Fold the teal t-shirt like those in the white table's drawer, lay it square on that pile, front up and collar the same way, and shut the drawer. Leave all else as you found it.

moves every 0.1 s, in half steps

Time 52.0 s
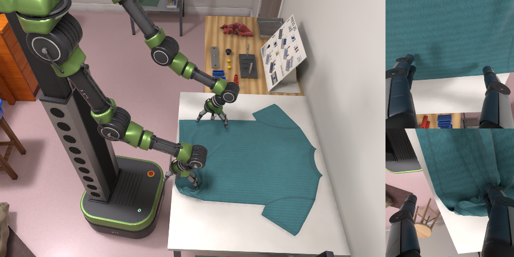C550 R487811432500600500598500482126t500425646i512573647m488574647e425722443 L525801514500600500402500518126t500575645i512426647m488426647e468710538

R498498501 L498498501
hold
hold
hold
L498498501
R496500499
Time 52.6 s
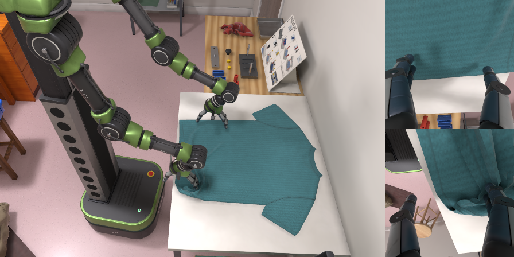C550 R487811432500600500598500482126t500425646i512574647m488574647e425722443 L525801515500600500402500518126t500575645i512426647m488426647e468710538

R489498499
R483498499
R477498499
R472500499
R470500499
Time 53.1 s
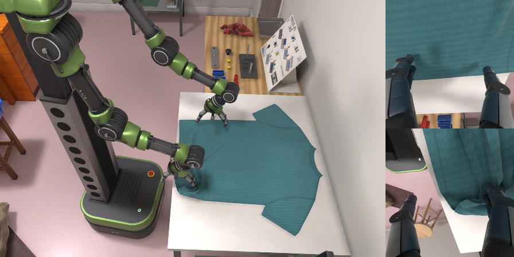C550 R483811432500600500598500482126t500425646i512574647m488574647e422723443 L524801515500600500402500518126t500575645i512426647m488426647e468710538

R468500500
R468500500
R472500499
R475500500
R481500500
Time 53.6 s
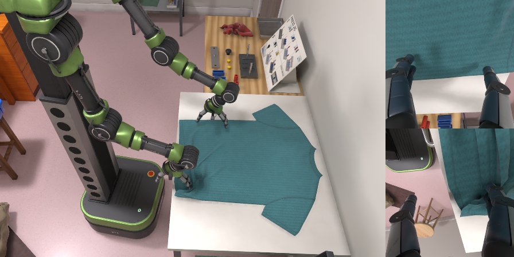C550 R478811432500600500598500482126t500425646i512574647m488574647e416724444 L524801515500600500402500518126t500575645i512426647m488426647e468710538

hold
hold
hold
hold
hold
R489498499499500498500
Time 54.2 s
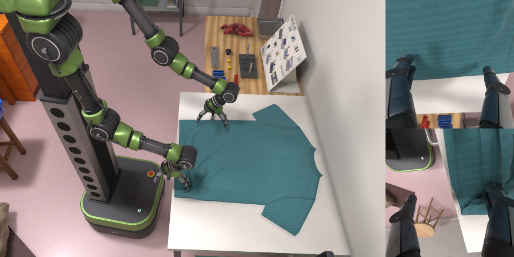C550 R477811432500600500598500482126t500425646i512574647m488574647e415724444 L525801514500600500402500518126t500575645i512426647m488426647e468710538

R481500500499500496500
R472500499498500494500
R468502500498500494500
R466502499500500494500
R464504499500500494500
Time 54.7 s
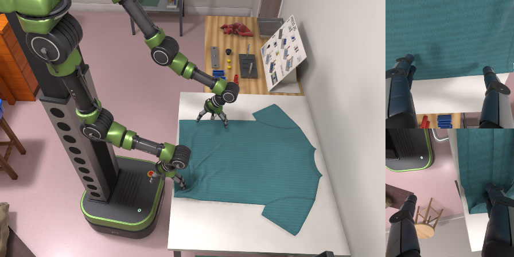C550 R471812432504600499598496482126t500425646i512574647m488574647e408725446 L524801515500600500402500518126t500575645i512426647m488426647e468710538

R464504499499500492500
R466504499498500492500
R468502500
R473502501498500494500
hold
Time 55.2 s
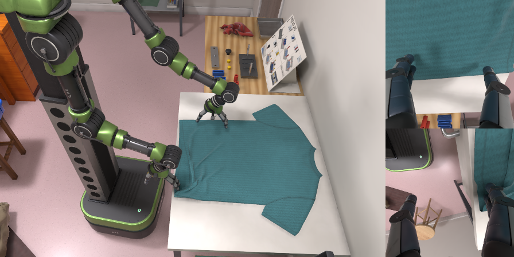C550 R465813431508600498598492482126t500425646i512574647m488574647e399726448 L524801515500600500402500518126t500575645i512426647m488426647e468710538

hold
hold
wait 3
R496498501
hold
R496498501
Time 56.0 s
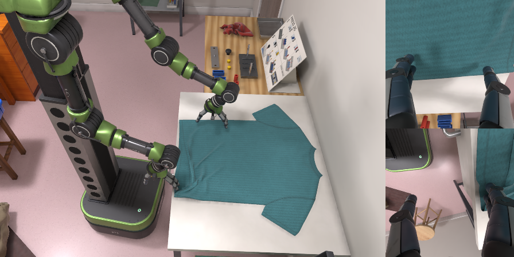C550 R464813431509600498598491482126t500425646i512574647m488574647e397726448 L524801514500600500402500518126t500575645i512426647m488426647e468710538

hold
hold
R498482501500500494500t500508500i500491500m500491500
R496466501498500488500t500512500i500488500m500488500
R496456501496500480500t500511500i500489500m500489500
R497456503496500474500t500510499i500489499m500489499
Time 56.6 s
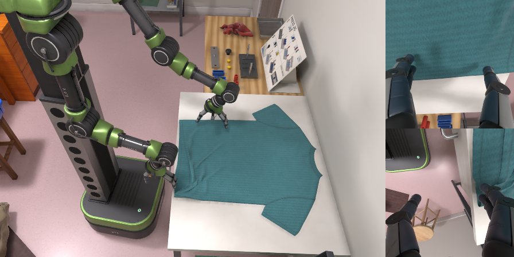C550 R464809431514599497597486482110t500436646i512563647m488563647e393726449 L525801514500600500402500518126t500575645i512426647m488426647e468710538

R504460505494500468500t500511500i500489500m500489500
R511464509494500464500t500511500i500489500m500489500
R521470512494500462500t500512500i500488500m500488500
R528476514494500464500t500511500i500488500m500488500
R531484517493500466500t500511500i500488500m500488500
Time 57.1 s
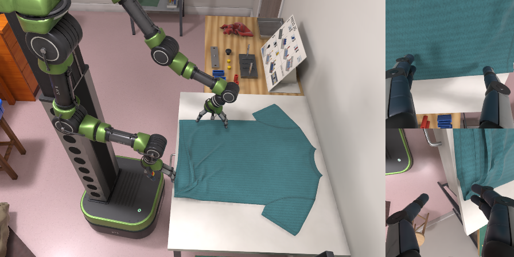C550 R468802433537593493591462483078t500451646i512547647m488547647e381724452 L524801515500600500402500518126t500575645i512426647m488426647e468709538

R528490516495500472500t500511500i500488500m500488500
R521494512496500480500t500512500i500488500m500488500
Rt500504500i500499500m500499500
Rt500508499i500494499m500494499
Rt500503500i500497500m500497500
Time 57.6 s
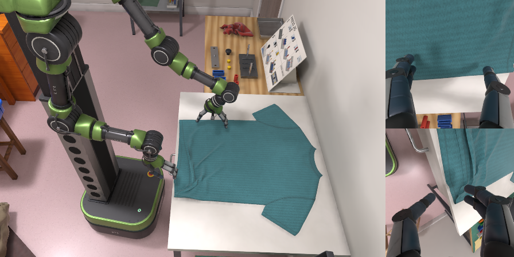C550 R472800435549587491585450484055t500464646i512535647m488536647e377723451 L524801515500600500402500518126t500575645i512426647m488426647e468709538

Rt500508498i500494499m500494499
Rt500517496i500486498m500486498
Rt500504500i500497500m500497500 B497501501
Rt500497502i500501501m500501501 B487503506
Rt500491502 B474505512
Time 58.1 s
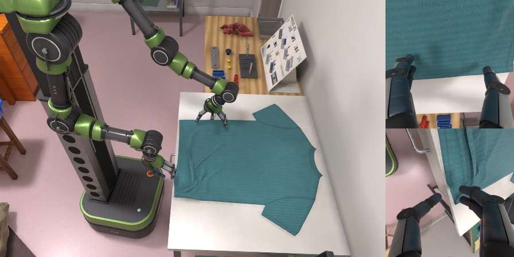C550 R471801436549587491586451485036t500474645i512527646m488527646e375723452 L523802516499600500402499518126t500575645i512426647m488426647e466710540

B461507517
B450510521
Ri500501500m500501500 B443511524
B440511525
B440511525
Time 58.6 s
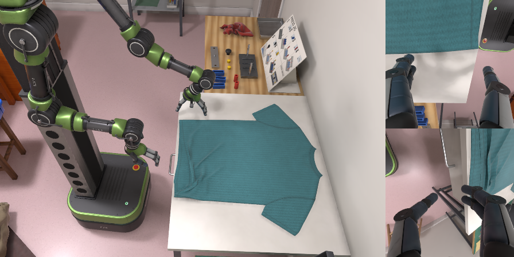C550 R449800453550587495586450492045t500468645i512530647m488530647e353723461 L495801537500600500400500510126t500575645i512426647m488426647e436710555

B445511524
B453509521
B463507517
B475505511
B489502505
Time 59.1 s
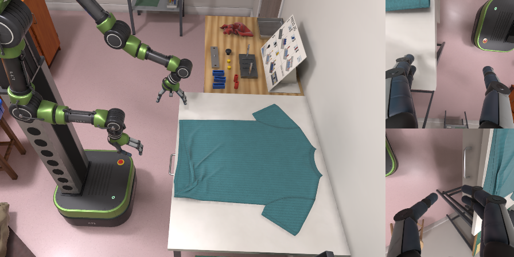C550 R431800466550587498587450498045t500468645i512530647m488530647e335723467 L470801552500600500400500503126t500575645i512426647m488426647e412709567

hold
hold
hold
hold
hold
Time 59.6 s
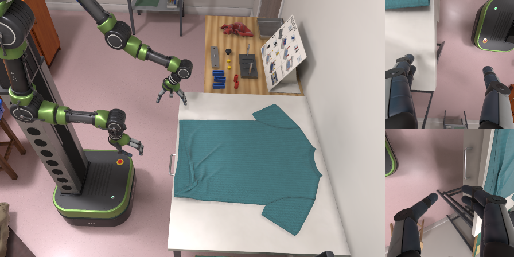C550 R432801465549587499587451498045t500468645i512530647m488530647e335723467 L472802552499600500400499503126t500575645i512426647m488426647e411709567

hold
hold
hold
hold
R511510506499500496500t500505500i500495500m500495500 L498500500
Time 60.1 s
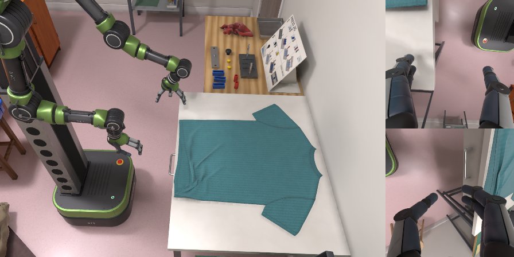C550 R431800466550587499587450498045t500468645i512530647m488530647e335723467 L470801552500600500400500503126t500575645i512426647m488426647e411709567

R520520513501500492500
R531530517500500488500m500495500 L494498501
R540536520500500486500
R548542519500500486500t500507498i500494498m500494498
R554546520499500484500t500502500i500498500m500498500
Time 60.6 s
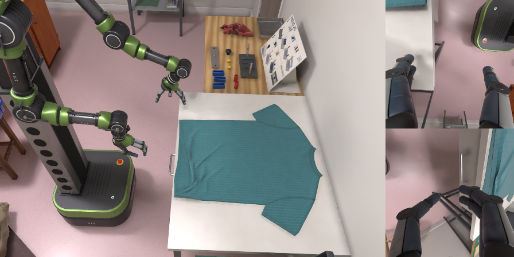C550 R438806469556583498583444498034t500474645i512525646m488525646e339724466 L470801552500600500400500503126t500575645i512426647m488426647e411710567

R557550517499500482500t500500501i500501500m500501500
R559552515501500482500i500502501
R558554511501500484500
R558554509500500486500m500501500
R558554505
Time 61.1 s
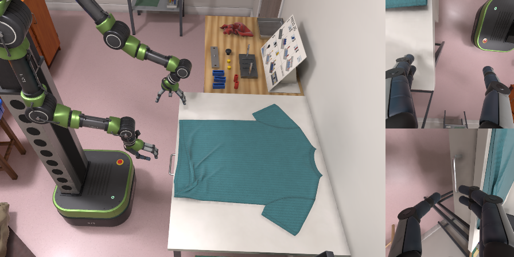C550 R451817471565576498576435498034t500474646i512525647m488525646e350726466 L470801552500600500400500503126t500575645i512426647m488426647e411710567

R557552503
R553548502
R551544500
R544540497
R538534496
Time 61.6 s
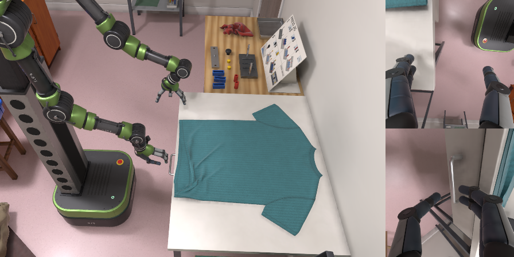C550 R463828471567574498574433498034t500474646i512525647m488525646e367725467 L470801552500600500400500503126t500575645i512426647m488426647e411710567

R524524498
hold
hold
hold
hold
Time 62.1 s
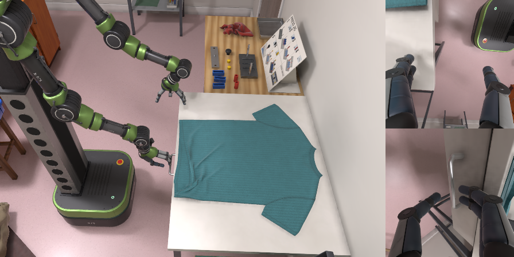C550 R466831471567574498574433498034t500474646i512525647m488525646e374724468 L470801552500600500400500503126t500575645i512426647m488426647e410710567

hold
R502502500
R504506499
R508508499
R508510501
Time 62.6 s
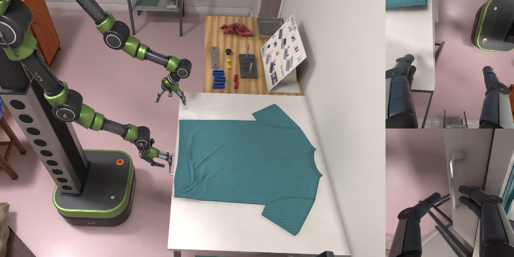C550 R467832471567574498574433498034t500474646i512525647m488525646e376724468 L470801552500600500400500503126t500575645i512426647m488426647e410710567

R508510501
R508510501
R508508501
R508508501
R508510501
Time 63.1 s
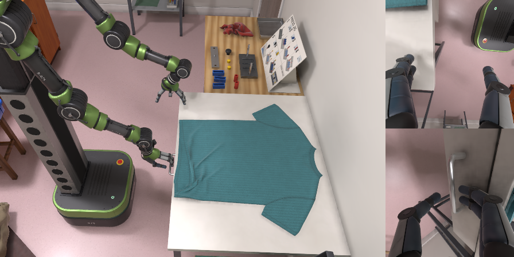C550 R469834471567574498574433498034t500474646i512525647m488525646e381723468 L470801552500600500400500503126t500575645i512426647m488426647e410710567

R508510501502498500500
R508508501
R508508499
R508508499500500500500
R506506499
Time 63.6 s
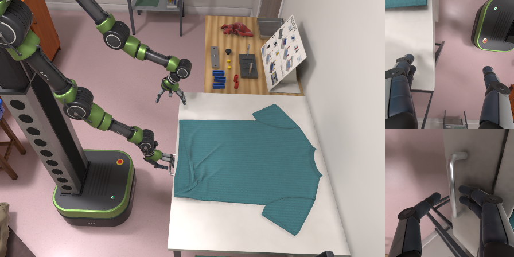C550 R471837471567574499574433498034t500474646i512525647m488525646e387721468 L470801552500600500400500503126t500575645i512426647m488426647e410710567

hold
hold
hold
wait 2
Rt500506500i500495500m500495500
hold
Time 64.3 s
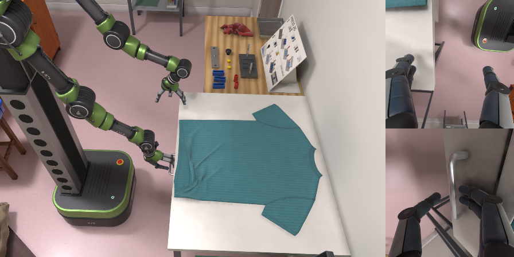C550 R471837471567574499574433498033t500475646i512524647m488525646e389720468 L470801552500600500400500503126t500575645i512426647m488426647e410710567

Rt500506499i500495500
Rt500506500i500495500m500495500
Rt500506500i500495500m500496500
Rt500505500i500495500m500496500
Rt500506500i500495500m500495500
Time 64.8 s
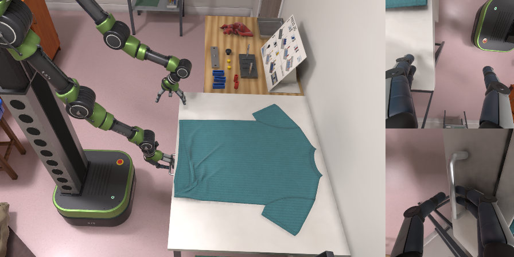C550 R472837471567574499574433498016t500484646i512517647m488518646e389720468 L470801552500600500400500503126t500575645i512426647m488426647e410710567

Rt500506500i500495500
Rt500505500i500495500m500495500
Rt500506500i500494500m500495500
Rt500506500i500499500m500495500
Rt500501499i500498499m500499499
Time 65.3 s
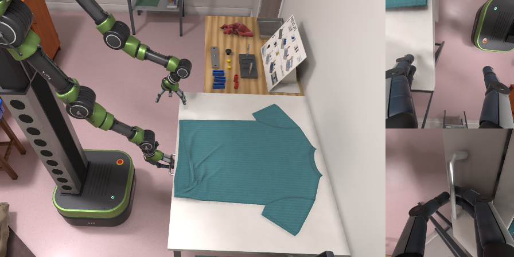C550 R472837471567574499574433498003t500492646i512512647m488512647e389720468 L470801552500600500400500503126t500575645i512426647m488426647e410710567

Rt500506497i500493497m500495498
Rt500514491i500486493m500488494
Rt500522486i500479490m500481491
Ri500481490m500482491
Rt500518488i500484492m500485493
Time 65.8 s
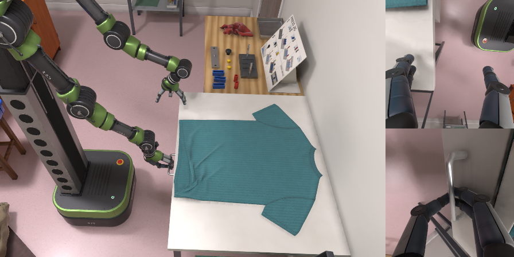C550 R471838471567575499575433498000t500499641i512505644m488505644e389720468 L471801552500600500400500503126t500575645i512426647m488426647e410710567

Rt500517490i500485493
hold
R492494501t500518489
R482494501i500485492m500487493
R472494502
R464494502
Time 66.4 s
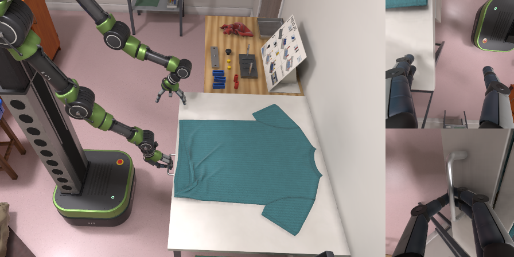C550 R471838471567574499574433498000t500499642i512504644m488505644e387721468 L471801552500600500400500503126t500575645i512426647m488426647e410710567

R460494502500500500500
R458494503
R454494503500500502500
R452494502
R450494502
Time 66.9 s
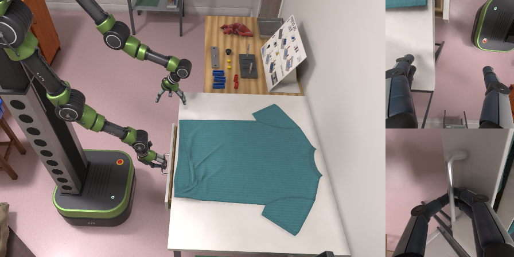C550 R462838471566575499575434498000t500499642i512504644m488505644e377724468 L470801552500600500400500503126t500575645i512426647m488426647e410710567

R448496502
R446494503498500500500
R444494503498500502500
R442494503
R441496501
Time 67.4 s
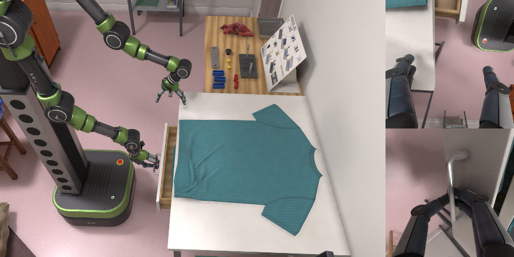C550 R452838472565576499576435498000t500499642i512504644m488505644e365725467 L470801552500600500400500503126t500575645i512426647m488426647e410710567

R441496501
R439494502500500502500
R439494502
R439496502
R441496501
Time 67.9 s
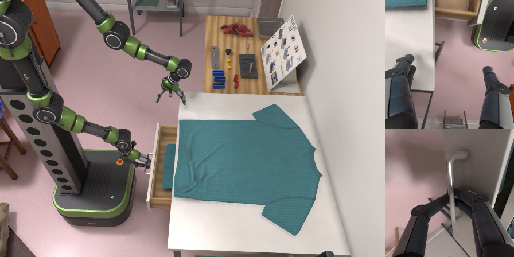C550 R441838472564577499577436498000t500499642i512504644m488505644e355726466 L470801552500600500400500503126t500575645i512426647m488426647e410710567

R441496501500500502500
R442496503
R444494503
R446494503
R447496500
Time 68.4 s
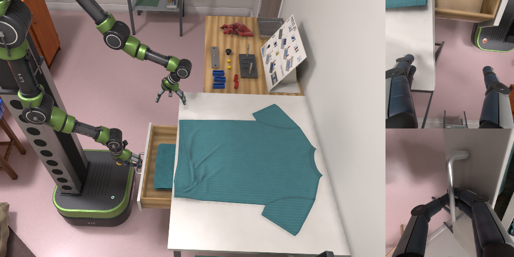C550 R430838472563577499577437498000t500499641i512504644m488505644e345725465 L470801552500600500400500503126t500575645i512426647m488426647e411710567

R450496502500500502500
R450496502
R452496502
R456496501
R460494500
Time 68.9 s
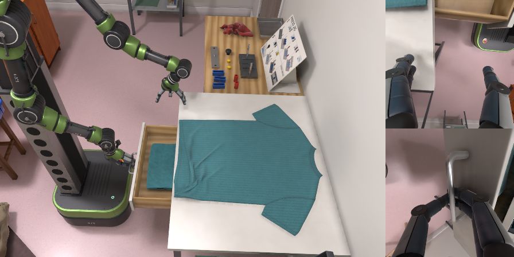C550 R422838473562578499578438498000t500500641i512504644m488505644e338724464 L470801552500600500400500503126t500575645i512426647m488426647e411710567

R462496500m500486493
R470496501
hold
hold
hold
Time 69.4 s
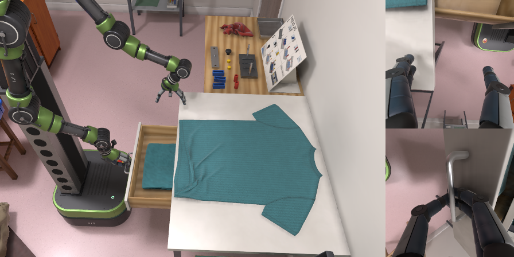C550 R417838473563578499578437498000t500500641i512504644m488504644e335723463 L470801552500600500400500503126t500575645i512426647m488426647e411710567

hold
R490494500498500502500
R486494500
R482496501
R480496501500500502500
R480494499
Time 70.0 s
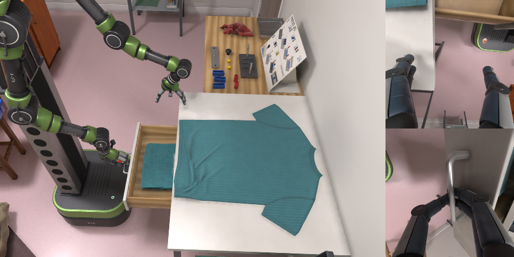C550 R415838473562579498579438499000t500500641i512504644m488504644e334723462 L470801552500600500400500503126t500575645i512426647m488426647e411710567

R480494499500500502500
R480494499500500502500
R480496501500500502500
R480496501500500502500
R480494501500500502500
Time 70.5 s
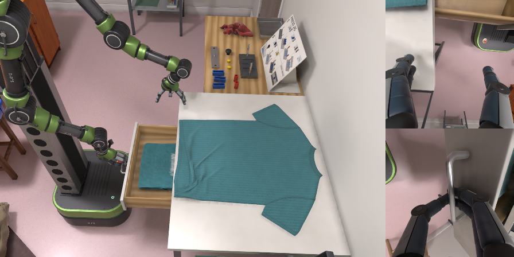C550 R412838473560580499580440498000t500500641i512504644m488504644e332723462 L470801552500600500400500503126t500575645i512426647m488426647e411710567

R480494499501500504500
R480494499
R480494499
R478494500498500502500
R478494500
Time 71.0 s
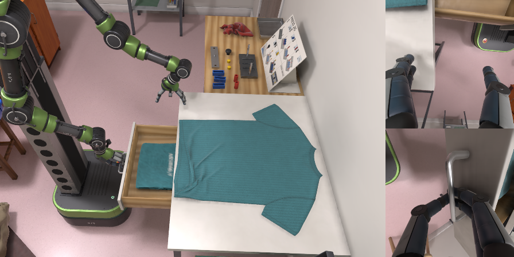C550 R409838473559581499581441498000t500500641i512504644m488504644e330722461 L470801552500600500400500503126t500575645i512426647m488426647e411710567

R480494499498500502500
R480494499500500502500
R480494501500500502500
R480494501500500502500
R480494499500500502500
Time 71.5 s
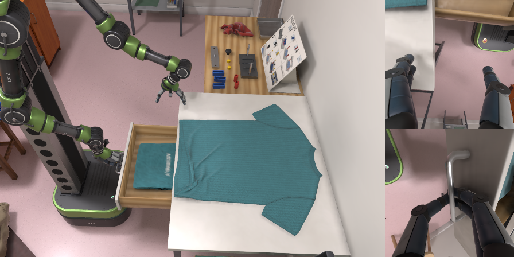C550 R406838473557582498582443498000t500500642i512504644m488504644e328721460 L470801552500600500400500503126t500575645i512426647m488426647e411710567

R480494499500500502500
R478494500500500502500
R478494500500500502500
R480494499501500504500
R480494499
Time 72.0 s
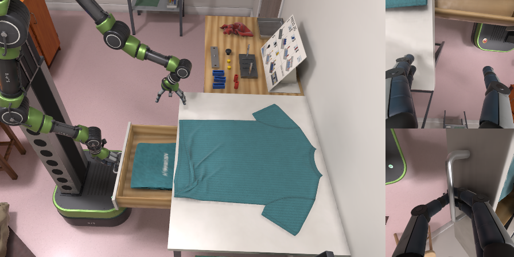C550 R403838473556583499583444498000t500499642i512504644m488504644e326721459 L470801552500600500400500503126t500575645i512426647m488426647e411710567

R480494499
R480494499498500502500
R480494499
R480494499500500502500
R478494500500500502500t500518489
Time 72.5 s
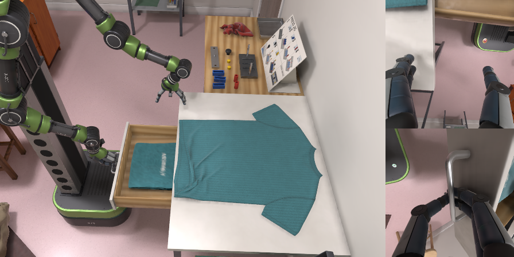C550 R400838473555584499584445498000t500499642i512504644m488504644e325720458 L470801552500600500400500503126t500575645i512426647m488426647e411710567

R478494500501500504500
R478494500
R480494499
R480494499500500502500
R480494499
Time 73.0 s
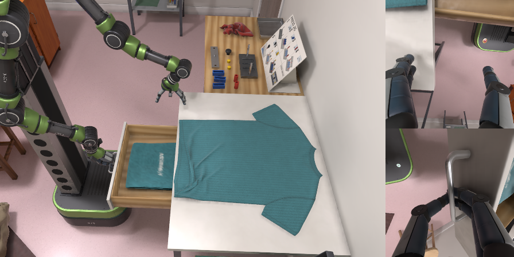C550 R397838473553585499585447498000t500499642i512504644m488504644e324720457 L470801552500600500400500503126t500575645i512426647m488426647e411710567

R480494499500500502500
R480494499
R480494499500500502500
R478494500498500502500
R478494500499500504500
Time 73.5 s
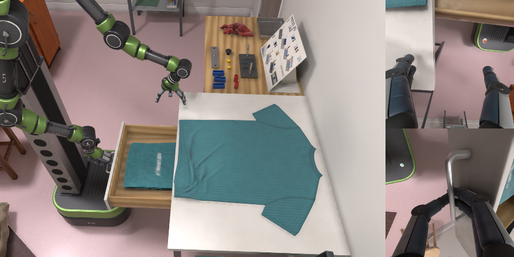C550 R393838473552585499585448498000t500499642i512504644m488504644e322719456 L470801552500600500400500503126t500575645i512426647m488426647e411710567

R478494500
R480494499
R480494499500500502500
R480494499
R478494500501500504500
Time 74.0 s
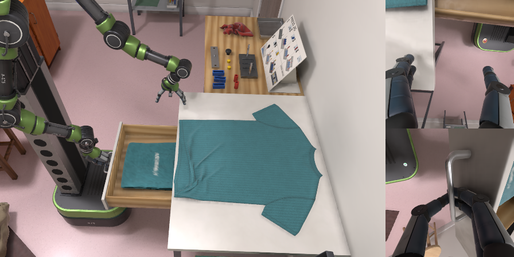C550 R391838473550586499586450498000t500499642i512504644m488504644e321718454 L470801552500600500400500503126t500575645i512426647m488426647e411710567

R478494500
R478494500
R478494500500500502500
R478494500
R480494499500500502500
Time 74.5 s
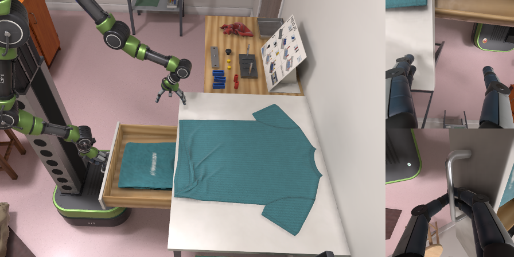C550 R387838474549587499587451498000t500500642i512504644m488504644e320718452 L470801552500600500400500503126t500575645i512426647m488426647e411710567

R480494499
R480494499499500504500
R478494500
R478494500
R478494500500500502500
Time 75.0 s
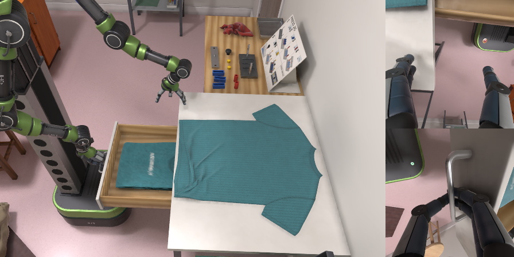C550 R384838474547588498588453498000t500500642i512504644m488504644e320717450 L470801552500600500400500503126t500575645i512426647m488426647e411710567

R480494499
R480494499500500502500
R480494499500500502500
R478494500501500504500
R478494500
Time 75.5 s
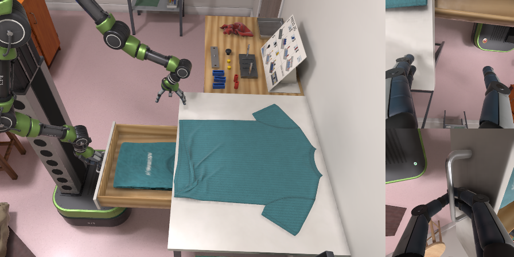C550 R381838474546589499589454498000t500500642i512504644m488504644e320716448 L470801552500600500400500503126t500575645i512426647m488426647e411710567

R480494499
hold
hold
hold
hold
R500494498
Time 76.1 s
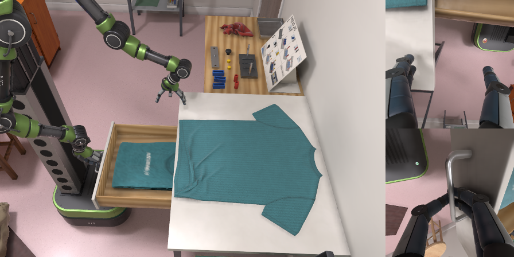C550 R380838474545589499589455498000t500500642i512504644m488504644e320716446 L470801552500600500400500503126t500575645i512426647m488426647e411710567

R512494498500500498500
R528492498499500496500i500485492
R542492499499500494500i500485492
R550492498499500494500t500519488
R557492499499500492500
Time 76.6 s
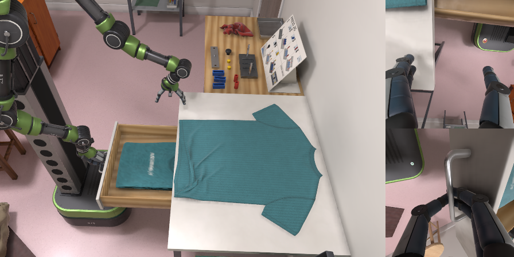C550 R386838473547588499588453498000t500499642i512503644m488503644e320717452 L470801552500600500400500503126t500575645i512426647m488426647e411710567

R559492499
R562492498501500492500
R564492498501500492500
R568492497500500490500
R572492497498500490500
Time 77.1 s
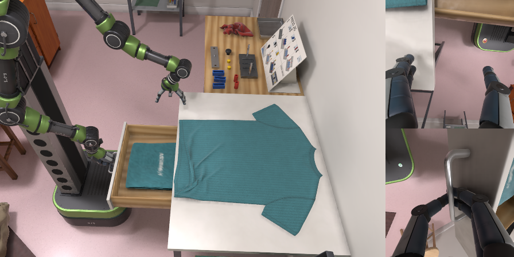C550 R398838473552586499585448498000t500499642i512503644m488503644e324720458 L470801552500600500400500503126t500575645i512426647m488426647e411710567

R575492498498500490500
R579492498498500490500
R579490498500500490500
R581490497500500490500
R581492497500500490500
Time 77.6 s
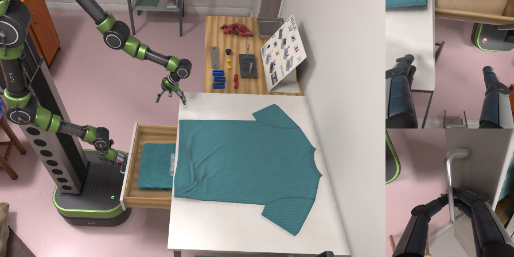C550 R414838472557582499582443498000t500499642i512503644m488503644e333723463 L470801552500600500400500503126t500575645i512426647m488426647e411710567

R583492497500500490500
R585492497498500490500
R585492497
R585492499499500494500
R583492499
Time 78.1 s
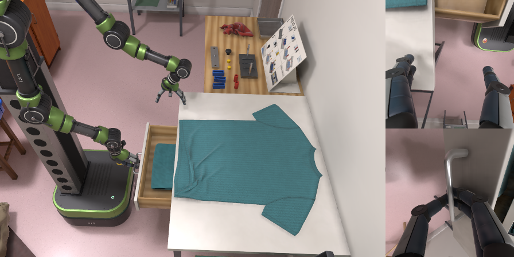C550 R430838472561579498579439499000t500499642i512502644m488503644e345725465 L470801552500600500400500503126t500575645i512426647m488426647e411710567

R581492497501500494500
R579492498
R577492498499502494500
R575492498
R573492498499500494500
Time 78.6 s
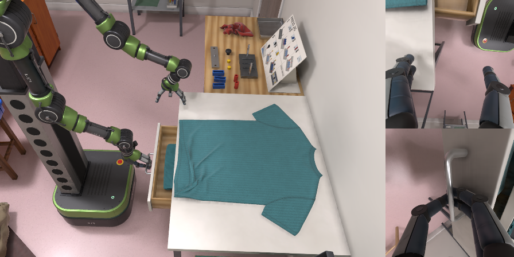C550 R445838471563577498577437498000t500499642i512502644m488503644e358726467 L470801552500600500400500503126t500575645i512426647m488426647e411710567

R571492499
R567492499501500496500
R565492500501500496500
R561492498499500496500
R557492499499500496500
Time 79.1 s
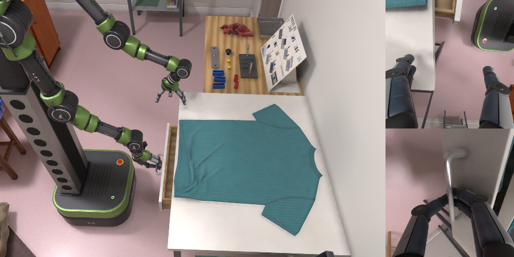C550 R458838471566576498575434498000t500499642i512502644m488503644e371725467 L470801552500600500400500503126t500575645i512426647m488426647e410710567

R551492500499500496500
R542492499
hold
hold
R504492501
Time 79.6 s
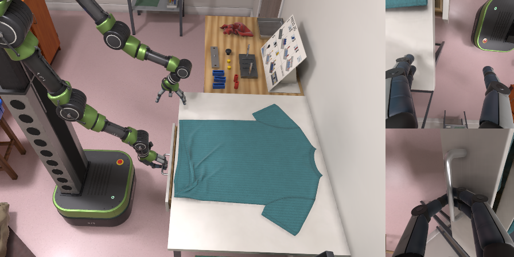C550 R464838471566575498575434498000t500499642i512502644m488503644e379723468 L471801552500600500400500503126t500575645i512426647m488426647e410710567

hold
hold
R502492502
R506492501
R510492500
R512492502
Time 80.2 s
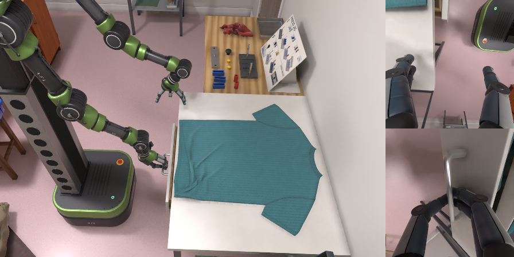C550 R465838471566575498575434498000t500499642i512502644m488503643e380723468 L470801552500600500400500503126t500575645i512426647m488426647e410710567

R512492502
R514492502
R516490501
R516490501
R517490503
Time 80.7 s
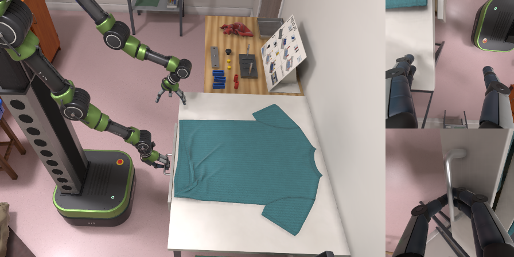C550 R467838471566575498575434498000t500499642i512502644m488503643e383722468 L470801552500600500400500503126t500575645i512426647m488426647e410710567

R517490503
R519490503
R519490503500500498500
R517490503
R517490503
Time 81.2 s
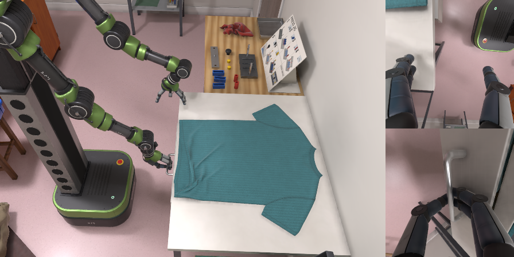C550 R470838471567574498574433498000t500499642i512502644m488503643e388720468 L470801552500600500400500503126t500575645i512426647m488426647e410710567

R515490504
R515490504
R513490504
hold
hold
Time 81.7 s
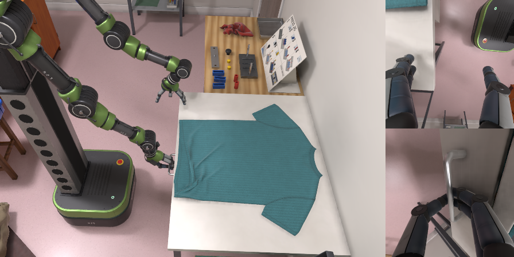C550 R473838471567574498574433498000t500499642i512502644m488503643e391719468 L470801552500600500400500503126t500575645i512426647m488426647e410710567

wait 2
R501492504t500513492i500491495m500492496
R499494504t500503498i500498499m500498499
R496494503t500499500i500501500m500501500
R494498503t500498500i500502500m500503500
Rt500498500i500503500m500504500
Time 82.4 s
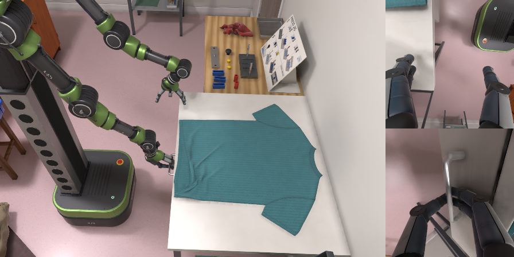C550 R473837471567574498574433498000t500496643i512504645m488505644e392719469 L470801552500600500400500502126t500575645i512426647m488426647e410710567

Rt500494500i500506500m500506500
R494498501t500483502i500515502m500515502
Rt500484502i500515502
Rt500487502m500511502
Ri500506501
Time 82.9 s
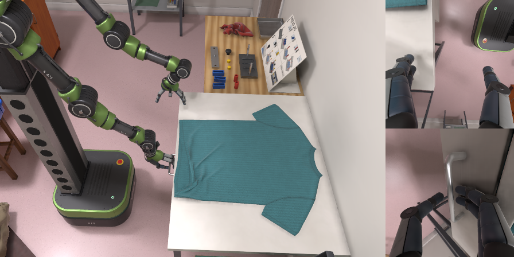C550 R472838471567574498574433498023t500479645i512519646m488519646e391719469 L470801552500600500400500503126t500575645i512426647m488426647e410710567

Ri500503500m500504501
Ri500503500m500504501
Ri500503500m500504501
R498496500m500504501
R490486500i500503501m500504501
R480476501
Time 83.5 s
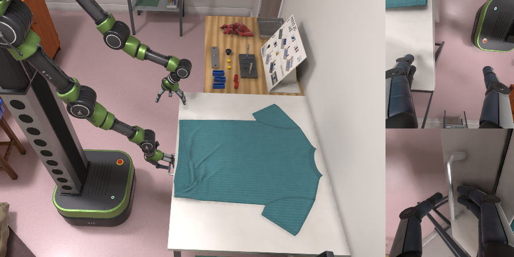C550 R472837471567574498574433498028t500478645i512522647m488522647e390720469 L470801552500600500400500503126t500575645i512426647m488426647e410710567

R472468500
R466466501i500499500m500499500
R466464501
R470466501
R478476500
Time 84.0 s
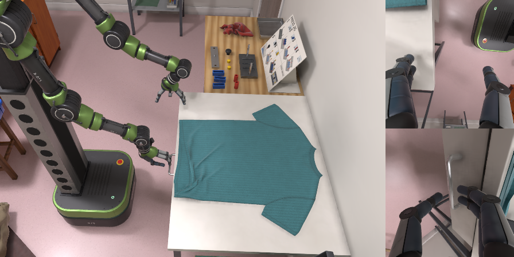C550 R466830471567574498574433498028t500478645i512522647m488523647e374724468 L470801552500600500400500503126t500575645i512426647m488426647e410710567

R488486500
hold
hold
hold
R494482489501500504500t500496500i500504499m500503499
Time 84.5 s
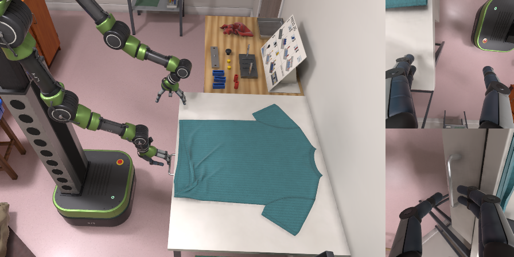C550 R465829471567574498574433498028t500477645i512522647m488522647e371725467 L470801552500600500400500503126t500575645i512426647m488426647e411710567

R490466477501500508500t500487500i500512499m500512499
R486450466502500512500t500479500i500520500m500520500
R485444458500500514500t500474500i500526500m500526500
R485442454501500516500t500474500i500527500m500527500
R488442449501500516500
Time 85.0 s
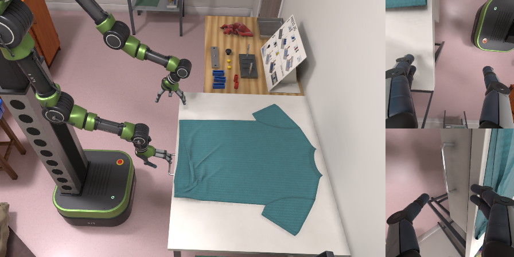C550 R462819464560580499580440498087t500447646i512551647m488551647e366725466 L470801552500600500400500503126t500575645i512426647m488426647e411710567

R488444447501500518500
R489446445501500518500
R496450440499502520500m500501500
R506456436499502520500
R525462431499500520500
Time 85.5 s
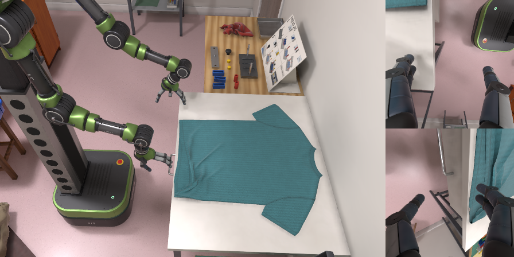C550 R461809451548588499588452497100t500441646i512558646m488558647e367725465 L470801552500600500400500503126t500575645i512426647m488426647e411710567

R542468431499500520500
R555476439499500520500
R559486448501500518500
R558502460500500514500
R554514469
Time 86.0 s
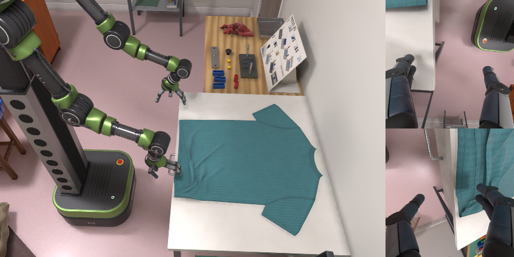C550 R472807440537593500593463498100t500441646i512558646m488558647e386721459 L471801552500600500400500503126t500575645i512426647m488426647e410710567

R549526478499500506500
R542530483
R527522492
R512510496500500502500
R502502500
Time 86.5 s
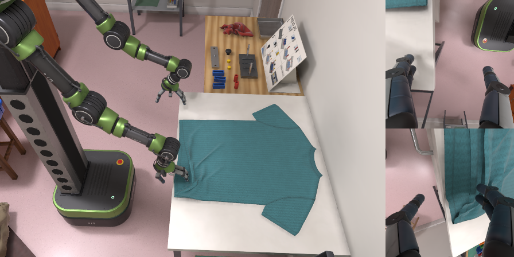C550 R479812437534594500594466498100t500441646i512558646m488558647e401714455 L471801552500600500400500503126t500575645i512426647m488426647e410710567

hold
hold
hold
hold
R498500502
R498504500
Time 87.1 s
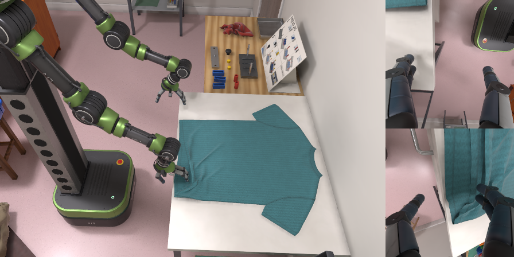C550 R479812437534594500594466498100t500441646i512558646m488558647e402713455 L470801552500600500400500503126t500575645i512426647m488426647e410710567

R498506500
R498508500
R498508502
R496510503
R496510503
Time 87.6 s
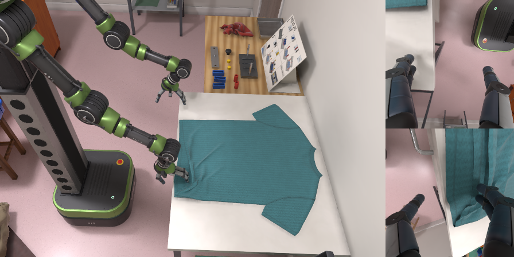C550 R480814437534594500594466498100t500441646i512558646m488558647e404712455 L470801552500600500400500503126t500575645i512426647m488426647e410710567

R496508501
R498508500
R498506500
R498506500
hold
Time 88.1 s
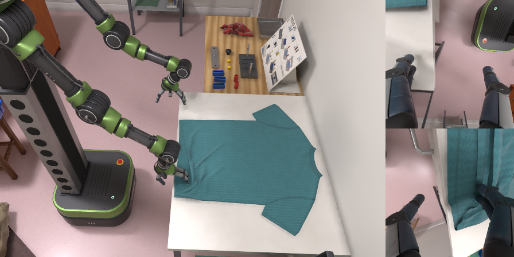C550 R480816437534594500594466498100t500441646i512558646m488558647e406711454 L470801552500600500400500503126t500575645i512426647m488426647e410710567

R498502500
hold
hold
R496498503
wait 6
Ri500500501
R496496503
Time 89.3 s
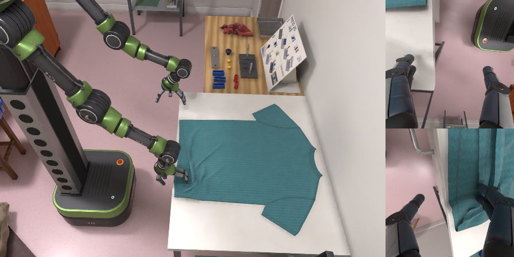C550 R480817437534594500594466498100t500441646i512558646m488558647e406711454 L470801552500600500400500503126t500575645i512426647m488426647e410710567

hold
Ri500499500
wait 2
R492498501
R488498500m500499500
R482498501
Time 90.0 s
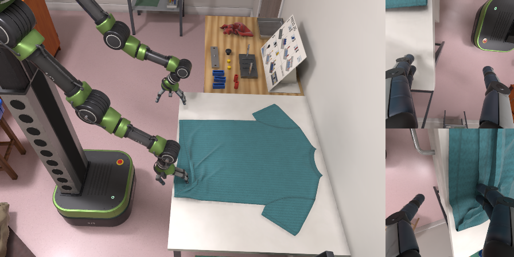C550 R479816437534594500594466498100t500441646i512558647m488558647e405711454 L470801552500600500400500503126t500575645i512426647m488426647e410710567

R480498501
R478498501
R478498501
R480498501
R482498501
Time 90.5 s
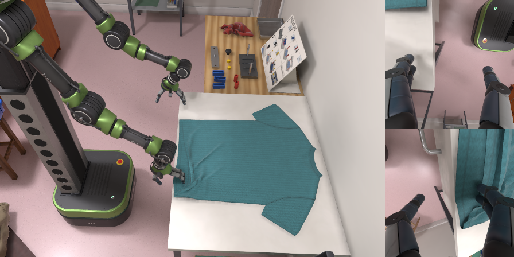C550 R475816437534594500594466498100t500441646i512558647m488558646e399715456 L470801552500600500400500503126t500575645i512426647m488426647e410710567

hold
hold
hold
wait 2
R498476502500502500500t500508500i500492500m500491500 L494494501500498498500t500491500i500509500m500509500
R498456502500504500500t500512500i500489500m500488500 L490490500499494494500t500488500i500512500m500512500
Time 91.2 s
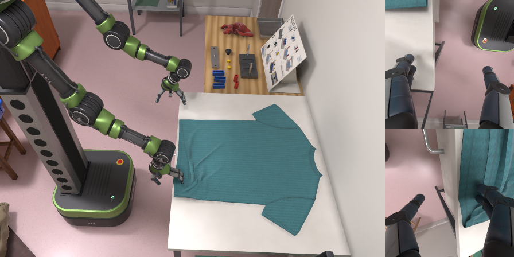C550 R474816437534594500594466497097t500442646i512557647m488556647e397716456 L470801552500600500400500502126t500574646i512428647m488428647e410710567

R496442503500506500500t500512500i500489500m500488500 L486488500499492492500t500489500i500511500m500511500
R496440503502508500500t500511500i500489500m500488500 L482486501498490490500t500489499i500511499m500511499
R496450503504516499500t500512500i500488500m500488500 L482486499498490490500t500489500i500511500m500511500
R500458502506522501500t500512500i500488500m500488500 L482486499498490490500t500489500i500511500m500511500
R503466504509528503500t500512500i500488500m500488500 L481486497498490488500t500488500i500512500m500512500
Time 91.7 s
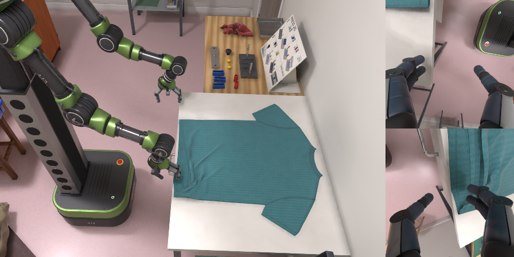C550 R474805438534594499593466489060t500461646i512539647m488538647e392718457 L468799552506600499400506496091t500555646i512446647m488446647e401716569

R507468505511532502500t500507500i500493500m500494500 L479484495498490488500t500488500i500512500m500512500
R507470507511534502500t500508498i500494499m500494499 L475484496498488488500t500489500i500512500m500512500
R509470509511536502500t500503500i500497500m500497500 L473484496498488488500t500488500i500512500m500512500
R510472511512538502500t500506499i500495499m500495499 L471484495498486486500t500488500i500512500m500512500
R512472512513538504500t500514497i500488498m500489498 L471484495498486486500t500488500i500512500m500512500
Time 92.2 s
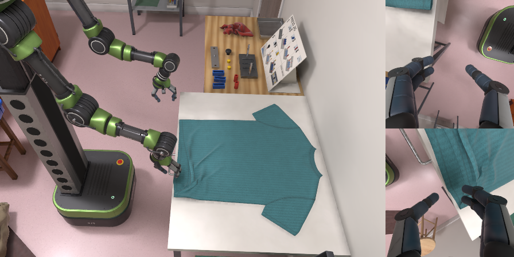C550 R476799439532595497588469464042t500471645i512530646m488529646e393718456 L463796551515599499402515487057t500538646i512463647m488463647e389721571

R516474514513540504500t500502500i500498500m500498500 L468484493498486488500t500488500i500512500m500512500
R519476517513540504500t500497501m500501501 L468484493498486490500t500496499i500503499m500503499
R521478519512542502500 L466486491497486494500t500487497i500510498m500510498
R524478521514542502500m500503501 L462486490495484497500t500498500i500502500m500502500
R524480521515544504500 L458484489496484499500t500489497i500509498m500509498
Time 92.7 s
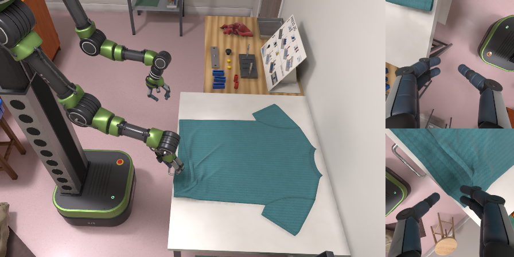C550 R480795442529596497574476437039t500472645i512528646m488527647e396716455 L457793549521598499405521477030t500523644i512476646m488476646e378724573

R524480523515544504500t500499500 L455484487496484499500t500502501i500500501m500500501
R526482522515544504500 L453484485496484499500t500495499i500504499m500504499
R526484522514544502500 L451486484496484499500t500504502i500498501m500498501
R526484522514546502500 L448486482496484499500t500503501
R524484521515546504500 L448486482496484499500
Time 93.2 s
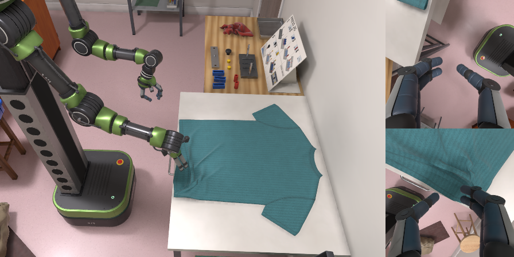C550 R485791447525597498551485415040t500471645i512528646m488528647e399715455 L448790546522597499409521465028t500523645i512478646m488478646e368725574

R524484521513546504500 L447486482496484499500
R524486521509546505500 L448488480496484499500
R524486523507548507500 L448490480496484499500
R524486523507548507500 L448490480496484499500
R524486523507546507500 L448490482496484499500
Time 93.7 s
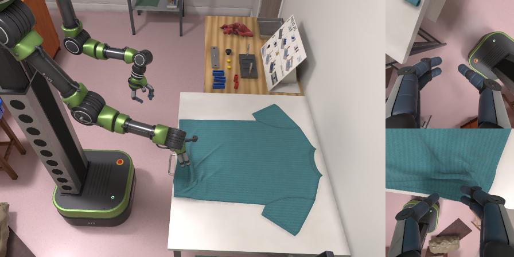C550 R491789451520598497520493402040t500471645i512528646m488528647e401714455 L437787542524597500413521454031t500525645i512477646m488477646e357726577

R524486523507546507500 L450492482496484503500
R524488521505546507500 L452492481497486507500
R524488521505546507500 L454494481497488509500
R526488520505544505500 L456494481498490511500
R526488520505542505500 L457494483498490512500
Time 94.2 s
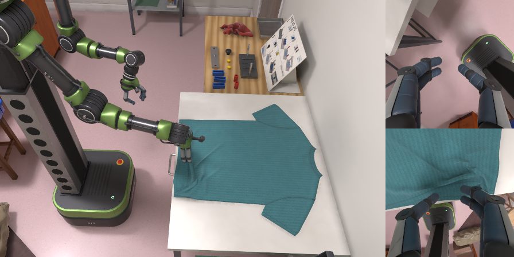C550 R496787455513599495487497401040t500471645i512528646m488528647e403713457 L428786538520598500418517446031t500525645i512477646m488477646e351725580

R524490521505542505500 L457494483498490512500
R522490521505540505500 L459494482498490512500
R522492521505540505500 L461494482498490511500
R521492519505538505500 L461494484500490510500
R521492519505538505500 L463496484500490510500
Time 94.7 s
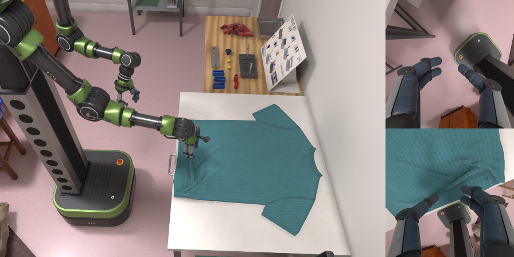C550 R501785459508600496459499409040t500471645i512528646m488528647e406711458 L419785534512599500421509440031t500525645i512477646m488477646e349725582

R521492519505536505500 L463496486500492510500
R521494517505534505500 L465498485498492511500
R519496517505532505500 L467498485498492511500
R519496515505530503500 L469498485499492508500
R517496516503530504500 L470498487499494508500
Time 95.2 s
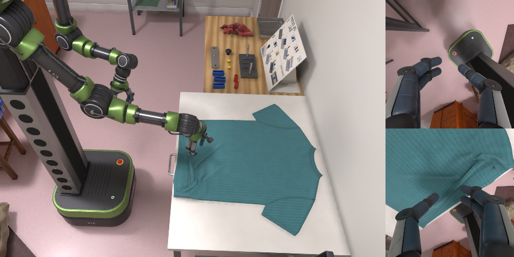C550 R506784462503600498438500421040t500471645i512528646m488528647e409709460 L413784531504600500424504435031t500525645i512477646m488477646e347725583

R514498514503528504500 L472498488499494508500
R514496514503526504500 L474498488499494506500
L480498491499496504500
R505498505
hold
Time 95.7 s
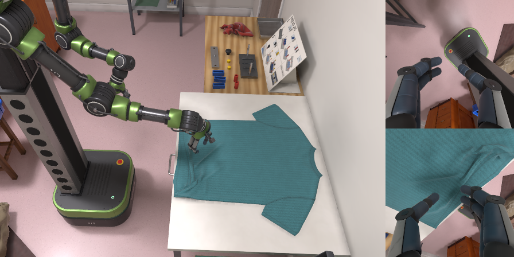C550 R508784464500600500427500432040t500471645i512528646m488528647e411708461 L408784528500600500426500432031t500525645i512477646m488477646e346725584

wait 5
L496498503
hold
hold
L498500500
hold
hold
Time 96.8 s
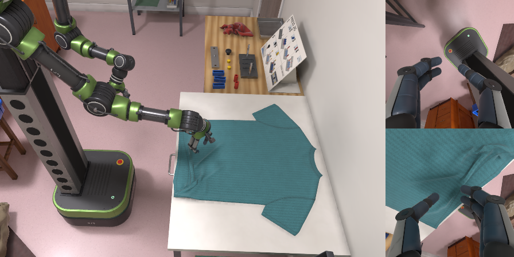C550 R508784465500600500427500432040t500471645i512528646m488528647e412708461 L408784529500600500426500432031t500525645i512477646m488477646e346725584

B501499502
B505494507
B510488514
B516481522
B521475530
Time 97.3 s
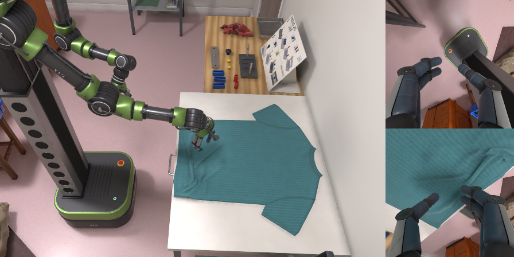C550 R514784467501600499429500429040t500471645i512528646m488528647e418707459 L411784527501600500429500430031t500525645i512477646m488477646e348725580

B526469537
B531464543
B536460548
B539457554
B542454558
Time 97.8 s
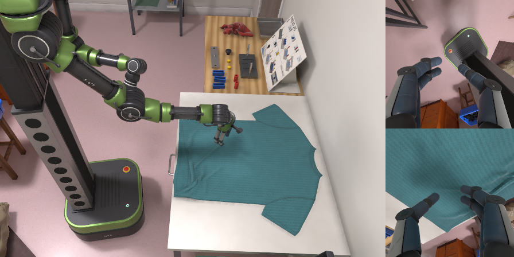C550 R539784477500600500442500418040t500471645i512528646m488528647e445707454 L427784519500600500442500419031t500525645i512477646m488477646e356725561

B545451561
B547449563
B547448565
B548447565
B548448564
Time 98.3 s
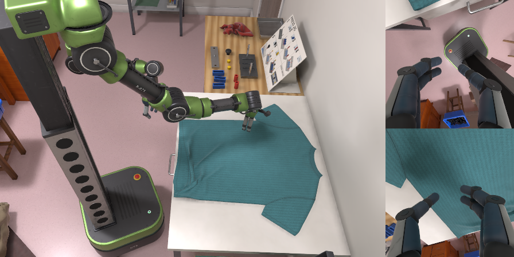C550 R570784500500600500463500407040t500471645i512528646m488528647e484707455 L452784514500600500463500407031t500525645i512477646m488477646e372725538

B546449563
B544451561
B542454558
B539457553
B535461548
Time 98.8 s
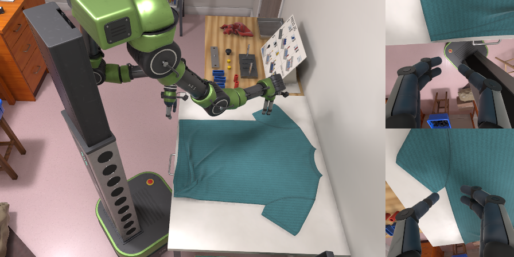C550 R594784527500600500485500401040t500471645i512528646m488528647e520708464 L475784514500600500484500401031t500525645i512477646m488477646e392725520

B531465543
B526470536
B520476529
B515482522
B510488515
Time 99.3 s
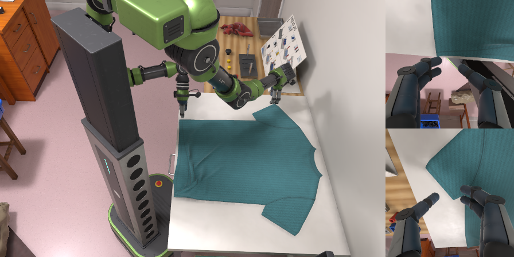C550 R604784544500600500498500400040t500471645i512528646m488528647e538708472 L488784517500600500497500400031t500525645i512477646m488477646e404725512

B505494507
hold
hold
hold
hold
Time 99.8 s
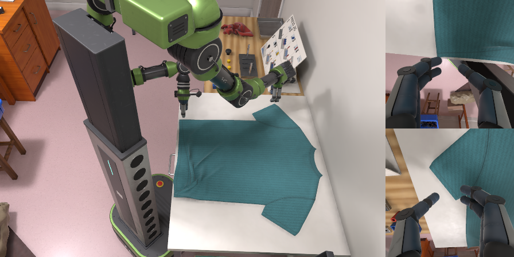C550 R604784546501600500499500400040t500471645i512528646m488528647e540708474 L489784517500600500498500400031t500525645i512477646m488477646e406725511

hold
E499500
E486501
E459503
E429506
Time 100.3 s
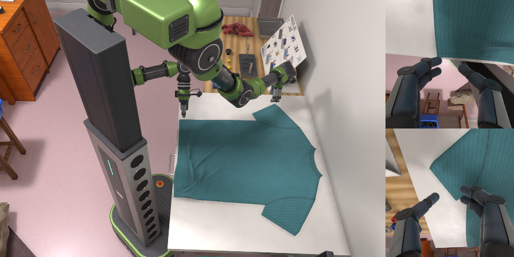C550 R605784546500600500499500400040t500471645i512528646m488528647e540708474 L489784517500600500498500400031t500525645i512477646m488477646e406725511

E410508
E412507
E436505
hold
hold
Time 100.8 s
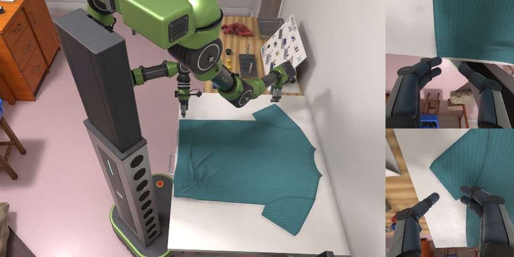C550 R605784546500600500499500400040t500471645i512528646m488528647e540708474 L489784517500600500498500400031t500525645i512477646m488477646e406725511

hold
hold
hold
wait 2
R498504498e502504502 L498506498e502506500
R498518498e502518502 L498520500e502520500
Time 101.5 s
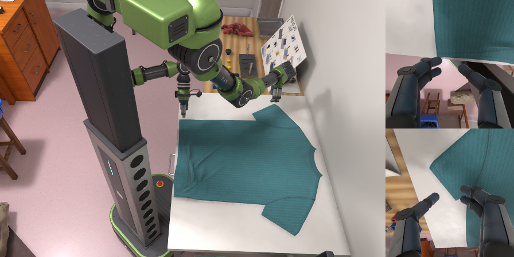C550 R605785546501600500499500400040t500471645i512528646m488528647e540708474 L489785517500600500498500400031t500525645i512477646m488477646e406725511

R498538500e504534503 L498538500e502538500
R498554500e503546505 L498554500e502550500
R498562500e505550505 L498562500e502556500
R498562500e504552503 L498562500e502556500
R498556500e502552502 L498558498e502556500
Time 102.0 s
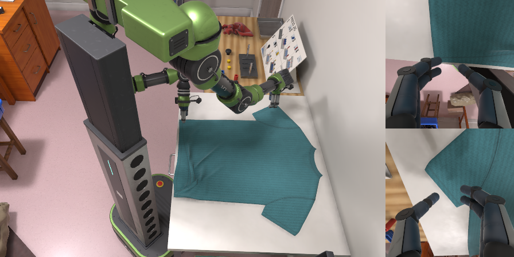C550 R605796546500600500499500400040t500471645i512528646m488528647e541717474 L489796517500600500498500400031t500525645i512477646m488477646e406734511

R498548498e500554500 L498550498e502556500
R498534498e498550500 L498536498e502550500
hold
hold
hold
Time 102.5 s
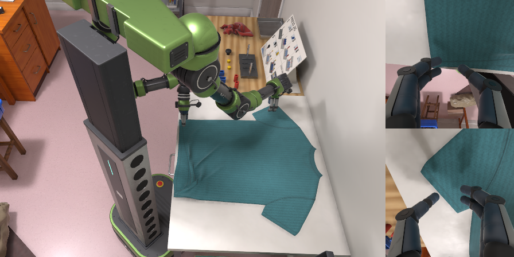C550 R605802546501600500499500400040t500471645i512528646m488528647e540726474 L489802517500600500498500400031t500525645i512477646m488477646e406743511

hold
R506502503 L503504507
R515504509 L507506516
R524508513500502500500 L512512523500502500500
R528512513 L514516525
R524518511500504500500 L512520521
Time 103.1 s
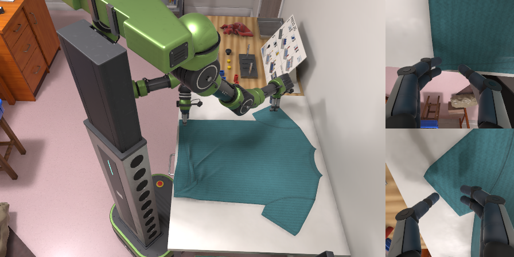C550 R608803548500600500498500400040t500471645i512528646m488528647e545721477 L491804520500600500497500400031t500525645i512477646m488477646e409743512

R521520508 L509522516500502500500
R513522505 L504524509
R506524501502502500500 L501526504
R500524500 L500526502
R498522498 L498524500
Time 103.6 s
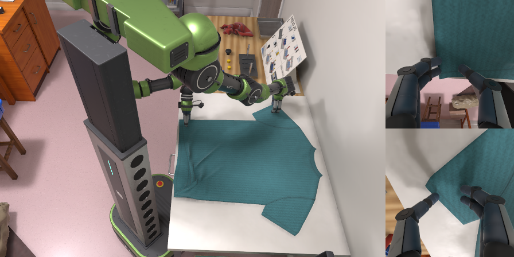C550 R611809549500600500496500400040t500471645i512528646m488528647e552713482 L492809523500600500497500400031t500525645i512477646m488477646e411743512

R496514497 L498516500
hold
hold
hold
hold
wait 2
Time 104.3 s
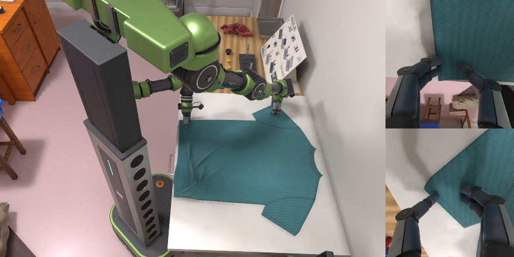C550 R611811549500600500496500400040t500471645i512528646m488528647e555708485 L492811523500600500497500400031t500525645i512477646m488477646e412743512

R496498497 L500502500
R497500495 L498504500
R497500495498500500500 L498506500
hold
R494500497 L498504498
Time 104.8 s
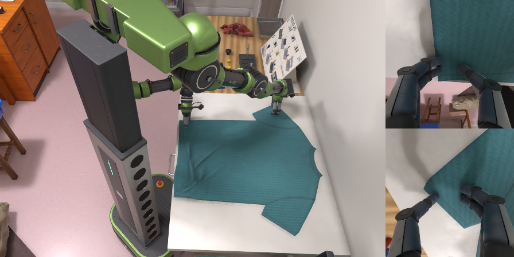C550 R611811549500600500496500400040t500471645i512528646m488528647e556706486 L492811523500600500497500400031t500525645i512477646m488477646e412743512

R494500497500500500500 Li500499501m500499501
hold
L498504500
Lt500501501i500498501m500499501
Lm500498501
hold
Rm500501500
hold
Ri500500501
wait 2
Rt500499501 Li500497501m500497500
hold
R495502495 L498504500t500502500
hold
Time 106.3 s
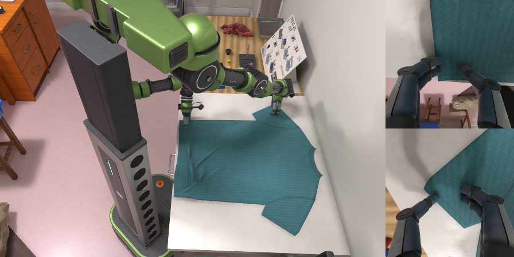C550 R611811549500600500496500400040t500471646i512528647m488528647e556706486 L492811523500600500497500400031t500525646i512477646m488475646e412743512

Ri500501500 Lm500498501
hold
Lm500499501
Ri500501500
hold
Rt500500499
Rt500505500i500496500m500496500 Lt500496500i500502501m500503500
R496502491t500506500i500495500m500495500 L499504496t500495500i500504500m500505500
R494502487t500505500i500495500 L498504491i500505500
R495502483t500505500i500495500m500495500 L498504487t500495500i500505500m500505500
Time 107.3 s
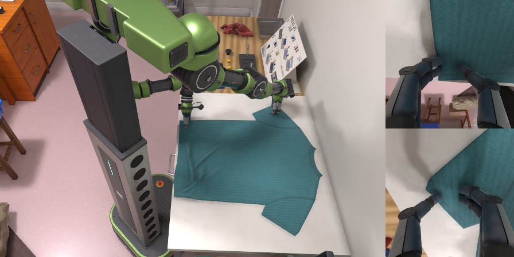C550 R611811549500600500496500400032t500475646i512524647m488524646e555708485 L492811523500600500497500400025t500522645i512479646m488479647e412743512

R494504480t500505500i500495500m500495500 L496504487t500495500i500505500m500505500
R494504480t500505500i500495500m500496500 L496504487t500495500i500504500m500505500
R493502482t500505500i500495500m500496500 L496504487t500495500i500504500m500505500
R493504482t500505500i500496500m500496500 L498504487t500496500i500504500m500505500
R495504483t500505500i500496500m500496500 L498504487t500496500i500504500m500504500
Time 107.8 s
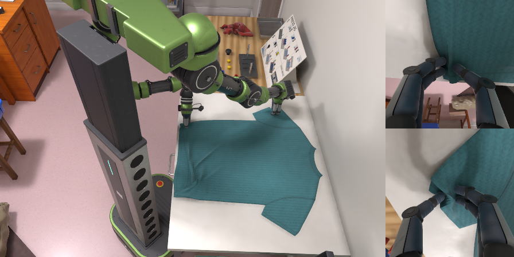C550 R611811546500600500496500400018t500482645i512516646m488517646e551715480 L492811520500600500497500400011t500514645i512485646m488486646e411743512

R495504483t500504500i500496500m500496500 L498504487t500496500i500504500m500504500
R495504483t500504500i500496500m500496500 L496504487t500496500i500504500m500504500
Rt500504501i500496501m500497501 Lt500496501i500504501m500504501
R496504489t500504501i500497501m500497501 L497504493t500496501i500504501m500504501
Rt500504501i500496501m500497501 Lt500496500i500504500m500505500
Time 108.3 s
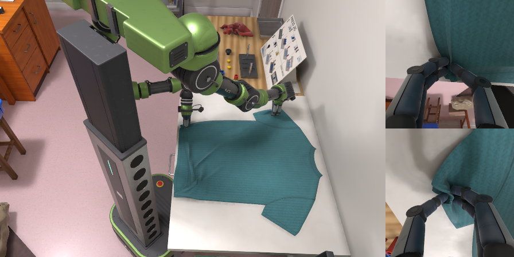C550 R611811544500600500496500400006t500488645i512510647m488512646e549718478 L492811518500600500497500400002t500509646i512490647m488490647e410743513

Rt500505500i500495500m500495500 Lt500494500i500506500m500506500
R497506495t500505500i500495500m500495500 Lt500493499m500507499
Rt500506500i500494500m500494500 Lt500498499i500502499m500502499
Rt500501500i500494500m500494500 Lt500487493i500511495m500511495
Ri500493499m500494499 Lt500477487i500519491m500519491
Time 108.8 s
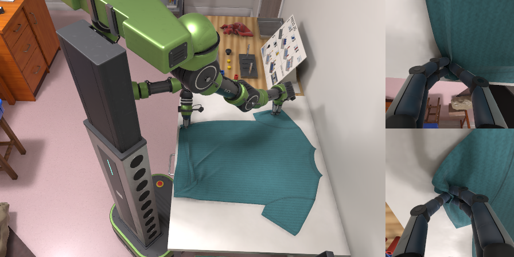C550 R611811544500600500496500400000t500492647i512507648m488508648e549718478 L492811518500600500497500400000t500508646i512491647m488492647e410743513

Ri500498499m500492499 Lt500470482i500524488m500525488
Rt500513494i500490495m500491495 Lt500471482
Rt500523488i500483491m500484491
Rt500530482i500477487m500479487
hold
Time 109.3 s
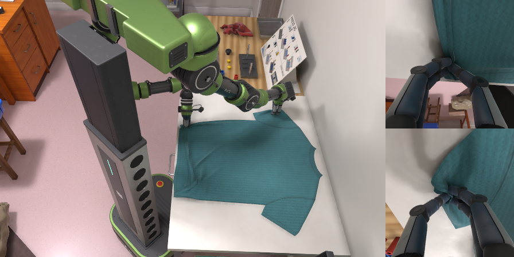C550 R611811544500600500496500400000t500492646i512505647m488505647e549718478 L492811518500600500497500400000t500506646i512495646m488493647e411743513

hold
R495494495500500500500 L496502499
R495482493502500500500 L496498499502500500500
R495468493504500501500 L496494497
R498456491 L497490495504500501500
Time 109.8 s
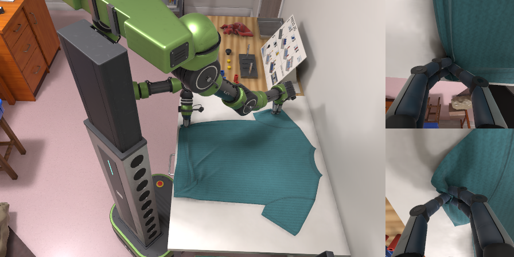C550 R611808543500600501496501400000t500493646i512505647m488505647e547721475 L492811518500600501497501400000t500505645i512495646m488493647e410743513

R496452489504500499500 L497488495
R496450487506500499500 L497486495504500499500
R495448483 L497486495504500499500
R496446477506500501500 L497486495504500501500
R497446473506500501500 L499484494504500501500
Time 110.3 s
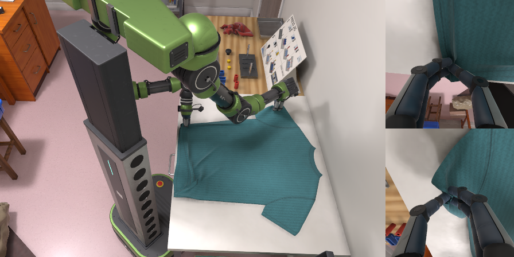C550 R610798540500600505496505400000t500493646i512505647m488505647e541727469 L492808517500600504497504400000t500505645i512495646m488493647e409743513

R498446467506500501500 L499484494506500501500
R497448463506500499500 L498484491506500499500
R496448458506500499500 L498486489
R496450455508500500500 L498486487504500499500
R497454453 L498486487504500499500
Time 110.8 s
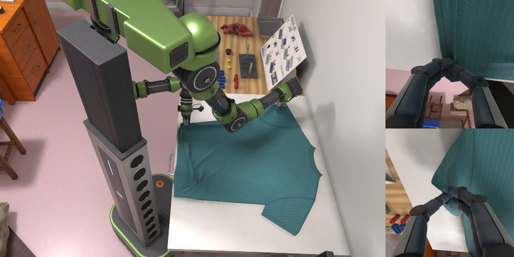C550 R610787532501599510496511401000t500493646i512505647m488505647e537732462 L492805516500600507497507400000t500505645i512495646m488493647e408743513

R497458451506500501500 L498486487504500499500
R498462449506500501500 L498486487504500499500
R496466446506500501500 L497488485504500501500
R496470446506500499500 L497490485504500501500
R496474448506500499500 L497492485504500501500
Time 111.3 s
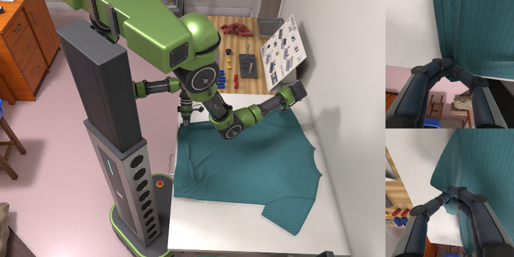C550 R610780521501599515496515401000t500493646i512505647m488505647e533735456 L492802513500599510497510401000t500505645i512495646m488493647e407743513

R495478450 L498492487504500499500
R497480453504500501500 L498494487504500499500
R496484455504500501500 L498494487504500499500
R498486459504500501500 L498496487504500501500
R497490463504500501500 L498496489
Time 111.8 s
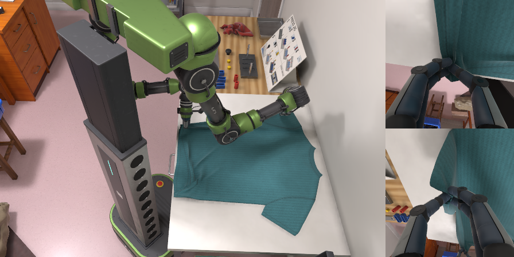C550 R610777512501598518496518402000t500493646i512505647m488505647e530737451 L492801511500599513496513401000t500505645i512495646m488493647e406743514

R497492475 L497496493502500500500
hold
hold
R498498498 L498500500
hold
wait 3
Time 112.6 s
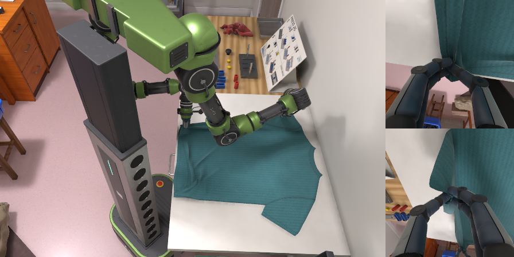C550 R609776510500598519496519402000t500493646i512505647m488505647e529738450 L492801510500599514496514401000t500505645i512495646m488493647e406743514

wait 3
R498496489 L496498497
R496492477502500498500 L497496493502500498500
R497492465504500499500 L498494491
R497492461504498499500 L498494489
R498494457504498499500 L498496489502500500500
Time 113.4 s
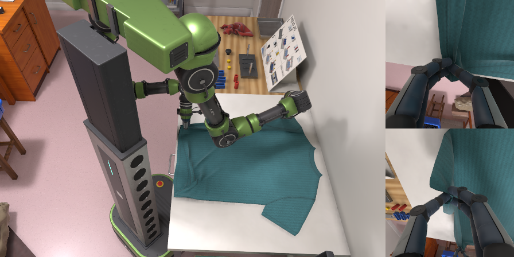C550 R609776505501598521496521402000t500493646i512505647m488505647e528738448 L492800509501599515496515401000t500505645i512495646m488493647e406743515

R498494455504500499500 L498496489504500501500
R497496451506500499500 L498498489
R496500448 L498498487504500499500
R496504444506500501500 L497500485504500499500
R495508442506500501500 L497500485504500499500
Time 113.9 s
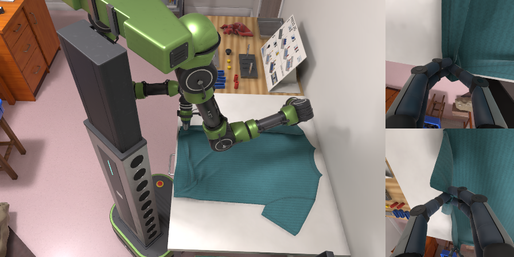C550 R609775495501597524497524403000t500493646i512505647m488505647e525739444 L492800507501598518496518402000t500505645i512495646m488493647e406743516

R497510442 L497502485504500499500
R495514442504500499500 L497502485504500499500
R497518442506500499500 L497504485504500501500
R495522442506500499500 L497504483504500501500
R497526442506500499500 L499504485504500499500
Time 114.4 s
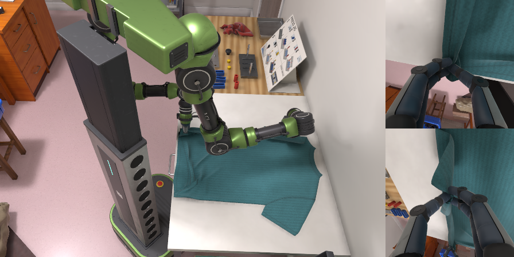C550 R609779483501596529497529404000t500493646i512505647m488505647e522740440 L492801504501598521496521402000t500505645i512495646m488493647e406743517

R496530444506500499500 L497506485504500499500
R496532446506500499500 L496508487504500499500
R496534448506500501500 L496508487504500499500
R497536453506500499500 L498508487504500499500
R498540457506500499500 L498508489506500499500
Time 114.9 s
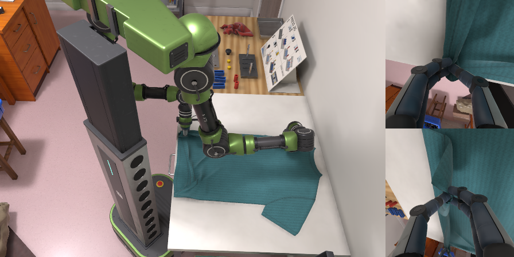C550 R609786472501594533497533406000t500493646i512505647m488505647e521741437 L491802501501597524497524403000t500505645i512495646m488493647e406743517

R497542463506500499500 L498510489
R496542467 L498510491504500501500
R495542471504500499500 L498510491504500501500
R497540475506500499500 L497510493
R498540479 L497510495504500499500
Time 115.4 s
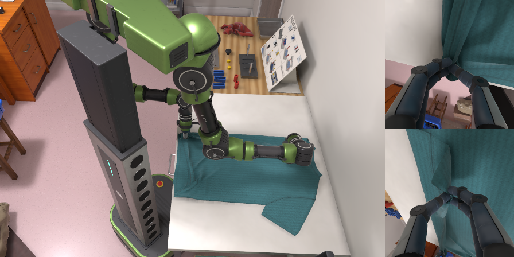C550 R608795466502593537497537407000t500493646i512505647m488505647e521741435 L492805499501596527496527404000t500505645i512495646m488493647e407743518

R497538483504500499500 L497510495
R496536487504500501500 L497510495504500499500
R496532491504500501500 L496508497
R497522493
L498502500
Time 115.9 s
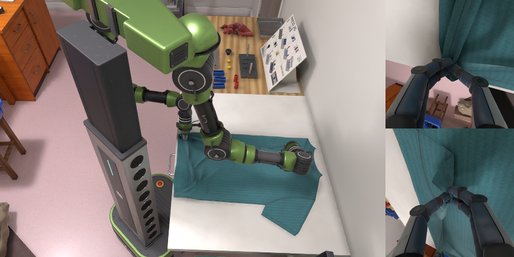C550 R608802463501592540497540408000t500493646i512505647m488505647e523740434 L491806498501596529497529404000t500505645i512495646m488493647e407743518

R498502498500500498500
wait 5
R498498502
hold
hold
hold
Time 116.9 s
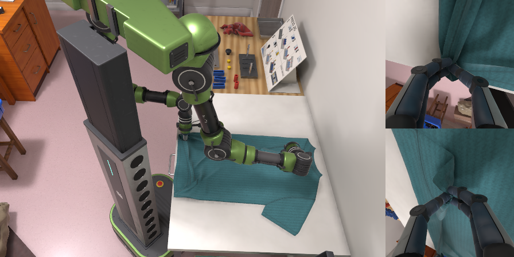C550 R608803463502592540497540408000t500493646i512505647m488505647e523740434 L492807498501596529497529404000t500505645i512495646m488493647e407743518

hold
R498504498502500500500 L498502500502500500500
R498508498 L498504498
R497512495
R497514493502500500500 L497504495502498500500
R497516493 L497504495
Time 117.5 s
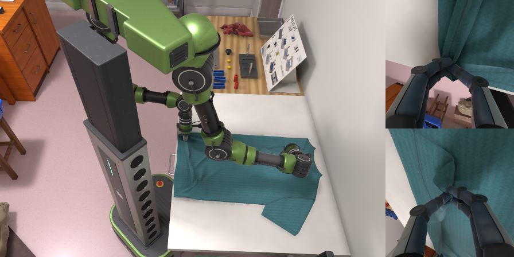C550 R608805462501591541497541409000t500493646i512505647m488505647e524740434 L492807498501595530497530405000t500505645i512495646m488493647e408743518

R497514493504500501500 L497506495
R496510497
hold
R496500499
hold
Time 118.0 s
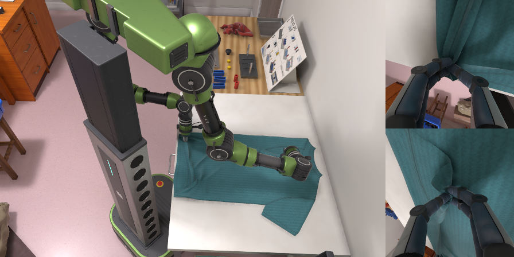C550 R608807462501590543497543410000t500493646i512505647m488505647e525740433 L492808498501595531497531405000t500505645i512495646m488493647e408743518

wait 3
L496500501
hold
hold
R496498497 L496500499t500473483i500519490
Rt500518489i500487492m500488493 L496500497t500482489i500511494m500515492
R497498493t500497497i500506498m500507498 L497500495t500503497i500494499m500497497
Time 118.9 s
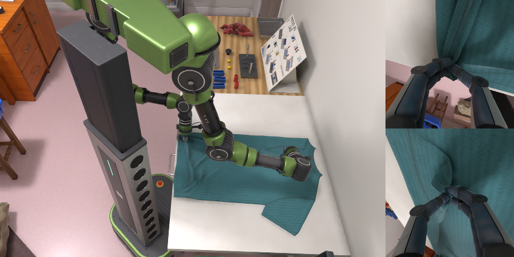C550 R608807461501590543497543410000t500493645i512505647m488505646e525740433 L491808497501595531497531405000t500506645i512495646m488493647e408743518

R497500493t500480500i500519500m500520500 L497498493t500517500i500485501m500483499
R498500491t500476501i500523500m500523501 L498498491t500520500i500482501m500480499
R498498491t500478502i500522501m500521502 L498498491t500521502i500478502m500481501
R497498493t500490500i500512500m500511500 L497500493t500511501i500487501m500491501
R497498493t500498500i500504500m500504500 L497500495t500504500i500494500m500498500
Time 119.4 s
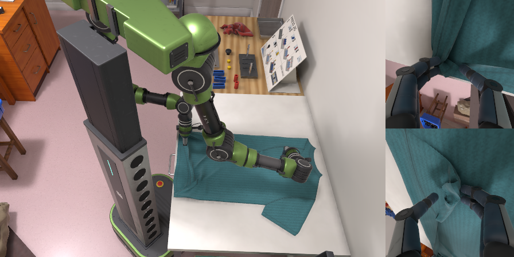C550 R608807460501590543497543410043t500469645i512529647m488529647e525740433 L491808496501595531497531405037t500528646i512473647m488473647e408743519

hold
L496498497i500501500m500501500
hold
Lt500498500i500502500m500501500
Lt500500501i500501500m500501500
Lm500500501
Lt500501500m500499500
Lm500499500
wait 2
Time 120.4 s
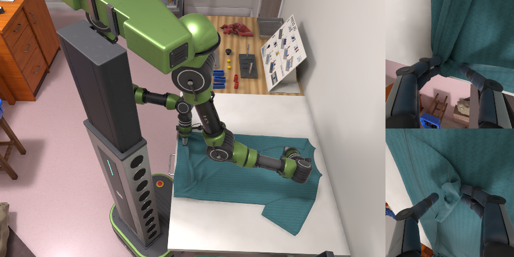C550 R608807459501590543497543410042t500470645i512529646m488529647e525740433 L491808496501595531497531405036t500527645i512474647m488473647e408743519

R496500501492500499500 L498500500496500499500
R496502501484500499500 L500500500490500500500m500501500
R496504501478500500500 L500502502484500499500
R496504501476500499500 L500502502482502501500
R496504501471500501500 L498502502480502500500
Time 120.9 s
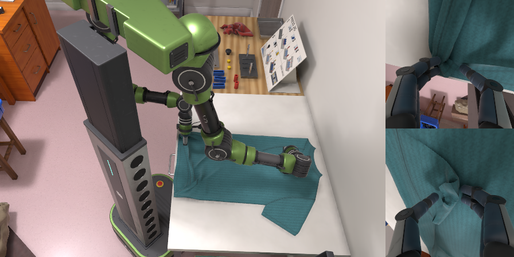C550 R608809459501595531497531405042t500470645i512529646m488529647e524740434 L492808495501597523497523403036t500527645i512474647m488474647e408743518

R496504499469502500500 L498502500478500500500
R496504497467502500500 L498502500476500499500
R496504497465500500500 L498500498476500499500
R495502495467500500500 L498500498475500501500
R496500491471500501500 L501500496475500501500
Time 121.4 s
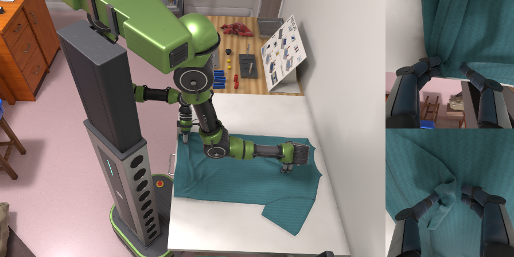C550 R608810458501599511497511401042t500470645i512529646m488529647e522741437 L492809495500600507497507400036t500527645i512474647m488474647e406743517

R495498483478500500500 L500500490482500501500
R495496473484500499500 L499500482486500499500
R495496462488500500500 L497500473490500500500
R494494454490500500500 L496500467492500500500
R493496452492500500500 L497500465492500500500
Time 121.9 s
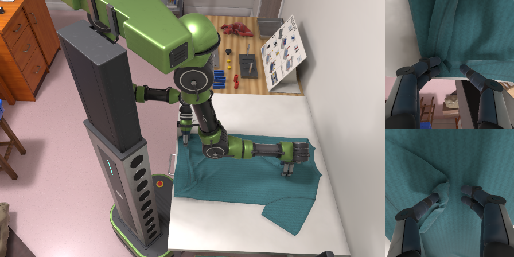C550 R607809451501600498496498400042t500470645i512529646m488529647e520741437 L492809490500600496497496400036t500527645i512474647m488474647e407743516

R493496450492500500500 L497500465
R495498452 L497500465494500499500
R494498454 L497500465
R494498454 L497500465
R494498456 L496500467
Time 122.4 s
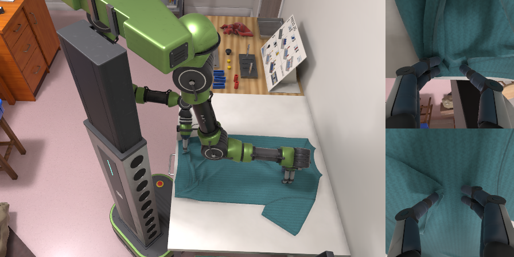C550 R606809441500600495496495400042t500470645i512529646m488529647e520741435 L491809483500600493497493400036t500527645i512474647m488474647e407743517

R495498460 L497500471500500500500m500499500
R495498464 L496498477
R496494469500500500500 L497494481502500500500
R495490473502500498500 L497490483
R496482477504500499500 L497484485504500499500
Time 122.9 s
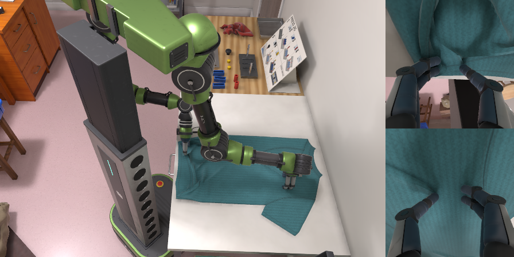C550 R606809435501600496496496400042t500470645i512529646m488529647e520741434 L491808478500600494497494400036t500527645i512474647m488473647e409743518

R496478481506500499500 L496480489m500501500
R497472483506500499500 L498476491
R497472485506500501500 L497478493502500500500
R498480491504500501500 L497484495
hold
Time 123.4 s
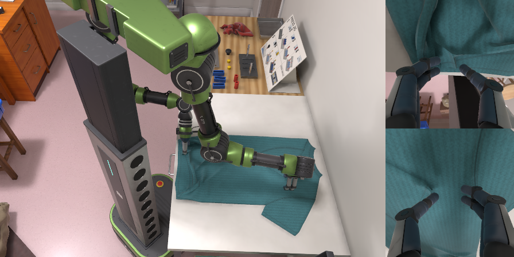C550 R605804432500600500496500400042t500470645i512529646m488529647e520741432 L491804477500600496497496400036t500527645i512474647m488474647e409743518

hold
R498496500
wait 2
R503494515t500501500m500499500 L499498504t500498500i500502500m500502500
R510490530t500507498i500495499m500494499 L500496508502500498500t500495499i500504499m500505499
R518488544t500503500i500497500m500497500 L501494515t500498500i500501500m500502500
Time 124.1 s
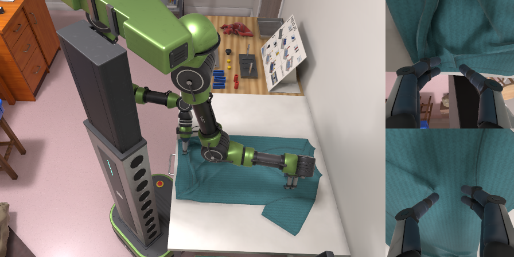C550 R606803433500600500496500400040t500471645i512529646m488528647e521741433 L491804477500600497497497400033t500526645i512476646m488476647e409743518

R522486553t500506499i500495499m500495499 L503492517t500500501i500499500m500499500
R523486559t500513496i500489497m500489497 L503492519502500500500t500502501
R526486564t500502500i500498500m500498500 L503492519
R528488566t500496501i500501501m500502501 L504494521502500500500
R529488571t500492503i500505502 L504496521502500498500
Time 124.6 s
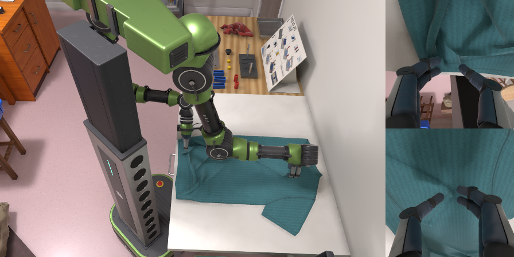C550 R612801445500600499496499400026t500479644i512522645m488522646e525740435 L493802481500600498497498400034t500526646i512475646m488475646e409743518

R531492575 L504496521504500499500
R532492577 L504496523
R532494579 L504498523
R532496579 L504498523
R532500579 L504500523
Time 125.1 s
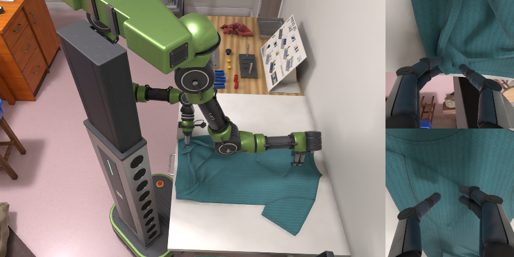C550 R619800461500600499496499400034t500474646i512525646m488525647e532737439 L494802486500600500497500400034t500526646i512475646m488475647e409743517

R532502579 L503502525
R530504579 L504504523
R530506577 L502504523
R527508572 L502504521
R526510568 L502506521
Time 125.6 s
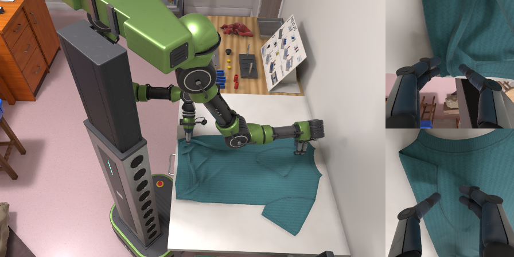C550 R626802477500600499496499400034t500474646i512525646m488525647e541733445 L495803490500600500497500400034t500526646i512475646m488475647e410743516

R525510564 L503506519
R523510561 L503508519
R520510555 L501508516
R517510548 L501506515
R510506532
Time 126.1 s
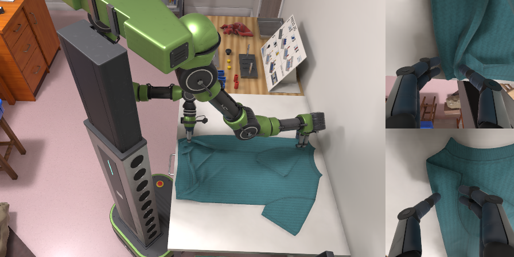C550 R631804490500600499496499400034t500474646i512525646m488525647e549728451 L496804494500600500497500400034t500526646i512475646m488475647e410743516

hold
L498500502
hold
hold
R500502502 L502502502t500497499i500501500m500501500
R502506502 L507506505t500493498i500504499m500504499
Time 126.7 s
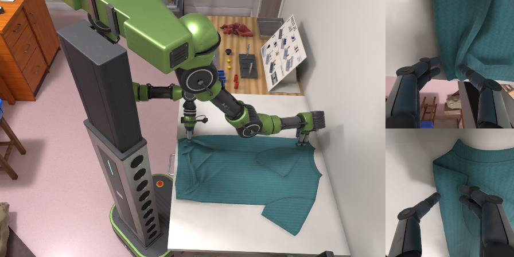C550 R632805492500600500496500400034t500474646i512525646m488525647e551726452 L496805495500600500497500400034t500526646i512475646m488475647e410743516

R502510502502500500500 L511510506t500497499i500501500m500502500
R500512502 L511514506502500500500t500494498i500504499m500505499
R500514502 L507518503t500502501i500500501m500500501
R498514500 L504518501t500503501
R498514500 L500518500
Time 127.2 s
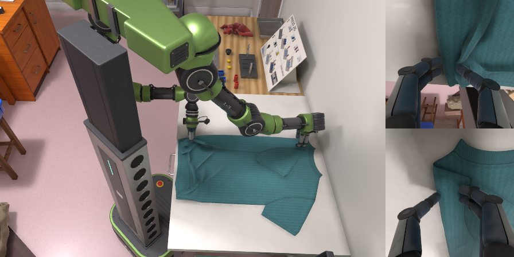C550 R633808492500600501496501400034t500474646i512525646m488525647e553725452 L499808496500600501497501400027t500522645i512477646m488478647e413743516

R496512499 L498516500
hold
hold
hold
hold
R498500500 L498502500
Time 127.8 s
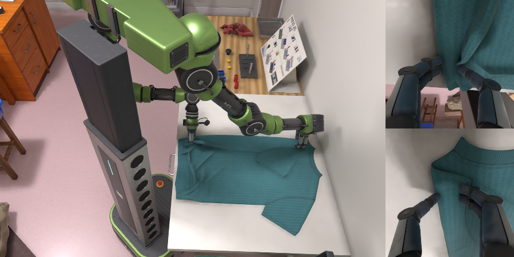C550 R633810492500600501496501400034t500474646i512525646m488525647e553724452 L499810496500600501497501400030t500524645i512477647m488477647e413743516

R498502502 L498504500
R498504502
R498506502 L498504502
R498506500 L498504502
R496506499 Lt500501501
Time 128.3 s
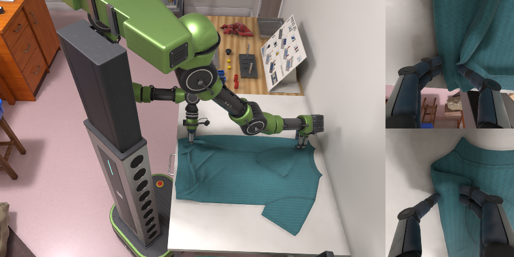C550 R633811492500600501496501400034t500474646i512525646m488525646e554723453 L499810496500600501497501400030t500524645i512477647m488477647e414743515

L498504500
R496504499 L498506500
hold
hold
R496506499
hold
Ri500501501 L498504502t500502501
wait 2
R496504497t500505500i500496501m500496501 L498504498t500495500i500506500m500506500
R497504493 L497504493
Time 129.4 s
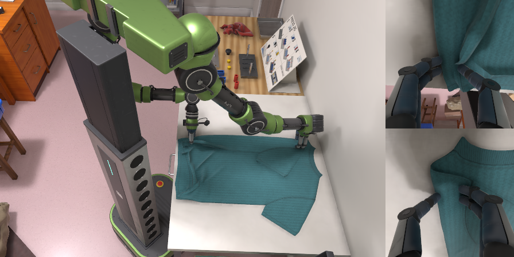C550 R633811492500600500496500400033t500475646i512525647m488525646e555723453 L499810496500600500497500400028t500523646i512478647m488478647e414743515

R496506489t500505500i500495500m500496500 L498506489t500495500m500506500
R495506485t500505500i500494500m500495500 L498506489t500495500i500506500m500506500
R495506485t500505500i500495500m500495500 L496506489t500495500i500506499m500506499
R495504483t500505500i500496500m500496500 L496504487t500496500i500506499m500506499
R495504485t500505500i500496501m500496501 L496504487t500496500i500506499m500506499
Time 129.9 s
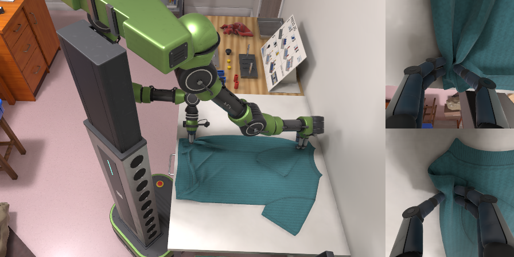C550 R633811490500600500496500400017t500482646i512516646m488516646e554724452 L499811494500600500497500400012t500515645i512486647m488486647e414743516

R495504483t500505500i500497501m500497501 L496506487t500497501i500505500m500505500
R496506487t500506500i500497501m500497501 L498506489t500497501i500504500m500505500
R496506489t500506500i500496501m500496501 Lt500498501i500505500m500505500
Rt500507499i500496500m500496500 Lt500497501i500506500m500506500
Rt500501499i500496500m500496500 L496506497t500497501i500507499m500507499
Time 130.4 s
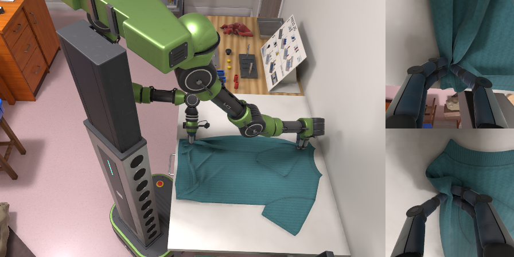C550 R633811488500600501496501400007t500486647i512510647m488510647e553725451 L499811492500600501497501400003t500510645i512488648m488490648e414743516

R496506497i500495500m500495500 Lt500501501i500505499m500508499
R496506497m500495500 Lt500491496i500511495m500512495
Ri500495500m500495500 L496506499t500481490i500520491m500520491
Ri500494500m500494500 Lt500473484i500525487m500525486
Rm500499499
Rt500509497i500495498m500495498
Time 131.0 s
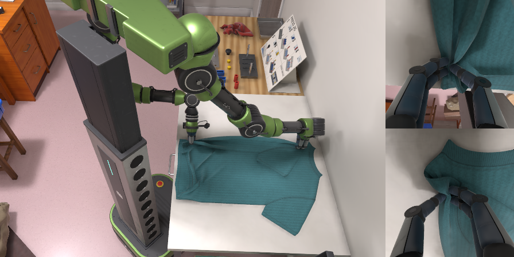C550 R633811487500600501496501400006t500483646i512506648m488507647e553725450 L499810492500600501497501400000t500508645i512491647m488492648e414743516

Rt500519491i500487493m500487493
Rt500528486i500481489m500480490
Rt500528485i500480489m500479489
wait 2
Rm500481490
R496500497 L496500499
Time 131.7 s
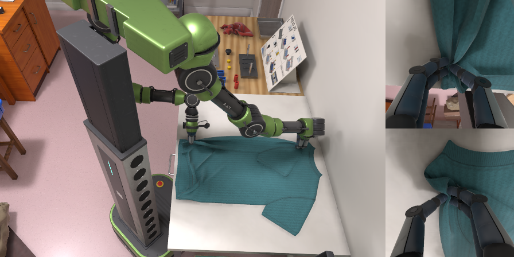C550 R633811488500600501496501400000t500487645i512503646m488504646e553725451 L499810492500600501497501400000t500508645i512491647m488492648e414743516

R494490497 L496490499500500500500
R494480499 L496482499
R496472499 L496472499498498498500
R496466501 L498466500
R498460502t500525486 L496464501498496498500
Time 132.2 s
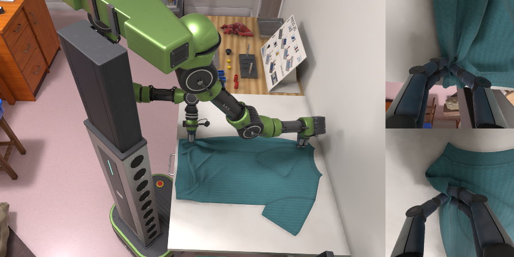C550 R632807488500600501496501400000t500488645i512503646m488504646e551727450 L499807492501600500497500400000t500508645i512491647m488492648e413743516

R497458504498500500500 L496462501
R497458504 L496460501500496498500
R497456504 L498458502
R497454506 L497456504501498496500
R497452506 L497454504499498496500
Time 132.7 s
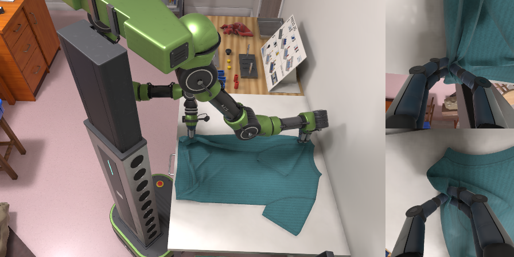C550 R632799488500600500496500400000t500488645i512503646m488504646e549728450 L499798492502600500499500400000t500508645i512491647m488492648e411743516

R497450507500500502500 L497452506499496496500
R498448510 L497452507499494496500
R500448512 L498450512499494494500
R499448514 L497450514499494494500
R499448516 L497450516499494494500
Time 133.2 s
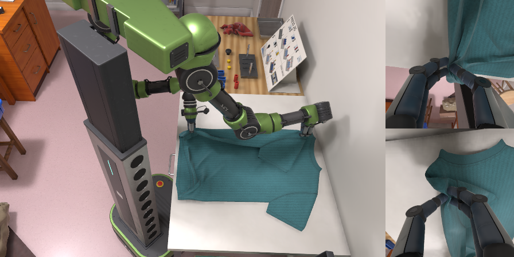C550 R632789490500600500497500400000t500488645i512503646m488504646e548728451 L499788494506600499503499400000t500508645i512491647m488492648e409743516

R499446518 L497450518499494494500
R499448518 L496450520499494494500
R498448520 L498452522499494494500
R500450522 L498452522501494494500
R500452522 L498454522501492494500
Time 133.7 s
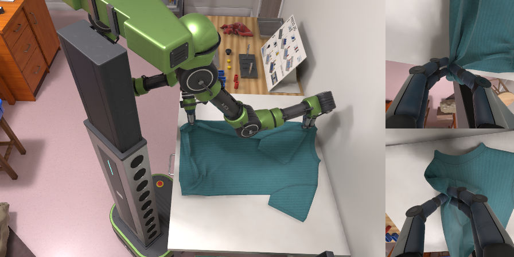C550 R633779494500600500496500400000t500488645i512503646m488504646e549727452 L499778498511599499507498400000t500508645i512491647m488492648e407743515

R498454522 L496456522499492494500
R498456522 L496458524499492494500
R497456524 L495460526499494494500
R499458526 L497462526500494492500
R499462528 L497464526500494492500
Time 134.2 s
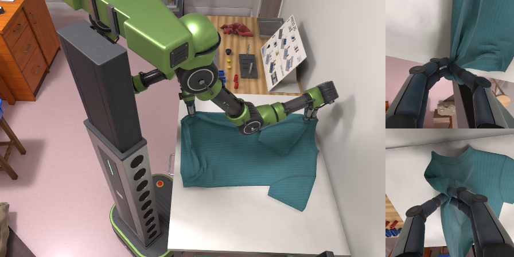C550 R633770499499600500497500400000t500488645i512503646m488504646e551725455 L499770503515599499512497401000t500508645i512491647m488492648e406743514

R499464528 L497466526499494494500
R497466526 L497466526499494494500
R497466526 L497468526499494494500
R497468524 L497472524499494494500
R497472524 L497474524499494496500
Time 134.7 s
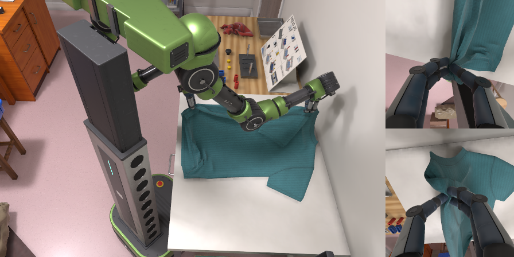C550 R633763505500600500497500400000t500488645i512503646m488504646e553723458 L499763508520598499516496401000t500508645i512491647m488492648e406743513

R498474522 L498476522499496496500
R499480518 L497480518
R498486512 L496488509500498498500
L497494504
hold
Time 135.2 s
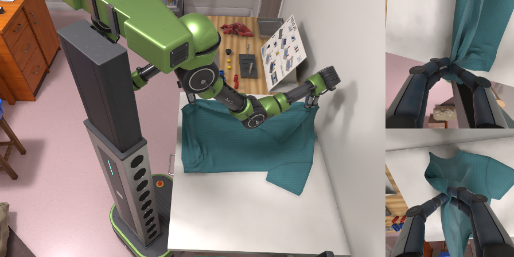C550 R633760508499600499497499400000t500488645i512503646m488504646e554722459 L499760511522598499518495402000t500508645i512491647m488492648e407743512

hold
hold
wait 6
L498500510496498499500
L498500520494496499500
L498500530490494498500
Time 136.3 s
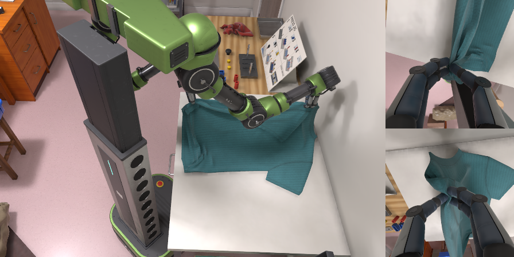C550 R633760508499600500496500400000t500488645i512503646m488504646e554722459 L499760513522598498519494402000t500508645i512491647m488492648e407743512

R496496501 L500500535490492500500
L501500539488492500500
R495496503500500498500 L500500543488492500500
L500500545486490499500
L500500545486490499500
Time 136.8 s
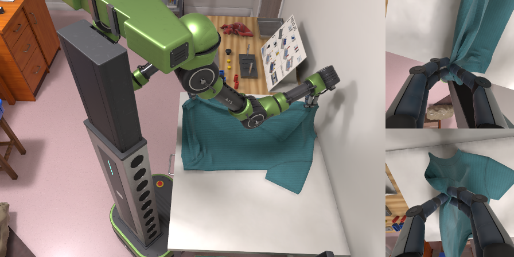C550 R633760508500600500497500400000t500488645i512503646m488504646e554722460 L500760521523597491525485404000t500508645i512492647m488492648e410743511

R498496502 L500502543486490499500
R496496501 L500502541488492500500
L499500536490492500500m500522488
R496496501 L498500532492494500500
L498500522494496499500
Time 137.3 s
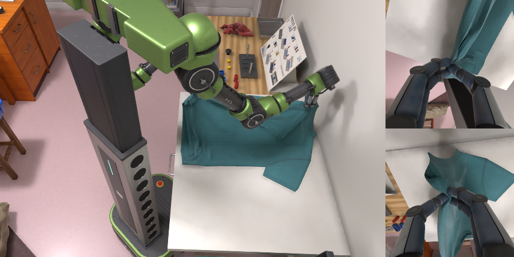C550 R633760509500600500497500400000t500488645i512503646m488504646e554722460 L500760529523596483531477408000t500506644i512493646m488496646e414743511

hold
hold
hold
hold
hold
R498498500
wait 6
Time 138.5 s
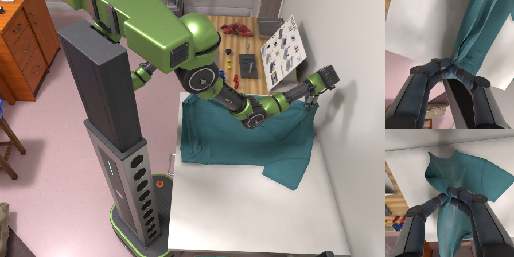C550 R633759509500600500497500400000t500488645i512503646m488504646e554722460 L500760530524595482531475408000t500506644i512493646m488496646e414743511

B499499500
B492492500
B482482501
R498496491502500500500 L498496491 B472473501
B469470500
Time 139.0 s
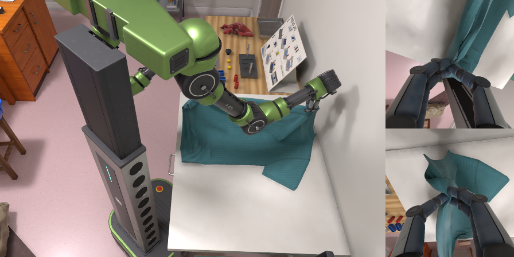C550 R632759498500600499497499400000t500488645i512503646m488504646e553723450 L500760519524595482531475409000t500506644i512493646m488496646e414743502

B473473500
B483483500
hold
hold
hold
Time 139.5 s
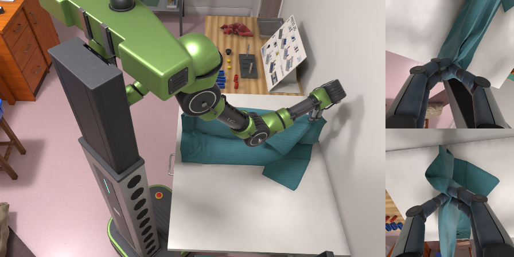C550 R632759489500600500497500400000t500489645i512503646m488504646e554722439 L500760510524595482532475408000t500506644i512493646m488496646e414743491

hold
hold
hold
hold
hold
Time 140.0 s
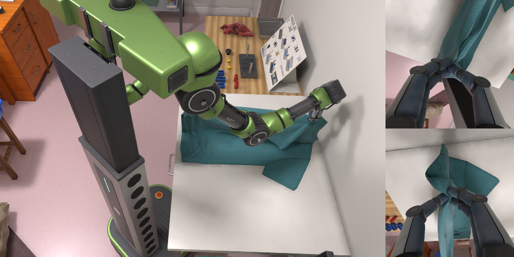C550 R633759488500600500497500400000t500489644i512503646m488504646e553722439 L500760509524596483531476408000t500506644i512493646m488496646e414743491

hold
hold
hold
hold
hold
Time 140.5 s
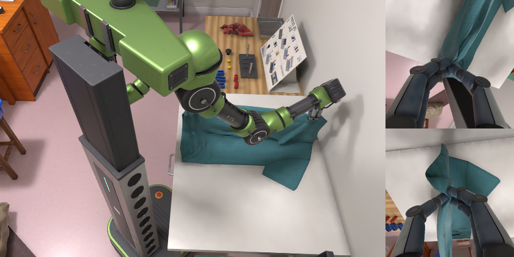C550 R633759489500600500497500400000t500489644i512503646m488504646e554722439 L500760510524595482531475408000t500506644i512493646m488496646e414743491

hold
hold
hold
hold
hold
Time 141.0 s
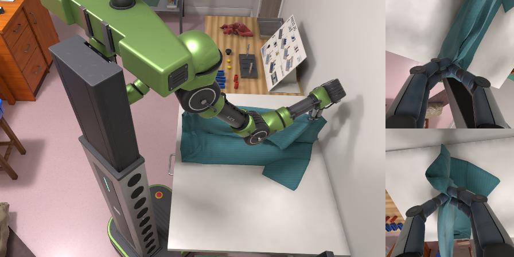C550 R633759489500600500497500400000t500489644i512503646m488504646e554722439 L500760510524595482531475408000t500506644i512493646m488496646e414743491

hold
hold
hold
hold
hold
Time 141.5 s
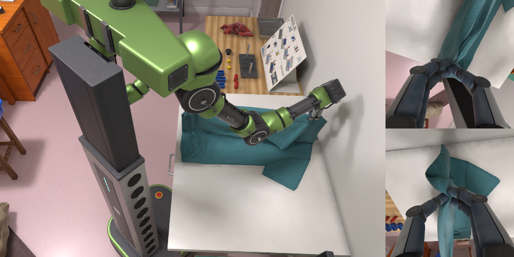C550 R633759489500600500497500400000t500489644i512503646m488504646e554722439 L500760510524595482531475408000t500506644i512493646m488496646e414743491

hold
hold
hold
hold
hold
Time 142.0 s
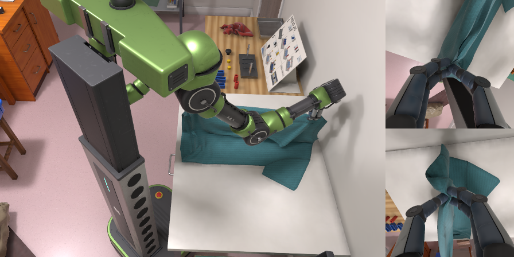C550 R633759489500600500497500400000t500489644i512503646m488504646e554722439 L500760510524595482531475408000t500506644i512493646m488496646e414743491

hold
hold
hold
hold
hold
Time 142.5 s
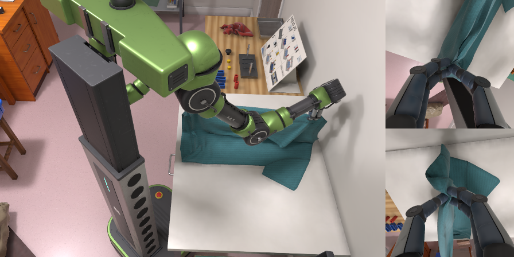C550 R633759489500600500497500400000t500489644i512503646m488504646e554722439 L500760510524595482531475408000t500506644i512493646m488496646e414743491

hold
hold
R498500491502500498500 L496500487502502500500
R497504483504500499500 L497500473506504501500
R497508475507500497500 L498500459507506503500
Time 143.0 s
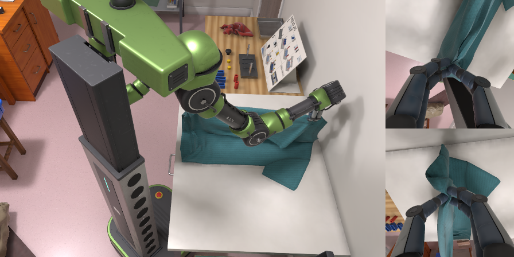C550 R633760488500600501497501400000t500489644i512503646m488504646e553723439 L500760508523596484530477408000t500506644i512493646m488496646e414743491

R497508471507500497500 L497500453509508504500
R496512467507500497500 L495502450509508504500
R496512467509500498500 L496502448509508504500
R497514465509500498500 L496504446509508504500
R497516465509500498500 L496506444511510504500
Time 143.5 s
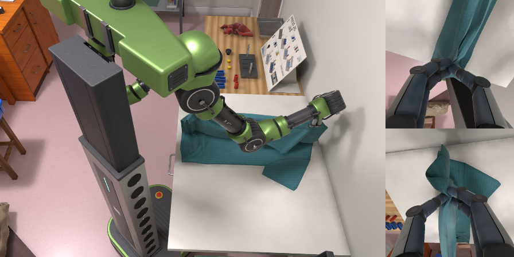C550 R633763481502600507497507400000t500489644i512503645m488504646e550726434 L500761497519598490526485405000t500506644i512493646m488496646e410743491

R497518465509502498500 L496506444511510504500
R497518465509500498500 L497508442511510504500
R497520463509500498500 L495508440513510505500
R499522465511500496500 L496510438513510505500
R499526465511500496500i500482490 L496512438513510505500
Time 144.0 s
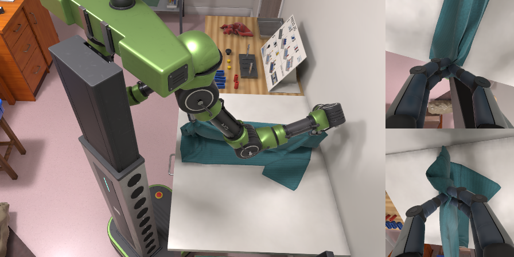C550 R633767474504599514497514401000t500489644i512503645m488504646e547729429 L500763485515599498519495402000t500506644i512493646m488496646e409743493

R497528465511500496500 L497516440513508505500
R499530465511500496500 L497522440513508505500
R496534467511500496500 L497528440515508505500
R498538467511498496500 L497534440515508505500
R498538469511498496500 L497540442515506505500
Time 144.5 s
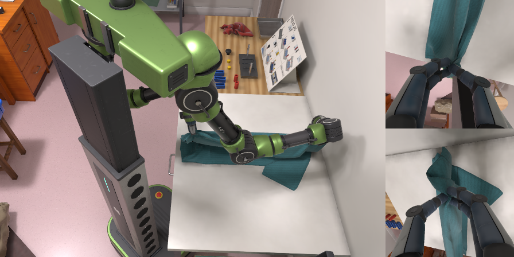C550 R633775467507597522498522402000t500489644i512503645m488504646e544732425 L500769473511599508513507401000t500506644i512493646m488496646e410743496

R498540469511498496500 L497544442515506505500
R498540469511500496500 L497548442515506505500
R498540467513500496500 L497552442515506505500
R498540467513500496500 L499552443515508505500
R498540467513498496500 L499552441515508505500
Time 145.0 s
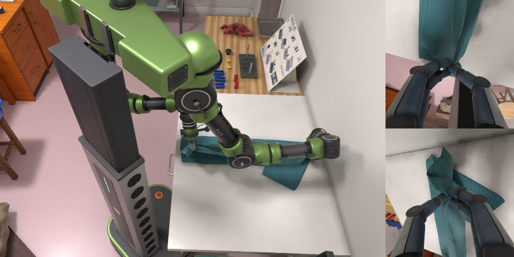C550 R633783461509595530499530405000t500489644i512503645m488504646e542733421 L500779461508598520509519402000t500506644i512493646m488497646e415743497

R498538467511498496500 L499550441515506505500t500477486
R499536465511500494500 L497548442515504505500m500515492
R497536465511500494500 L499544443513504505500m500514492
R497534465513500494500 L498544445513504505500
R497534465513500494500 L498544445513502505500
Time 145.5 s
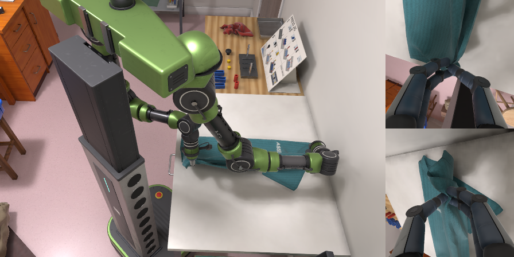C550 R633791454512592538501538408000t500489644i512503645m488504646e541733417 L500789450505595531504530405000t500505643i512492647m488501644e422744494

R499532465513500496500 L498544447511502504500
R499532465513502496500 L498542447511500504500
R498528467511502496500 L498538449512500502500
R498526467511502496500 L498534449512502502500
R498522467511500496500 L497530451510502502500
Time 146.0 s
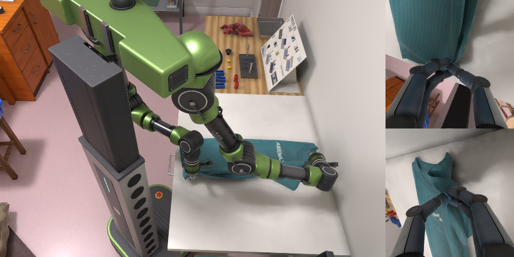C550 R633798447514588546501546411000t500489644i512503645m488504645e542733413 L500798439503592539503539408000t500505643i512492647m488501644e429743488

R496518467509500496500 L499526451510502502500
R496514467 L497522451
R496514469 L497516453
R498510469 L497512453500500500500
R495508471 L496510456
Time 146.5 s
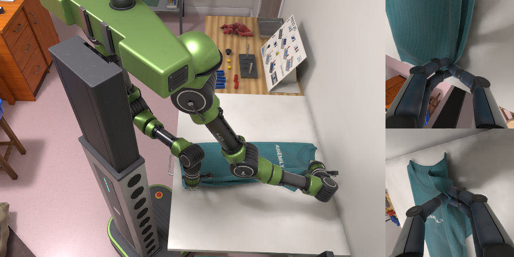C550 R633802440516586549502549413000t500489644i512503645m488504645e544731410 L500802429502590543502543410000t500505643i512492647m488501644e435741481

R497506471 L496508456
R497504473 L497508461
R497502481 L497504473
R496500489 L497502485
hold
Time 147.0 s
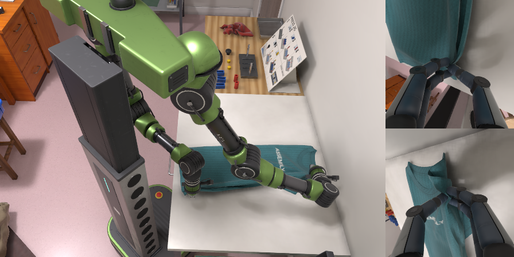C550 R633803436516586549502549413000t500489644i512503645m488504645e546730408 L500803423502590543502543410000t500505643i512492647m488501644e438740477

hold
hold
hold
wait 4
R497490504 L497490506498500500500
R497482507498500500500 L498482512
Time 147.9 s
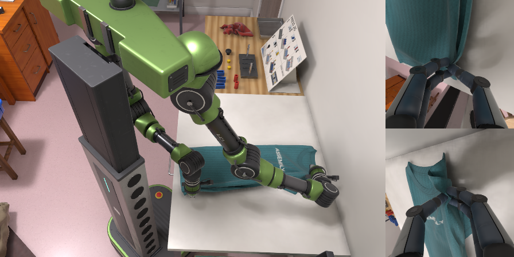C550 R633802436516586548502549413000t500489644i512503645m488504645e545730408 L500803423502591542502542409000t500505643i512492647m488501644e437740477

R498476512496500501500 L497474516496500501500
R497472514493500503500 L497472518496500501500
R499468516493500503500 L498468520496500501500
R497466516493500503500 L498464520496500501500
R497464516491500502500 L498460520494500501500
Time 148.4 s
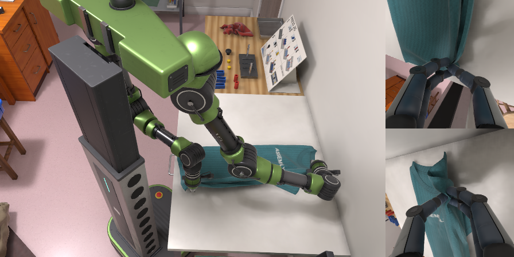C550 R633797439514588545501545411000t500489644i512503645m488504646e543732410 L500797427501592539502539408000t500505643i512492647m488501644e436741480

R497462514491500502500 L498458520
R499458514491500502500 L496456520494500499500
R499456514491500502500 L497454518494500499500
R497456514489500502500 L497454518492500498500
R498456512489500502500 L497452516492500500500
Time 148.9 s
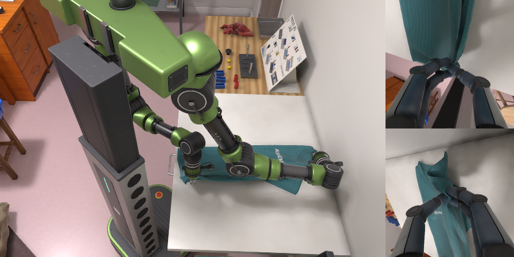C550 R633789441513591539500539408000t500489644i512503645m488504646e541733413 L500788431502594535502535406000t500505643i512492647m488501644e433742483

R496456509489500504500 L497452516492500498500
R498456508491500504500 L497452514490500498500
R499456506491500504500 L497452514491500496500
R499456506491500502500 L498452512491502496500
R497458506491500502500 L498454512491502496500
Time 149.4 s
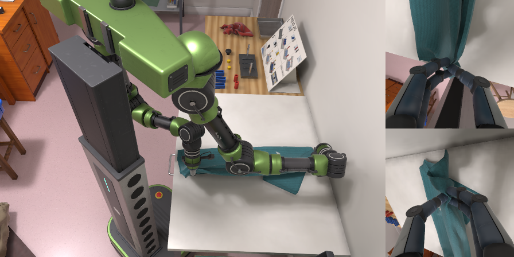C550 R633781443510594532499532405000t500489644i512503645m488504646e541733414 L500778433503596528502528404000t500505643i512492647m488501644e432742486

R497460506491500502500 L498456510492502498500
R497462506491500502500 L497460507492500498500
R497464504491500502500 L497462506492500498500
R498468502 L497464506494500497500
R498472502494500501500 L497468504494500497500
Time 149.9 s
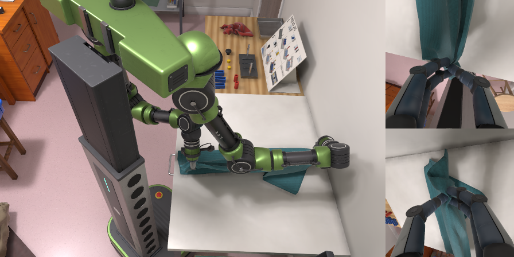C550 R633774444508596526499527404000t500489644i512503645m488504646e542733415 L500770435505597522502522402000t500505643i512492647m488501644e431743487

R498480502496500501500
L498488502
hold
hold
R498496500
L496500499
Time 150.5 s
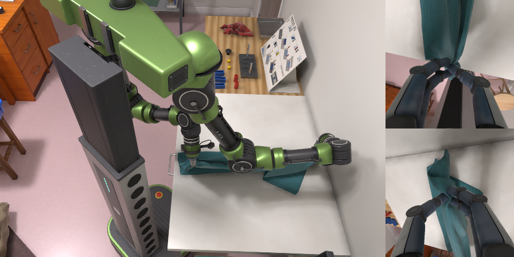C550 R633772444508597525499525403000t500489644i512503645m488504646e543733416 L500768435506598521502521402000t500505643i512492647m488501644e431743487

hold
hold
hold
R498496500
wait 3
R497502495 L497504493
R496508489502500498500 L496512487502500500500
R495516485 L497518483
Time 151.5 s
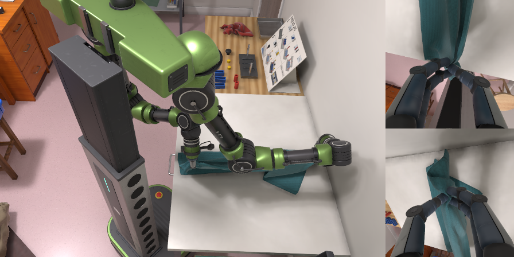C550 R633772443508596525499525403000t500489644i512503645m488504646e543732415 L500769434506598521502521402000t500505643i512492647m488501644e431743487

R496518481503500496500 L498520479504500501500
R496520479503500496500 L498524477
R496522479505500497500 L497526475504500503500
R496526477 L495528475504500503500
R496526477505500497500 L497528473504500503500
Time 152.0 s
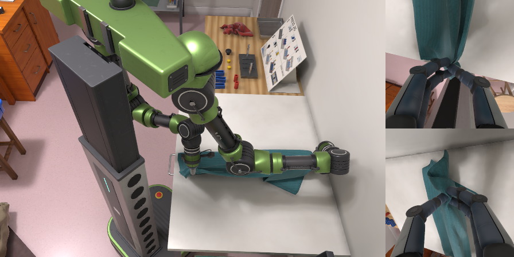C550 R633777439510596528499528404000t500489644i512503645m488504646e541733414 L500774429504597524502524403000t500505643i512492647m488501644e433742485

R497528475505502497500 L497530473504500501500
R497528473505502497500 L497532471504500501500
R497530473505500497500 L495534471506500501500
R497530473505500497500 L495536471
R497532473505500497500 L495538471506498503500
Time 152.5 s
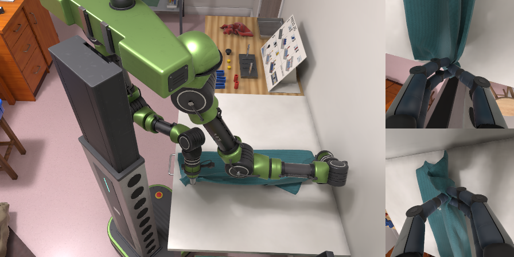C550 R633784433512594531500531405000t500489644i512503645m488504646e540733411 L500781423503596528501528404000t500505643i512492647m488501644e435742482

R497532473505500497500 L497538471
R495532471505500497500 L497538471506498503500
R495532471505500495500 L495538471
R495532473505500495500 L495538471504500501500
R495532473505500495500 L495538473
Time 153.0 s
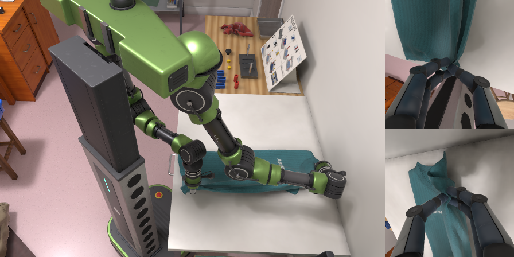C550 R633791427514593534500535406000t500489644i512503645m488504646e541733409 L500790417501595531502531405000t500505643i512492647m488501644e438740478

R497532475505500495500 L495538475502500498500
R497532475507502495500 L496538477502500498500
R497530475507502495500 L498536477502500498500
R496528477505502495500 L496536477
R496526477503500494500 L496534479502500498500
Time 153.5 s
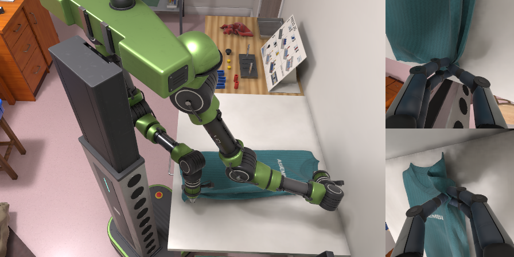C550 R633798422518591538501539408000t500489644i512503645m488504646e542732406 L500798413501594533502533406000t500505643i512492647m488501644e439739474

R496526479503500494500 L496532479
R496524479 L496528481502500500500
R496522481 L496526481
R495520483500502498500 L497524483
R497516485 L497522485
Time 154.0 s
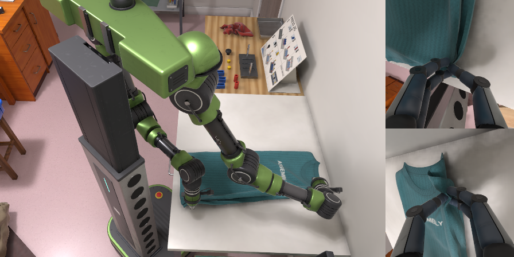C550 R632803418520590539502540408000t500489644i512503645m488504646e543731404 L499804409501594534502534406000t500505643i512492647m488501644e441738471

R498510489 L498514489
R497504493498500498500 L497508495
R496500497
hold
hold
hold
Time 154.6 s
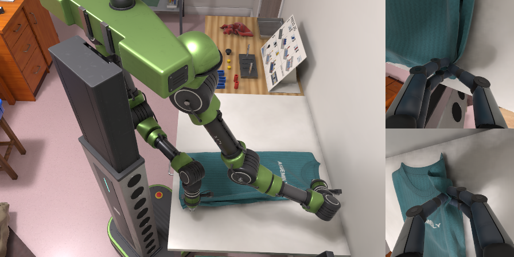C550 R632805417521590539502539408000t500489644i512503645m488504646e543731403 L499805408501594534502534406000t500505643i512492647m488501644e442738470

R498502498500500502500 L498504500496500499500
R499508496497498504500 L498510500492502498500
R499512494497498506500 L498514500488502500500
R499512494495498505500 L498514500488500500500
R499508496497498504500
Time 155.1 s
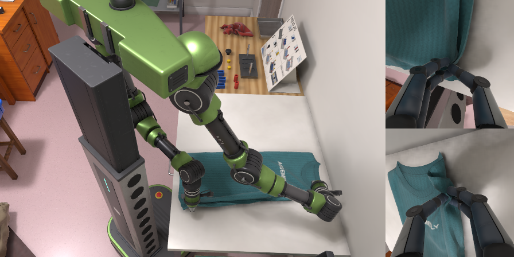C550 R632807417518591537502538407000t500489644i512503645m488504646e546729403 L499807408501596529501529404000t500505643i512492647m488501644e441738472

L496504499496500499500
hold
R496498499
hold
hold
R496498497t500521489i500486492m500485492 Lt500482489i500519491m500511493
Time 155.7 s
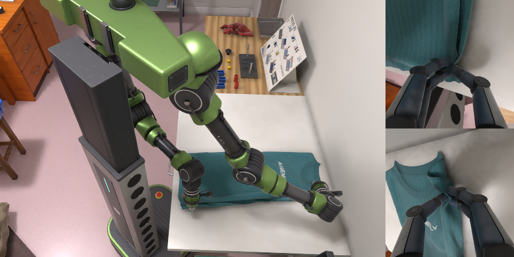C550 R633807416517591537502537407000t500489644i512503645m488504646e547729402 L499808407501596527502527404000t500505643i512492647m488501644e440739473

R497498495t500505496i500502498m500501498 Lt500497496i500505496m500497498
R497498493t500487501i500520501m500519501 L498500500t500514501i500489499m500485501
R498498491t500480501i500525501m500522501 Lt500521502i500483500m500480502
R496498491t500477502i500527501m500526501 Lt500523503i500481501m500479503
R496498491t500487501i500515500m500515500 Lt500513502i500488501m500484502
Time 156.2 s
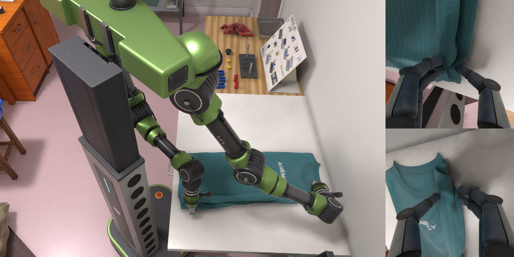C550 R632807415517591537502537407040t500470645i512528646m488527647e547728402 L499808407501596527502527404029t500525645i512477646m488481646e440739472

R496496491t500495500i500506500m500507500 Lt500504501i500496500m500491501
R497496493t500500501 L498500502
R497496495t500501500
hold
hold
hold
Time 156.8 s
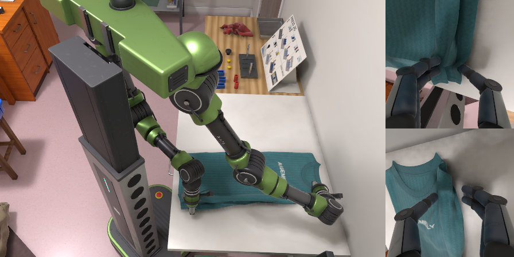C550 R632807413517591537502537407045t500469645i512531646m488530646e547728401 L499808408501596527502527404034t500526646i512475646m488475647e440739473

hold
R497500504494500501500 L498494500498500500500
R499500506485500501500 L498490498
R499500506480500500500 L498486498496500499500
R499500506477500502500 L496484497494500501500
R499502506475500501500 L496482499494500501500
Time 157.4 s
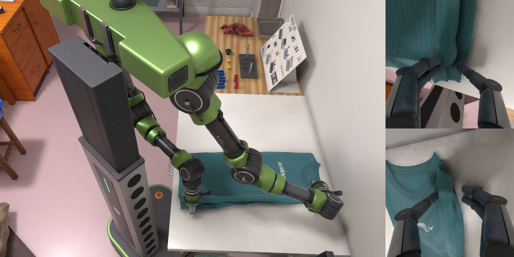C550 R632808414516594528502528404045t500469645i512531646m488530647e545730404 L499806407501597525502525403034t500526646i512475646m488475647e440739473

R499502506473500503500 L496482499494500501500
R499502504469500502500 L498482500494500501500
R500500502469500502500 L498480500492500500500
R501498494473500501500 L498480500492500500500
R501498486479500502500 L498480502492500500500
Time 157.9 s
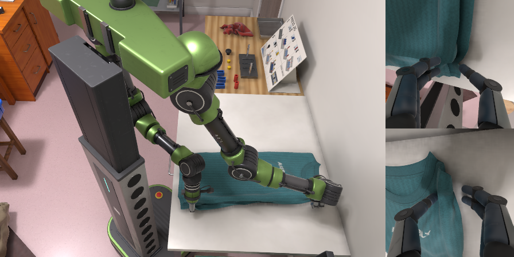C550 R633809414514599509501509400045t500469645i512531646m488530647e543732408 L499802407501598520501520402034t500526646i512475646m488475647e439740475

R497498473484500501500 L497480504490502500500
R497498463488500500500 L497480507490502500500
R496498458490500500500 L498480510490504500500
R496498456 L498480512490502500500
R498498459 L498482512490502500500
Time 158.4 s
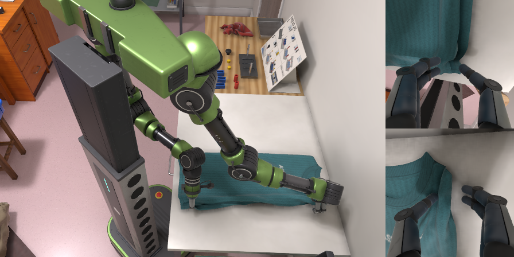C550 R633809407514599500502500400045t500469645i512531646m488530647e543731407 L499798408501599513500513401034t500526646i512475646m488475647e437741478

R497498461 L499482514490502500500
R496494469 L499482516490502500500
R494490477 L499484518492502500500
R495484483 L497486518492502500500
R494476487 L499486518492502500500
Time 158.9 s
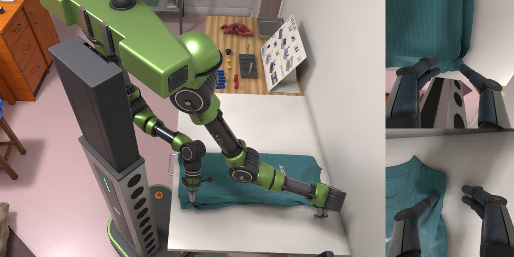C550 R632808401514599499502499400045t500469645i512531646m488530647e544731405 L500795411500600506498506400034t500526646i512475646m488475647e434742482

R496470491 L499486518492502500500
R495466493 L497488518492502500500
R495466495 L497490516494502501500
R494468497 L497492514494502501500
R494476499 L498494510
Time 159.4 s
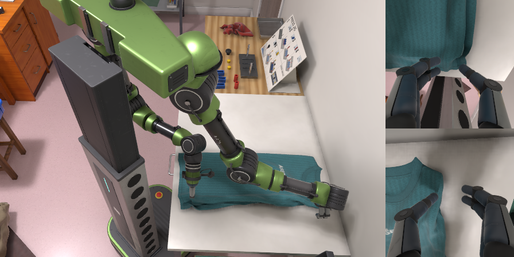C550 R632802399514599499502499400045t500469645i512531646m488530647e542732405 L500793414500600501497501400034t500526646i512475646m488475647e432742485

R496486499
hold
hold
hold
R490484510 L501492518505506495500
R484468521500502502500 L503486539510510492500
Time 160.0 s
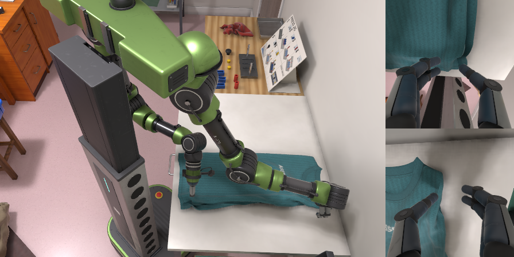C550 R632800399514599499501499400045t500469645i512531646m488530647e542732405 L500792416500600500496500400034t500526646i512475646m488475647e432742486

R478456530501504504500 L503480558514514489500
R475448536501506504500 L505478568517516485500
R470446541501506504500 L506478574519518485500
R469444545501508504500 L507478581521520484500
R466448549501508506500 L508478585522522482500
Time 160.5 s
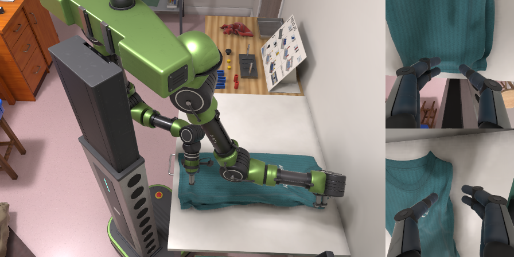C550 R627790407511599499498499400045t500469645i512531646m488530647e536735408 L502788430511599511485512402034t500526646i512475646m488475647e428743489

R465450552501508506500 L507480591524522482500
R461458556503508507500 L508484595524524480500
R458462559503508505500 L509488602526524483500
R453470564501508504500 L511494604523524486500
R452472568502506502500 L512496608520522494500
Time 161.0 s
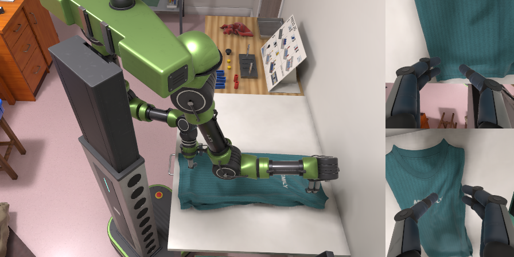C550 R619782418507600500492500400045t500469645i512531646m488530647e529738413 L505785450526594523471531409034t500526646i512475646m488475647e421744494

R452476570502508502500 L511498610519520497500
R452476572501508504500 L513500614518520499500
R449478574501508504500 L513500614518520499500
R449478576501508504500 L513500614518520499500
R446480577502508502500 L513498612516520499500
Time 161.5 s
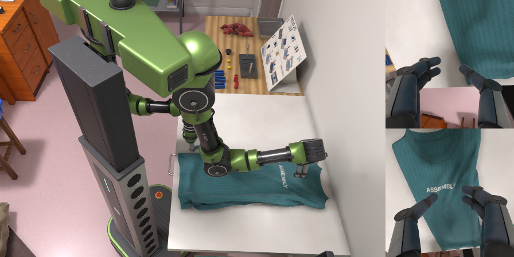C550 R610777434505600500486500401045t500469645i512531646m488530647e520741417 L508785474531590530459541419034t500526646i512475646m488475647e417744496

R446480577502508502500 L513498612516520499500
R446484577502508502500 L514498609516520499500
R446486577502508502500 L514500607518518499500
R449488576502506502500 L517504601519514497500
R449488576502506502500 L520506598519512496500
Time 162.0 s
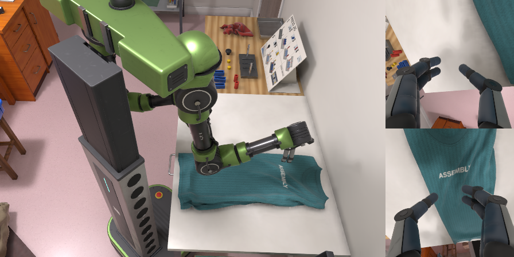C550 R599774450503600500481500402045t500469645i512531646m488530647e512743419 L512785496536586536449550430034t500526646i512475646m488475647e416744495

R450490572502506502500 L521510592520510494500
R452492570502506502500 L522514586518510493500
R453494566500506502500 L523516580516510493500
R455496563500506502500 L523516574515510495500
R460496558502506502500 L522514567515508495500
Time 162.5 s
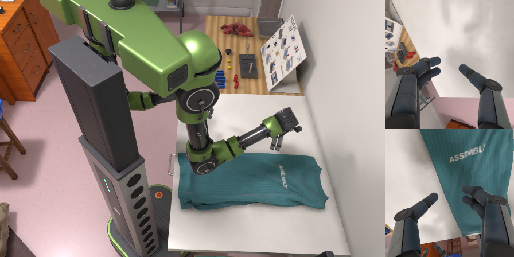C550 R590773464501600499476500403045t500469645i512531646m488530647e507743420 L517788514543580542446560441034t500526646i512475646m488475647e417744495

R464498552 L519514559513506494500
R475498536 L512510541509504496500
R484498519500502500500
hold
hold
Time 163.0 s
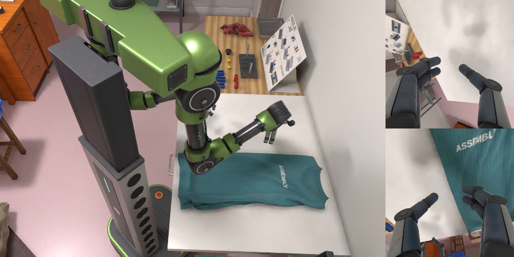C550 R585773471501600500474500403045t500469645i512531646m488530647e505743420 L520790523546576545446565446034t500526646i512475646m488475647e419744495

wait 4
R500500498 L500498498
hold
hold
L498498500
hold
hold
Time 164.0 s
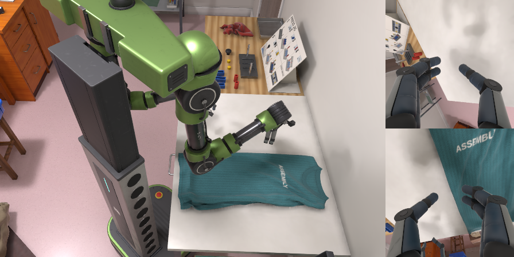C550 R585773471501600500474500403045t500469645i512531646m488530647e505743420 L520790522546576545446565446034t500526646i512475646m488475647e419744495

B499501498
B494505493
R496498499 B488511485
B481517477
B475522469
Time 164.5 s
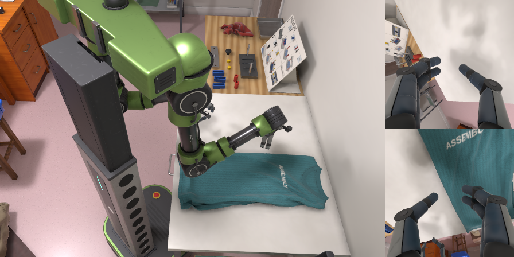C550 R579773463500600500469500405045t500469645i512531646m488530647e498743417 L517790518548576543443565449034t500526646i512475646m488475647e414744495

B469527461
B465532454
B461536449
B457540444
B454543440
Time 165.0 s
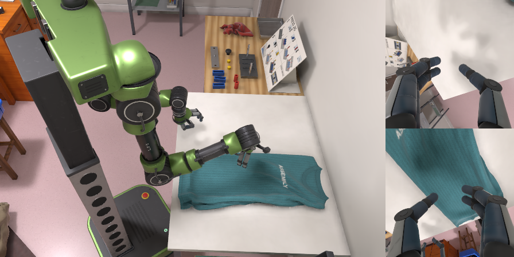C550 R552773438500600500452500412045t500469645i512531646m488530647e466743408 L501790503555576533435565461034t500526646i512475646m488475647e398744500

B451546437
B450548434
R496498502500500500500 B449549433
R498498502 B449549433
B449548433
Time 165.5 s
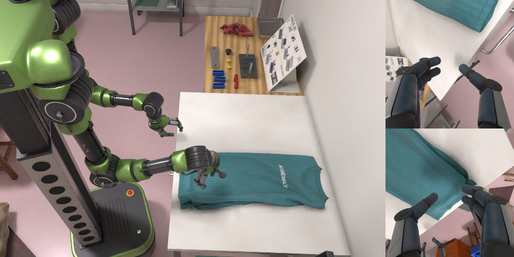C550 R510773413500600500432500427045t500469645i512531646m488530647e421743405 L477790489562576519427565478034t500526646i512475646m488475647e376744511

B451547435
B453544438
B455541442
B459538447
B463534453
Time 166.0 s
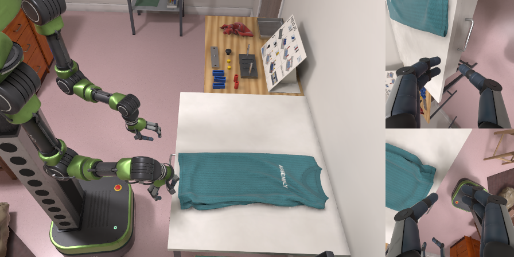C550 R469773400500600500417500444045t500469645i512531646m488530647e379743413 L453789482565576505424565494034t500526646i512475646m488475647e360744525

B468529458
B473524465
B479519473
B485513481
B491508489
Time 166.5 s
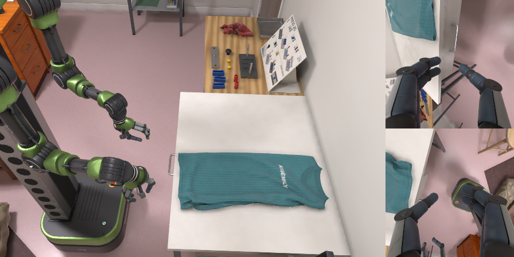C550 R448772398500600500412500453045t500469645i512531646m488530647e358743420 L441790480565576497424565503034t500526646i512475646m488475647e352744534

hold
hold
hold
hold
hold
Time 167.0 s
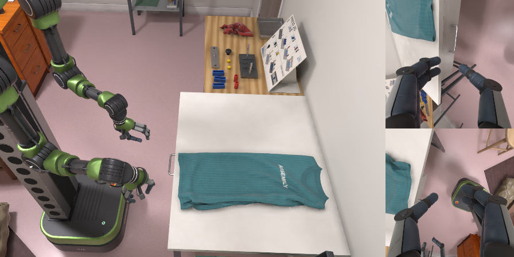C550 R449773397500600500412500453045t500469645i512531646m488530647e357743421 L442790480565576497424565503034t500526646i512475646m488475647e352744535

hold
E505499
E526497
E558493
E589490
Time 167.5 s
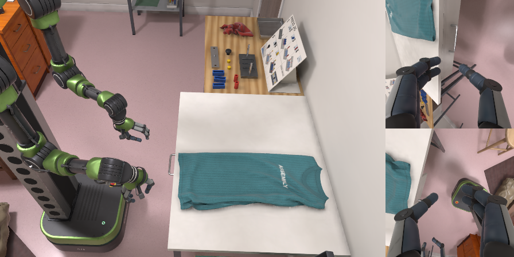C550 R448773397500600500412500453045t500469645i512531646m488530647e357743421 L441790480565576497424565503034t500526646i512475646m488475647e352744535

E607488
E604488
E581491
hold
hold
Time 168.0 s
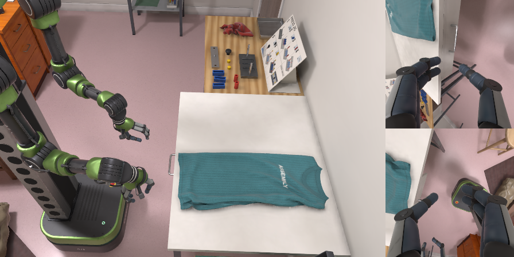C550 R448773397500600500412500453045t500469645i512531646m488530647e357743421 L441790480565576497424565503034t500526646i512475646m488475647e352744535

hold
hold
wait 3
L502514496
L504532492
L508548488500500498500
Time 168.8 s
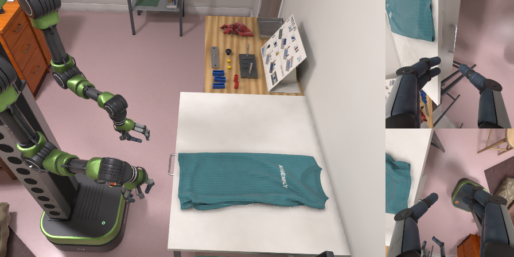C550 R448773397500600500412500453045t500469645i512531646m488530647e357743421 L442792479565576497424565503034t500526646i512475646m488475647e352744535

L510554486
L514560486
L518564485500500498500
L522566485
L528566485500500496500
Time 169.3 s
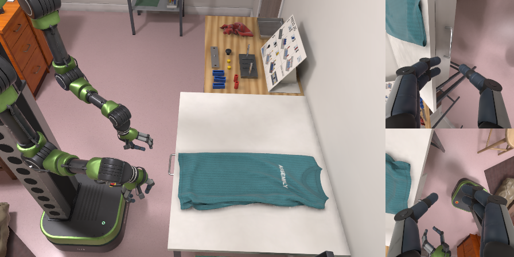C550 R448773397500600500412500453045t500469645i512531646m488530647e357743421 L445804476566575498425566503034t500526646i512475646m488475647e356744532

L530566487
L534566491
L538564493
L542560495
L544556497
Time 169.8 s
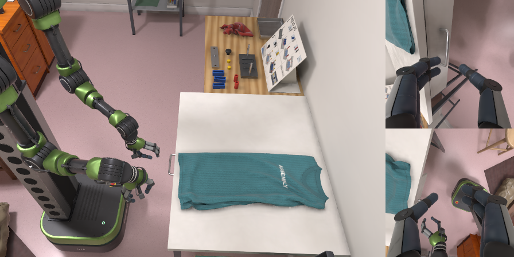C550 R448773397500600500412500453045t500469645i512531646m488530647e357743421 L453818474567574498426567503034t500526646i512475646m488475647e363743526

L546552499
L548546498
L548540500
L546534501
L540528503
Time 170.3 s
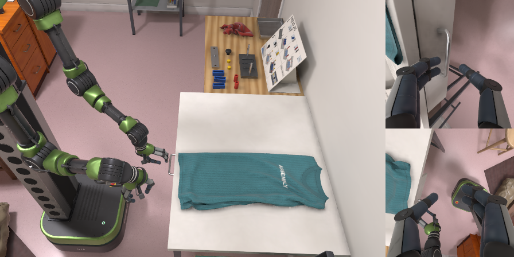C550 R448773397500600500412500453045t500469645i512531646m488530647e356743421 L463828473567574498426567503034t500526646i512475646m488475647e374740519

L526518503
hold
L504502502
R498498502
hold
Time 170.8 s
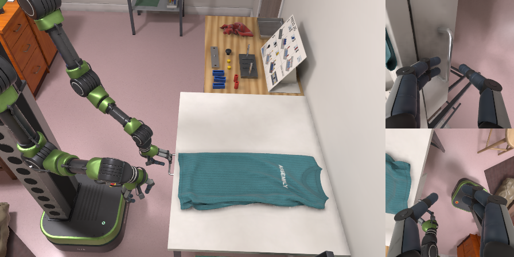C550 R448773397500600500412500453045t500469645i512531646m488530647e356743421 L467831473567575498425567503034t500526646i512475646m488475647e378738517

hold
L500500500
L502504500
L506506500
L508508502
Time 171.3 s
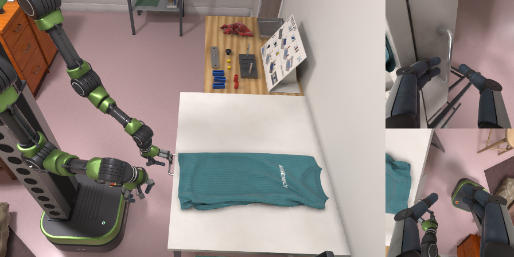C550 R448773397500600500412500453045t500469645i512531646m488530647e357743421 L467832473567575498425567503034t500526646i512475646m488475647e379738517

L508510502
L508510502
L508510500498500498500
L508510500
L508510500
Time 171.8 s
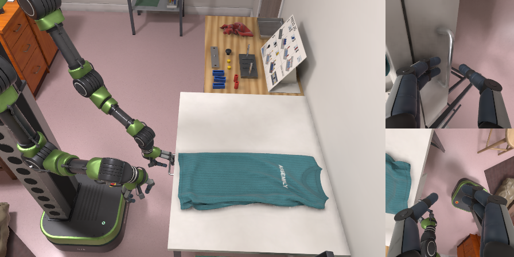C550 R448773397500600500412500453045t500469645i512531646m488530647e357743421 L470834473567574497426567502034t500526646i512475646m488475647e382737515

L508510502500500500500
L510508502
L510508502
L508510502
L508510502
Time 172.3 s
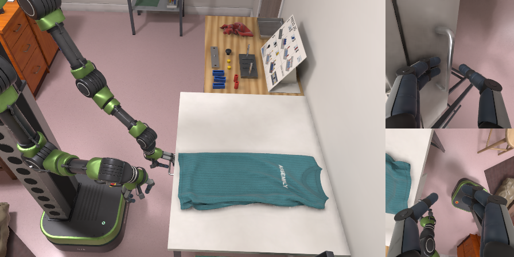C550 R448773397500600500412500453045t500469645i512531646m488530647e356743421 L472836473567574497426567502034t500526646i512475646m488475647e386735513

L506506500
hold
hold
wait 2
Lt500495500i500504500m500505500
hold
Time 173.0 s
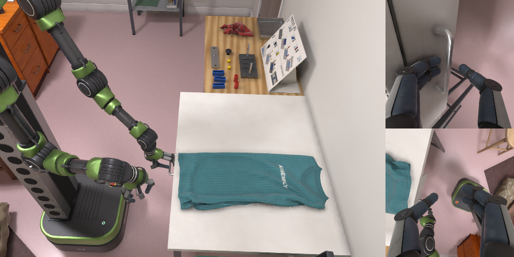C550 R448773397500600500412500453045t500469645i512531646m488530647e357743421 L472837473567574497426567502033t500526646i512476646m488476646e388734512

Lt500495500i500504500
Lt500495500i500504500m500505500
Lt500495500i500504500m500505500
Lt500495500i500504500m500505500
Lt500495500i500504500m500505500
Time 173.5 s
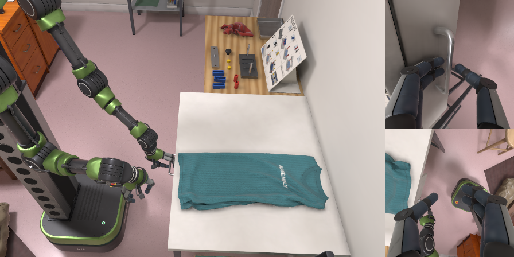C550 R448773397500600500412500453045t500469645i512531646m488530647e356743421 L472837473567574497426567502018t500518646i512482646m488483647e388734512

Lt500495500i500504500m500505500
Lt500495500i500504500m500505500
Lt500495500i500504500m500505500
Lt500495500i500504500m500505500
Lt500495500i500504500m500505500
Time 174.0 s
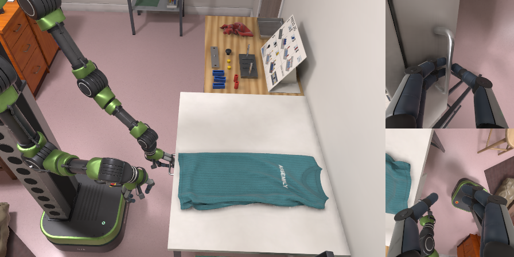C550 R448773397500600500412500453045t500469645i512531646m488530647e356743421 L472837473567574497426567502005t500511646i512487646m488490647e388734512

Lt500495500i500504500m500505500
Lt500496500i500504500m500504500
Li500504500m500503500
Li500504500
Li500502500
Lt500493496i500504498m500506497
Lt500484491i500510495m500513494
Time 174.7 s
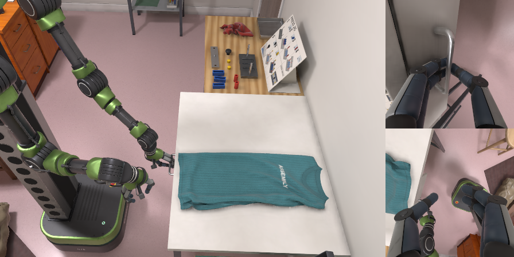C550 R448773397500600500412500453045t500469645i512531646m488530647e356743421 L472837473567574497426567502000t500505645i512494646m488495647e389734512

Lt500476485i500517491m500519489
L496498502t500476484i500518490m500520488
L486496502
L472496503t500479486i500516491m500519490
L460494503
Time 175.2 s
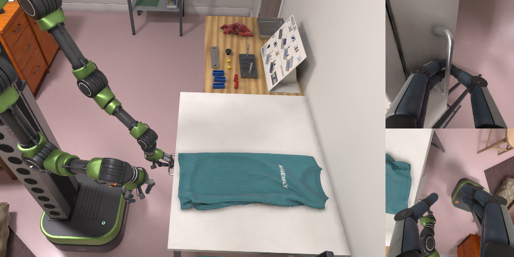C550 R449773397500600500412500453045t500469645i512531646m488530647e356743421 L471838473567574497426567502000t500501643i512496645m488497645e387734512

L454494503500500502500
L452494504
L450496504
L446496504
L442494504500500502500
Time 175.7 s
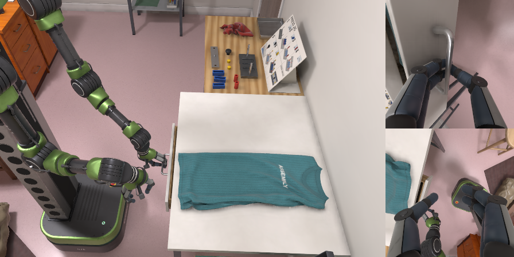C550 R448773397500600500412500453045t500469645i512531646m488530647e356743421 L462838473566575498425566503000t500501643i512496645m488498646e378738516

L440494504
L438494504
L436496504500500502500
L434496504
L432494504500500502500
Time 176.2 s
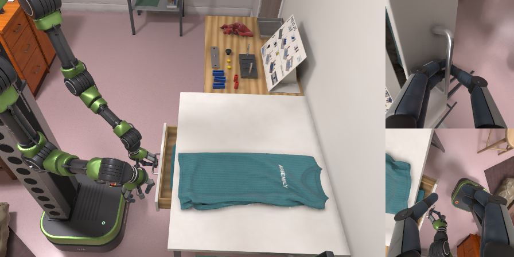C550 R448773397500600500412500453045t500469645i512531646m488530647e356743421 L450838474565576498424565503000t500501643i512496645m488498646e369741522

L430494504500500502500
L428496504
L428496504498500504500
L426496504
L426496504
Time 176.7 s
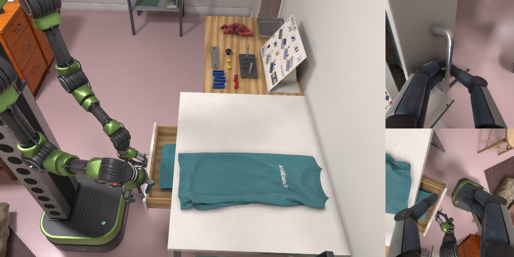C550 R448773397500600500412500453045t500469645i512531646m488530647e356743421 L437838474563578498423563503000t500501643i512496645m488498646e360743528

L426496504500498502500
L426494502500500504500
L424494504500500504500
L424494504500500504500
L426496504500500506500
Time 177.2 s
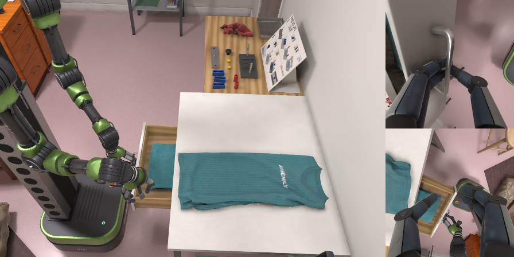C550 R448773397500600500412500453045t500469645i512531646m488530647e357743421 L422838475561579498421561503000t500501643i512496645m488498646e353744534

L426496504500500506500
L428494502500500506500
L428494504500500506500
L432494504500500508500
L432494504
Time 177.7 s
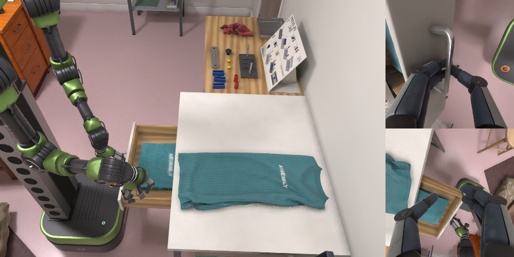C550 R448773397500600500412500453045t500469645i512531646m488530647e357743421 L408838475558582499418558503000t500501643i512496644m488498646e349743541

L434494502498500506500
L436494504498500506500
L438494502500500506500
L440494504500500506500
L442494502500500506500
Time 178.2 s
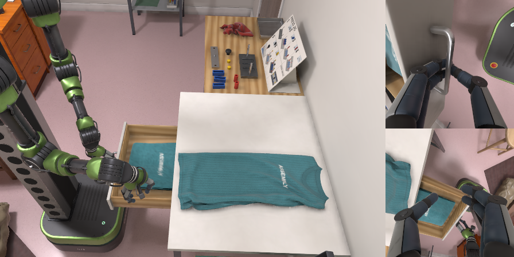C550 R448773397500600500412500453045t500469645i512531646m488530647e357743421 L396838475554584499416554503000t500501643i512496644m488498646e347743546

L446494502500500506500
L450494502500500506500
L452494504
L454494503498500504500
L458494503498500504500
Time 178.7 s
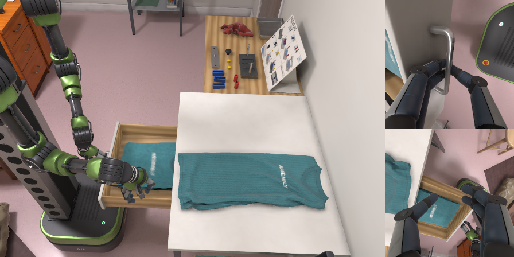C550 R448773397500600500412500453045t500469645i512531646m488530647e357743421 L386838476551586499414551503000t500501643i512496644m488498645e348742549

L470494501
hold
hold
hold
hold
L494494502
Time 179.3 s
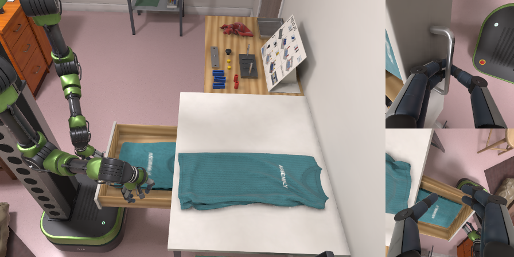C550 R448773397500600500412500453045t500469645i512531646m488530647e357743421 L383838476550587498414550502000t500501643i512497644m488498645e348742550

L490494502
L486494502500500502500
L484494503
L482494503
L482494503500500502500
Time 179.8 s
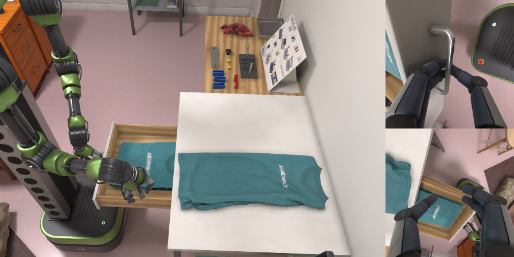C550 R448773397500600500412500453045t500469645i512531646m488530647e357743421 L381838476549587498413549502000t500501643i512497644m488498645e348742551

L482494503
L482494503500500502500
L480494501500500502500
L480494501
L480494503500500502500
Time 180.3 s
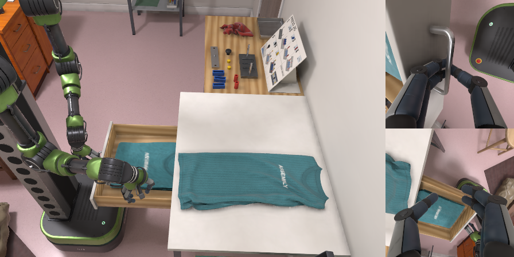C550 R448773397500600500412500453045t500469645i512531646m488530647e357743421 L378838476548588499412548503000t500501643i512497644m488498645e349742552

L482494503500500502500
L482494503
L482494501500500502500
L482494501500500502500
L480494503500500504500
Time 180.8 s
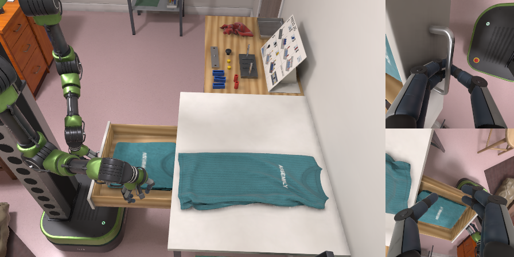C550 R448773397500600500412500453045t500469645i512531646m488530647e357743421 L374838476547588499412547503000t500501643i512497644m488498645e349742552

L480494503
L482494503
L482494501500500502500
L482494501
L480494503500500502500
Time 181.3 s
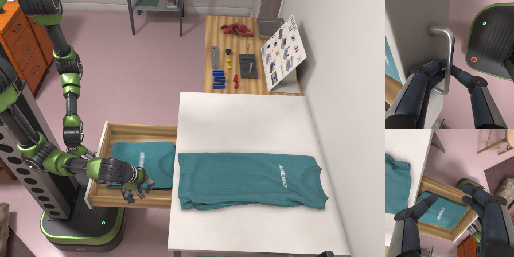C550 R448773397500600500412500453045t500469645i512531646m488530647e357743421 L371838476545589499411545503000t500501643i512497644m488498645e350742553

L480494503
L482494503500500502500
L482494501
L482494501500500502500
L480494503500500502500
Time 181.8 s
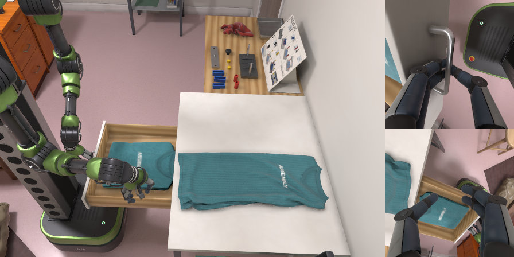C550 R448773397500600500412500453045t500469645i512531646m488530647e357743421 L368838476544590499410544503000t500501643i512497644m488498645e351742553

L482494503
L482494503500502502500
L482494503500502504500
L480494503
L480494503
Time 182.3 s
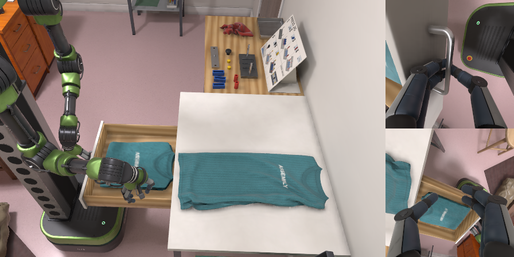C550 R448773397500600500412500453045t500469645i512531646m488530647e357743421 L365838476542591499410542504000t500501643i512496644m488498645e351742553

L480494503500500502500
L498500500500500500500
L500496500m500519489
L500494500500500500500
hold
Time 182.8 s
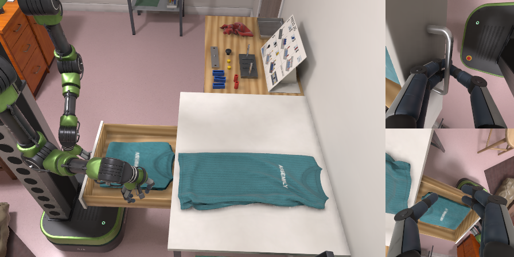C550 R448773397500600500412500453045t500469645i512531646m488530647e357743421 L365838476542591499409542504000t500500642i512496645m488498646e351742553

hold
hold
Lt500482488i500515492m500516490
Lt500494497i500505498m500506497
L496494500t500506502i500496502m500497501
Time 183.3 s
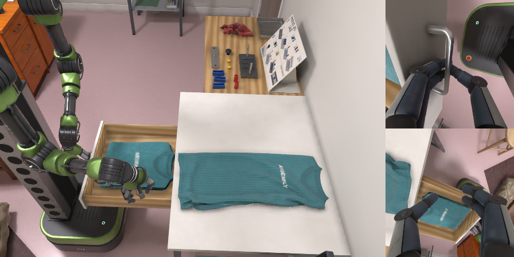C550 R448773397500600500412500453045t500469645i512531646m488530647e357743421 L365838476542591499409542504000t500501643i512496645m488497646e351742553

Lt500515503i500487502m500488501
Lt500519502i500483501m500485500
Lt500516501i500486500m500485500
Lt500510500i500493500
Lt500504500i500495501
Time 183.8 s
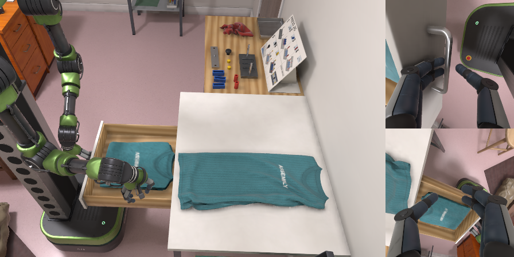C550 R448773397500600500412500453045t500469645i512531646m488530647e357743421 L364837476542591499409542504021t500521645i512482646m488482646e351742554

Li500496501
Li500495501m500496501
Lm500496501
L498500502i500495501m500495501
hold
Li500496501
hold
Li500497501
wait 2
L494486502
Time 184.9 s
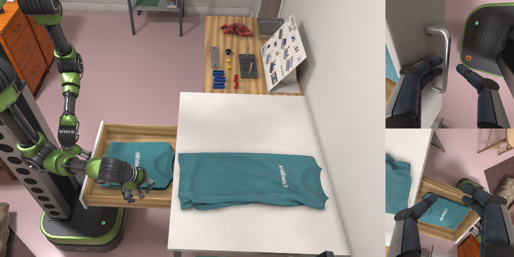C550 R448773397500600500412500453045t500469645i512531646m488530647e357743421 L364837476542591499409542504025t500521645i512479647m488479647e351742554

L488474502
L484462501
L482460501i500502499m500501500
L480458501m500502500
L480460501
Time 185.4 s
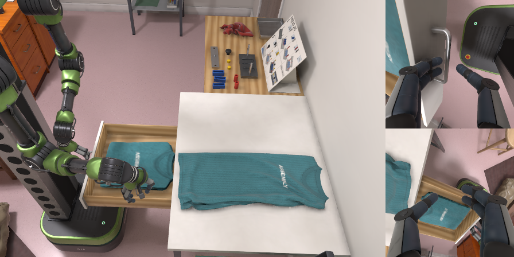C550 R448773397500600500412500453045t500469645i512531646m488530647e357743421 L361830476542591499409542504026t500521645i512478647m488478647e352741557

L486472502
Li500501500
hold
L498498500
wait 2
R504496502t500499500 L502476504t500509500i500492500m500492500
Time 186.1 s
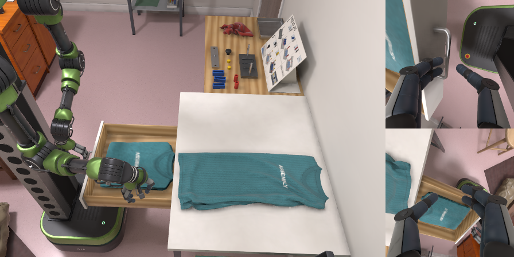C550 R448773397500600500412500453045t500469645i512531646m488530647e357743421 L360827477542591499409542504025t500521645i512479646m488479647e353741558

R510494504500502500500 L506454510500504496500t500511500i500490500m500490500
R514494504500504500500 L512434514502506494500
R516494505 L516428513504506492500
R518494505500504500500 L518430513504506492500
R520492505 L520434513504508492500i500499500
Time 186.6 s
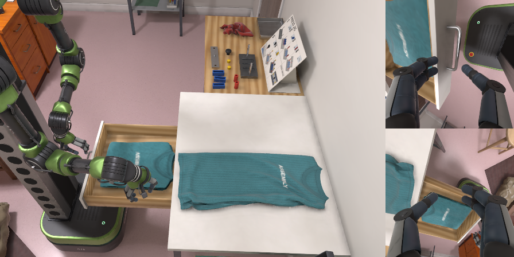C550 R451772398500600500411500455046t500468645i512531646m488530647e359743420 L363815479545589498411545507045t500532645i512470647m488470647e352739562

R520490503500504500500 L522444513504510492500
R520490503500504500500 L524456513504514492500
R520492505500504500500 L528466511504522494500
R522492505500504498500 L532472513504528496500
R524490507500504498500 L538476513504532496500
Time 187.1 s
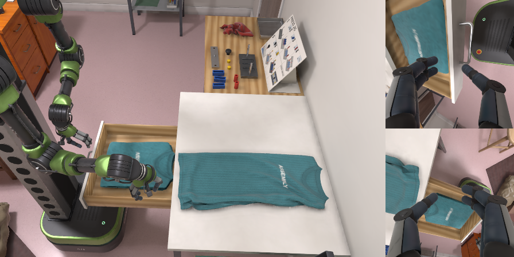C550 R456771399500600500410500457046t500468645i512531646m488530647e363742419 L368806481548588495414548519045t500532645i512469647m488469647e350738566

R524490507500506500500 L542480511502534496500
R524490507500506500500 L548482508502536494500
R526490505500506500500 L552484508502538494500
R526490505 L556484508504540494500
R526490507500504500500 L560484506504540496500
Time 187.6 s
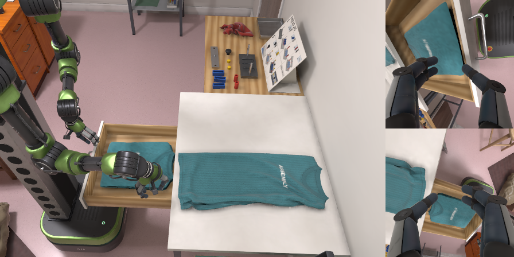C550 R462769400500600500408500461046t500468645i512531646m488530647e368742418 L379802483548586483424550541045t500532645i512469647m488469647e344737568

R528490507500506500500 L564486506504540496500
R528490507500506500500 L566486504504540496500
R530490507500506498500 L568486504504542494500
R530490507500506498500 L568484504504542494500
R530490507500506500500 L570482504508544494500
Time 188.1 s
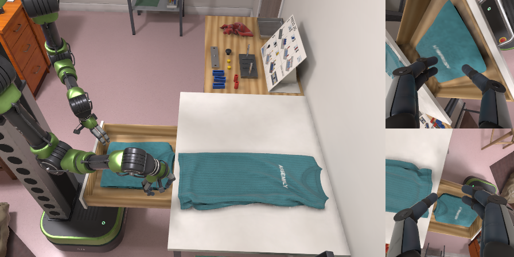C550 R468767401500600500407500464046t500468645i512531646m488530647e373740417 L393799483543586471441551563045t500532645i512469647m488469647e337738563

R530488507500506500500 L570478502510542494500
R530490507500506500500 L572478500514542494500
R530490509500506500500 L572476500518542493500
R532490509500506498500 L574476500520542493500
R532490509 L574476498520542493500
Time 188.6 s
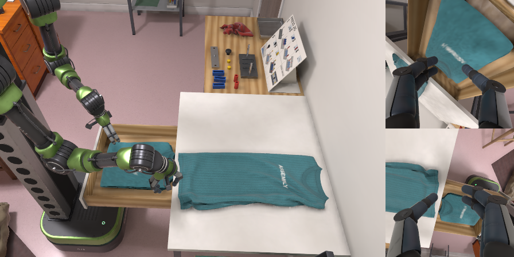C550 R475765403500600500405500468046t500468645i512531646m488530647e379738417 L408795483537587467465546582046t500532645i512469647m488469647e337741552

R532488509500504498500 L576476498520542493500
R532490509500504500500 L578474497522542493500
R532490509500504500500 L580472497522542493500
R532490509500506500500 L580472497522542493500
R532490509 L582472495520542493500
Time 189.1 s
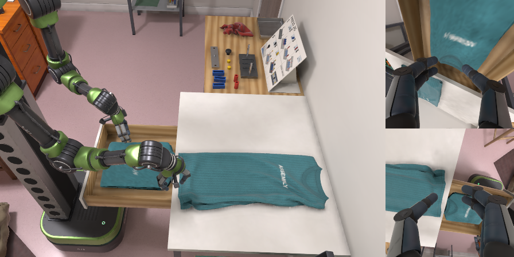C550 R482764404500600500404500471046t500468645i512531646m488530647e385736416 L424790482530590470494534594046t500532645i512469647m488469647e345743541

R532488511500504500500 L582474493520542495500
R532488511500504500500 L582472493520542495500
R532488511500504498500 L582472491522542493500
R532490511500504498500 L582470491522542493500
R532490511500504500500 L582470489520542493500
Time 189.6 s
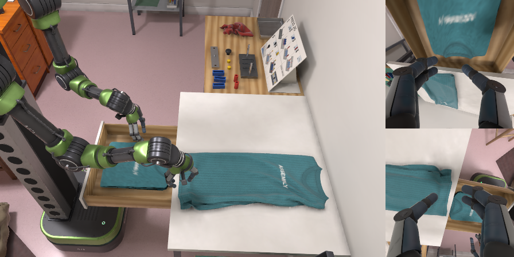C550 R489762406500600500403500474046t500468645i512531646m488530647e392733416 L442785481525593475524519595046t500532645i512469647m488469647e357744531

R532490511500504500500 L582470489518542493500
R532490511500506500500 L584470489518542495500
R530490511 L584470489516542497500
R530490511500504498500 L584470489514542500500
R530490511500504498500 L582470489512542502500
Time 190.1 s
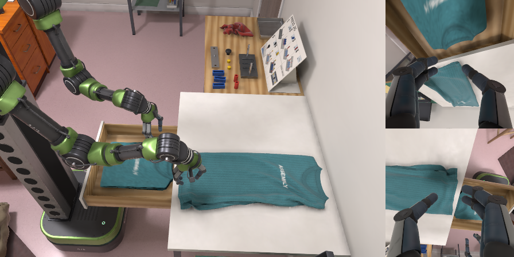C550 R497760408500600500403500478046t500468645i512531646m488530647e398730417 L459779478520596479553508585046t500532645i512469647m488469647e369741523

R528490509500504500500 L582468489512542502500
R528490509500504500500 L580468489512542502500
R528490509500504500500 L580468487512542502500
R528492511 L580468487510540502500
R528492511500504500500 L578468487510538502500
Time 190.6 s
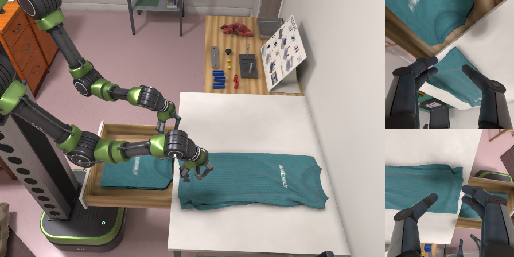C550 R503759410500600500402500480046t500468645i512531646m488530647e403726417 L476773475511598483575503566046t500532645i512469647m488469647e383737516

R526492511 L578468489510538502500
R526490511500504498500 L576470488510538502500
R524490511500504498500 L576470490510536502500
R524490509 L572470488510536502500
R522492509500504500500 L570470488508534502500
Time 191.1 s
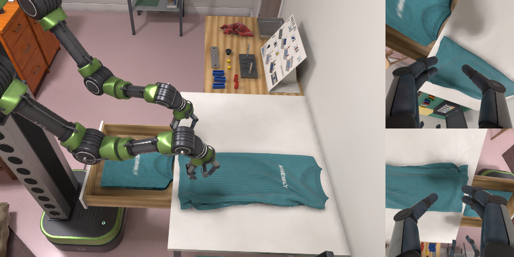C550 R508757412500600500402500483046t500468645i512531646m488530647e408723418 L491768473506599488589501546046t500532645i512469647m488469647e398729511

R522492509 L568470488508534500500
R522492511500504500500 L568472488508532500500
R520494511 L566472490508532500500
R520494509 L564472490508530502500
R520494507498502498500 L560472490508530502500
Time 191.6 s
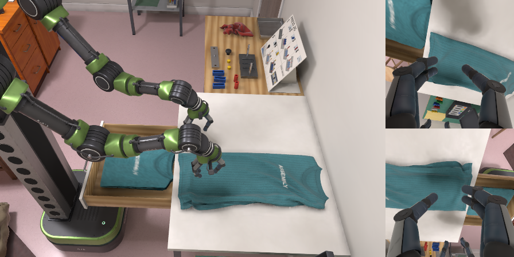C550 R514756414500600501401500485046t500468645i512531646m488530647e412719418 L507762470502600494598500521046t500532645i512469647m488469647e411718507

R518494507 L558474490508528502500
R518492507500504500500 L556476490506526500500
R516494509500504500500 L554476490506526500500
R514494508 L548478490506524500500
R510494506 L532482495
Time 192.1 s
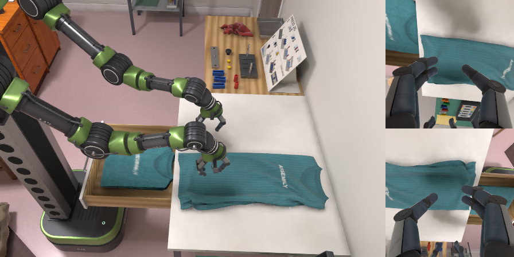C550 R518756415500600500401500487046t500468645i512531646m488530647e416716419 L519757468500600499600500502046t500532645i512469647m488469647e422705503

hold
hold
hold
hold
R496498502
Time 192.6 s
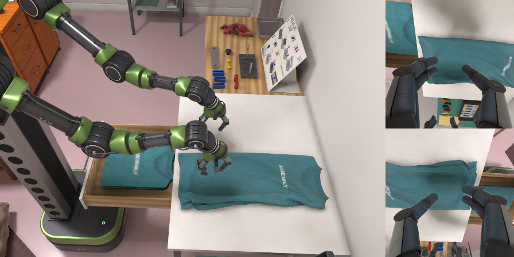C550 R519755415500600500401500487046t500468645i512531646m488530647e416715419 L521756467500600500600500499046t500532645i512469647m488469647e424703503

B502500500
B509501500
B519502499
B528502499
B536503499
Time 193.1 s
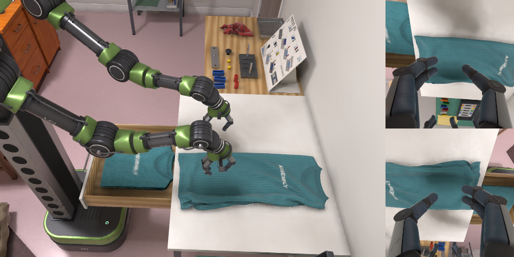C550 R525755415500600500401500487046t500468645i512531646m488530647e424715419 L527755467500600500600500498046t500532645i512469647m488469647e431702503

B541503499
B544504499
B544504499
B542503499
B537503499
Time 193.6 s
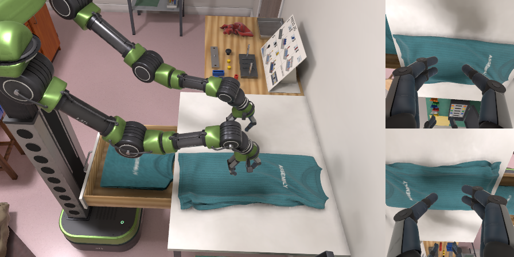C550 R549756416500600500401500488046t500468645i512531646m488530647e446716420 L552756468500600500600500498046t500532645i512469647m488469647e454703504

B531503499
B523502499
B514501499
hold
hold
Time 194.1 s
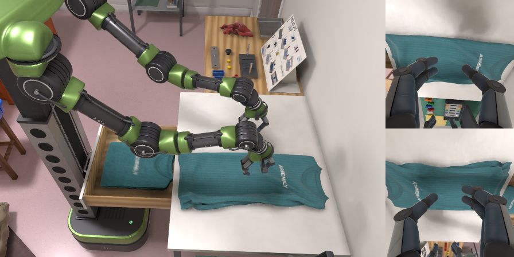C550 R560756415500600500401500488046t500468645i512531646m488530647e456716420 L562757467500600500600500498046t500532645i512469647m488469647e464703504

hold
hold
hold
hold
hold
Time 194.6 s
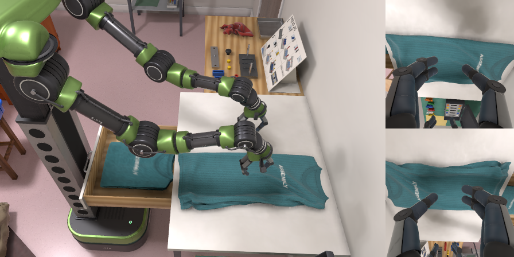C550 R559755415500600500401500488046t500468645i512531646m488530647e456715420 L562756467500600500600500498046t500532645i512469647m488469647e465702504

hold
hold
hold
hold
hold
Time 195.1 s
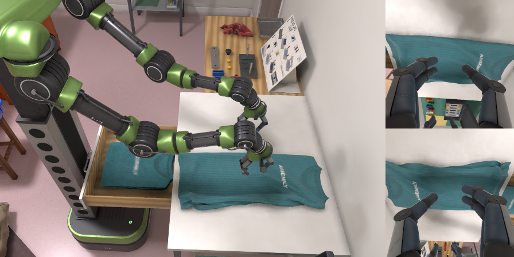C550 R559755415500600500401500488046t500468645i512531646m488530647e456716420 L561756467500600500600500498046t500532645i512469647m488469647e465703504

hold
R498500502 L498500502
R496506502e504504500 L496506502e504502500
R496518502e504518500 L494518502e504516500
R496534502e504532500 L494534502e504532500
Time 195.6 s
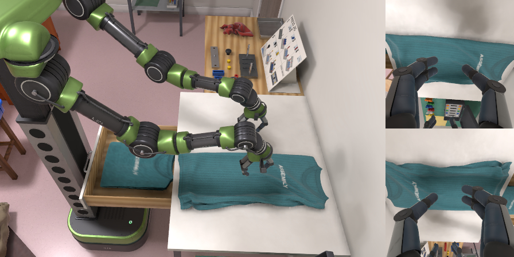C550 R559757415500600500401500488046t500468645i512531646m488530647e456717420 L561757467500600500600500498046t500532645i512469647m488469647e465704504

R498548502e504542500 L496548502e506540500
R498562502e504548500 L498562502e506544500
R498564502e504550500 L498564502e506546500
R498558500e504550500 L498560502e506546500
R498552500e504550500 L498554502e506546500
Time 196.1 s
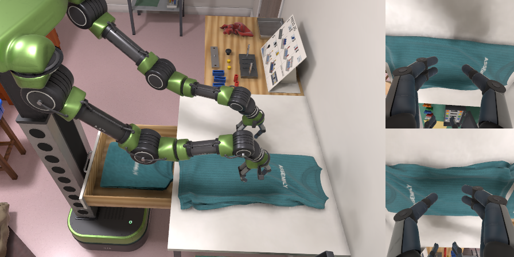C550 R559769415500600500401500488046t500468645i512531646m488530647e456727420 L562770467500600500600500498046t500532645i512469647m488469647e465714504

R496550500e504550500 L496552502e506548500
R496548502e504550500 L496548502e506548500
R498550502e504550500 L496548502e504548500
R498552502e506550500 L498550502e506548500
R498554502e504550500 L498554502e506548500
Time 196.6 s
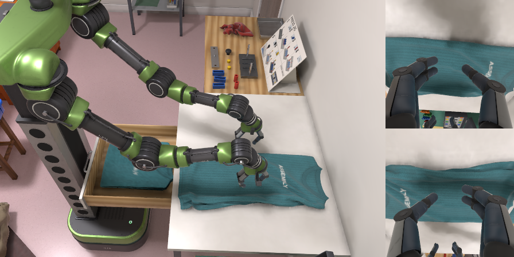C550 R559780415500600500401500488046t500468645i512531646m488530647e456738420 L561780467500600500600500498046t500532645i512469647m488469647e465726504

R498554502e504550500 L498554502e506548500
R498552502e504550500 L496552502e504548500
R498550502e504550500 L496550502e504548500
R498550502e504550500 L496552502e504548500
R496550502e504550500 L496552502e506548500
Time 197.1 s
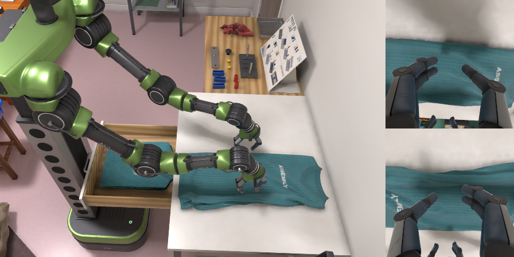C550 R559791415500600500401500488046t500468645i512531646m488530647e456750420 L561792467500600500600500498046t500532645i512469647m488469647e465737504

R496544500e506548500 L498544502e506546500
R498534500e506542500 L498532502e506540500
R498518500 L498518502
hold
L496500502
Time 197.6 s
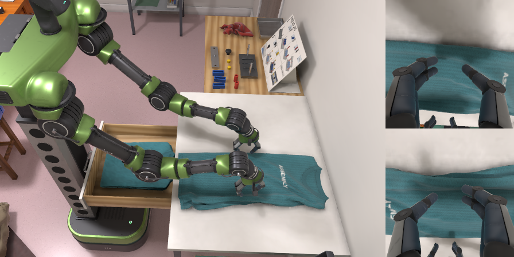C550 R559798415500600500401500488046t500468645i512531646m488530647e456758420 L562799467500600500600500498046t500532645i512469647m488469647e465745504

hold
hold
hold
R498504504 L498504502
R498510508 L496510502
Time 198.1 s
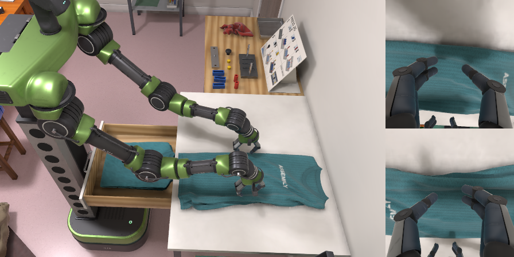C550 R559798415500600500401500488046t500468645i512531646m488530647e456758420 L561799468500600500600500498046t500532645i512469647m488469647e465745504

R496516510 L496516502
R496520510 L494520504
R496522510 L496522504
R498522510 L496524504
R498524508 L496524502
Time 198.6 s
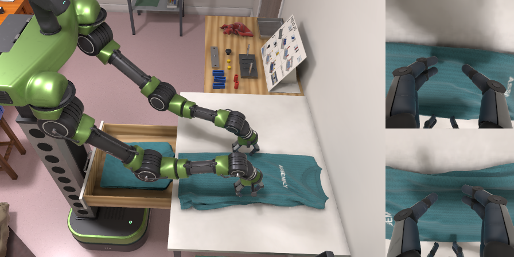C550 R559803417500600500401500488046t500468645i512531646m488530647e456759421 L561804468500600500600500498046t500532645i512469647m488469647e464746504

R498524506 L496526502500502500500
R498524502 L496524502
R498522502 L496522502
R498520500 L496520502
R498518502 L496516502
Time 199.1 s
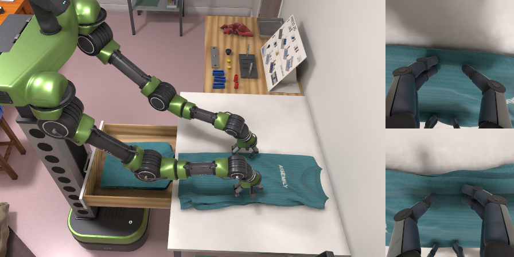C550 R559808418500600500401500488046t500468645i512531646m488530647e455759421 L561809468499600500600501497046t500532645i512469647m488469647e464745504

L498512502
L498504502
hold
hold
Ri500501500
hold
Ri500501501 L496498502
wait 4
R498500500 L496500502
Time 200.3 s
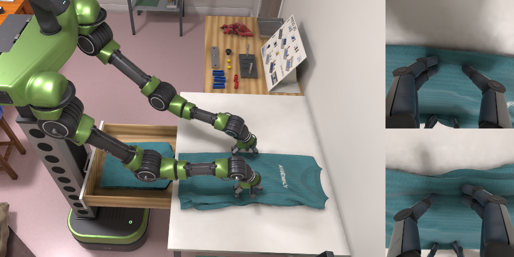C550 R559809418500600500401500488046t500468645i512531647m488530647e455759422 L561810468500600500600500497046t500532645i512469647m488469647e465745504

R498504500 L496502502
R496506500 L496506502
R496506502i500499499 L496508502
R496506502 L496510502
R498508502 Li500499500
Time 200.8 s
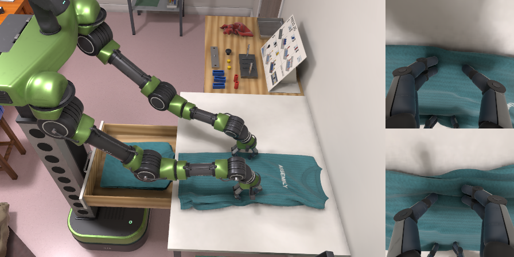C550 R559810418500600500401500488045t500468645i512530646m488530647e455759421 L561811468500600500600500497045t500532645i512470646m488469647e465745504

R498508500
R500510500
Li500499501m500499500
Ri500501501
R498508502m500501500 L498508502
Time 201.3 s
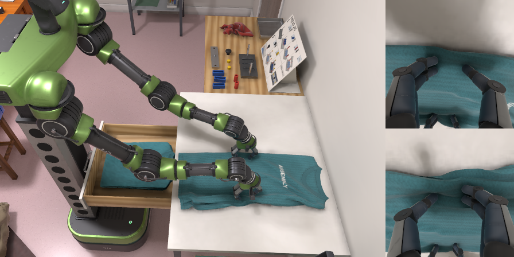C550 R559811418500600500401500488046t500468645i512531646m488530646e455759421 L561811468500600500600500497046t500532645i512470646m488469646e465745504

Lt500500501
Li500498501
L496510502
hold
Ri500500502
hold
Lt500501500
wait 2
R498508500t500505500i500495500m500495500 Lt500495500i500505500m500505500
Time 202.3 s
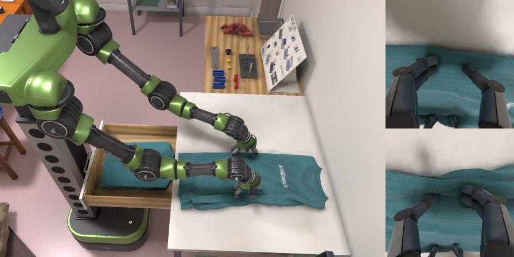C550 R559811418500600499401500488046t500468645i512531647m488531646e456759422 L561811468500600500600500497046t500532646i512469647m488469646e465744504

hold
Lt500495500i500505500
Rt500505500i500495500m500495500 L496508502t500494500i500505500m500505500
Rt500505500m500495500 Li500505500m500505500
Ri500496500 Lt500494500i500505500
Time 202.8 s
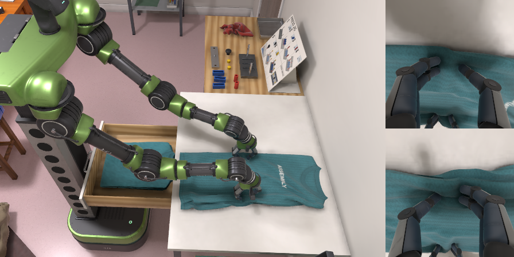C550 R559811418500600500401500488033t500475645i512527646m488524646e455759421 L561811468500600500600500497033t500525646i512475646m488475646e465744504

R498506502t500505500i500496500m500495500 L494510502t500494500i500505500m500505500
Rt500505500i500496501m500495500 Lt500494500i500505500m500505500
Rt500505500m500495500 Lt500494500i500505500
R498508502t500505500i500496501m500495500 Lt500494500i500505500m500504500
Rt500505500i500496500m500495500 Lt500494500i500505500m500504500
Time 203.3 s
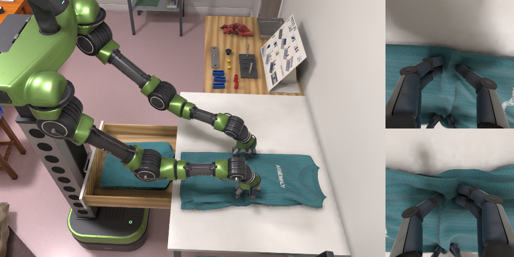C550 R559811418500600500401500488022t500482645i512524646m488518647e455759422 L561811468500600500600500497020t500518646i512480646m488480646e465745504

Rt500505500i500496500m500495500 Lt500494500i500505500m500504500
Rt500505500i500496500m500495500 Lt500494499i500505500m500504500
Rt500505500m500495500 Lt500494499i500505500m500504500
Rt500505500i500497501m500495500 Lt500499500i500505500m500505500
R498506500t500506500i500497501m500495500 Li500505500m500505500
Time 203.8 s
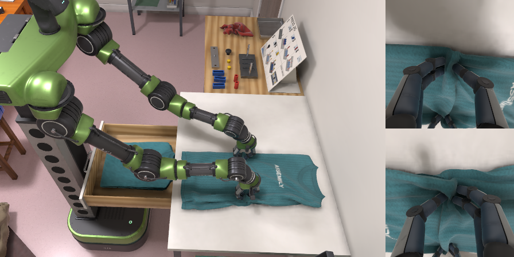C550 R559811418500600500401500488011t500488646i512521646m488512647e455759422 L561811468500600500600500497013t500514646i512484647m488484647e465745504

Rt500506500i500502501m500494500 Lt500501500i500505500m500505500
R498508500t500506500m500494500 Li500506500m500505500
Rt500507499m500493499 Li500506500m500506500
Rt500507499m500493499 Li500501500m500506500
Rt500503498i500500501m500496498 L498508504m500507499
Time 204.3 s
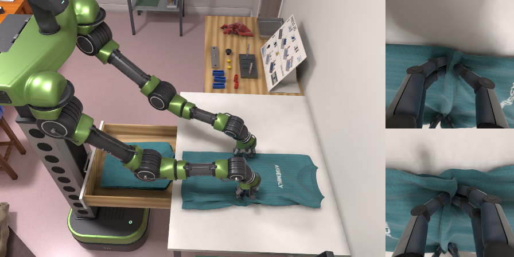C550 R559811418500600500401500488005t500493647i512521646m488509648e455759421 L561811468500600500600500497011t500516646i512487647m488488648e465745504

Rt500513494i500492498m500488495 Lm500507499
Rt500522487i500484495m500480490 Lt500493497i500506498m500506497
Rt500528482i500479492m500475487 L496510502t500483493i500514495m500513494
Rt500526483 Lt500475487i500521491m500519490
Ri500484494 Lt500476486i500520490m500519490
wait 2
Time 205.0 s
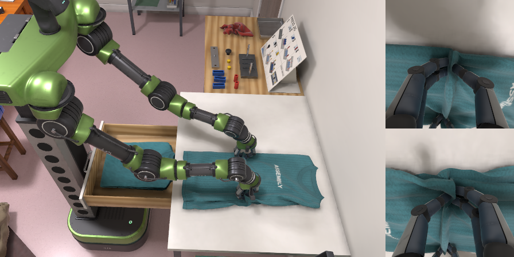C550 R559811418500600500401500488000t500495645i512515645m488508647e455759421 L561811468500600500600500497002t500511644i512492645m488492646e465745504

R496508500 L496508502
hold
Rm500476488 L496510502
hold
Lt500477487
hold
R498510500
hold
hold
R498508500
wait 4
R496498500 L496500502
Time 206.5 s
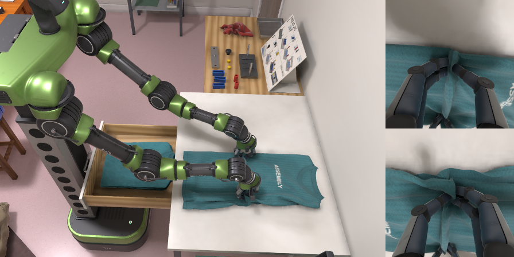C550 R559811418500600500401500488000t500495645i512515645m488508647e455759421 L561811468500600500600500497002t500511644i512492645m488492645e465744504

R496488500 L494488502
R498478500 L494478502
R498468500 L494468502
R496460500i500489495 L496460502
R496456502t500523485 L496458504
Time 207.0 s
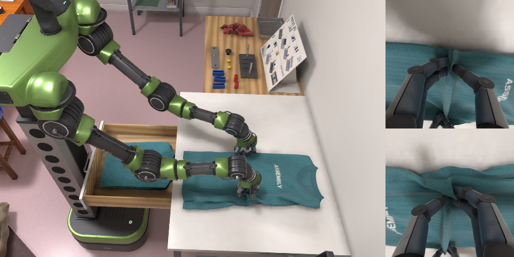C550 R559806417500600500401500488000t500497644i512511644m488508647e455759421 L561806468500600500600500497002t500511644i512492645m488492645e464746504

R496454502 L496456504
R498454502 L498454504
R498452500 L498454502
R498452500 L498450502
R498448500 L496448502
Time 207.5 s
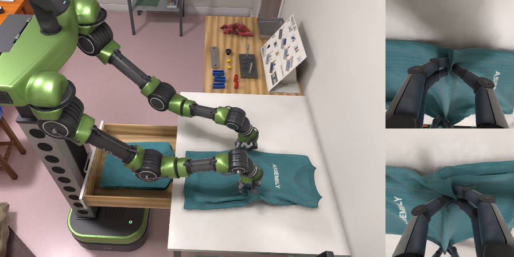C550 R559797417500600500401500488000t500497644i512511644m488508647e456758421 L561797468500600500600500497002t500511644i512492645m488492645e464746504

R496448500 L496446502
R496446500 L496446502
R496444500 L496444502
R496442500 L496444502
R496442502 L494442502
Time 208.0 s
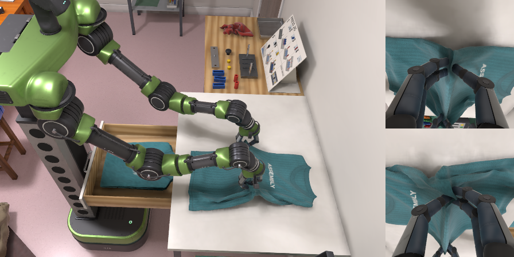C550 R559786417500600500401500488000t500497644i512511644m488508647e458756421 L560786468500600500600500497002t500511644i512492645m488492645e465745504

R494442502 L494442502
R494442502 L494442502
R492442500 L492442502
R492442500 L492442502
R492444500 L492442502
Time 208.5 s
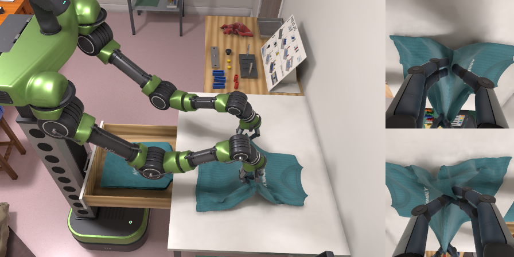C550 R558774417500600500401500488000t500497644i512511644m488508647e460753421 L560774468500600500600500497002t500511644i512492645m488492645e466743503

R492444502 L492444502
R492444502 L490444502
R490444502 L490446502
R490446502 L490448502
R490448502 L490448502
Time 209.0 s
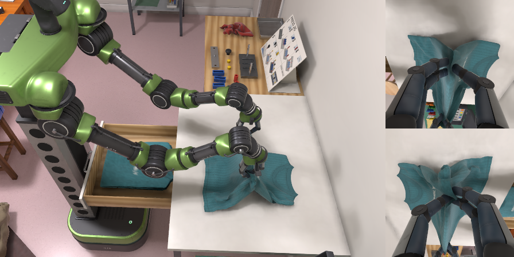C550 R556763417500600500401500488000t500497644i512511644m488508647e463750421 L558764468500600500600500497002t500511644i512492645m488492645e467740503

R490450502 L490450500
R490452502 L490452502
R490454500 L490454502
R490456500 L490456502
R490458500 L490458502
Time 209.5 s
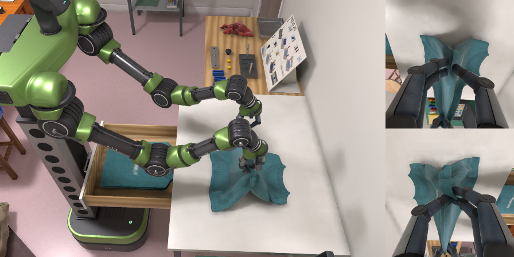C550 R555754417500600500401500488000t500497644i512511644m488508647e465747420 L557754468500600500600500497002t500511644i512492645m488492645e469738502

R490462502 L490462502
R490464502 L490464502
R492466502 L490468502
R492476502 L492476502
hold
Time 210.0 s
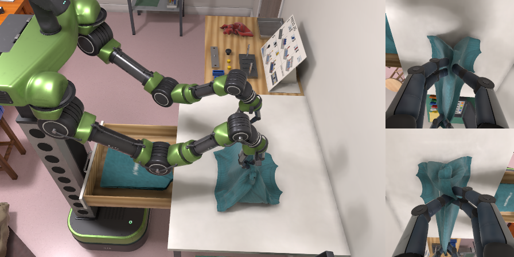C550 R554748417500600500401500488000t500497644i512511644m488508647e467745420 L555748469500600500600500497002t500511644i512492645m488492645e470735501

hold
hold
L498498502
hold
hold
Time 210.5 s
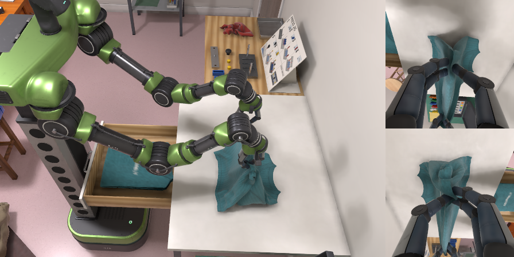C550 R554748417500600500401500488000t500497644i512511644m488508647e467744420 L555748468499600500600501497002t500511644i512492645m488492645e470735501

hold
R496496502
hold
hold
hold
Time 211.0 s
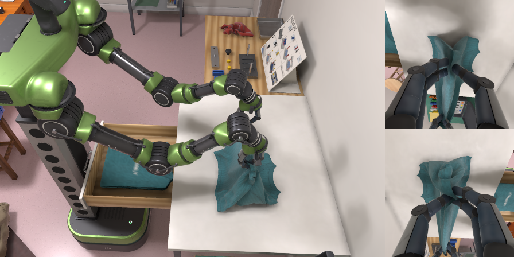C550 R553748417500600500401500488000t500497644i512511644m488508647e467744420 L555748469500600500600500497002t500511644i512492645m488492645e470735501

hold
hold
hold
hold
hold
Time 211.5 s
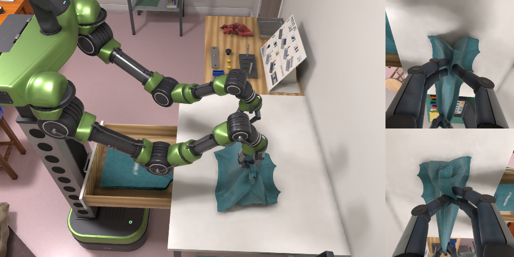C550 R553748417500600500401500488000t500497644i512511644m488508647e467744420 L555748468500600500600500497002t500511644i512492645m488492645e470735501

hold
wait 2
R498494502 L498494502
R498482502e502482500 L498482502e502482500
R498466502e502464500 L498466502e502464500
R496448502e504448500 L496446502e502448500
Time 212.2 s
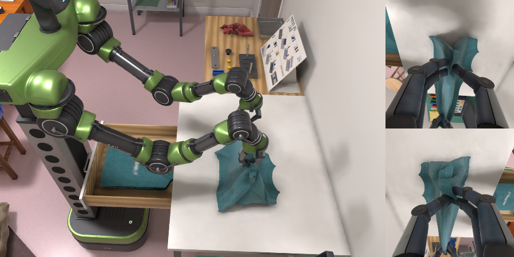C550 R554744417500600500401500488000t500497644i512511644m488508647e467742420 L556745468499600500600501497002t500511644i512492645m488492645e470733501

R496432502e506438500 L496432502e504438498
R496434502e506438500 L496434502e504438498
R498440502e504440500 L498440502e504440500
R498444502e502442500 L498446502e502442500
R498444502e502442500 L498446502e502444500
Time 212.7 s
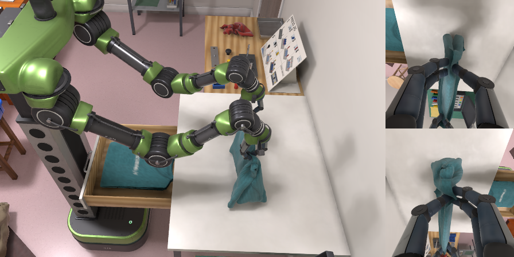C550 R554732417500600500401500488000t500497644i512511644m488508647e468731420 L556732468500600500600500497002t500511644i512492645m488492645e470721500

R498444502e502442500 L496446502e502444500
R496444502e502444500 L496446502e502444500
R496452502e500448500 L496452502e500448500
R496468502e498460500 L496466502e498458502
hold
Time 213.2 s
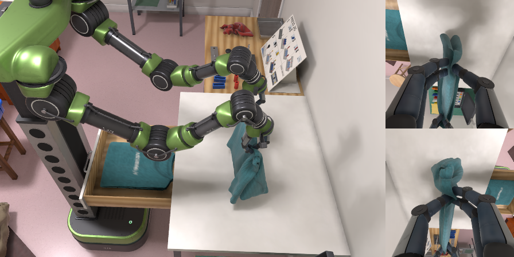C550 R553723417500600500401500488000t500497644i512511644m488508647e468720420 L555723468500600500600500497002t500511644i512492645m488492645e470711501

hold
hold
hold
L498496502
hold
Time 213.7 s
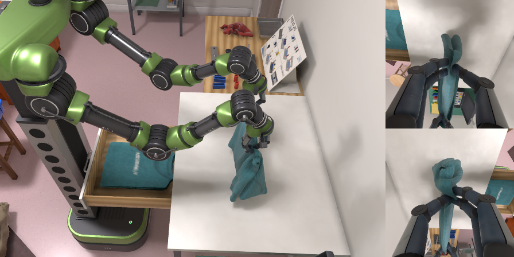C550 R554723417500600500401500488000t500497644i512511644m488508647e467720420 L555723468499600500600501497002t500511644i512492645m488492645e470710501

hold
hold
hold
hold
hold
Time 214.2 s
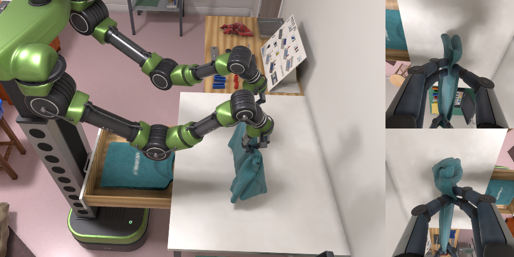C550 R553723417500600500401500488000t500497644i512511644m488508647e467720420 L556723468500600500600500497002t500511644i512492645m488492645e470710501

hold
hold
hold
hold
hold
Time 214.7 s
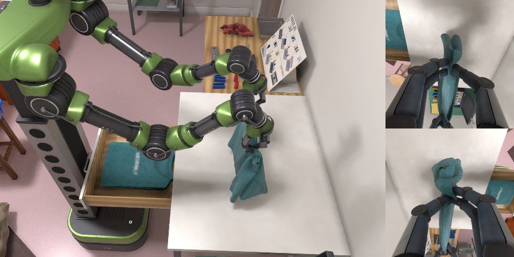C550 R553723417500600500401500488000t500497644i512511644m488508647e467720420 L555723468500600500600500497002t500511644i512492645m488492645e470710501

hold
hold
hold
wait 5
B500508500
B500523500
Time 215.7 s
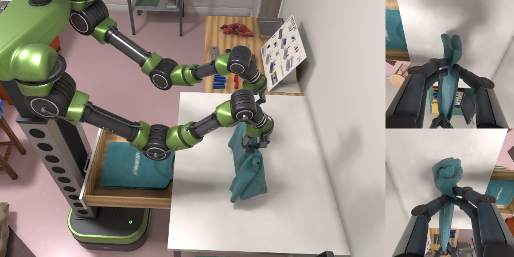C550 R553723418500600500401500488000t500497644i512511644m488508647e467720421 L555723469500600500600500497002t500511644i512492645m488492645e470710502

B500538499
B500547499
B500550500
B500545500
R498498490 B500533499
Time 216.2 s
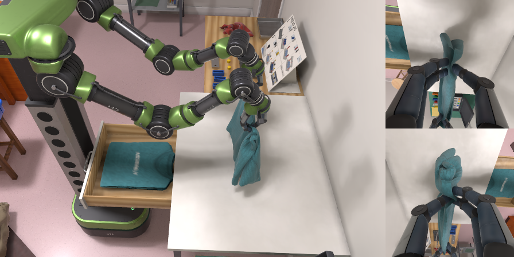C550 R555722444500600499401500488000t500497644i512511644m488508647e468720445 L557723495499600499600501497002t500511644i512492645m488492646e471710525

B500515499
hold
hold
hold
hold
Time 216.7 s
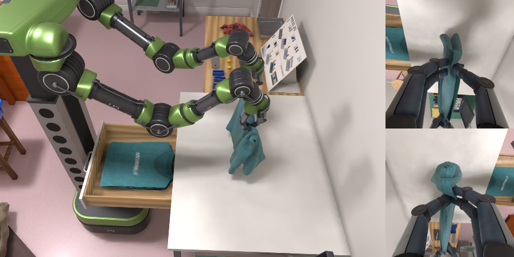C550 R554723443500600501401500489000t500497644i512511644m488508647e468719448 L556723494500600501600500496002t500511644i512492645m488492646e471710528

hold
hold
hold
hold
hold
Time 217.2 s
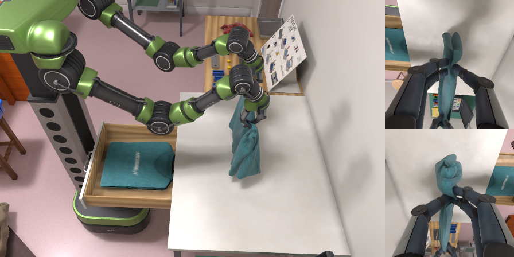C550 R555722446500600500401500488000t500497644i512511644m488508647e468719448 L557723497500600500600500497002t500511644i512492645m488492646e471710529

hold
hold
hold
hold
hold
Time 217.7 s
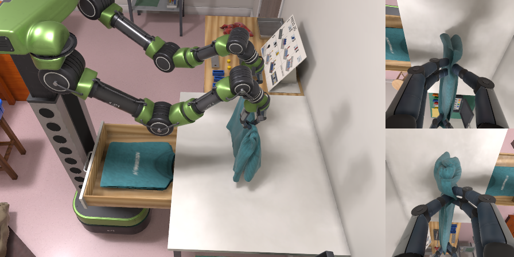C550 R555723445500600500401500488000t500497644i512511644m488508647e468719448 L557723496500600500600500497002t500511644i512492645m488492646e471710528

hold
hold
hold
hold
hold
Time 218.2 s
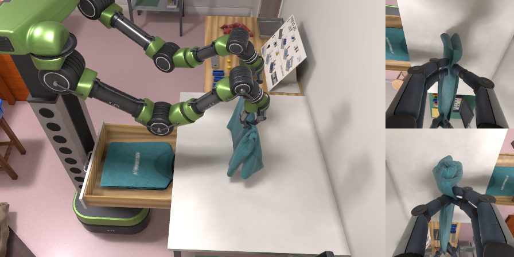C550 R555723445500600500401500488000t500497644i512511644m488508647e468719448 L557723496500600500600500497002t500511644i512492645m488492646e471710528

hold
hold
hold
hold
hold
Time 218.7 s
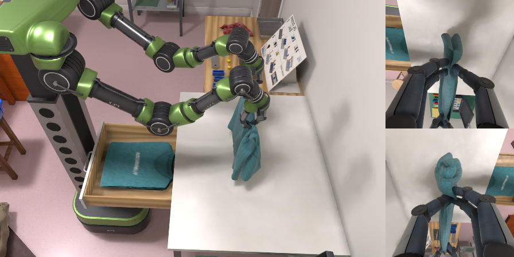C550 R555723445500600500401500488000t500497644i512511644m488508647e468719448 L557723496500600500600500497002t500511644i512492645m488492646e471710528

hold
hold
hold
hold
hold
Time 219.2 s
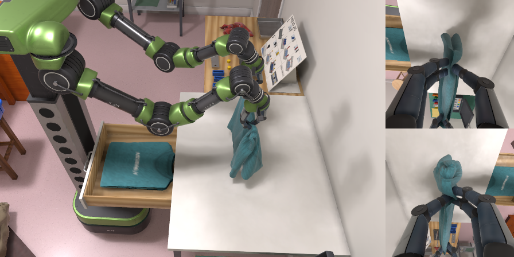C550 R555723445500600500401500488000t500497644i512511644m488508647e468719448 L557723496500600500600500497002t500511644i512492645m488492646e471710528

hold
hold
hold
hold
hold
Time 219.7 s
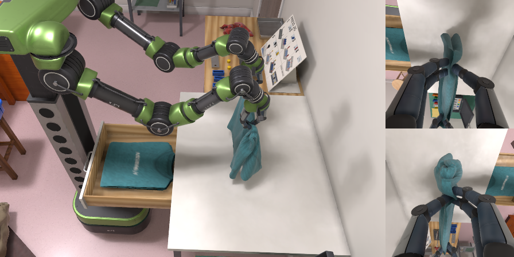C550 R555723445500600500401500488000t500497644i512511644m488508647e468719448 L557723496500600500600500497002t500511644i512492645m488492646e471710528

hold
hold
hold
hold
hold
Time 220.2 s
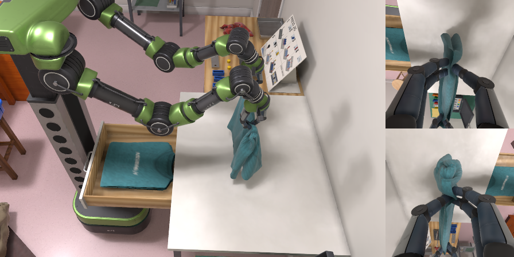C550 R555723445500600500401500488000t500497644i512511644m488508647e468719448 L557723496500600500600500497002t500511644i512492645m488492646e471710528

R502508502500498500500 L500508502
R504518502 L504520502
R504528502500496500500 L504528502
R500530502 L500530502500500498500
R492528502498498498500 L490528502
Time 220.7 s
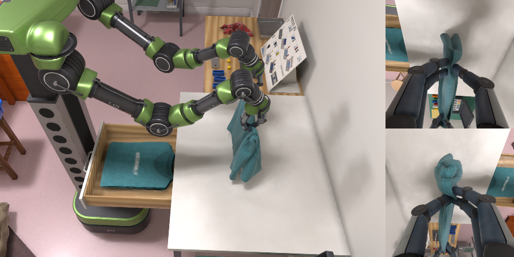C550 R556727445500600500401500487000t500497644i512511644m488508647e467721448 L558727496500600500600500497002t500511644i512492645m488492646e470711529

R482526501498500496500 L480528503500500496500
R470526503 L470528503
R462528504500500496500 L462528504500498496500
R458530504 L458528504
R456530502500500496500 L454530504500500498500
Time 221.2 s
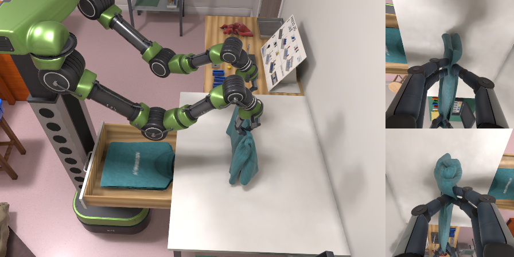C550 R550733445502600500401502487000t500497644i512511644m488508647e462728448 L552733496502600500600498497002t500511644i512492645m488492646e465720530

R456532502 L456532504500500498500
R456534502 L456534504500500496500
R458536504500500498500 L458536504
R458538504 L458538504
R458538504500500496500 L460540502500500498500
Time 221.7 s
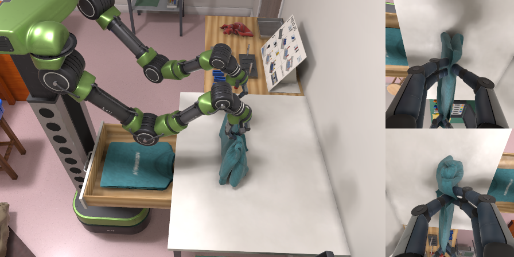C550 R542740445504600500401504487000t500497644i512511644m488508647e453737449 L544740496504600500600496497002t500511644i512492645m488492645e458729531

R460540504 L460542502500500498500
R460542502 L460542504500500496500
R458544502500500498500 L458542504
R458544502500500496500 L458544504500500496500
R456544504 L456546502
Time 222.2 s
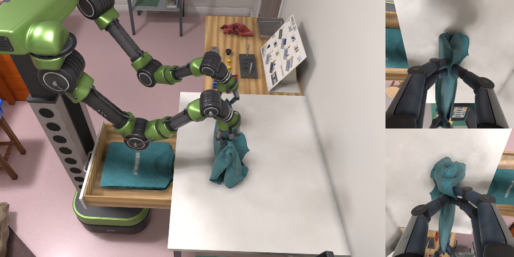C550 R534749445506600500401506487000t500497644i512511644m488508647e443745449 L536749497506600500600494497002t500511644i512492645m488492645e449738534

R456546504500500496500 L456546504500500496500
R456546504 L456546504
R456546502500500496500 L456546504500500496500
R456546502 L456546502
R456546502500500496500 L456546502500500496500
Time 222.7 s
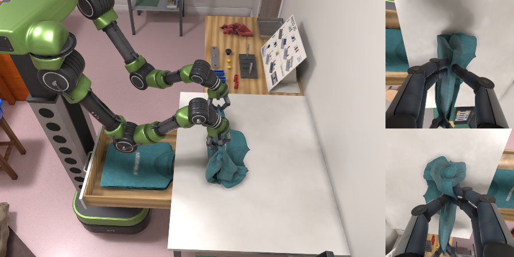C550 R525759446509600500401509487000t500497644i512511644m488508647e430752450 L527759497509600500600491497002t500511644i512492645m488492645e439746537

R456546504 L456546504
R454546504 L456546504500500496500
R454546504500500496500 L454546504
R454546502 L454546502500500496500
R456546502500500496500 L456546502
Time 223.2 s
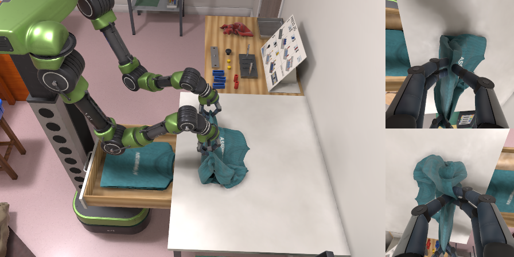C550 R517769446511599500402511487000t500497644i512511644m488508647e417757451 L519769497511599500599489497002t500511644i512492645m488492645e429752541

R456546502 L456546502
R456546502500500496500 L456546504500500496500
R458544502 L456546504
R458544504 L456544504
R458542504498500498500 L458542502498500498500
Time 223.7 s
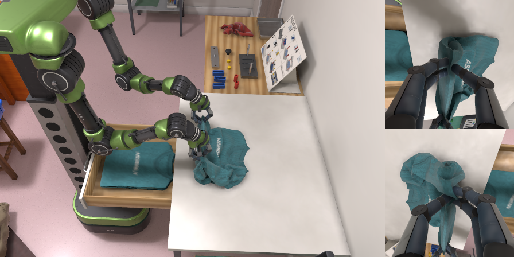C550 R508779446513599500402513487000t500497644i512511644m488508647e404760452 L510779498513599500599487497002t500511644i512492645m488492645e420756546

R458542502498500498500 L460542502
R460542502500500496500 L460542502500500496500
R460542502 L460542504
R460540502 L462540502
R462538502500500498500 L462538504500500498500
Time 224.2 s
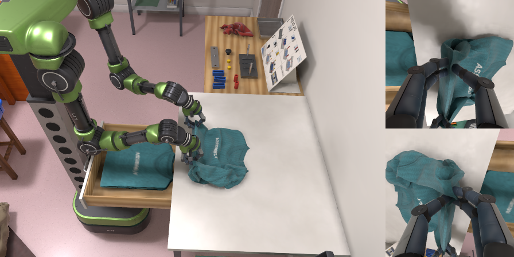C550 R500788447515599499402515487000t500497644i512511644m488508647e392761454 L502788498515599500599485497002t500511644i512492645m488492645e412759551

R464536502 L464538504
R464536504500500498500 L464536502498500498500
R464532504500500498500 L464534502500500498500
R464532504500500496500 L464532502
R466528502 L466530504500500498500
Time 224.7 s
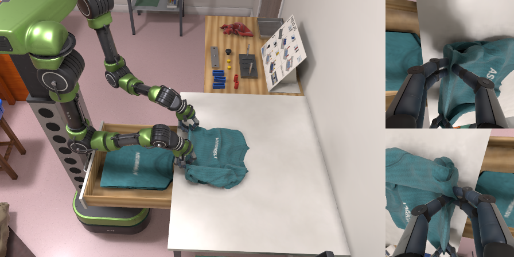C550 R493795447517599499402516487000t500497644i512511644m488508647e382761455 L495795498516599499599484497002t500511644i512492645m488492645e405760555

R466528502 L466528502
R468524501 L468526503
R468524501 L470522501
R470522501 L470522503
R472520501 L472518501
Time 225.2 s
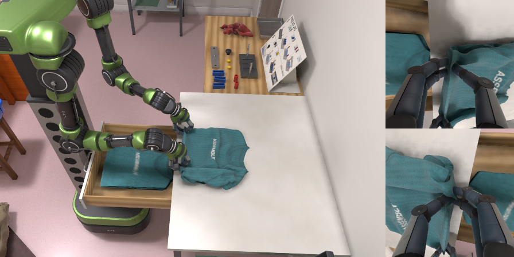C550 R487801447517598499402517487000t500497644i512511644m488508647e375760456 L489801498517599499599483497002t500511644i512492645m488492645e401761559

R480512501 L480512503
L488506503
hold
L498500500
hold
hold
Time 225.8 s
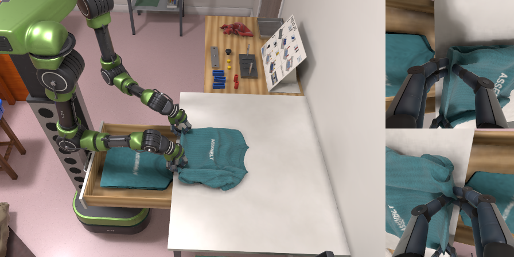C550 R485802447517598499402517487000t500497644i512511644m488508647e372759456 L487803499517599499599483497002t500511644i512492645m488492645e399761560

hold
hold
L498498500
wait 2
L498500500
hold
R498504500 L500504500
R500510500 L502508498
R502516500 L504514498
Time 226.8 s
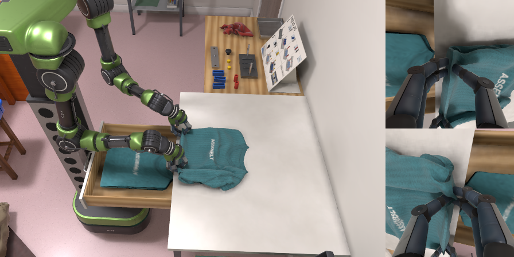C550 R485803447517598499402517487000t500497644i512511644m488508647e372759456 L487804498517599499599483497002t500511644i512492645m488492645e399761560

R504520500 L504518498
R504518500 L504516500
hold
L500504500
hold
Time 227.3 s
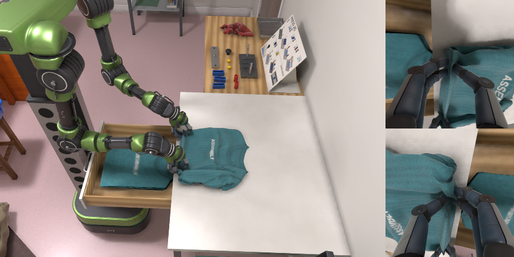C550 R485806447517598499402517487000t500497644i512511644m488508647e373759456 L488806498517599499599483497002t500511644i512492645m488492645e400761560

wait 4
R500500500
hold
hold
hold
R498498500t500523486 L498498502t500477488i500518492m500518491
R498496500t500512492i500496498m500486493 Lt500486493i500509496m500509495
Rt500490500i500509502m500506498 L498496502t500505499i500492500m500492500
R498496500t500476501i500517503m500520499 L498496502t500518501i500480501m500480501
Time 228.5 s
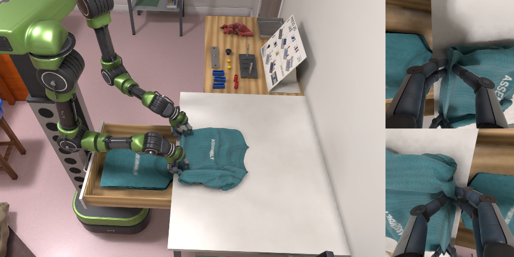C550 R486806447517598499402517487000t500494643i512514644m488509646e373759456 L488806498517599499599483497007t500513643i512489645m488489645e400761560

R498494500t500472502i500519503m500523500 L498496504t500521502i500478501m500478501
Rt500476502 L498496504t500518502i500482501m500482501
Rt500489500i500506500m500509500 Lt500508501i500492500m500492500
Rt500497500 Lt500502500i500498500
R498498502 Lt500499500
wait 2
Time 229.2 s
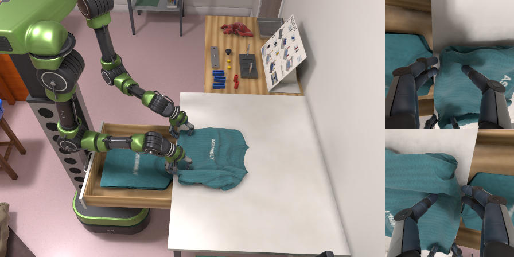C550 R486806447517598499402517487045t500469645i512530646m488531646e373759456 L488806498517599499599483497045t500531645i512470646m488470646e400761560

R498482502m500499500 L498486500
R498464502 L498474498
R498446502 L498460498
R498438502 L498454500
R502432498500498502500 L498448500500500498500
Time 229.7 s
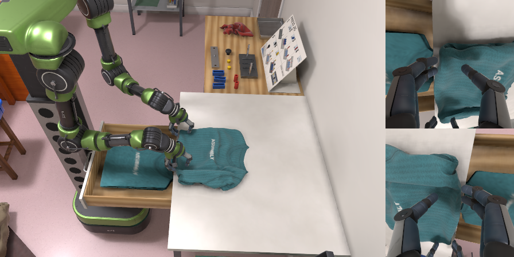C550 R485797447518598499402517487044t500469645i512530646m488530646e374760456 L488799498517599499598483497044t500531645i512470646m488470646e400761559

R504430492498498506500 L498446502
R509430480498496508500 L494444506500500498500
R515434469498496510500 L491444512500500496500
R520438459500496508500 L487448519
R522444453500496508500 L485452521500500496500
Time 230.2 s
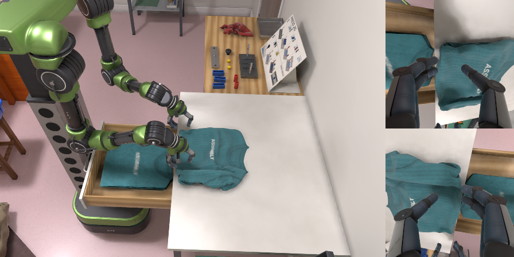C550 R488784442512599499402512484044t500469645i512530646m488530646e383761455 L486788500519598499598481497044t500531645i512470646m488470646e400761560

R522450451500498508500 L483458523500500496500
R520460455500498506500 L485464521
R513474469 L489476515
R505486484 L492488508
R502494496498500502500
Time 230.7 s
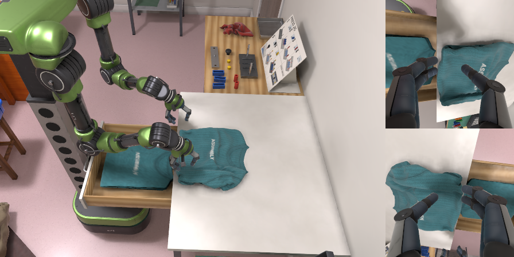C550 R492778434509600500402509483044t500469645i512530646m488530646e394761453 L484783503521598499598479497044t500531645i512470646m488470646e398761562

hold
hold
R498498502500500500500
B497499500
B489496500
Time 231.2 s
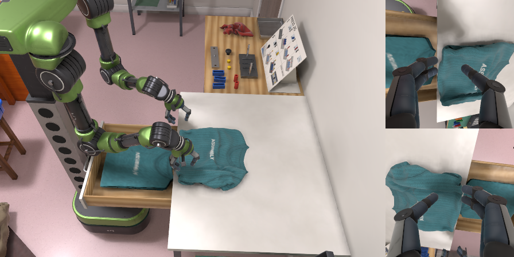C550 R491778434508600499402508483044t500469645i512530646m488530646e394761452 L484783503521598499598479497044t500531645i512470646m488470646e397761561

B477491500
B465486501
B455482501
B448480501
B443478501
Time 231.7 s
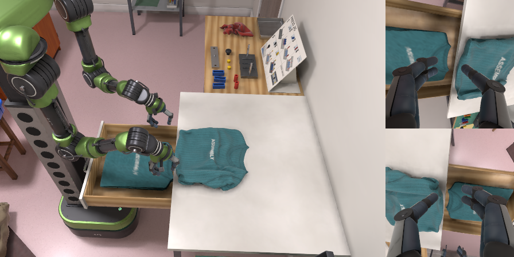C550 R468777427509600499402508483044t500469645i512530646m488530646e374761446 L460782495521598499598479498044t500531645i512470646m488470646e377761555

B441477501
B442478501
B446479501
B451481501
B459484501
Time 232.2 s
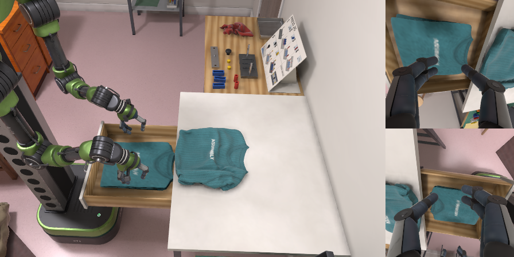C550 R439777417509600500402508482044t500469645i512530646m488530646e344761435 L431783486521598499598479498044t500531645i512470646m488470646e347761544

B470488501
B481493501
L506502504500502500500
R506502504
L506502504500500500500
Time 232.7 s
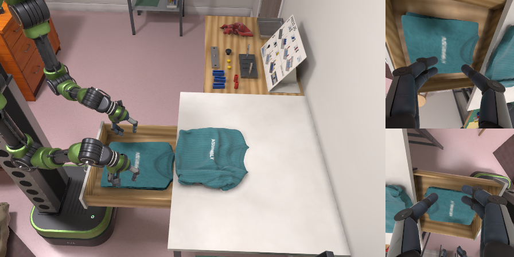C550 R432777415509600499402508482044t500469645i512530646m488530646e335761433 L424783484521598499598479497044t500531645i512470646m488470646e337761542

hold
hold
L492496500
hold
hold
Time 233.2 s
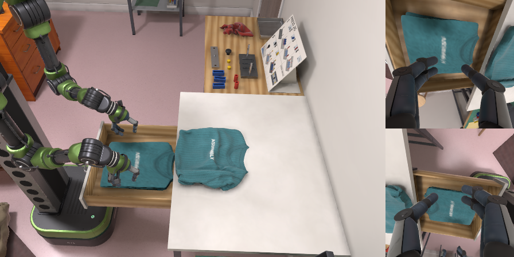C550 R432777415509600500402508482044t500469645i512530646m488530646e335761433 L424783484521598499598479498044t500531645i512470646m488470646e337761542

hold
hold
hold
hold
L476500499500498500500t500495500i500505500m500505500
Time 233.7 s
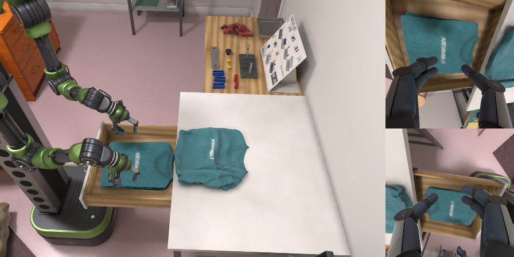C550 R432777415508600499402508482044t500469645i512530646m488530646e335761433 L424783484521598499598479498044t500531645i512470646m488470646e337761542

L456500498
L438504498498496498500
L430504497498494498500t500495500i500504500m500504500
L422510497498492498500t500495500i500504500m500504500
L418512495498492498500i500504500m500504500
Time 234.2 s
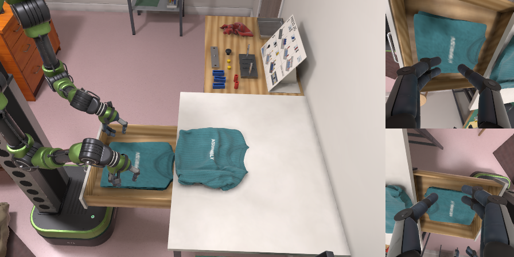C550 R432777415508600499402508482044t500469645i512530646m488530646e335761433 L411784483522597499597478502030t500523645i512476646m488476646e332761547

L416516495498492500500t500495500i500504500m500504500
L412520495498492500500t500495500i500504500m500504500
L410524493498492500500i500504500m500504500
L410528493498492498500t500495500i500504500m500504500
L408532493498492498500t500495500i500504500m500504500
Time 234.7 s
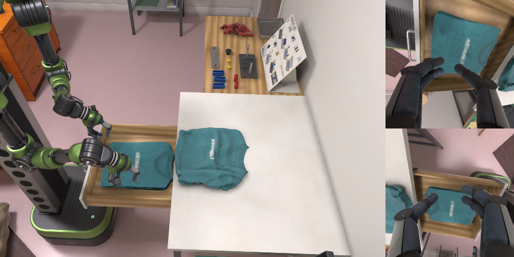C550 R432777415508600499402508482044t500469645i512530646m488530646e335761433 L393789482524597499597476508018t500517645i512482646m488482646e329760556

L408536493498492498500i500504500m500504500
L410538493498492500500t500495500i500504500m500504500
L410540493498490498500t500495500i500504500m500504500
L408546495498490498500i500504500m500504500
L406554493496492496500t500495500i500504500m500504500
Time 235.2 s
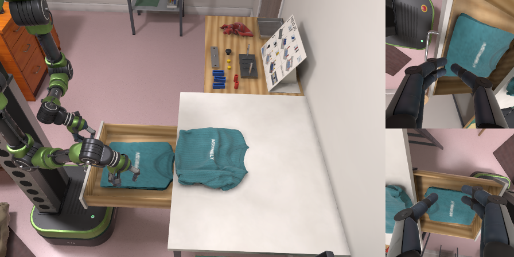C550 R432777415508600499402508482044t500469645i512530646m488530646e335761433 L375797480526597499596474514006t500510645i512487646m488487646e332759562

L408562493496492496500t500495500i500504500m500504500
L410568493498492496500i500504500m500504500
L420574495498492496500i500504500m500505500
L432578494498494496500i500504500m500505500
L450578496498494496500i500505500m500505500
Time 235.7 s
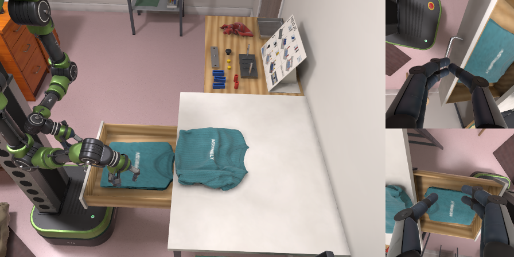C550 R432777415508600499402508482044t500469645i512530646m488530646e335761433 L358812479530595499594471520000t500506645i512493646m488493647e337759562

L464578495498496496500t500497499i500502499m500502499
L478576497498496496500t500488494i500508496m500507496
L486576497500498496500t500480488i500514492m500514492
L490574496t500479487i500516492m500516492
L492572498500500498500t500487493i500510495m500511495
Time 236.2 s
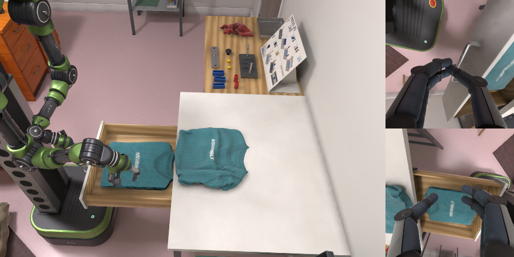C550 R432777415508600499402508482044t500469645i512530646m488530646e335761433 L355828478533594499592468522000t500500642i512497645m488497645e338760557

L494568500t500494497i500505498m500505498
L496562500500500498500t500501501i500499501m500499501
L498542500t500502501i500498501m500498501
L498522500
hold
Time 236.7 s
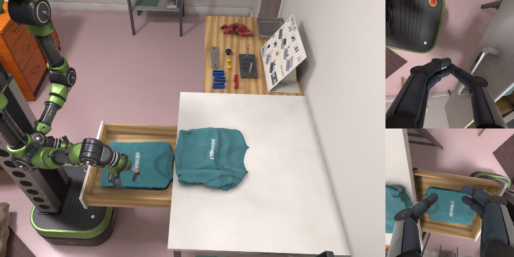C550 R432777415508600499402508482044t500469645i512530646m488530646e335761433 L354838478534594499592467522000t500503644i512494646m488494646e337761553

hold
hold
L506500502
L514500501498500498500
L522500501
L526498499
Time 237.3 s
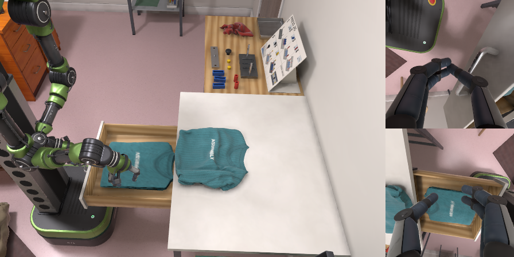C550 R432777415508600499402508482044t500469645i512530646m488530646e335761433 L356838478534594498592467522000t500503644i512494646m488494646e337761553

L528498499500502498500
L528498499m500501500
L526500501
L524500501500500496500
hold
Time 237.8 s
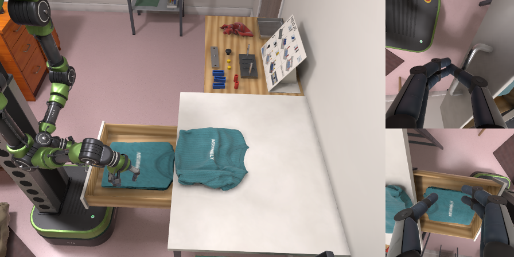C550 R432777415509600499402508482044t500469645i512530646m488530646e335761433 L362838477535594498591466522000t500502644i512494646m488494646e336761554

hold
Lm500501499
hold
hold
L514500499i500501500
L528500499500502500500
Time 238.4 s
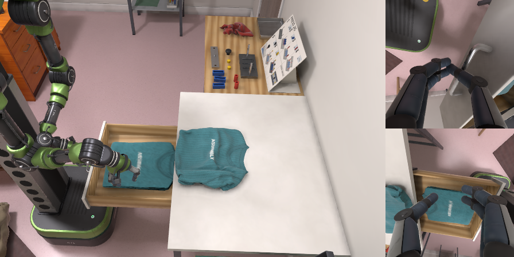C550 R432777415509600499402508482044t500469645i512530646m488530646e335761433 L363838477536593498591465522000t500502643i512494646m488494646e336761554

L540500499500502498500
L546500498500502496500
L550500498500502496500
L552500498500502496500
L556500498500504496500
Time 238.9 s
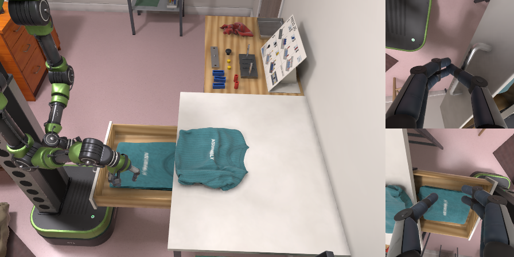C550 R432777415509600499402508482044t500469645i512530646m488530646e335761433 L372838477538592498591463520000t500502643i512494646m488494646e335761554

L558500498502504496500
L562500498502504494500
L564502498
L566502498500502494500
L568500498500504494500
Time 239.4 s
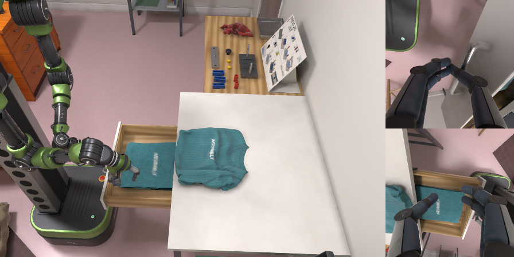C550 R432777415509600499402508482044t500469645i512530646m488530646e335761433 L385838476541591498590460518000t500502644i512494646m488494646e333761553

L570500498502504494500
L572500497502504494500
L574500497502504494500
L576500495500504494500
L578500497502504494500
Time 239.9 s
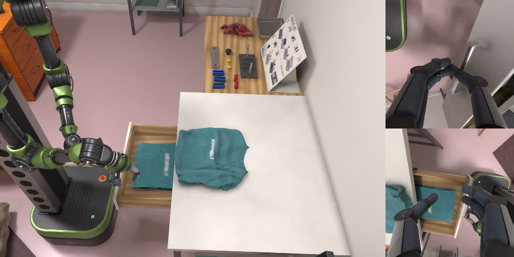C550 R432777415509600499402508482044t500469645i512530646m488530646e335761433 L400838476544590498589457515000t500502644i512494646m488494646e333761549

L578500497502504494500
L578500497
L576500497
L576500497500500498500
L576500497
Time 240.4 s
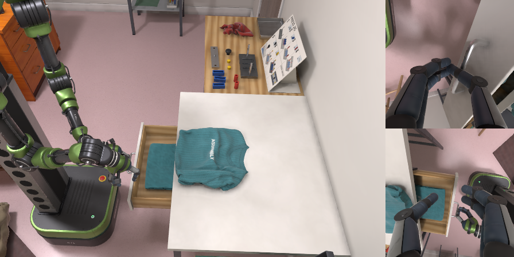C550 R432777415509600499402508482044t500469645i512530646m488530646e335761433 L416838475546589498588454513000t500502644i512494646m488494646e336761542

L576500497
L576500497500500498500
L574500497
L572500497
L568500498
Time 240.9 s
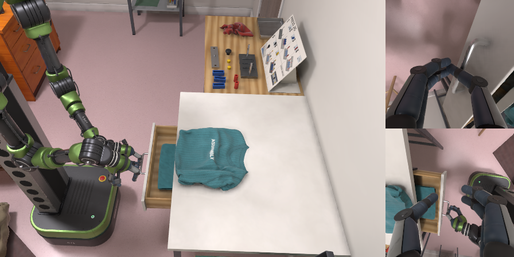C550 R432777415509600499402508482044t500469645i512530646m488530646e335761433 L432838474547588497588454514000t500502644i512494646m488494646e342760535

L566500498t500500501
L564500498
L562500498
L560500498500500498500
L558500500
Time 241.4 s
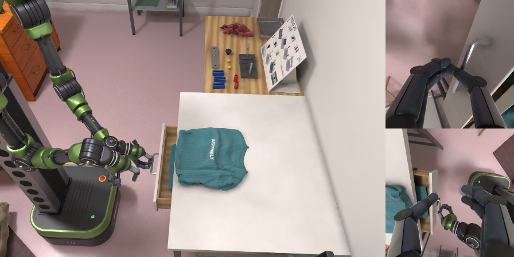C550 R432777415509600499402508482044t500469645i512530646m488530646e335761433 L445838474547588497587453514000t500501644i512494646m488494646e350759528

L554500500t500501500i500502499
L550500500
L546500498
L542500498
L530500499
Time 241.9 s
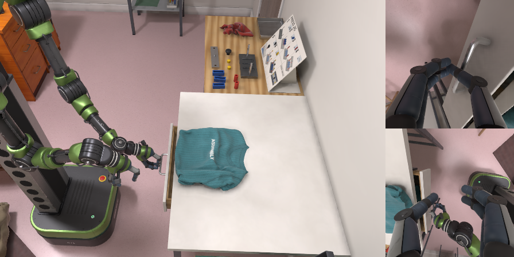C550 R432777415509600499402508482044t500469645i512530646m488530646e335761433 L456838473548588498587453514000t500502644i512494646m488494646e358756523

hold
hold
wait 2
L500498502
L504498502
L508500502
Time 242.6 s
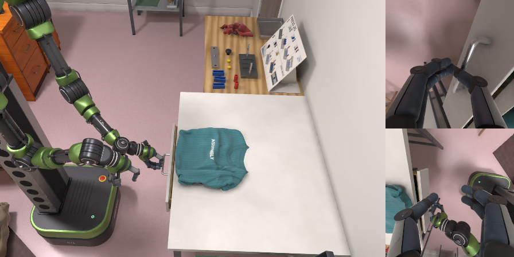C550 R432777415508600499402508482044t500469645i512530646m488530646e335761433 L458838473548588498587453514000t500502644i512494646m488494646e359755522

L512500502
L514500499
L514500499
L514500499
L514500499
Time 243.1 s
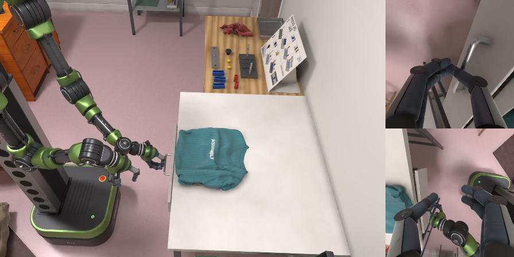C550 R432777415509600499402508482044t500469645i512530646m488530646e335761433 L461838473548588498587453514000t500502644i512494646m488494646e362754521

L514500499
L516500499
L516500499
L516500501
L516500501
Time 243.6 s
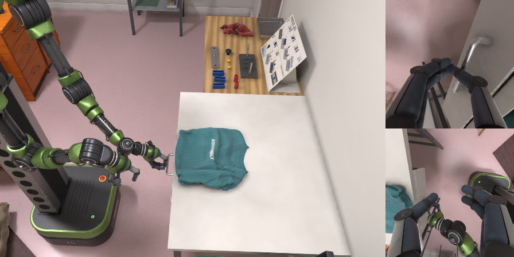C550 R432777415509600499402508482044t500469645i512530646m488530646e335761433 L464838473548588498587453514000t500502644i512494646m488494646e365753519

L514500501
L514500499
L512500500
L512500500
hold
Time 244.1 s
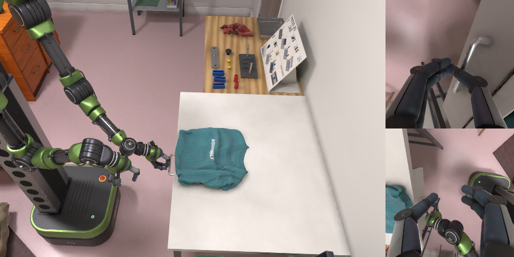C550 R432777415509600499402508482044t500469645i512530646m488530646e335761433 L466838473548588498587453514000t500502644i512494646m488494646e368751517

hold
hold
hold
R504498508 L484484503
R510498514500498502500 L466468505500500502500
R515496521 L450452510500500504500t500499500
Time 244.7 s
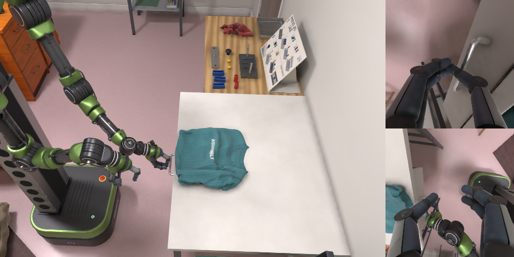C550 R433778416508600500402508482044t500469645i512530646m488530646e336761432 L465836473548588498587453514000t500503644i512494646m488494646e365753519

R515494525500496502500 L442440512500500504500t500499500
R517494527500496502500 L444432512500500506500
R521496529500494502500 L449424516500500510500
R523496531 L455416522501500514500
R525496533500496502500 L459408531501500520500
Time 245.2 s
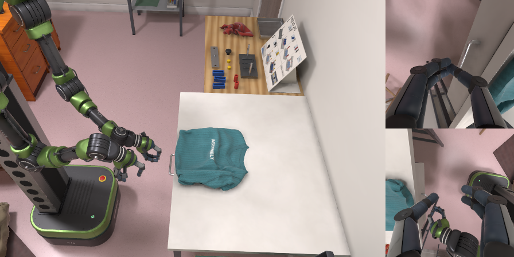C550 R437777421506600500402506479044t500469645i512530646m488530646e341761432 L455823476543590498590458514000t500502644i512494646m488494646e352758529

R525496533500496504500 L464402545499500522500
R525494535500494504500 L470396555499498524500
R525494535500494504500 L480396561501498524500
R525494535500494502500 L490398562501498524500
R527496535500494502500 L500404564501500526500
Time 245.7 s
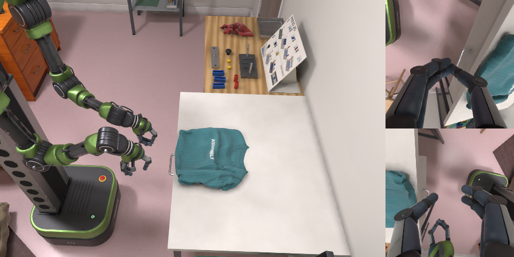C550 R443776428504600500403504475044t500469645i512530646m488530646e347760432 L449802486528596498595473515000t500502644i512494646m488494646e347760535

R525496533500494502500 L510408564501500526500
R525494533500496504500 L514414564501498526500
R523496531500496504500 L516420563503498524500
R521494529500496502500 L518426563503498522500
R519496527500496502500 L520432563503498522500
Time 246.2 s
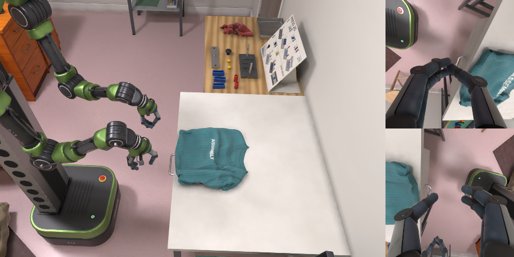C550 R448776435501600500404501472044t500469645i512530646m488530646e353758433 L452785499511599499598490516000t500502644i512494646m488494646e355758534

R517494525500496502500 L520440559501498520500
R515496521 L518448553501500516500
R508498514 L511464538500500510500
R504498508
hold
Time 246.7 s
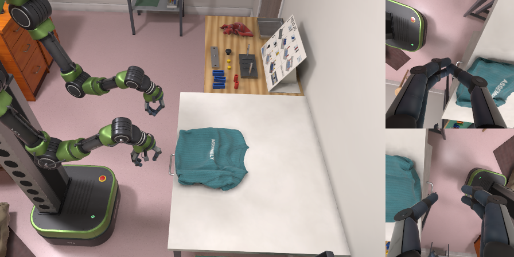C550 R452775438500600500404500470044t500469645i512530646m488530646e357757434 L455776509500600499599500516000t500502644i512494646m488494646e363756533

hold
hold
hold
L500500500 B502500500
B507500500
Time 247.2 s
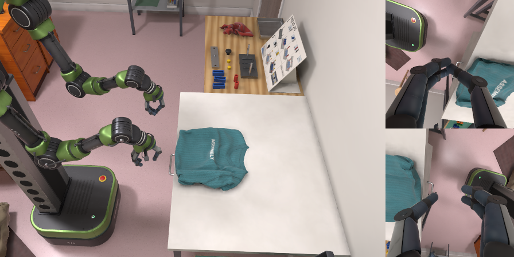C550 R452775439500600500405500470044t500469645i512530646m488530646e357757434 L455775509500600500599500516000t500502644i512494646m488494646e364756533

B515500499
B524500499
L504502500500500502500 B532500499
B538500499
B544499499
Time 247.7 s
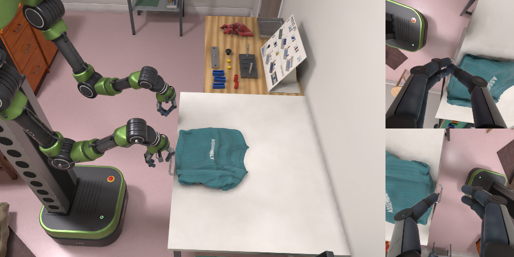C550 R468775437500600500404500471044t500469645i512530646m488530646e371757433 L471775507500600500599500516000t500502644i512494646m488494646e378756533

B549499498
B552500498
B554500498
B556500498
B557500498
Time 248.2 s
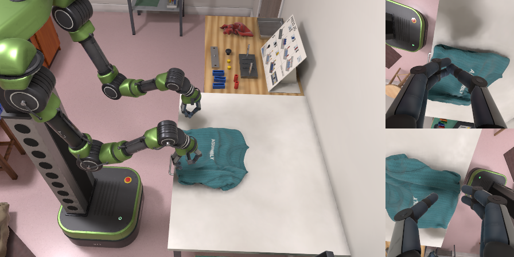C550 R496775435500600500404500471044t500469645i512530646m488530646e399757431 L501775505500600500599500515000t500502644i512494646m488494646e407756531

B556500498
B553499498
B550499499
B545499499
B540500499
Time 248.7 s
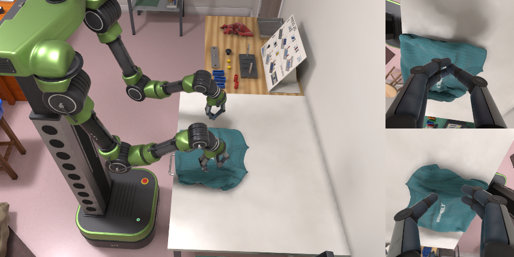C550 R523775432500600500404500472044t500469645i512530646m488530646e426757429 L528776502499600500599501515000t500502644i512494646m488494646e435756529

B533500499
B526500499
B518500499
B510500499
hold
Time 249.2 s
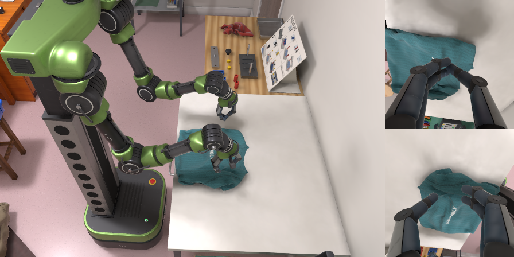C550 R534775432500600500404500472044t500469645i512530646m488530646e438758429 L538776502499600500599501514000t500502644i512494646m488494646e447756528

hold
hold
hold
hold
hold
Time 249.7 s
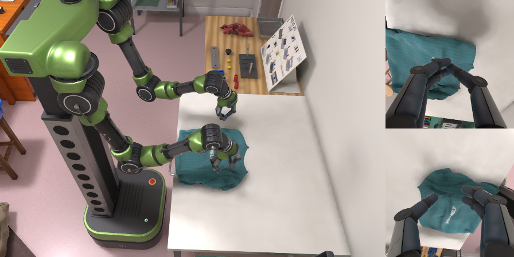C550 R533775432500600500404500472044t500469645i512530646m488530646e439757429 L538775502500600500599500514000t500502644i512494646m488494646e448756528

hold
hold
hold
R508502504t500505500i500496500m500495500 L510504501t500501500i500500499m500501500
R522508505 L526510503t500508501i500494500m500495500
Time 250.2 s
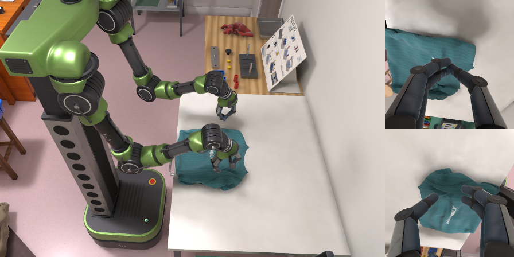C550 R534775432500600500404500472041t500471645i512529646m488528646e439757429 L539776502500600500599500514000t500503644i512494646m488494646e448756528

R534514506i500496500m500496500 L540516502t500517502i500487501m500487501
R538518508500498500500 L546522501500502500500t500518501i500485501m500485501
R540522508t500507498i500494499m500494499 L548526501t500514500
R538524508t500502500i500499500m500499500 L548530501500502498500m500493500
R538528508t500506499i500496499m500496499 L548534503
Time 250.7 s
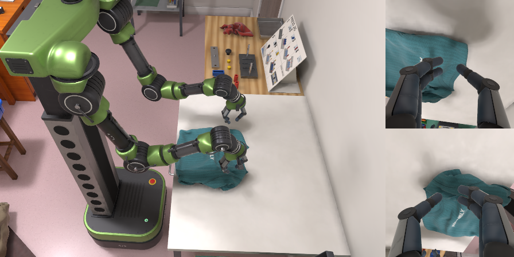C550 R542780433500600500404500471029t500477644i512524646m488523646e444756429 L549781502499600500599501513026t500522645i512479647m488479647e454753527

R538532508500498498500t500497501i500501501m500502501 L548538503500502498500
R535536508 L546542503
R533538508500496498500i500502501m500503501 L542544502
R529540508 L538546502
R525542509500496500500 L534548502
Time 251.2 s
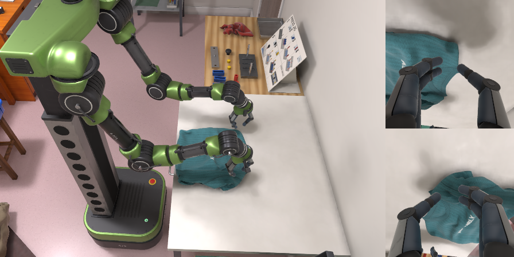C550 R550788435500600500405500470033t500474645i512525647m488525647e449754429 L558790502499600500599501512027t500523645i512478647m488478647e460751526

R520542507 L528548500
R516542505500496500500 L524548501
R512540505 L520546501
R508536504 L516540501
R504524504500498498500 L508528502
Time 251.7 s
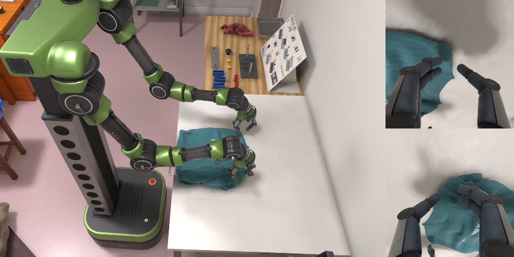C550 R553797436499600500405499468034t500474645i512525647m488525647e451753429 L563800502499600500599501512027t500523645i512478647m488478647e463749526

hold
hold
hold
hold
R498502500 L498500500
R498506500 L498504500
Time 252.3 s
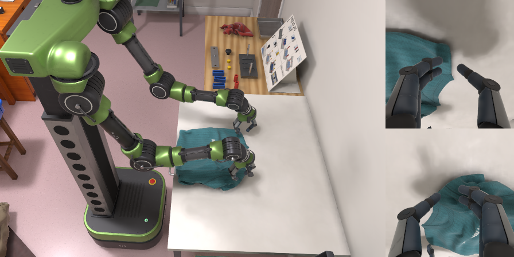C550 R553798436500600500406500467034t500474645i512525647m488525647e450753429 L564801502500600500599500512027t500523645i512478647m488478647e463749526

R498510500 L496508500
R498512502 L496508500
R498512502 L496508500
R498514502 L496508500
R498514502 L496510500
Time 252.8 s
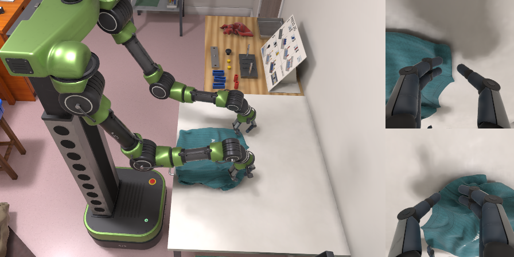C550 R553800436500600500406500467034t500474645i512525647m488525647e450753429 L563803502500600500599500512027t500523645i512478647m488478647e463749526

R498514502 L496510500
R498512502 L496510500
R498512500 L494510500
R498512500 L494510500
R498514500 L494510500
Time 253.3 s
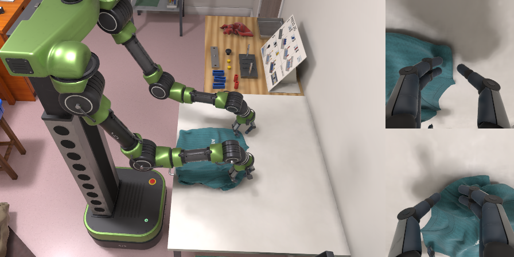C550 R553803436500600500406500467034t500474645i512525647m488525647e450753430 L563806502500600500599500512027t500523645i512478647m488478647e462749526

R498514502 L496508500
R498514502 L496508500
R498514502 L496508500
R498512502 L496510500
R498512502 L496510500
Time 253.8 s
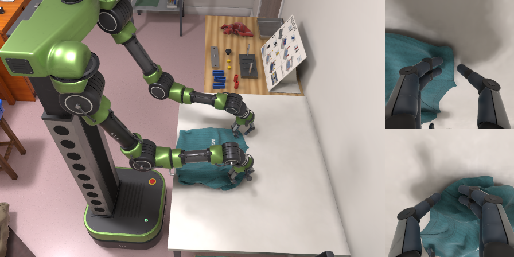C550 R553807436500600500406500467034t500474645i512525647m488525647e450753430 L562808502500600500599500512027t500523645i512478647m488478647e462749526

R498512502 L496510500
R498514502 L496510502
R498512500 L496508502
hold
R498502500 L498500500
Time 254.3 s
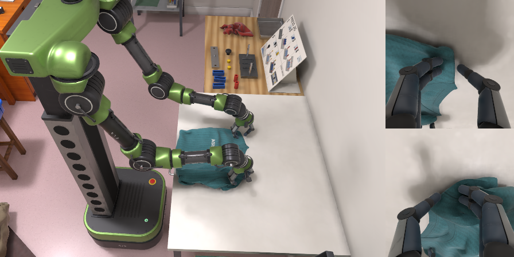C550 R553809437500600500406500467034t500474645i512525647m488525647e450753430 L562810502500600500599500512027t500523645i512478647m488478647e462750526

hold
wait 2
R498500500 L498502500
R498502500 L498504500
L498504500
R498502500 L498504500
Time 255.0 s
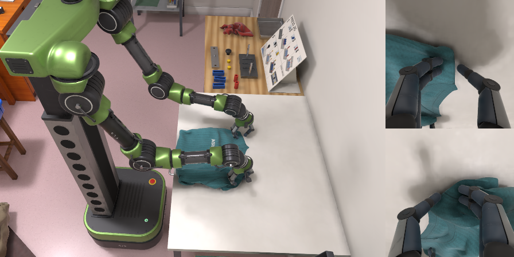C550 R553810437500600500406500467034t500474645i512525647m488525647e450753430 L562811502500600500599500512027t500523645i512478647m488478647e462750526

R498502500 L498506500
hold
R498502502 Li500499500
L498502502
R500502502
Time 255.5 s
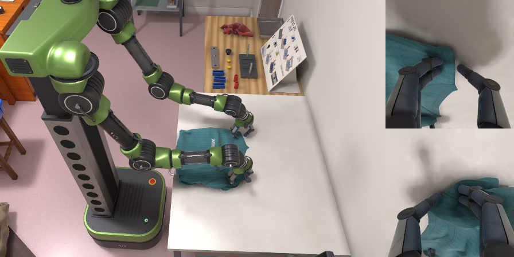C550 R553810437500600500406500467034t500474645i512525647m488525647e450753430 L562811502500600500599500512027t500523645i512478646m488478647e462749526

R500502500 L498504502
hold
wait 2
Li500499501m500501500
R498500500t500504500i500495500m500494500 L496504500t500496500i500504501m500505500
R496502500 L494504500
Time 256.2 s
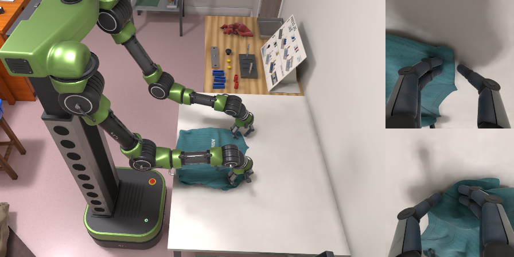C550 R553811437500600500406500467033t500475645i512524647m488525647e450753430 L562811502500600500599500512027t500522645i512478646m488478647e462749526

R492502498t500504500i500495500 L492504500t500496500m500505500
R492504498t500504500i500495500m500494500 L492504500t500496500i500505500m500505500
R492504498t500504500i500495500m500495500 L492504500t500496500i500505500m500505500
R492504498t500504500i500495500m500495500 L492504500t500496500m500505500
R492504498t500504500i500495500m500495500 L492504500t500496500i500504500m500505500
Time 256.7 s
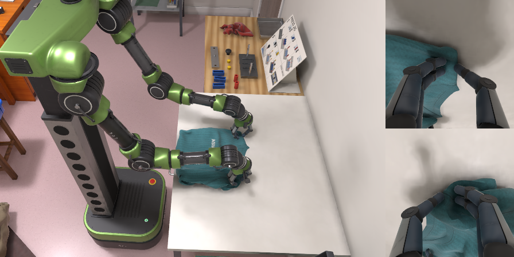C550 R552811436500600500406500467018t500481645i512516646m488516647e449754430 L561811502500600500599500512013t500516645i512485646m488486647e461750526

R492504498t500504500i500495500m500495500 L492504500t500496500i500504501m500505500
R492504498t500504500i500496500m500495500 L492504500t500496500m500505500
R492504498t500504500i500496500m500496500 L492504500t500495500i500504501m500505500
R492504498t500504500i500496500m500496500 L492506500t500495500i500505500m500505500
Rt500505500i500496500m500496500 Lt500495500i500505500m500505500
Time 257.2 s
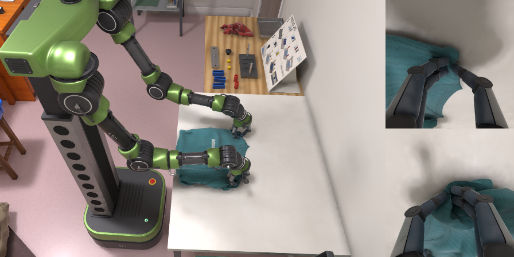C550 R551811436500600500406500467008t500486645i512511646m488510646e447754429 L560811502500600500599500512002t500511646i512490647m488492647e460750526

Rt500505500i500496500m500496500 Lt500495500i500505500m500506500
Rt500505500i500496500m500496500 Lt500494500i500505500m500506500
R498506500t500506500i500496500m500496500 L496508502t500493499i500505500m500506499
Rt500506499i500495500m500496500 Lt500498499i500506500
Rt500502499i500495500m500495500 L496506502i500506500m500503499
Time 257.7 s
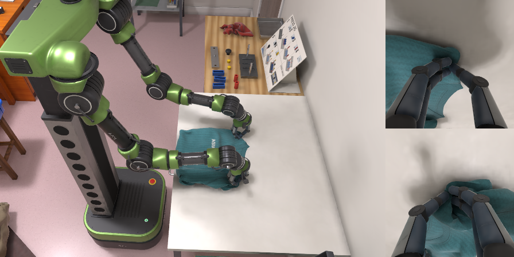C550 R551811436501600500406500467000t500490646i512507647m488508647e447754429 L560811502500600500599500512000t500508647i512495647m488496648e460751526

Ri500494500m500499500 Lt500487494i500507496m500510496
R498506502t500504498i500498499m500498499 Lt500477488i500514492m500517491
Rt500514494i500492496m500492496 Lt500470482i500519488m500522487
Rt500523488i500485491m500484492
Rt500528483i500480488m500479489 Lt500476484
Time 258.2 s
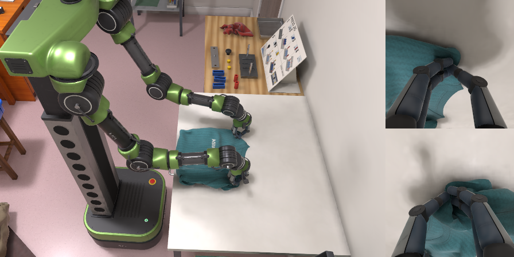C550 R551811436500600500406500467000t500492645i512504646m488506646e447754429 L560811502500600500599500512000t500502644i512497646m488499646e460751526

hold
hold
L498494502t500478486
L498490502t500485491i500512493m500512493
L496484502500500502500t500504499i500496498m500495499
L496480502500500504500t500518502i500482501m500486500
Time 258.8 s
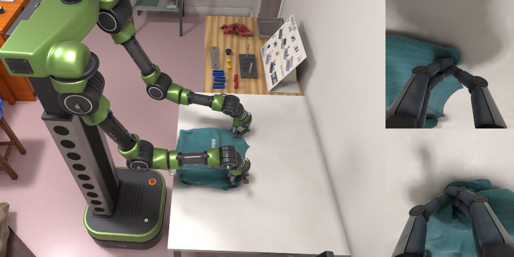C550 R551811436500600500406500467000t500493645i512503646m488506646e447755429 L559810502499600500599501512000t500503643i512496645m488498645e460751526

L496480502t500522502i500481501m500480501
L496482500500500504500t500520503i500483502m500481502
L494488500500500506500
L492492500500500506500
L492496500500500508500t500501500
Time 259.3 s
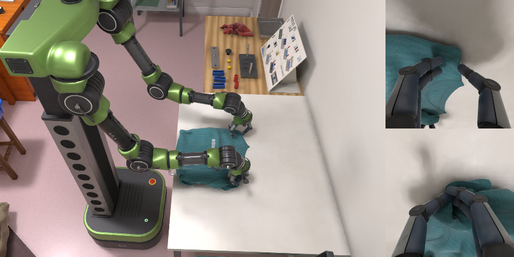C550 R551811436501600500406500467000t500493645i512503646m488506646e447755429 L558807502496600500599504512029t500524646i512478647m488478647e461750526

L490498501m500499500
L490500501500500506500
L490502501500500506500
hold
hold
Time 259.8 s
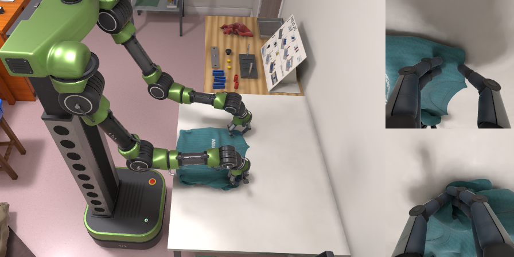C550 R551811436501600500406500467000t500493645i512503646m488506646e447755429 L557807502492600500599508513029t500524645i512477647m488477647e461750526

hold
hold
L498504500
L500508500
L500512500
L500514500
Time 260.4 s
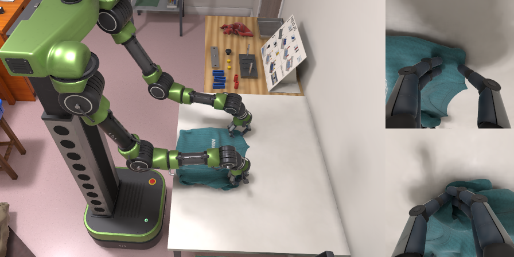C550 R551811436501600500406500467000t500493645i512503646m488506646e447755429 L557809502491600500599509512029t500524645i512477647m488477647e462750526

L500512500
L500508500
L500504500
hold
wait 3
L498502500
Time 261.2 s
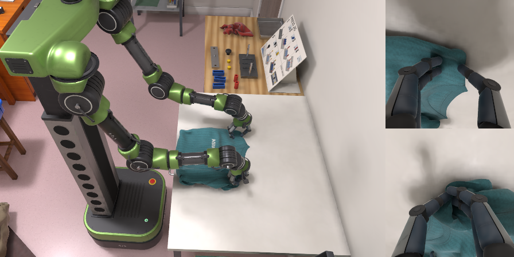C550 R551811436501600500406500467000t500493645i512503646m488506646e447755429 L557810502491600500599509512029t500524645i512477647m488477647e462749526

L498504500
L498506500
L498506500
hold
L496506500
Lt500501501
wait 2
Lt500495500i500505500m500505500
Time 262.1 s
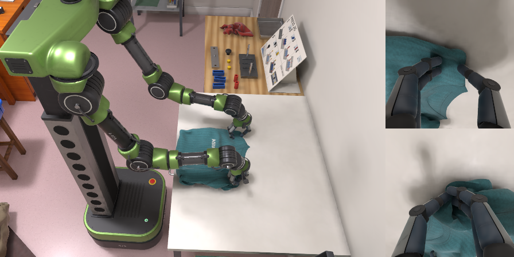C550 R551811436501600500406500467000t500493645i512503646m488506646e447754429 L557811502492600500599508513029t500523645i512477647m488477647e462749526

hold
L494506500t500495500i500505500m500505500
Lt500495500i500505500m500505500
L492506500t500496500i500505500m500505500
Lt500495500i500505500m500505500
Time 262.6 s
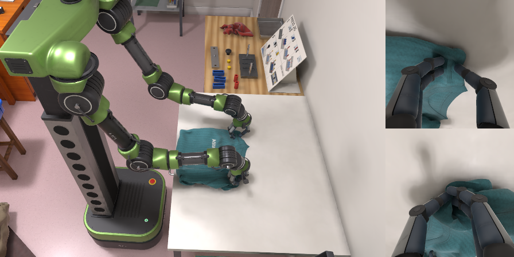C550 R551811436501600500406500467000t500493645i512503646m488506646e447754429 L557811502492600500599508512017t500517645i512482647m488483647e462750526

L492506500t500495500i500506500m500505500
Lt500495500m500505500
L494504500t500495500i500506500m500505500
L494506502t500495500i500506500m500506500
L494506502t500495500i500506500m500506500
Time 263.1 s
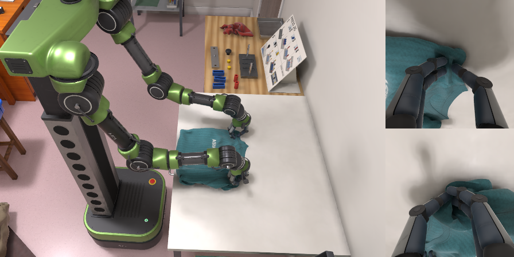C550 R551811436501600500406501467000t500493645i512503646m488506646e447754429 L556811502491600500599509512006t500511646i512487647m488488647e461750526

Lt500495500i500507500m500506500
Lt500494499i500507499m500506499
Lt500493499i500502499m500507499
Lt500498499m500507499
L498506502t500493496i500508497m500506497
Lt500483491i500517494m500514494
Lt500474484i500524489m500520489
Lt500472483i500525488m500522488
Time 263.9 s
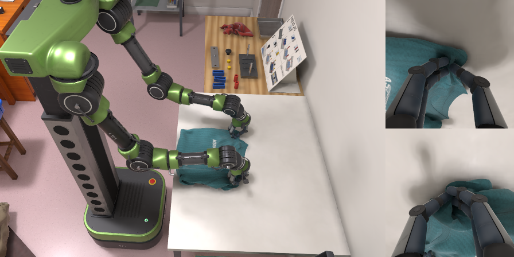C550 R551811436501600500406500467000t500493645i512503646m488506646e447754429 L556811502491600500599509512000t500507646i512490647m488493647e461750526

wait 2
R496492498500502500500 L496494502500500498500
R496482498500502498500 L496482504500500496500
R498468496500502496500 L496470506500500492500
R500458494500502496500 L496460506501500490500
R500452494500502494500 L496454508501500488500
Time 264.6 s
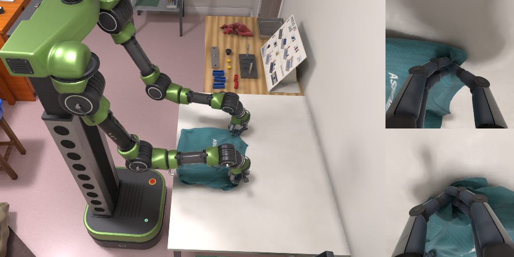C550 R551806435502600500405502468000t500493645i512503646m488505646e446755429 L556806502496600501599504513000t500507645i512491647m488493647e458751527

R500450494500502494500 L496450508499500488500
R498446492500502492500 L498448508499500488500
R500444492500504492500 L498444508499500486500i500520490
R500442492499504490500 L499442510499498486500
R500440492501504488500 L497440510499498486500
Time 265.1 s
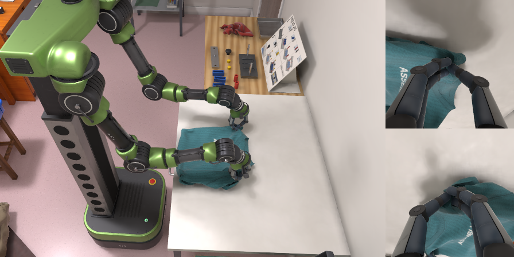C550 R551795433508600500405508470000t500493645i512503646m488505646e444756429 L556795504505600500599495513000t500505645i512494646m488493646e454753528

R500440492501502488500 L499440510499498486500
R499438490499502488500 L499440510499498486500
R501440490499502488500 L499442512499498486500
R502442492499504488500 L499442512499498486500
R502444492499504488500 L499444512499498486500
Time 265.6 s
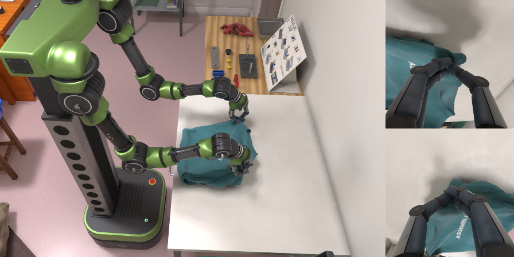C550 R552783431517599499405516472000t500493644i512503646m488505646e443756429 L556783506515599500598485514000t500505645i512494646m488493646e451755529

R500446492499502490500 L499446510499498486500
R500450492499502490500 L499450510499498488500
R500452494500502492500 L499454510499500488500
R502458494500502492500 L501458510499500490500
R502462496500502492500 L498464508499500490500
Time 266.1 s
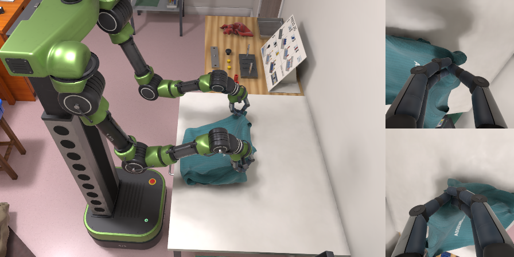C550 R552773430523597499406522474000t500493644i512503646m488505646e443756428 L556773508524597499596477515000t500505645i512495646m488493646e450755530

R500474496 L498474506
hold
hold
hold
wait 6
R500480502500500496500 L502480500500498496500
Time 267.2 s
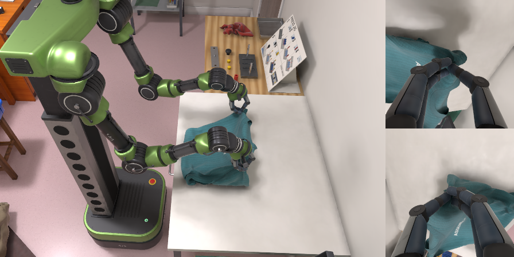C550 R553771429525597499406524474000t500493644i512503646m488505646e443756428 L556771509526597499596475515000t500505645i512495646m488493646e449756530

R504462502500500494500 L504462502500498494500
R506446502499500490500 L506446504500500492500
R508440502499500490500 L506440504499500490500
R508436502499500488500 L508436504499500490500
R508430502499500488500 L508430504499500488500
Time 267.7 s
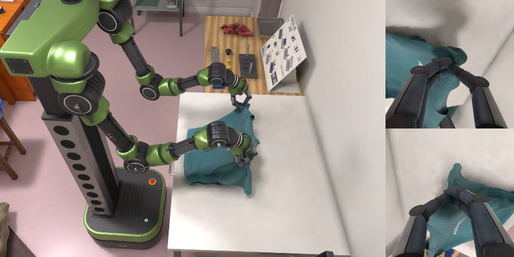C550 R554761429531595498408529474000t500493644i512503646m488505646e445755428 L558761509531595499594470516000t500505645i512495646m488493646e452755529

R508428502499500486500 L510426503499500488500
R510424501499500486500 L508424504499500488500
R510422501501500486500 L510422503499500486500
R510418499501500486500 L510418503499500486500
R510416499499500486500 L510414501499500486500
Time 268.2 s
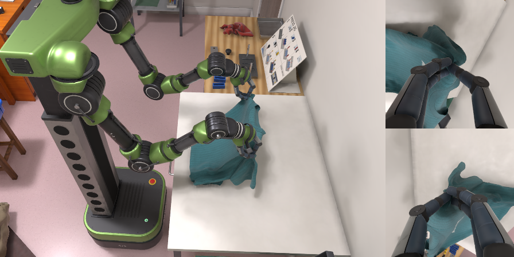C550 R557746430540592498411538474000t500493644i512503646m488505646e450753428 L561746510539592498591461516000t500505645i512495646m488493646e456753528

R510412499499500486500 L510412501499498486500
R510410501499500486500t500525485 L510408501499500486500
R510406499499500486500 L510406499499500486500
R510404499499500486500 L510404499499500486500
R510402499499500486500 L512402499499500486500
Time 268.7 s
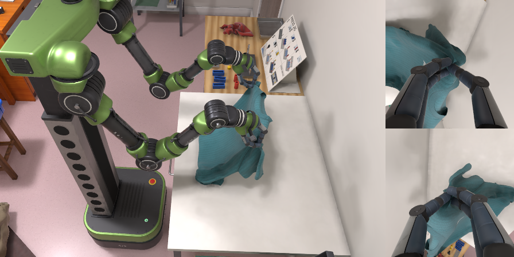C550 R560727429549587498416547474000t500494644i512503646m488505646e458749428 L564727510548588498587453517000t500505645i512495646m488493646e464748526

R512400499499500486500 L512400499499500486500m500521489
R512398499499500486500 L512398499499500484500
R512398499499500486500 L512396499499500484500
R514398499499500484500 L514396501499500484500
R514396499499500484500 L516394501499500484500
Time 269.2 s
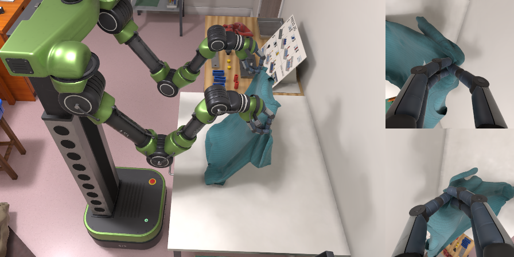C550 R563707429557582497421555473000t500494644i512503646m488505646e469742427 L567706509557582497581444517000t500505645i512495646m488493646e474741522

R516394499499500484500 L516392501499500486500
R516390499499500486500 L516390499499500486500
R518388499499500488500 L518388499499500486500
R520386499499500488500 L520386499499500486500
R520386501499500488500 L520384501499500486500
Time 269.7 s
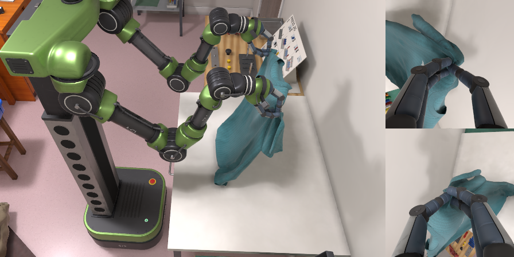C550 R568684429565576497426562473000t500494644i512503646m488505646e482731427 L572684509565576497575436517000t500505645i512495646m488493646e486730519

R522386501499500486500 L522384501499500486500
R524390501499500486500 L524388501499500486500
R526396499499500486500 L526394501499500486500
R530402498499500486500 L530400500499500488500
R534412498499500486500 L534410500499500488500
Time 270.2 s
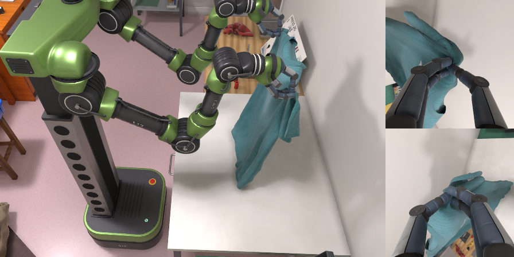C550 R574663428571570496432568472000t500494644i512503646m488505646e493716427 L578661509571570496569430517000t500505645i512495646m488493646e496715516

R540420500499500486500 L540418498499500488500
R552428499499500488500 L550428499499500486500
R564432498499500488500 L562432499499500486500
R574440498499500488500 L574438498499500486500
R582448495501500488500 L582446497499500488500
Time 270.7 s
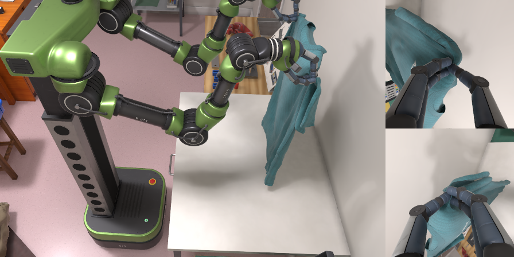C550 R586648428577564496438573472000t500494644i512503646m488505646e499704426 L590646508577564496563425518000t500505645i512495646m488493646e503703516

R584460495501500488500 L586458497499500488500
R584472495499500488500 L584472497499500488500
R580484496499500488500 L582484497499500488500
R578492498499500488500 L578492498499500488500
R574498498499500488500 L574498498499500488500
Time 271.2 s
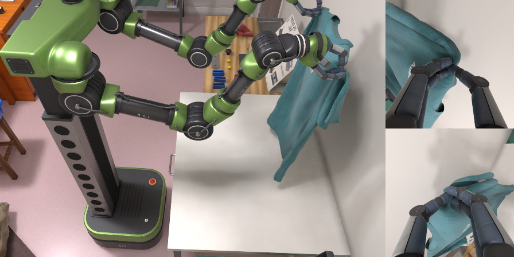C550 R604642427581558496443577472000t500494644i512503646m488505646e502696426 L608640507581558496558420518000t500505645i512495646m488493646e506694518

R572500498499500490500 L572500498499500490500
R570504496499500490500 L570502498499500490500
R568504496499500490500 L568504498500500492500
R564506496 L566506498500500492500
R562506497500500492500 L562506499500500492500
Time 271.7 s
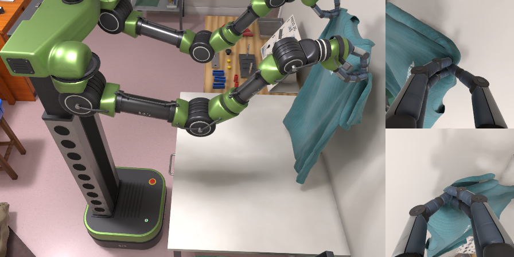C550 R619643426585553496448580472000t500494644i512503646m488505646e504691426 L623641507584554496553417518000t500505645i512495646m488493646e508688519

R558506499500500492500 L560508499500500492500
R552508497500502492500 L552508499500500492500
R534504498 L536506500
R516502501
hold
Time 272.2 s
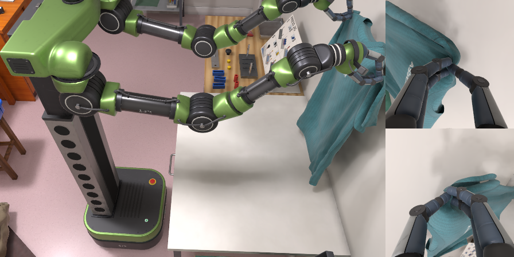C550 R630645425586550495451582472000t500494644i512503646m488505646e505686426 L634643506586550496550415519000t500505645i512495646m488493646e509683520

hold
hold
hold
R496498500
hold
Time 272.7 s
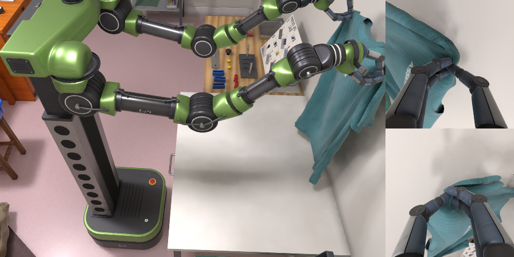C550 R630645425587550495451583472000t500494644i512503646m488505646e505686426 L634643506587550496550415519000t500505645i512495646m488493646e509683520

R496496500
hold
L494496502
hold
hold
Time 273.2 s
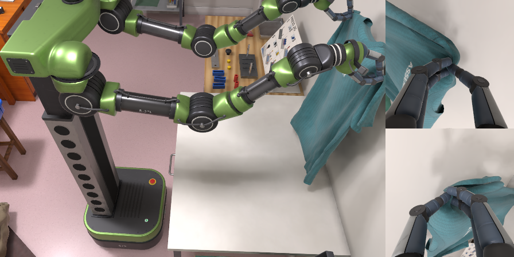C550 R630645425587550495451583472000t500494644i512503646m488505646e505686426 L634643506587550496550415519000t500505645i512495646m488493646e509683520

L496498502
hold
hold
hold
hold
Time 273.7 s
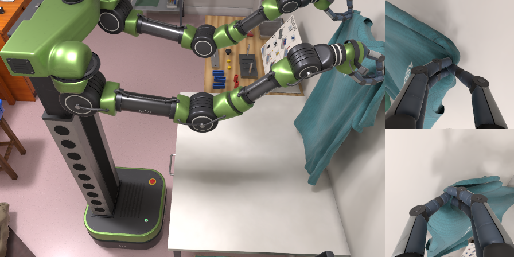C550 R630645425587550495451583472000t500494644i512503646m488505646e505686426 L634643506587550496550415519000t500505645i512495646m488493646e509683520

hold
hold
hold
hold
hold
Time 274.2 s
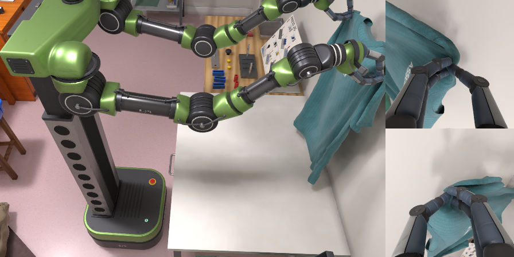C550 R630645425587550495451583472000t500494644i512503646m488505646e505686426 L634643506587550496550415519000t500505645i512495646m488493646e509683520

hold
hold
hold
hold
hold
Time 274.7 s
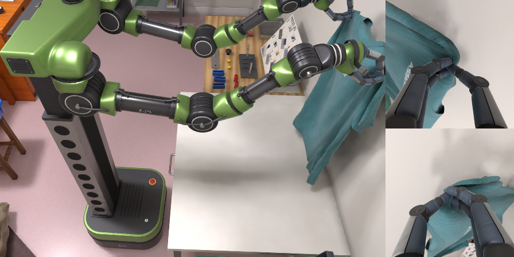C550 R630645425587550495451583472000t500494644i512503646m488505646e505686426 L634643506587550496550415519000t500505645i512495646m488493646e509683520

hold
hold
hold
hold
hold
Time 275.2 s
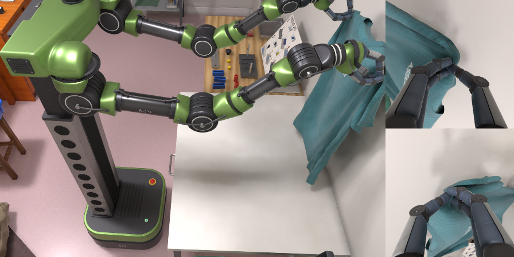C550 R630645425587550495451583472000t500494644i512503646m488505646e505686426 L634643506587550496550415519000t500505645i512495646m488493646e509683520

hold
hold
hold
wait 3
R508510500500498500500 L508510502
R520522499 L520522501
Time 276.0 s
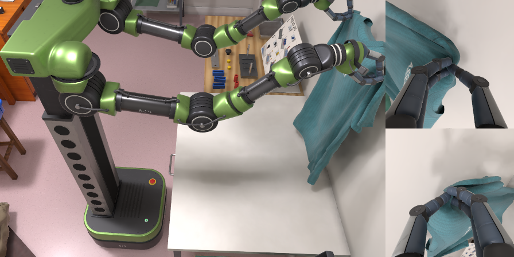C550 R630645425587550495451583472000t500494644i512503646m488505646e505685426 L634643506587550496550415519000t500505645i512495646m488493646e510683520

R526532499 L524534501
R520538499 L520540499500502500500
R506544500500500502500 L506544500
R492548500 L490548501500500502500
R478550503500500504500 L474550503500500502500
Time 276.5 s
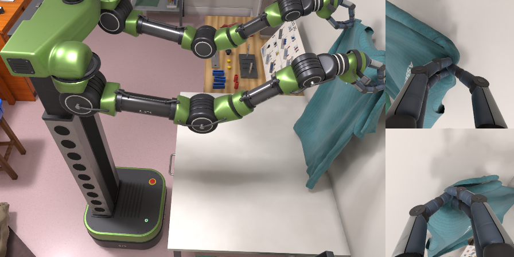C550 R634653425586551496450582471000t500494644i512503646m488505646e504687425 L638652506586550495550416518000t500505645i512495646m488493646e509685520

R468554504 L464552502500500504500
R460554504500500504500 L458554504500500504500
R456554502500500504500 L456554504500500504500
R452550503500500504500 L452554505500500504500
R448548503500500504500 L448550503500500504500
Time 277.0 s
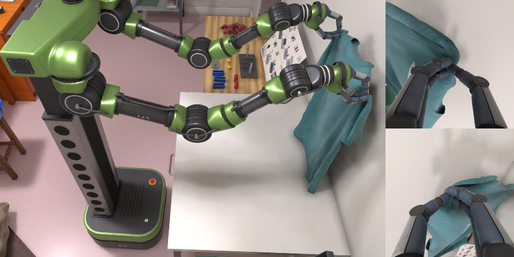C550 R627665426585553496448581472000t500494644i512503646m488505646e500701426 L631663507585553495553417518000t500505645i512495646m488493646e505700521

R444546503500500504500 L442548503500500506500
R440544503500500506500 L438544503
R434544504500500506500 L434544504500500506500
R430542504500500506500 L430544506
R426544504 L426544506500500506500
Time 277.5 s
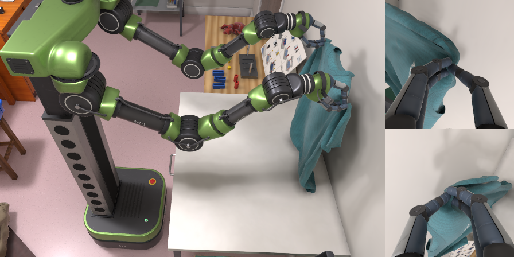C550 R615675426583556496446579472000t500494644i512503646m488505646e494715426 L618673507583556496555419518000t500505645i512495646m488493646e498714521

R424544504500500506500 L424544504500500506500
R424546504500500506500 L422546504500500506500
R424546504500500506500 L422548504500500506500
R424548504500500506500 L424550504500500506500
R426550504500500506500 L426550504500500506500
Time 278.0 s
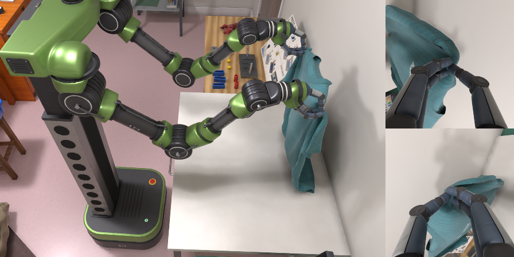C550 R600684427581559496443577472000t500494644i512503646m488505646e484728426 L603683508581559495558421518000t500505645i512495646m488493646e489727522

R426550502500500508500 L426552504500500508500
R426552502500500508500 L424552506500500508500
R424552502500500508500 L424554506500500508500
R424552504500500508500 L422554504500500508500
R424552504 L424554504
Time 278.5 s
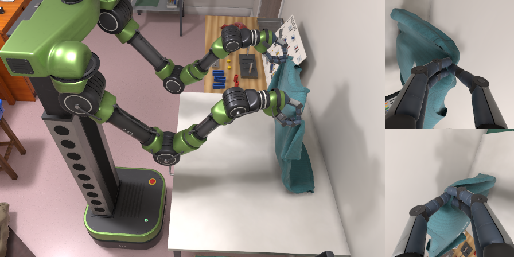C550 R584696427578563496439574472000t500494644i512503646m488505646e473739427 L588695509578563496562424518000t500505645i512495646m488493646e478738523

R424554504500500506500 L424554504500500508500
R426554504500500508500 L424556504
R426554504500500508500 L426556504500498508500
R428554504500500508500 L426558504502498508500
R428556504500498508500 L428558504500500508500
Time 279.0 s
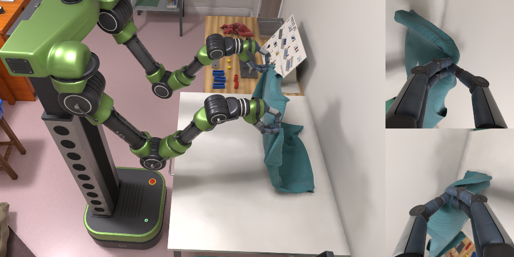C550 R569707428575566496436571472000t500494644i512503646m488505646e460748427 L573707510575566496566427518000t500505645i512495646m488493646e465748525

R428556504498498508500 L428558504500500508500
R430558504498498508500 L430558506500500508500
R432558504498498508500 L430558506500500508500
R432556504498498508500 L432558504500500508500
R434556502498498508500 L434558504500500508500
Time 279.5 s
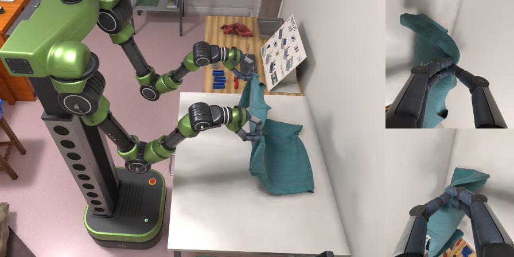C550 R555719429571570497432568471000t500494644i512503646m488505646e445755428 L558719511571570496570430517000t500505645i512495646m488493646e450755529

R436556502498498508500 L434556504500500508500
R438556501498498508500 L436556504500500508500
R438554503498498508500 L438556503500500508500
R440554503500500508500 L440554503500500508500
R440552503500500508500 L440554503500500508500
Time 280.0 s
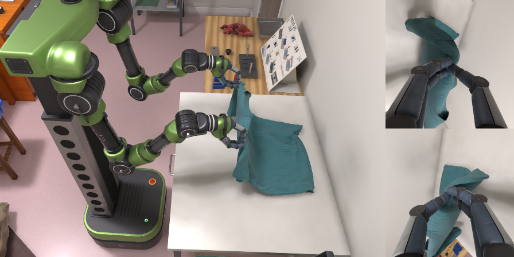C550 R543731429567574497429563469000t500494644i512503646m488505646e429760428 L546731511567574496573434517000t500505645i512495646m488493646e435759533

R442550503500500508500 L442552503500500508500
R444550503501500510500 L444552503500500508500
R448548503501500510500 L446550503500500508500
R450546503500500508500 L448548505500500508500
R450546503500500508500 L450546505500500508500
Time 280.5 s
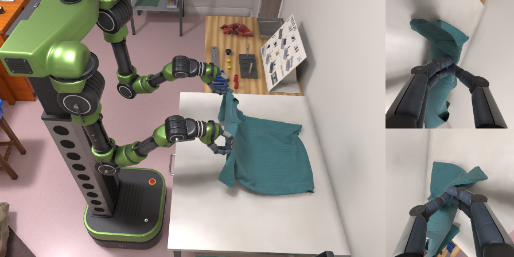C550 R532742430563578497425559470000t500494644i512503646m488505646e415761429 L534742512563577497577438517000t500505645i512495646m488493646e422761538

R452546503500500508500 L452546505500500508500
R454544503500500508500 L454544503500500508500
R456542502500500508500 L456542502500500508500
R458538502 L458540502500500508500
R460538502500500506500 L458538502
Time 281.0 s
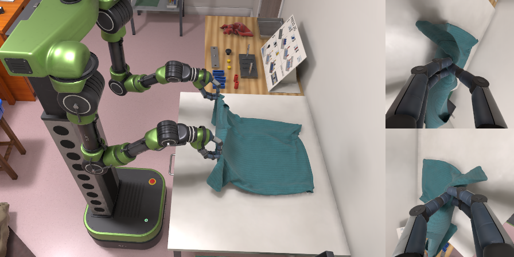C550 R522751431558581498422555470000t500494644i512503646m488505646e402761430 L525751512559581497580442516000t500505645i512495646m488493646e411761543

R462536502500500506500 L460536502500500506500
R464532502500500506500 L464534502500500506500
R474522501 L476524501
hold
hold
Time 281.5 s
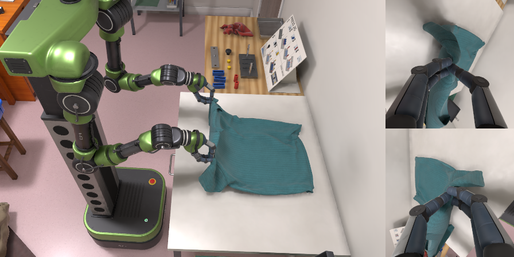C550 R516757431556583498421553470000t500494644i512503646m488505646e394759430 L519758513556583497582445516000t500505645i512496646m488493646e405760547

hold
hold
hold
hold
hold
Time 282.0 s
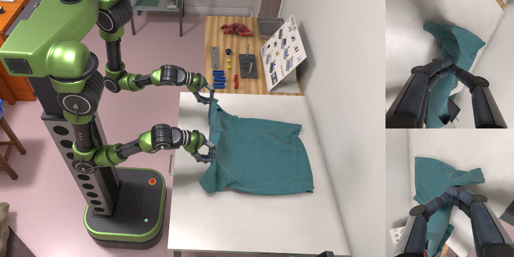C550 R516757431556583498420553470000t500494644i512503646m488505646e394759430 L519758513556583497582445516000t500505645i512496646m488493646e405760547

hold
hold
hold
hold
hold
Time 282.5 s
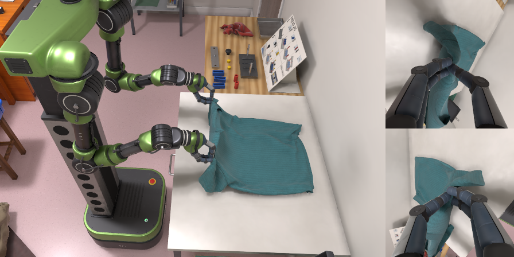C550 R516757431556583498420553470000t500494644i512503646m488505646e394759430 L519758513556583497582445516000t500505645i512496646m488493646e405760547

hold
hold
hold
hold
hold
hold
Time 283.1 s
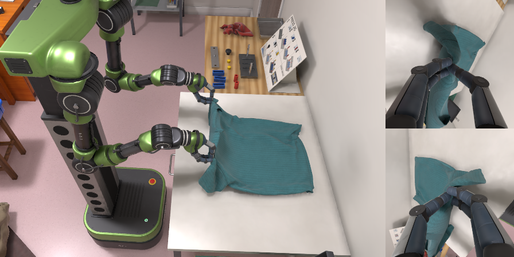C550 R516757431556583498420553470000t500494644i512503646m488505646e394759430 L519758513556583497582445516000t500505645i512496646m488493646e405760547

hold
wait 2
R501504486500500504500 L493500488500500502500
R502510472500502508500 L489504475500500504500
R504516462501502512500 L484508463500500506500
R502520460501504514500 L482512459500500506500
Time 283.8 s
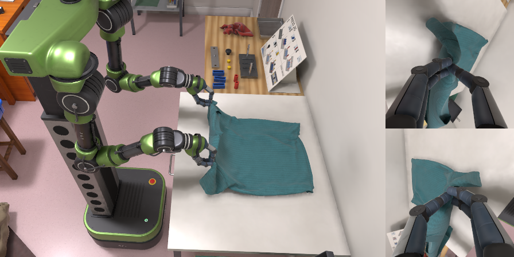C550 R517759427552585498418549471000t500494644i512503646m488505646e397760431 L518759509554584497583447516000t500505645i512496646m488493646e406760547

R502524460501504516500 L480514459500500506500
R500528462503504516500 L476518459500500506500
R494534468503504518500 L474522461498500508500
R490540472501502520500 L472526466499500510500
R487550477501500522500 L470532468501500512500
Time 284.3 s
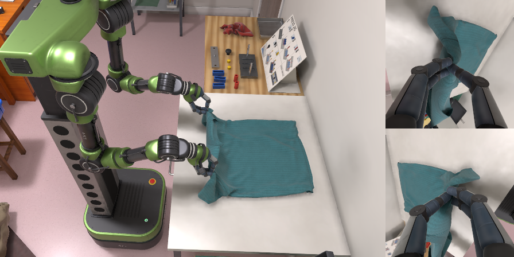C550 R516767419541591498412539473000t500494644i512503645m488505646e402760431 L513763501549587497586452516000t500505645i512496646m488493646e409760547

R483556479501500524500 L466538470501500514500
R479558485501500522500 L463546476501500514500
R475556491499500522500 L459550484501500516500
R466554500499500518500 L458550494501500516500
R456550506501500514500 L456550504501500514500
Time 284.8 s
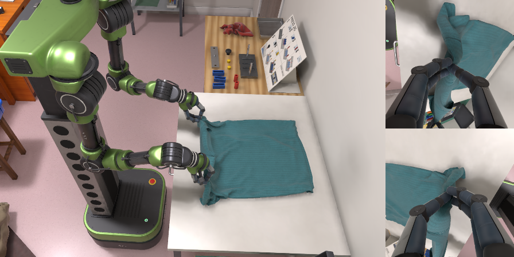C550 R511779417526596498407525473000t500494644i512503645m488505646e403761431 L505773497540592498591461516000t500505645i512496646m488493646e408760549

R449546511501500510500 L455552511499500514500
R443544513501500510500 L453550515499500514500
R441542515 L453550517501500514500
R443540517500498506500 L455548517501500514500
R445538521500498506500 L457548520501500512500
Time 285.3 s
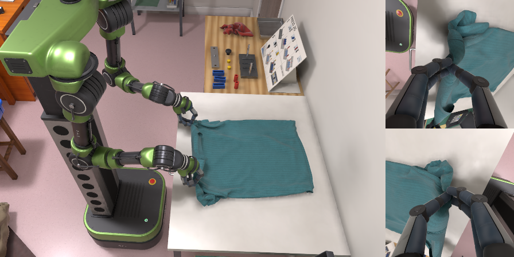C550 R500788420521598499406520473000t500494644i512503645m488505646e391759434 L496784500531595498594470516000t500505645i512496646m488493646e403758555

R447536525 L459546526501500510500
R448534529498498504500 L462546532500500508500
R450534531498496504500 L464544536500500508500
R452532531 L468542536500500506500
R456532529500496502500 L470540534500500506500
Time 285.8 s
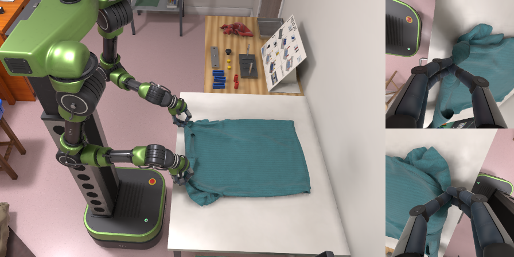C550 R490795426518598498406517471000t500494644i512503645m488505646e380755434 L488793506526597499595475516000t500505645i512496646m488493646e395755561

R457532526500496502500 L470538532500500506500
R459530522500496502500 L470536528500500508500
R461528520500496500500 L471534526500500508500
R465528520500496500500 L473532524501500510500
R467526518500496500500 L477530521500500508500
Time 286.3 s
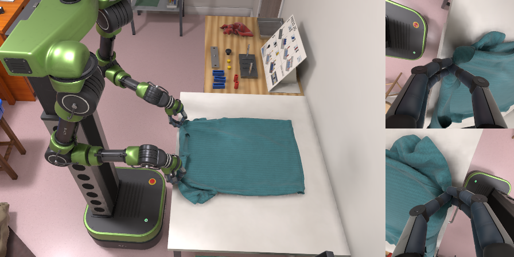C550 R482801431517598499407516468000t500494644i512503645m488505646e371751433 L483801512520598499597480516000t500505645i512496646m488493646e389752565

R471524516 L479526519500500508500
R481516511500498500500 L485518513
hold
R496502502
hold
hold
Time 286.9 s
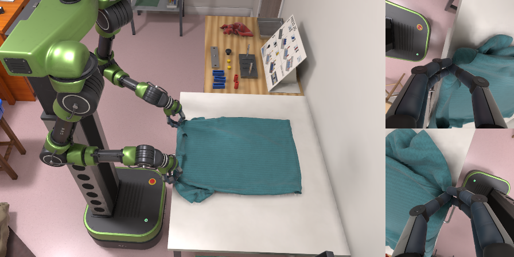C550 R479804433517598499407516467000t500494644i512503645m488505646e367749431 L480804514518598499597483516000t500505645i512496646m488493646e386751566

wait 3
R502500498 L502500500
hold
hold
R502500500
hold
hold
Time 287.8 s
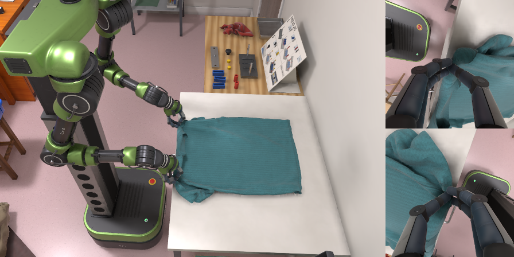C550 R479804432517598499407516467000t500494644i512503645m488505646e367749431 L481804514518598499597483516000t500505645i512496646m488493646e386751565

hold
R490508501 L492506500
R482514501 L486514501500500498500
R474520501 L480520501500500496500
R474520501 L478522501
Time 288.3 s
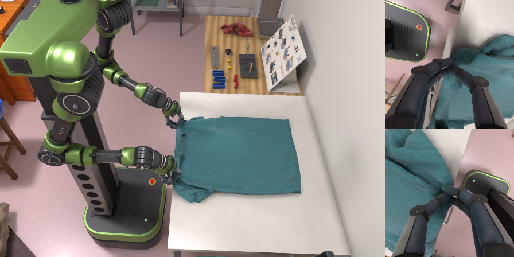C550 R477806433517598499407516467000t500494644i512503645m488505646e365748431 L479806514519598499597482516000t500505645i512496646m488493646e386751567

R472522502 L478522501500498496500
R474520501 L478520501
R482514501 L484516501500500498500
R490508501
hold
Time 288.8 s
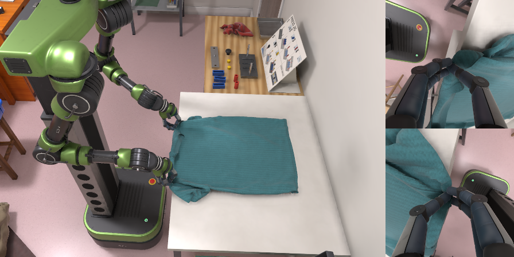C550 R473809433517598499407516467000t500494644i512503645m488505646e361746431 L475809514521598499597480516000t500505645i512496646m488493646e386749572

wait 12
Ri500482490
Rt500519489i500487493m500486493 Lt500481489i500512493m500515492
Rt500503497i500501498m500499498 Lt500498496i500499498m500502497
Rt500489501i500514501m500511501 Lt500512501i500488501m500490500
Rt500486501i500516501m500513501 Lt500516501i500485501m500488500
Rt500484502i500517502m500514501 Lt500517502i500485502m500487501
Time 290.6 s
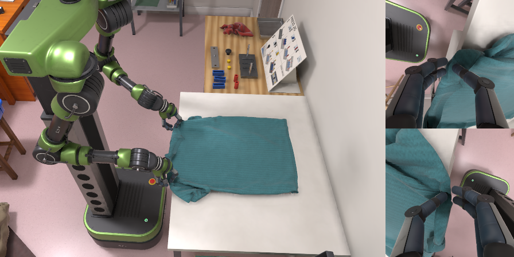C550 R473809433517598499407516467014t500484645i512515646m488515647e361746431 L475810514520598499597480516014t500516645i512485646m488485646e386749572

Rt500492501i500508501m500507500 Lt500508501i500492501m500493501
Rt500498500i500502500 Lt500502500i500498500
Lm500500501
Lt500499500i500501500m500501500
hold
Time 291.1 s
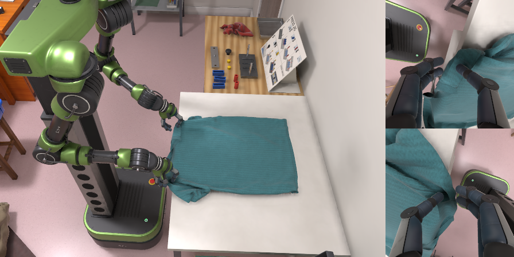C550 R473809433517598499407516467023t500479645i512519646m488519646e361746431 L475809514520598499597480516023t500521645i512481646m488481647e386749572

hold
hold
R498502500 L498500500
R496502500500500502500 L496502500500500502500
R492504500500500506500 L492502500500500504500
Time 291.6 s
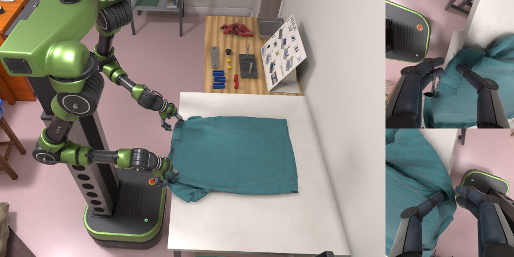C550 R472810433517599499407516467023t500479645i512519646m488519646e361746431 L475810514520598499597481516022t500520645i512481647m488481647e386749572

R490502501500500508500 L490502501500500506500
R488502501500500508500 L488502501500500506500
R486500501500500508500 L486502501500500508500
R482500501500500508500 L484502499501500510500
R480500501501500510500 L482500501501500510500
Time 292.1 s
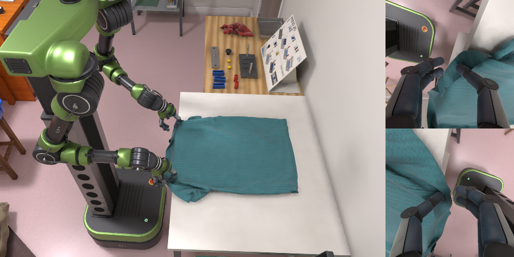C550 R469810433511599499406510467023t500479645i512519646m488519646e361746431 L472810514515599499598486516022t500520645i512481647m488481647e386749572

R480500499501500510500 L482500499501500510500
R480500499501500510500 L480500501501500510500
R480500501501500510500 L480500501501500510500
R480500501501500510500 L480500501501500510500
R480500501501500512500 L480500501501500510500
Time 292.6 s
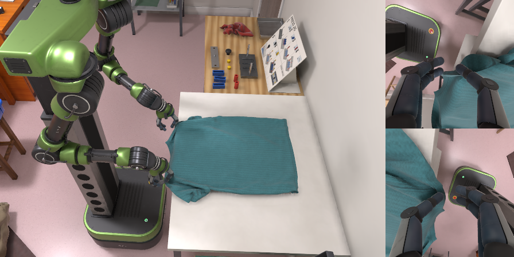C550 R465810433504600500406504467023t500479645i512519646m488519646e361745431 L468810515508600500598492516022t500520645i512481647m488481647e386749573

R480500501501500510500 L482500501501500512500
R482500501501500510500 L482500499501500512500
R484500501501500510500 L484500501501500510500
R484500499501500510500 L484500499500500508500
R486500499500500508500 L486500501500500508500
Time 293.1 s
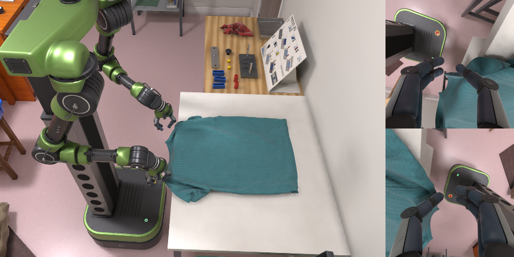C550 R461810433497600500406497467023t500479645i512519646m488519646e361745431 L464810515501600500599499516022t500520645i512481647m488481647e386749573

R488500501500500508500 L486500501500500508500
R490500501500500506500 L488498501500500508500
R492500500 L492498500
hold
R498500500500500502500
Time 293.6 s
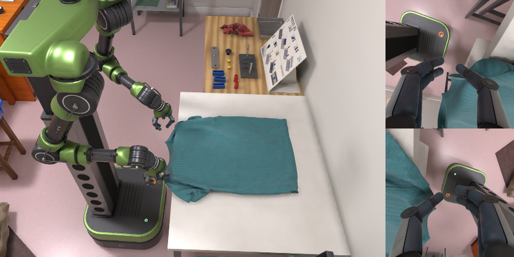C550 R459810434494600500406494467023t500479645i512519646m488519646e361745432 L462810515497600500599503516022t500520645i512481647m488481647e386749572

hold
hold
hold
R500476502 L498476500
R498450504 L498452500
R498432506 L498432500
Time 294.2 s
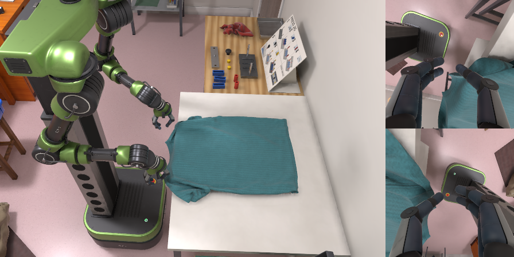C550 R459807434493600500406493467023t500480645i512519646m488519646e361745431 L462807515497600500599503516022t500520645i512481647m488481647e385748573

R502428506 L502428500
R512432507500500498500 L512432499500500498500
R527436509500500494500 L526436499500500494500
R552438507500500492500 L552440499500500492500
R578442506499500490500 L578442500501500490500
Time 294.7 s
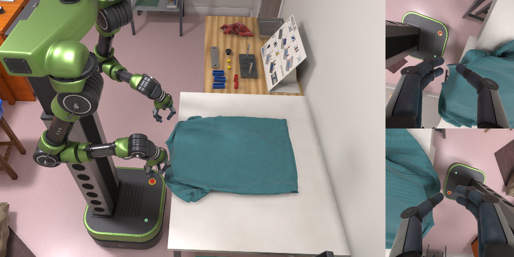C550 R463793435496600500406496467023t500480645i512519646m488519646e363747429 L465793515499600500599501516022t500520645i512481647m488481647e386750570

R602450504499500488500 L604450500501500488500
R616460504499500488500 L618458499501500488500
R618474503499500488500 L622474501499500488500
R618486505499500488500 L620486501499500486500
R614496506499498486500 L618496501499500486500
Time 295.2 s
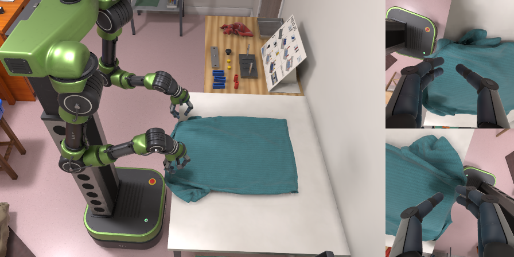C550 R486786436504600500406503467023t500480645i512519646m488519646e385757428 L489786515507600500599493516022t500520645i512481647m488481647e396757552

R617500507499498486500 L618500499499500486500
R619502507499496486500 L620502499499500486500
R623504507499498486500 L622504499499500486500
R623506507499498486500 L622506499499500484500
R621506507499498486500 L622506497499500484500
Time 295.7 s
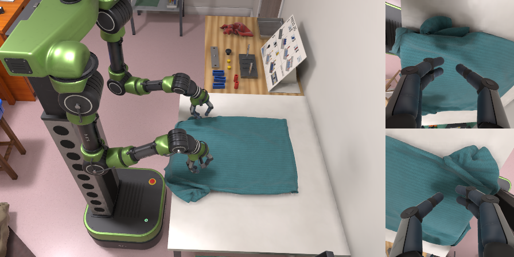C550 R511787438513599499407512465023t500480645i512519646m488519646e406761429 L514786514516599499597484516022t500520645i512481647m488481647e412761542

R619506507499498486500 L618508497501500486500
R617506507499498486500 L616508498501500486500
R613508508499498486500 L612510498499500486500
R609512508499498486500 L610510496499500488500
R605514508499498486500 L606512496499500490500
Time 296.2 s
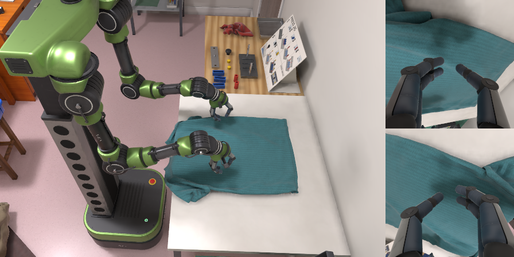C550 R536789439521598499409519464023t500480645i512519646m488519646e424760430 L539789514525597499596476516022t500520645i512481647m488481647e428761536

R601516508499498486500 L602514496499500490500
R595516509499498488500 L596516497499500490500
R589516509499498488500 L590518497499500490500
R585516509499498488500 L584518497499500490500
R579518508499500490500 L578518496
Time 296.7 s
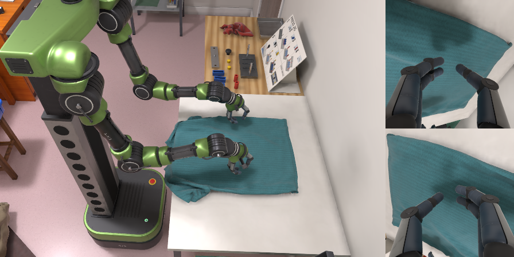C550 R554792441528596498411526463023t500480645i512519646m488519646e439757431 L558792513530595499594471516022t500520645i512481647m488481647e443758533

R573516508499500490500 L572518496500500492500
R562516507500500492500 L564516496
R542510506 L544510498
L522502499500500496500
hold
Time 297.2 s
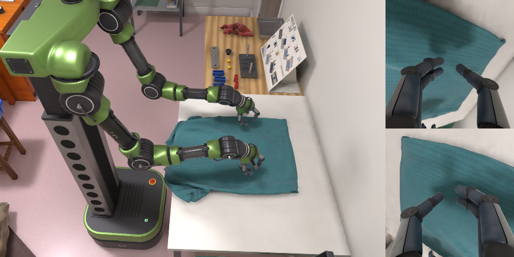C550 R568795442533594498412530462023t500480645i512519646m488519646e448754431 L572796512533594499593467516022t500520645i512481647m488481647e453754531

hold
hold
hold
B503500500
B511500500
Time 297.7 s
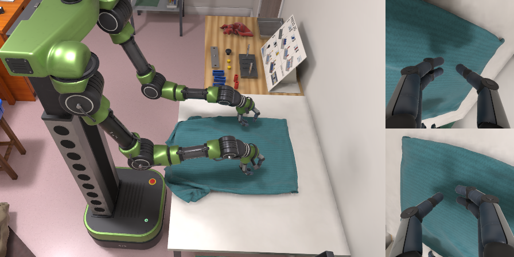C550 R568795442534594498413530462023t500480645i512519646m488519646e448754431 L572795512534594499593466516022t500520645i512481647m488481647e453754531

B523500501
B534501501
R506504500500500500500 B542501502
R506504500 B546501502
R500500500 B548500502
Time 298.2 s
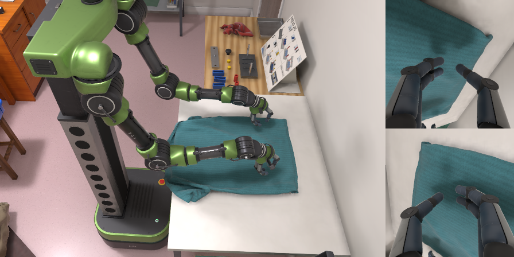C550 R588796442534594498413531462023t500480645i512519646m488519646e467754431 L591796512534594499593466516022t500520645i512481647m488481647e471754530

L494496500 B546500501
B540500501
B531501501
B521501501
hold
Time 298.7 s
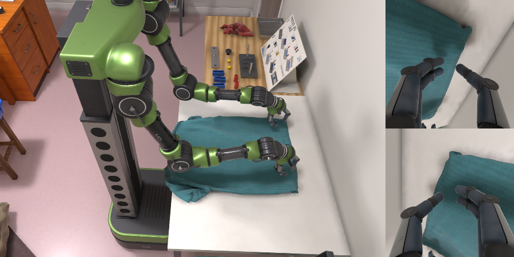C550 R607796442534594499413531461023t500480645i512519646m488519646e486754430 L609796512534594499593467517022t500520645i512481647m488481647e490755530

hold
hold
hold
hold
hold
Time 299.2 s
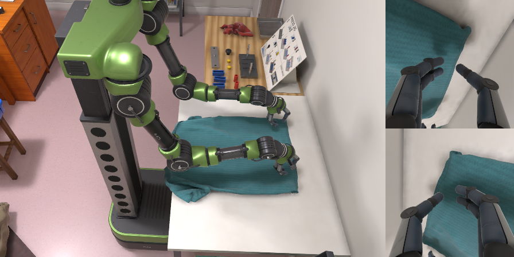C550 R607795442534594498413531461023t500480645i512519646m488519646e486754430 L609795512535594499593466517022t500520645i512481647m488481647e490754530

hold
hold
hold
hold
hold
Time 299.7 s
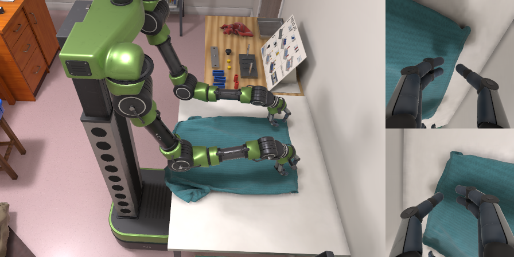C550 R607795442534594498413531461023t500480645i512519646m488519646e486754430 L610795512534594499593466517022t500520645i512481647m488481647e490755530

hold
hold
R500502500 L500502500
R500506500 L502506500
R502510498 L504510498
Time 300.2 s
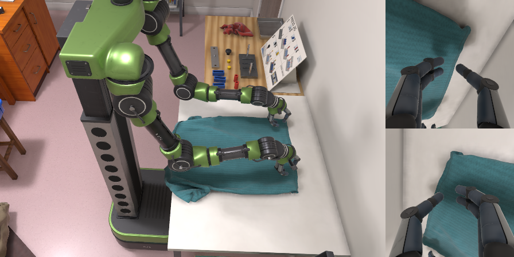C550 R607796442534594498413531461023t500480645i512519646m488519646e487754430 L610796512534594499593466517022t500520645i512481647m488481647e490754530

R504512498 L504512498
R504512498500500498500 L504512498500500498500
R504510498 L504512500
R504510498 L506512500
R502510498 L506510500
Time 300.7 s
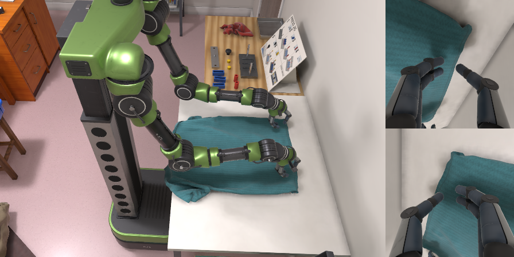C550 R608799442535594498413531461023t500480645i512519646m488519646e487754430 L612799512535594499592466517022t500520645i512481647m488481647e491754530

R504510500 L506510498
R504510500500502498500 L506510498
R504510500 L506510498500502498500
R504512498 L506510500
R504510498 L504512500
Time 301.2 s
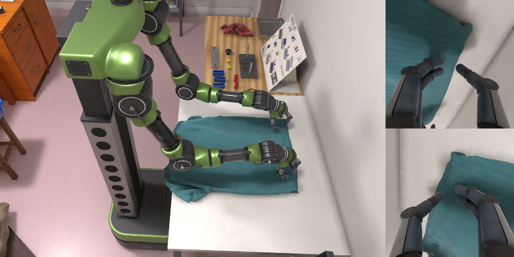C550 R610801441535594498413532462023t500480645i512519646m488519646e488754430 L613801511535594499592465516022t500520645i512481647m488481647e493753529

R504510498 L506510500500500498500
R504510498500500498500 L504512498
R504512498 L504512498
R504512498 L504512498
R504512500 L506512498
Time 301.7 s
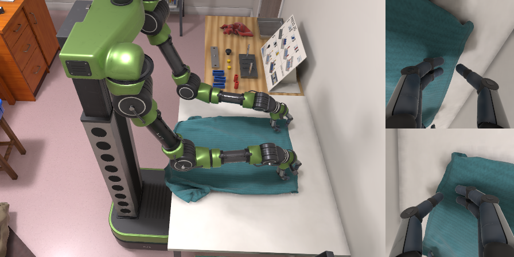C550 R611804441536593498413533462023t500480645i512519646m488519646e489753430 L615804511536593499592465516022t500520645i512481647m488481647e494753529

R504510500 L506512500500500498500
R502510500 L506510500
R502510498500500498500 L506510500
R504510498 L506510498
R504510498 L504510498
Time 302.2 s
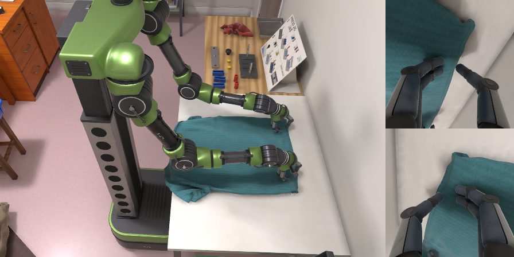C550 R612806441537593498414533462023t500480645i512519646m488519646e490753430 L616807511537593499592464516022t500520645i512481647m488481647e496752529

R504512498 L504512498
R504512500 L506510498
R504508500 L504510500498502498500
hold
R500500500500500498500
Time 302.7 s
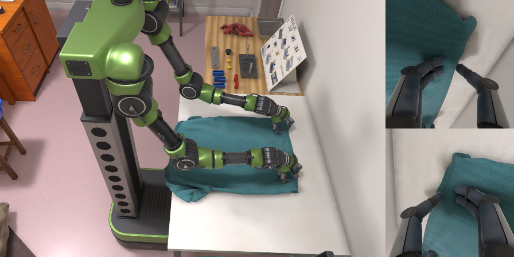C550 R613809440537593498414533462023t500480645i512519646m488519646e491752430 L618809510537593498592464516022t500520645i512481647m488481647e497751529

L498498500500500500500
hold
hold
hold
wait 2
R496498502
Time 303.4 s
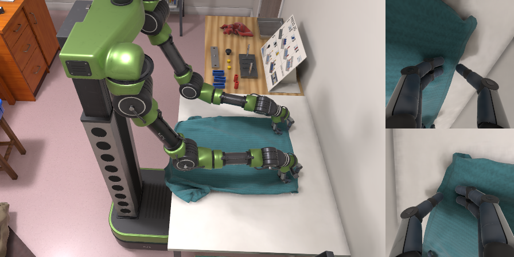C550 R613809440537593498414534462023t500480645i512519646m488519646e491752430 L618809510537593498592464516022t500520645i512481647m488481647e497751529

hold
hold
R498498500
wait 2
L498500500
R500500500 L500502500
R500502500 L500504500
R500504500 L500504500
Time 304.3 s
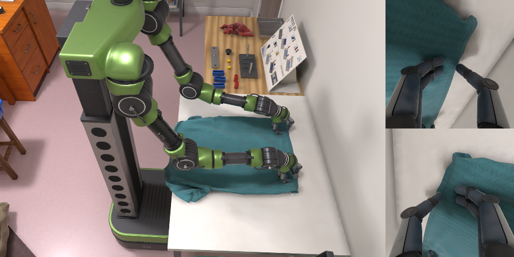C550 R613809440537593498414534462023t500480645i512519646m488519646e491752430 L618809510537593498592464516022t500520645i512481647m488481647e497751528

R500504500 L500504500
R500504500 L500504500
R500504500 L500504500
R500504500m500500501 Li500498501
R500504500
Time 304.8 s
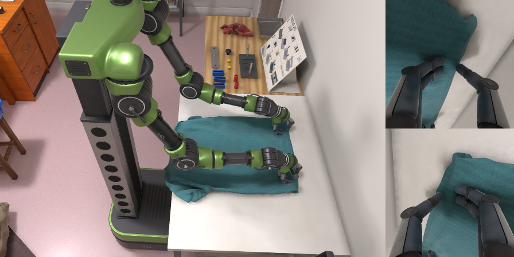C550 R614810440538593498414534462022t500480645i512519646m488518646e492752430 L618810510537593498592464516021t500520645i512483646m488481646e498751528

Li500497501
hold
Li500496501m500499500
Rm500503501 Li500496502
Rm500504502
Li500496502
Li500495502
Rm500505502 L500504502
R504504500 L506504502
R510504500 L512504501
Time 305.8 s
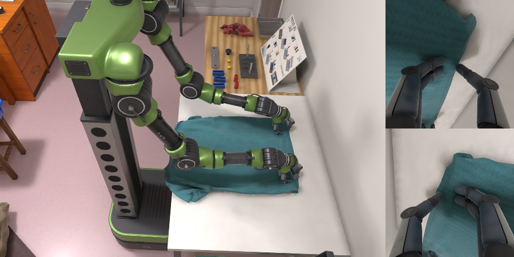C550 R614810440538593498414534462022t500480645i512519646m488517646e492752430 L619810510537593498592464516022t500520645i512482646m488481646e498751528

R518502499m500506502 L516504499i500494502
R522502499 L518502499
R524500499m500506502 L522500499
R524500499 L524500501
R526498499 L526500501
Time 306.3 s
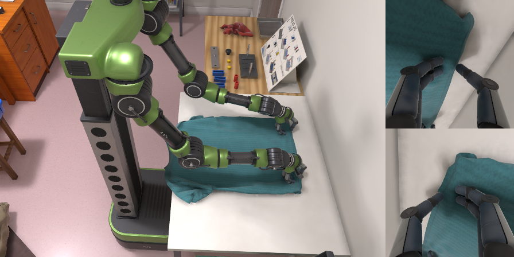C550 R619809440537593498414534462023t500480645i512519646m488520647e497749430 L623809510537593498592464516023t500520645i512480647m488481646e503748527

R528498499 L526498499i500496502
R530496499 L528498499
R530496499 L528496499
R530496499 L528496501i500498501
R530496499m500501500 L528496501
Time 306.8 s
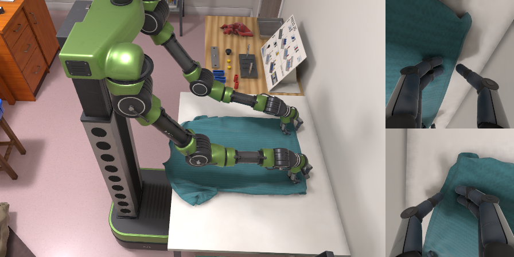C550 R625809440537593498414534462024t500480645i512519646m488522648e504745430 L629809510537593498592464516024t500520645i512478648m488481646e509744526

R528494499 L528496499i500500501
R526494501m500499499 L526496499i500501500
R526494501m500498499 L524496499
R524496499 L522494501i500502499
R522496499m500497499 L518494501i500502499
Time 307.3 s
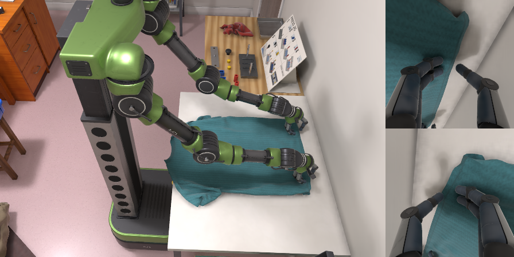C550 R631809439537593498414534462024t500480645i512519646m488521647e511740430 L635808509537593498592464516023t500520645i512479648m488481646e516739525

R518500499m500498500 L516496499i500502499
R512500499 L510498500
hold
R500498500
hold
hold
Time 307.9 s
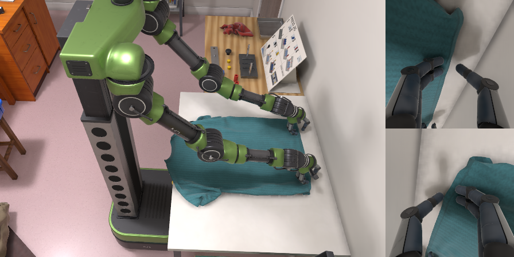C550 R634809439537593498414534462023t500480645i512519646m488519647e515737430 L637809509537593498592464516023t500520645i512480647m488481646e519736525

hold
R496492502 L498492500
R496480500e506476500 L498480500e506476500
R496462500e506458500 L496462502e506460500
R496442500e506444500 L496442502e504446500
R496432500e504442500 L494432502e500444500
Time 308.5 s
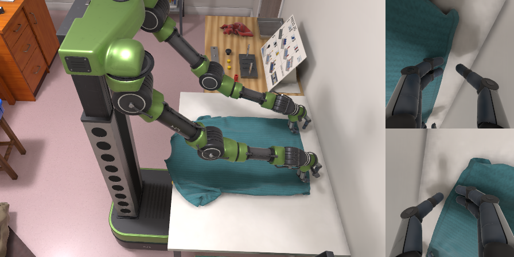C550 R634805439537593498414534462023t500480645i512519646m488519647e514733430 L637805509537593498592464516023t500520645i512480647m488481646e519732525

R496432502e504442500 L496432500e502444500
R496438502e506442500 L496438500e504442500
R496452502e510438502 L496452500e510438498
Re512448501 Le512448497
hold
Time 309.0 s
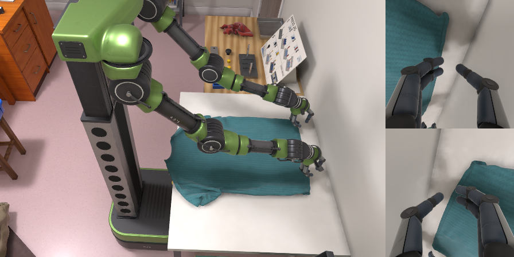C550 R634793439538593498414534462023t500480645i512519646m488519647e514722430 L637793509537593498592464516023t500520645i512480647m488481646e519721525

hold
hold
hold
R492494498t500493500i500507500m500507500 L490490502498492498500t500507500i500494499m500493500
R488492497500500502500 L482488505494484498500
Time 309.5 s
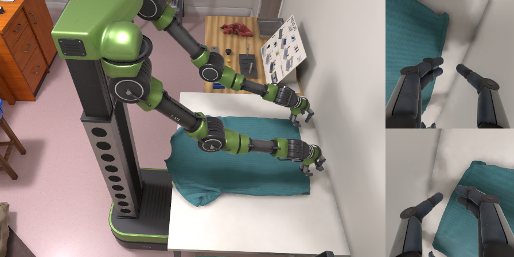C550 R633793439537593498414534462028t500477645i512522646m488522647e514721430 L637792509538593498591463518028t500523645i512479647m488478646e519720525

R484490495500498502500 L476484505492480498500i500494500
R484488495 L472484505490478498500
R484488493 L472482503490476498500
R484488493500498502500 L472484503490474498500
R482490493 L472484501490472498500
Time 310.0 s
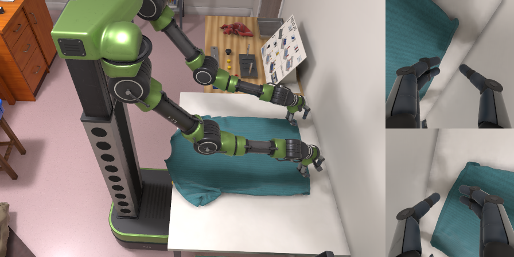C550 R631791438536593498414533461037t500473645i512526646m488526647e511724430 L632789510539592498586465536036t500527645i512474647m488474646e513725525

R484488493498496502500 L472486501490472498500
R482490493 L470484503488472499500
R482488493 L470484503488472499500
R480488493500498502500 L470484503488470499500
R482488493500498502500 L468486501488470499500
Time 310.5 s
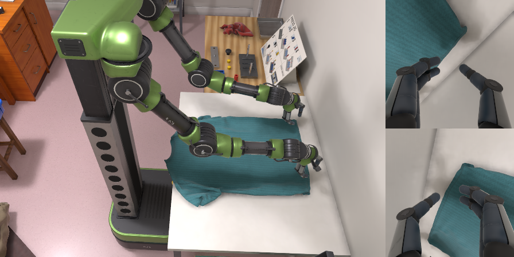C550 R627789436535594499414531459037t500473645i512526646m488526647e507727429 L626787511540592498577467555036t500527645i512474647m488474646e507729525

R480490491500496502500 L468486501488468499500
R482490491498496502500 L468486501486468499500
R480488491498496502500 L468488501486468497500
R480490491 L468488499484468497500
R478490491500498502500 L468488497484468495500
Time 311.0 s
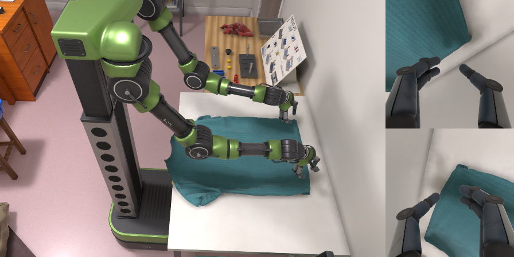C550 R623787434534594499415530457037t500473645i512526646m488526647e504729428 L620784511542591498561473574036t500527645i512474647m488474646e503731524

R480490491500496502500 L466488498482466495500
R478490491500496504500 L466488498482466493500
R477490489 L466488496482466493500
R477490489498496502500 L466490494480466493500
R479490489498496502500 L466488494480464493500
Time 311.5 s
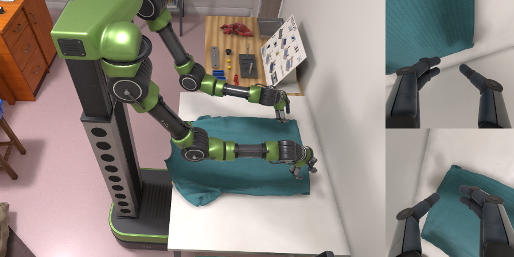C550 R619786432532595499416528455037t500473645i512526646m488526647e500731427 L613782510548588497540482590036t500527645i512474647m488474646e498734524

R477492489498496502500 L466490494480464493500
R477494487498496504500 L466490492480464495500
R477492487 L463492490480464495500
R477494487500498504500 L463492490480462493500
R477494487500498504500 L461494490480462493500
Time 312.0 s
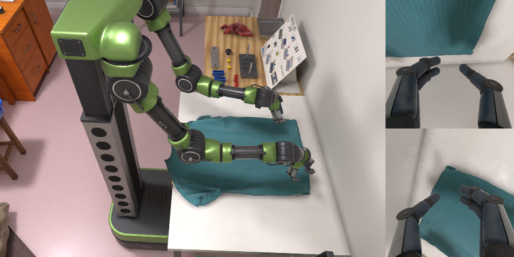C550 R615785430530595499416526453037t500473645i512526646m488526647e497733426 L606780508553585497514495599036t500527645i512474647m488474646e494736524

R475494487498496504500 L463494490478462493500
R477492487 L461496490476462493500
R475494487498496504500 L461498490476464493500
R477494487 L459500490474464493500
R475494485498496504500 L461500488472464493500
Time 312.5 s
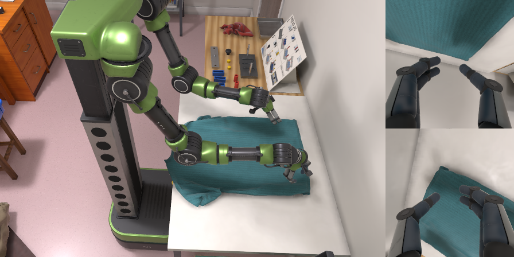C550 R611784427528596499416523450037t500473645i512526646m488526647e494735425 L599780505558581497487512598036t500527645i512474647m488474646e490738524

R475494485498496504500 L461500486470464493500
R475494485498496504500 L461500486470466493500
R475494485498498504500 L461498484470466493500
R475494485498498504500 L459500484470466493500
R475496485498498504500 L459500484470464493500
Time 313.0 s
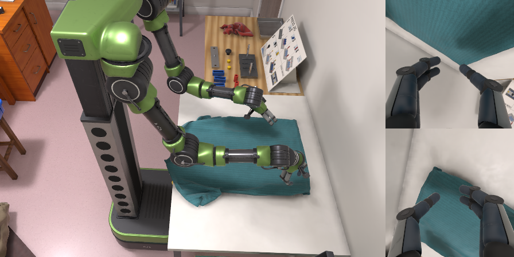C550 R606783423525597498417520448037t500473645i512526646m488526647e491736424 L591780502563577495465534587036t500527645i512474647m488474646e484740525

R475494485498496504500 L459500484470464493500
R477494485498496504500 L459500482470464493500
R477494485498496504500 L459500480470464491500
R475496483498496504500 L457500480470464491500
R475496483 L455500480470464493500
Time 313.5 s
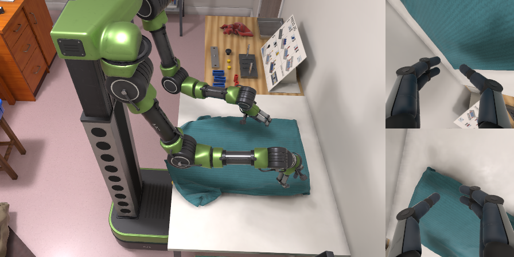C550 R601782420522597498418517446037t500473645i512526646m488526647e489737423 L583780498569573496447553566036t500527645i512474647m488474646e478742527

R475494483500498504500 L455498480468464493500
R475494483498498504500 L455498478468466493500
R477494485498496504500 L453500478470466495500
R475496485498496504500 L453500478470466499500
R477496483498496504500 L451500478468466503500
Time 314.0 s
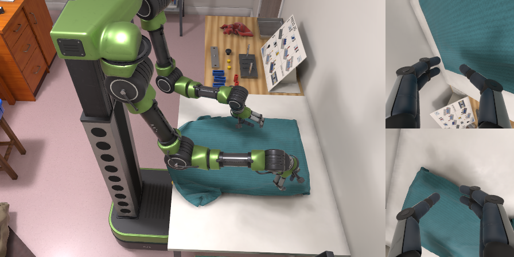C550 R596781417520598497419515444037t500473645i512526646m488526647e486738422 L574780493571570499436567538036t500527645i512474647m488474646e472743530

R475496483 L449498476468466507500
R477496483498498504500 L447498474468466507500
R477496485498496504500 L447498474468468507500
R477496483498496504500 L447500472470468507500
R477496483498496504500 L447498474470468507500
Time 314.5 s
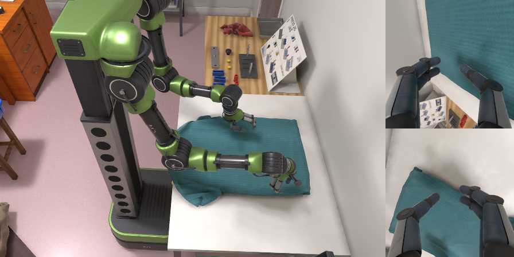C550 R592781413517598497420512442037t500473645i512526646m488526647e484739421 L563780488568573500427568506036t500527645i512474647m488474646e467744532

R477496483 L447500474470468507500
R477496483498498504500 L447498474470468505500
R477496485498498504500 L449500474470468505500
R477496483498496504500 L451498476470468505500
R479496483 L453498478470470507500
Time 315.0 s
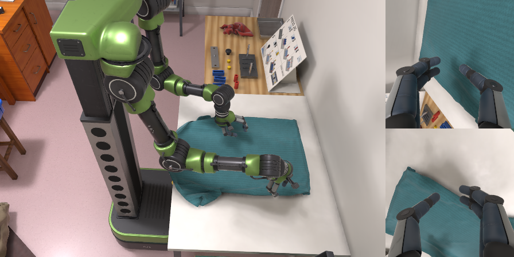C550 R587780409515599496421509440037t500473645i512526646m488526647e482739421 L553780483565576500426563475036t500527645i512474647m488474646e461745535

R479498483500498504500 L455498480470470507500
R479498485498498504500 L457498482475472513500
R479496485498498504500 L461498484479472519500
R481496485498496504500 L463496484483474523500
R481496483 L465496484485474525500
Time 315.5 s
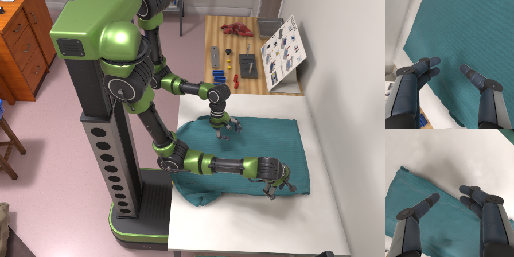C550 R584780406512599496422507438037t500473645i512526646m488526647e481740420 L545780479556583500428549451036t500527645i512474647m488474646e458745537

R481498485 L467496484485476525500
R479498485498498504500 L467496486487476525500
R479498487 L469496487487476523500
R481498485498498504500 L469496487487476523500
R483498485 L471496487487476523500
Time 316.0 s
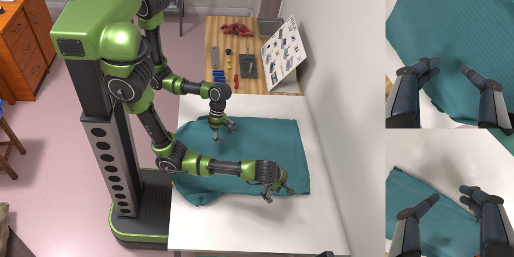C550 R580780402510599495422504437037t500473645i512526646m488526647e479740419 L538779476541591500431531434036t500527645i512474647m488474646e459745536

R483498487498496502500 L471494489487476523500
R483498487498496502500 L473494489487478523500
R483498487 L474494491487478521500
R483498487500498504500 L476496491487480521500
R485496487 L476496493487480519500
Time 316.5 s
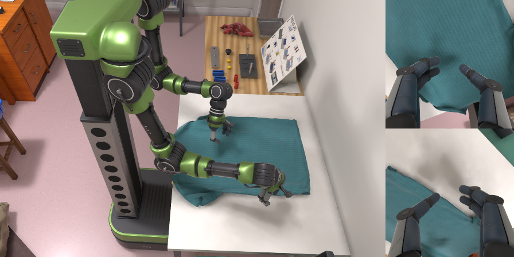C550 R577780399508600495424503436037t500473645i512526646m488526647e478740419 L533779473527596497439514422036t500527645i512474647m488474646e460745536

R485496489500498502500 L478496493489480519500
R485498489498498502500 L480494493489480519500
R485498489498498502500 L480494493489482519500
R485498489498498502500 L482494495489482517500
R487498489 L482496495491482516500
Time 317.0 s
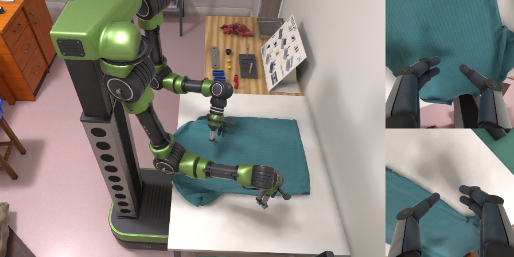C550 R574780397507600494424501434037t500473645i512526646m488526647e478741418 L528778471515599492450501414036t500527645i512474647m488474646e459745537

R488498491500498502500 L484496495491484514500
L488496497494490510500
R494498496 L492498500496494506500
L496498500
hold
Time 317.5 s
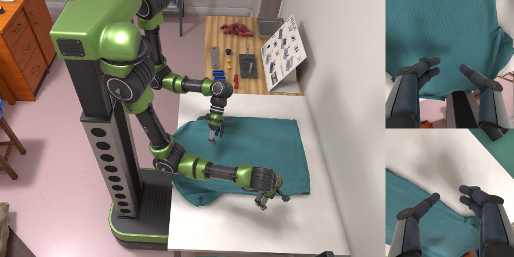C550 R573780395506600494425501434037t500473645i512526646m488526647e477741418 L527778471509599490455495411036t500527645i512474647m488474646e458745537

hold
R498498502
B500499506
B501498516
B502497527
B503497537
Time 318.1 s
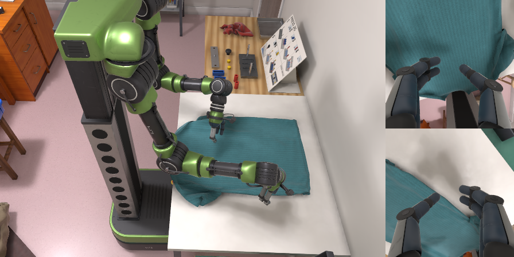C550 R578780403506600495429501430037t500473645i512526646m488526647e481741419 L528777475510599490461495408036t500527645i512474647m488474646e456745537

B503496547
B504494556
B504493563
B505493569
B505493575
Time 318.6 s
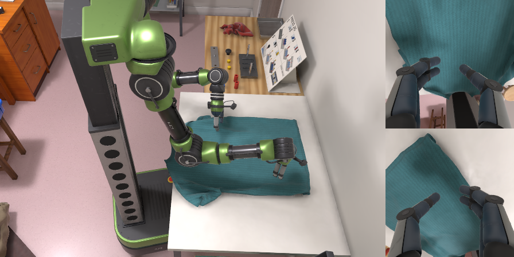C550 R596780434507600496447501415037t500473645i512526646m488526647e496741427 L530777493512599493483495402036t500527645i512474647m488474646e447745538

B505493578
B505492579
B506492579
B506492578
B505493574
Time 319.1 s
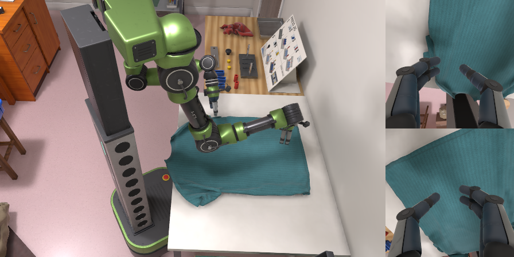C550 R606780480508600498474501403037t500473645i512526646m488526647e512741444 L526778517513599496512495401036t500527645i512474647m488474646e433745535

B504494569
B504494562
B504494554
B503495546
B502497536
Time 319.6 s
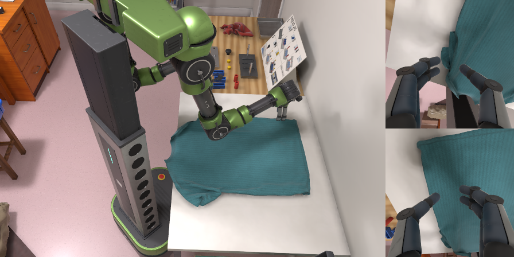C550 R605780513508600500494501400037t500473645i512526646m488526647e521741459 L519778532514599499532495406036t500527645i512474647m488474646e424745530

B502498525
B501499514
hold
hold
hold
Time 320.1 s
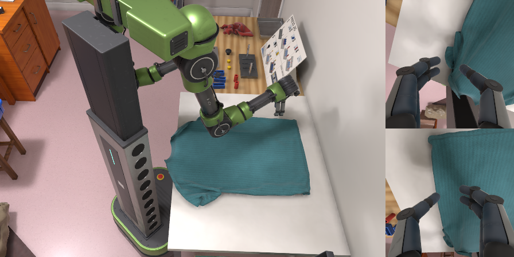C550 R604780518508600500498501400037t500473645i512526646m488526647e523741463 L517777535514599500536495407036t500527645i512474647m488474646e422745529

hold
hold
hold
R510502504t500501500i500499500m500498500 L497508500t500495500i500505500m500505500
R521508507499500499500t500506499i500495499m500494499 L497516500500500503500
R534514511t500503500i500498500m500497500 L497526500t500495500i500505500
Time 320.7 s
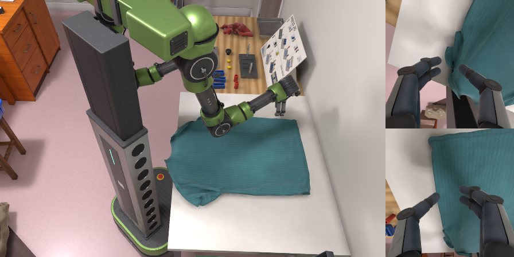C550 R606780519508600500498501400034t500474645i512525646m488525647e524740463 L517779535514599500536495407030t500524645i512477647m488477646e422745529

R540518514497502500500t500508498i500494499m500494498 L499530501500502506500t500498500i500501500m500501500
R544522515497502500500t500499500i500501500m500501500 L500536503500502506500t500494499i500505499m500504499
R547526515 L500538503501502507500t500498500i500502500m500503500
R548530514496500499500t500496501i500502501 L499540501501500507500t500495499i500505499m500504499
R547532513 L499542501500500506500t500501500i500500501m500501500
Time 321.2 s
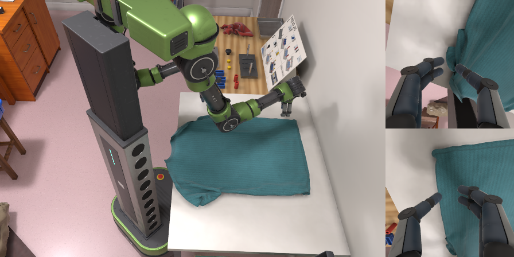C550 R615786522508600498497498400031t500476645i512524646m488523646e532737467 L517786535509600500535497406021t500519645i512481646m488481646e424745530

R547534510496502499500 L499544501499500507500i500499500
R545536508 L499544501499500507500t500502501
R541538507 L497542503501502507500i500499500
R540540506497500500500 L497540503501502507500m500500501
R534542503 L499538501500502506500
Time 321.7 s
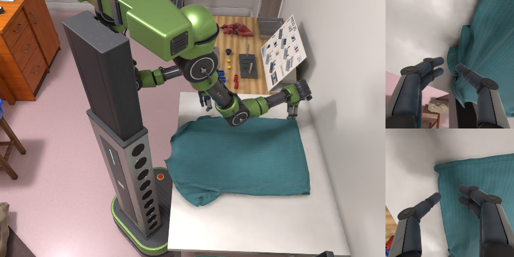C550 R625794523508600496496496400032t500475645i512524647m488523646e541732471 L517795536504600500535499406022t500520646i512481647m488481646e425745530

R531540503499500501500 L499536501500500506500
R525538500 L499532501
R521532499499500501500 L499528501501500504500
R513520499 L497518500
R506508500
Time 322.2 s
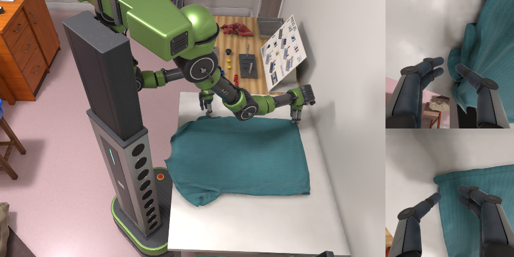C550 R631802524507600494497495400032t500475645i512524647m488523646e549726474 L518802536500600500535500406022t500520646i512481647m488481647e427745531

hold
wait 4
R496498501
hold
L496498501
hold
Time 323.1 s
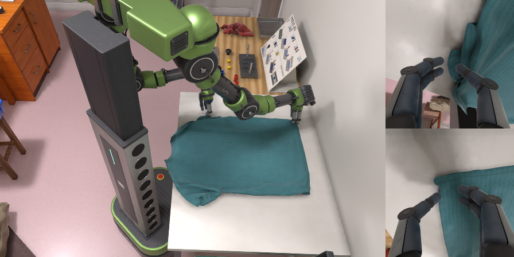C550 R631802524507600494497495400032t500475645i512524647m488523646e550726474 L517802536500600500534500406022t500520646i512481647m488481647e427745531

hold
hold
L499500499
R497502500 L499504499
R497506497 L499510499
R497510497 L500512500
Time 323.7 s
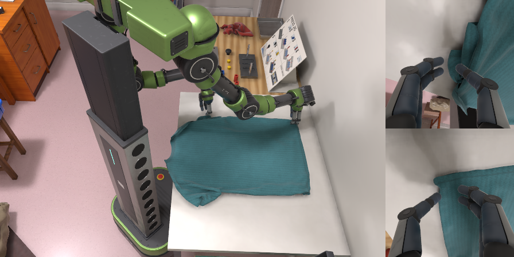C550 R631803524507600494497495400032t500475645i512524647m488523646e550726474 L517803536500600500534500406022t500520646i512481647m488481647e427745531

R497512497 L500514500
R497512497 L500512500
R497512497 L500514500
R496512496 L500514500
R496512496 L500514500
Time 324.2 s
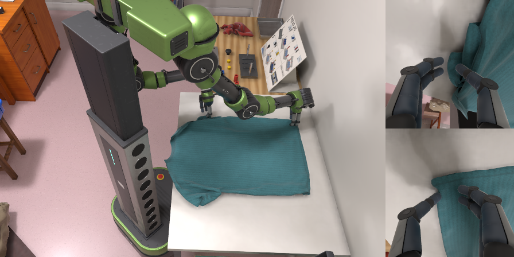C550 R630806523507600494497495400032t500475645i512524647m488523646e550725474 L518806536500600500534500406022t500520646i512481647m488481647e428744531

R497512497 L500514500499500499500
R497512497 L499514499
R497512497 L500514500
R496512496501500499500 L500512500
R494514497 L500514500
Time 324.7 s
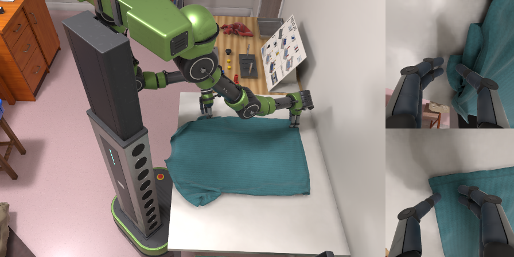C550 R630809523507600495497495400032t500475645i512524647m488523646e551725474 L518809536500600500534500406022t500520646i512481647m488481647e429744531

R494510497
L497506500
R499500499
hold
hold
hold
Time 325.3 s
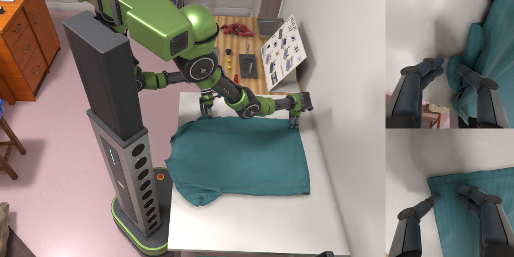C550 R630810522507600495497495400032t500475645i512524647m488523646e551725474 L518810536500600500534500406022t500520646i512481647m488481647e429744531

hold
R497500500 L499502499
R497502500 L499504499
R497504500 L497506500
R497506500 L497506500
R499506499 L497506500
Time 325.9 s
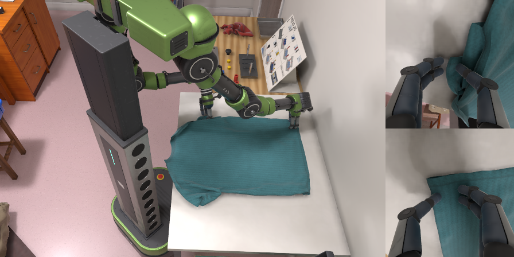C550 R630811522507600495497495400031t500475645i512524647m488523646e552724474 L518811536501600500534499406022t500520646i512481647m488481647e429744531

hold
R497504497t500499501
hold
hold
Rt500499501m500501500
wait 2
Rt500504501i500495500m500496500 Lt500496500i500505500m500506500
R499504496t500504500 L497504500
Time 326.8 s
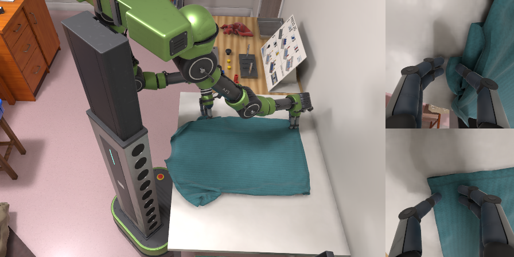C550 R630811522507600496497496400029t500477646i512522647m488523646e552724474 L518811536501600499534499406018t500518645i512482647m488483647e429744531

R497504494t500505500i500495500 L499504499t500495500i500505500m500506500
R496504490t500505500i500494500m500495500 Lt500496501i500505500m500506500
R496504490t500505500i500495500 L499504496t500496501i500505500m500506500
R497504489t500504500i500494500m500496500 Lt500496501i500505500m500506500
R496504490t500504500i500494499m500496500 L499504496t500495500i500506500m500506500
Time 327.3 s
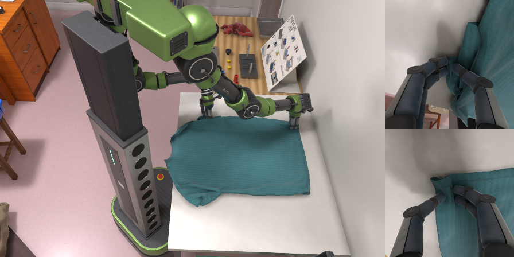C550 R630811521507600495497496400015t500484645i512515647m488517646e551725474 L519811535501600499534499406004t500512646i512489647m488492647e429744531

R496502490t500504500i500494499m500496500 Lt500495500i500506500m500506500
R496504490i500495500m500496501 L497504497t500495500i500506500m500506500
R496504490t500503500i500495500m500496500 L497504497t500495500i500506499m500506499
R496504490t500503500i500496500m500496500 L497506497t500501500i500506500
Rt500503501i500495500m500496500 L497506497t500493497i500506497m500508496
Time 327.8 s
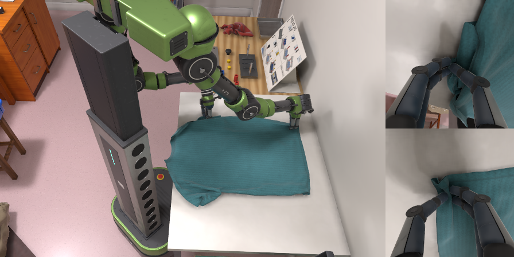C550 R630811519507600495496495400004t500489645i512508647m488510646e551725473 L519811535501600500534499406000t500509646i512494648m488495648e429744531

Rt500503501i500495500m500496501 Lt500483491i500514493m500516492
Rt500504501i500495500m500496501 L497504497t500474485i500521488m500523487
Rt500501500i500494499m500495500 Lt500473483i500522487m500524486
Rt500500499i500494499m500494499 Lt500473484i500522488
Rt500500499m500493499 L497504500m500523487
hold
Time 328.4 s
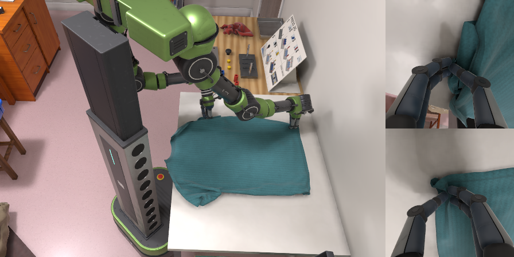C550 R630811519507600495497495400000t500488646i512504648m488506647e551725473 L519811534501600500534499406000t500508645i512495647m488497647e429744531

R496504499i500497499m500499500
Rt500512495i500489495m500492496
Rt500522488i500482490m500484491
R497504500t500528484i500477487m500479488 L497504500
Rt500526485
Rm500481490
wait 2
L497498506
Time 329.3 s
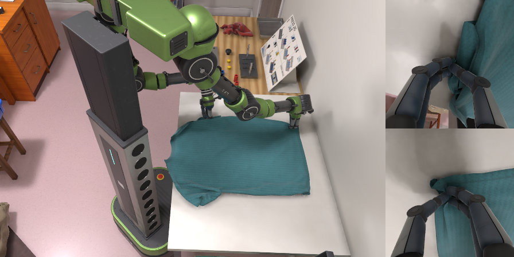C550 R630811519507600495497495400000t500490644i512502647m488503645e551725473 L519811535501600500534499406000t500508645i512495647m488497647e429744531

R497500500 L494490511501498499500
L493482518500496497500
R497498500 L493476521500494497500
R497498503 L492476525500494494500
R497496503 L490478527500492494500
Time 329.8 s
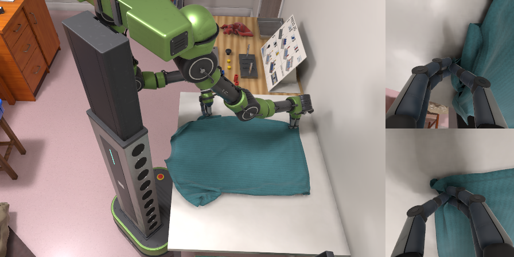C550 R630811519507600495497495400000t500490644i512502647m488503645e550726473 L518808538502600500537499407000t500507645i512495647m488497647e428745531

L489482531500492494500
R497494503 L489486534500490494500
R497494503 L487488538500490494500
R497492503 L486488540499488493500
L483490540499488493500
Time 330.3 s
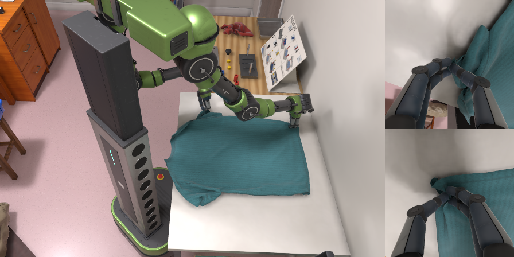C550 R630811520507600495497495400000t500490644i512502647m488503646e550726473 L516805545506600499543497410000t500507645i512495647m488497647e424745530

R499494501 L482490541499488493500
R499494501 L482492541500488494500
R499494501 L482494541500490494500
R497494503 L483494540500490494500
R497494503 L483496537500490494500
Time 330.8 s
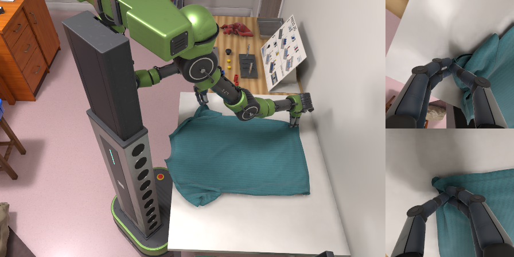C550 R630810520507600495497495400000t500490644i512502647m488503646e550726473 L513804554511599499550494414000t500507645i512495647m488497647e421745529

R497494503497500500500 L485498535
L486498531500492497500
L489498520
R499496499500500500500 L493500510
hold
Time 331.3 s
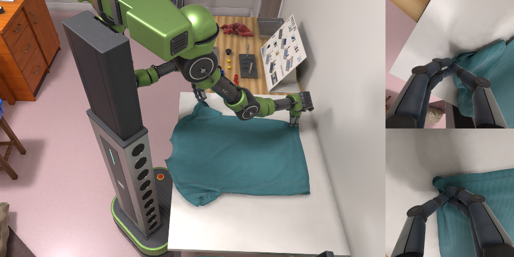C550 R630809521507600494497494400000t500490644i512502647m488503646e550726473 L511803559513599499554492416000t500507645i512495647m488497647e420745529

hold
hold
L497498500
R497498500
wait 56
Ri500479488m500482490
Rt500518490i500487492m500489493
Rt500503497i500503497m500504498
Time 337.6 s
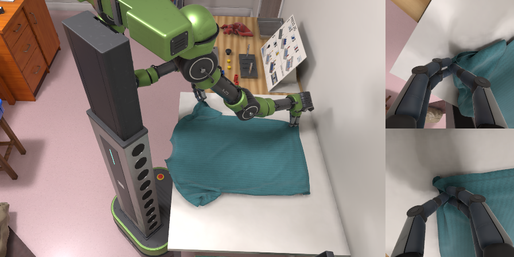C550 R630809520507600494497494400000t500490644i512503647m488503645e550726473 L511803559513599500554493416000t500507645i512495647m488497647e420745529

Rt500491501i500516500m500515501
Rt500488501i500517500m500517501
Rt500486502i500517501m500516502
Rt500493501i500508501m500508501
Rt500498500i500502500m500502500
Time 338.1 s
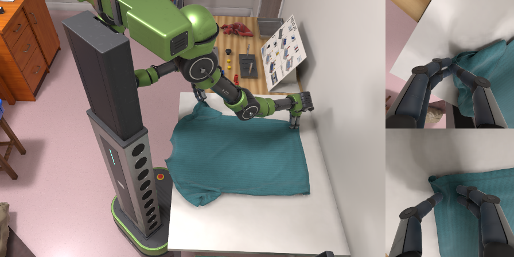C550 R630809520507600494497494400025t500478645i512520646m488520646e550726473 L511803559513599500554493416000t500507645i512495647m488497647e420745529

Rt500501500i500499500
Rm500499500
hold
R497500503
R499500507
R499500510503500500500
R499498513
R499496516
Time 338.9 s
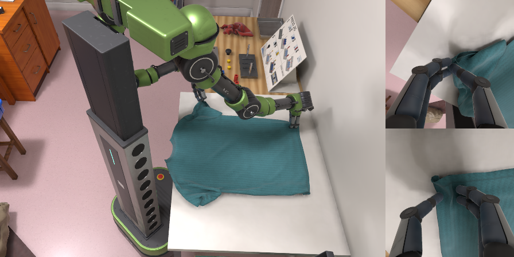C550 R630809522507600495497495400025t500479645i512520646m488520646e551725474 L511803559513599500554493416000t500507645i512495647m488497647e420745529

R500492517
R500492517
R499490518497500500500
R499488518
R499486518
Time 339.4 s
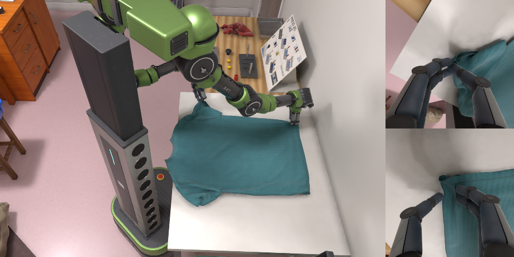C550 R631808526507600494497494400025t500479645i512520646m488520646e552723476 L511803559513599500554493416000t500507645i512495647m488497647e420745529

R499488516497500500500
R499488513
R499486513497500500500
R499486513497500500500
R499484513
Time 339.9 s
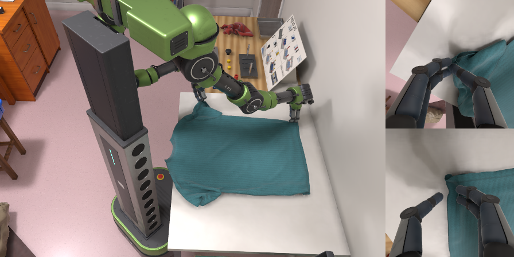C550 R631806529507599492497492400025t500479645i512520646m488520646e553721478 L511803559513599500554493416000t500507645i512495647m488497647e420745529

R499486510
hold
hold
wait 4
R497498497
hold
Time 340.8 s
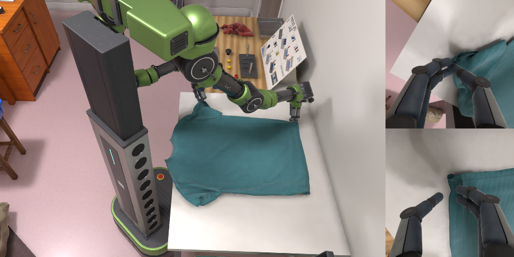C550 R631805530507599492497492400025t500479645i512520646m488520646e554721479 L511803559513599500554493416000t500507645i512495647m488497647e420745529

hold
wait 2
R497502500499500499500
R496506499
R496510499
R496512496
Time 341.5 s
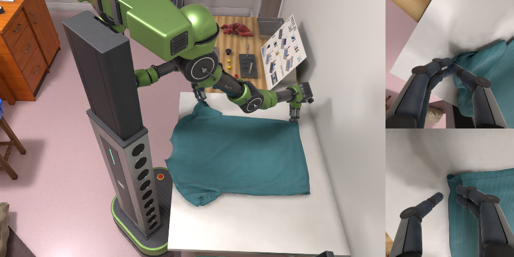C550 R631806530507599491497491400025t500479645i512520646m488520646e554721479 L511803559513599500554493416000t500507645i512495647m488497647e420745529

R497512497
R497512497
R496512499
R496512499
R496512499
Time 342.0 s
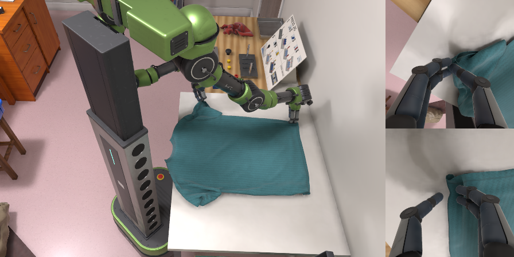C550 R631809529507599491497491400025t500479645i512520646m488520646e555720480 L511803559513599500554493416000t500507645i512495647m488497647e420745529

hold
R497504497
hold
hold
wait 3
R497498500
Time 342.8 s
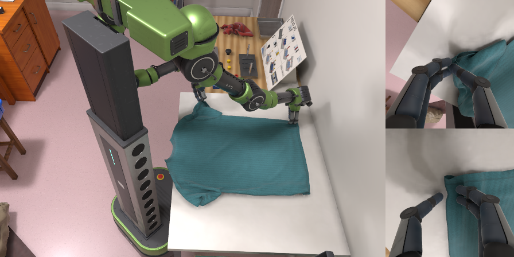C550 R631810529507599491497491400025t500479645i512520646m488520646e555719480 L511803559513599500554493416000t500507645i512495647m488497647e420745529

R497502500
R497504500
R496506499
R499504499
R497506497
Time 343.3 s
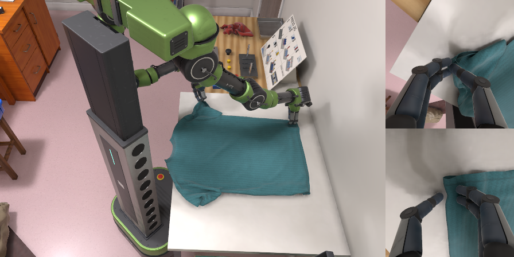C550 R631811529507599491497492400024t500479645i512520646m488520646e556718480 L511803559513599500554493416000t500507645i512495647m488497647e420745529

R497504497
Rt500499501
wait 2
R497502497497500500500
Rt500503501i500495500m500495500
R497504494
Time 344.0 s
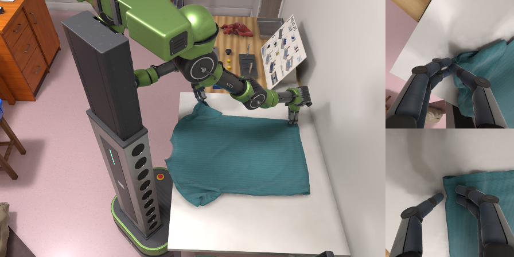C550 R631811530507599491497491400021t500481645i512518646m488518647e557718481 L511803559513599500554493416000t500507645i512495647m488497647e421745529

Rt500504500
R496504493t500505500i500495500m500495500
Rt500505500i500495500m500495500
Rm500495500
R496502496t500504500i500495500m500495500
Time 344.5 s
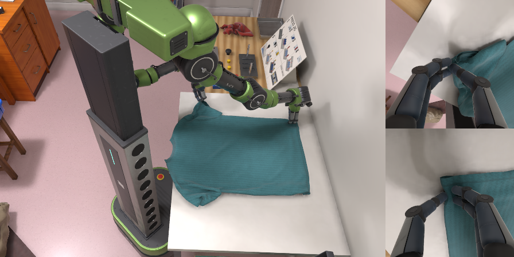C550 R631811529507599491497491400008t500487645i512512647m488512647e557718481 L511803559513599500554493416000t500507645i512495647m488497647e420745529

Rt500504500i500495500m500495500
Rt500504500i500495500m500495500
R497504497t500504500i500495500m500495500
Rt500504500i500495500m500495500
Rt500505500i500495500m500495500
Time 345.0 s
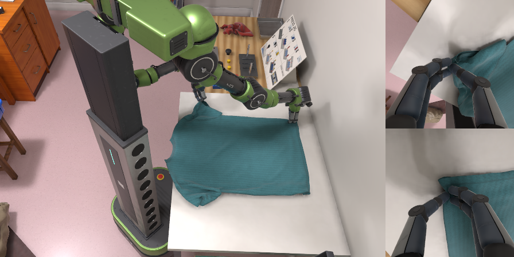C550 R631811529507599491497491400000t500491646i512506647m488507647e557717481 L511803559513599500554493416000t500507645i512495647m488497647e421745529

Rt500505500i500494500m500499500
Rt500506500m500501500
R494504497t500502499i500497499m500498500
Rt500513494i500488494m500489496
Rt500522487i500480489m500481491
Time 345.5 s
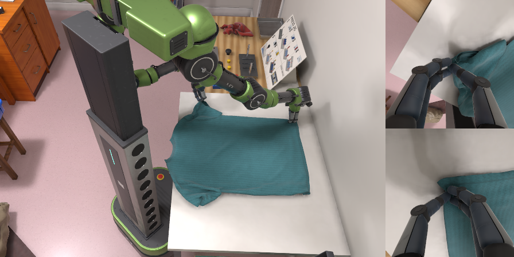C550 R631811529507599491497491400000t500494646i512504648m488506647e557718481 L511803559513599500554493416000t500507645i512495647m488497647e421745529

Rt500528482i500476486m500477488
hold
Rt500524485i500479488
R496502496
hold
R497504494
Rt500523485
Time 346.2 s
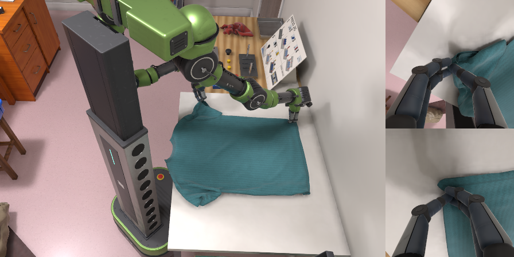C550 R631811529507599491497491400000t500497644i512500646m488504646e557718480 L511803559513599500554493416000t500507645i512495647m488497647e420745529

R496504493
hold
R496502493
hold
R496504496
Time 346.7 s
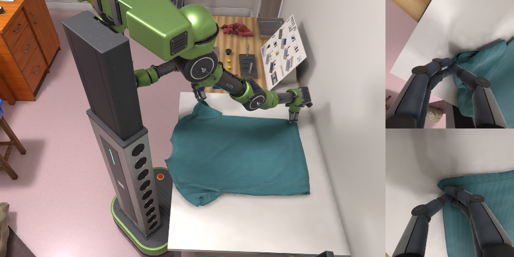C550 R631811528507599491497491400000t500497644i512500646m488504646e556718480 L511803559513599500554493416000t500507645i512495647m488497647e420745529

hold
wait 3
R496500496 L503494497500502497500
R496494496 L504490496
R496490496 L508484494500502494500
R496484496501498501500 L510480493500504494500
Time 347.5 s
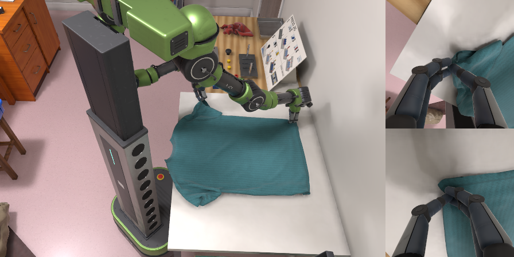C550 R631811528507599490497491400000t500497644i512500646m488504646e555719479 L512802559515599499553492416000t500507645i512495647m488497647e420745529

R494480494 L510476490501504493500
R497476494503500500500 L511476489501504493500
R496478493504500499500 L511476489501504493500
R497480492506500500500 L511478491500504494500
R497482492506500500500 L510480493500504494500
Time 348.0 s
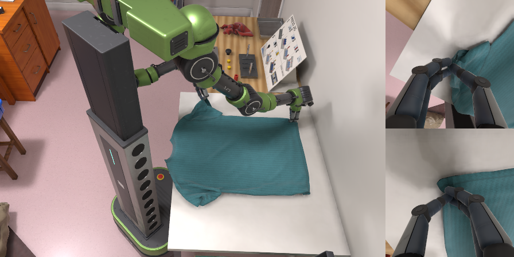C550 R631807526507600493497493400000t500497644i512499646m488504646e552723477 L515797557519598500550490414000t500507645i512495647m488497647e420745529

R497484492 L508482494500504494500
R499490493503500500500
R499492496
L499496499
L499498499
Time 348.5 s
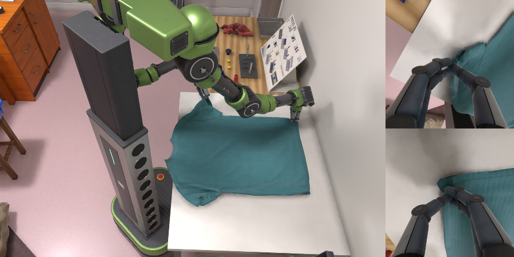C550 R631805526507600495497495400000t500497644i512499646m488504646e551724475 L516795556521598499549489413000t500507645i512495647m488497647e420745529

R497498500
hold
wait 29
R497494497501500499500 L501486493500500494500
R497490494503500497500 L503474486500502492500
R499486490504500496500 L504464479500502486500
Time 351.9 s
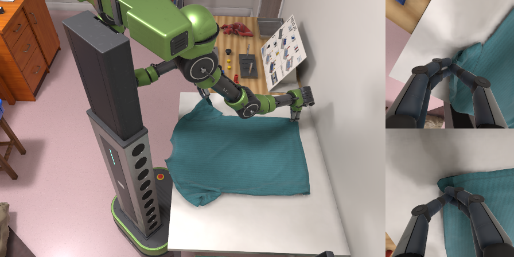C550 R631805525507600496497496400000t500497644i512499646m488504646e551725475 L517793555524597499548487413000t500507645i512495647m488497647e420745528

R497486489504500496500 L503460475500504483500
R496486487504500496500 L503458469500504483500
R496486487504502496500 L503458466501504482500
R497486486506502497500 L503458463501504482500
R499486484506500497500 L500460460501504484500
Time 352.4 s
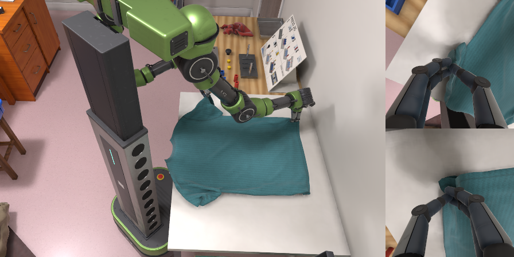C550 R631802523510599499497500400000t500497644i512499646m488504646e547728472 L518784549536593499544482412000t500507645i512495647m488497647e414745526

R499486482506500497500 L500460455503504486500
R499486482504500499500 L497462449504506487500
R497486480506500500500 L496462442506506489500
R497486480506500500500 L494464438506508489500
R496488479506500500500 L493468434507508487500
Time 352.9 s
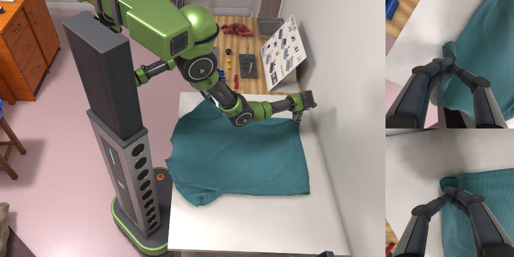C550 R631800519511599503497503400000t500498644i512499646m488504646e545730469 L518777537543590501539482409000t500507645i512495647m488497647e407744524

R497488477506500500500 L493474431508508489500
R497490477508500500500 L494478429508508491500
R499490476510500499500 L494482426508508494500
R497492475511500500500 L496484422510508496500
R497492475511500500500 L496488419511508497500
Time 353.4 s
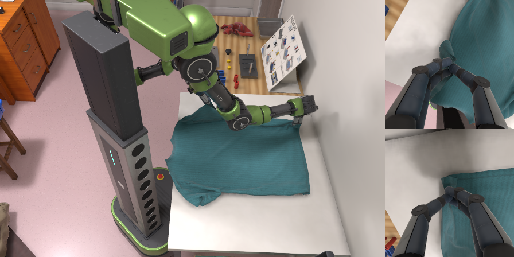C550 R631798514511599509497510401000t500498644i512499646m488504646e543732465 L517773522548588505533487406000t500507645i512495647m488497647e401743526

R497494472511500500500 L496490419513508499500
R497496472513500499500 L494496421511508500500
R497498472513500499500 L495500419513508501500
R497500472513500499500 L496506419513510504500
R497502475511500500500 L496512419514510506500
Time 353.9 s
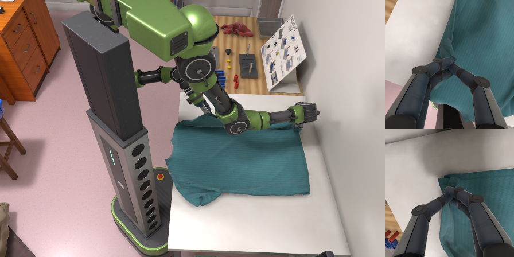C550 R630798509511598518497519402000t500498644i512499646m488504646e540734461 L517773506547588510527497404000t500507645i512495647m488498647e402743532

R497502475511500500500 L496518422513510507500
R497504475511500500500 L496522425511510508500
R497504475513500499500 L494524429511510508500
R496506476511500500500 L494528432511510511500
R497508477511500500500 L494532435511510511500
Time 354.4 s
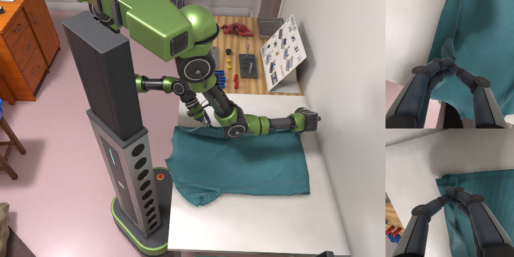C550 R630799504511596526497527404000t500498644i512499646m488504646e539735458 L516778491542589516521507402000t500507645i512495647m488498647e410744533

R497508480508500500500 L498536439510510513500
R497510480508500500500 L497540443510510513500
R499510482508500500500 L497542449510508513500
R497510483508500500500 L497542455510508513500
R497510486507500499500 L497540460507506513500
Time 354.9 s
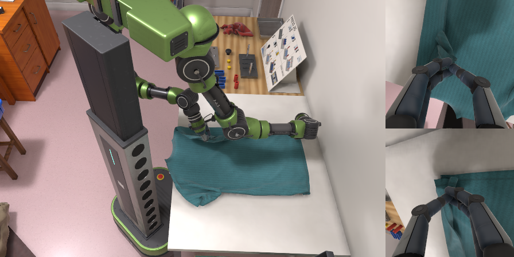C550 R630801500511594532497533406000t500498644i512499646m488504646e540735456 L516787480535591520514516402000t500507645i512495647m488498647e419745529

R496510487507500499500 L497542466506506514500
R497512489507500499500 L497542469506504514500
R497510489507500499500 L497542475507504513500
R499510490506500500500 L497540477506504511500
R497510492506500500500 L499538482504504510500
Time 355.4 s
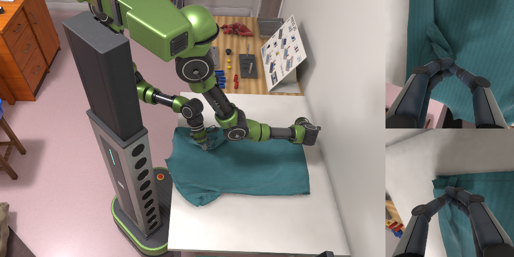C550 R630804498512592537497537407000t500498644i512499646m488504646e540735454 L516795474527593524509522403000t500507645i512496647m488498647e426745525

L499526487503504508500
L497514494501502504500
R497500500 L497504497
hold
hold
hold
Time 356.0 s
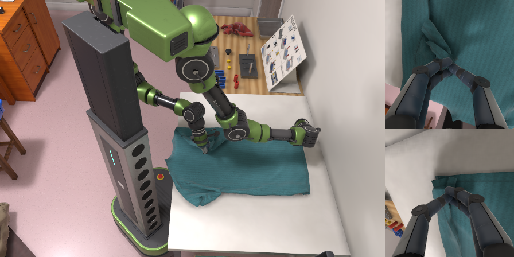C550 R630805498512592538497538408000t500498644i512499646m488504646e541734454 L516798473525594524507523403000t500507645i512496647m488498647e428744524

hold
hold
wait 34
R499498496 L496502496501500501500
R500498492501500499500 L494504492501502504500
R500498486503500500500 L493508484503502506500
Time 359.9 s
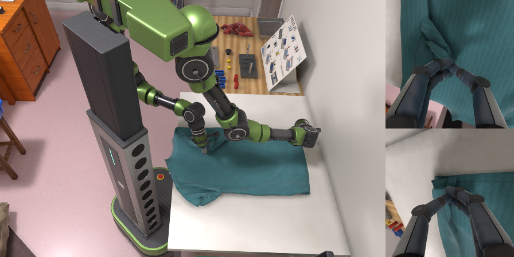C550 R630805497512592538497538408000t500498644i512499646m488504646e541734454 L516799473524594525507524403000t500507645i512496646m488498647e428744523

R500498483504500499500 L491512483503502508500
R500500483506500500500 L490514482503502508500
R499502482 L491516483504502510500
R500502483506500500500 L491518483504502510500
R501504482506500500500 L491520486503500511500
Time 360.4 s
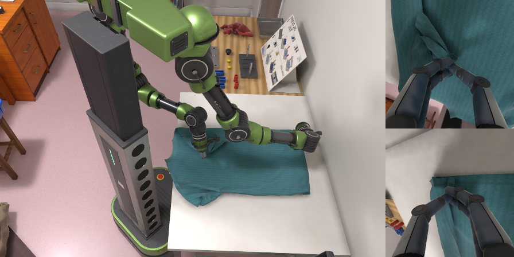C550 R631806494512590541497542409000t500498644i512499646m488504646e542734452 L514802469519595527504527404000t500507645i512496646m488498647e432744521

R500504483507500499500 L491520486501500510500
R500506483507500499500 L493518487503500508500
R500506486507500499500 L493518490501500507500
R500506489506500500500 L494514492501500507500
R499504493 L494510494
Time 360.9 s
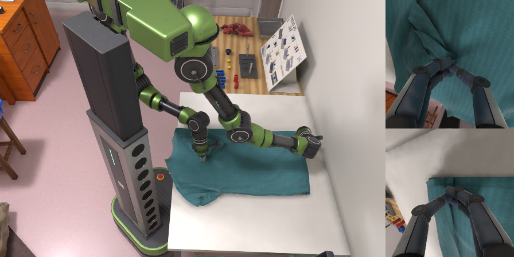C550 R631807491512588545497546411000t500498644i512499646m488504646e544733450 L513806467513595528502528404000t500507645i512496646m488498647e435743518

hold
hold
hold
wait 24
Rt500517489i500487492m500484492 Lt500479488i500516491m500516491
Rt500501497i500502498m500498497 Lt500495496i500501497m500500497
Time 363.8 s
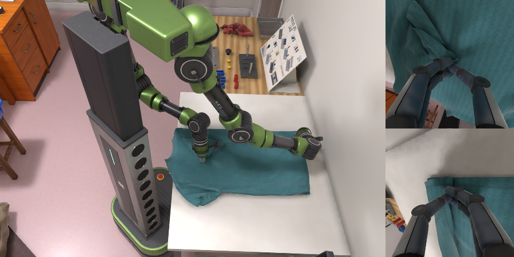C550 R631808490512588546497546411000t500497644i512500646m488504646e544733450 L513807467511595528502528404000t500507645i512496646m488498647e436743518

Rt500485501i500517501m500512500 Lt500511500i500487500m500487500
Rt500482502i500518501m500516501 Lt500515501i500483500m500482500
Rt500481503i500517502m500517502 Lt500518502i500482501m500481501
Rt500491501m500509501 Lt500510501i500490501m500488501
Lt500503500i500497500m500496500
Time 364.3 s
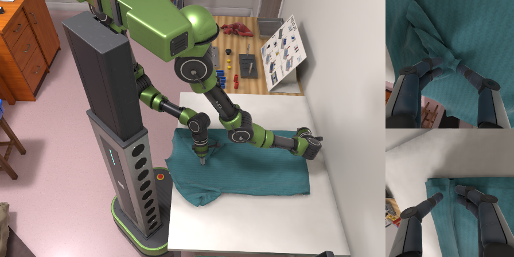C550 R631808490512588546497546411024t500478645i512519647m488520647e544733450 L513807466511595528502528404028t500524645i512478647m488478647e436743518

Lt500499500
Li500501500m500501500
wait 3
R497498497497500500500 L497500494
R497500492494500500500 L499502484496498499500
R496502487492500500500 L497500475493498499500
R496500484489500500500 L496498467490500499500
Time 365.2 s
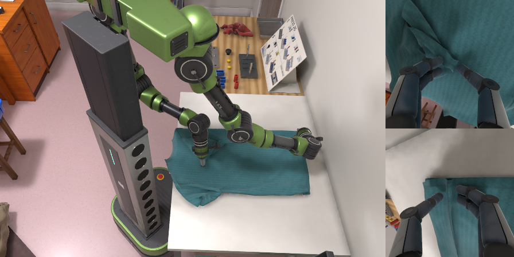C550 R631808489512589543497544410025t500479645i512520647m488520647e544733450 L513807464512596526503526403026t500522645i512479646m488479647e436743517

R496498482486500500500 L493492470490500499500
R496496479486500500500 L491484477492500497500
R496496479484500501500 L489470486494500497500
R499496479483500500500 L486458492496502496500
R500486483483500500500 L484452499496502496500
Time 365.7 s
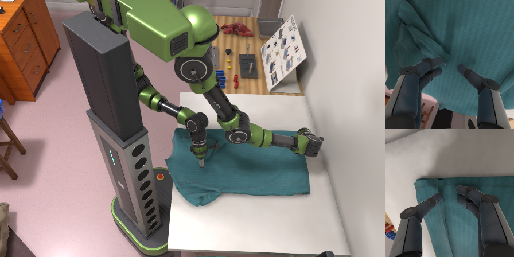C550 R631808484511594533497534406025t500479645i512520647m488520647e542734450 L511802460514597521502521402026t500522645i512479646m488479647e435743517

R501476487484500499500 L484454504496500496500
R504462493486502497500 L486460511496496496500
R504454496486502497500 L487462516496494496500
R503450500487502496500 L489466525494494497500
R500452506490500496500 L490468533493494496500
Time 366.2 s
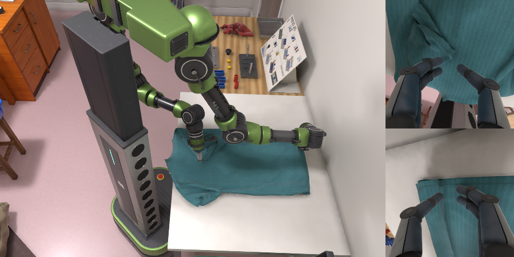C550 R632800483513596523497524403025t500479645i512520647m488520647e539735451 L509794463516597518505517402026t500522645i512479646m488479647e430744521

R497456511492500497500 L493472538
R496460518493500499500 L493474544496496496500
R494464523494500497500 L494478545496496496500
R494466525494500497500 L496480547496494496500
R493470527494500497500 L496484544
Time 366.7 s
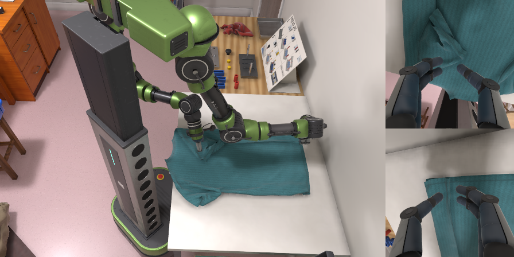C550 R632793487515597519497519402025t500479645i512520647m488520647e537736453 L508789472518597515509513401026t500522645i512479646m488479647e425745526

R492472528 L496486544496496499500
R493480521497502497500 L497492534
hold
hold
R497498500500500500500
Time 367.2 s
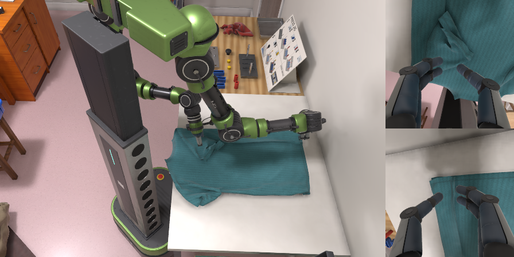C550 R631790490516597517496518402025t500479645i512520647m488520647e535737454 L508788477518597513511512401026t500522645i512479646m488479647e422745528

R497498500
hold
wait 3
R497498503
hold
hold
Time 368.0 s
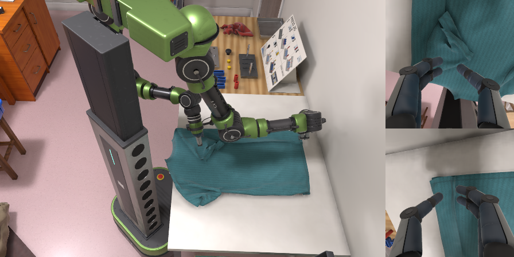C550 R631790490516597517497518402025t500479645i512520647m488520647e536737454 L508788477518597513510512401026t500522645i512479646m488479647e422745528

hold
R482490513500496497500i500501500m500501500 L494494517499496499500t500499500i500501500m500501500
R466482526500494497500 L492490534497490497500t500497499i500502499m500502499
R452476537500490494500 L490488550496486496500t500499500i500500501m500501500
R445474544500488494500 L487488558494484494500i500501500
R441474548500488494500 L489486562493484493500
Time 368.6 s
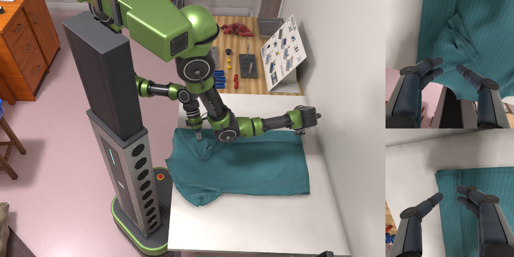C550 R625787496518597517502517402025t500479645i512521647m488521647e530739455 L507786483519597512517509402024t500521645i512479647m488480646e417745530

R438476551500488494500 L489484568491482494500
R432476551501486493500 L490484572491482494500
R427480554500484492500 L490484575491480494500
R421482557500480492500 L489484579493480493500
R418486560497478492500 L489484582493478493500
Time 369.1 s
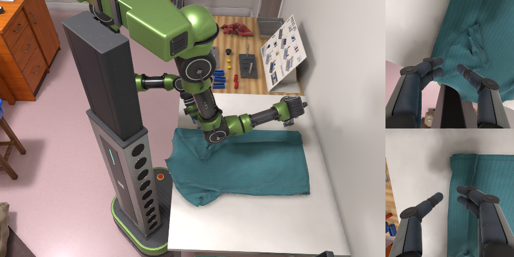C550 R612783507521596519513517402025t500479645i512521647m488521647e519742456 L506783498521597509530502405024t500521645i512480646m488480647e407744532

R414488564496472493500 L489484588493478493500
R413490568494468492500 L490484589491476494500
R410490571494466492500 L490486592491474494500
R407492571493464490500 L492488593493474496500
R404492571496464490500 L493488595496472499500
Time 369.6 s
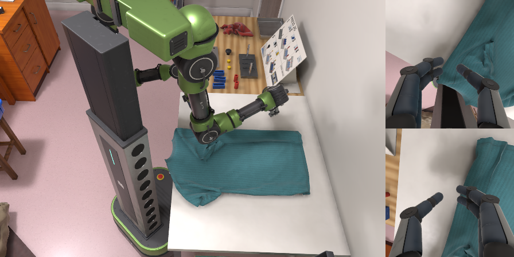C550 R594781521523595520535511407025t500479645i512521647m488521647e510744456 L504780517524597506546494411024t500521645i512480646m488480647e398742529

R403492570496464490500 L495488593496470501500
R400494564494464492500 L495488593497468503500
R397496558493464490500 L496488595497468503500
R396496548493462490500 L495490596499468504500
R393498540494462492500 L496490595499468504500
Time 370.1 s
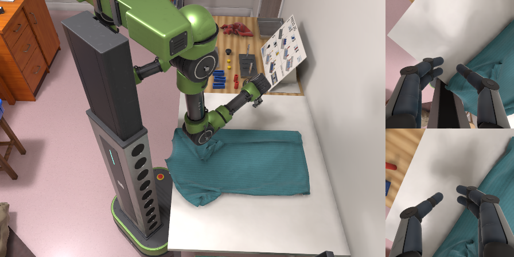C550 R574780534525595521558503419025t500479645i512521647m488521647e504745455 L504778537521597508564492424024t500521645i512480646m488480647e399742523

R394496533493464499500 L496490592497470503500
R395498526492464506500 L497490591497470503500
R398498523490464510500 L497492591497470503500
R400498519492466511500 L499492589500470503500
R401498517492468511500 L500492585500472503500
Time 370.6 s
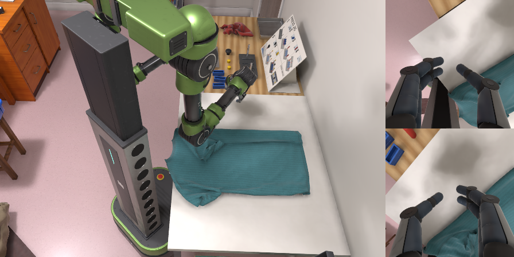C550 R552780540517596521577500436026t500479645i512521647m488521647e501745454 L503776556517598509579492439024t500521645i512480646m488480647e407744521

R404498514492468511500 L499492581497474503500
R407498512492470511500 L499494575497476503500
R411498510492470511500 L500494574499476501500
R417498507490472510500 L500496568499476501500
R419498504492474509500 L500496565499478501500
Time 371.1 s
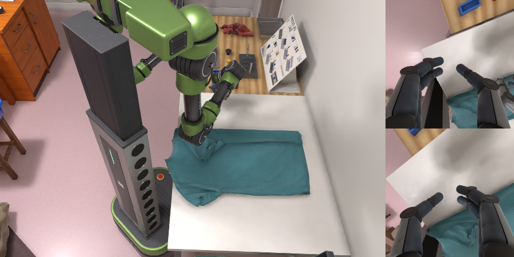C550 R533780543506598517589503454026t500479645i512521647m488521647e500745454 L504775572514599510589492455024t500521645i512480646m488480647e414745524

R425498502493476510500 L500496559500480503500
R432498500494480509500 L500496554500482503500
R453500499497486506500 L500498537
hold
L499500504500498500500
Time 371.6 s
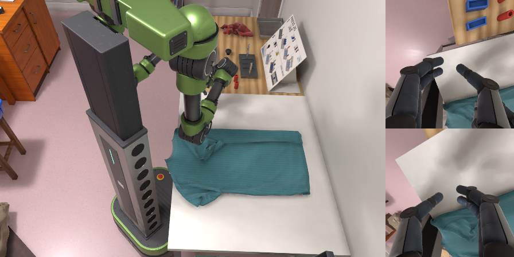C550 R521780543500599514594505466026t500479645i512521647m488521647e500745454 L504775582511599510593493465024t500521645i512480646m488480647e419745528

L499498499
R499498499
hold
hold
hold
R500500497 L500498497
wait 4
B500500497
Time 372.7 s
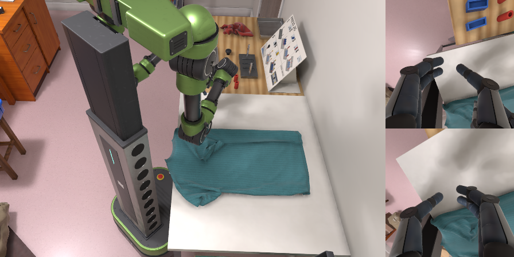C550 R521780543499599514594505466026t500479645i512521647m488521647e500745454 L504775582511599510593493465024t500521645i512480646m488480647e419745528

B500501491
B500502484
B500502477
B500502470
L500500497 B500503464
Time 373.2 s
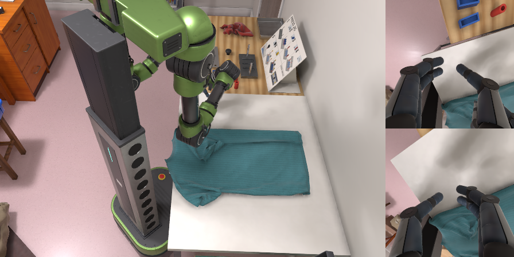C550 R525780539501599514591505460026t500479645i512521647m488521647e498745451 L511775578512599510591493459024t500521645i512480646m488480647e422745530

B500504458
B499504452
B499504447
B500505442
B500505437
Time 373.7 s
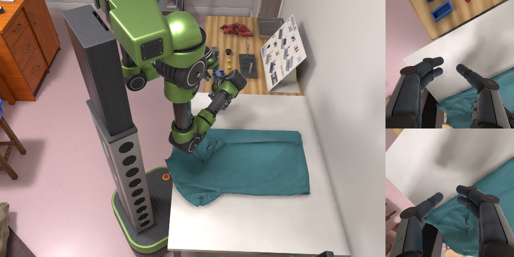C550 R533780524503599514582505443026t500479645i512521647m488521647e490745443 L527775566513599507582493443024t500521645i512480646m488480647e431745535

B500505432
B500506428
B500507425
B500507422
B500506419
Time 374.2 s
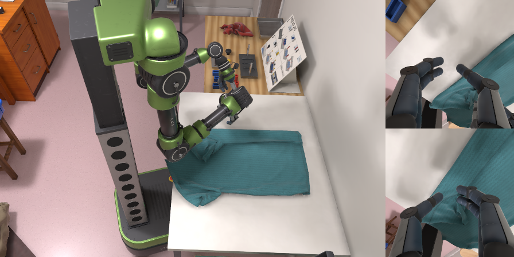C550 R541780501507599513564505423026t500479645i512521647m488521647e478745435 L546775543515599503563493423024t500521645i512480646m488480647e445745539

B500507417
B500507416
B500507415
B500507415
B500507415
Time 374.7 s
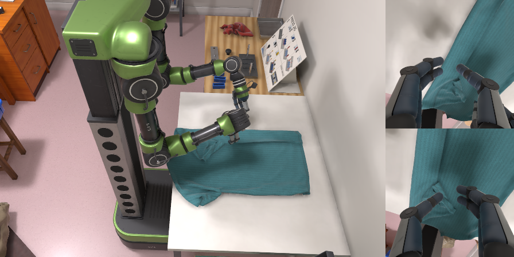C550 R542780472510599510537506407026t500479645i512521647m488521647e461745429 L560775510515599499536493407024t500521645i512480646m488480647e463745538

B500507416
B500507418
B500507419
B500506421
B500506425
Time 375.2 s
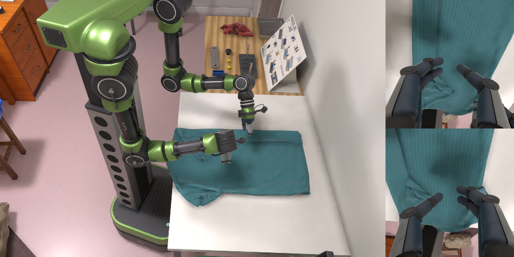C550 R534780446513599506506505400026t500479645i512521647m488521647e444745429 L563775476514599494506493400024t500521645i512480646m488480647e479745533

B500506428
B499506432
B499505436
B500505441
B500505446
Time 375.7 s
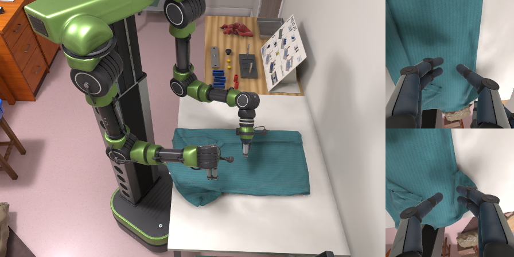C550 R521780427514599503482505402026t500479645i512521647m488521647e430745433 L557775449512599491481493402024t500521645i512480646m488480647e490745525

B500504451
B500503457
B500503463
B500503470
B500502476
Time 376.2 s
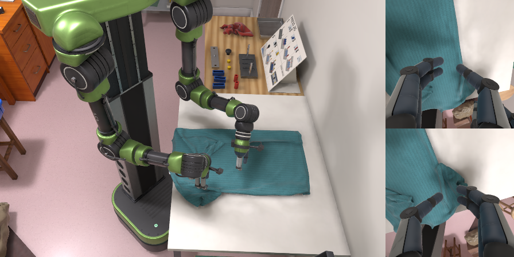C550 R512780417514599501467506406026t500479645i512521647m488521647e422745437 L550775434511599489466493406024t500521645i512480646m488480647e495745519

B500501483
B500501490
hold
hold
L501500501t500501500i500499500m500499500
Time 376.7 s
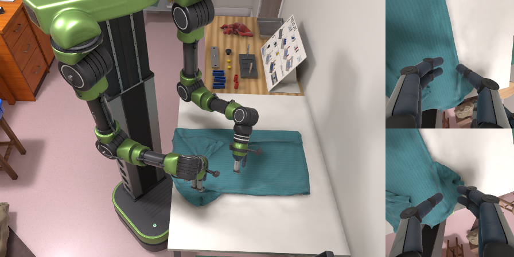C550 R509780415514599500463505407026t500479645i512521647m488521647e421745438 L549775430510599489463493408024t500521645i512480646m488480647e497745517

R497502500 L517500499503496500500
R494506497500500503500 L537504499504494498500
R494510495 L555506497507490498500
R493510493499500504500 L566508497507490498500
R493512493499500504500 L575510496508488497500
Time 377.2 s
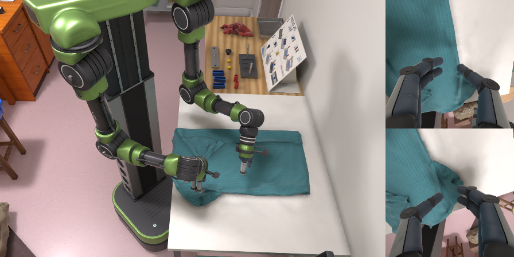C550 R509781414513599500463505407026t500479645i512521647m488521647e421745438 L556776430511599492467496406026t500522645i512479647m488479647e500745513

R493512493499498504500 L581512496508486497500
R491514492500498506500 L585514495511484497500
R491514492 L590514494511484497500
R491516492500500506500 L595516493511484497500
R491516492500500506500 L597518493511484497500
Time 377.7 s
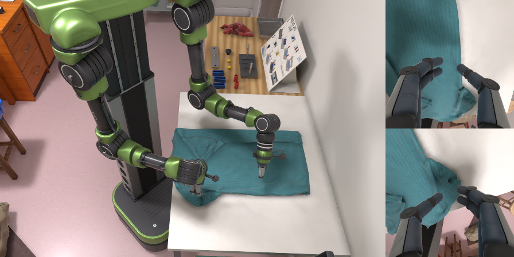C550 R507784412509600500464504407026t500479645i512521647m488521647e422745438 L575779429513599501477504403026t500522645i512479647m488479647e511743503

R490518493499500507500 L599520491511484497500
R490518493 L599520491508484497500
R490518493500498506500 L599522491506486497500
R488518492500498506500 L599524491503488500500
R488516492 L597524493501490501500
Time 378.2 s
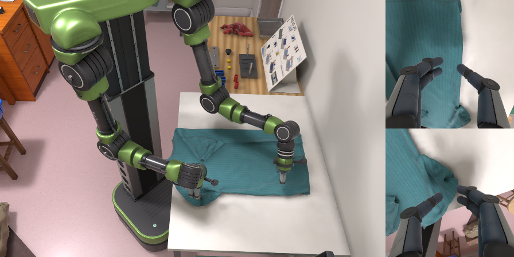C550 R506788410505600500465502407026t500479645i512521647m488521647e422745437 L595784427513599508487510401026t500522645i512479647m488479647e524738494

R490516493499498504500 L595524493499492501500
R490516496499498504500 L589526493499492501500
R490516496 L583526493499492501500
R490514496500500503500 L576524492499492501500
R490514496500500503500 L571522492499494501500
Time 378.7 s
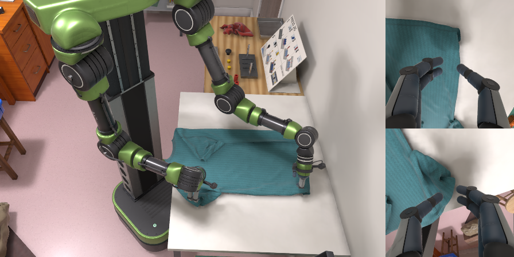C550 R504792409502600500465501406026t500479645i512521647m488521647e422745437 L614790425510599509493509401026t500522645i512479647m488479647e539730487

R493512496500500503500 L565520492499494501500
R493510496500498503500 L558518494
R494506497 L537512496
L518506498499498499500
L504500501
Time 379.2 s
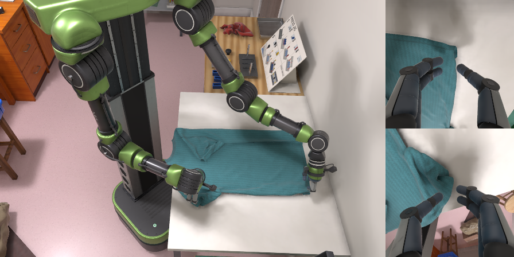C550 R503794408501600500466500406026t500479645i512521647m488521647e423745437 L625794424509599509496509400026t500522645i512479647m488479647e549723483

hold
hold
hold
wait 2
R497500500 L497498500
L496496499
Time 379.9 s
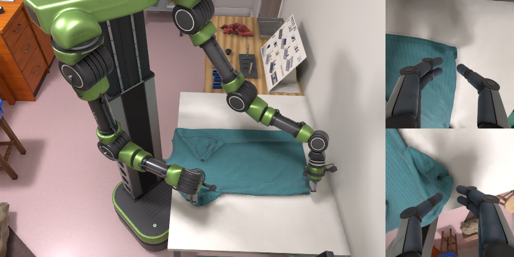C550 R503794408500600500466500406026t500479645i512521647m488521647e423745437 L625794424509599508496509400026t500522645i512479647m488479647e549723483

hold
hold
hold
R497500500 L499500501
R497510500e504510498 L499508501e506506497
R497524500e504526498 L499524501e506520497
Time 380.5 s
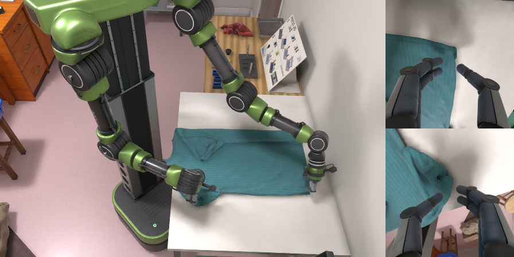C550 R503795408500600500466500406026t500479645i512521647m488521647e423745437 L625795423509599508496509400026t500522645i512479647m488479647e549723483

R497538500e504540498 L497538500e504536498
R499542501e504544498 L497540500e503540497
R499532501e504534498 L497530500e503532497
hold
hold
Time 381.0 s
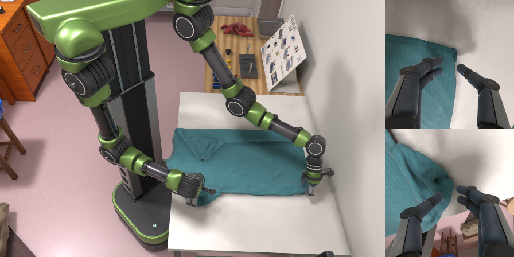C550 R503801408500600500466500406026t500479645i512521647m488521647e423752437 L625801423509599508496509400026t500522645i512479647m488479647e548730483

R497500500
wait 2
R497502500 L499500501
R499506501 L499504499
R497510500 L499508499
R497514500 L497512500
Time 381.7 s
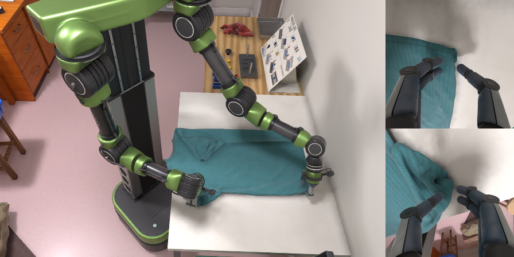C550 R502802408500600500466500406026t500479645i512521647m488521647e423752437 L625802423509599508496509400026t500522645i512479647m488479647e549730483

R497514500 L497514500
R497514500500502500500 L496514499
R497514500 L497512497500500500500
R497514500 L497512497
R497514500 L499510499
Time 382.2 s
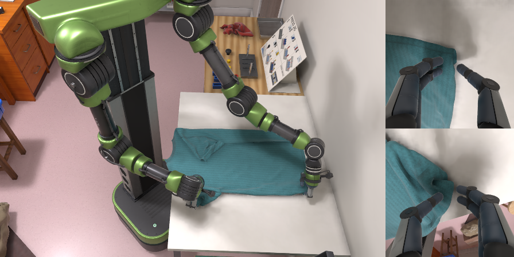C550 R502805408500600500465500406026t500479645i512521647m488521647e422752437 L625805423509599508496509400026t500522645i512479647m488479647e550729482

R497514500 L499512499
R497514500499500501500 L499512499
R499514499 L496512499
R500512500 L496512499
R499512501 L496512499
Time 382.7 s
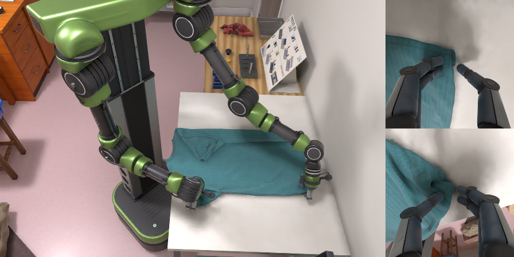C550 R502809408500600499465499406026t500479645i512521647m488521647e423752437 L625808422509599508496509400026t500522645i512479647m488479647e551728481

R497512500 L497512500
R497510500 L497508500
L497504500
hold
Rt500499501
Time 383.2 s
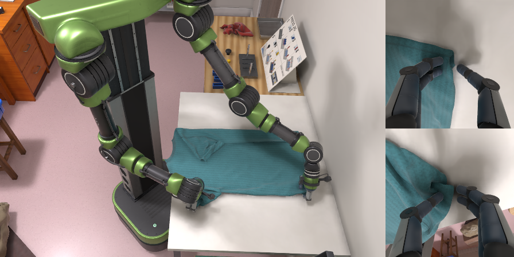C550 R502810408500600499465499406026t500478646i512521647m488521647e423752437 L625810422509599508496509400026t500522645i512479647m488479647e551727481

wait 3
R499502501 L499500501
L499502501
R499504501t500500499 L499504501
L499506501
R497502500 L497506503
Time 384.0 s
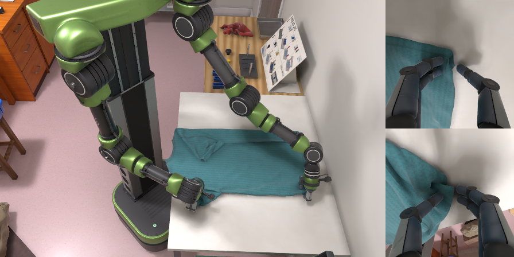C550 R502811408500600500465499406026t500478645i512521647m488521647e423752437 L625811422509599508496509400025t500522645i512479647m488479647e552726480

R497502500t500499500 L497506503
hold
R499504501 L497504503
L497504503501500501500
Rt500499501 Lt500501501
hold
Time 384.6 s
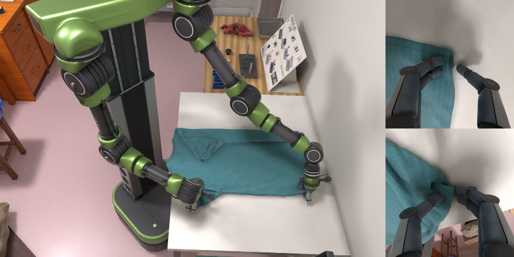C550 R502811408500600500465500406026t500478645i512521647m488521647e423752437 L625811422509599508496509400025t500521645i512479647m488479646e552726480

hold
Ri500498500m500499500 Li500501500m500501500
Rt500504501i500494500m500495500 Lt500496500i500505500m500505500
R499504501 L497504506
R500504503t500505500i500494500m500495500 Lt500495500i500505500m500505500
R500504503t500505500i500494500m500495500 L496504507t500496500i500505500m500505500
R499504504t500505500i500494500m500495500 Lt500496500i500505500m500505500
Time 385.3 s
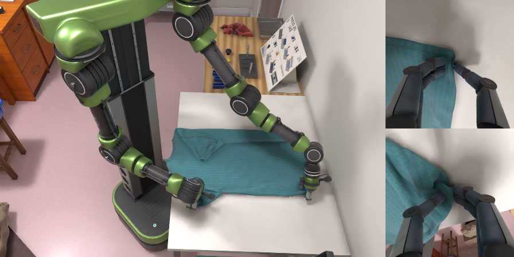C550 R502811408500600500465500406015t500483645i512514647m488516647e423752437 L625811422509599508496509400015t500517645i512485647m488484646e552726480

Rt500505500i500494499m500495500 L496504507t500496500i500505500m500505500
R499504504t500504500i500493499m500494500 Lt500496500i500505500m500505500
Rt500504501i500494500m500494500 L496504507t500496500i500505500m500505500
R499504504t500504501i500495500m500494500 Lt500496500i500505500
R499504504t500499500i500494499m500494499 L496504507t500495500i500506500m500504500
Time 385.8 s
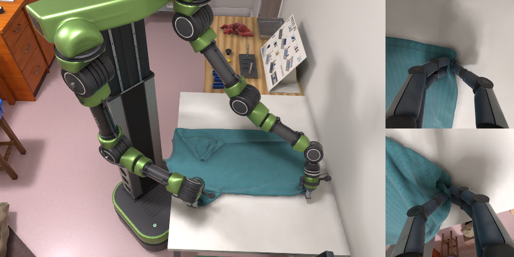C550 R503811409500600500465500406002t500489646i512508648m488509647e423752437 L625811423509599509496509400004t500512645i512491647m488490646e552726481

Ri500493499m500493500 Lt500495500i500506499m500504500
Ri500493499 L496506504t500495500i500506499m500504500
Rm500494499 Lt500499499i500507499m500505500
Rt500507498i500493497m500494497 Lt500499499i500505499m500505500
Rt500518492i500486492m500487492 L496506504t500491497i500507497m500505498
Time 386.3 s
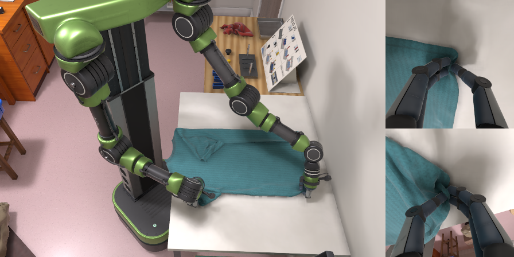C550 R503811409500600500465500406000t500487645i512504648m488503647e423752437 L625811424509599509496509400001t500512646i512494648m488492647e552726481

Rt500526486i500479487m500481488 L496506502t500481491i500514492m500512494
Rt500527485i500478487m500480488 Lt500472484i500521488m500518490
Rt500525486 L496504502t500471483i500523487m500520490
Lm500519490
hold
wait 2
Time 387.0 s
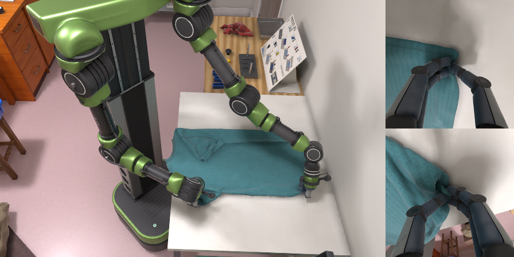C550 R503811409500600500465499406000t500490644i512503647m488502646e422752437 L625811424509599509496509400000t500509645i512493647m488494645e552727481

hold
R497496497501500499500 L497500503
R497490494501502496500 L497496503
R497482489500504492500 L497490503
R497476489500504489500 L500486503
R497470486500506486500 L500482503499500499500
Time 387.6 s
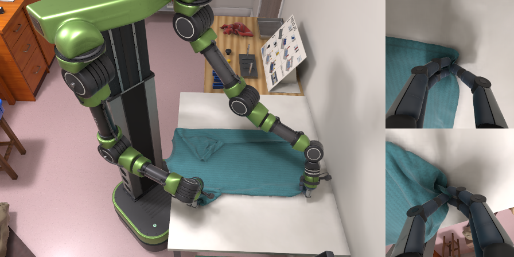C550 R503808407504600500463502407000t500491644i512503647m488502646e421752438 L625810424509599509496509400000t500509645i512493647m488494645e551727481

R497468489501506484500 L499482504
R497468489501506484500 L497482506497500500500
R497468489499506483500 L499482507496500499500
R498468490499504483500 L499484507494500500500
R498468493501504484500 L500484508494500500500
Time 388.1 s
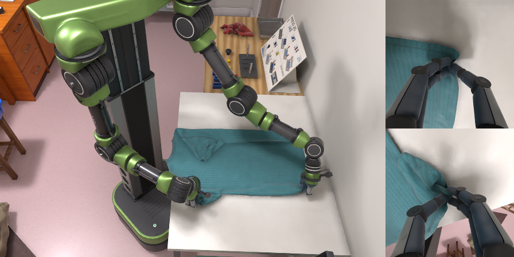C550 R503802405516599500460506408000t500491644i512503647m488502646e417752440 L626807425509599506496506400000t500509645i512493647m488494645e550730483

R498472496500504486500 L500486508494500500500
R498476496500504489500 L497488509494500500500
R500484497500504492500
L499494504
R499496501
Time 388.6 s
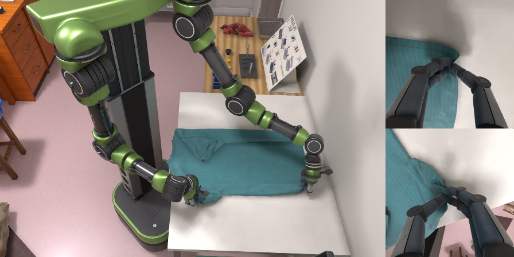C550 R503798404522598500458509409000t500491644i512503647m488502646e415752442 L626805426509600503496503400000t500509645i512493647m488494645e549731485

hold
hold
hold
R500488508498500496500 L499494504
R502476516500500492500 L497490509499500499500
R505466524500500489500 L499486513
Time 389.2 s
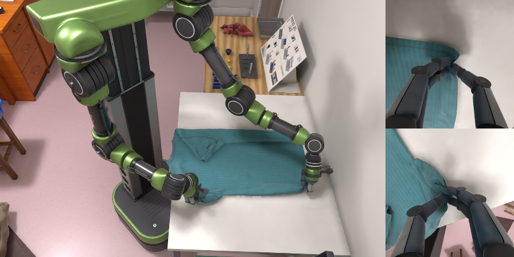C550 R504796406525597499459510409000t500491644i512503647m488502646e414752442 L626804427509600503496503400000t500509645i512493647m488494645e548731486

R505460527500500486500 L498484514496500499500
R507458531500500486500 L499482516
R507458534498500484500 L499484516496500499500
R507458537499500483500 L501482517497500497500
R505458541499500483500 L502484518497500497500
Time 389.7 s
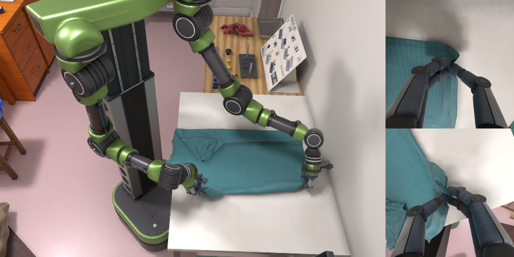C550 R506787412535594499460513409000t500491644i512503647m488502646e410752446 L626801430510599500496501400000t500509645i512493647m488494645e546734489

R504458545498498484500 L501482520496500499500
R504458551497498486500 L501482523
R502460554495498487500 L499482524494500500500
R499460559495498487500 L498484526494500500500
R498464564495498487500 L499484527494500500500
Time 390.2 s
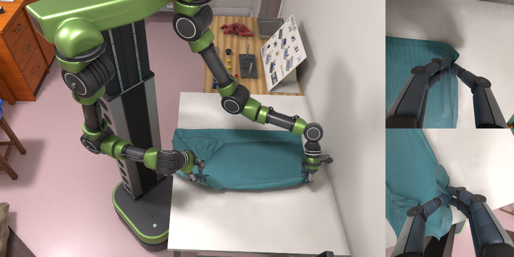C550 R507779423543590496462514409000t500491644i512503647m488502646e402751448 L627798434510599497496497400000t500509645i512494647m488494645e545736492

R496468568495498487500 L499484527494500500500
R496472571494496489500 L498488528492500500500
R498478575493496493500 L498490531489500500500
R499482576491496495500 L500492533489500500500
R501484581490496496500 L500490533489500500500
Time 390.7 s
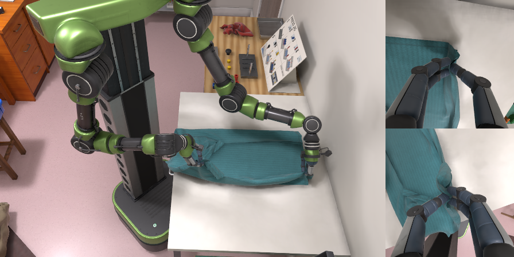C550 R507774438548587492465511407000t500491644i512503647m488502646e393749447 L627796440510599490496491401000t500509645i512494647m488494645e543739496

R501488581490496496500 L500494533489500500500
R500492582490494499500 L498496534486500500500
R500498582490494502500 L498498534486500500500
R500502582487492505500 L498500534486500500500
R501510581487492507500 L500502533487500499500
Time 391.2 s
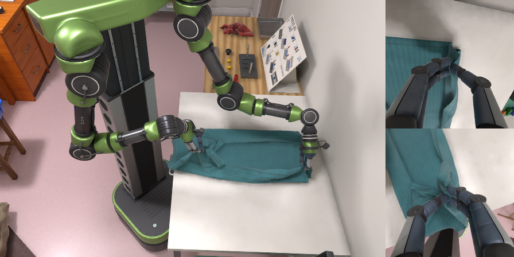C550 R508773455548587487469503405000t500491644i512503647m488502646e392749439 L627796447510598481496481402000t500509645i512494647m488494645e540741501

R500516579487490507500 L500504533489500500500
R499520576487490507500 L500504533489500500500
R499524574489490509500 L498506531489500500500
R501526569489492512500 L498508531489500500500
R501532566489492514500 L498510528489500500500
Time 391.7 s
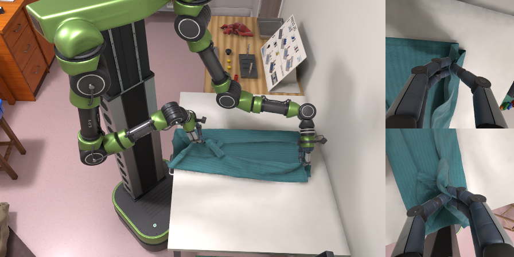C550 R508778470543589482475492404000t500491644i512503647m488502646e400750434 L627797453510596473496473404000t500509645i512494647m488494645e539742505

R500536561489494514500 L499512527489500500500
R500540558492494514500 L499514524492500500500
R499542551492494514500 L499514521492498500500
R500542544492494514500 L498514520492500500500
R500544538492494514500 L498514517492500500500
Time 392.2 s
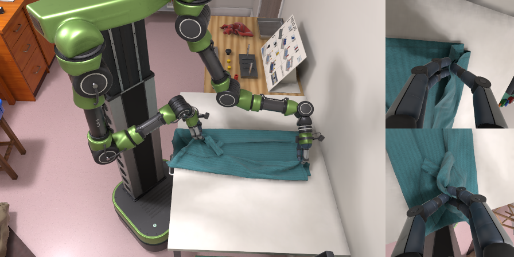C550 R509787480534591477480483403000t500491644i512503647m488502646e410752437 L628800458509594466497467406000t500509645i512494647m488494645e539742508

R498544534493496516500 L499516516490500499500
R499544530493496516500 L499516513492500500500
R501544525493496516500 L498516511492500500500
R499542521493496516500 L499514510492500500500
R499540518495498514500 L497514509493500499500
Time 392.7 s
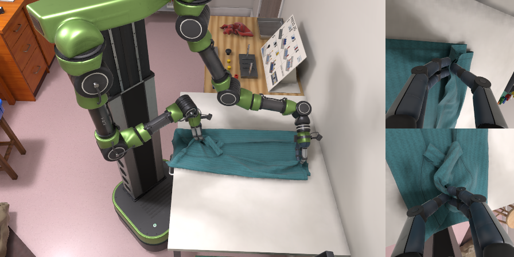C550 R509796486524593473485476404000t500491644i512503647m488502646e418752441 L628804460509591461496461408000t500509645i512494647m488494645e539742510

R498528511
hold
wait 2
L497498500
hold
R496496496
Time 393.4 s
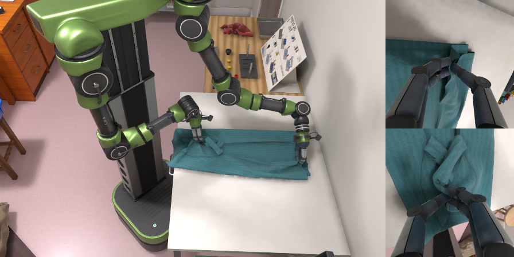C550 R509799487522594472486475404000t500491644i512503647m488502646e420752442 L628805460509591459496460409000t500509645i512494647m488494645e539742510

R494488489503500497500 L497498503
R492482479504500496500 L499498504
R491478472507502493500 L499498504499500501500
R491474466507502490500 L499496504
R490474461507502490500 L499496504
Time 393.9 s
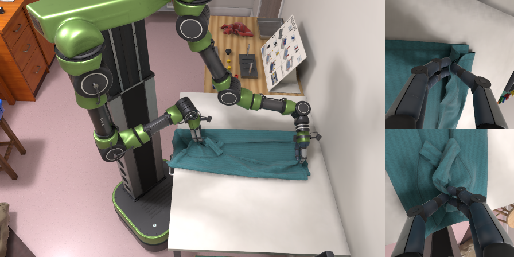C550 R508796483525594475485478404000t500491644i512503647m488502646e416752439 L628805461509591459497459409000t500509645i512494647m488494645e540742510

R490474458507502490500 L497498506
R490474455508504491500 L497498506
R489476454510504490500 L499498507
R490476452510504490500
R489478451510504490500 L500496506
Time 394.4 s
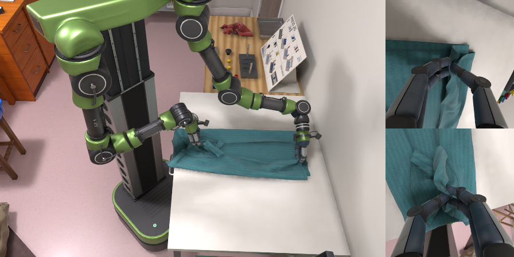C550 R506791474531593481481486403000t500491644i512503647m488502646e407752436 L628805462509591459497459409000t500509645i512494647m488494645e540742511

R489480451508506491500 L500496506
R490482452510506493500 L499498507
R490486455508504494500 L497498506
R492488459508504494500 L497498506
R490490463507504493500 L499498504
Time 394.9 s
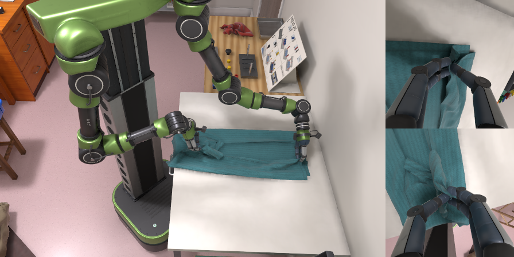C550 R505787464535593486478494403000t500491644i512503647m488502646e399750436 L628805463509591459497459409000t500509645i512494647m488494645e540742511

R494492472
R495494482
L499496501
R497498497
hold
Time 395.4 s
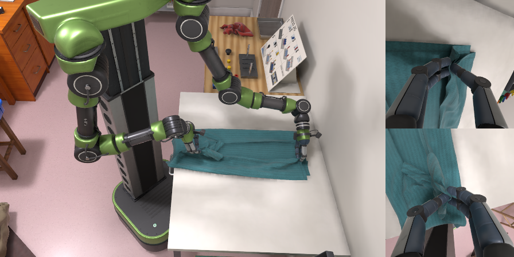C550 R504786461537592487476496403000t500491644i512503647m488502646e396750436 L629805464509591459497459409000t500509645i512494647m488494645e540742511

hold
L497498500
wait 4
R498492490503502497500
R497484480506504497500
R495476470508506494500
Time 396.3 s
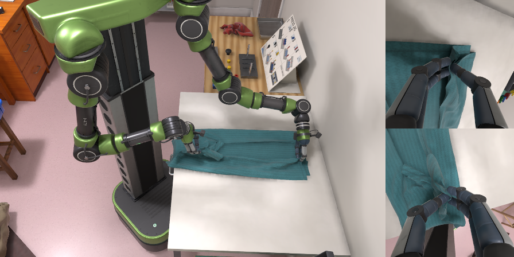C550 R504785459538592488475498403000t500491644i512503647m488502646e395749437 L629805464509591459497459409000t500509645i512494647m488494645e540742511

R493474463508506494500
R495474459508506491500
R494476456508508491500
R494480453510508493500
R493486449510508493500
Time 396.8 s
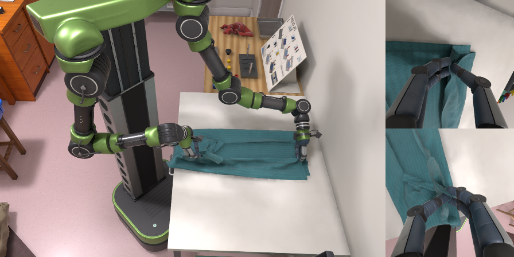C550 R504780450542591493470506405000t500491644i512503647m488502646e391748441 L628805464509591459497459409000t500509645i512494647m488494645e540742511

R494492445510508495500
R495498444507508498500
R497502445507506501500
R496506446506506503500
R496508446506504503500
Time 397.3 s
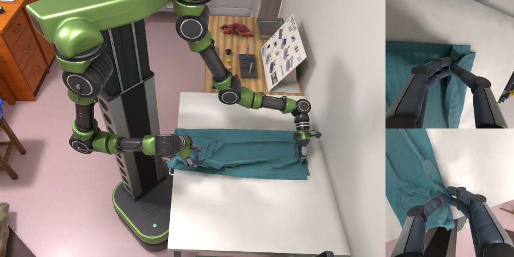C550 R503780439542591496466512407000t500491644i512503647m488502646e392748447 L629805464509591459497459409000t500509645i512494647m488494645e541742511

R497510448504506504500
R497514451504504504500
R496516455504504504500
R496518458506504503500
R496518463
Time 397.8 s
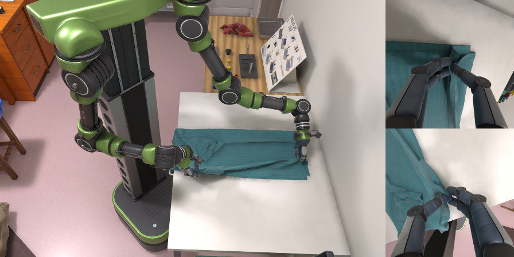C550 R503784429540592498463515408000t500491644i512503647m488502646e396749449 L629805464509591459497459409000t500509645i512494647m488494645e540742511

R496512475
R497506489501502501500
hold
R497500500
hold
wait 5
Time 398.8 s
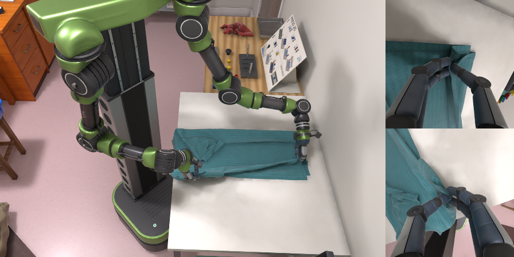C550 R503785427539592499462515409000t500491644i512503647m488502646e398750450 L629805464509591459497459409000t500509645i512494647m488494645e540742511

R498504490499500501500
R498510482499500504500
R498516470500500506500
R498520465500502508500
R497522462500502508500
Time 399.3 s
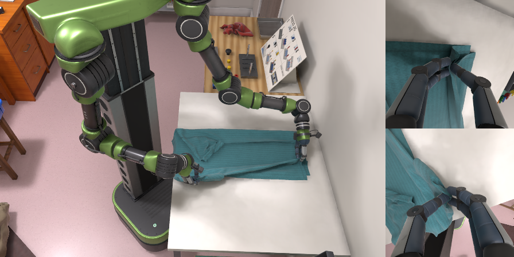C550 R503788422536593499461514409000t500491644i512503647m488502646e401750449 L629805464509591459497459409000t500509645i512494647m488494645e540742511

R497522462500502508500
R496522463500502508500
R496518469
R498510479499500504500
hold
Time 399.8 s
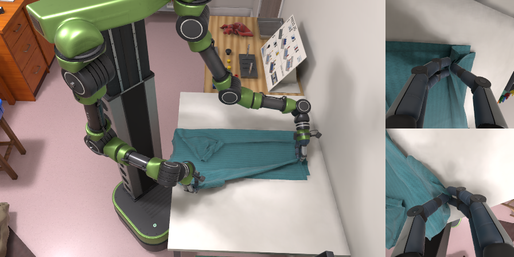C550 R503792416531595499460512409000t500491644i512503647m488502646e406751447 L629805464509591459497459409000t500509645i512494647m488494645e540742511

hold
R497500500
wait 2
R496494510 L500498500500498500500
R496488521500500497500 L501496499
R495482534500500494500 L503496500
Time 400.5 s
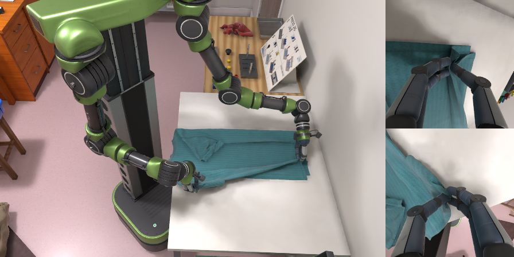C550 R503791417531595498460511409000t500491644i512503647m488502646e406751448 L629805464509591459497459409000t500509645i512494647m488494645e540742511

R496480540498498493500
R494478544498498493500
R496478545497498492500 L500498503
R496478548497498492500 L499498504
R497478552496498493500 L499498507
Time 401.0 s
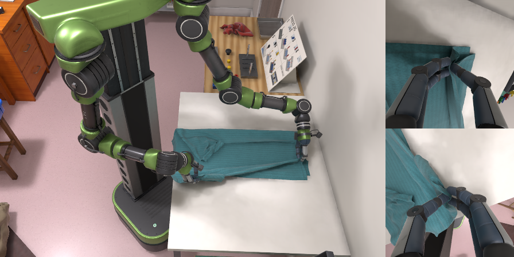C550 R502787426536593497461512409000t500491644i512503647m488502646e399750449 L629805464509591459497459409000t500509645i512494647m488494645e541741511

R496478557494496495500 L497498509
R498478561493494496500
R498480564493494496500 L497498506
R499480565491494495500 L497498506
R501486566490494496500 L497498509501500499500
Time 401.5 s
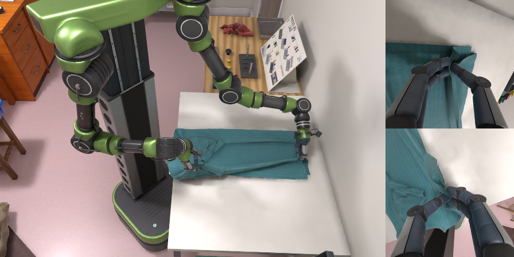C550 R503783438539592493465508407000t500491644i512503647m488502646e392749447 L629805465509591459497459409000t500509645i512494647m488494645e541742512

R499490568491494497500 L497496509
R499496571490492502500 L497496509
R501500572490492502500 L499498507
R501506572489492503500 L499498507
R501510572490492505500 L499498507
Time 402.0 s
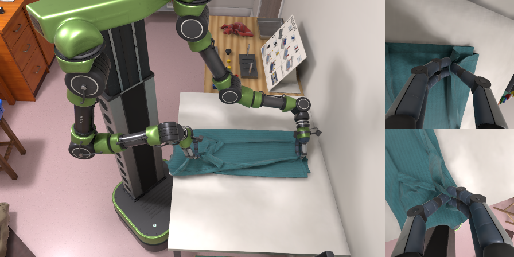C550 R503782452539591488469500405000t500491644i512503647m488502646e392749439 L629805467509591460497460409000t500509645i512494647m488494645e541742512

R501512569489492506500 L497498509
R501514566489490506500 L497498509
R500518564489490509500 L497498509
R500524561489492512500 L499498507
R499530557488494513500 L499498507
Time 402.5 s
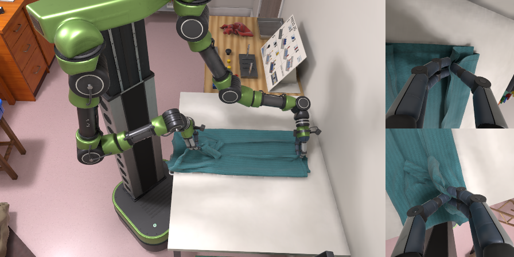C550 R504786466534592482475490404000t500491644i512503647m488502646e399750435 L629805469509591460497460409000t500509645i512494647m488494645e541742513

R500534552489494514500 L497498506
R499534545490494513500 L497496506
R500534541490492513500 L497496506
R498536534490492513500 L497496506
R499538530492494514500 L497498506
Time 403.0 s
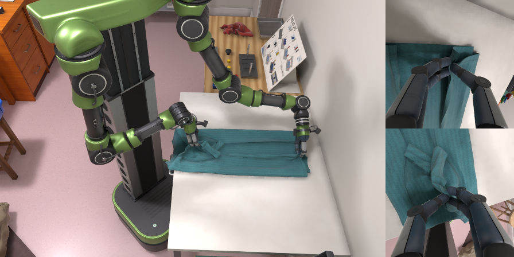C550 R504793475526593476481481404000t500491644i512503647m488502646e408752436 L630805470509591460497460409000t500509645i512494647m488494645e541742513

R499538524492494514500 L497498506
R501534520493496513500
R499522513495496509500
R497512506
hold
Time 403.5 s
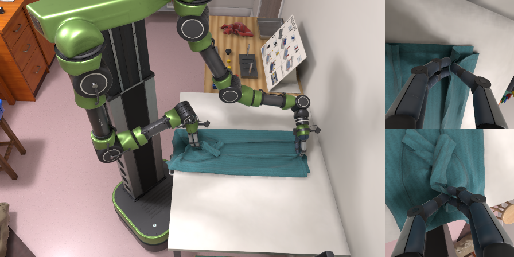C550 R504799479519594472486475404000t500491644i512503647m488502646e414752439 L630805471509591460497460409000t500509645i512494647m488494645e540742514

hold
hold
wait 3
R497506503500500503500 L499502501497500500500
R499514504500500506500 L497506503494500500500
R499518507499500507500 L497508503494500500500
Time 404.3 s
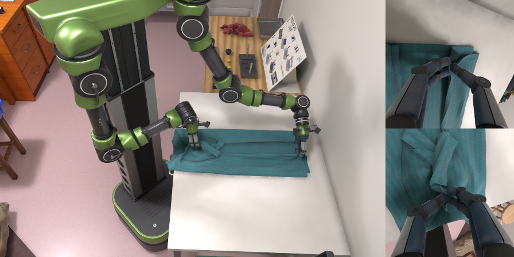C550 R504801479518594472487475404000t500491644i512503647m488502646e415752439 L630805471509590458497459409000t500509645i512494647m488494645e541742514

R499520507497502509500 L499510504494500500500
R499522507497502509500 L499510504494500500500
R499520507499502510500 L497508503493500499500
R499514504499500507500 L497506503
hold
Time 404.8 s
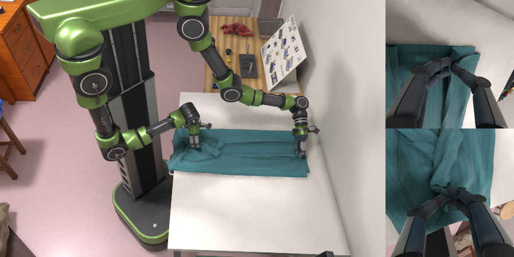C550 R505805480512595471487472405000t500491644i512503647m488502646e418752441 L630808471509589455497455411000t500509645i512494647m488494645e542741515

hold
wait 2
Rt500520489i500483490m500485491 Lt500476486i500520489m500515492
Rt500508496i500496496m500498497 Lt500490494i500507495m500504497
Rt500493500i500512499m500513500 Lt500506499i500492499m500491500
Rt500487502i500517500m500518501 Lt500512500i500487500m500486501
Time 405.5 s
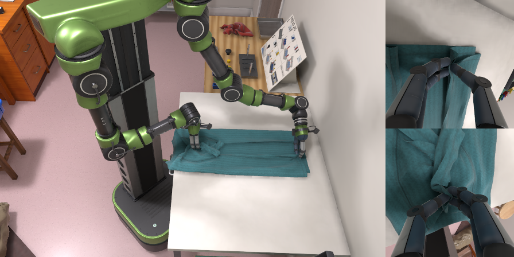C550 R504805480511595471488472405000t500491643i512506646m488505645e419752441 L630808471509588454497454411000t500509644i512492646m488492645e542741515

Rt500484502i500518500m500519501 Lt500514501i500485500m500485501
Rt500489502i500512501m500512501 Lt500510501i500490500m500491501
Rt500496501i500505501m500504501 Lt500504500i500496500
Ri500500501 Lt500500501
Rt500501500i500499500m500499500 Lt500499500m500501500
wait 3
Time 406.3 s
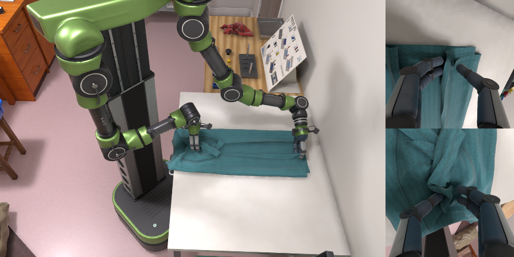C550 R504805480511595471488472405027t500477645i512521647m488521646e419752441 L630808471509588454497454411024t500521645i512479646m488480646e542741515

R496500504 L497498500501502501500
R496504513503500500500 L497498506504502501500
R498504526506500500500 L497498509507502501500
R500504535508500500500 L499498513510500498500
R501502540 L498498514511500500500
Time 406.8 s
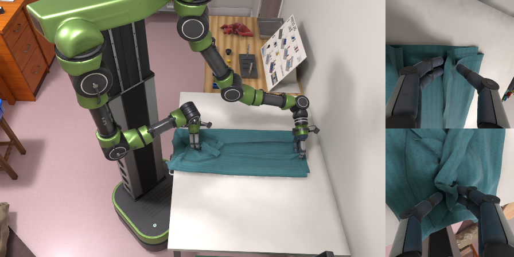C550 R505806485511596474488475404027t500477645i512521647m488521646e420752441 L630808473509590458496458409024t500521645i512480646m488480646e543741515

R501502542508500500500 L496498516511500500500
R501498540507500498500 L498498517513500498500
R500490533507500498500 L499498518514500500500
R498474526506500497500 L499496518514500500500
R498456520504498496500 L499494516514500500500
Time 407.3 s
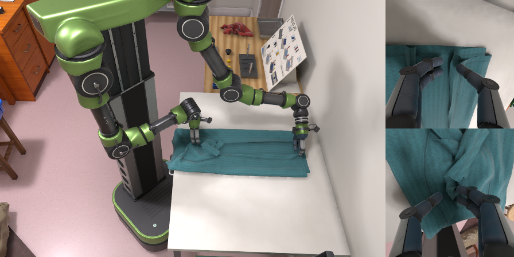C550 R505804492512597478488479403027t500477645i512521647m488521646e422752443 L630808477509594466496466406024t500521645i512480646m488480646e542741515

R498448511504500493500 L499484513514500497500
R497448506504500493500 L500472511514500497500
R496452496505502494500 L500460508513500495500
R495456487504502496500 L502454504511498497500
R496460477504502496500 L499454501508498497500
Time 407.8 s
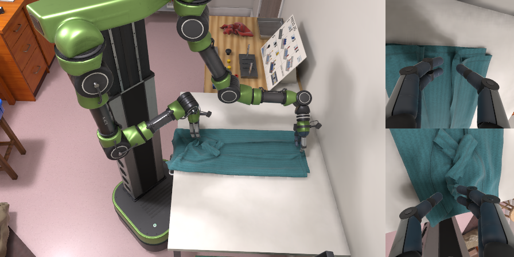C550 R505794492516597481486483402027t500477645i512521647m488521646e420752442 L631802479511596475496475403024t500521645i512480646m488480646e539742514

R495466470504502496500 L499458499508496497500
R495468462504502496500 L496460496
R496472458504504496500 L494462492506496497500
R494474453504504496500 L493464490506496497500
R493478452504502496500 L493468490
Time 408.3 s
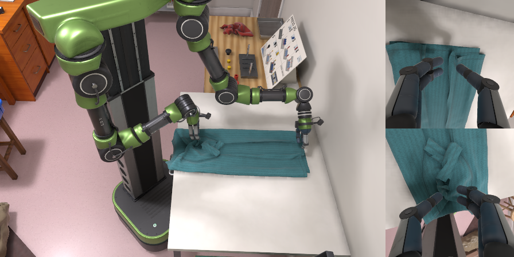C550 R505788484519597484484487402027t500477645i512521647m488521646e416752440 L630794478514597480498480402024t500521645i512480646m488480646e537744513

R493482452504502496500 L493470490504498498500
R493486452 L493472490504498498500
R496488461503502497500 L493478490504498498500
hold
R497496489
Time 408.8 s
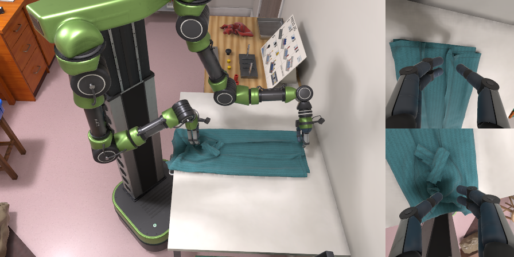C550 R504785476521597486483490402027t500477645i512521647m488521646e411752438 L629790476515597482499482402024t500521645i512480646m488480646e535744512

hold
hold
hold
R498494484501506499500t500498500i500503500m500503500 L488492489500498500500t500504500i500497500m500496500
R499490466504514498500 L478486479
R498484449506520497500t500498500 L469482468503496500500i500497500
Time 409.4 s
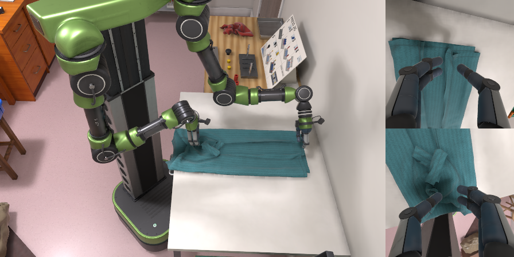C550 R504785474521597486480490403029t500476646i512523647m488522646e410752438 L628790475515597483500482402028t500524645i512478646m488478646e534745512

R498482441507522496500 L465478464503496500500
R500482436505524494500 L462478462503494500500
R501480435505526494500 L461478460503494500500
R502480433507528496500 L459476459503494500500
R504480429507530496500 L455476457503494500500
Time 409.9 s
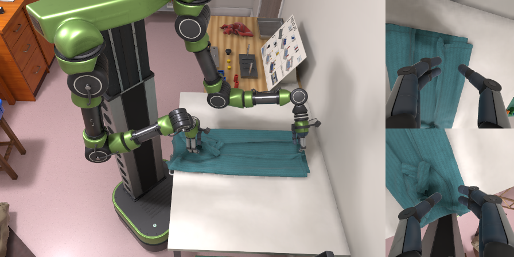C550 R505781461521597488463496407032t500475646i512524647m488524647e405751438 L621785467515598485504485401031t500525645i512476646m488476646e528747510

R503480426508532494500 L453476453503494500500
R502480422507532493500 L449478452503494500500
R503480421507534493500 L449478449503494500500
R505482419508534494500 L446480449501492501500
R507484419508536494500 L445482448503492503500
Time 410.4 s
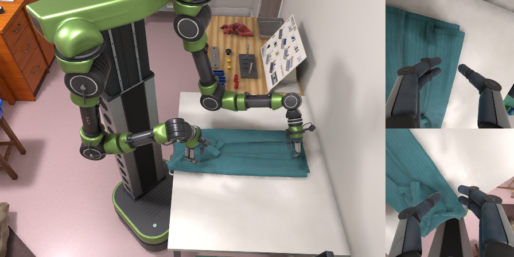C550 R506777445522597489442504418032t500475646i512524647m488524647e401751441 L611781457516598488509487401031t500525645i512476646m488476646e521749508

R507486419508536494500 L443484447
R510488419508538494500 L442484445500496503500
R510490419507540496500 L442484445500496503500
R513492419506540500500 L439486445500496503500
R513492419506540500500 L439486445500496503500
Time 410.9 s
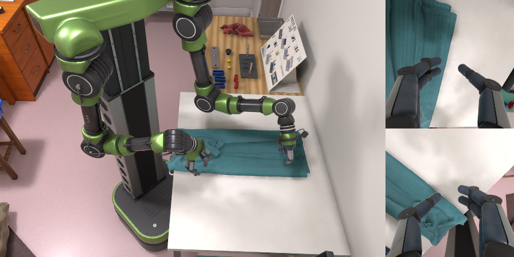C550 R508775428522597489423510437032t500475646i512524647m488524647e404751444 L600778446514598490513488402031t500525645i512476646m488476646e516750506

R515492420507540501500 L437486444500494503500
R515492420507540501500 L437486444
R515494423506540503500 L437486444500496503500
R516494425506540503500 L438488447499496504500
R516494427506540503500 L438488447499496504500
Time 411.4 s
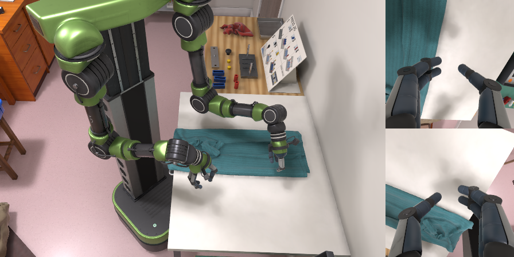C550 R512774411517598489408512462032t500475646i512524647m488524647e412752443 L587776434513599491516489402031t500525645i512476646m488476646e512751505

R516494427506538503500 L438488447499496504500
R516494430504538501500 L439490448502496504500
R518496432504536501500 L440490449500496503500
R518496434506536500500 L442490451500496503500
R518496437506536500500 L443492452500496503500
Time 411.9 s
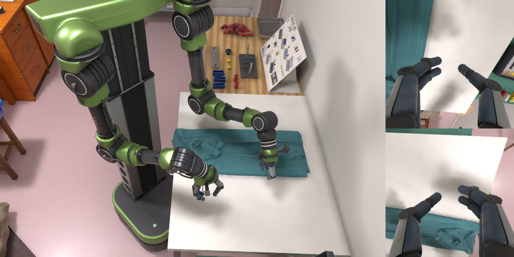C550 R516773396513599489401512488032t500475646i512524647m488524647e420752438 L575774423510599491519490402031t500525645i512476646m488476646e509751504

R518496440504534501500 L443492455500496503500
R518496446504532501500 L446494458500496503500
R517496447504530501500 L448494459500496503500
R516496451504530501500 L451496462500496503500
R516498454504528501500 L452496463
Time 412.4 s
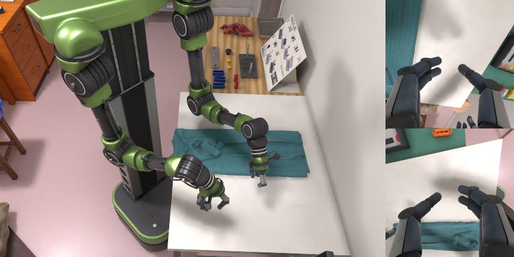C550 R519772385509599491401511512032t500475646i512524647m488524647e428751434 L564773414509599492522490403031t500525645i512476646m488476646e508750501

R516498460504526501500 L455498466500498503500
R514498461504524501500 L458498469500498503500
R513498466503522500500 L464498471
R509496476 L474498481499498501500
R504498490500508500500
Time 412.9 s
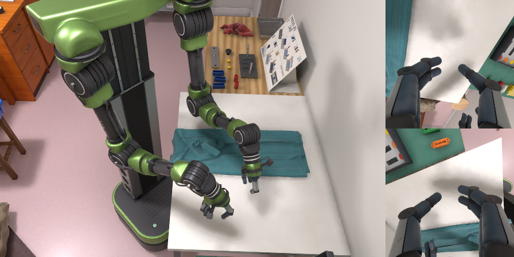C550 R522772377507599492405509529032t500475646i512524647m488524647e434750430 L556773407507599493524491403031t500525645i512476646m488476646e507750499

hold
hold
R499498501
hold
hold
hold
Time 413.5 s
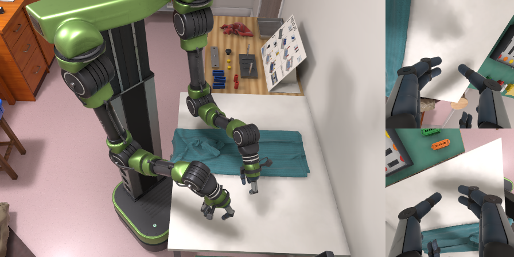C550 R523772376507599492405509530032t500475646i512524647m488524647e434750429 L555773407507599492524491403031t500525645i512476646m488476646e507750499

hold
hold
B500500502
B500500510
B500499521
B500498533
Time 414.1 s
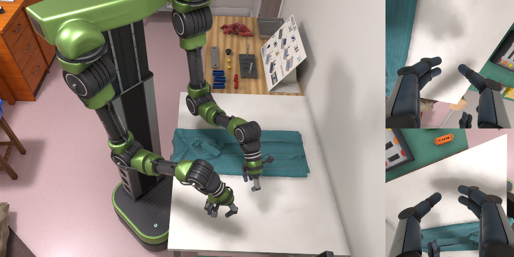C550 R527772379508599492404509526032t500475646i512524647m488524647e436750429 L559773412507599493529491405031t500525645i512476646m488476646e507750500

B500497544
B500497553
B500497561
B500496568
B499496573
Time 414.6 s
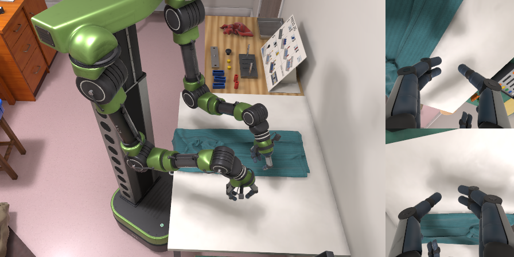C550 R549772399509599494400509504032t500475646i512524647m488524647e448750427 L573773438509599494549491413031t500525645i512476646m488476646e503750512

B499496577
B500496579
B500495578
B500495576
B500496573
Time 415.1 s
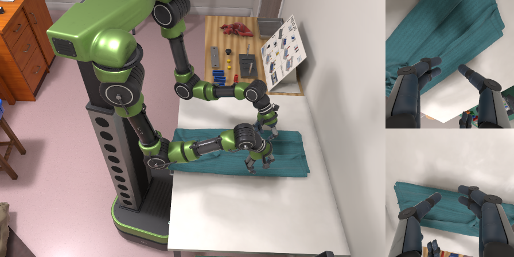C550 R570772432510599497404509475032t500475646i512524647m488524647e465750430 L581773475510599497572491431031t500525645i512476646m488476646e493750527

B500497568
B500497561
B500497553
B500497543
B500498532
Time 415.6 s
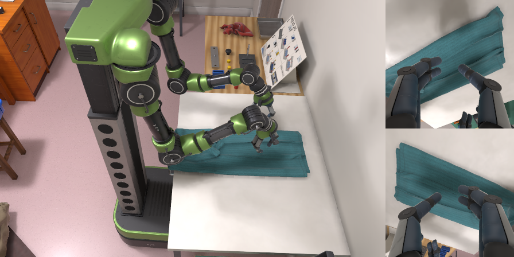C550 R578772457511599499411509456032t500475646i512524647m488524647e477750435 L581773502511599499584491447031t500525645i512476646m488476646e483750535

B500499521
B500500510
hold
hold
hold
R498502500 L498502500
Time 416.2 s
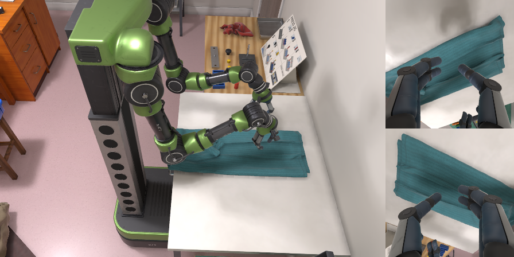C550 R579772461511599499412509454032t500475646i512524647m488524647e479750436 L580773506511599499586491449031t500525645i512476646m488476646e481750537

R498512500e502514500 L498512500e502514500
R498530500e502532500 L498530500e502532500
R498550500e502548500 L498550500e500548500
R498560500e500554500 L498560500e500554500
R498562500e498556500 L498562500e498556500
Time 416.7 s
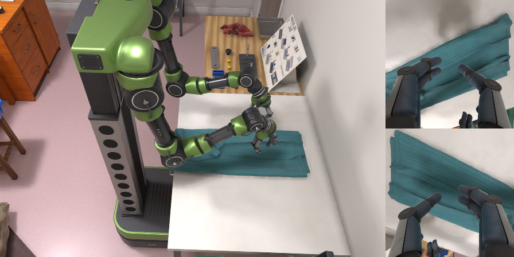C550 R579781461511599499412509454032t500475646i512524647m488524647e478756436 L580781506511599499586491449031t500525645i512476646m488476646e481756537

R498556500e500554500 L498556500e500554500
R498540500e506550502 L498540500e504550500
hold
L498506500
hold
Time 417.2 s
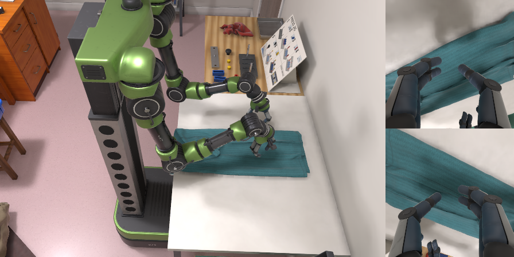C550 R579787461511599499412509454032t500475646i512524647m488524647e479765436 L580787506511599499586491449031t500525645i512476646m488476646e481765537

hold
R516500500500502500500 L516500498
R534502499500502502500 L536500495500498502500
R554502496500504502500 L556502492500496502500
R566504496500504504500 L568504490500496504500
R574506496500506504500 L576506488500496504500
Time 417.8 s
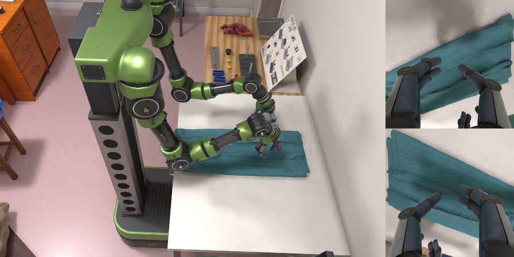C550 R586788460509600499411508455032t500475646i512524647m488524647e486763437 L588788505509600500586492450031t500525645i512476646m488476646e489763535

R578508496502506504500 L580508488500494504500
R580512496502506504500 L582510490500494504500
R582514498502506504500 L584512490498494504500
R582516498500508504500 L586516489498494504500
R582518498500508504500 L586518489500494504500
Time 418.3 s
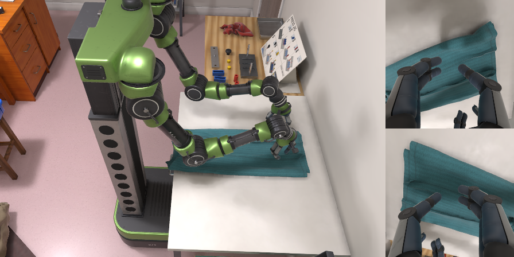C550 R603791460505600500409505460032t500475646i512524647m488524647e501757439 L605791502505600500589495454031t500525645i512476646m488476646e505756531

R578524496500508504500 L582524490500492504500
R574528496500508504500 L578528492500492504500
R568534498500508504500 L570532492500492504500
R562536498500508504500 L564534494500494502500
R554536498 L556534494500494502500
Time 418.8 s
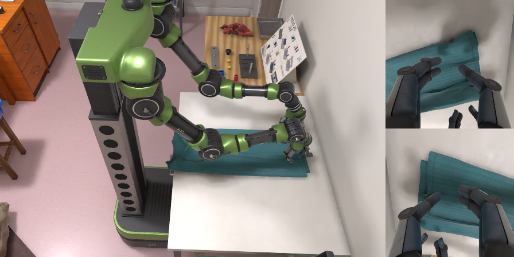C550 R619797459501600500406501465032t500475646i512524647m488524647e516747440 L622797500501600500591499458031t500525645i512476646m488476646e520746528

R544532499500506502500 L548532497500494502500
R528520499 L532520497
hold
hold
hold
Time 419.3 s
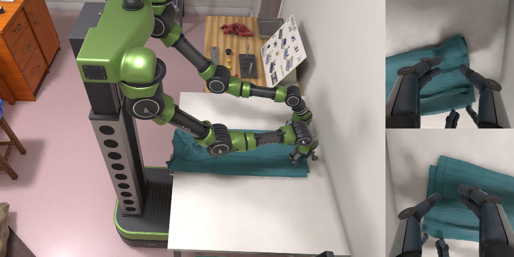C550 R625802459500600500405500467032t500475646i512524647m488524647e522742441 L628802500500600500592500461031t500525645i512476646m488476646e528739526

hold
hold
L498500500
hold
R498498502
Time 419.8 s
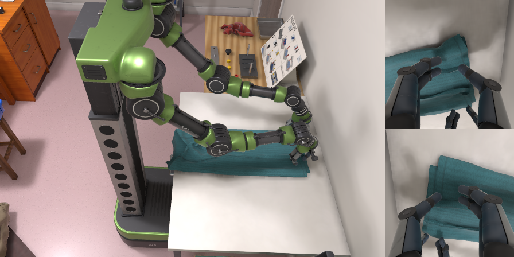C550 R625802459500600500405500467032t500475646i512524647m488524647e522742441 L628802500500600500592500461031t500525645i512476646m488476646e528739526

R498498504
hold
hold
R498498500
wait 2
R498500500 L498500500
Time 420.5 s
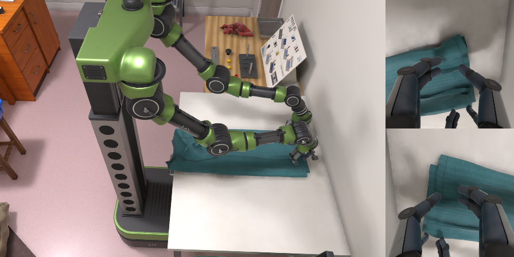C550 R625802459500600500405500467032t500475646i512524647m488524647e523742441 L628802500500600500592500461031t500525645i512476646m488476646e528739526

R498506498 L498504500
R496510498 L498508500
R496512498500502502500 L498512498500498502500
R496512498 L498514498
R498512498 L498514498
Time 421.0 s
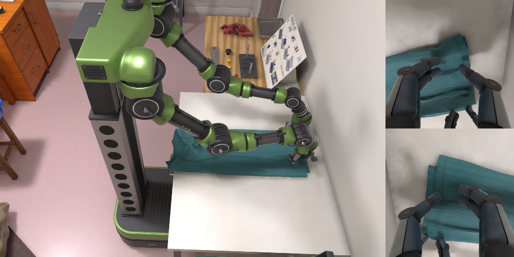C550 R625804459499600500405499468032t500475646i512524647m488524647e523742441 L628804499499600500592501462031t500525645i512476646m488476646e528738526

R496514498 L498512498
R496514498 L498512498
R496512498 L498510498498500502500
R496512498502502502500 L496512498
R496512498 L498512500500498502500
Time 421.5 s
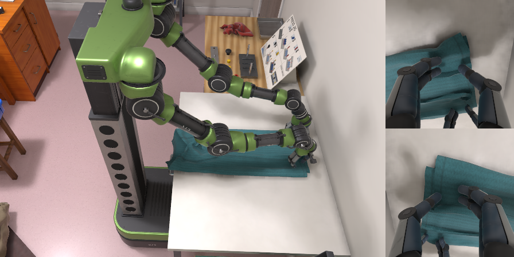C550 R625807459498600500405499469032t500475646i512524647m488524647e523741441 L629807499498600499592502462031t500525645i512476646m488476646e530737526

R498512498 L498514500
R498514498 L498512500
R498512498 L498512498
hold
R496502500
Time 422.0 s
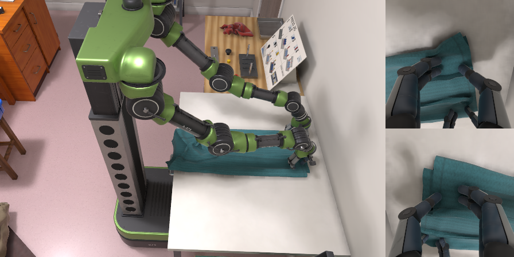C550 R625810458498600501405498469032t500475646i512524647m488524647e524741441 L629810499498600500593502462031t500525645i512476646m488476646e531735525

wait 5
L496498502
R496498500
hold
L496498502i500499500
Li500499501
hold
hold
hold
R498500500
R498502500 L496502500
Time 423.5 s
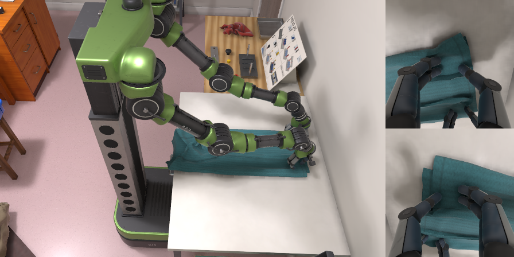C550 R625810458498600501405498469032t500475646i512524647m488524646e524741441 L629810499498600500593502462032t500525645i512476647m488476646e531736525

R498504500 L496506500
R496506500 L496508500
R496508500 L496506500
L496506500i500500499
hold
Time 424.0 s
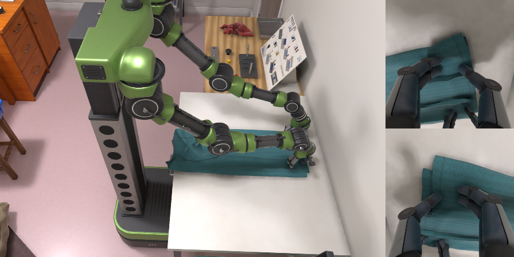C550 R625811458498600501405499469031t500475645i512524646m488523646e524741441 L629811499498600500593502463032t500525645i512476647m488477646e531735525

Rm500501500
R496508500t500499500 L496506502m500499501
hold
R496506500 Lt500501501
R496506500498500502500m500501501 L496506500500500502500i500501501
Rt500499501
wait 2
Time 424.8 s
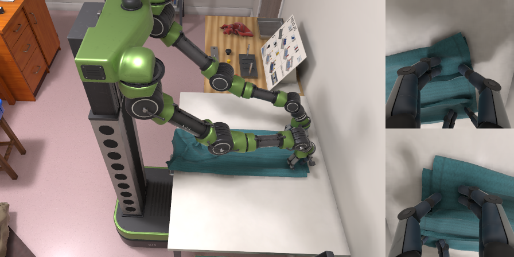C550 R625811458498600500405498469032t500475645i512524646m488524647e524740441 L629811499498600500593502463031t500524645i512475647m488476647e532735525

Rt500504500i500496500m500495500 Lt500495500i500506500m500505500
L494508502
R492506498t500505500i500495500m500495500 L492508502t500495500i500506500m500506500
R490506498t500504500i500495500m500495500 L490508504t500495500i500506500m500506500
R490508498t500504500m500495500 L488506504t500495500i500506500m500506500
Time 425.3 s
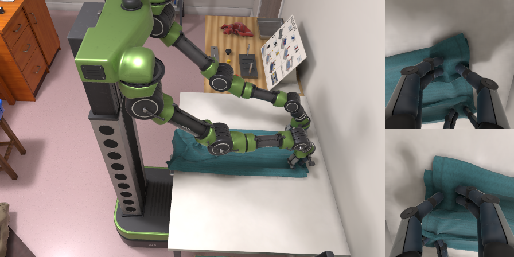C550 R624811458498600500405498469022t500480645i512519646m488518647e524741441 L628811499498600500593502463020t500519645i512481647m488482647e531735525

R490508498t500504500i500495500m500495500 L488508504t500495500i500506500m500506500
R490506498t500504500i500495500m500495500 Lt500495500i500506500m500506500
R490508498t500504500m500495500 L490508502t500495500i500506500m500506500
R490508496t500504500i500495500m500495500 L490508504t500495500i500506500m500506500
R490508496t500505500i500495500m500494500 L488508504t500494499i500507499m500507499
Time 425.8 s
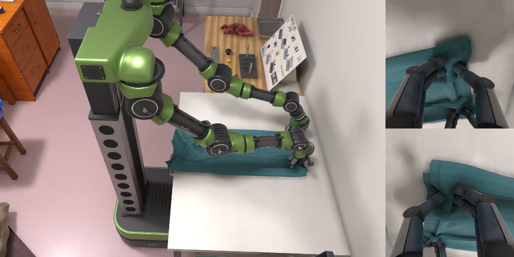C550 R623811458498600500405498469013t500484645i512513647m488513647e523742441 L627810499498600500593502463010t500515646i512487647m488488648e530737526

R490508496i500495500m500494500 Lt500499499i500507499m500507499
Rt500505500i500495500m500494500 Li500507499m500507499
Rt500499500i500495500m500494500 Lm500507499
Rt500499500i500495500m500493499 L494508502t500499500i500506500m500502499
Ri500494500m500493499 Lt500499500i500506500
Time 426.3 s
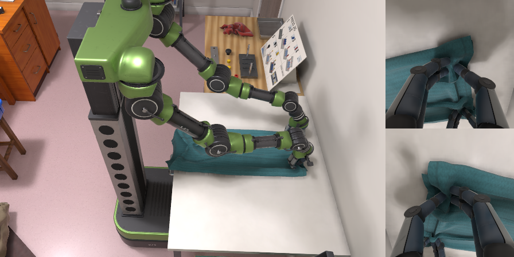C550 R622811458498600500405498469006t500484646i512508647m488507647e522743440 L626810500498600500593502463007t500516646i512493647m488492647e529738526

Ri500494500m500493499 Li500506500
Ri500494500m500494500 Lt500497499i500503499m500503499
Rt500502500i500498499m500498499 Lt500487495i500510495m500511496
R498508500t500513495i500490495m500490495 Lt500477489i500517491m500519492
Rt500523489i500483490m500482490 Lt500472485i500520488m500522489
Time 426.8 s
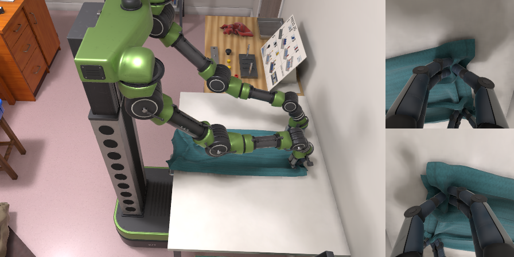C550 R622811458498600500405498469001t500486645i512503646m488504647e522743440 L626811500498600500593502463000t500512644i512497646m488496646e529738526

Rt500528485i500479488m500478488 Lt500475486
Lt500478488
Rt500526486
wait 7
R496496498500500498500 L496496502500500498500
R494484498500498496500 L494484502500502496500
R492470498500498492500 L492472502500502492500
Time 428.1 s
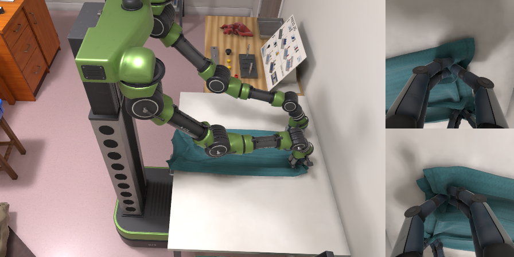C550 R622810458498600500405499469000t500487644i512502646m488504647e521744440 L626810500498600500593501462000t500510643i512497646m488497645e528739526

R490460498500498490500 L488460502500504490500
R488452498500498488500t500524487 L486452502500504488500
R486450498500496488500 L486450502500504486500
R486448498500496486500 L484450502500502486500
R486450498500496486500 L484450500500502486500
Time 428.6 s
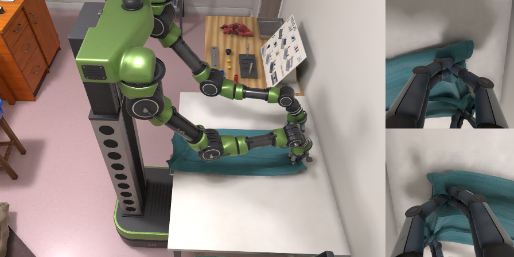C550 R620801457507600500406506467000t500489643i512501645m488502646e514749439 L624801500507600499591493460000t500510643i512497646m488497645e520746528

R484452498498496486500 L482452501500504488500
R482454501498496488500 L482456501500504488500
R482460501500498488500 L482460503500504488500
R482466501500498490500 L482466503500502490500
R488478500 L486476502
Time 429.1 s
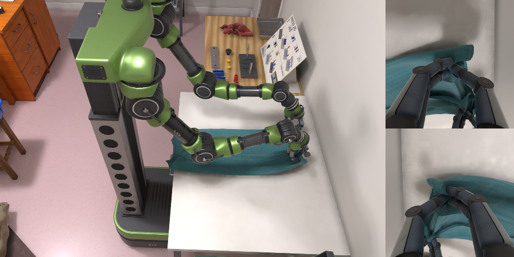C550 R618793457516599500408515465000t500489643i512501645m488502646e508753439 L621793500516599499590485458000t500510643i512497646m488497645e513751529

L492486500
hold
R498498500
hold
hold
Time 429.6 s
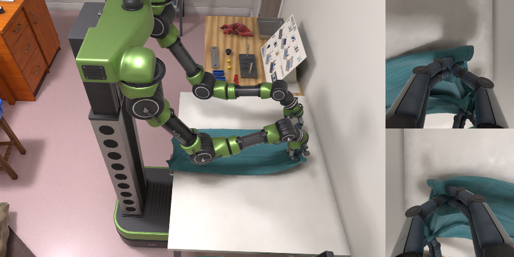C550 R617791457517599500408516464000t500489643i512501645m488502646e507754439 L621791500517599499589484458000t500510643i512497646m488497645e512752529

hold
hold
R490486500500500498500 L490486500502500498500
R482474501500498496500 L482472501502502496500
R474460501500498494500 L474460501502502494500
R468454501498496494500 L468452501500504492500
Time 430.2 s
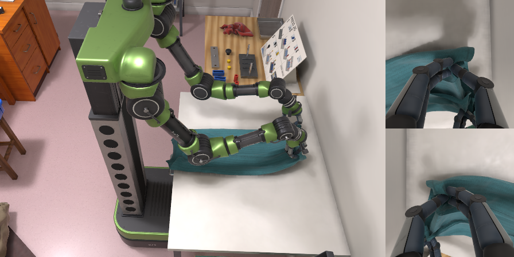C550 R615787457519598500409518463000t500489643i512501645m488502646e505755438 L618787500519598499589483457000t500510643i512497646m488497645e510753529

R462450501498496492500 L462446503500504492500
R458448501498496492500 L456446503502504492500
R454446501500496492500 L452444503502504492500
R452444501500496492500 L448444502502504492500
R448444502498496492500 L446442502502504492500
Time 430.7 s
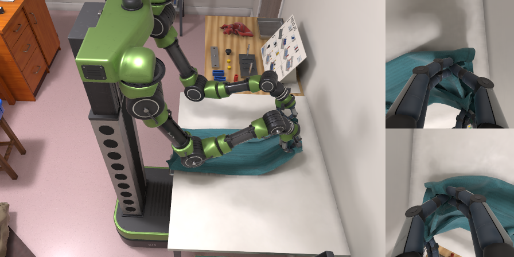C550 R606776458525597499411523461000t500489643i512501645m488502646e498759438 L609776501525597499586477454000t500510643i512498646m488497645e503757531

R446446502498496492500 L444444502502504492500
R442450502498496492500 L442448502502504492500
R442452502498496492500 L440450502502504492500
R442456502498496494500 L438454502500504494500
R442458502498496494500 L438458502500502494500
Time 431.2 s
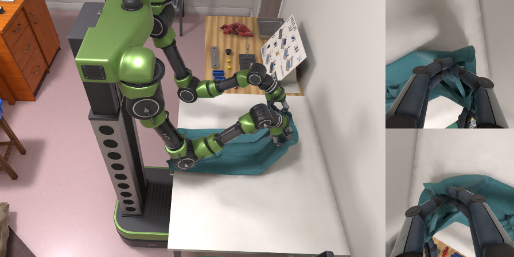C550 R595766458531595499414527458000t500489643i512501645m488502646e490762437 L597765501531595499583473452000t500510643i512498646m488498645e495761532

R444464502500498494500 L442462502500502494500
R446466502500498494500 L444468502502502496500
R450470501500498496500 L448470502502502496500
R456476501498498496500 L454476501502502496500
R470484501 L468482501
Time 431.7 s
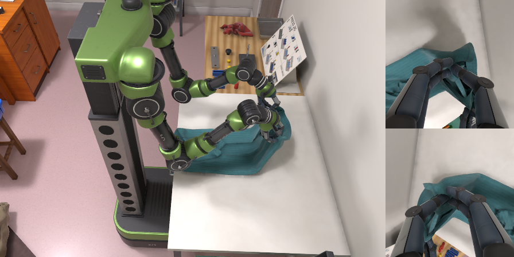C550 R585760458534594499415530456000t500489643i512501645m488502646e483764437 L587759502535594499581470450000t500510643i512498646m488498645e488763533

hold
hold
hold
hold
hold
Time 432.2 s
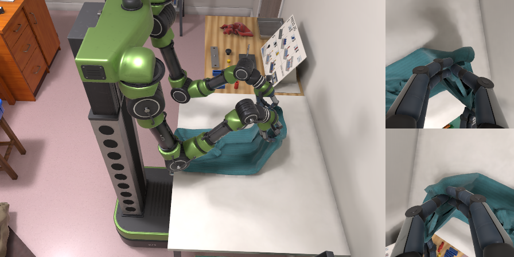C550 R584760458534594498415530456000t500489643i512501645m488502646e482764437 L586758502535594500581470450000t500510643i512498646m488498645e487763533

hold
hold
hold
hold
hold
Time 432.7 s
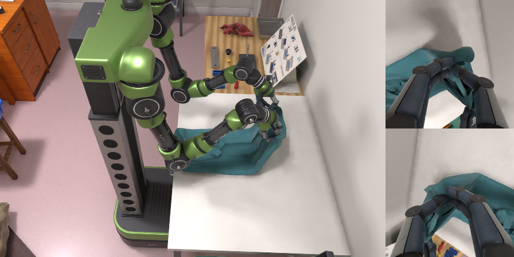C550 R584759458534594498415530456000t500489643i512501645m488502646e482764437 L586758502535594500581470450000t500510643i512498646m488498645e487763533

hold
hold
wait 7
B494500500
B482500501
B468500501
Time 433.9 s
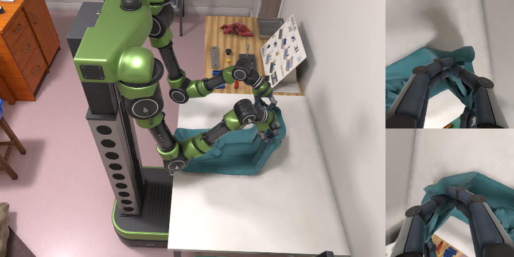C550 R580760459534594498415530456000t500489643i512501645m488502646e479764437 L582759502534594500582470450000t500510643i512498646m488498645e484763533

B456501500
B446501499
B440501500
B438500500
B440500500
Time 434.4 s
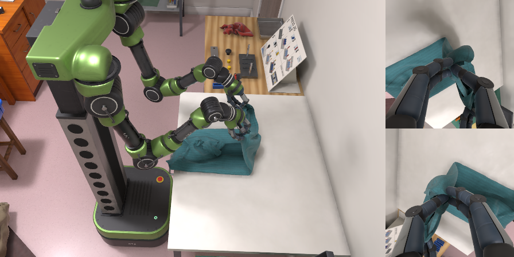C550 R548759460535594498416530456000t500489643i512501645m488502646e450764438 L550758503535594500581470450000t500510643i512498646m488498645e455763535

B445500500
B453501500
B463501500
B475500500
B489500500
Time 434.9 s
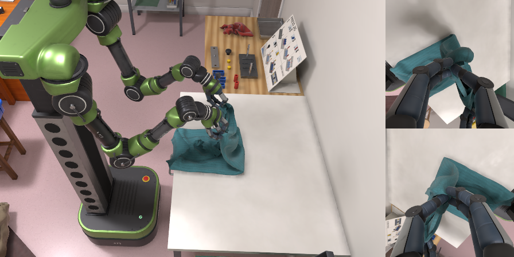C550 R527759461535594498416531456000t500489643i512501645m488502646e427764439 L529758504535594500581469450000t500510643i512498646m488498645e432763535

hold
hold
hold
hold
hold
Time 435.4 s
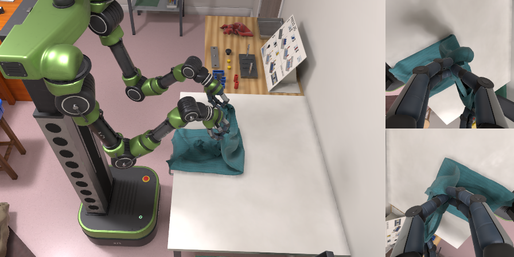C550 R529760461534594498415530456000t500489643i512501645m488502646e427764439 L531758504534594500581470450000t500510643i512498646m488498645e432763535

hold
hold
hold
hold
hold
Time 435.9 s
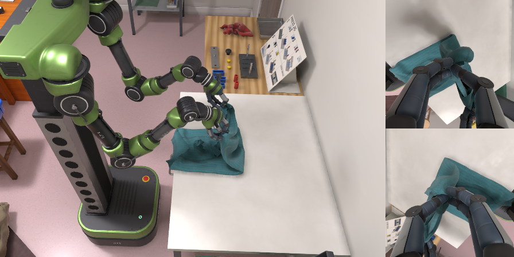C550 R528760461534594498415530456000t500489643i512501645m488502646e427764439 L531758504534594500581470450000t500510643i512498646m488498645e432763535

hold
R484502500 L482502501
R472508501500498498500 L470506501500502498500
R462514501 L458512501500504498500
R454516501498496498500 L452516501
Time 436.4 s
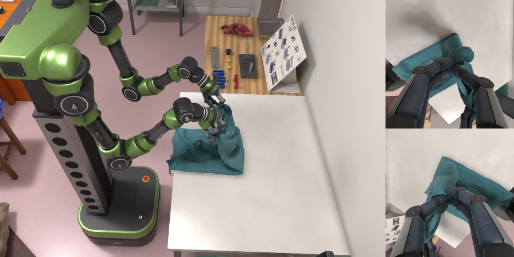C550 R524761461535594499416531455000t500489643i512501645m488502646e423765438 L526760504535594499580469449000t500510643i512498646m488498645e428764536

R450520501498496498500 L446520504502504498500
R448524501498496496500 L444524504502504498500
R448526501 L442528504502506498500
R446530502500496496500 L442530502500506498500
R446534502498496498500 L442534502500506496500
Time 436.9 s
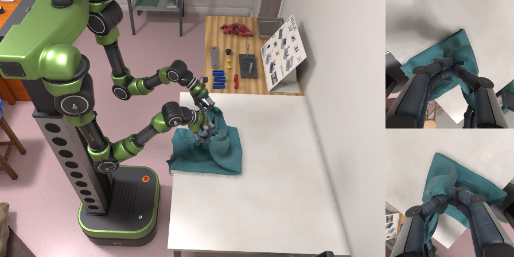C550 R514767461537593499418532453000t500489643i512501645m488502646e410767435 L515765505537593499578468446000t500510643i512498646m488498645e415767541

R446538502498494496500 L442538502502506496500
R446542502498494496500 L442542504502506496500
R446546502498494496500 L444548502502506496500
R448548501498494496500 L446552502502506496500
R452552501496494498500 L450554501502506496500
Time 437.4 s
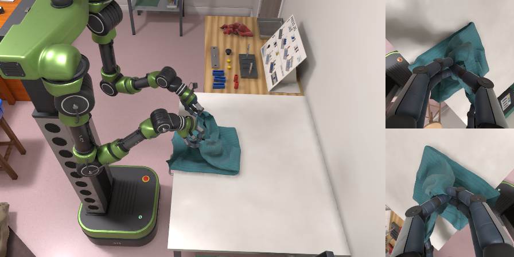C550 R503776462540592499421533449000t500489643i512501645m488502646e394767431 L504775505539592498575467443000t500510643i512498646m488498645e399767548

R456554501496492498500 L454556503504508496500
R462554501496492498500 L458556503504508498500
R466552501498492498500 L464556503504508498500
R470550501498492498500 L468554501502508500500
R474550501 L472552501502508500500
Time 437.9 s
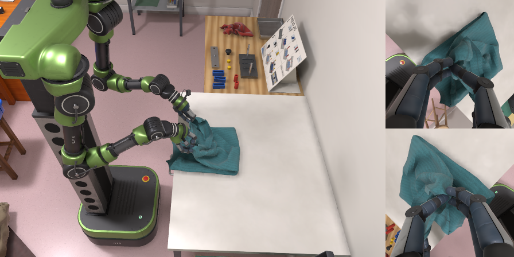C550 R496787462541591499424533444000t500489643i512501645m488502646e382764426 L496786505541591498571467438000t500510643i512498646m488498645e387765554

R478548501498494500500 L476548501502506500500
R482542501496494500500 L480546501502506500500
R484538500496494500500 L484542500502506500500
R490526500 L490528500502504500500
hold
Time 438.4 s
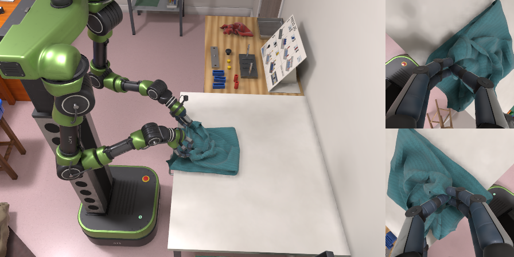C550 R493795462541591498426532440000t500489643i512501645m488502646e377763424 L493795505541591498569468434000t500510643i512498646m488498645e382763557

L498504500
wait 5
L500500500
R500500500 L500500498
hold
hold
hold
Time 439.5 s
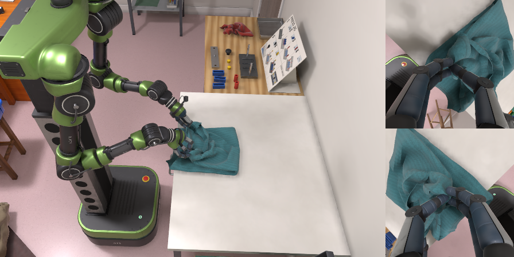C550 R493795462541591498426532440000t500489643i512501645m488502646e377763425 L493795505541591498568468434000t500510643i512498646m488498645e383763557

R498506498500500506500 L498506502500500506500
R496512498500500512500 L496512502500500512500
R494520498501500520500 L494520504501498520500
R494524498503500524500 L494526504501498524500
R492528498503502528500 L492528504501498528500
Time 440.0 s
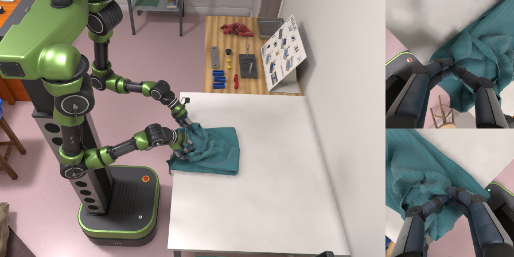C550 R492799462530595499423524440000t500489643i512501645m488502646e380764426 L492799506530595499572476435000t500510643i512498646m488498645e385764555

R492528498501502528500 L492528504501498528500
R492526498501502526500 L492526502501500526500
R494522498501500524500 L494522502501500522500
R494514498 L496514502500500516500
hold
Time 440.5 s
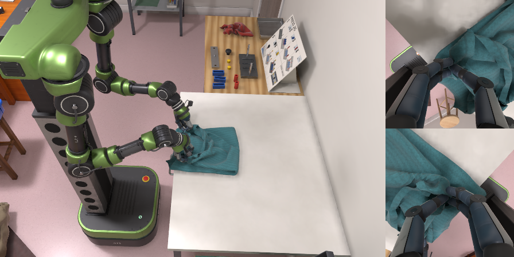C550 R491804461515599500420512441000t500489643i512501645m488502646e386765429 L491804506515599499575488435000t500510643i512498646m488498645e391765551

hold
hold
hold
Rt500520490i500485492m500484491 Lt500481490i500516491m500514492
Rt500508496i500499497m500498496 Lt500493496i500502497m500501497
Rt500494501i500514501m500514500 Lt500507501i500487500m500487500
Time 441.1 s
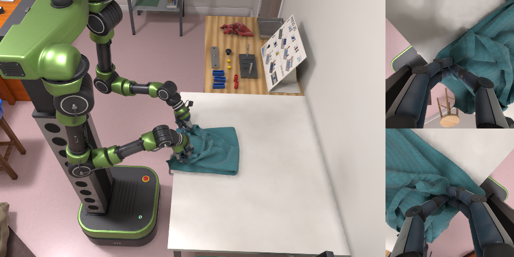C550 R491804461514599500420511441000t500490643i512503645m488503646e387765429 L491804506514599499575489435000t500509643i512496645m488496645e391766551

Rt500489502i500519501m500519500 Lt500512502i500482501m500482501
Rt500486503i500520502m500519501 Lt500515503i500482501m500481502
Ri500512501m500512501 Lt500509502i500489501m500489502
Rt500497501i500504501m500504501 Lt500503501i500496501m500496501
hold
R500500500i500499500m500499500 Lt500498500i500502500m500502500
Lt500494498i500505498m500505498
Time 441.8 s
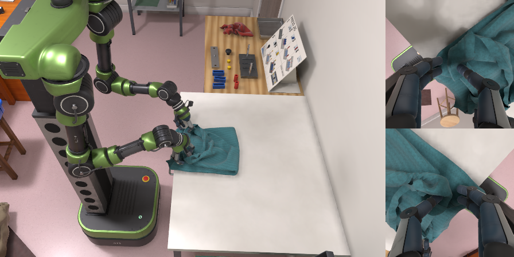C550 R491804461514599500420511441027t500478646i512521647m488522647e387765429 L491804506514599499575489435026t500522645i512479647m488479647e391766551

Lt500495499i500504499m500504499
Lt500497499
R494498500500502502500 L492498500t500504501i500497501m500497501
R486498498500502506500 L484498502500500504500
R480494497 L478494505500498506500
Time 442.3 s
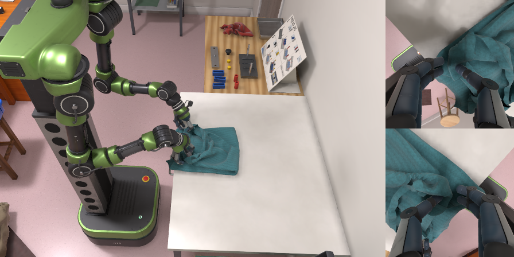C550 R490804461513599500419510442026t500478646i512521647m488521647e387765429 L490804506513599499575489435023t500521645i512480646m488480646e391765551

R478488495500500506500 L478490505500498506500
R480478495500500506500 L480480505502500506500
R486466494 L484468506
R490458492500500504500 L490458506500500504500
R494456490500502504500 L496456508
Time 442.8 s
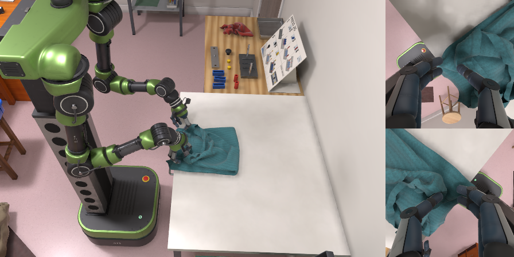C550 R487799460509600500419508442026t500478646i512521647m488521647e386765429 L486799508510600500576493435026t500522645i512479647m488479647e390765551

R500458488 L502458510500498504500
R504460484500502504500 L506460514
R509462482 L510462516500498504500
R513462480 L513464518
R517466479500500502500 L517466518
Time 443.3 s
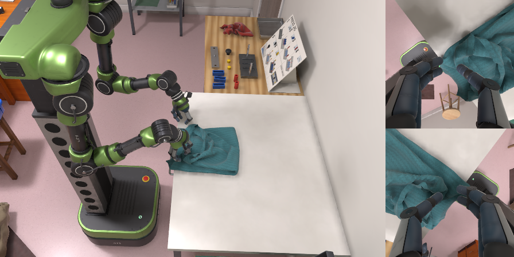C550 R488791457507600500418506443026t500478646i512521647m488521647e390766431 L488791510507600500577494436026t500522645i512479647m488479647e394766549

R519470477500502504500 L519468519500498502500
R521472477 L519472517
R521476479 L521474517500500504500
R516482484 L516480514
R508490490 L510488510
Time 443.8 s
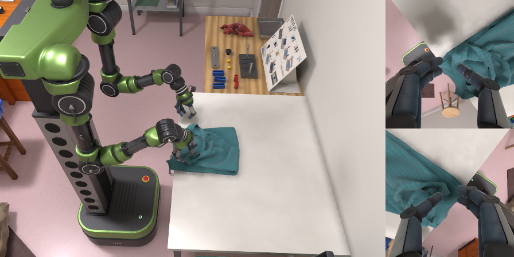C550 R492786452505600500418505443026t500478646i512521647m488521647e397767433 L492786514506600500577496437026t500522645i512479647m488479647e400767546

hold
R500496498
hold
hold
R500500504498492502500t500497500i500503500m500503500 L504500500500506500500t500502500i500498500m500498500
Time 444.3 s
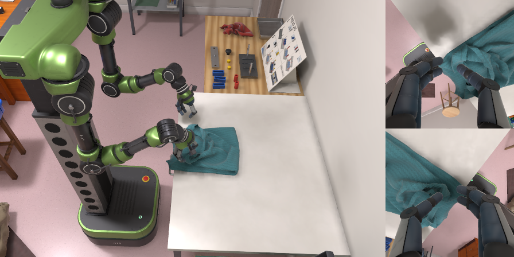C550 R493785452506600500418505443026t500478646i512521647m488521647e398767433 L493785514505600500577496436026t500522645i512479647m488479647e401767546

R504502506498484502500 L508502500500512500500
R506504510500478502500 L512504500502520500500
R508504510500474502500m500501500 L512506500502524502500
R508504512500470502500 L514506498502528502500
R510504512500466502500 L516508498500530502500
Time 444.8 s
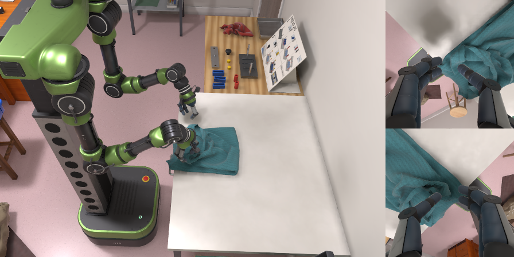C550 R495786453504600500427503432032t500475646i512524647m488524647e402767434 L495786514504600500568497427030t500524645i512477647m488477647e404767545

R510504514500464502500 L518508497500534502500
R512504514500462502500 L520508499500536502500
R512504516498462502500 L520508499500536502500
R512504516498462502500 L520508499500536502500
R512504516500462502500 L520508499500536502500
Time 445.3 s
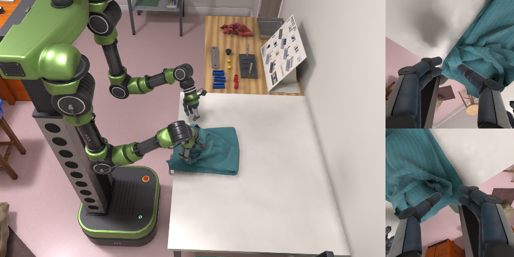C550 R497787456502600500448501415032t500475646i512524647m488524647e408767434 L499788514503600500548498412030t500524645i512477647m488477647e411767543

R512504516500462502500 L520508499502536502500
R512506514500462502500 L520508499502534502500
R510506514500464502500 L518508497502534502500
R510504514500466502500 L516508498500532502500
R508504514500468502500 L516508498500530502500
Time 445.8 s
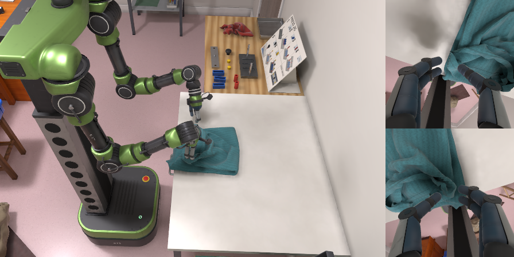C550 R500788459501600500472500404032t500475646i512524647m488524647e415766435 L504790514501600500525500403030t500524645i512477647m488477647e419766542

R508502512498472502500 L514506500500526502500
R506502510500476502500 L512504500500522500500
R504500506500484500500 L506502500500514500500
L502500500500508500500
R498500500500496500500
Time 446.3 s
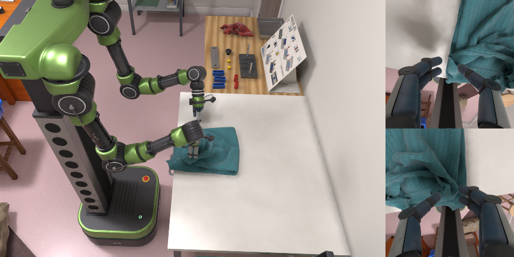C550 R502789461500600500487500401032t500475646i512524647m488524647e420766435 L506791513500600500511500401030t500524645i512477647m488477647e423766542

hold
hold
hold
R500504502t500501500i500499500m500499500 L498506498t500504500i500496500m500496500
R498510504 L496512498
R498518506 L496520498
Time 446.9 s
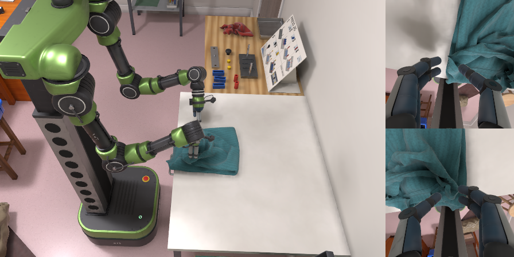C550 R502790461500600500488500401031t500475646i512523647m488524647e420766435 L506792513500600500510500401035t500527645i512475647m488475647e423766542

R498522506 L494524498
R498526506 L494528496
R500528506 L494530496
R498530508 L494532496
R500528508 L494530496
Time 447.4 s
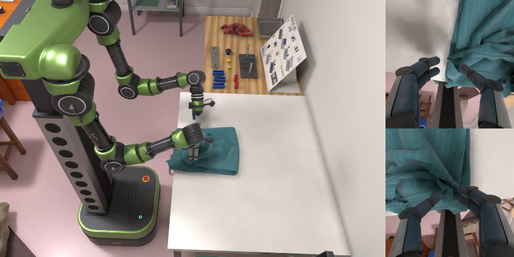C550 R502795463500600500488500401030t500476646i512523647m488523647e418766435 L505798513500600500510500401037t500528645i512473647m488473647e421766542

R498528508 L494530496
R500526506 L494528496
R500524506 L494524496
R498520506 L494520496
R498512504 L496514498
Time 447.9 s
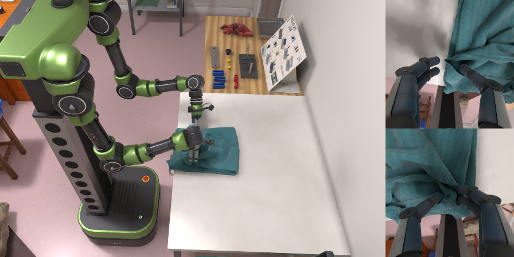C550 R502801464500600500488500401030t500476646i512523647m488523647e417766436 L504804512500600500510500401037t500528645i512473647m488473647e419766542

hold
hold
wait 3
Rt500504500i500496500m500496500 Lt500497500i500504500m500503500
Rt500506500i500494500m500495500 Lt500495500i500505500m500505500
Rm500495500 Li500505500m500505500
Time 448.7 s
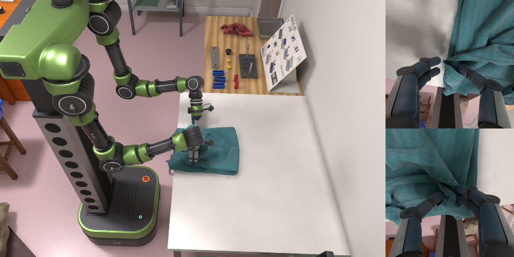C550 R502802464500600500488500401025t500479646i512520647m488521647e417766436 L504805512500600500510500401033t500526645i512476647m488475647e419766542

Rt500506500i500494500m500495500 Lt500495500i500505500m500505500
R498500500t500506500i500494500m500495500 Lt500496500i500505500m500505500
Rt500506500i500494500m500495500 Lt500496500i500505500m500505500
Rt500506500i500494500m500494500 Lt500496500i500505500m500505500
Rt500506500i500494500m500494500 Lt500496500i500505500m500505500
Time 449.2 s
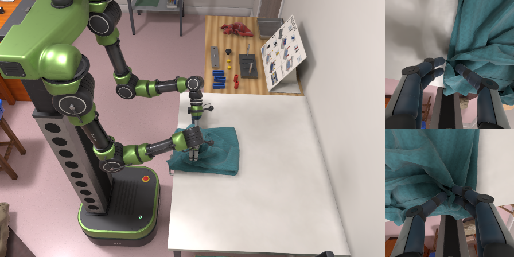C550 R502802464500600500488500401009t500487646i512512647m488514647e417766436 L504805512500600500510500401020t500519645i512483647m488482647e419766542

Rt500506500i500494500m500494500 Lt500496500i500505500m500505500
Rt500506500i500494500m500494500 Lt500496500i500505500m500505500
Rt500506500i500493500m500494500 Lt500496500i500505500m500505500
Rt500507499i500493499m500494499 Lt500496500i500505500m500505500
Rt500505499i500492499m500493499 Lt500496500i500506500m500505500
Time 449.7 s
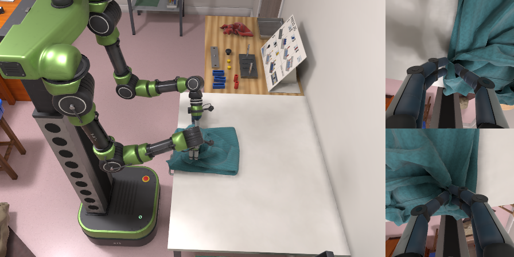C550 R502802464500600500488500401000t500492647i512507648m488508648e417766436 L504805512500600500510500401007t500514645i512489647m488489647e419766542

Rt500503498i500493498m500492498 Lt500496500i500506500m500505500
Rt500513494i500489495m500490496 Lt500496500i500506500m500505500
Rt500524487i500481490m500483491 Lt500495500i500506500m500506500
Rt500532480i500475485m500477486 Lt500495500i500506499m500506499
Ri500476486m500477487 Lt500495500m500505499
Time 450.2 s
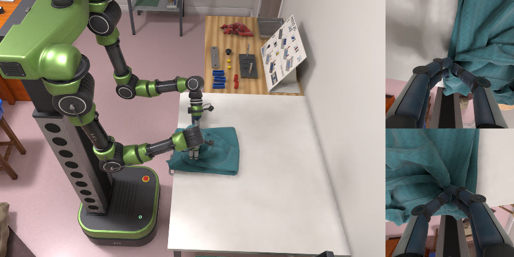C550 R502802464500600500488500401000t500494646i512504648m488505647e417766436 L504805512500600500510500401000t500509646i512496648m488496647e419766542

Lt500494500i500504499
Rm500478488 Lt500494497i500506497m500505498
Lt500484492i500515493m500513494
Lt500475484i500523488m500521489
Lt500472482i500525486m500523487
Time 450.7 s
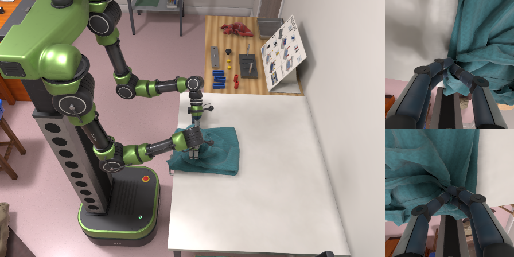C550 R502802464500600500488500401000t500494646i512504647m488505647e417766436 L504805512500600500510500401000t500506645i512498647m488498646e419766542

Lt500473483i500523487
hold
hold
Lt500475484
hold
hold
Rt500529482
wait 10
R496490496500502496500 L496490500500502498500
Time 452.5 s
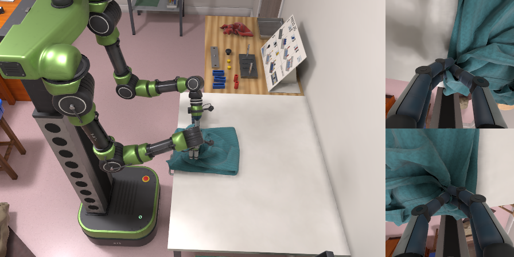C550 R502802464500600500488500401000t500494646i512504647m488505647e417766436 L504805512500600500510500401000t500504644i512500647m488499646e419766542

R492482494500502492500 L492482500500502494500
R488474490500500488500 L490472500500500490500
R484470488500500486500 L486470500500500488500
R482470487500500484500 L484468502500500486500
R480472485499500482500 L480470503500500486500t500476485
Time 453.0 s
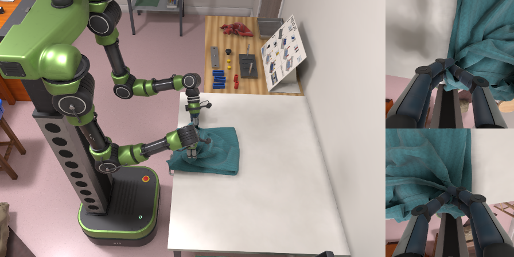C550 R500797462508600500487501401000t500494646i512504647m488505647e412767435 L503800512507600500510499400000t500504644i512500647m488499646e415767543

R477476483499500480500 L478470503499502482500
R475480481499500480500 L474474503499502480500
R471484479497500478500 L470474503499502478500
R469486479497498476500 L466478505499502476500
R465488477497498476500 L464480505499502476500
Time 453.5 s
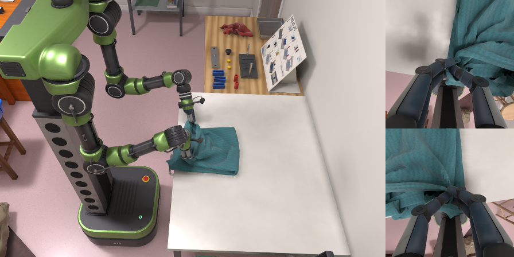C550 R496793458522597499488502401000t500494646i512504647m488505647e400767433 L498795513521598499508497400000t500504644i512500647m488499646e404767545

R465490477499498478500 L460482505499502476500
R465492477499500480500 L460486503501502478500
R467494477499500480500 L462490503501504480500
R469496479497500482500 L464492503499504482500
R473498483498498484500 L468494503500502484500
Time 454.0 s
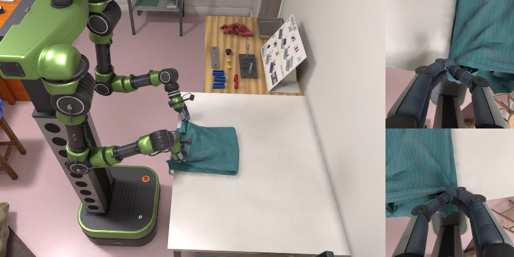C550 R489791454537593498489503401000t500494646i512503647m488505647e384765433 L491792513535594499506496400000t500504644i512500647m488499646e389765548

R480498489 L478496503500500488500
R490498494500500494500
hold
L498500500
hold
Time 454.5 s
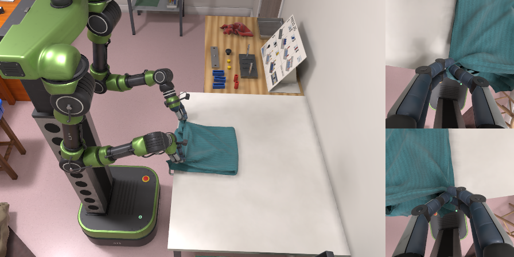C550 R487791452541591498489503401000t500494646i512503647m488505647e379764433 L488791514540592498505496400000t500504644i512500647m488499646e384764549

R498500500
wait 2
R492500498500500498500 L492500500500500498500
R486504498500500496500 L486502500500500494500
R480506497500500494500 L478506501500500492500
R474510497500498492500 L474510503500500490500
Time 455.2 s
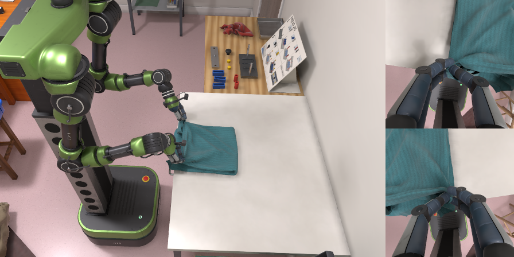C550 R486792452542591498489503401000t500494646i512503647m488505647e376763433 L487792514542591498505496400000t500504644i512500647m488499646e380763550

R474512497500498490500 L474512503500500490500
R474516497500500490500 L474516503500500490500
R476518497500500492500 L476518501500500492500
R478520499500500494500 L478520501500500494500
R480524499500500496500 L482524501500500494500
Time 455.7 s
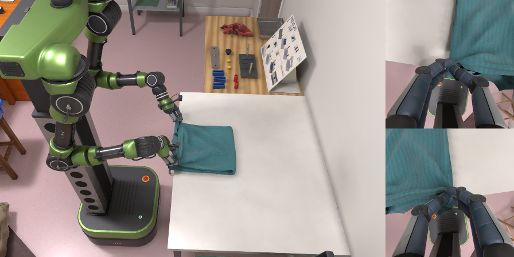C550 R481795451547588498490503401000t500494646i512503647m488505647e367760433 L482795514548588498505495400000t500504644i512500646m488499646e372760553

R484524500500500496500 L484524502
R486524500500500496500 L488524500500500496500
R490522500500500496500 L490522500
hold
R496508500 L496508500500500498500
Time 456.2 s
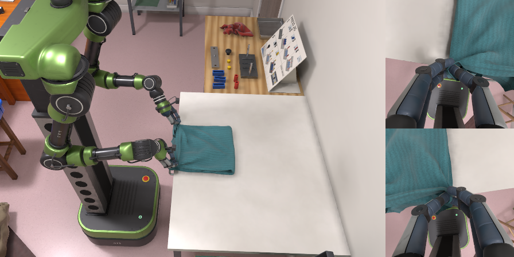C550 R478800451550587498490504401000t500494646i512503647m488505647e363758433 L480800514550587498505495400000t500504644i512500646m488499646e368758554

hold
hold
hold
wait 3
R500502500 L500504500
R498506500 L500506500
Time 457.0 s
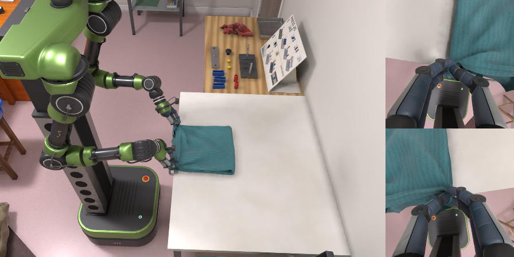C550 R478801451550587498490504401000t500494646i512503647m488505647e363758433 L479801514550587498505495400000t500504644i512500646m488499646e367758554

R498510500 L498510500
R498514500 L498514502
R498516500 L498516502
R498516498 L498516502
R498514498 L498514500
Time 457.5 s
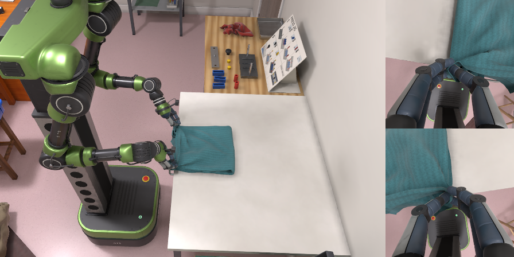C550 R478803451550587498490504401000t500494646i512503647m488505647e362757433 L479803514550587498505495400000t500504644i512500646m488499646e367758554

R498510500 L498512500
R498508500
R498504500
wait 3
Rt500526484i500480489m500481489 Lt500479487i500518489m500518489
Rt500512492i500493495m500493495 Lt500492494i500504495m500505495
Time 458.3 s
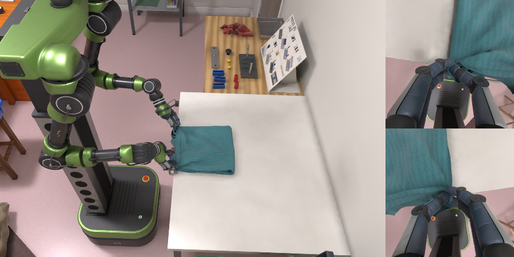C550 R478805451550587498490504401000t500494646i512503647m488505647e362757433 L479805514550587498505495400000t500504644i512500646m488499646e367758554

Rt500492498i500510499m500509499 Lt500510500i500487499m500488499
Rt500484500i500517500m500515500 Lt500518502i500484500m500483500
Rt500482500i500519500m500517500 Lt500521503i500481501m500481501
Rt500487501i500513501m500512501 Li500484501m500485501
Rt500495500i500505500m500505500 Lt500505501i500492501m500493501
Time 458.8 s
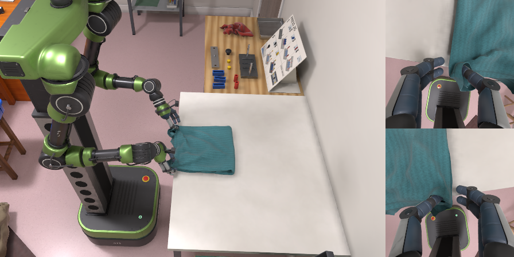C550 R478805451550587498490504401027t500477645i512521646m488521646e362757433 L479805514550586498505495400027t500524645i512480646m488479646e367758554

Lm500498500
Rt500501500m500499500 Lt500498500
Li500501500m500501500
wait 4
R496500500 L498500500
R492500500 L492500502
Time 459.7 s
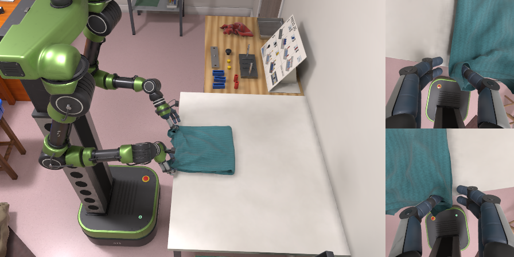C550 R478805451550587498490504401026t500478645i512522647m488521646e362757433 L479805514550586498505495400026t500522646i512479647m488479646e367758554

R484500500 L484500502
R480500499 L480500503
R476500499 L476500503
R476498499 L476500503498500500500
R476498499 L476500503
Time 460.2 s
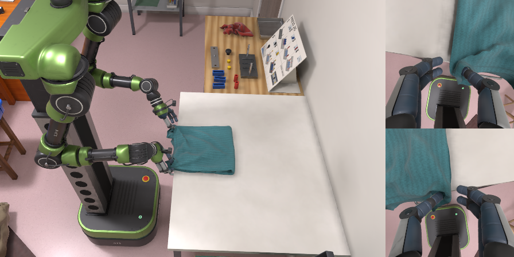C550 R474805451550587498490504401026t500478645i512522647m488521646e358755433 L475805515550586498505495400026t500522646i512479647m488479646e363756556

R476500499 L476500503
R476500499 L476498503
R474498499498500500500 L476498503
R476494499 L478494505
R476490499 L478492505
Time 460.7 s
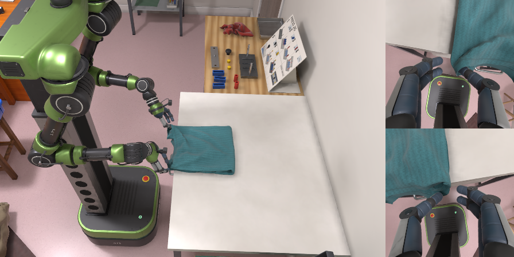C550 R469804451550587498490503401026t500478645i512522647m488521646e353752432 L470804516550586497505494400026t500522646i512479647m488479646e359753557

R476486499 L478486505
R478482499 L480482503
R478480499 L482478503
R482476499 L482478503
R482476499 L484474502
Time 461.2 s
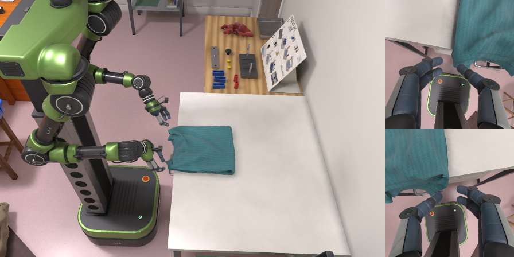C550 R464801451550587497490503401026t500478645i512522647m488521646e348749432 L466801516550586497505494400026t500522646i512479647m488479646e355750559

R484474498 L484474502
R486474498 L488472502
R488474498 L490474502
R488474498 L492474502
R490476498 L492476502
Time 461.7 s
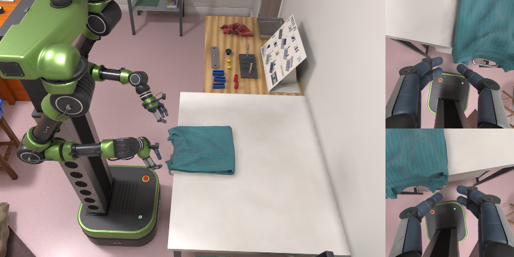C550 R461795450550587497490503401026t500478645i512522647m488521646e345747433 L464795517550586497505494400026t500522646i512479647m488479646e352748560

R494480498 L494480502
hold
hold
R500498500 L500498500
hold
hold
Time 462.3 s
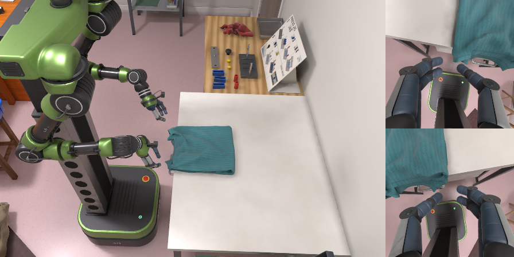C550 R460793450550587497490503401026t500478645i512522647m488521646e344746433 L463793517550586497505494400026t500522646i512479647m488479646e351747560

hold
hold
L502500500
R502502500
hold
L502500498
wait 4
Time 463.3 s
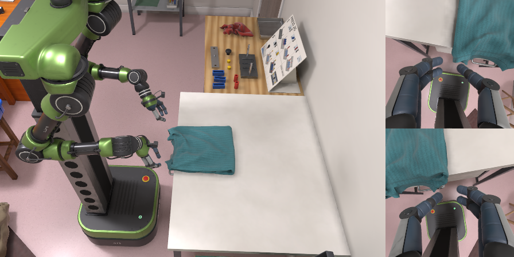C550 R460793450550587497490503401026t500478645i512522647m488521646e344746433 L463793517550586497505494400026t500522646i512479647m488479646e352747561

B495499500
B485498499
B472497499
L492498500500500500500 B461495499
B452494499
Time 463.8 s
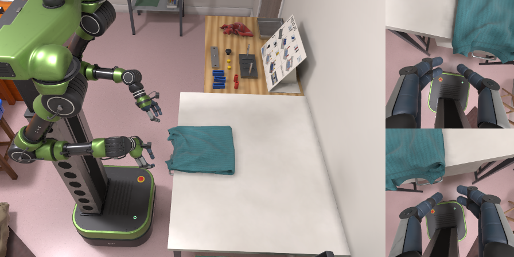C550 R450793449550587497490503401026t500478645i512522647m488521646e333746432 L453793516550587497505494400026t500522646i512479647m488479646e341747560

B445493498
B440493498
B438493498
B438493498
B440492498
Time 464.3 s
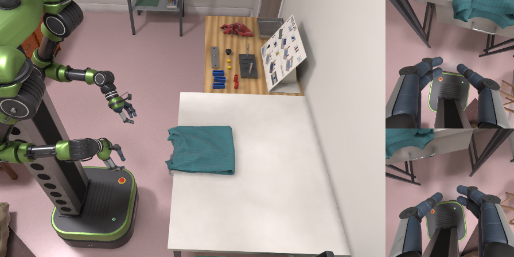C550 R417793446550587497489503401026t500478645i512522647m488521646e301746430 L421793513550587497504494400026t500522646i512479647m488479646e310748557

L500500500 B445493498
B452494498
B461495499
B471496499
B483498500
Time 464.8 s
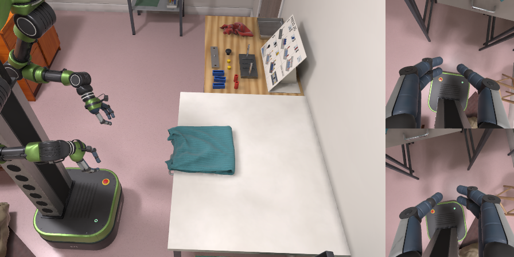C550 R392793443550586497488503401026t500478645i512522647m488521646e277746428 L396793510550587497503494400026t500522646i512479647m488479646e286748555

hold
hold
hold
hold
hold
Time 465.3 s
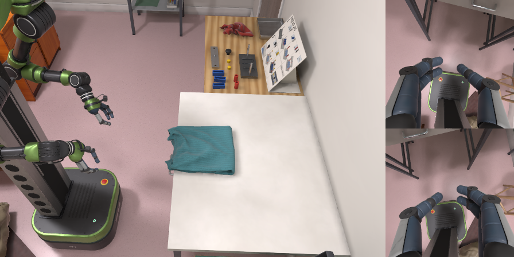C550 R392793443550587497488503401026t500478645i512522647m488521646e275746428 L396793510549587497503494400026t500522646i512479647m488479646e285748555

hold
hold
hold
hold
R508504504496496498500t500496500i500503500m500504500 L506500504504504498500t500502500i500498500m500498500
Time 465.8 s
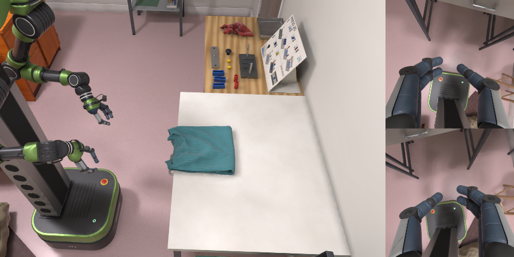C550 R391793443550587497489503401026t500478645i512522647m488521646e275746428 L395793510550587497503494400026t500522646i512479647m488479646e284748555

R512506507492490496500 L510498508508510496500
R519508511488486495500i500503500 L514496509512514493500
R521508513488484493500 L517496511512516493500
R525510515486484493500 L521496513514516491500
R525510517486482493500 L521496513514516491500
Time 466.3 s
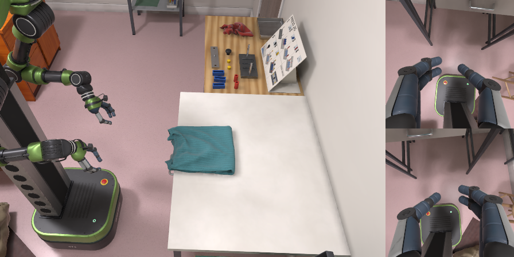C550 R395794445554584495497496400034t500474645i512525647m488525646e279748422 L398792512553585498494501400030t500524646i512477647m488477646e286749551

R529512517484482491500 L523496515516518491500
R529514519484480491500 L523496515518520491500
R531514519482480491500 L525496515518520491500
R533516521482478491500 L527496515518522491500
R535518521482476491500 L529496515518522489500
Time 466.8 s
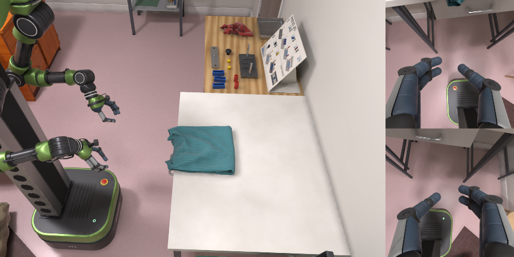C550 R401797449560580492511483402034t500474645i512525647m488525646e286753416 L403791515558581500481514403030t500524646i512477647m488477646e289752546

R535518521482476491500 L529498515520522489500
R537520520479476489500 L531498515520524489500
R539520522479476489500 L531498517520524489500
R541522522478474489500 L533498515520526489500
R543524524478474489500 L533498515522526489500
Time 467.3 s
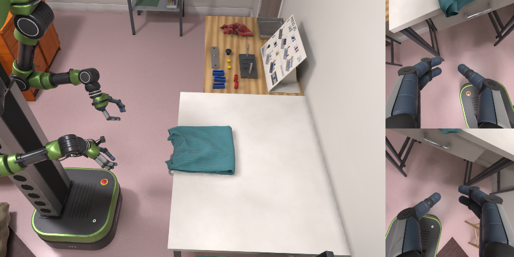C550 R409801453567574492525468409034t500474645i512525647m488525646e294757414 L409791518565576500467529410030t500524646i512477647m488477646e294755542

R543524524478474489500 L535498515521526487500
R545524524478474489500 L537498514521526487500
R545524524478474489500 L539500514521526487500
R545526524478472489500 L537500514523526487500
R547528524477472487500 L539500512523524487500
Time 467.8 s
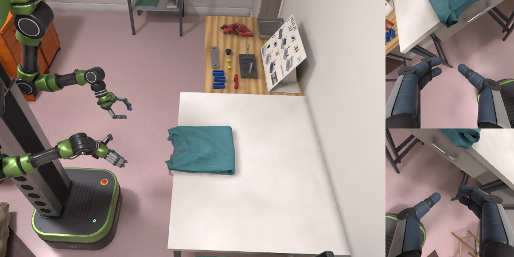C550 R417806458573568494537453420034t500474645i512525647m488525646e304761415 L416791521571570499455544422030t500524646i512477647m488477646e300759540

R547528524477472487500 L539500512526524489500
R549528526475476487500 L540500510526522489500
R549528526474478489500 L538500510528522491500
R549528526472480489500 L540500510528520491500
R549530526472482489500 L540502508528520491500
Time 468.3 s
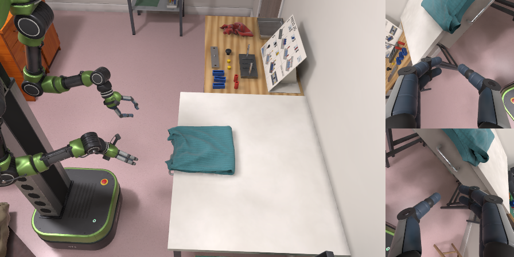C550 R429812463580559496546435440034t500474645i512525647m488525646e314764418 L425791523577564499447562442030t500524646i512477647m488477646e308762540

R549530524471482487500 L540502508528520491500
R549530524471484487500 L540502506528520491500
R549530524472484489500 L540502506526520491500
R549532524472484489500 L540502504526520491500
R549532522474484489500 L540504504526518491500
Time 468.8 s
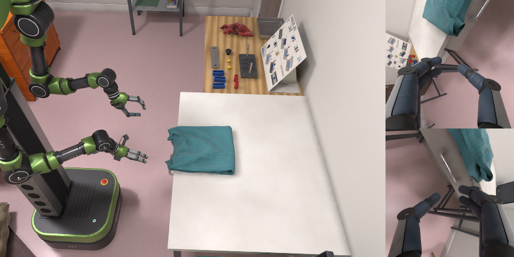C550 R440819468586552495546420460034t500474645i512525647m488525646e325767422 L434791525581559499445575463030t500524646i512477647m488477646e315764540

R547532522474486489500 L540502504524518491500
R547530520476486491500 L538504504524516491500
R545528520476486491500 L536502504522516493500
R543528518478486491500 L534504503522514493500
R541528518480488491500 L532504503520514493500
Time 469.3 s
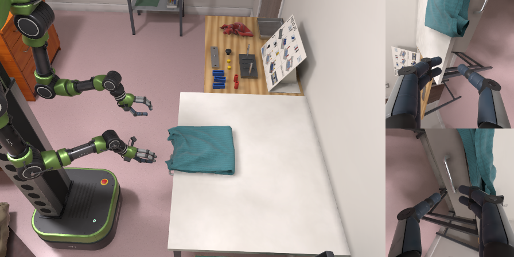C550 R450825472590544495543412480034t500474645i512525647m488525646e335767428 L443792526584555499446582483030t500524646i512477647m488477646e322765540

R539526518480488491500 L532504503520514493500
R537524516482488493500 L530502501518514493500
R535524515482490493500 L528502501518512493500
R533522513484492495500 L526502501516512493500
R522514509488494497500 L518502501
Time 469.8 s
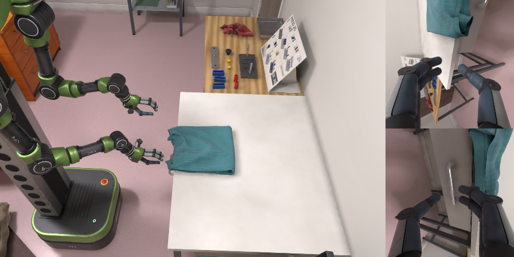C550 R458831476592539496538408496034t500474645i512525647m488525646e344766433 L449793526586551497449586499030t500524646i512477647m488477646e326766540

R510506506494496498500 L508500500506504498500
hold
L498498498
hold
hold
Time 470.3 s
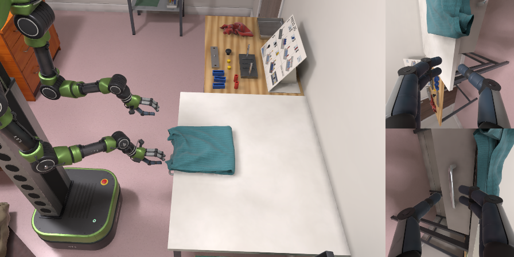C550 R460832477593538497538407499034t500474645i512525647m488525646e345766434 L451793526586550497450587502030t500524646i512477647m488477646e327766540

hold
hold
R498498498 L496498500
hold
hold
L498498500
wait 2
R500500498
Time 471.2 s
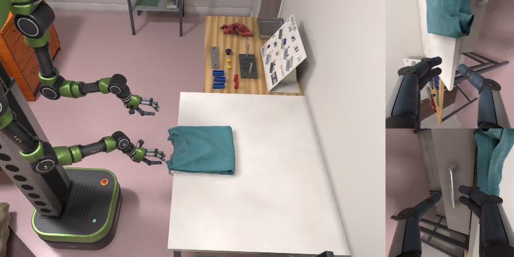C550 R460831476593538497538407499034t500474645i512525647m488525646e345766434 L450793526586550497450586502030t500524646i512477647m488477646e327766540

R504502498
R510502498
R512504499
R512504499
R512504499
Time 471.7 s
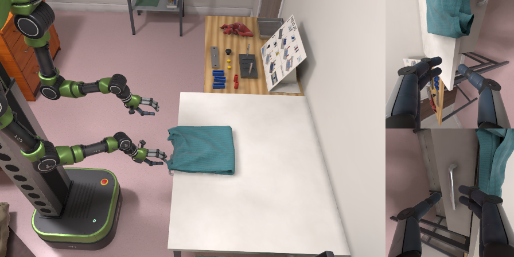C550 R462832476593538497538407499034t500474645i512525647m488525646e347766435 L451793526586550497450586502030t500524646i512477647m488477646e327766540

R512504499
R512504499
R512504499
R514502499
R514504497
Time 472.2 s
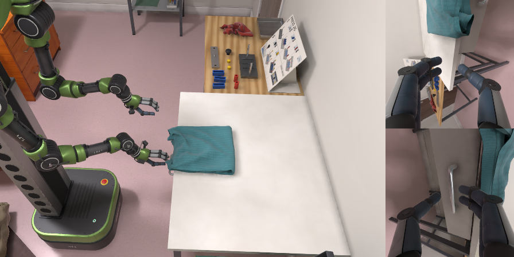C550 R465833476593538497538407499034t500474645i512525647m488525646e350765437 L450793526586550497450586502030t500524646i512477647m488477646e327766540

R514504497
R512504497
R512504499
R512502499
R512504499
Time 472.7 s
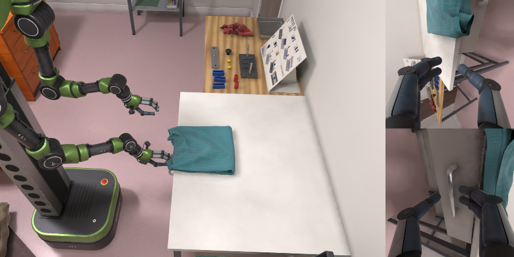C550 R468834476593538497538407499034t500474645i512525647m488525646e353765438 L450793526586550497450586502030t500524646i512477647m488477646e327766540

R512504499
R512504499
R514504499
R514504499
R512502499
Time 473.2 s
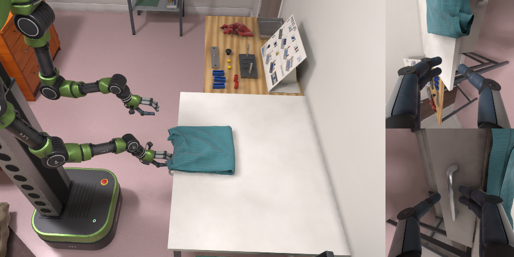C550 R471836476593538497538407499034t500474645i512525647m488525646e356764439 L450793526586550497450586502030t500524646i512477647m488477646e327766540

R512504497
R512502499
R510502500
R506502500500500498500
hold
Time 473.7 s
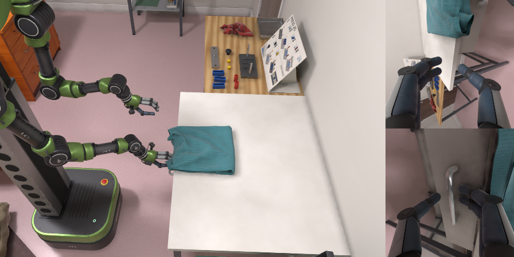C550 R473836476593537497537407499034t500474645i512525647m488525646e359763440 L451793526586550497450586502030t500524646i512477647m488477646e327766540

hold
hold
Rt500504500i500496500m500496500
Ri500495500m500495500
Rt500504500
Rt500504500i500495500m500495500
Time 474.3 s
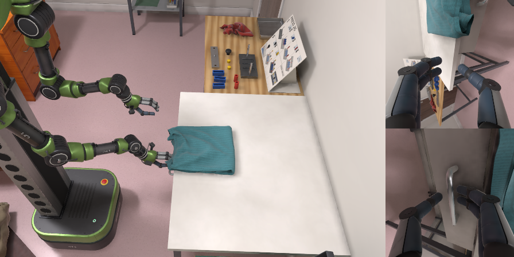C550 R473837476593537497537407499026t500478645i512520647m488520646e359763440 L450793526586550497450586502030t500524646i512477647m488477646e327766540

Rt500504500i500495500m500495500
Rt500504500i500495500m500495500
Rt500504500i500495500m500495500
Rt500504500i500495500m500495500
Rt500504500i500495500m500495500
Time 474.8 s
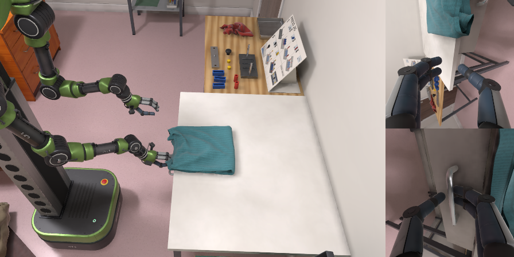C550 R473837476593537497537407499013t500484645i512514647m488513647e359763440 L450793526586550497450586502030t500524646i512477647m488477646e327766540

Rt500504500i500495500m500495500
Rt500504500i500495500m500495500
Rt500504500i500495500m500495500
Rt500504500i500495500m500495500
Rt500504500i500495500m500495500
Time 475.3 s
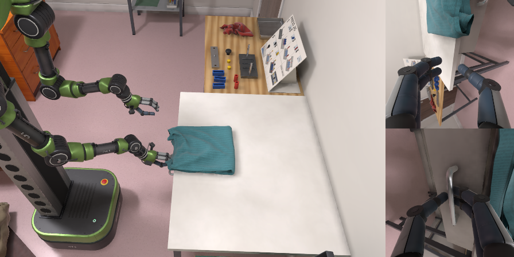C550 R473836476593537497537407499001t500489645i512507647m488508647e359763440 L450793526586550497450586502030t500524646i512477647m488477646e327766540

Rt500504501m500500499
Rt500504500i500500499m500501499
Rt500502499i500497498m500496498
Rt500509495i500490496m500489497
Rt500516490i500483492m500482493
Rt500522486i500479489m500478489
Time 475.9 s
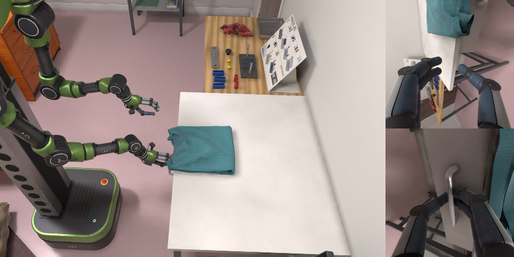C550 R473837476593537497537407499000t500495644i512503646m488504646e359763441 L451793526586550497450586502030t500524646i512477647m488477646e327766540

Rm500481490
Ri500482490m500482490
Rm500483490
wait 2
R490496500
R478496501500500502500
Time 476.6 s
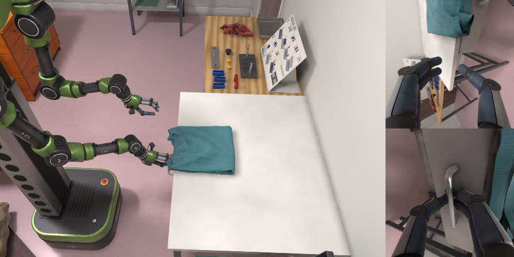C550 R473837476593537497537407499000t500497642i512500645m488500645e359763440 L451793526586550497450586502030t500524646i512477647m488477646e327766540

R464496500
R456496500500500504500
R450496500
R448496502500500504500
R444496502500500504500i500484491
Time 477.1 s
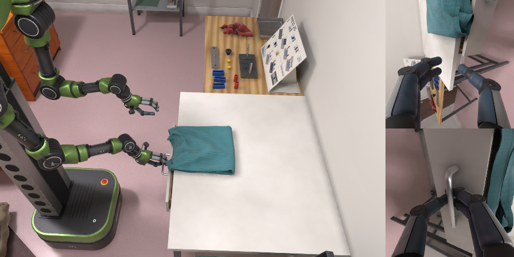C550 R464837476592540497540408499000t500497642i512500645m488500645e352765438 L450793526586550497450586502030t500524646i512477647m488477646e327766540

R442496503500500504500
R440496501500500504500
R436496503500500504500
R434496503500500506500
R432496503500500506500
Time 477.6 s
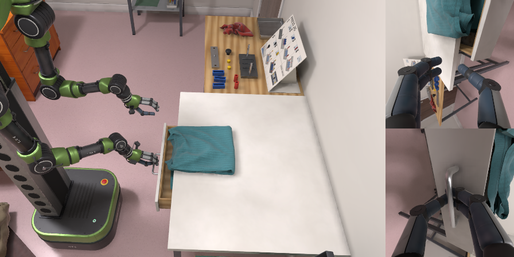C550 R452837477590543497543410499000t500497642i512500645m488500645e343767433 L451793526586550497450586502030t500524646i512477647m488477646e327766540

R430496501502500508500
R428496501502500508500
R426496503500500510500
R426496503501500512500
R426496503501500512500
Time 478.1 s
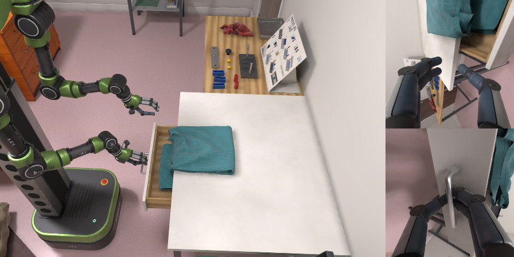C550 R438837477587550497550413498000t500497642i512500645m488500645e335767428 L451793526586550497450586502030t500524646i512477647m488477646e327766540

R424496503501500512500
R424496503501500512500
R424496503501500512500
R424496503501500512500
R424496503501500512500
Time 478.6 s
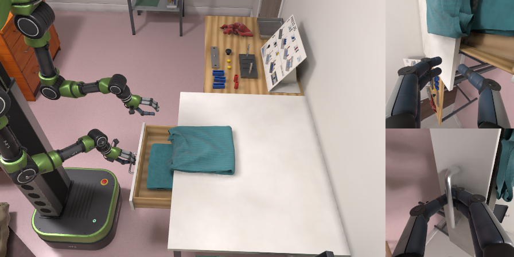C550 R423837478582557497557418498000t500497642i512500645m488500645e328767421 L451793526586550497450586502030t500524646i512477647m488477646e327766540

R424496503501500512500
R426496503501500512500
R428496503501500512500
R428496503501500512500
R430496503501500512500
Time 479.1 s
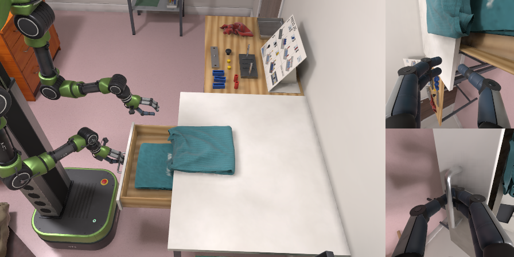C550 R408837478577564497564423498000t500497642i512500645m488500645e324766415 L451793526586550497450586502030t500524646i512477647m488477646e327766540

R432496503501500512500
R434496503501500512500
R436496503500500510500
R440496503500500510500
R442498503500500510500
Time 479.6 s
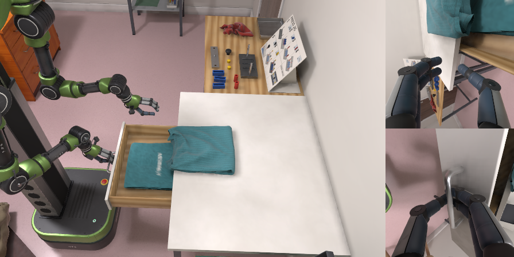C550 R395837479572569498569428498000t500497642i512500645m488500645e323765409 L451793526586550497450586502030t500524646i512477647m488477646e327766540

R446498502500500510500
R448498502500500508500
R450498502500500508500
R454498502500500508500
R462496502
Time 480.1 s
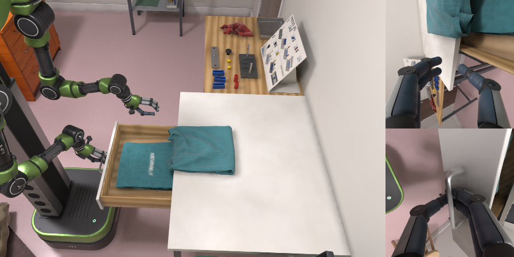C550 R385838479568574498574432497000t500497642i512500645m488500645e323764405 L451793526586550497450586502030t500524646i512477647m488477646e327766540

hold
R488498501500500502500
R494498500
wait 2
R494496500
R492496500
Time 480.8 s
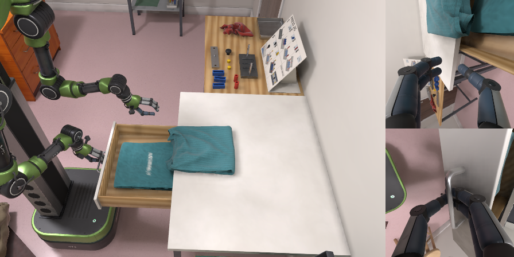C550 R383838479567574498574433497000t500497642i512500645m488500645e324764404 L451793526586550497450586502030t500524646i512477647m488477646e327766540

R490498500
R488498501
R486498501
R484496501500500502500
R484496501
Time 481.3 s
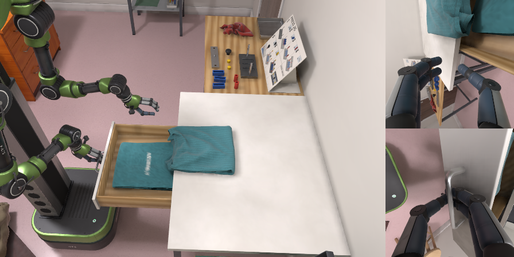C550 R381838479566575498575434497000t500497642i512500645m488500645e324763403 L451793526586550497450586502030t500524646i512477647m488477646e327766540

R484498501
R484498501
R484498501
R482496501
R482496501500500502500
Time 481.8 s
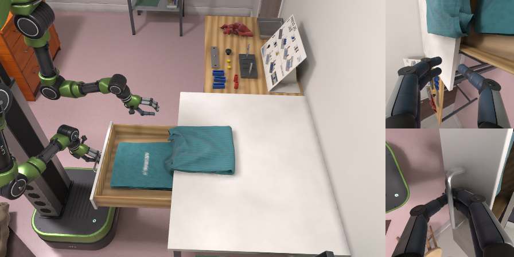C550 R379838479566575498575434497000t500497642i512500645m488500645e325763402 L451793526586550497450586502030t500524646i512477647m488477646e327766540

R482498501
R482498501
R482498501
R482498501
R482498501500500502500
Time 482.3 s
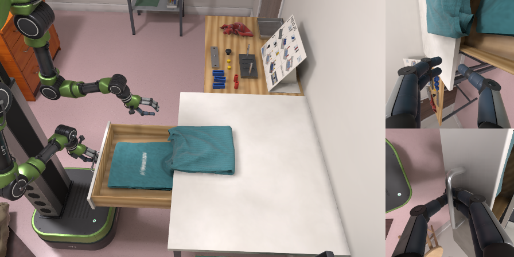C550 R376838479565576498576435497000t500497642i512500645m488500645e325763401 L451793526586550497450586502030t500524646i512477647m488477646e327766540

R480498501
R480498501
R482498501
R482498501
R482498501498500502500
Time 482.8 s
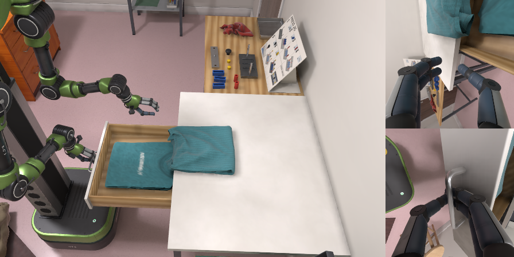C550 R372838479565576498576435497000t500497642i512500645m488500645e327763400 L451793526586550497450586502030t500524646i512477647m488477646e327766540

R482498501
R482498501
R480498501
R480498501500500502500
R480498501
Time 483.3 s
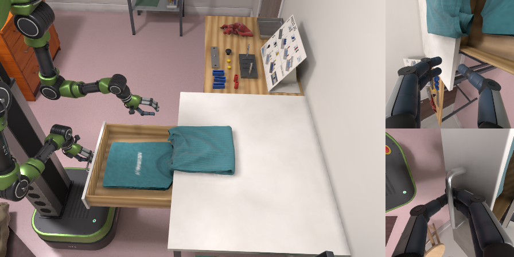C550 R369838480564577498577436498000t500498642i512500645m488500645e328763399 L451793526586550497450586502030t500524646i512477647m488477646e327766540

R482498501
R482498501
R482498501
R482498501500500502500
R482498501
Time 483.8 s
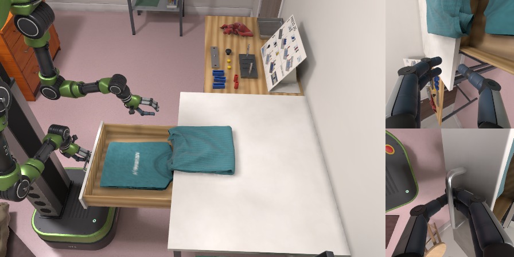C550 R366838480563578498577437498000t500498642i512500645m488500645e329762399 L451793526586550497450586502030t500524646i512477647m488477646e327766540

R482498501
R480498501
R500498500
Ri500482489
hold
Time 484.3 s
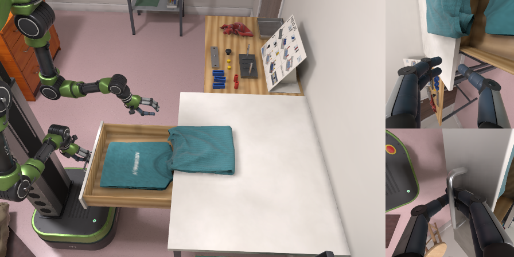C550 R366838480562578498578438497000t500499641i512501645m488501645e329762398 L451793526586550497450586502030t500524646i512477647m488477646e327766540

Ri500483490
hold
hold
R496496500t500509495i500492495m500491495
Rt500498501i500501500m500501500
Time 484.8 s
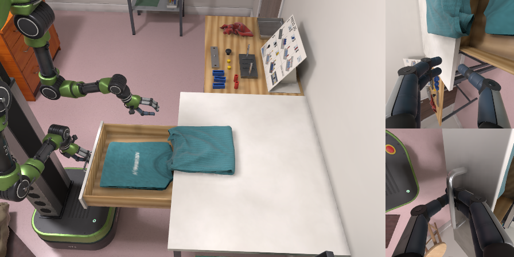C550 R366838480562578498578437497000t500498642i512501645m488501645e329762399 L451793526586550497450586502030t500524646i512477647m488477646e327766540

Rt500488503i500511501m500510501
Rt500480503i500516501m500518501
R498498500t500480503i500516501m500519501
Ri500515501
hold
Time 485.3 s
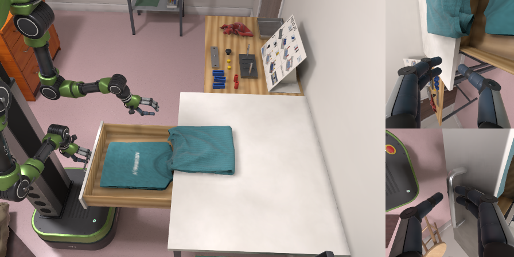C550 R366838480563578498578437497025t500478645i512519646m488519646e329762398 L450793526586550497450587502030t500524646i512477647m488477646e327766540

Rm500504500
Rt500499500m500505500
Ri500504501
Ri500504501m500505501
Ri500504501
Ri500504500
Ri500504500m500504501
Rm500504501
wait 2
Ri500503501
R496496500 L500498500
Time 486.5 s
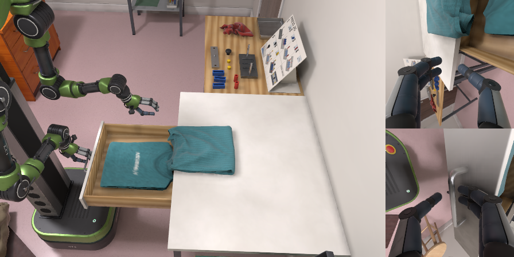C550 R365838480563578498578437497030t500476645i512524647m488524647e329762398 L450793526586550497450587502030t500524646i512477647m488477646e327766540

R482482501 L506496496500500502500
R468468501m500502500 L512494493500500504500
R462458502i500499500m500499500 L516492489500500506500
R466450499i500498499m500498499 L516492489500500508500
R478444497m500497499 L518492489500500508500
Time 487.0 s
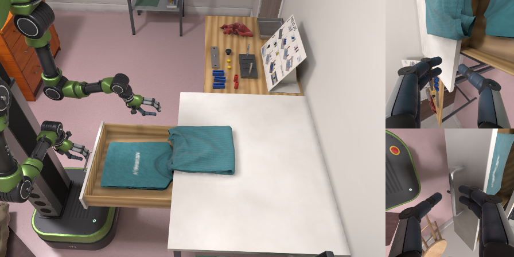C550 R360830480563578498578437497031t500476645i512524647m488525647e332762396 L453792524585553497447585502030t500524646i512477647m488477646e332767539

R492436494500500498500 L520492489500500510500
R506428490500500496500i500499500m500499500 L521490487500500510500
R516422489500500494500 L521490487500500510500
R523418487500500494500 L523492487500500510500
R529420487500500494500 L523494487500500510500
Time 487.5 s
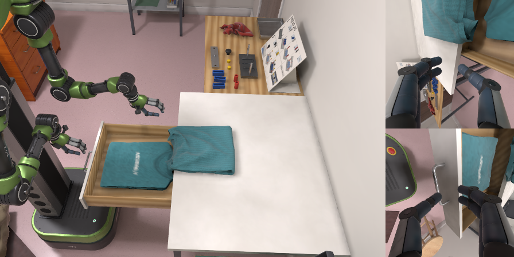C550 R362815478565576498576435497030t500476645i512523646m488523647e332761393 L458791522581559498441581502030t500524646i512477647m488477646e340767538

R533428485500500492500 L525494487500500508500
R539438486 L525496487500500508500
R547448486498502492500 L527498487500500508500
R557454485 L529498487500500508500
R567456483500500494500 L529498485500500508500
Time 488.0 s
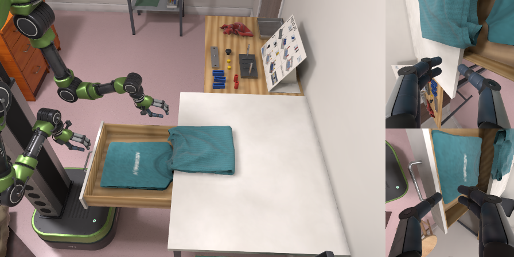C550 R372803475567574498574433497030t500476645i512523646m488523647e327760393 L464791519577564498436577502030t500524646i512477647m488477646e350766536

R577458479500500494500 L529498485498500508500
R585458476500500492500 L529498485498500508500
R593462476 L531496485500500510500
R601464476500500494500 L533498485500500510500
R607468473500500494500 L533496487500500510500
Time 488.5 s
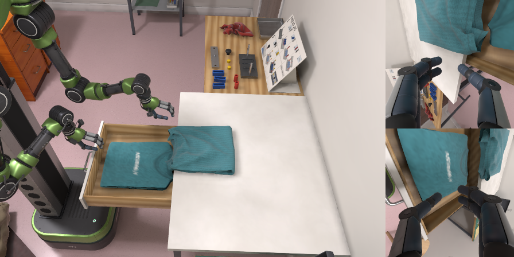C550 R391795470570572498571430498030t500476645i512523646m488523647e317761400 L470790516573569498431573502030t500524646i512477647m488477646e360765534

R613470471500500492500 L533498487500500508500
R615474471 L533496487500500508500
R615478471498502492500 L533498487500500508500
R615484471 L535498486500500508500
R611488471 L535498486500500510500
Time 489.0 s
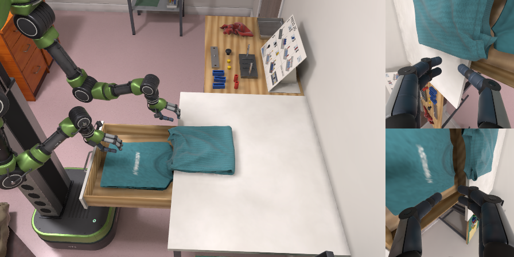C550 R415791464573569498569427498030t500476645i512523646m488523647e319765415 L478791513568573498427568502030t500524646i512477647m488477646e370762531

R609492473 L533498487500500510500
R607496477500500500500 L533496487500500510500
R605498479500500504500 L534496489500500508500
R605498483500500506500 L534496489500500508500
R605496485500500508500 L534498491500500508500
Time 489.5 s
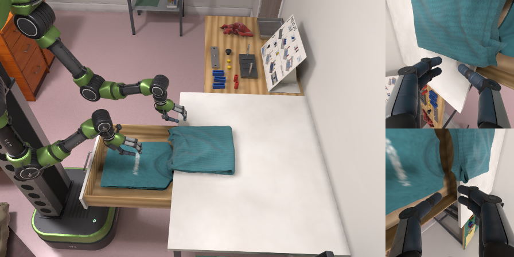C550 R438790459571570498570429498030t500476645i512523646m488523647e333767427 L485790510563577498423563503030t500524646i512477647m488477646e380757529

R608496489500500508500 L532498491500500508500
R606496491500500508500 L532500493498500506500
R604498491500500508500 L530500493498500506500
R602498494500500508500 L530504493
R600498494500500506500 L528506493500500504500
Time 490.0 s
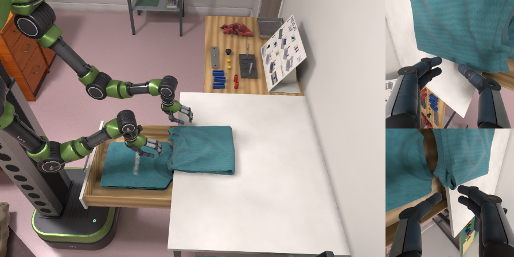C550 R460790458567575498575433497030t500476645i512523646m488523647e355765434 L492791509560580498420560502030t500524646i512477647m488477646e389752527

R596496496500500506500 L528508495500500504500
R592496496500500506500 L526510495500500504500
R590496496500500508500 L526510495500500504500
R586496496 L526512495500500504500
R582498496500500506500 L524512495500500504500
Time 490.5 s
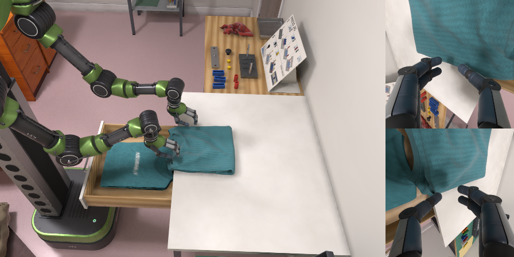C550 R477790457563578498578437497030t500476645i512523646m488523647e374758437 L497794508557582498418557502030t500524646i512477647m488477646e395748526

R578500497500500508500 L524514495500502504500
R574504497500500510500 L522514497500502504500
R570512497500500510500 L522512497500500504500
R566522497500500508500 L520512497
R560528497500500508500 L518512497500500502500
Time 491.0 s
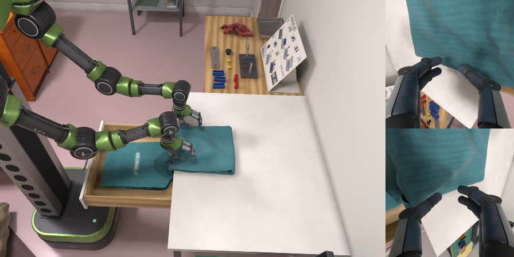C550 R495793456557582498582442497030t500476645i512523646m488523647e391748439 L503797507555584498416555503030t500524646i512477647m488477646e402742525

R556532498500500508500 L516512497500500502500
R552532498500500508500 L516510499500500504500
R544528498500500508500 L514510499
R528518499
hold
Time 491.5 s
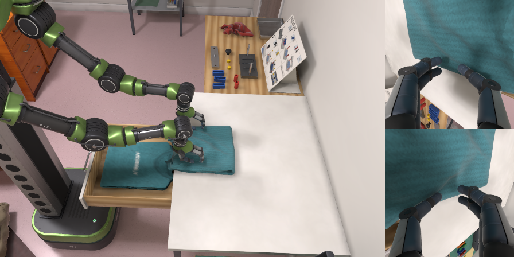C550 R504799456553585498585447497030t500476645i512523646m488523647e404736440 L506800507553585498415553503030t500524646i512477647m488477646e406738524

hold
hold
hold
hold
R498498500
hold
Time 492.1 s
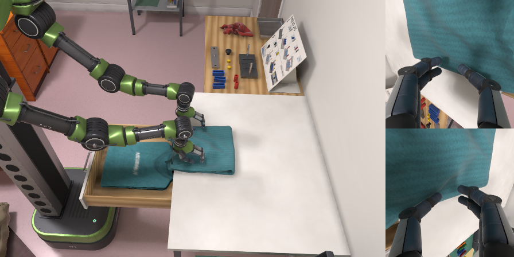C550 R504799456553585498585447497030t500476645i512523646m488523647e404735441 L506800506553585498415553503030t500524646i512477647m488477646e406738524

R496496500
hold
hold
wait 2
R498500500 L498500500
hold
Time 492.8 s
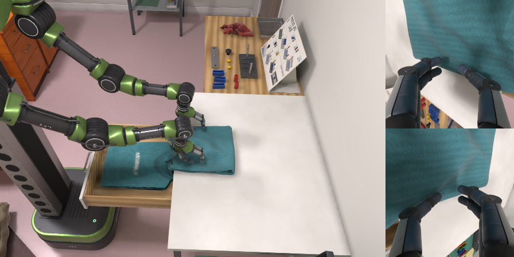C550 R504799456553585498585447497030t500476645i512523646m488523647e404735441 L506800506553585498415553503030t500524646i512477647m488477646e406738524

R498502500 L498502500
R496504500 L498504500
R496506500 L498506500
R496506500 L496506500
R498506500 L496506500
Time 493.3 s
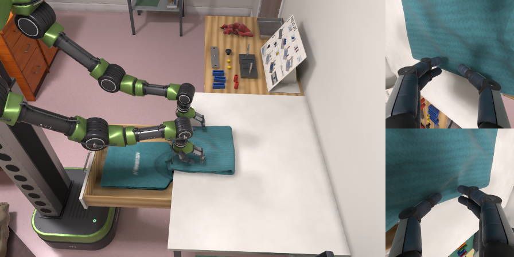C550 R504801456553585498585447497030t500476645i512523646m488523647e404735441 L506801506553585498415553503030t500524646i512477647m488477646e407737524

R498506500 L496506500
R498508500 L496508500
R496508498 L498508498
R496508498 L498508498
R496508498 L498508500
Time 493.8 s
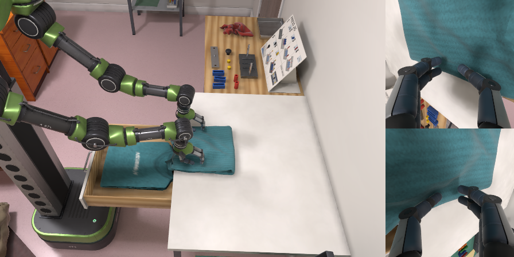C550 R504803456553585498585447497030t500476645i512523646m488523647e405734441 L506803506553585498415553503030t500524646i512477647m488477646e407737524

R498508500 L496508500
R498508500 L496508500
R498508500 L496508500
R496508500 L496508500
R498506500 L498508500
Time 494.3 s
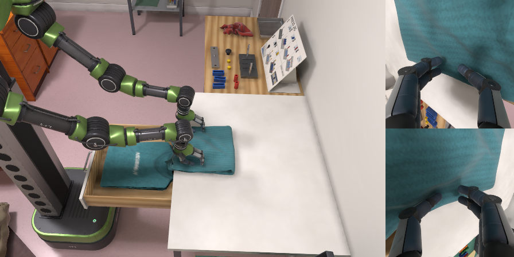C550 R504805456553585498585447497030t500476645i512523646m488523647e405734441 L506805506553585498415553503030t500524646i512477647m488477646e407737524

R496506500 L498508500
R496506500 L498506500
R496508500t500499500 L496506500
R498508500 L496506500
R498506500 L496506500
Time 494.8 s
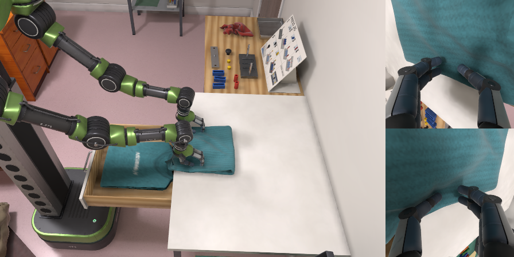C550 R504807456553585498585447497030t500476645i512523646m488523647e406733441 L506807506553585498415553503029t500523645i512477647m488477646e407737524

R496506498 L496506500
R496506498 L498506500
L498506500
Rt500498501
R498498500t500497501 L498498500t500503501
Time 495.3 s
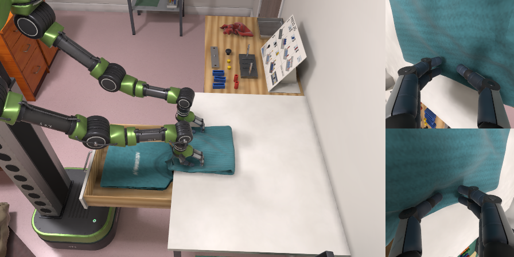C550 R504807456553585498585447497029t500478645i512523646m488523647e406733441 L506807506553585498415553503027t500522645i512477647m488477646e408736524

Lt500504501
hold
Rt500496501 L498500500t500505501
Rt500496502 Lt500505502
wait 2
R496502498498500500500 L496502500
R494504498 L496504500
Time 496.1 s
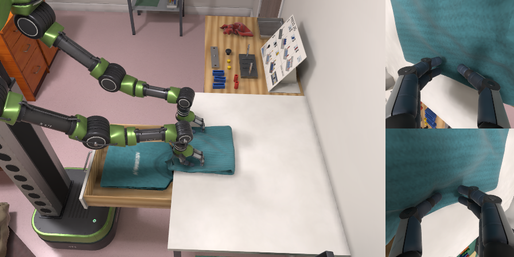C550 R504807456553585498585447497030t500476646i512523646m488523647e406733441 L506807506553585498415553503029t500523646i512477647m488477646e407736524

R492504498 L494504500t500505501
R490504498t500496500 L492504500
R488504499 L490504500
R488502499 L490504500
R488502501 L488504501t500506501
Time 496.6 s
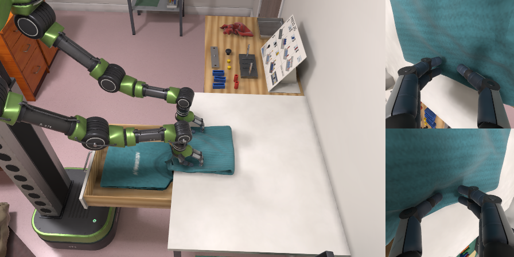C550 R503807456553585498585447497029t500477645i512523646m488523647e405734441 L505807506553585498415553503029t500523645i512477647m488477646e407738524

R486502501 L488502501
R486502501t500495501 L488502501t500507501
R486502499t500494501 L488502501
R486502499 L488504501t500507501
R486502499 L488504501
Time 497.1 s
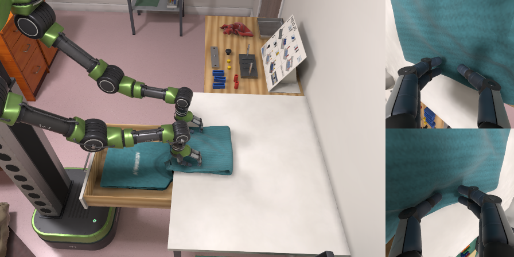C550 R501807456553585498585447497030t500476645i512523646m488523647e402737441 L504807506553585498415553503030t500524645i512477647m488477646e405739524

R486502501 L488504501
R486502501t500494502 L488502501
R486502501 L490502500t500507502
R486502501 L490504500
R488504501 L490504500t500507502
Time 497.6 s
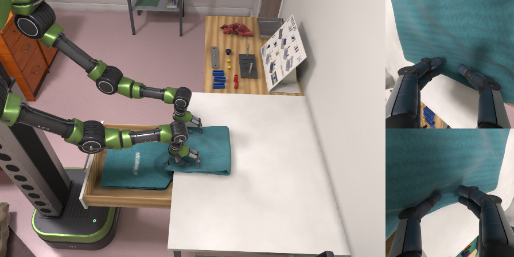C550 R499807456553585498585447497031t500476646i512523646m488523647e400739440 L503807506553585498415553503030t500524645i512477647m488477646e403741524

R488504501t500495501 L490504500
hold
hold
hold
R496490500 L494492502
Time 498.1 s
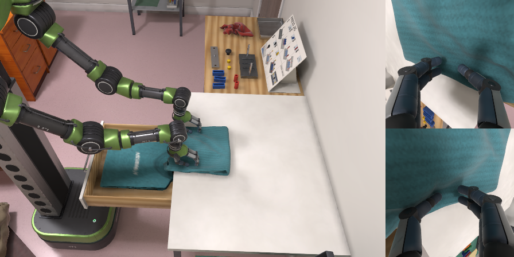C550 R498807456553585498585447497030t500476646i512523646m488523647e399740440 L502807506553585498415553503030t500524646i512477647m488477646e403741525

R496478500 L494478502
R496466500 L494466502
R496458500500500498500 L494458500
R494456500500500496500t500501500 L492456500500500496500t500501500
R492458498502500494500t500504499 L488458501500500494500t500496499
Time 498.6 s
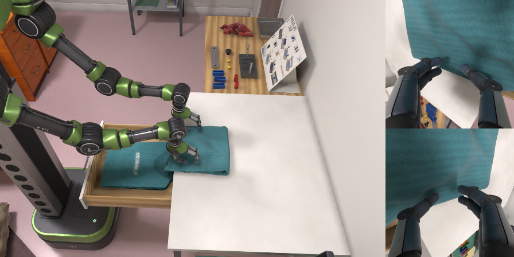C550 R498800456554584498584446498035t500472647i512523646m488523647e398742440 L501800507554584498416554503036t500530647i512477647m488477646e401743525

R492472498 L490470500t500494499
Rt500503499
R496494500 Lt500497499
Rt500501500
hold
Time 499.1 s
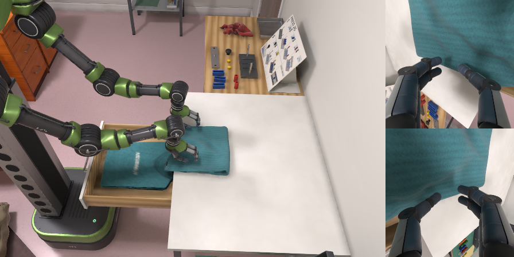C550 R497798456555583498583445497031t500475646i512523646m488523647e396743440 L500797507555583498417555503030t500524645i512477647m488477646e399745525

hold
R486482501498502494500t500492500i500509500m500509500 L484482501502500494500t500508500i500492500m500491500
R474466499497502488500t500483500i500517500m500517500 L472468501501500488500t500517500i500483500m500483500
R458458500497500482500t500476500i500524500m500524500 L454458502499500484500t500524500i500476500m500476500
R446458500499500482500t500477500i500523500m500523500 L444458502499500482500t500523500i500476500m500476500
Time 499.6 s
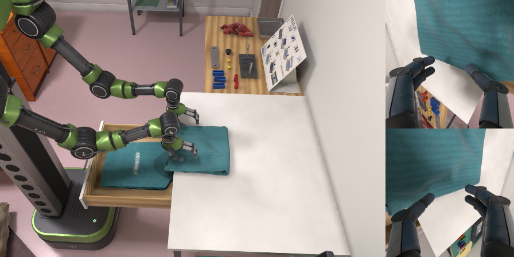C550 R493793456560580497580440497066t500458646i512541647m488541647e391747439 L496793507560580498420560503066t500542646i512459647m488459647e394749526

R440468503499500480500i500516500 L436468503499500482500t500516500
R438478501499500480500 L434480503499500480500
R436490501499500480500 L432490503499500480500
R434498501499500482500 L430498503499500480500m500499500
R430504501499500482500 L428502503499500480500
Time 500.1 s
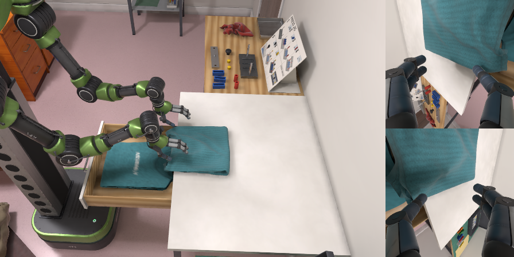C550 R481789457571571497571429498089t500446646i512552647m488552647e374758437 L483789508571571498429571502090t500554646i512447647m488447647e376759529

R426506501499500480500 L424506503501500480500
R424508501499500480500 L422508503499500480500
R424508501499500480500 L422510503499500480500
R426510501499500480500 L426512503499500480500
R428514501499500480500 L428512503499500480500
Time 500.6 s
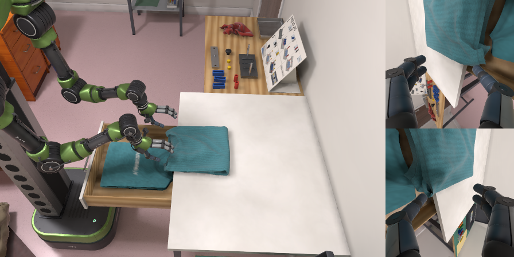C550 R466791457580560496560420498089t500446646i512552647m488552647e354765434 L467791508580560498440580502090t500554646i512447647m488447647e356766533

R434514503499500480500 L434514501499500480500
R440516501499500480500 L440516503499500480500
R446522502499500482500 L444524502501502480500
R450532500499500482500 L448534502499502480500
R452542502499500482500 L450546502499500482500
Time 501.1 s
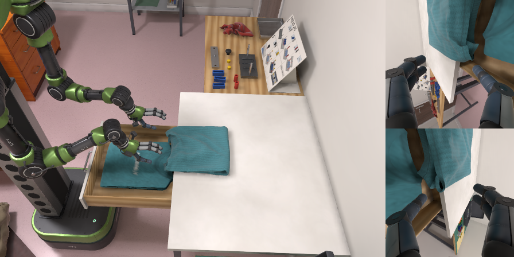C550 R455796457587549496549413499089t500446646i512553647m488552647e337767428 L456796509587548497452587502090t500554646i512447647m488447647e337767539

R456550500499500482500 L456552502499500482500
R462554502501498484500 L462556502499500484500
R468554501501498484500 L470556501499500484500
R478552501499500486500 L480554501499500486500
R486550501499500488500 L490550500499500488500
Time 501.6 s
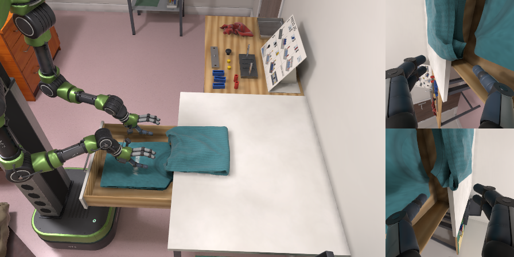C550 R448806458592539496539408499089t500446646i512553647m488552647e326767424 L450807509592538497462592502090t500554646i512447647m488447647e326766543

R496546500500500490500 L498546500500500492500
R504542498500500492500 L506544500500500494500
R510538498500500494500 L510540500500500494500
R512534499500500496500 L512536499
R510524500 L508526500
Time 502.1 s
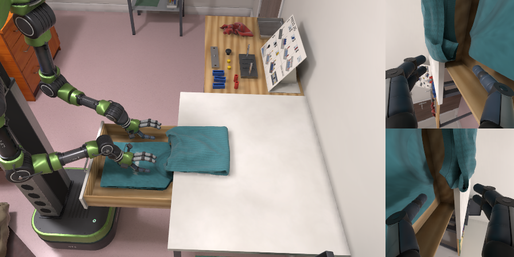C550 R450815457594534496534406499089t500446646i512553647m488552647e326767423 L452816509594534497466594501090t500554646i512447647m488447647e326766543

hold
hold
hold
hold
R500498500500500498500 L502498500t500505500i500495500m500495500
R506498502 L506498500500500498500
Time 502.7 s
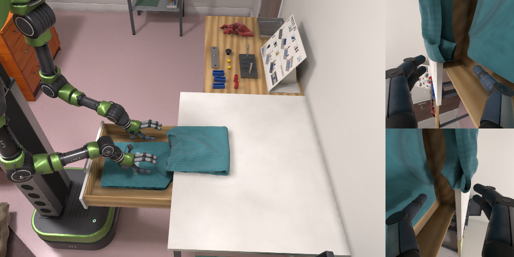C550 R450816457594534496534406499089t500446646i512553647m488552647e326767424 L452817509594534497466594501094t500556646i512445647m488445647e327766543

R510498502500500496500 L510498500500500496500
R512498501500500496500 L512498499
R512498501500498496500 L514498499500502494500
R512496501502498496500 L514498499
R512496503502500496500 L512498499500500496500
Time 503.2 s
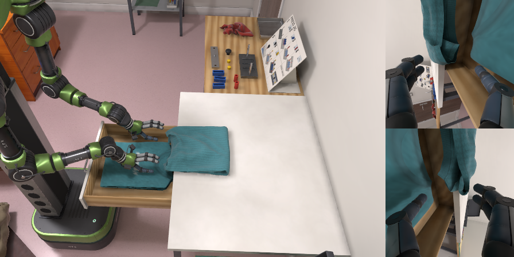C550 R453815458595531497531405499089t500446646i512553647m488552647e328767425 L455817509595531496469595502099t500559646i512443647m488442647e329766542

R512496503500500496500 L512498499500500496500
R514498501500500496500 L512498499500500496500
R514498501500500496500 L514500499500500496500
R512498501500500496500 L514500499500500496500
R512498501500500496500 L514500499500500496500
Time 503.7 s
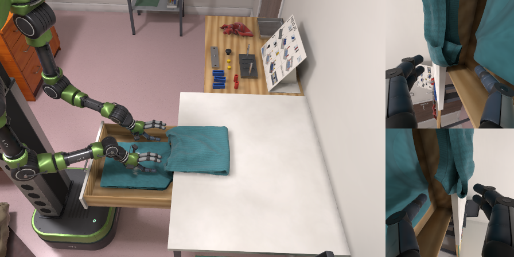C550 R456815458596529497529404499089t500446646i512553647m488552647e330767426 L458817509596529496471596501099t500559646i512443647m488442647e331767541

R512498501500500496500 L514498499500500496500
R514498499 L512498499
R514498499 L512498499500500498500
R514498499500500498500 L512500499500500498500
R512498501 L514498499
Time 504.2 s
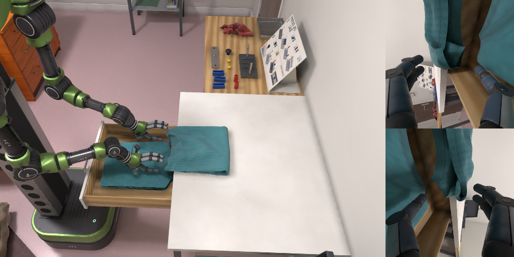C550 R460815458596527497527404499089t500446646i512553647m488552647e332767427 L461817509596527496473596501099t500559646i512443647m488442647e333767540

R512498501500500498500 L514498499500500498500
R512498499 L514498499
R514498499500500498500 L514498499500500498500
R514498499 L512500499
R514498501500500498500 L512500499500500498500
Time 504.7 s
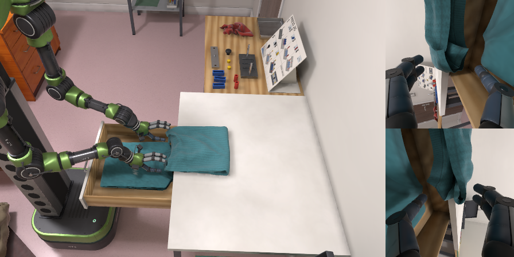C550 R463815458597526496526403499089t500446646i512553647m488552647e335767428 L464817509596526496474597501099t500559646i512443647m488442647e335767539

R512498501 L514498499
R512498501500500498500 L514498499500500498500
R514498499 L514498499
R514498499 L512500499500500498500
R514498499500500498500 L514498499
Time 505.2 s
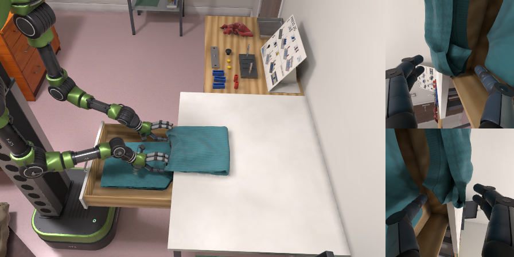C550 R466815458597525496525403499089t500446646i512553647m488552647e337767429 L468817508597525496475597501099t500559646i512443647m488442647e338767538

R512500499 L514498499500500498500
R512500499500500498500 L514498499
R514498499 L512498499500500498500
R514498499500500498500 L512498499
R514498499 L512498499
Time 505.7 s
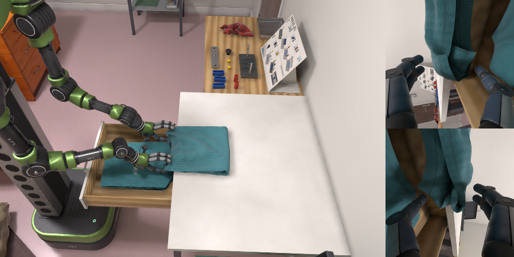C550 R469815458597524496524403499089t500446646i512553647m488552647e340767429 L471817508597524496476597501099t500559646i512443647m488442647e341767537

R512498499500500498500 L514498499500500498500
R512498499 L514500499
R512500499 L514500499
R514500497500500498500 L512498499500500498500
R514498497 L512498499
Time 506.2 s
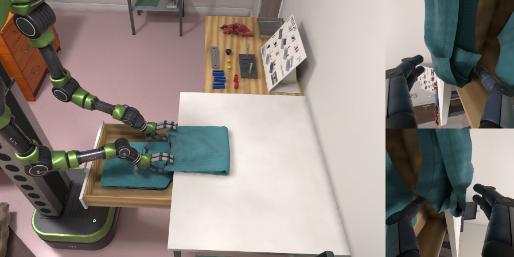C550 R472815458597523496523403499089t500446646i512553647m488552647e342767430 L474817508597523496477597501099t500559646i512443647m488442647e343767536

R512498499 L510498500
hold
hold
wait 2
Rt500508500i500491500m500491500 Lt500492500i500508500m500509500
R498498500t500511500i500489500m500489500 L498496500t500489500i500511500m500511500
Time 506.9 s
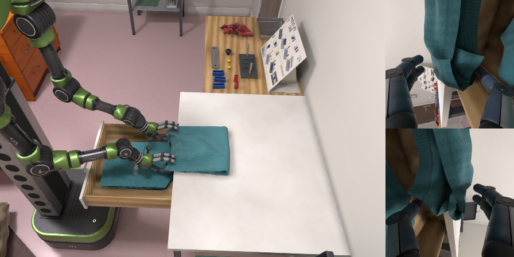C550 R473815458597522496522403499087t500447646i512551647m488551647e344767431 L475817508597522496478597501097t500558646i512443647m488443647e345767536

R498496500t500511500i500489500m500489500 L500494500t500489500i500511500m500511500
Rt500511500i500488500m500488500 L498492500t500489500i500511500m500511500
R498496498t500512500i500488500m500488500 L498492500t500489500i500511500m500512500
R498496498t500512500i500488500m500488500 L498492500t500489500i500511500m500512500
Rt500512500i500488500m500488500 L500492498t500488500i500512500m500512500
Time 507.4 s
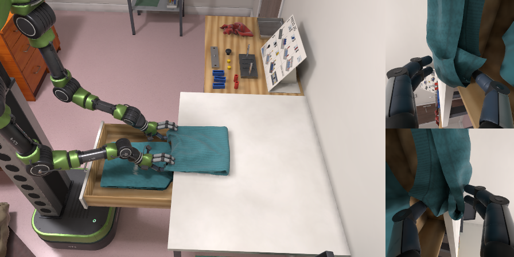C550 R473814458597522496522403499051t500465646i512534647m488533647e343767431 L475816508597523496477597501062t500540646i512461647m488461647e344767536

R500494500t500512500i500488500m500488500 L500490498t500488500i500512500m500512500
Rt500511497i500492498m500492498 L500490498t500488500i500512500m500512500
Rt500521492i500483495m500484495 L498490500m500508500
R498496500500498500500t500526489i500479493m500479493 L498492500t500491497i500507498m500507498
R498496500t500518492i500484495m500484495 Lt500480493i500515496m500515496
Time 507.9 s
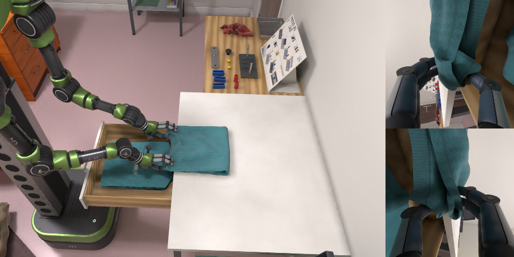C550 R473814458597522497522403499008t500489640i512514643m488514643e343767431 L475814508597522496478597501033t500525646i512475647m488475647e344767536

Rt500507499i500492499m500492499 L498496500t500473489i500521493m500521493
Rt500501502i500497501m500497501 Lt500479491i500517494m500517494
Rt500498503i500499501m500500501 Lt500490497i500511497m500511497
Rt500497503i500500501m500500501 Lt500497500i500505499m500505499
Rm500500501 Lt500501502i500502501m500502501
Rt500497502i500501501m500501501 Lt500502502i500501501m500501501
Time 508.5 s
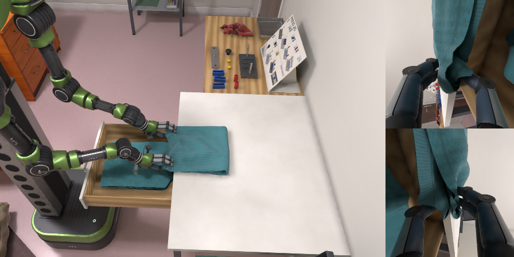C550 R473814458597523497523403500007t500489643i512513645m488512645e343767431 L475814508597522496478597501007t500510641i512486644m488486644e344767536

Lt500503502i500500501m500500501
Rt500498501 Lt500503502i500500501
Rm500501501 Li500499501
Rt500499501i500501501 Lt500502501m500500501
Rt500499501
Lt500501501
hold
Ri500499500
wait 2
Rt500506497i500495498m500495498 Lt500494498i500504499m500505498
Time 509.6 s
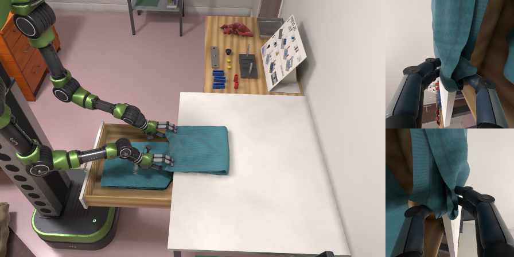C550 R473814458597523497523403500012t500485645i512514647m488514646e343767431 L475814508597522496478597501014t500516645i512485646m488485647e344767536

Rt500515493i500489495m500488495 Lt500485494i500511496m500512496
Rt500523488i500482492m500482492 Lt500477488i500518492m500519492
Rt500521488i500483492m500483492 Lt500478488i500519492m500519492
Ri500483492 Li500518492
Lm500518492
L498500500
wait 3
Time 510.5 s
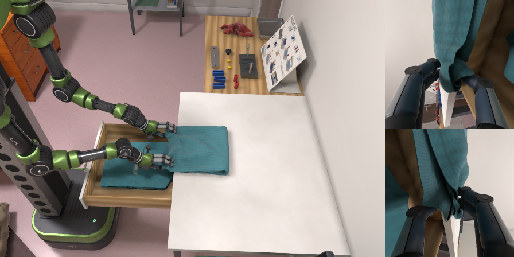C550 R473814458597522497522403500002t500492642i512510645m488510645e343767431 L475814508597522496478598501005t500510643i512488645m488488645e344767536

R500490500502500502500 L500490500500500502500
R500482500502500504500 L500482500500500504500
R502472498500500506500 L502472500500500506500
R502466498500500508500 L502466500500500508500
R502460498500500510500 L502460500500500510500
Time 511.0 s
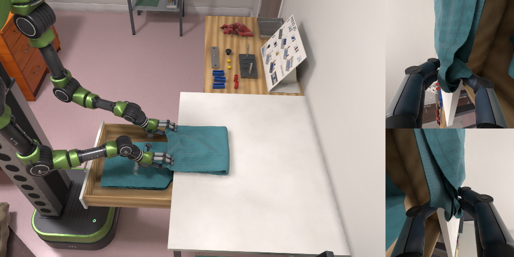C550 R474809458597526497526403499002t500492642i512510645m488510645e343767431 L476810508597526496474597501004t500510643i512489645m488488645e344767536

R502458500500500510500 L502456500500500510500
R502456500501500512500 L502454500501500512500
R502454500501502512500 L502454500501500512500
R502454500501502512500 L502454500501500512500
R502456500500502510500 L502456500501500512500
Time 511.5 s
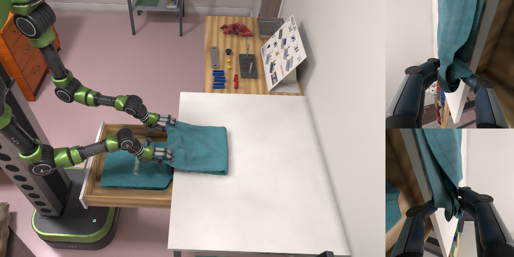C550 R475801458594534497534406498002t500491642i512510645m488510645e346766431 L476801508594534496466594501004t500510643i512489645m488488645e347767535

R502458500500500510500 L502458500500500510500
R502460500500500510500 L502460502500498510500
R502464500500500508500 L502464502500498508500
R502470500500500508500 L502470500500500508500
R500480500 L500480500
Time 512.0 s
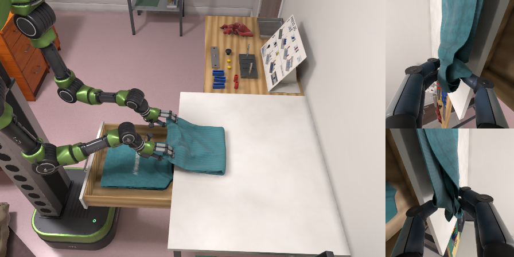C550 R475794458592540497540408498002t500491642i512510645m488510645e349766432 L477794508592540497460592501004t500510643i512489645m488489645e350766534

hold
L498496500
hold
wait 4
R498492498e502494500 L498492500e502494500
R498482498e502484500 L498482500e502484500
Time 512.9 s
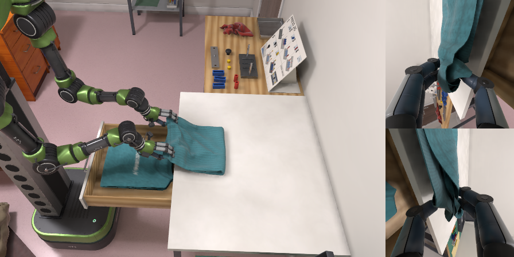C550 R475793458591541497541409498002t500491642i512510645m488510645e350766432 L477793508591541497459591501004t500510643i512489645m488489645e351766534

R498468500e502468500 L498468500e502468500
R498454500e502456500 L498454500e502456500
R498442500e502448500 L498442500e502448500
R498434500e504446502 L496432500e504446500
R498436500e504446502 L498436500e504446500
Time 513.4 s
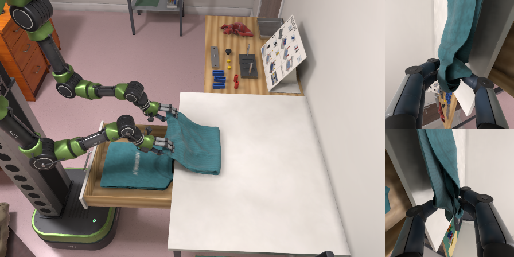C550 R475782458591541497541409498002t500491642i512510645m488510645e350757433 L477782508591541497459591501004t500510643i512489645m488489645e351758534

R498440500e502446500 L498440500e504446500
R498442500e502446500 L498444500e502446500
R498442500e502446500 L498444500e502446500
R498446500e502446500 L498446500e502446500
R498444500e502446500 L498446500e502446500
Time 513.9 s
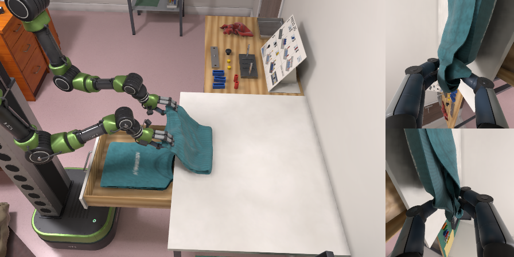C550 R475771458591541497541409498002t500491642i512510645m488510645e350746433 L477771508591541497459591501004t500510643i512489645m488489645e351747534

R498444498e502446500 L498444500e502446500
R498446498e502446500 L496446500e502446500
R498446498e502446500 L496446500e502446500
R498446500e502446500 L496446500e502446500
R498444500e502446500 L498444500e502446500
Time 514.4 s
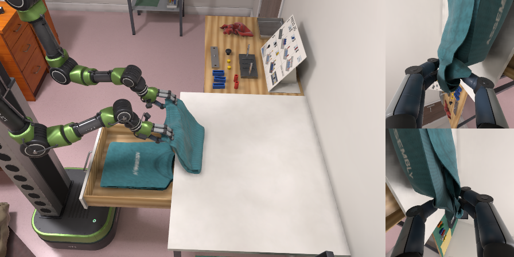C550 R475760458591541497541409498002t500491642i512510645m488510645e350735433 L477760508591541497459591501004t500510643i512489645m488489645e351736534

R498444500e502446500 L498444500e504446500
R498446500e502446500 L498446500e502446500
R498446500e502446500 L498446500e502446500
R498448500e500446500 L498448500e502446500
R496454500e500446500 L498454500e502446500
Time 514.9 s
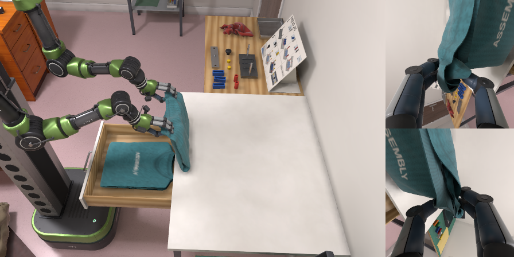C550 R475749458591541497541409498002t500491642i512510645m488510645e350724433 L477749508591541497459591501004t500510643i512489645m488489645e351725534

R496466500e500454500 L498466500e500454500
R496480500 L498480500
hold
hold
hold
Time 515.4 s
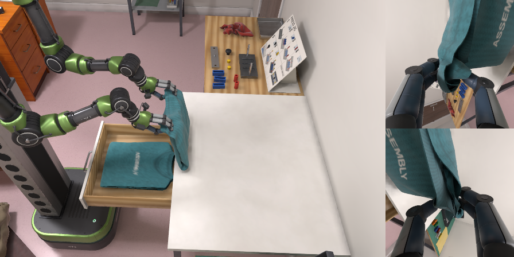C550 R475746458591541497541409498002t500491642i512510645m488510645e350718432 L477746508591541497459591501004t500510643i512489645m488489645e351719534

hold
L496496498
R490494498 L488492499
R480490499500500502500 L478490499500500502500
R472488497 L472488499
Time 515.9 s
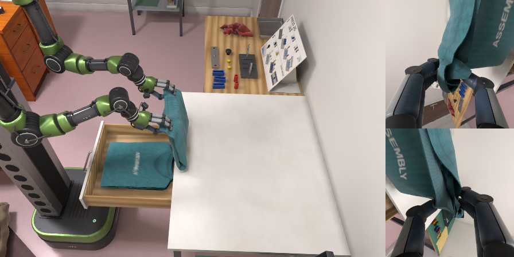C550 R474745458591541497541409498002t500491642i512510645m488510645e349718432 L476745508591541497459591501004t500510643i512489645m488489645e350719534

R468486497500500502500 L468488497500500504500
R466488497500500504500 L468486497
R466486499 L466486497500500504500
R464488500498500504500 L464488498500500504500
R462488498498500504500 L464488498500500504500
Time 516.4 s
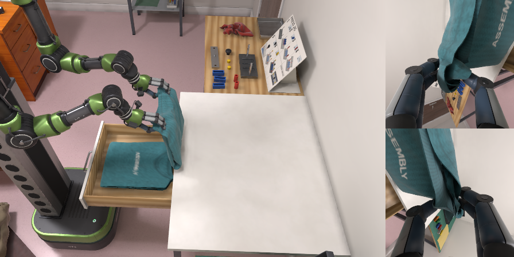C550 R467743457590544497543410498002t500491642i512510645m488510645e345719431 L469743508590544497456590502004t500510643i512489645m488489645e346719536

R460488498 L460490498500498504500
R460490498500500504500 L460490498500498504500
R458492498500500504500 L458490496500500504500
R458494496500500504500 L456492496500500504500
R454498496500500504500 L454496496500500504500
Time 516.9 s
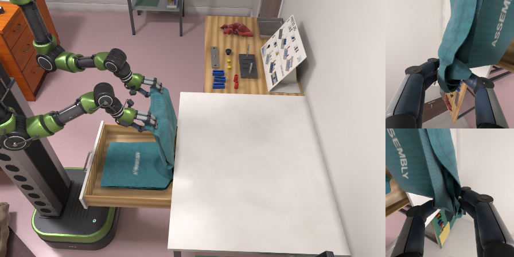C550 R459742457589546497546411499002t500491642i512510645m488510645e339720429 L461741507589546497454589501004t500510643i512489645m488489645e341720537

R454498496500500504500 L454498496500500504500
R452500496 L452500496500500504500
R452500496 L452500496
R450500496500500502500 L450500496500500502500
R450502494500500502500 L450500496500500502500
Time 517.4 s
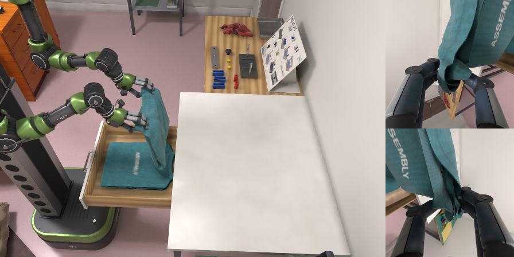C550 R449742456588548497548412499002t500491642i512510645m488510645e331720426 L451742506588548498452588501004t500510643i512489645m488489645e334719540

R448502494500500504500 L448502496500500504500
R448504494 L448504494
R446504496 L446504494
R446504494500500502500 L446504494500500502500
R446504494500500504500 L446504494500500504500
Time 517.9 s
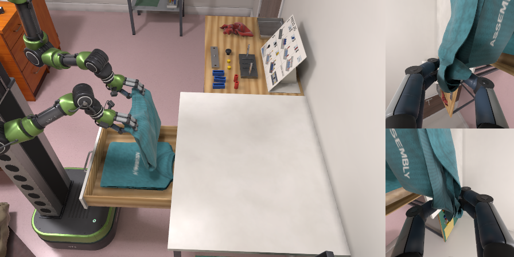C550 R439743455587550497550413499002t500491642i512510645m488510645e323719422 L440743505587550498450587501004t500510643i512489645m488489645e327719544

R446504494 L444506494
R446508494500500504500 L446506494
R446506494 L444506496500500504500
R444508494500500502500 L446506496
R444506496500500502500 L446506496
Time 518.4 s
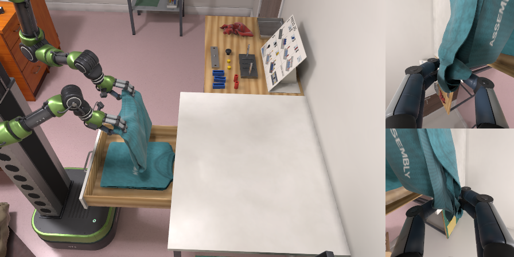C550 R428745454586552497552414498002t500491642i512510645m488510645e314717417 L429744504585552498448585501004t500510643i512489645m488489645e320717550

R446506496500500504500 L446508496500500502500
R448506496 L446506496500502502500
R448508496500500504500 L446506496500502504500
R448508498 L448508498
R448508498500500502500 L450508498500500504500
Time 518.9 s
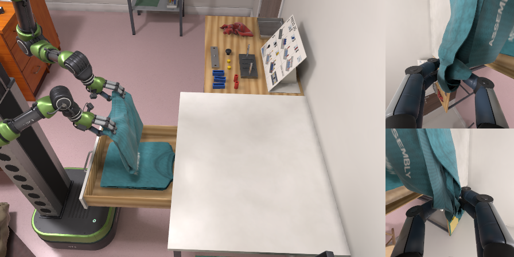C550 R417746453584554497554416498002t500491642i512510645m488510645e307714411 L418746503584554497446584502004t500510643i512489645m488489645e315714557

R450508498500500502500 L450510498
R450510496500500504500 L450508498
R452508498 L450510498500500504500
R452510498 L452508498
R454510498500500502500 L454510498
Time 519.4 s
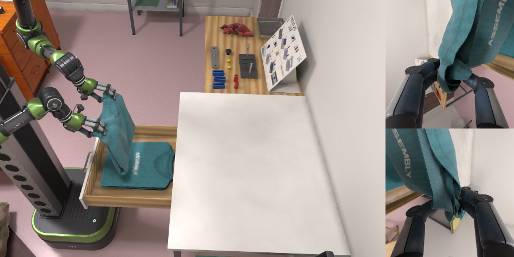C550 R407748453583555497555417498002t500491642i512510645m488510645e302710403 L408748503583556498444583502004t500510643i512489645m488489645e313712565

R456510498500500502500 L456510498500500502500
R456510498 L456510498
R458510500500500502500 L458510498498500504500
R458510498500500504500 L460510500
R462510500 L460510500
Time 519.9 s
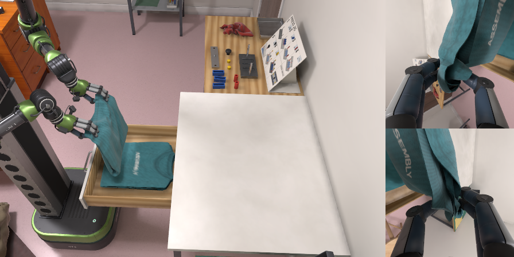C550 R398751453582557497557418498002t500491642i512510645m488510645e300707395 L400750503582557498443582501004t500510643i512489645m488489645e314709573

R462510498 L462510500500500502500
R464510500500500502500 L464510500
R464510500 L466510499500500502500
R466510499500500502500 L468510499
R470510499 L468508499500500502500
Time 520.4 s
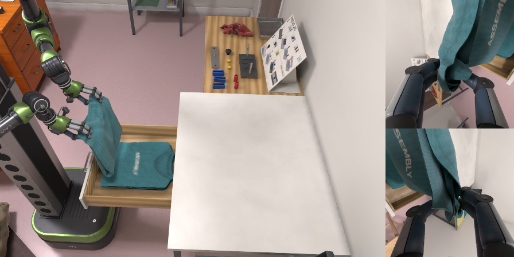C550 R391753452582558497557418498002t500491642i512510645m488510645e302704387 L392752503582558498442582501004t500510643i512489645m488489645e317707580

R470508499500500502500 L470508501
R474508499 L472508501500502502500
R480504499
R490502500500500502500 L490502500500500502500
L496500500
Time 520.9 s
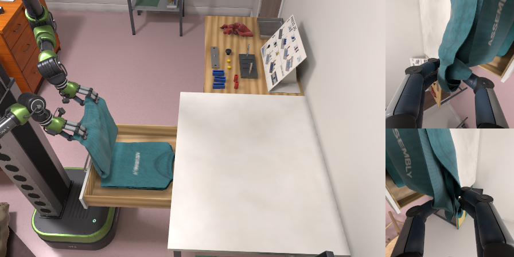C550 R386754452581558497558419498002t500491642i512510645m488510645e305702381 L388754503581559497441581502004t500510643i512489645m488489645e321706584

R498500500
hold
hold
R500500500
hold
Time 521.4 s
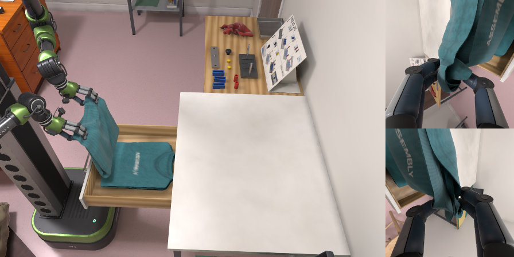C550 R386754452581559497559419498002t500491642i512510645m488510645e305702381 L388754503581559498441581502004t500510643i512489645m488489645e321706583

R500502502
hold
hold
R500500500
hold
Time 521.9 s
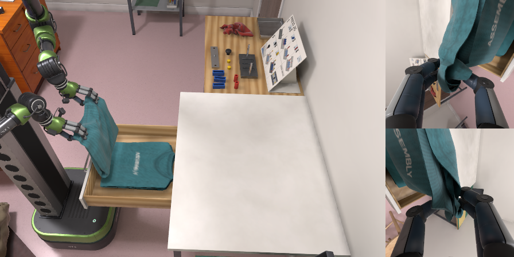C550 R386754453581559497559419498002t500491642i512510645m488510645e305702382 L388754503581559498441581502004t500510643i512489645m488489645e321706583

hold
hold
hold
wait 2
R496500500 L494502500
R490502498 L488504499
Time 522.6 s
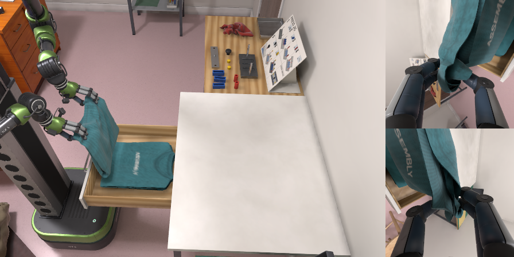C550 R386754452581559497559419498002t500491642i512510645m488510645e305702382 L388754503581559498441581502004t500510643i512489645m488489645e321706584

R484502497 L484504499500500502500
R482504497500500502500 L482506499
R480506497 L482506499t500479489
R480508497500498504500 L480508499500502502500
R480508499 L480510499
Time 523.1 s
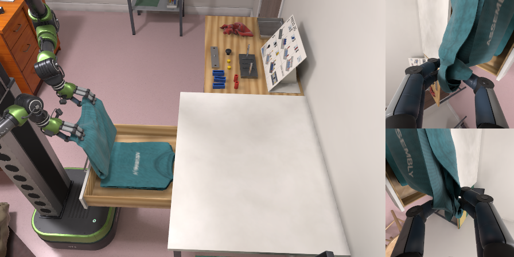C550 R383756452580559497559420498002t500491642i512510645m488510645e308701378 L384755502580559498441580502004t500510643i512489645m488489645e325705586

R482508499 L482512499500500504500m500518492
R484510499500500502500 L484512499500500504500
R488512497500500504500 L488514499
R492514498 L492514498
R494514500 L494516500500500502500
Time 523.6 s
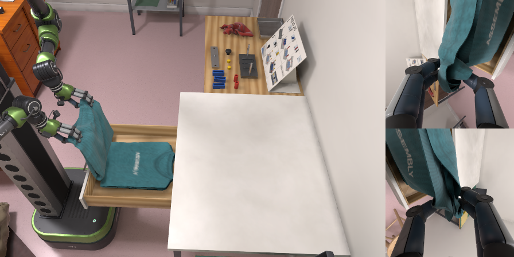C550 R380758451579561498561421498002t500491642i512510645m488510645e310700375 L381758502579561497439579502004t500510643i512489645m488489645e328705587

R496514500 L496516500
R498516500 L498516500
R500518500 L500518500
R500518500 L500518500
R500518500 L500518502
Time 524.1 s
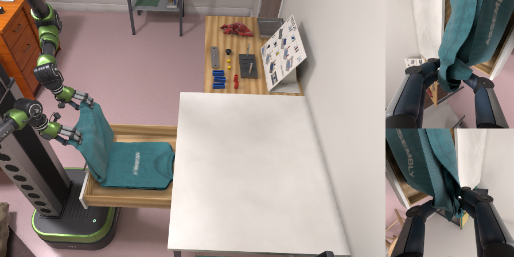C550 R380761451579561498561421498002t500491642i512510645m488510645e310700376 L381761502579561498439579502004t500510643i512489645m488489645e328705586

R500518500 L498518502
R498516500 L498516500
R498514500 L498514500
L500510500
hold
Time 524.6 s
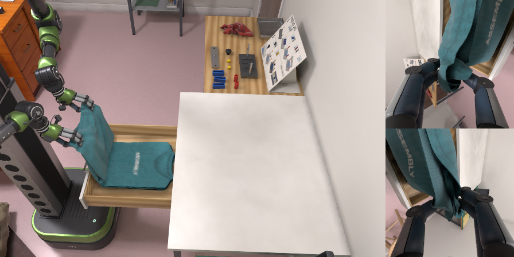C550 R379765451579561498561421498002t500491642i512510645m488510645e310700376 L381765502579561498439579502004t500510643i512489645m488489645e328706586

hold
R500500500
hold
hold
R504504502 L504502500
R508506502 L508506500500500502500
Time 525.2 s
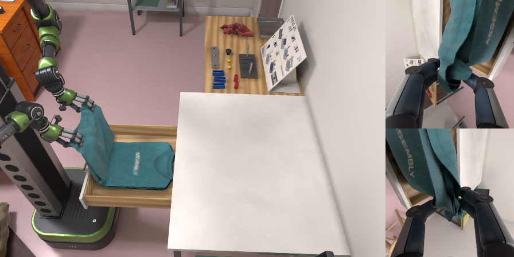C550 R380765451579561498561421498001t500491642i512510645m488510645e310701376 L381765502579561498439579502004t500510643i512489645m488489645e327706586

R512510501500500502500 L512510499
R512510499 L512510501
R514512499500502504500 L514512501500500502500
R514512499 L514512499
R516514501 L516512499500502504500
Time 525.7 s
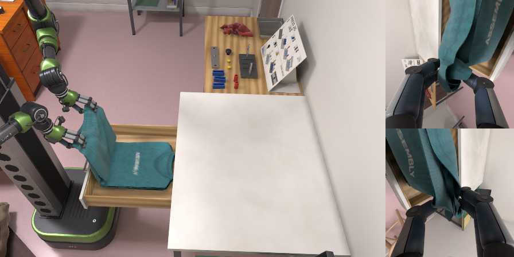C550 R382767452578563497563422498001t500491642i512510645m488510645e306702381 L384767502578563498438578502004t500510643i512489645m488489645e324706583

R516514499500500502500 L518512499
R518514499502500502500 L518514501
R520514499502500504500 L520514501500500502500
R520514501 L520514499500500504500
R522514501500500504500 L522514499
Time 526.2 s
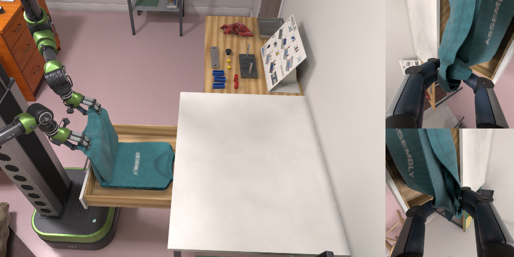C550 R386771451577564498564423497001t500491642i512510645m488510645e301704387 L388770502577564497436577503004t500510643i512489645m488489645e319708579

R522514499 L522514499500500504500
R522514499500500504500 L522516499500500504500
R524514499500500504500 L524516499500500504500
R524516499 L524516499
R526516499500500504500 L524516501500500504500
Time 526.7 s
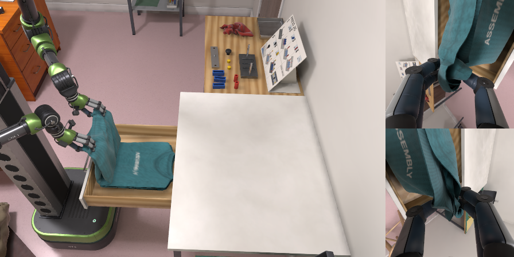C550 R391774451575566498566425497001t500491642i512509645m488510645e299706394 L393774502575566497434575503004t500510643i512489645m488489645e316709574

R526516499 L524516501
R526516499500500504500 L526516501500500504500
R526516499500500504500 L526516499500500504500
R526516499500500504500 L528516499500500504500
R526516499500500504500 L526516499500500504500
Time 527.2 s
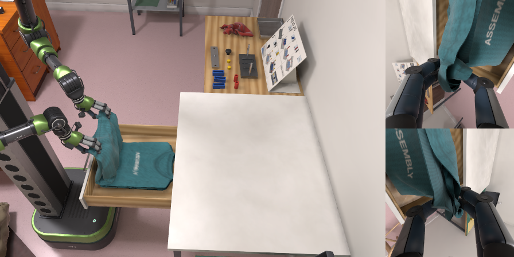C550 R397777451573568498568427497001t500491642i512509645m488510645e300709402 L398777502573568497432573503004t500510643i512489645m488489645e314711567

R526518499500500504500 L526518499500500504500
R526518499500500504500 L526516499500500504500
R526518499500500504500 L526518499500500504500
R526518501500500504500 L526518501500500504500
R526518499498500504500 L526518499500500504500
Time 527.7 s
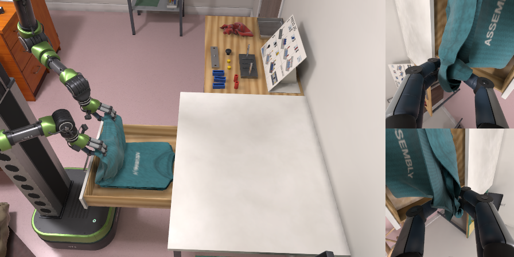C550 R402781451571570498570429497001t500491642i512509645m488510645e302712408 L404781501571570497430571503004t500510643i512489645m488489645e315714561

R528518499498500504500 L526518501500500504500
R526518499500500504500 L528518499500500504500
R526518499500500504500 L526518499500500504500
R524518499500500504500 L526518499500500504500
R526516501500500504500 L524516499500500504500
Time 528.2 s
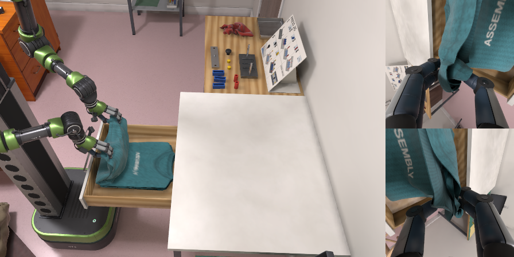C550 R408785451569572498572431497001t500491642i512509645m488510645e307714413 L409785501569572497428569503004t500510643i512489645m488489645e318715555

R524518499500500504500 L524518501500500504500
R524516499500500504500 L524518499500500504500
R524518499500500504500 L524518499500500504500
R524516499 L522516499500500504500
R522518499500500504500 L522516499500500504500
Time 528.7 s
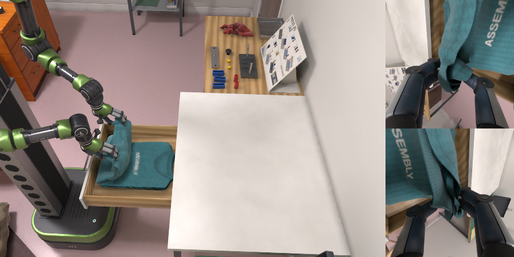C550 R413789451567574498574433497001t500491642i512509645m488510645e312716417 L414789501567574497426567503004t500511643i512489645m488489645e321717551

R520516499 L520516499
R520516499500500504500 L520516499500500504500t500478488
R520516501 L520516499
R520516501 L520516501
R520514501500500502500 L520516499500500502500
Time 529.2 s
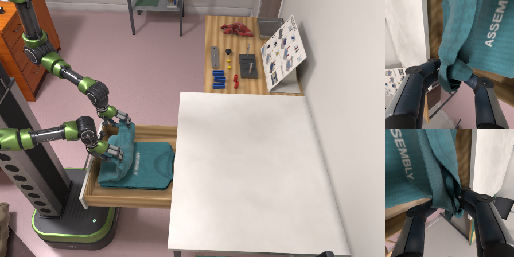C550 R417793451566575498575434497001t500491642i512509645m488510645e316718420 L419793501565576498425566503004t500511643i512489645m488489645e325718547

R516514499500500504500 L516516499500500504500
R516514499 L516514499
R516514499 L516512499
R516514499500500502500 L516512499500500502500
R514512499 L514512499
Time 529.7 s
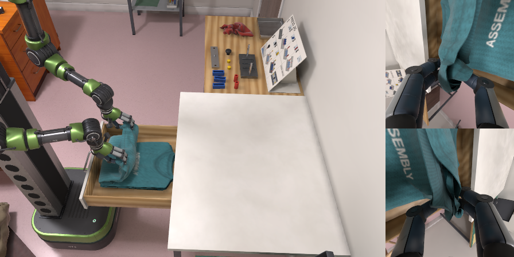C550 R421796450564577498577436497001t500491642i512509645m488510645e321719422 L423796501564577498423564503004t500511643i512489645m488489645e329719544

R512512499500500502500 L514512499500500502500
R512512499 L512512499
R512510499500500502500 L510510500500500502500
L506506500500500502500
hold
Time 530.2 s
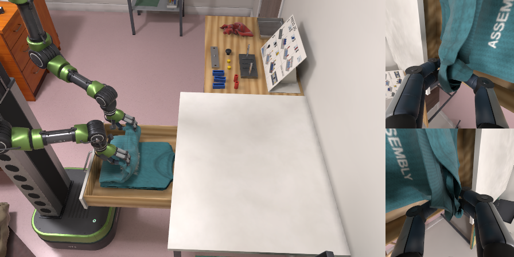C550 R424799450563578498577437497001t500491642i512509645m488510645e324719424 L426798500563578498422563503004t500511643i512489645m488489645e332719542

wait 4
R498498500
hold
hold
R496498500
L498498500
R496496500e496512498 Le498512502
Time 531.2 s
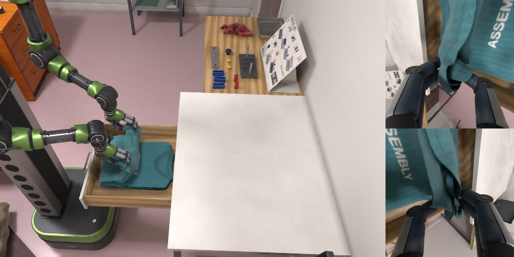C550 R424798450563578498578437497001t500491642i512509645m488510645e324719424 L426799500563578498422563503004t500511643i512489645m488489645e332719542

Re496520498 Le494520502
Re494530498 L498498500e492530504
Re494534498 Le492534504
Re492540498 L500496500e492540504
Re492544498 Le492544504
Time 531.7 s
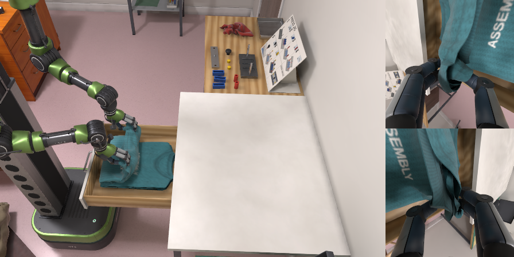C550 R424798450563578498578437497001t500491642i512509645m488510645e323725423 L426798500563578498422563503004t500511643i512489645m488489645e331725543

Re494548498 Le492548504
Re494550498 Le492550504
Re496552498 Le494552504
Re496554498 Le494552502
Re498554498 Le496554502
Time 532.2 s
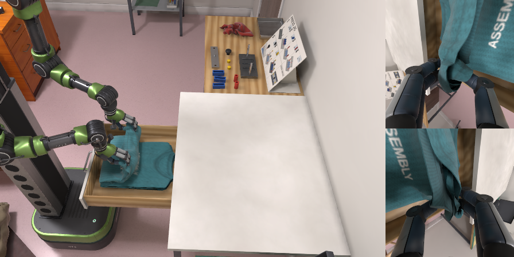C550 R424798450563578498578437497001t500491642i512509645m488510645e321735423 L426798500563578498422563503004t500511643i512489645m488489645e330735543

Re498554500 Le496554502
Re500554500 Le498554500
Re502552500 Le500552500
R500500500e502548500 L498500500e500548500
Re504542502 Le500540500
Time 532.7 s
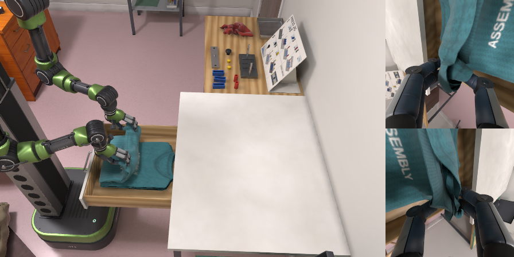C550 R424798450563578498578437497001t500491642i512509645m488510645e321746423 L426798500563578498422563503004t500511643i512489645m488489645e329746543

Re504534502 L498500500e502534500
R498500500 Le502526500
hold
hold
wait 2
R502504500500500502500 L502504500500500502500
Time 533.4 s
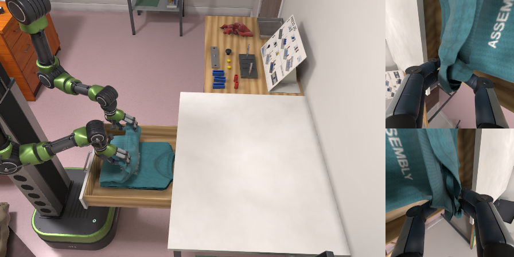C550 R424798450563578498578437497001t500491642i512509645m488510645e321751423 L426798500563578498422563503004t500511643i512489645m488489645e330751543

R506508500500500504500 L506508502
R510510500 L510510502500500504500
R512512499500500506500 L512512501500500506500
R514512499500500506500 L514512499500500506500
R514512499500500506500 L516512499500500506500
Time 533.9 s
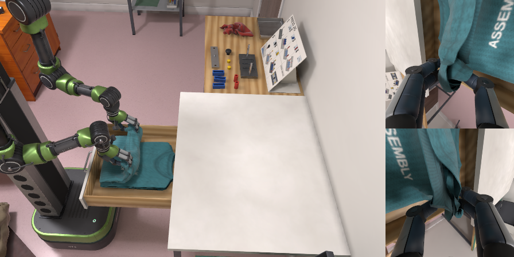C550 R426800450561580498580439497001t500491642i512509645m488510645e324751424 L428801500560580498420560503004t500511643i512489645m488489645e332751542

R514514499500500506500 L514514499500500506500
R516514499500500506500 L516514499500500508500
R516516499498500508500 L516516499500500508500
R518516499498500508500 L516518501500498508500
R518518499500500508500 L518518501500498508500
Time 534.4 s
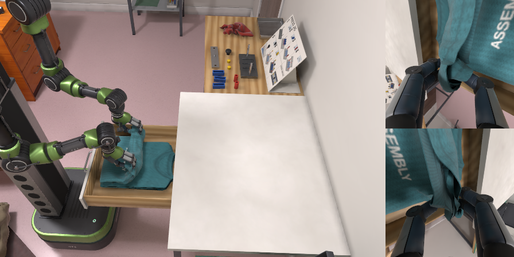C550 R430804450556583498582444497001t500491642i512509645m488510645e330752426 L431804500556583498417556503004t500511643i512489645m488489645e337752539

R518518499500502508500 L518518501500500508500
R520518499500502508500 L520518499500500508500
R520518499500500508500 L520518499500500508500
R522518499500500508500 L520518499500500508500
R520520499500500510500 L520520501500500508500
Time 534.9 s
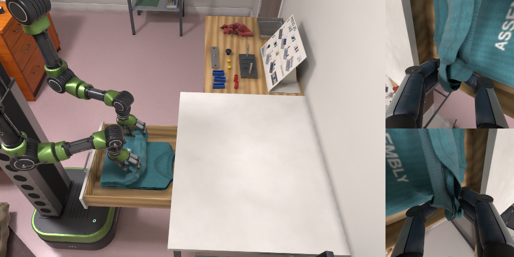C550 R434808450552586498586448497001t500491642i512509644m488510645e337752428 L436808500551586499414551503004t500511643i512489645m488489645e343752536

R520520499500500510500 L520520501500500510500
R520522499500500510500 L522520499498500510500
R522522499500500510500 L522520499499500512500
R522522499501500512500 L522520499501500512500
R522520499501500512500 L522522501501500512500
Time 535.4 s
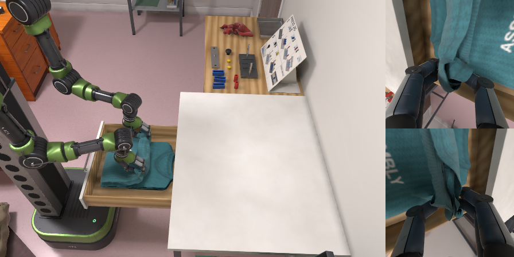C550 R439813449545589498589455497001t500491642i512509644m488510645e345751430 L440813500545589498411545503004t500511643i512489645m488489645e351751533

R522520499501500512500 L522522499500500510500
R520520499501500512500 L520520499500500510500
R520520499500500510500 L520520499501500512500
R520520499500500510500 L520520499501500512500
R520520499500500510500 L520520499501500512500
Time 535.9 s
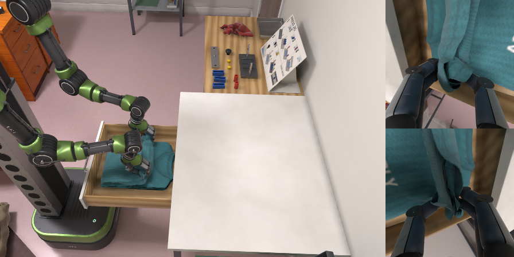C550 R443818449538593499593462496001t500491642i512509644m488510645e354750432 L445818500537593499407537503004t500511643i512489645m488489645e360749530

R520520499500500510500 L518520499500500510500
R518520499498500510500 L520518499500500510500
R518518499500500510500 L518518501500500510500
R518516499500500510500 L518516501500500508500
R516516499500500508500 L516516501500500508500
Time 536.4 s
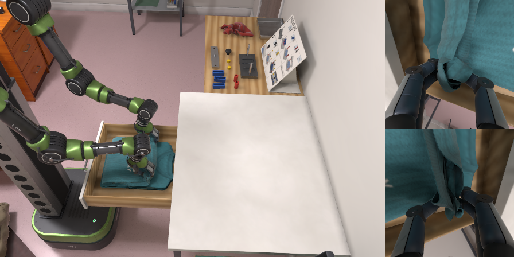C550 R447822449531595499595469496001t500491642i512509644m488510645e363747433 L449822500531595499405531503004t500511643i512489645m488489645e368747528

R516516499500500508500 L514516499500500508500
R514516499500500506500 L516516499
R514514499500500506500 L514516499500500506500
R514514499500500506500 L514514499500500506500
R512514499500500506500 L512512499500500506500
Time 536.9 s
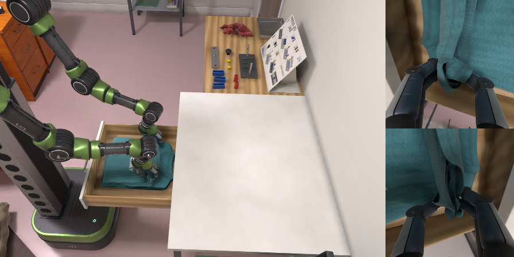C550 R450826449526597499597474496001t500491642i512509644m488510645e371744434 L452826500526597500403526503004t500511643i512489645m488489645e376744526

R512512499500500506500 L512512499498500506500
R510512500500500506500 L510510500498500506500
L506508502
L502504502500500502500
hold
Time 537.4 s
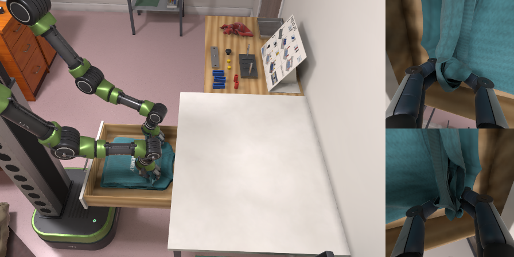C550 R452828449522598499597478496001t500491642i512509644m488510645e376742435 L454828500522597499403522503004t500510643i512489645m488489645e381741525

L498500500
hold
hold
hold
hold
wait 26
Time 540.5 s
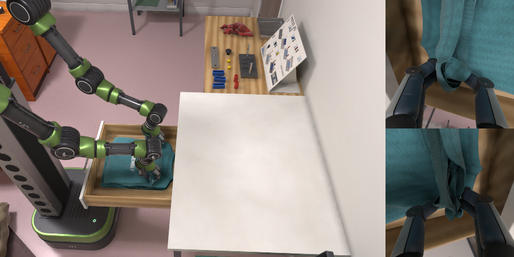C550 R452828449522598499597478496001t500491642i512509644m488510645e376742435 L454828500522597499403522503004t500510643i512489645m488489645e381741524

R494492500500500496500 L492492500500500496500
R486484501500500494500 L486484501500500494500
R480478503500500490500 L478478501500500490500
R476474503499500488500 L476472501500502490500
R474470501499500488500 L474470499499502488500
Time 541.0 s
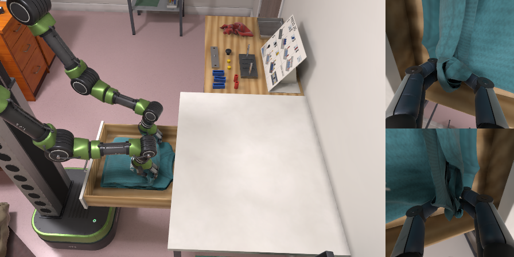C550 R450824449528596499596472496001t500491642i512509644m488510645e370745434 L451824500527596499404527503004t500510643i512489645m488489645e374744526

R472468501499500488500 L472468499499500488500
R470466501499500486500 L470468501499500486500
R470466501499500486500 L470466501499500486500
R466464501499498484500 L468466501499500484500
R466464501499498484500 L466464501501500484500
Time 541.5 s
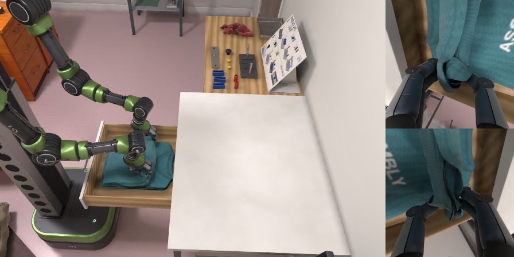C550 R444817449537593499593463497001t500491642i512509644m488510645e357749432 L446817500537593498407537503004t500510643i512489645m488489645e362749529

R464464502499500482500 L464462502501500482500
R462462502499500482500 L462462502499500482500
R460460502499500480500 L462460502499500480500
R460460502499500480500 L460460502499500480500
R460460502499500480500 L460458502499500480500
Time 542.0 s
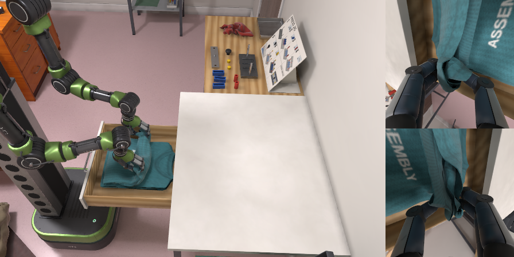C550 R437809450549587498587451497001t500492642i512509645m488510645e342751429 L438809500549587499413549503004t500510643i512489645m488489645e348751534

R460458500499500482500 L460458502499500482500
R460458500499500482500 L460458500499500482500
R460458500499500482500 L460458502499500482500
R460458502499500482500 L460458502499500482500i500518492
R458456502499500482500 L458456502499500482500
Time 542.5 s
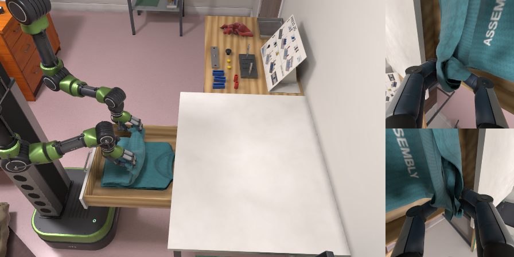C550 R429801450560580498580440498001t500492642i512509645m488510645e329752426 L431801500560580498420560503004t500510643i512489645m488489645e336752540

R458458502499500484500 L458458502499500482500
R458458502499500484500 L458458502499500484500
R458460502501500484500 L458460502499500484500
R458462502501500484500 L458462502499500484500
R458464500499500484500 L458464502499500484500
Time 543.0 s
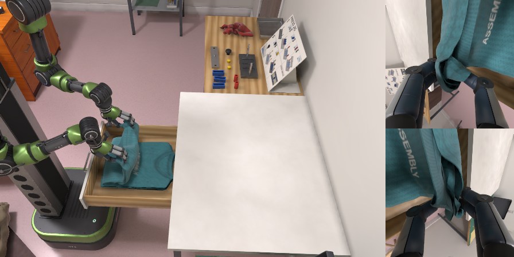C550 R421792450568573498573432497001t500492642i512510645m488510645e317750421 L422792501569573498427569502004t500510643i512488645m488489646e325750546

R458466502499500486500 L458466502499500486500
R458468502499500486500 L458468502499500488500
R460470502499500488500 L458470502499500488500
R460472500499500488500 L460472502499502488500
R462472500499500488500 L460472502499500488500
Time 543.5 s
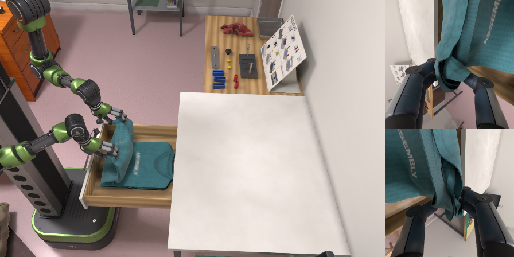C550 R413786451575566497566425498001t500492642i512510645m488510645e307747414 L414786501575566497434575502004t500509643i512488646m488489646e318748554

R462474502499500488500 L462474502499500488500
R464476502500500490500 L464476502500500490500
R464480502500500490500t500519490 L466478501500500490500
R466480501500500492500 L468480501500500492500
R468482499500500492500m500483492 L468482501500500492500
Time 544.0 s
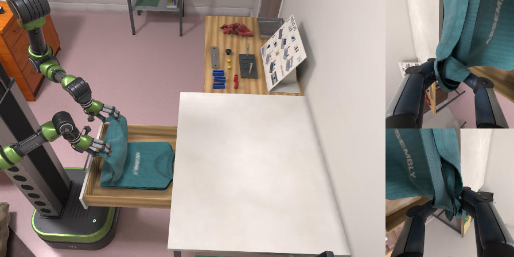C550 R406781451579561497561421498001t500492642i512510645m488510645e301743406 L407781501579561497439579502004t500509643i512488646m488488646e314745563

R472484499502500492500 L472484501500500492500
R482488501 L480490501
R490494500 L490494500
hold
hold
hold
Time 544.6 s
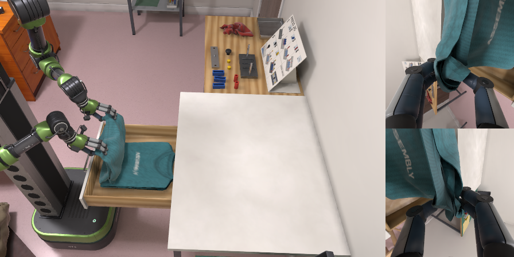C550 R403779451581559497558419498001t500492642i512510645m488510645e299741401 L404779501581559497441581502004t500509643i512488646m488488646e314743568

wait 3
R500500500
hold
hold
R500496500 L500496500
R500486500e502490500 L500486500e500490500
R500470500e502474500 L500470500e500474500
R498454500e502458500 L498454500e500458500
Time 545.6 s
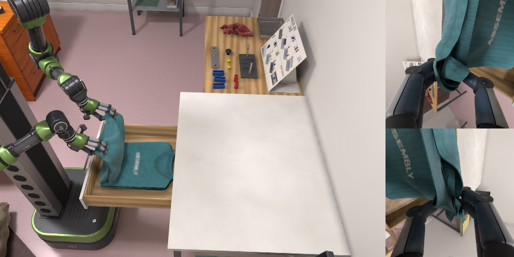C550 R403777451581559497558419498001t500492642i512510645m488510645e299739401 L404777501581559497441581502004t500509643i512488646m488488646e314742567

R498440500e502450500 L498440500e500450500
R498438500e502448500 L498436500e500448500
R500440500e502448500 L500440500e500448500
R500444500e502448500 L500444500t500480489e500448500
R500446500e502448500 L500446500e500448500
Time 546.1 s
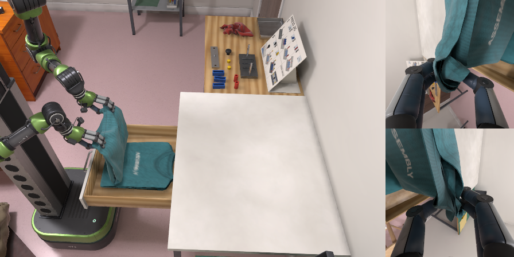C550 R403765451581559497559419498001t500492642i512510645m488510645e299729401 L404765501581559497441581502004t500509643i512488646m488488646e314731567

R500446500e502448500 L500446500e500448500
R500448500e502448500 L500448500e500446500
R500448500e502446500 L500448500e500446500
R498448500e500446500 L498448500e500444502
R498446500e500446500 L498446500e500446502
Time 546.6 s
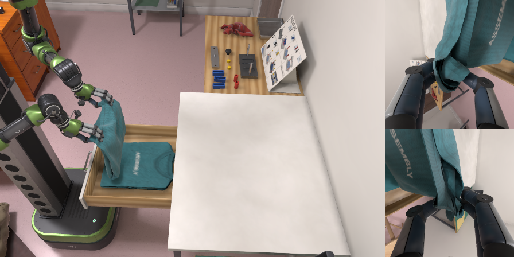C550 R403755451581559497559419498001t500492642i512510645m488510645e299718401 L404754501581559497441581502004t500509642i512488646m488488646e314721567

R498450500e500446498 L498452500e498446502
R500462500e500450498 L500462500e498448502
hold
hold
R498498500
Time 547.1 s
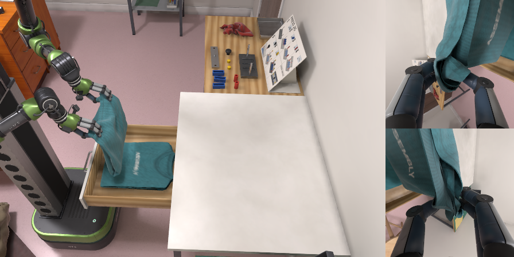C550 R403748451581559497559419498001t500492642i512510645m488510645e299709401 L404748501581559497441581502004t500509642i512488646m488488646e314712567

hold
hold
hold
hold
hold
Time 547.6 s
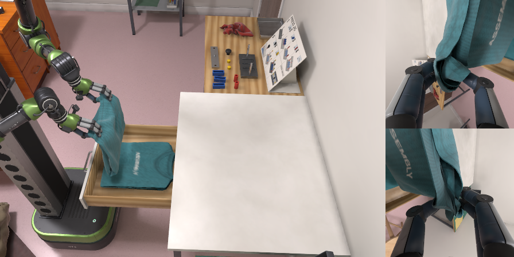C550 R403748451581559497559419498001t500492642i512510645m488510645e299709401 L404748501581559497441581502004t500509642i512488646m488488646e314712567

hold
hold
hold
hold
hold
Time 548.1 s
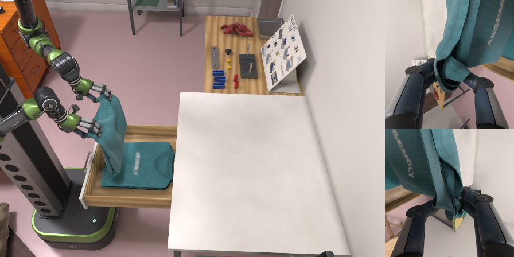C550 R403748451581559497559419498001t500492642i512510645m488510645e299709401 L404748501581559497441581502004t500509642i512488646m488488646e314712567

hold
B496500500
B484500500
B471500500
B465500500
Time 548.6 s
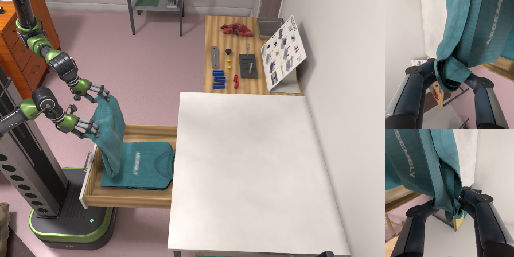C550 R398748451581559497559419498001t500492642i512510645m488510645e293709401 L400748501580559497441581502004t500509642i512488646m488488646e308712568

B469500500
B481500500
hold
hold
hold
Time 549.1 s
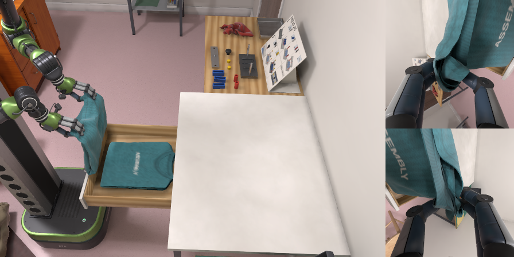C550 R386748452581558497558419498001t500492642i512510645m488510645e284710403 L388747502581558497442581502004t500509642i512488646m488488646e299712567

Lm500519491
hold
hold
hold
hold
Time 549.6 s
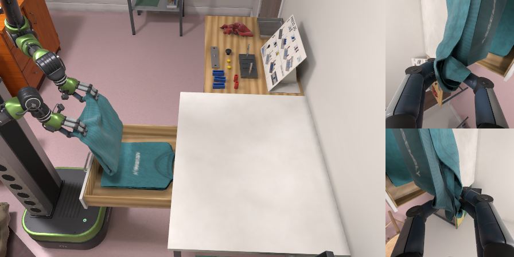C550 R387747452581558497558419498001t500492642i512510645m488510645e284709401 L389747502581558497442581502004t500509642i512488646m488488646e299712568

hold
hold
hold
hold
hold
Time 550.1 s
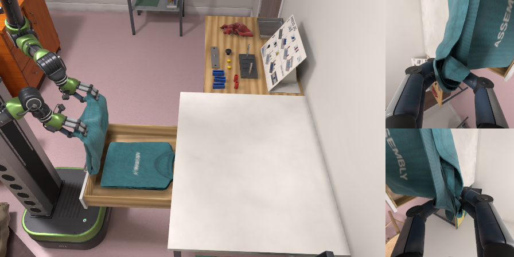C550 R388748452581559497559419498001t500492642i512510645m488510645e284709402 L390748502581559497441581502004t500509642i512488646m488488646e299712568

hold
hold
hold
hold
hold
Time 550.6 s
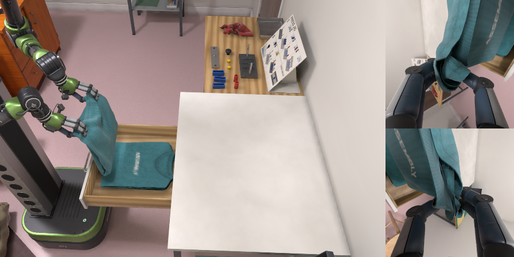C550 R388748452581559497559419498001t500492642i512510645m488510645e284709402 L389748502581559497441581502004t500509642i512488646m488488646e299712568

hold
hold
hold
hold
hold
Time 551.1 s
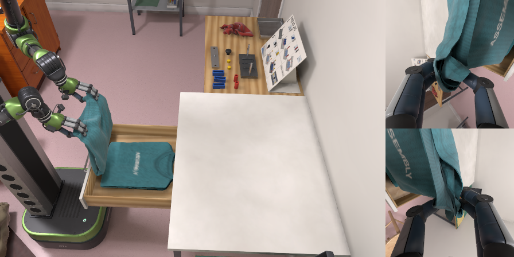C550 R388748452581559497559419498001t500492642i512510645m488510645e284709402 L389748502581559497441581502004t500509642i512488646m488488646e299712568

hold
hold
hold
hold
hold
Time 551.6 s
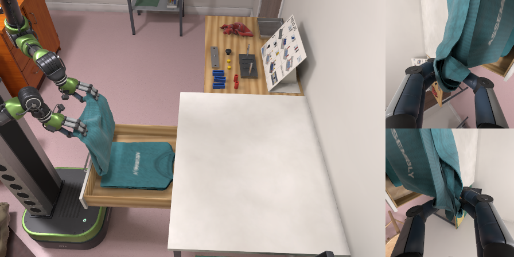C550 R388748452581559497559419498001t500492642i512510645m488510645e284709402 L390748502581559497441581502004t500509642i512488646m488488646e299712568

hold
hold
hold
R494500500 L494500500
R488500501 L488500501
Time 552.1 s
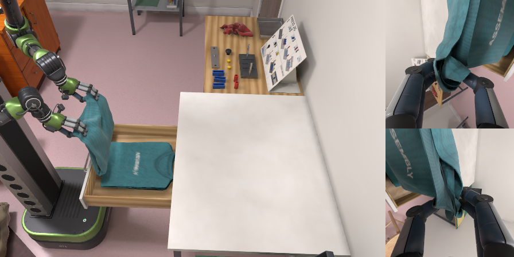C550 R388748452581559497559419498001t500492642i512510645m488510645e284709402 L389748502581559497441581502004t500509642i512488646m488488646e299712568

R482500499 L482500501
R478500499 L480500501
R478500499 L478500501
R476498501 L476500501
R476498501500500502500 L474500499500500502500
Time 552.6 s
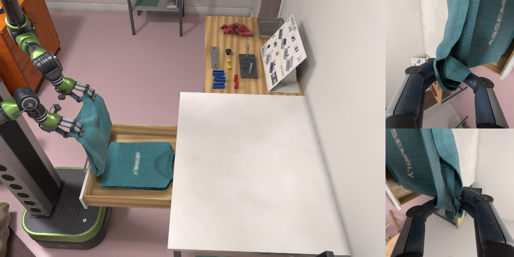C550 R384748452581559497559419498001t500492642i512510645m488510645e283707397 L385748502581559497441581502004t500509642i512488646m488488646e300711572

R474500499 L474500501
R474500499 L474500501
R472500499 L472500501
R472502499 L472500501
R470502499 L470502501
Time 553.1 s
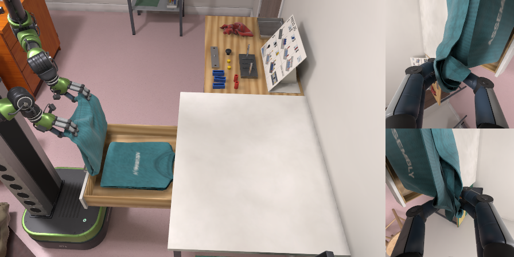C550 R378748452580559497559420498001t500492642i512510645m488510645e284705391 L380748502580559497441580502004t500509642i512488646m488488646e302709577

R470502501500500502500 L470502501500500502500
R468502501 L470504501
R468502501 L468504501
R468502501500500502500 L468504501500502502500
R466504501500500504500 L466504501500502504500
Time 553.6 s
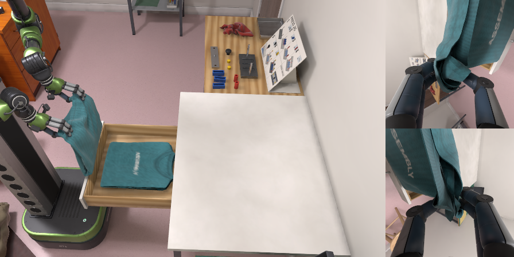C550 R372749452580560497560420498001t500492642i512510645m488510645e287702384 L374749502580560497440580502004t500509642i512488646m488488646e306707582

R464506500 L464506500500500504500
R464508502500500504500 L464508500500500506500
R464508502500500504500 L464508500
R468510501500500506500 L468510501500500504500
R472512499 L472512503500500504500
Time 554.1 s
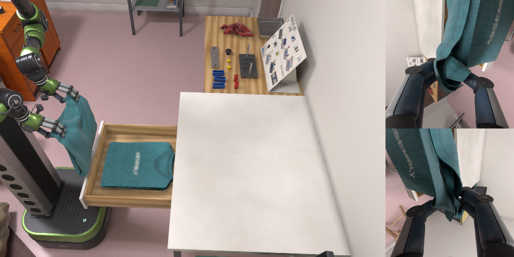C550 R365750452578563497562422498001t500492642i512510645m488510645e294700376 L366750502578563497438578502004t500509642i512488646m488488646e312706587

R478514499500498504500 L478514503500500504500
R484516501 L484516501500500504500
R488520501500500502500 L488520501
R490524500 L490524500
R492526500 L494526500
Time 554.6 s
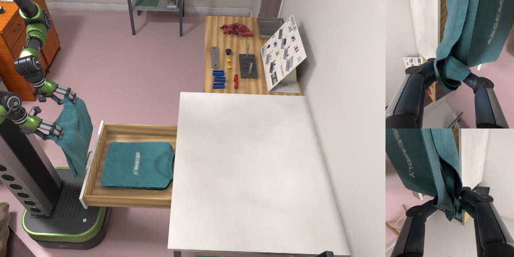C550 R361754452577564498564423498001t500492642i512510645m488510645e298700373 L363754503577564497436577502004t500509643i512488646m488488646e315706588

R494528500 L496528500
R496526500 L498526500
R498524500 L498524500
R500522500 L500522500
R500520502 L500520500
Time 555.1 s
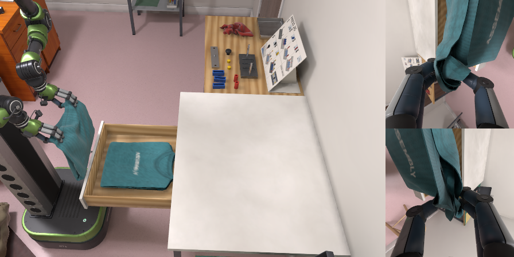C550 R361759452577564497564423498001t500492642i512510645m488510645e299700373 L363760503577564497436577502004t500509643i512488646m488488646e315706588

R502520500 L502520500
R502516500 L502518502
R502512500
hold
hold
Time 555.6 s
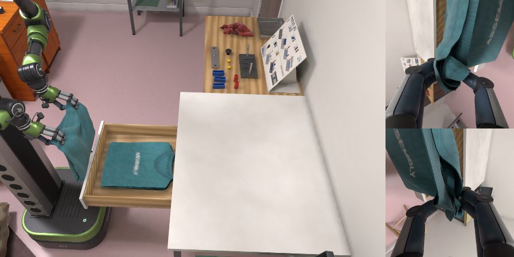C550 R361763452577564497564423498001t500492642i512510645m488510645e298700374 L363763503577564497436577502004t500509643i512488646m488488646e315706588

hold
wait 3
R504502500 L504502500
R510504500 L510506500
R516506499500500502500 L516508499
R518508499 L518508499500500502500
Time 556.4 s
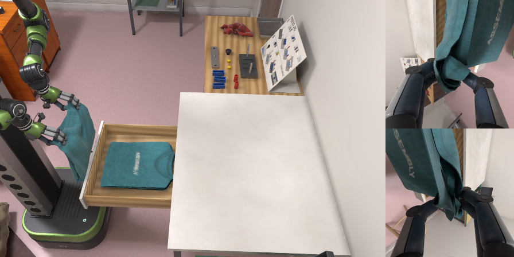C550 R363763452576564497564424498001t500492642i512510645m488510645e296701376 L364764503577564497436577502004t500509642i512488646m488488646e313706587

R518508499 L518508499
R520510499 L520508499
R522510501500500502500 L520510499
R522512501 L522512499500500502500
R524512501 L522512501
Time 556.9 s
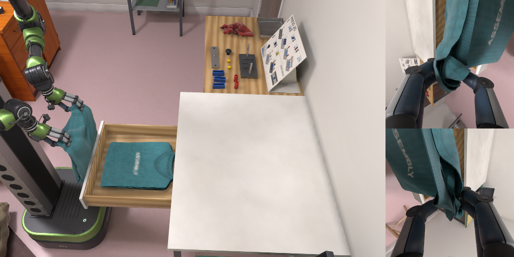C550 R367766452575566497566424498001t500492642i512510645m488510645e289702382 L369766502576565497435576502004t500509643i512488646m488488646e308707584

R524512499 L524512501
R524512499500500502500 L524512501500500502500
R524514499 L524514499
R524514499500500502500 L524516499500500502500
R524516499500500502500 L526516499
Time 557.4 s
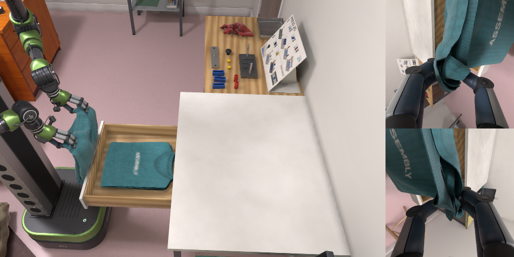C550 R372769452575566498566425498001t500492642i512510645m488510645e285705390 L374769502575566498434575502004t500509643i512488646m488488646e303709579

R526516499500500502500 L526516499500500502500
R526518499500500502500 L526518501
R526520499 L524520499500500502500
R524520499500500502500 L524520499500500502500
R526522501500500504500 L524522499500500504500
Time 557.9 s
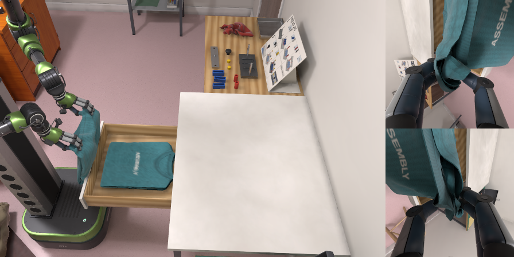C550 R377772452574567498567426498001t500492642i512510645m488510645e284707397 L379773502574567498433574503004t500509643i512488646m488488646e300711573

R526522499 L526522501
R526524499 L526524501
R524524499500500502500 L526524499500500502500
R524524499 L524524499
R524524499500500502500 L524524499498500504500
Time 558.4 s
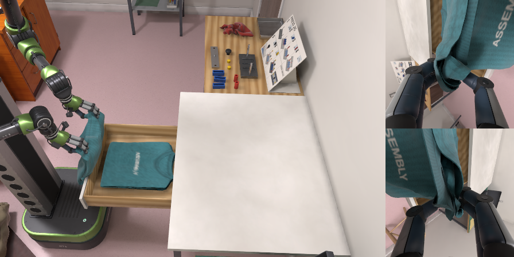C550 R382777451572569498569428498001t500492642i512510645m488510645e285710404 L384778502573569498431573503004t500509643i512488646m488488646e300713567

R524524499500500504500 L524524499
R524524499 L524524501
R524524501 L524524499500500502500
R524524499500500502500 L524524499
R524524499500500502500 L524524499500500504500
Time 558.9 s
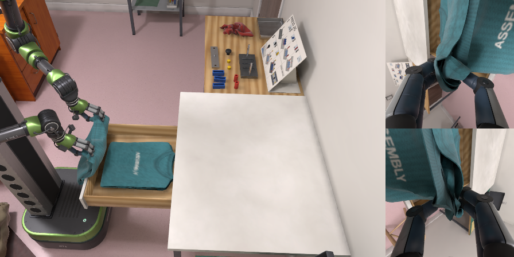C550 R387783451571570498570429497001t500492642i512510645m488510645e288713409 L389783502571570497430571502004t500509643i512488646m488488646e301714561

R524524499500500504500 L524524499
R522524499 L524522499500500504500
R522522499500500504500 L522522501
R522522499 L522522499500500504500
R522522501500500504500 L520522499
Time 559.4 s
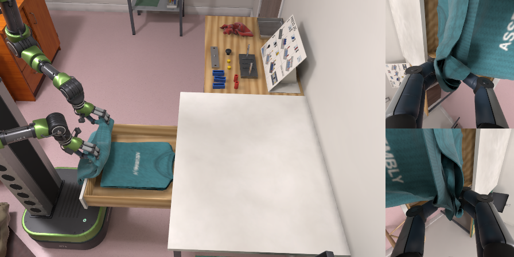C550 R392788451569572498572431497001t500492642i512510645m488510645e292715414 L394788502570572497428570502004t500509643i512488646m488488646e303716556

R520522499 L520520499500500504500
R520520499 L520520501
R520520499500500502500 L520520499500500504500
R518520499500500504500 L518520499
R518518499 L518518499
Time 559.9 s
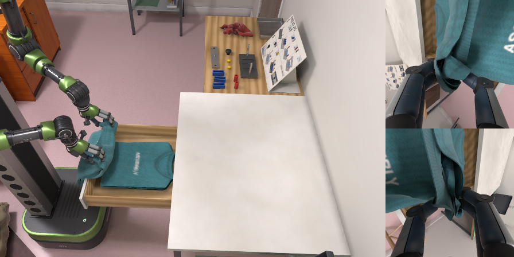C550 R397792451568573498573432497001t500492642i512510645m488510645e296717418 L399792501568573498427568502004t500509643i512488646m488489646e307718552

R516518499 L516518499500500502500
R516518499498500502500 L516518499500500502500
R516516499 L516516499
R514516499500500502500 L514516501500500504500
R514514499500500502500 L514514499
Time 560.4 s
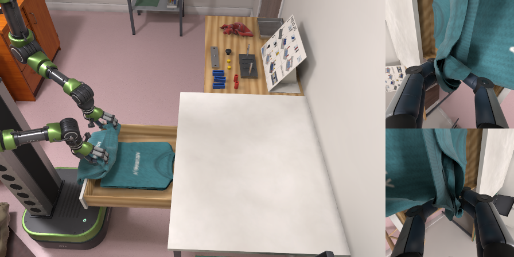C550 R400796451567575498575433498001t500492642i512510645m488510645e300718420 L402796501567574498426567502004t500509643i512488646m488489646e310719549

R512514501 L514514499
R512512499500500502500 L512512499
R508508500
R504504500 L502504500
L500500500
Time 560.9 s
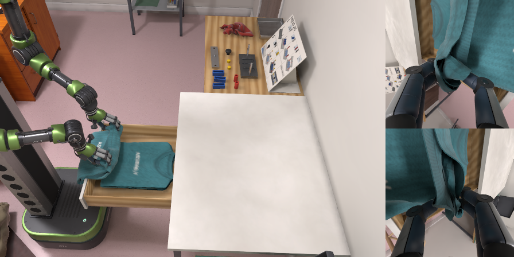C550 R403799451566576498575434498001t500492642i512510645m488510645e303719422 L405799501566575498425566502004t500509643i512488646m488489646e312719547

hold
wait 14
R498498500
Re498506500 Le500506500
Re496512498 L498498500e498512502
R498498500e496520498 Le496520502
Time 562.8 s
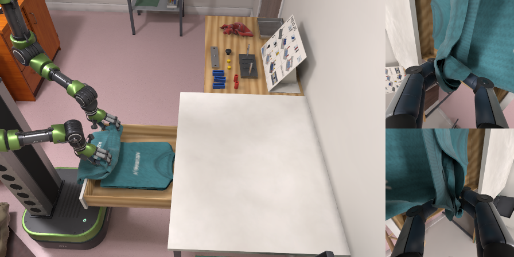C550 R403799451565576498575434498001t500492642i512510645m488510645e303719421 L405799501566575498425566502004t500509643i512488646m488489646e312720547

Re494526498 Le494526504
Re492532496 Le494532504
R500496500e492538496 Le494538504
Re492542496 Le492542504
Re492546496 Le492548504
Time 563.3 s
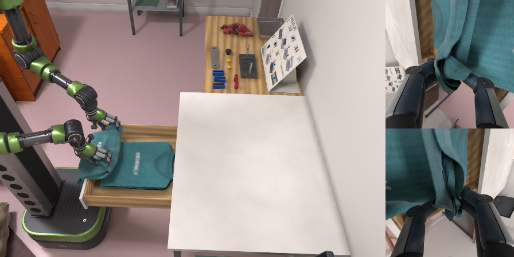C550 R403798451565576498576434498001t500492642i512510645m488510645e301726421 L405799501566575498425566502004t500509643i512488646m488489646e310726548

Re492550496 Le494550504
Re492552496 Le494552502
Re494552498 L500496500e496554502
Re496554498 Le498554502
Re498554498 L500498500e498554500
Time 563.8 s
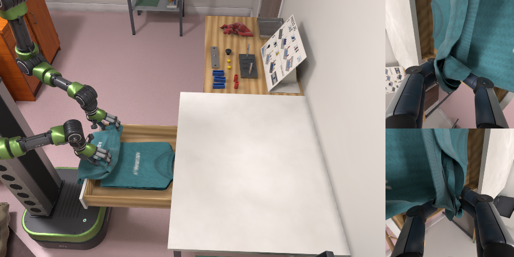C550 R403798451565576498576434498001t500492642i512510645m488510645e300736420 L405798501566575497425566502004t500509643i512488646m488489646e309737549

Re498554498 Le500554500
R498500500e500554500 Le500554500
Re500554500 Le502554500
Re502552500 Le502552498
Re502546502 L498500500e504546498
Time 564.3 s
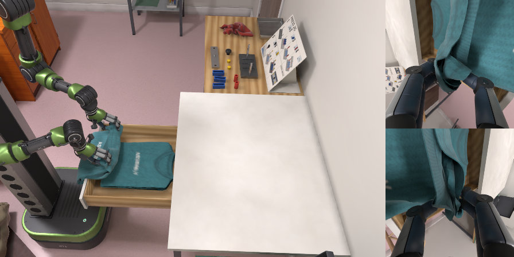C550 R403799451565576498576435498001t500492642i512510645m488510645e299747420 L405798501566575497425566502004t500509643i512488646m488489646e309748549

R500500500e504538502 Le504538498
Re504530502 Le504530498
hold
Re502516500 Le504516498
L500500500
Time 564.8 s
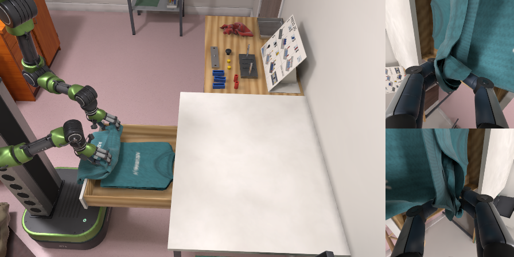C550 R403799451565576498576435498001t500492642i512510645m488510645e300753420 L405798501566575498425566502004t500509643i512488646m488489646e309754549

hold
R498500500
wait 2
R502504500500500502500 L502504500500500502500
R506508500 L506508500500500504500
R508510500500500504500 L508510500
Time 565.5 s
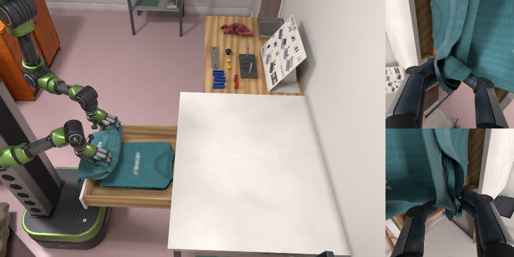C550 R403799451565576498576435498001t500492642i512510645m488510645e300754421 L405799501565576498424565502004t500509643i512488646m488489646e310755548

R510510500500500504500 L510510500500500504500
R510512500500500504500 L510512502500500504500
R512512499500500504500 L512512501500500506500
R514512501500500506500 L512514499500500506500
R514512501 L514512499500500506500
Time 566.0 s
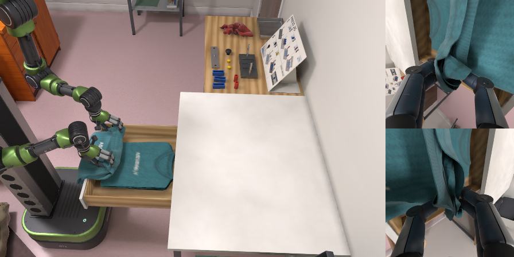C550 R406802451563578498578437497001t500492642i512510645m488510645e304755422 L408802501563578498422563502004t500509643i512488646m488489646e313756546

R514514499500500506500 L514514499500500506500
R516514499500500506500 L516514501500500506500
R516514499500500506500 L516514499500500506500
R516514499500500506500 L516514499500500506500
R518514499500500506500 L518514499500500506500
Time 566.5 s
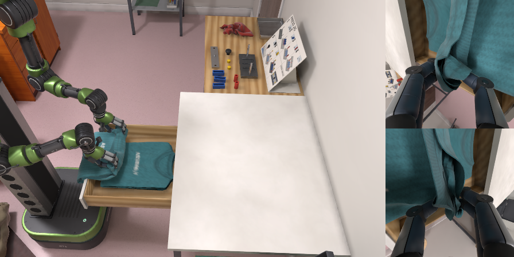C550 R409805451559581498581441497001t500492642i512510645m488510645e309756424 L411805501559581498419559503004t500510643i512488646m488489646e317756543

R518514499500500506500 L518514499500500506500
R518516499500500506500 L518516501500500506500
R520514499500500506500 L520514499500500506500
R520514499500500506500 L520514499500500508500
R522514499500500508500 L520514499500500508500
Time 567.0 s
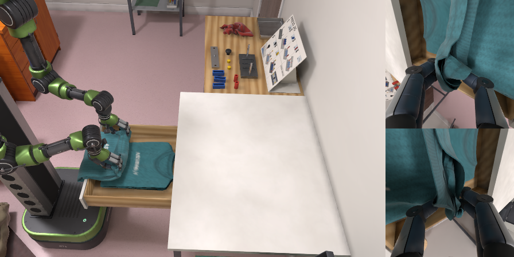C550 R413808450555583498583445497001t500492642i512510645m488510645e314757427 L415808501555583498417555503004t500510643i512488645m488489646e322757540

R520514499500500508500 L520514501500500508500
R522514499500500508500 L522514501500500508500
R522514499500500506500 L524514499500500508500
R522514499500502508500 L522514499500500508500
R522514499500502508500 L524512499500500508500
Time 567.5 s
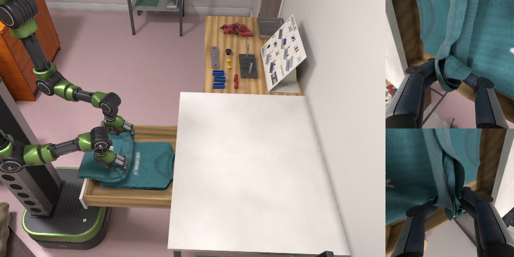C550 R418812450551586498586449497001t500492642i512510645m488510645e321757429 L420812501550586498414550503004t500510643i512489645m488489646e328757537

R524512499500500508500 L522512499500500508500
R524512499500500508500 L524512499500500508500
R524512499500500508500 L524514499500500508500
R524512499500500508500 L526512499500500508500
R526512501500500508500 L524512501500500508500
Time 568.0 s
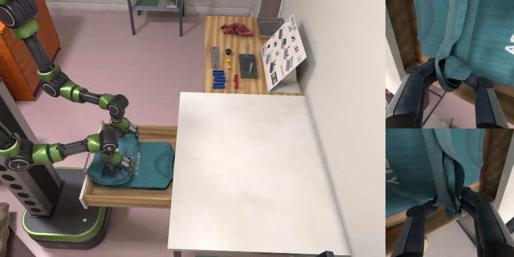C550 R423815450545589498589454496001t500492642i512510645m488510645e329756430 L425815500545589499411545503004t500510643i512489645m488489645e336756534

R524510501500500508500 L524510501500500508500
R524510499500500508500 L524510501500500508500
R524508499500500508500 L524508499500500508500
R524508499500500508500 L524508499500500508500
R524506499498500508500 L524508499500500508500
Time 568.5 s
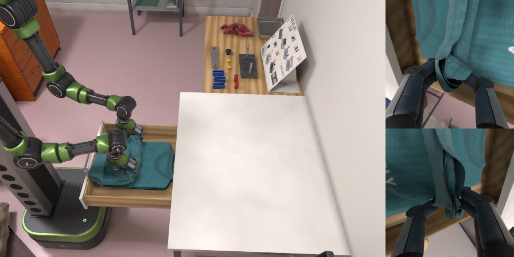C550 R429817450540592499591460496001t500492642i512510645m488510645e338755432 L430817500540592499408540503004t500510643i512489645m488489645e343754531

R524506499498500508500 L524506499500500508500
R524506499500500506500 L522506499500500508500
R522506499500500506500 L522504499500500506500
R522504499500500506500 L520504499500500506500
R520502499500500506500 L522502499
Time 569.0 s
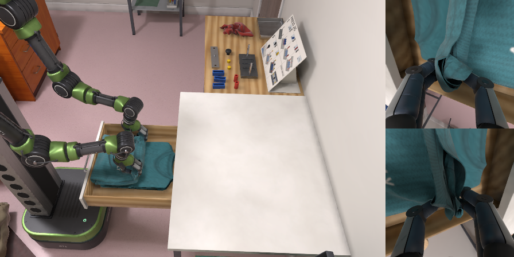C550 R434819450535594498593465497001t500492642i512510645m488510645e346753433 L435819500535594499406535503004t500510643i512489645m488489645e351752529

R520502499500500506500 L520504499500500506500
R520504499 L520502501
R520502499500500504500 L518502501500500506500
R518502499500500504500 L518502501
R518500499500500504500 L518502499500500504500
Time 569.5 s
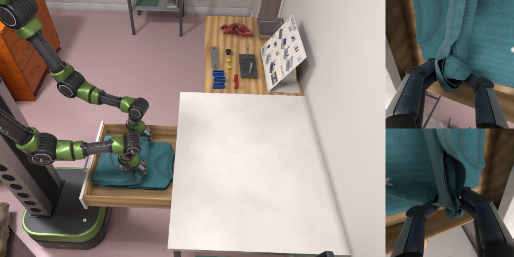C550 R438820449532595499595468496001t500491642i512510645m488510645e352751434 L439820500532595499405532503004t500510643i512489645m488489645e357750527

R516502499500500504500 L518500499500500504500
R516500499500500504500 L516500499500500504500
R514500499500500504500 L514500499500500504500
hold
hold
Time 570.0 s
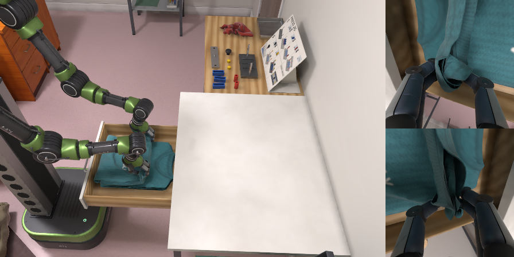C550 R441820449529596499596471496001t500491642i512510645m488510645e357749435 L443820500529596499404529503004t500510643i512489645m488489645e362748526

hold
hold
hold
hold
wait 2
R500500500 L500498500
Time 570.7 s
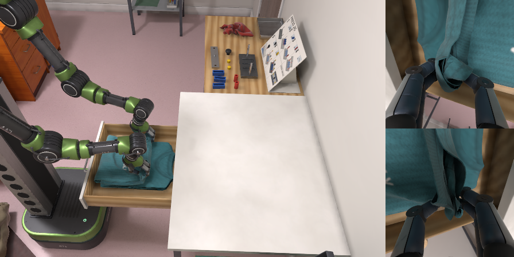C550 R441820449529596499596471496001t500491642i512510645m488510645e358748435 L443820500529596499404529503004t500510643i512489645m488489645e362748526

R504500500 L502500500500500502500
R506500500500498502500 L504500500
R508500500 L506500500
R508500502500498502500 L506500500500498502500
R508500502 L506500502
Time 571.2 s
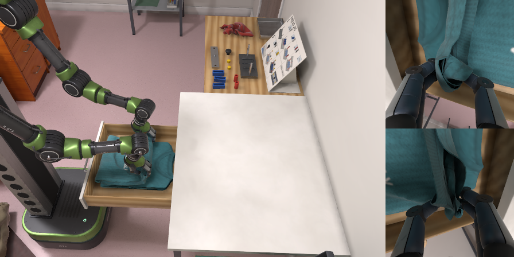C550 R443820449528596499596472497001t500491642i512510645m488510645e360747435 L444820500528596500404528503004t500510643i512489645m488489645e364747526

R508500500500500502500 L504500502498498504500
R510500500500498502500 L506500500
R512500499500498504500 L506500500
R512500499 L506500500500498502500
R510500500 L506500500
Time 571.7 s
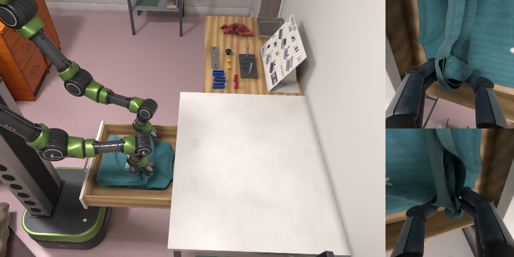C550 R445821449526597499597474498001t500491642i512510645m488510645e364745436 L446821500526597499403526502004t500510643i512489645m488489645e367746525

R510500500500498502500 L506500500500498502500
R508500500 L506500500
R508500500 L506500500500500504500
R506500500498500502500 L504500500
R506498500 L504500500
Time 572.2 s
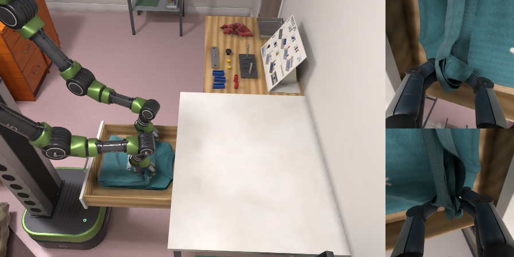C550 R448821449525597499597475499001t500491642i512510645m488510645e367744436 L447821500524597500403524501004t500510643i512489645m488489645e370744524

hold
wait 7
Rt500516491i500487494m500486494 Lt500482490i500515493m500515493
Rt500501498i500500499m500499499 Lt500497497i500502498m500502498
Rt500484502i500515501m500514501 Lt500514502i500487501m500487501
Rt500478503i500520502m500520502 Lt500520502i500481501m500481501
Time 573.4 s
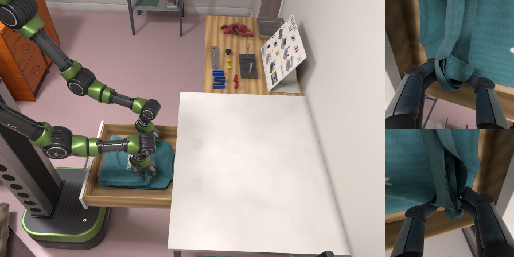C550 R448821449524597499597476499006t500489642i512512645m488512645e368743436 L448821500524597500403524501008t500512643i512487645m488487645e371743524

Rt500476504i500521502m500521502 Lt500522503i500480502m500480502
Rt500487502i500511501m500512501 Lt500514501i500488501m500488501
Rt500496500m500504500 Lt500505500i500496500m500496500
Lt500499500
Lt500499500
Lt500496499i500503499m500503499
Lt500493498i500506499m500506499
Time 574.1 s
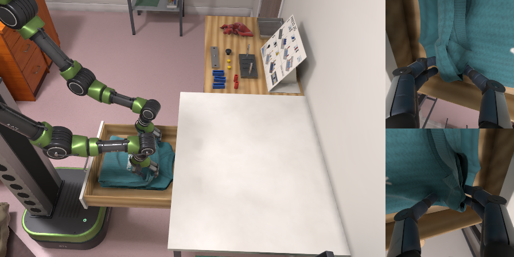C550 R448821449524597499597476499045t500469645i512530647m488530647e368743436 L448821500524597500403524501045t500532645i512470646m488470646e371743524

hold
R500498500 Lt500497500i500503500
R502500500 L502500500498498498500i500502500m500502500
R504502500502500498500 L504502500
R506504500502500496500 L508504502498500496500i500500501m500500501
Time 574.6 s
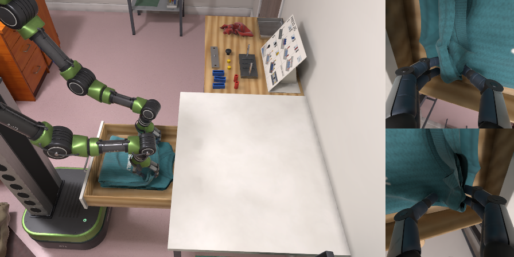C550 R448821449524597499597476499045t500469645i512530647m488530647e368743436 L448822500524597499403524501034t500526644i512475646m488476646e371743524

R508504500 L510504502
R508504498500500496500 L510504500500502494500t500501501
R508502498500500496500 L510504500
R510502500500502494500 L510504500500500494500
R510502500500502494500 L510502500500500494500i500501500
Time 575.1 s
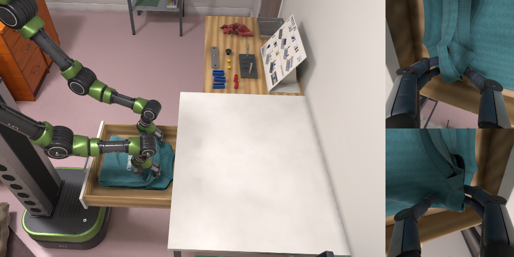C550 R450823449527596499596473499045t500469645i512530647m488530647e369742436 L451823500527596498404527501035t500527645i512474647m488475647e372743524

R510502500500502492500 L512502499500500492500t500499500
R510502500 L512502499500502492500
R510502500502500492500 L512502499500502492500
R510502500502500494500 L512500499m500501500
R510502500502502492500 L512500499502500494500
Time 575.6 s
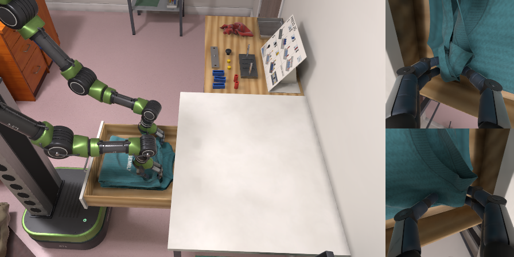C550 R453823449532595500595468498045t500469645i512530647m488530647e369742436 L454824499532595498405532502034t500527645i512475647m488475647e372743524

R510500500500502492500 L512500499502500494500
R510498500500502492500 L512500499502502492500
R510498502500500492500 L512498499500502492500
R512498501500500492500 L512498501500500492500
R512498499500500492500 L512498501500500492500
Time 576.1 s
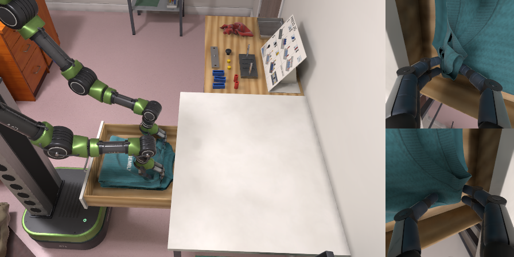C550 R456824449537593499593463497045t500469645i512530647m488530647e369742436 L457824499537593498407537503034t500527645i512475647m488476646e373742524

R512498499500500492500 L512498501500500492500
R510498500500500492500 L512498499500500492500
R510498500500500492500 L512498499500500492500t500505500i500495500m500494500
R510498500500500492500 L512498499500500490500
R510498500500500492500 L512498499500500490500t500504500
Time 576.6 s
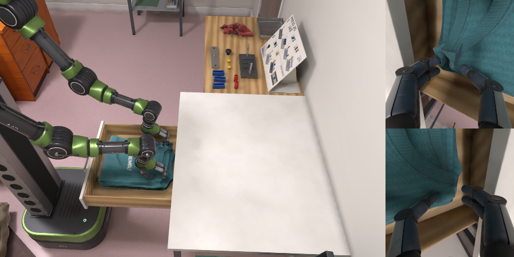C550 R459823449542591499591458497045t500469645i512530647m488530647e369743436 L460824499542591498409542502040t500530646i512472647m488473647e372742524

R510498500500500492500 L512498499500500492500
R512498499500500492500 L512498499500500492500
R512498499500500492500 L512498499500500492500
R512498499500500492500 L512498499500500492500
R510498500500500492500 L512498499500500492500
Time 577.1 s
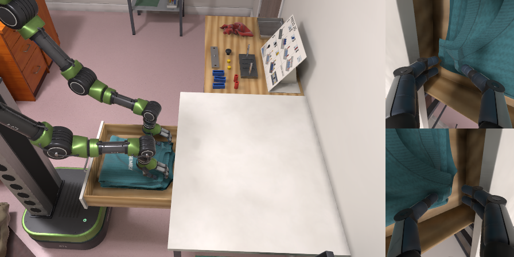C550 R462823449547588499588453497045t500468645i512530647m488530647e368743436 L463824499547588498412547502044t500531646i512470647m488470647e372742524

R510498500500500492500 L512496499500500492500
R510496500500500492500 L512496499500500492500
R508496500500500492500t500501500 L510496500500500492500
R508496500500500492500 L508496502500500492500
L506496502
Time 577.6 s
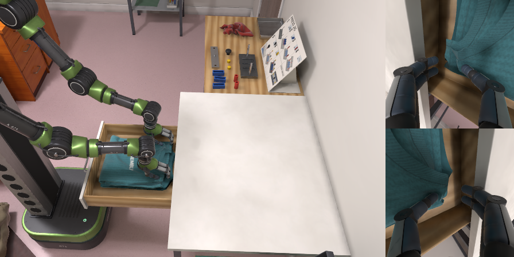C550 R464823449551586499586449497045t500469645i512530647m488530647e368743436 L466823499552586498414552502044t500531646i512470647m488470647e372743524

hold
R500498500
hold
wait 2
R492482500500500496500t500502500i500497500m500498500 L496492500500500498500
R486466501500500494500t500505500i500495500m500495500 L492484500500500496500
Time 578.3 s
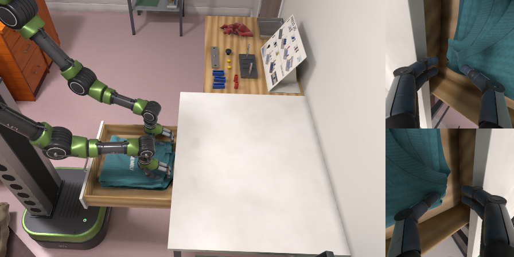C550 R465822448553585499585447497044t500469645i512530647m488530647e367744436 L466823499553585498415553502044t500531646i512470647m488470647e372743524

R478454501500500492500 L490478500
R476448501500500490500t500504500i500495500m500495500 L486474501500500496500
R472448501500502490500t500504500i500495500m500495500 L488472501500500496500
R470450501500502490500t500504500i500495500m500495500 L486472501500500496500
R468454501500500490500t500504500i500495500m500495500 L486472501500500494500
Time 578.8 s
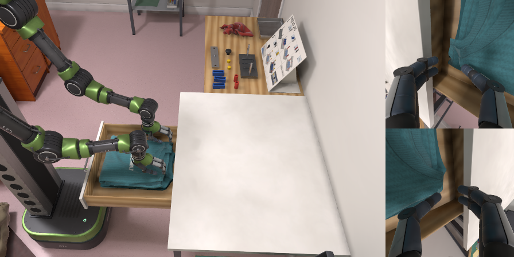C550 R460812449558581498581442497030t500476645i512523647m488523647e357749435 L464818499555583498417555502044t500531646i512470647m488470647e367746525

R464460502499500488500t500504500i500495500m500495500 L486472503
R458464504499500488500t500504500i500495500m500495500 L484472503502500494500
R452466504500500490500t500504500i500495500m500495500 L484470503502500494500
R446468504500500490500t500504500i500495500m500495500 L482470503502500494500
R442468507500500490500t500504500i500495500m500495500 L482470503500500494500
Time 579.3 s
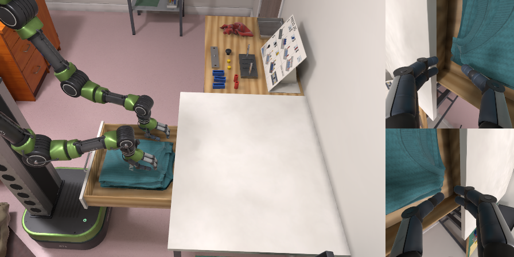C550 R452805449564577498577436497018t500481645i512516647m488516647e345753433 L462812500558581498419558503044t500531646i512470647m488470647e361749527

R434470507500500490500t500504500i500495500m500495500 L482470505500500494500
R428470509500500490500t500504500i500495500m500495500 L482470505500500494500
R422472509499500488500t500504500i500495500m500495500 L480472505500500492500
R418474510499500488500t500504500i500495500m500495500 L478472507500500492500
R414478512499500488500t500504500i500495500m500495500 L478472509500500490500
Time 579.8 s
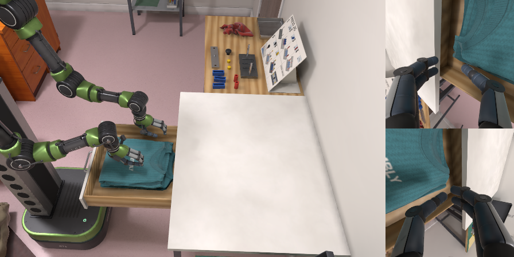C550 R437799451570572498572430497005t500487645i512509647m488509647e328756430 L458806501562578498422562502044t500531646i512470647m488470647e355751528

R412480512499500488500t500504500i500495500m500495500 L479474513500500490500
R411484514499500488500t500504500 L479474517500500490500
R411486514499500488500t500504500 L477474521499500488500
R411492516500500490500t500502500 L477472525499500488500
R411496516500500490500t500506497i500494497m500494497 L477472529501500488500
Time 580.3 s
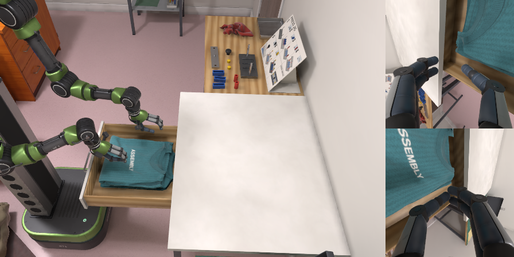C550 R419796454575566497566425498000t500493645i512504647m488505647e309756424 L454801504568573497427568502044t500531646i512470647m488470647e347754531

R411498518t500514492i500487494m500487494 L477474531501500488500
R411502518500500494500t500522487i500481490m500481490 L477476533499500488500
R409504520t500516491i500487493m500486493 L478478535499500488500
R407506520502500496500t500509496i500493496m500493496 L476480537499500488500
R405508520t500501499i500498499m500499499 L476480537499500488500
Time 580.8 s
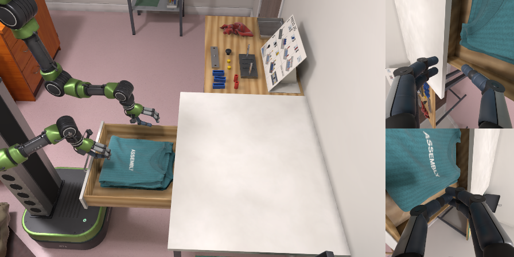C550 R401796458578563497563422498000t500497643i512501645m488500645e296752413 L450796511574568497433574502044t500531646i512470647m488470647e338756535

R407510520500500496500t500497502i500502501m500502501 L476482537499500488500
R407514520t500497501 L476486535500500490500
R409514520500500496500i500501500 L476488535500500490500
R411516520 L477490533500500490500
R415518518 L477492533500500492500
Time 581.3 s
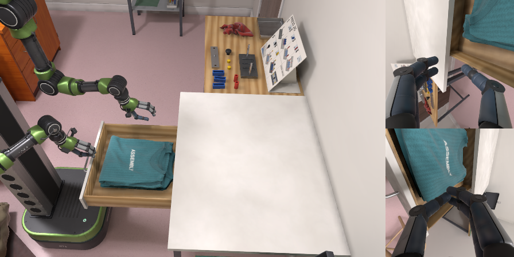C550 R382799462579561496561420498000t500494644i512503646m488503646e295748397 L445793518579562497438579502044t500531645i512470647m488470647e329757538

R419520518500498498500 L477494533502500492500
R423520517500498498500 L477494533
R429520517500498496500t500501500 L477496531500500494500
R433522515i500499500 L477494531500500494500
R439526515502500498500m500499500 L477496531500500494500
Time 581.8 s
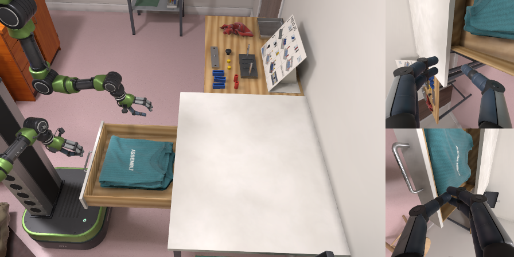C550 R367803466581559497559419498000t500494644i512503646m488503646e307745385 L441792525581558497442581502044t500531646i512470647m488470647e321757539

R441534515 L479494531500500494500
R445542518500500498500 L479496531500498494500
R447552520m500499499 L479496531500498494500
R453558520 L481496531500500494500
R459562520500500500500 L479498529500500494500
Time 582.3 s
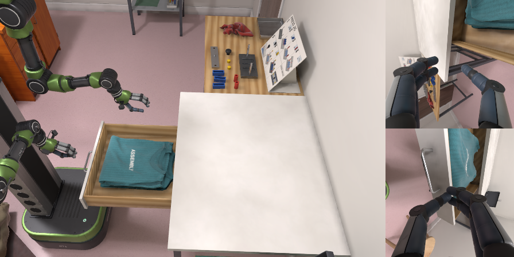C550 R355812469582557497557418498000t500494644i512503646m488502646e320747387 L437791531583555497445584502044t500531646i512470647m488470647e315756539

R467562517 L481496529
R477560515500500500500 L481498527500500496500
R488556509 L483498527500500496500
R498552506 L483498525500500496500
R508550502 L483498525500500494500
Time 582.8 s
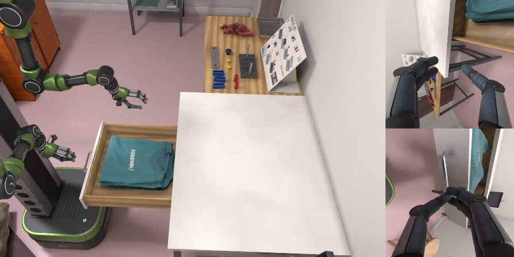C550 R351824472582557497557418498000t500494644i512503646m488502646e323750393 L433791537585552496448585502044t500531645i512470647m488470647e309755538

R516546501 L485498523
R524544499 L485498523502500496500
R526540499 L487500521
R520528497 L491500514500500498500
hold
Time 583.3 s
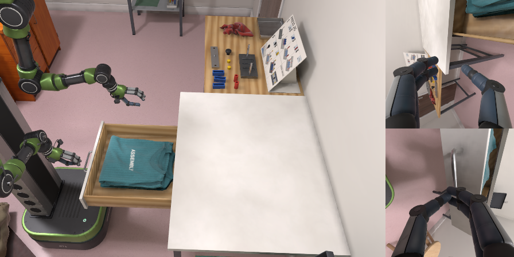C550 R356833472582557497557418498000t500494644i512503646m488502646e320751395 L431791541586550496450586502044t500531646i512470647m488470647e306755537

hold
R500502500
hold
hold
R504498500
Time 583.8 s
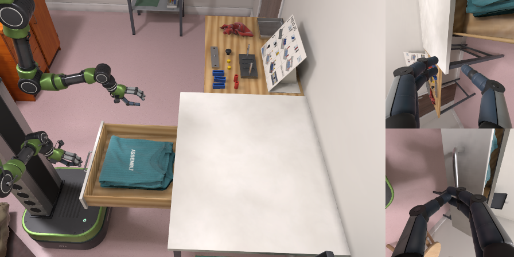C550 R356834472582557497557418498000t500494644i512503646m488502646e319751395 L431791541587550496450587502044t500531645i512470647m488470647e306755537

R510498500
R516498499
R518500499
R520500499
R522500499
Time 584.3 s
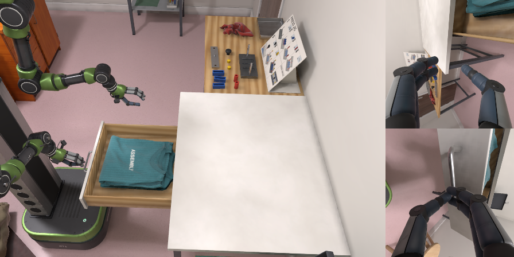C550 R360834472582557497557418498000t500494644i512503646m488502646e317751395 L431791541587550496450587502044t500531645i512470647m488470647e306755537

R524500499
R524498499502500498500
R528500499
R532500499500500496500
R536500498
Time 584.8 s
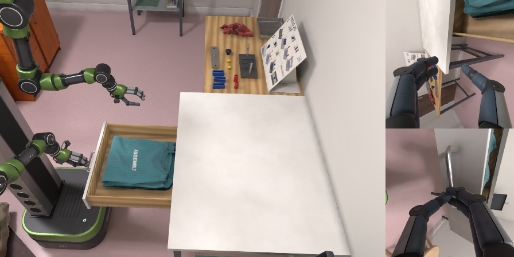C550 R365834471582556497556417498000t500494644i512501645m488502645e313751396 L431790541587550496450587502044t500531645i512470647m488470647e306755537

R542500500500500496500
R548500500
R554500498500500496500
R560500497500500496500
R564500497500500496500
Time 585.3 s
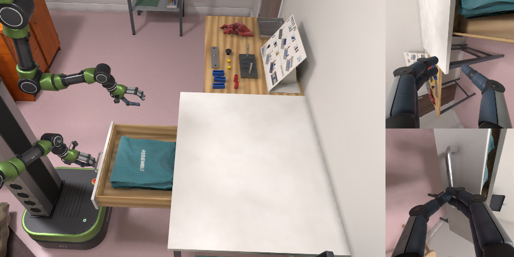C550 R376834471584555497555416498000t500494644i512501645m488502645e308752400 L431790541587550496450587502044t500531646i512470647m488470647e306755537

R566500497500500496500
R566500497500500494500
R566500497
R566500497500500494500
R568500499t500500499
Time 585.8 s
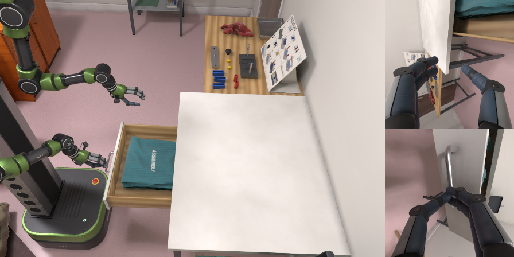C550 R389834471585552498552415498000t500494644i512501645m488502645e305753407 L431791541587550496450587502044t500531645i512470647m488470647e306755537

R568500497500500494500t500500499
R568500499t500501500i500501500
R566500497500500494500t500501500
R566500497
R566500497500500496500
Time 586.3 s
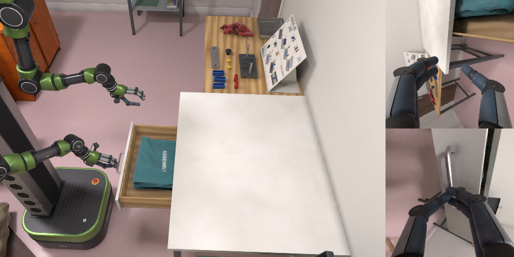C550 R403834470587549498549413498000t500493644i512501645m488501645e307755415 L431791542587550496450587502044t500531646i512470647m488470647e306755537

R568500497500502496500
R568500497500502496500
R566500497500500494500
R566500497
R566500497500500494500
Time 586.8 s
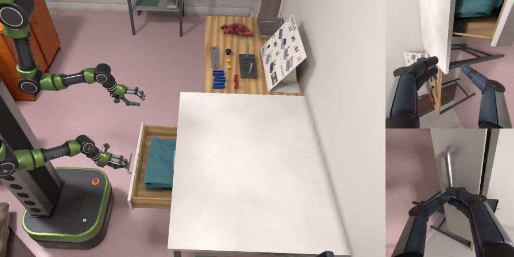C550 R417834470589546498546411498000t500493644i512501645m488501645e313756423 L431791542587550496450587502044t500531646i512470647m488470647e306755537

R566500499
R566500499500502496500
R566500497500500496500
R568500497500500496500
R568500497500500496500
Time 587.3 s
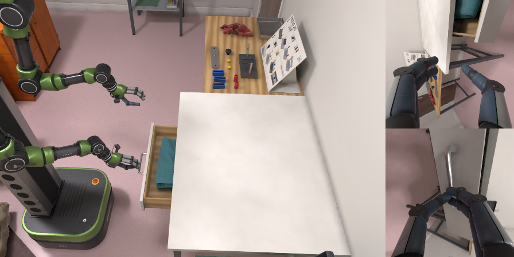C550 R431834469590544497544410498000t500493644i512502645m488502645e321757429 L431791542587550496450587502044t500531645i512470647m488470647e306755537

R566500497500500496500
R566500497500500496500
R566500497500500496500
R566498497500500496500
R564498497500502496500
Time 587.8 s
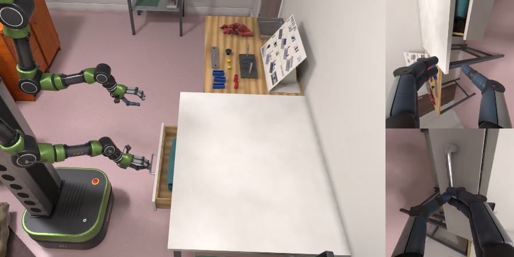C550 R445834469591541497541409498000t500493644i512502645m488502645e332756434 L431791542587550496450587502044t500531646i512470647m488470647e306755537

R560498497500500496500
R554498498500500496500
R548498498500500496500
R544498498
R540498498
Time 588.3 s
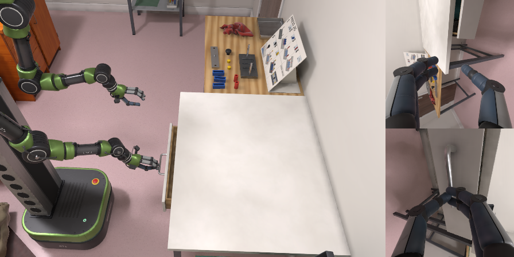C550 R455834468592539497539408498000t500493644i512501645m488501645e342753438 L431791542587550496450587502044t500531646i512470647m488470647e306755537

R534498499500500498500
R530498499
R524500499500500498500
R522500499
R518500499500500498500
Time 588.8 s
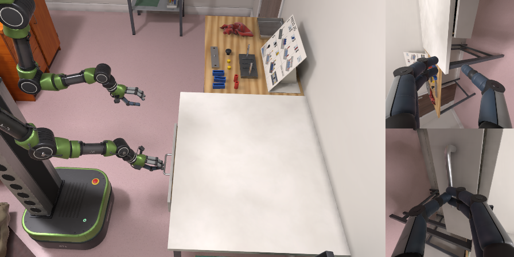C550 R461835468593538497538407499000t500493644i512502645m488502645e348751441 L431791542587550496450587502044t500531646i512470647m488470647e306755537

R514498499
hold
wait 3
R502498500
hold
R504498500
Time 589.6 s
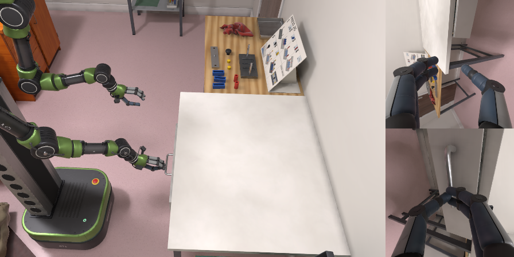C550 R463834468593537497537407499000t500493644i512502645m488502645e350751441 L431791542587550496450587502044t500531646i512470647m488470647e305755537

R506500500
hold
R506498500
R504498500
R504498500
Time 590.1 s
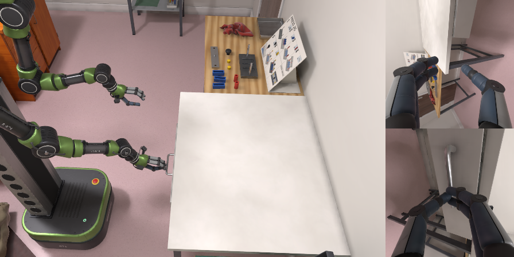C550 R464834468593537497537407499000t500493644i512502645m488502645e352750442 L431791542587550496450587502044t500531646i512470647m488470647e306755537

R504500500i500500501
R506500500
hold
R506500500
hold
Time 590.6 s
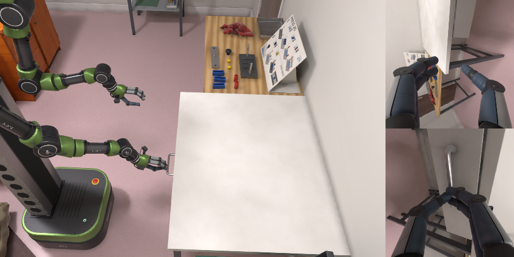C550 R465835468593537497537407499000t500493644i512501645m488502645e353749442 L431791542587550496450587502044t500531646i512470647m488470647e306755537

R504498500
R504498500
R506498500
hold
R506498500
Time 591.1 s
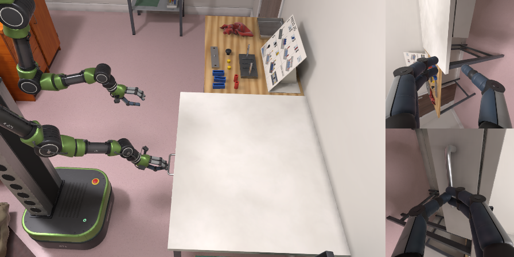C550 R466834468593537497537407499000t500493644i512501645m488502645e354749442 L431791542587550496450587502044t500531646i512470647m488470647e306755537

R504500500
R504500500
R504500498
R504500498
R506500498i500501500
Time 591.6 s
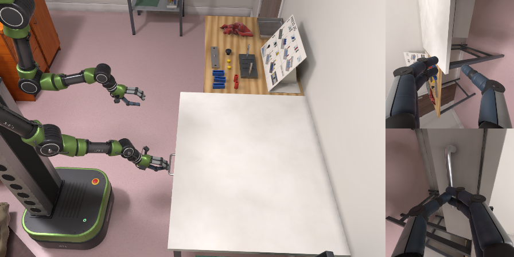C550 R467835468593537497537407499000t500493644i512501645m488502645e356748443 L431791542587550496450587502044t500531646i512470647m488470647e305755537

hold
R506500500
hold
R506498500
hold
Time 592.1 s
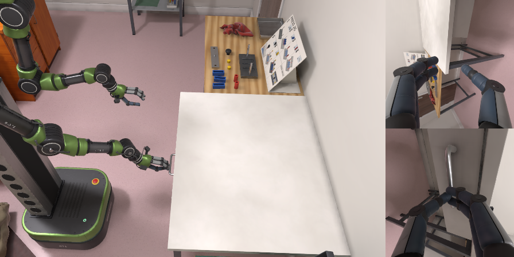C550 R468835468593537497537407499000t500493644i512501645m488502645e357748443 L431791542587550496450587502044t500531645i512470647m488470647e306755537

R508498498
hold
R500500500
hold
hold
hold
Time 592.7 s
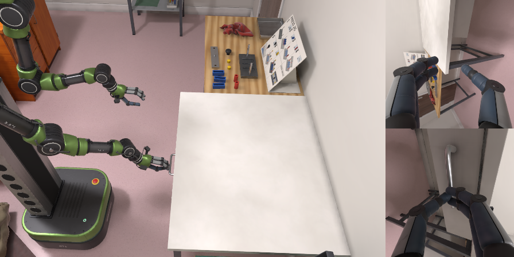C550 R468835468593537497537407499000t500493644i512501645m488501645e357748443 L431791542587550496450587502044t500531645i512470647m488470647e306755537

hold
hold
R484494499t500501500 L496498498t500502500i500498500m500498500
R468490499t500495501i500508502m500507502 L494498498t500510500i500490500m500490500
R450488498500502502500t500477503i500520503m500519503 L492498496t500518500i500482500m500482500
R440486497t500463502i500541502m500541502 L488498497
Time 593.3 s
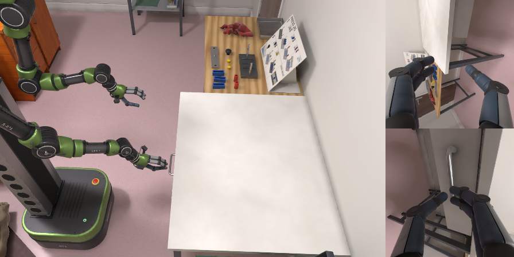C550 R463833468592538497538408498013t500482646i512512647m488512647e351750441 L430791541587550496450587502066t500543646i512459647m488459647e305755537

R438482495t500468501i500535501m500535501 L488498495
R440480491500500502500t500476498i500526499m500526499 L488498495
R443478486i500515498m500515498 L488498495
R445476484500500502500 L488500497
R443474480500500502500 L488500497
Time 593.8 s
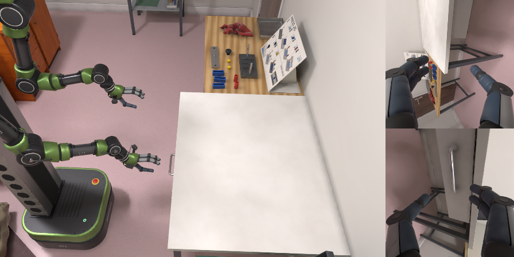C550 R451829466592540497540408498078t500452645i512547647m488546647e336755436 L428791541587550496450587502079t500549646i512453647m488452647e303754537

R443470476500500504500t500499500 L486500495
R441468471m500501500 L486498495
R441464469500500504500 L484498495
R440464465 L486498495
R440460461500500504500 L486498495
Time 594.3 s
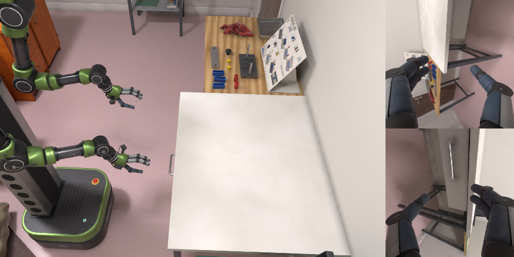C550 R439823460590542497542409498080t500451645i512548647m488548647e322757429 L425791540587550496450587502079t500549646i512453647m488452647e300753537

R440460457 L486498495
R442456452500500504500 L484500495
R444456448498500504500 L484500495
R446454446 L484500495
R450454444500502504500 L486498495
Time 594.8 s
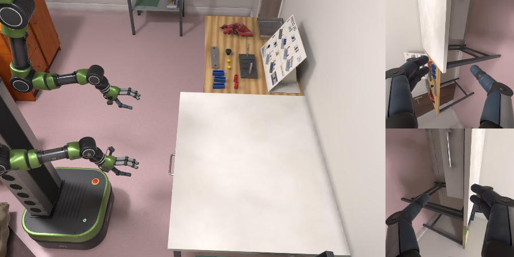C550 R427814450589545497545411499080t500451645i512548647m488548647e307756424 L423791539587550496450587502079t500549646i512453647m488452647e297753538

R451454442500502504500 L486498497
R457452440 L486498497
R459454440500500502500 L488498497
R465454439500500502500 L488498495
R467456439500500504500 L488500497
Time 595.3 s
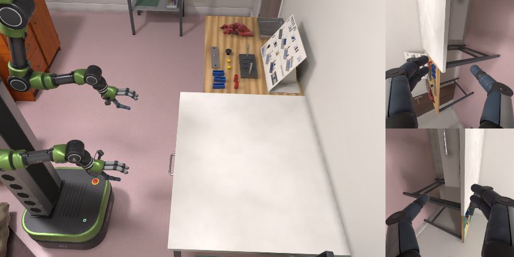C550 R419804437588548497548412498080t500451645i512548647m488548647e295753423 L420790538587550496450587502079t500549646i512453647m488452647e295752538

R473456441 L490500496
R476458443 L490500496
R480460445498502502500 L490500496
R484466451
R489476466 L494498498
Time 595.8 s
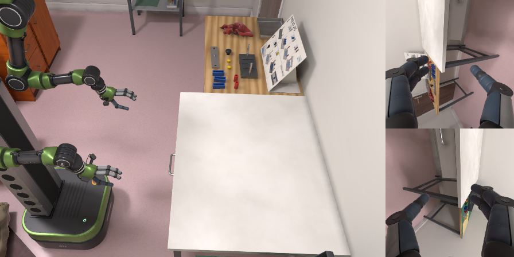C550 R414796426587549497549413498080t500451645i512548647m488548647e289751428 L418791537587550496450587502079t500549646i512453647m488452647e293751538

hold
R498496494500500500500
hold
hold
hold
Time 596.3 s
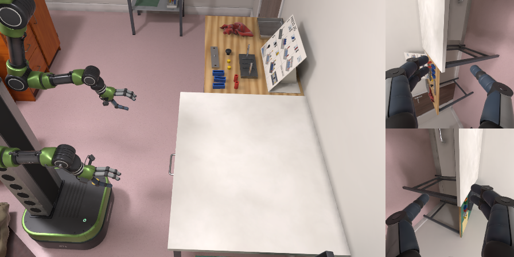C550 R414795425587550497550413498080t500451645i512548647m488548647e288751429 L418790537587550496450587502079t500549646i512453647m488452647e292751538

hold
hold
hold
hold
hold
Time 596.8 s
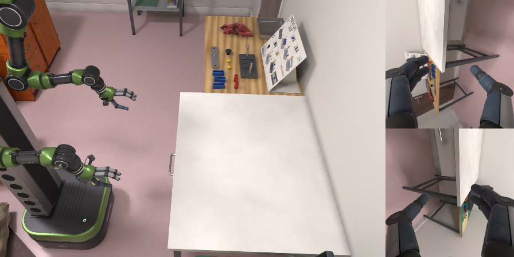C550 R414795425587550497549413498080t500451645i512548647m488548647e288751429 L418790537587550496450587502079t500549646i512453647m488452647e292751538

done
